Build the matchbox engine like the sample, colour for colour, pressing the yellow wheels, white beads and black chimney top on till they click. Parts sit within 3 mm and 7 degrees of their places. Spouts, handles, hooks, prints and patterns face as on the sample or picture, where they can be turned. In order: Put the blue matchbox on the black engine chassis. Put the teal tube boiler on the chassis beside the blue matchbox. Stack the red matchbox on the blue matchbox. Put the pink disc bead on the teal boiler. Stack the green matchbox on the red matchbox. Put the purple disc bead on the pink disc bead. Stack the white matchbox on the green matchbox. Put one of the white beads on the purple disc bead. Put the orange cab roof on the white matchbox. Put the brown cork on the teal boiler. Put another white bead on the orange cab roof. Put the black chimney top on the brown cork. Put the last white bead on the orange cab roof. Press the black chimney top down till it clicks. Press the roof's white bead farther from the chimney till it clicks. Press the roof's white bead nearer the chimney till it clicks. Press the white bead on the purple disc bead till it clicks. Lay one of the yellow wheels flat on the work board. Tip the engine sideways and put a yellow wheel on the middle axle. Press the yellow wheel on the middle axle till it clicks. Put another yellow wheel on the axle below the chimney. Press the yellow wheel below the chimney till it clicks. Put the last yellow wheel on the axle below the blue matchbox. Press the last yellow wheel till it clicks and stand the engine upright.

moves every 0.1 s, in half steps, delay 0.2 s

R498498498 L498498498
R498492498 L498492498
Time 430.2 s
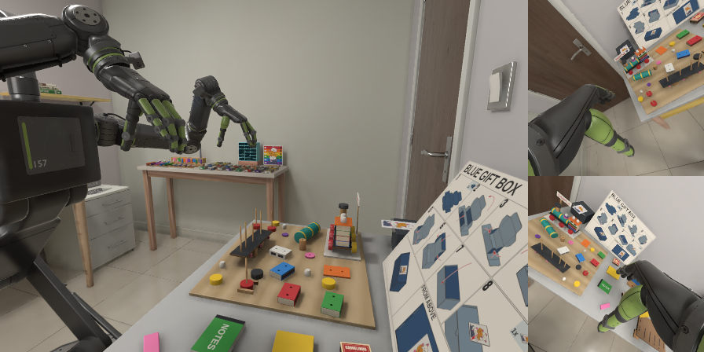C511 R448509373500600500597501475096t515488623i521606624m504606625r487607622l472604602e379489323 L473515483501600500403501525096t515512623i521394624m504394625r487393622l472396602e417516537

R498478500e500482502 L498478498e502482498
R496462501e502466502 L498460500e502466498
R496450501e500456500 L496448501e502454498
R498450498e500454502 L496450499e502454498
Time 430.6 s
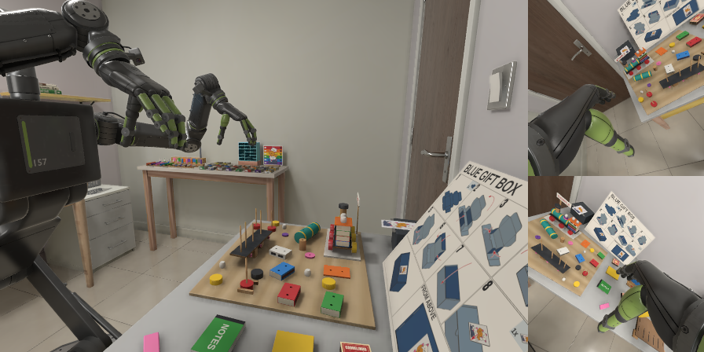C511 R448506373499600500597501475096t515488623i521606624m504606625r487607622l472604602e379488323 L473512482501600500403501525096t515512623i521394624m504394625r487393622l472396602e418515537

R498458498e500460500 L498458498e502460500
R498466498e500466500 L498464500e500466500
R498478500e500474498 L498478500e494474503
hold
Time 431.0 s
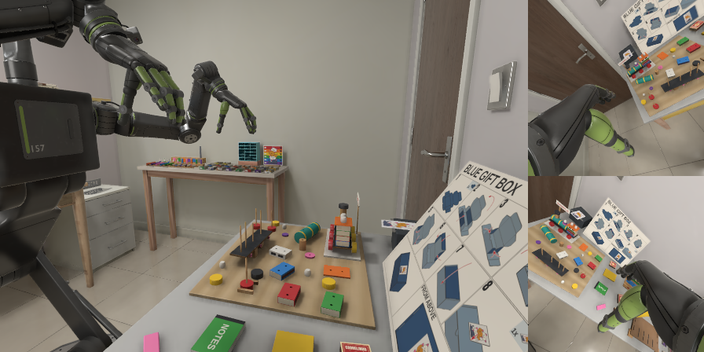C511 R448496373499600500597501475096t515488623i521606624m504606625r487607622l472604602e379478323 L473503482501600500403501525096t515512623i521394624m504394625r487393622l472396602e418505537

hold
hold
hold
R496496499
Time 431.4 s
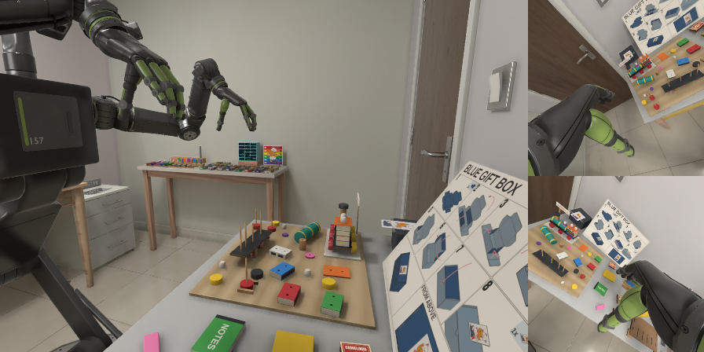C511 R448495373499600500597501475096t515488623i521606624m504606625r487607622l472604602e379475323 L473501483500600500403500525096t515512623i521394624m504394625r487393622l472396602e417502537

hold
R496500503504500499500
R495504509508500503500
R492508515515500504500e498502498
R489508522521502505500e493500495
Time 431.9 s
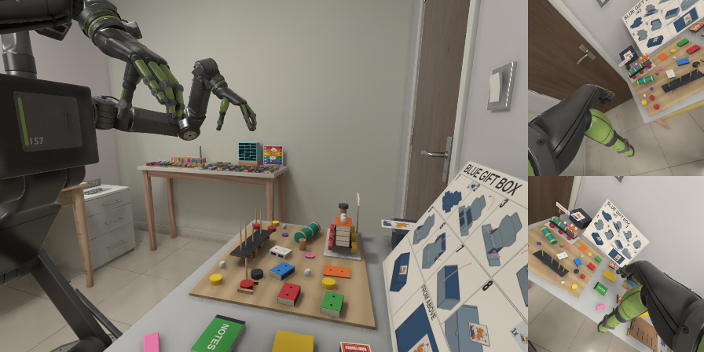C511 R448495373500600501597501475096t515488623i521606624m504606625r487607622l472604602e379475323 L473501483501600500403501525096t515512623i521394624m504394625r487393622l472396602e417502537

R484510527525502506500e493500495
R481512533532504510500e493506493
R477512540538506513500e491506491
R472510546545508518500e491508491
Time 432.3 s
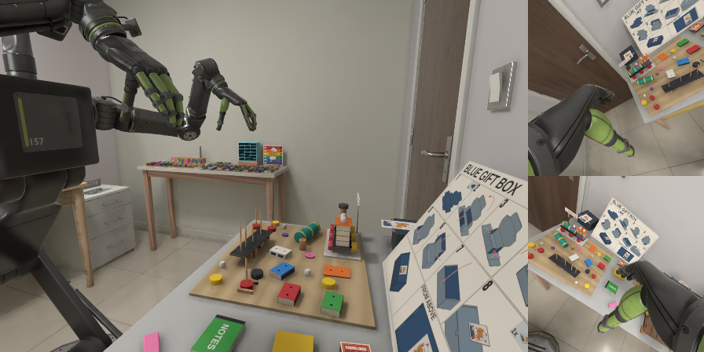C511 R446497378495599515596509475096t515488623i521606624m504606625r487607622l472604602e378476322 L473501483501600500403501525096t515512623i521394624m504394625r487393622l472396602e417502537

R469504551550510521500e488508490
R466500555554512525500e486510488
R464492558559516530500e486512488
R464482556562520536500e484512486
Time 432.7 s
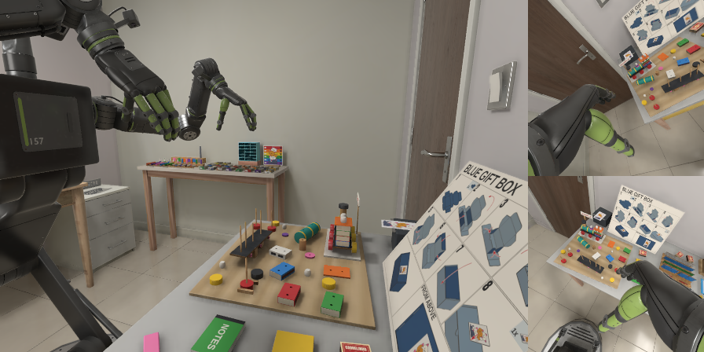C511 R440499389486588546592528475096t515488623i521606624m504606625r487607622l472604602e375477319 L473501483501600500403501525096t515512623i521394624m504394625r487393622l472396602e417502537

R465470553566524541500e482510486
R468460547567528545500e480512485
R471450540570530553500e478510485
R481438533573532560500e475510483
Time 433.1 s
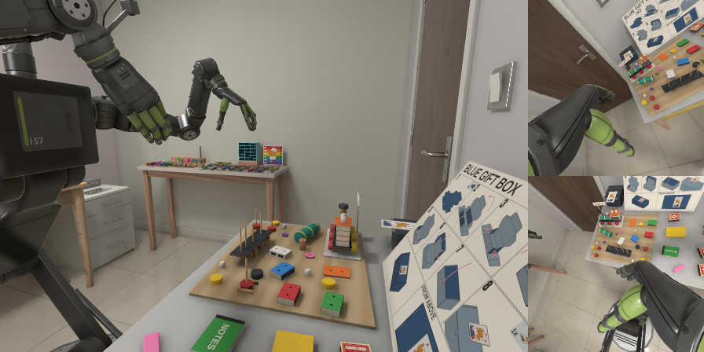C511 R433494403477553582578561483096t515488623i521606624m504606625r487607622l472604602e372479316 L473501483501600500403501525096t515512623i521394624m504394625r487393622l472396602e417502537

R491432522576534566500e476510485
R503428508577536572500e476512485
R515428494578536576500e478516487
R529430480578536578500e478516487
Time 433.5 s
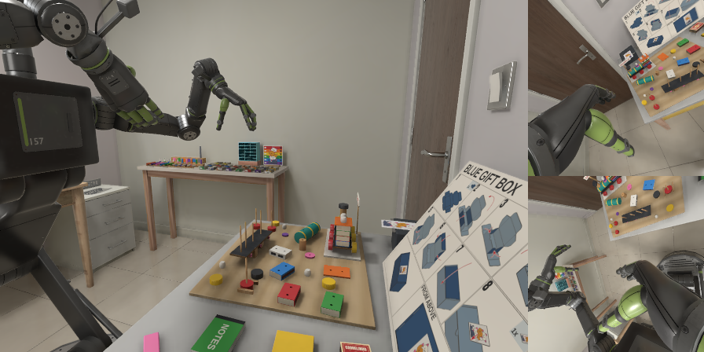C511 R429480411489495599542590509096t515488623i521606624m504606625r487607622l472604602e367481313 L473501483501600500403501525096t515512623i521394624m504394625r487393622l472396602e417502537

R544438465578536582500e478512489
R554452452579536584500e478512489
R560470439579538586500e480516491
R564490428577538586500e478512491
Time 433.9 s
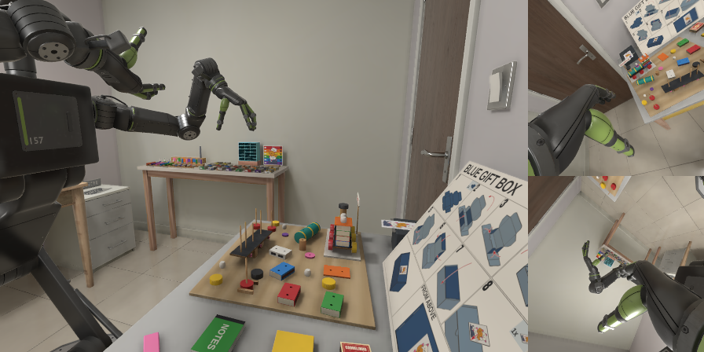C511 R438464407533448578498583556096t515488623i521606624m504606625r487607622l472604602e362483310 L473501483501600500403501525096t515512623i521394624m504394625r487393622l472396602e417502537

R566518422577538588500e481512493
R561542420573540588500
R550564424569540587500
R536586426565540586500
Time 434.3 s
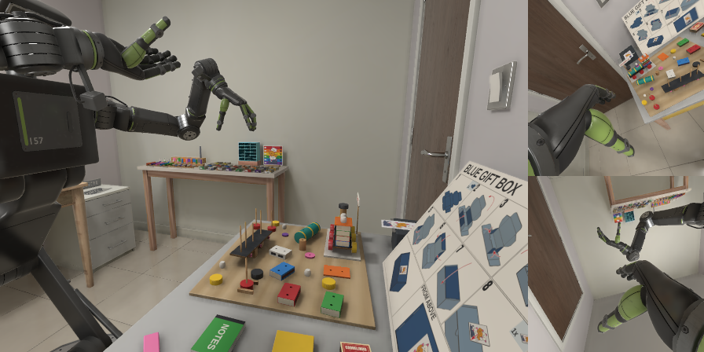C511 R454462390584455530482529594096t515488623i521606624m504606625r487607622l472604602e357486308 L473501482501600500403500525096t515512623i521394624m504394625r487393622l472396602e417502537

R519602435561538584500e487512494
R502612443557536585500e487510494
R484616456550534582500
R467616466544534579500
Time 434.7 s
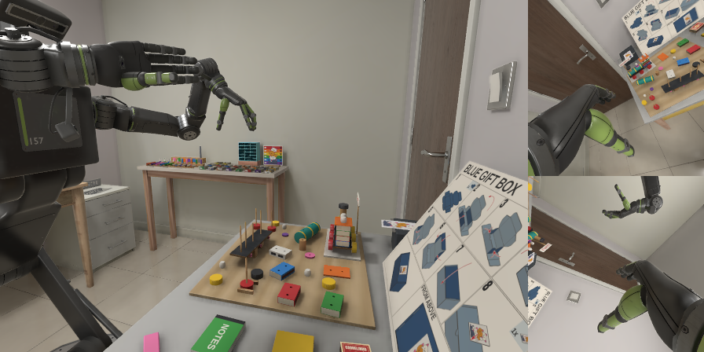C511 R463482373599513493510476597096t515488623i521606624m504606625r487607622l472604602e354488307 L473501482501600500403501525096t515512623i521394624m504394625r487393622l472396602e417502537

R454610476539532575500
R443600484534528570500
R436588491530526566500
R433576498525524561500
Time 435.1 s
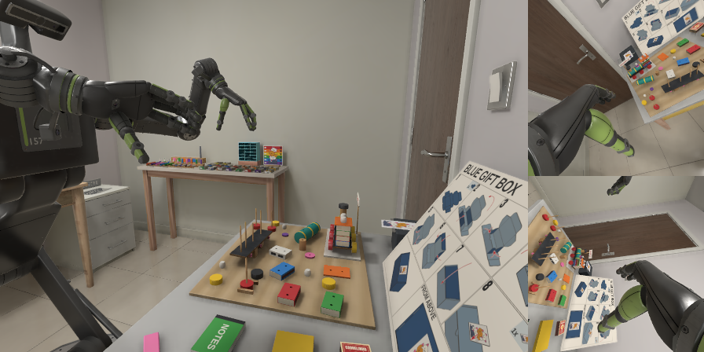C511 R457510365571569485551464578096t515488623i521606624m504606625r487607622l472604602e351490306 L473501482501600500403501525096t515512623i521394624m504394625r487393622l472396602e417502537

R436562501522520553500
R438550503517516546500
R444540504512514541500
R450530505511512535500
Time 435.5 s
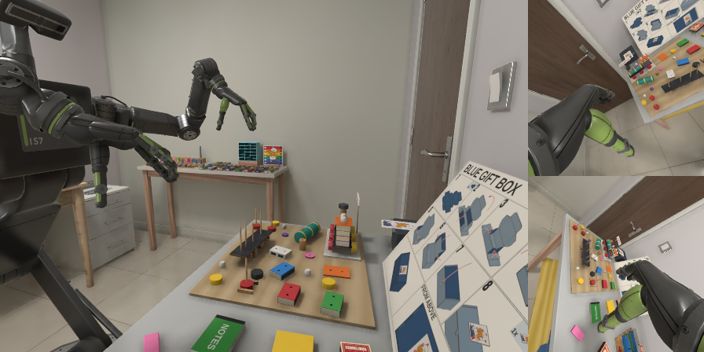C511 R441528364531595492577480561096t515488623i521606624m504606625r487607622l472604602e348490305 L473501482501600500403501525096t515512623i521394624m504394625r487393622l472396602e417502537

R460522504508508527500
R470514502505506520500
R482506501502504512500
R492502501501502504500
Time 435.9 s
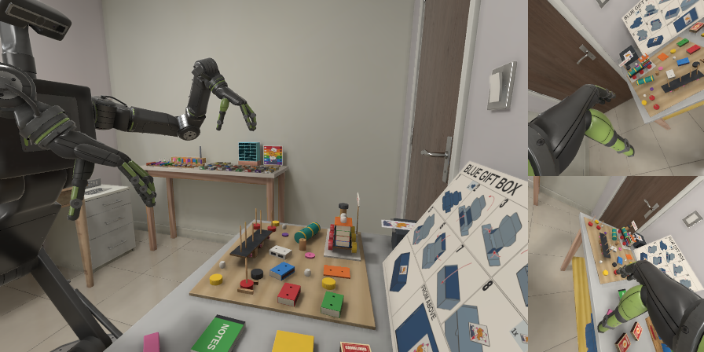C511 R430536365505600499585496553096t515488623i521606624m504606625r487607622l472604602e347490305 L473501482501600500403501525096t515512623i521394624m504394625r487393622l472396602e417502537

hold
R498498500
hold
hold
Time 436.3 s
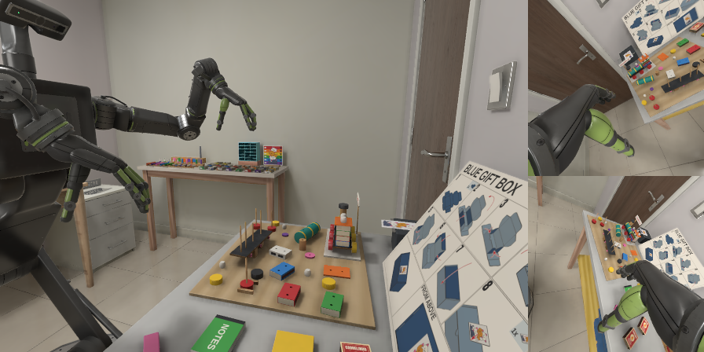C511 R427537365500600500586500551096t515488623i521606624m504606625r487607622l472604602e347490305 L473501482501600500403501525096t515512623i521394624m504394625r487393622l472396602e417502537

hold
R498496500
R496496501
R496496501
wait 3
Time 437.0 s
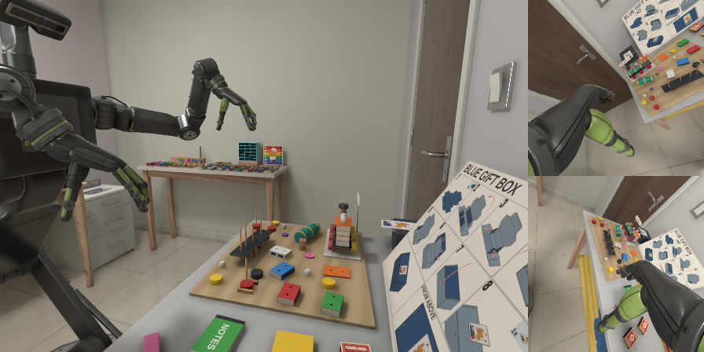C511 R427536365500600500586500551096t515488623i521606624m504606625r487607622l472604602e347490305 L473501482501600500403501525096t515512623i521394624m504394625r487393622l472396602e417502537

L498498498500502500500
L497504490502508498500e498498502
Re502508500 L495512477505516495500e495492509
L491522465507526495500e495488509
L486534456507534495500e492488513
L478546449507540495500e490486514
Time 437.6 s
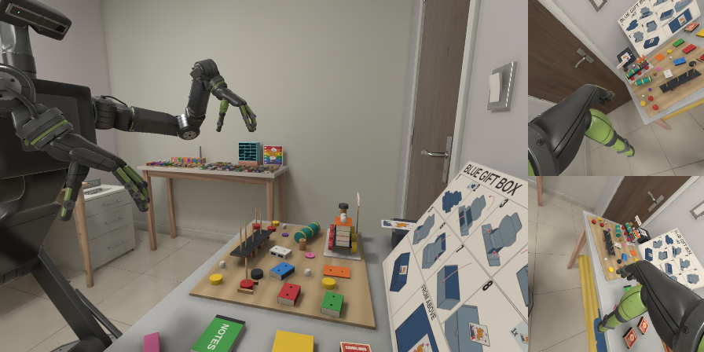C511 R427536365500600500586500551096t515488623i521606624m504606625r487607622l472604602e347491305 L473503480502600502405502531096t515512623i521394624m504394625r487393622l472396602e417501538

L470558446508544497500e490482514
L462564449504544501500e486482518
L455570456501544504500e484482518
L450572461497540505500e481482523
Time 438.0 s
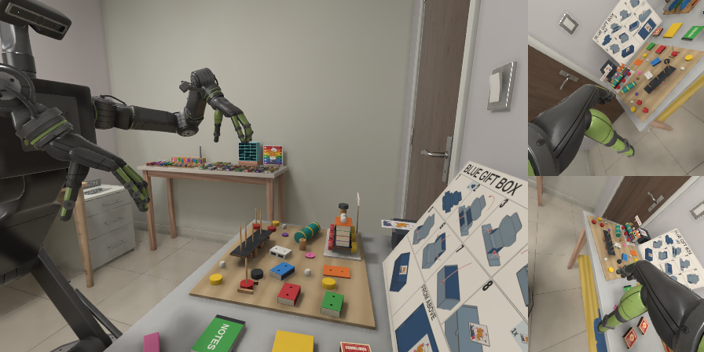C511 R427536365500600500586500551096t515488623i521606624m504606625r487607622l472604602e347491305 L469512469506600507417501556096t515512623i521394624m504394625r487393622l472396602e415498541

L447568469495536507500e482488519
L448560477493530507500e482490519
L455548482493522507500e488490512
L464536489493514507500e491494507
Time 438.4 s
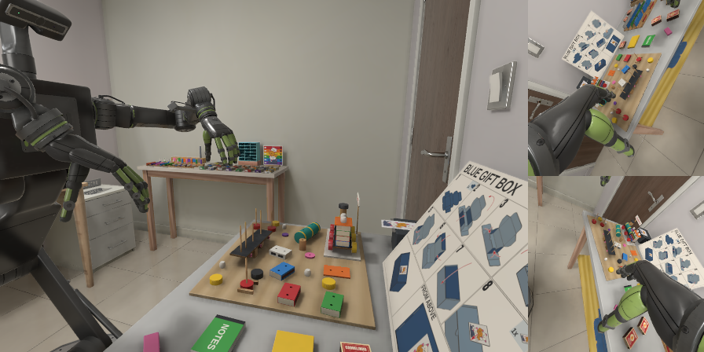C511 R427537365500600500586500551096t515488623i521606624m504606625r487607622l472604602e347491305 L459528461505600505438499578096t515512623i521394624m504394625r487393622l472396602e411495545

L477520493495510505500e493496507
L486510498e496500503
L494502499e500502500
L498498500e502498498
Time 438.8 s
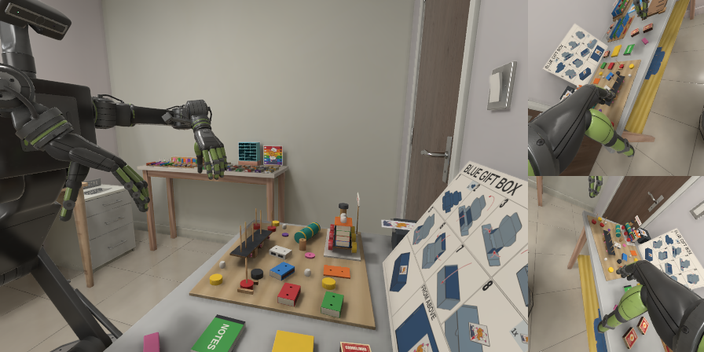C511 R427536365500600500586500551096t515488623i521606624m504606625r487607622l472604602e347491305 L451536458500600500449500586096t515512623i521394624m504394625r487393622l472396602e409493547

hold
hold
B503501500
B510504499
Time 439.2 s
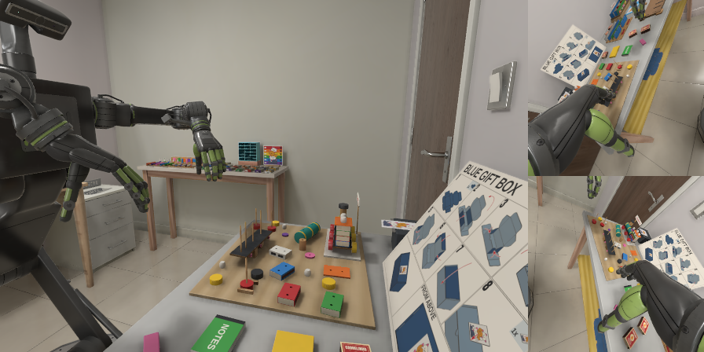C511 R427537365500600500586500551096t515488623i521606624m504606625r487607622l472604602e347491305 L451537457500600500449500586096t515512623i521394624m504394625r487393622l472396602e409493547

B521509498
B532513498
B541517498
B548520497
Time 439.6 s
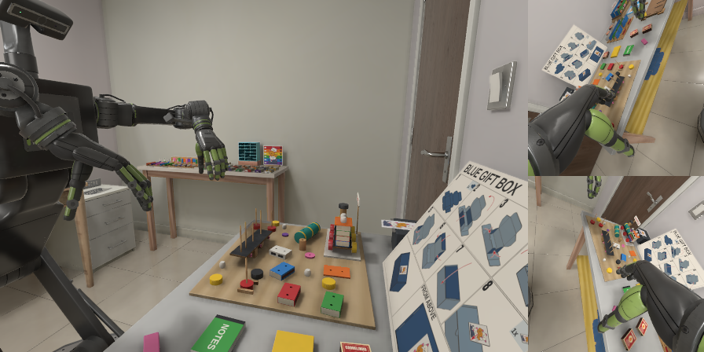C511 R430536365501600500586499551096t515488623i521606624m504606625r487607622l472604602e351491306 L454536457501600500449500586096t515512623i521394624m504394625r487393622l472396602e414493548

B553522496
B556523496
B556522496
B554521496
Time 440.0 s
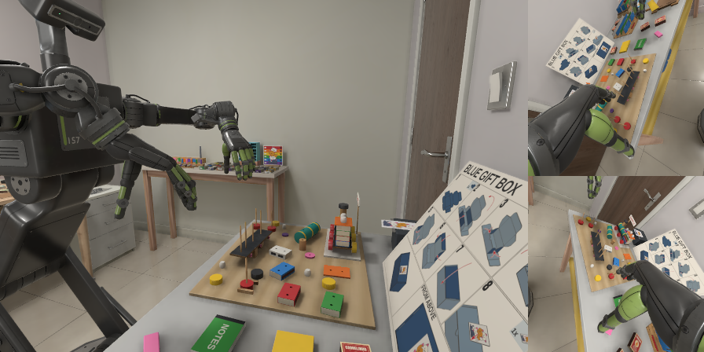C511 R452536368500600500587500550096t515488623i521606624m504606625r487607622l472604602e371491309 L477537459500600500450500587096t515512623i521394624m504394625r487393622l472396602e436493550

B550520497
B542518497
B534514498
B524510498
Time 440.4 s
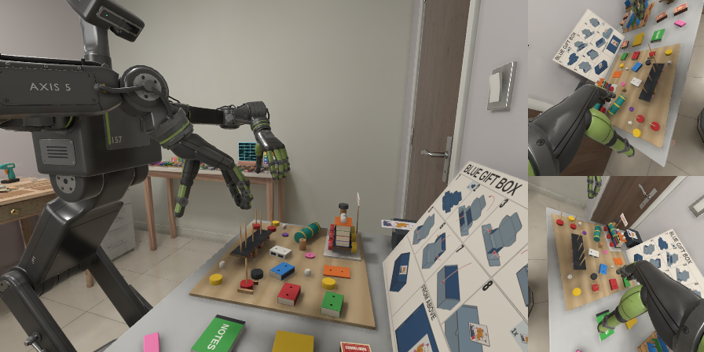C511 R477537370500600500587500549096t515488623i521606624m504606625r487607622l472604602e395491311 L503537461500600500451500587096t515512623i521394624m504394625r487393622l472396602e462493552

B514506499
hold
hold
hold
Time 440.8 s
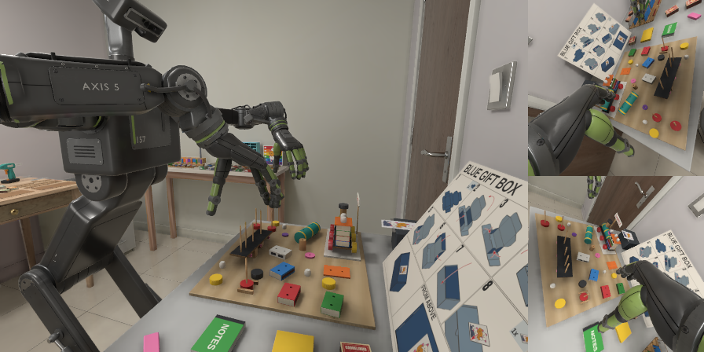C511 R488536371500600500588500548096t515488623i521606624m504606625r487607622l472604602e405491313 L515537462500600500451500587096t515512623i521394624m504394625r487393622l472396602e474493554

hold
hold
hold
hold
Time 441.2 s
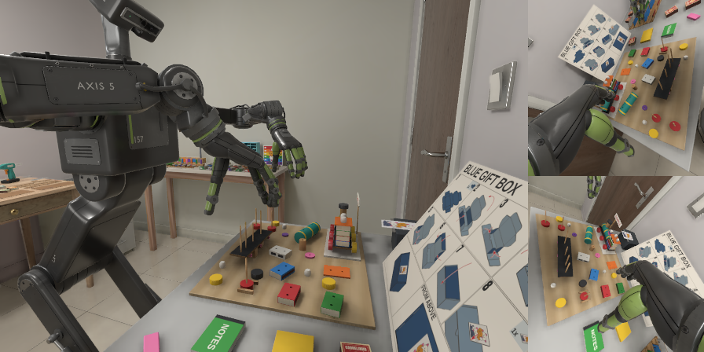C511 R487536371500600500588500548096t515488623i521606624m504606625r487607622l472604602e406491313 L514536462500600500451500587096t515512623i521394624m504394625r487393622l472396602e474493553

hold
hold
hold
E496505
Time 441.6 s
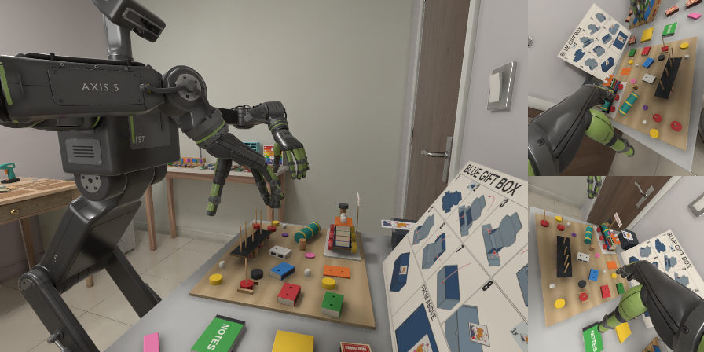C511 R488536371500600500588500548096t515488623i521606624m504606625r487607622l472604602e406491313 L514537462500600500451500587096t515512623i521394624m504394625r487393622l472396602e475493553

E486520
E475535
E474537
hold
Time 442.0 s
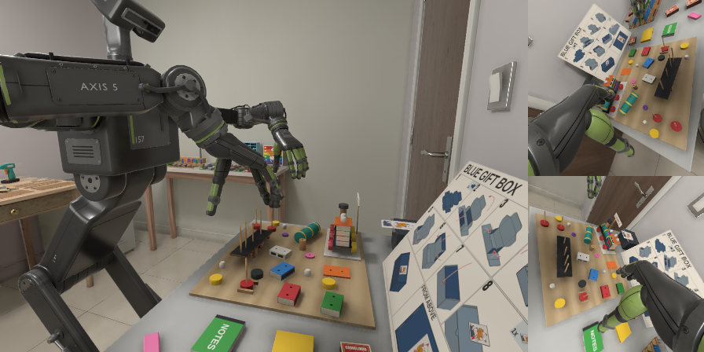C511 R488536371500600500588500548096t515488623i521606624m504606625r487607622l472604602e406491313 L514537462500600500451500587096t515512623i521394624m504394625r487393622l472396602e475493553

hold
hold
hold
hold
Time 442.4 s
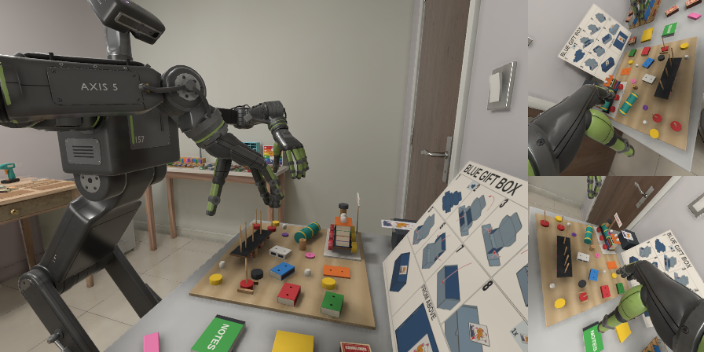C511 R488536371500600500588500548096t515488623i521606624m504606625r487607622l472604602e406491313 L514537462500600500451500587096t515512623i521394624m504394625r487393622l472396602e475493553

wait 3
Ri501500500r500494501l500499501
Ri502500500m501500500r500467498l502482507
Rm502500500r502439474l505451500
Ri502500500m502500500r502446453l507438474
Rr504471452l505458454
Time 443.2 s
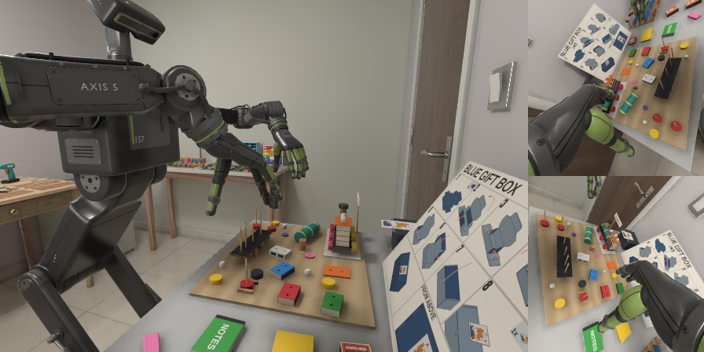C511 R488536371500600500588500548096t515488623i522605624m504606625r487594623l472599605e406491313 L514537462500600500451500587096t515512623i521394624m504394625r487393622l472396602e475493553

Rr502493474l503486460
Rr500499492
Rr500501495l501501494
R498494501t500510501i500486501m500489500
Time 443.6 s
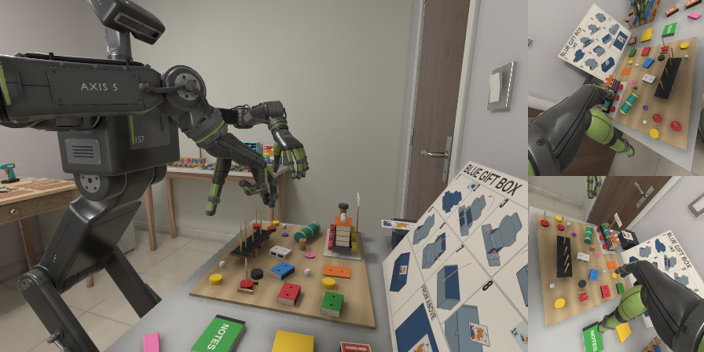C511 R488536371500600500588500548096t515488623i524605624m506606625r490539571l478538566e406491313 L514537462500600500451500587096t515512623i521394624m504394625r487393622l472396602e475493553

R501486502500504500500t500512501i500485501m500488500
R504488507500510500500t500514501i500488500m500488500
R508508514500520500500t500512500i500489500m500488500
R513526517500528500500t500512500i500488500m500488500
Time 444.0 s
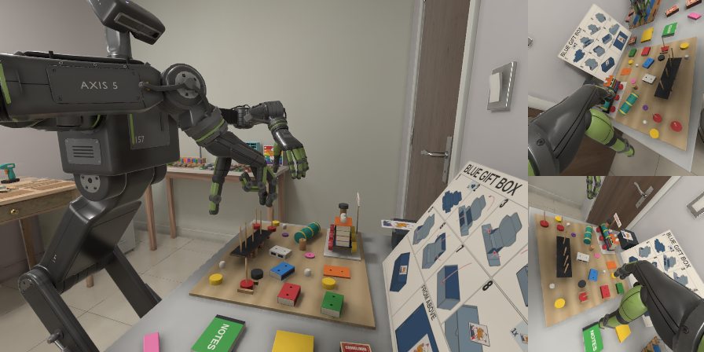C511 R488535371500600500588500547084t515496624i524593626m506597625r490540567l479539560e406491313 L514537462500600500451500587096t515512623i521394624m504394625r487393622l472396602e475493553

R516534520500534500500t500512500i500489500m500488500
R518534520500536500500t500510500i500495500m500494500
R519536522500538500500t500503500i500497500m500495500
R517536522500538500500t500502500m500496500
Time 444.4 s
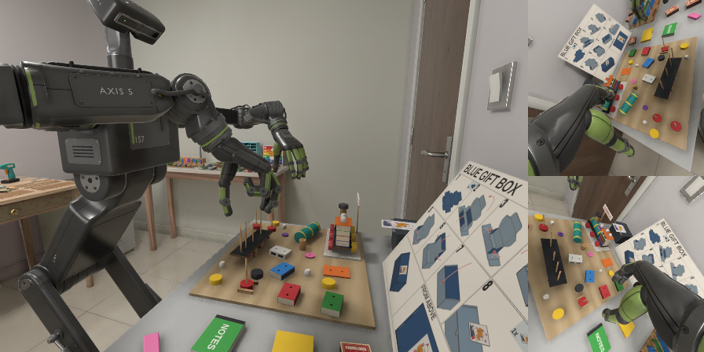C511 R491540374499600500595501530055t515511624i524579626m506583625r490540567l479539560e411492314 L514537462500600500451500587096t515512623i521394624m504394625r487393622l472396602e475493553

R517536522499538498500t500505499i500496499m500496499r500500499l500500499
R518536520499538498500t500502500i500499500m500498500
R518536520499538498500i500501500e549522526
R519536522500536500500
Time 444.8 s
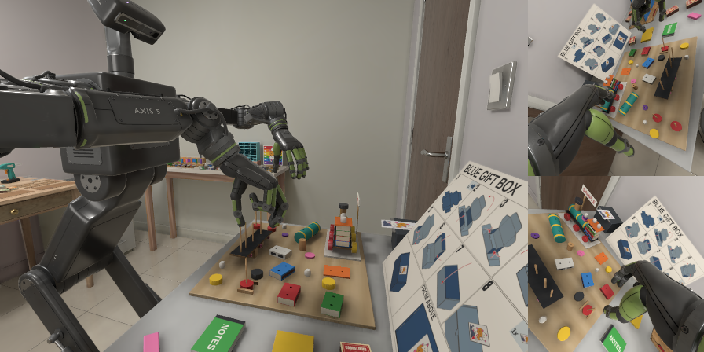C511 R495548379499600500600501503044t515517624i524576625m506577625r490540566l479539560e421497318 L514537462500600500451500587096t515512623i521394624m504394625r487393622l472396602e475493553

R519536522500536500500
R516536520500538500500
R516536520500538500500
R516536520500536500500
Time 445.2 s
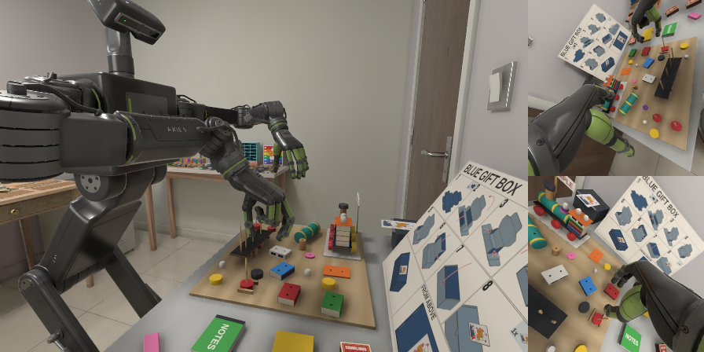C511 R500556383500600500597500475044t515517624i524577625m506576625r490540566l479539559e432503325 L514537462500600500451500587096t515512623i521394624m504394625r487393622l472396602e475493553

R518536520499536498500
R518534520499536498500
R516534518500534500500e537524548
R513532515500528500500e528520540
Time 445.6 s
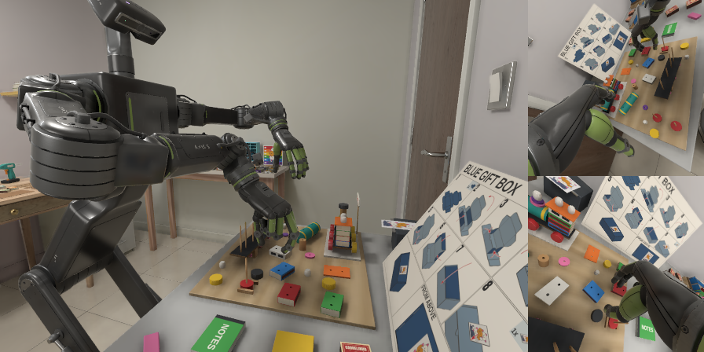C511 R504564387500600500587500450044t515517624i524577625m506576625r490540566l479539559e441510334 L514537462500600500451500587096t515512623i521394624m504394625r487393622l472396602e475493553

R507532509500518500500e516518527
R501526502
hold
hold
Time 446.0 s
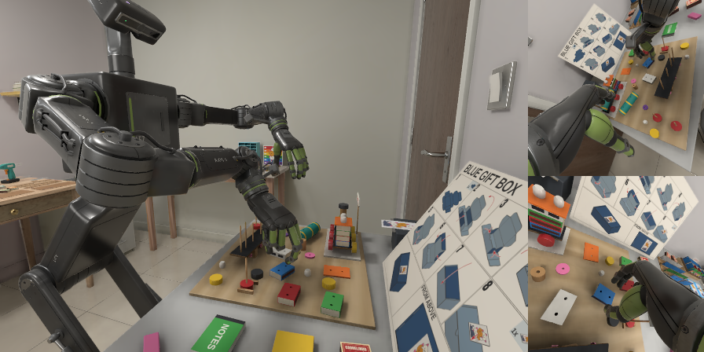C511 R507572391500600500574500433044t515517624i524577625m506576625r490540566l479539559e447515342 L514537462500600500451500587096t515512623i521394624m504394625r487393622l472396602e474493553

hold
hold
R501504498
R503512497502502499500
R501520498
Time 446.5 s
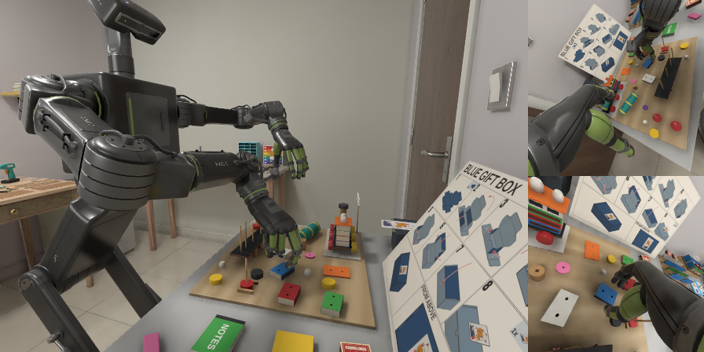C511 R507573391500600500574500433044t515517624i524577625m506576625r490540566l479539559e447516342 L514537462500600500451500587096t515512623i521394624m504394625r487393622l472396602e474493553

R500524500
R498522499
R498516499
hold
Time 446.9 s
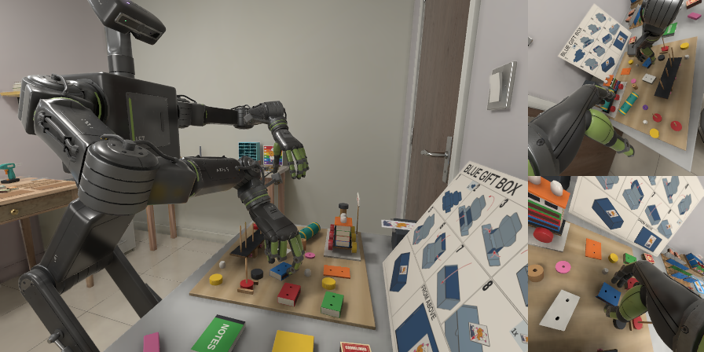C511 R508577391500600501574501432044t515517624i524577625m506576625r490540566l479539559e447518343 L514537462500600500451500587096t515512623i521394624m504394625r487393622l472396602e474493553

R498500501
hold
hold
hold
Lr500502500
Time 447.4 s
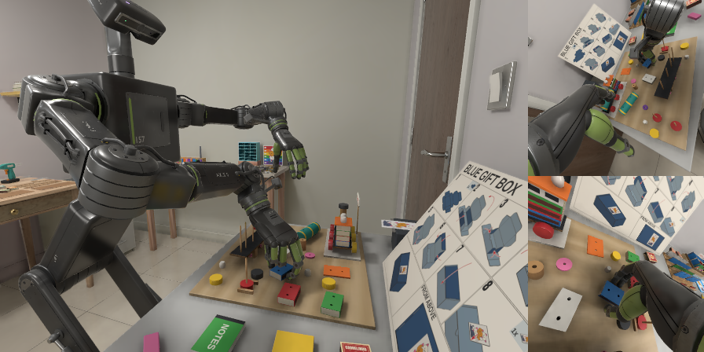C511 R508580391500600501574501432044t515517624i524577625m506576625r490540566l479539559e446519344 L514537462500600500451500587096t515512623i521394624m504394625r487393622l472396602e474493553

Li501500500m501500500r500520501l501508504
Li502500500r501551487l503537506
Li502500500m502500500r502562457l507561486
Lr502541448l506552460
Ll504525456
Ll501504474
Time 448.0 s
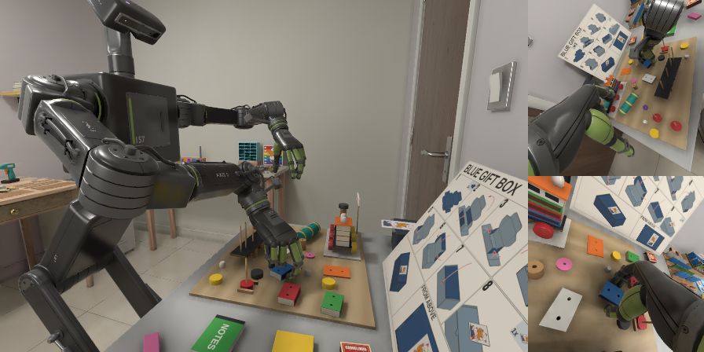C511 R508580391500600501574501432044t515517624i524577625m506576625r490540566l479539559e446519344 L514537462500600500451500587096t515512623i523395624m505394625r488447606l475436607e474493553

hold
Rt500505500i500495500m500495500 Lt500495501i500507501m500506500r500500497l500499495
Lt500488501i500515501m500512500
Rt500505500i500495500m500495500 Lt500487501i501514501m500512500
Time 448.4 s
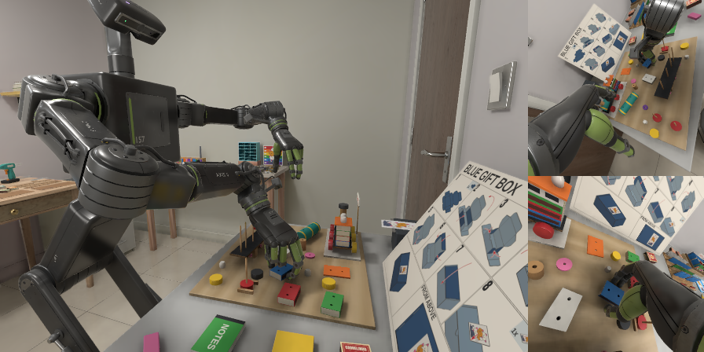C511 R508580391500600501574501432044t515517624i524577625m506576625r490540566l479539559e446519344 L514537462500600500451500587096t515512623i523394624m506394625r490460569l479462563e474493553

Rt500504500i500495500m500495500 Lt500487500i501511500m500512500
Rt500504500i500495500m500495500 Lt500488500i500511500m500512500
Rt500499500i500495500m500495500 Lt500487500i500511500m500512500
Rt500503499i500499500m500499499 Lt500489500i500509500m500512500
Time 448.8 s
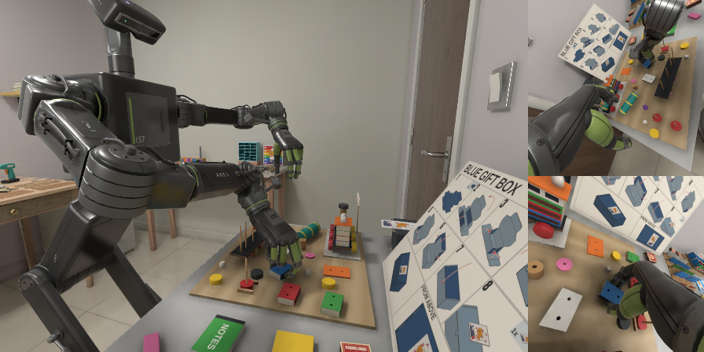C511 R508580391500600501574501432033t515523625i524571625m506570625r490540566l479539559e446519344 L514537462500600500451500587074t515498624i524411626m506408625r490460567l478461560e474493553

Rt500509498i499499499m500498498r500500498l500500499 Lt500495500i500501500m500502500r500499499
Rt501514497i499497499m500497498r500500497l500500497 Li500502500m500504500
Rm500495499r500500497l501500497 Li500503500m500502500
Ri499494499r500500497 Lt500495499i500505499m500505499r500500499l501500499
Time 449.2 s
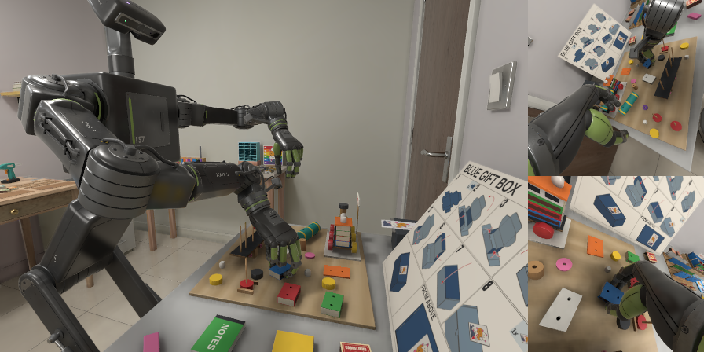C511 R508580391500600501574501432031t515523624i524569625m506568625r490540565l479539559e446519344 L514537462500600500451500587048t515485624i524422626m506421625r490460566l478461560e474493553

Rm500494498r500500497l501501498 Lt500498500i500501500m500501500r500500501l501500500
R498496499r500500497l500500498 Li500499500r500500501
R498484499r500500497l500500498 L499490496500498500500
R496468501500498500500r500501497l500500498 L504488493499496502500
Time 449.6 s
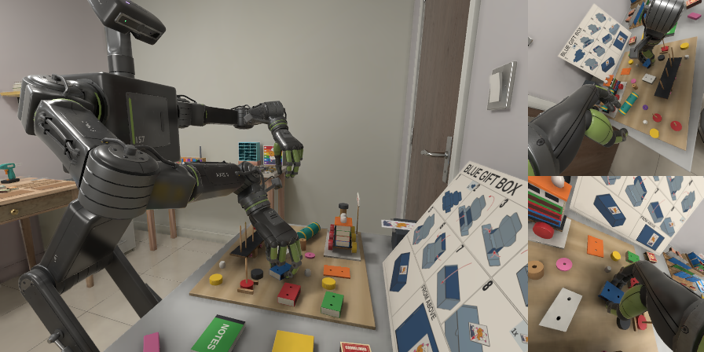C511 R508580391500600501574501432029t515525624i523569625m506569625r490540562l479539556e446519344 L514537462500600500451500587042t515482624i524425625m506424625r490460565l479461559e474493553

R487448506500492500500 L517514480497488505500
R478432510500488500500e502466485 L529546469493480506500
R473416514500484500500r500501498l500501499e503456482 L537566460492474509500
R470408519500482500500e504456484 L540574457491472511500
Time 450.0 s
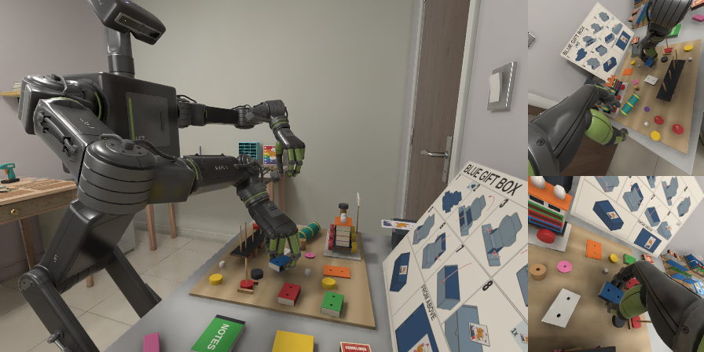C511 R507574391500600501575500434029t515525624i523569625m506568625r490541558l479540553e446517342 L516537460498600499448500585044t515483624i524424625m506424625r490460566l479461560e476493552

R456420527500478500500e501468487 L542576457491472511500
R440438538500474500500r499501499l500501499e502472493 L542576457490470509500
R430466545500474500500 L538572460490472509500
R428490546501478502500 L532566466491476507500
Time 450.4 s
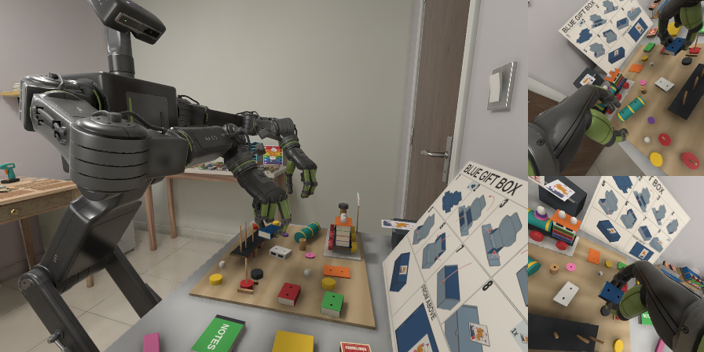C511 R500556396500600501583500445029t515525624i523569625m506568625r490542557l478541552e447508339 L525552451491599491432500573044t515483624i524424625m506423625r490460566l479461560e482500543

R445506534501484502500 L521550477495484504500
R469512521500490500500 L509534489498492501500
R488510508 L501516498
hold
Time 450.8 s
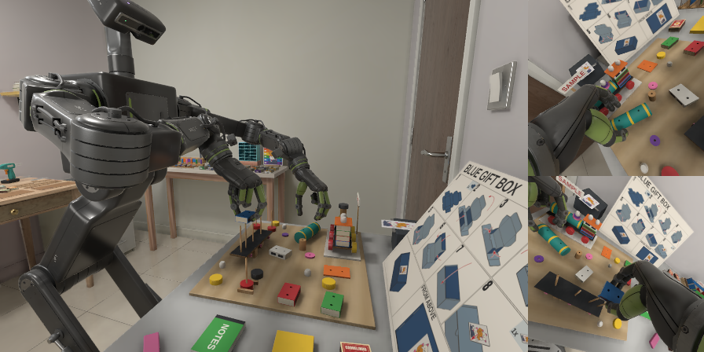C511 R486552405500600501591500459029t515525624i523569625m506568625r490542556l478542551e447508339 L532567444487598484421500561044t515483624i524424625m506423625r490460566l479461560e486509535

R498500499501500502500
hold
hold
hold
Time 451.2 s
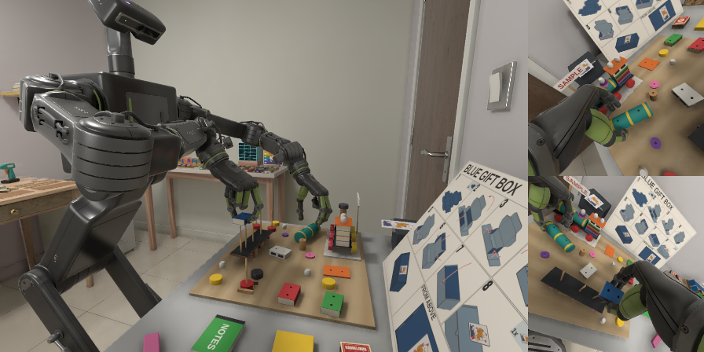C511 R485554406500600500592501461029t515525624i523569625m506568625r490542556l478542551e447509340 L533569444488598483420500560044t515483624i524424625m506423625r490460566l479461560e486510534

hold
hold
L496496499
hold
L498496499
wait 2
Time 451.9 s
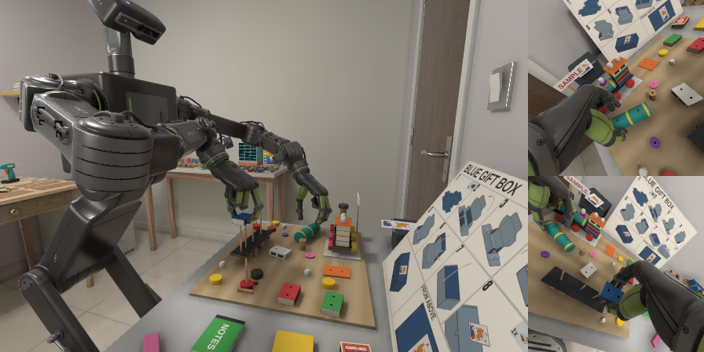C511 R485554406499600501592501461029t515525624i523569625m506568625r490542556l478542551e447509339 L532569444488598483420500560044t515483624i524424625m506423625r490460566l479461560e486510535

R498500499501498496500 L497498497
R496502499502496493500 L496502495500502500500
R494504500504496493500 L496504495
R496504499502496493500 L496506495
R498506499 L497508497
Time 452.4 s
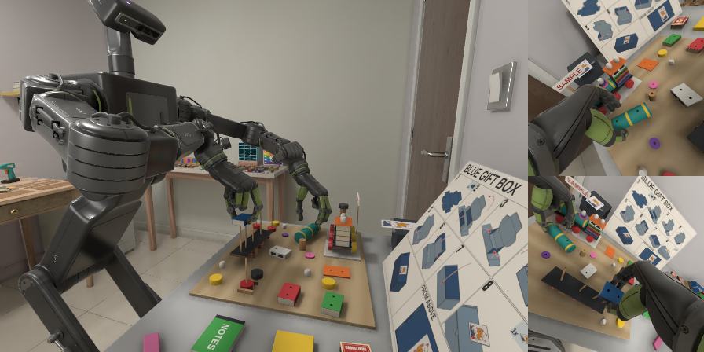C511 R485555406502600502593498463029t515525624i523569625m506568625r490542556l478542551e446509339 L532569443487598484420500561044t515483624i524424625m506423625r490460566l479461560e486510534

R498508501 L498510499
R498508501 L499510498
R498510501 L498508499
R498510499 L498508499
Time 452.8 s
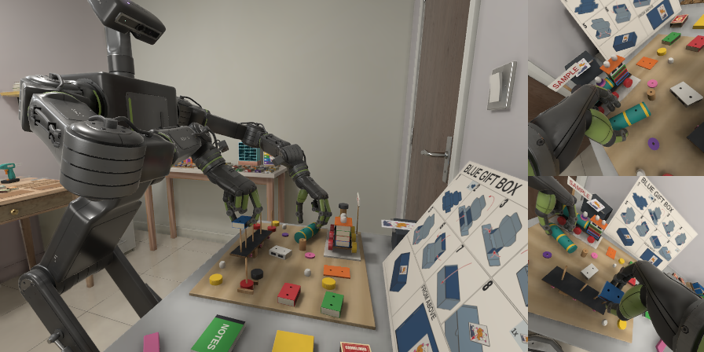C511 R485556406504600502593497464029t515525624i523569625m506568625r490542556l478542551e445510338 L532571443487598484420500561044t515483624i524424625m506423625r490460566l479461560e486511533

R498510499 L498508501
R498508499 L498508501
R498510499 L498508499
R498510501 L498508499
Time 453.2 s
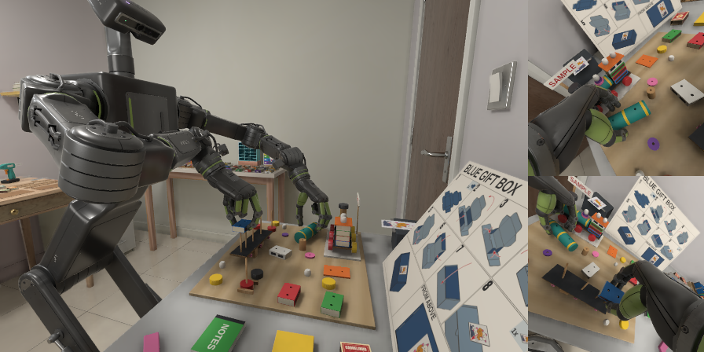C511 R485559406504600502593497464029t515525624i523569625m506568625r490542556l478542551e444512338 L532574443487598483420500561044t515483624i524424625m506423625r490460566l479461560e486512533

R498510501t500510498i500494499r500501500 L498508499
R498510501 L498508501
R498510499 L498508501
R498508499e499498498 L498504501
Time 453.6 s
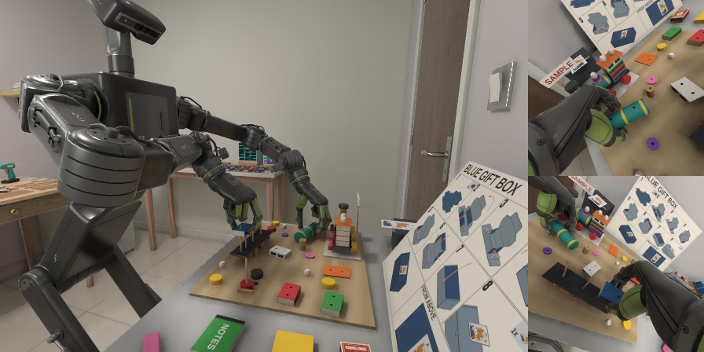C511 R485561406504600502593497464029t515524624i524569625m506568625r490543556l478542551e444513338 L532576442487598483420500561044t515483624i524424625m506423625r490460566l479461560e486513533

R498508499
R500508500
R498510501
R498510501
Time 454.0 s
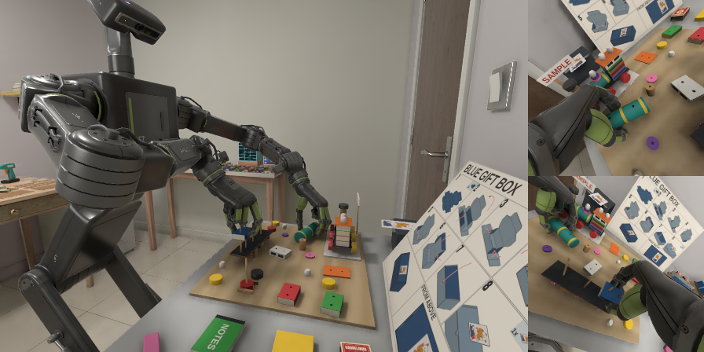C511 R485564406505600502593497464029t515524624i524568625m506568625r490543556l478542551e444513338 L532577443487598483420500561044t515483624i524424625m506423625r490460566l479461560e486514532

R498510499
R498510499
R498510499
R498510501
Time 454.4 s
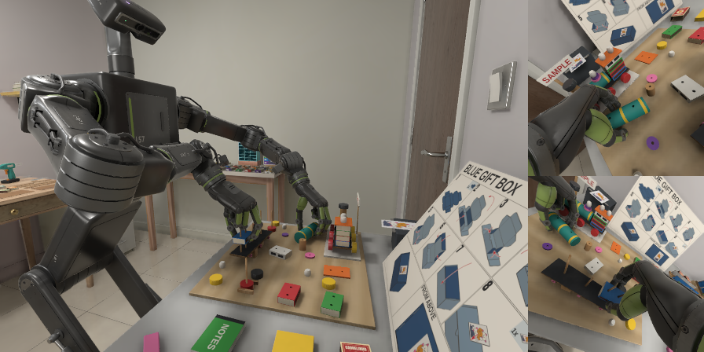C511 R485566406505600502593497464029t515524624i524568625m506568625r490543556l478542551e443515338 L532577443487598483420500561044t515483624i524424625m506423625r490460566l479461560e486514532

R498510501
R498508501
R498508499
R498510499
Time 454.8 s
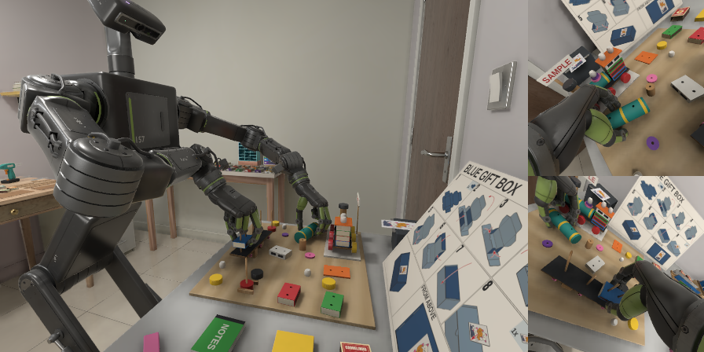C511 R485569406504600502593497464029t515524624i524568625m506568625r490543556l478542551e443516338 L532577443487598483420500561044t515483624i524424625m506423625r490460566l479461560e486514532

R498510499
R498510501
R498510501
R498506501
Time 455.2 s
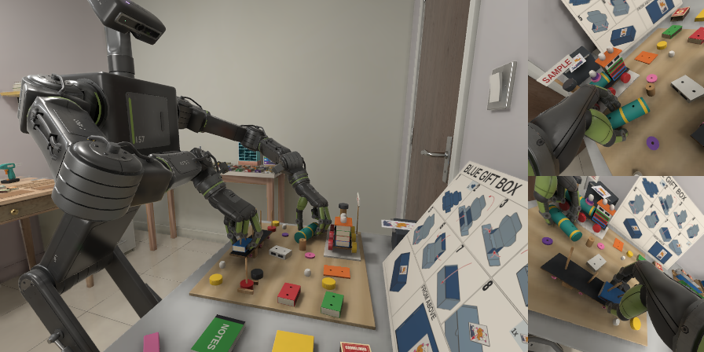C511 R485571406505600502593497464029t515524624i524568625m506568625r490543556l478542551e442518338 L532577443487598483420500561044t515483624i524424625m506423625r490460566l479461560e486514532

hold
hold
hold
Rt501508499i500496499m500496499 Lt500495500i500505500m500505500
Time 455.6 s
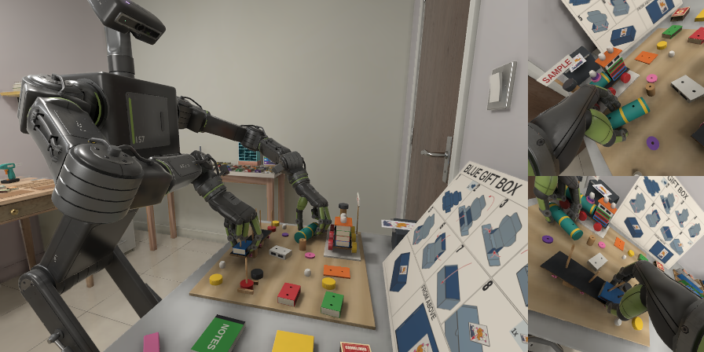C511 R485573406504600502593497464029t515524624i524568625m506568625r490543556l478542551e442518339 L532577443487598483420500561044t515483624i524424625m506423625r490460566l479461560e486514532

Rt500503500i500499500m500499500
Rt500499500i500501500m500501500 Lt500495500i500505500m500505500
Rt500497500i500503500m500503500 Lt500496500i500505500m500505500
Rt500495500i500505500m500505500 Lt500496500i500505500m500505500
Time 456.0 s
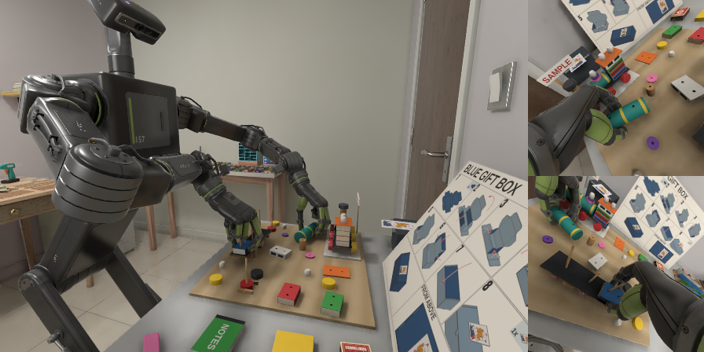C511 R485573406504600502593497464030t515523625i524569626m506569625r490543556l478542551e442518339 L532577443487598483420500561036t515479624i524428625m506428625r490460566l479461560e486514532

Rt500494500i500507500m500507500r500498503l501498502 Lt500499500i500505500m500505500
Rt500496500m500505500r500497504l501498505 Lt500497499i500501499m500501499
Rr500498506l500499504 Lt500491498i499503499m500502499r500500498l500500499
Rl500499503 Lt501486497i499504499m500504498r500500497l500500497
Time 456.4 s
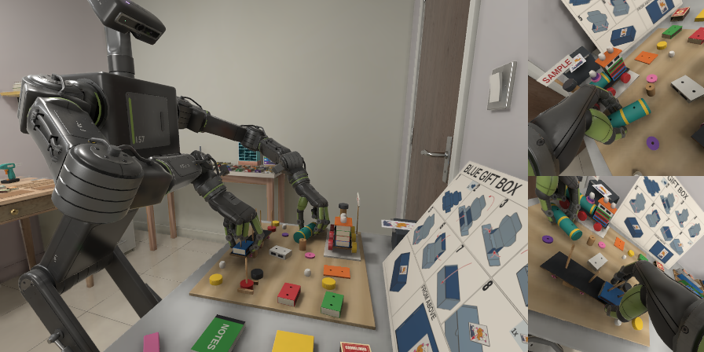C511 R485573406505600502593497464042t514518625i524575626m506575625r490542558l478540552e442518339 L532577443487598483420500561031t515478625i524432626m506432626r490460566l479461560e486514532

Rl500500502 Lt501487497i499506499m500506498r500500497
R499496498r500500502 Lt501487497i499507498m500507498r500500497l501500497
R498486499r500500502l501500502 Lr500500497
R498470499r500500502e507480496 Lr500500497l501499498
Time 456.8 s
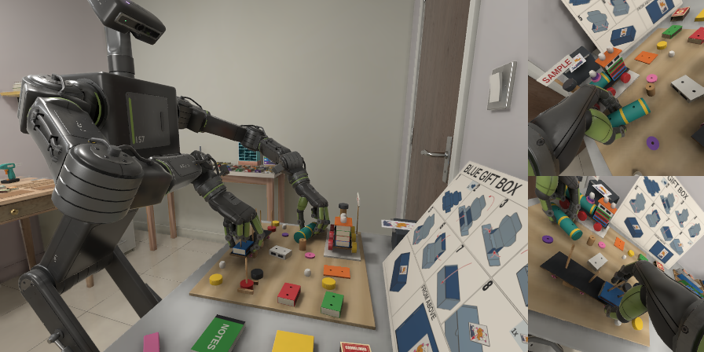C511 R485573406504600502593497464045t514517624i524577626m506577625r490540563l478539557e442518339 L532577443487598483420500561029t515475624i524431625m506431625r490460563l479460557e486514532

R498454501r500500502l500500502 L498486499r500500497l500500498
R500440500r500500502 L493472498
R499422498l500500501 L481454493498496501500r500499497l500500498e502480508
R504412491502500499500 L468442488500494500500
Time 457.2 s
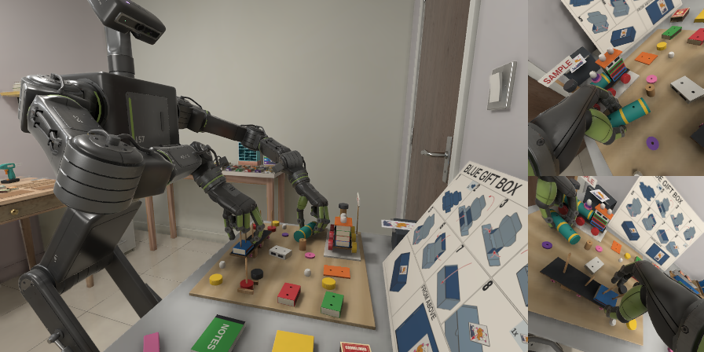C511 R485565406505600502593496464045t514517624i524577626m506577625r490540565l478539559e443515338 L532575442487598483420500561029t515476624i523432625m506432625r490460560l479460554e486513533

R519428465506500498500 L456428484500492500500
R538458437508500500500 L446424480500490500500r500499498l500499499
R550480419510500499500 L437430474500488500500
R554494414512500497500e437478447 L427444471500486500500
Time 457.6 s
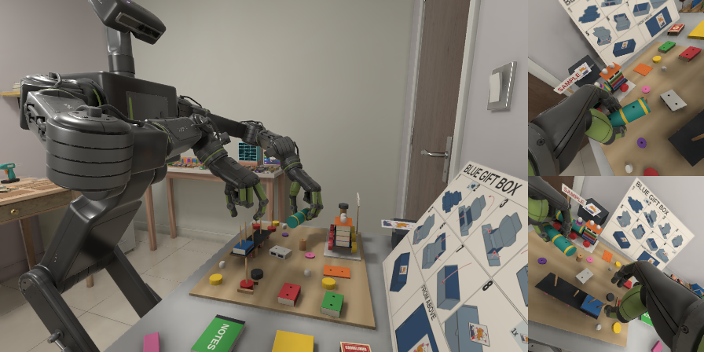C511 R488550401505600505593497464045t514517624i524577626m506577625r490540566l478539559e443507335 L525562440488598482417500556029t515476624i523432625m506432625r490459557l479460552e486509535

R554498412512500497500 L418462467500486500500r499498499l500499499
R556498413512500497500 L411476465500486500500e518504462
R555504416512500497500 L413482467501486502500
R550518421510500497500 L423486472501488502500
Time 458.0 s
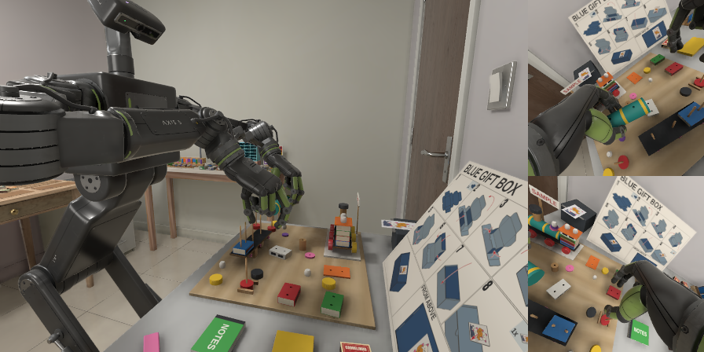C511 R500549383506599513593499464045t514517624i524577626m506577625r490540566l478539559e430503323 L509552434491598481412501547029t515476624i523432625m506432625r490457556l478458551e487508533

R533548447506500498500 L444494479500492500500
R516578477503500497500 L465500487500496500500
R503592495
R499586502e501534510 L496500501
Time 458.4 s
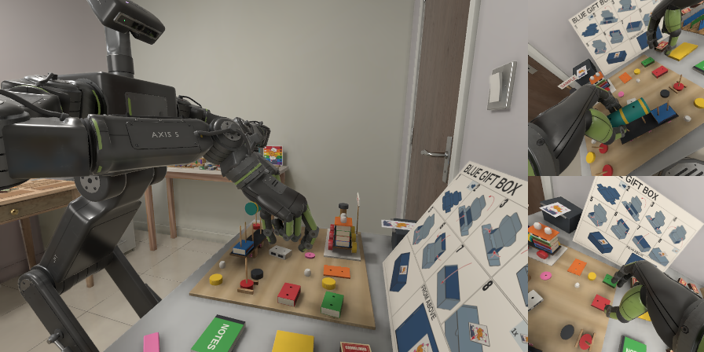C511 R510556369507598519593501464045t514517624i524577626m506577625r490540566l478539559e423504320 L495550428492598480409501540029t515476624i523432625m506432625r490457556l478458551e491510524

R497566505
R499540502500500500500
R498518501
hold
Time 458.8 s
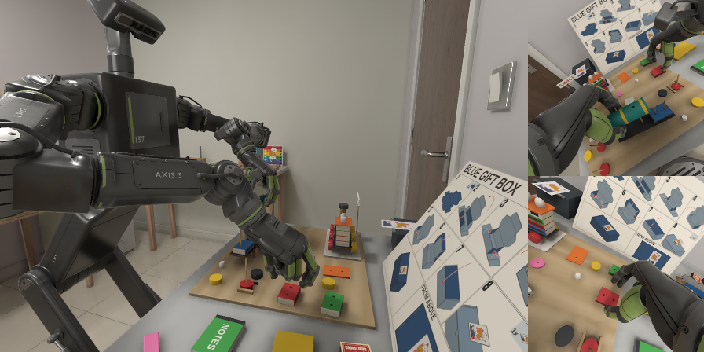C511 R510573369508598520593500464045t514517624i524577626m506577625r490540566l478539559e422511322 L494551428492598480408501540029t515476624i523432625m506432625r490457556l478458551e491511522

L499498502500498500500
hold
hold
hold
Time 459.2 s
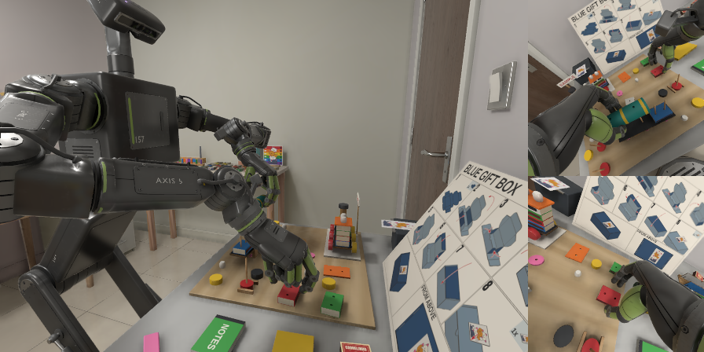C511 R510574369507598520593500464045t514517624i524577626m506577625r490540566l478539559e422512322 L494551428492598480408500539029t515476624i523432625m506432625r490457556l478458551e491511522

hold
hold
L497500503
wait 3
R499500502 L500500500502500499500
R499504502 L499502498
R499508502 L499504498501500498500
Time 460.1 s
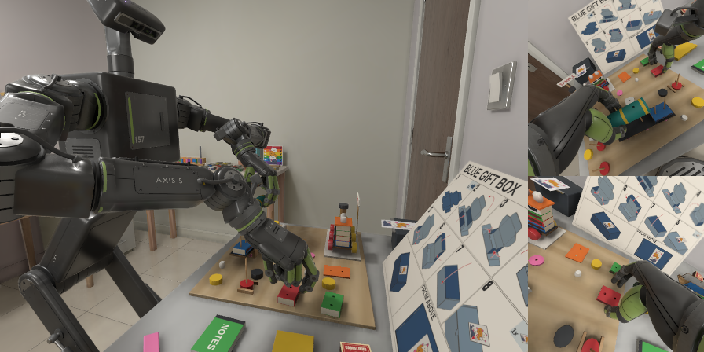C511 R510574369508598520593500464045t514517624i524577626m506577625r490540566l478539559e422512322 L494551428492598480408500539029t515476624i523432625m506432625r490457556l478458551e491511523

R498508501 L498506499501500498500
R498508501 L498506501
R499508502 L499508502
R499508502 L499508502
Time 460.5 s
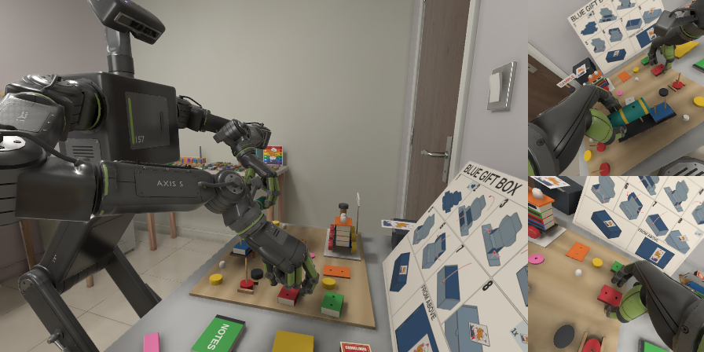C511 R510576369508598520593500464045t514517624i524577626m506577625r490540566l478539559e422513322 L494552427493598481408501539029t515476624i523432625m506432625r490457556l478458551e491512521

R499508502 L498510501
R499508502 L498510501
R499508502 L498510501
R499506502 L499508502
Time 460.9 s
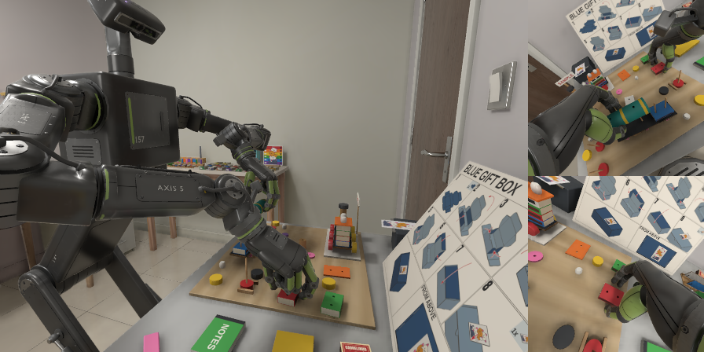C511 R510578369507598520593500464045t514517624i524577626m506577625r490540566l478539559e423514323 L494554427493598482408501539029t515476624i523432625m506432625r490457556l478458551e491513521

L499508502
R498498501 L499510502
L498510501
L498510501
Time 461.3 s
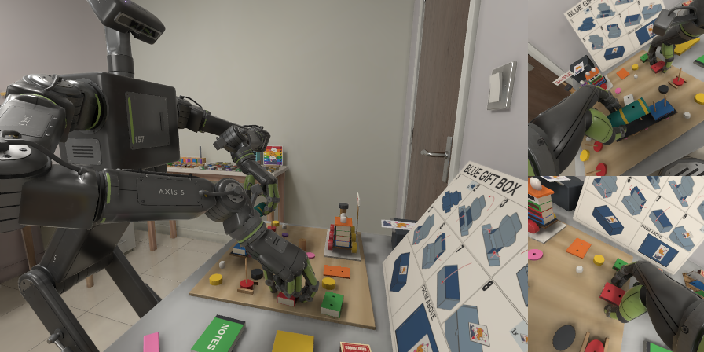C511 R510580369508598520593500464045t514517624i524577626m506576625r490540566l478539559e423515323 L494557427493598481408501539029t515476624i523432625m506432625r490457556l478458551e490514522

L498510501
L498510501
L499510502
L498510501
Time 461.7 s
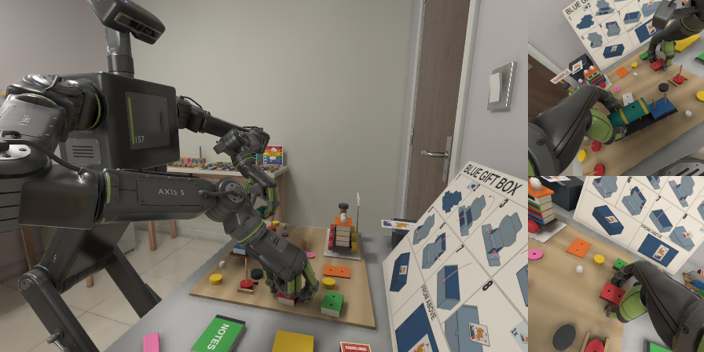C511 R510580369508598520593500464045t514517624i524577626m506577625r490540566l478539559e423515323 L494559427493598482408501539029t515476624i523432625m506432625r490457556l478458551e490516522

L498508501
L498508501
L499510502
L499510502
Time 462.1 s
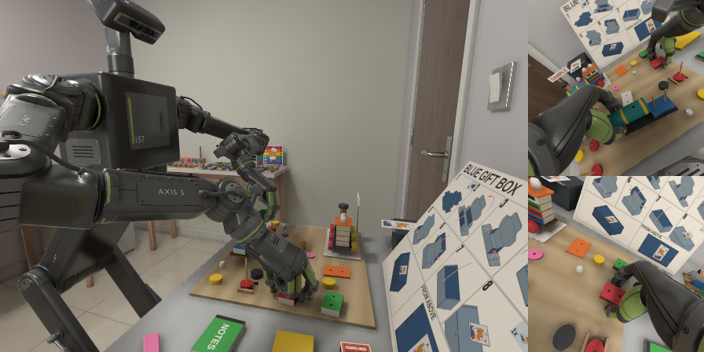C511 R510580369508598520593500464045t514517624i524577626m506577625r490540566l478539559e423515323 L494562427493598481408501539029t515476624i523432625m506432625r490457556l478458551e489517522

L501510502
L500510500e502498499
L498510501
L498508501
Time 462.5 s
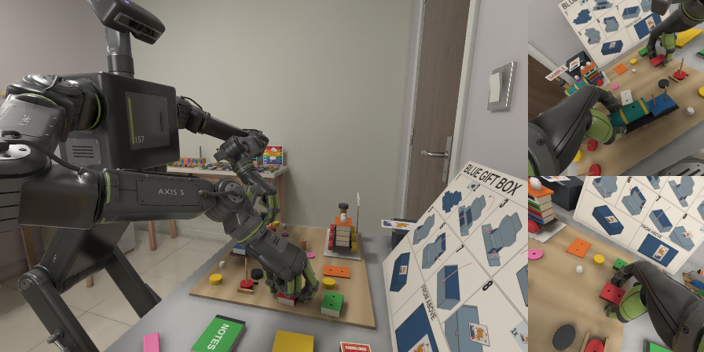C511 R510580369508598520593500464045t514517624i524577626m506577625r490540566l478539559e423515323 L494564427493598481408501539029t515476624i523432625m506432625r490457556l478458551e489519522

L498510501i500506499
L498510501
L499510502
L499510502
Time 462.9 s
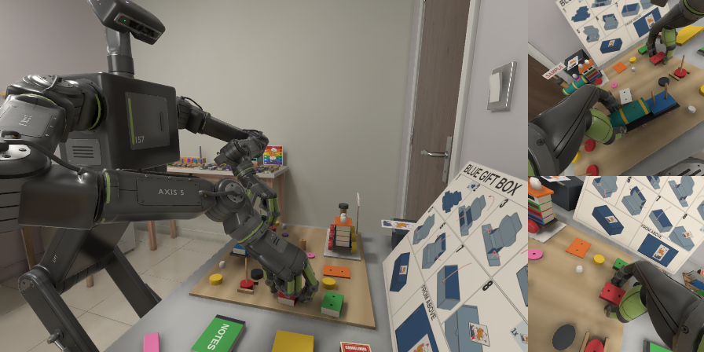C511 R510580369508598520593500464045t514517624i524577626m506577625r490540566l478539559e423515323 L494567427493598481408501539029t515476624i524432625m506432625r490457556l478458551e489519522

L499510502
L498506501
hold
hold
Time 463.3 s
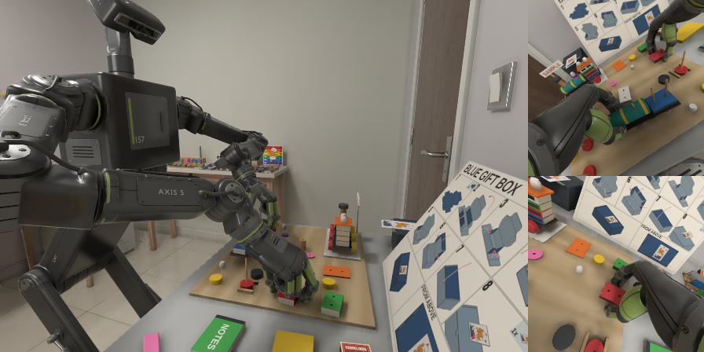C511 R510580369508598520593500464045t514517624i524577626m506577625r490540566l478539559e423515323 L494569427493598481408501539029t515476624i524432625m506432625r490457556l478458551e488520522

hold
Rt501505500i500494500m500495500 Lt501494499i500503500m500504499
Lt499500500i500501500m500501500
Rt500505500i500494500m500495500 Lt500502500i500498500m500498500
Rt500505500i500494500m500495500 Lt500504500i500496500m500496500
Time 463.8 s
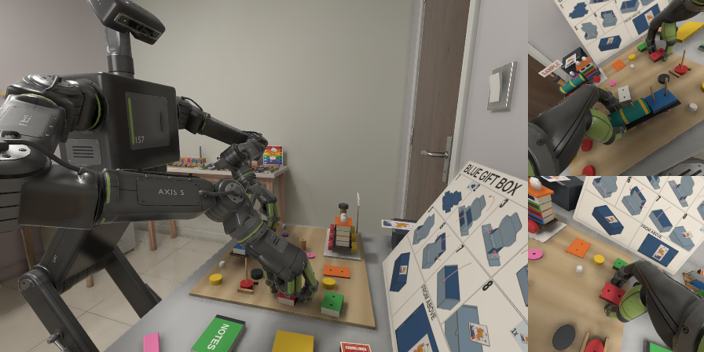C511 R510580369508598520593500464040t515519625i524574626m506574625r490540566l478539559e423515323 L494570427493598481408501539030t515476624i524431626m506431626r490457556l478458551e488520522

Rt500504500i500494500m500495500 Li500495500m500496500
Rt500501500i499494500m500495500 Lm500496500r500501501l500500501
Rt500503499i499498499m500499499 Lr500502504l501502503
Rt501508498i499497499m500499499r500500499l501500499 Ll501503504
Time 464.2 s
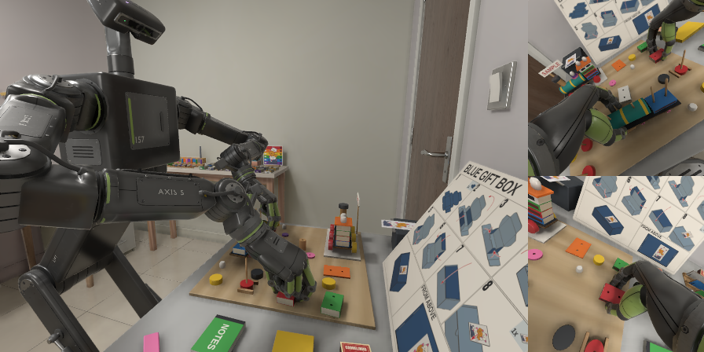C511 R510580369508598520593500464031t515522625i524568626m506569625r490540566l478539559e423515323 L494570427493598481408501539038t515480624i524427626m507427626r490457556l478458551e488520522

Rt501514497i499496498m500498498r500500497l501500497 Lr500501506l500501504
Ri499494499m500496499 Li499500500l500501503
R499490502m500495499r500500497l501500497 L499490502r500500502
R499478502i499493498r500500497l501500498 L499476502r500500502l501500502
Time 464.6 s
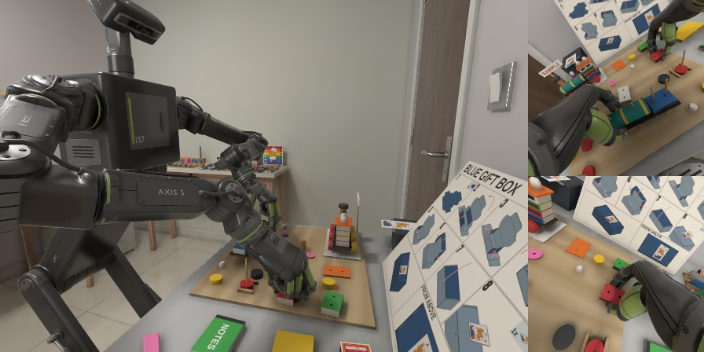C511 R510580369507598520593500464029t515524624i524568625m507569625r490540564l479539558e423515323 L494570427493598481408501539040t515480624i524426626m507426626r490459561l478460556e488520522

R500458500l501500498 L505466509502506499500r500500502l501500502
R500438500r500500497l500500498 L512464521503516497500r500500502
R499420502e503460489 L520462534505526495500r500500502l500500502
R497406505i500493499r500501497l500500498 L525460543507532494500
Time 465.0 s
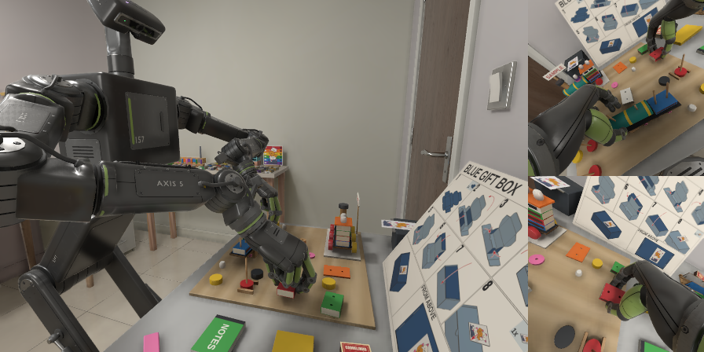C511 R510574369508598520593500464029t515524624i523568625m507569625r490540561l479539555e422513322 L495565429493598483409501542040t515480624i523426626m507425626r490459564l479461558e488518523

R485414521 L528458548509534493500r500501501
R466442549 L531458549509536493500
R451468570m499495498r500501498l500501499 L531458549507536494500l501500500
R445484582500502500500 L531458549506536492500
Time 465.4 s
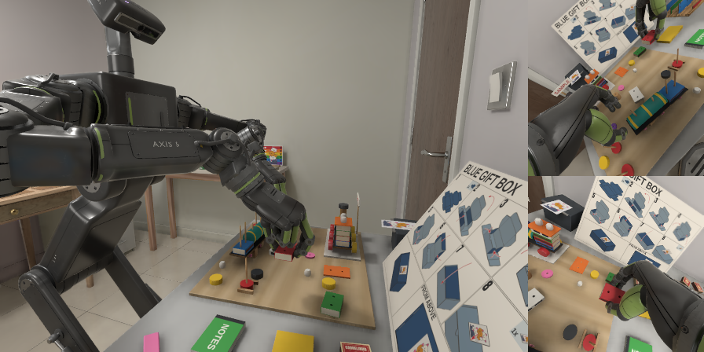C511 R508556372508598520593500464029t515524624i524568626m507569625r490541558l479539553e423505320 L501557438494599490422502563040t515480624i523426626m507425626r490460566l478461560e487508534

R443494585e533510520 L528460548508536491500e478454540
R443496583r499501499l500501499 L525462545509534493500
R444496581 L523468537507530494500
R447496576500502500500 L515478525503520495500
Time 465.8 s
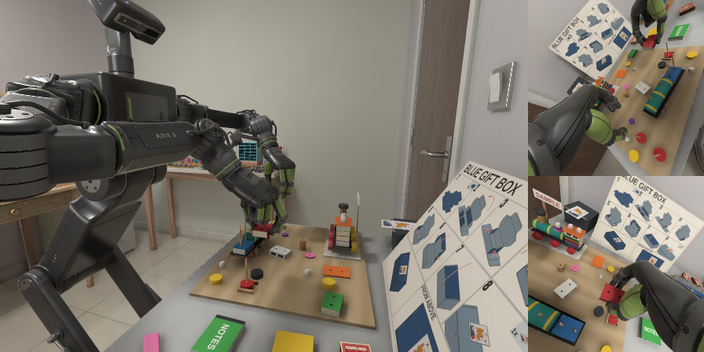C511 R496554389508598519593500463029t515524624i524567626m506568625r490542557l478540552e427507323 L508548449498600497441502581040t515480624i523426626m507425626r490460566l479461560e482498544

R456500563 L506486515503512497500
R470504540
R485504519
L498498499500500500500
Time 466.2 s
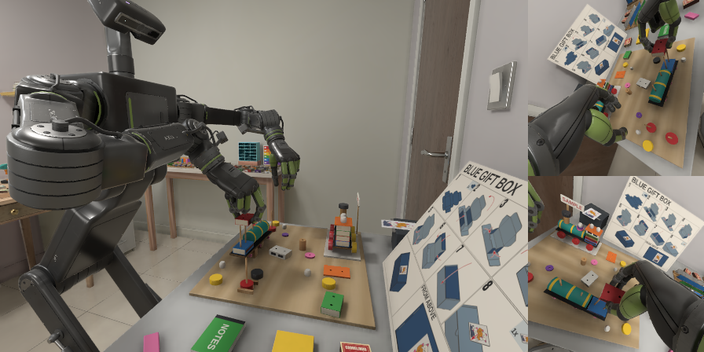C511 R486553404509598519592499462029t515524624i524567626m506568625r490542556l478541551e436511330 L511544454501600500453501588040t515480624i523426626m507425626r490460566l479461560e479494548

R496500501501500502500
hold
hold
R498498499499502498500
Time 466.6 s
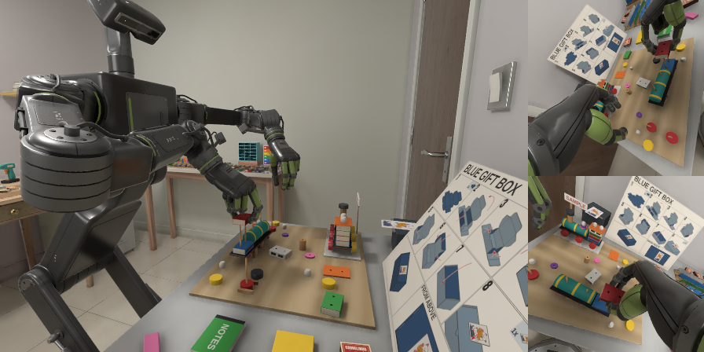C511 R485554406508598519592500462029t515524624i524567626m506568625r490542556l478541551e437512332 L511544454501600500453501588040t515480624i523426626m507425626r490460566l479461560e479494548

R496502499501506498500
R494504502503508497500
R496506501501506498500
R498504499499504498500e502498501
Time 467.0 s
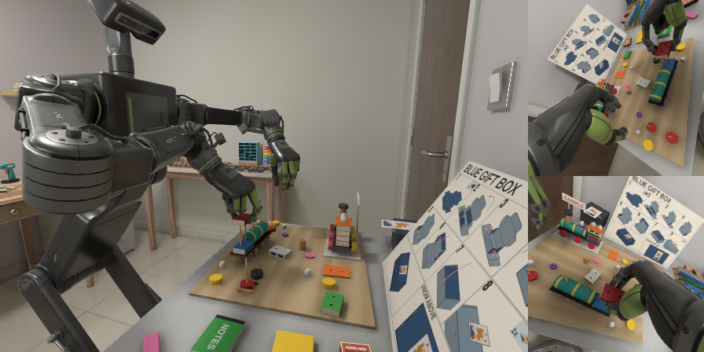C511 R485555406509598520591500459029t515524624i524567626m506568625r490542556l478541551e438513332 L511544454501600500453501588040t515480624i523426626m507425626r490460566l479461560e479494549

R498506499500502500500
R498506501
R498508501
R498508499
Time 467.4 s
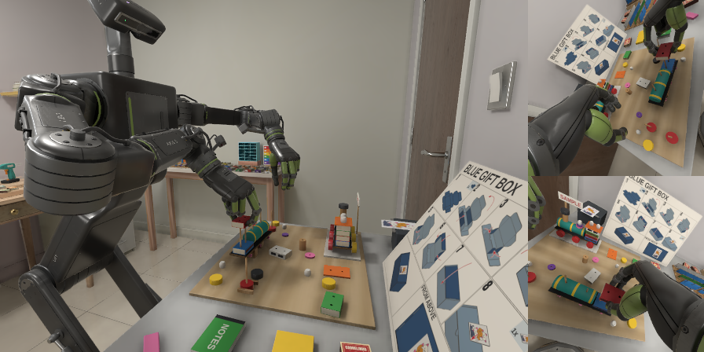C511 R485556406510597520590499457029t515524624i524567626m506568625r490542556l478541551e438514332 L511544454501600500453501588040t515480624i523426626m507425626r490460566l479461560e479494548

R498510499
R498510499
R498510501
R498508501
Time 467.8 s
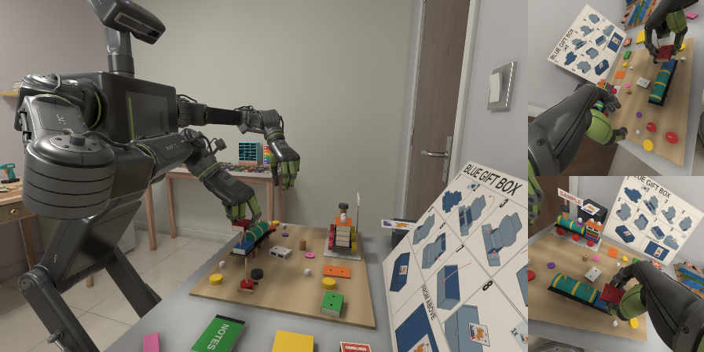C511 R485558406510597520590499457029t515524624i524567626m506568625r490542556l478541551e437515333 L511544454501600500453501588040t515480624i523426626m507425626r490460566l479461560e479494548

R498508499
R498510499
R498510499
R498508501
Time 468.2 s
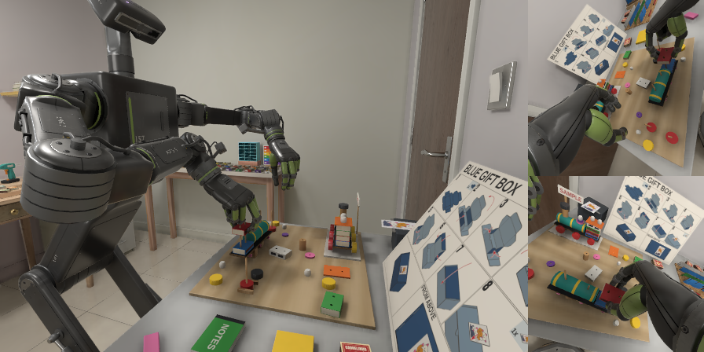C511 R485561406510597520590499457029t515524624i524567626m506568625r490542556l478541551e437516333 L511544454501600500453501588040t515480624i523426626m507425626r490460566l479461560e479494548

R498508501
R498508501
R498508499
R498510499
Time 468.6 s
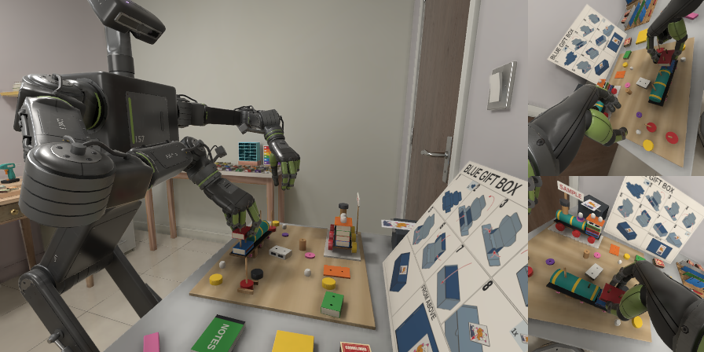C511 R485563406510597520590499457029t515524624i524567626m506568625r490542556l478541551e436517333 L511544454501600500453501588040t515480624i523426626m507425626r490460566l479461560e479494548

R498510499
R498510499
R498508499
R498508501
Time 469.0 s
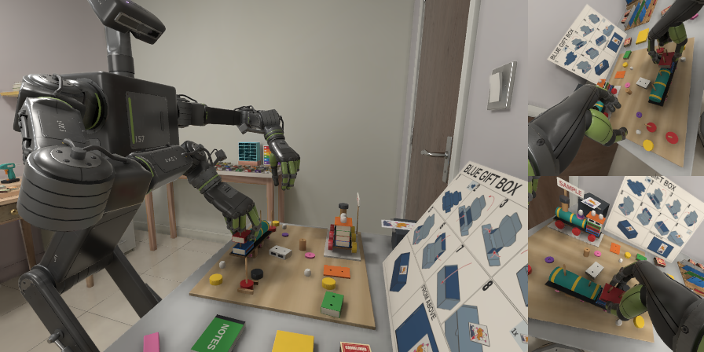C511 R485565406511597520590499457029t515524624i524567626m506568625r490542556l478541551e435519333 L511544454501600500453501588040t515480624i523426626m507425626r490460566l479461560e479494548

R498508501
R498510501
R499508498
R498506499
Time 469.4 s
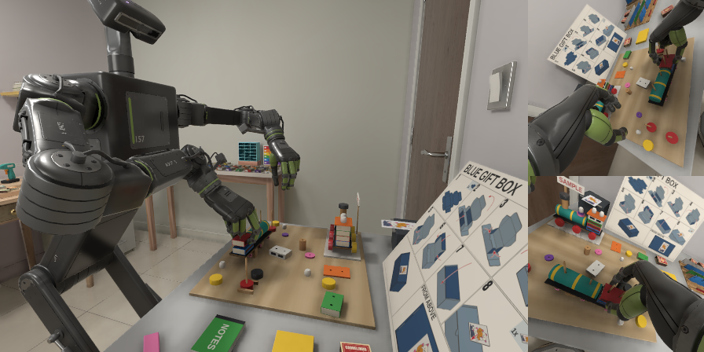C511 R485568406510597520590499457029t515524624i524567626m506568625r490542556l478541551e435520333 L511544454501600500453501588040t515480624i523426626m507425626r490460566l479461560e479494548

hold
hold
hold
Lt500501500i500498500m500501499
Lt500508501i499490501m499510495
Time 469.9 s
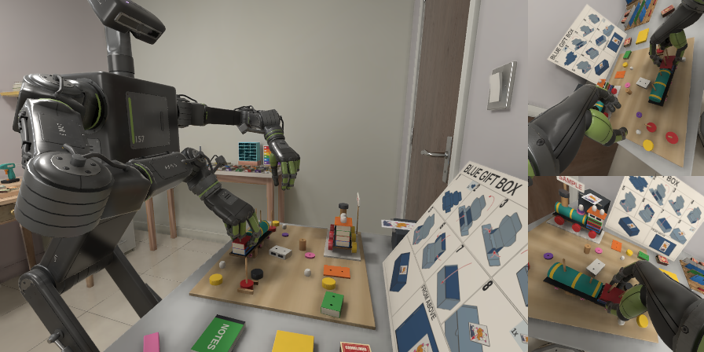C511 R485569406510597520590499457029t515524624i524567626m506568625r490542556l478541551e434521333 L511544454501600500453501588040t515480624i523426626m507425626r490460566l479461560e479494548

Lt500519501i496479501m498522480
Lt500526499i493477499m499528461
Lt500523498i494480497m501519457
Li496489497m501506473
Lm501501489
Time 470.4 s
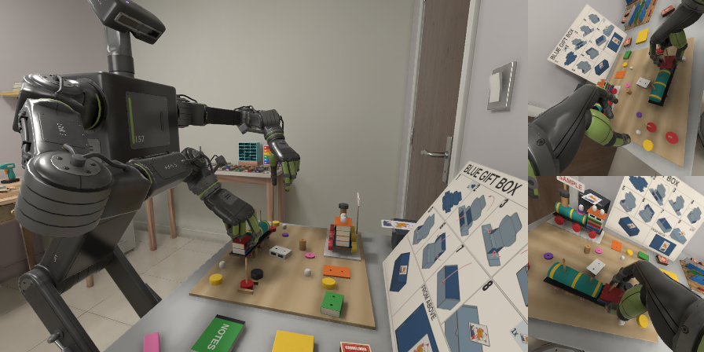C511 R485569406510597520590499457029t515524624i524567626m506568625r490542556l478541551e434521333 L511544454501600500453501588056t515498625i520406627m505450603r490460566l479461560e479494548

Lm500500497
hold
Lm500500499
Rt502509498m500497499r500501500l500501500 Lt500494501i499503500
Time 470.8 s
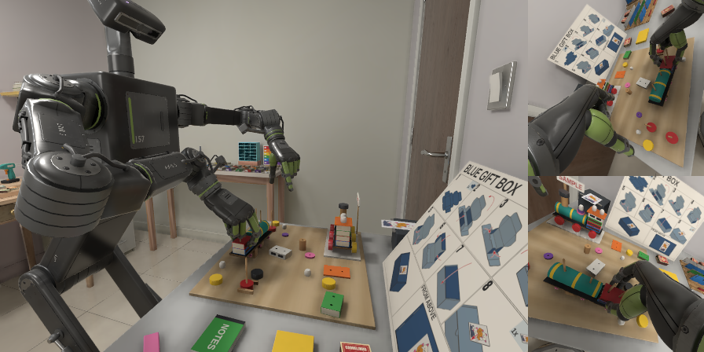C511 R485569406510597520590499457029t515524624i524567626m506568625r490542556l478541551e434521333 L511544454501600500453501588070t515512623i516398625m506456575r490460566l479461560e479494548

Rt501504499i499497499m500499499 Lt500485501i499512501
Rt500499500i500501500m500501500r500499500l500499500 Lt500485499i500510500
Rt500498500i500503500m500503500r500499500l500499500 Lt500488495i500507498
Rt500496500i500505500m500505500 Lt500490489i500507489
Rt500493500i500509500m500507500r500500503l500500502 Lt501489484i501511482
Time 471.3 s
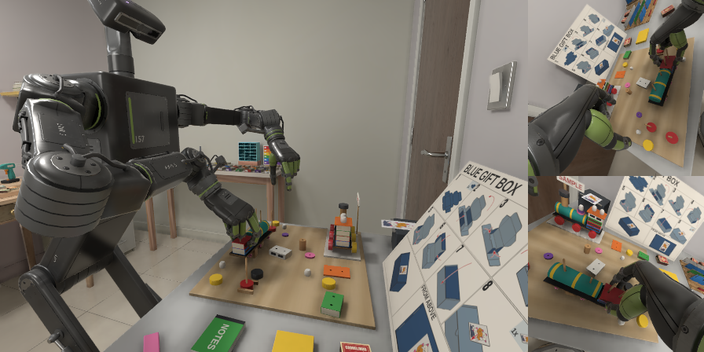C511 R485569406510597520590499457032t515522624i524569626m506570625r490542556l478541551e434521333 L511544454501600500453501588048t515497624i515410626m506456574r490460566l479461560e479494548

Rt500496500i500507499m500505500r500499503l501499503 Lt501490487i501510484
Rr500499507l501499506 Lt500494493i501508492
Ri499500500l501499505 Li501504499
Lt500498500i500501500
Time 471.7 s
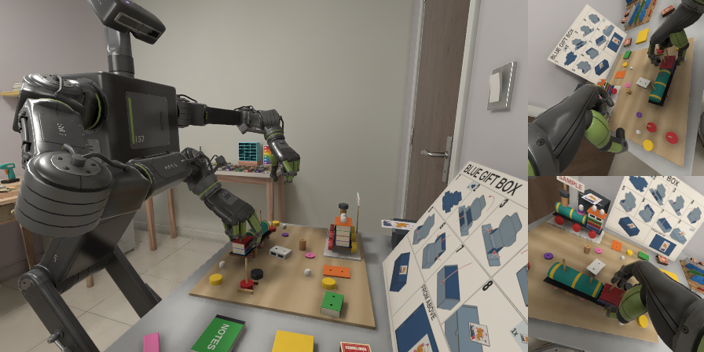C511 R485569406510597520590499457045t515517624i524577625m506576625r490541559l478540553e434521333 L511544454501600500453501588028t516483607i516423608m506456574r490460566l479461560e479494548

Rr500500502l500500502 Lt500495499i500502499m500500498r500500499l500500499
Rr500500502 Lt500500499i500501500m501500500r500499500l500501500
Lt500499499i500503499m500500499r500500499l500500499
Rl501500501 Lt501497500i501505499m500500497r500500497l500500498
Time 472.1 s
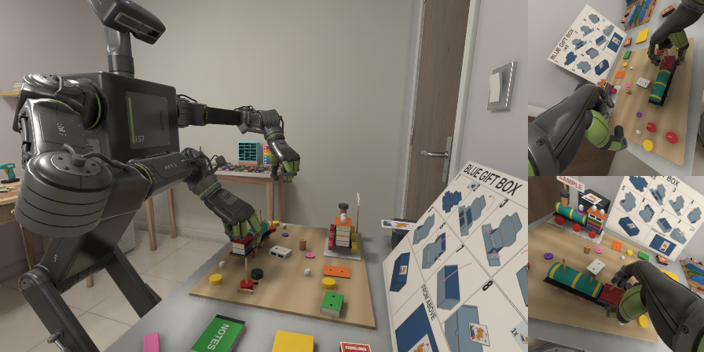C511 R485569406510597520590499457044t515517624i523577625m506577625r490541564l478540558e434521333 L511544454501600500453501588023t516479606i516426607m506456573r490460566l479461559e479494548

Rr500500501 Lt500500501i500500501m500500501r500500501l501500500
Lm500500502l500500501
Lt500501500r500500502
Li500499500
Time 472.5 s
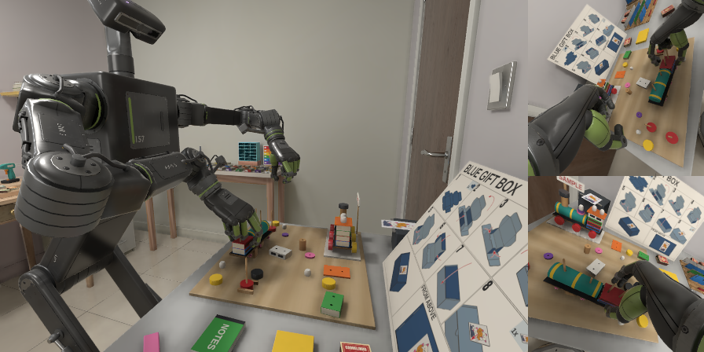C511 R485569406510597520590499457044t515517624i523577625m506577625r490541566l479540559e434521333 L511544454501600500453501588021t516478606i517429608m506457573r490460565l479461559e479494548

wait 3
R498486501e508488498 L501492496
R498472501 L503488489500498500500
R499454498 L509506466500490500500
R499440498 L517532443500482500500
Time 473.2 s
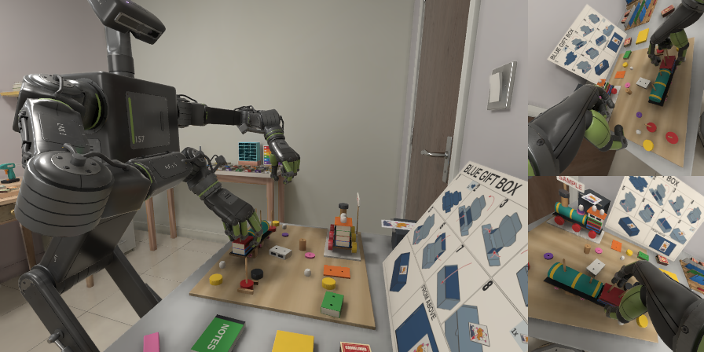C511 R485568406511597520590499457044t515517624i523576625m506577625r490541566l479540559e435520333 L511544454501600500453501588022t517479606i517427608m506456574r490460566l478461559e479494548

R507428490 L523552427502480499500
R521422477498500501500e511448488 L526558418502478499500
R542442457495498504500 L526562416500476500500
R560472439491498505500 L526562416499474498500
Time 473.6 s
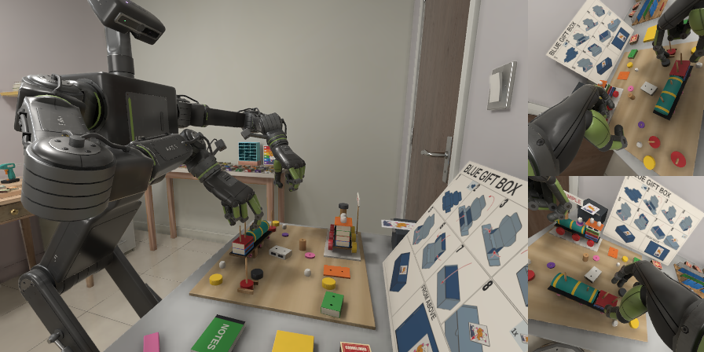C511 R486556405511597520590499457044t515517624i523576626m506577625r490541566l479540559e437514332 L515550443500600500444500583022t517479606i517427608m506456574r490460566l478461559e487497538

R569492428491498505500 L528560417499474498500e526540403
R573498427491498505500 L528560417499476498500e519538401
R573498427491498505500 L526560424499478498500
R573498427488498503500 L522562431499480498500
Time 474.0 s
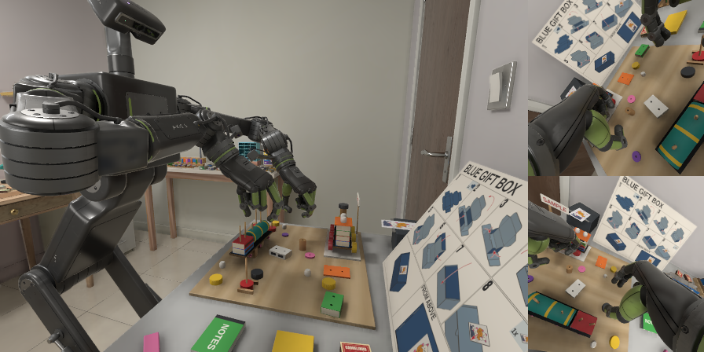C511 R497549393507599515591500458044t515517624i523576625m506577625r490541566l479540559e436506328 L521563425499600500430500571022t517479606i517427608m506456574r490460566l478461559e494506518

R575496429488498503500 L515554456499486498500
R573498429491498505500e515486508 L506544484
R572500432490498503500e517484510 L501524502
R571506434490498503500 L499508502
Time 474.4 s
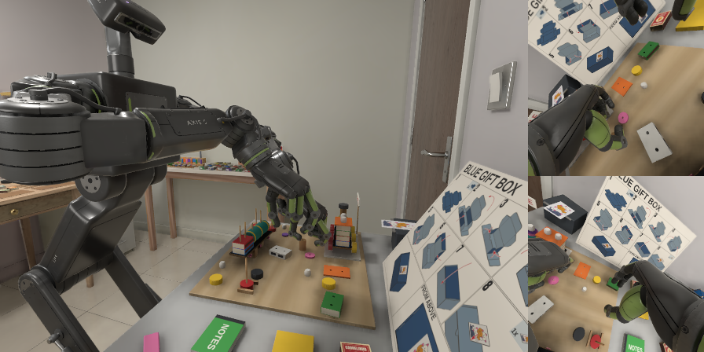C511 R514549377503600507592500460044t515517624i523576626m506577625r490541566l479540559e436503327 L526576410500600500421500561022t517479606i517427608m506456574r490460566l478461559e495515501

R551536452492500502500
R527572471494500502500
R508594491
R500594500
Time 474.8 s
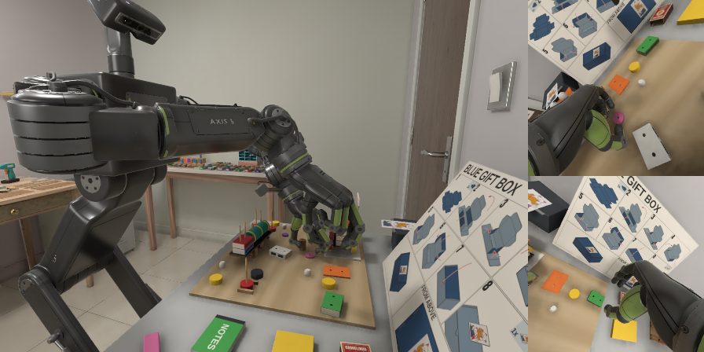C511 R528552363500600502592501461044t515517624i523576626m506577625r490541566l479540559e440501330 L526580410500600500420500560022t517479606i517427608m506456574r490460566l478461559e494517500

R497572503e501530512
R497550503
R498522501
hold
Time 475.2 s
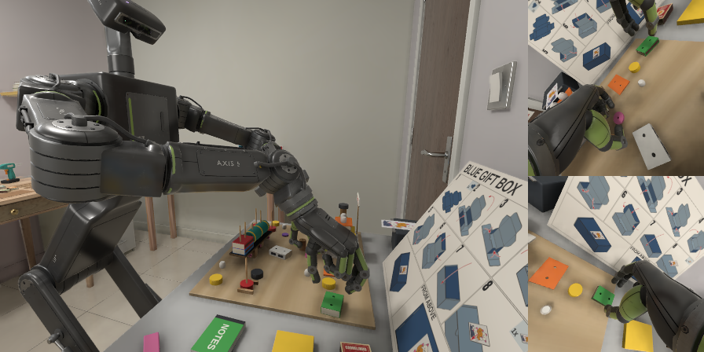C511 R529571362499600500592501461044t515517624i523576626m506577625r490541566l479540559e440510333 L526580410500600500420500560022t517479606i517427608m506456574r490460566l478461559e494517500

R498498501
hold
hold
L499504502
L499512502
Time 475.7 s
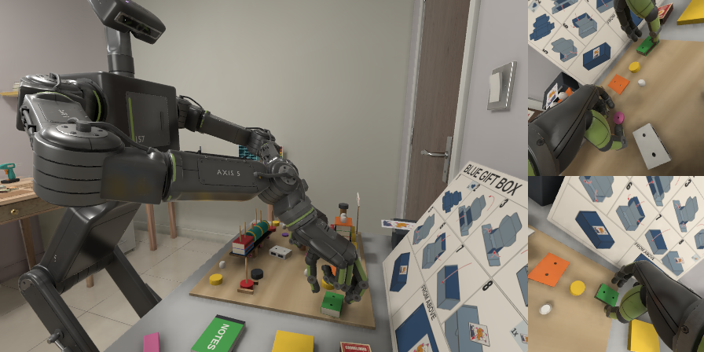C511 R529575361499600500592501461044t515517624i523576626m506577625r490541566l479540559e440511333 L526580410500600500420500560022t517479606i517427608m506456574r490460566l478461559e494516500

L501516502500498500500
L501516502
L501510502
hold
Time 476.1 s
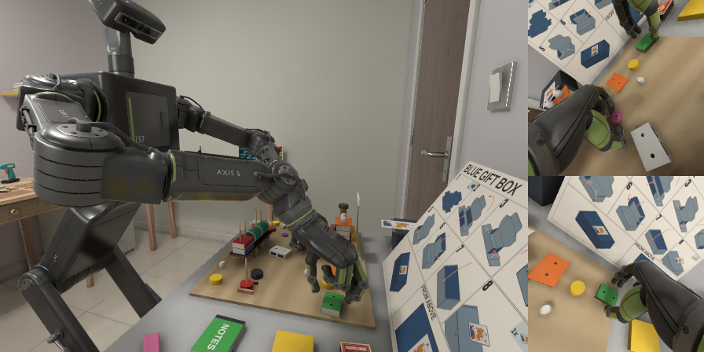C511 R529575362499600500592501461044t515517624i523576626m506577625r490541566l479540559e440511333 L527582410500600500420500560022t517479606i517427608m506456574r490460566l478461559e494518500

L499498502
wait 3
Lt501495500i501505500
hold
Li500505500
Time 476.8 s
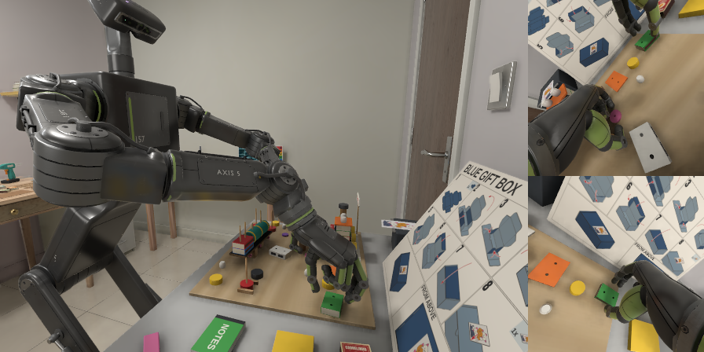C511 R529575362499600500592501461044t515517624i523576626m506577625r490541566l479540559e440511333 L527584411500600500420500560022t517479606i517427608m506456574r490460566l478461559e493519499

Lt500498500i500505500
Li500505500
Lt500498500i501505500
Lt500497500i501505500
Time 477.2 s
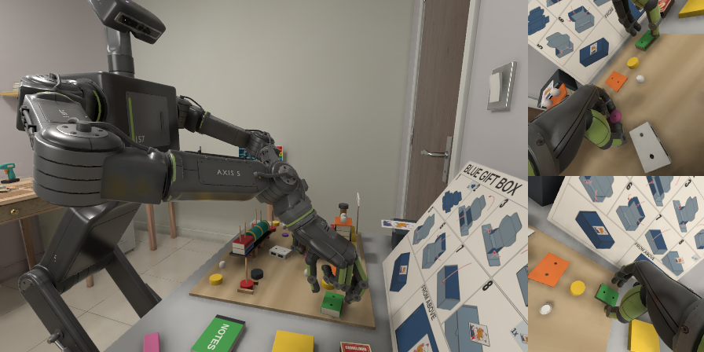C511 R529575362499600500592501461044t515517624i523576626m506577625r490541566l479540559e440511333 L527584411500600500420500560014t517474606i517433608m506456574r490460566l478461559e493519500

Lt500501500i500501499
L498500501t500498499i500503498m500500499r500500499l501500499
Lt500496498i500504497m500500497r500500497l501500497
hold
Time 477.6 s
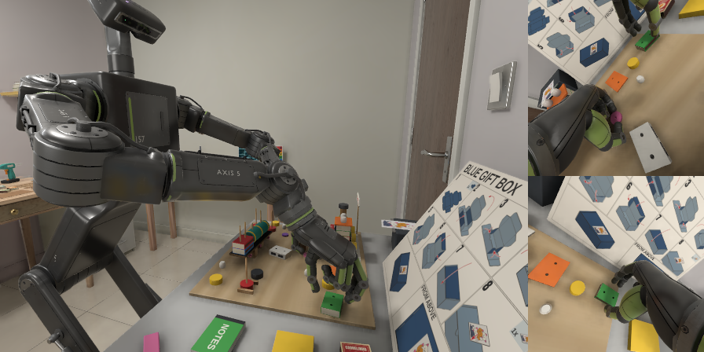C511 R529575362499600500592501461044t515517624i523576626m506577625r490541566l479540559e440511333 L527583411500600500420500560012t517473607i518437609m506456574r490460566l478461559e493519500

L499500502i501505498m500500497r500500497l501500497
R499498502 Lm500500497r500500497
L499502502m500500497r500500497l500500498
hold
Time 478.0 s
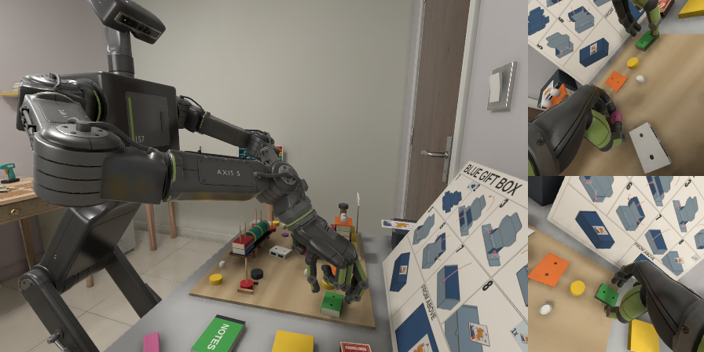C511 R529575362499600500592501461044t515517624i523576626m506577625r490541566l479540559e440511333 L527584410500600500420500560011t517472606i517436608m506456571r490460563l479461556e493519499

Lm500500497r500499497l500499498
hold
hold
L499492502i501506498m500499498r500499499l500499499
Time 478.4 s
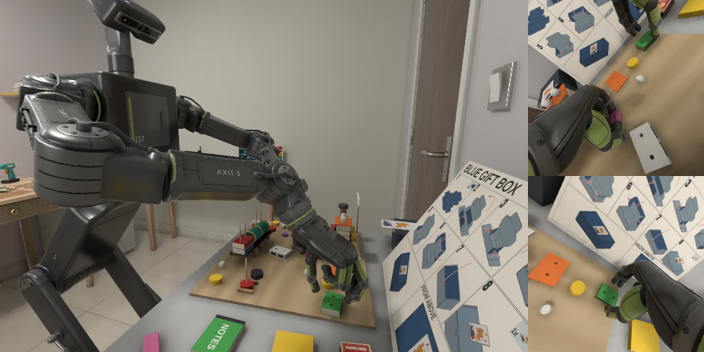C511 R529575362499600500592501461044t515517624i523576626m506577625r490541566l479540559e440511333 L527584410500600500420500560011t517472606i518435608m506456568r490460560l479461554e493519499

L497482503
L492470502
L482460503r499499499
L471442506
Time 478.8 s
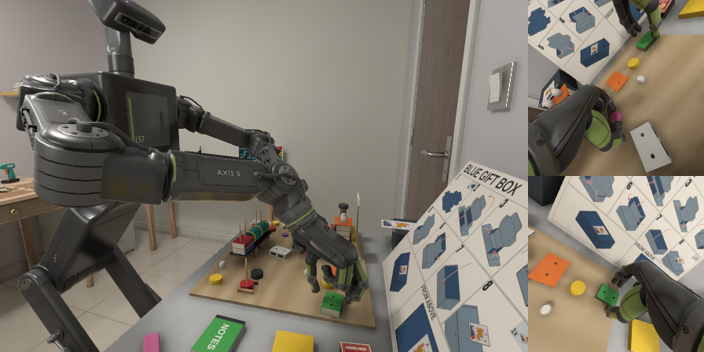C511 R529575362499600500592501461044t515517624i523576626m506577625r490541566l479540559e440511333 L527582411500600500420500560011t517472607i518436609m506455565r490459558l478459553e494518500

L459422510
L448414513e510462522
L437418514e510462514
L418446517e504482513
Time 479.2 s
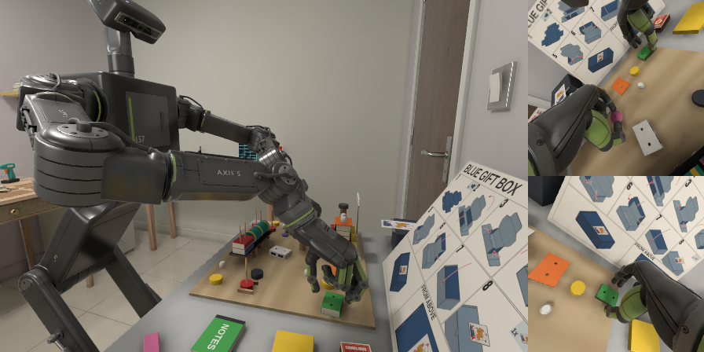C511 R529575362499600500592501461044t515517624i523576626m506577625r490541566l479540559e440511333 L521571412500600500420500560012t517472607i518436609m506455565r490458557l478459552e495514503

L404474521e499500511
L398494523e497508503
L406504521
L433516513
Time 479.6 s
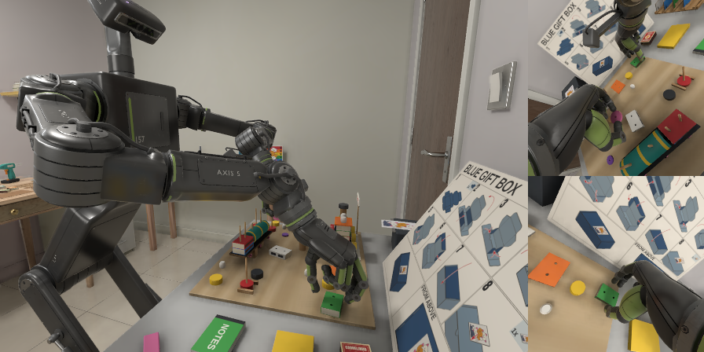C511 R529575362499600500592501461044t515517624i523576626m506577625r490541566l479540559e440511333 L505559415501600499420501560012t517472607i518436609m506455565r490458557l478459552e496510507

L462524507
L486516502
L496504501
hold
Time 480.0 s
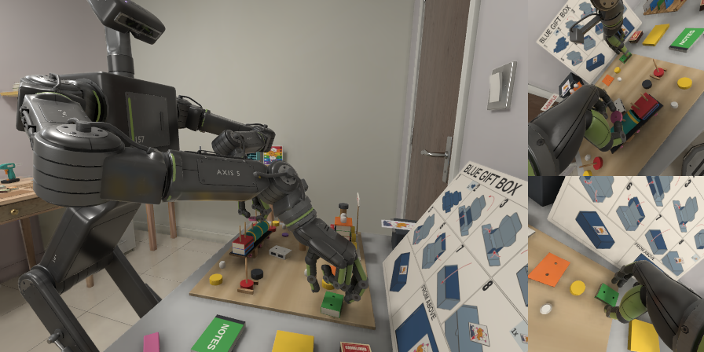C511 R529575362499600500592501461044t515517624i523576626m506577625r490541566l479540559e440511333 L491562418501600500420501559012t517472607i518436609m506455565r490458557l478459552e495513506

L499498502
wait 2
R498500501 L498500501502500499500
R498504501 L500502500504500499500
R499506502 L500504500506500500500
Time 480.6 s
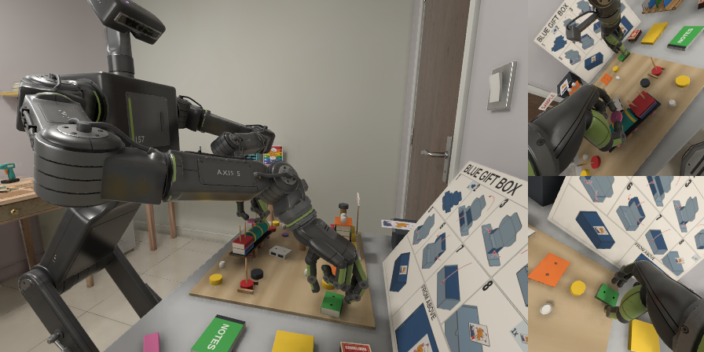C511 R529575362499600500592501461044t515517624i523576626m506577625r490541566l479540559e440511333 L490563418500600500420500560012t517472607i518436609m506455565r490458557l478459552e494514506

R499508502 L501506502
R501508502 L499508502500500500500
R501508502 L499510502
R499506502 L498510501
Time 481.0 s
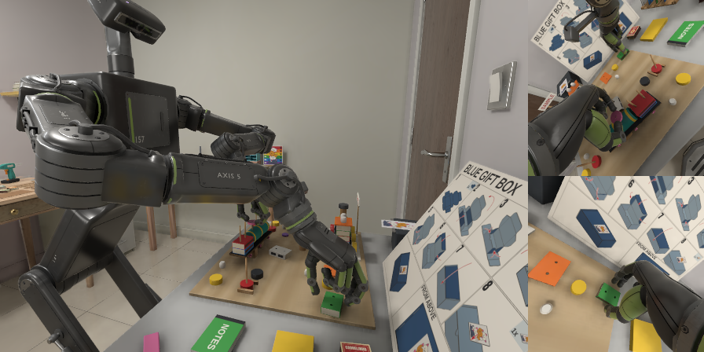C511 R529576362499600500592501461044t515517624i523576626m506577625r490541566l479540559e440512334 L490564418500600503420498560012t517472607i518436609m506455565r490458557l478459552e495514505

R497506503 L498508501
R498508501 L496508501
R498508501 L498508501
R498506501499502498500 L499506502
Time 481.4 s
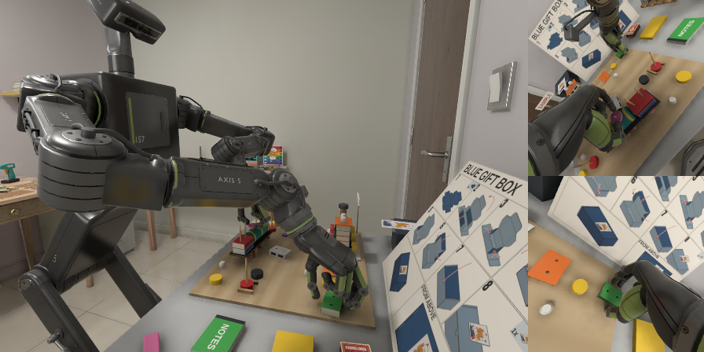C511 R529578362499600500592501461044t515517624i523576626m506577625r490541566l479540559e440513334 L490566418500600503420499560012t518472607i518436609m506455565r490458557l478459552e494515505

L499502502
hold
hold
hold
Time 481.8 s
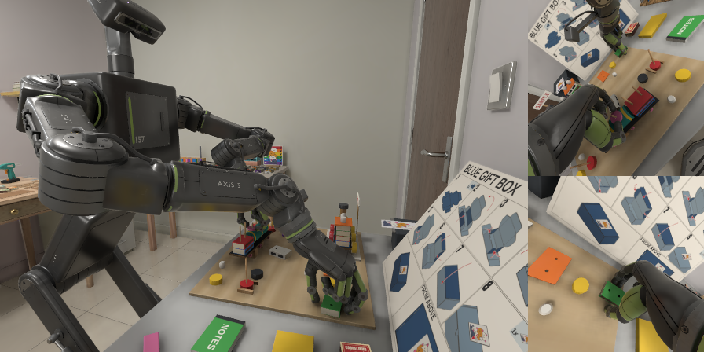C511 R529580362500600500592500460044t515517624i523576626m506577625r490541566l479540559e440514335 L490568418500600503420499560012t518472607i518436609m506455565r490458557l478459552e494516505

Rt500505500i500495500m500496500 Lt500498499i501505498
Lt500499500i500502500
Ri500495500m500496501 Lt500501500i500499500
Rt500504500i500495500m500496501 Lt500504501i500496500
Ri500495500m500495500 Lt499506500i499494499
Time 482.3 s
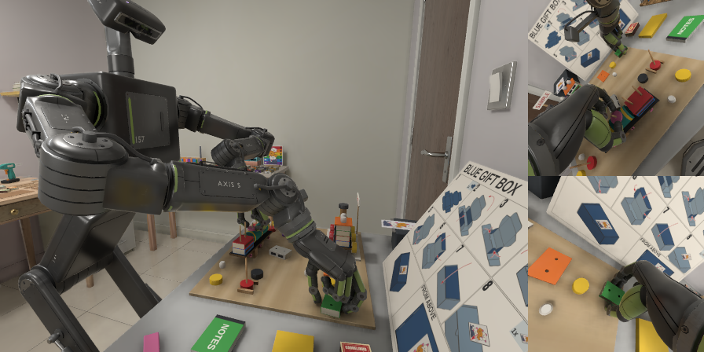C511 R529580362500600500592500460036t515521624i523572626m506573625r490541566l479540559e440514335 L490568418500600503420499560012t518472607i518436609m506455565r490458557l478459552e494516505

Rt500504500i500495500m500494500 Li499494499m500501504r500501504l500502502
Rt500499500i501500500m500494500 Lt499502499m500501507l501502503
Rt500504499i500498499m500499499 Li500499500m500501507l501501505
Rt501509498i500496499m500498498r500500498l500500498 Lm500500505r500500502
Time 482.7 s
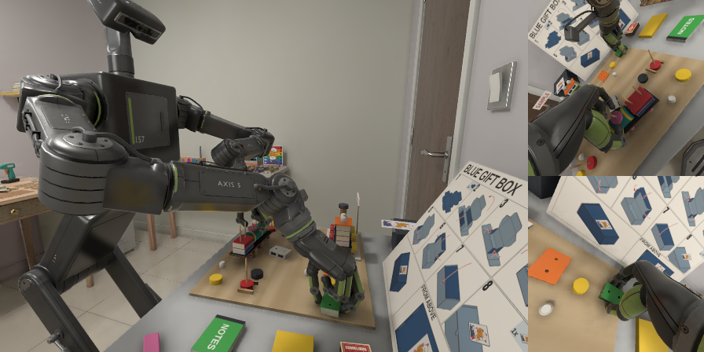C511 R529580362500600500592500460031t515522625i523568626m506568626r490541566l479540559e440514335 L490568418500600503420499560020t517478607i517429608m506456567r490459559l478460554e494516505

Rt501514497i499494498m500497498r500500497 Lr500500502l500500503
R499496502t501512498i499494499r500500497l501500497 L498496501r500500502
R497484503m500495499r500500497 L498484501m500500501r500500502l500500502
R495468505r500500497l501501498 L501470504r500500502
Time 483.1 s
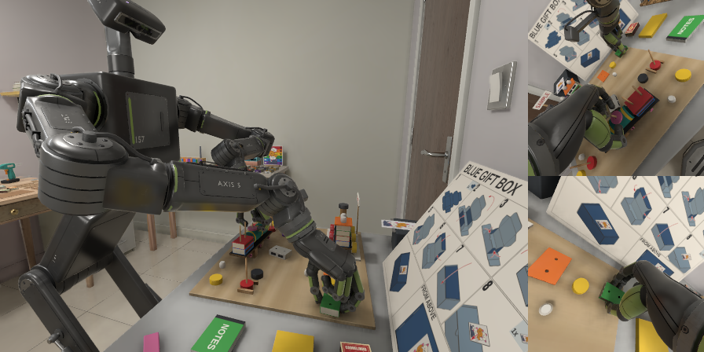C511 R529580362500600500592500460029t515524624i524568625m506569625r490541564l479540558e440514335 L490568418500600503420499560020t516478606i517429608m506456573r490459563l479461558e494516505

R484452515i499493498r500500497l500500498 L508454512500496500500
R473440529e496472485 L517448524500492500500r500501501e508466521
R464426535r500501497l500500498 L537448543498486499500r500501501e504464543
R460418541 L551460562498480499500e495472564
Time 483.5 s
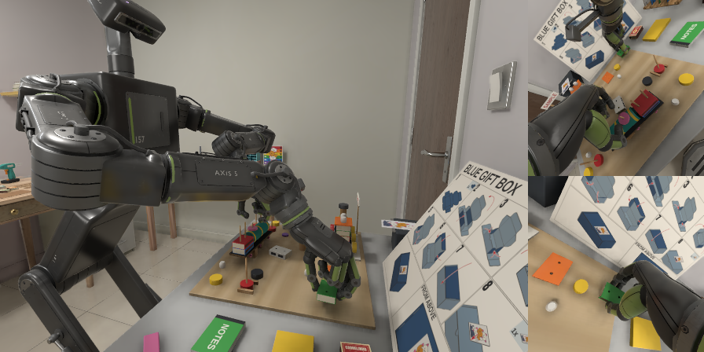C511 R527573364500600500592500460029t515524624i523567625m507568625r490540560l479540555e439512333 L492561420500600503419499558020t516478606i517429608m506456574r490459565l478461560e495514506

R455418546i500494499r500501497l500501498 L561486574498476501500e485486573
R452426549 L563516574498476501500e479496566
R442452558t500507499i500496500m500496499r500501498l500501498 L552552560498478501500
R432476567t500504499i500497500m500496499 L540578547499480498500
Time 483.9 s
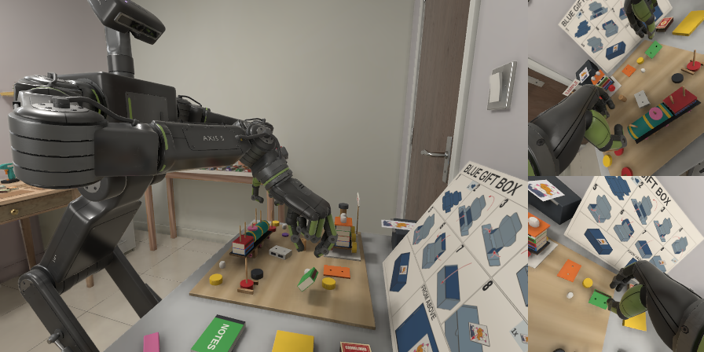C511 R519556372501600500592499460016t516532623i523562624m506564624r490541557l478541552e438505330 L503555433500600501411500545020t516478606i517429608m506456574r490460566l478461560e494508518

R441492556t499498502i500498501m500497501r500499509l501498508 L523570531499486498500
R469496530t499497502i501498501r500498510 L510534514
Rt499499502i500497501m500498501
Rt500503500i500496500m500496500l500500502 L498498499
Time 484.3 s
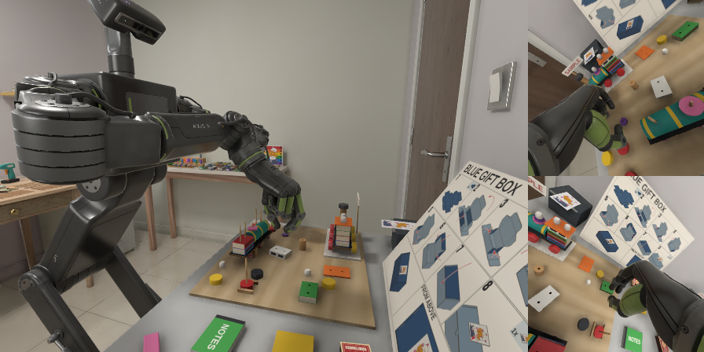C511 R507552384501600500592499460011t515534623i523559625m506561624r490541561l479539556e439504330 L511569442500600500406500534020t516478606i517429608m506456574r490460566l478461560e489513527

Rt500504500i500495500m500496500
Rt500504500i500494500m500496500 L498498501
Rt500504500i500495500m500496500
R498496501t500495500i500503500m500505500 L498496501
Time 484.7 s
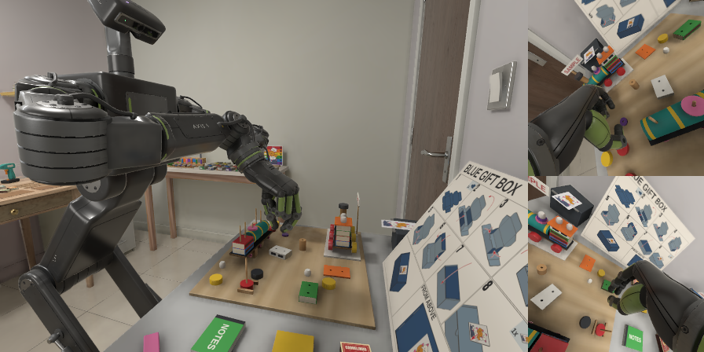C511 R506552384500600500592500460004t515536624i524554626m506557625r490540566l479539560e439504330 L511569441501600500406500534020t516478606i517429608m506456574r490460566l478461560e489513527

R499490498t500482500i500521499m500519500 L498486501500502500500
R503488495500498500500t500480500i501522500m500521500 L499472502500504500500
R514510484500494500500i500519500 L498466509500514500500
R527538471500490500500 L498464515500526500500
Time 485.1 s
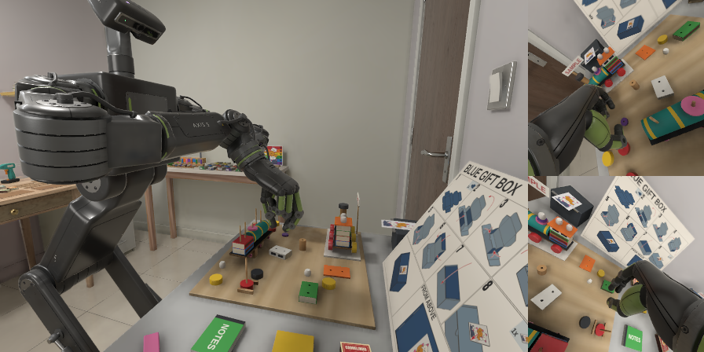C511 R507551384500600500592500460023t515527624i524564626m506567625r490540566l479539560e439504330 L511567442500600500406500535020t516478606i517429608m506456574r490460566l478461560e489513527

R537562460500488500500 L497462520500534500500
R540570457500486500500t500499500 L498460521500536500500
R538568458499486498500 L498458521498536501500
R535562461499488498500e494518502 L498458523498538501500
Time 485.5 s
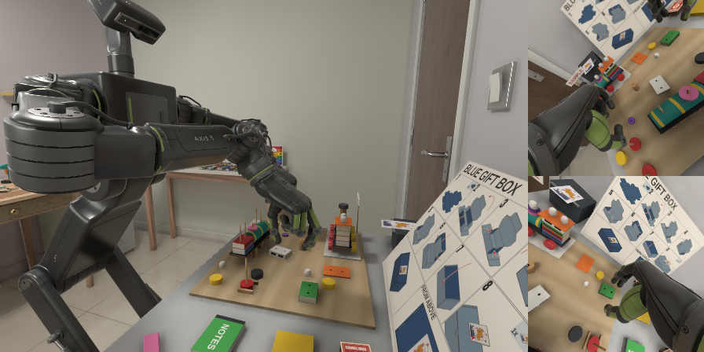C511 R513560378499600500595501467044t515517624i524577626m506576625r490540566l479539560e437506329 L511560445501600500415500553020t516478606i517429608m506456574r490460566l478461560e487507534

R522552475e499514504 L498460523500538500500
R508536491 L498460521500536500500
R501520498500498500500 L498460521500536500500
L498462521500534500500
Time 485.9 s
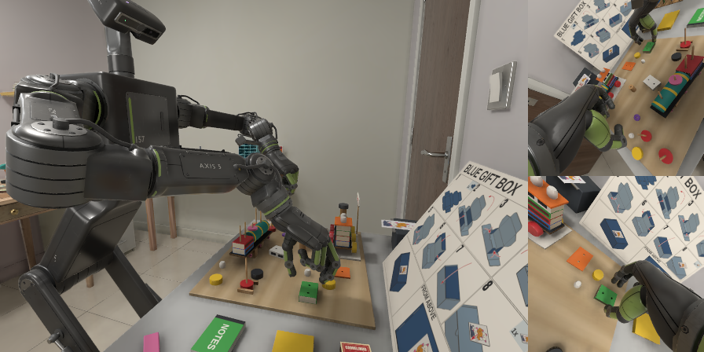C511 R520573371499600500597501474044t515517624i524577626m506576625r490540566l479539560e436510330 L511552450501600500433500574020t516478606i517429608m506456574r490460566l478461560e483500543

L498472515500526500500
L498482509498518501500
hold
L498496501
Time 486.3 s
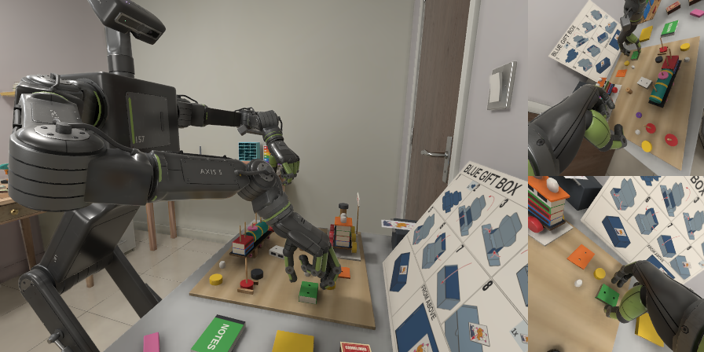C511 R520575371499600500597501475044t515517624i524577626m506576625r490540566l479539560e436512330 L511545453501600500450501587020t516478606i517429608m506456574r490460566l478461560e479496548

hold
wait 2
R498508501501500498500
R498520501 L498498501
R498526499
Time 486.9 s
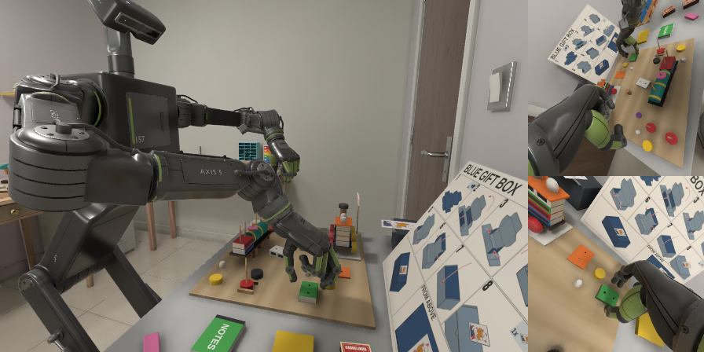C511 R520574371499600500597501475044t515517624i524577626m506576625r490540566l479539560e436512330 L511544454500600499452501588020t516478606i517429608m506456574r490460566l478461560e479495549

R498522501500502500500
R498512501
hold
hold
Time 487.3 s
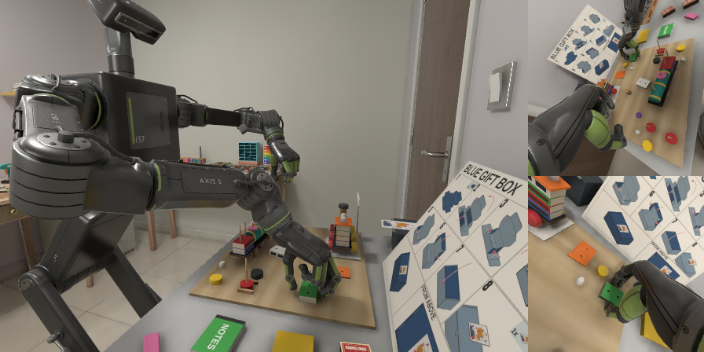C511 R520579371500600500597500474044t515517624i524577626m506576625r490540566l479539560e435514331 L511544454500600499452501588020t516478606i517429608m506456574r490460566l478461560e479495549

hold
Rt500505500i500494499m500495500 Lt500499500i500501500
hold
Rt500505500i500495500m500495500
R498498499t500504500i500496500m500495500
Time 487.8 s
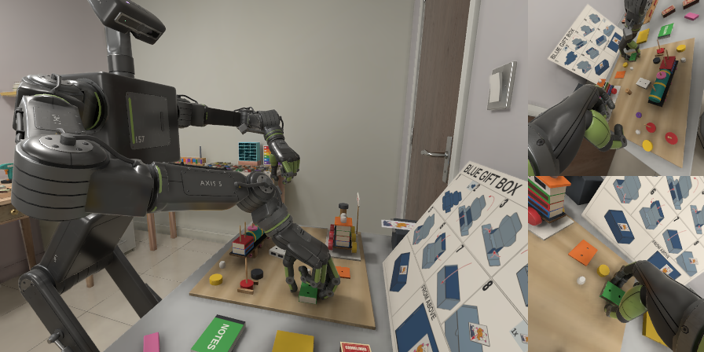C511 R520580371500600500597500474039t515519624i524573625m506574625r490540566l479539560e435515331 L511544454500600499452501588019t516477606i517430608m506456574r490460566l478461560e479495549

Rt500504500i500496500m500495500
Rt500501500i500495500m500495500
Rt500502500i499500500m500499500
Rt500507499i499499500m500498499r500500499l500500499
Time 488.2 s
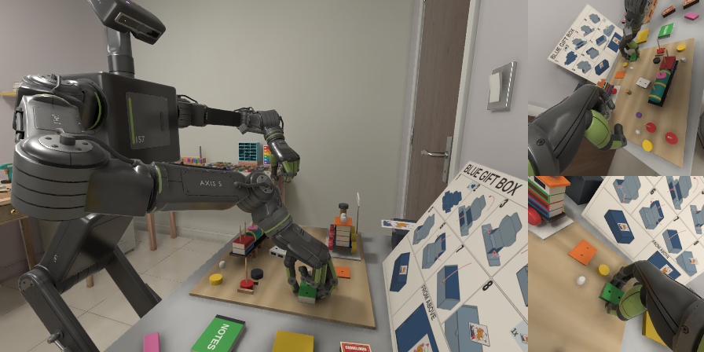C511 R520580371500600500597500474031t515523624i524569625m506569625r490540566l479539560e435515331 L511544454500600499452501588019t517477606i517430608m506456574r490460566l478461560e479495549

Rt501512497i499497499m500497498r500500497l500500497
Rt501512497i500495499m500496498l501500497
Rt501512497i500493498m500493498r500500497 L498494499
Rt500511498r500500497l501501497 L498486499500498500500e503488497
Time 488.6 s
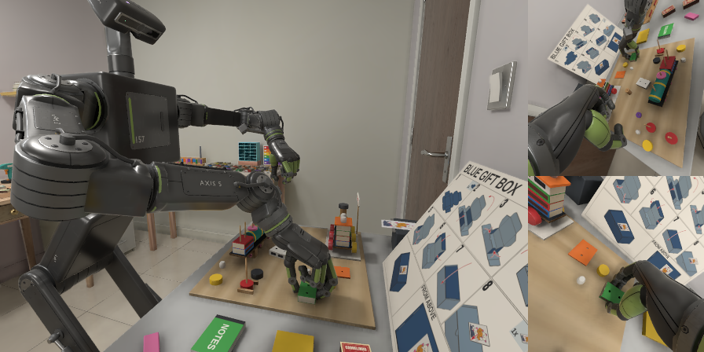C511 R520580371500600500597500474029t515524624i523569625m507569625r490540564l479539558e435515331 L511544454500600499452501588019t517477606i517430608m506456574r490460566l478461560e479495549

R498490501m499493498 L499492496502490499500
R496478501i499495499r500500497l500500498 L499514490502478499500
R490462507r500500497l500500498 L500534485500468500500
R480448518502502499500 L502542485500464500500
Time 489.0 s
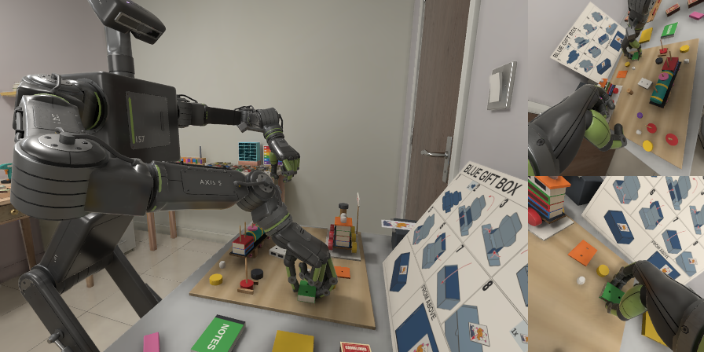C511 R520579371500600500597500474029t515524624i524568625m506568625r491540561l479540555e435514331 L511544453501600500448500585019t516477606i517430608m506456574r490460566l478461560e479494548

R470434527500504500500e502474491 L502542485500462500500
R464422533500506500500t501512498r499501498l500501498e506466492 L502542485500462500500
R460418541500506500500 L501544483499462498500
R456422544500506500500 L501544483499462498500
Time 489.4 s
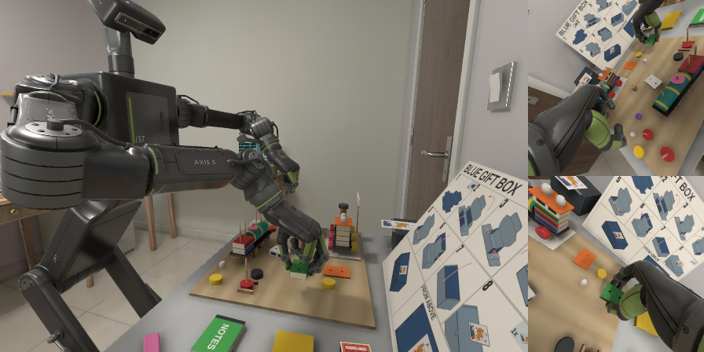C511 R515567375501600500596500472029t515524624i524568625m506568625r491540558l479540553e435511329 L512553450500600500427500568019t516477606i517430608m506456574r490460566l478461560e483499544

R448438550501506502500r500502499l500501499 L502544485500462500500
R438462559501506502500 L504544484500462500500
R432482567500506500500e525502522 L502552485502466499500e515536456
R431494570500508500500e531508529 L501566489502472499500e507540460
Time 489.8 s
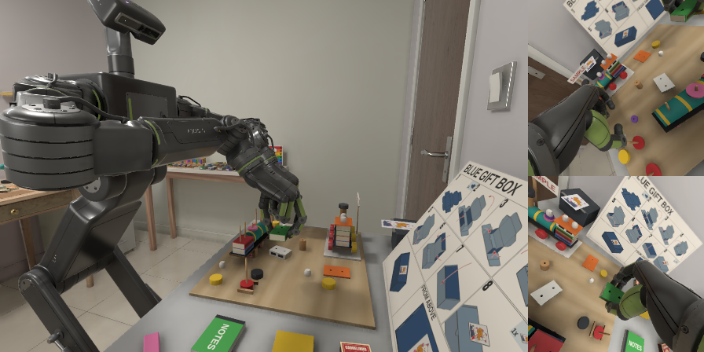C511 R505553385501600501595500467029t515524625i524568625m506568625r490542556l478541551e437505328 L513563446500600499411500545019t516477606i517430608m506456574r490460566l478461560e486506536

R432498569501508502500e535514536 L500568494500482500500e501538473
R435500564501506502500e535520542 L498554499
R446504553500504500500e529518537 L498532499
R468510532500504500500
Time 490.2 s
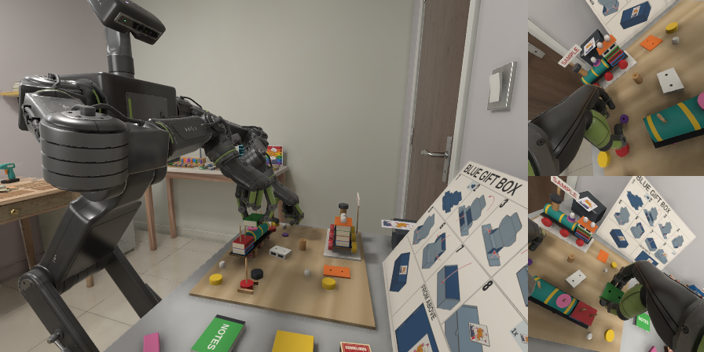C511 R491552400501600501593500462029t515524625i524568625m506568625r490542556l478541551e442507334 L513576444500600499404500529019t516477606i517430608m506456574r490460566l478461560e488515528

R484512515
hold
hold
L498498501
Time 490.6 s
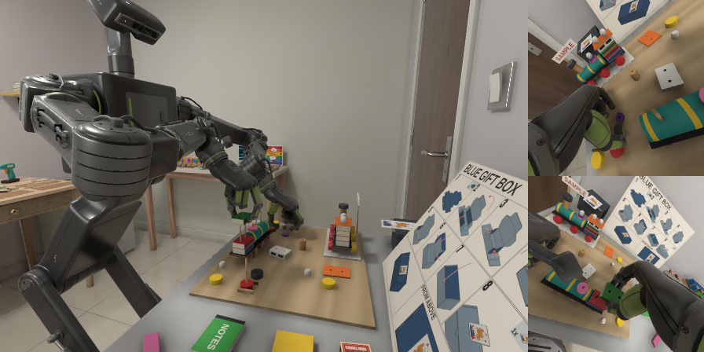C511 R485554406501600501592500460029t515524625i524568625m506568625r490542556l478541551e447510340 L513579444500600499404500529019t516477606i517430608m506456574r490460566l478461560e487517527

hold
R498500501 L498500501
R499502502500498500500 L498504501
R499504502501498498500 L498508501
R499504502501498498500 L498510499499498498500
R497506503 L499510498
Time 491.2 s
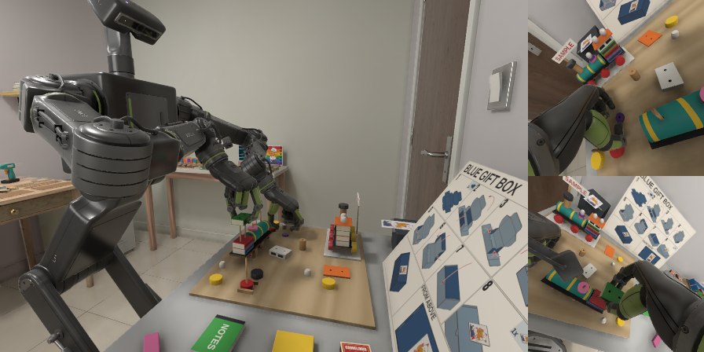C511 R485554406501600501592500461029t515524625i524568625m506568625r490542556l478541551e447511340 L513580444500600499404500529019t516477606i517430608m506456574r490460566l478461560e487517528

R498506501 L500508500
R498506501 L498508501
R498508499 L498508501
R498510501 L498506499
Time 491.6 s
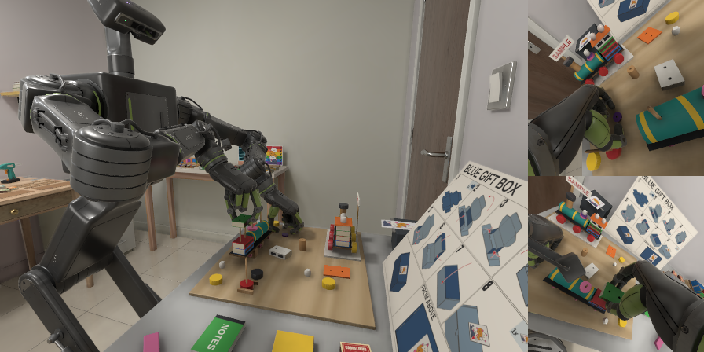C511 R485556407502600502592499461029t515524625i524568625m506568625r490542556l478541551e446512340 L514582444501600499404501528019t516477606i517430608m506456574r490460566l478461560e487519527

R498510499 L498502499502500499500
R498508501
R498508501
R498510501
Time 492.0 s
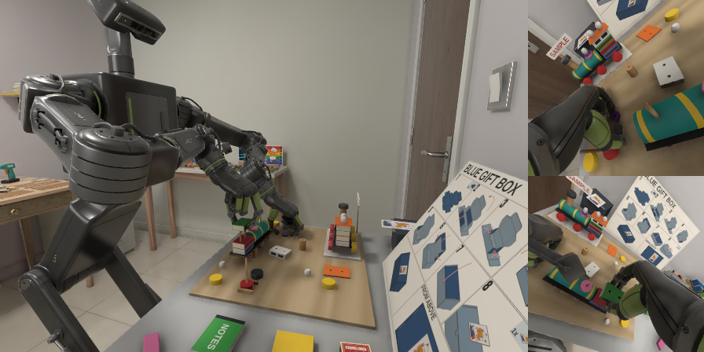C511 R485558406502600501592499461029t515524625i524568625m506568625r490542556l478541551e446513340 L513584444501600500404501528019t516477606i517430608m506456574r490460566l478461560e486519527

R498510499 Li500499500
R498510499
R498508499
R498508501
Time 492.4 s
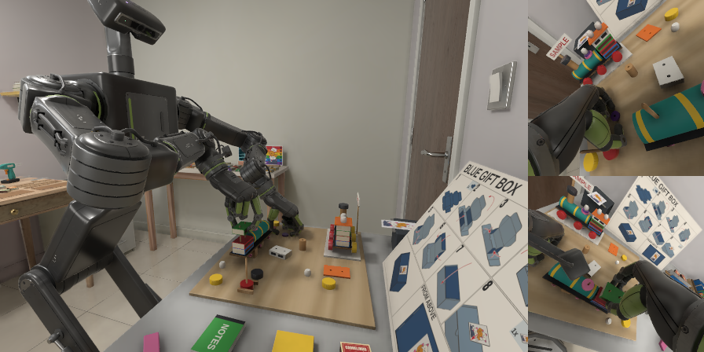C511 R485560407502600502592499461029t515524625i524568625m506568625r490542556l478541551e445514340 L513584444501600500404501528019t516477606i517430608m506456574r490460566l478461560e486519526

R498510501
R498510501
R498508501
R498508501
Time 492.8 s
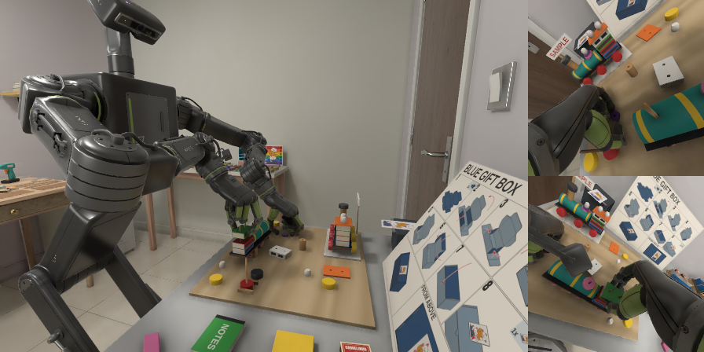C511 R485563406502600501592499461029t515524625i524568625m506568625r490542556l478541551e445516340 L513584444501600500404501528019t516477606i517429608m506456574r490460566l478461560e486519526

R498510501
hold
R498502499
hold
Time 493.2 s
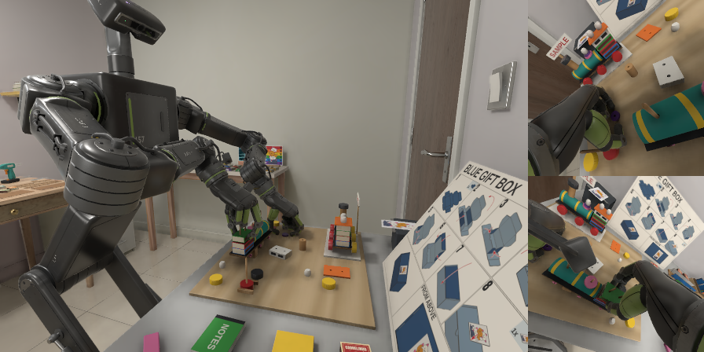C511 R485565407502600501592499461029t515524625i524568625m506568625r490542556l478541551e444517340 L513584444501600500404501528019t516477606i517429608m506456574r490460566l478461560e486519526

hold
hold
Rt500512497m500495499r500501500 Lt501495500i500505500
hold
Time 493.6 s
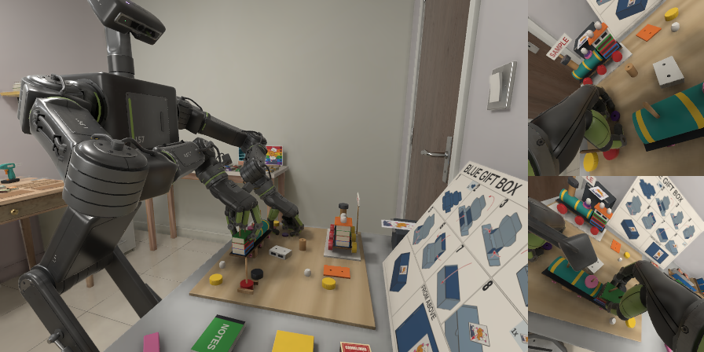C511 R485566406502600501592499461029t515524625i524568625m506568625r490542556l478541551e444517340 L513584444501600500404501528019t516477606i517429608m506456574r490460566l478461560e486519527

Li501505500
Li500505500
Lt500499500i500505500
Lt500498500i500505500
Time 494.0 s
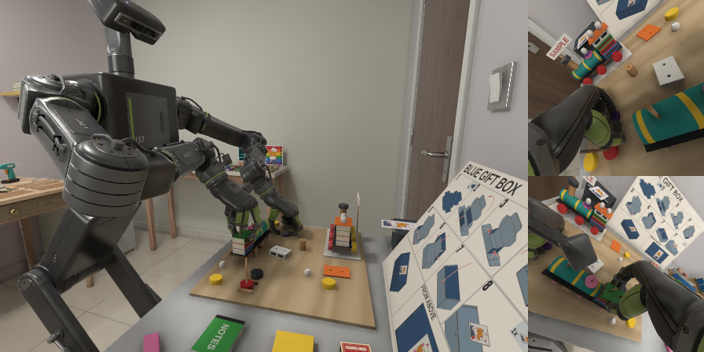C511 R485566406502600501592499461029t514525624i524568625m506569626r490543556l478541551e444517340 L513584444501600500404501528011t517472606i518435608m506456574r490460566l478461560e486519527

Lt500497500i500505500
Li500503500
Lt500499499i500502499
L498500501t501497498i501504497m500500497r500500497l501500497
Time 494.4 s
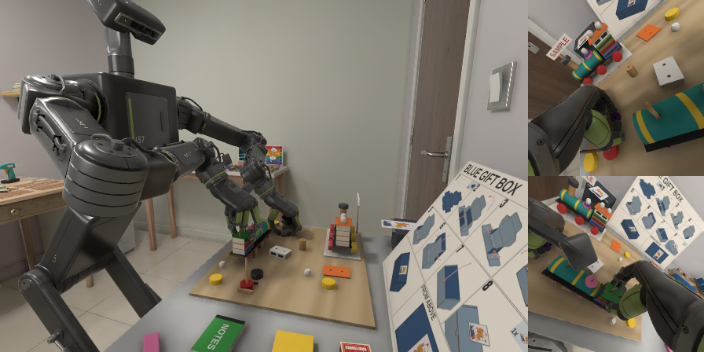C511 R485566406502600501592499461029t514525624i524568625m506569626r490543556l478541551e444517340 L514584444501600500404501528008t517470607i518439608m506456574r490460566l478461560e486519527

hold
L498500501t500496499i501505498m500500497r500500497
Lm500500497r500500497l501500498
Li501506498m500500497l501500498
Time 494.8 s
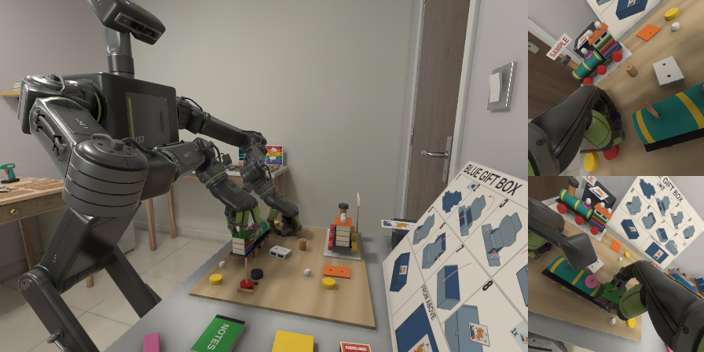C511 R485566406502600501592499461029t514525624i524568625m506569626r490543556l478541551e444517340 L513584444501600500404501528007t518469606i518438608m507456571r490460563l479461557e486519527

Lm500500497r500500497l500500498
Lm500500497l500500498
hold
L498502501m500500497r500499498l500499498
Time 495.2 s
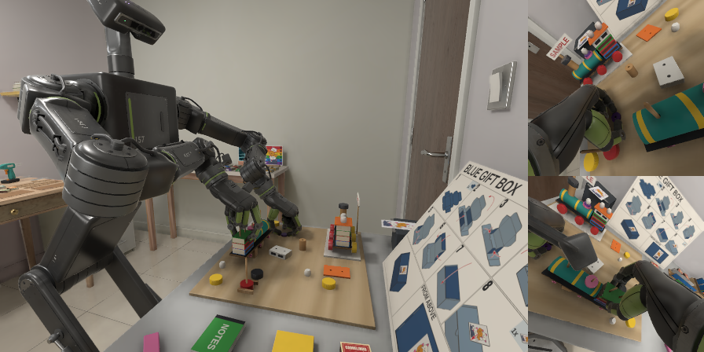C511 R485566406502600501592499461029t514525624i524568625m506569626r490543556l478541551e444517340 L513584444501600500404501528007t518469607i518439608m507456568r490460560l479461555e486519527

hold
Rt500506499i500497500m500497499
Rt500499500i500499500m500499500 Lt499497498m500499500r500498499l500499499
Rt500498500i500502500m500502500
Rt500496500i500504500m500504500
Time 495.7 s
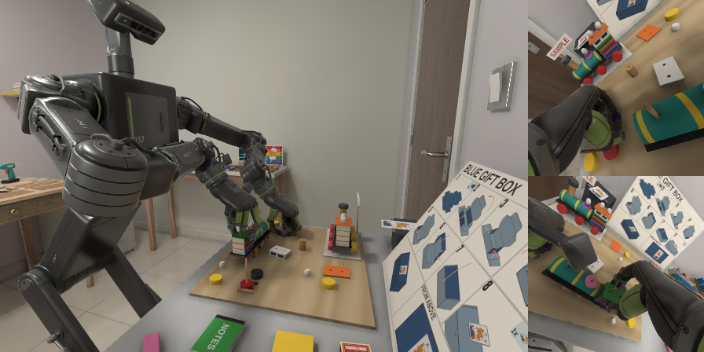C511 R485566406502600501592499461030t514524624i524569626m506569626r490543556l478541551e444517340 L514584444501600500404501528007t518469607i518439608m507456564r490459558l478460552e486519527

Rt500496500i500506500m500506500r500499502l500499501
Ri500504500r500500504l500498505
Rr500498506l500499504
Rt501500500r500499503l500499503
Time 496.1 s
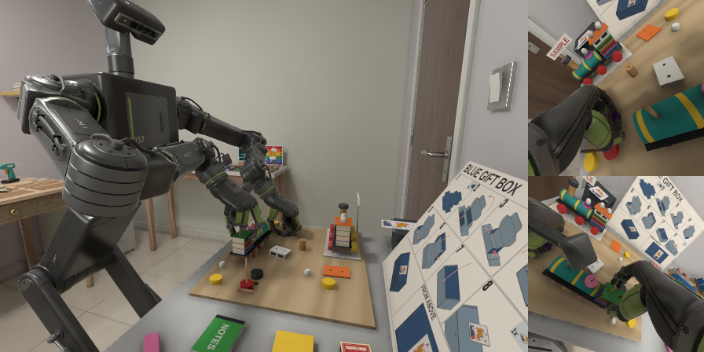C511 R485566406502600501592499461039t514520624i524574626m506574626r490542557l478541551e444517340 L514584444501600500404501528007t518469607i518439608m507455565r490458557l478459552e486519527

Rr500500502l501499504
Rm500499500r500500502l501499504
hold
Rr500500502
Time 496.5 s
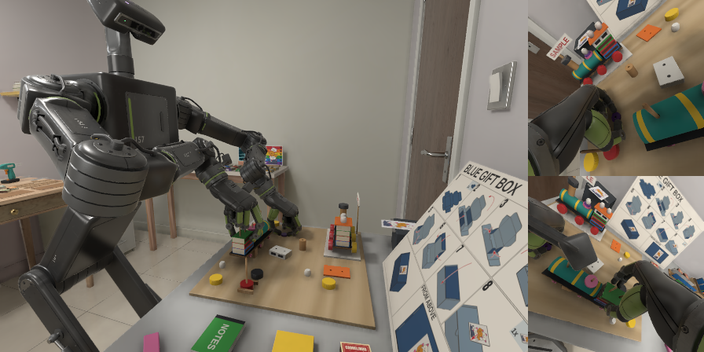C511 R485566406502600501592499461041t515519624i524575626m506575626r490542562l479539557e444517340 L514584444501600500404501528007t518469607i518439608m507455565r490458557l478459552e486519527

Rr500500502l500500501
hold
R500492500r500499501
R500478500e505484496
R499470496500494500500r500499501 L498498501
R500470485499486498500 L498490501
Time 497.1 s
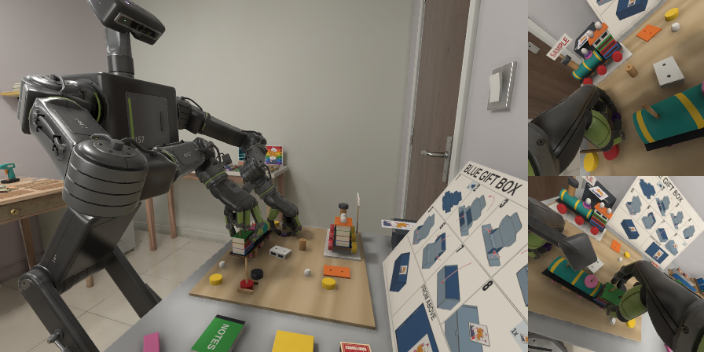C511 R485565406502600501592499461040t515519624i524575626m506574626r490541565l479539559e444517340 L513584444501600500404501528007t518469607i518439608m507455565r490458557l478459552e486519527

R501476475500478500500 L498480499
R502476464500470500500 L495470495t499498499
R502476462500466500500 L488456489500504500500t499499499i501504498m500500501r500500501l501500501
R501476460500464500500 L482440482500506500500m500501502r500500502l501501502
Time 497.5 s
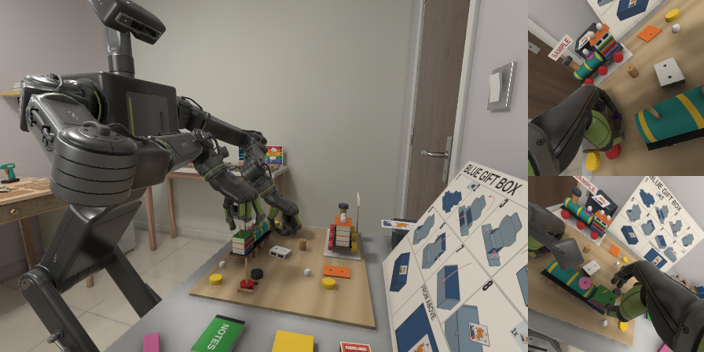C511 R485560404502600501595499470040t515519624i524575626m506574626r490540566l479539559e442512335 L514582444501600500404501528007t518469607i518439609m507455565r490458557l478459552e487519527

R502478462498464501500 L479424477500506500500m500501502r500501502
R503476460498464501500 L475412472500506500500m500500502e522466481
R504476462501466502500 L470412467500508500500e525460472
R504476462500466500500 L461422457500510500500
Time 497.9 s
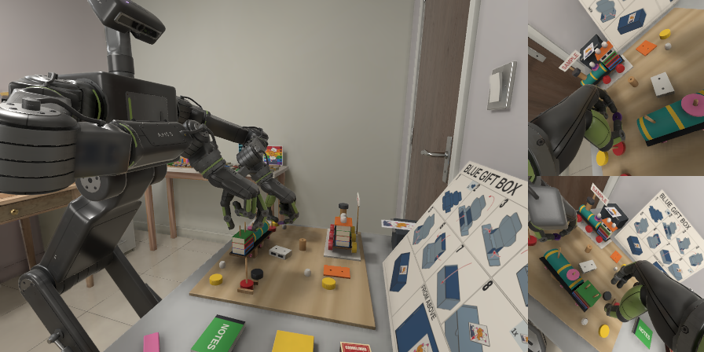C511 R486555395501600501600499496040t515519624i524575626m506574626r490540566l479539559e430505324 L510570441501600500405501531007t517469607i518439608m507456566r490458559l479460553e489515526

R501478460498466501500 L450444448500510500500
R501478460498464501500 L440474436500512500500
R502476462500464500500e457470481 L440506434500512500500
R503478466500468500500 L446532443500510500500
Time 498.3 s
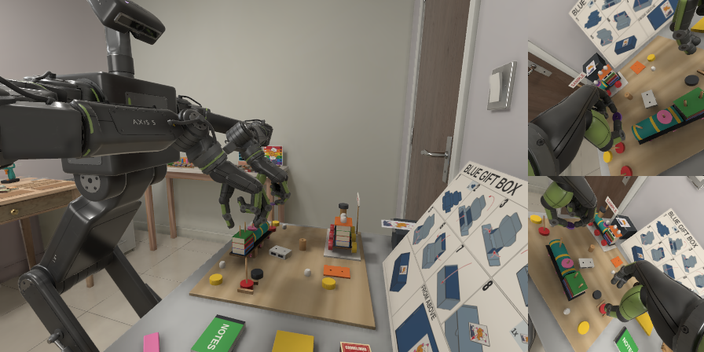C511 R487551387500600501598500521040t515519624i524575626m506574626r490540566l479539559e419498317 L502554432501600500407501537007t517469607i518439608m507456568r490459559l479460554e494509517

R502482472500474500500 L461540459500506500500
R503488482498482501500 L477536477500504500500e498518471
R502494491498490501500 L490522493
R500496500 L496508499
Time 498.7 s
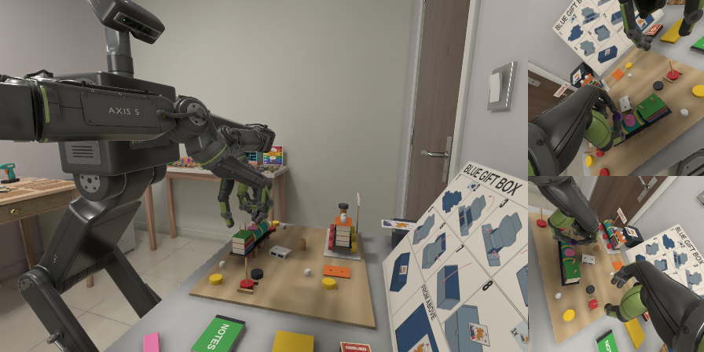C511 R488546379500600501590500544040t515519624i524575626m506574626r490540566l479539559e412493314 L491559419501600500410501544007t517469607i518439608m507456568r490459559l479460554e495514503

hold
hold
hold
hold
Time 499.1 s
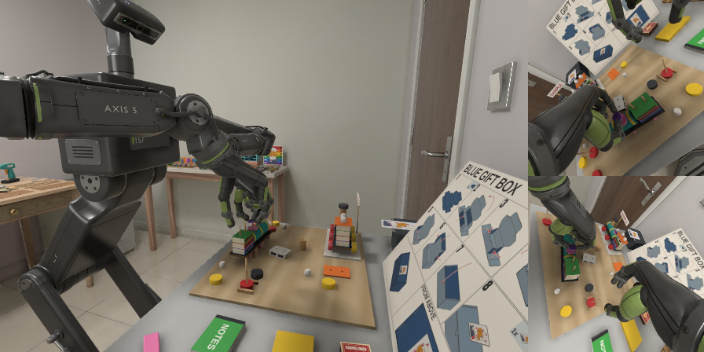C511 R488546377499600500588501548040t515519624i524575626m506574626r490540566l479539559e411493314 L490562418501600500411501545007t517469607i518439608m507456568r490459559l479460554e495515501

hold
R497500503 L501498504
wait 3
L499498502505500503500
L499498504512500507500
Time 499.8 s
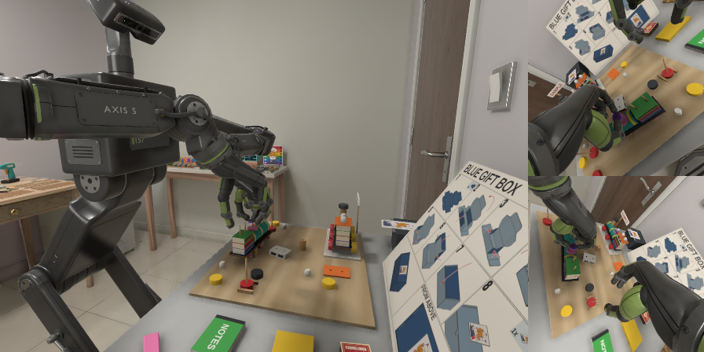C511 R488546378499600500588501548040t515519624i524575626m506574626r490540566l479539559e411493314 L491562418501600500411501545007t517469607i518439608m507456568r490459559l479460554e495515502

L501500504512500507500
L499502502507500504500
L499506502
L499508502
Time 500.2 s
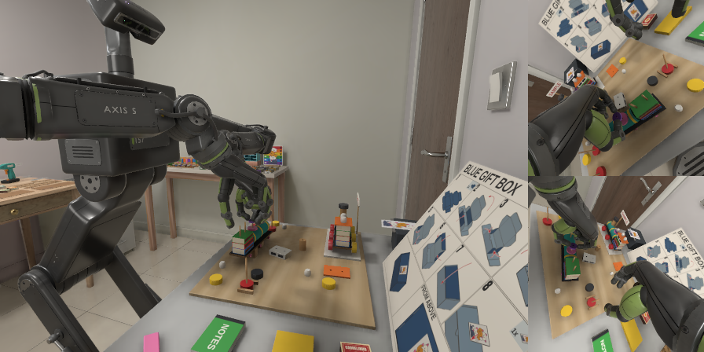C511 R488546377499600500588501548040t515519624i524575626m506574626r490540566l479539559e411493314 L491563419497600507411494544007t517469607i518439608m507456568r490459559l479460554e495514500

L499508502
L499508502
L499508502
L499508502
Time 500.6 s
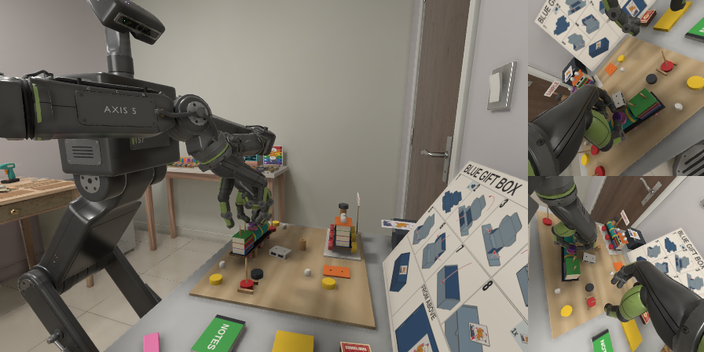C511 R488546378499600500588501548040t515519624i524575626m506574626r490540566l479539559e411493314 L491565419497600508411494544007t517469607i518439608m507456568r490459559l479460554e495515499

hold
L499502502
hold
hold
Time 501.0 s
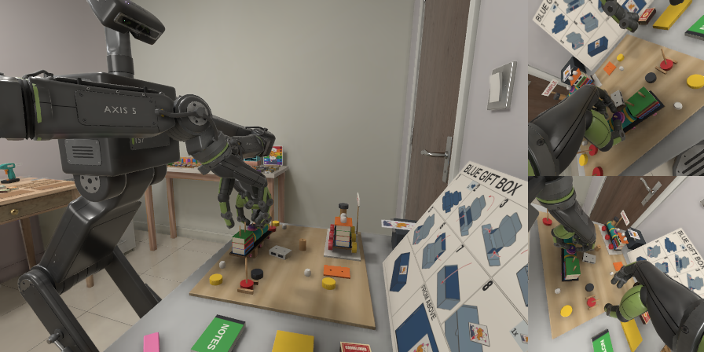C511 R488546378499600500588501548040t515519624i524575626m506574626r490540566l479539559e411493314 L491566419497600508411494544007t517469607i518439608m507456568r490459559l479460554e495516499

hold
Rt500498500i500502500m500502500 Lt500499500i500502499
Lt499500500i500501500
Lt500502500i500498500
Lt500505500i500495500
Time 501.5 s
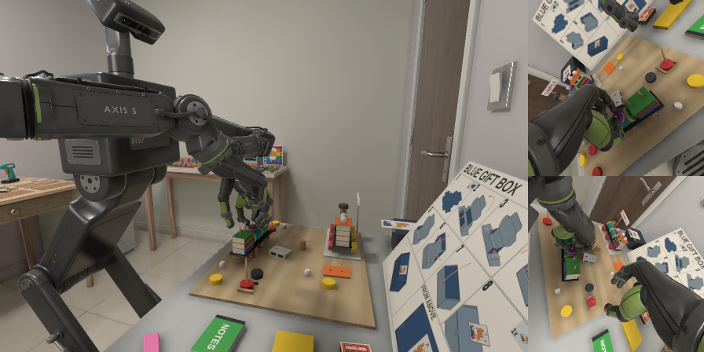C511 R488546378499600500588501548041t515519624i524575626m506575626r490540566l479539559e411493314 L491566419497600508411494544007t517469607i518439608m507456568r490459559l479460554e495516499

Lt500506500i499492500m500500502r500500502l500500501
Lt500503500m500501504r500501504l500500502
Li499497499m500501505r500501505
Ll500500502
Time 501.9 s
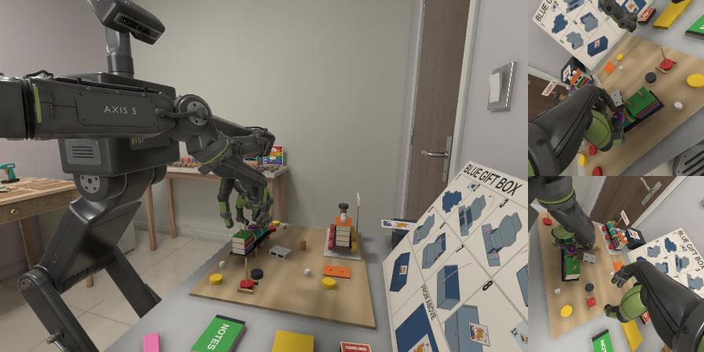C511 R488546378499600500588501548044t515517624i524577626m506576626r490540566l479539559e411493314 L491566419497600508411494544014t517474607i518434608m507456568r490459560l479460554e495516499

Lm500500502
Lm500500501r500500502l500500502
Lm500500501
Lt500500499l500500502
R499492504500498500500
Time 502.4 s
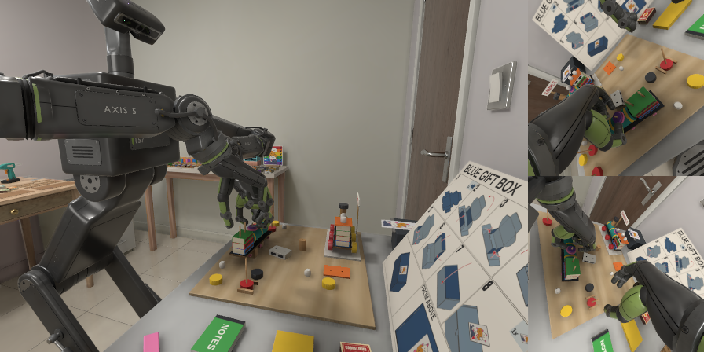C511 R488546378499600500588501548044t515517624i524577626m506576626r490540566l479539559e411493314 L491566419497600508411494544016t517475607i517431608m506457574r490460566l478460558e495516499

R502484508 Ll501501502
R510492520500494500500 L499490502
R520516540500488500500 L499478502
R529538556500480500500 L505466509499504498500
R534548567500476500500e569520530 L513460523498512499500
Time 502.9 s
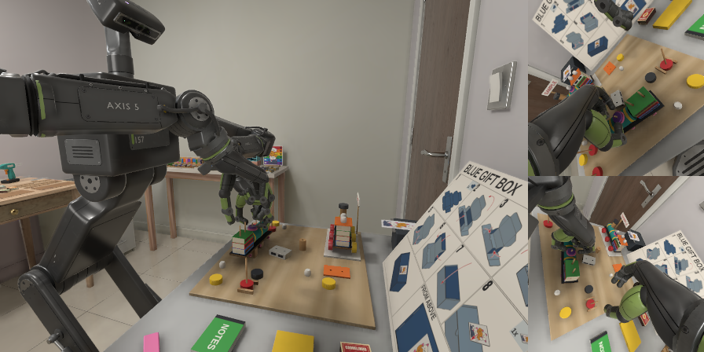C511 R489544379499600500587500550044t515517624i524577626m506576626r490540566l479539559e413493315 L490566419497600508411494544016t517475606i517431608m506457574r490460566l479461560e495516499

R537552571500476500500 L520460542496520501500
R537552573499476498500 L530464560496528501500e494460595
R535552573499476498500 L536466569496532499500e484458611
R535552571499476498500 L539466572494534500500e472460612
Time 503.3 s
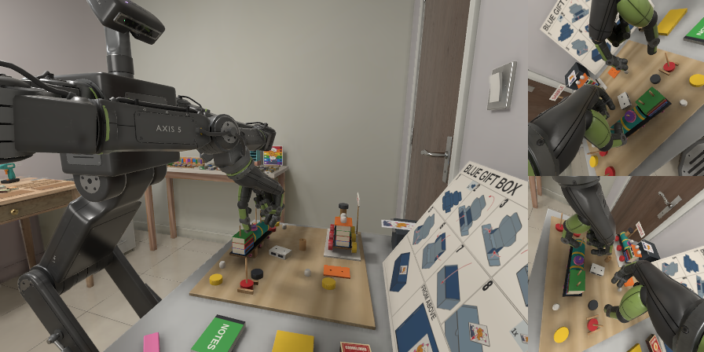C511 R496555392499600500578501563044t515517624i524577626m506576626r490540566l479539559e427497321 L493558423498600507415495552016t517475606i517431608m506457574r490460566l479461560e495511507

R534552567501476498500 L537468573494536502500
R532548562502478499500 L537466573494536500500
R523540545500484500500 L536466569496534499500
R513534523 L537468564496532499500
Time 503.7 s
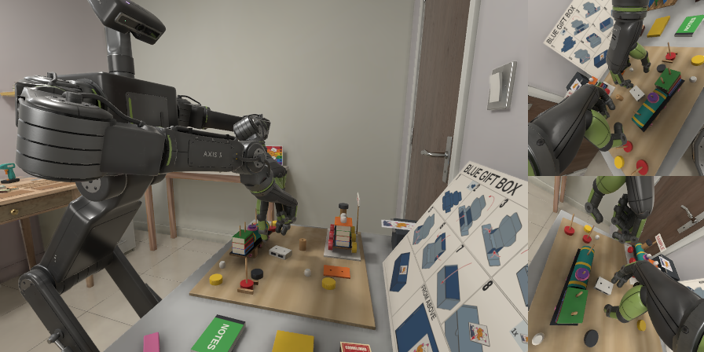C511 R504566407499600500565500576044t515517624i524577626m506576626r490540566l479539559e441504332 L502552438499600504430497572016t517475606i517431608m506457574r490460566l479461560e490502531

R502522506501498498500 L529474552496526499500
R498508499 L519482536498518499500
R498500499 L510490520500512500500
hold
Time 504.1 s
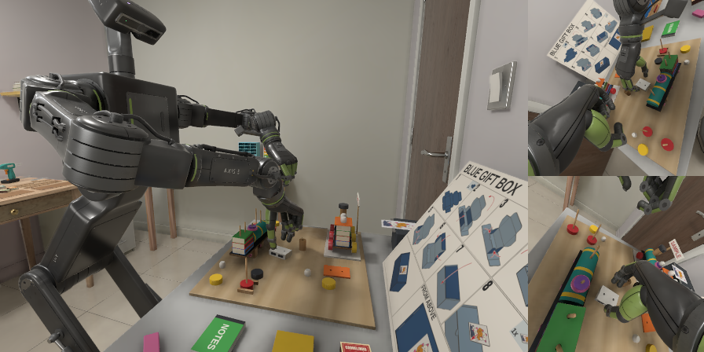C511 R508574414499600500559500581044t515517624i524577626m506576626r490540566l479539559e446509338 L509546452500600500448500586016t517475606i517431608m506457574r490460566l479461560e480497547

L500498500500500500500
hold
hold
hold
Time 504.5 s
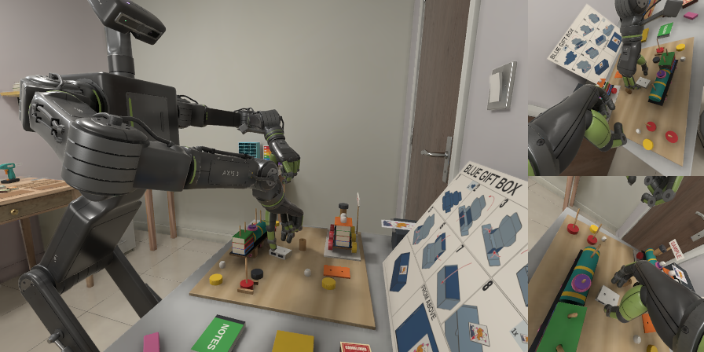C511 R508574414500600501559500581044t515517624i524577626m506576626r490540566l479539559e446509338 L511544454500600499453501588016t517475606i517431608m506457574r490460566l479461560e479496549

hold
R497496497 L495500495
R498496494
hold
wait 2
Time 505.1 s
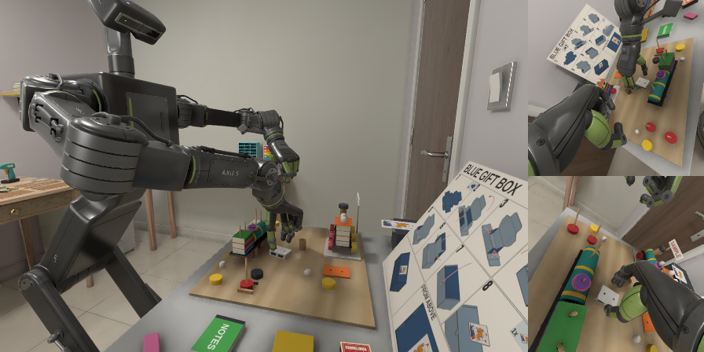C511 R508574414500600501559500581044t515517624i524577626m506576626r490540566l479539559e445509338 L510545454500600500452501588016t517475606i517431608m506457574r490460566l479461560e479496549

R498510501
R496520499498500501500
R496526499
R499522498
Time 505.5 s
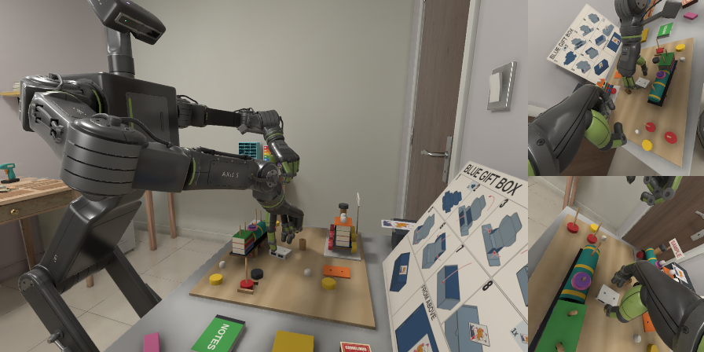C511 R508576414500600500559500581044t515517624i524577626m506576626r490540566l479539559e445510338 L510545454500600500452500588016t517475606i517431608m506457574r490460566l479461560e479496549

R498514499
hold
R498498499
hold
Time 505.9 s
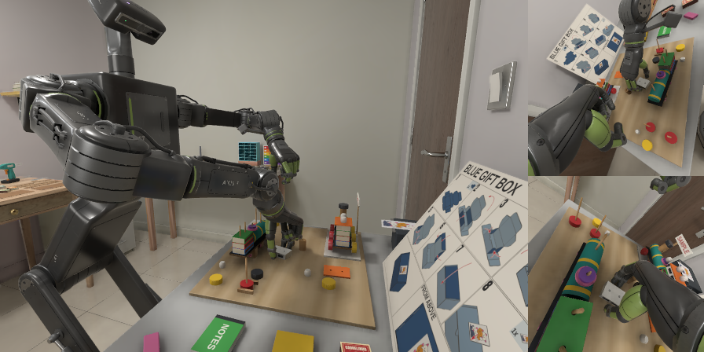C511 R508580413499600500559501581044t515517624i524577626m506576626r490540566l479539559e445512339 L510545454500600500452500588016t517475606i517431608m506457574r490460566l479461560e479496549

Rt500506500i500494500m500494500
hold
Ri500494500m500494500
Rt500504500i500494500m500494500
Rt500504500i500494500m500494500
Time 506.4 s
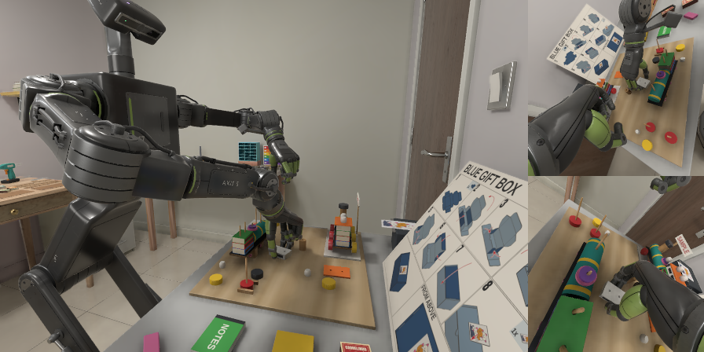C511 R508580413499600500559501581034t515522624i524571626m506571626r490540566l479539559e445512339 L510545454500600500452501588016t517475606i517431608m506457574r490460566l479461560e479496549

Rt500501500i500499500m500498499
Rt500506498i499498499m500498498r500500499l500500499
Rt501511498i499497499m500496498r500500497l501500498
R498496501t501513497i499495498m500495498l501501497
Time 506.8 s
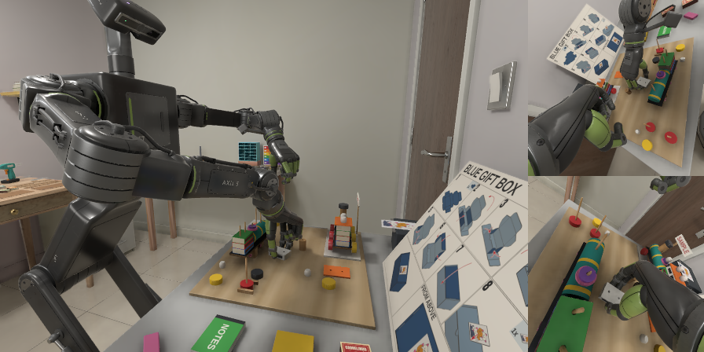C511 R508580413499600500559501581031t515522625i524568626m506568626r490540566l479539559e445512339 L510545454500600500452501588016t517475606i517431608m506457574r490460566l479461560e479496549

R498486501500502500500r500500497
R496472499500506500500i500493498m500494498r500500497l501500497
R493464496500514500500l500500498e497478488
R488462495500524500500r500500497l500500498e494478485
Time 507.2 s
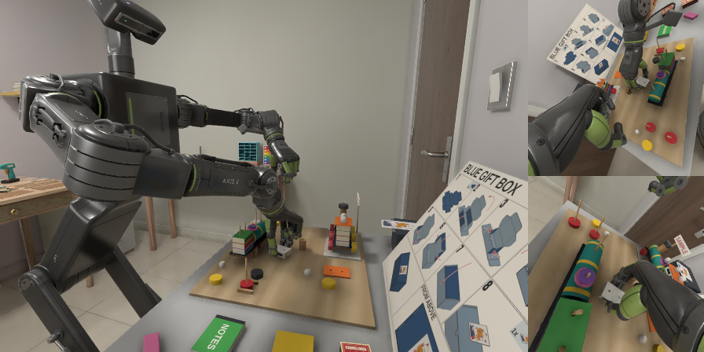C511 R508578413499600500560501580029t515524624i523568625m507568625r490540562l479540556e445512339 L510545454500600500452500588016t517475606i517431608m506457574r490460566l479461560e479496549

R486460496500530500500i499494499l500500498
R484458496500534500500r499500497l500501498
R484454496500536500500
R484454496500536500500
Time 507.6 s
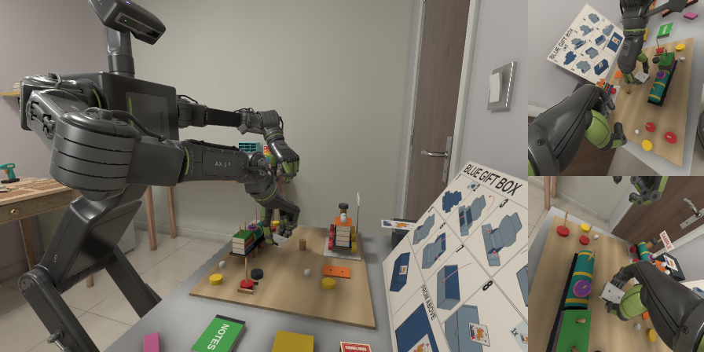C511 R506570413499600500573501568029t515524624i524568625m507568625r491540559l479539554e444508336 L510545454500600500452500588016t517475606i517431608m506457574r490460566l479461560e479496549

R486454496500536500500r500501499l500501499
R486454494500538500500
R484456494500536500500
R482458495500536500500r500501499l500501499
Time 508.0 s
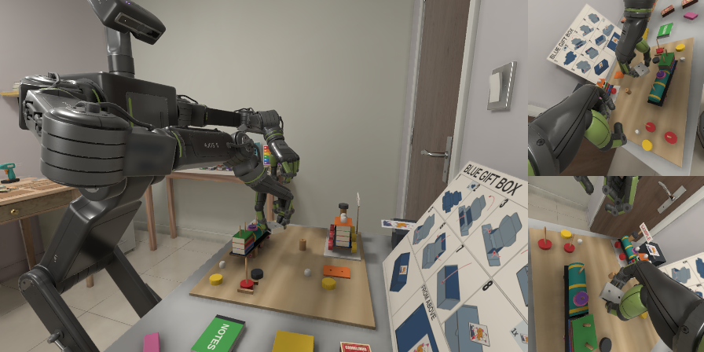C511 R503561412500600500589501546029t515524624i524568625m507568625r490541557l478541552e443506334 L510545454500600500452500588016t517475606i517431608m506457574r490460566l479461560e479496549

R480464495500536500500e510486505
R477474494500536500500
R473486491500536500500r500502499
R468494490500536500500
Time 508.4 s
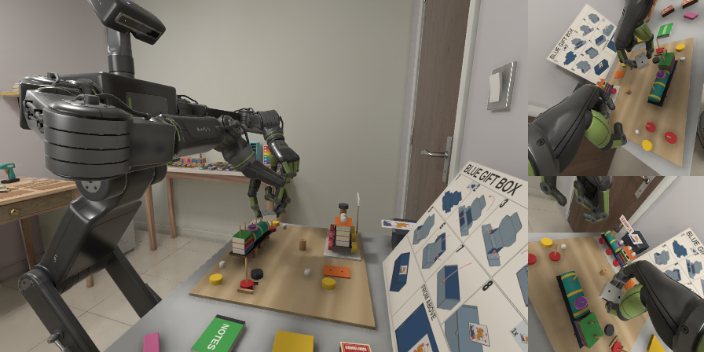C511 R500553410500600500598500521029t515524624i524568625m507568625r490542556l478542551e444504334 L510545454500600500452500588016t517475606i517431608m506457574r490460566l479461560e479496549

R468498490500536500500
R468498490500536500500
R466500491500536500500
R468500488500534500500
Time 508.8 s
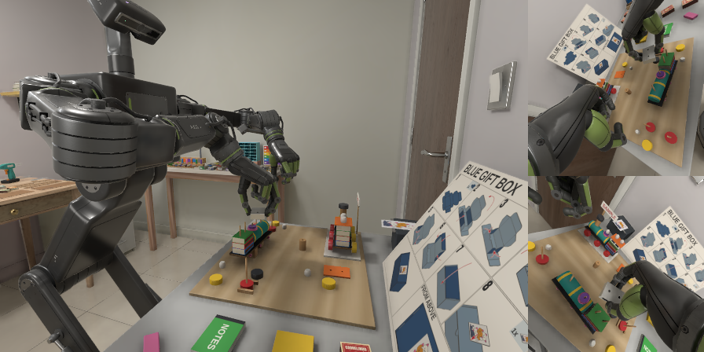C511 R494552408500600500600500494029t515524624i524568625m507568625r490543556l478542551e445505335 L510545454500600500452501588016t517475606i517431608m506457574r490460566l479461560e479496549

R468500490499534502500e513506515
R473502491499530502500e513504515
R479508493500522500500
R487512498500514500500
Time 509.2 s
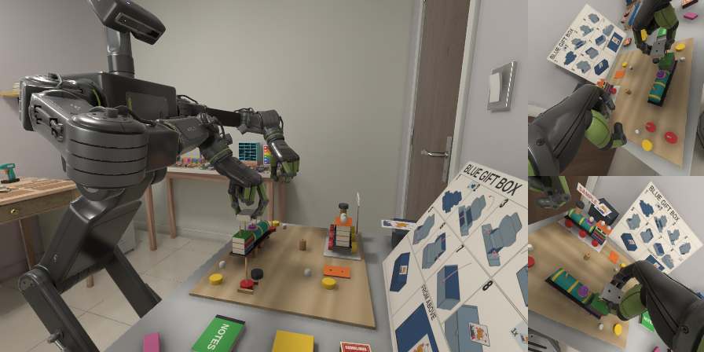C511 R487552407500600500595500468029t515524624i524568625m507568625r490543556l478542551e446507338 L510545454500600500452501588016t517475606i517431608m506457574r490460566l479461560e479496549

R493508498
hold
hold
hold
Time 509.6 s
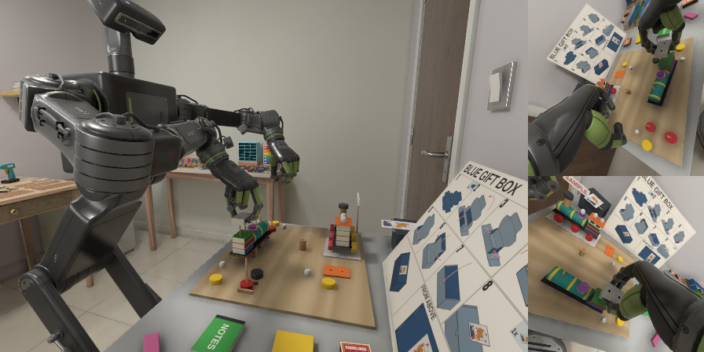C511 R485554406500600500592500460029t515524624i524568625m507568625r490543556l478542551e447509340 L510545454500600500452500588016t517475606i517431608m506457574r490460566l479461560e479496549

R498500501
R496502501
R496504501502498499500
R496506501
R498506501501500498500
R498506501
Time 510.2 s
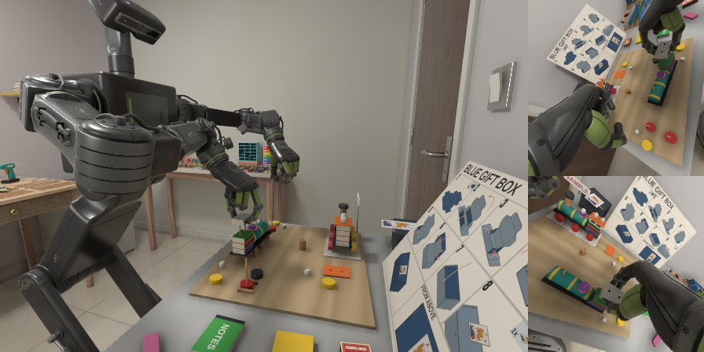C511 R485555406500600501592501461029t515524624i524568625m507568625r490543556l478542551e447510340 L510545454500600500452501588016t517475606i517431608m506457574r490460566l479461560e479496549

R498506499
R498508499
R498510499
R498510499
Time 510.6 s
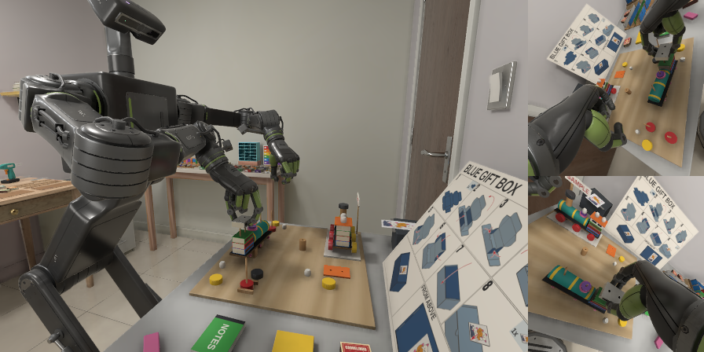C511 R485556406501600501592500461029t515524624i524568625m507568625r490543556l478542551e447511340 L510545454500600500452501588016t517475606i517431608m506457574r490460566l479461560e479496549

R498508499
R498508499t502512498m499494499
R498510499
R498510499
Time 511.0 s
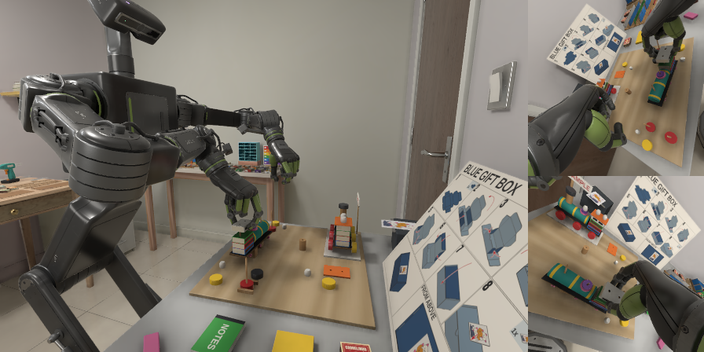C511 R485559406501600501592500461029t515524624i524568625m507568625r490543556l478542551e446512340 L510545454500600500452501588016t517475606i517431608m506457574r490460566l479461560e479496549

R498510501
R498508501
R498506501
hold
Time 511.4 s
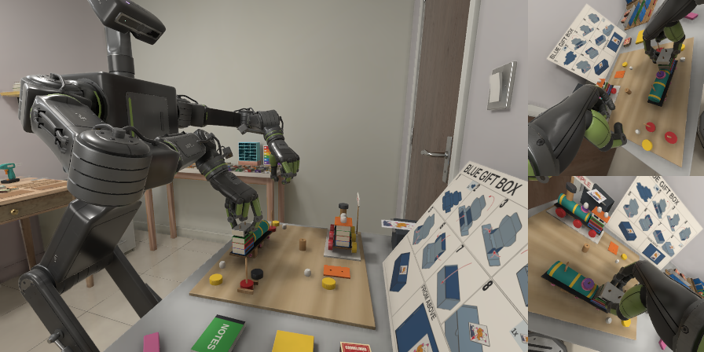C511 R485561406501600501592500461029t516524624i524568625m506568626r490543556l478542551e446514340 L510545454500600500452501588016t517475606i517431608m506457574r490460566l479461560e479496549

hold
R498498499
hold
Rt500506499i500497499m500497499
Rt499500500i500499500m500499500
Rt500498500i500502500m500502500
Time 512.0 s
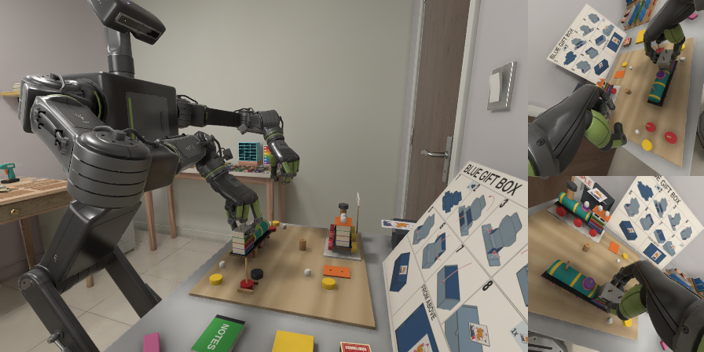C511 R485562406501600501592500461029t516524624i524568625m506568626r490543556l478542551e445514340 L510545454500600500452501588016t517475606i517431608m506457574r490460566l479461560e479496549

Rt500496500i500504500m500504500
Rt500495500i500506500m500508500r500499502l500499501
Rt500497500m500506500r500496504l501498505
Ri500502500m500503499r500499505l500499503
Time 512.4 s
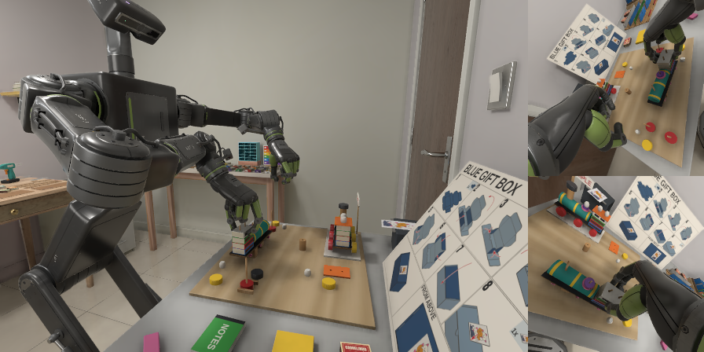C511 R485562406501600501592500461034t516521625i524570625m506570626r490543556l478542551e445514340 L510545454500600500452501588016t517475606i517431608m506457574r490460566l479461560e479496549

Rm500500499r500499503l501499505
R498490499t500501500r500501504l501499504
R498476499
R492462494r500500503l500499502
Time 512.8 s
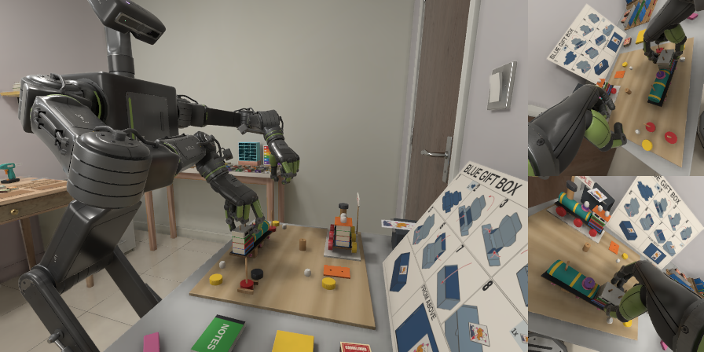C511 R485562406501600501592500461042t515518625i524575625m506575625r490541561l478540555e445514340 L510545454500600500452501588016t517475606i517431608m506457574r490460566l479461560e479496549

R480454487500502500500e501472487
R457464473499506502500r500500502l500500501e490474478
R436484458499510502500r500500502e476474465
R439508461498508501500r500499501e474482468
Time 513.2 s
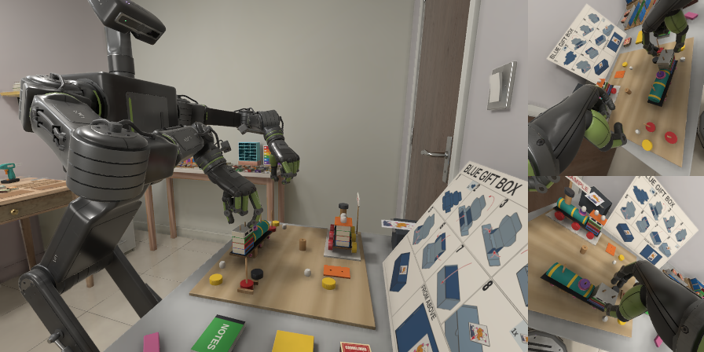C511 R483555405501600501592500460041t515519625i524575625m506575625r490541564l479539559e446511339 L511545454500600500452500588016t517475606i517431608m506457574r490460566l479461560e479496549

R467526478
R490528493
hold
hold
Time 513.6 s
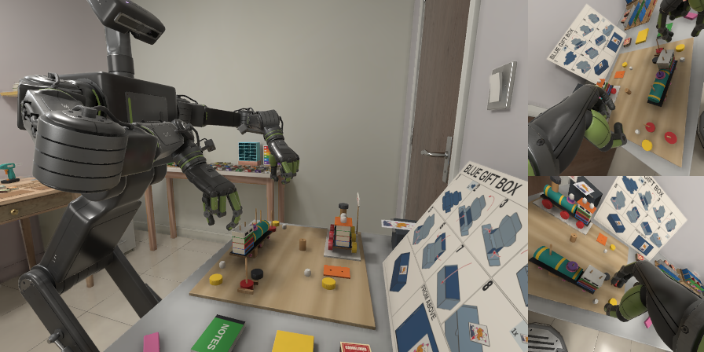C511 R473556398500600500590500456040t515519625i524575625m506575625r490540566l479539559e441508333 L510545454500600500452501588016t517475606i517431608m506457574r490460566l479461560e479496549

hold
hold
Rt499499500i499502500m500499500
Rt499492501i498509502m499491497
Rt499481501i495520501m499475479
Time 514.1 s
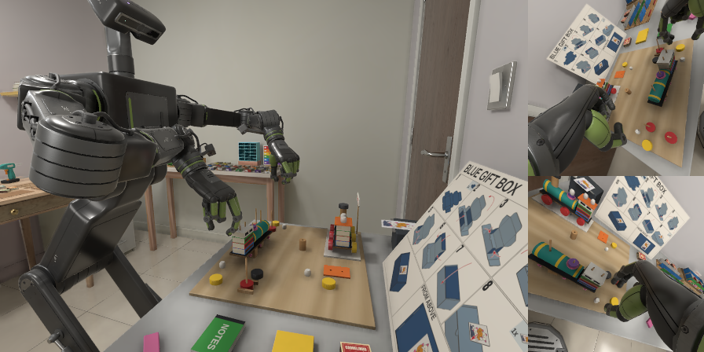C511 R473558398500600500590500456040t515519625i524575625m506575625r490540566l479539559e441509333 L510545454500600500453500588016t517475606i517431608m506457574r490460566l479461560e479496549

Rt500474499i495525499m500470459
Rt501477497i494520496m500480460
Rm501495473
Rm501500488
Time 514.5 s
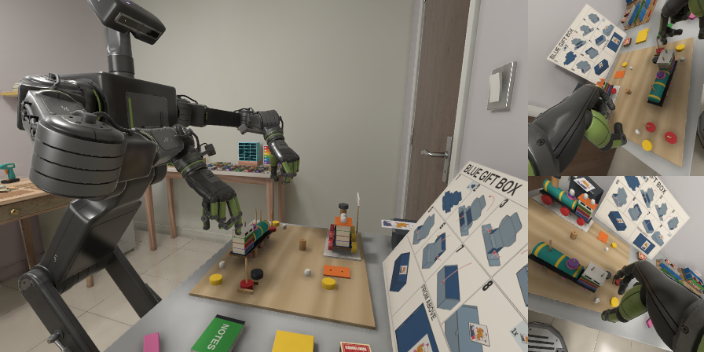C511 R473558398500600500590500456055t514501626i520595627m505549602r490540566l479539559e441509333 L510545454500600500452500588016t517475606i517431608m506457574r490460566l479461560e479496549

hold
hold
hold
R498492499t499511501i499495500
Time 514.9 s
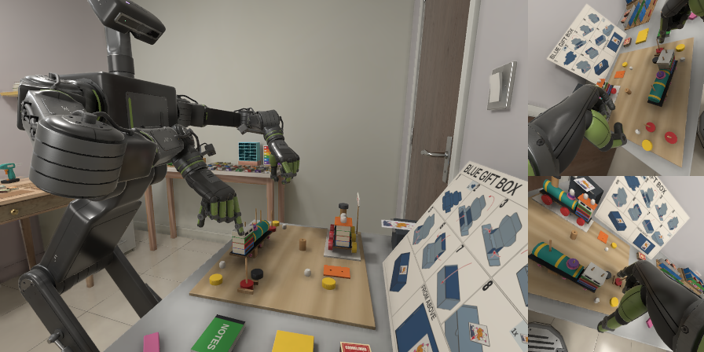C511 R473558398500600500590500456069t515488623i516601625m506543574r490540566l479539559e441509333 L510545454500600500452500588016t517475606i517431608m506457574r490460566l479461560e479496549

Rt499517501i499489500
R498516501t500516501
R498548501t500514500i500495498
R498566499t500514500i500492499
R498568499t500513500i500488500e488530503
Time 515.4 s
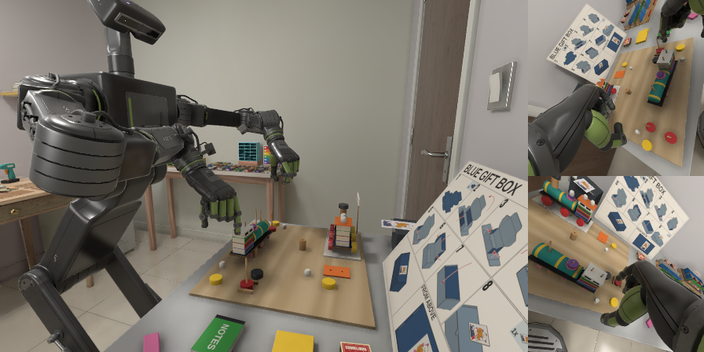C511 R473559398500600500590500456049t515503624i515590626m506543574r490540566l479539559e440509333 L510545454500600500452501588016t517475606i517431608m506457574r490460566l479461560e479496549

R496552499t500511500i500487500e493520504
R496532501t500509500i500488500
R498516501t500508500i500489500
Rt501501500i501496500m500500499
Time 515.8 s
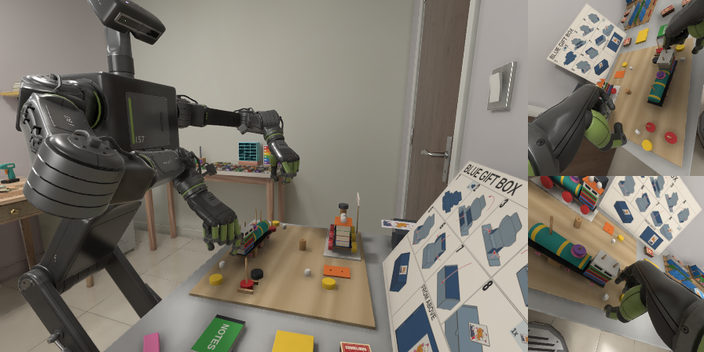C511 R473572398500600500590500456027t515519624i515578625m506543574r490540566l479539559e438515334 L510545454500600500452500588016t517475606i517431608m506457574r490460566l479461560e479496549

R498498499t500501500i500496500m499500500
Rt500501500i500497500
Rt500506499i500493499m500500498r500500499l500500499
R498500501t500502500i500497500m501500500r499500500l501500500
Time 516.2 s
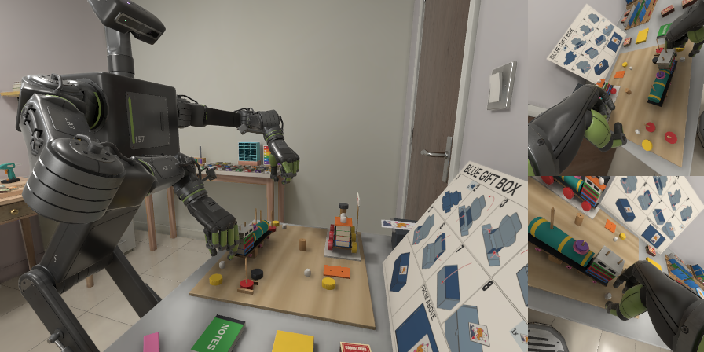C511 R473575398500600500590500456018t515524624i515570625m506543574r490540566l479539559e438517334 L510545454500600500452500588016t517475606i517431608m506457574r490460566l479461560e479496549

R498510501t500499500i500501500m500500501r500500501
R498520499t500499500r500500501l500500501
R498524499500502500500
R499520498
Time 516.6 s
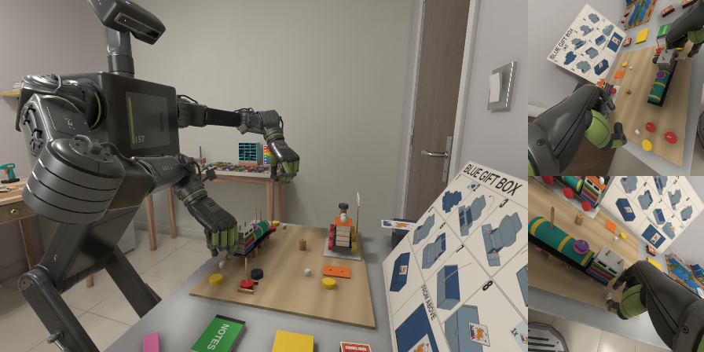C511 R473575398500600500590500456013t515527624i515566625m506543574r490540566l479539559e438517334 L510545454500600500452500588016t517475606i517431608m506457574r490460566l479461560e479496549

R498512501
hold
hold
hold
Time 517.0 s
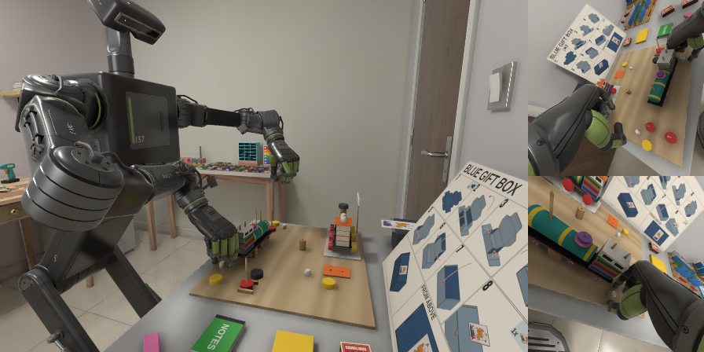C511 R472580398500600500589500455014t515527624i516567625m506543574r490540566l478539560e437519334 L510545454500600500452500588016t517475606i517431608m506457574r490460566l479461560e479496549

Rt500504500i500496500 Lt498510501i499490500
hold
Ri500496500 Lt499508501
Rt500503500i500496500
Ri500496500
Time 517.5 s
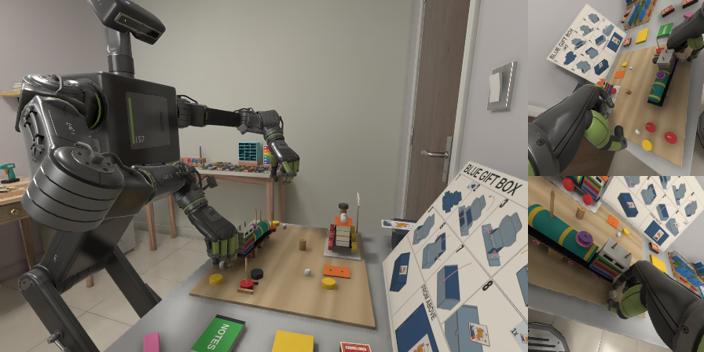C511 R472580398500600500589500455010t515529624i516565625m506543574r490540566l478539560e437520334 L510545454500600500452500588027t516482607i516424608m506457574r490460566l479461560e479496549

Rt500503500i500495500
Ri500495500
Rt500500501i500497500
Rt500503499i501496498m500500499r500500499l500500499
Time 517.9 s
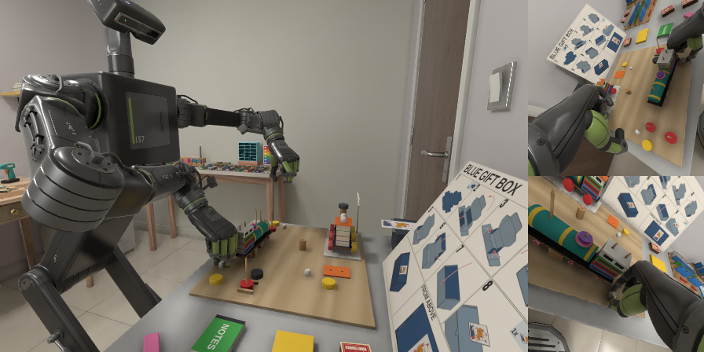C511 R472580398500600500589500455004t515532624i516560626m506543574r490540566l478539560e437520334 L510545454500600500452500588031t516485607i516421608m506457574r490460566l479461560e479496549

Rt500507498i501494498m500500497r500500497l501500497
R498490499i501495498 L499492496500502500500
R498476499t501508498i501494498m500500497r500500497l501501497 L502482491499504498500
R500454500m500500497r500500497l501500497e511474495 L509482473501508496500
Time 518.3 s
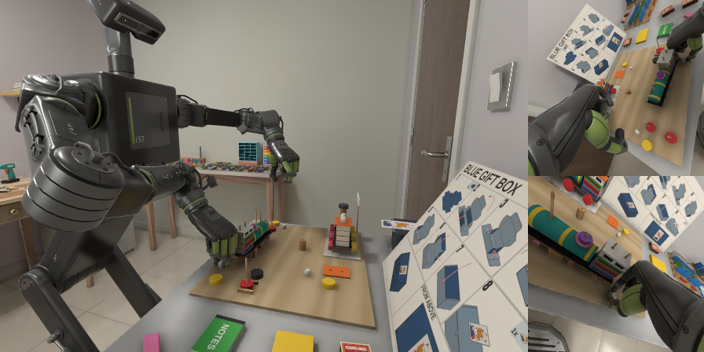C511 R472580398500600500589500455003t515532624i516558625m506543573r490540565l479539559e437519334 L510545454500600500452500588031t516485607i516421608m506457574r490460566l479461560e479496549

R500430500m500500497r500500497l500500498e515464494 L522496446501518496500
R499410498m500500497r500500497l500500498e517454493 L534510422502526493500
R498398499 L539514410502530491500
R510404512500492500500m500500497r500501498l500501498 L540514405501532489500e547506412
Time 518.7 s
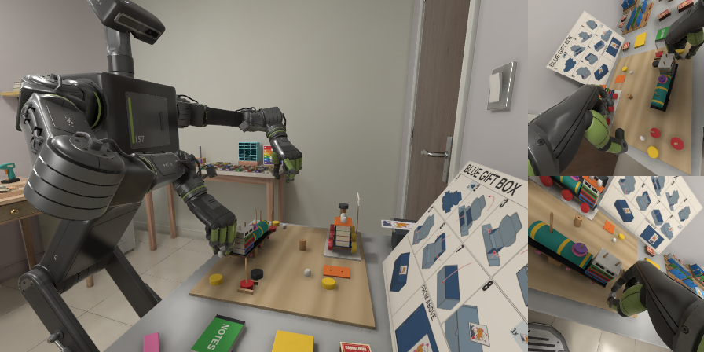C511 R473570398500600500589500455003t515533624i516558625m506544569r490540561l479539555e439515334 L513543448502600500459501591031t516485607i516421608m506457574r490460566l479461560e483496543

R529426537500480500500 L540514405501532489500
R549456561500470500500 L542514407501532489500
R561480574500464500500m500501498r499501499l500501499 L541516405499532490500
R563504574500466500500e539488543 L541516405499532488500
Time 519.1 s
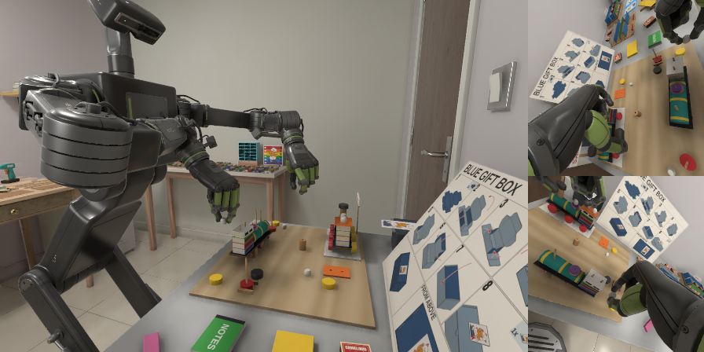C511 R476552401500600500592500461003t515533624i516558625m506544566r490541559l479540553e444505335 L523546428509600500481501598031t516485607i516421608m506457574r490460566l479461560e494498524

R554526564500470500500 L541514405501532487500
R535538542499478498500 L542514407501530489500
R514540519 L541518409501530489500
R501532504 L532536424499526490500
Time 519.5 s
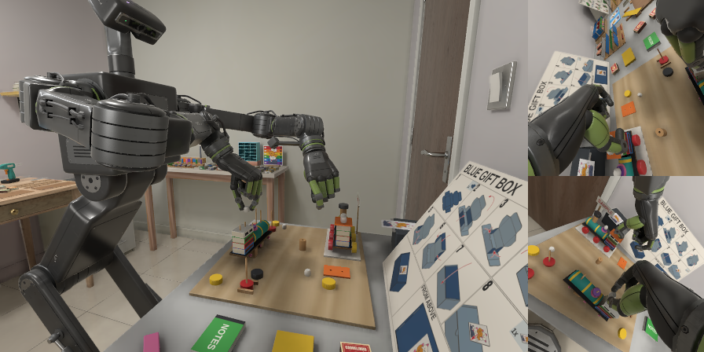C511 R488552416499600499599501484003t515533624i516558625m506545564r490541558l478541552e452503344 L532550408516599498506501600031t516485607i516421608m506457574r490460566l479461560e498501501

L518566453500518494500
L509588479499508496500
L503596497499502496500
L501584504
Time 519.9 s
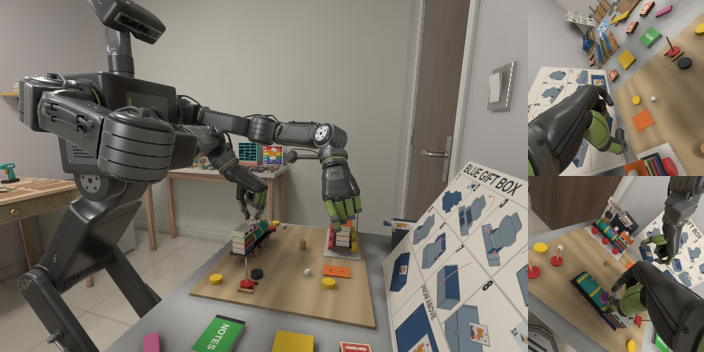C511 R490558419500600499599500489003t515533624i516558625m506545564r490541558l478541552e453507346 L540559391520598495524500597031t516485607i516421608m506457574r490460566l479461560e495506477

L499560504
L499532502
L498514501
L498500501500500500500
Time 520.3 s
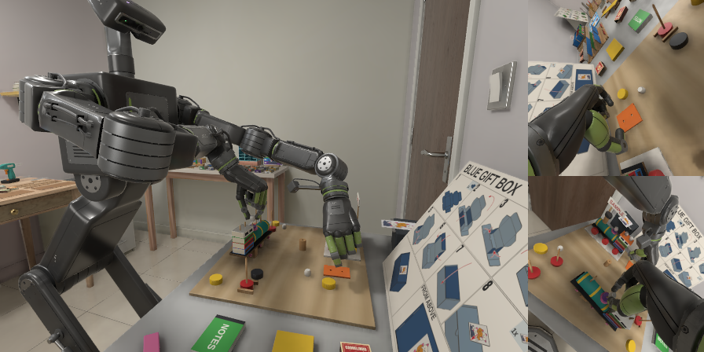C511 R491558419500600500599500489003t515533624i516558625m506545564r490541558l478541552e453507346 L541576390521598495525500597031t516485607i516421608m506457574r490460566l479461560e491515470

L497496503
hold
hold
Rt502508498i500495499r500501500
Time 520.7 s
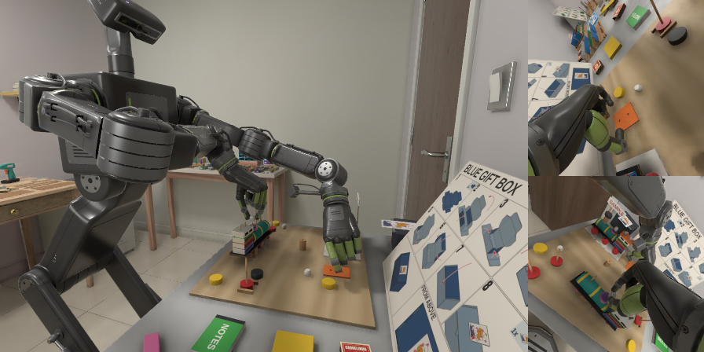C511 R490558419500600500599500489003t515533624i516558625m506545564r490541558l478541552e453507346 L541578390521598495525500597031t516485607i516421608m506457574r490460566l479461560e490516469

hold
R499500502 L499496504
hold
Rt501506498i501493497
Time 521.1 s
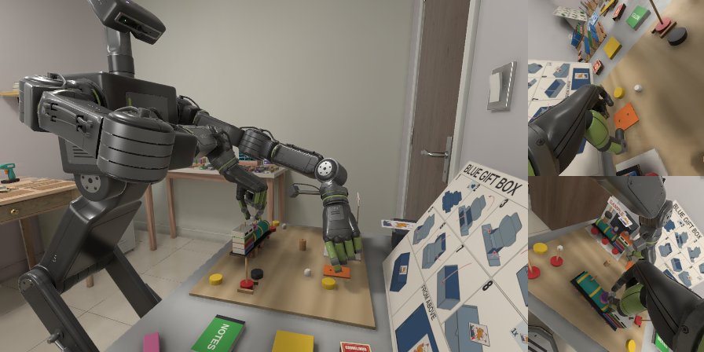C511 R490558419500600500599500489003t516534624i516559626m506545564r490542558l478541552e453507346 L540578390521598495525500597031t516485607i516421608m506457574r490460566l479461560e490516469

hold
hold
hold
R497500503
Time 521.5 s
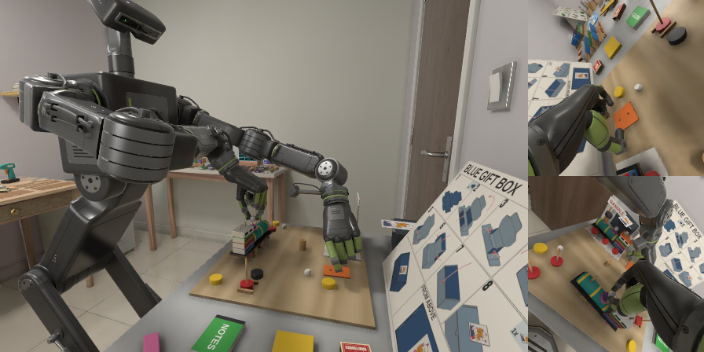C511 R491558419500600500599500489003t517534624i516558625m506545564r490542558l478541552e453507346 L541578391521598495525500597031t516485607i516421608m506457574r490460566l479461560e490515470

R497502503499500496500
R496504501
R496506501
R498508501
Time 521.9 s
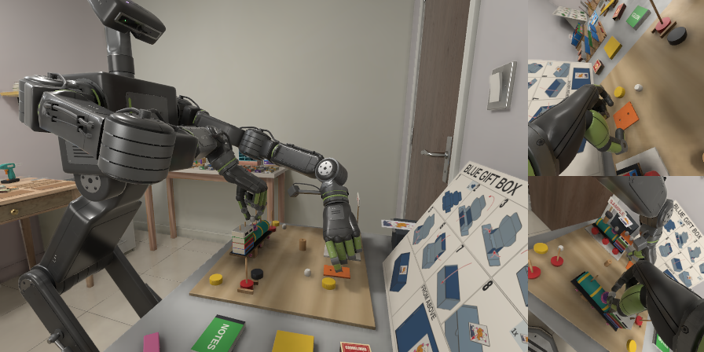C511 R490559419501600499599499489003t517533624i516558625m506545564r490542558l478541552e453507346 L541578391521598495525500597031t516485607i516421608m506457574r490460566l479461560e490515470

R498508501
R498504501t499507498i501494499
hold
hold
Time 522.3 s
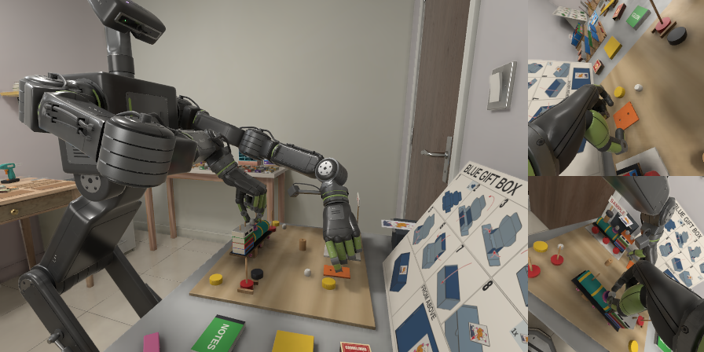C511 R490561419502600499599498489003t517533624i516558625m506545564r490542558l478541552e452509346 L541578391521598495525500597031t516485607i516421608m506457574r490460566l479461560e490515470

hold
hold
L497498503
L499506504
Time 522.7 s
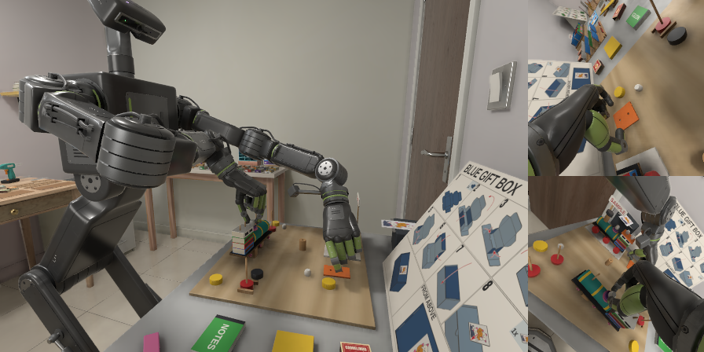C511 R490561419502600499599498489003t515534624i516559626m506545564r490542558l478541552e452509346 L541578391521598495525500597031t516485607i516421608m506457574r490460566l479461560e490515470

L502516506
L499520504
L497520503
L497510503
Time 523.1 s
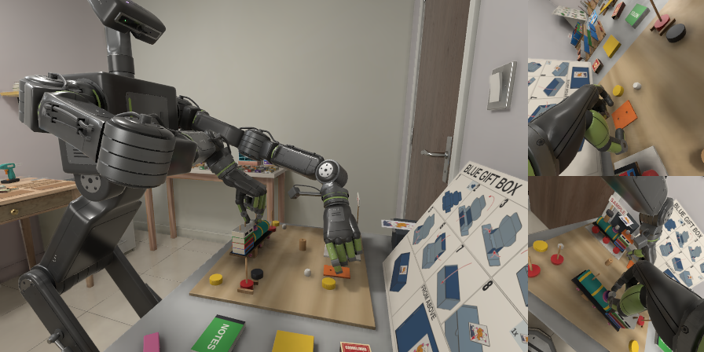C511 R490561419502600499599498489003t515534624i516559626m506545564r490542558l478541552e452509346 L541580391521598495525500597031t516485607i516421608m506457574r490460566l479461560e489516468

hold
hold
hold
Lt500496499i500505500
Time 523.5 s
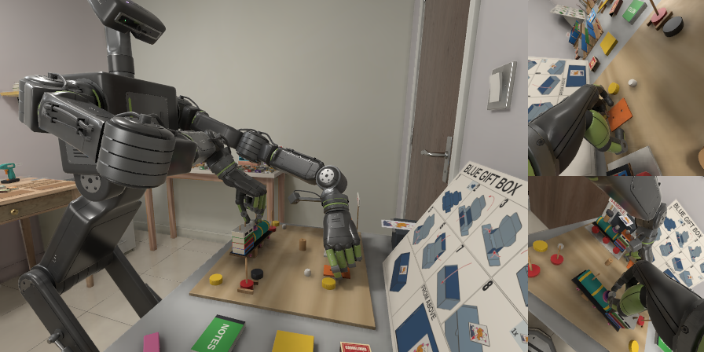C511 R490561419502600499599498489003t515534624i516559626m506545564r490542558l478541552e452509346 L541583391521598495525500597031t516485607i516421608m506457574r490460566l479461560e488517467

L496498501
Lt501496499i501505500
Lt501495500i501505500
Li501505500
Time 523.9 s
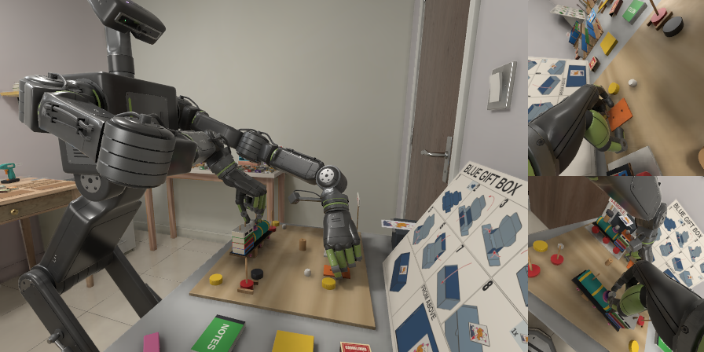C511 R490561419502600499599498489003t515534624i516559626m506545564r490542558l478541552e452509346 L541583391521598495525500597026t516482607i516425608m506457574r490460566l479461560e488517467

Lt500501500i500501500
Lt500498499i500503499m500500499r500500498l500500498
Lt500497498i500504498m500500497r500500497l500500497
L499500502t500496499
Lt500496499i501505499m500500497r500500497l500500497
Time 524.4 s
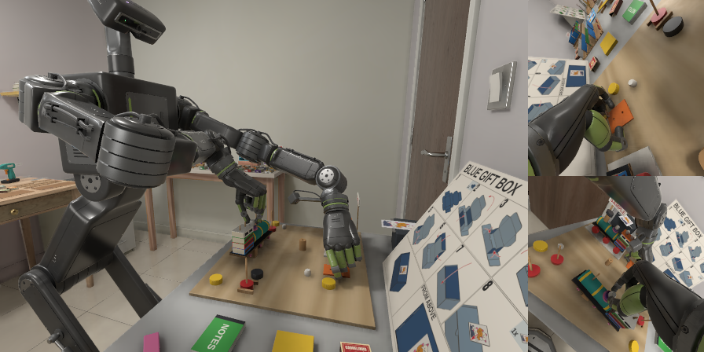C511 R490561419502600499599498489003t515534624i516559626m506545564r490542558l478541552e452509346 L541583391521598495525500597024t516481607i517428608m507457573r490460565l479461559e488517467

L497500503i501505499m500500497r500500497
Lm500500497l501499498
Lm500500497r500500497l501499498
Rt502507499i501493498
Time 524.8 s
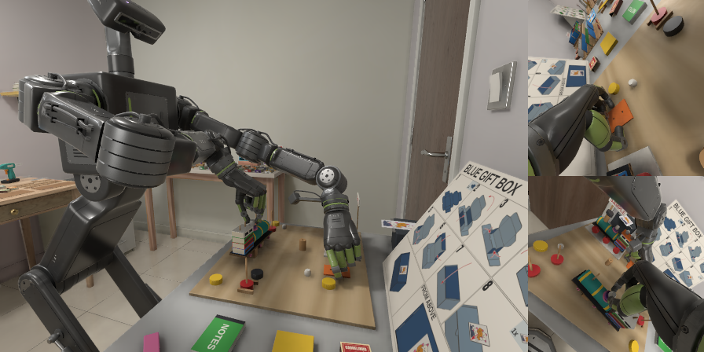C511 R490561419502600499599498489003t515534624i516559626m506545564r490542558l478541552e452509346 L541583391521598494525500597023t516480607i517427608m507457569r491460561l479461555e488517466

Lm500500497r499499498l500500498
hold
hold
Rt500503499i500496499 Lm500499499r500499499l500499499
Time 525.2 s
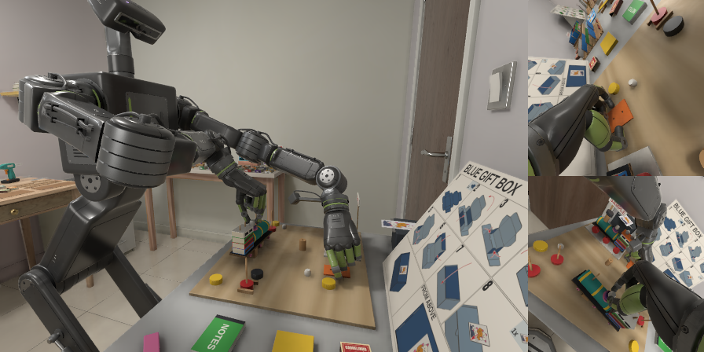C511 R490561419502600499599498489002t516534624i516559626m506545564r490542558l478541552e452509346 L541583391521598494525500597023t516480607i517427608m507457566r490460559l479460553e488517466

Rt499500500i500499500
Rt500498500i500502500
Rt500496500i500504500
Rt500494499i499507499m500500502r500500502l500500502
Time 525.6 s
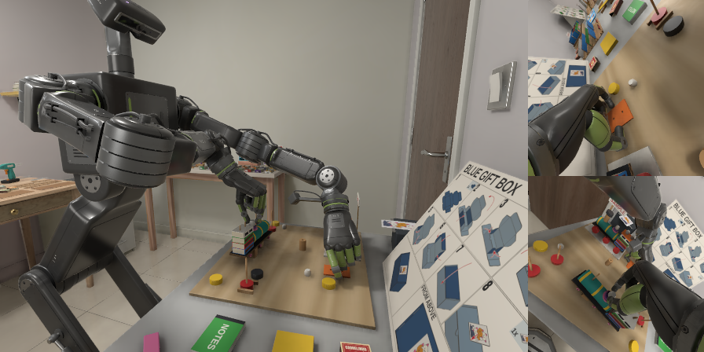C511 R490561419502600499599498489004t516533625i516560626m506545564r490542558l478541552e452509346 L541583391521598494525500597024t516480607i517427608m507456564r490459558l479459552e488517466

Rt499496500i499505500m500499505r500500503l501498503
Rm500500504r500500504l501498503
Rm500499506r500500503l500499502
Rm500500505l500500502
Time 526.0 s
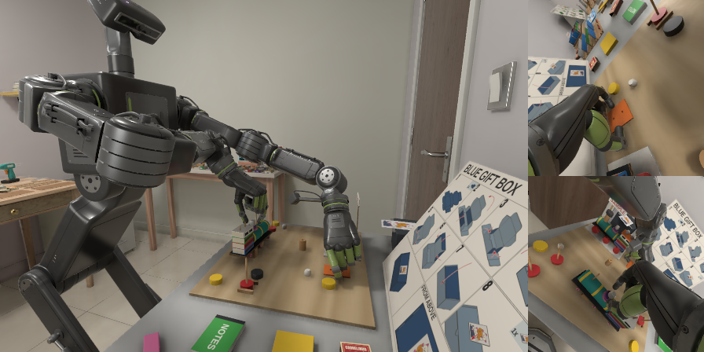C511 R490561419502600499599498489012t515528624i515566626m506544568r490542560l479540554e452509346 L541583391521598494525500597024t516480607i517427608m507456564r490459558l479459552e488517466

Rm500499504r500500502l500500502
Rm500500502r500500502
Rm500500502l500500502
Rr500499501
Rr500499501
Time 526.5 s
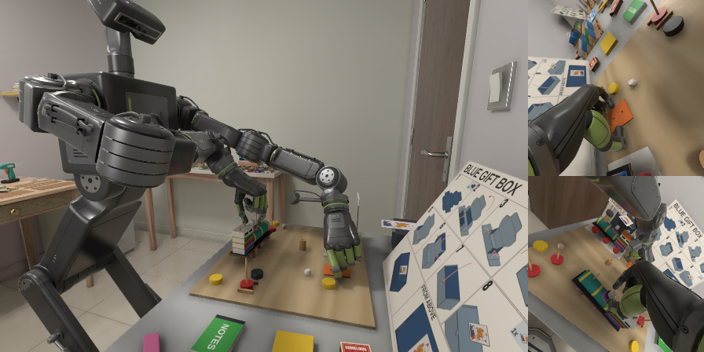C511 R490561419502600499599498489012t515528625i515566626m506543574r490542564l478539558e452509346 L541583391521598494525500597024t516480607i517427608m507456564r490459558l479459552e488517466

R499492502r500499501l501500501 L497496503
R498478501r500499501 L497488503
R498464492500496500500r500499501 L495478504500496500500
R497454476500490500500 L489470505500492500500
R493458452500482500500e459460437 L481462507500486500500e524486555
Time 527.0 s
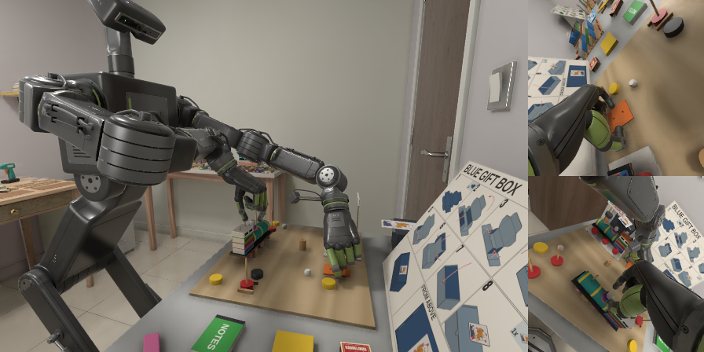C511 R490558419502600499599498489012t515528625i515566626m506543574r490540565l479539559e452508346 L541582391521598495525500597024t516480607i517427608m507456564r490459558l479459552e488517467

R491466424500472500500 L469452509500478500500
R487476404501466502500 L460444512500470500500
R487480398501464502500 L453436511498464501500
R487484398501464502500 L451432512498462501500
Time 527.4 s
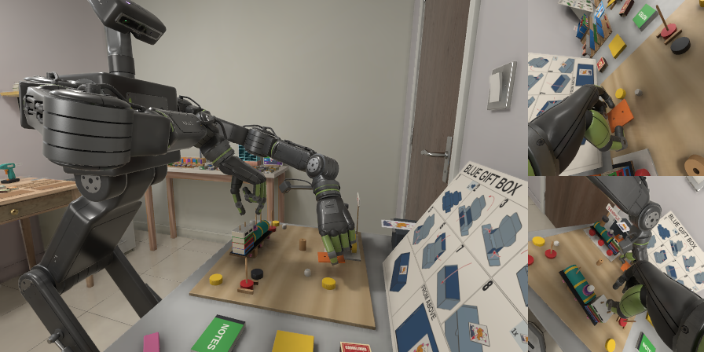C511 R489551406501600499600499505012t515528625i515566626m506543574r490540566l479539559e444501334 L537574393522598498512499599024t516480607i517427608m507456564r490459558l479459552e493514479

R489484397500464500500e383466440 L451434512499462502500
R491484403500466500500 L452444514499464502500
R490486407501468502500 L451458516501464502500
R493488423501472502500 L449472517501462502500
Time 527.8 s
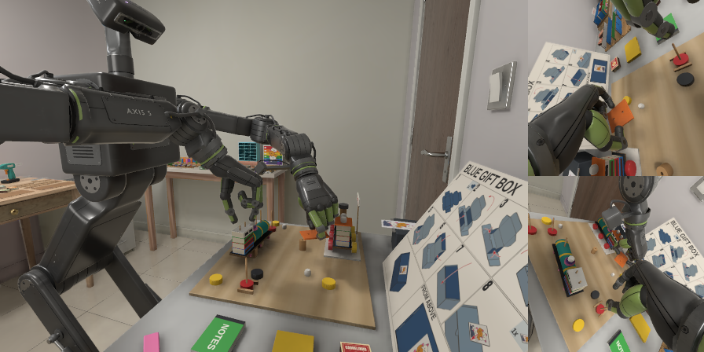C511 R487547384501600500595499531012t515528625i515566626m506543574r490540566l479539559e419494317 L527560395522598503485501599024t516480607i517427608m507456564r490459558l479459552e498505491

R493492448500480500500 L448488515501462502500
R496496470500488500500 L446496515501462502500
L445498518501464502500
L445498518500464500500
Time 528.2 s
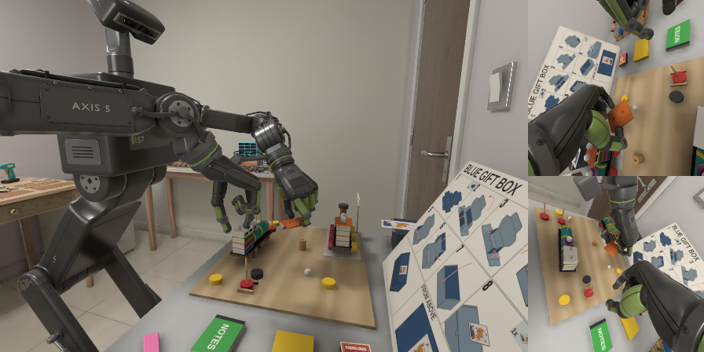C511 R485546369500600501588500547012t515528625i515566626m506543574r490540566l479539559e403491312 L516556399520598509459500591024t516480607i517427608m507456564r490459558l479459552e498502494

L445498518500464500500
L444498516500462500500
L444498516500464500500e495508468
L447500517500464500500e494506464
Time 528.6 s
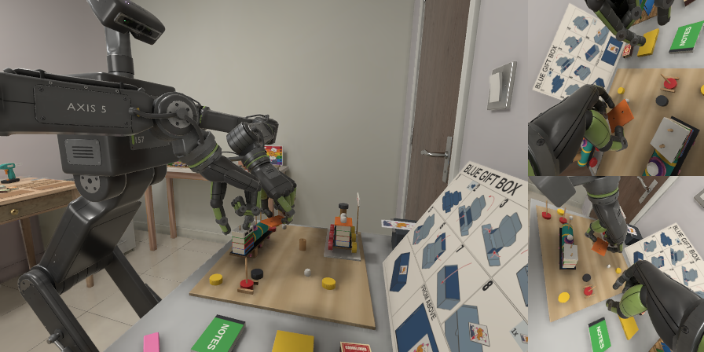C511 R485546368500600501588500548012t515528625i515566626m506543574r490540566l479539559e402491312 L505556403516598513436501577024t516480607i517427608m507456564r490459558l479459552e498505491

L447498517500464500500e493504460
L447498517501464502500e492504459
L451498516502466499500e492504459
L460504513502472499500
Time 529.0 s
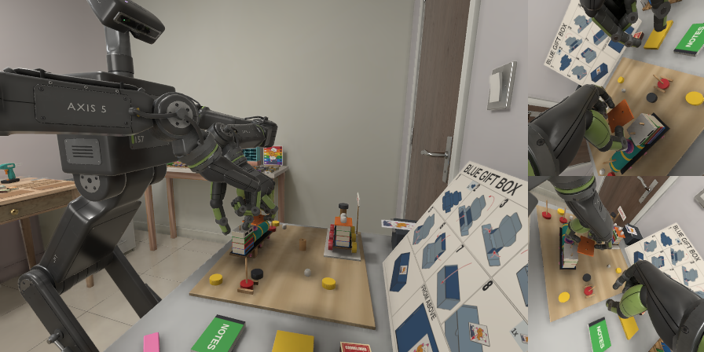C511 R485546368500600501588500548012t515528625i515566626m506543574r490540566l479539559e402491312 L493556406512598516418501557024t516480607i517427608m507456564r490459558l479459552e496507484

L472512510500482500500
L485514506501490502500
hold
hold
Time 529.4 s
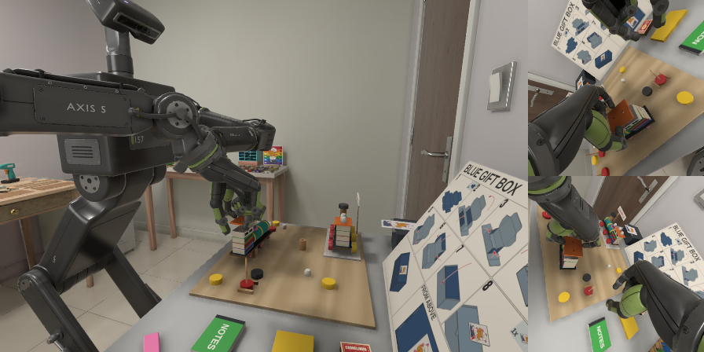C511 R485546368500600501588500548012t515528625i515566626m506543574r490540566l479539559e403491312 L486558408509598518409501541024t516480607i517427608m507456564r490459558l479459552e495509478

L499498502
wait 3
L501500502
hold
hold
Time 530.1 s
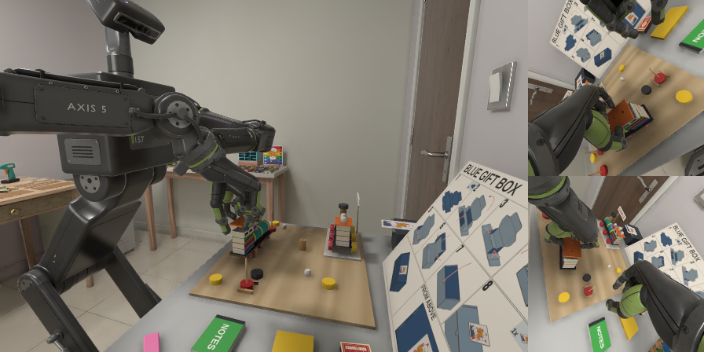C511 R485546368500600501588500548012t515528625i515566626m506543574r490540566l479539559e403491312 L486558408508598519409500540024t516480607i517427608m507456564r490459558l479459552e494510477

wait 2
L498496501498500501500
L496496499496498501500
L496500499
L498502501498500499500
L499504502
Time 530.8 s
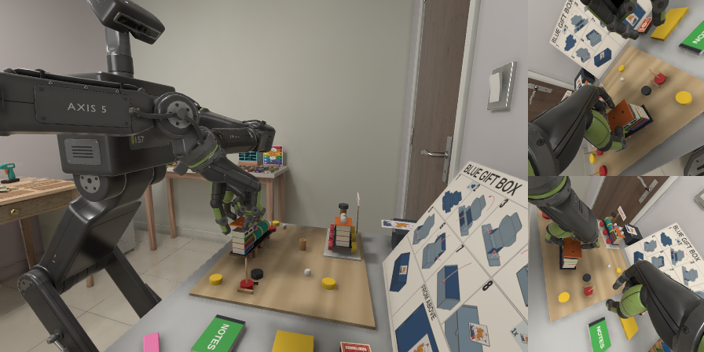C511 R485546368500600501588500548012t515528625i515566626m506543574r490540566l479539559e403491312 L486558408508598518408500540024t516480607i517427608m507456564r490459558l479459552e494510477

L499506502
L499508502
L499508502
L499508502
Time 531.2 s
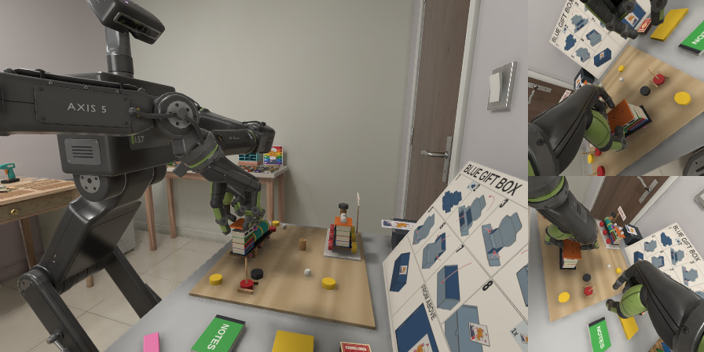C511 R485546368500600501588500548012t515528625i515566626m506543574r490540566l479539559e403491312 L485560408508598517408501540024t516480607i517427608m507456564r490459558l479459552e494511478

L501506502
hold
hold
hold
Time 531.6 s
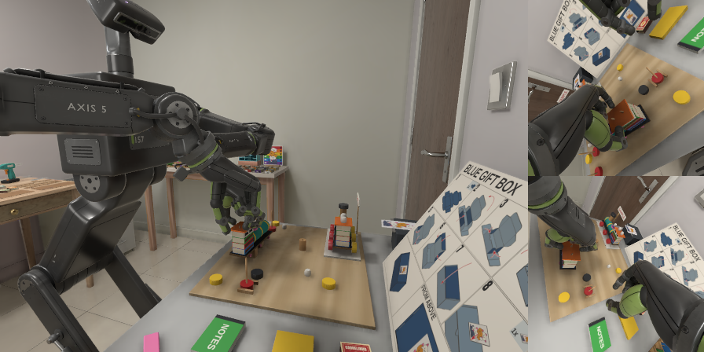C511 R485546368500600501588500548012t515528625i515566626m506543574r490540566l479539559e403491312 L485562408508598517408501540024t516480607i517427608m507456564r490459558l479459552e494512478

Rt500497500i500503500 Lt500498499i500503499
Lt501500500i500501500
Lt499502500i500498500
Lt499504500i500495500
Lt499504501i500494500m500500502r500500501l500500501
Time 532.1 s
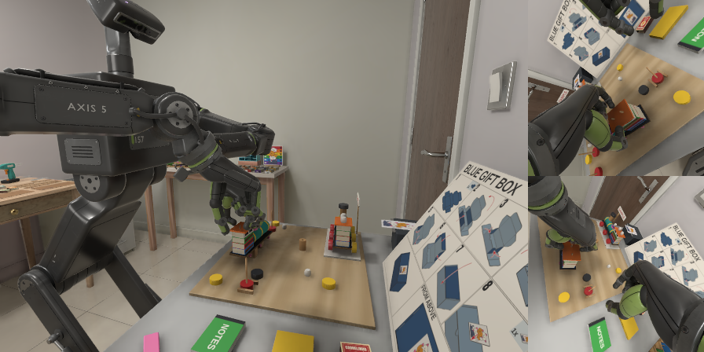C511 R485546368500600501588500548016t515525625i515568626m506543575r490540566l479539559e403491312 L486562408508598517408501540024t517480607i517427608m507456564r490459558l479459552e494512478

Lt500503500m500501505r500500502
Lt500501500i499499500m500501507r500502503l501503503
Lm500500506r500501505l501503504
Lm500500504
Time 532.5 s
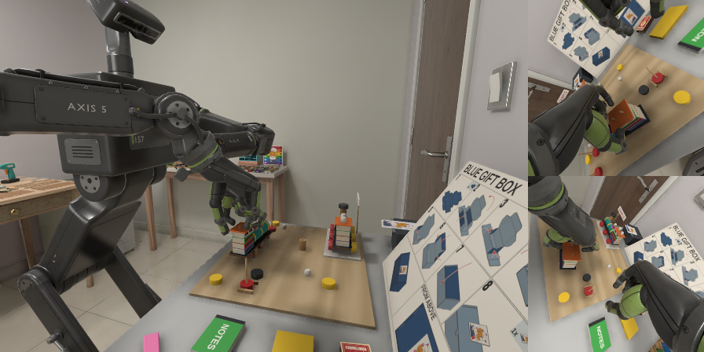C511 R485546368500600501588500548016t515525625i515569626m506543575r490540566l479539559e403491312 L486562408508598517408501540031t516485607i517422608m507456568r490459559l478459553e494512478

Lm500500503r500499503
Lr500500502l500500502
Lr500500502
hold
Ll500499501
L499490502
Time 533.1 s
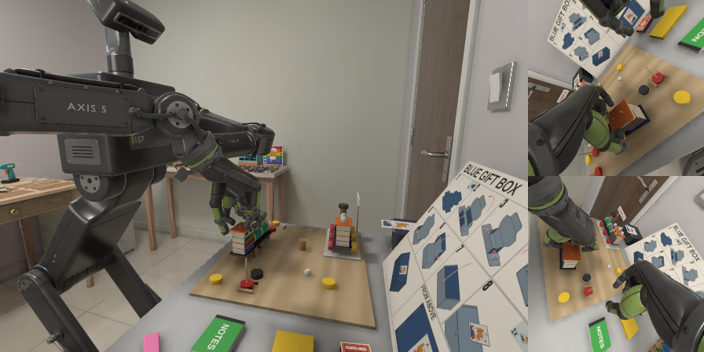C511 R485546368500600501588500548016t515525625i515569626m506543575r490540566l479539559e403491312 L486562408508598517408501540030t516485607i516422608m507457574r490460565l479462558e494512478

L499478502l500499501
L503472510499506502500
L509480523499514502500
R502492506 L517488539499522502500
R503484512498502501500 L524494549497530505500
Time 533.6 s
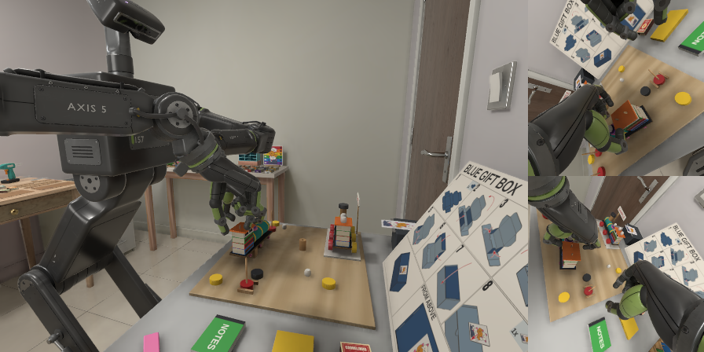C511 R485546368500600501588500548016t515525625i515569626m506543575r490540566l479539559e403491312 L486558408508598517409500541030t516485607i516422608m507457574r490460566l479461559e494511479

R516490527498506501500 L527496552497534505500e512478601
R533510549500510500500 L527498552497536505500e504478601
R548526567499516498500 L528500554497536505500e497478605
R554534578499518498500 L528500554495534505500
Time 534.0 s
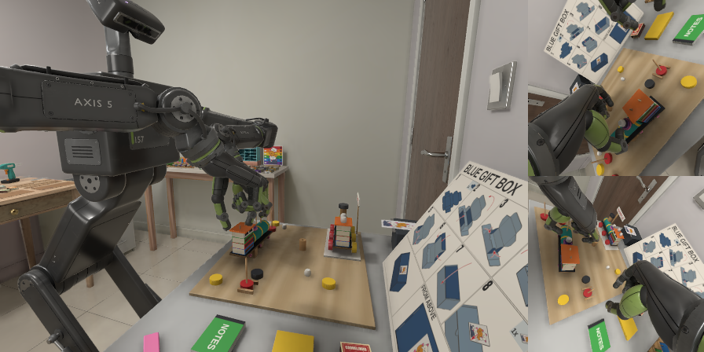C511 R487544371499600501589500546016t515525625i515569626m506543575r490540566l479539559e406490313 L491557417509599514419499559030t516485607i516422608m507457574r490460566l479461560e497507496

R557536582500520500500 L528498554495534505500
R557536584500520500500 L528496554497536505500
R557536584498520499500e594528560 L526498553497536505500
R555536582499520498500e589530570 L526498553497536505500
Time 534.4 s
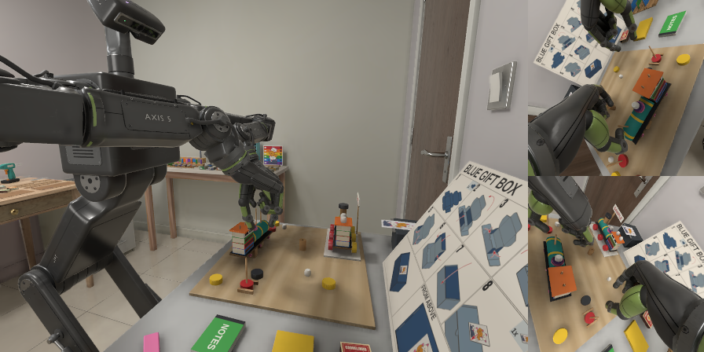C511 R498551386499600501594501535016t515525625i515569626m506543575r490540566l479539559e425495320 L497557428508599509438498578030t516485607i516422608m507457574r490460566l479461560e495503518

R557536582499520498500e582530576 L528498554497536505500
R557538582499520498500e576532584 L529498552497534505500
R556538580499520498500 L527506551497534505500
R553536576500518500500 L526518549497536505500
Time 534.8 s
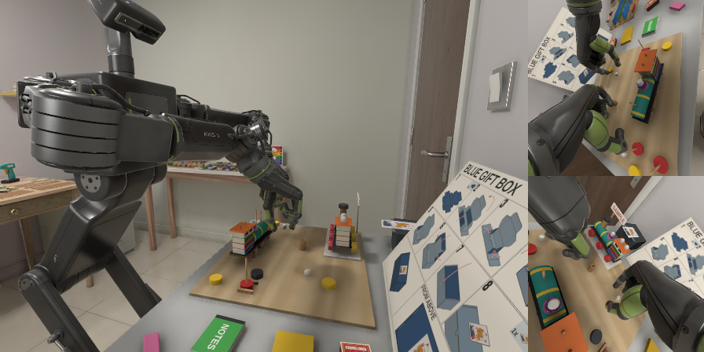C511 R511560404499600500598501521016t515525625i515569626m506543575r490540566l479539559e444501334 L503557439507600506461497592030t516485607i516422608m507457574r490460566l479461560e489498534

R539532557500514500500 L525532545497536505500
R521530531499508498500 L523550543497536505500
R507522509 L520558540497536503500
R500510500 L518560534497534503500
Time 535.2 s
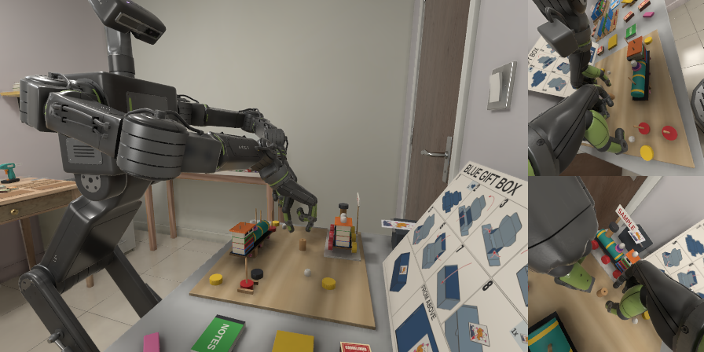C511 R522568420499600500600501508016t515525625i515569626m506543575r490540566l479539559e457508353 L509561450504600502486498599030t516485607i516422608m507457574r490460566l479461560e484496542

L513552525499526502500
L506542515501516502500
L502526506
L498510501
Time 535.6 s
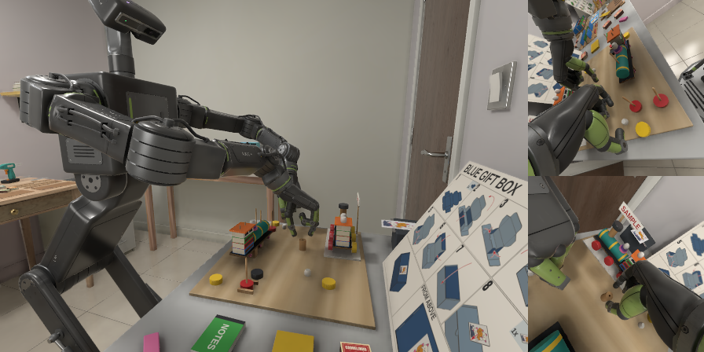C511 R523571421500600500600500507016t515525625i515569626m506543575r490540566l479539559e457510355 L514574457501600500509500600030t516485607i516422608m507457574r490460566l479461560e482503543

L498498499499500498500
hold
hold
L498498499
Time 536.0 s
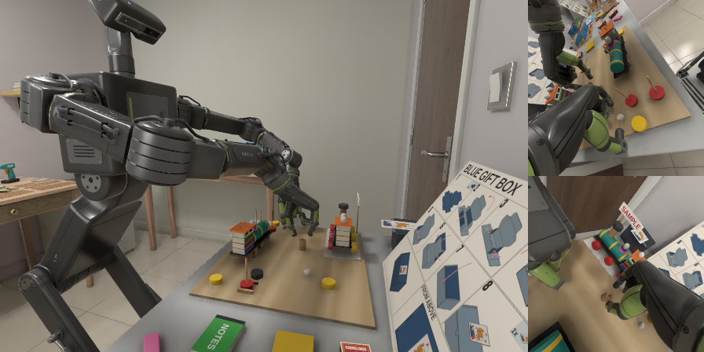C511 R523571421500600500600500507016t515525625i515569626m506543575r490540566l479539559e457510355 L514578458501600500512500599030t516485607i516422608m507457574r490460566l479461560e482505542

hold
R497498497 L496498495
hold
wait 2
Lt501489499i501510499
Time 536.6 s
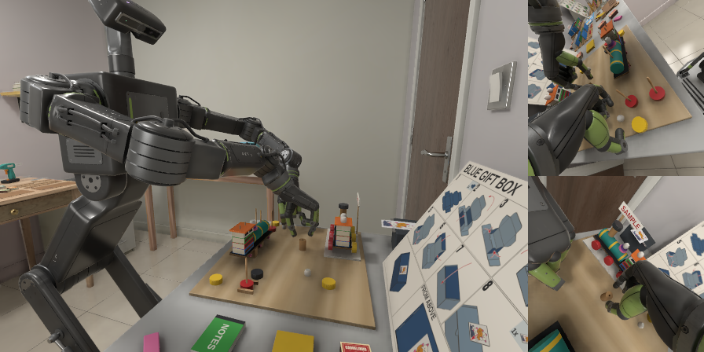C511 R523571421500600500600500507016t515525625i515569626m506543575r490540566l479539559e457510354 L514578458501600500511500599030t516485607i516422608m507457574r490460566l479461560e483505542

Lt500498500i500501500
Li500503500
Lt501499500i501505500
Li501505500
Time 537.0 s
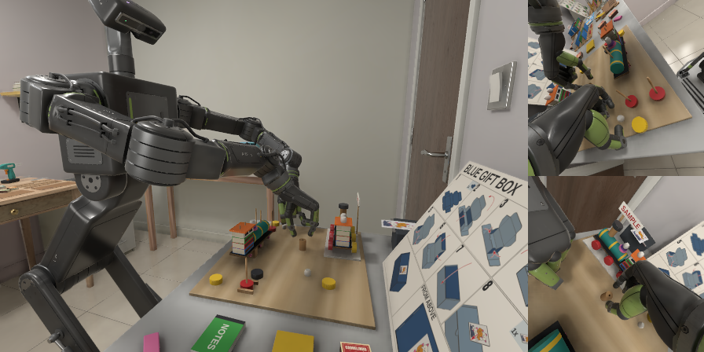C511 R523571421500600500600500507016t515525625i515569626m506543575r490540566l479539559e457510354 L514578458501600500512500599023t516480607i516426608m507457574r490460566l479461560e483505542

Lt501496500i501505500
Lt500495500i500502500
hold
Lt500498500
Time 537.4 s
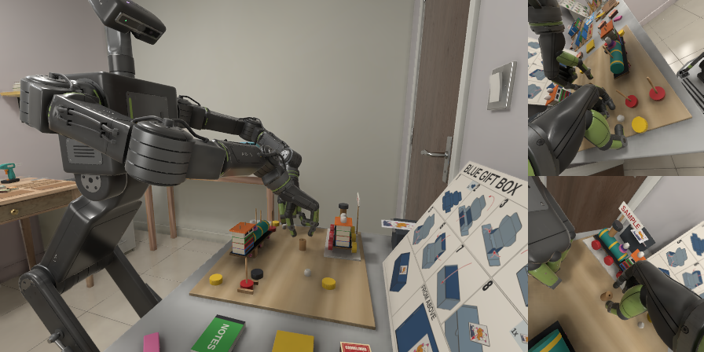C511 R523571421500600500600500507016t515525625i515569626m506543575r490540566l479539559e457510354 L514578458501600500512500599018t517478607i517432608m507457574r490460566l479461560e483505542

Lt500500499i500503499m500500499l500500499
R498500499 Lt500499500i500500499m499500500l501500500
R498506499 Lt500499500i500499500
R498516499 Lm500500501
R498522499
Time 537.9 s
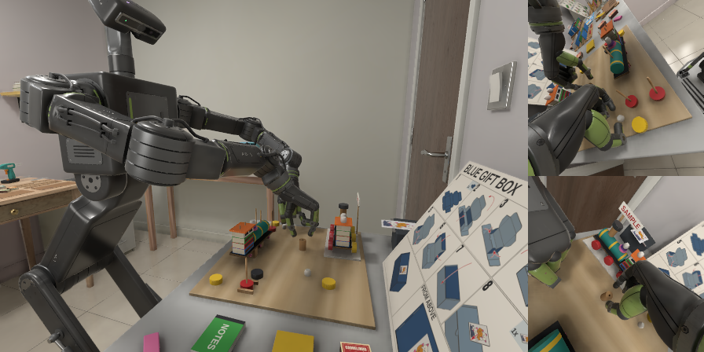C511 R523571421500600500600500507016t515525625i515569626m506543575r490540566l479539559e457510354 L514578458501600500511500599014t517474606i517434607m506457574r490460566l479461559e483505542

R498522499
R498518499502502499500e502506506
R498512499
R498502501500500500500
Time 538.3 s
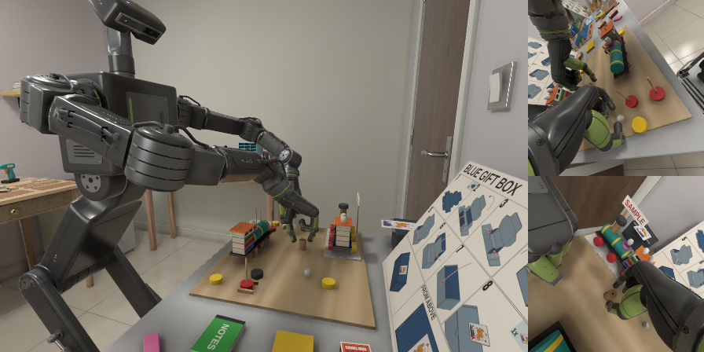C511 R523576421500600500600500507016t515525625i515569626m506543575r490540566l479539559e457513355 L514578458501600500511500599014t517473607i517432608m506457574r490460566l479461559e483505542

hold
R498498499
hold
Rt500507500i500493500
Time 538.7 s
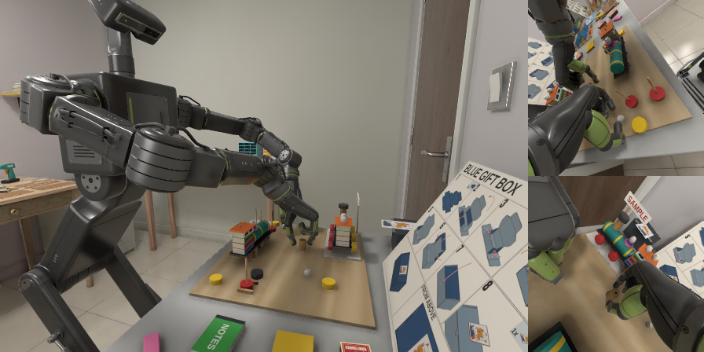C511 R523577421500600500600500506016t515525625i515569626m506543575r490540566l479539559e457513356 L514578458501600500512500599014t517473607i517432608m506457574r490460566l479461559e483505542

hold
Rt500506500i500492500
Rt500505500i501492500
Rt500501499i501495499
Rt500505498i501494497m500500499
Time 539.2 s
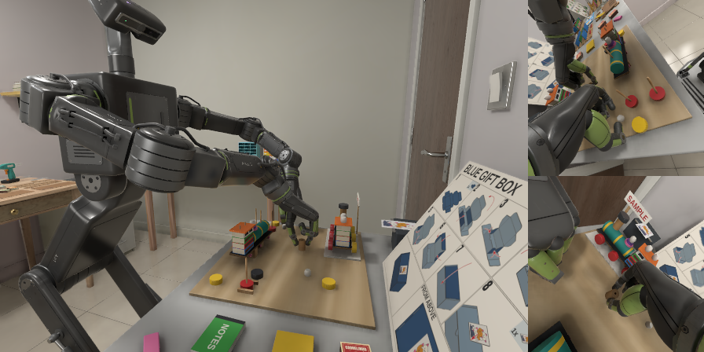C511 R523577421500600500600500506007t515531625i515562626m506543575r490540566l479539559e457513356 L514578458501600500511500599014t517473607i517432608m506457574r490460566l479461559e483505542

Rt501510497i501491496m500500497r500500498l500500498
Rt502514496i502489496r500500497
R498492499m500500497r500500497l501500497
R498478499m500500497r500500497
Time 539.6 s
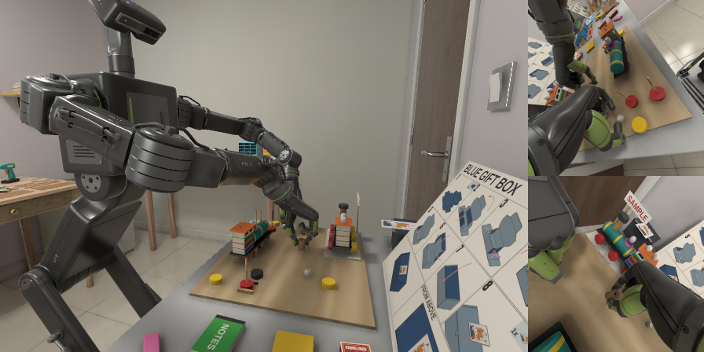C511 R523577421500600500600500506005t515531624i516560625m506544573r490540565l479539558e457513355 L514578458501600500511500599014t517473607i517432608m506457574r490460566l479461559e483505542

R494460502t501512497m500500497r500500497l501501498
R488442503m500500497r500500497l500500498
R477428507
R460422512m500500497r500501497l500500498e501460483
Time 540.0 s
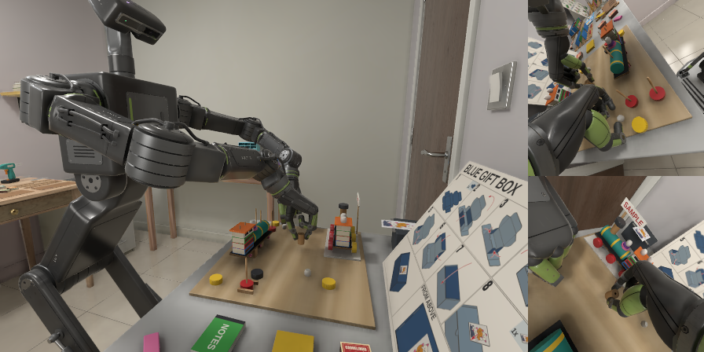C511 R523572421500600500600500506005t515532624i516560625m506544569r490540561l479540555e457511355 L514578458501600500512500599014t517473607i517432608m506457574r490460566l479461559e483505542

R441428519e502462487
R424444526m500500497r500501498l500501498e502474493
R416460528
R418468526501500502500m500501497r500501499l500501498
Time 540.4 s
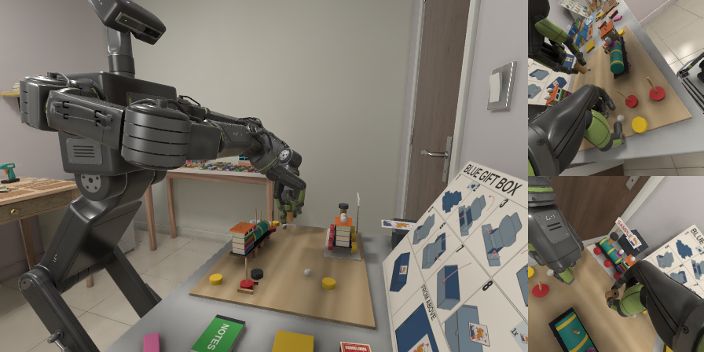C511 R513557425500600500600500506005t515532624i516560625m507544566r490541558l479540553e457504352 L514578458501600500512500599014t517473607i517432608m506457574r490460566l479461559e483505542

R429476522
R454488515
R475496507r499501499l500501500
R488500503
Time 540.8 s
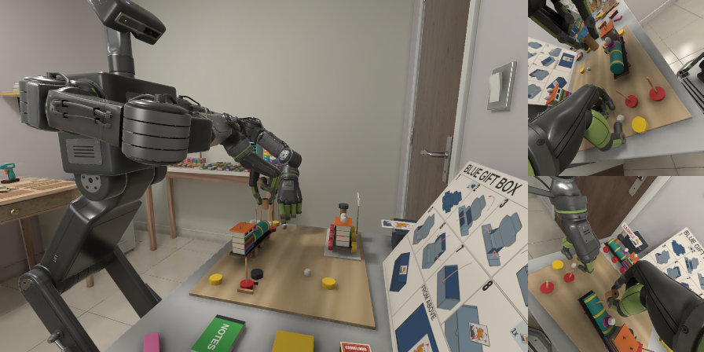C511 R497551430500600500600500506005t515532624i516560625m507545563r490542557l478541551e458502352 L514578458501600500511500599014t517473607i517432608m506457574r490460566l479461559e483505542

hold
R498498499
hold
R498498499 L498498499
R498502499 L498504499
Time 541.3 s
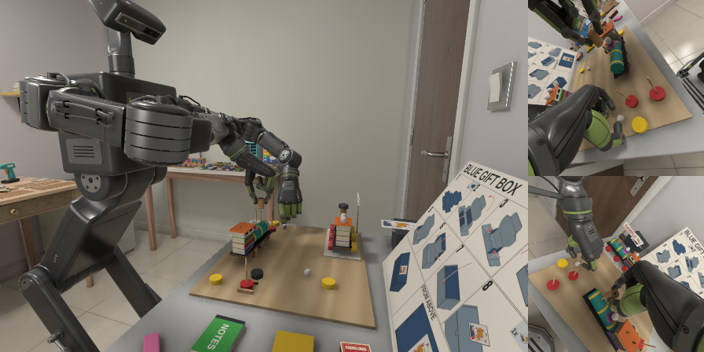C511 R496551431499600500600501506005t515532624i516560625m507545563r490542556l478542551e458502352 L514578458501600500512500599014t517473607i517432608m506457574r490460566l479461559e483505542

R496506499498500499500 L498508499
R496506499 L498510501
R498506501498500501500 L498510501
R498506499 L498510499
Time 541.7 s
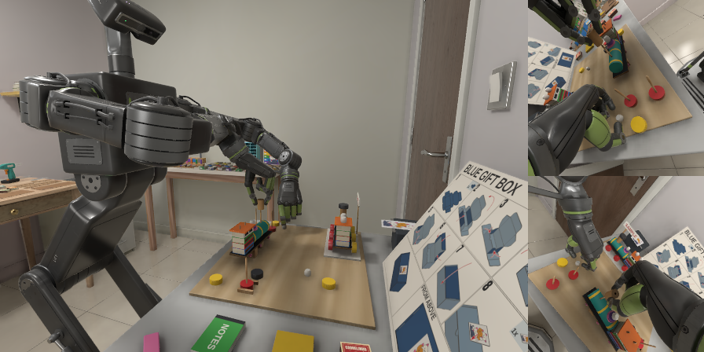C511 R495552431500600499600500506005t515532624i516560625m507545563r490542556l478542551e458503352 L514579458501600500512500599014t517473607i517432608m506457574r490460566l479461559e483506542

R498506499 L498508499
R498508499 L496508499500502500500e505498495
R498510499 L496508499e505498495
R498510499 L498508501e503504495
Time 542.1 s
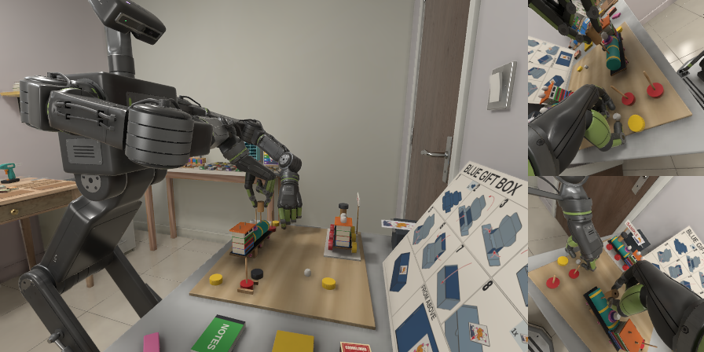C511 R495554431499600499600501506005t515532624i516560625m507545563r490542556l478542551e458504353 L514582458501600500512500599014t517473607i517432608m506457574r490460566l479461559e483507541

R498508499e500498500 L498508501
R498508499
R498508499
R498510499t502512497r500501499
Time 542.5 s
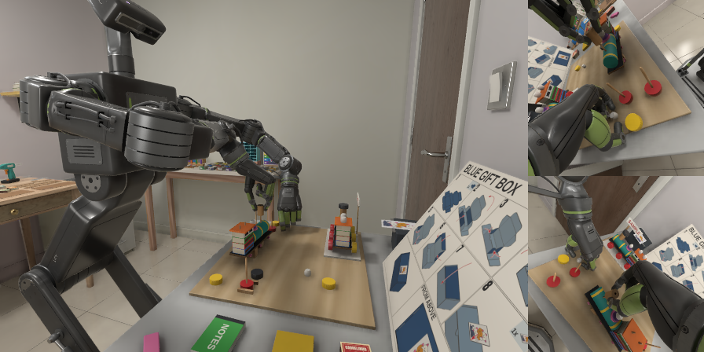C511 R495556431499600499600501506005t515532624i516560625m507545563r490542556l478542551e458504353 L514584458501600499512501599014t517473607i517432608m506457574r490460566l479461559e483507540

R498510499
R498508499
R498508499
R498508499
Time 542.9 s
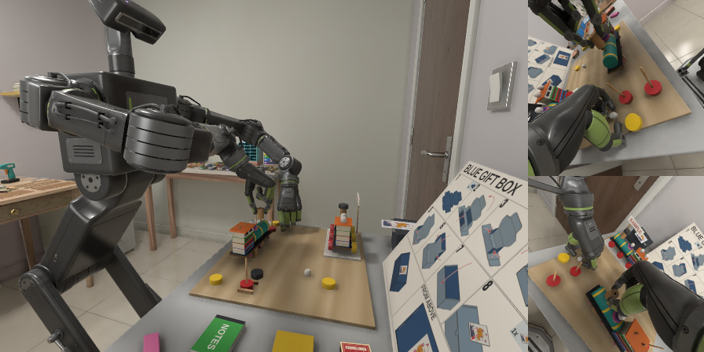C511 R495559431499600498600501506005t516532625i516560625m507545563r490543556l478542551e458505353 L514584458501600499512500599014t517473607i517432608m506457574r490460566l479461559e483507540

R498510499
R498510499
R498506499
hold
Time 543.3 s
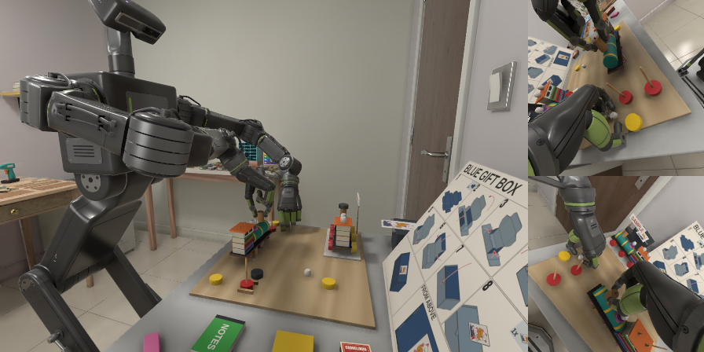C511 R495561431499600498600501506005t516532625i516560625m507545563r490543556l478542551e457507353 L514584458501600499512500599014t517473607i517432608m506457574r490460566l479461559e483507540

hold
Rt501510497i501491497 Lt501495500i501505500
Rt500504499i500497499
Rt500499500i500501500 Li500505500
Rt500497500i500503500 Li500505500
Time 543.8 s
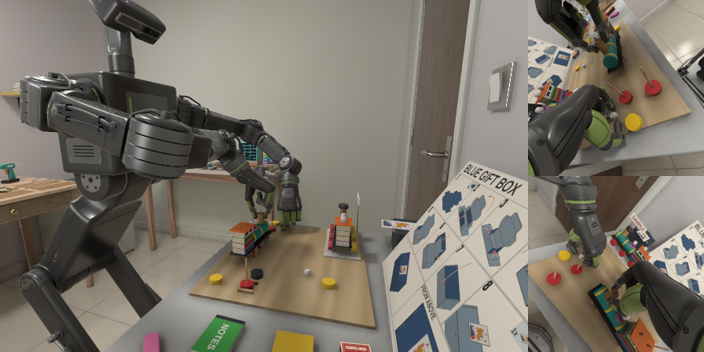C511 R495562431499600499600501506005t516532625i516560626m507545563r490543556l478542551e457508353 L514584458501600499512500599010t517471607i518435608m506457574r490460566l479461559e483507540

Rt500495500i500504500 Li500505500
Rt500494500i500506500m500500502r500499502l500500502 Lt500498500i501505500
Rt499497500i499504500m500499507r500498506l501498505 Lt500497500i501505500
Rm500498508r500499504l501496505 Lt500501499i500501499
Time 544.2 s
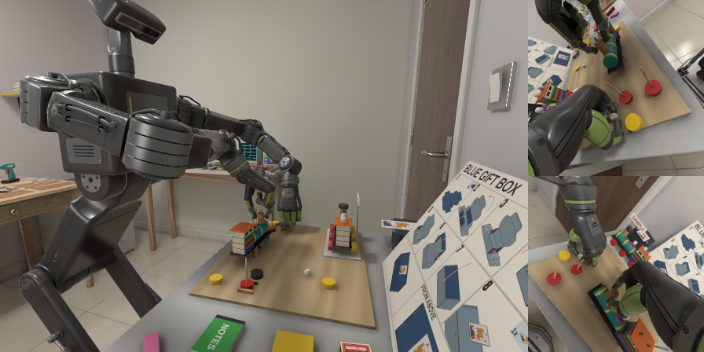C511 R495562431499600499600501506011t516528625i516564626m507545563r490543556l478542551e457508353 L514584458501600499512500599005t518468607i518440608m506457574r490460566l479461559e483507540

Rm500499507r500497504l501498505 Lt500499498i500502498m500500498r500500499l500500499
Rm500500505r500498504l500500503 Lt500497498i500502498m500500497r500500497l500500497
Rm500500502l500500503 Li500503499m500500497
R498486499m500501502 L498490499t500497499m500500497r500500497l500500497
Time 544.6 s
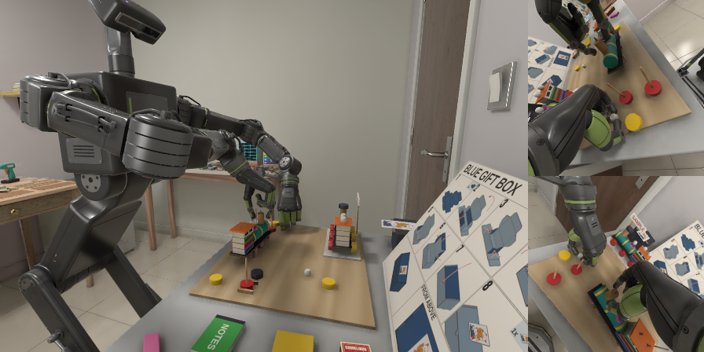C511 R495562431499600499600501506014t515526625i515568626m507543571r490540562l479539557e457507353 L514584458501600499512500599004t518468606i518442607m506457573r490460565l479461559e483507540

R497472497r500501502 L498482499i501504499m500500497r500500497
R495468474500494500500 L496474495t500497499m500500497l500500498
R491472448500488500500 L493470490500498500500i501505498m500500497r500499497l500499498
R486476421502482499500e450468419 L485456475m500500497
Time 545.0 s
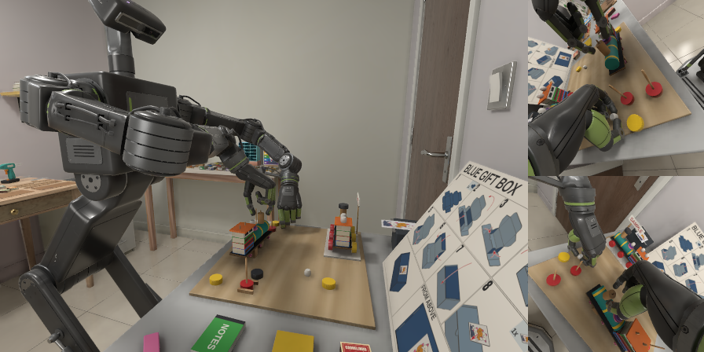C511 R495558430499600499600501507015t515526625i515568626m507544574r490540565l478539559e457506353 L514582458501600499512500599003t518467606i518442608m506457569r490460561l479461555e483506541

R483476405502478499500 L479440462500496500500m500500497l500499498
R483474397502476499500 L472428454500496500500m500499498r499499499
R483474397502476499500 L471420450500494500500
R483476399500476500500 L468424445500494500500
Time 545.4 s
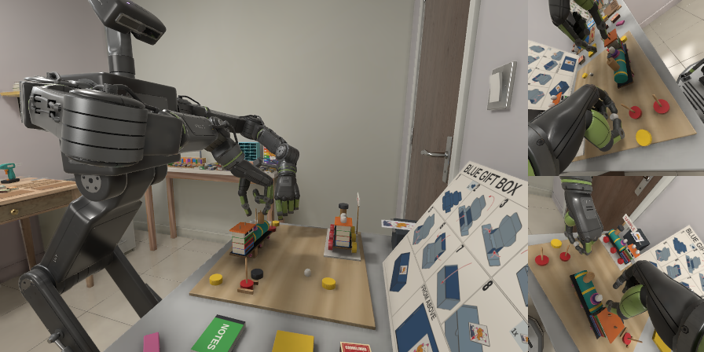C511 R493553413500600499598501521015t515526625i515568626m507544574r490540566l478539559e447500337 L511571452501600499510501599003t518467607i519442608m506456566r490459559l479459553e484503541

R484476401500476500500 L464434440501494502500e524468468
R485476402500476500500 L459458429501494502500e530472454
R486478408500478500500 L454480418500492500500e534490436
R488484430500484500500 L451496414500492500500e533498428
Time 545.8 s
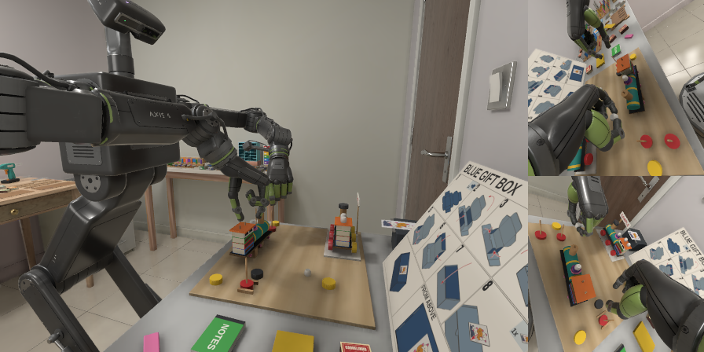C511 R490548391500600500593500538015t515526625i515568626m507544574r490540566l478539559e426495320 L504557440500600500506500600003t518467607i519442608m506456565r490458558l478459553e488496537

R492490457500490500500 L451498414500492500500e530504425
R496496480500494500500 L449498415500492500500e527504421
L451498416500492500500
R498498501 L455500421500494500500
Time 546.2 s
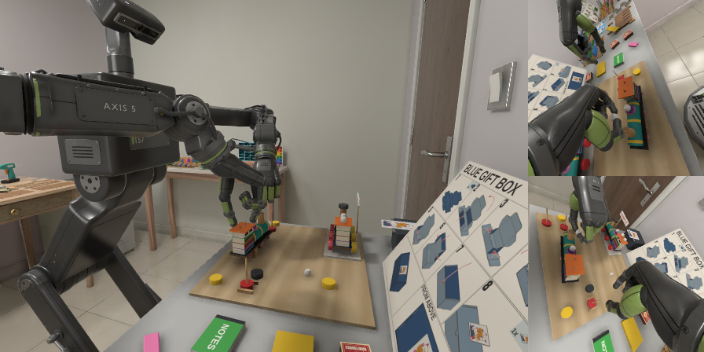C511 R488546378500600500588500547015t515526625i515568626m507544574r490540566l478539559e411491314 L493556421500600500500500600003t518467607i519442608m506456565r490458558l478459553e495494522

L456500427498494499500
L467506451498494499500
L482512472
R499498504 L493510491
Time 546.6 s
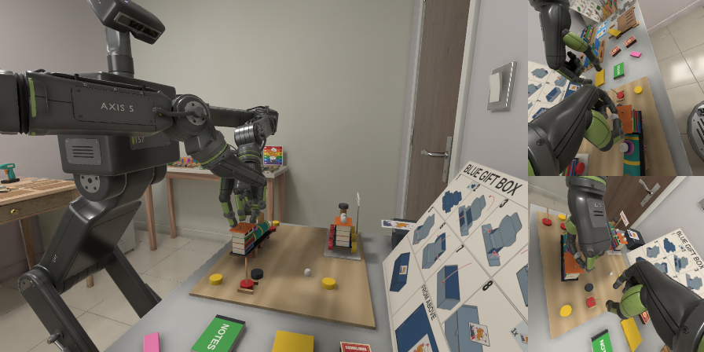C511 R488546377500600501588500548015t515526625i515568626m507544574r490540566l478539559e410491314 L484556404501600500496500600003t518467607i519442608m506456565r490458558l478459553e499497504

hold
hold
hold
hold
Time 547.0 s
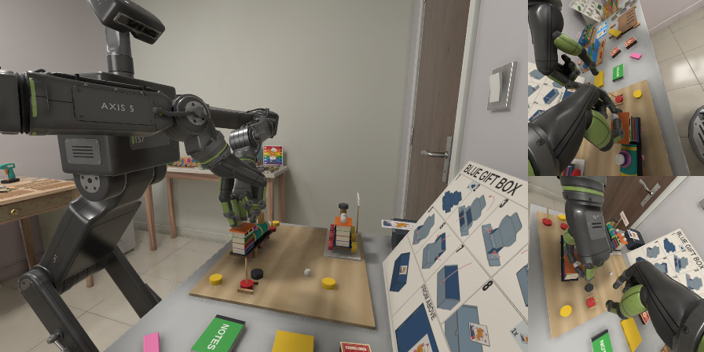C511 R488546377500600500588500548015t515526625i515568626m507544574r490540566l478539559e410491314 L483558402501600500494500600003t518467607i519442608m506456565r490458558l478459553e499499500

hold
R499498504 L499498504
L500498506
R497498505
hold
R499498502
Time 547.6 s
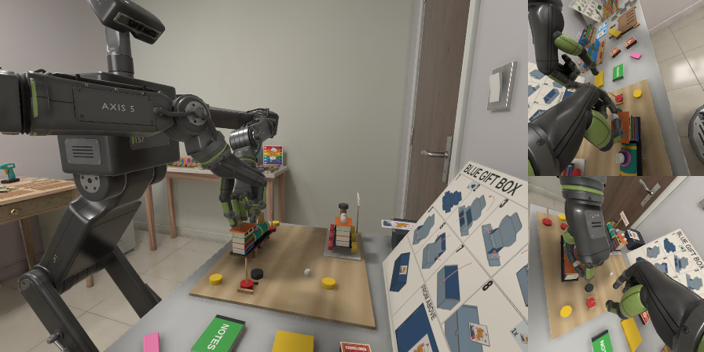C511 R488546377500600500588500548015t515526625i515568626m507544574r490540566l478539559e411491314 L483558403501600500494500600003t518467607i519442608m506456565r490458558l478459553e499499500

hold
L499498502499500496500
L499502502492500488500
L497504503487500485500
L497504503
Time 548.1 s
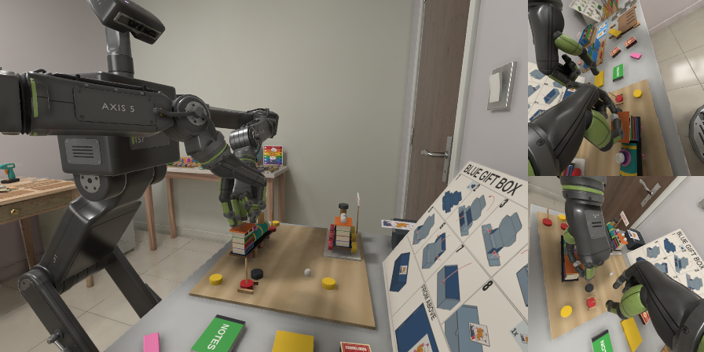C511 R488546378500600500588500548015t515526625i515568626m507544574r490540566l478539559e411491314 L483558403502600499495501600003t518467607i519442608m506456565r490458558l478459553e499499501

L499506502497500497500
L499508502
L498508501
hold
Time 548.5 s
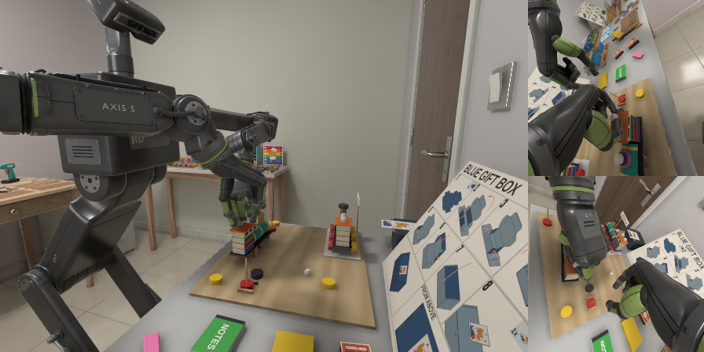C511 R488546378500600500588500548015t515526625i515568626m507544574r490540566l478539559e411491314 L483559403509599494495507600003t518467607i519442608m506456565r490458558l478459553e498502502

hold
hold
Rt500494500i500506500 Lt501498499i501503498
Lt500499500i500501500
Lt500502500i500498500
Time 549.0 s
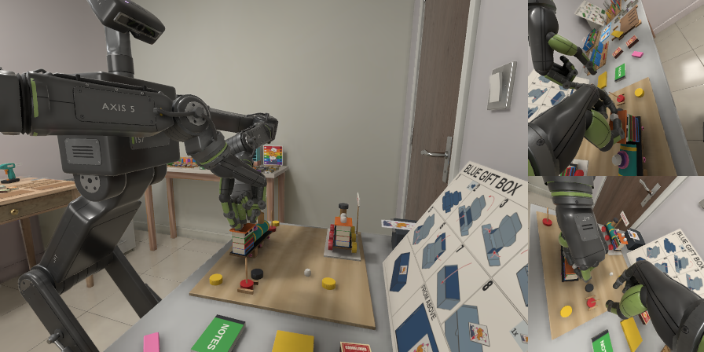C511 R488546378500600500588500548015t515526625i515568626m507544574r490540566l478539559e411491314 L483561402509599494495507600003t518467607i519442608m506456565r490458558l478459553e498503502

Lt499504500i499496500
Lt499507500i499492500m500500501r500500501l500500501
Lt500504500i499494500m500501505r500500502l500501504
Lt500501500m500501507
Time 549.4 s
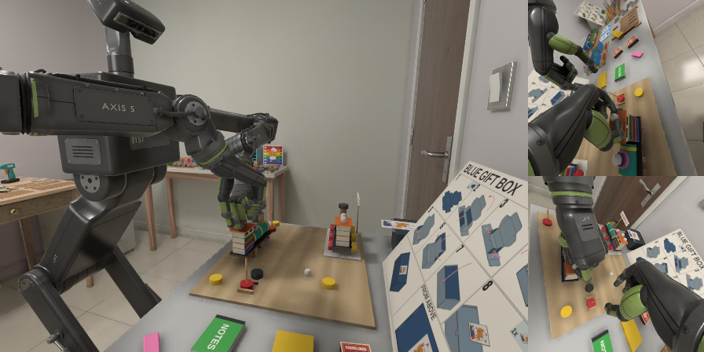C511 R488546378500600500588500548023t515520625i515573626m507544574r490540566l478539559e411491314 L483561402509599494495507600006t518469607i518440608m506456565r490458558l478459553e498503502

Li500499499m500500506r500500502l500500503
Li500500499m500500504r500500502l500500502
Lr500500502
Lm500500502r500500502l501500502
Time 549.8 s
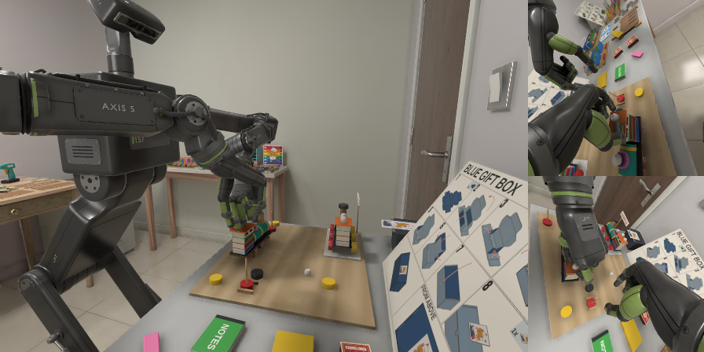C511 R488546378500600500588500548023t515520625i515574626m507544574r490540566l478539559e411491314 L483561402509599494495507600012t517472607i517434608m506457572r490459561l478460556e498503502

Lr500500502
R499496502 Lr500500502
R500490506500504500500 Lr500500502l500501501
R503500512500510500500 L499492502
R508532521500520500500 L499480504r500501501
R512564528500530500500 L504470513500498500500r500501501l501500500e503474512
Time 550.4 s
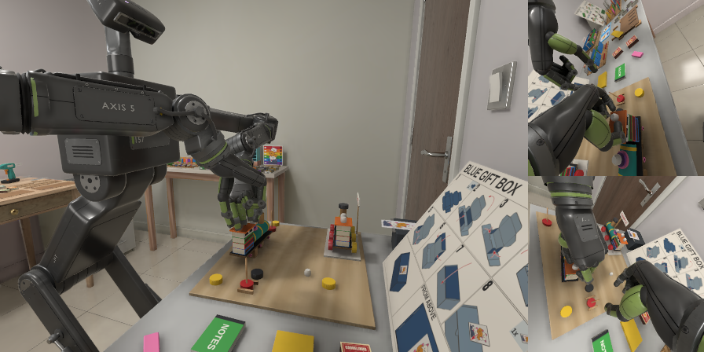C511 R488545378500600501588500547023t515520625i515574626m507544574r490540566l478539559e411491314 L483561402509599494495507600012t517472607i518434608m506456574r490459564l478460559e498503502

R514580534499536498500 L517470537501492502500
R516584535499538498500e551554527 L531476564501486504500
R514582535499536498500e551558533 L541478584501484504500
R513572530499532498500e540558532 L546478595501482504500
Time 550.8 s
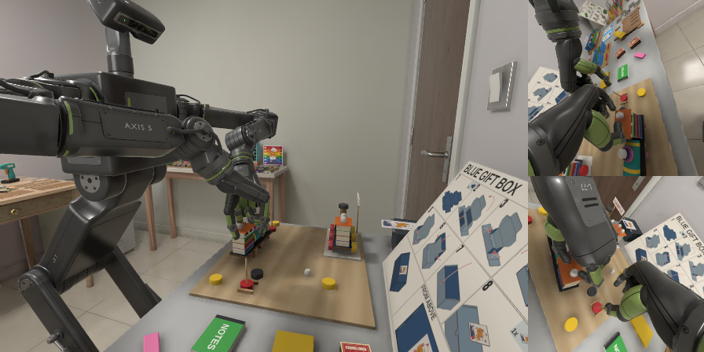C511 R491557383500600501596500529023t515520625i515574626m507544574r490540566l478539559e418497317 L485556406509599494492506599012t517472607i518434608m506456574r490460566l479461559e498499506

R505556519499520498500e523542523 L546478597501480504500
R502536508499508498500 L546480597503480503500
R499514502 L546480595504480505500
R498502501 L548480594504480505500
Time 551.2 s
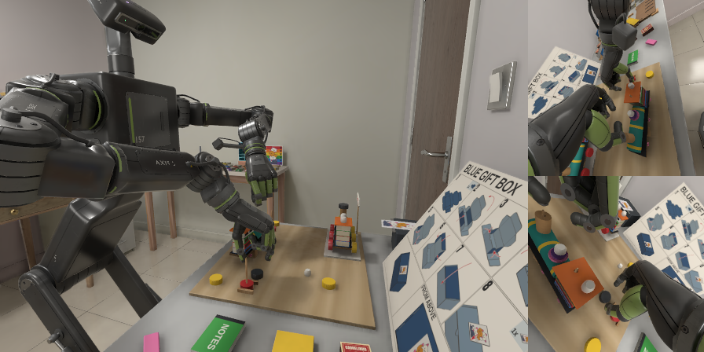C511 R493573389501600500600499507023t515520625i515574626m507544574r490540566l478539559e426508323 L494552425506600496479506598012t517472607i517434608m506456574r490460566l479461559e493494526

L548478596503480503500
L546480595503482503500
L544480589501482504500
L540484580501484504500e459488547
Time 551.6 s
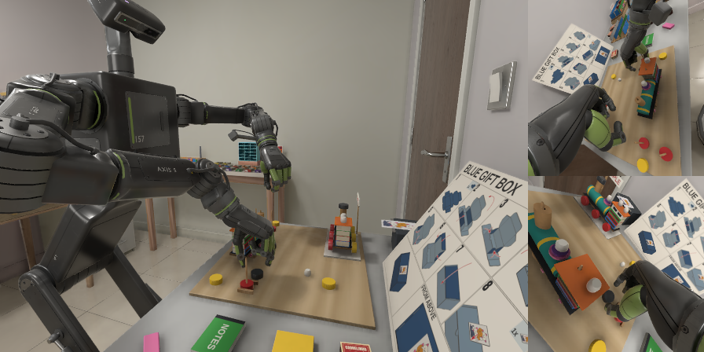C511 R493575389502600500600498507023t515520625i515574626m507544574r490540566l478539559e427510323 L505548446504600498464503593012t517472607i518434608m506456574r490460566l479461559e483491544

L529488558503488503500e471490529
L516492533502492501500e485496515
L506496513e493500506
Le500500500
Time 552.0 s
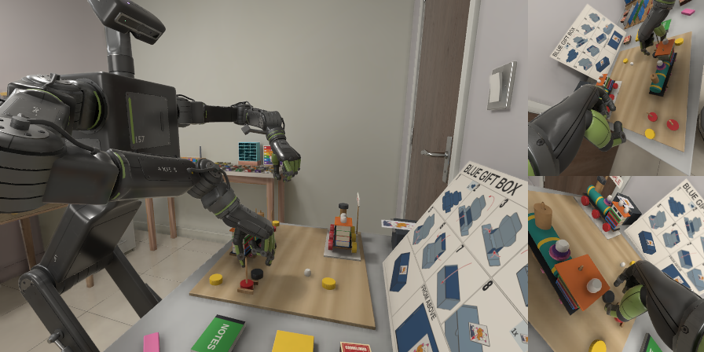C511 R493575389501600500600499507023t515520625i515574626m507544574r490540566l478539559e427510323 L513545462501600499454501589012t517472607i517434608m506456574r490460566l479461559e474489554

hold
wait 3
R499498498 L497498497
hold
hold
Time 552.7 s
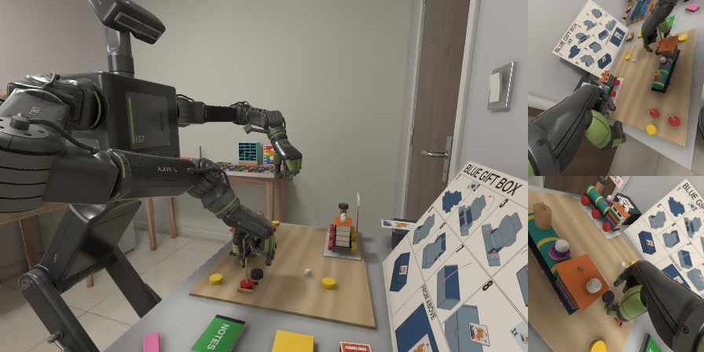C511 R493575389501600500600499507023t515520625i515574626m507544574r490540566l478539559e427510323 L514545464501600500452500588012t517472607i518434608m506456574r490460566l479461559e473488555

R498498499
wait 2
R498508501
R496518499
R496524499502502499500
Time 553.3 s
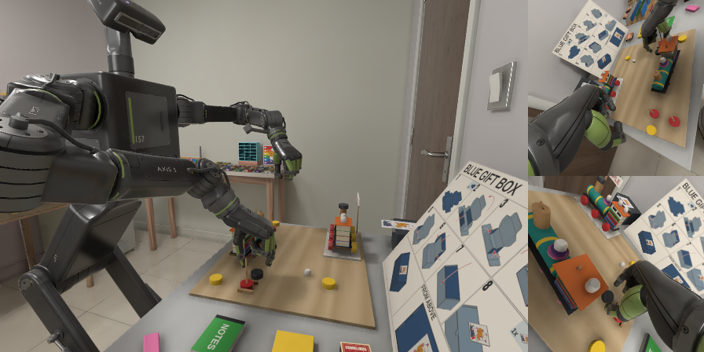C511 R494575389502600500600498507023t515520625i515574626m507544574r490540566l478539559e427510323 L514545464501600500453500588012t517472607i518434608m506456574r490460566l479461559e473488555

R498522499501502498500
R498514499
hold
hold
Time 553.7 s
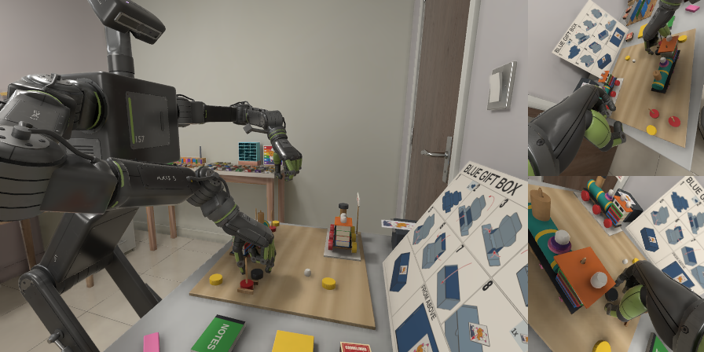C511 R493579389502600501600498506023t515520625i515574626m507544574r490540566l478539559e426512324 L514545464501600500453500588012t517472607i518434608m506456574r490460566l479461559e473488555

Rt500507500i500494500
hold
Ri500494500
Rt500506500i500494500
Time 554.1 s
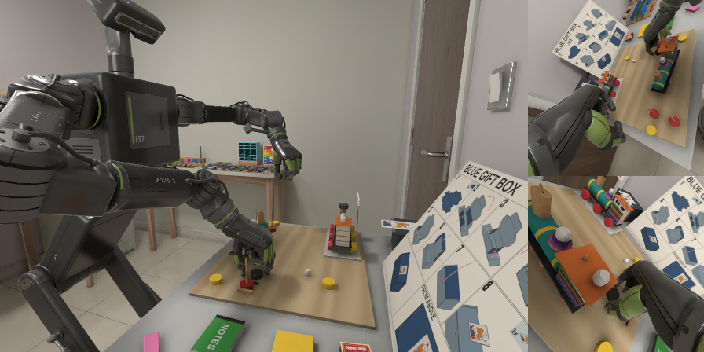C511 R493580389502600501600498506020t515522625i515571626m507544574r490540566l478539559e426513324 L514545464501600500453500588012t517472607i517434608m506456574r490460566l479461559e473488555

Rt500506500i500494500
Rt500502499i500498499
Rt501506498i501494498m500500499
Rt501510497i502490497m500500497r500500497l501500497
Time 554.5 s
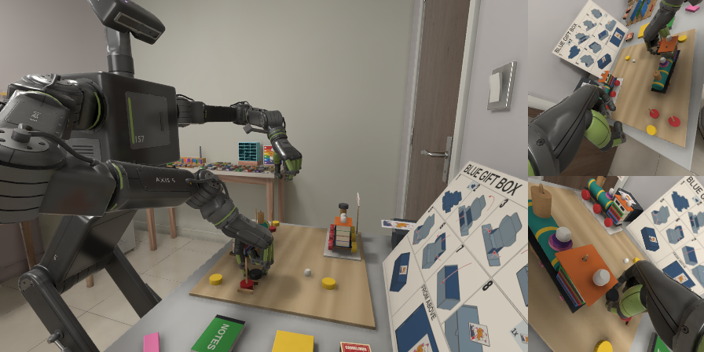C511 R493580389502600501600498506014t515526625i515566626m507544574r490540566l478539559e426513324 L514545464501600500453500588012t517472607i517434608m506456574r490460566l479461559e473488554

R499494498i501491498
R500480500m500500497r500500497l501501497
R498460501m500500497r500500497l501501497
R498440501m500500497
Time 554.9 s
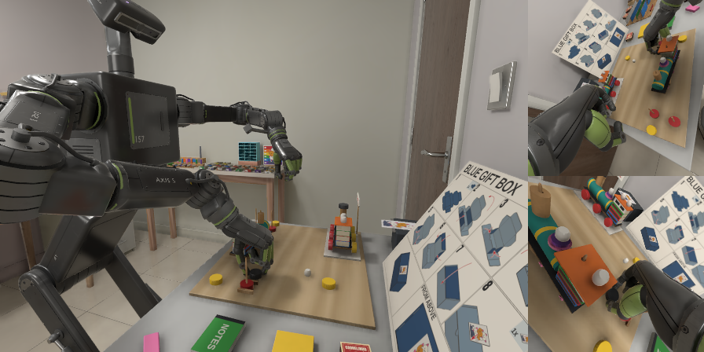C511 R493579388502600501600498506013t515527624i515565625m507544571r490540563l479539557e426513324 L514545464501600500453500588012t517472607i518434608m506456574r490460566l479461559e473488554

R498422501m500500497r500500497l500500498e505456490
R498406501m500500497r500501497l500500498
R499408513
R500426544m500500497r500501498l500501498
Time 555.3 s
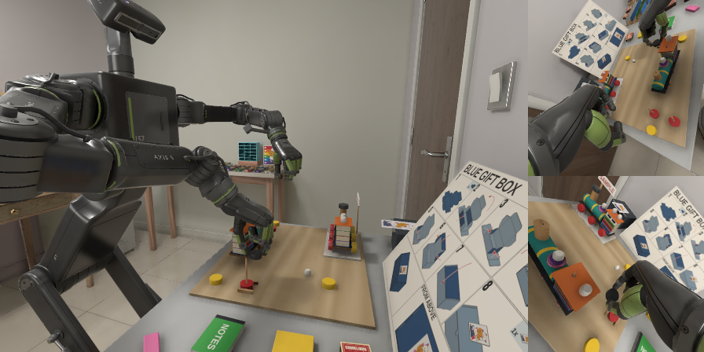C511 R493566388503600501600497506012t515527624i515565626m507544568r490540560l479540554e426507322 L514544464501600500453500588012t517472607i518434608m506456574r490460566l479461559e473488555

R502452572
R504478593t500509498m500500497r500501498e581498556 L498498501
R504494601e584504568
R504498603m500501499r499501499l500501499
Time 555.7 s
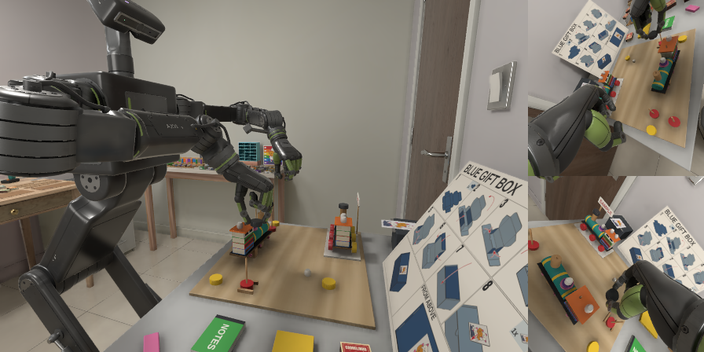C511 R494552399502600501600498506012t515527624i515565625m507544564r490541557l478541552e433501325 L514545464501600500453500588012t517472607i518434608m506456574r490460566l479461559e473488554

R503498599
R502500595
R502502579
R500506552e529508550
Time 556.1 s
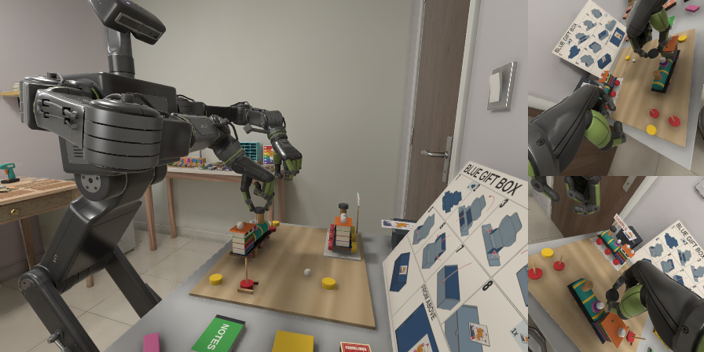C511 R495552421502600500600498506013t515527624i515565626m507545563r490542556l478542551e450503341 L514545464501600500453500588012t517472607i518434608m506456574r490460566l479461559e473489555

R499508525e513504525
R498506507501498498500e504500505
hold
R498498499
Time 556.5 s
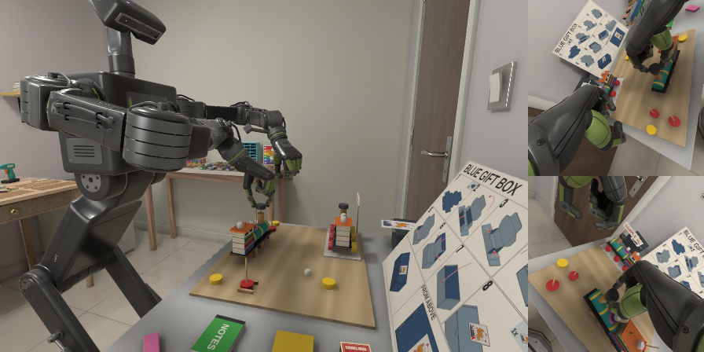C511 R496554431502600500600498506013t515527624i515565626m507545563r490542556l478542551e457505352 L514544464501600500453500588012t517472607i518434608m506456574r490460566l479461559e473488554

R498496501500500500500
hold
R498498499499500498500
R495502497500500494500
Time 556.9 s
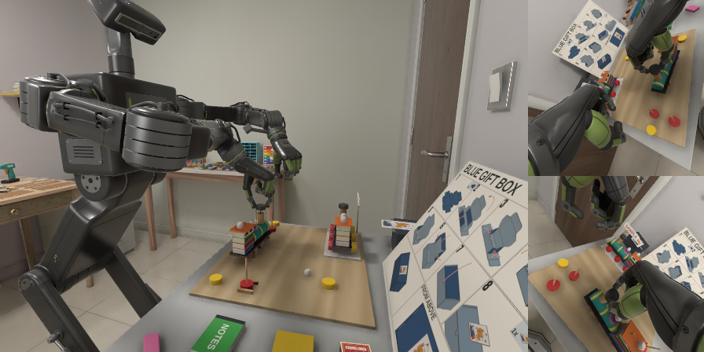C511 R495554431503600501600497506013t515527624i515565626m507545563r490542556l478542551e457505352 L514544464501600500453500588012t517472607i518434608m506456574r490460566l479461559e473489555

R493504498499500490500
R494504500500500494500
R496506501
R498510499
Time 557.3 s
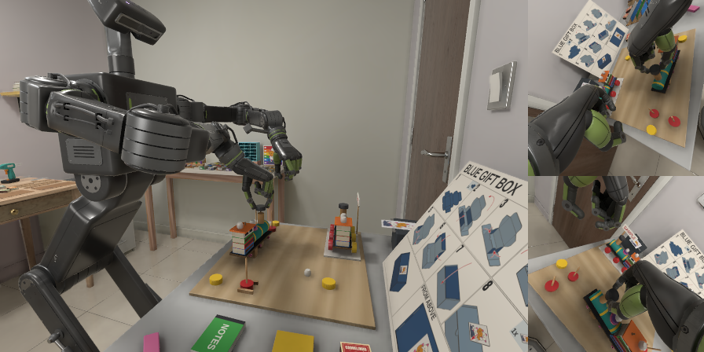C511 R495555431508600500599492507013t515527624i515565626m507545563r490542556l478542551e457505352 L514544464501600500452500588012t517472607i518434608m506456574r490460566l479461559e473489555

R498508499
hold
hold
Rt501507499i501492498r500501500
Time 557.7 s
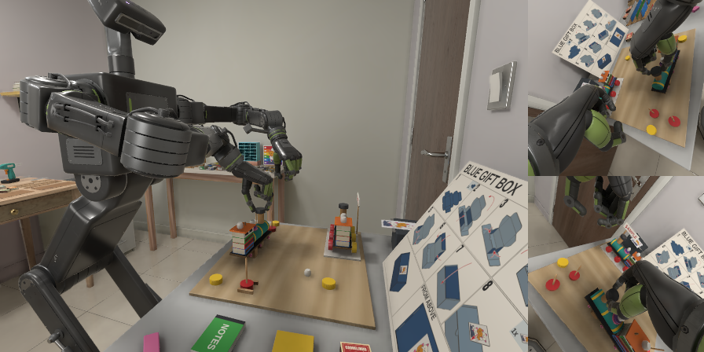C511 R495557431507600500600493506013t515527624i515565626m507545563r490542556l478542551e457507352 L514545464501600500453500588012t517472607i518434608m506456574r490460566l479461559e473489555

Rt500503499i500497499
Rt500499500i500501500r500499500
Rt500497500i500503500r500499500
Rt500496500i500505500
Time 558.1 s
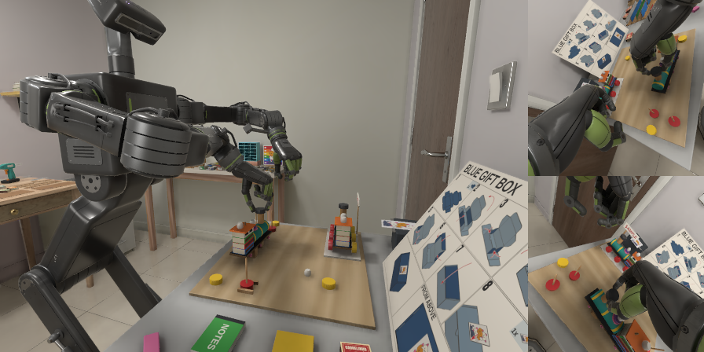C511 R495557431507600500600492506014t514526624i515565625m507545563r490543556l478542551e457507352 L514544464501600500453500588012t517472607i518434608m506456574r490460566l479461559e473489555

Rt500495500i500506500m500499504r500500503l500499503
Rt500498500i500504500m499499506r500499504
Rm499500506r500497504l501498506
Rt501500500m500500506r500499506
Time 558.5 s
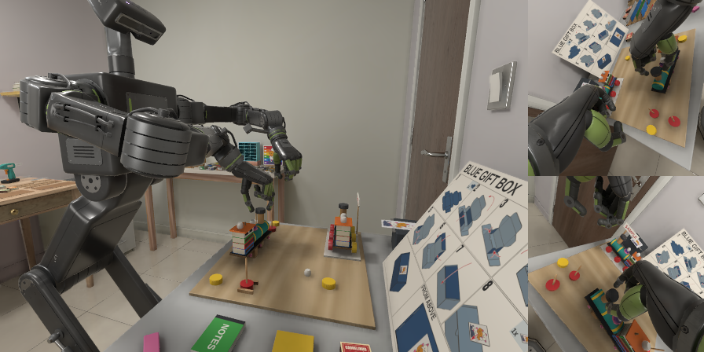C511 R495557431508600500600492506021t514522624i515571626m507544565r490542558l478541552e457507352 L514544464501600500453500588012t517472607i518434608m506456574r490460566l479461559e473489555

R498488499m500500502l500500503
R499476496m500500502l500500502
R510478483m500500502r500500502
R521490463501500502500m500499503
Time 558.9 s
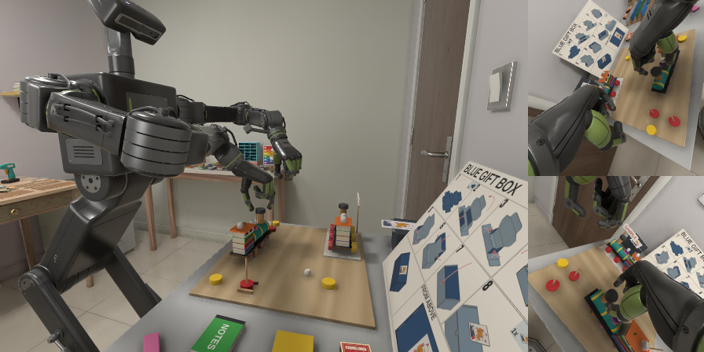C511 R495555431508600501599492507021t515522624i515572626m506544571r490540564l478540557e457507352 L514545464501600500453500588012t517472607i518434608m506456574r490460566l479461559e473489555

R533504441499500504500m500500502l501500501
R543512425499500504500
R549516417501500504500m500500501e465490452
R549516417501500504500e466488456
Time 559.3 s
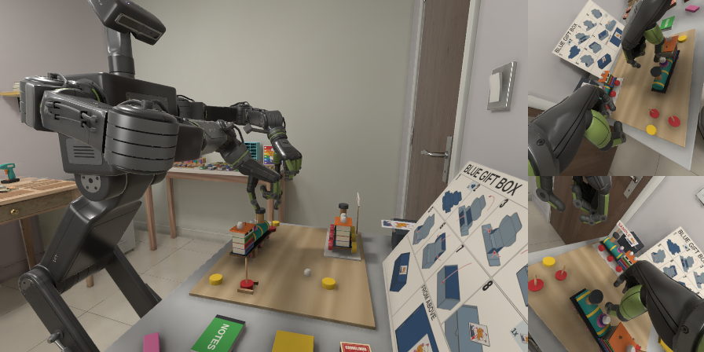C511 R501554422505600500600495507021t515522624i515572626m506544574r490540566l479539559e454504347 L514544464501600500453500588012t517472607i518434608m506456574r490460566l479461559e473489555

R549516417499500504500e471490465
R548516420e475494472
R548520420499500504500
R546528422
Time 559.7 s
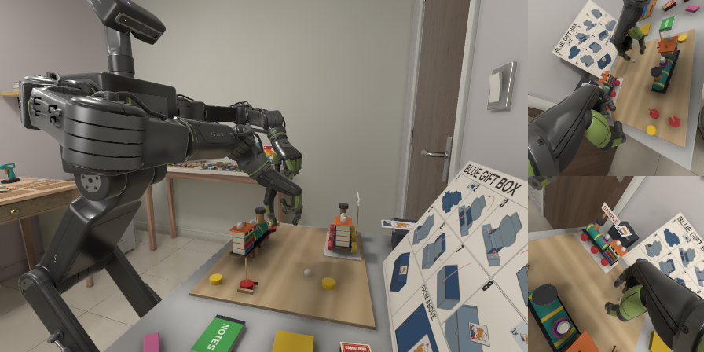C511 R512558405502600500600498507021t515522624i515572626m506543574r490540566l479540559e447502337 L514544464501600500453500588012t517472607i518434608m506456574r490460566l479461559e473488555

R535544440501500502500
R520562461
R509556481500502500500
R502540493
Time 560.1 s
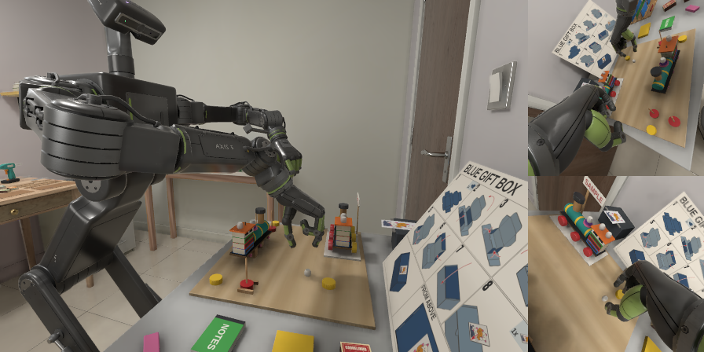C511 R521567391499600500600501507021t515522624i515572626m506543574r490540566l479540559e443504334 L514544464501600500453500588012t517472607i517434608m506456574r490460566l479461559e473489555

R498520499
hold
hold
hold
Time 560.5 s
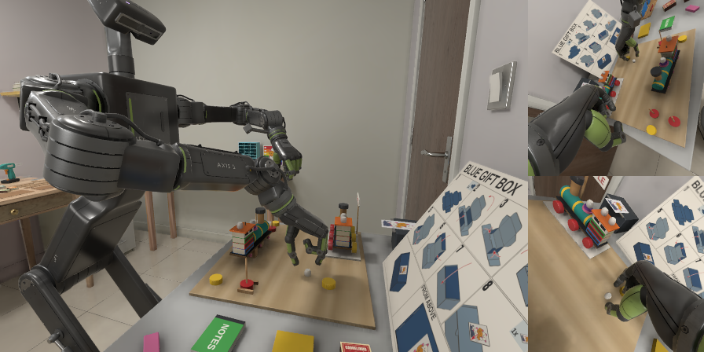C511 R522574389499600500600501506021t515522624i515572626m506543574r490540566l479540559e443508335 L514544464501600500453500588012t517472607i518434608m506456574r490460566l479461559e473489555

R499510498i500498500
R500520500t500505499i500494499m500500499r500500499
R498526501500498500500t500504500i500495500m499500500r500500501
R498520501i500497500r500501500e502508506
R498512499t500506499i501494499m500500498r500501498l500500498e503500503
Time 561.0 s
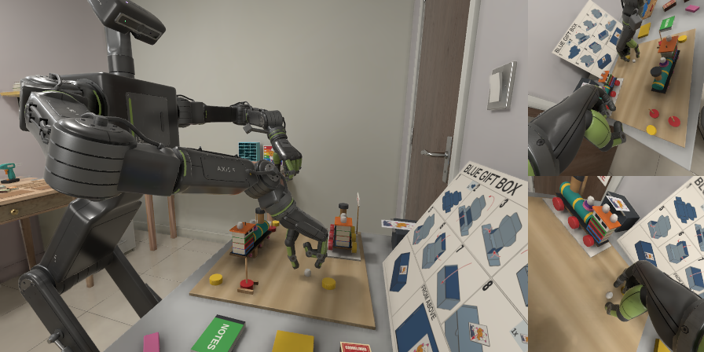C511 R522577389499600500600501506019t515523624i515570625m506543574r490540566l479540559e443510335 L514544464501600500453500588012t517472607i517434608m506456574r490460566l479461559e473489555

Rt500501500i500498500m500501500r500501500l500499500
Rt500504499i500494499m500500499r500500499l500500499
Rt499498501i499503501m500500502r500499501l500500501
Rt500502501i500497501l500500501
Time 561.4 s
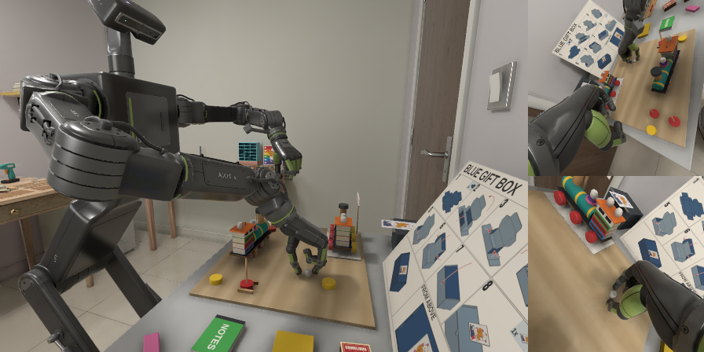C511 R522580389499600500600501507011t515528624i515565625m506544573r490541565l479539559e443511336 L514545464501600500453500588012t517472607i518434608m506456574r490460566l479461559e473489555

Rt500502501i500497501r500500501
Rt500505500i500493500
Rt500505500i501492499
Rt500505500i501493500
Rt500501499i500497499
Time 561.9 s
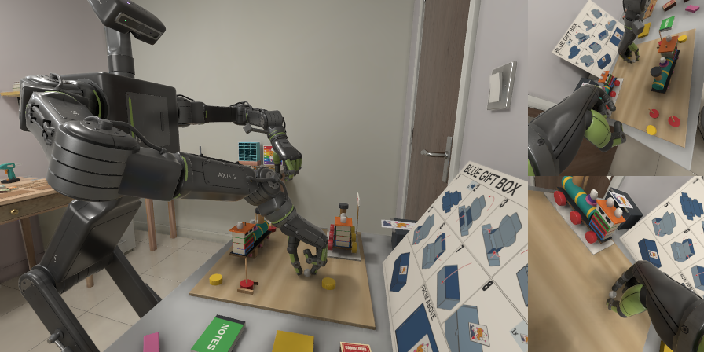C511 R522580389499600500600501507006t515531624i515561626m506543574r490540566l478539559e443511336 L514544464501600500453500588012t517472607i517434608m506456574r490460566l479461559e473489555

Rt501505498i501494497m500500498r500500499l500500499
Rt501508498i502492497m500500497r500500497l501500497
R498498501t501509498i501493498m500500497
R498486501m500500497r500500497l501501497
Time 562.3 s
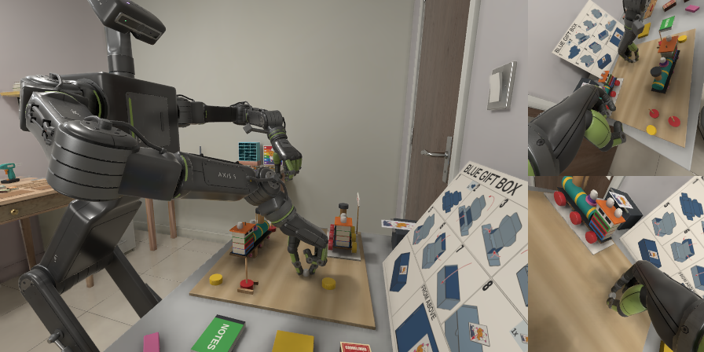C511 R522580389499600500600501507004t515531624i516557626m506543574r490540566l478539559e443510336 L514544464501600500453500588012t517472607i518434608m506456574r490460566l479461559e473489555

R496470501t500506498i500495498m500500497r500500497
R490448503t500505499i500496499m500500497l500500498
R481432507m500500497r500501498l500501498
R468426518t501505499l500500499
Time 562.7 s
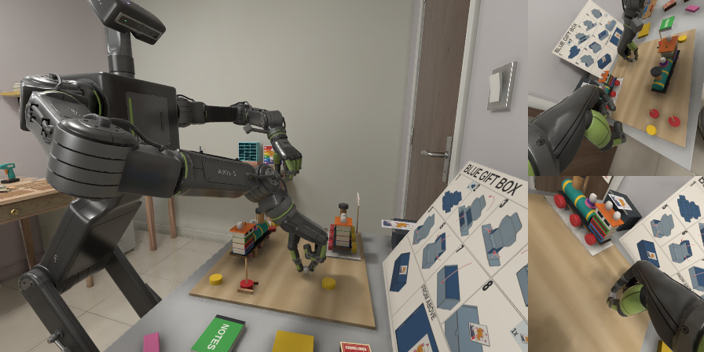C511 R522577389499600500600501507003t515532624i516557626m506544570r490540562l479540556e443509335 L514545464501600500453500588012t517472607i518434608m506456574r490460566l479461559e473489555

R451430526m500500499e494466485
R434446538e492476488
R421464543500500500500e494490493
R414474548i501495498e494498493
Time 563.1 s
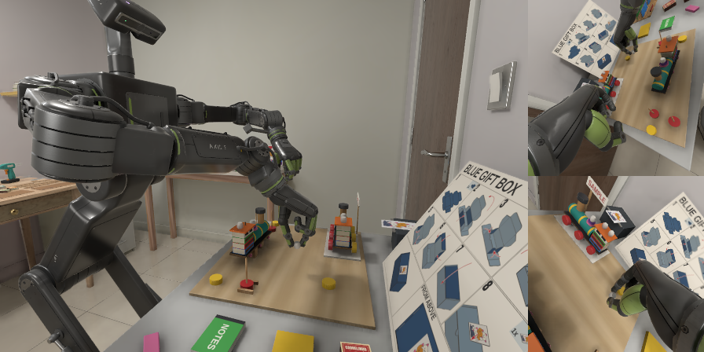C511 R515563393500600500600500507003t515532625i516557626m506544567r490541560l479540554e441503332 L514544464501600500453500588012t517472607i517434608m506456574r490460566l479461559e473489555

R414478548t501506498i501494498e503498503
R420478546500502500500t501507498m500500499r500501499l500501500
R428480539t501508498i501494498m500500498r500501498l500501499
R448490529500500500500
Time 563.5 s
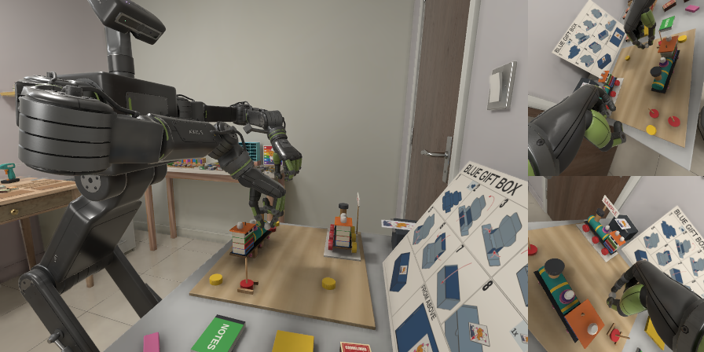C511 R498556403500600500600500507003t515532625i516557626m506544568r490541560l479540554e440501331 L514545464501600500453500588012t517472607i518434608m506456574r490460566l479461559e473489555

R468498518m500501498l500500499
R483500507t501506498
Rt500504499i500496499m500500501
Rr500500501l501500501
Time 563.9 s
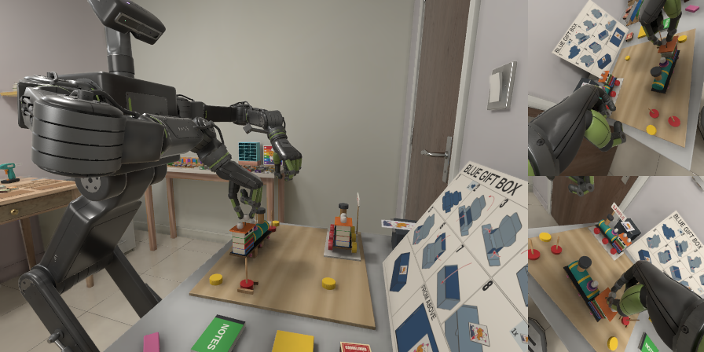C511 R487554409501600500600499506003t515532624i516557626m506544566r490542558l478541553e442503332 L514544464501600500453500588012t517472607i518434608m506456574r490460566l479461559e473489555

Rt500505499m500499502
R500500500501500502500r500500502
R502502499499500511500
R504502501497500518500
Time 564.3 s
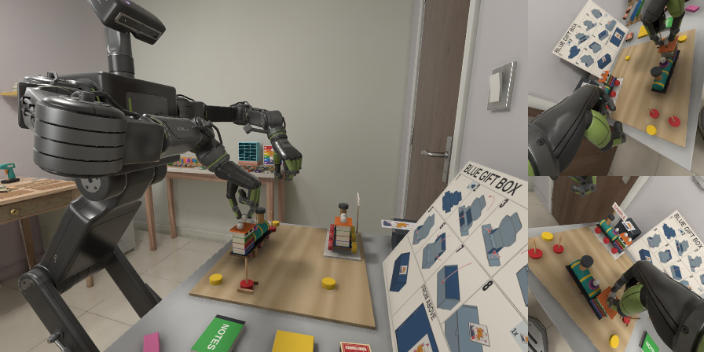C511 R486554409500600500600500506004t515532624i516558626m506544567r490542559l479541554e442503333 L514544464501600500453500588012t517472607i518434608m506456574r490460566l479461559e473489555

R504502501497500518500
R502504499498500515500
R499506498
R498506499
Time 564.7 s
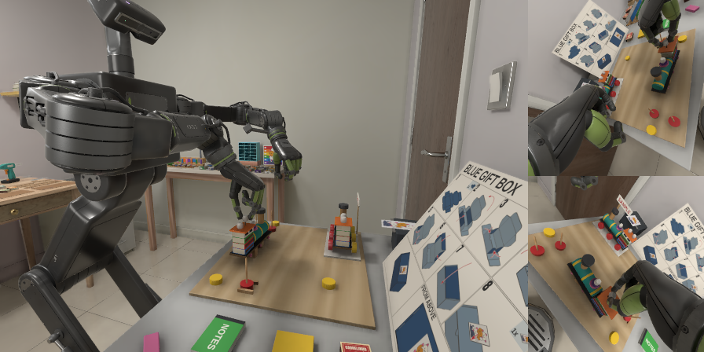C511 R487555410490600498599510506003t515532624i516558626m506544567r490542560l479541554e445502334 L514544464501600500453500588012t517472607i518434608m506456574r490460566l479461559e473489555

R496508499
R498508499
hold
hold
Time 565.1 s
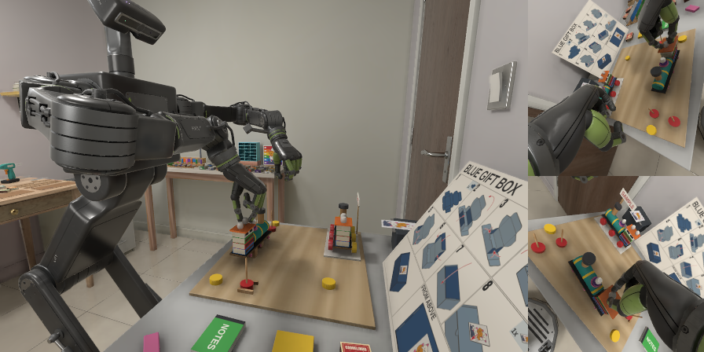C511 R487557410487599498599514506003t515532624i516558626m506544567r490542560l479541554e445502335 L514544464501600500453500588012t517472607i518434608m506456574r490460566l479461559e473489555

hold
Rt500502499i500498499
Rt500499500i500499500
Rt500498500i500502500
Rt500496500i499504500
Rt500495500i499509500m500500502r500499501l500499501
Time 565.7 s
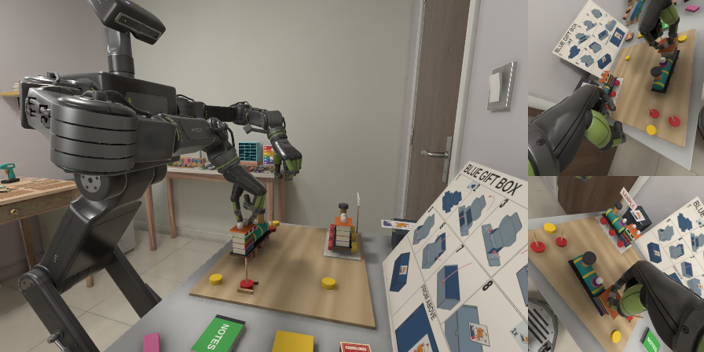C511 R487557410487599498599513506004t515531624i516558626m506544567r490542560l479541554e445503335 L514544464501600500452500588012t517472607i517434608m506456574r490460566l479461559e473489555

Ri499509500r500500502l500498503
Rt500501500i499508500m500501503r499500503
Rt500502500i499506500m500500502r499500503l500499503
R498492499m500500502e502490501
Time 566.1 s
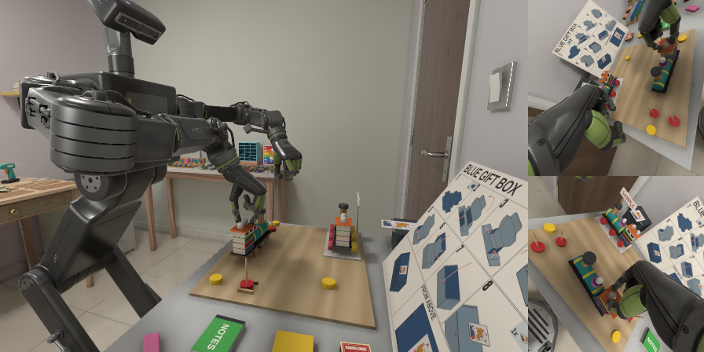C511 R487557410487599498599513506012t515526624i515564625m506544569r490541561l479540555e445503335 L514544464501600500453500588012t517472607i518434608m506456574r490460566l479461559e473489555

R498478499500498500500m500500502r500500502l500500502e504478501
R495472495501494496500i500499500m500500502e493486490
R491478490505488490500i500497500m500500502r500499501e474496474
R487488483510480485500i500496500r500499501e452502457
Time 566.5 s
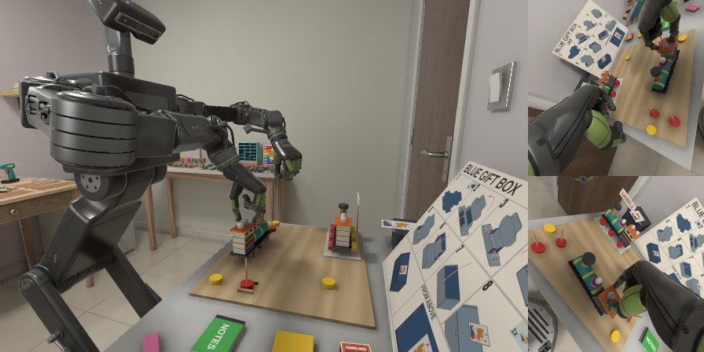C511 R487555410487599498599513506013t515528624i515569625m507544571r490541564l478539558e445500335 L514545464501600500453500588012t517472607i518434608m506456574r490460566l479461559e473489555

R485494477513474480500m500500502
R485496475514472477500
R485496475514472477500
R485496477514474477500
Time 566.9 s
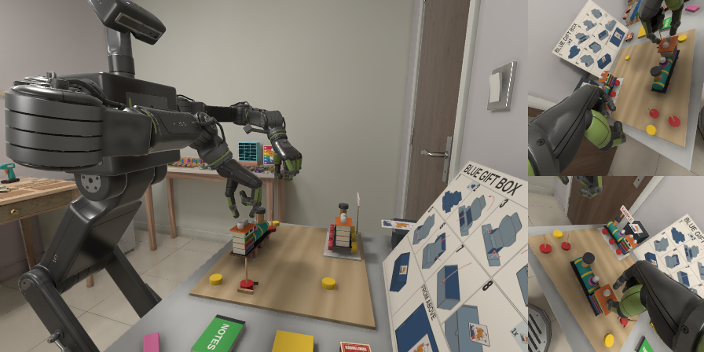C511 R485553407497600503598502520012t515528624i515566625m507544574r490540566l478539559e436500327 L514545464501600500453500588012t517472607i518434608m506456574r490460566l479461559e473489555

R485496477514474477500
R485496477515472479500
R485498477513474480500
R489498482512478482500
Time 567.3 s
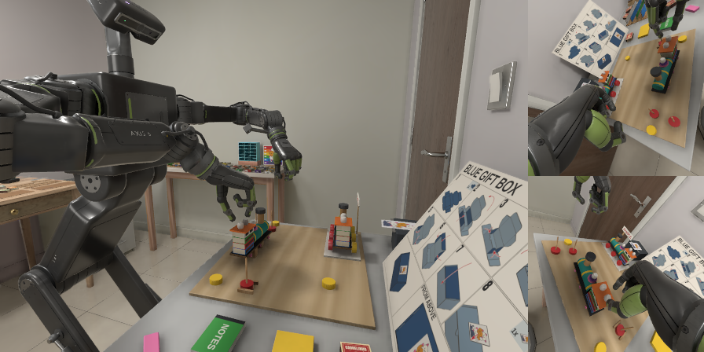C511 R483552402512598514591483538011t515528624i515565625m507544574r490540566l478539559e419502318 L514544464501600500453500588012t517472607i517434608m506456574r490460566l479461559e473489555

R492498488509486487500
R496498493506492492500
hold
hold
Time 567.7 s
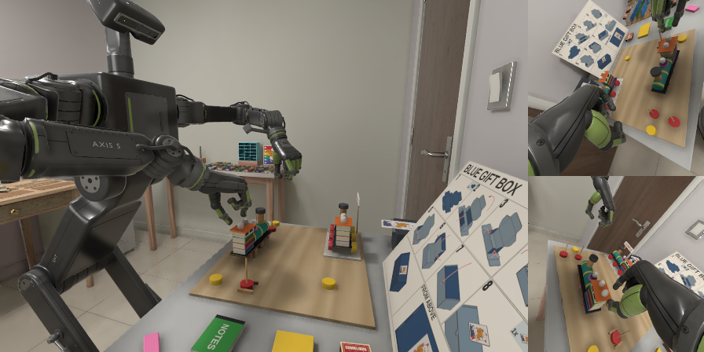C511 R481552398522595524581469550011t515528624i515565625m507544574r490540566l478539559e407501314 L514544464501600500453500588012t517472607i518434608m506456574r490460566l479461559e473489555

hold
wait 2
Lt513493502i499493504m500501504r500500501
Lt535477500i499468510m498491530r500502515l500501504
Lt545459489i501438500m497448551r497477547l496493529
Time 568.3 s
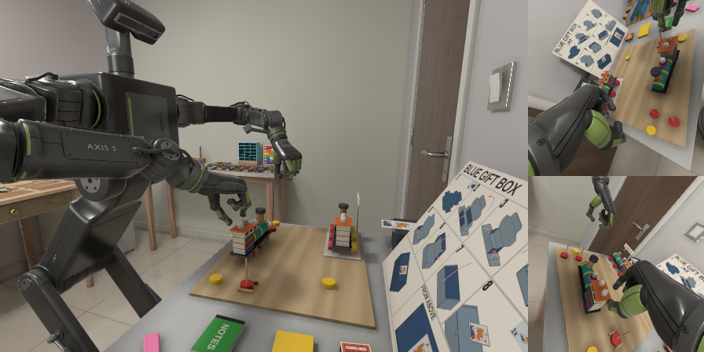C511 R481552398522594526579467551011t515528624i515565625m507544574r490540566l478539559e405501313 L514544464501600500453500588012t517472607i518434608m506456574r490460566l479461559e473489554

Lt534447475i509437487m498404530r492426548l487460544
Lt507446467i509459480m500406497r493396511l478425524
Lt490462474i508484487l484427496
Lt492483486i503497497r500475487l496458483
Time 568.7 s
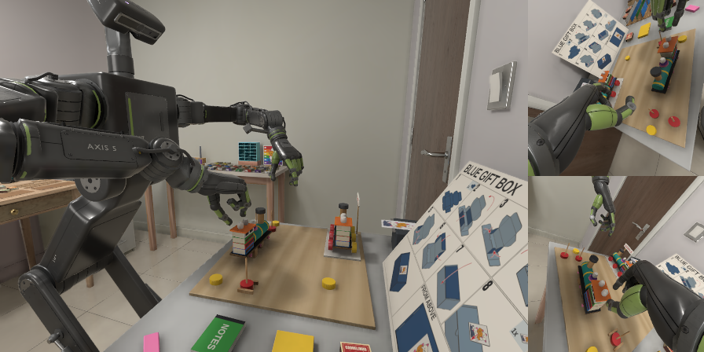C511 R481552398522594526579467551011t515528624i515565625m507544574r490540566l478539559e405501313 L514544464501600500453500588029t566434599i519374611m503405627r487435615l475453591e473489554

Lt494499501i498507507m500501500r501499499
Lt497514511i491537525m499542519r501525515l501505504
Lt489528515i491569528m500588503r504567511l506540516
Lt479539509i495575516m502592466r506591476l515573496
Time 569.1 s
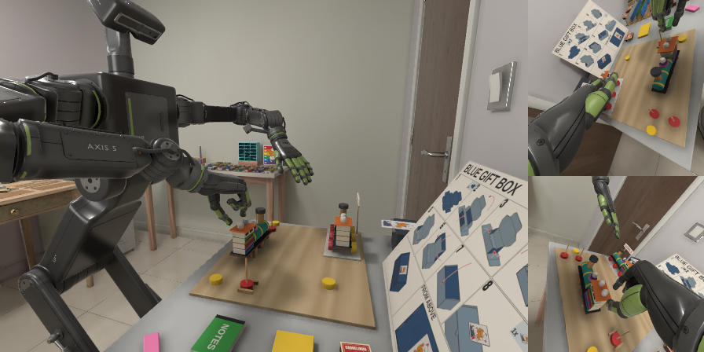C511 R481552398522594526579467551011t515528624i515565625m507544574r490540566l478539559e406501313 L514544464501600500453500588027t560398574i525361601m504352608r483363605l459381589e473489554

Lt468544496i500556501m503556450r506568451l516568467
Lr503527454l504537458
Lt486516495i500509498l505507474
Lt494506498i500503499m500501497r500500493l504500494
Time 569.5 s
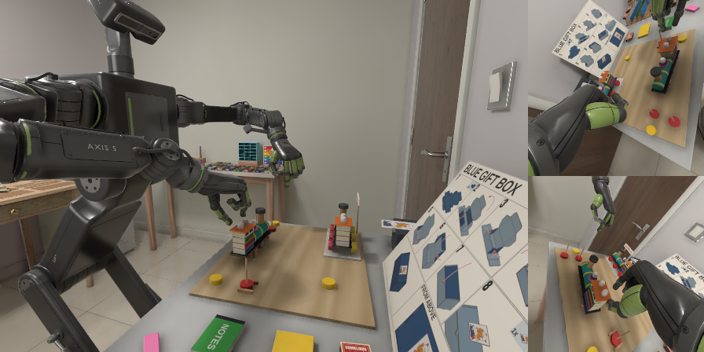C511 R481552398522594526579467551011t515528624i515565625m507544574r490540566l478539559e406501313 L514544464501600500453500588000t537438587i517441627m506454587r489456589l472454587e473489555

Ri500501500 Lt497502499i500503499l502500497
Rt515506500i500511501m499499504r500500502 Lt498502499l501500498
Rt539523492i500537497m498509530r500498515l501498505 Li500501500m500500499
Rt549542477i503560485m496551550r497523547l497507529
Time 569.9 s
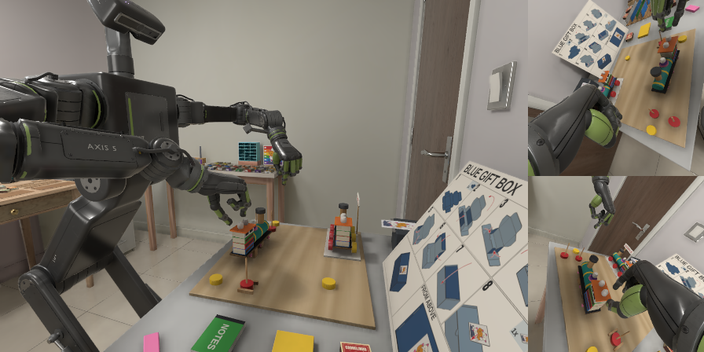C511 R481552398522594526579467551011t515528625i515566625m507544574r490540566l478539559e406501313 L514544464501600500453500588000t522455581i517451625m506456575r490460567l478462562e473489555

Rt534554461i507558475m497596530r492574547l487543544
Rt502555457i510535480m500593497r493604511l478577522
Rt490535471i508515488l485574495
Rt492514488i505507494m502518487r501525487l495533489
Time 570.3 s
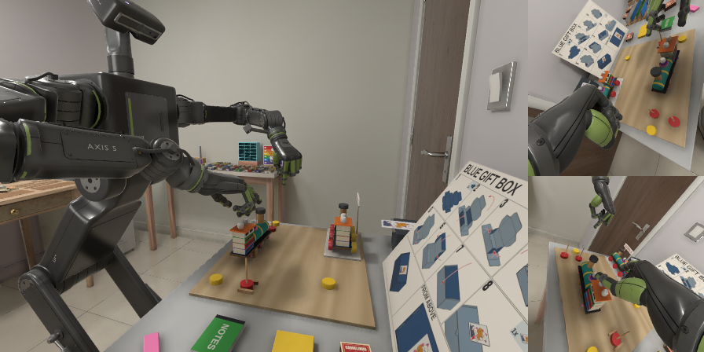C511 R481552398522594526580467551027t568568603i518624613m502594627r487565615l475547592e406501313 L514544464501600500453500588000t521456581i517452625m506456574r490460567l478461560e473489555

Rt498499502i499493507m500501500r501501498l500508494
Rt497485511i492463524m499461519r501475514l501493505
Rt488472514i490430527m500413506r503433511l506465512
Rt476461507i495423513m502407469r506409477l515431494
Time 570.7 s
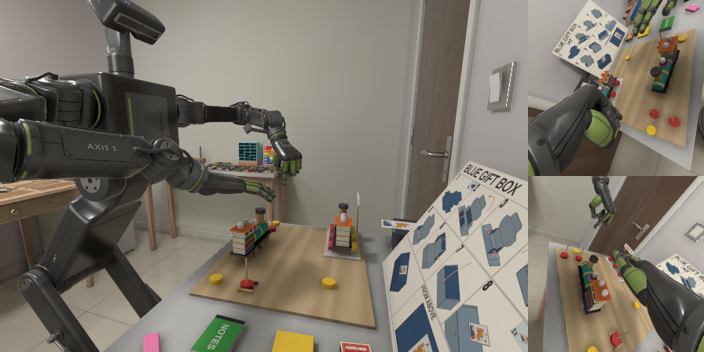C511 R481552398522594526579467551028t560601576i525639602m504648607r483637605l459615592e406501313 L514544464501600500453500588000t521456581i517452625m506456574r490460567l478461560e473489555

Rt468460495i499449501m503441449r506432452l516435466
Rt477472492i501480497r503473454l505463461
Rt486483494i500496499l504491476
Rt493494497i501497499r500500493l503500493
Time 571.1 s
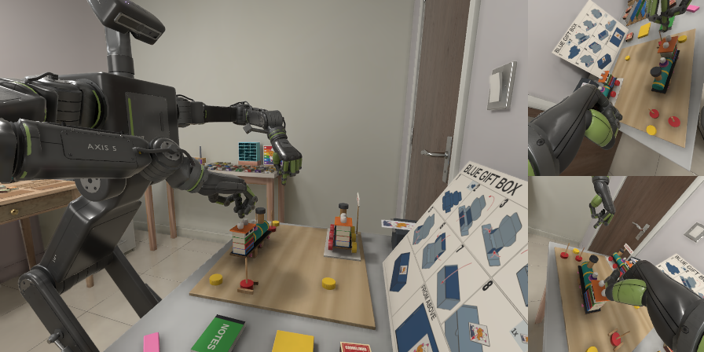C511 R481552398522594526579467551000t536562587i517555627m506546588r489544589l472547587e405501313 L514544464501600500453500588000t521456581i517452625m506456574r490460567l478461560e473489555

Rm500500499l502500495 L498496501
R500492506t498499499 L498488499
R501490512i500499500 L493482491498500499500
R503502518t499499499 L480490473491500498500
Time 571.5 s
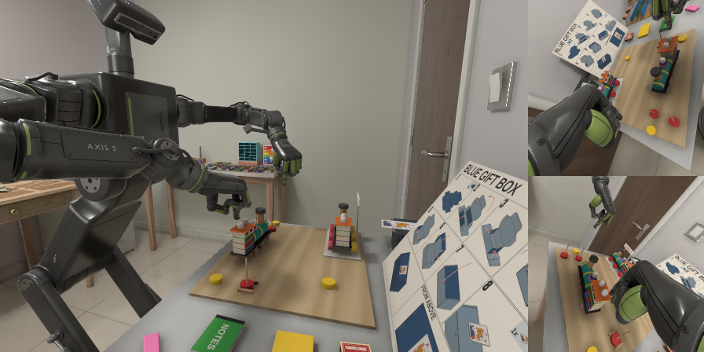C511 R481552398522594526580467551000t522545582i517549625m506543575r490540567l477538562e405501313 L514544464501600500453500588000t521456581i517452625m506456574r490460567l478461560e473489555

R503518518 L468506455484500496500
R501516510 L458518439480500495500
L451522431478502496500
R498498501500500500500 L450522427476502495500e521528477
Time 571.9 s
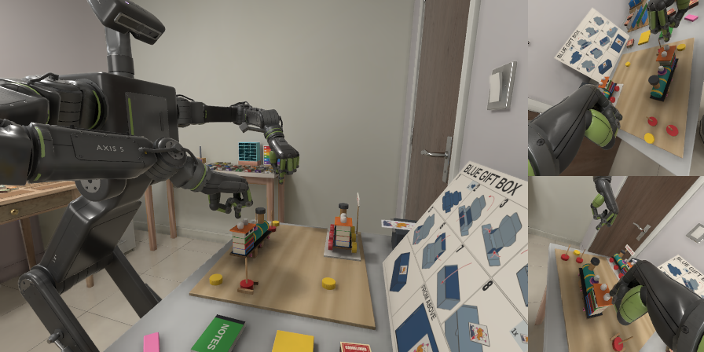C511 R482553402522594526580467551000t521544581i517548625m506544575r490540567l478538560e409503315 L510543458502600494452506588000t521456581i517452625m506456574r490460567l478461560e474489554

R498498501 L450524427476500495500
L454522432477500494500
L458520441480500495500
L472518460484500496500
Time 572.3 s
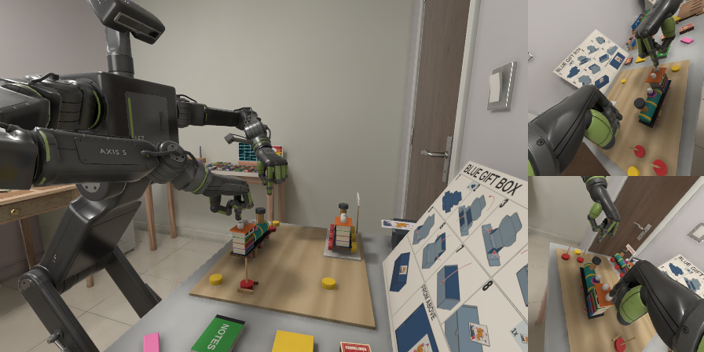C511 R482553402522594526580467551000t521544581i517548625m506544575r490540567l478538560e409503315 L500548442506597477454523586000t521456581i517452625m506456574r490460567l478461560e478496549

L484516480
L492508494
L498502499
hold
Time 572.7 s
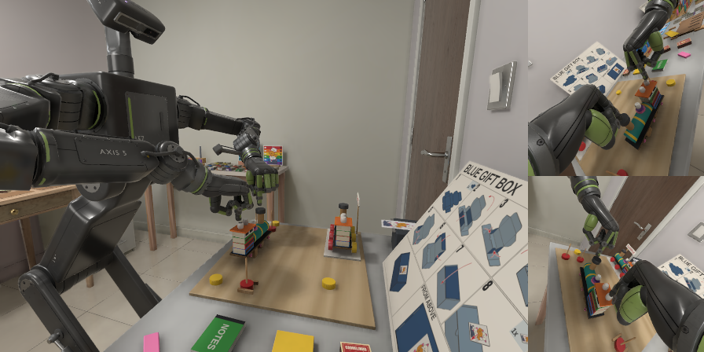C511 R482554402522594526580467551000t521544581i517548625m506544575r490540567l478538560e409503315 L494552432508594467454533583000t521456581i517452625m506456574r490460567l478461560e480506544

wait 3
L499498502
L501498502
L501498502
hold
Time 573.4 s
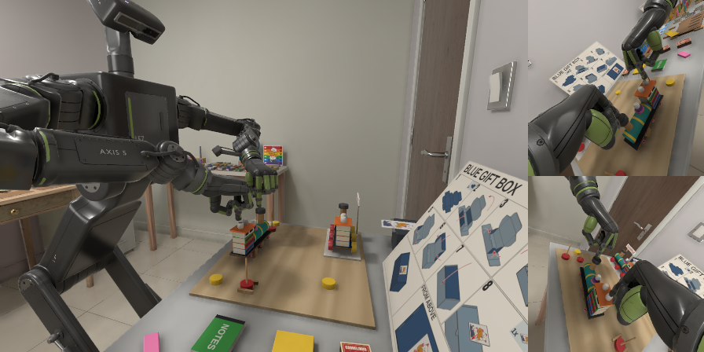C511 R482554402522594526580467551000t521544581i517548625m506544575r490540567l478538560e409503315 L494553432508594467454533583000t521456581i517452625m506456574r490460567l478461560e480506544

hold
R500502500 L498502501
R499508498 L498508501498500499500
R499514498 L499512502
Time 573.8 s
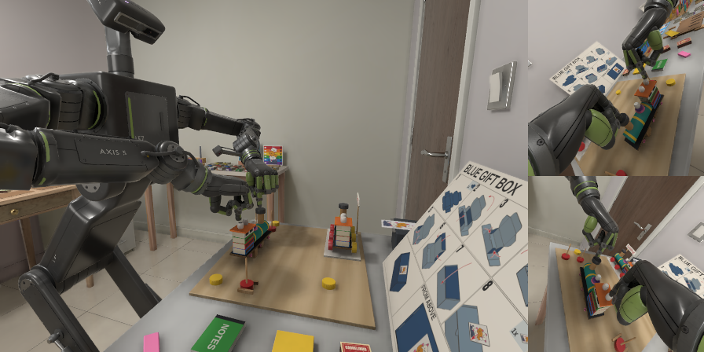C511 R482554402522594526580467551000t521544581i517548625m506544575r490540567l478538560e409503315 L495553432508594467454533583000t521456581i517452625m506456574r490460567l478461560e480506544

R498514499 L501512502
R497516497 L501516504
R497520497 L502522506
R499526496 L502528506
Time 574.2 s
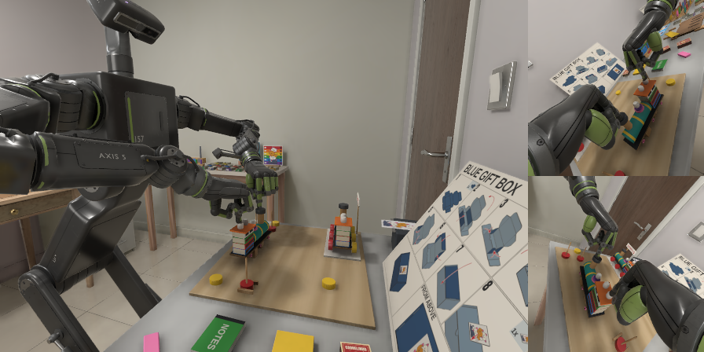C511 R482555402523594526579466551000t521544581i517548625m506544575r490540567l478538560e409504315 L495554432509593465455535582000t521456581i517452625m506456574r490460567l478461560e479508545

R500532494 L504532507
R500534494 L504536507i500502499
R500536494i500497499 L505536505
R502538493i500496499 L505538505i501504499
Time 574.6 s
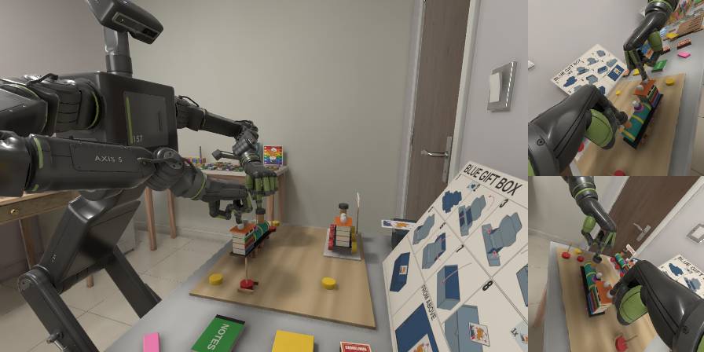C511 R482556401524593527578464551000t521544581i517551625m506544575r490540567l478538560e408505315 L494555433510593464456537582000t521456581i517450625m506456574r490460567l478461560e479508545

Ri501495498 L507542504
R504540493i501494498 Li501506498
Ri501494498
Li501506498
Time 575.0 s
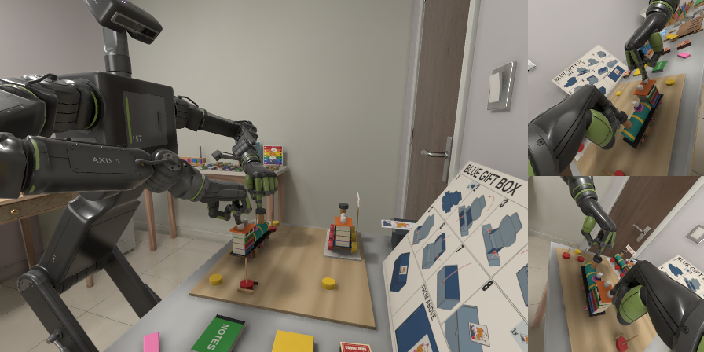C511 R482556401525593528578464551000t521544581i517550625m506544575r490540567l478538560e407505315 L494555433510592463456538582000t521456581i517449625m506456574r490460567l478461560e478509546

Li501507498
hold
R502534493 L505536503i501508497
R501524496 L504524501i501506498
R501514498 L502514501
R502504499 L500504500
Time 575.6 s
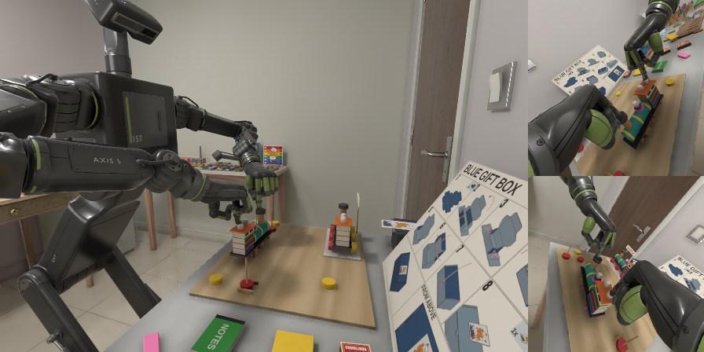C511 R482556402525593528578464551000t521544581i517549625m506544575r490540567l478538560e408505315 L494555433510592463456538582000t521456581i517450625m506456574r490460567l478461560e478509546

R502494499 L500494500
R500486500i500497499 L498486501i500504499
R500482508 L495480495i500504499
R504482522i500501500 L489476484i500499500
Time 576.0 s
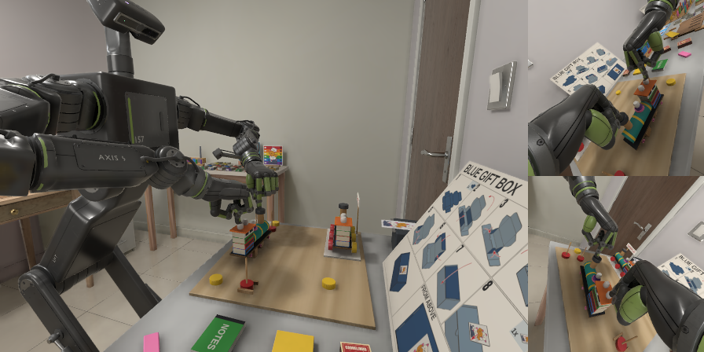C511 R483555401522594526579467551000t521544580i518545624m506544575r490540567l478538560e409505315 L495554432509593465455535582000t521456580i518455624m506456574r490460567l478461560e479508545

R508490529i500502501 L482486466i500498501
R510502528 L474506445i500499501
R508506521 L476522445i500498501
Ri499502501 L483530463i499497501
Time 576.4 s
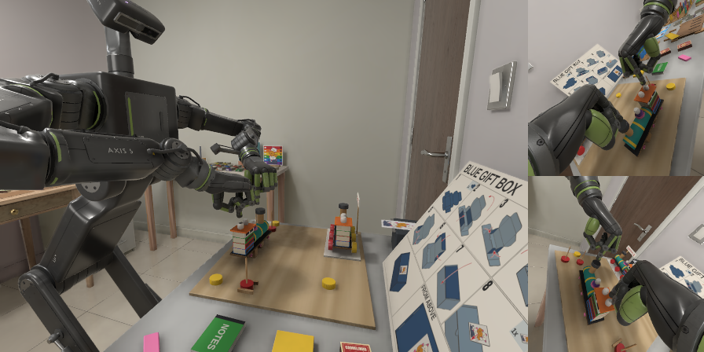C511 R484552405522594526579467551000t521544580i518545623m506544575r490540567l478538560e413505316 L493551429508594466455534582000t521457581i518456623m506456574r490460567l478461560e482508541

L489524484e503518482
R497498503 L493512498
hold
hold
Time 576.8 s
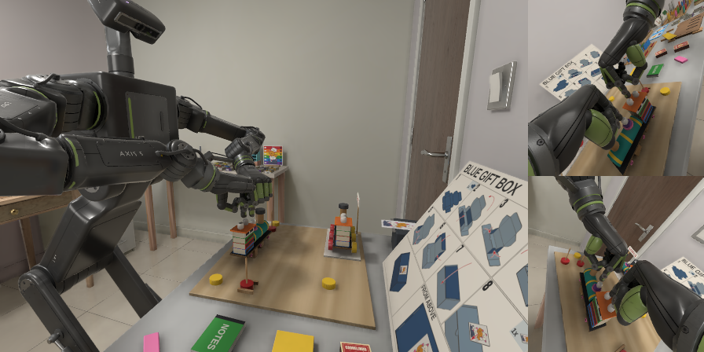C511 R485553407522594526580467551000t521544580i517547624m506544575r490540567l478538560e415507317 L490556420508594466454534582000t521456580i517453624m506456574r490460567l478461560e485515533

hold
hold
R498500501
R498506501 L500504500
R498514501 L501510502500498500500
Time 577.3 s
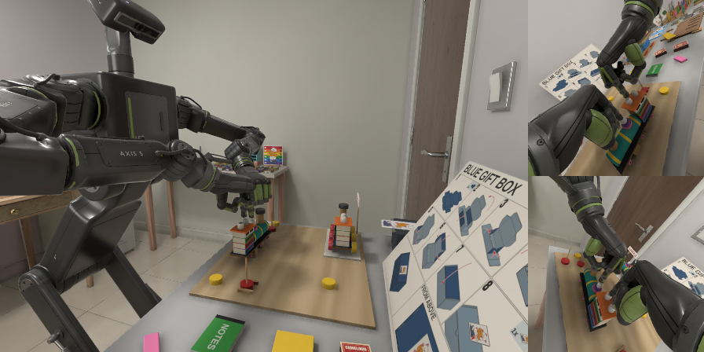C511 R485553408522594526580467551000t521544580i517548624m506544575r490540567l478538560e415507318 L490557420508594466454534582000t521456580i517452625m506456574r490460567l478461560e485515533

R498516501 L501514502
R498514499 L499512502
R498520499 L499518504
R497526497 L502522506
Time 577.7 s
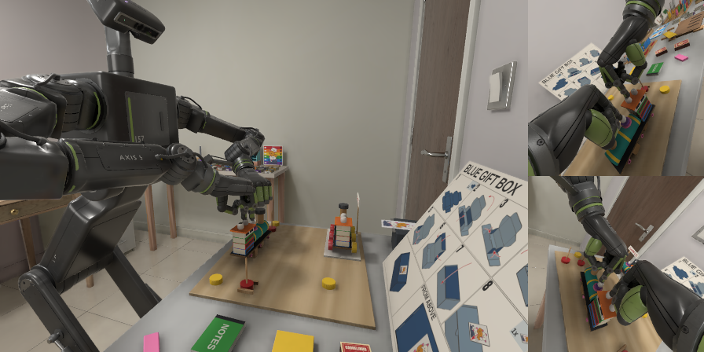C511 R485555408523594526579466551000t521544580i517547624m506544575r490540567l478538560e415508318 L490558420509594466454534582000t521456580i517452625m506456574r490460567l478461560e484516533

R497530497 L502528506
R498534494 L502532508
R500538494 L504536507i500502499
L505538505i501504499
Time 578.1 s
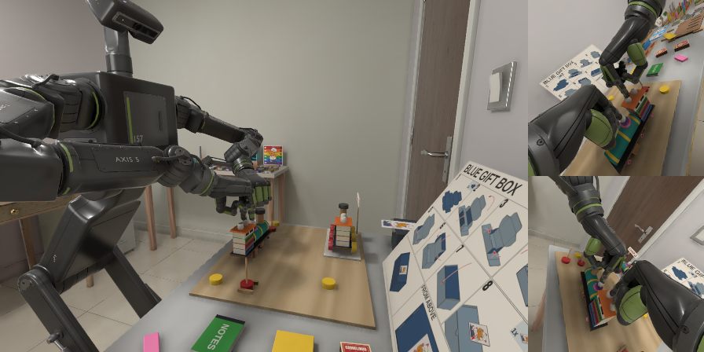C511 R485555407524593527578465551000t521544580i517549625m506544575r490540567l478538560e414509318 L490558420510593464455536582000t521456580i517450625m506456574r490460567l478461560e484517533

R503540495i501497499 L505540505i501503499
R503540495i501496499 Li501504499
Ri501496499
Ri501495498
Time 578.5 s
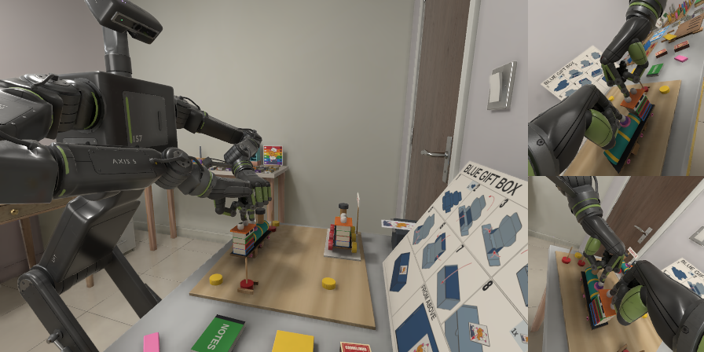C511 R484556407525593528578464551000t521544580i517550625m506544575r490540567l478538560e413509317 L490559421510592463455537581000t521456580i517450625m506456574r490460567l478461560e483518534

Li500504499
Ri501494498
R501538496
R501530498i501493498
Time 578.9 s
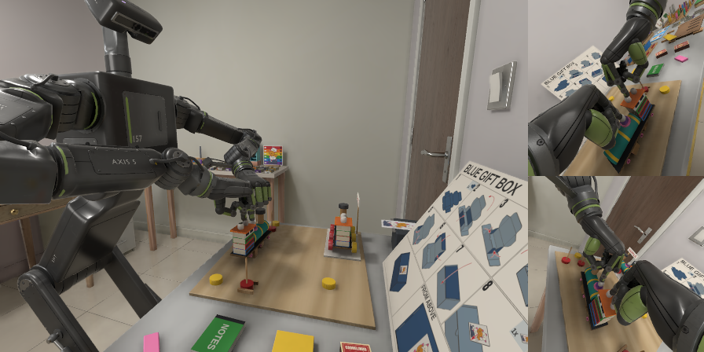C511 R484556407525593528578463551000t521544580i517551625m506544575r490540567l478538560e413509317 L490559421510592463455538581000t521456580i517450625m506456574r490460567l478461560e483518534

R502518501 Li501505498
R503508503i501493497 L503532503
R503498503 L502522501
R501488502i500496499 L500512500i500503499
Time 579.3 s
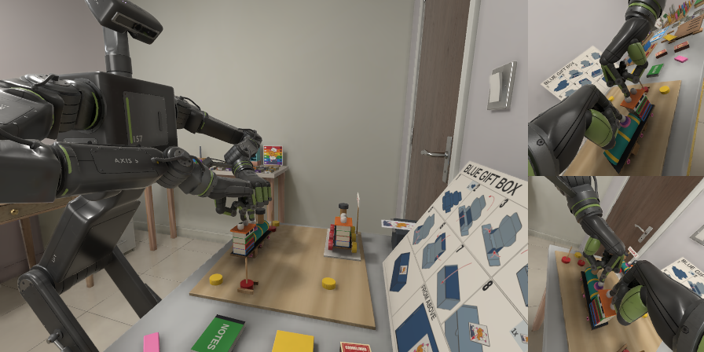C511 R485556408524593527579465551000t521544580i517548625m506544575r490540567l478538560e414509318 L490559421510592463455538581000t521456580i517451625m506456574r490460567l478461560e483518534

R500482500i500498499 L498502501
R501480487497500503500i499503501 L496494501i500502499
R498482471493502506500 L496486501
R498480442488504510500i499504502 L495474495502500501500i500502499
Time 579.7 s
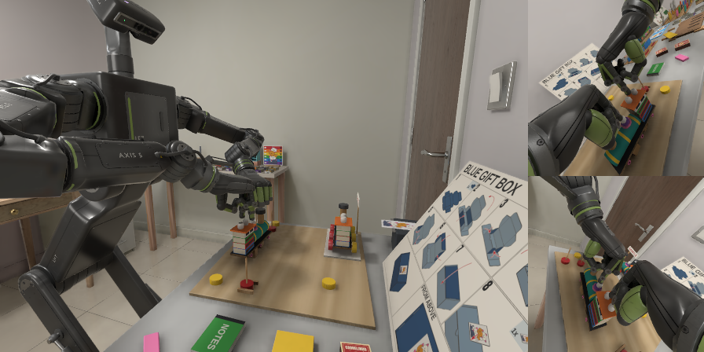C511 R485553407522594526580467551000t521544580i518543623m506544575r490540567l478538560e415508318 L490558420509593466454535582000t521456580i518454624m506456574r490460567l478461560e484517533

R499480417484504515500 L490468486504502501500i500499500
R502480404482506518500 L479464464509504502500
R502480399480506518500 L471462442513504502500e546474412
R501480402480506518500 L463474423517504501500
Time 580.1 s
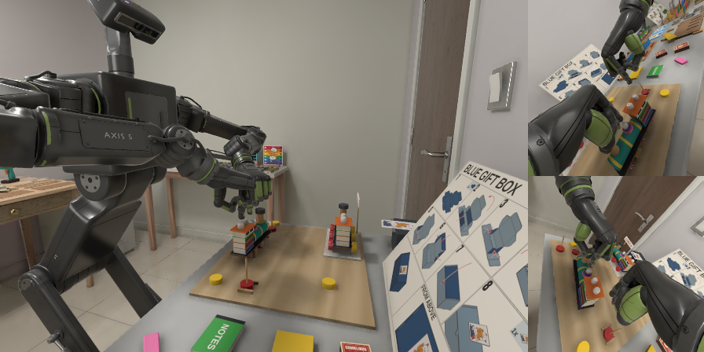C511 R485550393514598516583479551000t521544580i517547624m506544575r490540567l478538560e411498314 L489554418508594468454532583000t521457581i518456623m506456574r490460567l478461560e486515531

R501482408482506518500 L457490415519504501500
R499486432487504514500 L454508413520504503500
R499492459492502509500 L458524420520504503500
R499496482495502504500e500490500 L467548435517506501500e497510401
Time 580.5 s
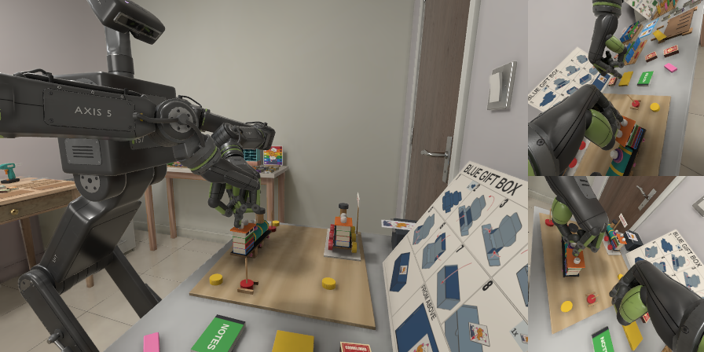C511 R485546372502600503587497549000t521544580i517546624m506544575r490540567l478538560e404491312 L481550402505598480456520588000t521457581i518456623m506456574r490460567l478461560e495511508

L473568448513504502500e486524423
L477576457511504503500e482530438
L479570462509504502500e480528445
L486552473506502500500
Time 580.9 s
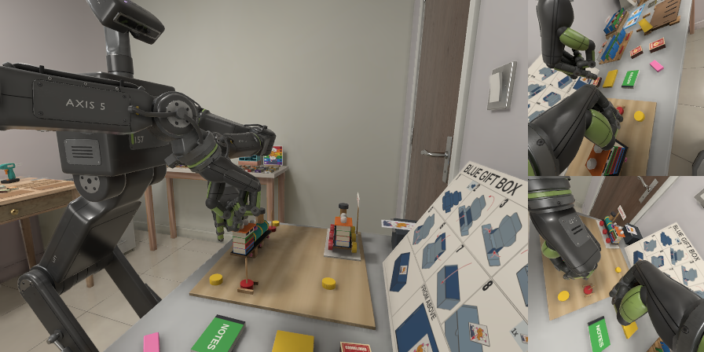C511 R485546368500600500588500548000t521544580i517546624m506544575r490540567l478538560e403489312 L474562388502600493459508591000t521457581i518456623m506456574r490460567l478461560e495514486

L491532482504500501500
L496514493502500499500
hold
L499498504
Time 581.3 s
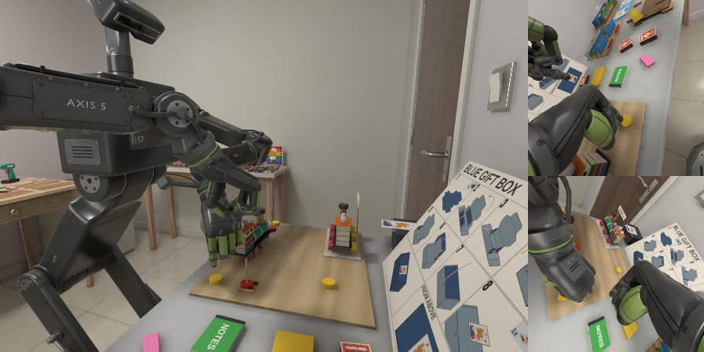C511 R485546368500600500588500548000t521544580i517546624m506544575r490540567l478538560e403489312 L471572382501600498460502592000t521457581i518456623m506456574r490460567l478461560e491518477

hold
hold
hold
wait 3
Lt500499502i499495502
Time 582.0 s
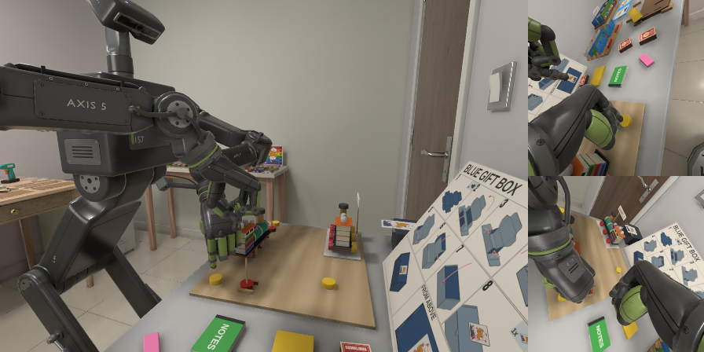C511 R485546368500600500588500548000t521544580i517546624m506544575r490540567l478538560e403489312 L471572382502600498460503592000t521457581i518456623m506456574r490460567l478461560e491519477

Lt500500514i498480505
Lt497516536i496460505
Lt495544541i498451501
Lt495553526i499457496l501500500
Lt498538506
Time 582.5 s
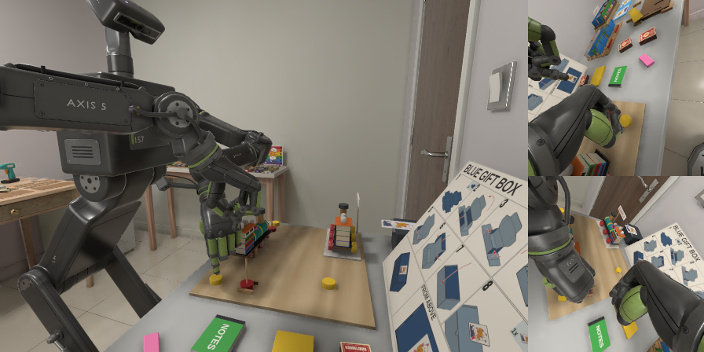C511 R485546368500600500588500548000t521544580i517546624m506544575r490540567l478538560e403489312 L471572382502600497460503592006t519463608i515428629m506456574r490460567l478461560e491519477

Lt499518498
hold
hold
hold
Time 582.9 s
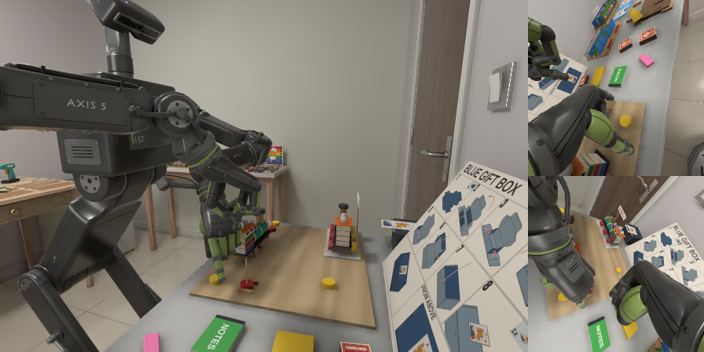C511 R485546368500600500588500548000t521544580i517546624m506544575r490540567l478538560e403489312 L471572382502600497460503592070t515511623i515396624m506456574r490460567l479461560e491519477

L499494502t500488501i500507501
L499492502t500483501i500512501
R499498504 L501504502i500511501
L501520502t500488500i500506499
L499518502t500486500i500508499
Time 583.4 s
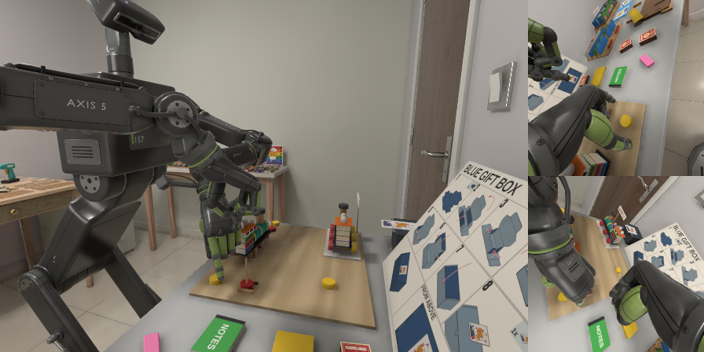C511 R485546368500600500588500548000t521544580i517546624m506544575r490540567l478538560e403489312 L471571382502600497460503592052t515499624i515407627m506456574r490460567l479461560e491518477

Lt500486500i500509499
Lt500495500i500511500
Lt500498500i500510500
Lt500499500i500505500
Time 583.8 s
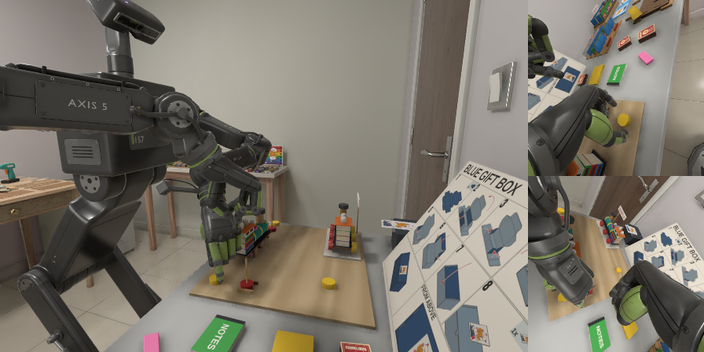C511 R485546368500600500588500548000t521544580i517546624m506544575r490540567l478538560e403489312 L472575382502600498460503592031t515483624i515417625m506456574r490460567l479461560e491520477

Lt500498500i500504500
Lt500501500i500501500
Lt500496499i500506499m500500499r500500498l500500499
L499502502t500499500i500501500m500500501r500500499
L499510502t500495500i500505500m500500499r500500499
L497516503t500500501i500500501m500500501r500500501l501500500
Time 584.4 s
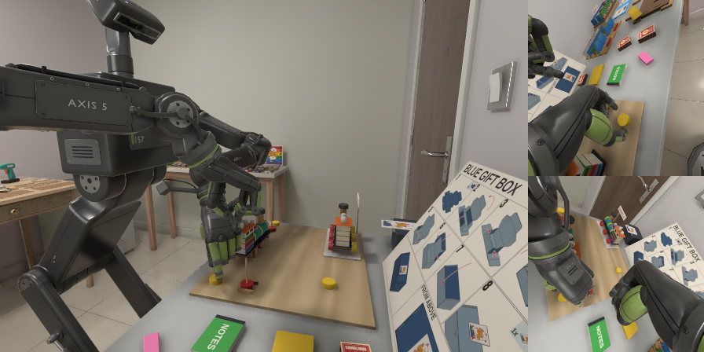C511 R485546368500600500588500548000t521544580i517546624m506544575r490540567l478538560e403489312 L472575382502600497460503592026t515482624i515426625m506457574r490460566l479461560e490520477

L497518503i500499500
L497514503t500501500
hold
L499500502
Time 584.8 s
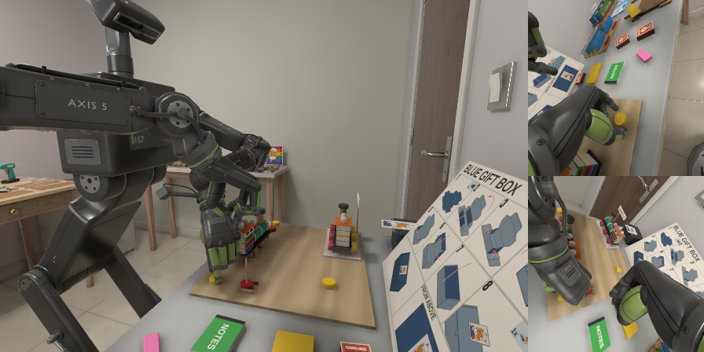C511 R485546368500600500588500548000t521544580i517546624m506544575r490540567l478538560e403489312 L471578383502600498460503592023t515480625i515427626m506457574r490460566l479461559e490522477

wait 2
Ri500503501
Rt500500511i499513503m499500506
Rt498490531i499531505m499506525
Rt495464542i502545502m499530544l500501500
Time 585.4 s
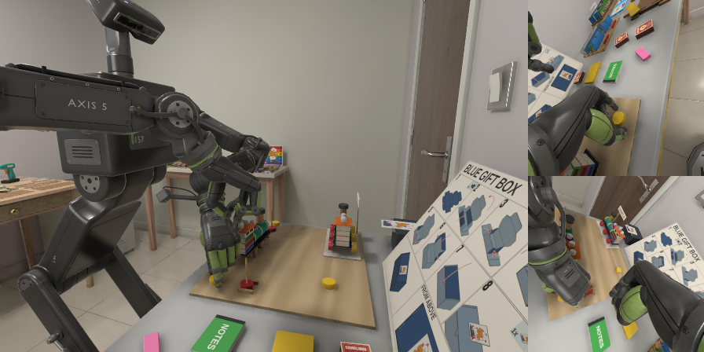C511 R485546368500600500588500548000t521544580i517547624m506544575r490540567l478538560e403489312 L471579383502600497460503592023t515480624i515426625m506457574r490460566l479461559e489523478

Rt495448530i506545498m503555542
Rt497456511i503527497m504551524l501501500
Rt499477499i503517496m500534505l501500500
Rt500491498m499515499
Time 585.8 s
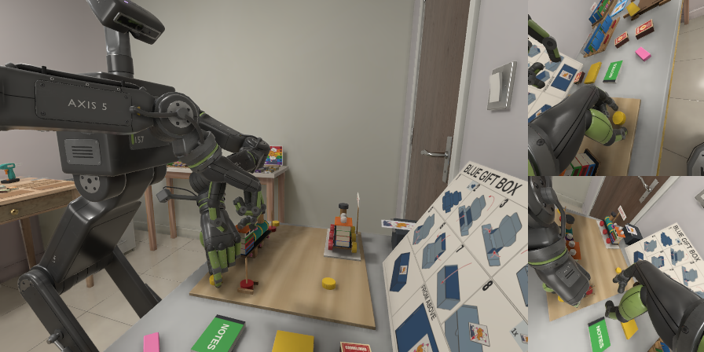C511 R485546368500600500588500548052t516512624i520589628m507570620r490540567l478539560e403489312 L471579383502600498460503592023t515480624i515426625m506457574r490460566l479461559e489523478

hold
hold
hold
Rt499508501i501489501m500491500 Lt500495500i500505500
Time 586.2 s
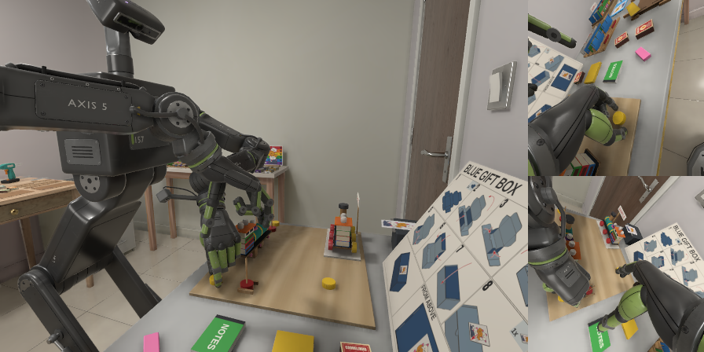C511 R485546368500600500588500548096t515488623i523606624m507606625r490540567l479539560e403489312 L471579383502600498460503592023t515480624i515426625m506457574r490460566l479461559e489523478

Rt499511501i500485501m500488500
Rt500514501i500487500m500488500 Lt500495500i500505500
Rt500512500i500488500m500488500 Lt500496500i500505500
Rt500511500i500494500m500488500 Lt500496500i500505500
Rt500506500i500495500m500495500 Lt500496500i500505500
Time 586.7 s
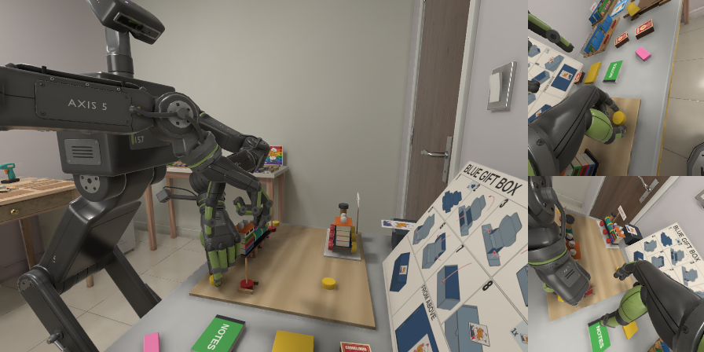C511 R485546368500600500588500548079t515499624i523592625m507595625r490540567l479539560e403489312 L471579383502600498460503592017t515475624i515431625m506457574r490460566l479461559e489523478

Rt500501500i500499500 Lt500499499i500502499
Rt500505500i500496500m500499500r500500498l500500499 Lt500494498i500506498m500500498r500500498l500500499
R499494502t500501500i500499500m500499500r500500499 L499494502t501492498i501508498m500500497r500500497l500500497
R499486504501498502500t500505500i500497500m500497500r500500499 L499482502m500500497r500500497l501500497
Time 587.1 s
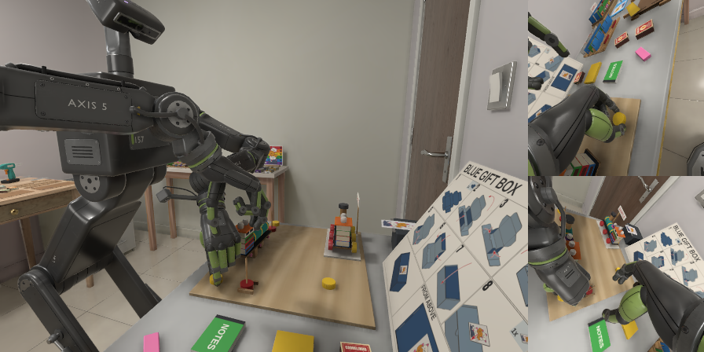C511 R485546368500600500588500548061t515509624i523584625m507586625r490540567l479539560e403489312 L471579383502600497460503592013t515473625i515434626m506457574r490460566l479461559e489523478

R503482512504494505500t500499500i500501500m500498500r500500501 L502464506500502500500m500500497r500500497
R507496525509488510500t500499500m500499500l500500501 L503444512t500492498i501508498m500500497r500500497l501499497e516464506
R512510534513482515500 L507426519m500500497r500500497e522454510
R514520542516476518500 L508410521501500502500m500500497r500500497l500500498e523448514
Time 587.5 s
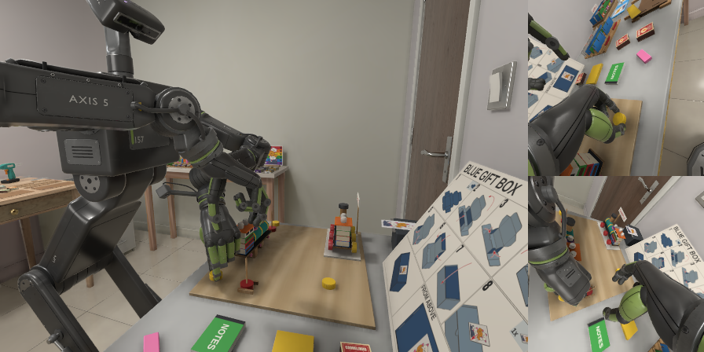C511 R486544369498600501587501550056t515512624i523582625m506584625r490540565l478539559e404488312 L471575383502600497461503592012t515472624i516435625m506456571r490460563l479461556e490521478

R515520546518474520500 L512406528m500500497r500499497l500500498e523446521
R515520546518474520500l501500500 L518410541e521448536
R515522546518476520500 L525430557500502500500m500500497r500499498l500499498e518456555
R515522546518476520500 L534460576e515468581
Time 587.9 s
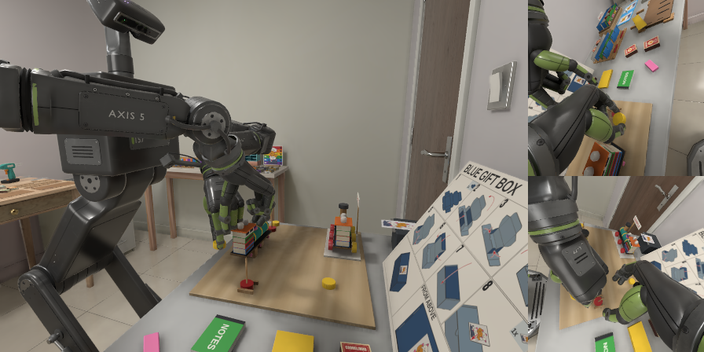C511 R488547377484598511577505564058t515510624i523583625m506583625r490540566l478539560e415490315 L473558387501600497461503592011t515472624i516435625m506456567r490460559l479461553e495510481

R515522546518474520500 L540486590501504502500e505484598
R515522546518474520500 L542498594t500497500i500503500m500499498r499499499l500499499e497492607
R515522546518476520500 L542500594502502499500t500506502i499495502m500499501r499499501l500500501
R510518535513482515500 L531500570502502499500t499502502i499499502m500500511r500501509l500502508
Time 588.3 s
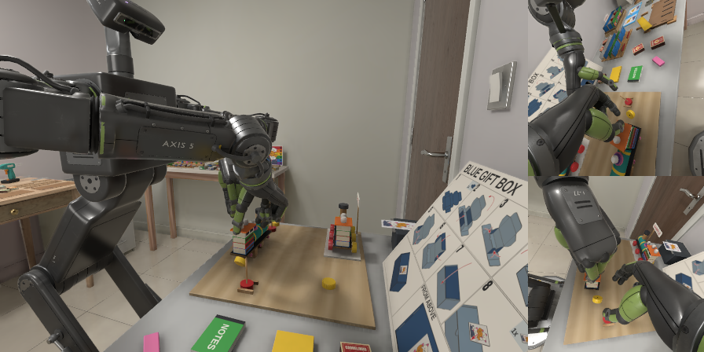C511 R491553387466592520563506578058t515510624i523583625m506583625r490540566l479539560e428496322 L480548402501600498462503593001t515465622i516442623m506456564r490459557l479460552e498504498

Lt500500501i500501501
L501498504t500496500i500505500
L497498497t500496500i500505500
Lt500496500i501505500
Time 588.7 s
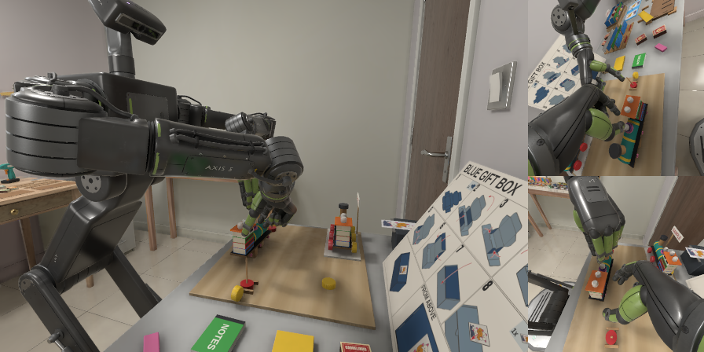C511 R493556394454586523551505586058t515510624i523583625m506583625r490540566l479539560e438502329 L487549417501600498464502593004t515467624i516441626m506457572r490460564l478461558e496502514

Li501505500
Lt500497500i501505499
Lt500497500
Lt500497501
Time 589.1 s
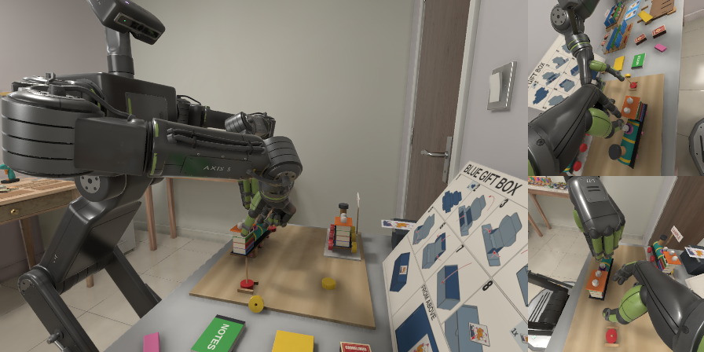C511 R493556394454586523552505585058t515510624i523583625m506583625r490540566l479539560e438502328 L487548416501600498464502593000t515463624i517446626m506456574r490460566l478461559e496502514

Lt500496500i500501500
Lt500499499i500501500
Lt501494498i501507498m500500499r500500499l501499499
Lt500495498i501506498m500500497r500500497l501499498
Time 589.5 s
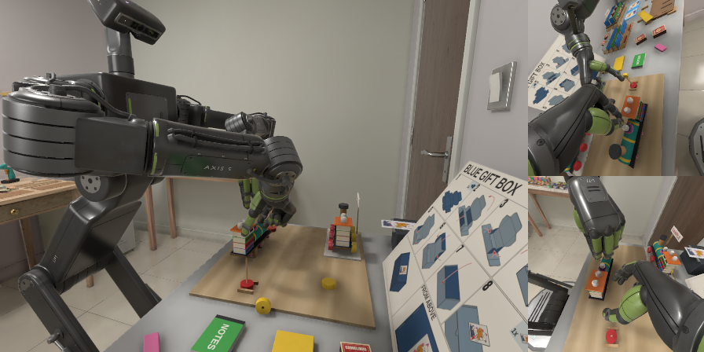C511 R493556394454586523552505585058t515510624i523583625m506583625r490540566l479539560e438501328 L487549416501600498464502593000t515461625i517448626m506456574r490460566l478461559e496502514

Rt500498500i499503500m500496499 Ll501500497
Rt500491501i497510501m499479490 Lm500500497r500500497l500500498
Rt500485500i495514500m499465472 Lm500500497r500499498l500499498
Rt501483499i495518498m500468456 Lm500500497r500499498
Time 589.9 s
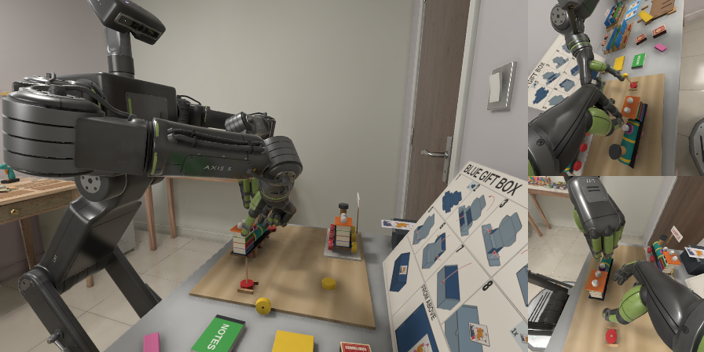C511 R493556394454586523552505585058t515509625i523585625m506580624r490540566l479539560e438501328 L487549416501600498464502593000t515460624i517449625m506456572r490460563l479461557e496502514

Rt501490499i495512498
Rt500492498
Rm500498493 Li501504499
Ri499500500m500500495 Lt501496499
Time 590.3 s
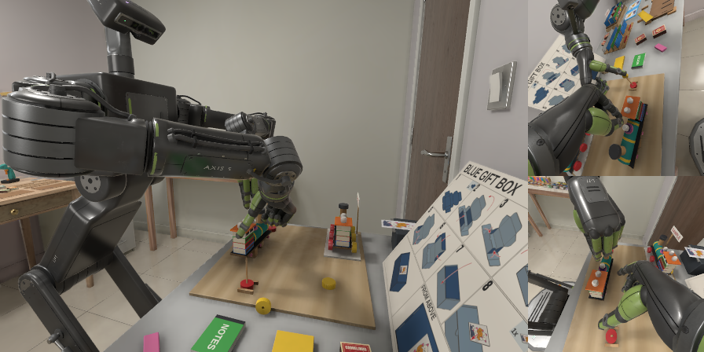C511 R493556394454586523552505585068t516491624i516605624m506544580r490540566l479539560e438501328 L487549416501600498464502593000t515460624i517449625m506456569r490459561l479460555e496502514

Rt500507501i500496501 L499496502t500497499
R498498499498502499500t500517502i500489502 L500488506t500502500i499499500m500500501r500500501
R498498494495508497500t500516501i500487501 L503478512t500512500i498486501m500500504r500500502l500500502
R499500488490514493500t500512500i500487500 L518480532500496500500t500519500i498477501m500500505r499499503
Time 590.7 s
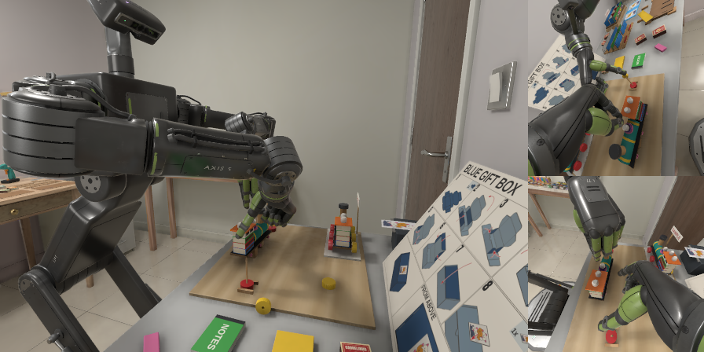C511 R493556394455586523552505585065t515493624i515602625m506544575r490540566l479539560e438501328 L487548416501600498464502593000t515460624i517449626m506456568r490459561l479460555e496502514

R499504482483520490500t500511500i500489500 L533490557500494500500t500518500i499479499m500500504r500500502
R500506477480524489500t500514500i500488500 L545494577500494500500t500511500i499488499r500500502l500500502
R502506477480526487500t500507500i500488500 L552496587500492500500t500504500
R500508477478528488500t500503500i500490500 L554496588500492500500r500500502l500501501
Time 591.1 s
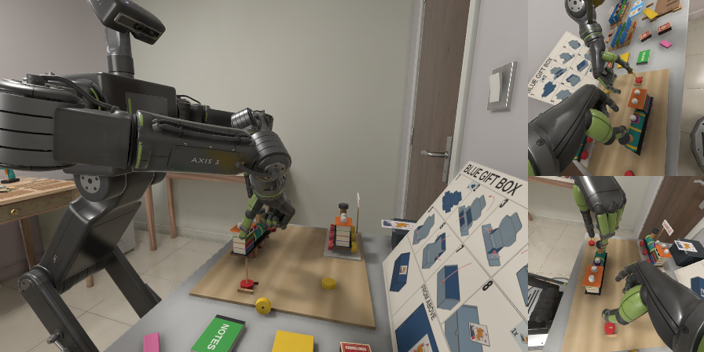C511 R493557390462590519562510578039t515511625i515585626m506544574r490540566l479539560e434499325 L492545424501600498461502592022t515479624i516428626m506456574r490459564l479460557e494500521

R502508477478528488500t500502500i500495500 L554496587502492501500r500501501l500501501
R501508475478526490500 L551496585502492501500t500499500i500501500r500501501e457482568
R501510475480526489500t500503500e487474491 L547496578500494500500e460480555
R499508475480526487500i500495499m500500499r500500499l500500499 L535498559500496500500e469492538
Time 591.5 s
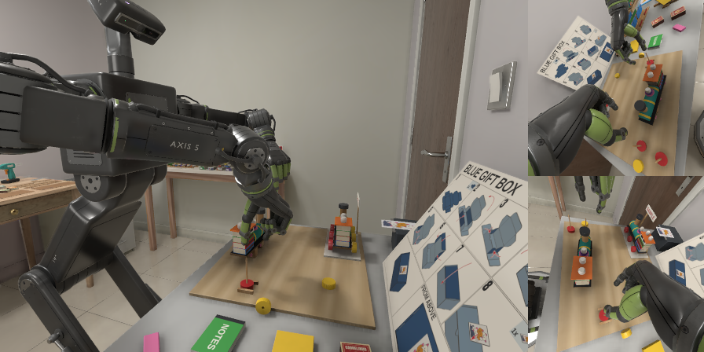C511 R495559384473596511577515562027t515517625i516574626m506544574r490540566l479539560e429494321 L504545443501600499456501590025t515481624i515426626m506456574r490459566l478461559e486498539

R499508475478526488500i500499500m500499500 L523498537502496499500e482494524
R501510475478526488500m500500501 L509500518e493496510
R501510475480528487500m500500501 L502498506e497500505
R501508475480528487500r500500501l500500501 L498498501500500500500
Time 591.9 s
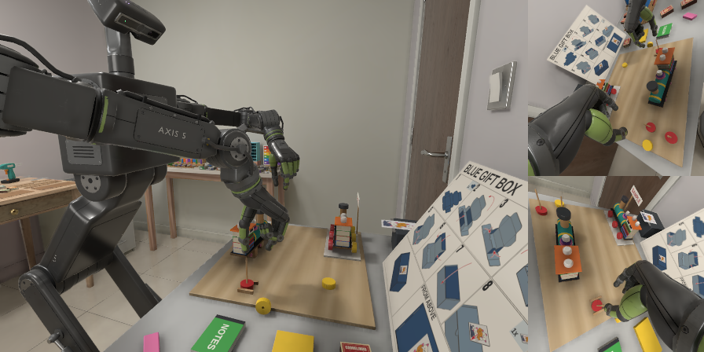C511 R495562379483598500589516544023t515519625i516572625m506543574r490540566l479539559e426489320 L511545454501600500453501588024t515480624i515426626m506456574r490460566l478461559e479495549

R502510477478526488500
R502510477478526490500
R502510477478528488500
R502514477478528488500
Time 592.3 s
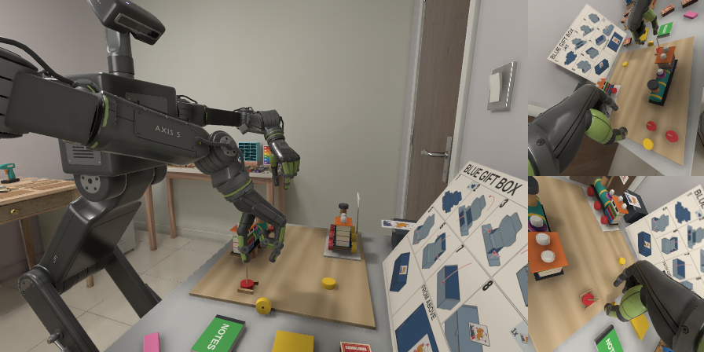C511 R496564373490599487596512523024t515519625i516573626m506543575r490540566l478539560e426490320 L511545455501600500453501588024t515480624i515426626m506456574r490460566l478461559e478495549

R502518477480526487500
R502520479480524489500
R501524481480522489500
R500528485487516491500
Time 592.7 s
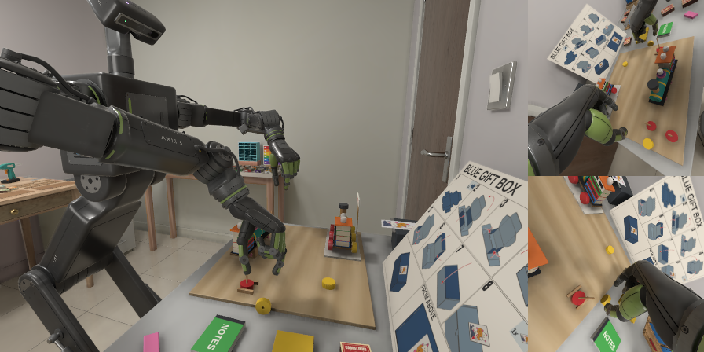C511 R497568367495596474600505502024t515519625i516573626m506543575r490540566l478539560e429493321 L511545455501600500453501588024t515480624i515426626m506456574r490460566l478461559e478495549

R499526488493510496500e510512507
R498516492
hold
hold
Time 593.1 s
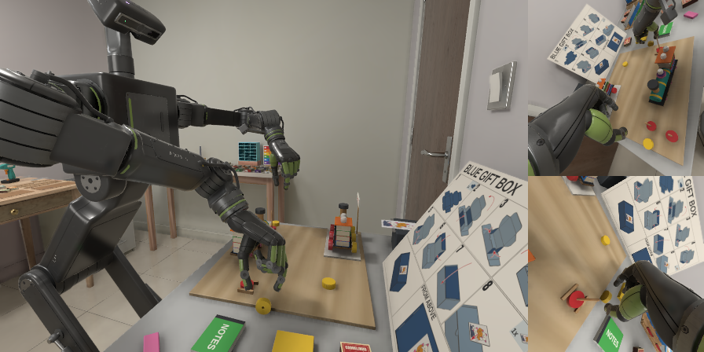C511 R498573364497594466600500491024t515519625i516573626m506543575r490540566l478539560e432497324 L511545455501600500453501588024t515480624i515426626m506456574r490460566l478461559e478495549

hold
hold
hold
R498496499 L498496499
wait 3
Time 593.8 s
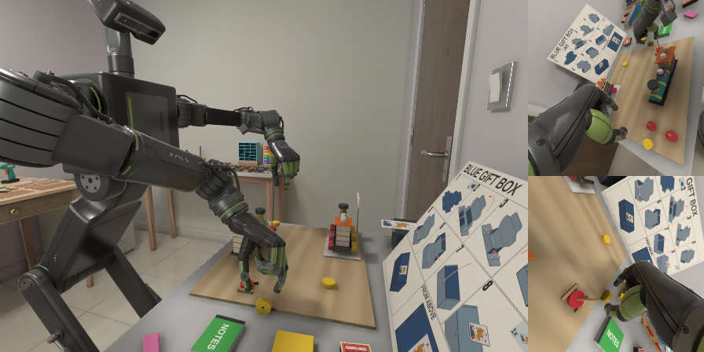C511 R498574364496594466600501491024t515519625i516573626m506543575r490540566l478539560e432497324 L511545455501600500453501588024t515480624i515426626m506456574r490460566l478461559e478495549

R499506496
R498516494
R497524490
R497526490
R497522490
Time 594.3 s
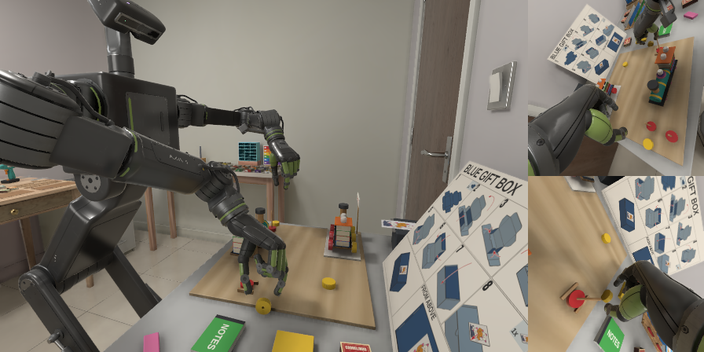C511 R498575363496594466600501491024t515519625i516573626m506543575r490540566l478539560e432498324 L511544454501600500453501588024t515480624i515426626m506456574r490460566l478461559e478495549

R498516494
R497508497
hold
hold
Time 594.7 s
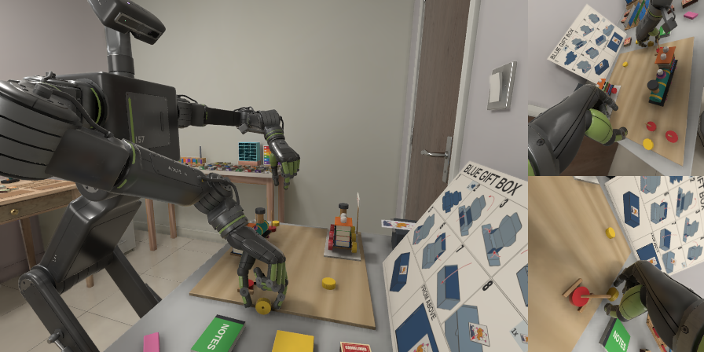C511 R497580361496594466600501491024t515519625i516573626m506543575r490540566l478539560e431501324 L511544454501600500453501588024t515480624i515426626m506456574r490460566l478461559e478495549

hold
hold
Rt500506500i500495500
hold
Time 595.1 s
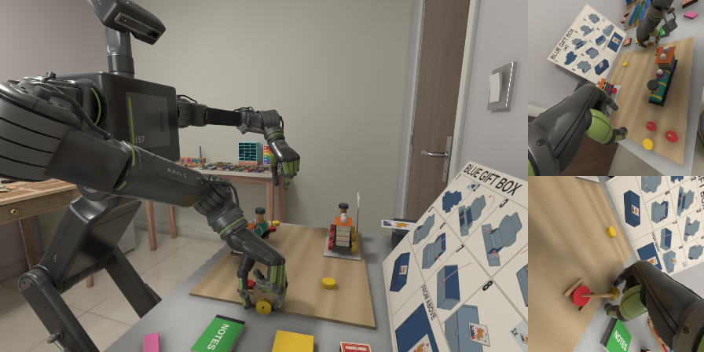C511 R497581361496594466600501491024t515519625i516573626m506543575r490540566l478539560e431501324 L511544454501600500453501588024t515480624i515426626m506456574r490460566l478461559e478495549

Rt500506500i500495500
Rt500505500i500495500
Rt500505500i500495500
Rt499502500i499499500
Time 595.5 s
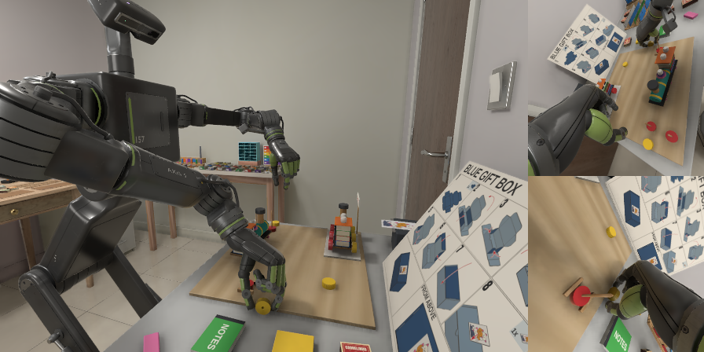C511 R497581361496594466600501491016t515525625i516569626m506543575r490540566l478539560e431501324 L511544454501600500453501588024t515480624i515426626m506456574r490460566l478461559e478495549

Rt500504499i500495499m500500499r500500499l501500499
Rt501508497i501491497m500500497r500500497l501500497
R500496500t501509497i501490497
R500486500t501510498i501490498m500500497r500500497l501500497
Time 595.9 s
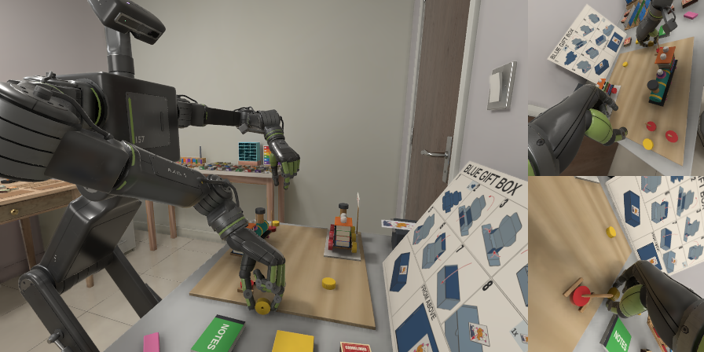C511 R497581361496594466600501491013t515527625i515567626m506543574r490540566l479539560e431501324 L511544454501600500453501588024t515480624i515426626m506456574r490460566l478461559e478495549

R498476501m500500497r500500497l501500497
R499472502502500499500m500500497r500500497
R500470508506498498500m500500497r500500497l500500498e499478496
R506466521513496501500m500500497r500500497l500500498e499480496
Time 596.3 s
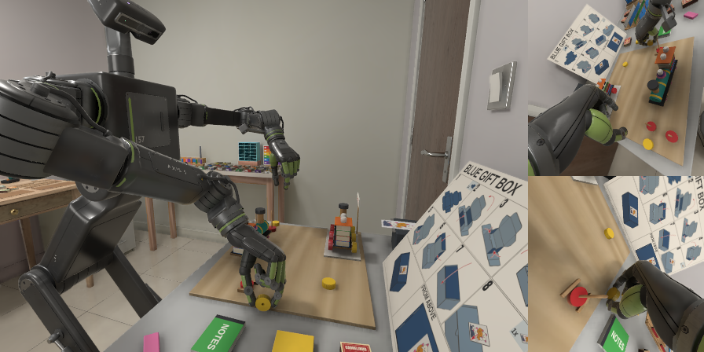C511 R497578361497594466600500491012t515528624i515566626m506544571r490540562l479539556e431500324 L511544454501600500453501588024t515480624i515426626m506456574r490460566l478461559e478495549

R510468537520494503500e499484496
R515476554528490504500m500500497r500501498l500501498e504490501
R520486563535488505500e510494505
R522494569537488504500m500500497r500501498
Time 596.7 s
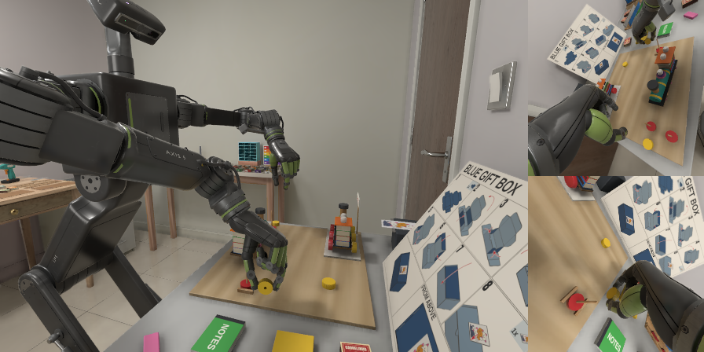C511 R499572366497597474600502494012t515528625i515566626m507544567r490540559l479539553e431496323 L511544454501600500453501588024t515480624i515426626m506456574r490460566l478461559e478495549

R524496568535488505500
R522498569535486505500m500501498r499501499l500501499
R522498569537486504500
R522498569537488504500
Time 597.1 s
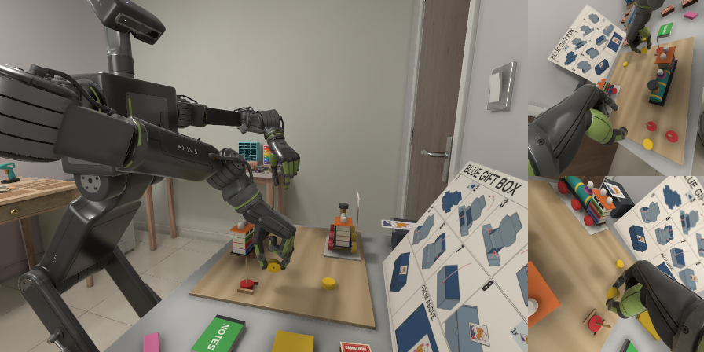C511 R504571381494600499600506504012t515528625i515566626m507544564r490541557l479540552e433497325 L511544454501600500453501588024t515480624i515426626m506456574r490460566l478461559e478495549

R522500569535488505500t500509498r500502499l500501500e524512520
R522500569535488505500e527512523
R522500569537488504500
R522500569537488504500
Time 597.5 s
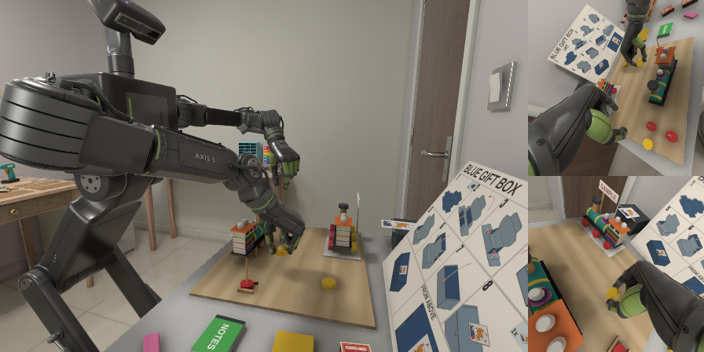C511 R509571397489596524599507515012t515528625i515566626m507545563r490542556l478541551e438500328 L511544454501600500453501588024t515480624i515426626m506456574r490460566l478461559e478495549

R523498566534488503500
R524500568535488505500
R522504569537488504500
R519516565535488505500
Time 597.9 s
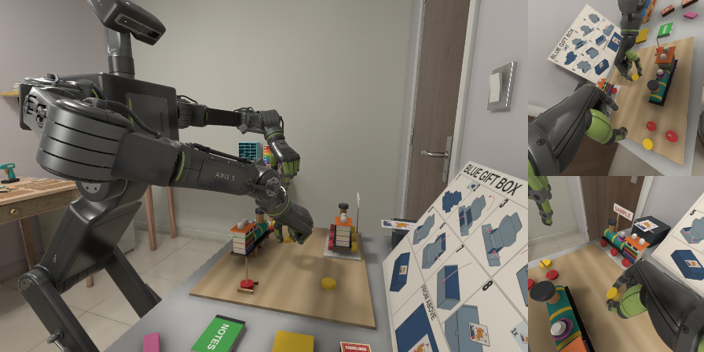C511 R514571413483587547596505526012t515528624i515566626m507545563r490543556l478542551e444505334 L511544455501600500453501588024t515480624i515426626m506456574r490460566l478461559e478495549

R516526556532490503500
R511534538521492502500
R505536517510496499500
R502524506
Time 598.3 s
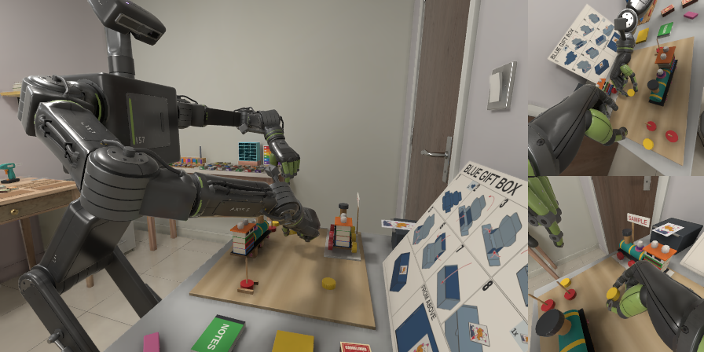C511 R518573427475572565594501535012t515528624i515566626m507545562r490543556l478542551e446522345 L511544455501600500453501588024t515480624i515426626m506456574r490460566l478461559e478495549

R498514501502500499500
R498506499
R496506499
hold
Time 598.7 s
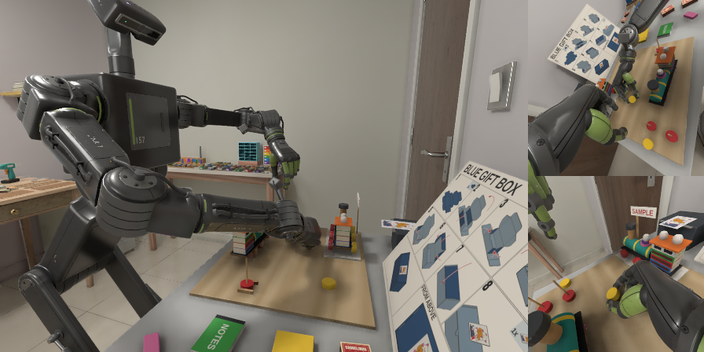C511 R519579430473568568593500537012t514528624i515566626m507545562r490543556l478542551e446529351 L511544455501600500453501588024t515480624i515426626m506456574r490460566l478461559e478495549

hold
hold
Rt501504499i501495499 L496494501
Rt500499500i500501500 L495494505500498500500
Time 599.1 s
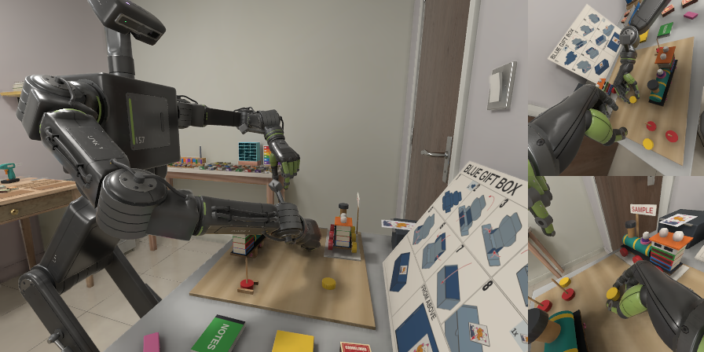C511 R519580430473568568593500537012t515528624i515566626m507545562r490543556l478542551e446529351 L511544455501600500453501588024t515480624i515426626m506456574r490460566l478461559e478495549

Rt500498500i500502500 L492522515499496498500
Rt500496500i500504500 L486558525499494498500
Rt500492500i500508500m500499503r500499502l500499502 L485582534499494498500
Rt500491500i500506500m500499507r500499504 L485590535498492499500
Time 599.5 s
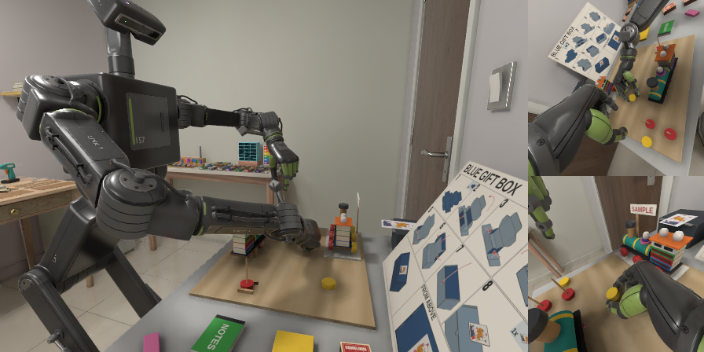C511 R519580430473568568593500537015t515526625i515568626m507545562r490543556l478542551e446529351 L510548457501600499451501587024t515480624i515426626m506456574r490460566l478461559e477496551

Rt500492500m500499509r500497505l501498505 L485588534498492499500
R499496498t500497500i500500499r500499506l501499503 L486580531499494498500
R500484494t500501500m500500504r500500504 L489560520
R501470487499498498500t500503500m500500503r500500504l500500502 L494540508500498500500
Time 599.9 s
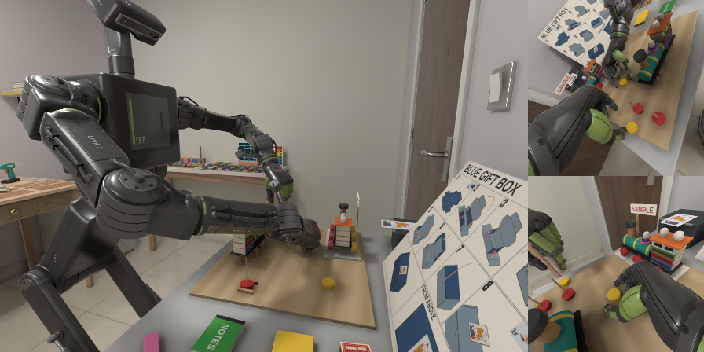C511 R519580430473568568593500537027t515517625i515575626m507543571r490540561l478540555e446529351 L507567464502600498446503584024t515480624i515426626m506456574r490460566l478461559e471501555

R492468479497490497500r500500502 L496518499
R484474473494482493500r500500502e502478485 L498504499
R477476469491474492500r500500501l500500502
R472478468491468490500
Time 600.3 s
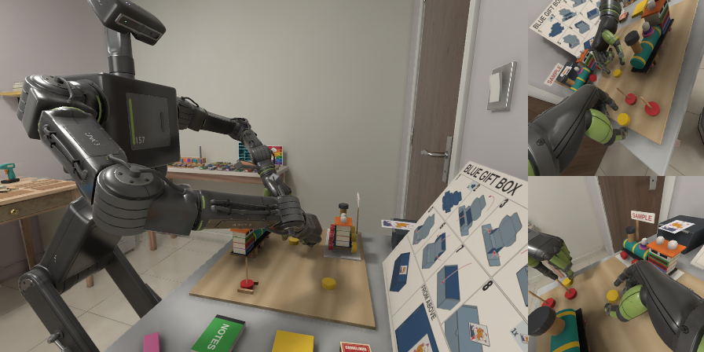C511 R518576427471570566591499541024t515519625i515574625m507543574r490541565l478540557e446527349 L507575466502600498445503584024t515480624i515426626m506456574r490460566l478461559e469505556

R470478467490464488500
R470478467490464488500l501499501
R468478468488464489500
R467478466488466489500
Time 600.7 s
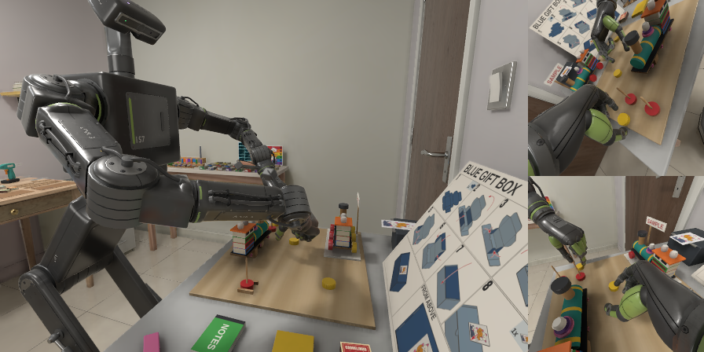C511 R513571420463577553579495562024t515520625i515574625m507543574r490540566l478540559e446523346 L507575466502600498445503584024t515480624i515426626m506456574r490460566l478461559e469504556

R467478466489466491500
R467480466489464491500
R468478468490464488500
R468478468490464488500e503474489
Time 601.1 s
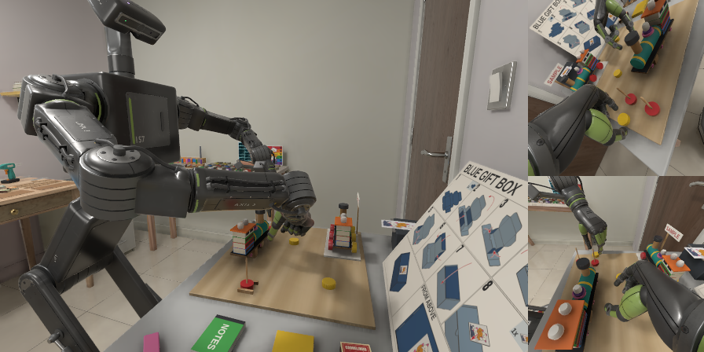C511 R506568412458583536560496580024t515520625i515574625m507543574r490540566l479539560e446519343 L507574466502600498445503584024t515480624i515426626m506456574r490460566l478461559e469504556

R470480467489466491500e505472490
R471482471490470493500
R477488477494478493500
R485492485496484495500
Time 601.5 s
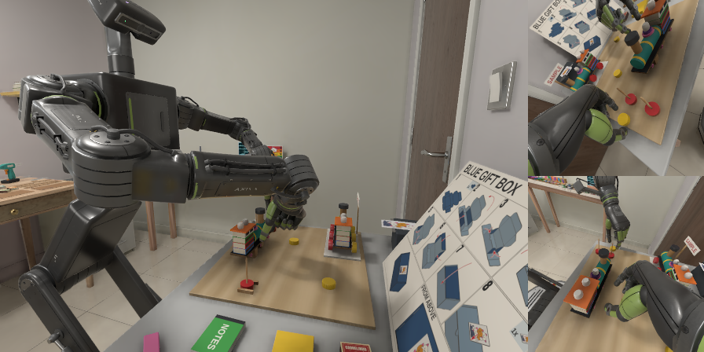C511 R500564404458589518537499593024t515520625i515574625m507543574r490540566l479539560e446514340 L507574466502600498445503584024t515480624i515426626m506456574r490460566l478461559e469504556

R492496494
hold
hold
R498498499
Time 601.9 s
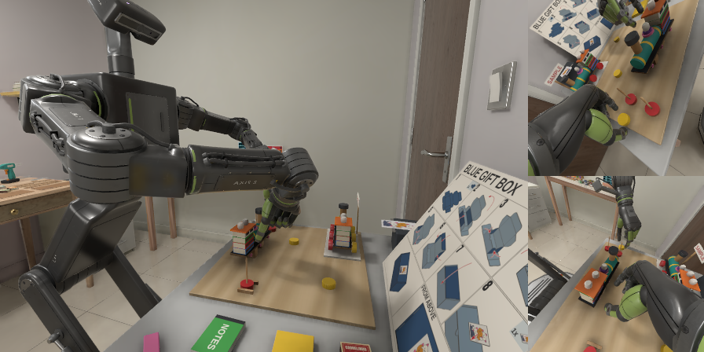C511 R497563402459591512528500596024t515520625i515574625m507543574r490540566l479539560e446512339 L507574466502600498445503584024t515480624i515426626m506456574r490460566l478461559e469504556

Rt500497500i501504501m499500504
Rt499487501i503514502m499505522
Rt500476501i506524501m498528544
Rt500473498i506524498m499552543
Rt500481497i506516497m500551525
Rm503536506
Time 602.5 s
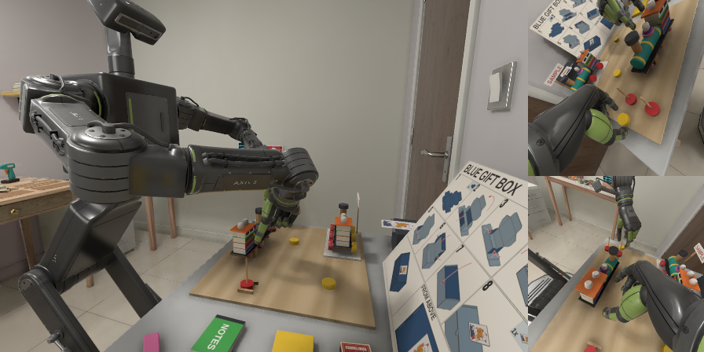C511 R497563402459590512528500596048t515506626i518590627m505549600r490540566l479539560e446512339 L507574466502600498445503584024t515480624i515426626m506456574r490460566l478461559e469504556

Rt500497499m502517500
hold
R498496499t500505501i500494500m500492500
R498486499501500502500t500516501i500488500m500487500
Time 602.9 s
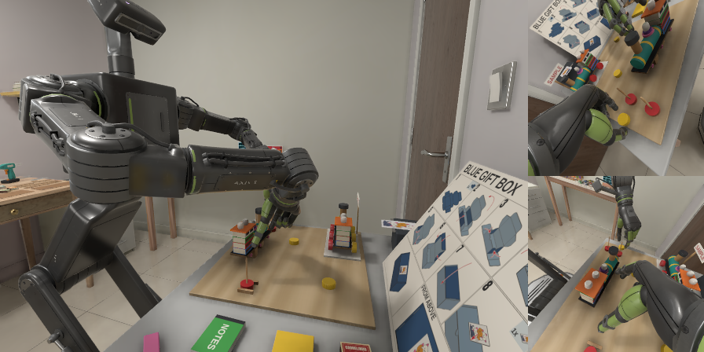C511 R497563402459590512528500596096t515488623i524604625m506604625r490540566l479539560e446512339 L507574466502600498445503584024t515480624i515426626m506456574r490460566l478461559e469504556

R498478499502502506500t500516501i500488500m500488500
R496484499504506513500t500512500i500488500m500488500
R494494500509510523500t500501500i500497500m500498500
R491502498510512528500t500506500i500495500m500495500r500500499l500500499
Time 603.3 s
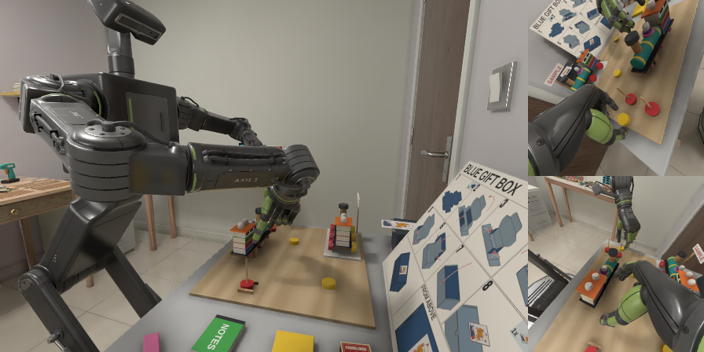C511 R497560402458590513529500596076t515502624i524593625m506594625r490540566l479539560e446511339 L507574466502600498445503584024t515480624i515426626m506456574r490460566l478461559e469504556

R489506499510510528500t500502500i500499500m500499500r500500501l500501500
R484512502507506519500t500507500i500497500m500497500r500500499l500500499
R479516506502504508500t500503500i500497500m500496500r500500501l500500501
R483512505501502502500t500503500m500498500r500500499l500499500
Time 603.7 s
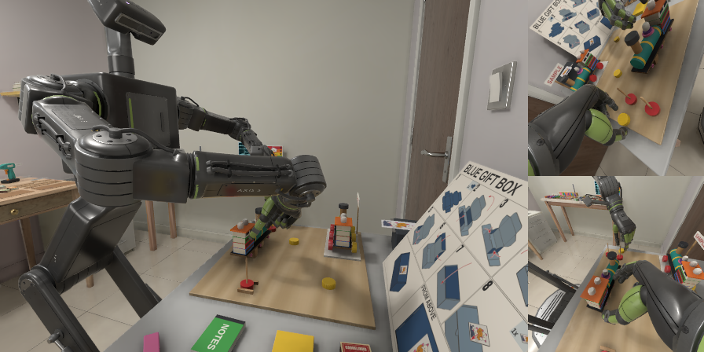C511 R495560402443579522536500593064t515508624i524586625m506587625r490540566l479539559e447514341 L507574466502600498445503584024t515480624i515426626m506456574r490460566l478461559e469504556

Rt500499500m500498500r500500501l500500501
R498500499t500499500m500499500
hold
hold
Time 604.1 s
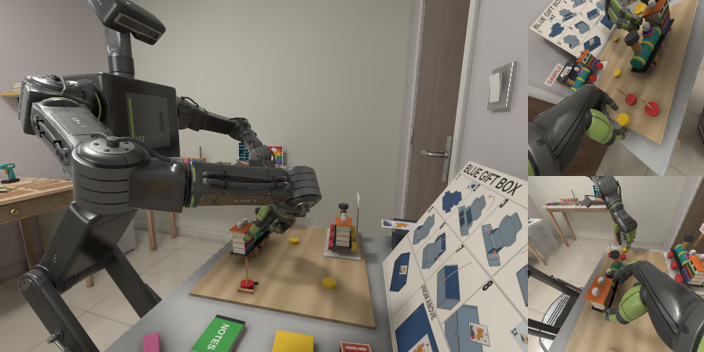C511 R492563403440577524538500593058t515511624i524584625m506585625r490540566l479539560e445516341 L507574466502600498445503584024t515480624i515426626m506456574r490460566l478461559e469504556

hold
hold
hold
R498498499
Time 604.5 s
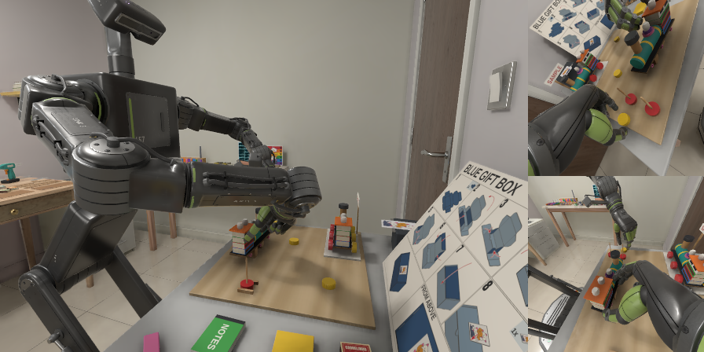C511 R492563403440577524538500593059t515510624i524584625m506584625r490540567l478539560e445516341 L507574466502600498445503584024t515480624i515426626m506456574r490460566l478461559e469504556

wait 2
R492498500 L498506499
R487500504500502500500 L498516499
R483500505e490496488 L498520499
R481500505500502500500 L498518499
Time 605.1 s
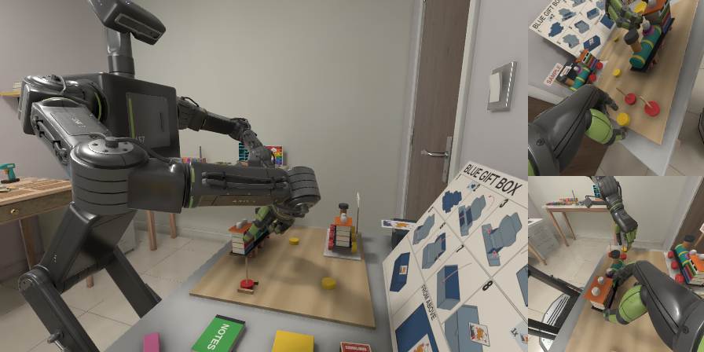C511 R492563403441577524538500593059t515510624i524584625m506584625r490540567l478539560e445516341 L507576466502600498445503584024t515480624i515426626m506456574r490460566l478461559e469505556

R481500506 L498510499
R481502506 L498502499
R485502506
R487502506
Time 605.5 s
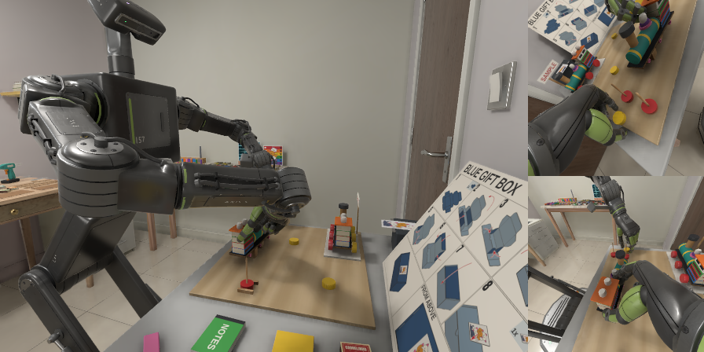C511 R488563405441577525539500592059t515510624i524584625m506584625r490540567l478539560e443516338 L507579466502600498445503584024t515480624i515426626m506456574r490460566l478461559e469507555

R490500503
hold
hold
hold
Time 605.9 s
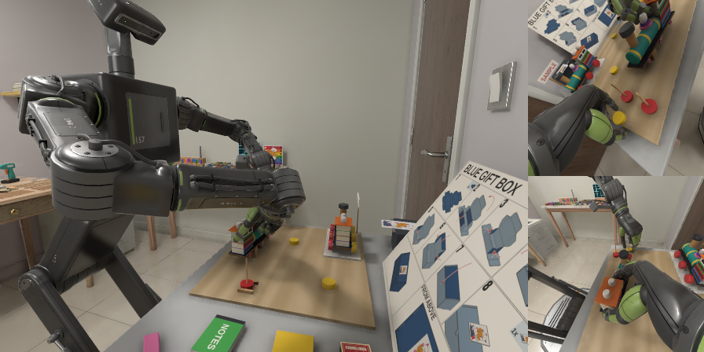C511 R486564406441577525539500592059t515510624i524584625m506584625r490540567l478539560e441517337 L507579466502600498445503584024t515480624i515426626m506456574r490460566l478461559e469507555

Lt500495500i500507500
hold
Lt500495500i500507500
Lt500496500i500507500
Lt500496500i500507500
R498498499 Lt500498500i500504499
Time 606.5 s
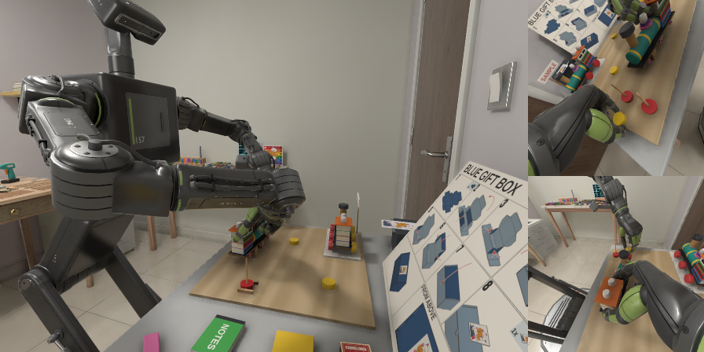C511 R486564406441577525539500592059t515510624i524584625m506584625r490540567l478539560e441517337 L507579466502600498445503584016t515475624i515433626m506456574r490460566l478461559e469507555

Lt500493498i501507497m500500499r500500498l501500499
Lt501490498i502509497m500500497r500500497l501500497
L498490501r500500497
L500476500500502500500t501490498i501509498m500500497r500500497l501500497
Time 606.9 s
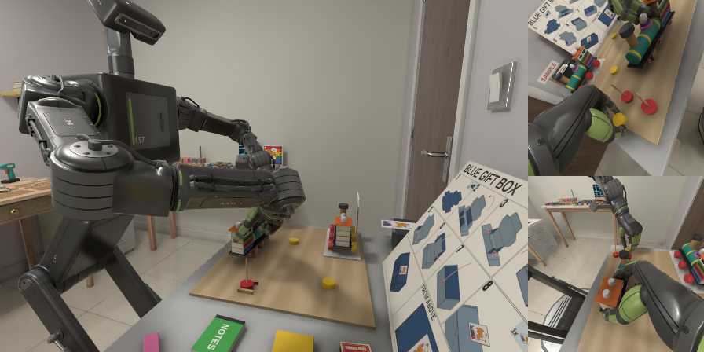C511 R486564406441577525539500592059t515510624i524584625m506584625r490540567l478539560e441517337 L507579466502600498445503584014t515475625i515436626m506456574r490460566l479461559e469507555

L505454505502508499500m500500497r500500497
L512434513502518499500m500500497r500500497l500500498e500458508
L518418518502524501500
L520410519502528501500m500500497r500500497l500500498
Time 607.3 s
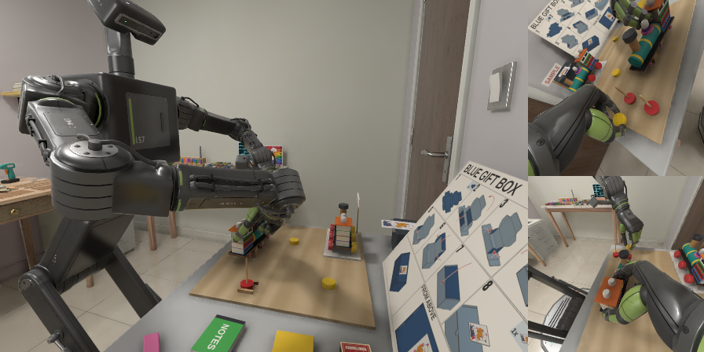C511 R486564406441577525539500592059t515510624i524584625m506584625r490540567l478539560e441517337 L507574466502600498447502585013t515474625i515436626m507456570r490460562l479461555e469504556

L517422516502526501500
L511450509501518502500m500500497r500499498l500499498
L505476505500510500500
L500492500500504500500m500500497r499499499l500499499
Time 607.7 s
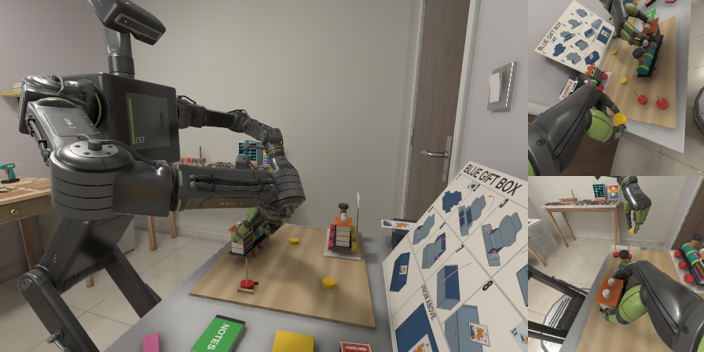C511 R486564406441577525539500592059t515510624i524584625m506584625r490540567l478539560e441517337 L511557471502600500464501593013t515474625i515436626m507456566r491460559l479461553e468496559

L498496499
Lm500499498r500499499l500499499
hold
Rt500505500i500495500m500495500
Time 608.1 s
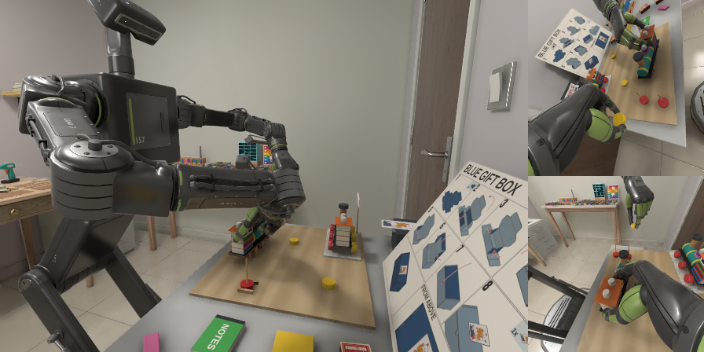C511 R486564406441577525539500592059t515510624i524584625m506584625r490540567l478539560e441517337 L512554471501600500469501595013t515474625i515436626m507456563r490459557l478459552e468495559

Lr499499499
Rt500505500i500495500m500495500
Rt500504500i500495500m500495500
Rt500504500i500499500m500495500
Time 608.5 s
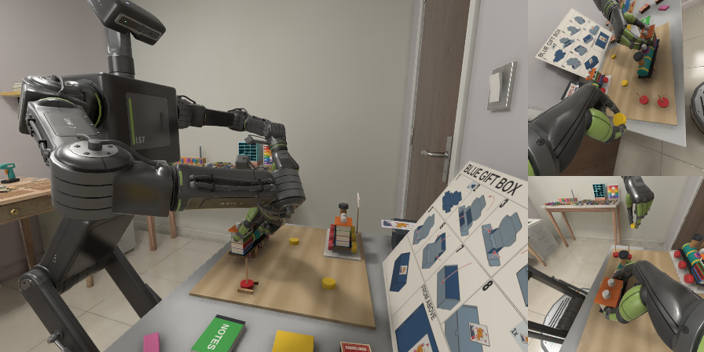C511 R486564406441577525539500592050t515514624i524579625m506579625r490540567l478539560e441517337 L512554471501600500468501595013t515474625i515436626m507455562r490458556l478458551e468495559

Rt500499500i500501500m500495500
Rt500504500i500498500m500499500r500500499l500500499
Rt500511499i499493500m500497499r500500497l501500497
Rt501519497i499491499m500494498
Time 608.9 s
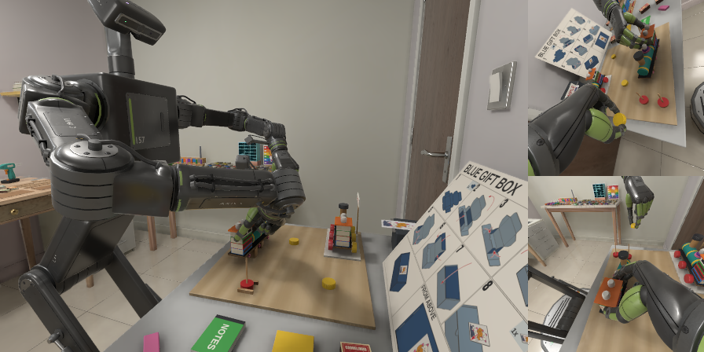C511 R486564406441577525539500592048t515514625i524579625m506575626r490540566l478539560e441517337 L512554471501600500468501595013t515474625i515436626m507455562r490458556l478458551e468495559

Rm500493498r500500497l501501497
R498490499t501519497i500490499m500491498r500500497l501500497
R498474499t501518497m500490498r500500497l500500498
R497460503498500494500r500500497l500500498
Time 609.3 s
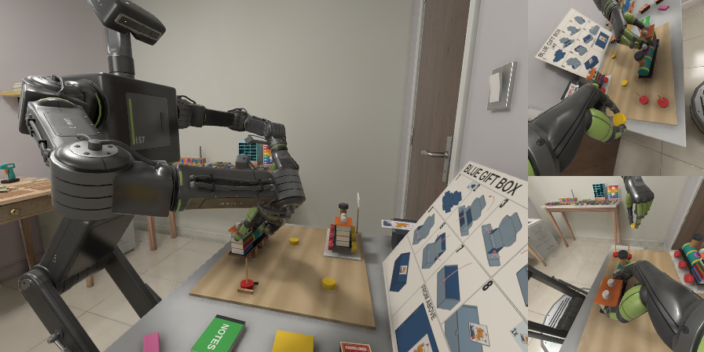C511 R486564406441577525539500592045t515517624i523577626m506576625r490540563l479540556e441517337 L512554471501600500468501595013t515474625i515436626m507455562r490458556l478458551e468495559

R493452512496500487500i499490498r500500497l500500498
R489452520494498479500
R487454527490498472500r500501497l500501498e495464481
R484466532488498466500
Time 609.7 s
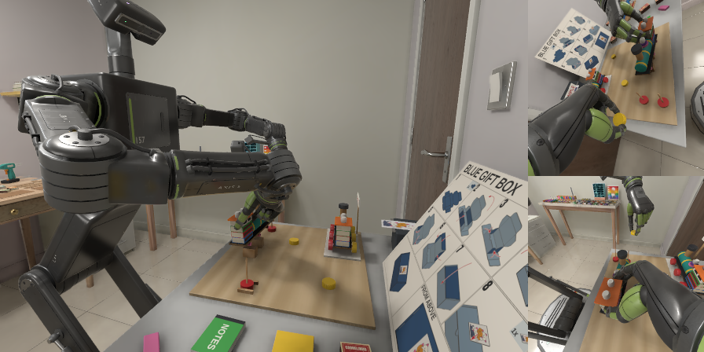C511 R486556407446581523539500592044t515516624i524577626m507575625r490540559l479540554e441514335 L512554471501600500468501595013t515474625i515436626m507455562r490458556l478458551e468495559

R483478536488498464500
R482488538488498466500r499501499l500501499
R482492538488498466500
R481496537488498464500
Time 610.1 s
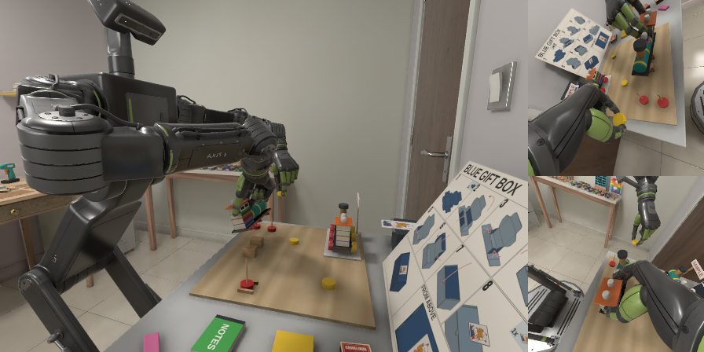C511 R484550414467593514537499593044t515516624i524576625m507575625r490541557l479541552e439507331 L512554471501600500468501595013t515474625i515436626m507455562r490458556l478458551e468495559

R482496538490498463500t502518497r500502499
R482496538490498465500
R482496538488498466500e518482512
R482498538488498464500
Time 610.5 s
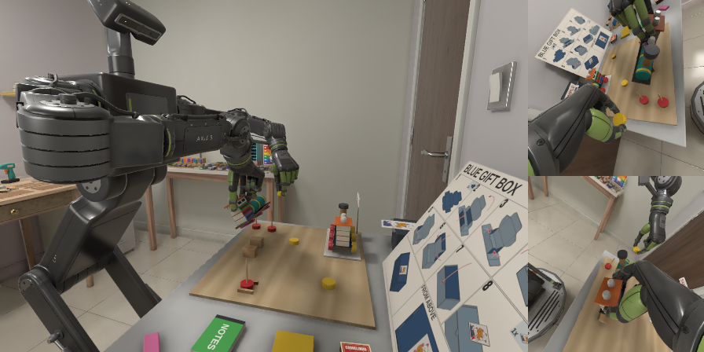C511 R481550422492600505535498594044t515516624i524576625m507575625r490543556l478541551e440504331 L512554471501600500468501595013t515474625i515436626m507455562r490458556l478458551e468495559

R480500539488498464500
R481500537488498464500
R484498538488498464500
R484498538488498464500
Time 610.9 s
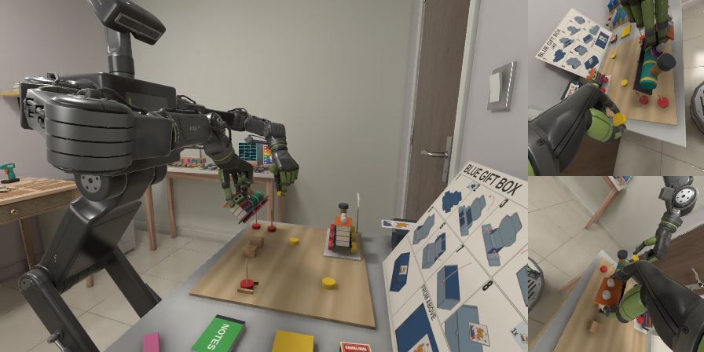C511 R479550430518598496533498594044t516516624i524576625m507575625r490543556l478541551e444502334 L512554471501600500468501595013t515474625i515436626m507455562r490458556l478458551e468495559

R482500538488498464500
R482500538488498464500
R483500536488498464500
R483502536488498464500
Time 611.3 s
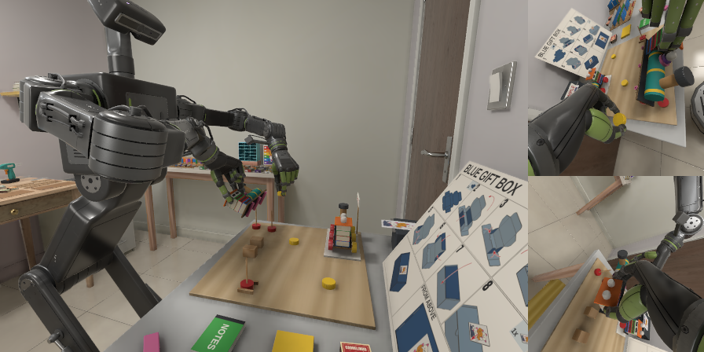C511 R476550438543589488531498595044t516516624i524576625m507575625r490543556l478541551e451507343 L512554471501600500468501595013t515474625i515436626m507455562r490458556l478458551e468495559

R483506536488498464500e531524570
R485516535488498464500e525526572
R486526531488498466500e517532566
R488530524492498473500
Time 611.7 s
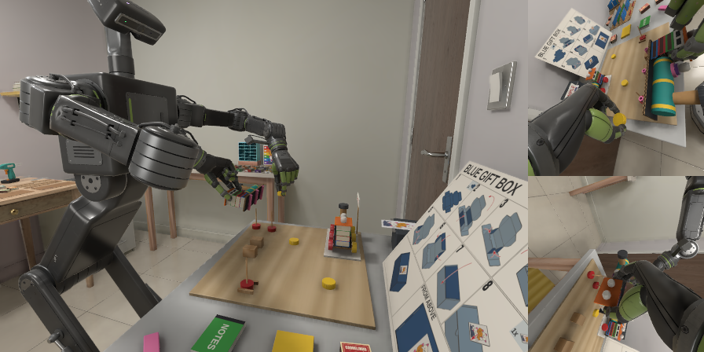C511 R474551446565574481529499596044t516516624i524576625m507575625r490543556l478541551e458513357 L512554471501600500468501595013t515474625i515436626m507455562r490458556l478458551e468495558

R492526515495498481500
R493516506497500488500
R496506501499500496500
hold
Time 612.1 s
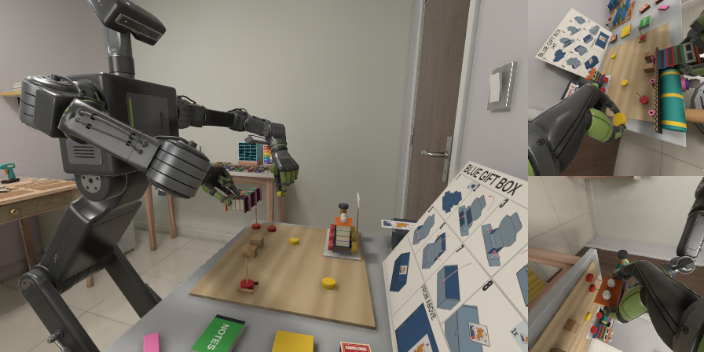C511 R473557451577560478528500596044t516516624i524576625m507575625r490543556l478541551e460519368 L512554471501600500468501595013t515474625i515436626m507455562r490458556l478458551e468495558

hold
hold
hold
R499498498501500502500
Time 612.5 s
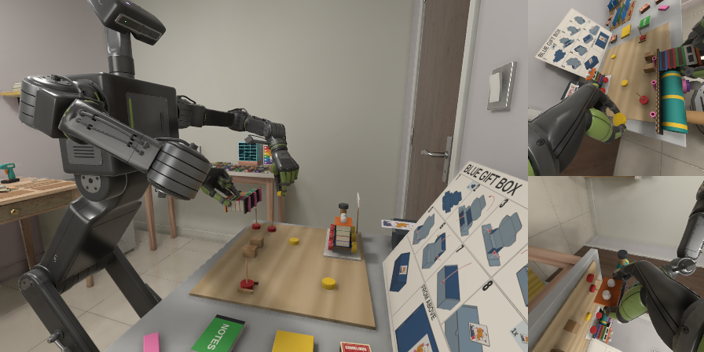C511 R473557451577559478528500596044t516516624i524576625m507575625r490543556l478541551e460520369 L512554471501600500468501595013t515474625i515436626m507455562r490458556l478458551e468495558

R502500499502502506500
R502502499502502506500
R500504500
R499504498
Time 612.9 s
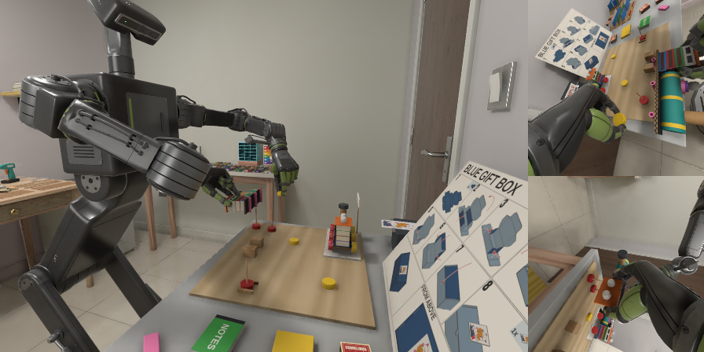C511 R473557451576561477529500596044t516516624i524576625m507575625r490543556l478541551e460520369 L512554471501600500468501595013t515474625i515436626m507455562r490458556l478458551e468495558

R498504499
R498506499
R498506499
R498506499
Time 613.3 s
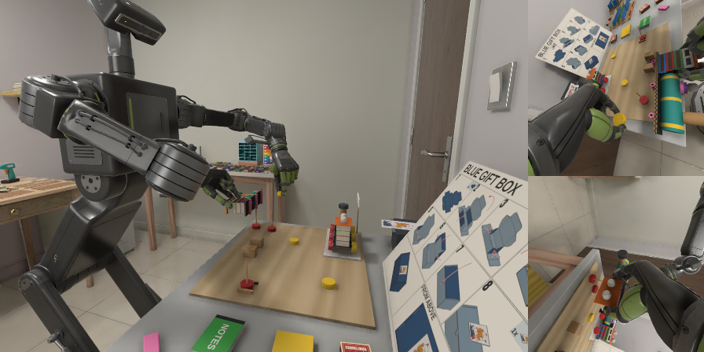C511 R473559451575562477529500596044t516516624i524576625m507575625r490543556l478541551e459520368 L512554471501600500468501595013t515474625i515436626m507455562r490458556l478458551e468495558

R498508499
R498506499
hold
hold
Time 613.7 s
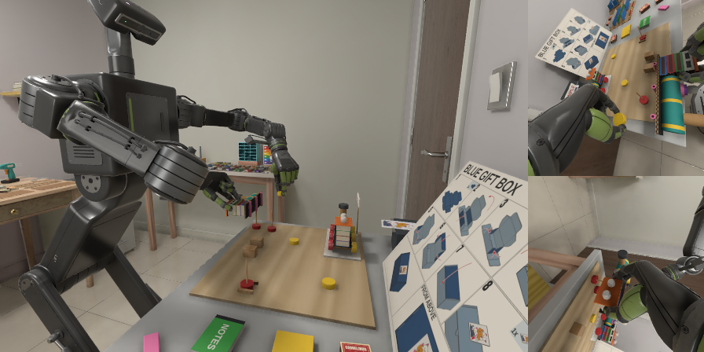C511 R473561451575562477529500596044t516516624i524576625m507575625r490543556l478541551e459521368 L512554471501600500468501595013t515474625i515436626m507455562r490458556l478458551e468495558

Lt500490498r500499500
hold
R498502499 L493498496
R498508499 L480500489
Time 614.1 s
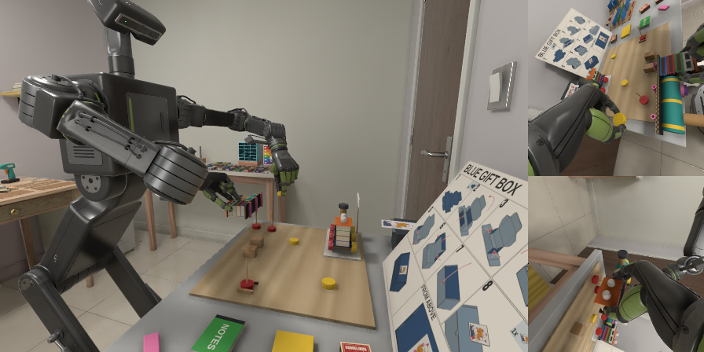C511 R473561451575562477529500596044t516516624i524576625m507575625r490543556l478541551e458522368 L512554471501600500468501595013t515474625i515436626m507455562r490457556l478458551e468495558

R498518499 L463506479
R498526499 L441512469
R498532499e481530493 L426516461498502501500
R498532499e476538490 L421518456498502499500
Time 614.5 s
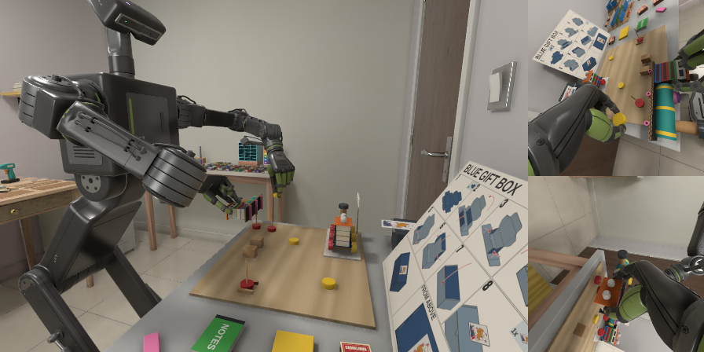C511 R473564451575562477529500596044t516516624i524576625m507575625r490543556l478541551e458523368 L507556468501600500468501595013t515474625i515436626m507455562r490457556l478458551e468495558

R498530499e479530493 L433516463
R498522499e484522494 L453514474
R498514499e486518496 L475512486498500501500
L490506495
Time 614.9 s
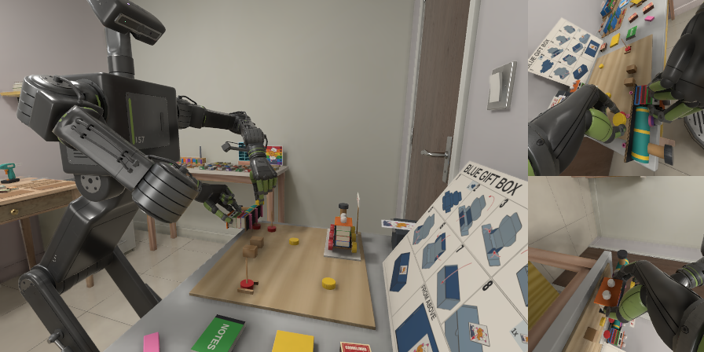C511 R473571451575562477529500596044t516516624i524576625m507575625r490543556l478541551e454529367 L492559460502600499469502595013t515474625i515436626m507455562r490457556l478458551e469498557

hold
hold
hold
hold
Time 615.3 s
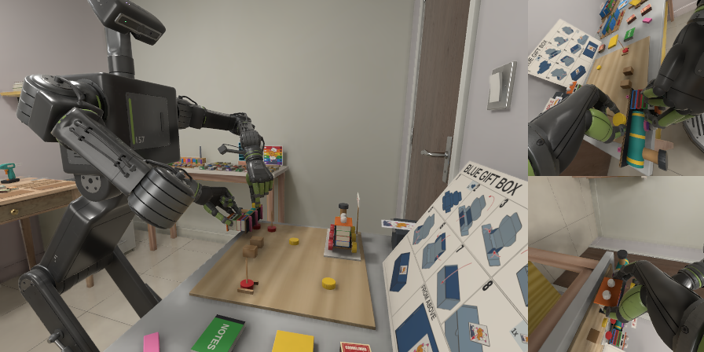C511 R473572451575562477529500596044t516516624i524576625m507575625r490543556l478541551e452532366 L491561459501600498469503595013t515474625i515436626m507455562r490457556l478458551e470499557

hold
hold
hold
hold
hold
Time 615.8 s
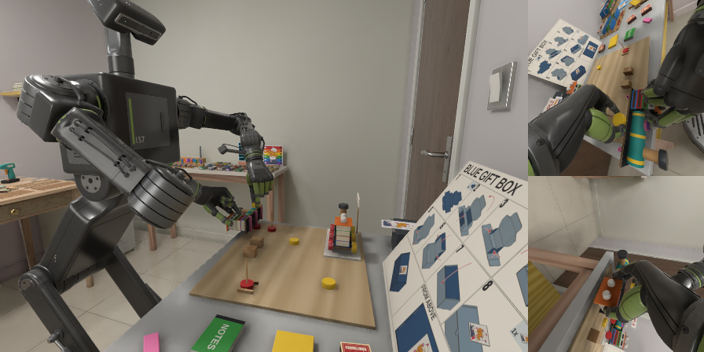C511 R473572451575562477529500596044t516516624i524576625m507575625r490543556l478541551e452531366 L491561459501600498469503595013t515474625i515436626m507455562r490457556l478458551e470499557

L497498497502500499500
L498498494505500503500
L498498492507500504500
L498502494505500505500
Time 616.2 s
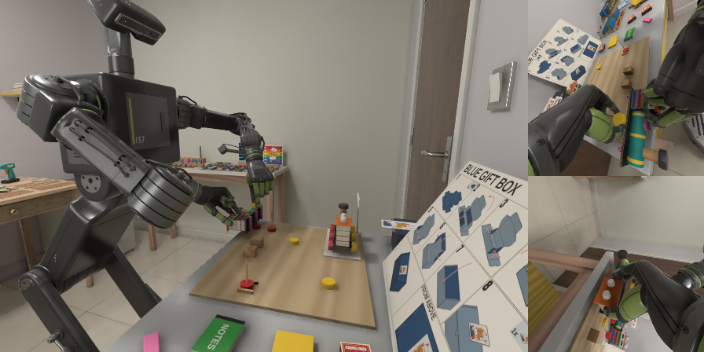C511 R473572451575562477529500596044t516516624i524576625m507575625r490543556l478541551e452531366 L491561459501600498469502595013t515474625i515436626m507455562r490457556l478458551e470499556

L497504497t501490497
L498506499
L498506499
L498506499
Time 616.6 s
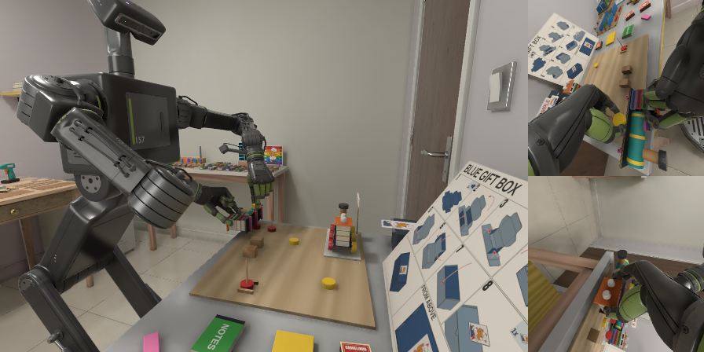C511 R473572451575562477529500596044t516516624i524576625m507575625r490543556l478541551e452531366 L491562459499600502469498595013t515474625i515436626m507455562r490457556l478458551e472500554

L498504499
L498502499
hold
hold
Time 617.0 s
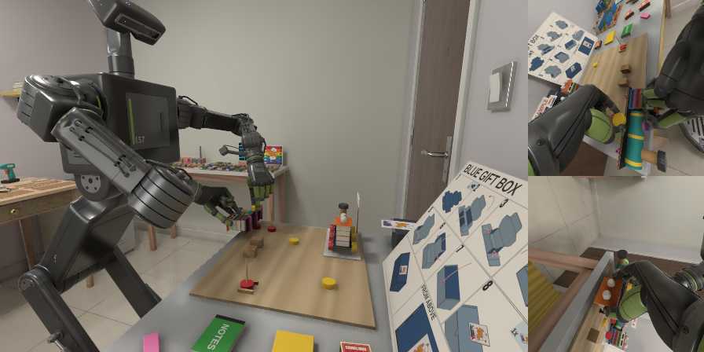C511 R473572451575562477529500596044t516516624i524576625m507575625r490543556l478541551e452531366 L491563459498600502469498595013t515474624i515436626m507455562r490457556l478458551e473500554

hold
Li501508498
Lt501496499i501504499
Lt500501500i500499500
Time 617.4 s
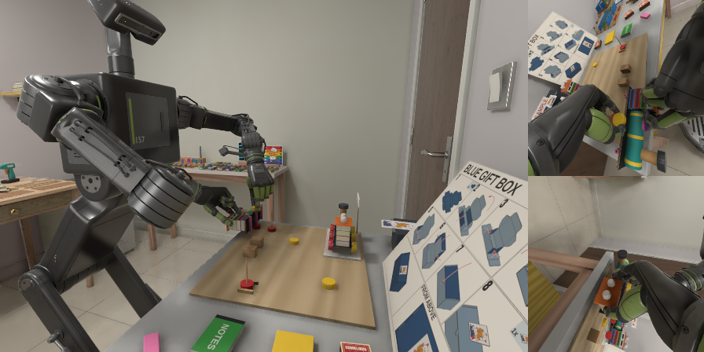C511 R473572451575562477529500596044t516516624i524576625m507575625r490543556l478541551e452531366 L491564459499600502469498595013t515474624i515436626m507455562r490457556l478458551e473501554

Lt500502500i500498500
Lt500504500i500496500
Rt500518497i499491499m499491497 Lt500506500i500492499m500501503r500501502l500501501
Lt500504500i500494499m500502507r501503504l500501503
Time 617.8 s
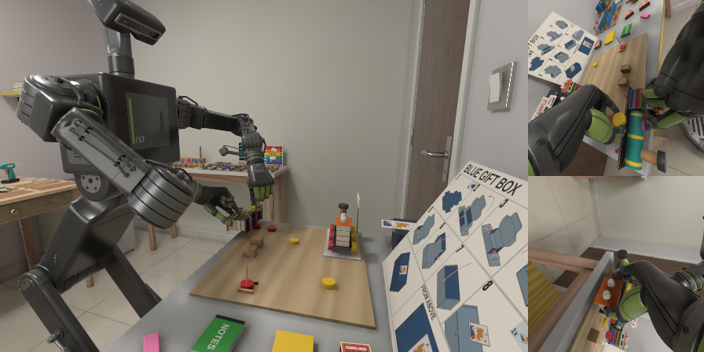C511 R473572451575562477529500596044t516516624i524576625m507575625r490543556l478541551e452531366 L491564459499600502469498595016t515476624i515434626m507455562r490457556l478458551e473501554

Lt500501500i500497500m500501508r500502506
Lm500501507r500501503l501501505
L498490499m499500505r500500502
L496478501r500500502l500500503
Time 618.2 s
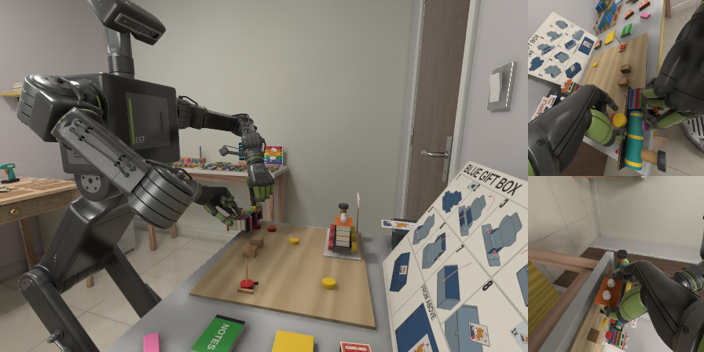C511 R473572451575562477529500596044t515516624i524577625m506575625r490543556l478541551e452531366 L491563459499600502469498595023t515480624i515427625m507457570r490460561l478460554e473500554

L495476512499500498500l500500502
L491486527499500496500r500500502l500500502
L489496534r500500502
L490502530499500498500m500499501r500500502
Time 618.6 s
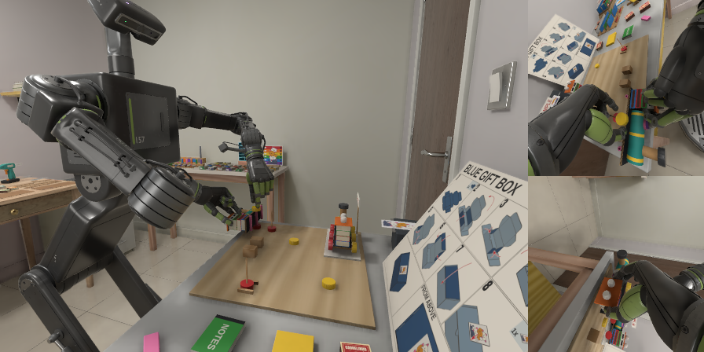C511 R473572451575562477529500596044t515516624i524577625m506575625r490543556l478541551e452531366 L490560460499600501469499595022t515479624i515427626m506457573r490460563l478460558e471499555

L493504519l501501501
Lr500500501
hold
hold
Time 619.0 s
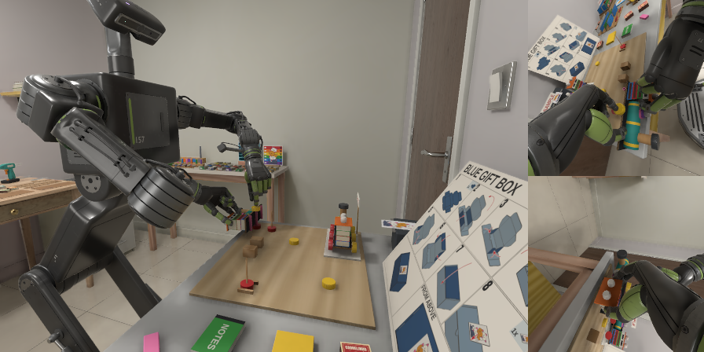C511 R473572451575562477529500596044t515516624i524577625m506575625r490543556l478541551e452531366 L489561466501600501469500595022t515479624i515427626m506456574r490460566l479461560e465497561

hold
hold
hold
hold
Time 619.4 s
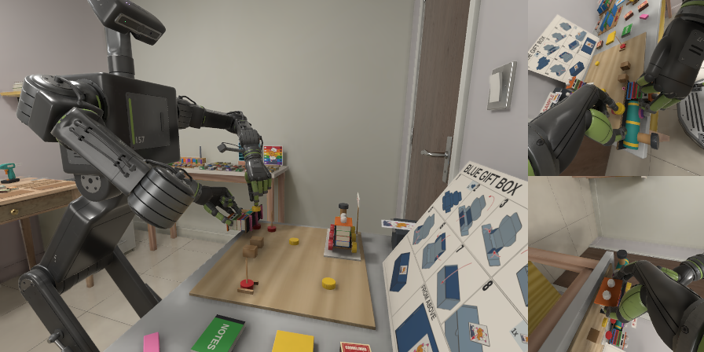C511 R473572451575562477529500596044t515516624i524577625m506575625r490543556l478541551e452531366 L489561466501600501469499595022t515479624i515427626m506456574r490460566l479461560e465497561

L498502499
L498506499
L498510499
L498516501500500500500
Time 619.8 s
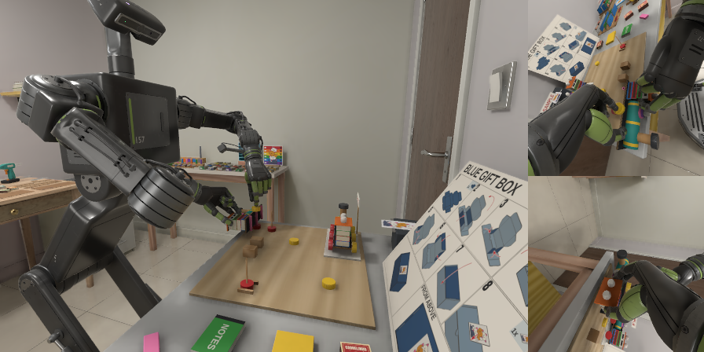C511 R473572451575562477529500596044t515516624i524577625m506575625r490543556l478541551e452531366 L489561466501600501469500595022t515479624i515427626m506456574r490460566l479461560e465497561

L497518503
L497520503
L497522503
L497524505i499497501
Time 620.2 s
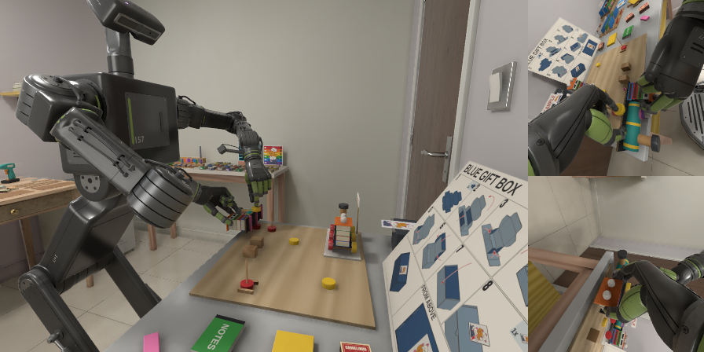C511 R473572451575562477529500596044t515516624i524577625m506575625r490543556l478541551e452531366 L489561465502600498469502595021t515479624i515429625m506456574r490460566l479461560e465498561

L495524505
Li499495501
hold
L498524507i500495502
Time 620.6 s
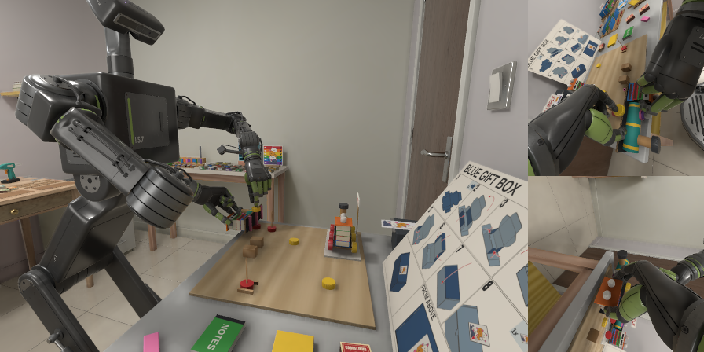C511 R473572451575562477529500596044t515516624i524577625m506575625r490543556l478541551e452531366 L489562465502600497469503595021t515479624i515430624m506456574r490460566l479461560e464498561

L497524505i500494502
hold
hold
Li499493502
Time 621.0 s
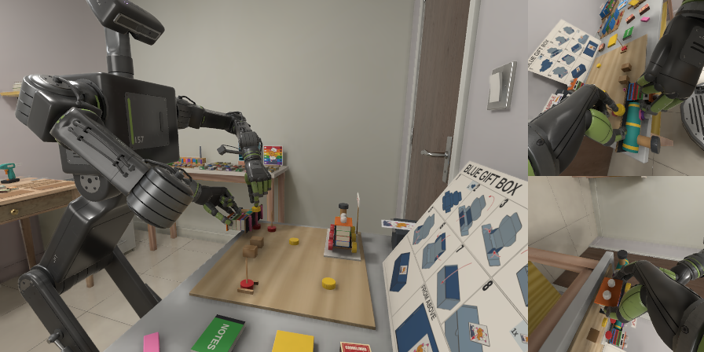C511 R473572451575562477529500596044t515516624i524577625m506575625r490543556l478541551e452531366 L489562465502600497469504595021t515479624i515430625m506456574r490460566l479461560e464498561

hold
hold
L497518505
L497510505i499493502
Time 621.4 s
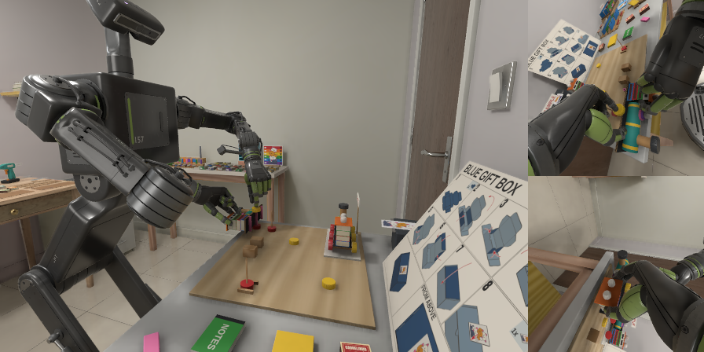C511 R473572451575562477529500596044t515516624i524577625m506575625r490543556l478541551e452531366 L489562465502600497469504595022t515479624i515429625m506456574r490460566l479461560e464498561

L499504504
L499496502i500494501
L498490501i500496500
L498482499
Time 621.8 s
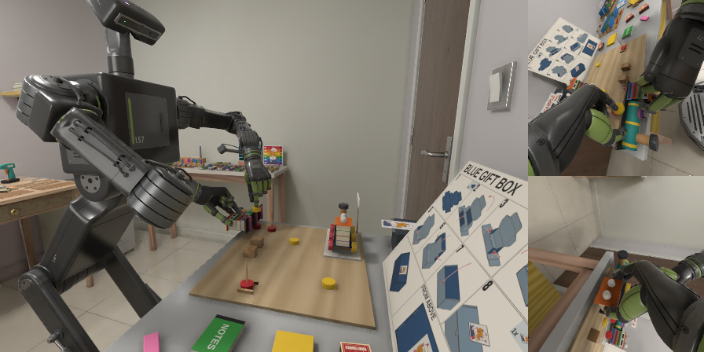C511 R473572451575562477529500596044t515516624i524577625m506575625r490543556l478541551e452532366 L489561466501600499469502595023t515479624i515426627m506456574r490460566l479461560e464498561

L498484499i500504499
Li500505499
L498496499
hold
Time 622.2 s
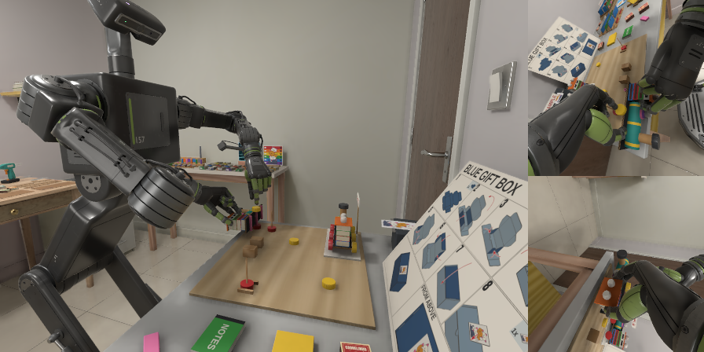C511 R473572451575562477529500596044t515516624i524577625m506575625r490543556l478541551e452531366 L489559466501600500469500595024t515479624i515424626m506456574r490460566l479461560e464497561

hold
Li500501500
hold
Lt500501501i500499500
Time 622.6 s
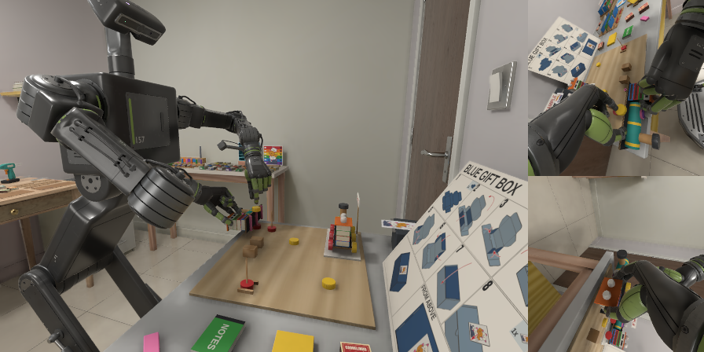C511 R473572451575562477529500596044t515516624i524577625m506575625r490543556l478541551e452531366 L489559466501600500469500595023t515479624i515427626m506456574r490460566l479461560e464497561

L500494494i500499500
L507490488t500501500
Rt502518497 L523490471500498500500
L538494450500496500500
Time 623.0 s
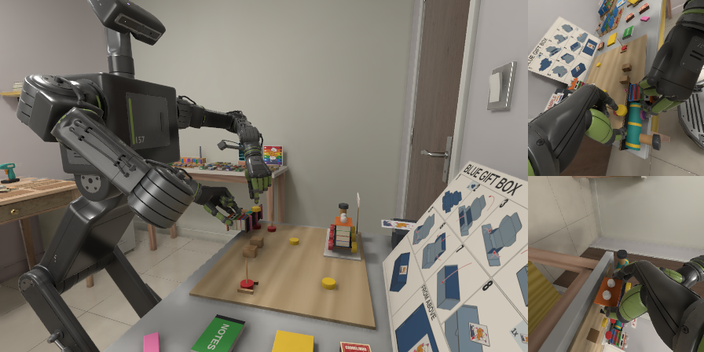C511 R473572451575562477529500596044t515516624i524577625m506575625r490543556l478541551e452531366 L489558465501600500469500595024t515480625i515426626m506456574r490460566l479461560e465497561

L550498434499496498500
L558500425498496499500
R498488501 L559500423498494499500e560510433
R498472501 L558500425499494498500
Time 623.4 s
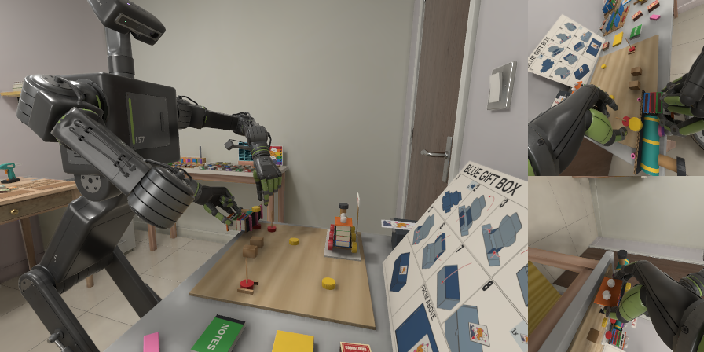C511 R473572451575562477529500596044t515516624i524577625m506575625r490543556l478541551e452531366 L499558455501600500467500594024t515480624i515426626m506456574r490460566l479461560e474500553

R497460497502506499500 L554510428499494498500
R496454495502514499500 L552528433498494499500
R498460492500522500500 L542546444
R499474496500520500500 L534560457499498498500
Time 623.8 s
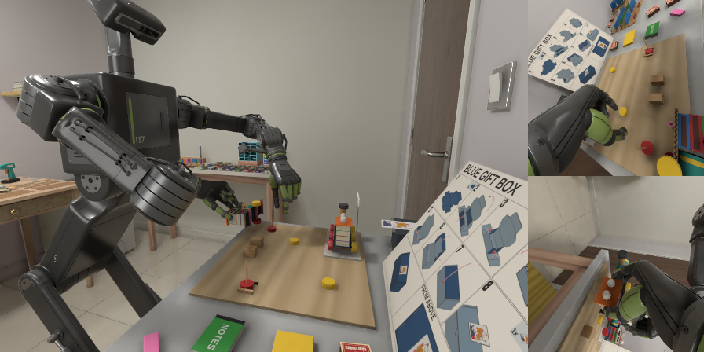C511 R473567450574562475532499595044t515516624i524577625m506575625r490543556l478541551e453530366 L511560439501600499463501593024t515480624i515426626m506456574r490460566l479461560e486502537

R499488498 L519550474499498498500
L507522488
hold
hold
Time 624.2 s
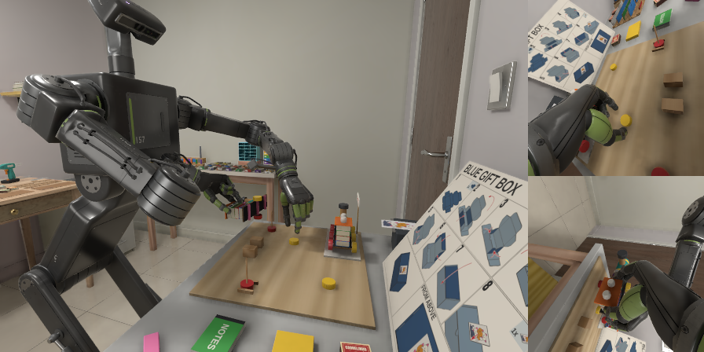C511 R473562450571562468542499591044t515516624i524577626m506575625r490543556l478541551e453532371 L518570431501600498461502592024t515480624i515426626m506456574r490460566l479461560e490509526

L496498501
hold
R498498499500502500500
hold
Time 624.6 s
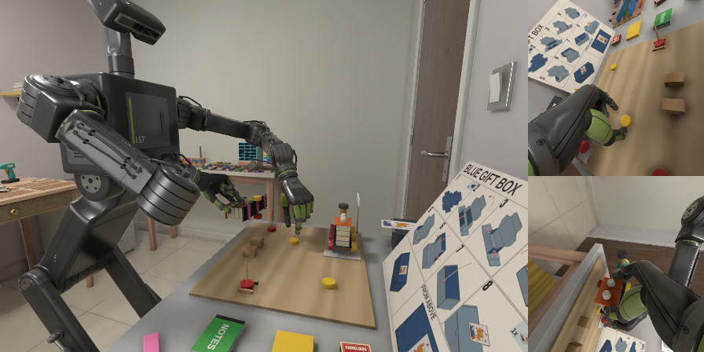C511 R473562450571562468542499591044t515516624i524577625m506575625r490543556l478541551e453532371 L518570431501600498461502592024t515480624i515426626m506456574r490460566l479461560e490509526

R498498499
hold
hold
hold
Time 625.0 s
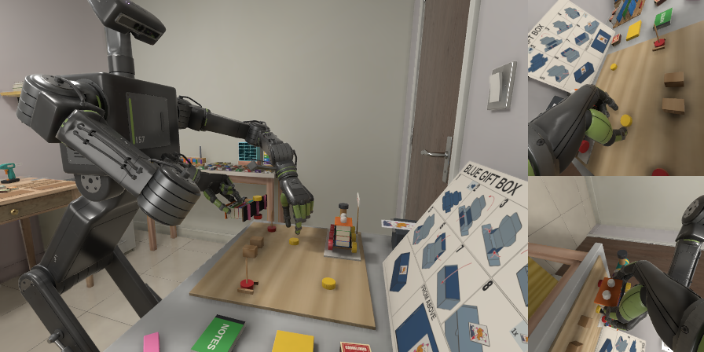C511 R473562449571562467542500591044t515516624i524577625m506575625r490543556l478541551e453532371 L518570431501600498461502592024t515480624i515426626m506456574r490460566l479461560e490509526

hold
hold
hold
L498508499
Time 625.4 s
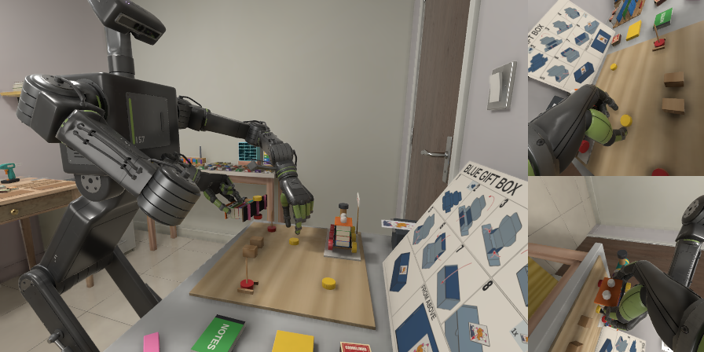C511 R473562449571562467542500591044t515516624i524577625m506575625r490543556l478541551e453532371 L518570431501600498461502592024t515480624i515426626m506456574r490460566l479461560e490509526

L499518498
L499528498499498498500
L499530496
L499528498
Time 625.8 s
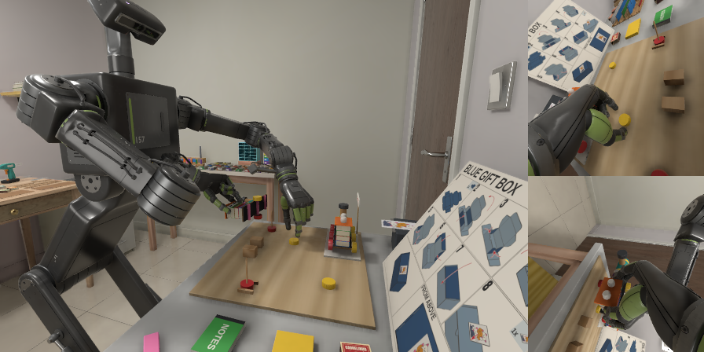C511 R473562449571562467542500591044t515516624i524577626m506575625r490543556l478541551e453532371 L518573431501600498461502592024t515480624i515426626m506456574r490460566l479461560e490510526

Rt500518497m500492498 L499520498
L498510499
L498502499
hold
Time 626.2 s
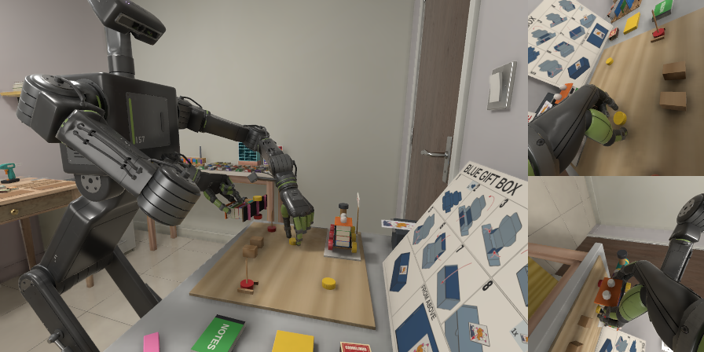C511 R473562449571562467542500591044t515516624i524577625m506575625r490543556l478541551e453532371 L519579430502600498460503592024t515480624i515426626m506456574r490460566l479461560e490514525

hold
hold
hold
hold
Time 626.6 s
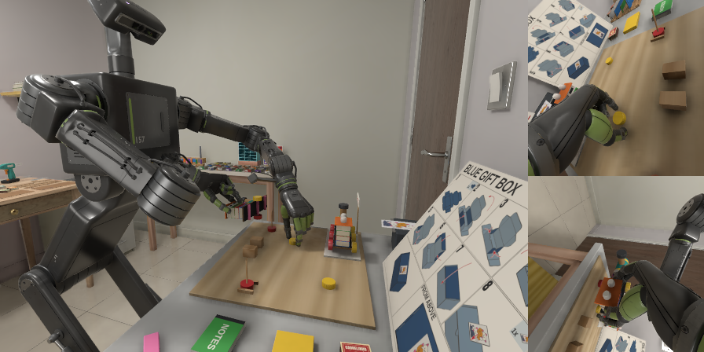C511 R473562449571562467542500591044t515516624i524577626m506575625r490543556l478541551e453532371 L519579430502600498460503592024t515480624i515426626m506456574r490460566l479461560e489514525

hold
hold
hold
hold
hold
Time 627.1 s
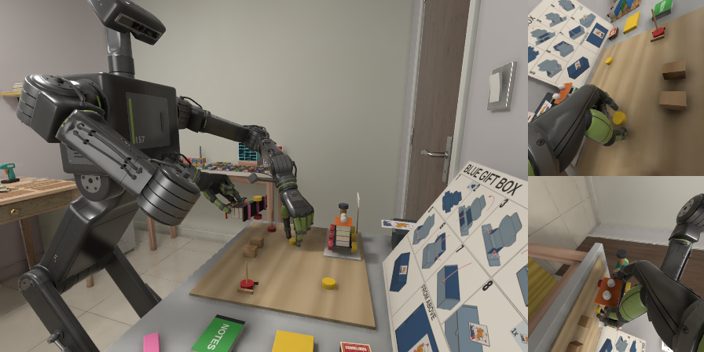C511 R473562450571562467542500591044t515516624i524577626m506575625r490543556l478541551e453532371 L519579430502600498460503592024t515480624i515426626m506456574r490460566l479461560e489514525

Lt501495500i500506500
hold
Lt500495500i500507500
Rt502518497 Lt500496500i500507499
Lt500496500i500507499
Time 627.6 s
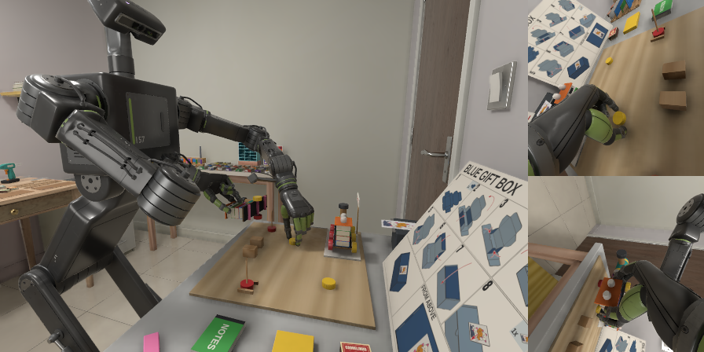C511 R473562450571562467542500591044t515516624i524577626m506575625r490543556l478541551e453532371 L519579430502600498460503592019t515477624i515430626m506456574r490460566l479461560e489514525

Lt500499500i500504500
Lt500496499i500504499m500500499l500500499
Lt500492498i501508498m500500497r500500497l500500497
R498494499 L498494501t500491498l501500497
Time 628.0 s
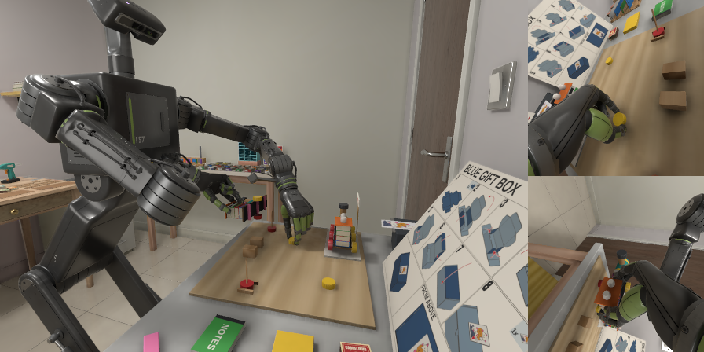C511 R473562450571562467542500591044t515516624i524577626m506575625r490543556l478541551e453532371 L519579430502600498460503592014t515475625i515435626m506456574r490460566l479461560e489514525

R498484499e509488502 L499482502t501490498i501509498m500500497r500500497
R498476494500502500500 L498468515500502500500m500500497r500500497l501499497
R501474483502510499500 L495460541m500500497e493466540
R504478472502518499500 L493454564500504500500m500500497r500500497l500500498
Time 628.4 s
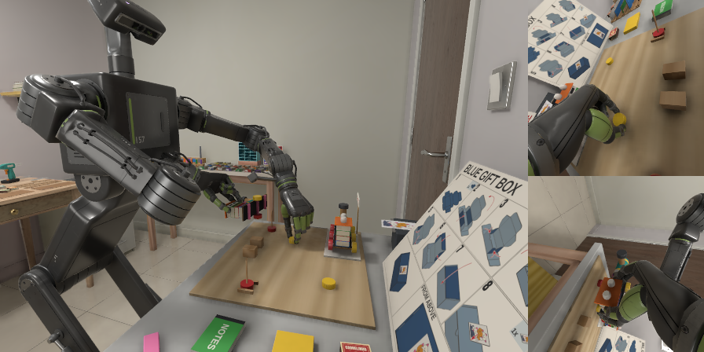C511 R473561449571562467542500591044t515516624i524577626m506575625r490543556l478541551e454531371 L519578431502600498460503592013t515474624i515436625m506456571r490460563l479461557e489513525

R507486465502522501500 L492450579501506502500m500500497r500500497l500500498
R507494465501520502500 L491448586502506501500
R505496474500514500500 L491446586502506501500m500500497r500499498l500499498
R501498483502508499500 L491448584501506502500
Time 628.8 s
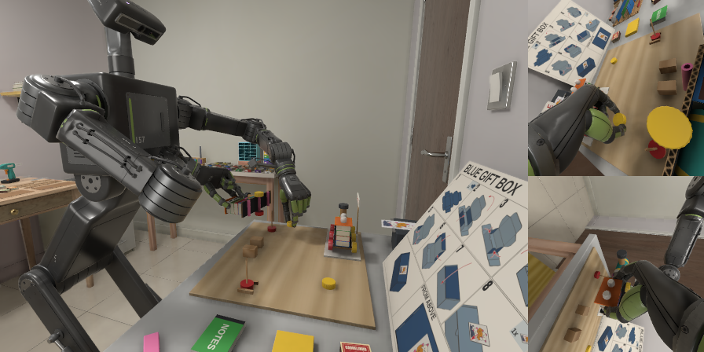C511 R475557444567563460552499585044t515516624i524577626m506575625r490543556l478541551e454531370 L518569443502600498463503593013t515474624i515436626m506456567r490460560l479461554e486506537

L492450579501506502500m500500497r500499498
L493458569502506501500
L495474547m500499498r499499499l500499499
L497490526
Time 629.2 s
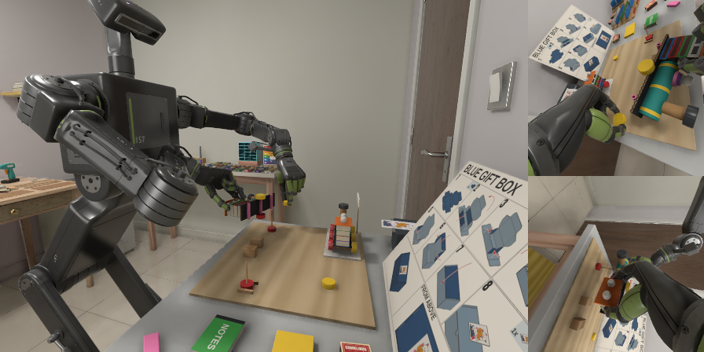C511 R475557440563564456558498581044t515516624i524577626m506575625r490543556l478541551e453531369 L516558462501600499467502594013t515474624i515436626m506456564r491459557l479460552e476498552

L498496509
Lr500498499
hold
hold
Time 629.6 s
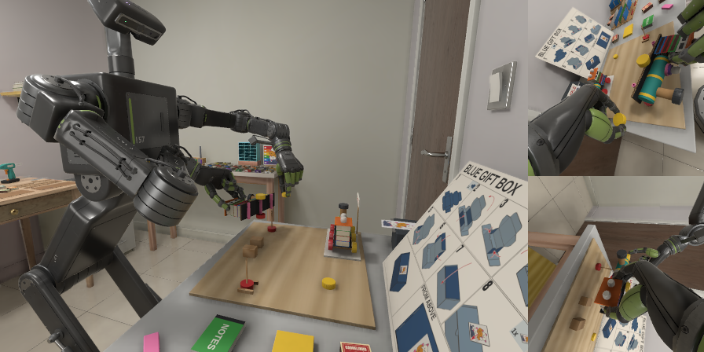C511 R475557440563564456558498581044t515516624i524577626m506575625r490543556l478541551e453531368 L516555469501600499468501595013t515474624i515436626m506455562r490458556l478459551e471497556

hold
hold
hold
R498500499499502498500
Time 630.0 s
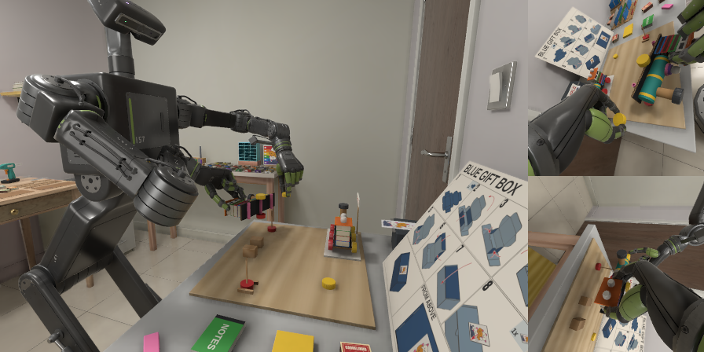C511 R475557440563564456558498581044t515516624i524577626m506575625r490543556l478541551e453531369 L516555469501600500468501595013t515474624i515436626m506455562r490457556l478459551e471497556

R498504499499504498500
R498506499
R498508499
R498508499
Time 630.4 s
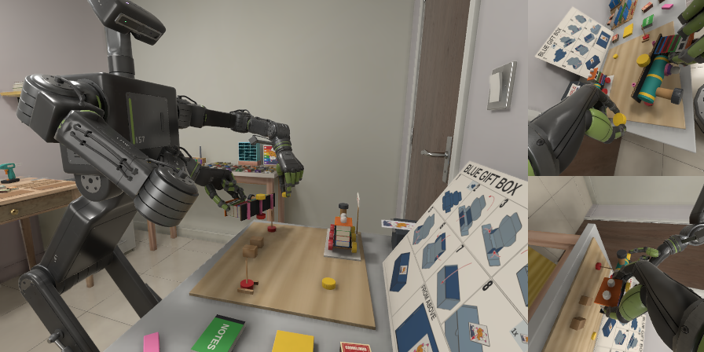C511 R475557440563563455559498581044t515516624i524577626m506575625r490543556l478541551e453532369 L516555469501600500468501595013t515474624i515436626m506455562r490457556l478459551e471497556

R498508499
R498508499502500499500
R498508499
R498506499
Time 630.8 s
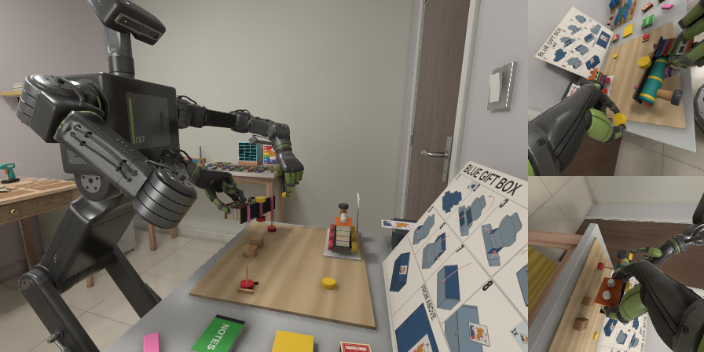C511 R475560440563563455559498580044t515516624i524577626m506575625r490543556l478541551e452533369 L516555469501600500468501595013t515474624i515436626m506455562r490457556l478459551e471497556

hold
hold
Rt503518497i499490498
hold
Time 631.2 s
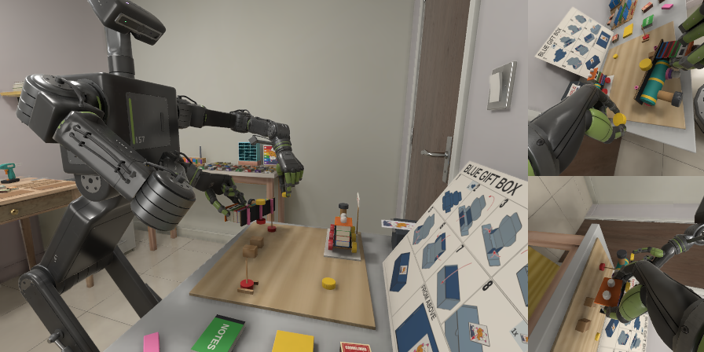C511 R475561440563564455559498580044t515516624i524577626m506575625r490543556l478541551e452534369 L516555469501600500468501595013t515474624i515436626m506455562r490457556l478459551e471497556

hold
hold
hold
R498506499
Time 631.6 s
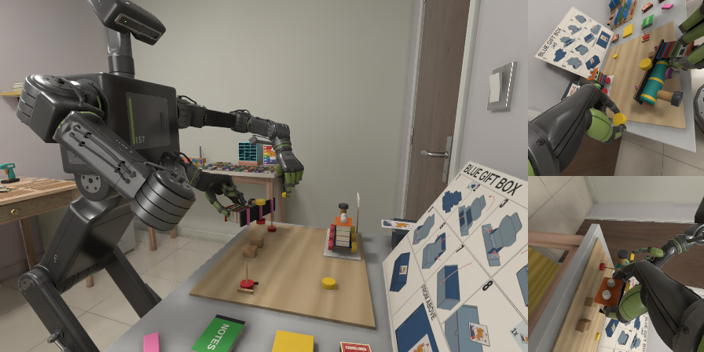C511 R475561440563564455559498580044t516516624i524577625m506575625r490543556l478541551e452534369 L516555469501600500468501595013t515474624i515436626m506455562r490457556l478459551e471497556

R498514499 L495498497
R498524499e498504499 L491500490
R498530499e496504499 L482502480
R498532499t500518497 L469508463498502501500
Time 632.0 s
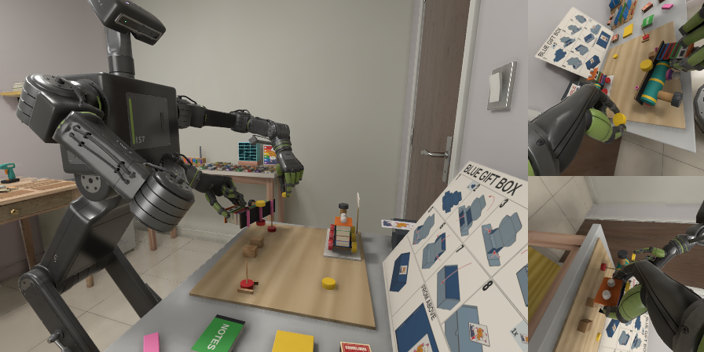C511 R475563440563564455559498580044t516516624i524577625m506575625r490543556l478541551e451534368 L516555469501600500468501595013t515474624i515436626m506455562r490457556l478459551e471497556

R498532499 L459514449498502499500
R498526499 L453518445
R498516499 L456516448499500498500e523508477
R498506499 L468514461
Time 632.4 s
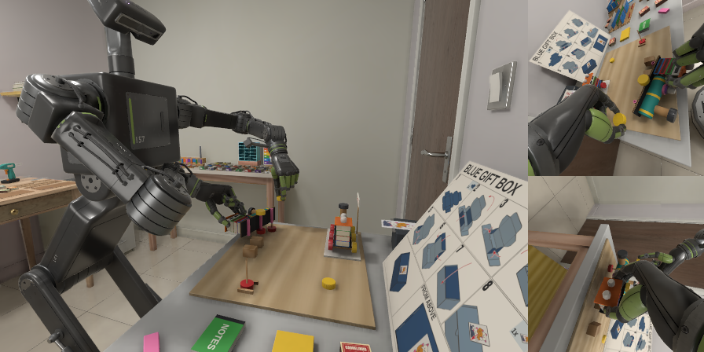C511 R475570440563563455559498580044t516516624i524576625m506575625r490543556l478541551e450536368 L510557462501600499469501595013t515474624i515436626m506455562r490457556l478459551e474498554

L481510478
L489506491
hold
hold
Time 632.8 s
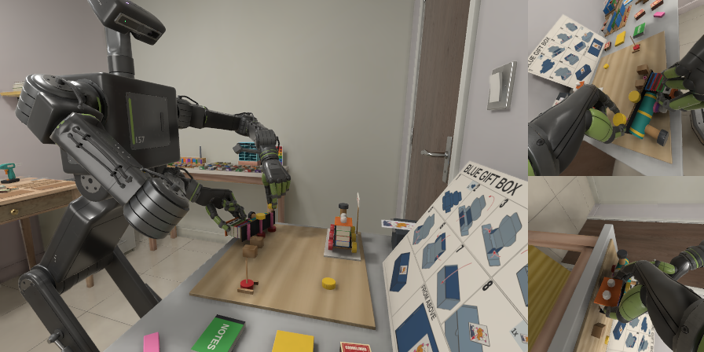C511 R475572440563564455559498580044t515516624i524576625m506575625r490543556l478541551e449537368 L503560454501600499469502595013t515474624i515436626m506455562r490457556l478459551e477500549

hold
hold
hold
hold
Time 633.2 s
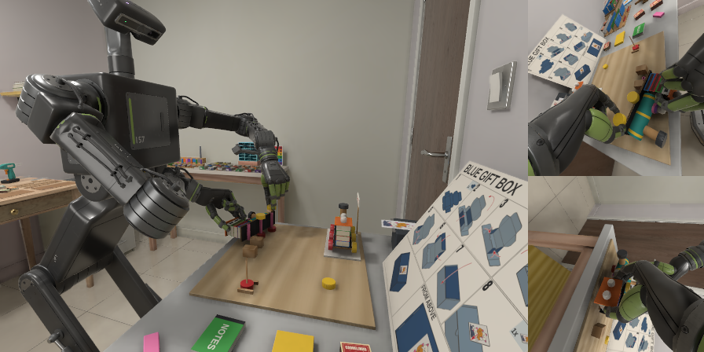C511 R475572440563564455559498580044t515516624i524576625m506575625r490543556l478541551e449537368 L503561453501600498469502595013t515474624i515436626m506455562r490457556l478459551e477500549

hold
Lt500491498
hold
L499500496505500503500
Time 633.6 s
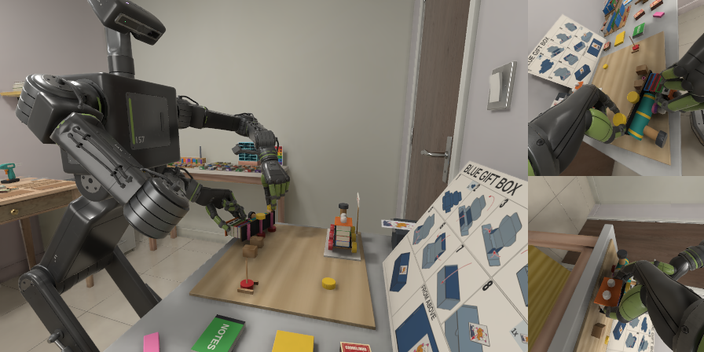C511 R475572440563564455559498580044t515516624i524576625m506575625r490543556l478541551e449537367 L503561453501600498469502595013t515474624i515436626m506455562r490457556l478459551e477500549

L500502494508500506500
L498504494
L499506496
L498506499
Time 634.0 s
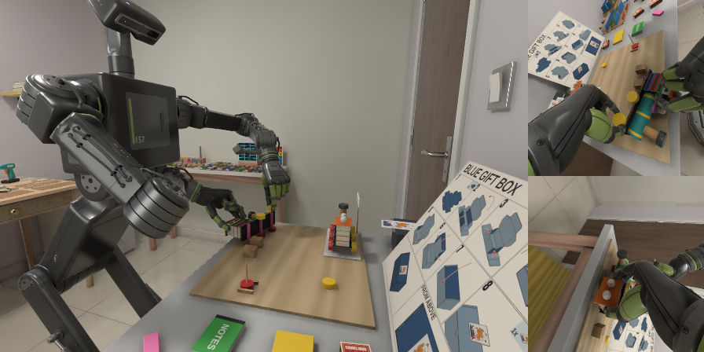C511 R475572440563564455559498580044t515516624i524576625m506575625r490543556l478541551e449537367 L503561453499600501469499595013t514474624i515436626m506455562r490457556l478459551e479500548

L498506499
L498504499
hold
hold
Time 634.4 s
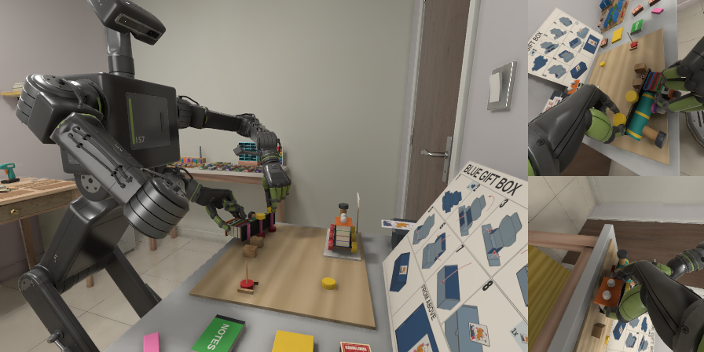C511 R475572440563564455559498580044t515516624i524576625m506575625r490543556l478541551e449537367 L503563453499600502469498595013t514474624i515436626m506455562r490457556l478459551e479501547

hold
hold
Lt501492498i501508498
Lt500496499i500503499
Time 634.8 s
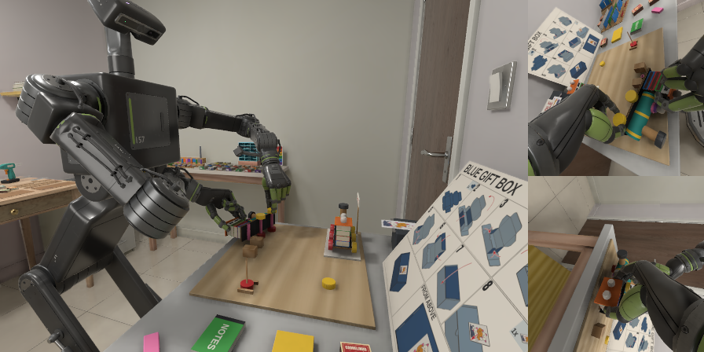C511 R475572440563564455559498580044t515516624i524576625m506575625r490543556l478541551e449537368 L503563453499600502469498595013t514474624i515436626m506455562r490457556l478459551e479501547

Lt500501500i500499500
Lt500503500i500497500
Lt500504500i500496500
Lt500506500i500492500m500500502r500501502l500501502
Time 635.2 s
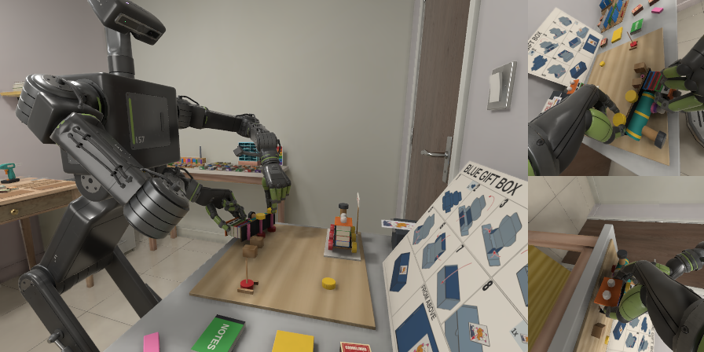C511 R475572440563564455559498580044t515516624i524576625m506575625r490543556l478541551e449537368 L503563453499600502469498595015t514474624i515435626m506455562r490457556l478459551e479501547

Lt501502500i500494500m500502507r500502506l500502505
Li500497500m500501508r500501504l500501504
Lm500501508r500503504
L496488501m500500505r500502504l500500502
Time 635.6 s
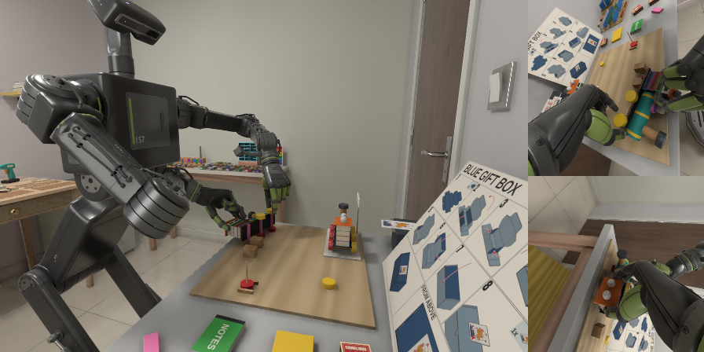C511 R475572440563564455559498580044t515516624i524576625m506575625r490543556l478541551e449537368 L503563453499600502469498595023t514480624i515428626m506455565r490458558l478460553e479501547

L497478505m500500502
L494478516499500498500m500500502
L491488527497500497500r500500502l501500502
L490496532497500497500
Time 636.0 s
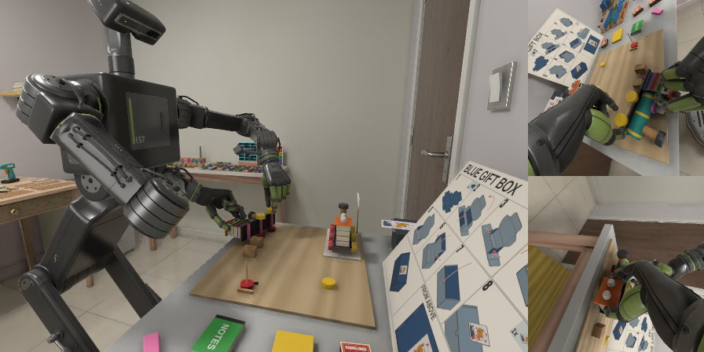C511 R475572440563564455559498580044t515516624i524576625m506575625r490543556l478541551e449537367 L503561453499600502469498595022t515479624i515427626m506457573r490461564l478460557e479500548

L492502529r500499501
L494504516499500498500r500499501l500500501
L497502505
Ll500501501
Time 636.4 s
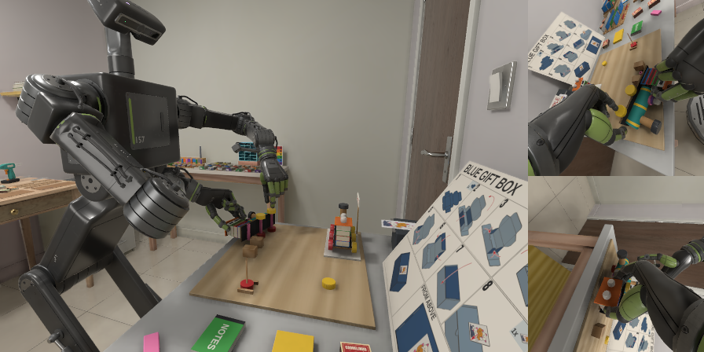C511 R475572440563564455559498580044t515516624i524576625m506575625r490543556l478541551e449537367 L502560460501600500469500595022t515479624i515427626m506457574r490460566l479460559e474499553

L498496499
hold
hold
L498500499
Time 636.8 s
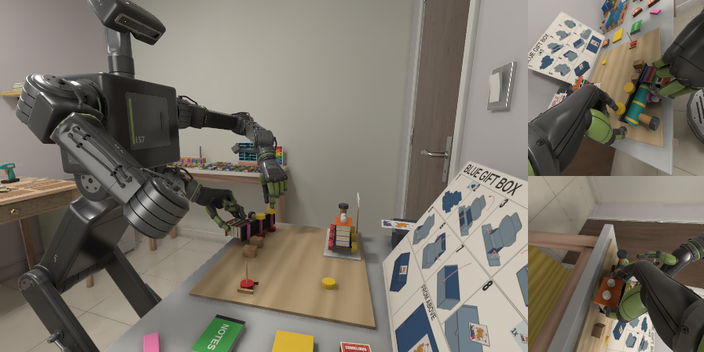C511 R475572440563564455559498580044t515516624i524576625m506575625r490543556l478541551e449537367 L502561460501600500469500595022t515479624i515427626m506457574r490460566l478461560e473499554

L498506499
L498512499
L498514499
L498518501
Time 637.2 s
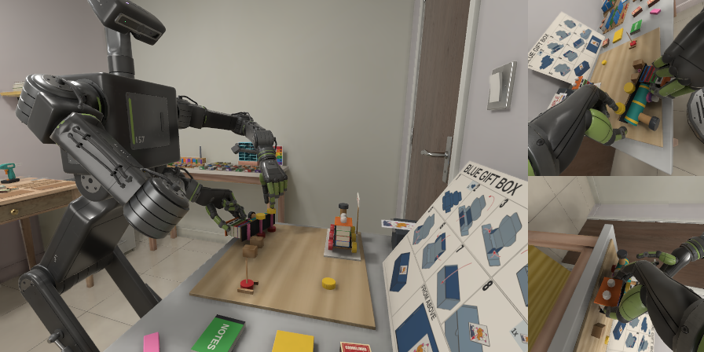C511 R475572440563564455559498580044t515516624i524576625m506575625r490543556l478541551e449537367 L502561460501600500469501595022t515479624i515427626m506457574r490460566l478461560e473499554

L497522503i500499500
L497524503
L495526505i500497501
L495526505
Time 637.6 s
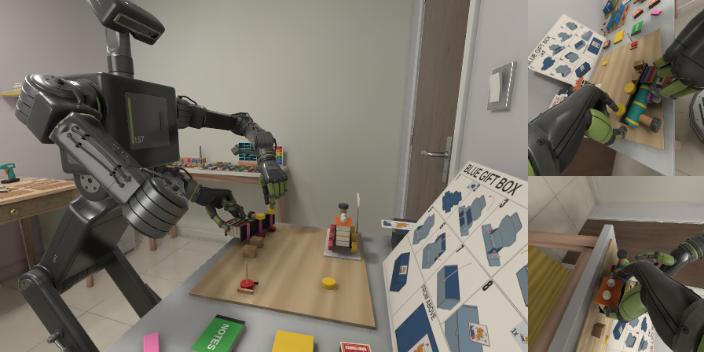C511 R475572440563563455559498580044t515516624i524576625m506575625r490543556l478541551e449537367 L502562460502600498469503595020t515479624i515430625m506457574r490460566l478461560e473500554

Li500495502
L495528505
Li500494502
Li499493502
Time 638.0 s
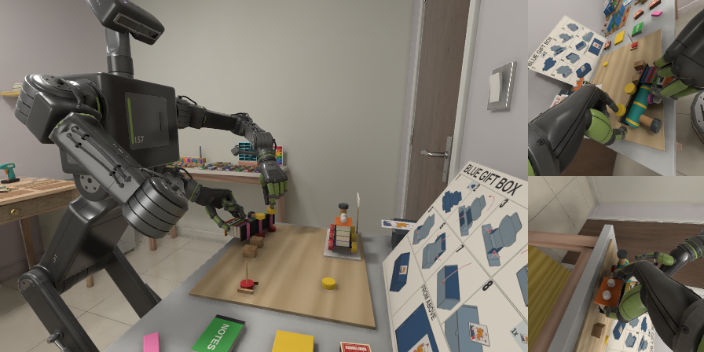C511 R475572440563563455559498580044t515516624i524576625m506575625r490543556l478541551e449537368 L502562459503600497469504595020t515479624i515431624m506457574r490460566l478461560e472500554

Li499492502
hold
L495530505507500504500i499491502
L495532505i499491503
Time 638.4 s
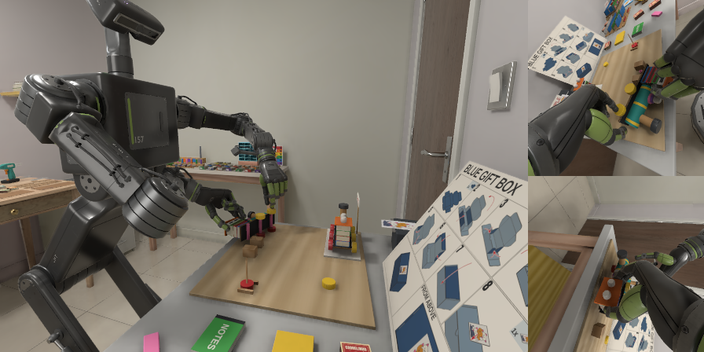C511 R475572440563563455559498580044t515516624i524577625m506575625r490543556l478541551e449537368 L502562459503600496469504595020t515479624i515431624m506457574r490460566l478461560e472500554

L495534505i499490503
L497536505i499489503
hold
Li500487502
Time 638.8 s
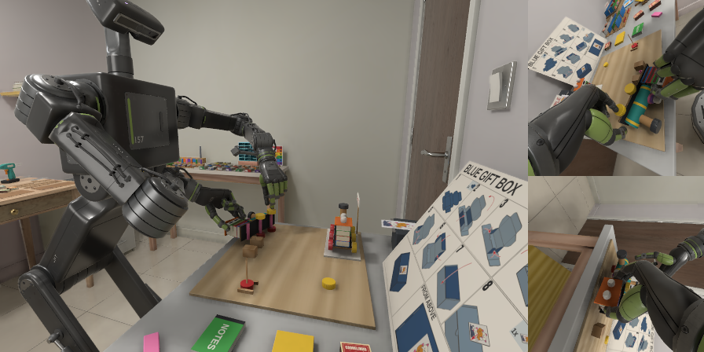C511 R475572440563563455559498580044t515516624i524577625m506575625r490543556l478541551e449537368 L502562459503600496469505595020t515479624i515431625m506457574r490460566l478461560e472500555

Li500486501
Li499485501
L495538505i499484501
hold
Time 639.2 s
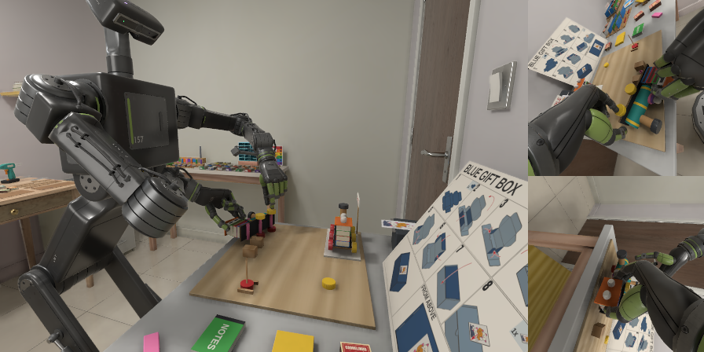C511 R475572440563563455559498580044t515516624i524577625m506575625r490543556l478541551e449537368 L502562459504600495469506595020t515479624i515431625m506457574r490460566l478461560e472500555

Li499484502
Li499484502
Li499484502
Li499483502
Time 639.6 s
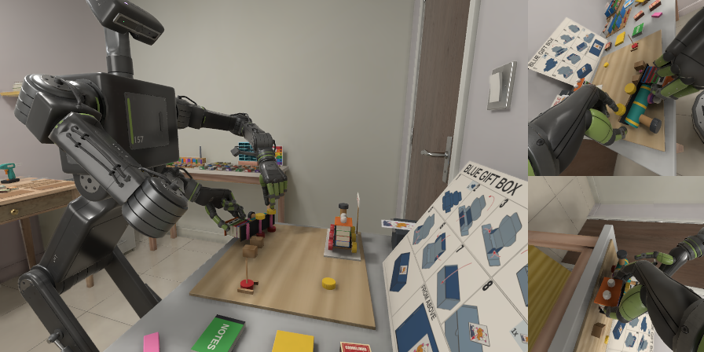C511 R475572440563563455560498580044t515516624i524577625m506575625r490543556l478541551e449537368 L502562460504600495469506595021t515479624i515430625m506457574r490460566l478461560e472500555

hold
hold
Li499483501
Li499484501
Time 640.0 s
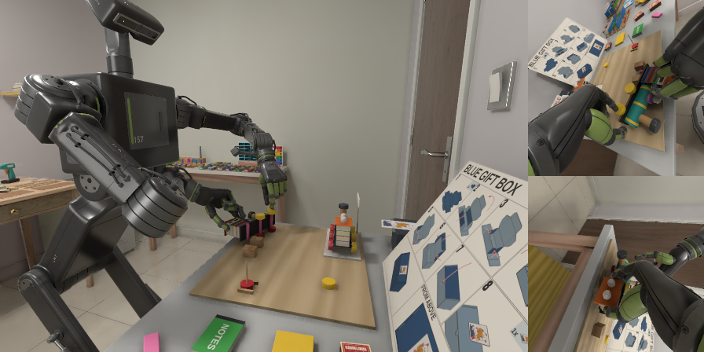C511 R475572440563563455560498580044t515516624i524577625m506575625r490543556l478541551e449537368 L502562459504600495469506595021t515479624i515429625m506457574r490460566l478461560e472500555

L497536505t500501500i500486501
L497528505
L497516505i500489501
Rt499518497 L499506502t500501500
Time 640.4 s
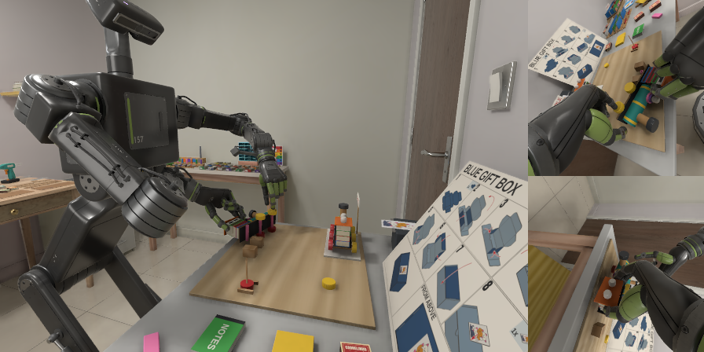C511 R475572440563563455560497580044t516516624i523577625m506575625r490543556l478541551e449537368 L502562459504600495470506595024t515479624i514423626m506457574r490460566l478461560e472500555

L500494500i501499500
L498486499i501505500
L497478497i501510499
L499472488i500511499
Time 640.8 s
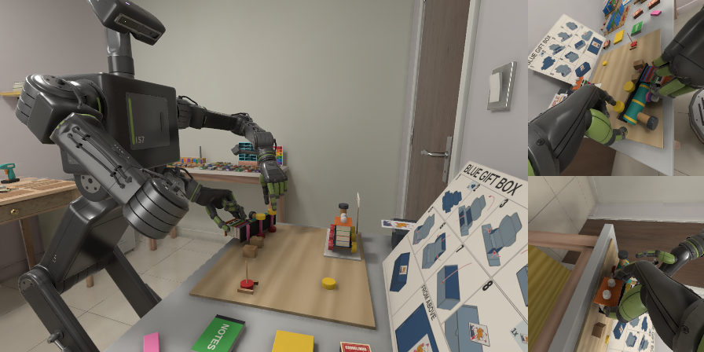C511 R475572440563564455560498580044t515516624i524577625m506575625r490543556l478541551e449537367 L502562460502600498469502595030t515480624i514412627m506457574r490460566l478461560e472500555

L505472474500498500500i500508499
L517482443500494500500i500504500
L528492417500492500500i500502500
L532496401500492500500
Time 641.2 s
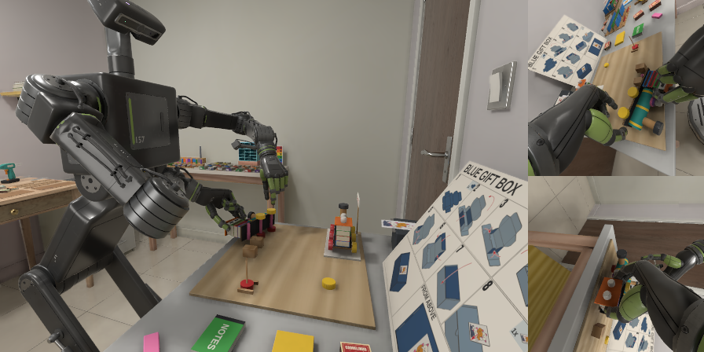C511 R475572440563564455559498580044t514516624i524576625m506575625r490543556l478541551e449537367 L502557458501600499469501595025t515480624i515424626m506457574r490460566l478461560e474499553

L533496399499490498500e560510410
L533496399499490498500
L532498399499492498500
L532498399499492498500
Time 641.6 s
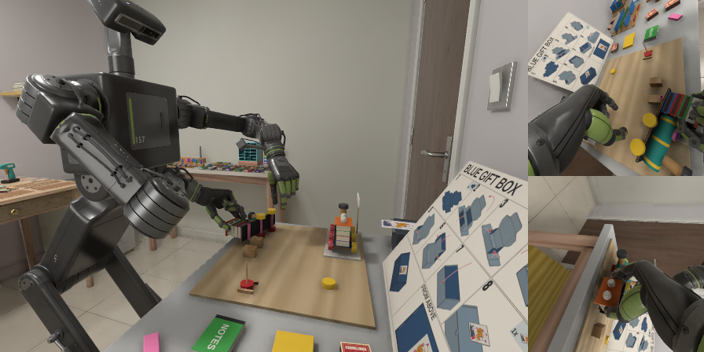C511 R475572440563564455559498580044t514516624i524576625m506575625r490543556l478541551e449537367 L510556438501600499463501593024t515480624i515426626m506457574r490460566l478461560e487502536

L534496401499490498500
L533496399498490499500
L533496397498490499500e516500398
L533498397499490498500
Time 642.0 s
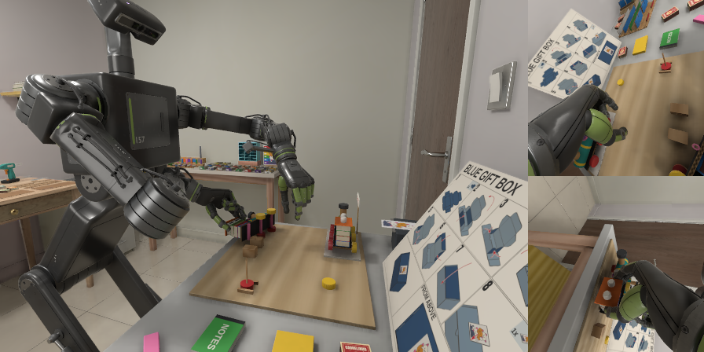C511 R475572440563564455559498580044t514516624i524576625m506575625r490543556l478541551e449537368 L517556417501600499457501590024t515480624i515426626m506457574r490460566l478461560e496504515

L533502399499492496500
L531520406499492496500
Rt502518497i499491499 L529542419499492498500
L524562433498492499500
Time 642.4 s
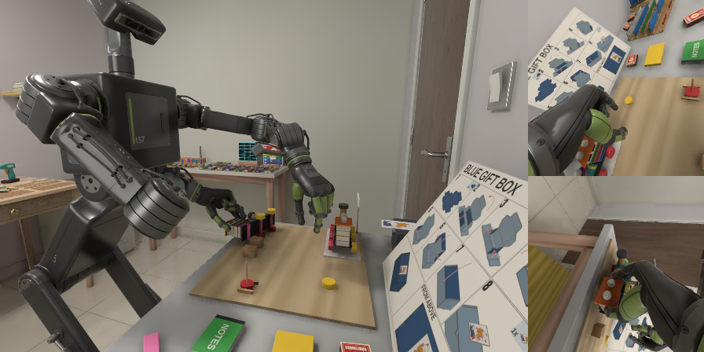C511 R475572440563564455559498580044t514516624i524576625m506575625r490543556l478541551e449537368 L525556395501600499451502587024t515480624i515426626m506457574r490460566l478461560e498504492

L519570449498494499500
L511560472
L504542491499498496500
L502520499
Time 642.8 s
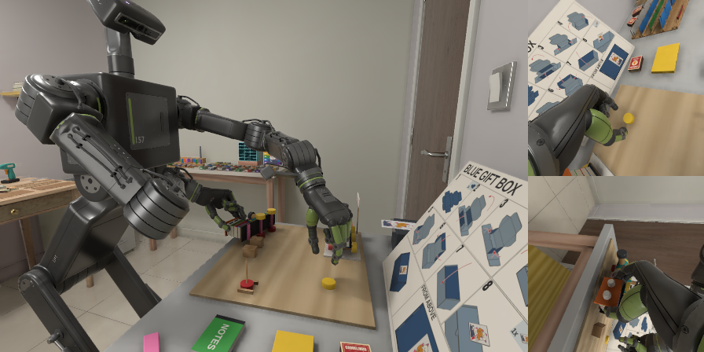C511 R475572440563564455559498580044t515516624i524577625m506575625r490543556l478541551e449537368 L530567379501600498446502584024t515480624i515426626m506457574r490460566l478461560e493510473

L499506502
hold
hold
L498498501
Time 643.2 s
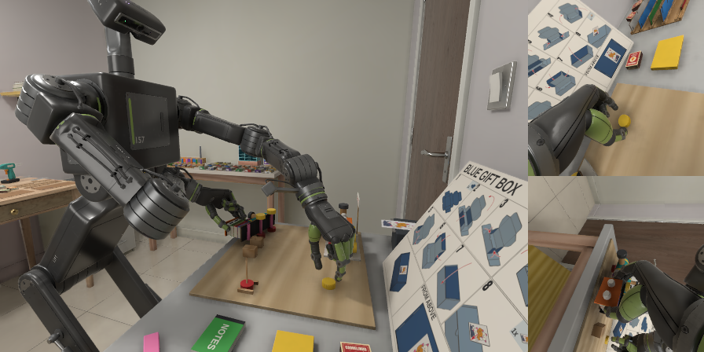C511 R475572440563564455559498580044t515516624i524577625m506575625r490543556l478541551e449537368 L531573378503600498445503584024t515480624i515426626m506457574r490460566l478461560e491513470

hold
hold
hold
hold
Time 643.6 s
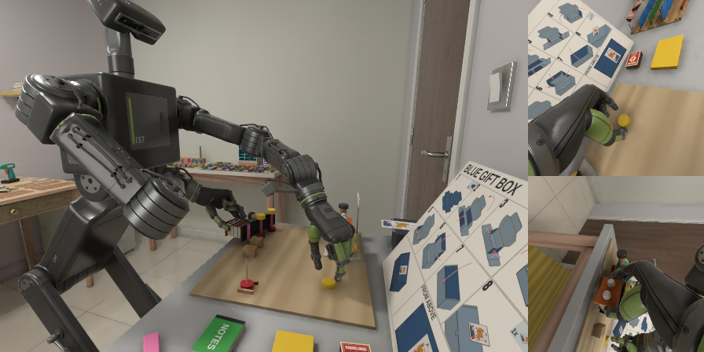C511 R475572440563564455559498580044t515516624i524577625m506575625r490543556l478541551e449537368 L531573378503600498445503584024t515480624i515426626m506457574r490460566l478461560e491513470

hold
hold
L499510502501500502500
L499520502
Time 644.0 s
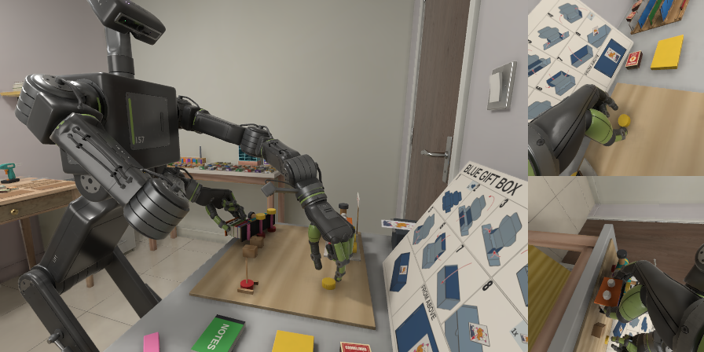C511 R475572440563564455559498580044t515516624i524577625m506575625r490543556l478541551e449537368 L531573378503600498445503584024t515480624i515426626m506457574r490460566l478461560e491513470

L499524502e495506491
L501522502
L501512502
hold
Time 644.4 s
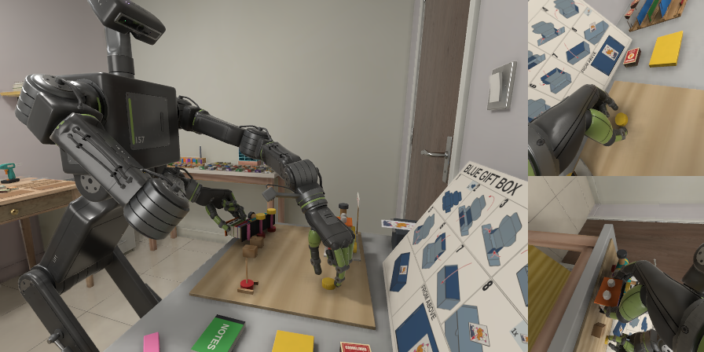C511 R475572440563564455559498580044t515516624i524577625m506575625r490543556l478541551e449537368 L531577378502600498445502584024t515480624i515426626m506457574r490460566l478461560e490515469

hold
L496498501t500496500i500506500
hold
Lt500496500i500506500
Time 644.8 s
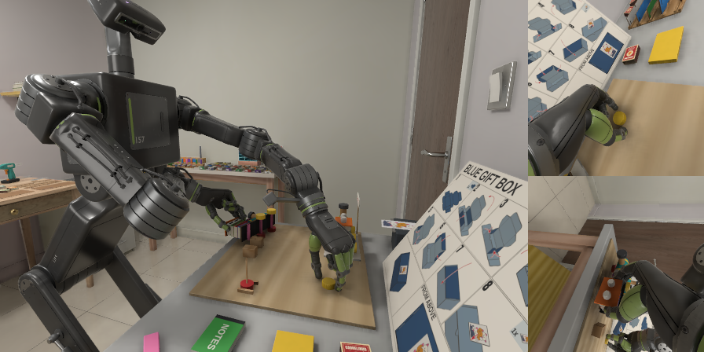C511 R475572440563564455559498580044t515516624i524577625m506575625r490543556l478541551e449537368 L531579378502600498445503584024t515480624i515426626m506457574r490460566l478461560e490515469

Lt500496500i500506500
Lt500496500i500506500
Lt500496500i500506500
Lt500499500i500503499
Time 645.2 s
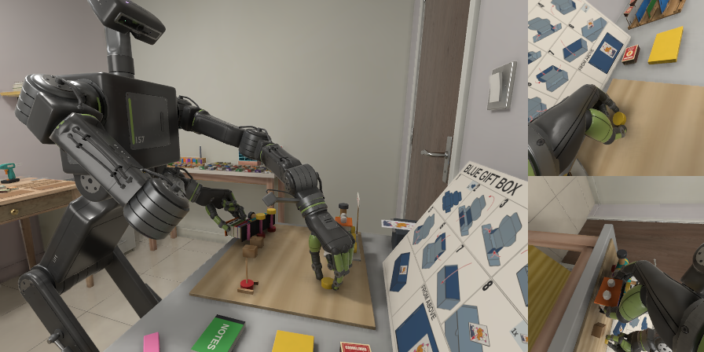C511 R475572440563564455559498580044t515516624i524577625m506575625r490543556l478541551e449537368 L531579378502600498445503584016t515476624i515433626m506457574r490460566l478461560e490515469

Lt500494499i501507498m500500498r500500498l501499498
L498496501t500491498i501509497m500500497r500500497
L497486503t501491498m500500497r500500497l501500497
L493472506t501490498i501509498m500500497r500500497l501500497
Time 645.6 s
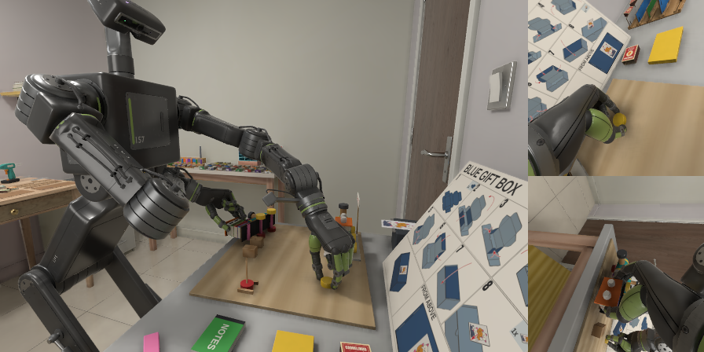C511 R475572440563564455559498580044t515516624i524577625m506575625r490543556l478541551e449537368 L531579378502600498445503584014t515475625i515436626m506457574r490460566l479461559e490515469

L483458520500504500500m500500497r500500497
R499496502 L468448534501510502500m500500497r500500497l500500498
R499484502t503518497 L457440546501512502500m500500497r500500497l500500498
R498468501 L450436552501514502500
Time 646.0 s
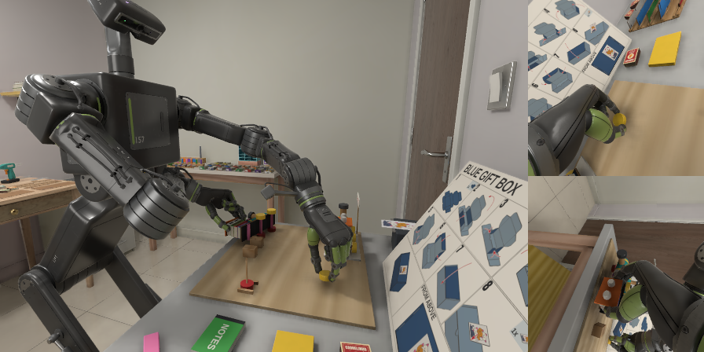C511 R475572440563564455559497580044t515516624i524577625m506575625r490543556l478541551e449537368 L530574380502600498446503584013t515474625i515437626m507456570r490460562l479460556e492513473

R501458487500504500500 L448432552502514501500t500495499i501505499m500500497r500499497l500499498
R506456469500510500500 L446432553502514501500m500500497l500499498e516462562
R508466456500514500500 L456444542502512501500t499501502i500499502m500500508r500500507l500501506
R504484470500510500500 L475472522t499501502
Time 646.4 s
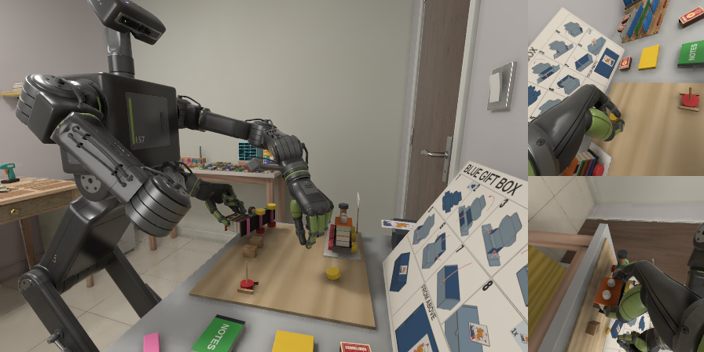C511 R475567439562564455560498580044t516516624i524577625m506575625r490543556l478541551e450535367 L520561390501600498454502589000t516465623i517446623m507456566r491460559l479460553e497508488

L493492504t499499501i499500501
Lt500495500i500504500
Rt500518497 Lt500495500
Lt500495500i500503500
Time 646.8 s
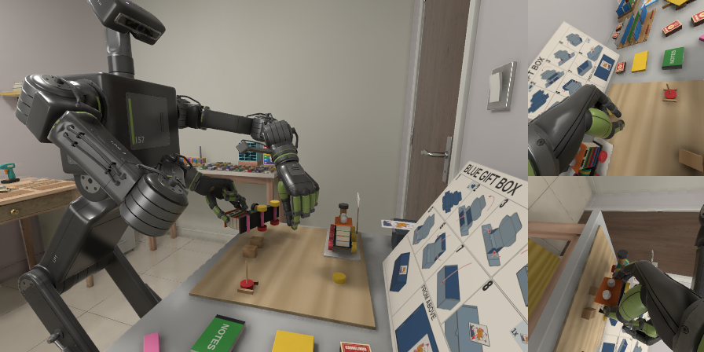C511 R476563433559564451565498576044t516516624i524577625m506575625r490543556l478541551e450534364 L514554396501600499459501591000t515465624i516445625m507456574r491460565l479461559e498504494

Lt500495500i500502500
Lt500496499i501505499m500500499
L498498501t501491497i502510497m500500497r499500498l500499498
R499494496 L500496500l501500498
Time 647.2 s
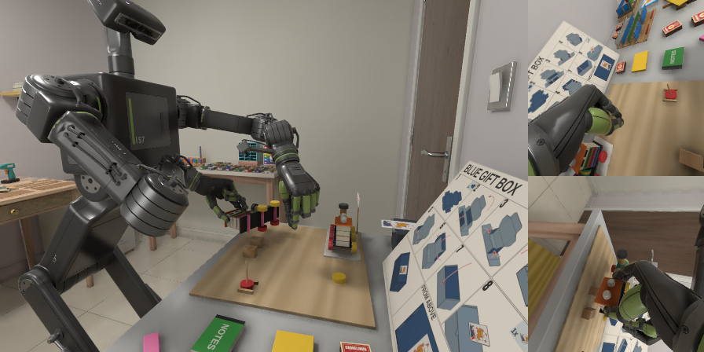C511 R477563433559564451565498576044t515516624i524577625m506575625r490543556l478541551e450534364 L515554396500600499459501591000t515460625i516447626m507456574r491460566l479461559e498503494

R501486489500504500500 L503488497t501500499i500500499m500500499
R504480476500510500500 L512490492499496498500t500513500i498485501m500500502r500500501l500500501
R507482452500516500500 L534514482499492498500t500520500i498476501r500500502l500500502
R511486430499522498500 L554542472500490500500i499480500
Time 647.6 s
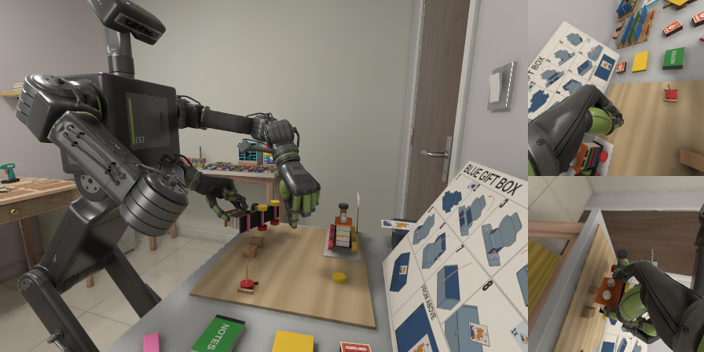C511 R477562432559564450566498575044t515516624i524577625m506575625r490543556l478541551e450533363 L515553396500600499459501591000t515460624i517449626m507456572r490460564l479461557e498503494

R516490416499526498500 L567554464498488499500i499490499
R516490412500528500500e478482444 L569558464497486497500
R516490412500530500500e478480446 L567556466499486496500
R517488414499530498500e476480446 L558552471499488498500t500501500
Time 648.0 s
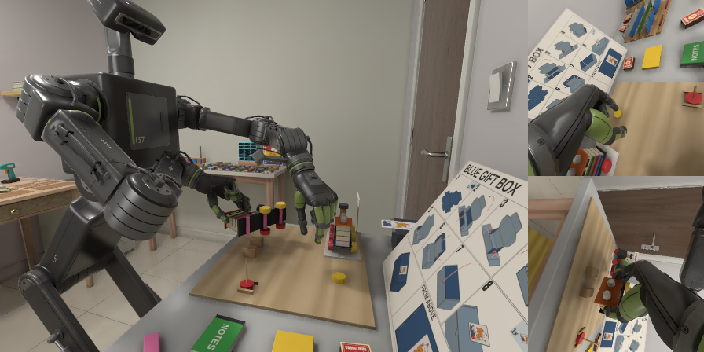C511 R479559418550564442577498564044t515516624i524577625m506575625r490543556l478541551e446532355 L526560390501600499453501588022t515479625i515427626m507456574r490460566l479461559e497507486

R514490417499528498500 L536542481498492499500
R511490430499522498500 L515530494
R507494452500516500500 L502514501
R504496472500510500500 L499502502499500498500
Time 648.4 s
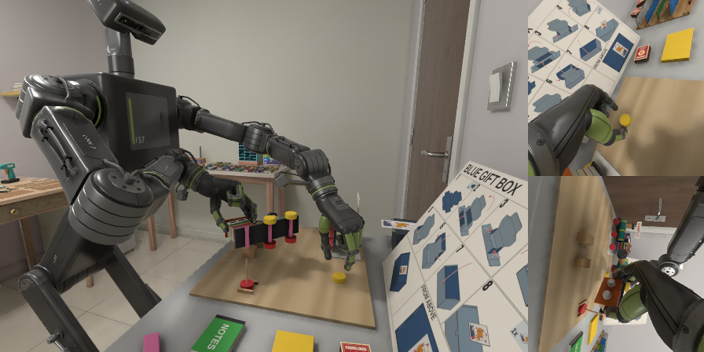C511 R483557399537564433589497546044t515516624i524577625m506575625r490543556l478541551e441528344 L538572384501600498446502584024t515480624i515426625m507456574r490460566l479461559e493512473

R503496489
hold
hold
hold
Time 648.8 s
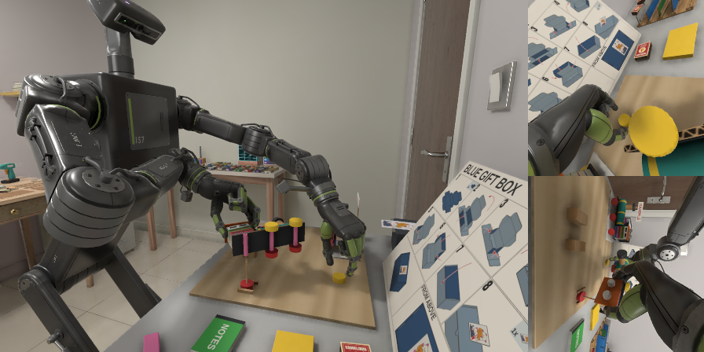C511 R484557391531564430592497539044t515516624i524577625m506575625r490543556l478541551e438526339 L539574383502600498445503584024t515480624i515426625m507456574r490460566l479461559e492513472

hold
hold
R499498504
R500498506
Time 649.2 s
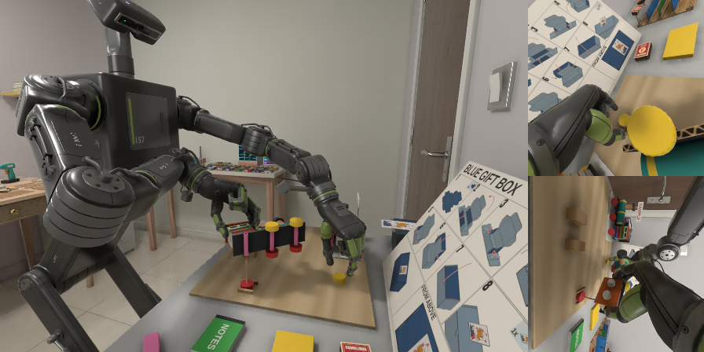C511 R484557391532564430592497539044t515516624i524577625m506575625r490543556l478541551e438526339 L539574383502600498445503584024t515480624i515426625m507456574r490460566l479461559e492513472

hold
hold
hold
hold
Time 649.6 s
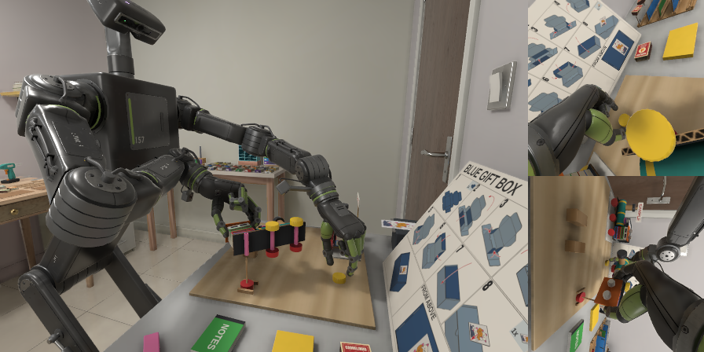C511 R484557391532564430592497539044t515516624i524577625m506575625r490543556l478541551e438527340 L539574383502600498445503584024t515480624i515426625m507456574r490460566l479461559e492513472

hold
hold
hold
hold
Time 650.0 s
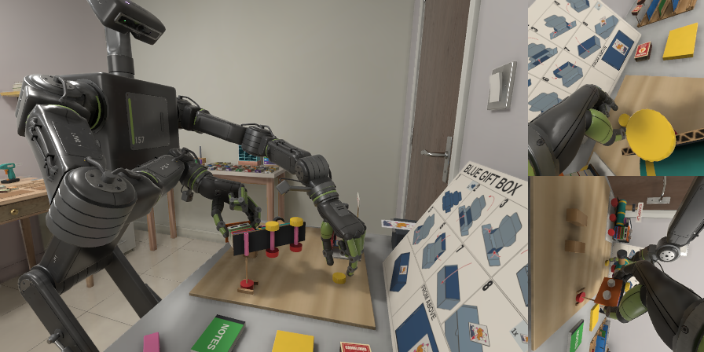C511 R484557391532564430592497539044t515516624i524577625m506575625r490543556l478541551e438527340 L539574383502600498445503584024t515480624i515426625m507456574r490460566l479461559e492513472

hold
hold
hold
hold
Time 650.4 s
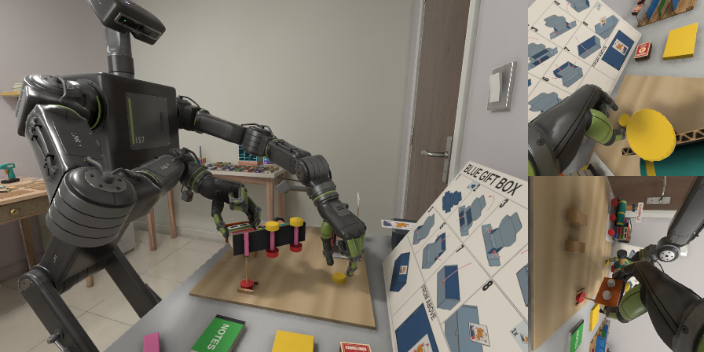C511 R484557391532564430592497539044t515516624i524577625m506575625r490543556l478541551e438527340 L539574383502600498445503584024t515480624i515426625m507456574r490460566l479461559e492513472

hold
hold
hold
hold
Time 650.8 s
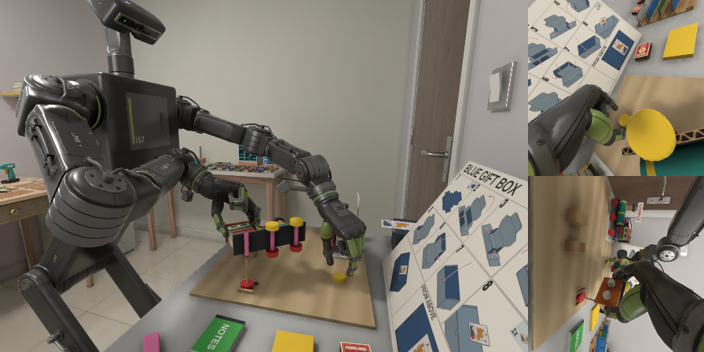C511 R484557391532564430592497539044t515516624i524577625m506575625r490543556l478541551e438527340 L539574383502600498445503584024t515480624i515426625m507456574r490460566l479461559e492513472

hold
hold
hold
hold
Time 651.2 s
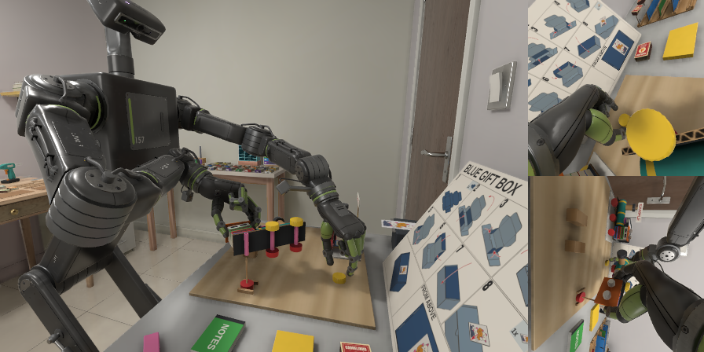C511 R484557391532564430592497539044t515516624i524577625m506575625r490543556l478541551e438527340 L539574383502600498445503584024t515480624i515426625m507456574r490460566l479461559e492513472

hold
hold
hold
hold
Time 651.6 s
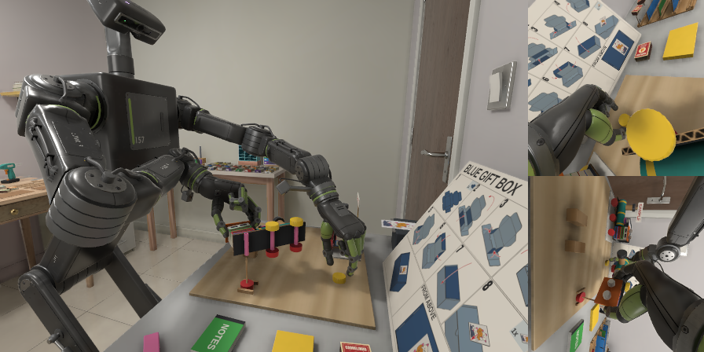C511 R484557391532564430592497539044t515516624i524577625m506575625r490543556l478541551e438527340 L539574383502600498445503584024t515480624i515426625m507456574r490460566l479461559e492513472

hold
hold
hold
hold
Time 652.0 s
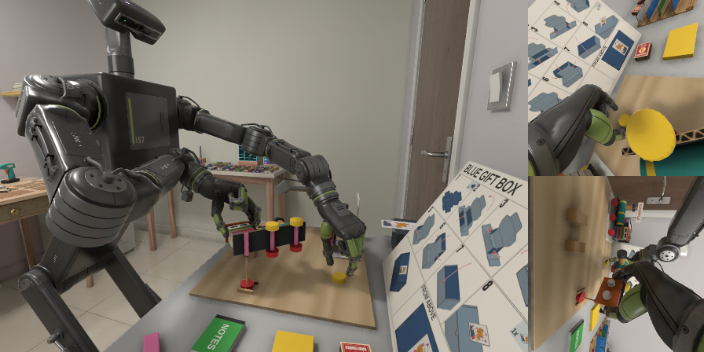C511 R484557391532564430592497539044t515516624i524577625m506575625r490543556l478541551e438527340 L539574383502600498445503584024t515480624i515426625m507456574r490460566l479461559e492513472

hold
hold
hold
hold
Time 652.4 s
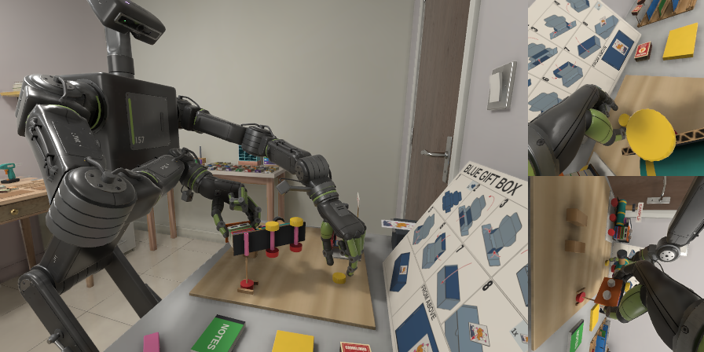C511 R484557391532564430592497539044t515516624i524577625m506575625r490543556l478541551e438527340 L539574383502600498445503584024t515480624i515426625m507456574r490460566l479461559e492513472

hold
hold
hold
hold
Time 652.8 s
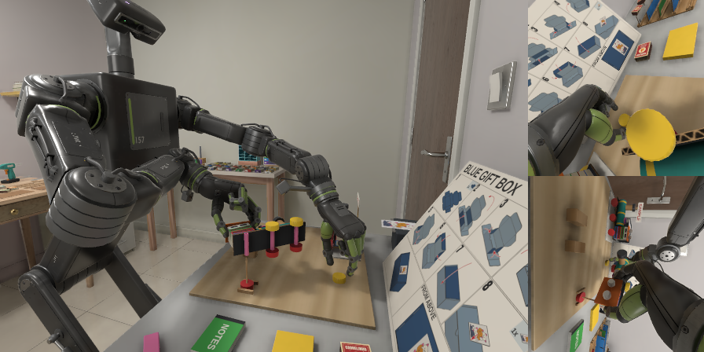C511 R484557391532564430592497539044t515516624i524577625m506575625r490543556l478541551e438527340 L539574383502600498445503584024t515480624i515426625m507456574r490460566l479461559e492513472

hold
hold
L497508503
L495518505
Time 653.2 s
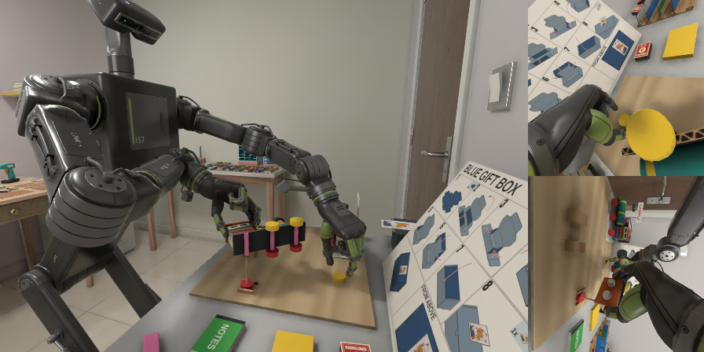C511 R484557391532564430592497539044t515516624i524577625m506575625r490543556l478541551e438527340 L539574383502600498445503584024t515480624i515426625m507456574r490460566l479461559e492513472

L495522504
L497520503
hold
L499502502
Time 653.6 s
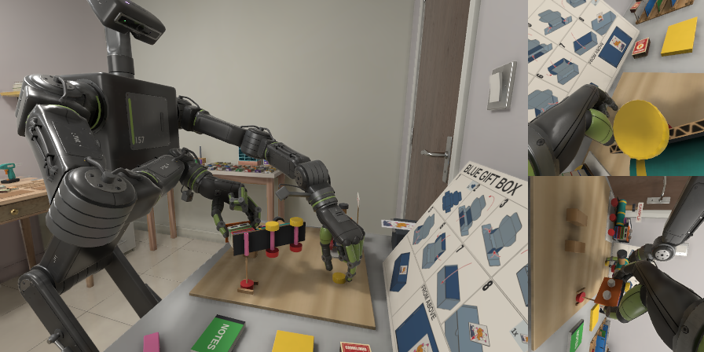C511 R484557391532564430592497539044t515516624i524577625m506575625r490543556l478541551e438527340 L538578384502600498445503584024t515480624i515426625m507456574r490460566l479461559e491515472

hold
hold
hold
hold
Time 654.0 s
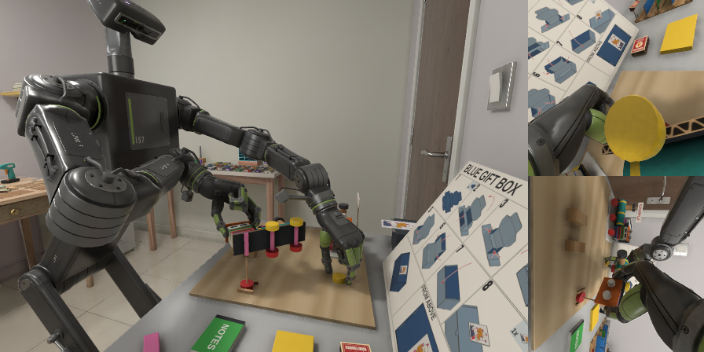C511 R484557391532564430592497539044t515516624i524577625m506575625r490543556l478541551e438527340 L538579384502600498445503584024t515480624i515426625m507456574r490460566l479461559e491516472

hold
hold
hold
hold
hold
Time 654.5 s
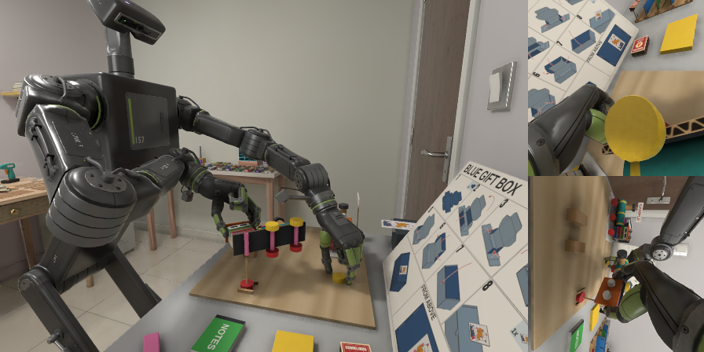C511 R484557391532564430592497539044t515516624i524577625m506575625r490543556l478541551e438527340 L538579384502600498445503584024t515480624i515426625m507456574r490460566l479461559e491516472

hold
hold
hold
hold
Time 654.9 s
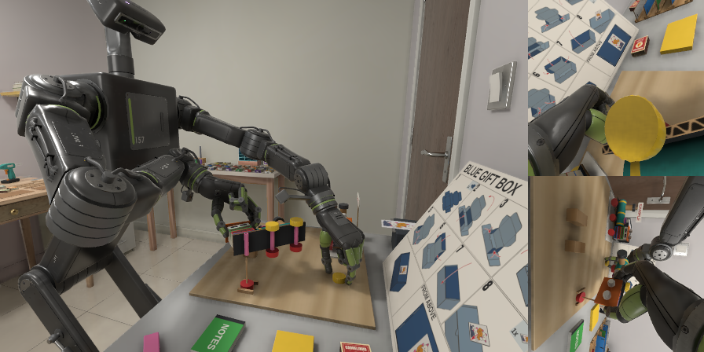C511 R484557391532564430592497539044t515516624i524577625m506575625r490543556l478541551e438527340 L538579384502600498445503584024t515480624i515426625m507456574r490460566l479461559e491516472

hold
hold
hold
hold
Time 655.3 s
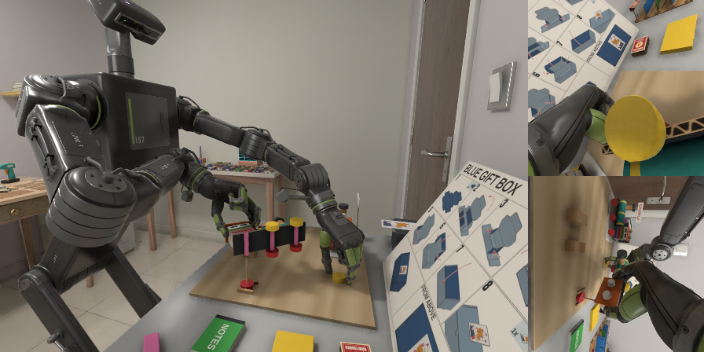C511 R484557391532564430592497539044t515516624i524577625m506575625r490543556l478541551e438527340 L538579384502600498445503584024t515480624i515426625m507456574r490460566l479461559e491516472

hold
hold
hold
hold
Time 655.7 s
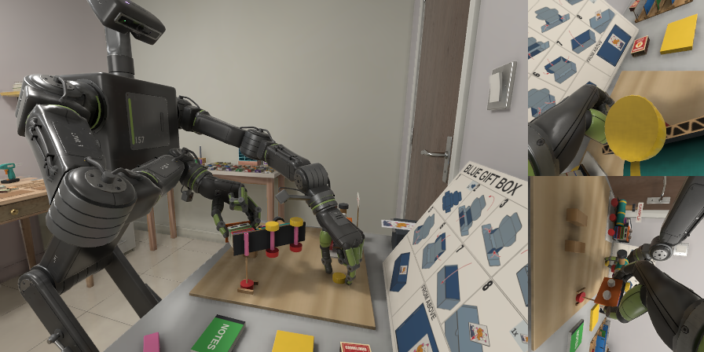C511 R484557391532564430592497539044t515516624i524577625m506575625r490543556l478541551e438527340 L538579384502600498445503584024t515480624i515426625m507456574r490460566l479461559e491516472

hold
hold
hold
hold
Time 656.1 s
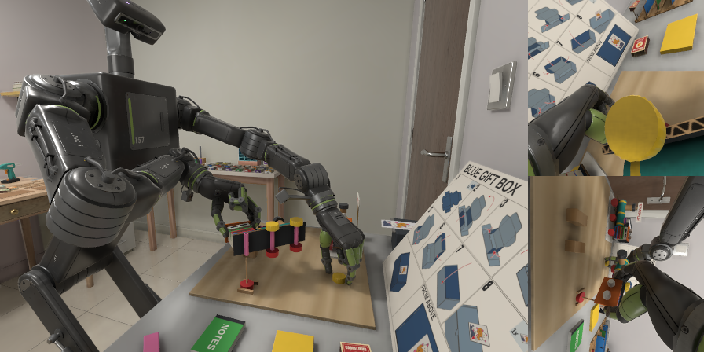C511 R484557391532564430592497539044t515516624i524577625m506575625r490543556l478541551e438527340 L538579384502600498445503584024t515480624i515426625m507456574r490460566l479461559e491516472

R496500501496502499500
R496504501493502498500
R497508503
R497508503
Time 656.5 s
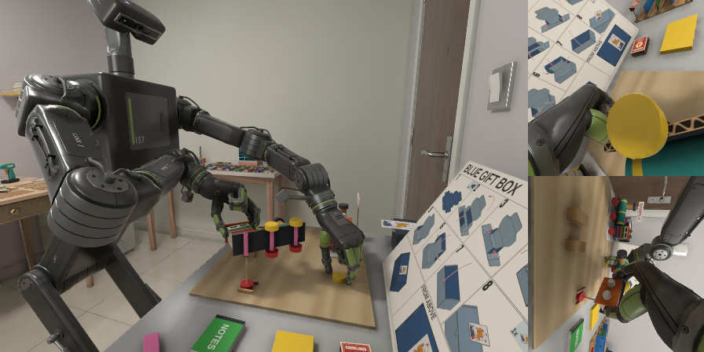C511 R484557391531563429592498538044t515516624i524577625m506575625r490543556l478541551e438527340 L538579384502600498445503584024t515480624i515426625m507456574r490460566l479461559e491516472

R499506502
R499506502
R498508501
R499510502
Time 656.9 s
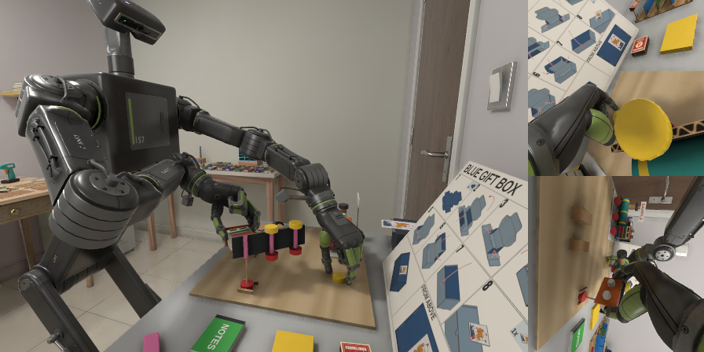C511 R484559391531562428592498538044t515516624i524577625m506575625r490543556l478541551e438528341 L538579384502600498445503584024t515480624i515426625m507456574r490460566l479461559e491516472

R499506502
hold
hold
hold
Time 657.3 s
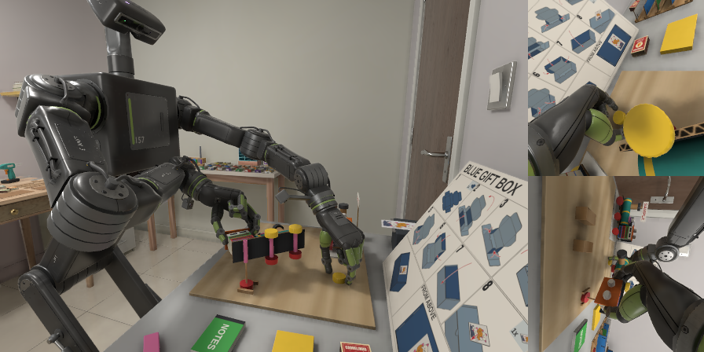C511 R484561391531562428592498538044t515516624i524577625m506575625r490543556l478541551e437529341 L538579384502600498445503584024t515480624i515426625m507456574r490460566l479461559e491516472

Lt500495500i500505500
hold
Lt500495500i500506500
Lt500495500i500506500
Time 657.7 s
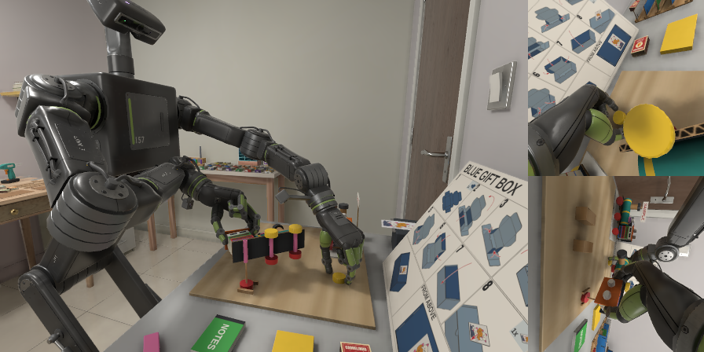C511 R484561391531562428592498538044t515516624i524577625m506575625r490543556l478541551e437529341 L538579384502600498445503584020t515478624i515429626m507456574r490460566l479461559e491516472

Lt500496500i500506500
Lt500496500i501506500
Lt500497499i501504499
Lt500492498i501508498m500500498r500500498l500500498
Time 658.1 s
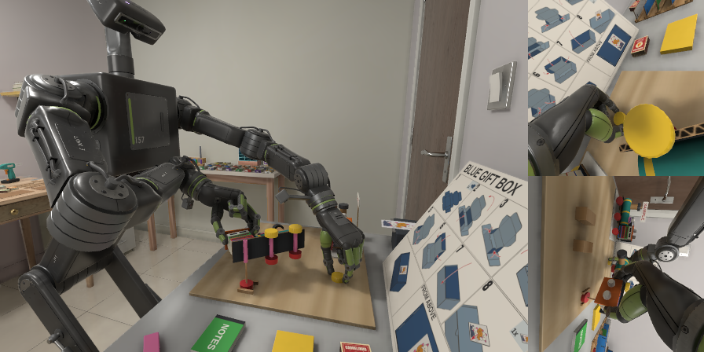C511 R484561391531562428592498538044t515516624i524577625m506575625r490543556l478541551e437529341 L538579384502600498445503584014t515474625i515434626m507456574r490460566l479461559e491516472

R499500502 L497494503t501491497i501508497m500500497r500500497l501500497
R499508502 L496482501t501489498i501509498m500500497
R499518502 L490466501500506500500t501490498m500500497r500500497l501499497
R498526501e498504501 L477450498500516500500m500500497r500500497e513474515
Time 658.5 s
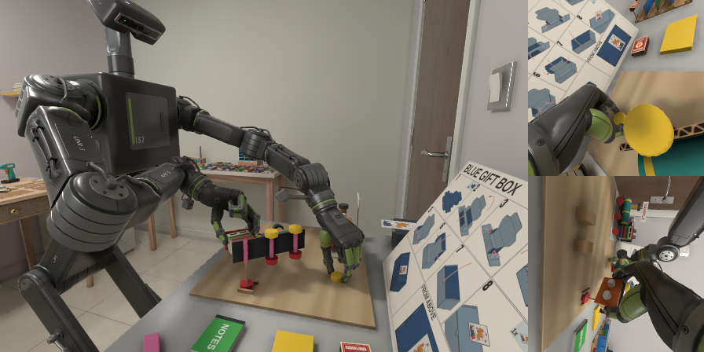C511 R484561391531562428592498538044t515516624i524577625m506575625r490543556l478541551e437529341 L538578384502600498445503584012t515473624i515435625m507456572r490460564l479461557e491516472

R498530501498500501500 L462440496500524500500i501510497m500500497l500500498
R499532502 L453430495500530500500m500500497r500499497l500500498
R499530502 L448430494501534502500
R498522501 L445440495501536502500m500500497r500499497l500499498
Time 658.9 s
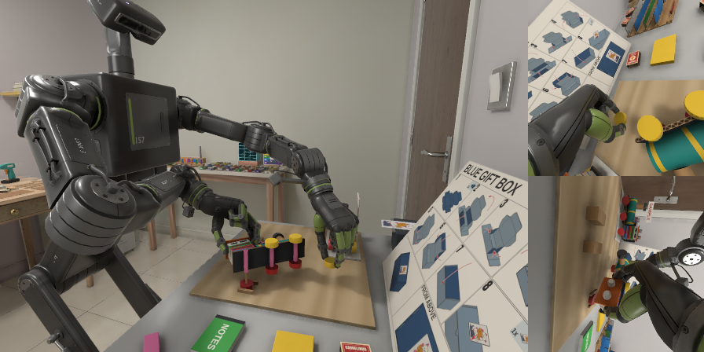C511 R484568391531561428592498538044t515516624i524577625m506575625r490543556l478541551e437530341 L533568383502600498457503590012t515473624i515435626m507456568r490460560l479460554e494511475

R498514501 L442454494501536502500
L440474494500536500500m500500497r500499498l500499498
R499500502 L438488493500536500500
L436498493501536502500
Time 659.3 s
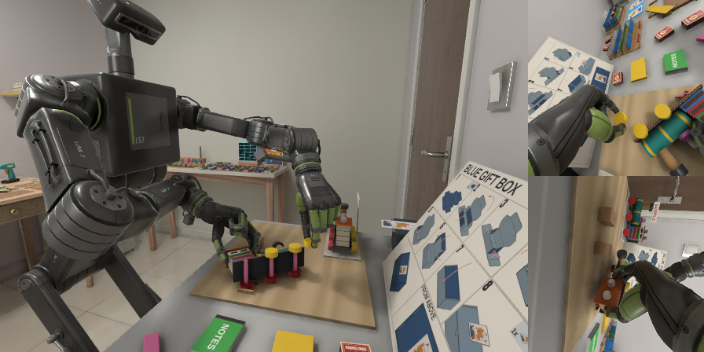C511 R484572391531561427592498538044t515516624i524577625m506575625r490543556l478541551e435532342 L521557381501600498482502598012t515473624i515435625m507456565r490459557l478459552e495507478

L435498491501536502500m500499499r500499499l500499500e495506491
L435498491500534500500e497502488
L437496491498534501500e496504487
L435498491499534502500
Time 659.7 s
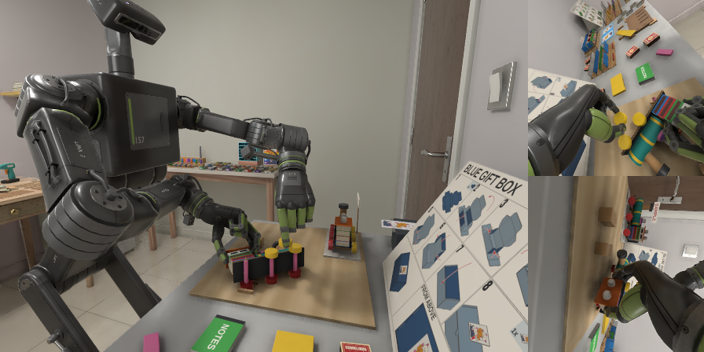C511 R484572391531561428592498538044t515516624i524577625m506575625r490543556l478541551e435532342 L507556379500600498508502600012t515473624i515435625m507455563r490458556l478458551e495508478

L438500493501534502500
L442506494500532500500
L451512495500528500500
L468520499500520500500
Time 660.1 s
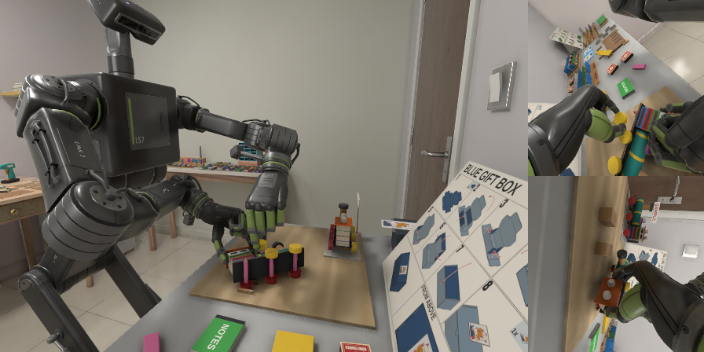C511 R484572391531561428592498538044t515516624i524577625m506575625r490543556l478541551e435532342 L494556377499600498533502594012t515473624i515435625m507455562r490458556l478458551e494509475

L484520501500510500500
L492512502
hold
L499498502500500500500
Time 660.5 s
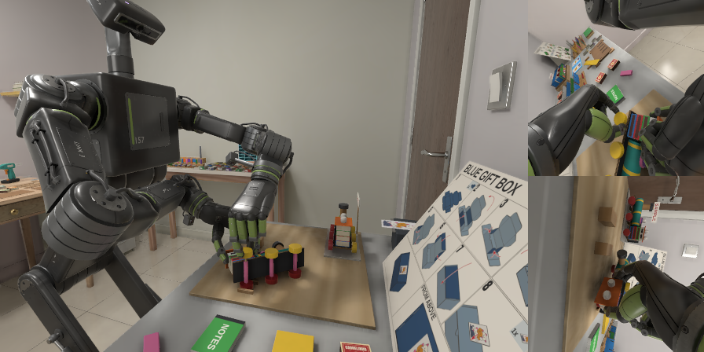C511 R484572391531561428592498538044t515516624i524577625m506575625r490543556l478541551e435532342 L488561377499600498545502589012t515473624i515435625m507455562r490458556l478458551e492513472

hold
hold
L501496502
hold
hold
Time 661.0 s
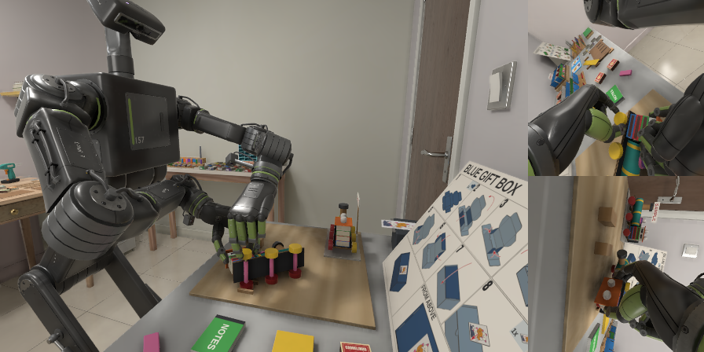C511 R484572391531561428592498538044t515516624i524577625m506575625r490543556l478541551e435532342 L488561377499600498545502589012t515473624i515435625m507455562r490458556l478458551e492513472

hold
hold
hold
hold
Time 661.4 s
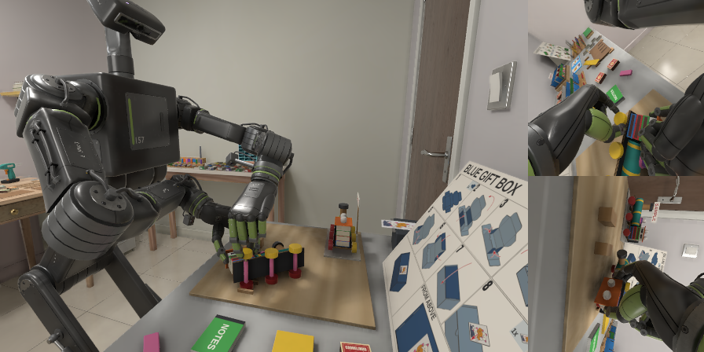C511 R484572391531561428592498538044t515516624i524577625m506575625r490543556l478541551e435532342 L488561377499600498545502589012t515473624i515435625m507455562r490458556l478458551e492513472

hold
hold
hold
Rt500518497i500491499m499492498
hold
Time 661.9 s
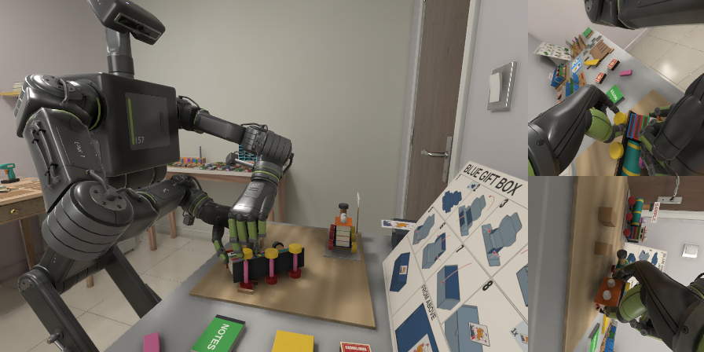C511 R484572391531561428592498538044t515516624i524577625m506575625r490543556l478541551e435532342 L488561377499600498545502589012t515473624i515435625m507455562r490458556l478458551e492513472

hold
hold
hold
L499500502
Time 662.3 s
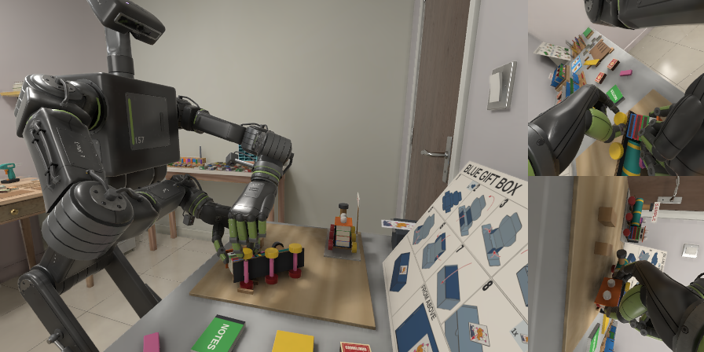C511 R484572391531561428592498538044t514516624i524577625m506575625r490543556l478541551e435532342 L488561377499600498545502589012t515473624i515435625m507455562r490458556l478458551e492513472

L499502504
L499504504
L499504502
L499506502
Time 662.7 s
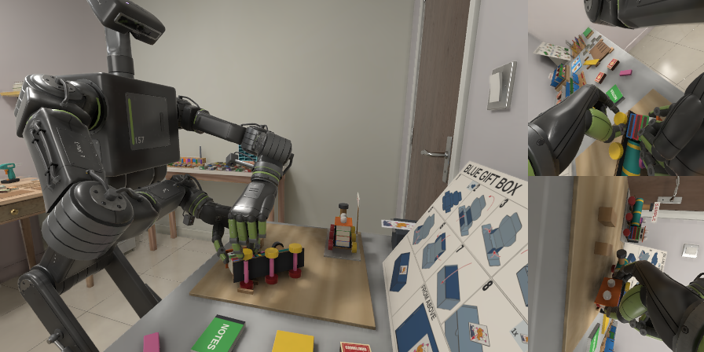C511 R484572391531561428592498538044t514517624i524577625m506575625r490543556l478541551e435532342 L488561377499600498545502589012t515473624i515435625m507455562r490458556l478458551e492513472

L499506502
L499504502
Rt502518497
hold
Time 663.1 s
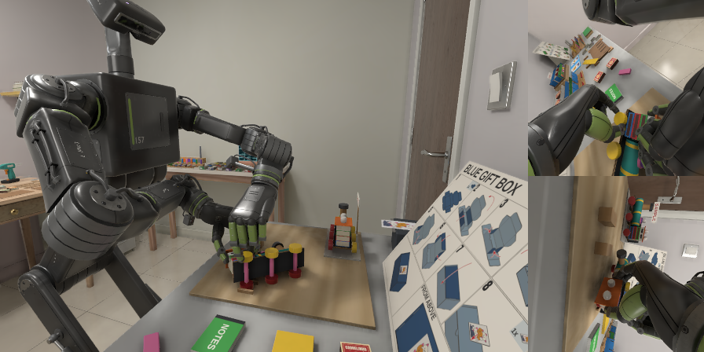C511 R484572391531561428592498538044t514517624i524577625m506575625r490543556l478541551e435532342 L489563377499600498545502589012t515473624i515435625m507455562r490458556l478458551e492514472

hold
hold
hold
Lt501495499i501505499
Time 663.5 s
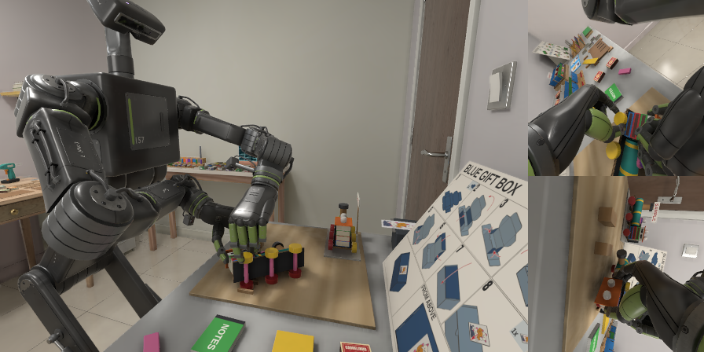C511 R484572391531561428592498538044t514516624i524577625m506575625r490543556l478541551e435532342 L489563377499600498545502589012t515473624i515435625m507455562r490458556l478458551e491514472

Lt500499500i500501500
Lt500502500i500498500
Lt500504500i500496500
Lt500506500i500493500m500501502r500501502l500501501
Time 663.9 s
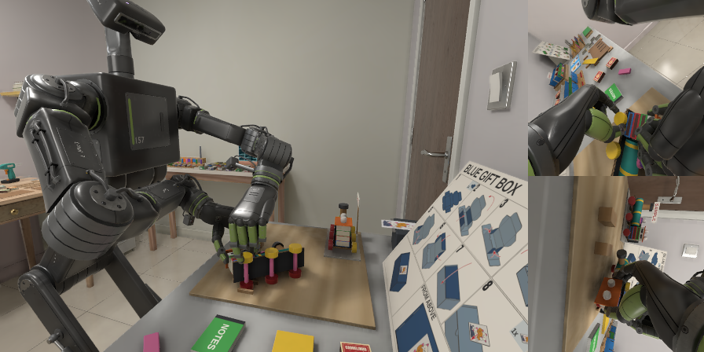C511 R484572391531561428592498538044t515516624i524577625m506575625r490543556l478541551e435532342 L488563377499600498545502589014t515473625i515435626m507455562r490458556l478458551e491514472

Li500494500m500501507r500501504l501502503
Lt500502500i500497500m499501508l501502506
Lm499501507r500501506l500501504
Rt503518497 L499492502m500500505l500500502
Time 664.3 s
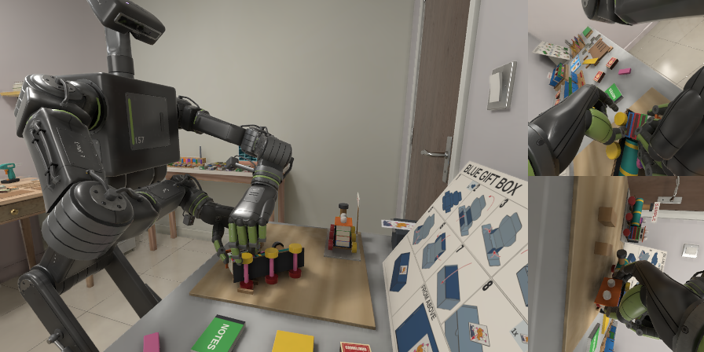C511 R484572391531561428592498538044t515516624i524577625m506575625r490543556l478541551e435532342 L488563377499600498545502589022t515479625i515428626m507456565r490459558l478459552e491514472

L499482504m500500502r500501505l500500502
L503478512499500498500m500500502r500500502
L511484524501500498500r500500502
L515494531l500500501
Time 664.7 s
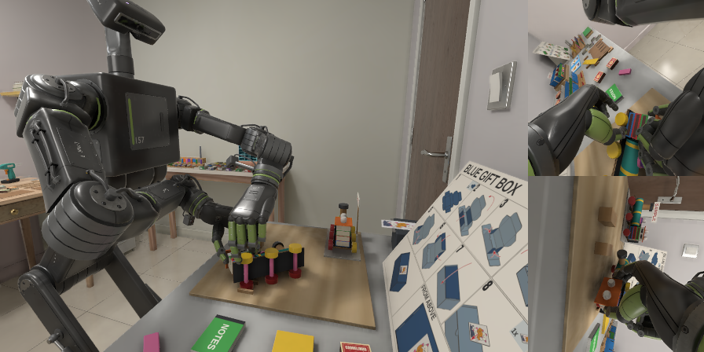C511 R484572391531561428592498538044t516516624i524577625m506575625r490543556l478541551e435532342 L488562377499600498545502589022t515479625i515427626m506457573r490460564l478460557e492513472

L515502529502500499500
L506504521e505496511
Ll501501501
L499498504
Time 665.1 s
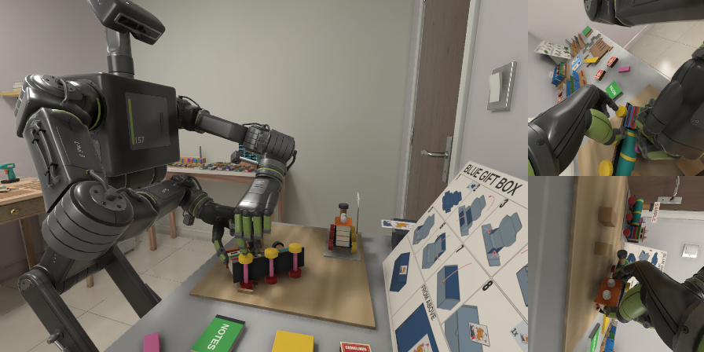C511 R484572391531561428592498538044t516516624i524577625m506575625r490543556l478541551e435532342 L491560382500600499545501589022t515479625i515427626m506457574r490460566l478460559e493513477

hold
hold
hold
hold
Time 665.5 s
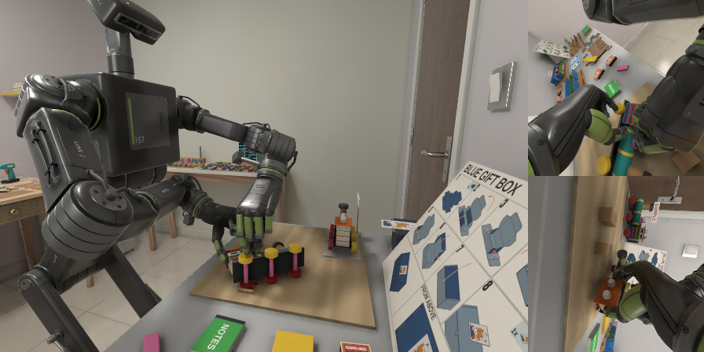C511 R484572391531561428592498538044t516516624i524577625m506575625r490543556l478541551e435532342 L492561383500600499545501589022t515479625i515427626m506457574r490460566l479461559e494512478

L498502501
L498508501
L499512502
L499516504
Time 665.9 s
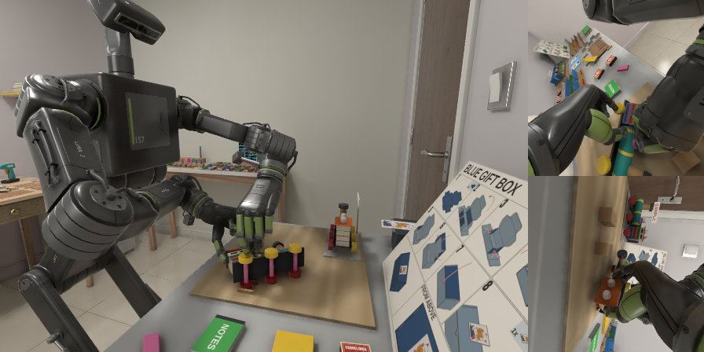C511 R484572391531561428592498538044t516516624i524577625m506575625r490543556l478541551e435532342 L492561383500600499545501589022t515479625i515427626m506457574r490460566l479461559e494512478

L499522504
L499526504i500499500
L500532506
L502534506i500497501
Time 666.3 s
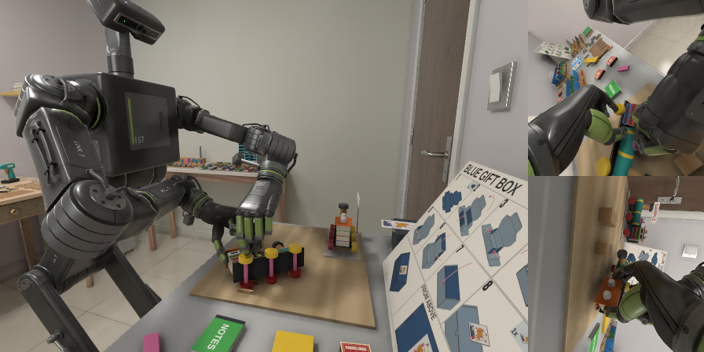C511 R484572391531561427592498538044t515516624i524577625m506575625r490543556l478541551e435532342 L492561383500600497545503589021t515479625i515429625m506457574r490460566l479461559e493513478

L502536508
L500536508i500495502
L501536510i499494502
L501536510i499493503
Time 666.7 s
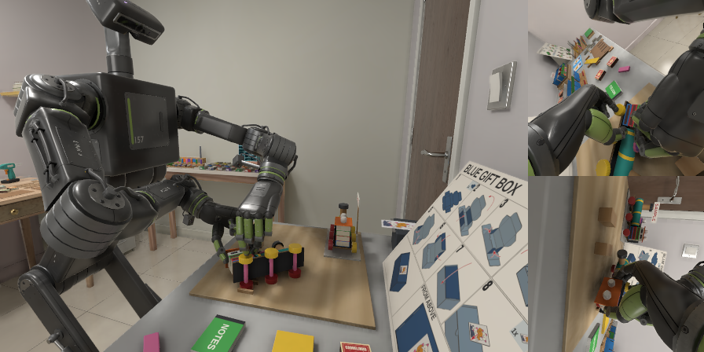C511 R483572391531561427592498538044t515516624i524577625m506575625r490543556l478541551e435532342 L492562382499600496545504589020t515479625i516431624m506457574r490460566l479461559e493514478

Li499492503
hold
Li499491502
L500530508i499490502
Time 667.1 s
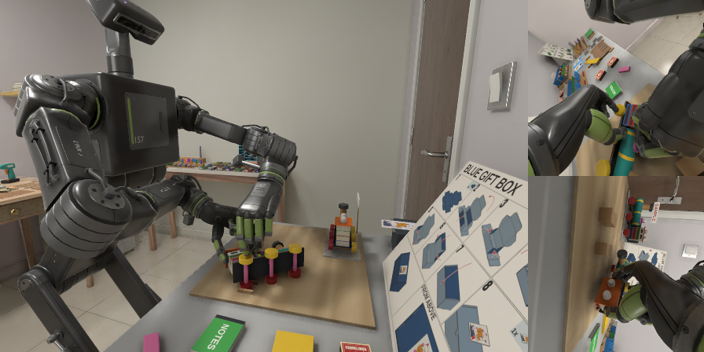C511 R483572391531561427592498538044t515516624i524577625m506575625r490543556l478541551e435532342 L492562382499600495545505589020t515479625i515431625m506457574r490460566l479461559e493514478

L500522508
L500512508i499490502
L500502506i499490502
L497494503i499491501
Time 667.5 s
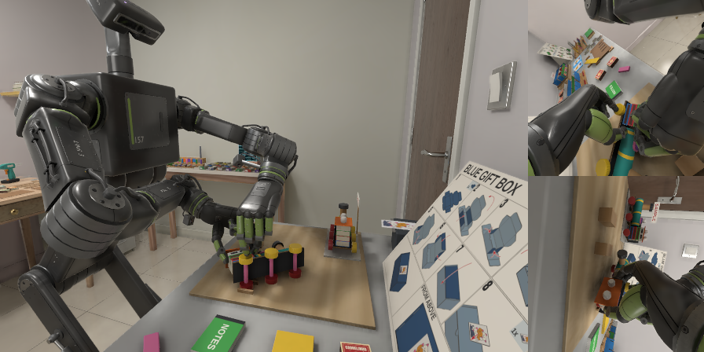C511 R484572391531561427592498538044t515516624i524577625m506575625r490543556l478541551e435532342 L492562383499600496545504589021t515479625i515429625m506457574r490460566l479461559e493514478

Rt500518496i498490498m500492498 L496488501i499493500
L498482509503498497500i500499499
L502480522501492498500i501506499
L511484545500484500500i501507499
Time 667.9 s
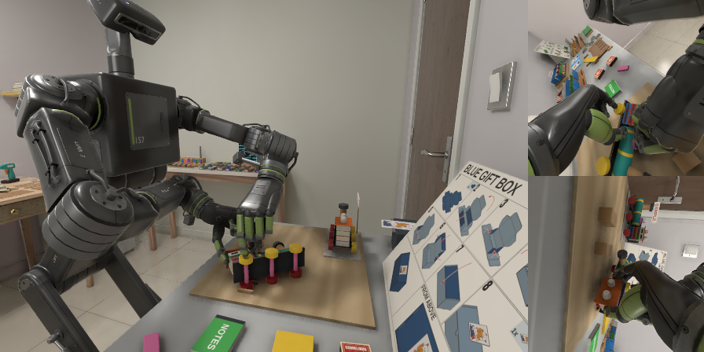C511 R484572391531562428592498538044t516517624i524577625m506575625r490543556l478541551e435532342 L492561383500600499545501589026t515479625i514420627m506457574r490460566l479461559e494513478

L517484568500476500500i500506499
L522482583500470500500e512484594
L521480590500466500500
R498486501 L523480593500466500500
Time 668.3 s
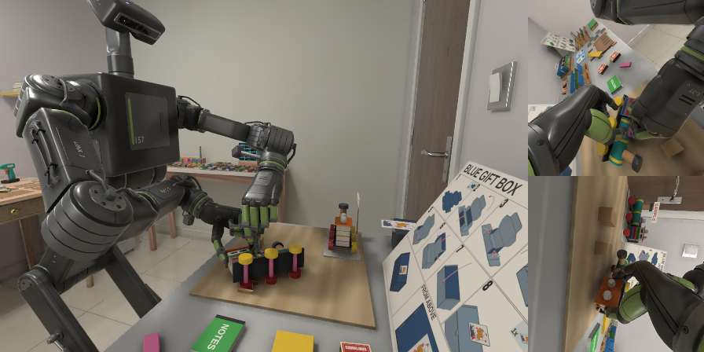C511 R484572391531561428592498538044t515516624i523576625m506575625r490543556l478541551e435532342 L494557392501600500535500594022t515479625i515426626m506457574r490460566l479461559e496511488

R498470501 L523480593501466502500
R501458502503498503500 L524480593501464502500
R501452504509496510500 L524482591500464500500
R502450506516490518500e505464476 L524482591500466500500
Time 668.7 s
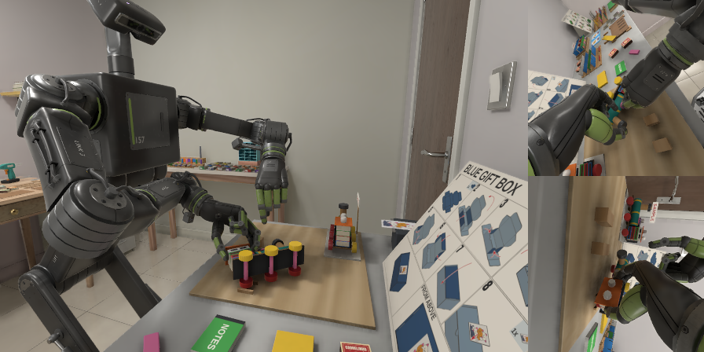C511 R484570391531561428592498538044t515516624i523576625m506575625r490543556l478541551e436532342 L499553411501600499510501600022t515479625i515427625m506457574r490460566l479461559e496508510

R502448506519488524500e504456470 L522480591501466502500
R502448508522486525500 L524480591501466502500
R504448507524486524500 L524480591500466500500
R504452507524486524500 L521482588502468499500
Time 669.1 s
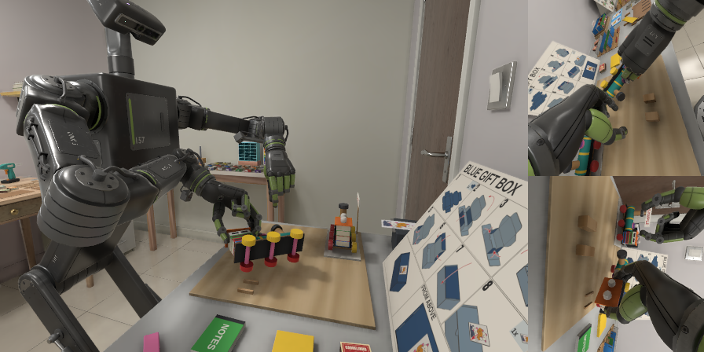C511 R484560393527572436590505544044t515516624i523576625m506575625r490543556l478541551e437525337 L505550431501600499483501599022t515479625i515427625m506457574r490460566l479461559e490505530

R502456508524484524500 L519482580502470499500
R502468508522484525500 L516488562500476500500e467480545
R504482507522486527500 L510492541500482500500
R504490507524486526500 L506494521
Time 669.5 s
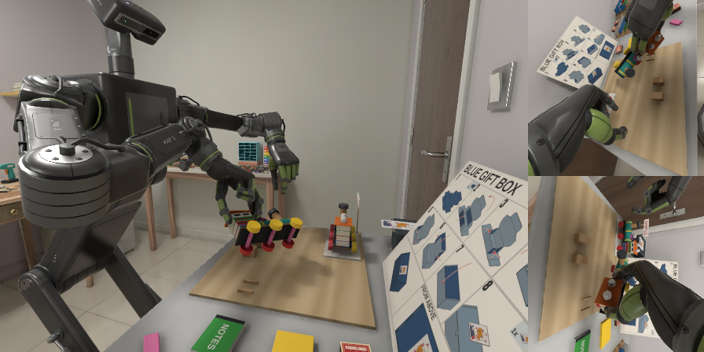C511 R485551395519586452582513555044t515516624i523576625m506575625r490543556l478541551e435517332 L510546450501600499460501592022t515479625i515427625m506457574r490460566l479461559e481501545

R504494507524486526500
R504498507524486524500
R504498507524486524500t502518497
R504498507522486525500
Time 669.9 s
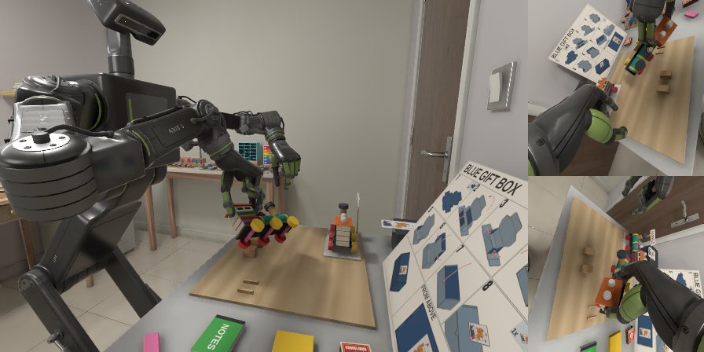C511 R486548398505595469573518566044t515516624i523576625m506575625r490543556l478541551e434514329 L512545456501600499453501588022t515479625i515427625m506457574r490460566l479461559e477499550

R504498507522486527500
R505498509524484526500
R505500509524486524500
R505500509524486524500
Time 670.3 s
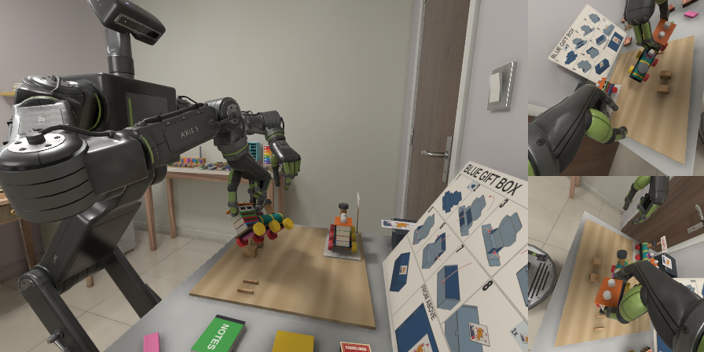C511 R487548400488598485561519577044t515516624i523576625m506575625r490543556l478541551e434514329 L512545455501600499453501588022t515479625i515427625m506457574r490460566l479461559e477499550

R505498509522486525500
R507498509522486525500
R505502509524486524500
R504514507524486526500
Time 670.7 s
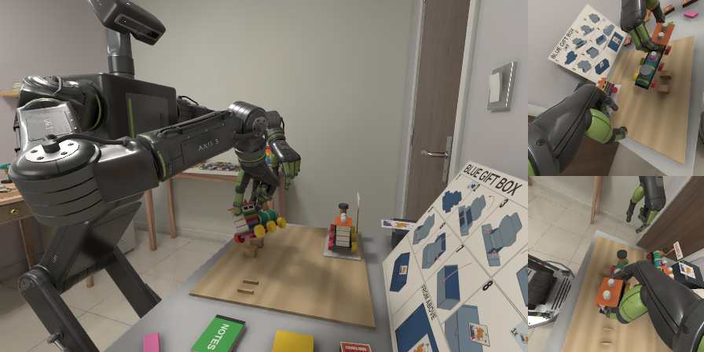C511 R487548403471596500549515586044t515516624i523576625m506575625r490543556l478541551e436517332 L512545455501600499453501588022t515479625i515427625m506457574r490460566l479461559e477499550

R504526507522486525500
R505534509521486523500
R505542509521486523500
R504542505515490516500
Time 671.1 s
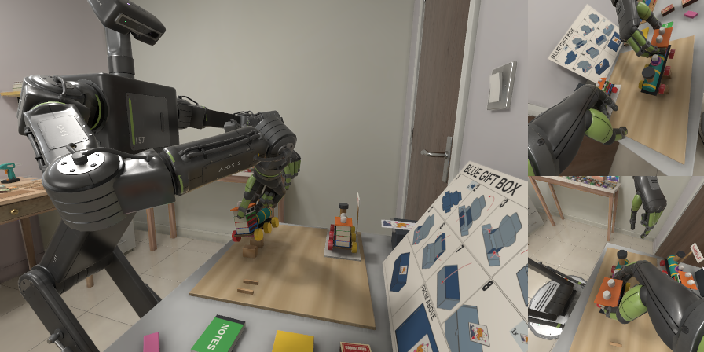C511 R488551405453587511537508592044t515516624i523576625m506575625r490543556l478541551e441521338 L512545455501600499453501588022t515479625i515427625m506457574r490460566l479461559e477499550

R499538502507494509500
R496522501e505502509
R498508499500500500500 L496498499
hold
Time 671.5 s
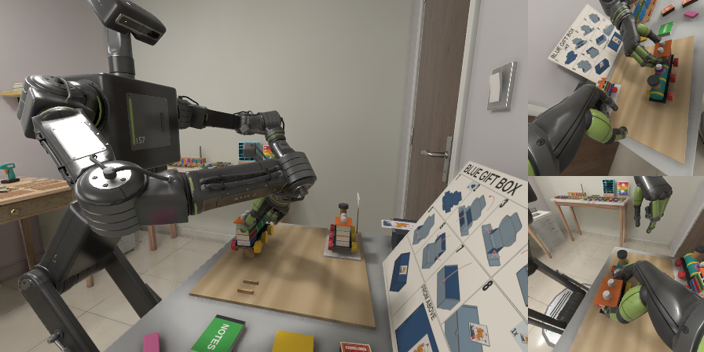C511 R489560407441579517530502596044t515516624i523576625m506575625r490543556l478541551e444526345 L512545456501600499453501588022t515479625i515427625m506457574r490460566l479461559e477499550

hold
hold
hold
hold
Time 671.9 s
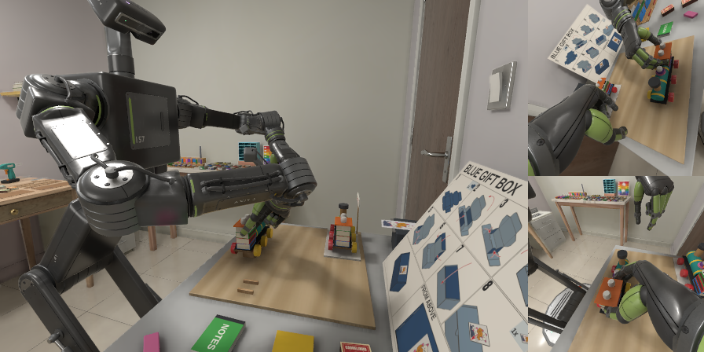C511 R489561407441579517529502596044t515516624i523576625m506575625r490543556l478541551e444526345 L512545456501600499453501588022t515479625i515427625m506457574r490460566l479461559e477499550

R497496497 L499498496
hold
hold
hold
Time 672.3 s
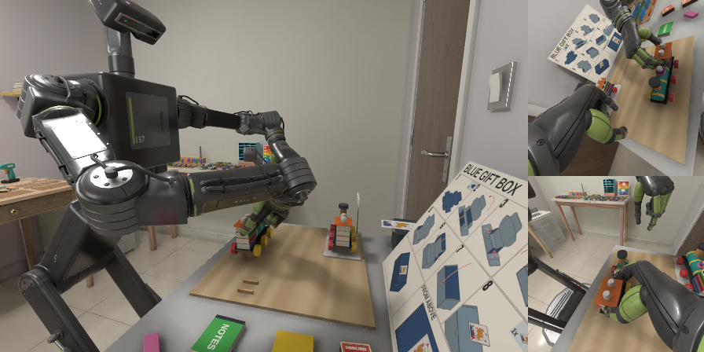C511 R489561406441579517530502596044t515516624i523576625m506575625r490543556l478541551e444525345 L512545455501600499453501588022t515479625i515427625m506457574r490460566l479461559e477499550

R498504499502500501500
R498510499503498503500
R498512499503498503500
R498508501
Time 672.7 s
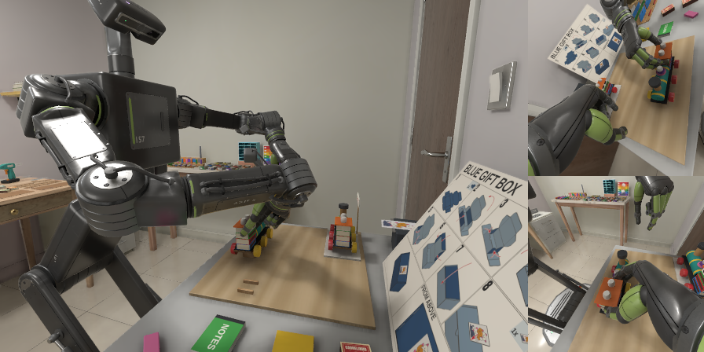C511 R489562406440578517530501596044t515516624i523576625m506575625r490543556l478541551e443526345 L512545455501600499453501588022t515479625i515427625m506457574r490460566l479461559e478499549

R498506501
hold
R498502499
hold
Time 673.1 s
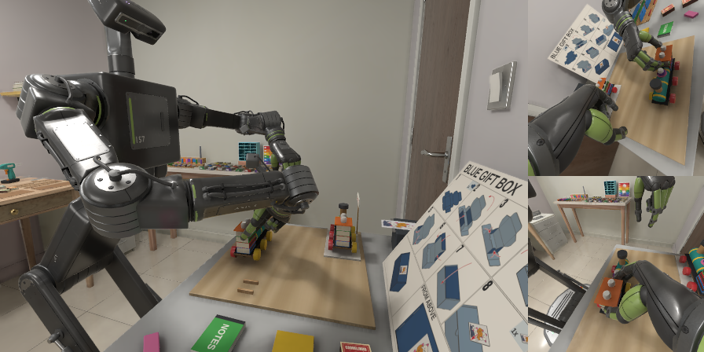C511 R489564406439577518529501596044t515516624i523576625m506575625r490543556l478541551e444527347 L512545455501600499453501588022t515479625i515427625m506457574r490460566l479461559e478499549

hold
hold
Rt500509499i500495499m500496499
Rt499500500i500499500m500499500
Rt500498500i500502500m500502500
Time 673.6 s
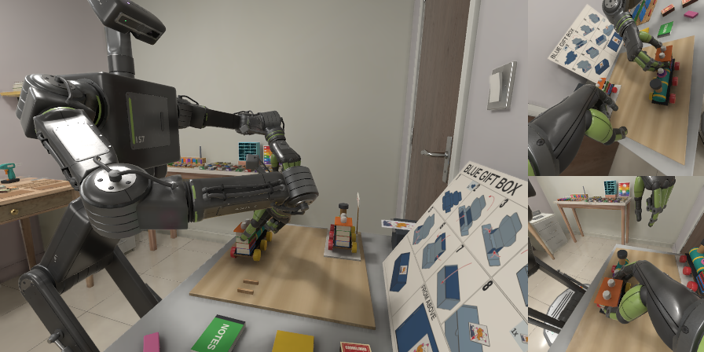C511 R489564406439577518529501596044t515516624i523576625m506575625r490543556l478541551e444527347 L512545455501600499453501588022t515479625i515427625m506457574r490460566l479461559e478499549

Rt500496500i500504500m500504500
Rt500495500i500507500m500508500r500499502l500499501
Rr500496503l500499504
Rt500498500i500502500m500506500r500499505l500499503
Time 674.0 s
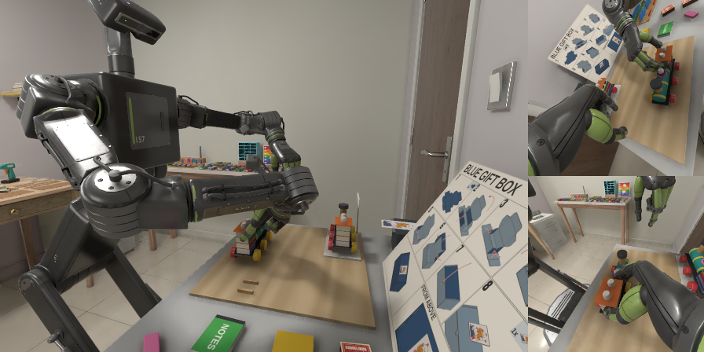C511 R489564406439577518529501596051t515513624i523580625m506578625r490543556l478541551e444527347 L512545455501600499453501588022t515479625i515427625m506457574r490460566l479461559e478499549

Rr500499503l501499505
R504498499r500500502l501499504
R513496496r500501504l501499504
R523494491r500501504l500500502
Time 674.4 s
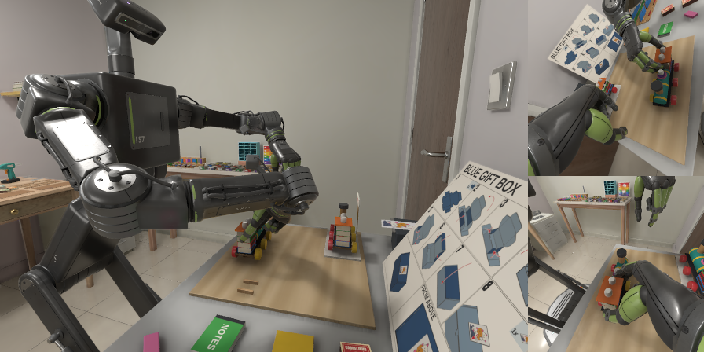C511 R489564406439577518529501596059t515510624i523584625m506584625r490541561l478540556e444527347 L512545455501600499453501588022t515479625i515427625m506457574r490460566l479461559e478499549

R528492488499502498500m500499500l500500502
R525486487498502492500r500500502
R516478485496504487500r500499501
R509470481494506479500
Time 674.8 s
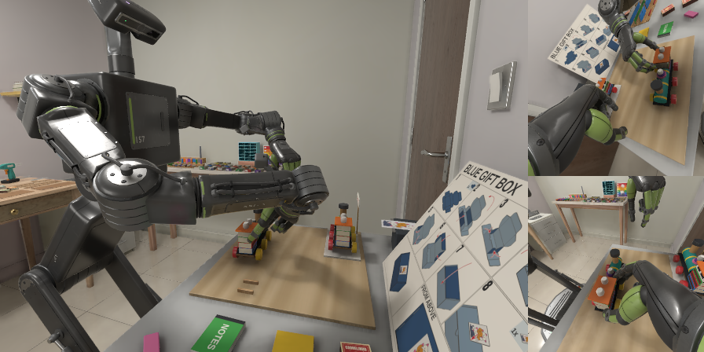C511 R494563404440578518529501596059t515510624i523583625m506584625r490542565l478539559e447525349 L512545455501600499453501588022t515479625i515427625m506457574r490460566l479461559e478499549

R504462478492506471500r500499501
R501460475489508470500
R496460470490512472500
R491466463488516474500
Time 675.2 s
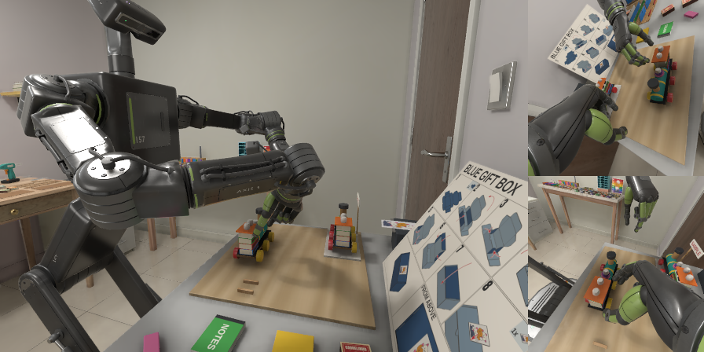C511 R497557400455588515533500594059t515510624i523583625m506584625r490540566l478539560e445522344 L512545455501600499453501588022t515479625i515427625m506457574r490460566l479461559e478499549

R485472454488522479500e449480444
R481474449488524480500
R480474445488524480500
R481476447489524482500
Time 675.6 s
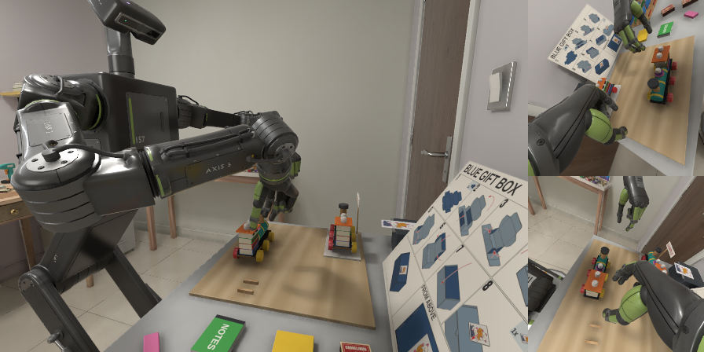C511 R496551392473596512546502589059t515510624i523583625m506584625r490540566l478539560e435519333 L512545455501600499453501588022t515479625i515427625m506457574r490460566l479461559e478499549

R483478447489526482500
R483476449489524482500
R482478453489522482500
R485482461489520484500
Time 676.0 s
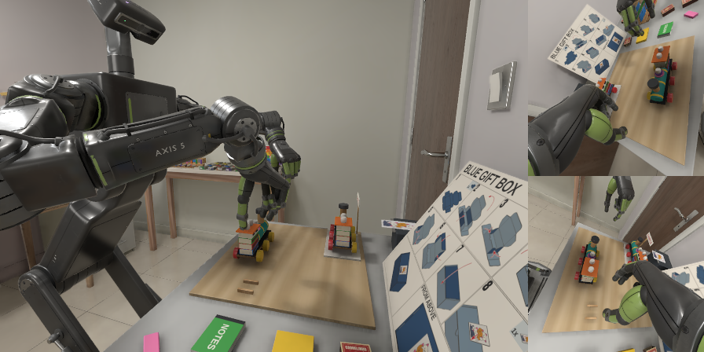C511 R493546380489599507562502578059t515510624i523583625m506584625r490540566l478539560e422515323 L512545455501600499453501588022t515479625i515427625m506457574r490460566l479461559e478499549

R487486470493514490500
R493490483496508495500
hold
hold
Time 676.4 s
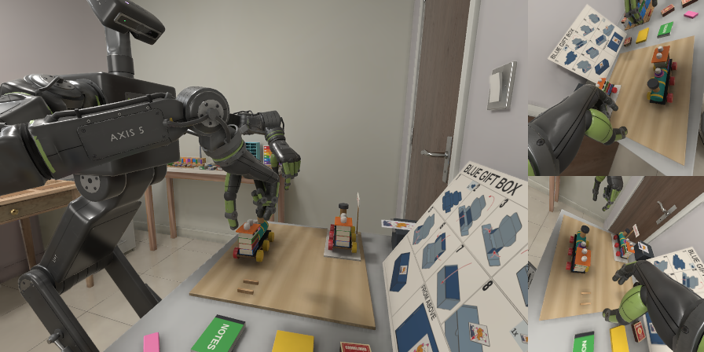C511 R491543372499600501572500570059t515510624i523583625m506584625r490540566l478539560e412511318 L512545455501600499453501588022t515479625i515427625m506457574r490460566l479461559e478499549

hold
hold
hold
hold
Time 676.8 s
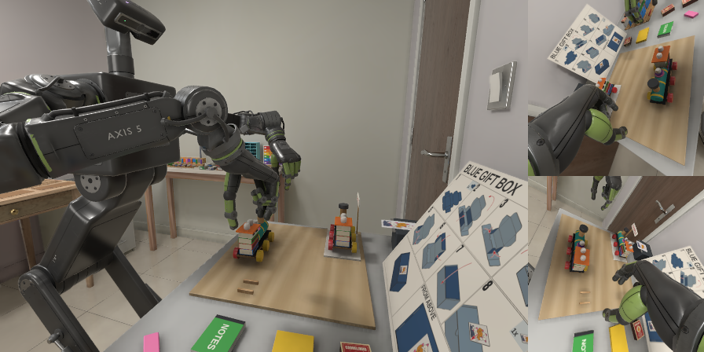C511 R491543372499600501572500569059t515510624i523583625m506584625r490540566l478539560e411511317 L512545455501600499453501588022t515479625i515427625m506457574r490460566l479461559e478499549

hold
hold
hold
hold
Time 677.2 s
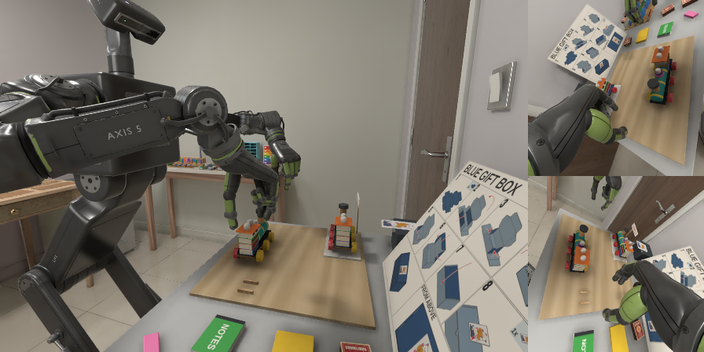C511 R491543372499600501572500569059t515510624i523583625m506584625r490540566l478539560e411511317 L512545455501600499453501588022t515479625i515427625m506457574r490460566l479461559e478499549

hold
hold
hold
hold
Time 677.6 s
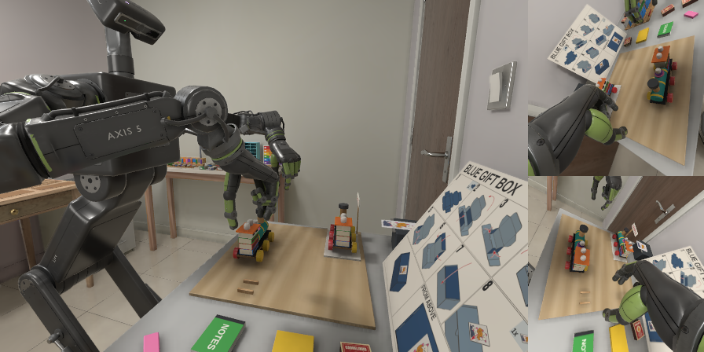C511 R491543372499600501572500569059t515510624i523583625m506584625r490540566l478539560e411511317 L512545455501600499453501588022t515479625i515427625m506457574r490460566l479461559e478499549

done
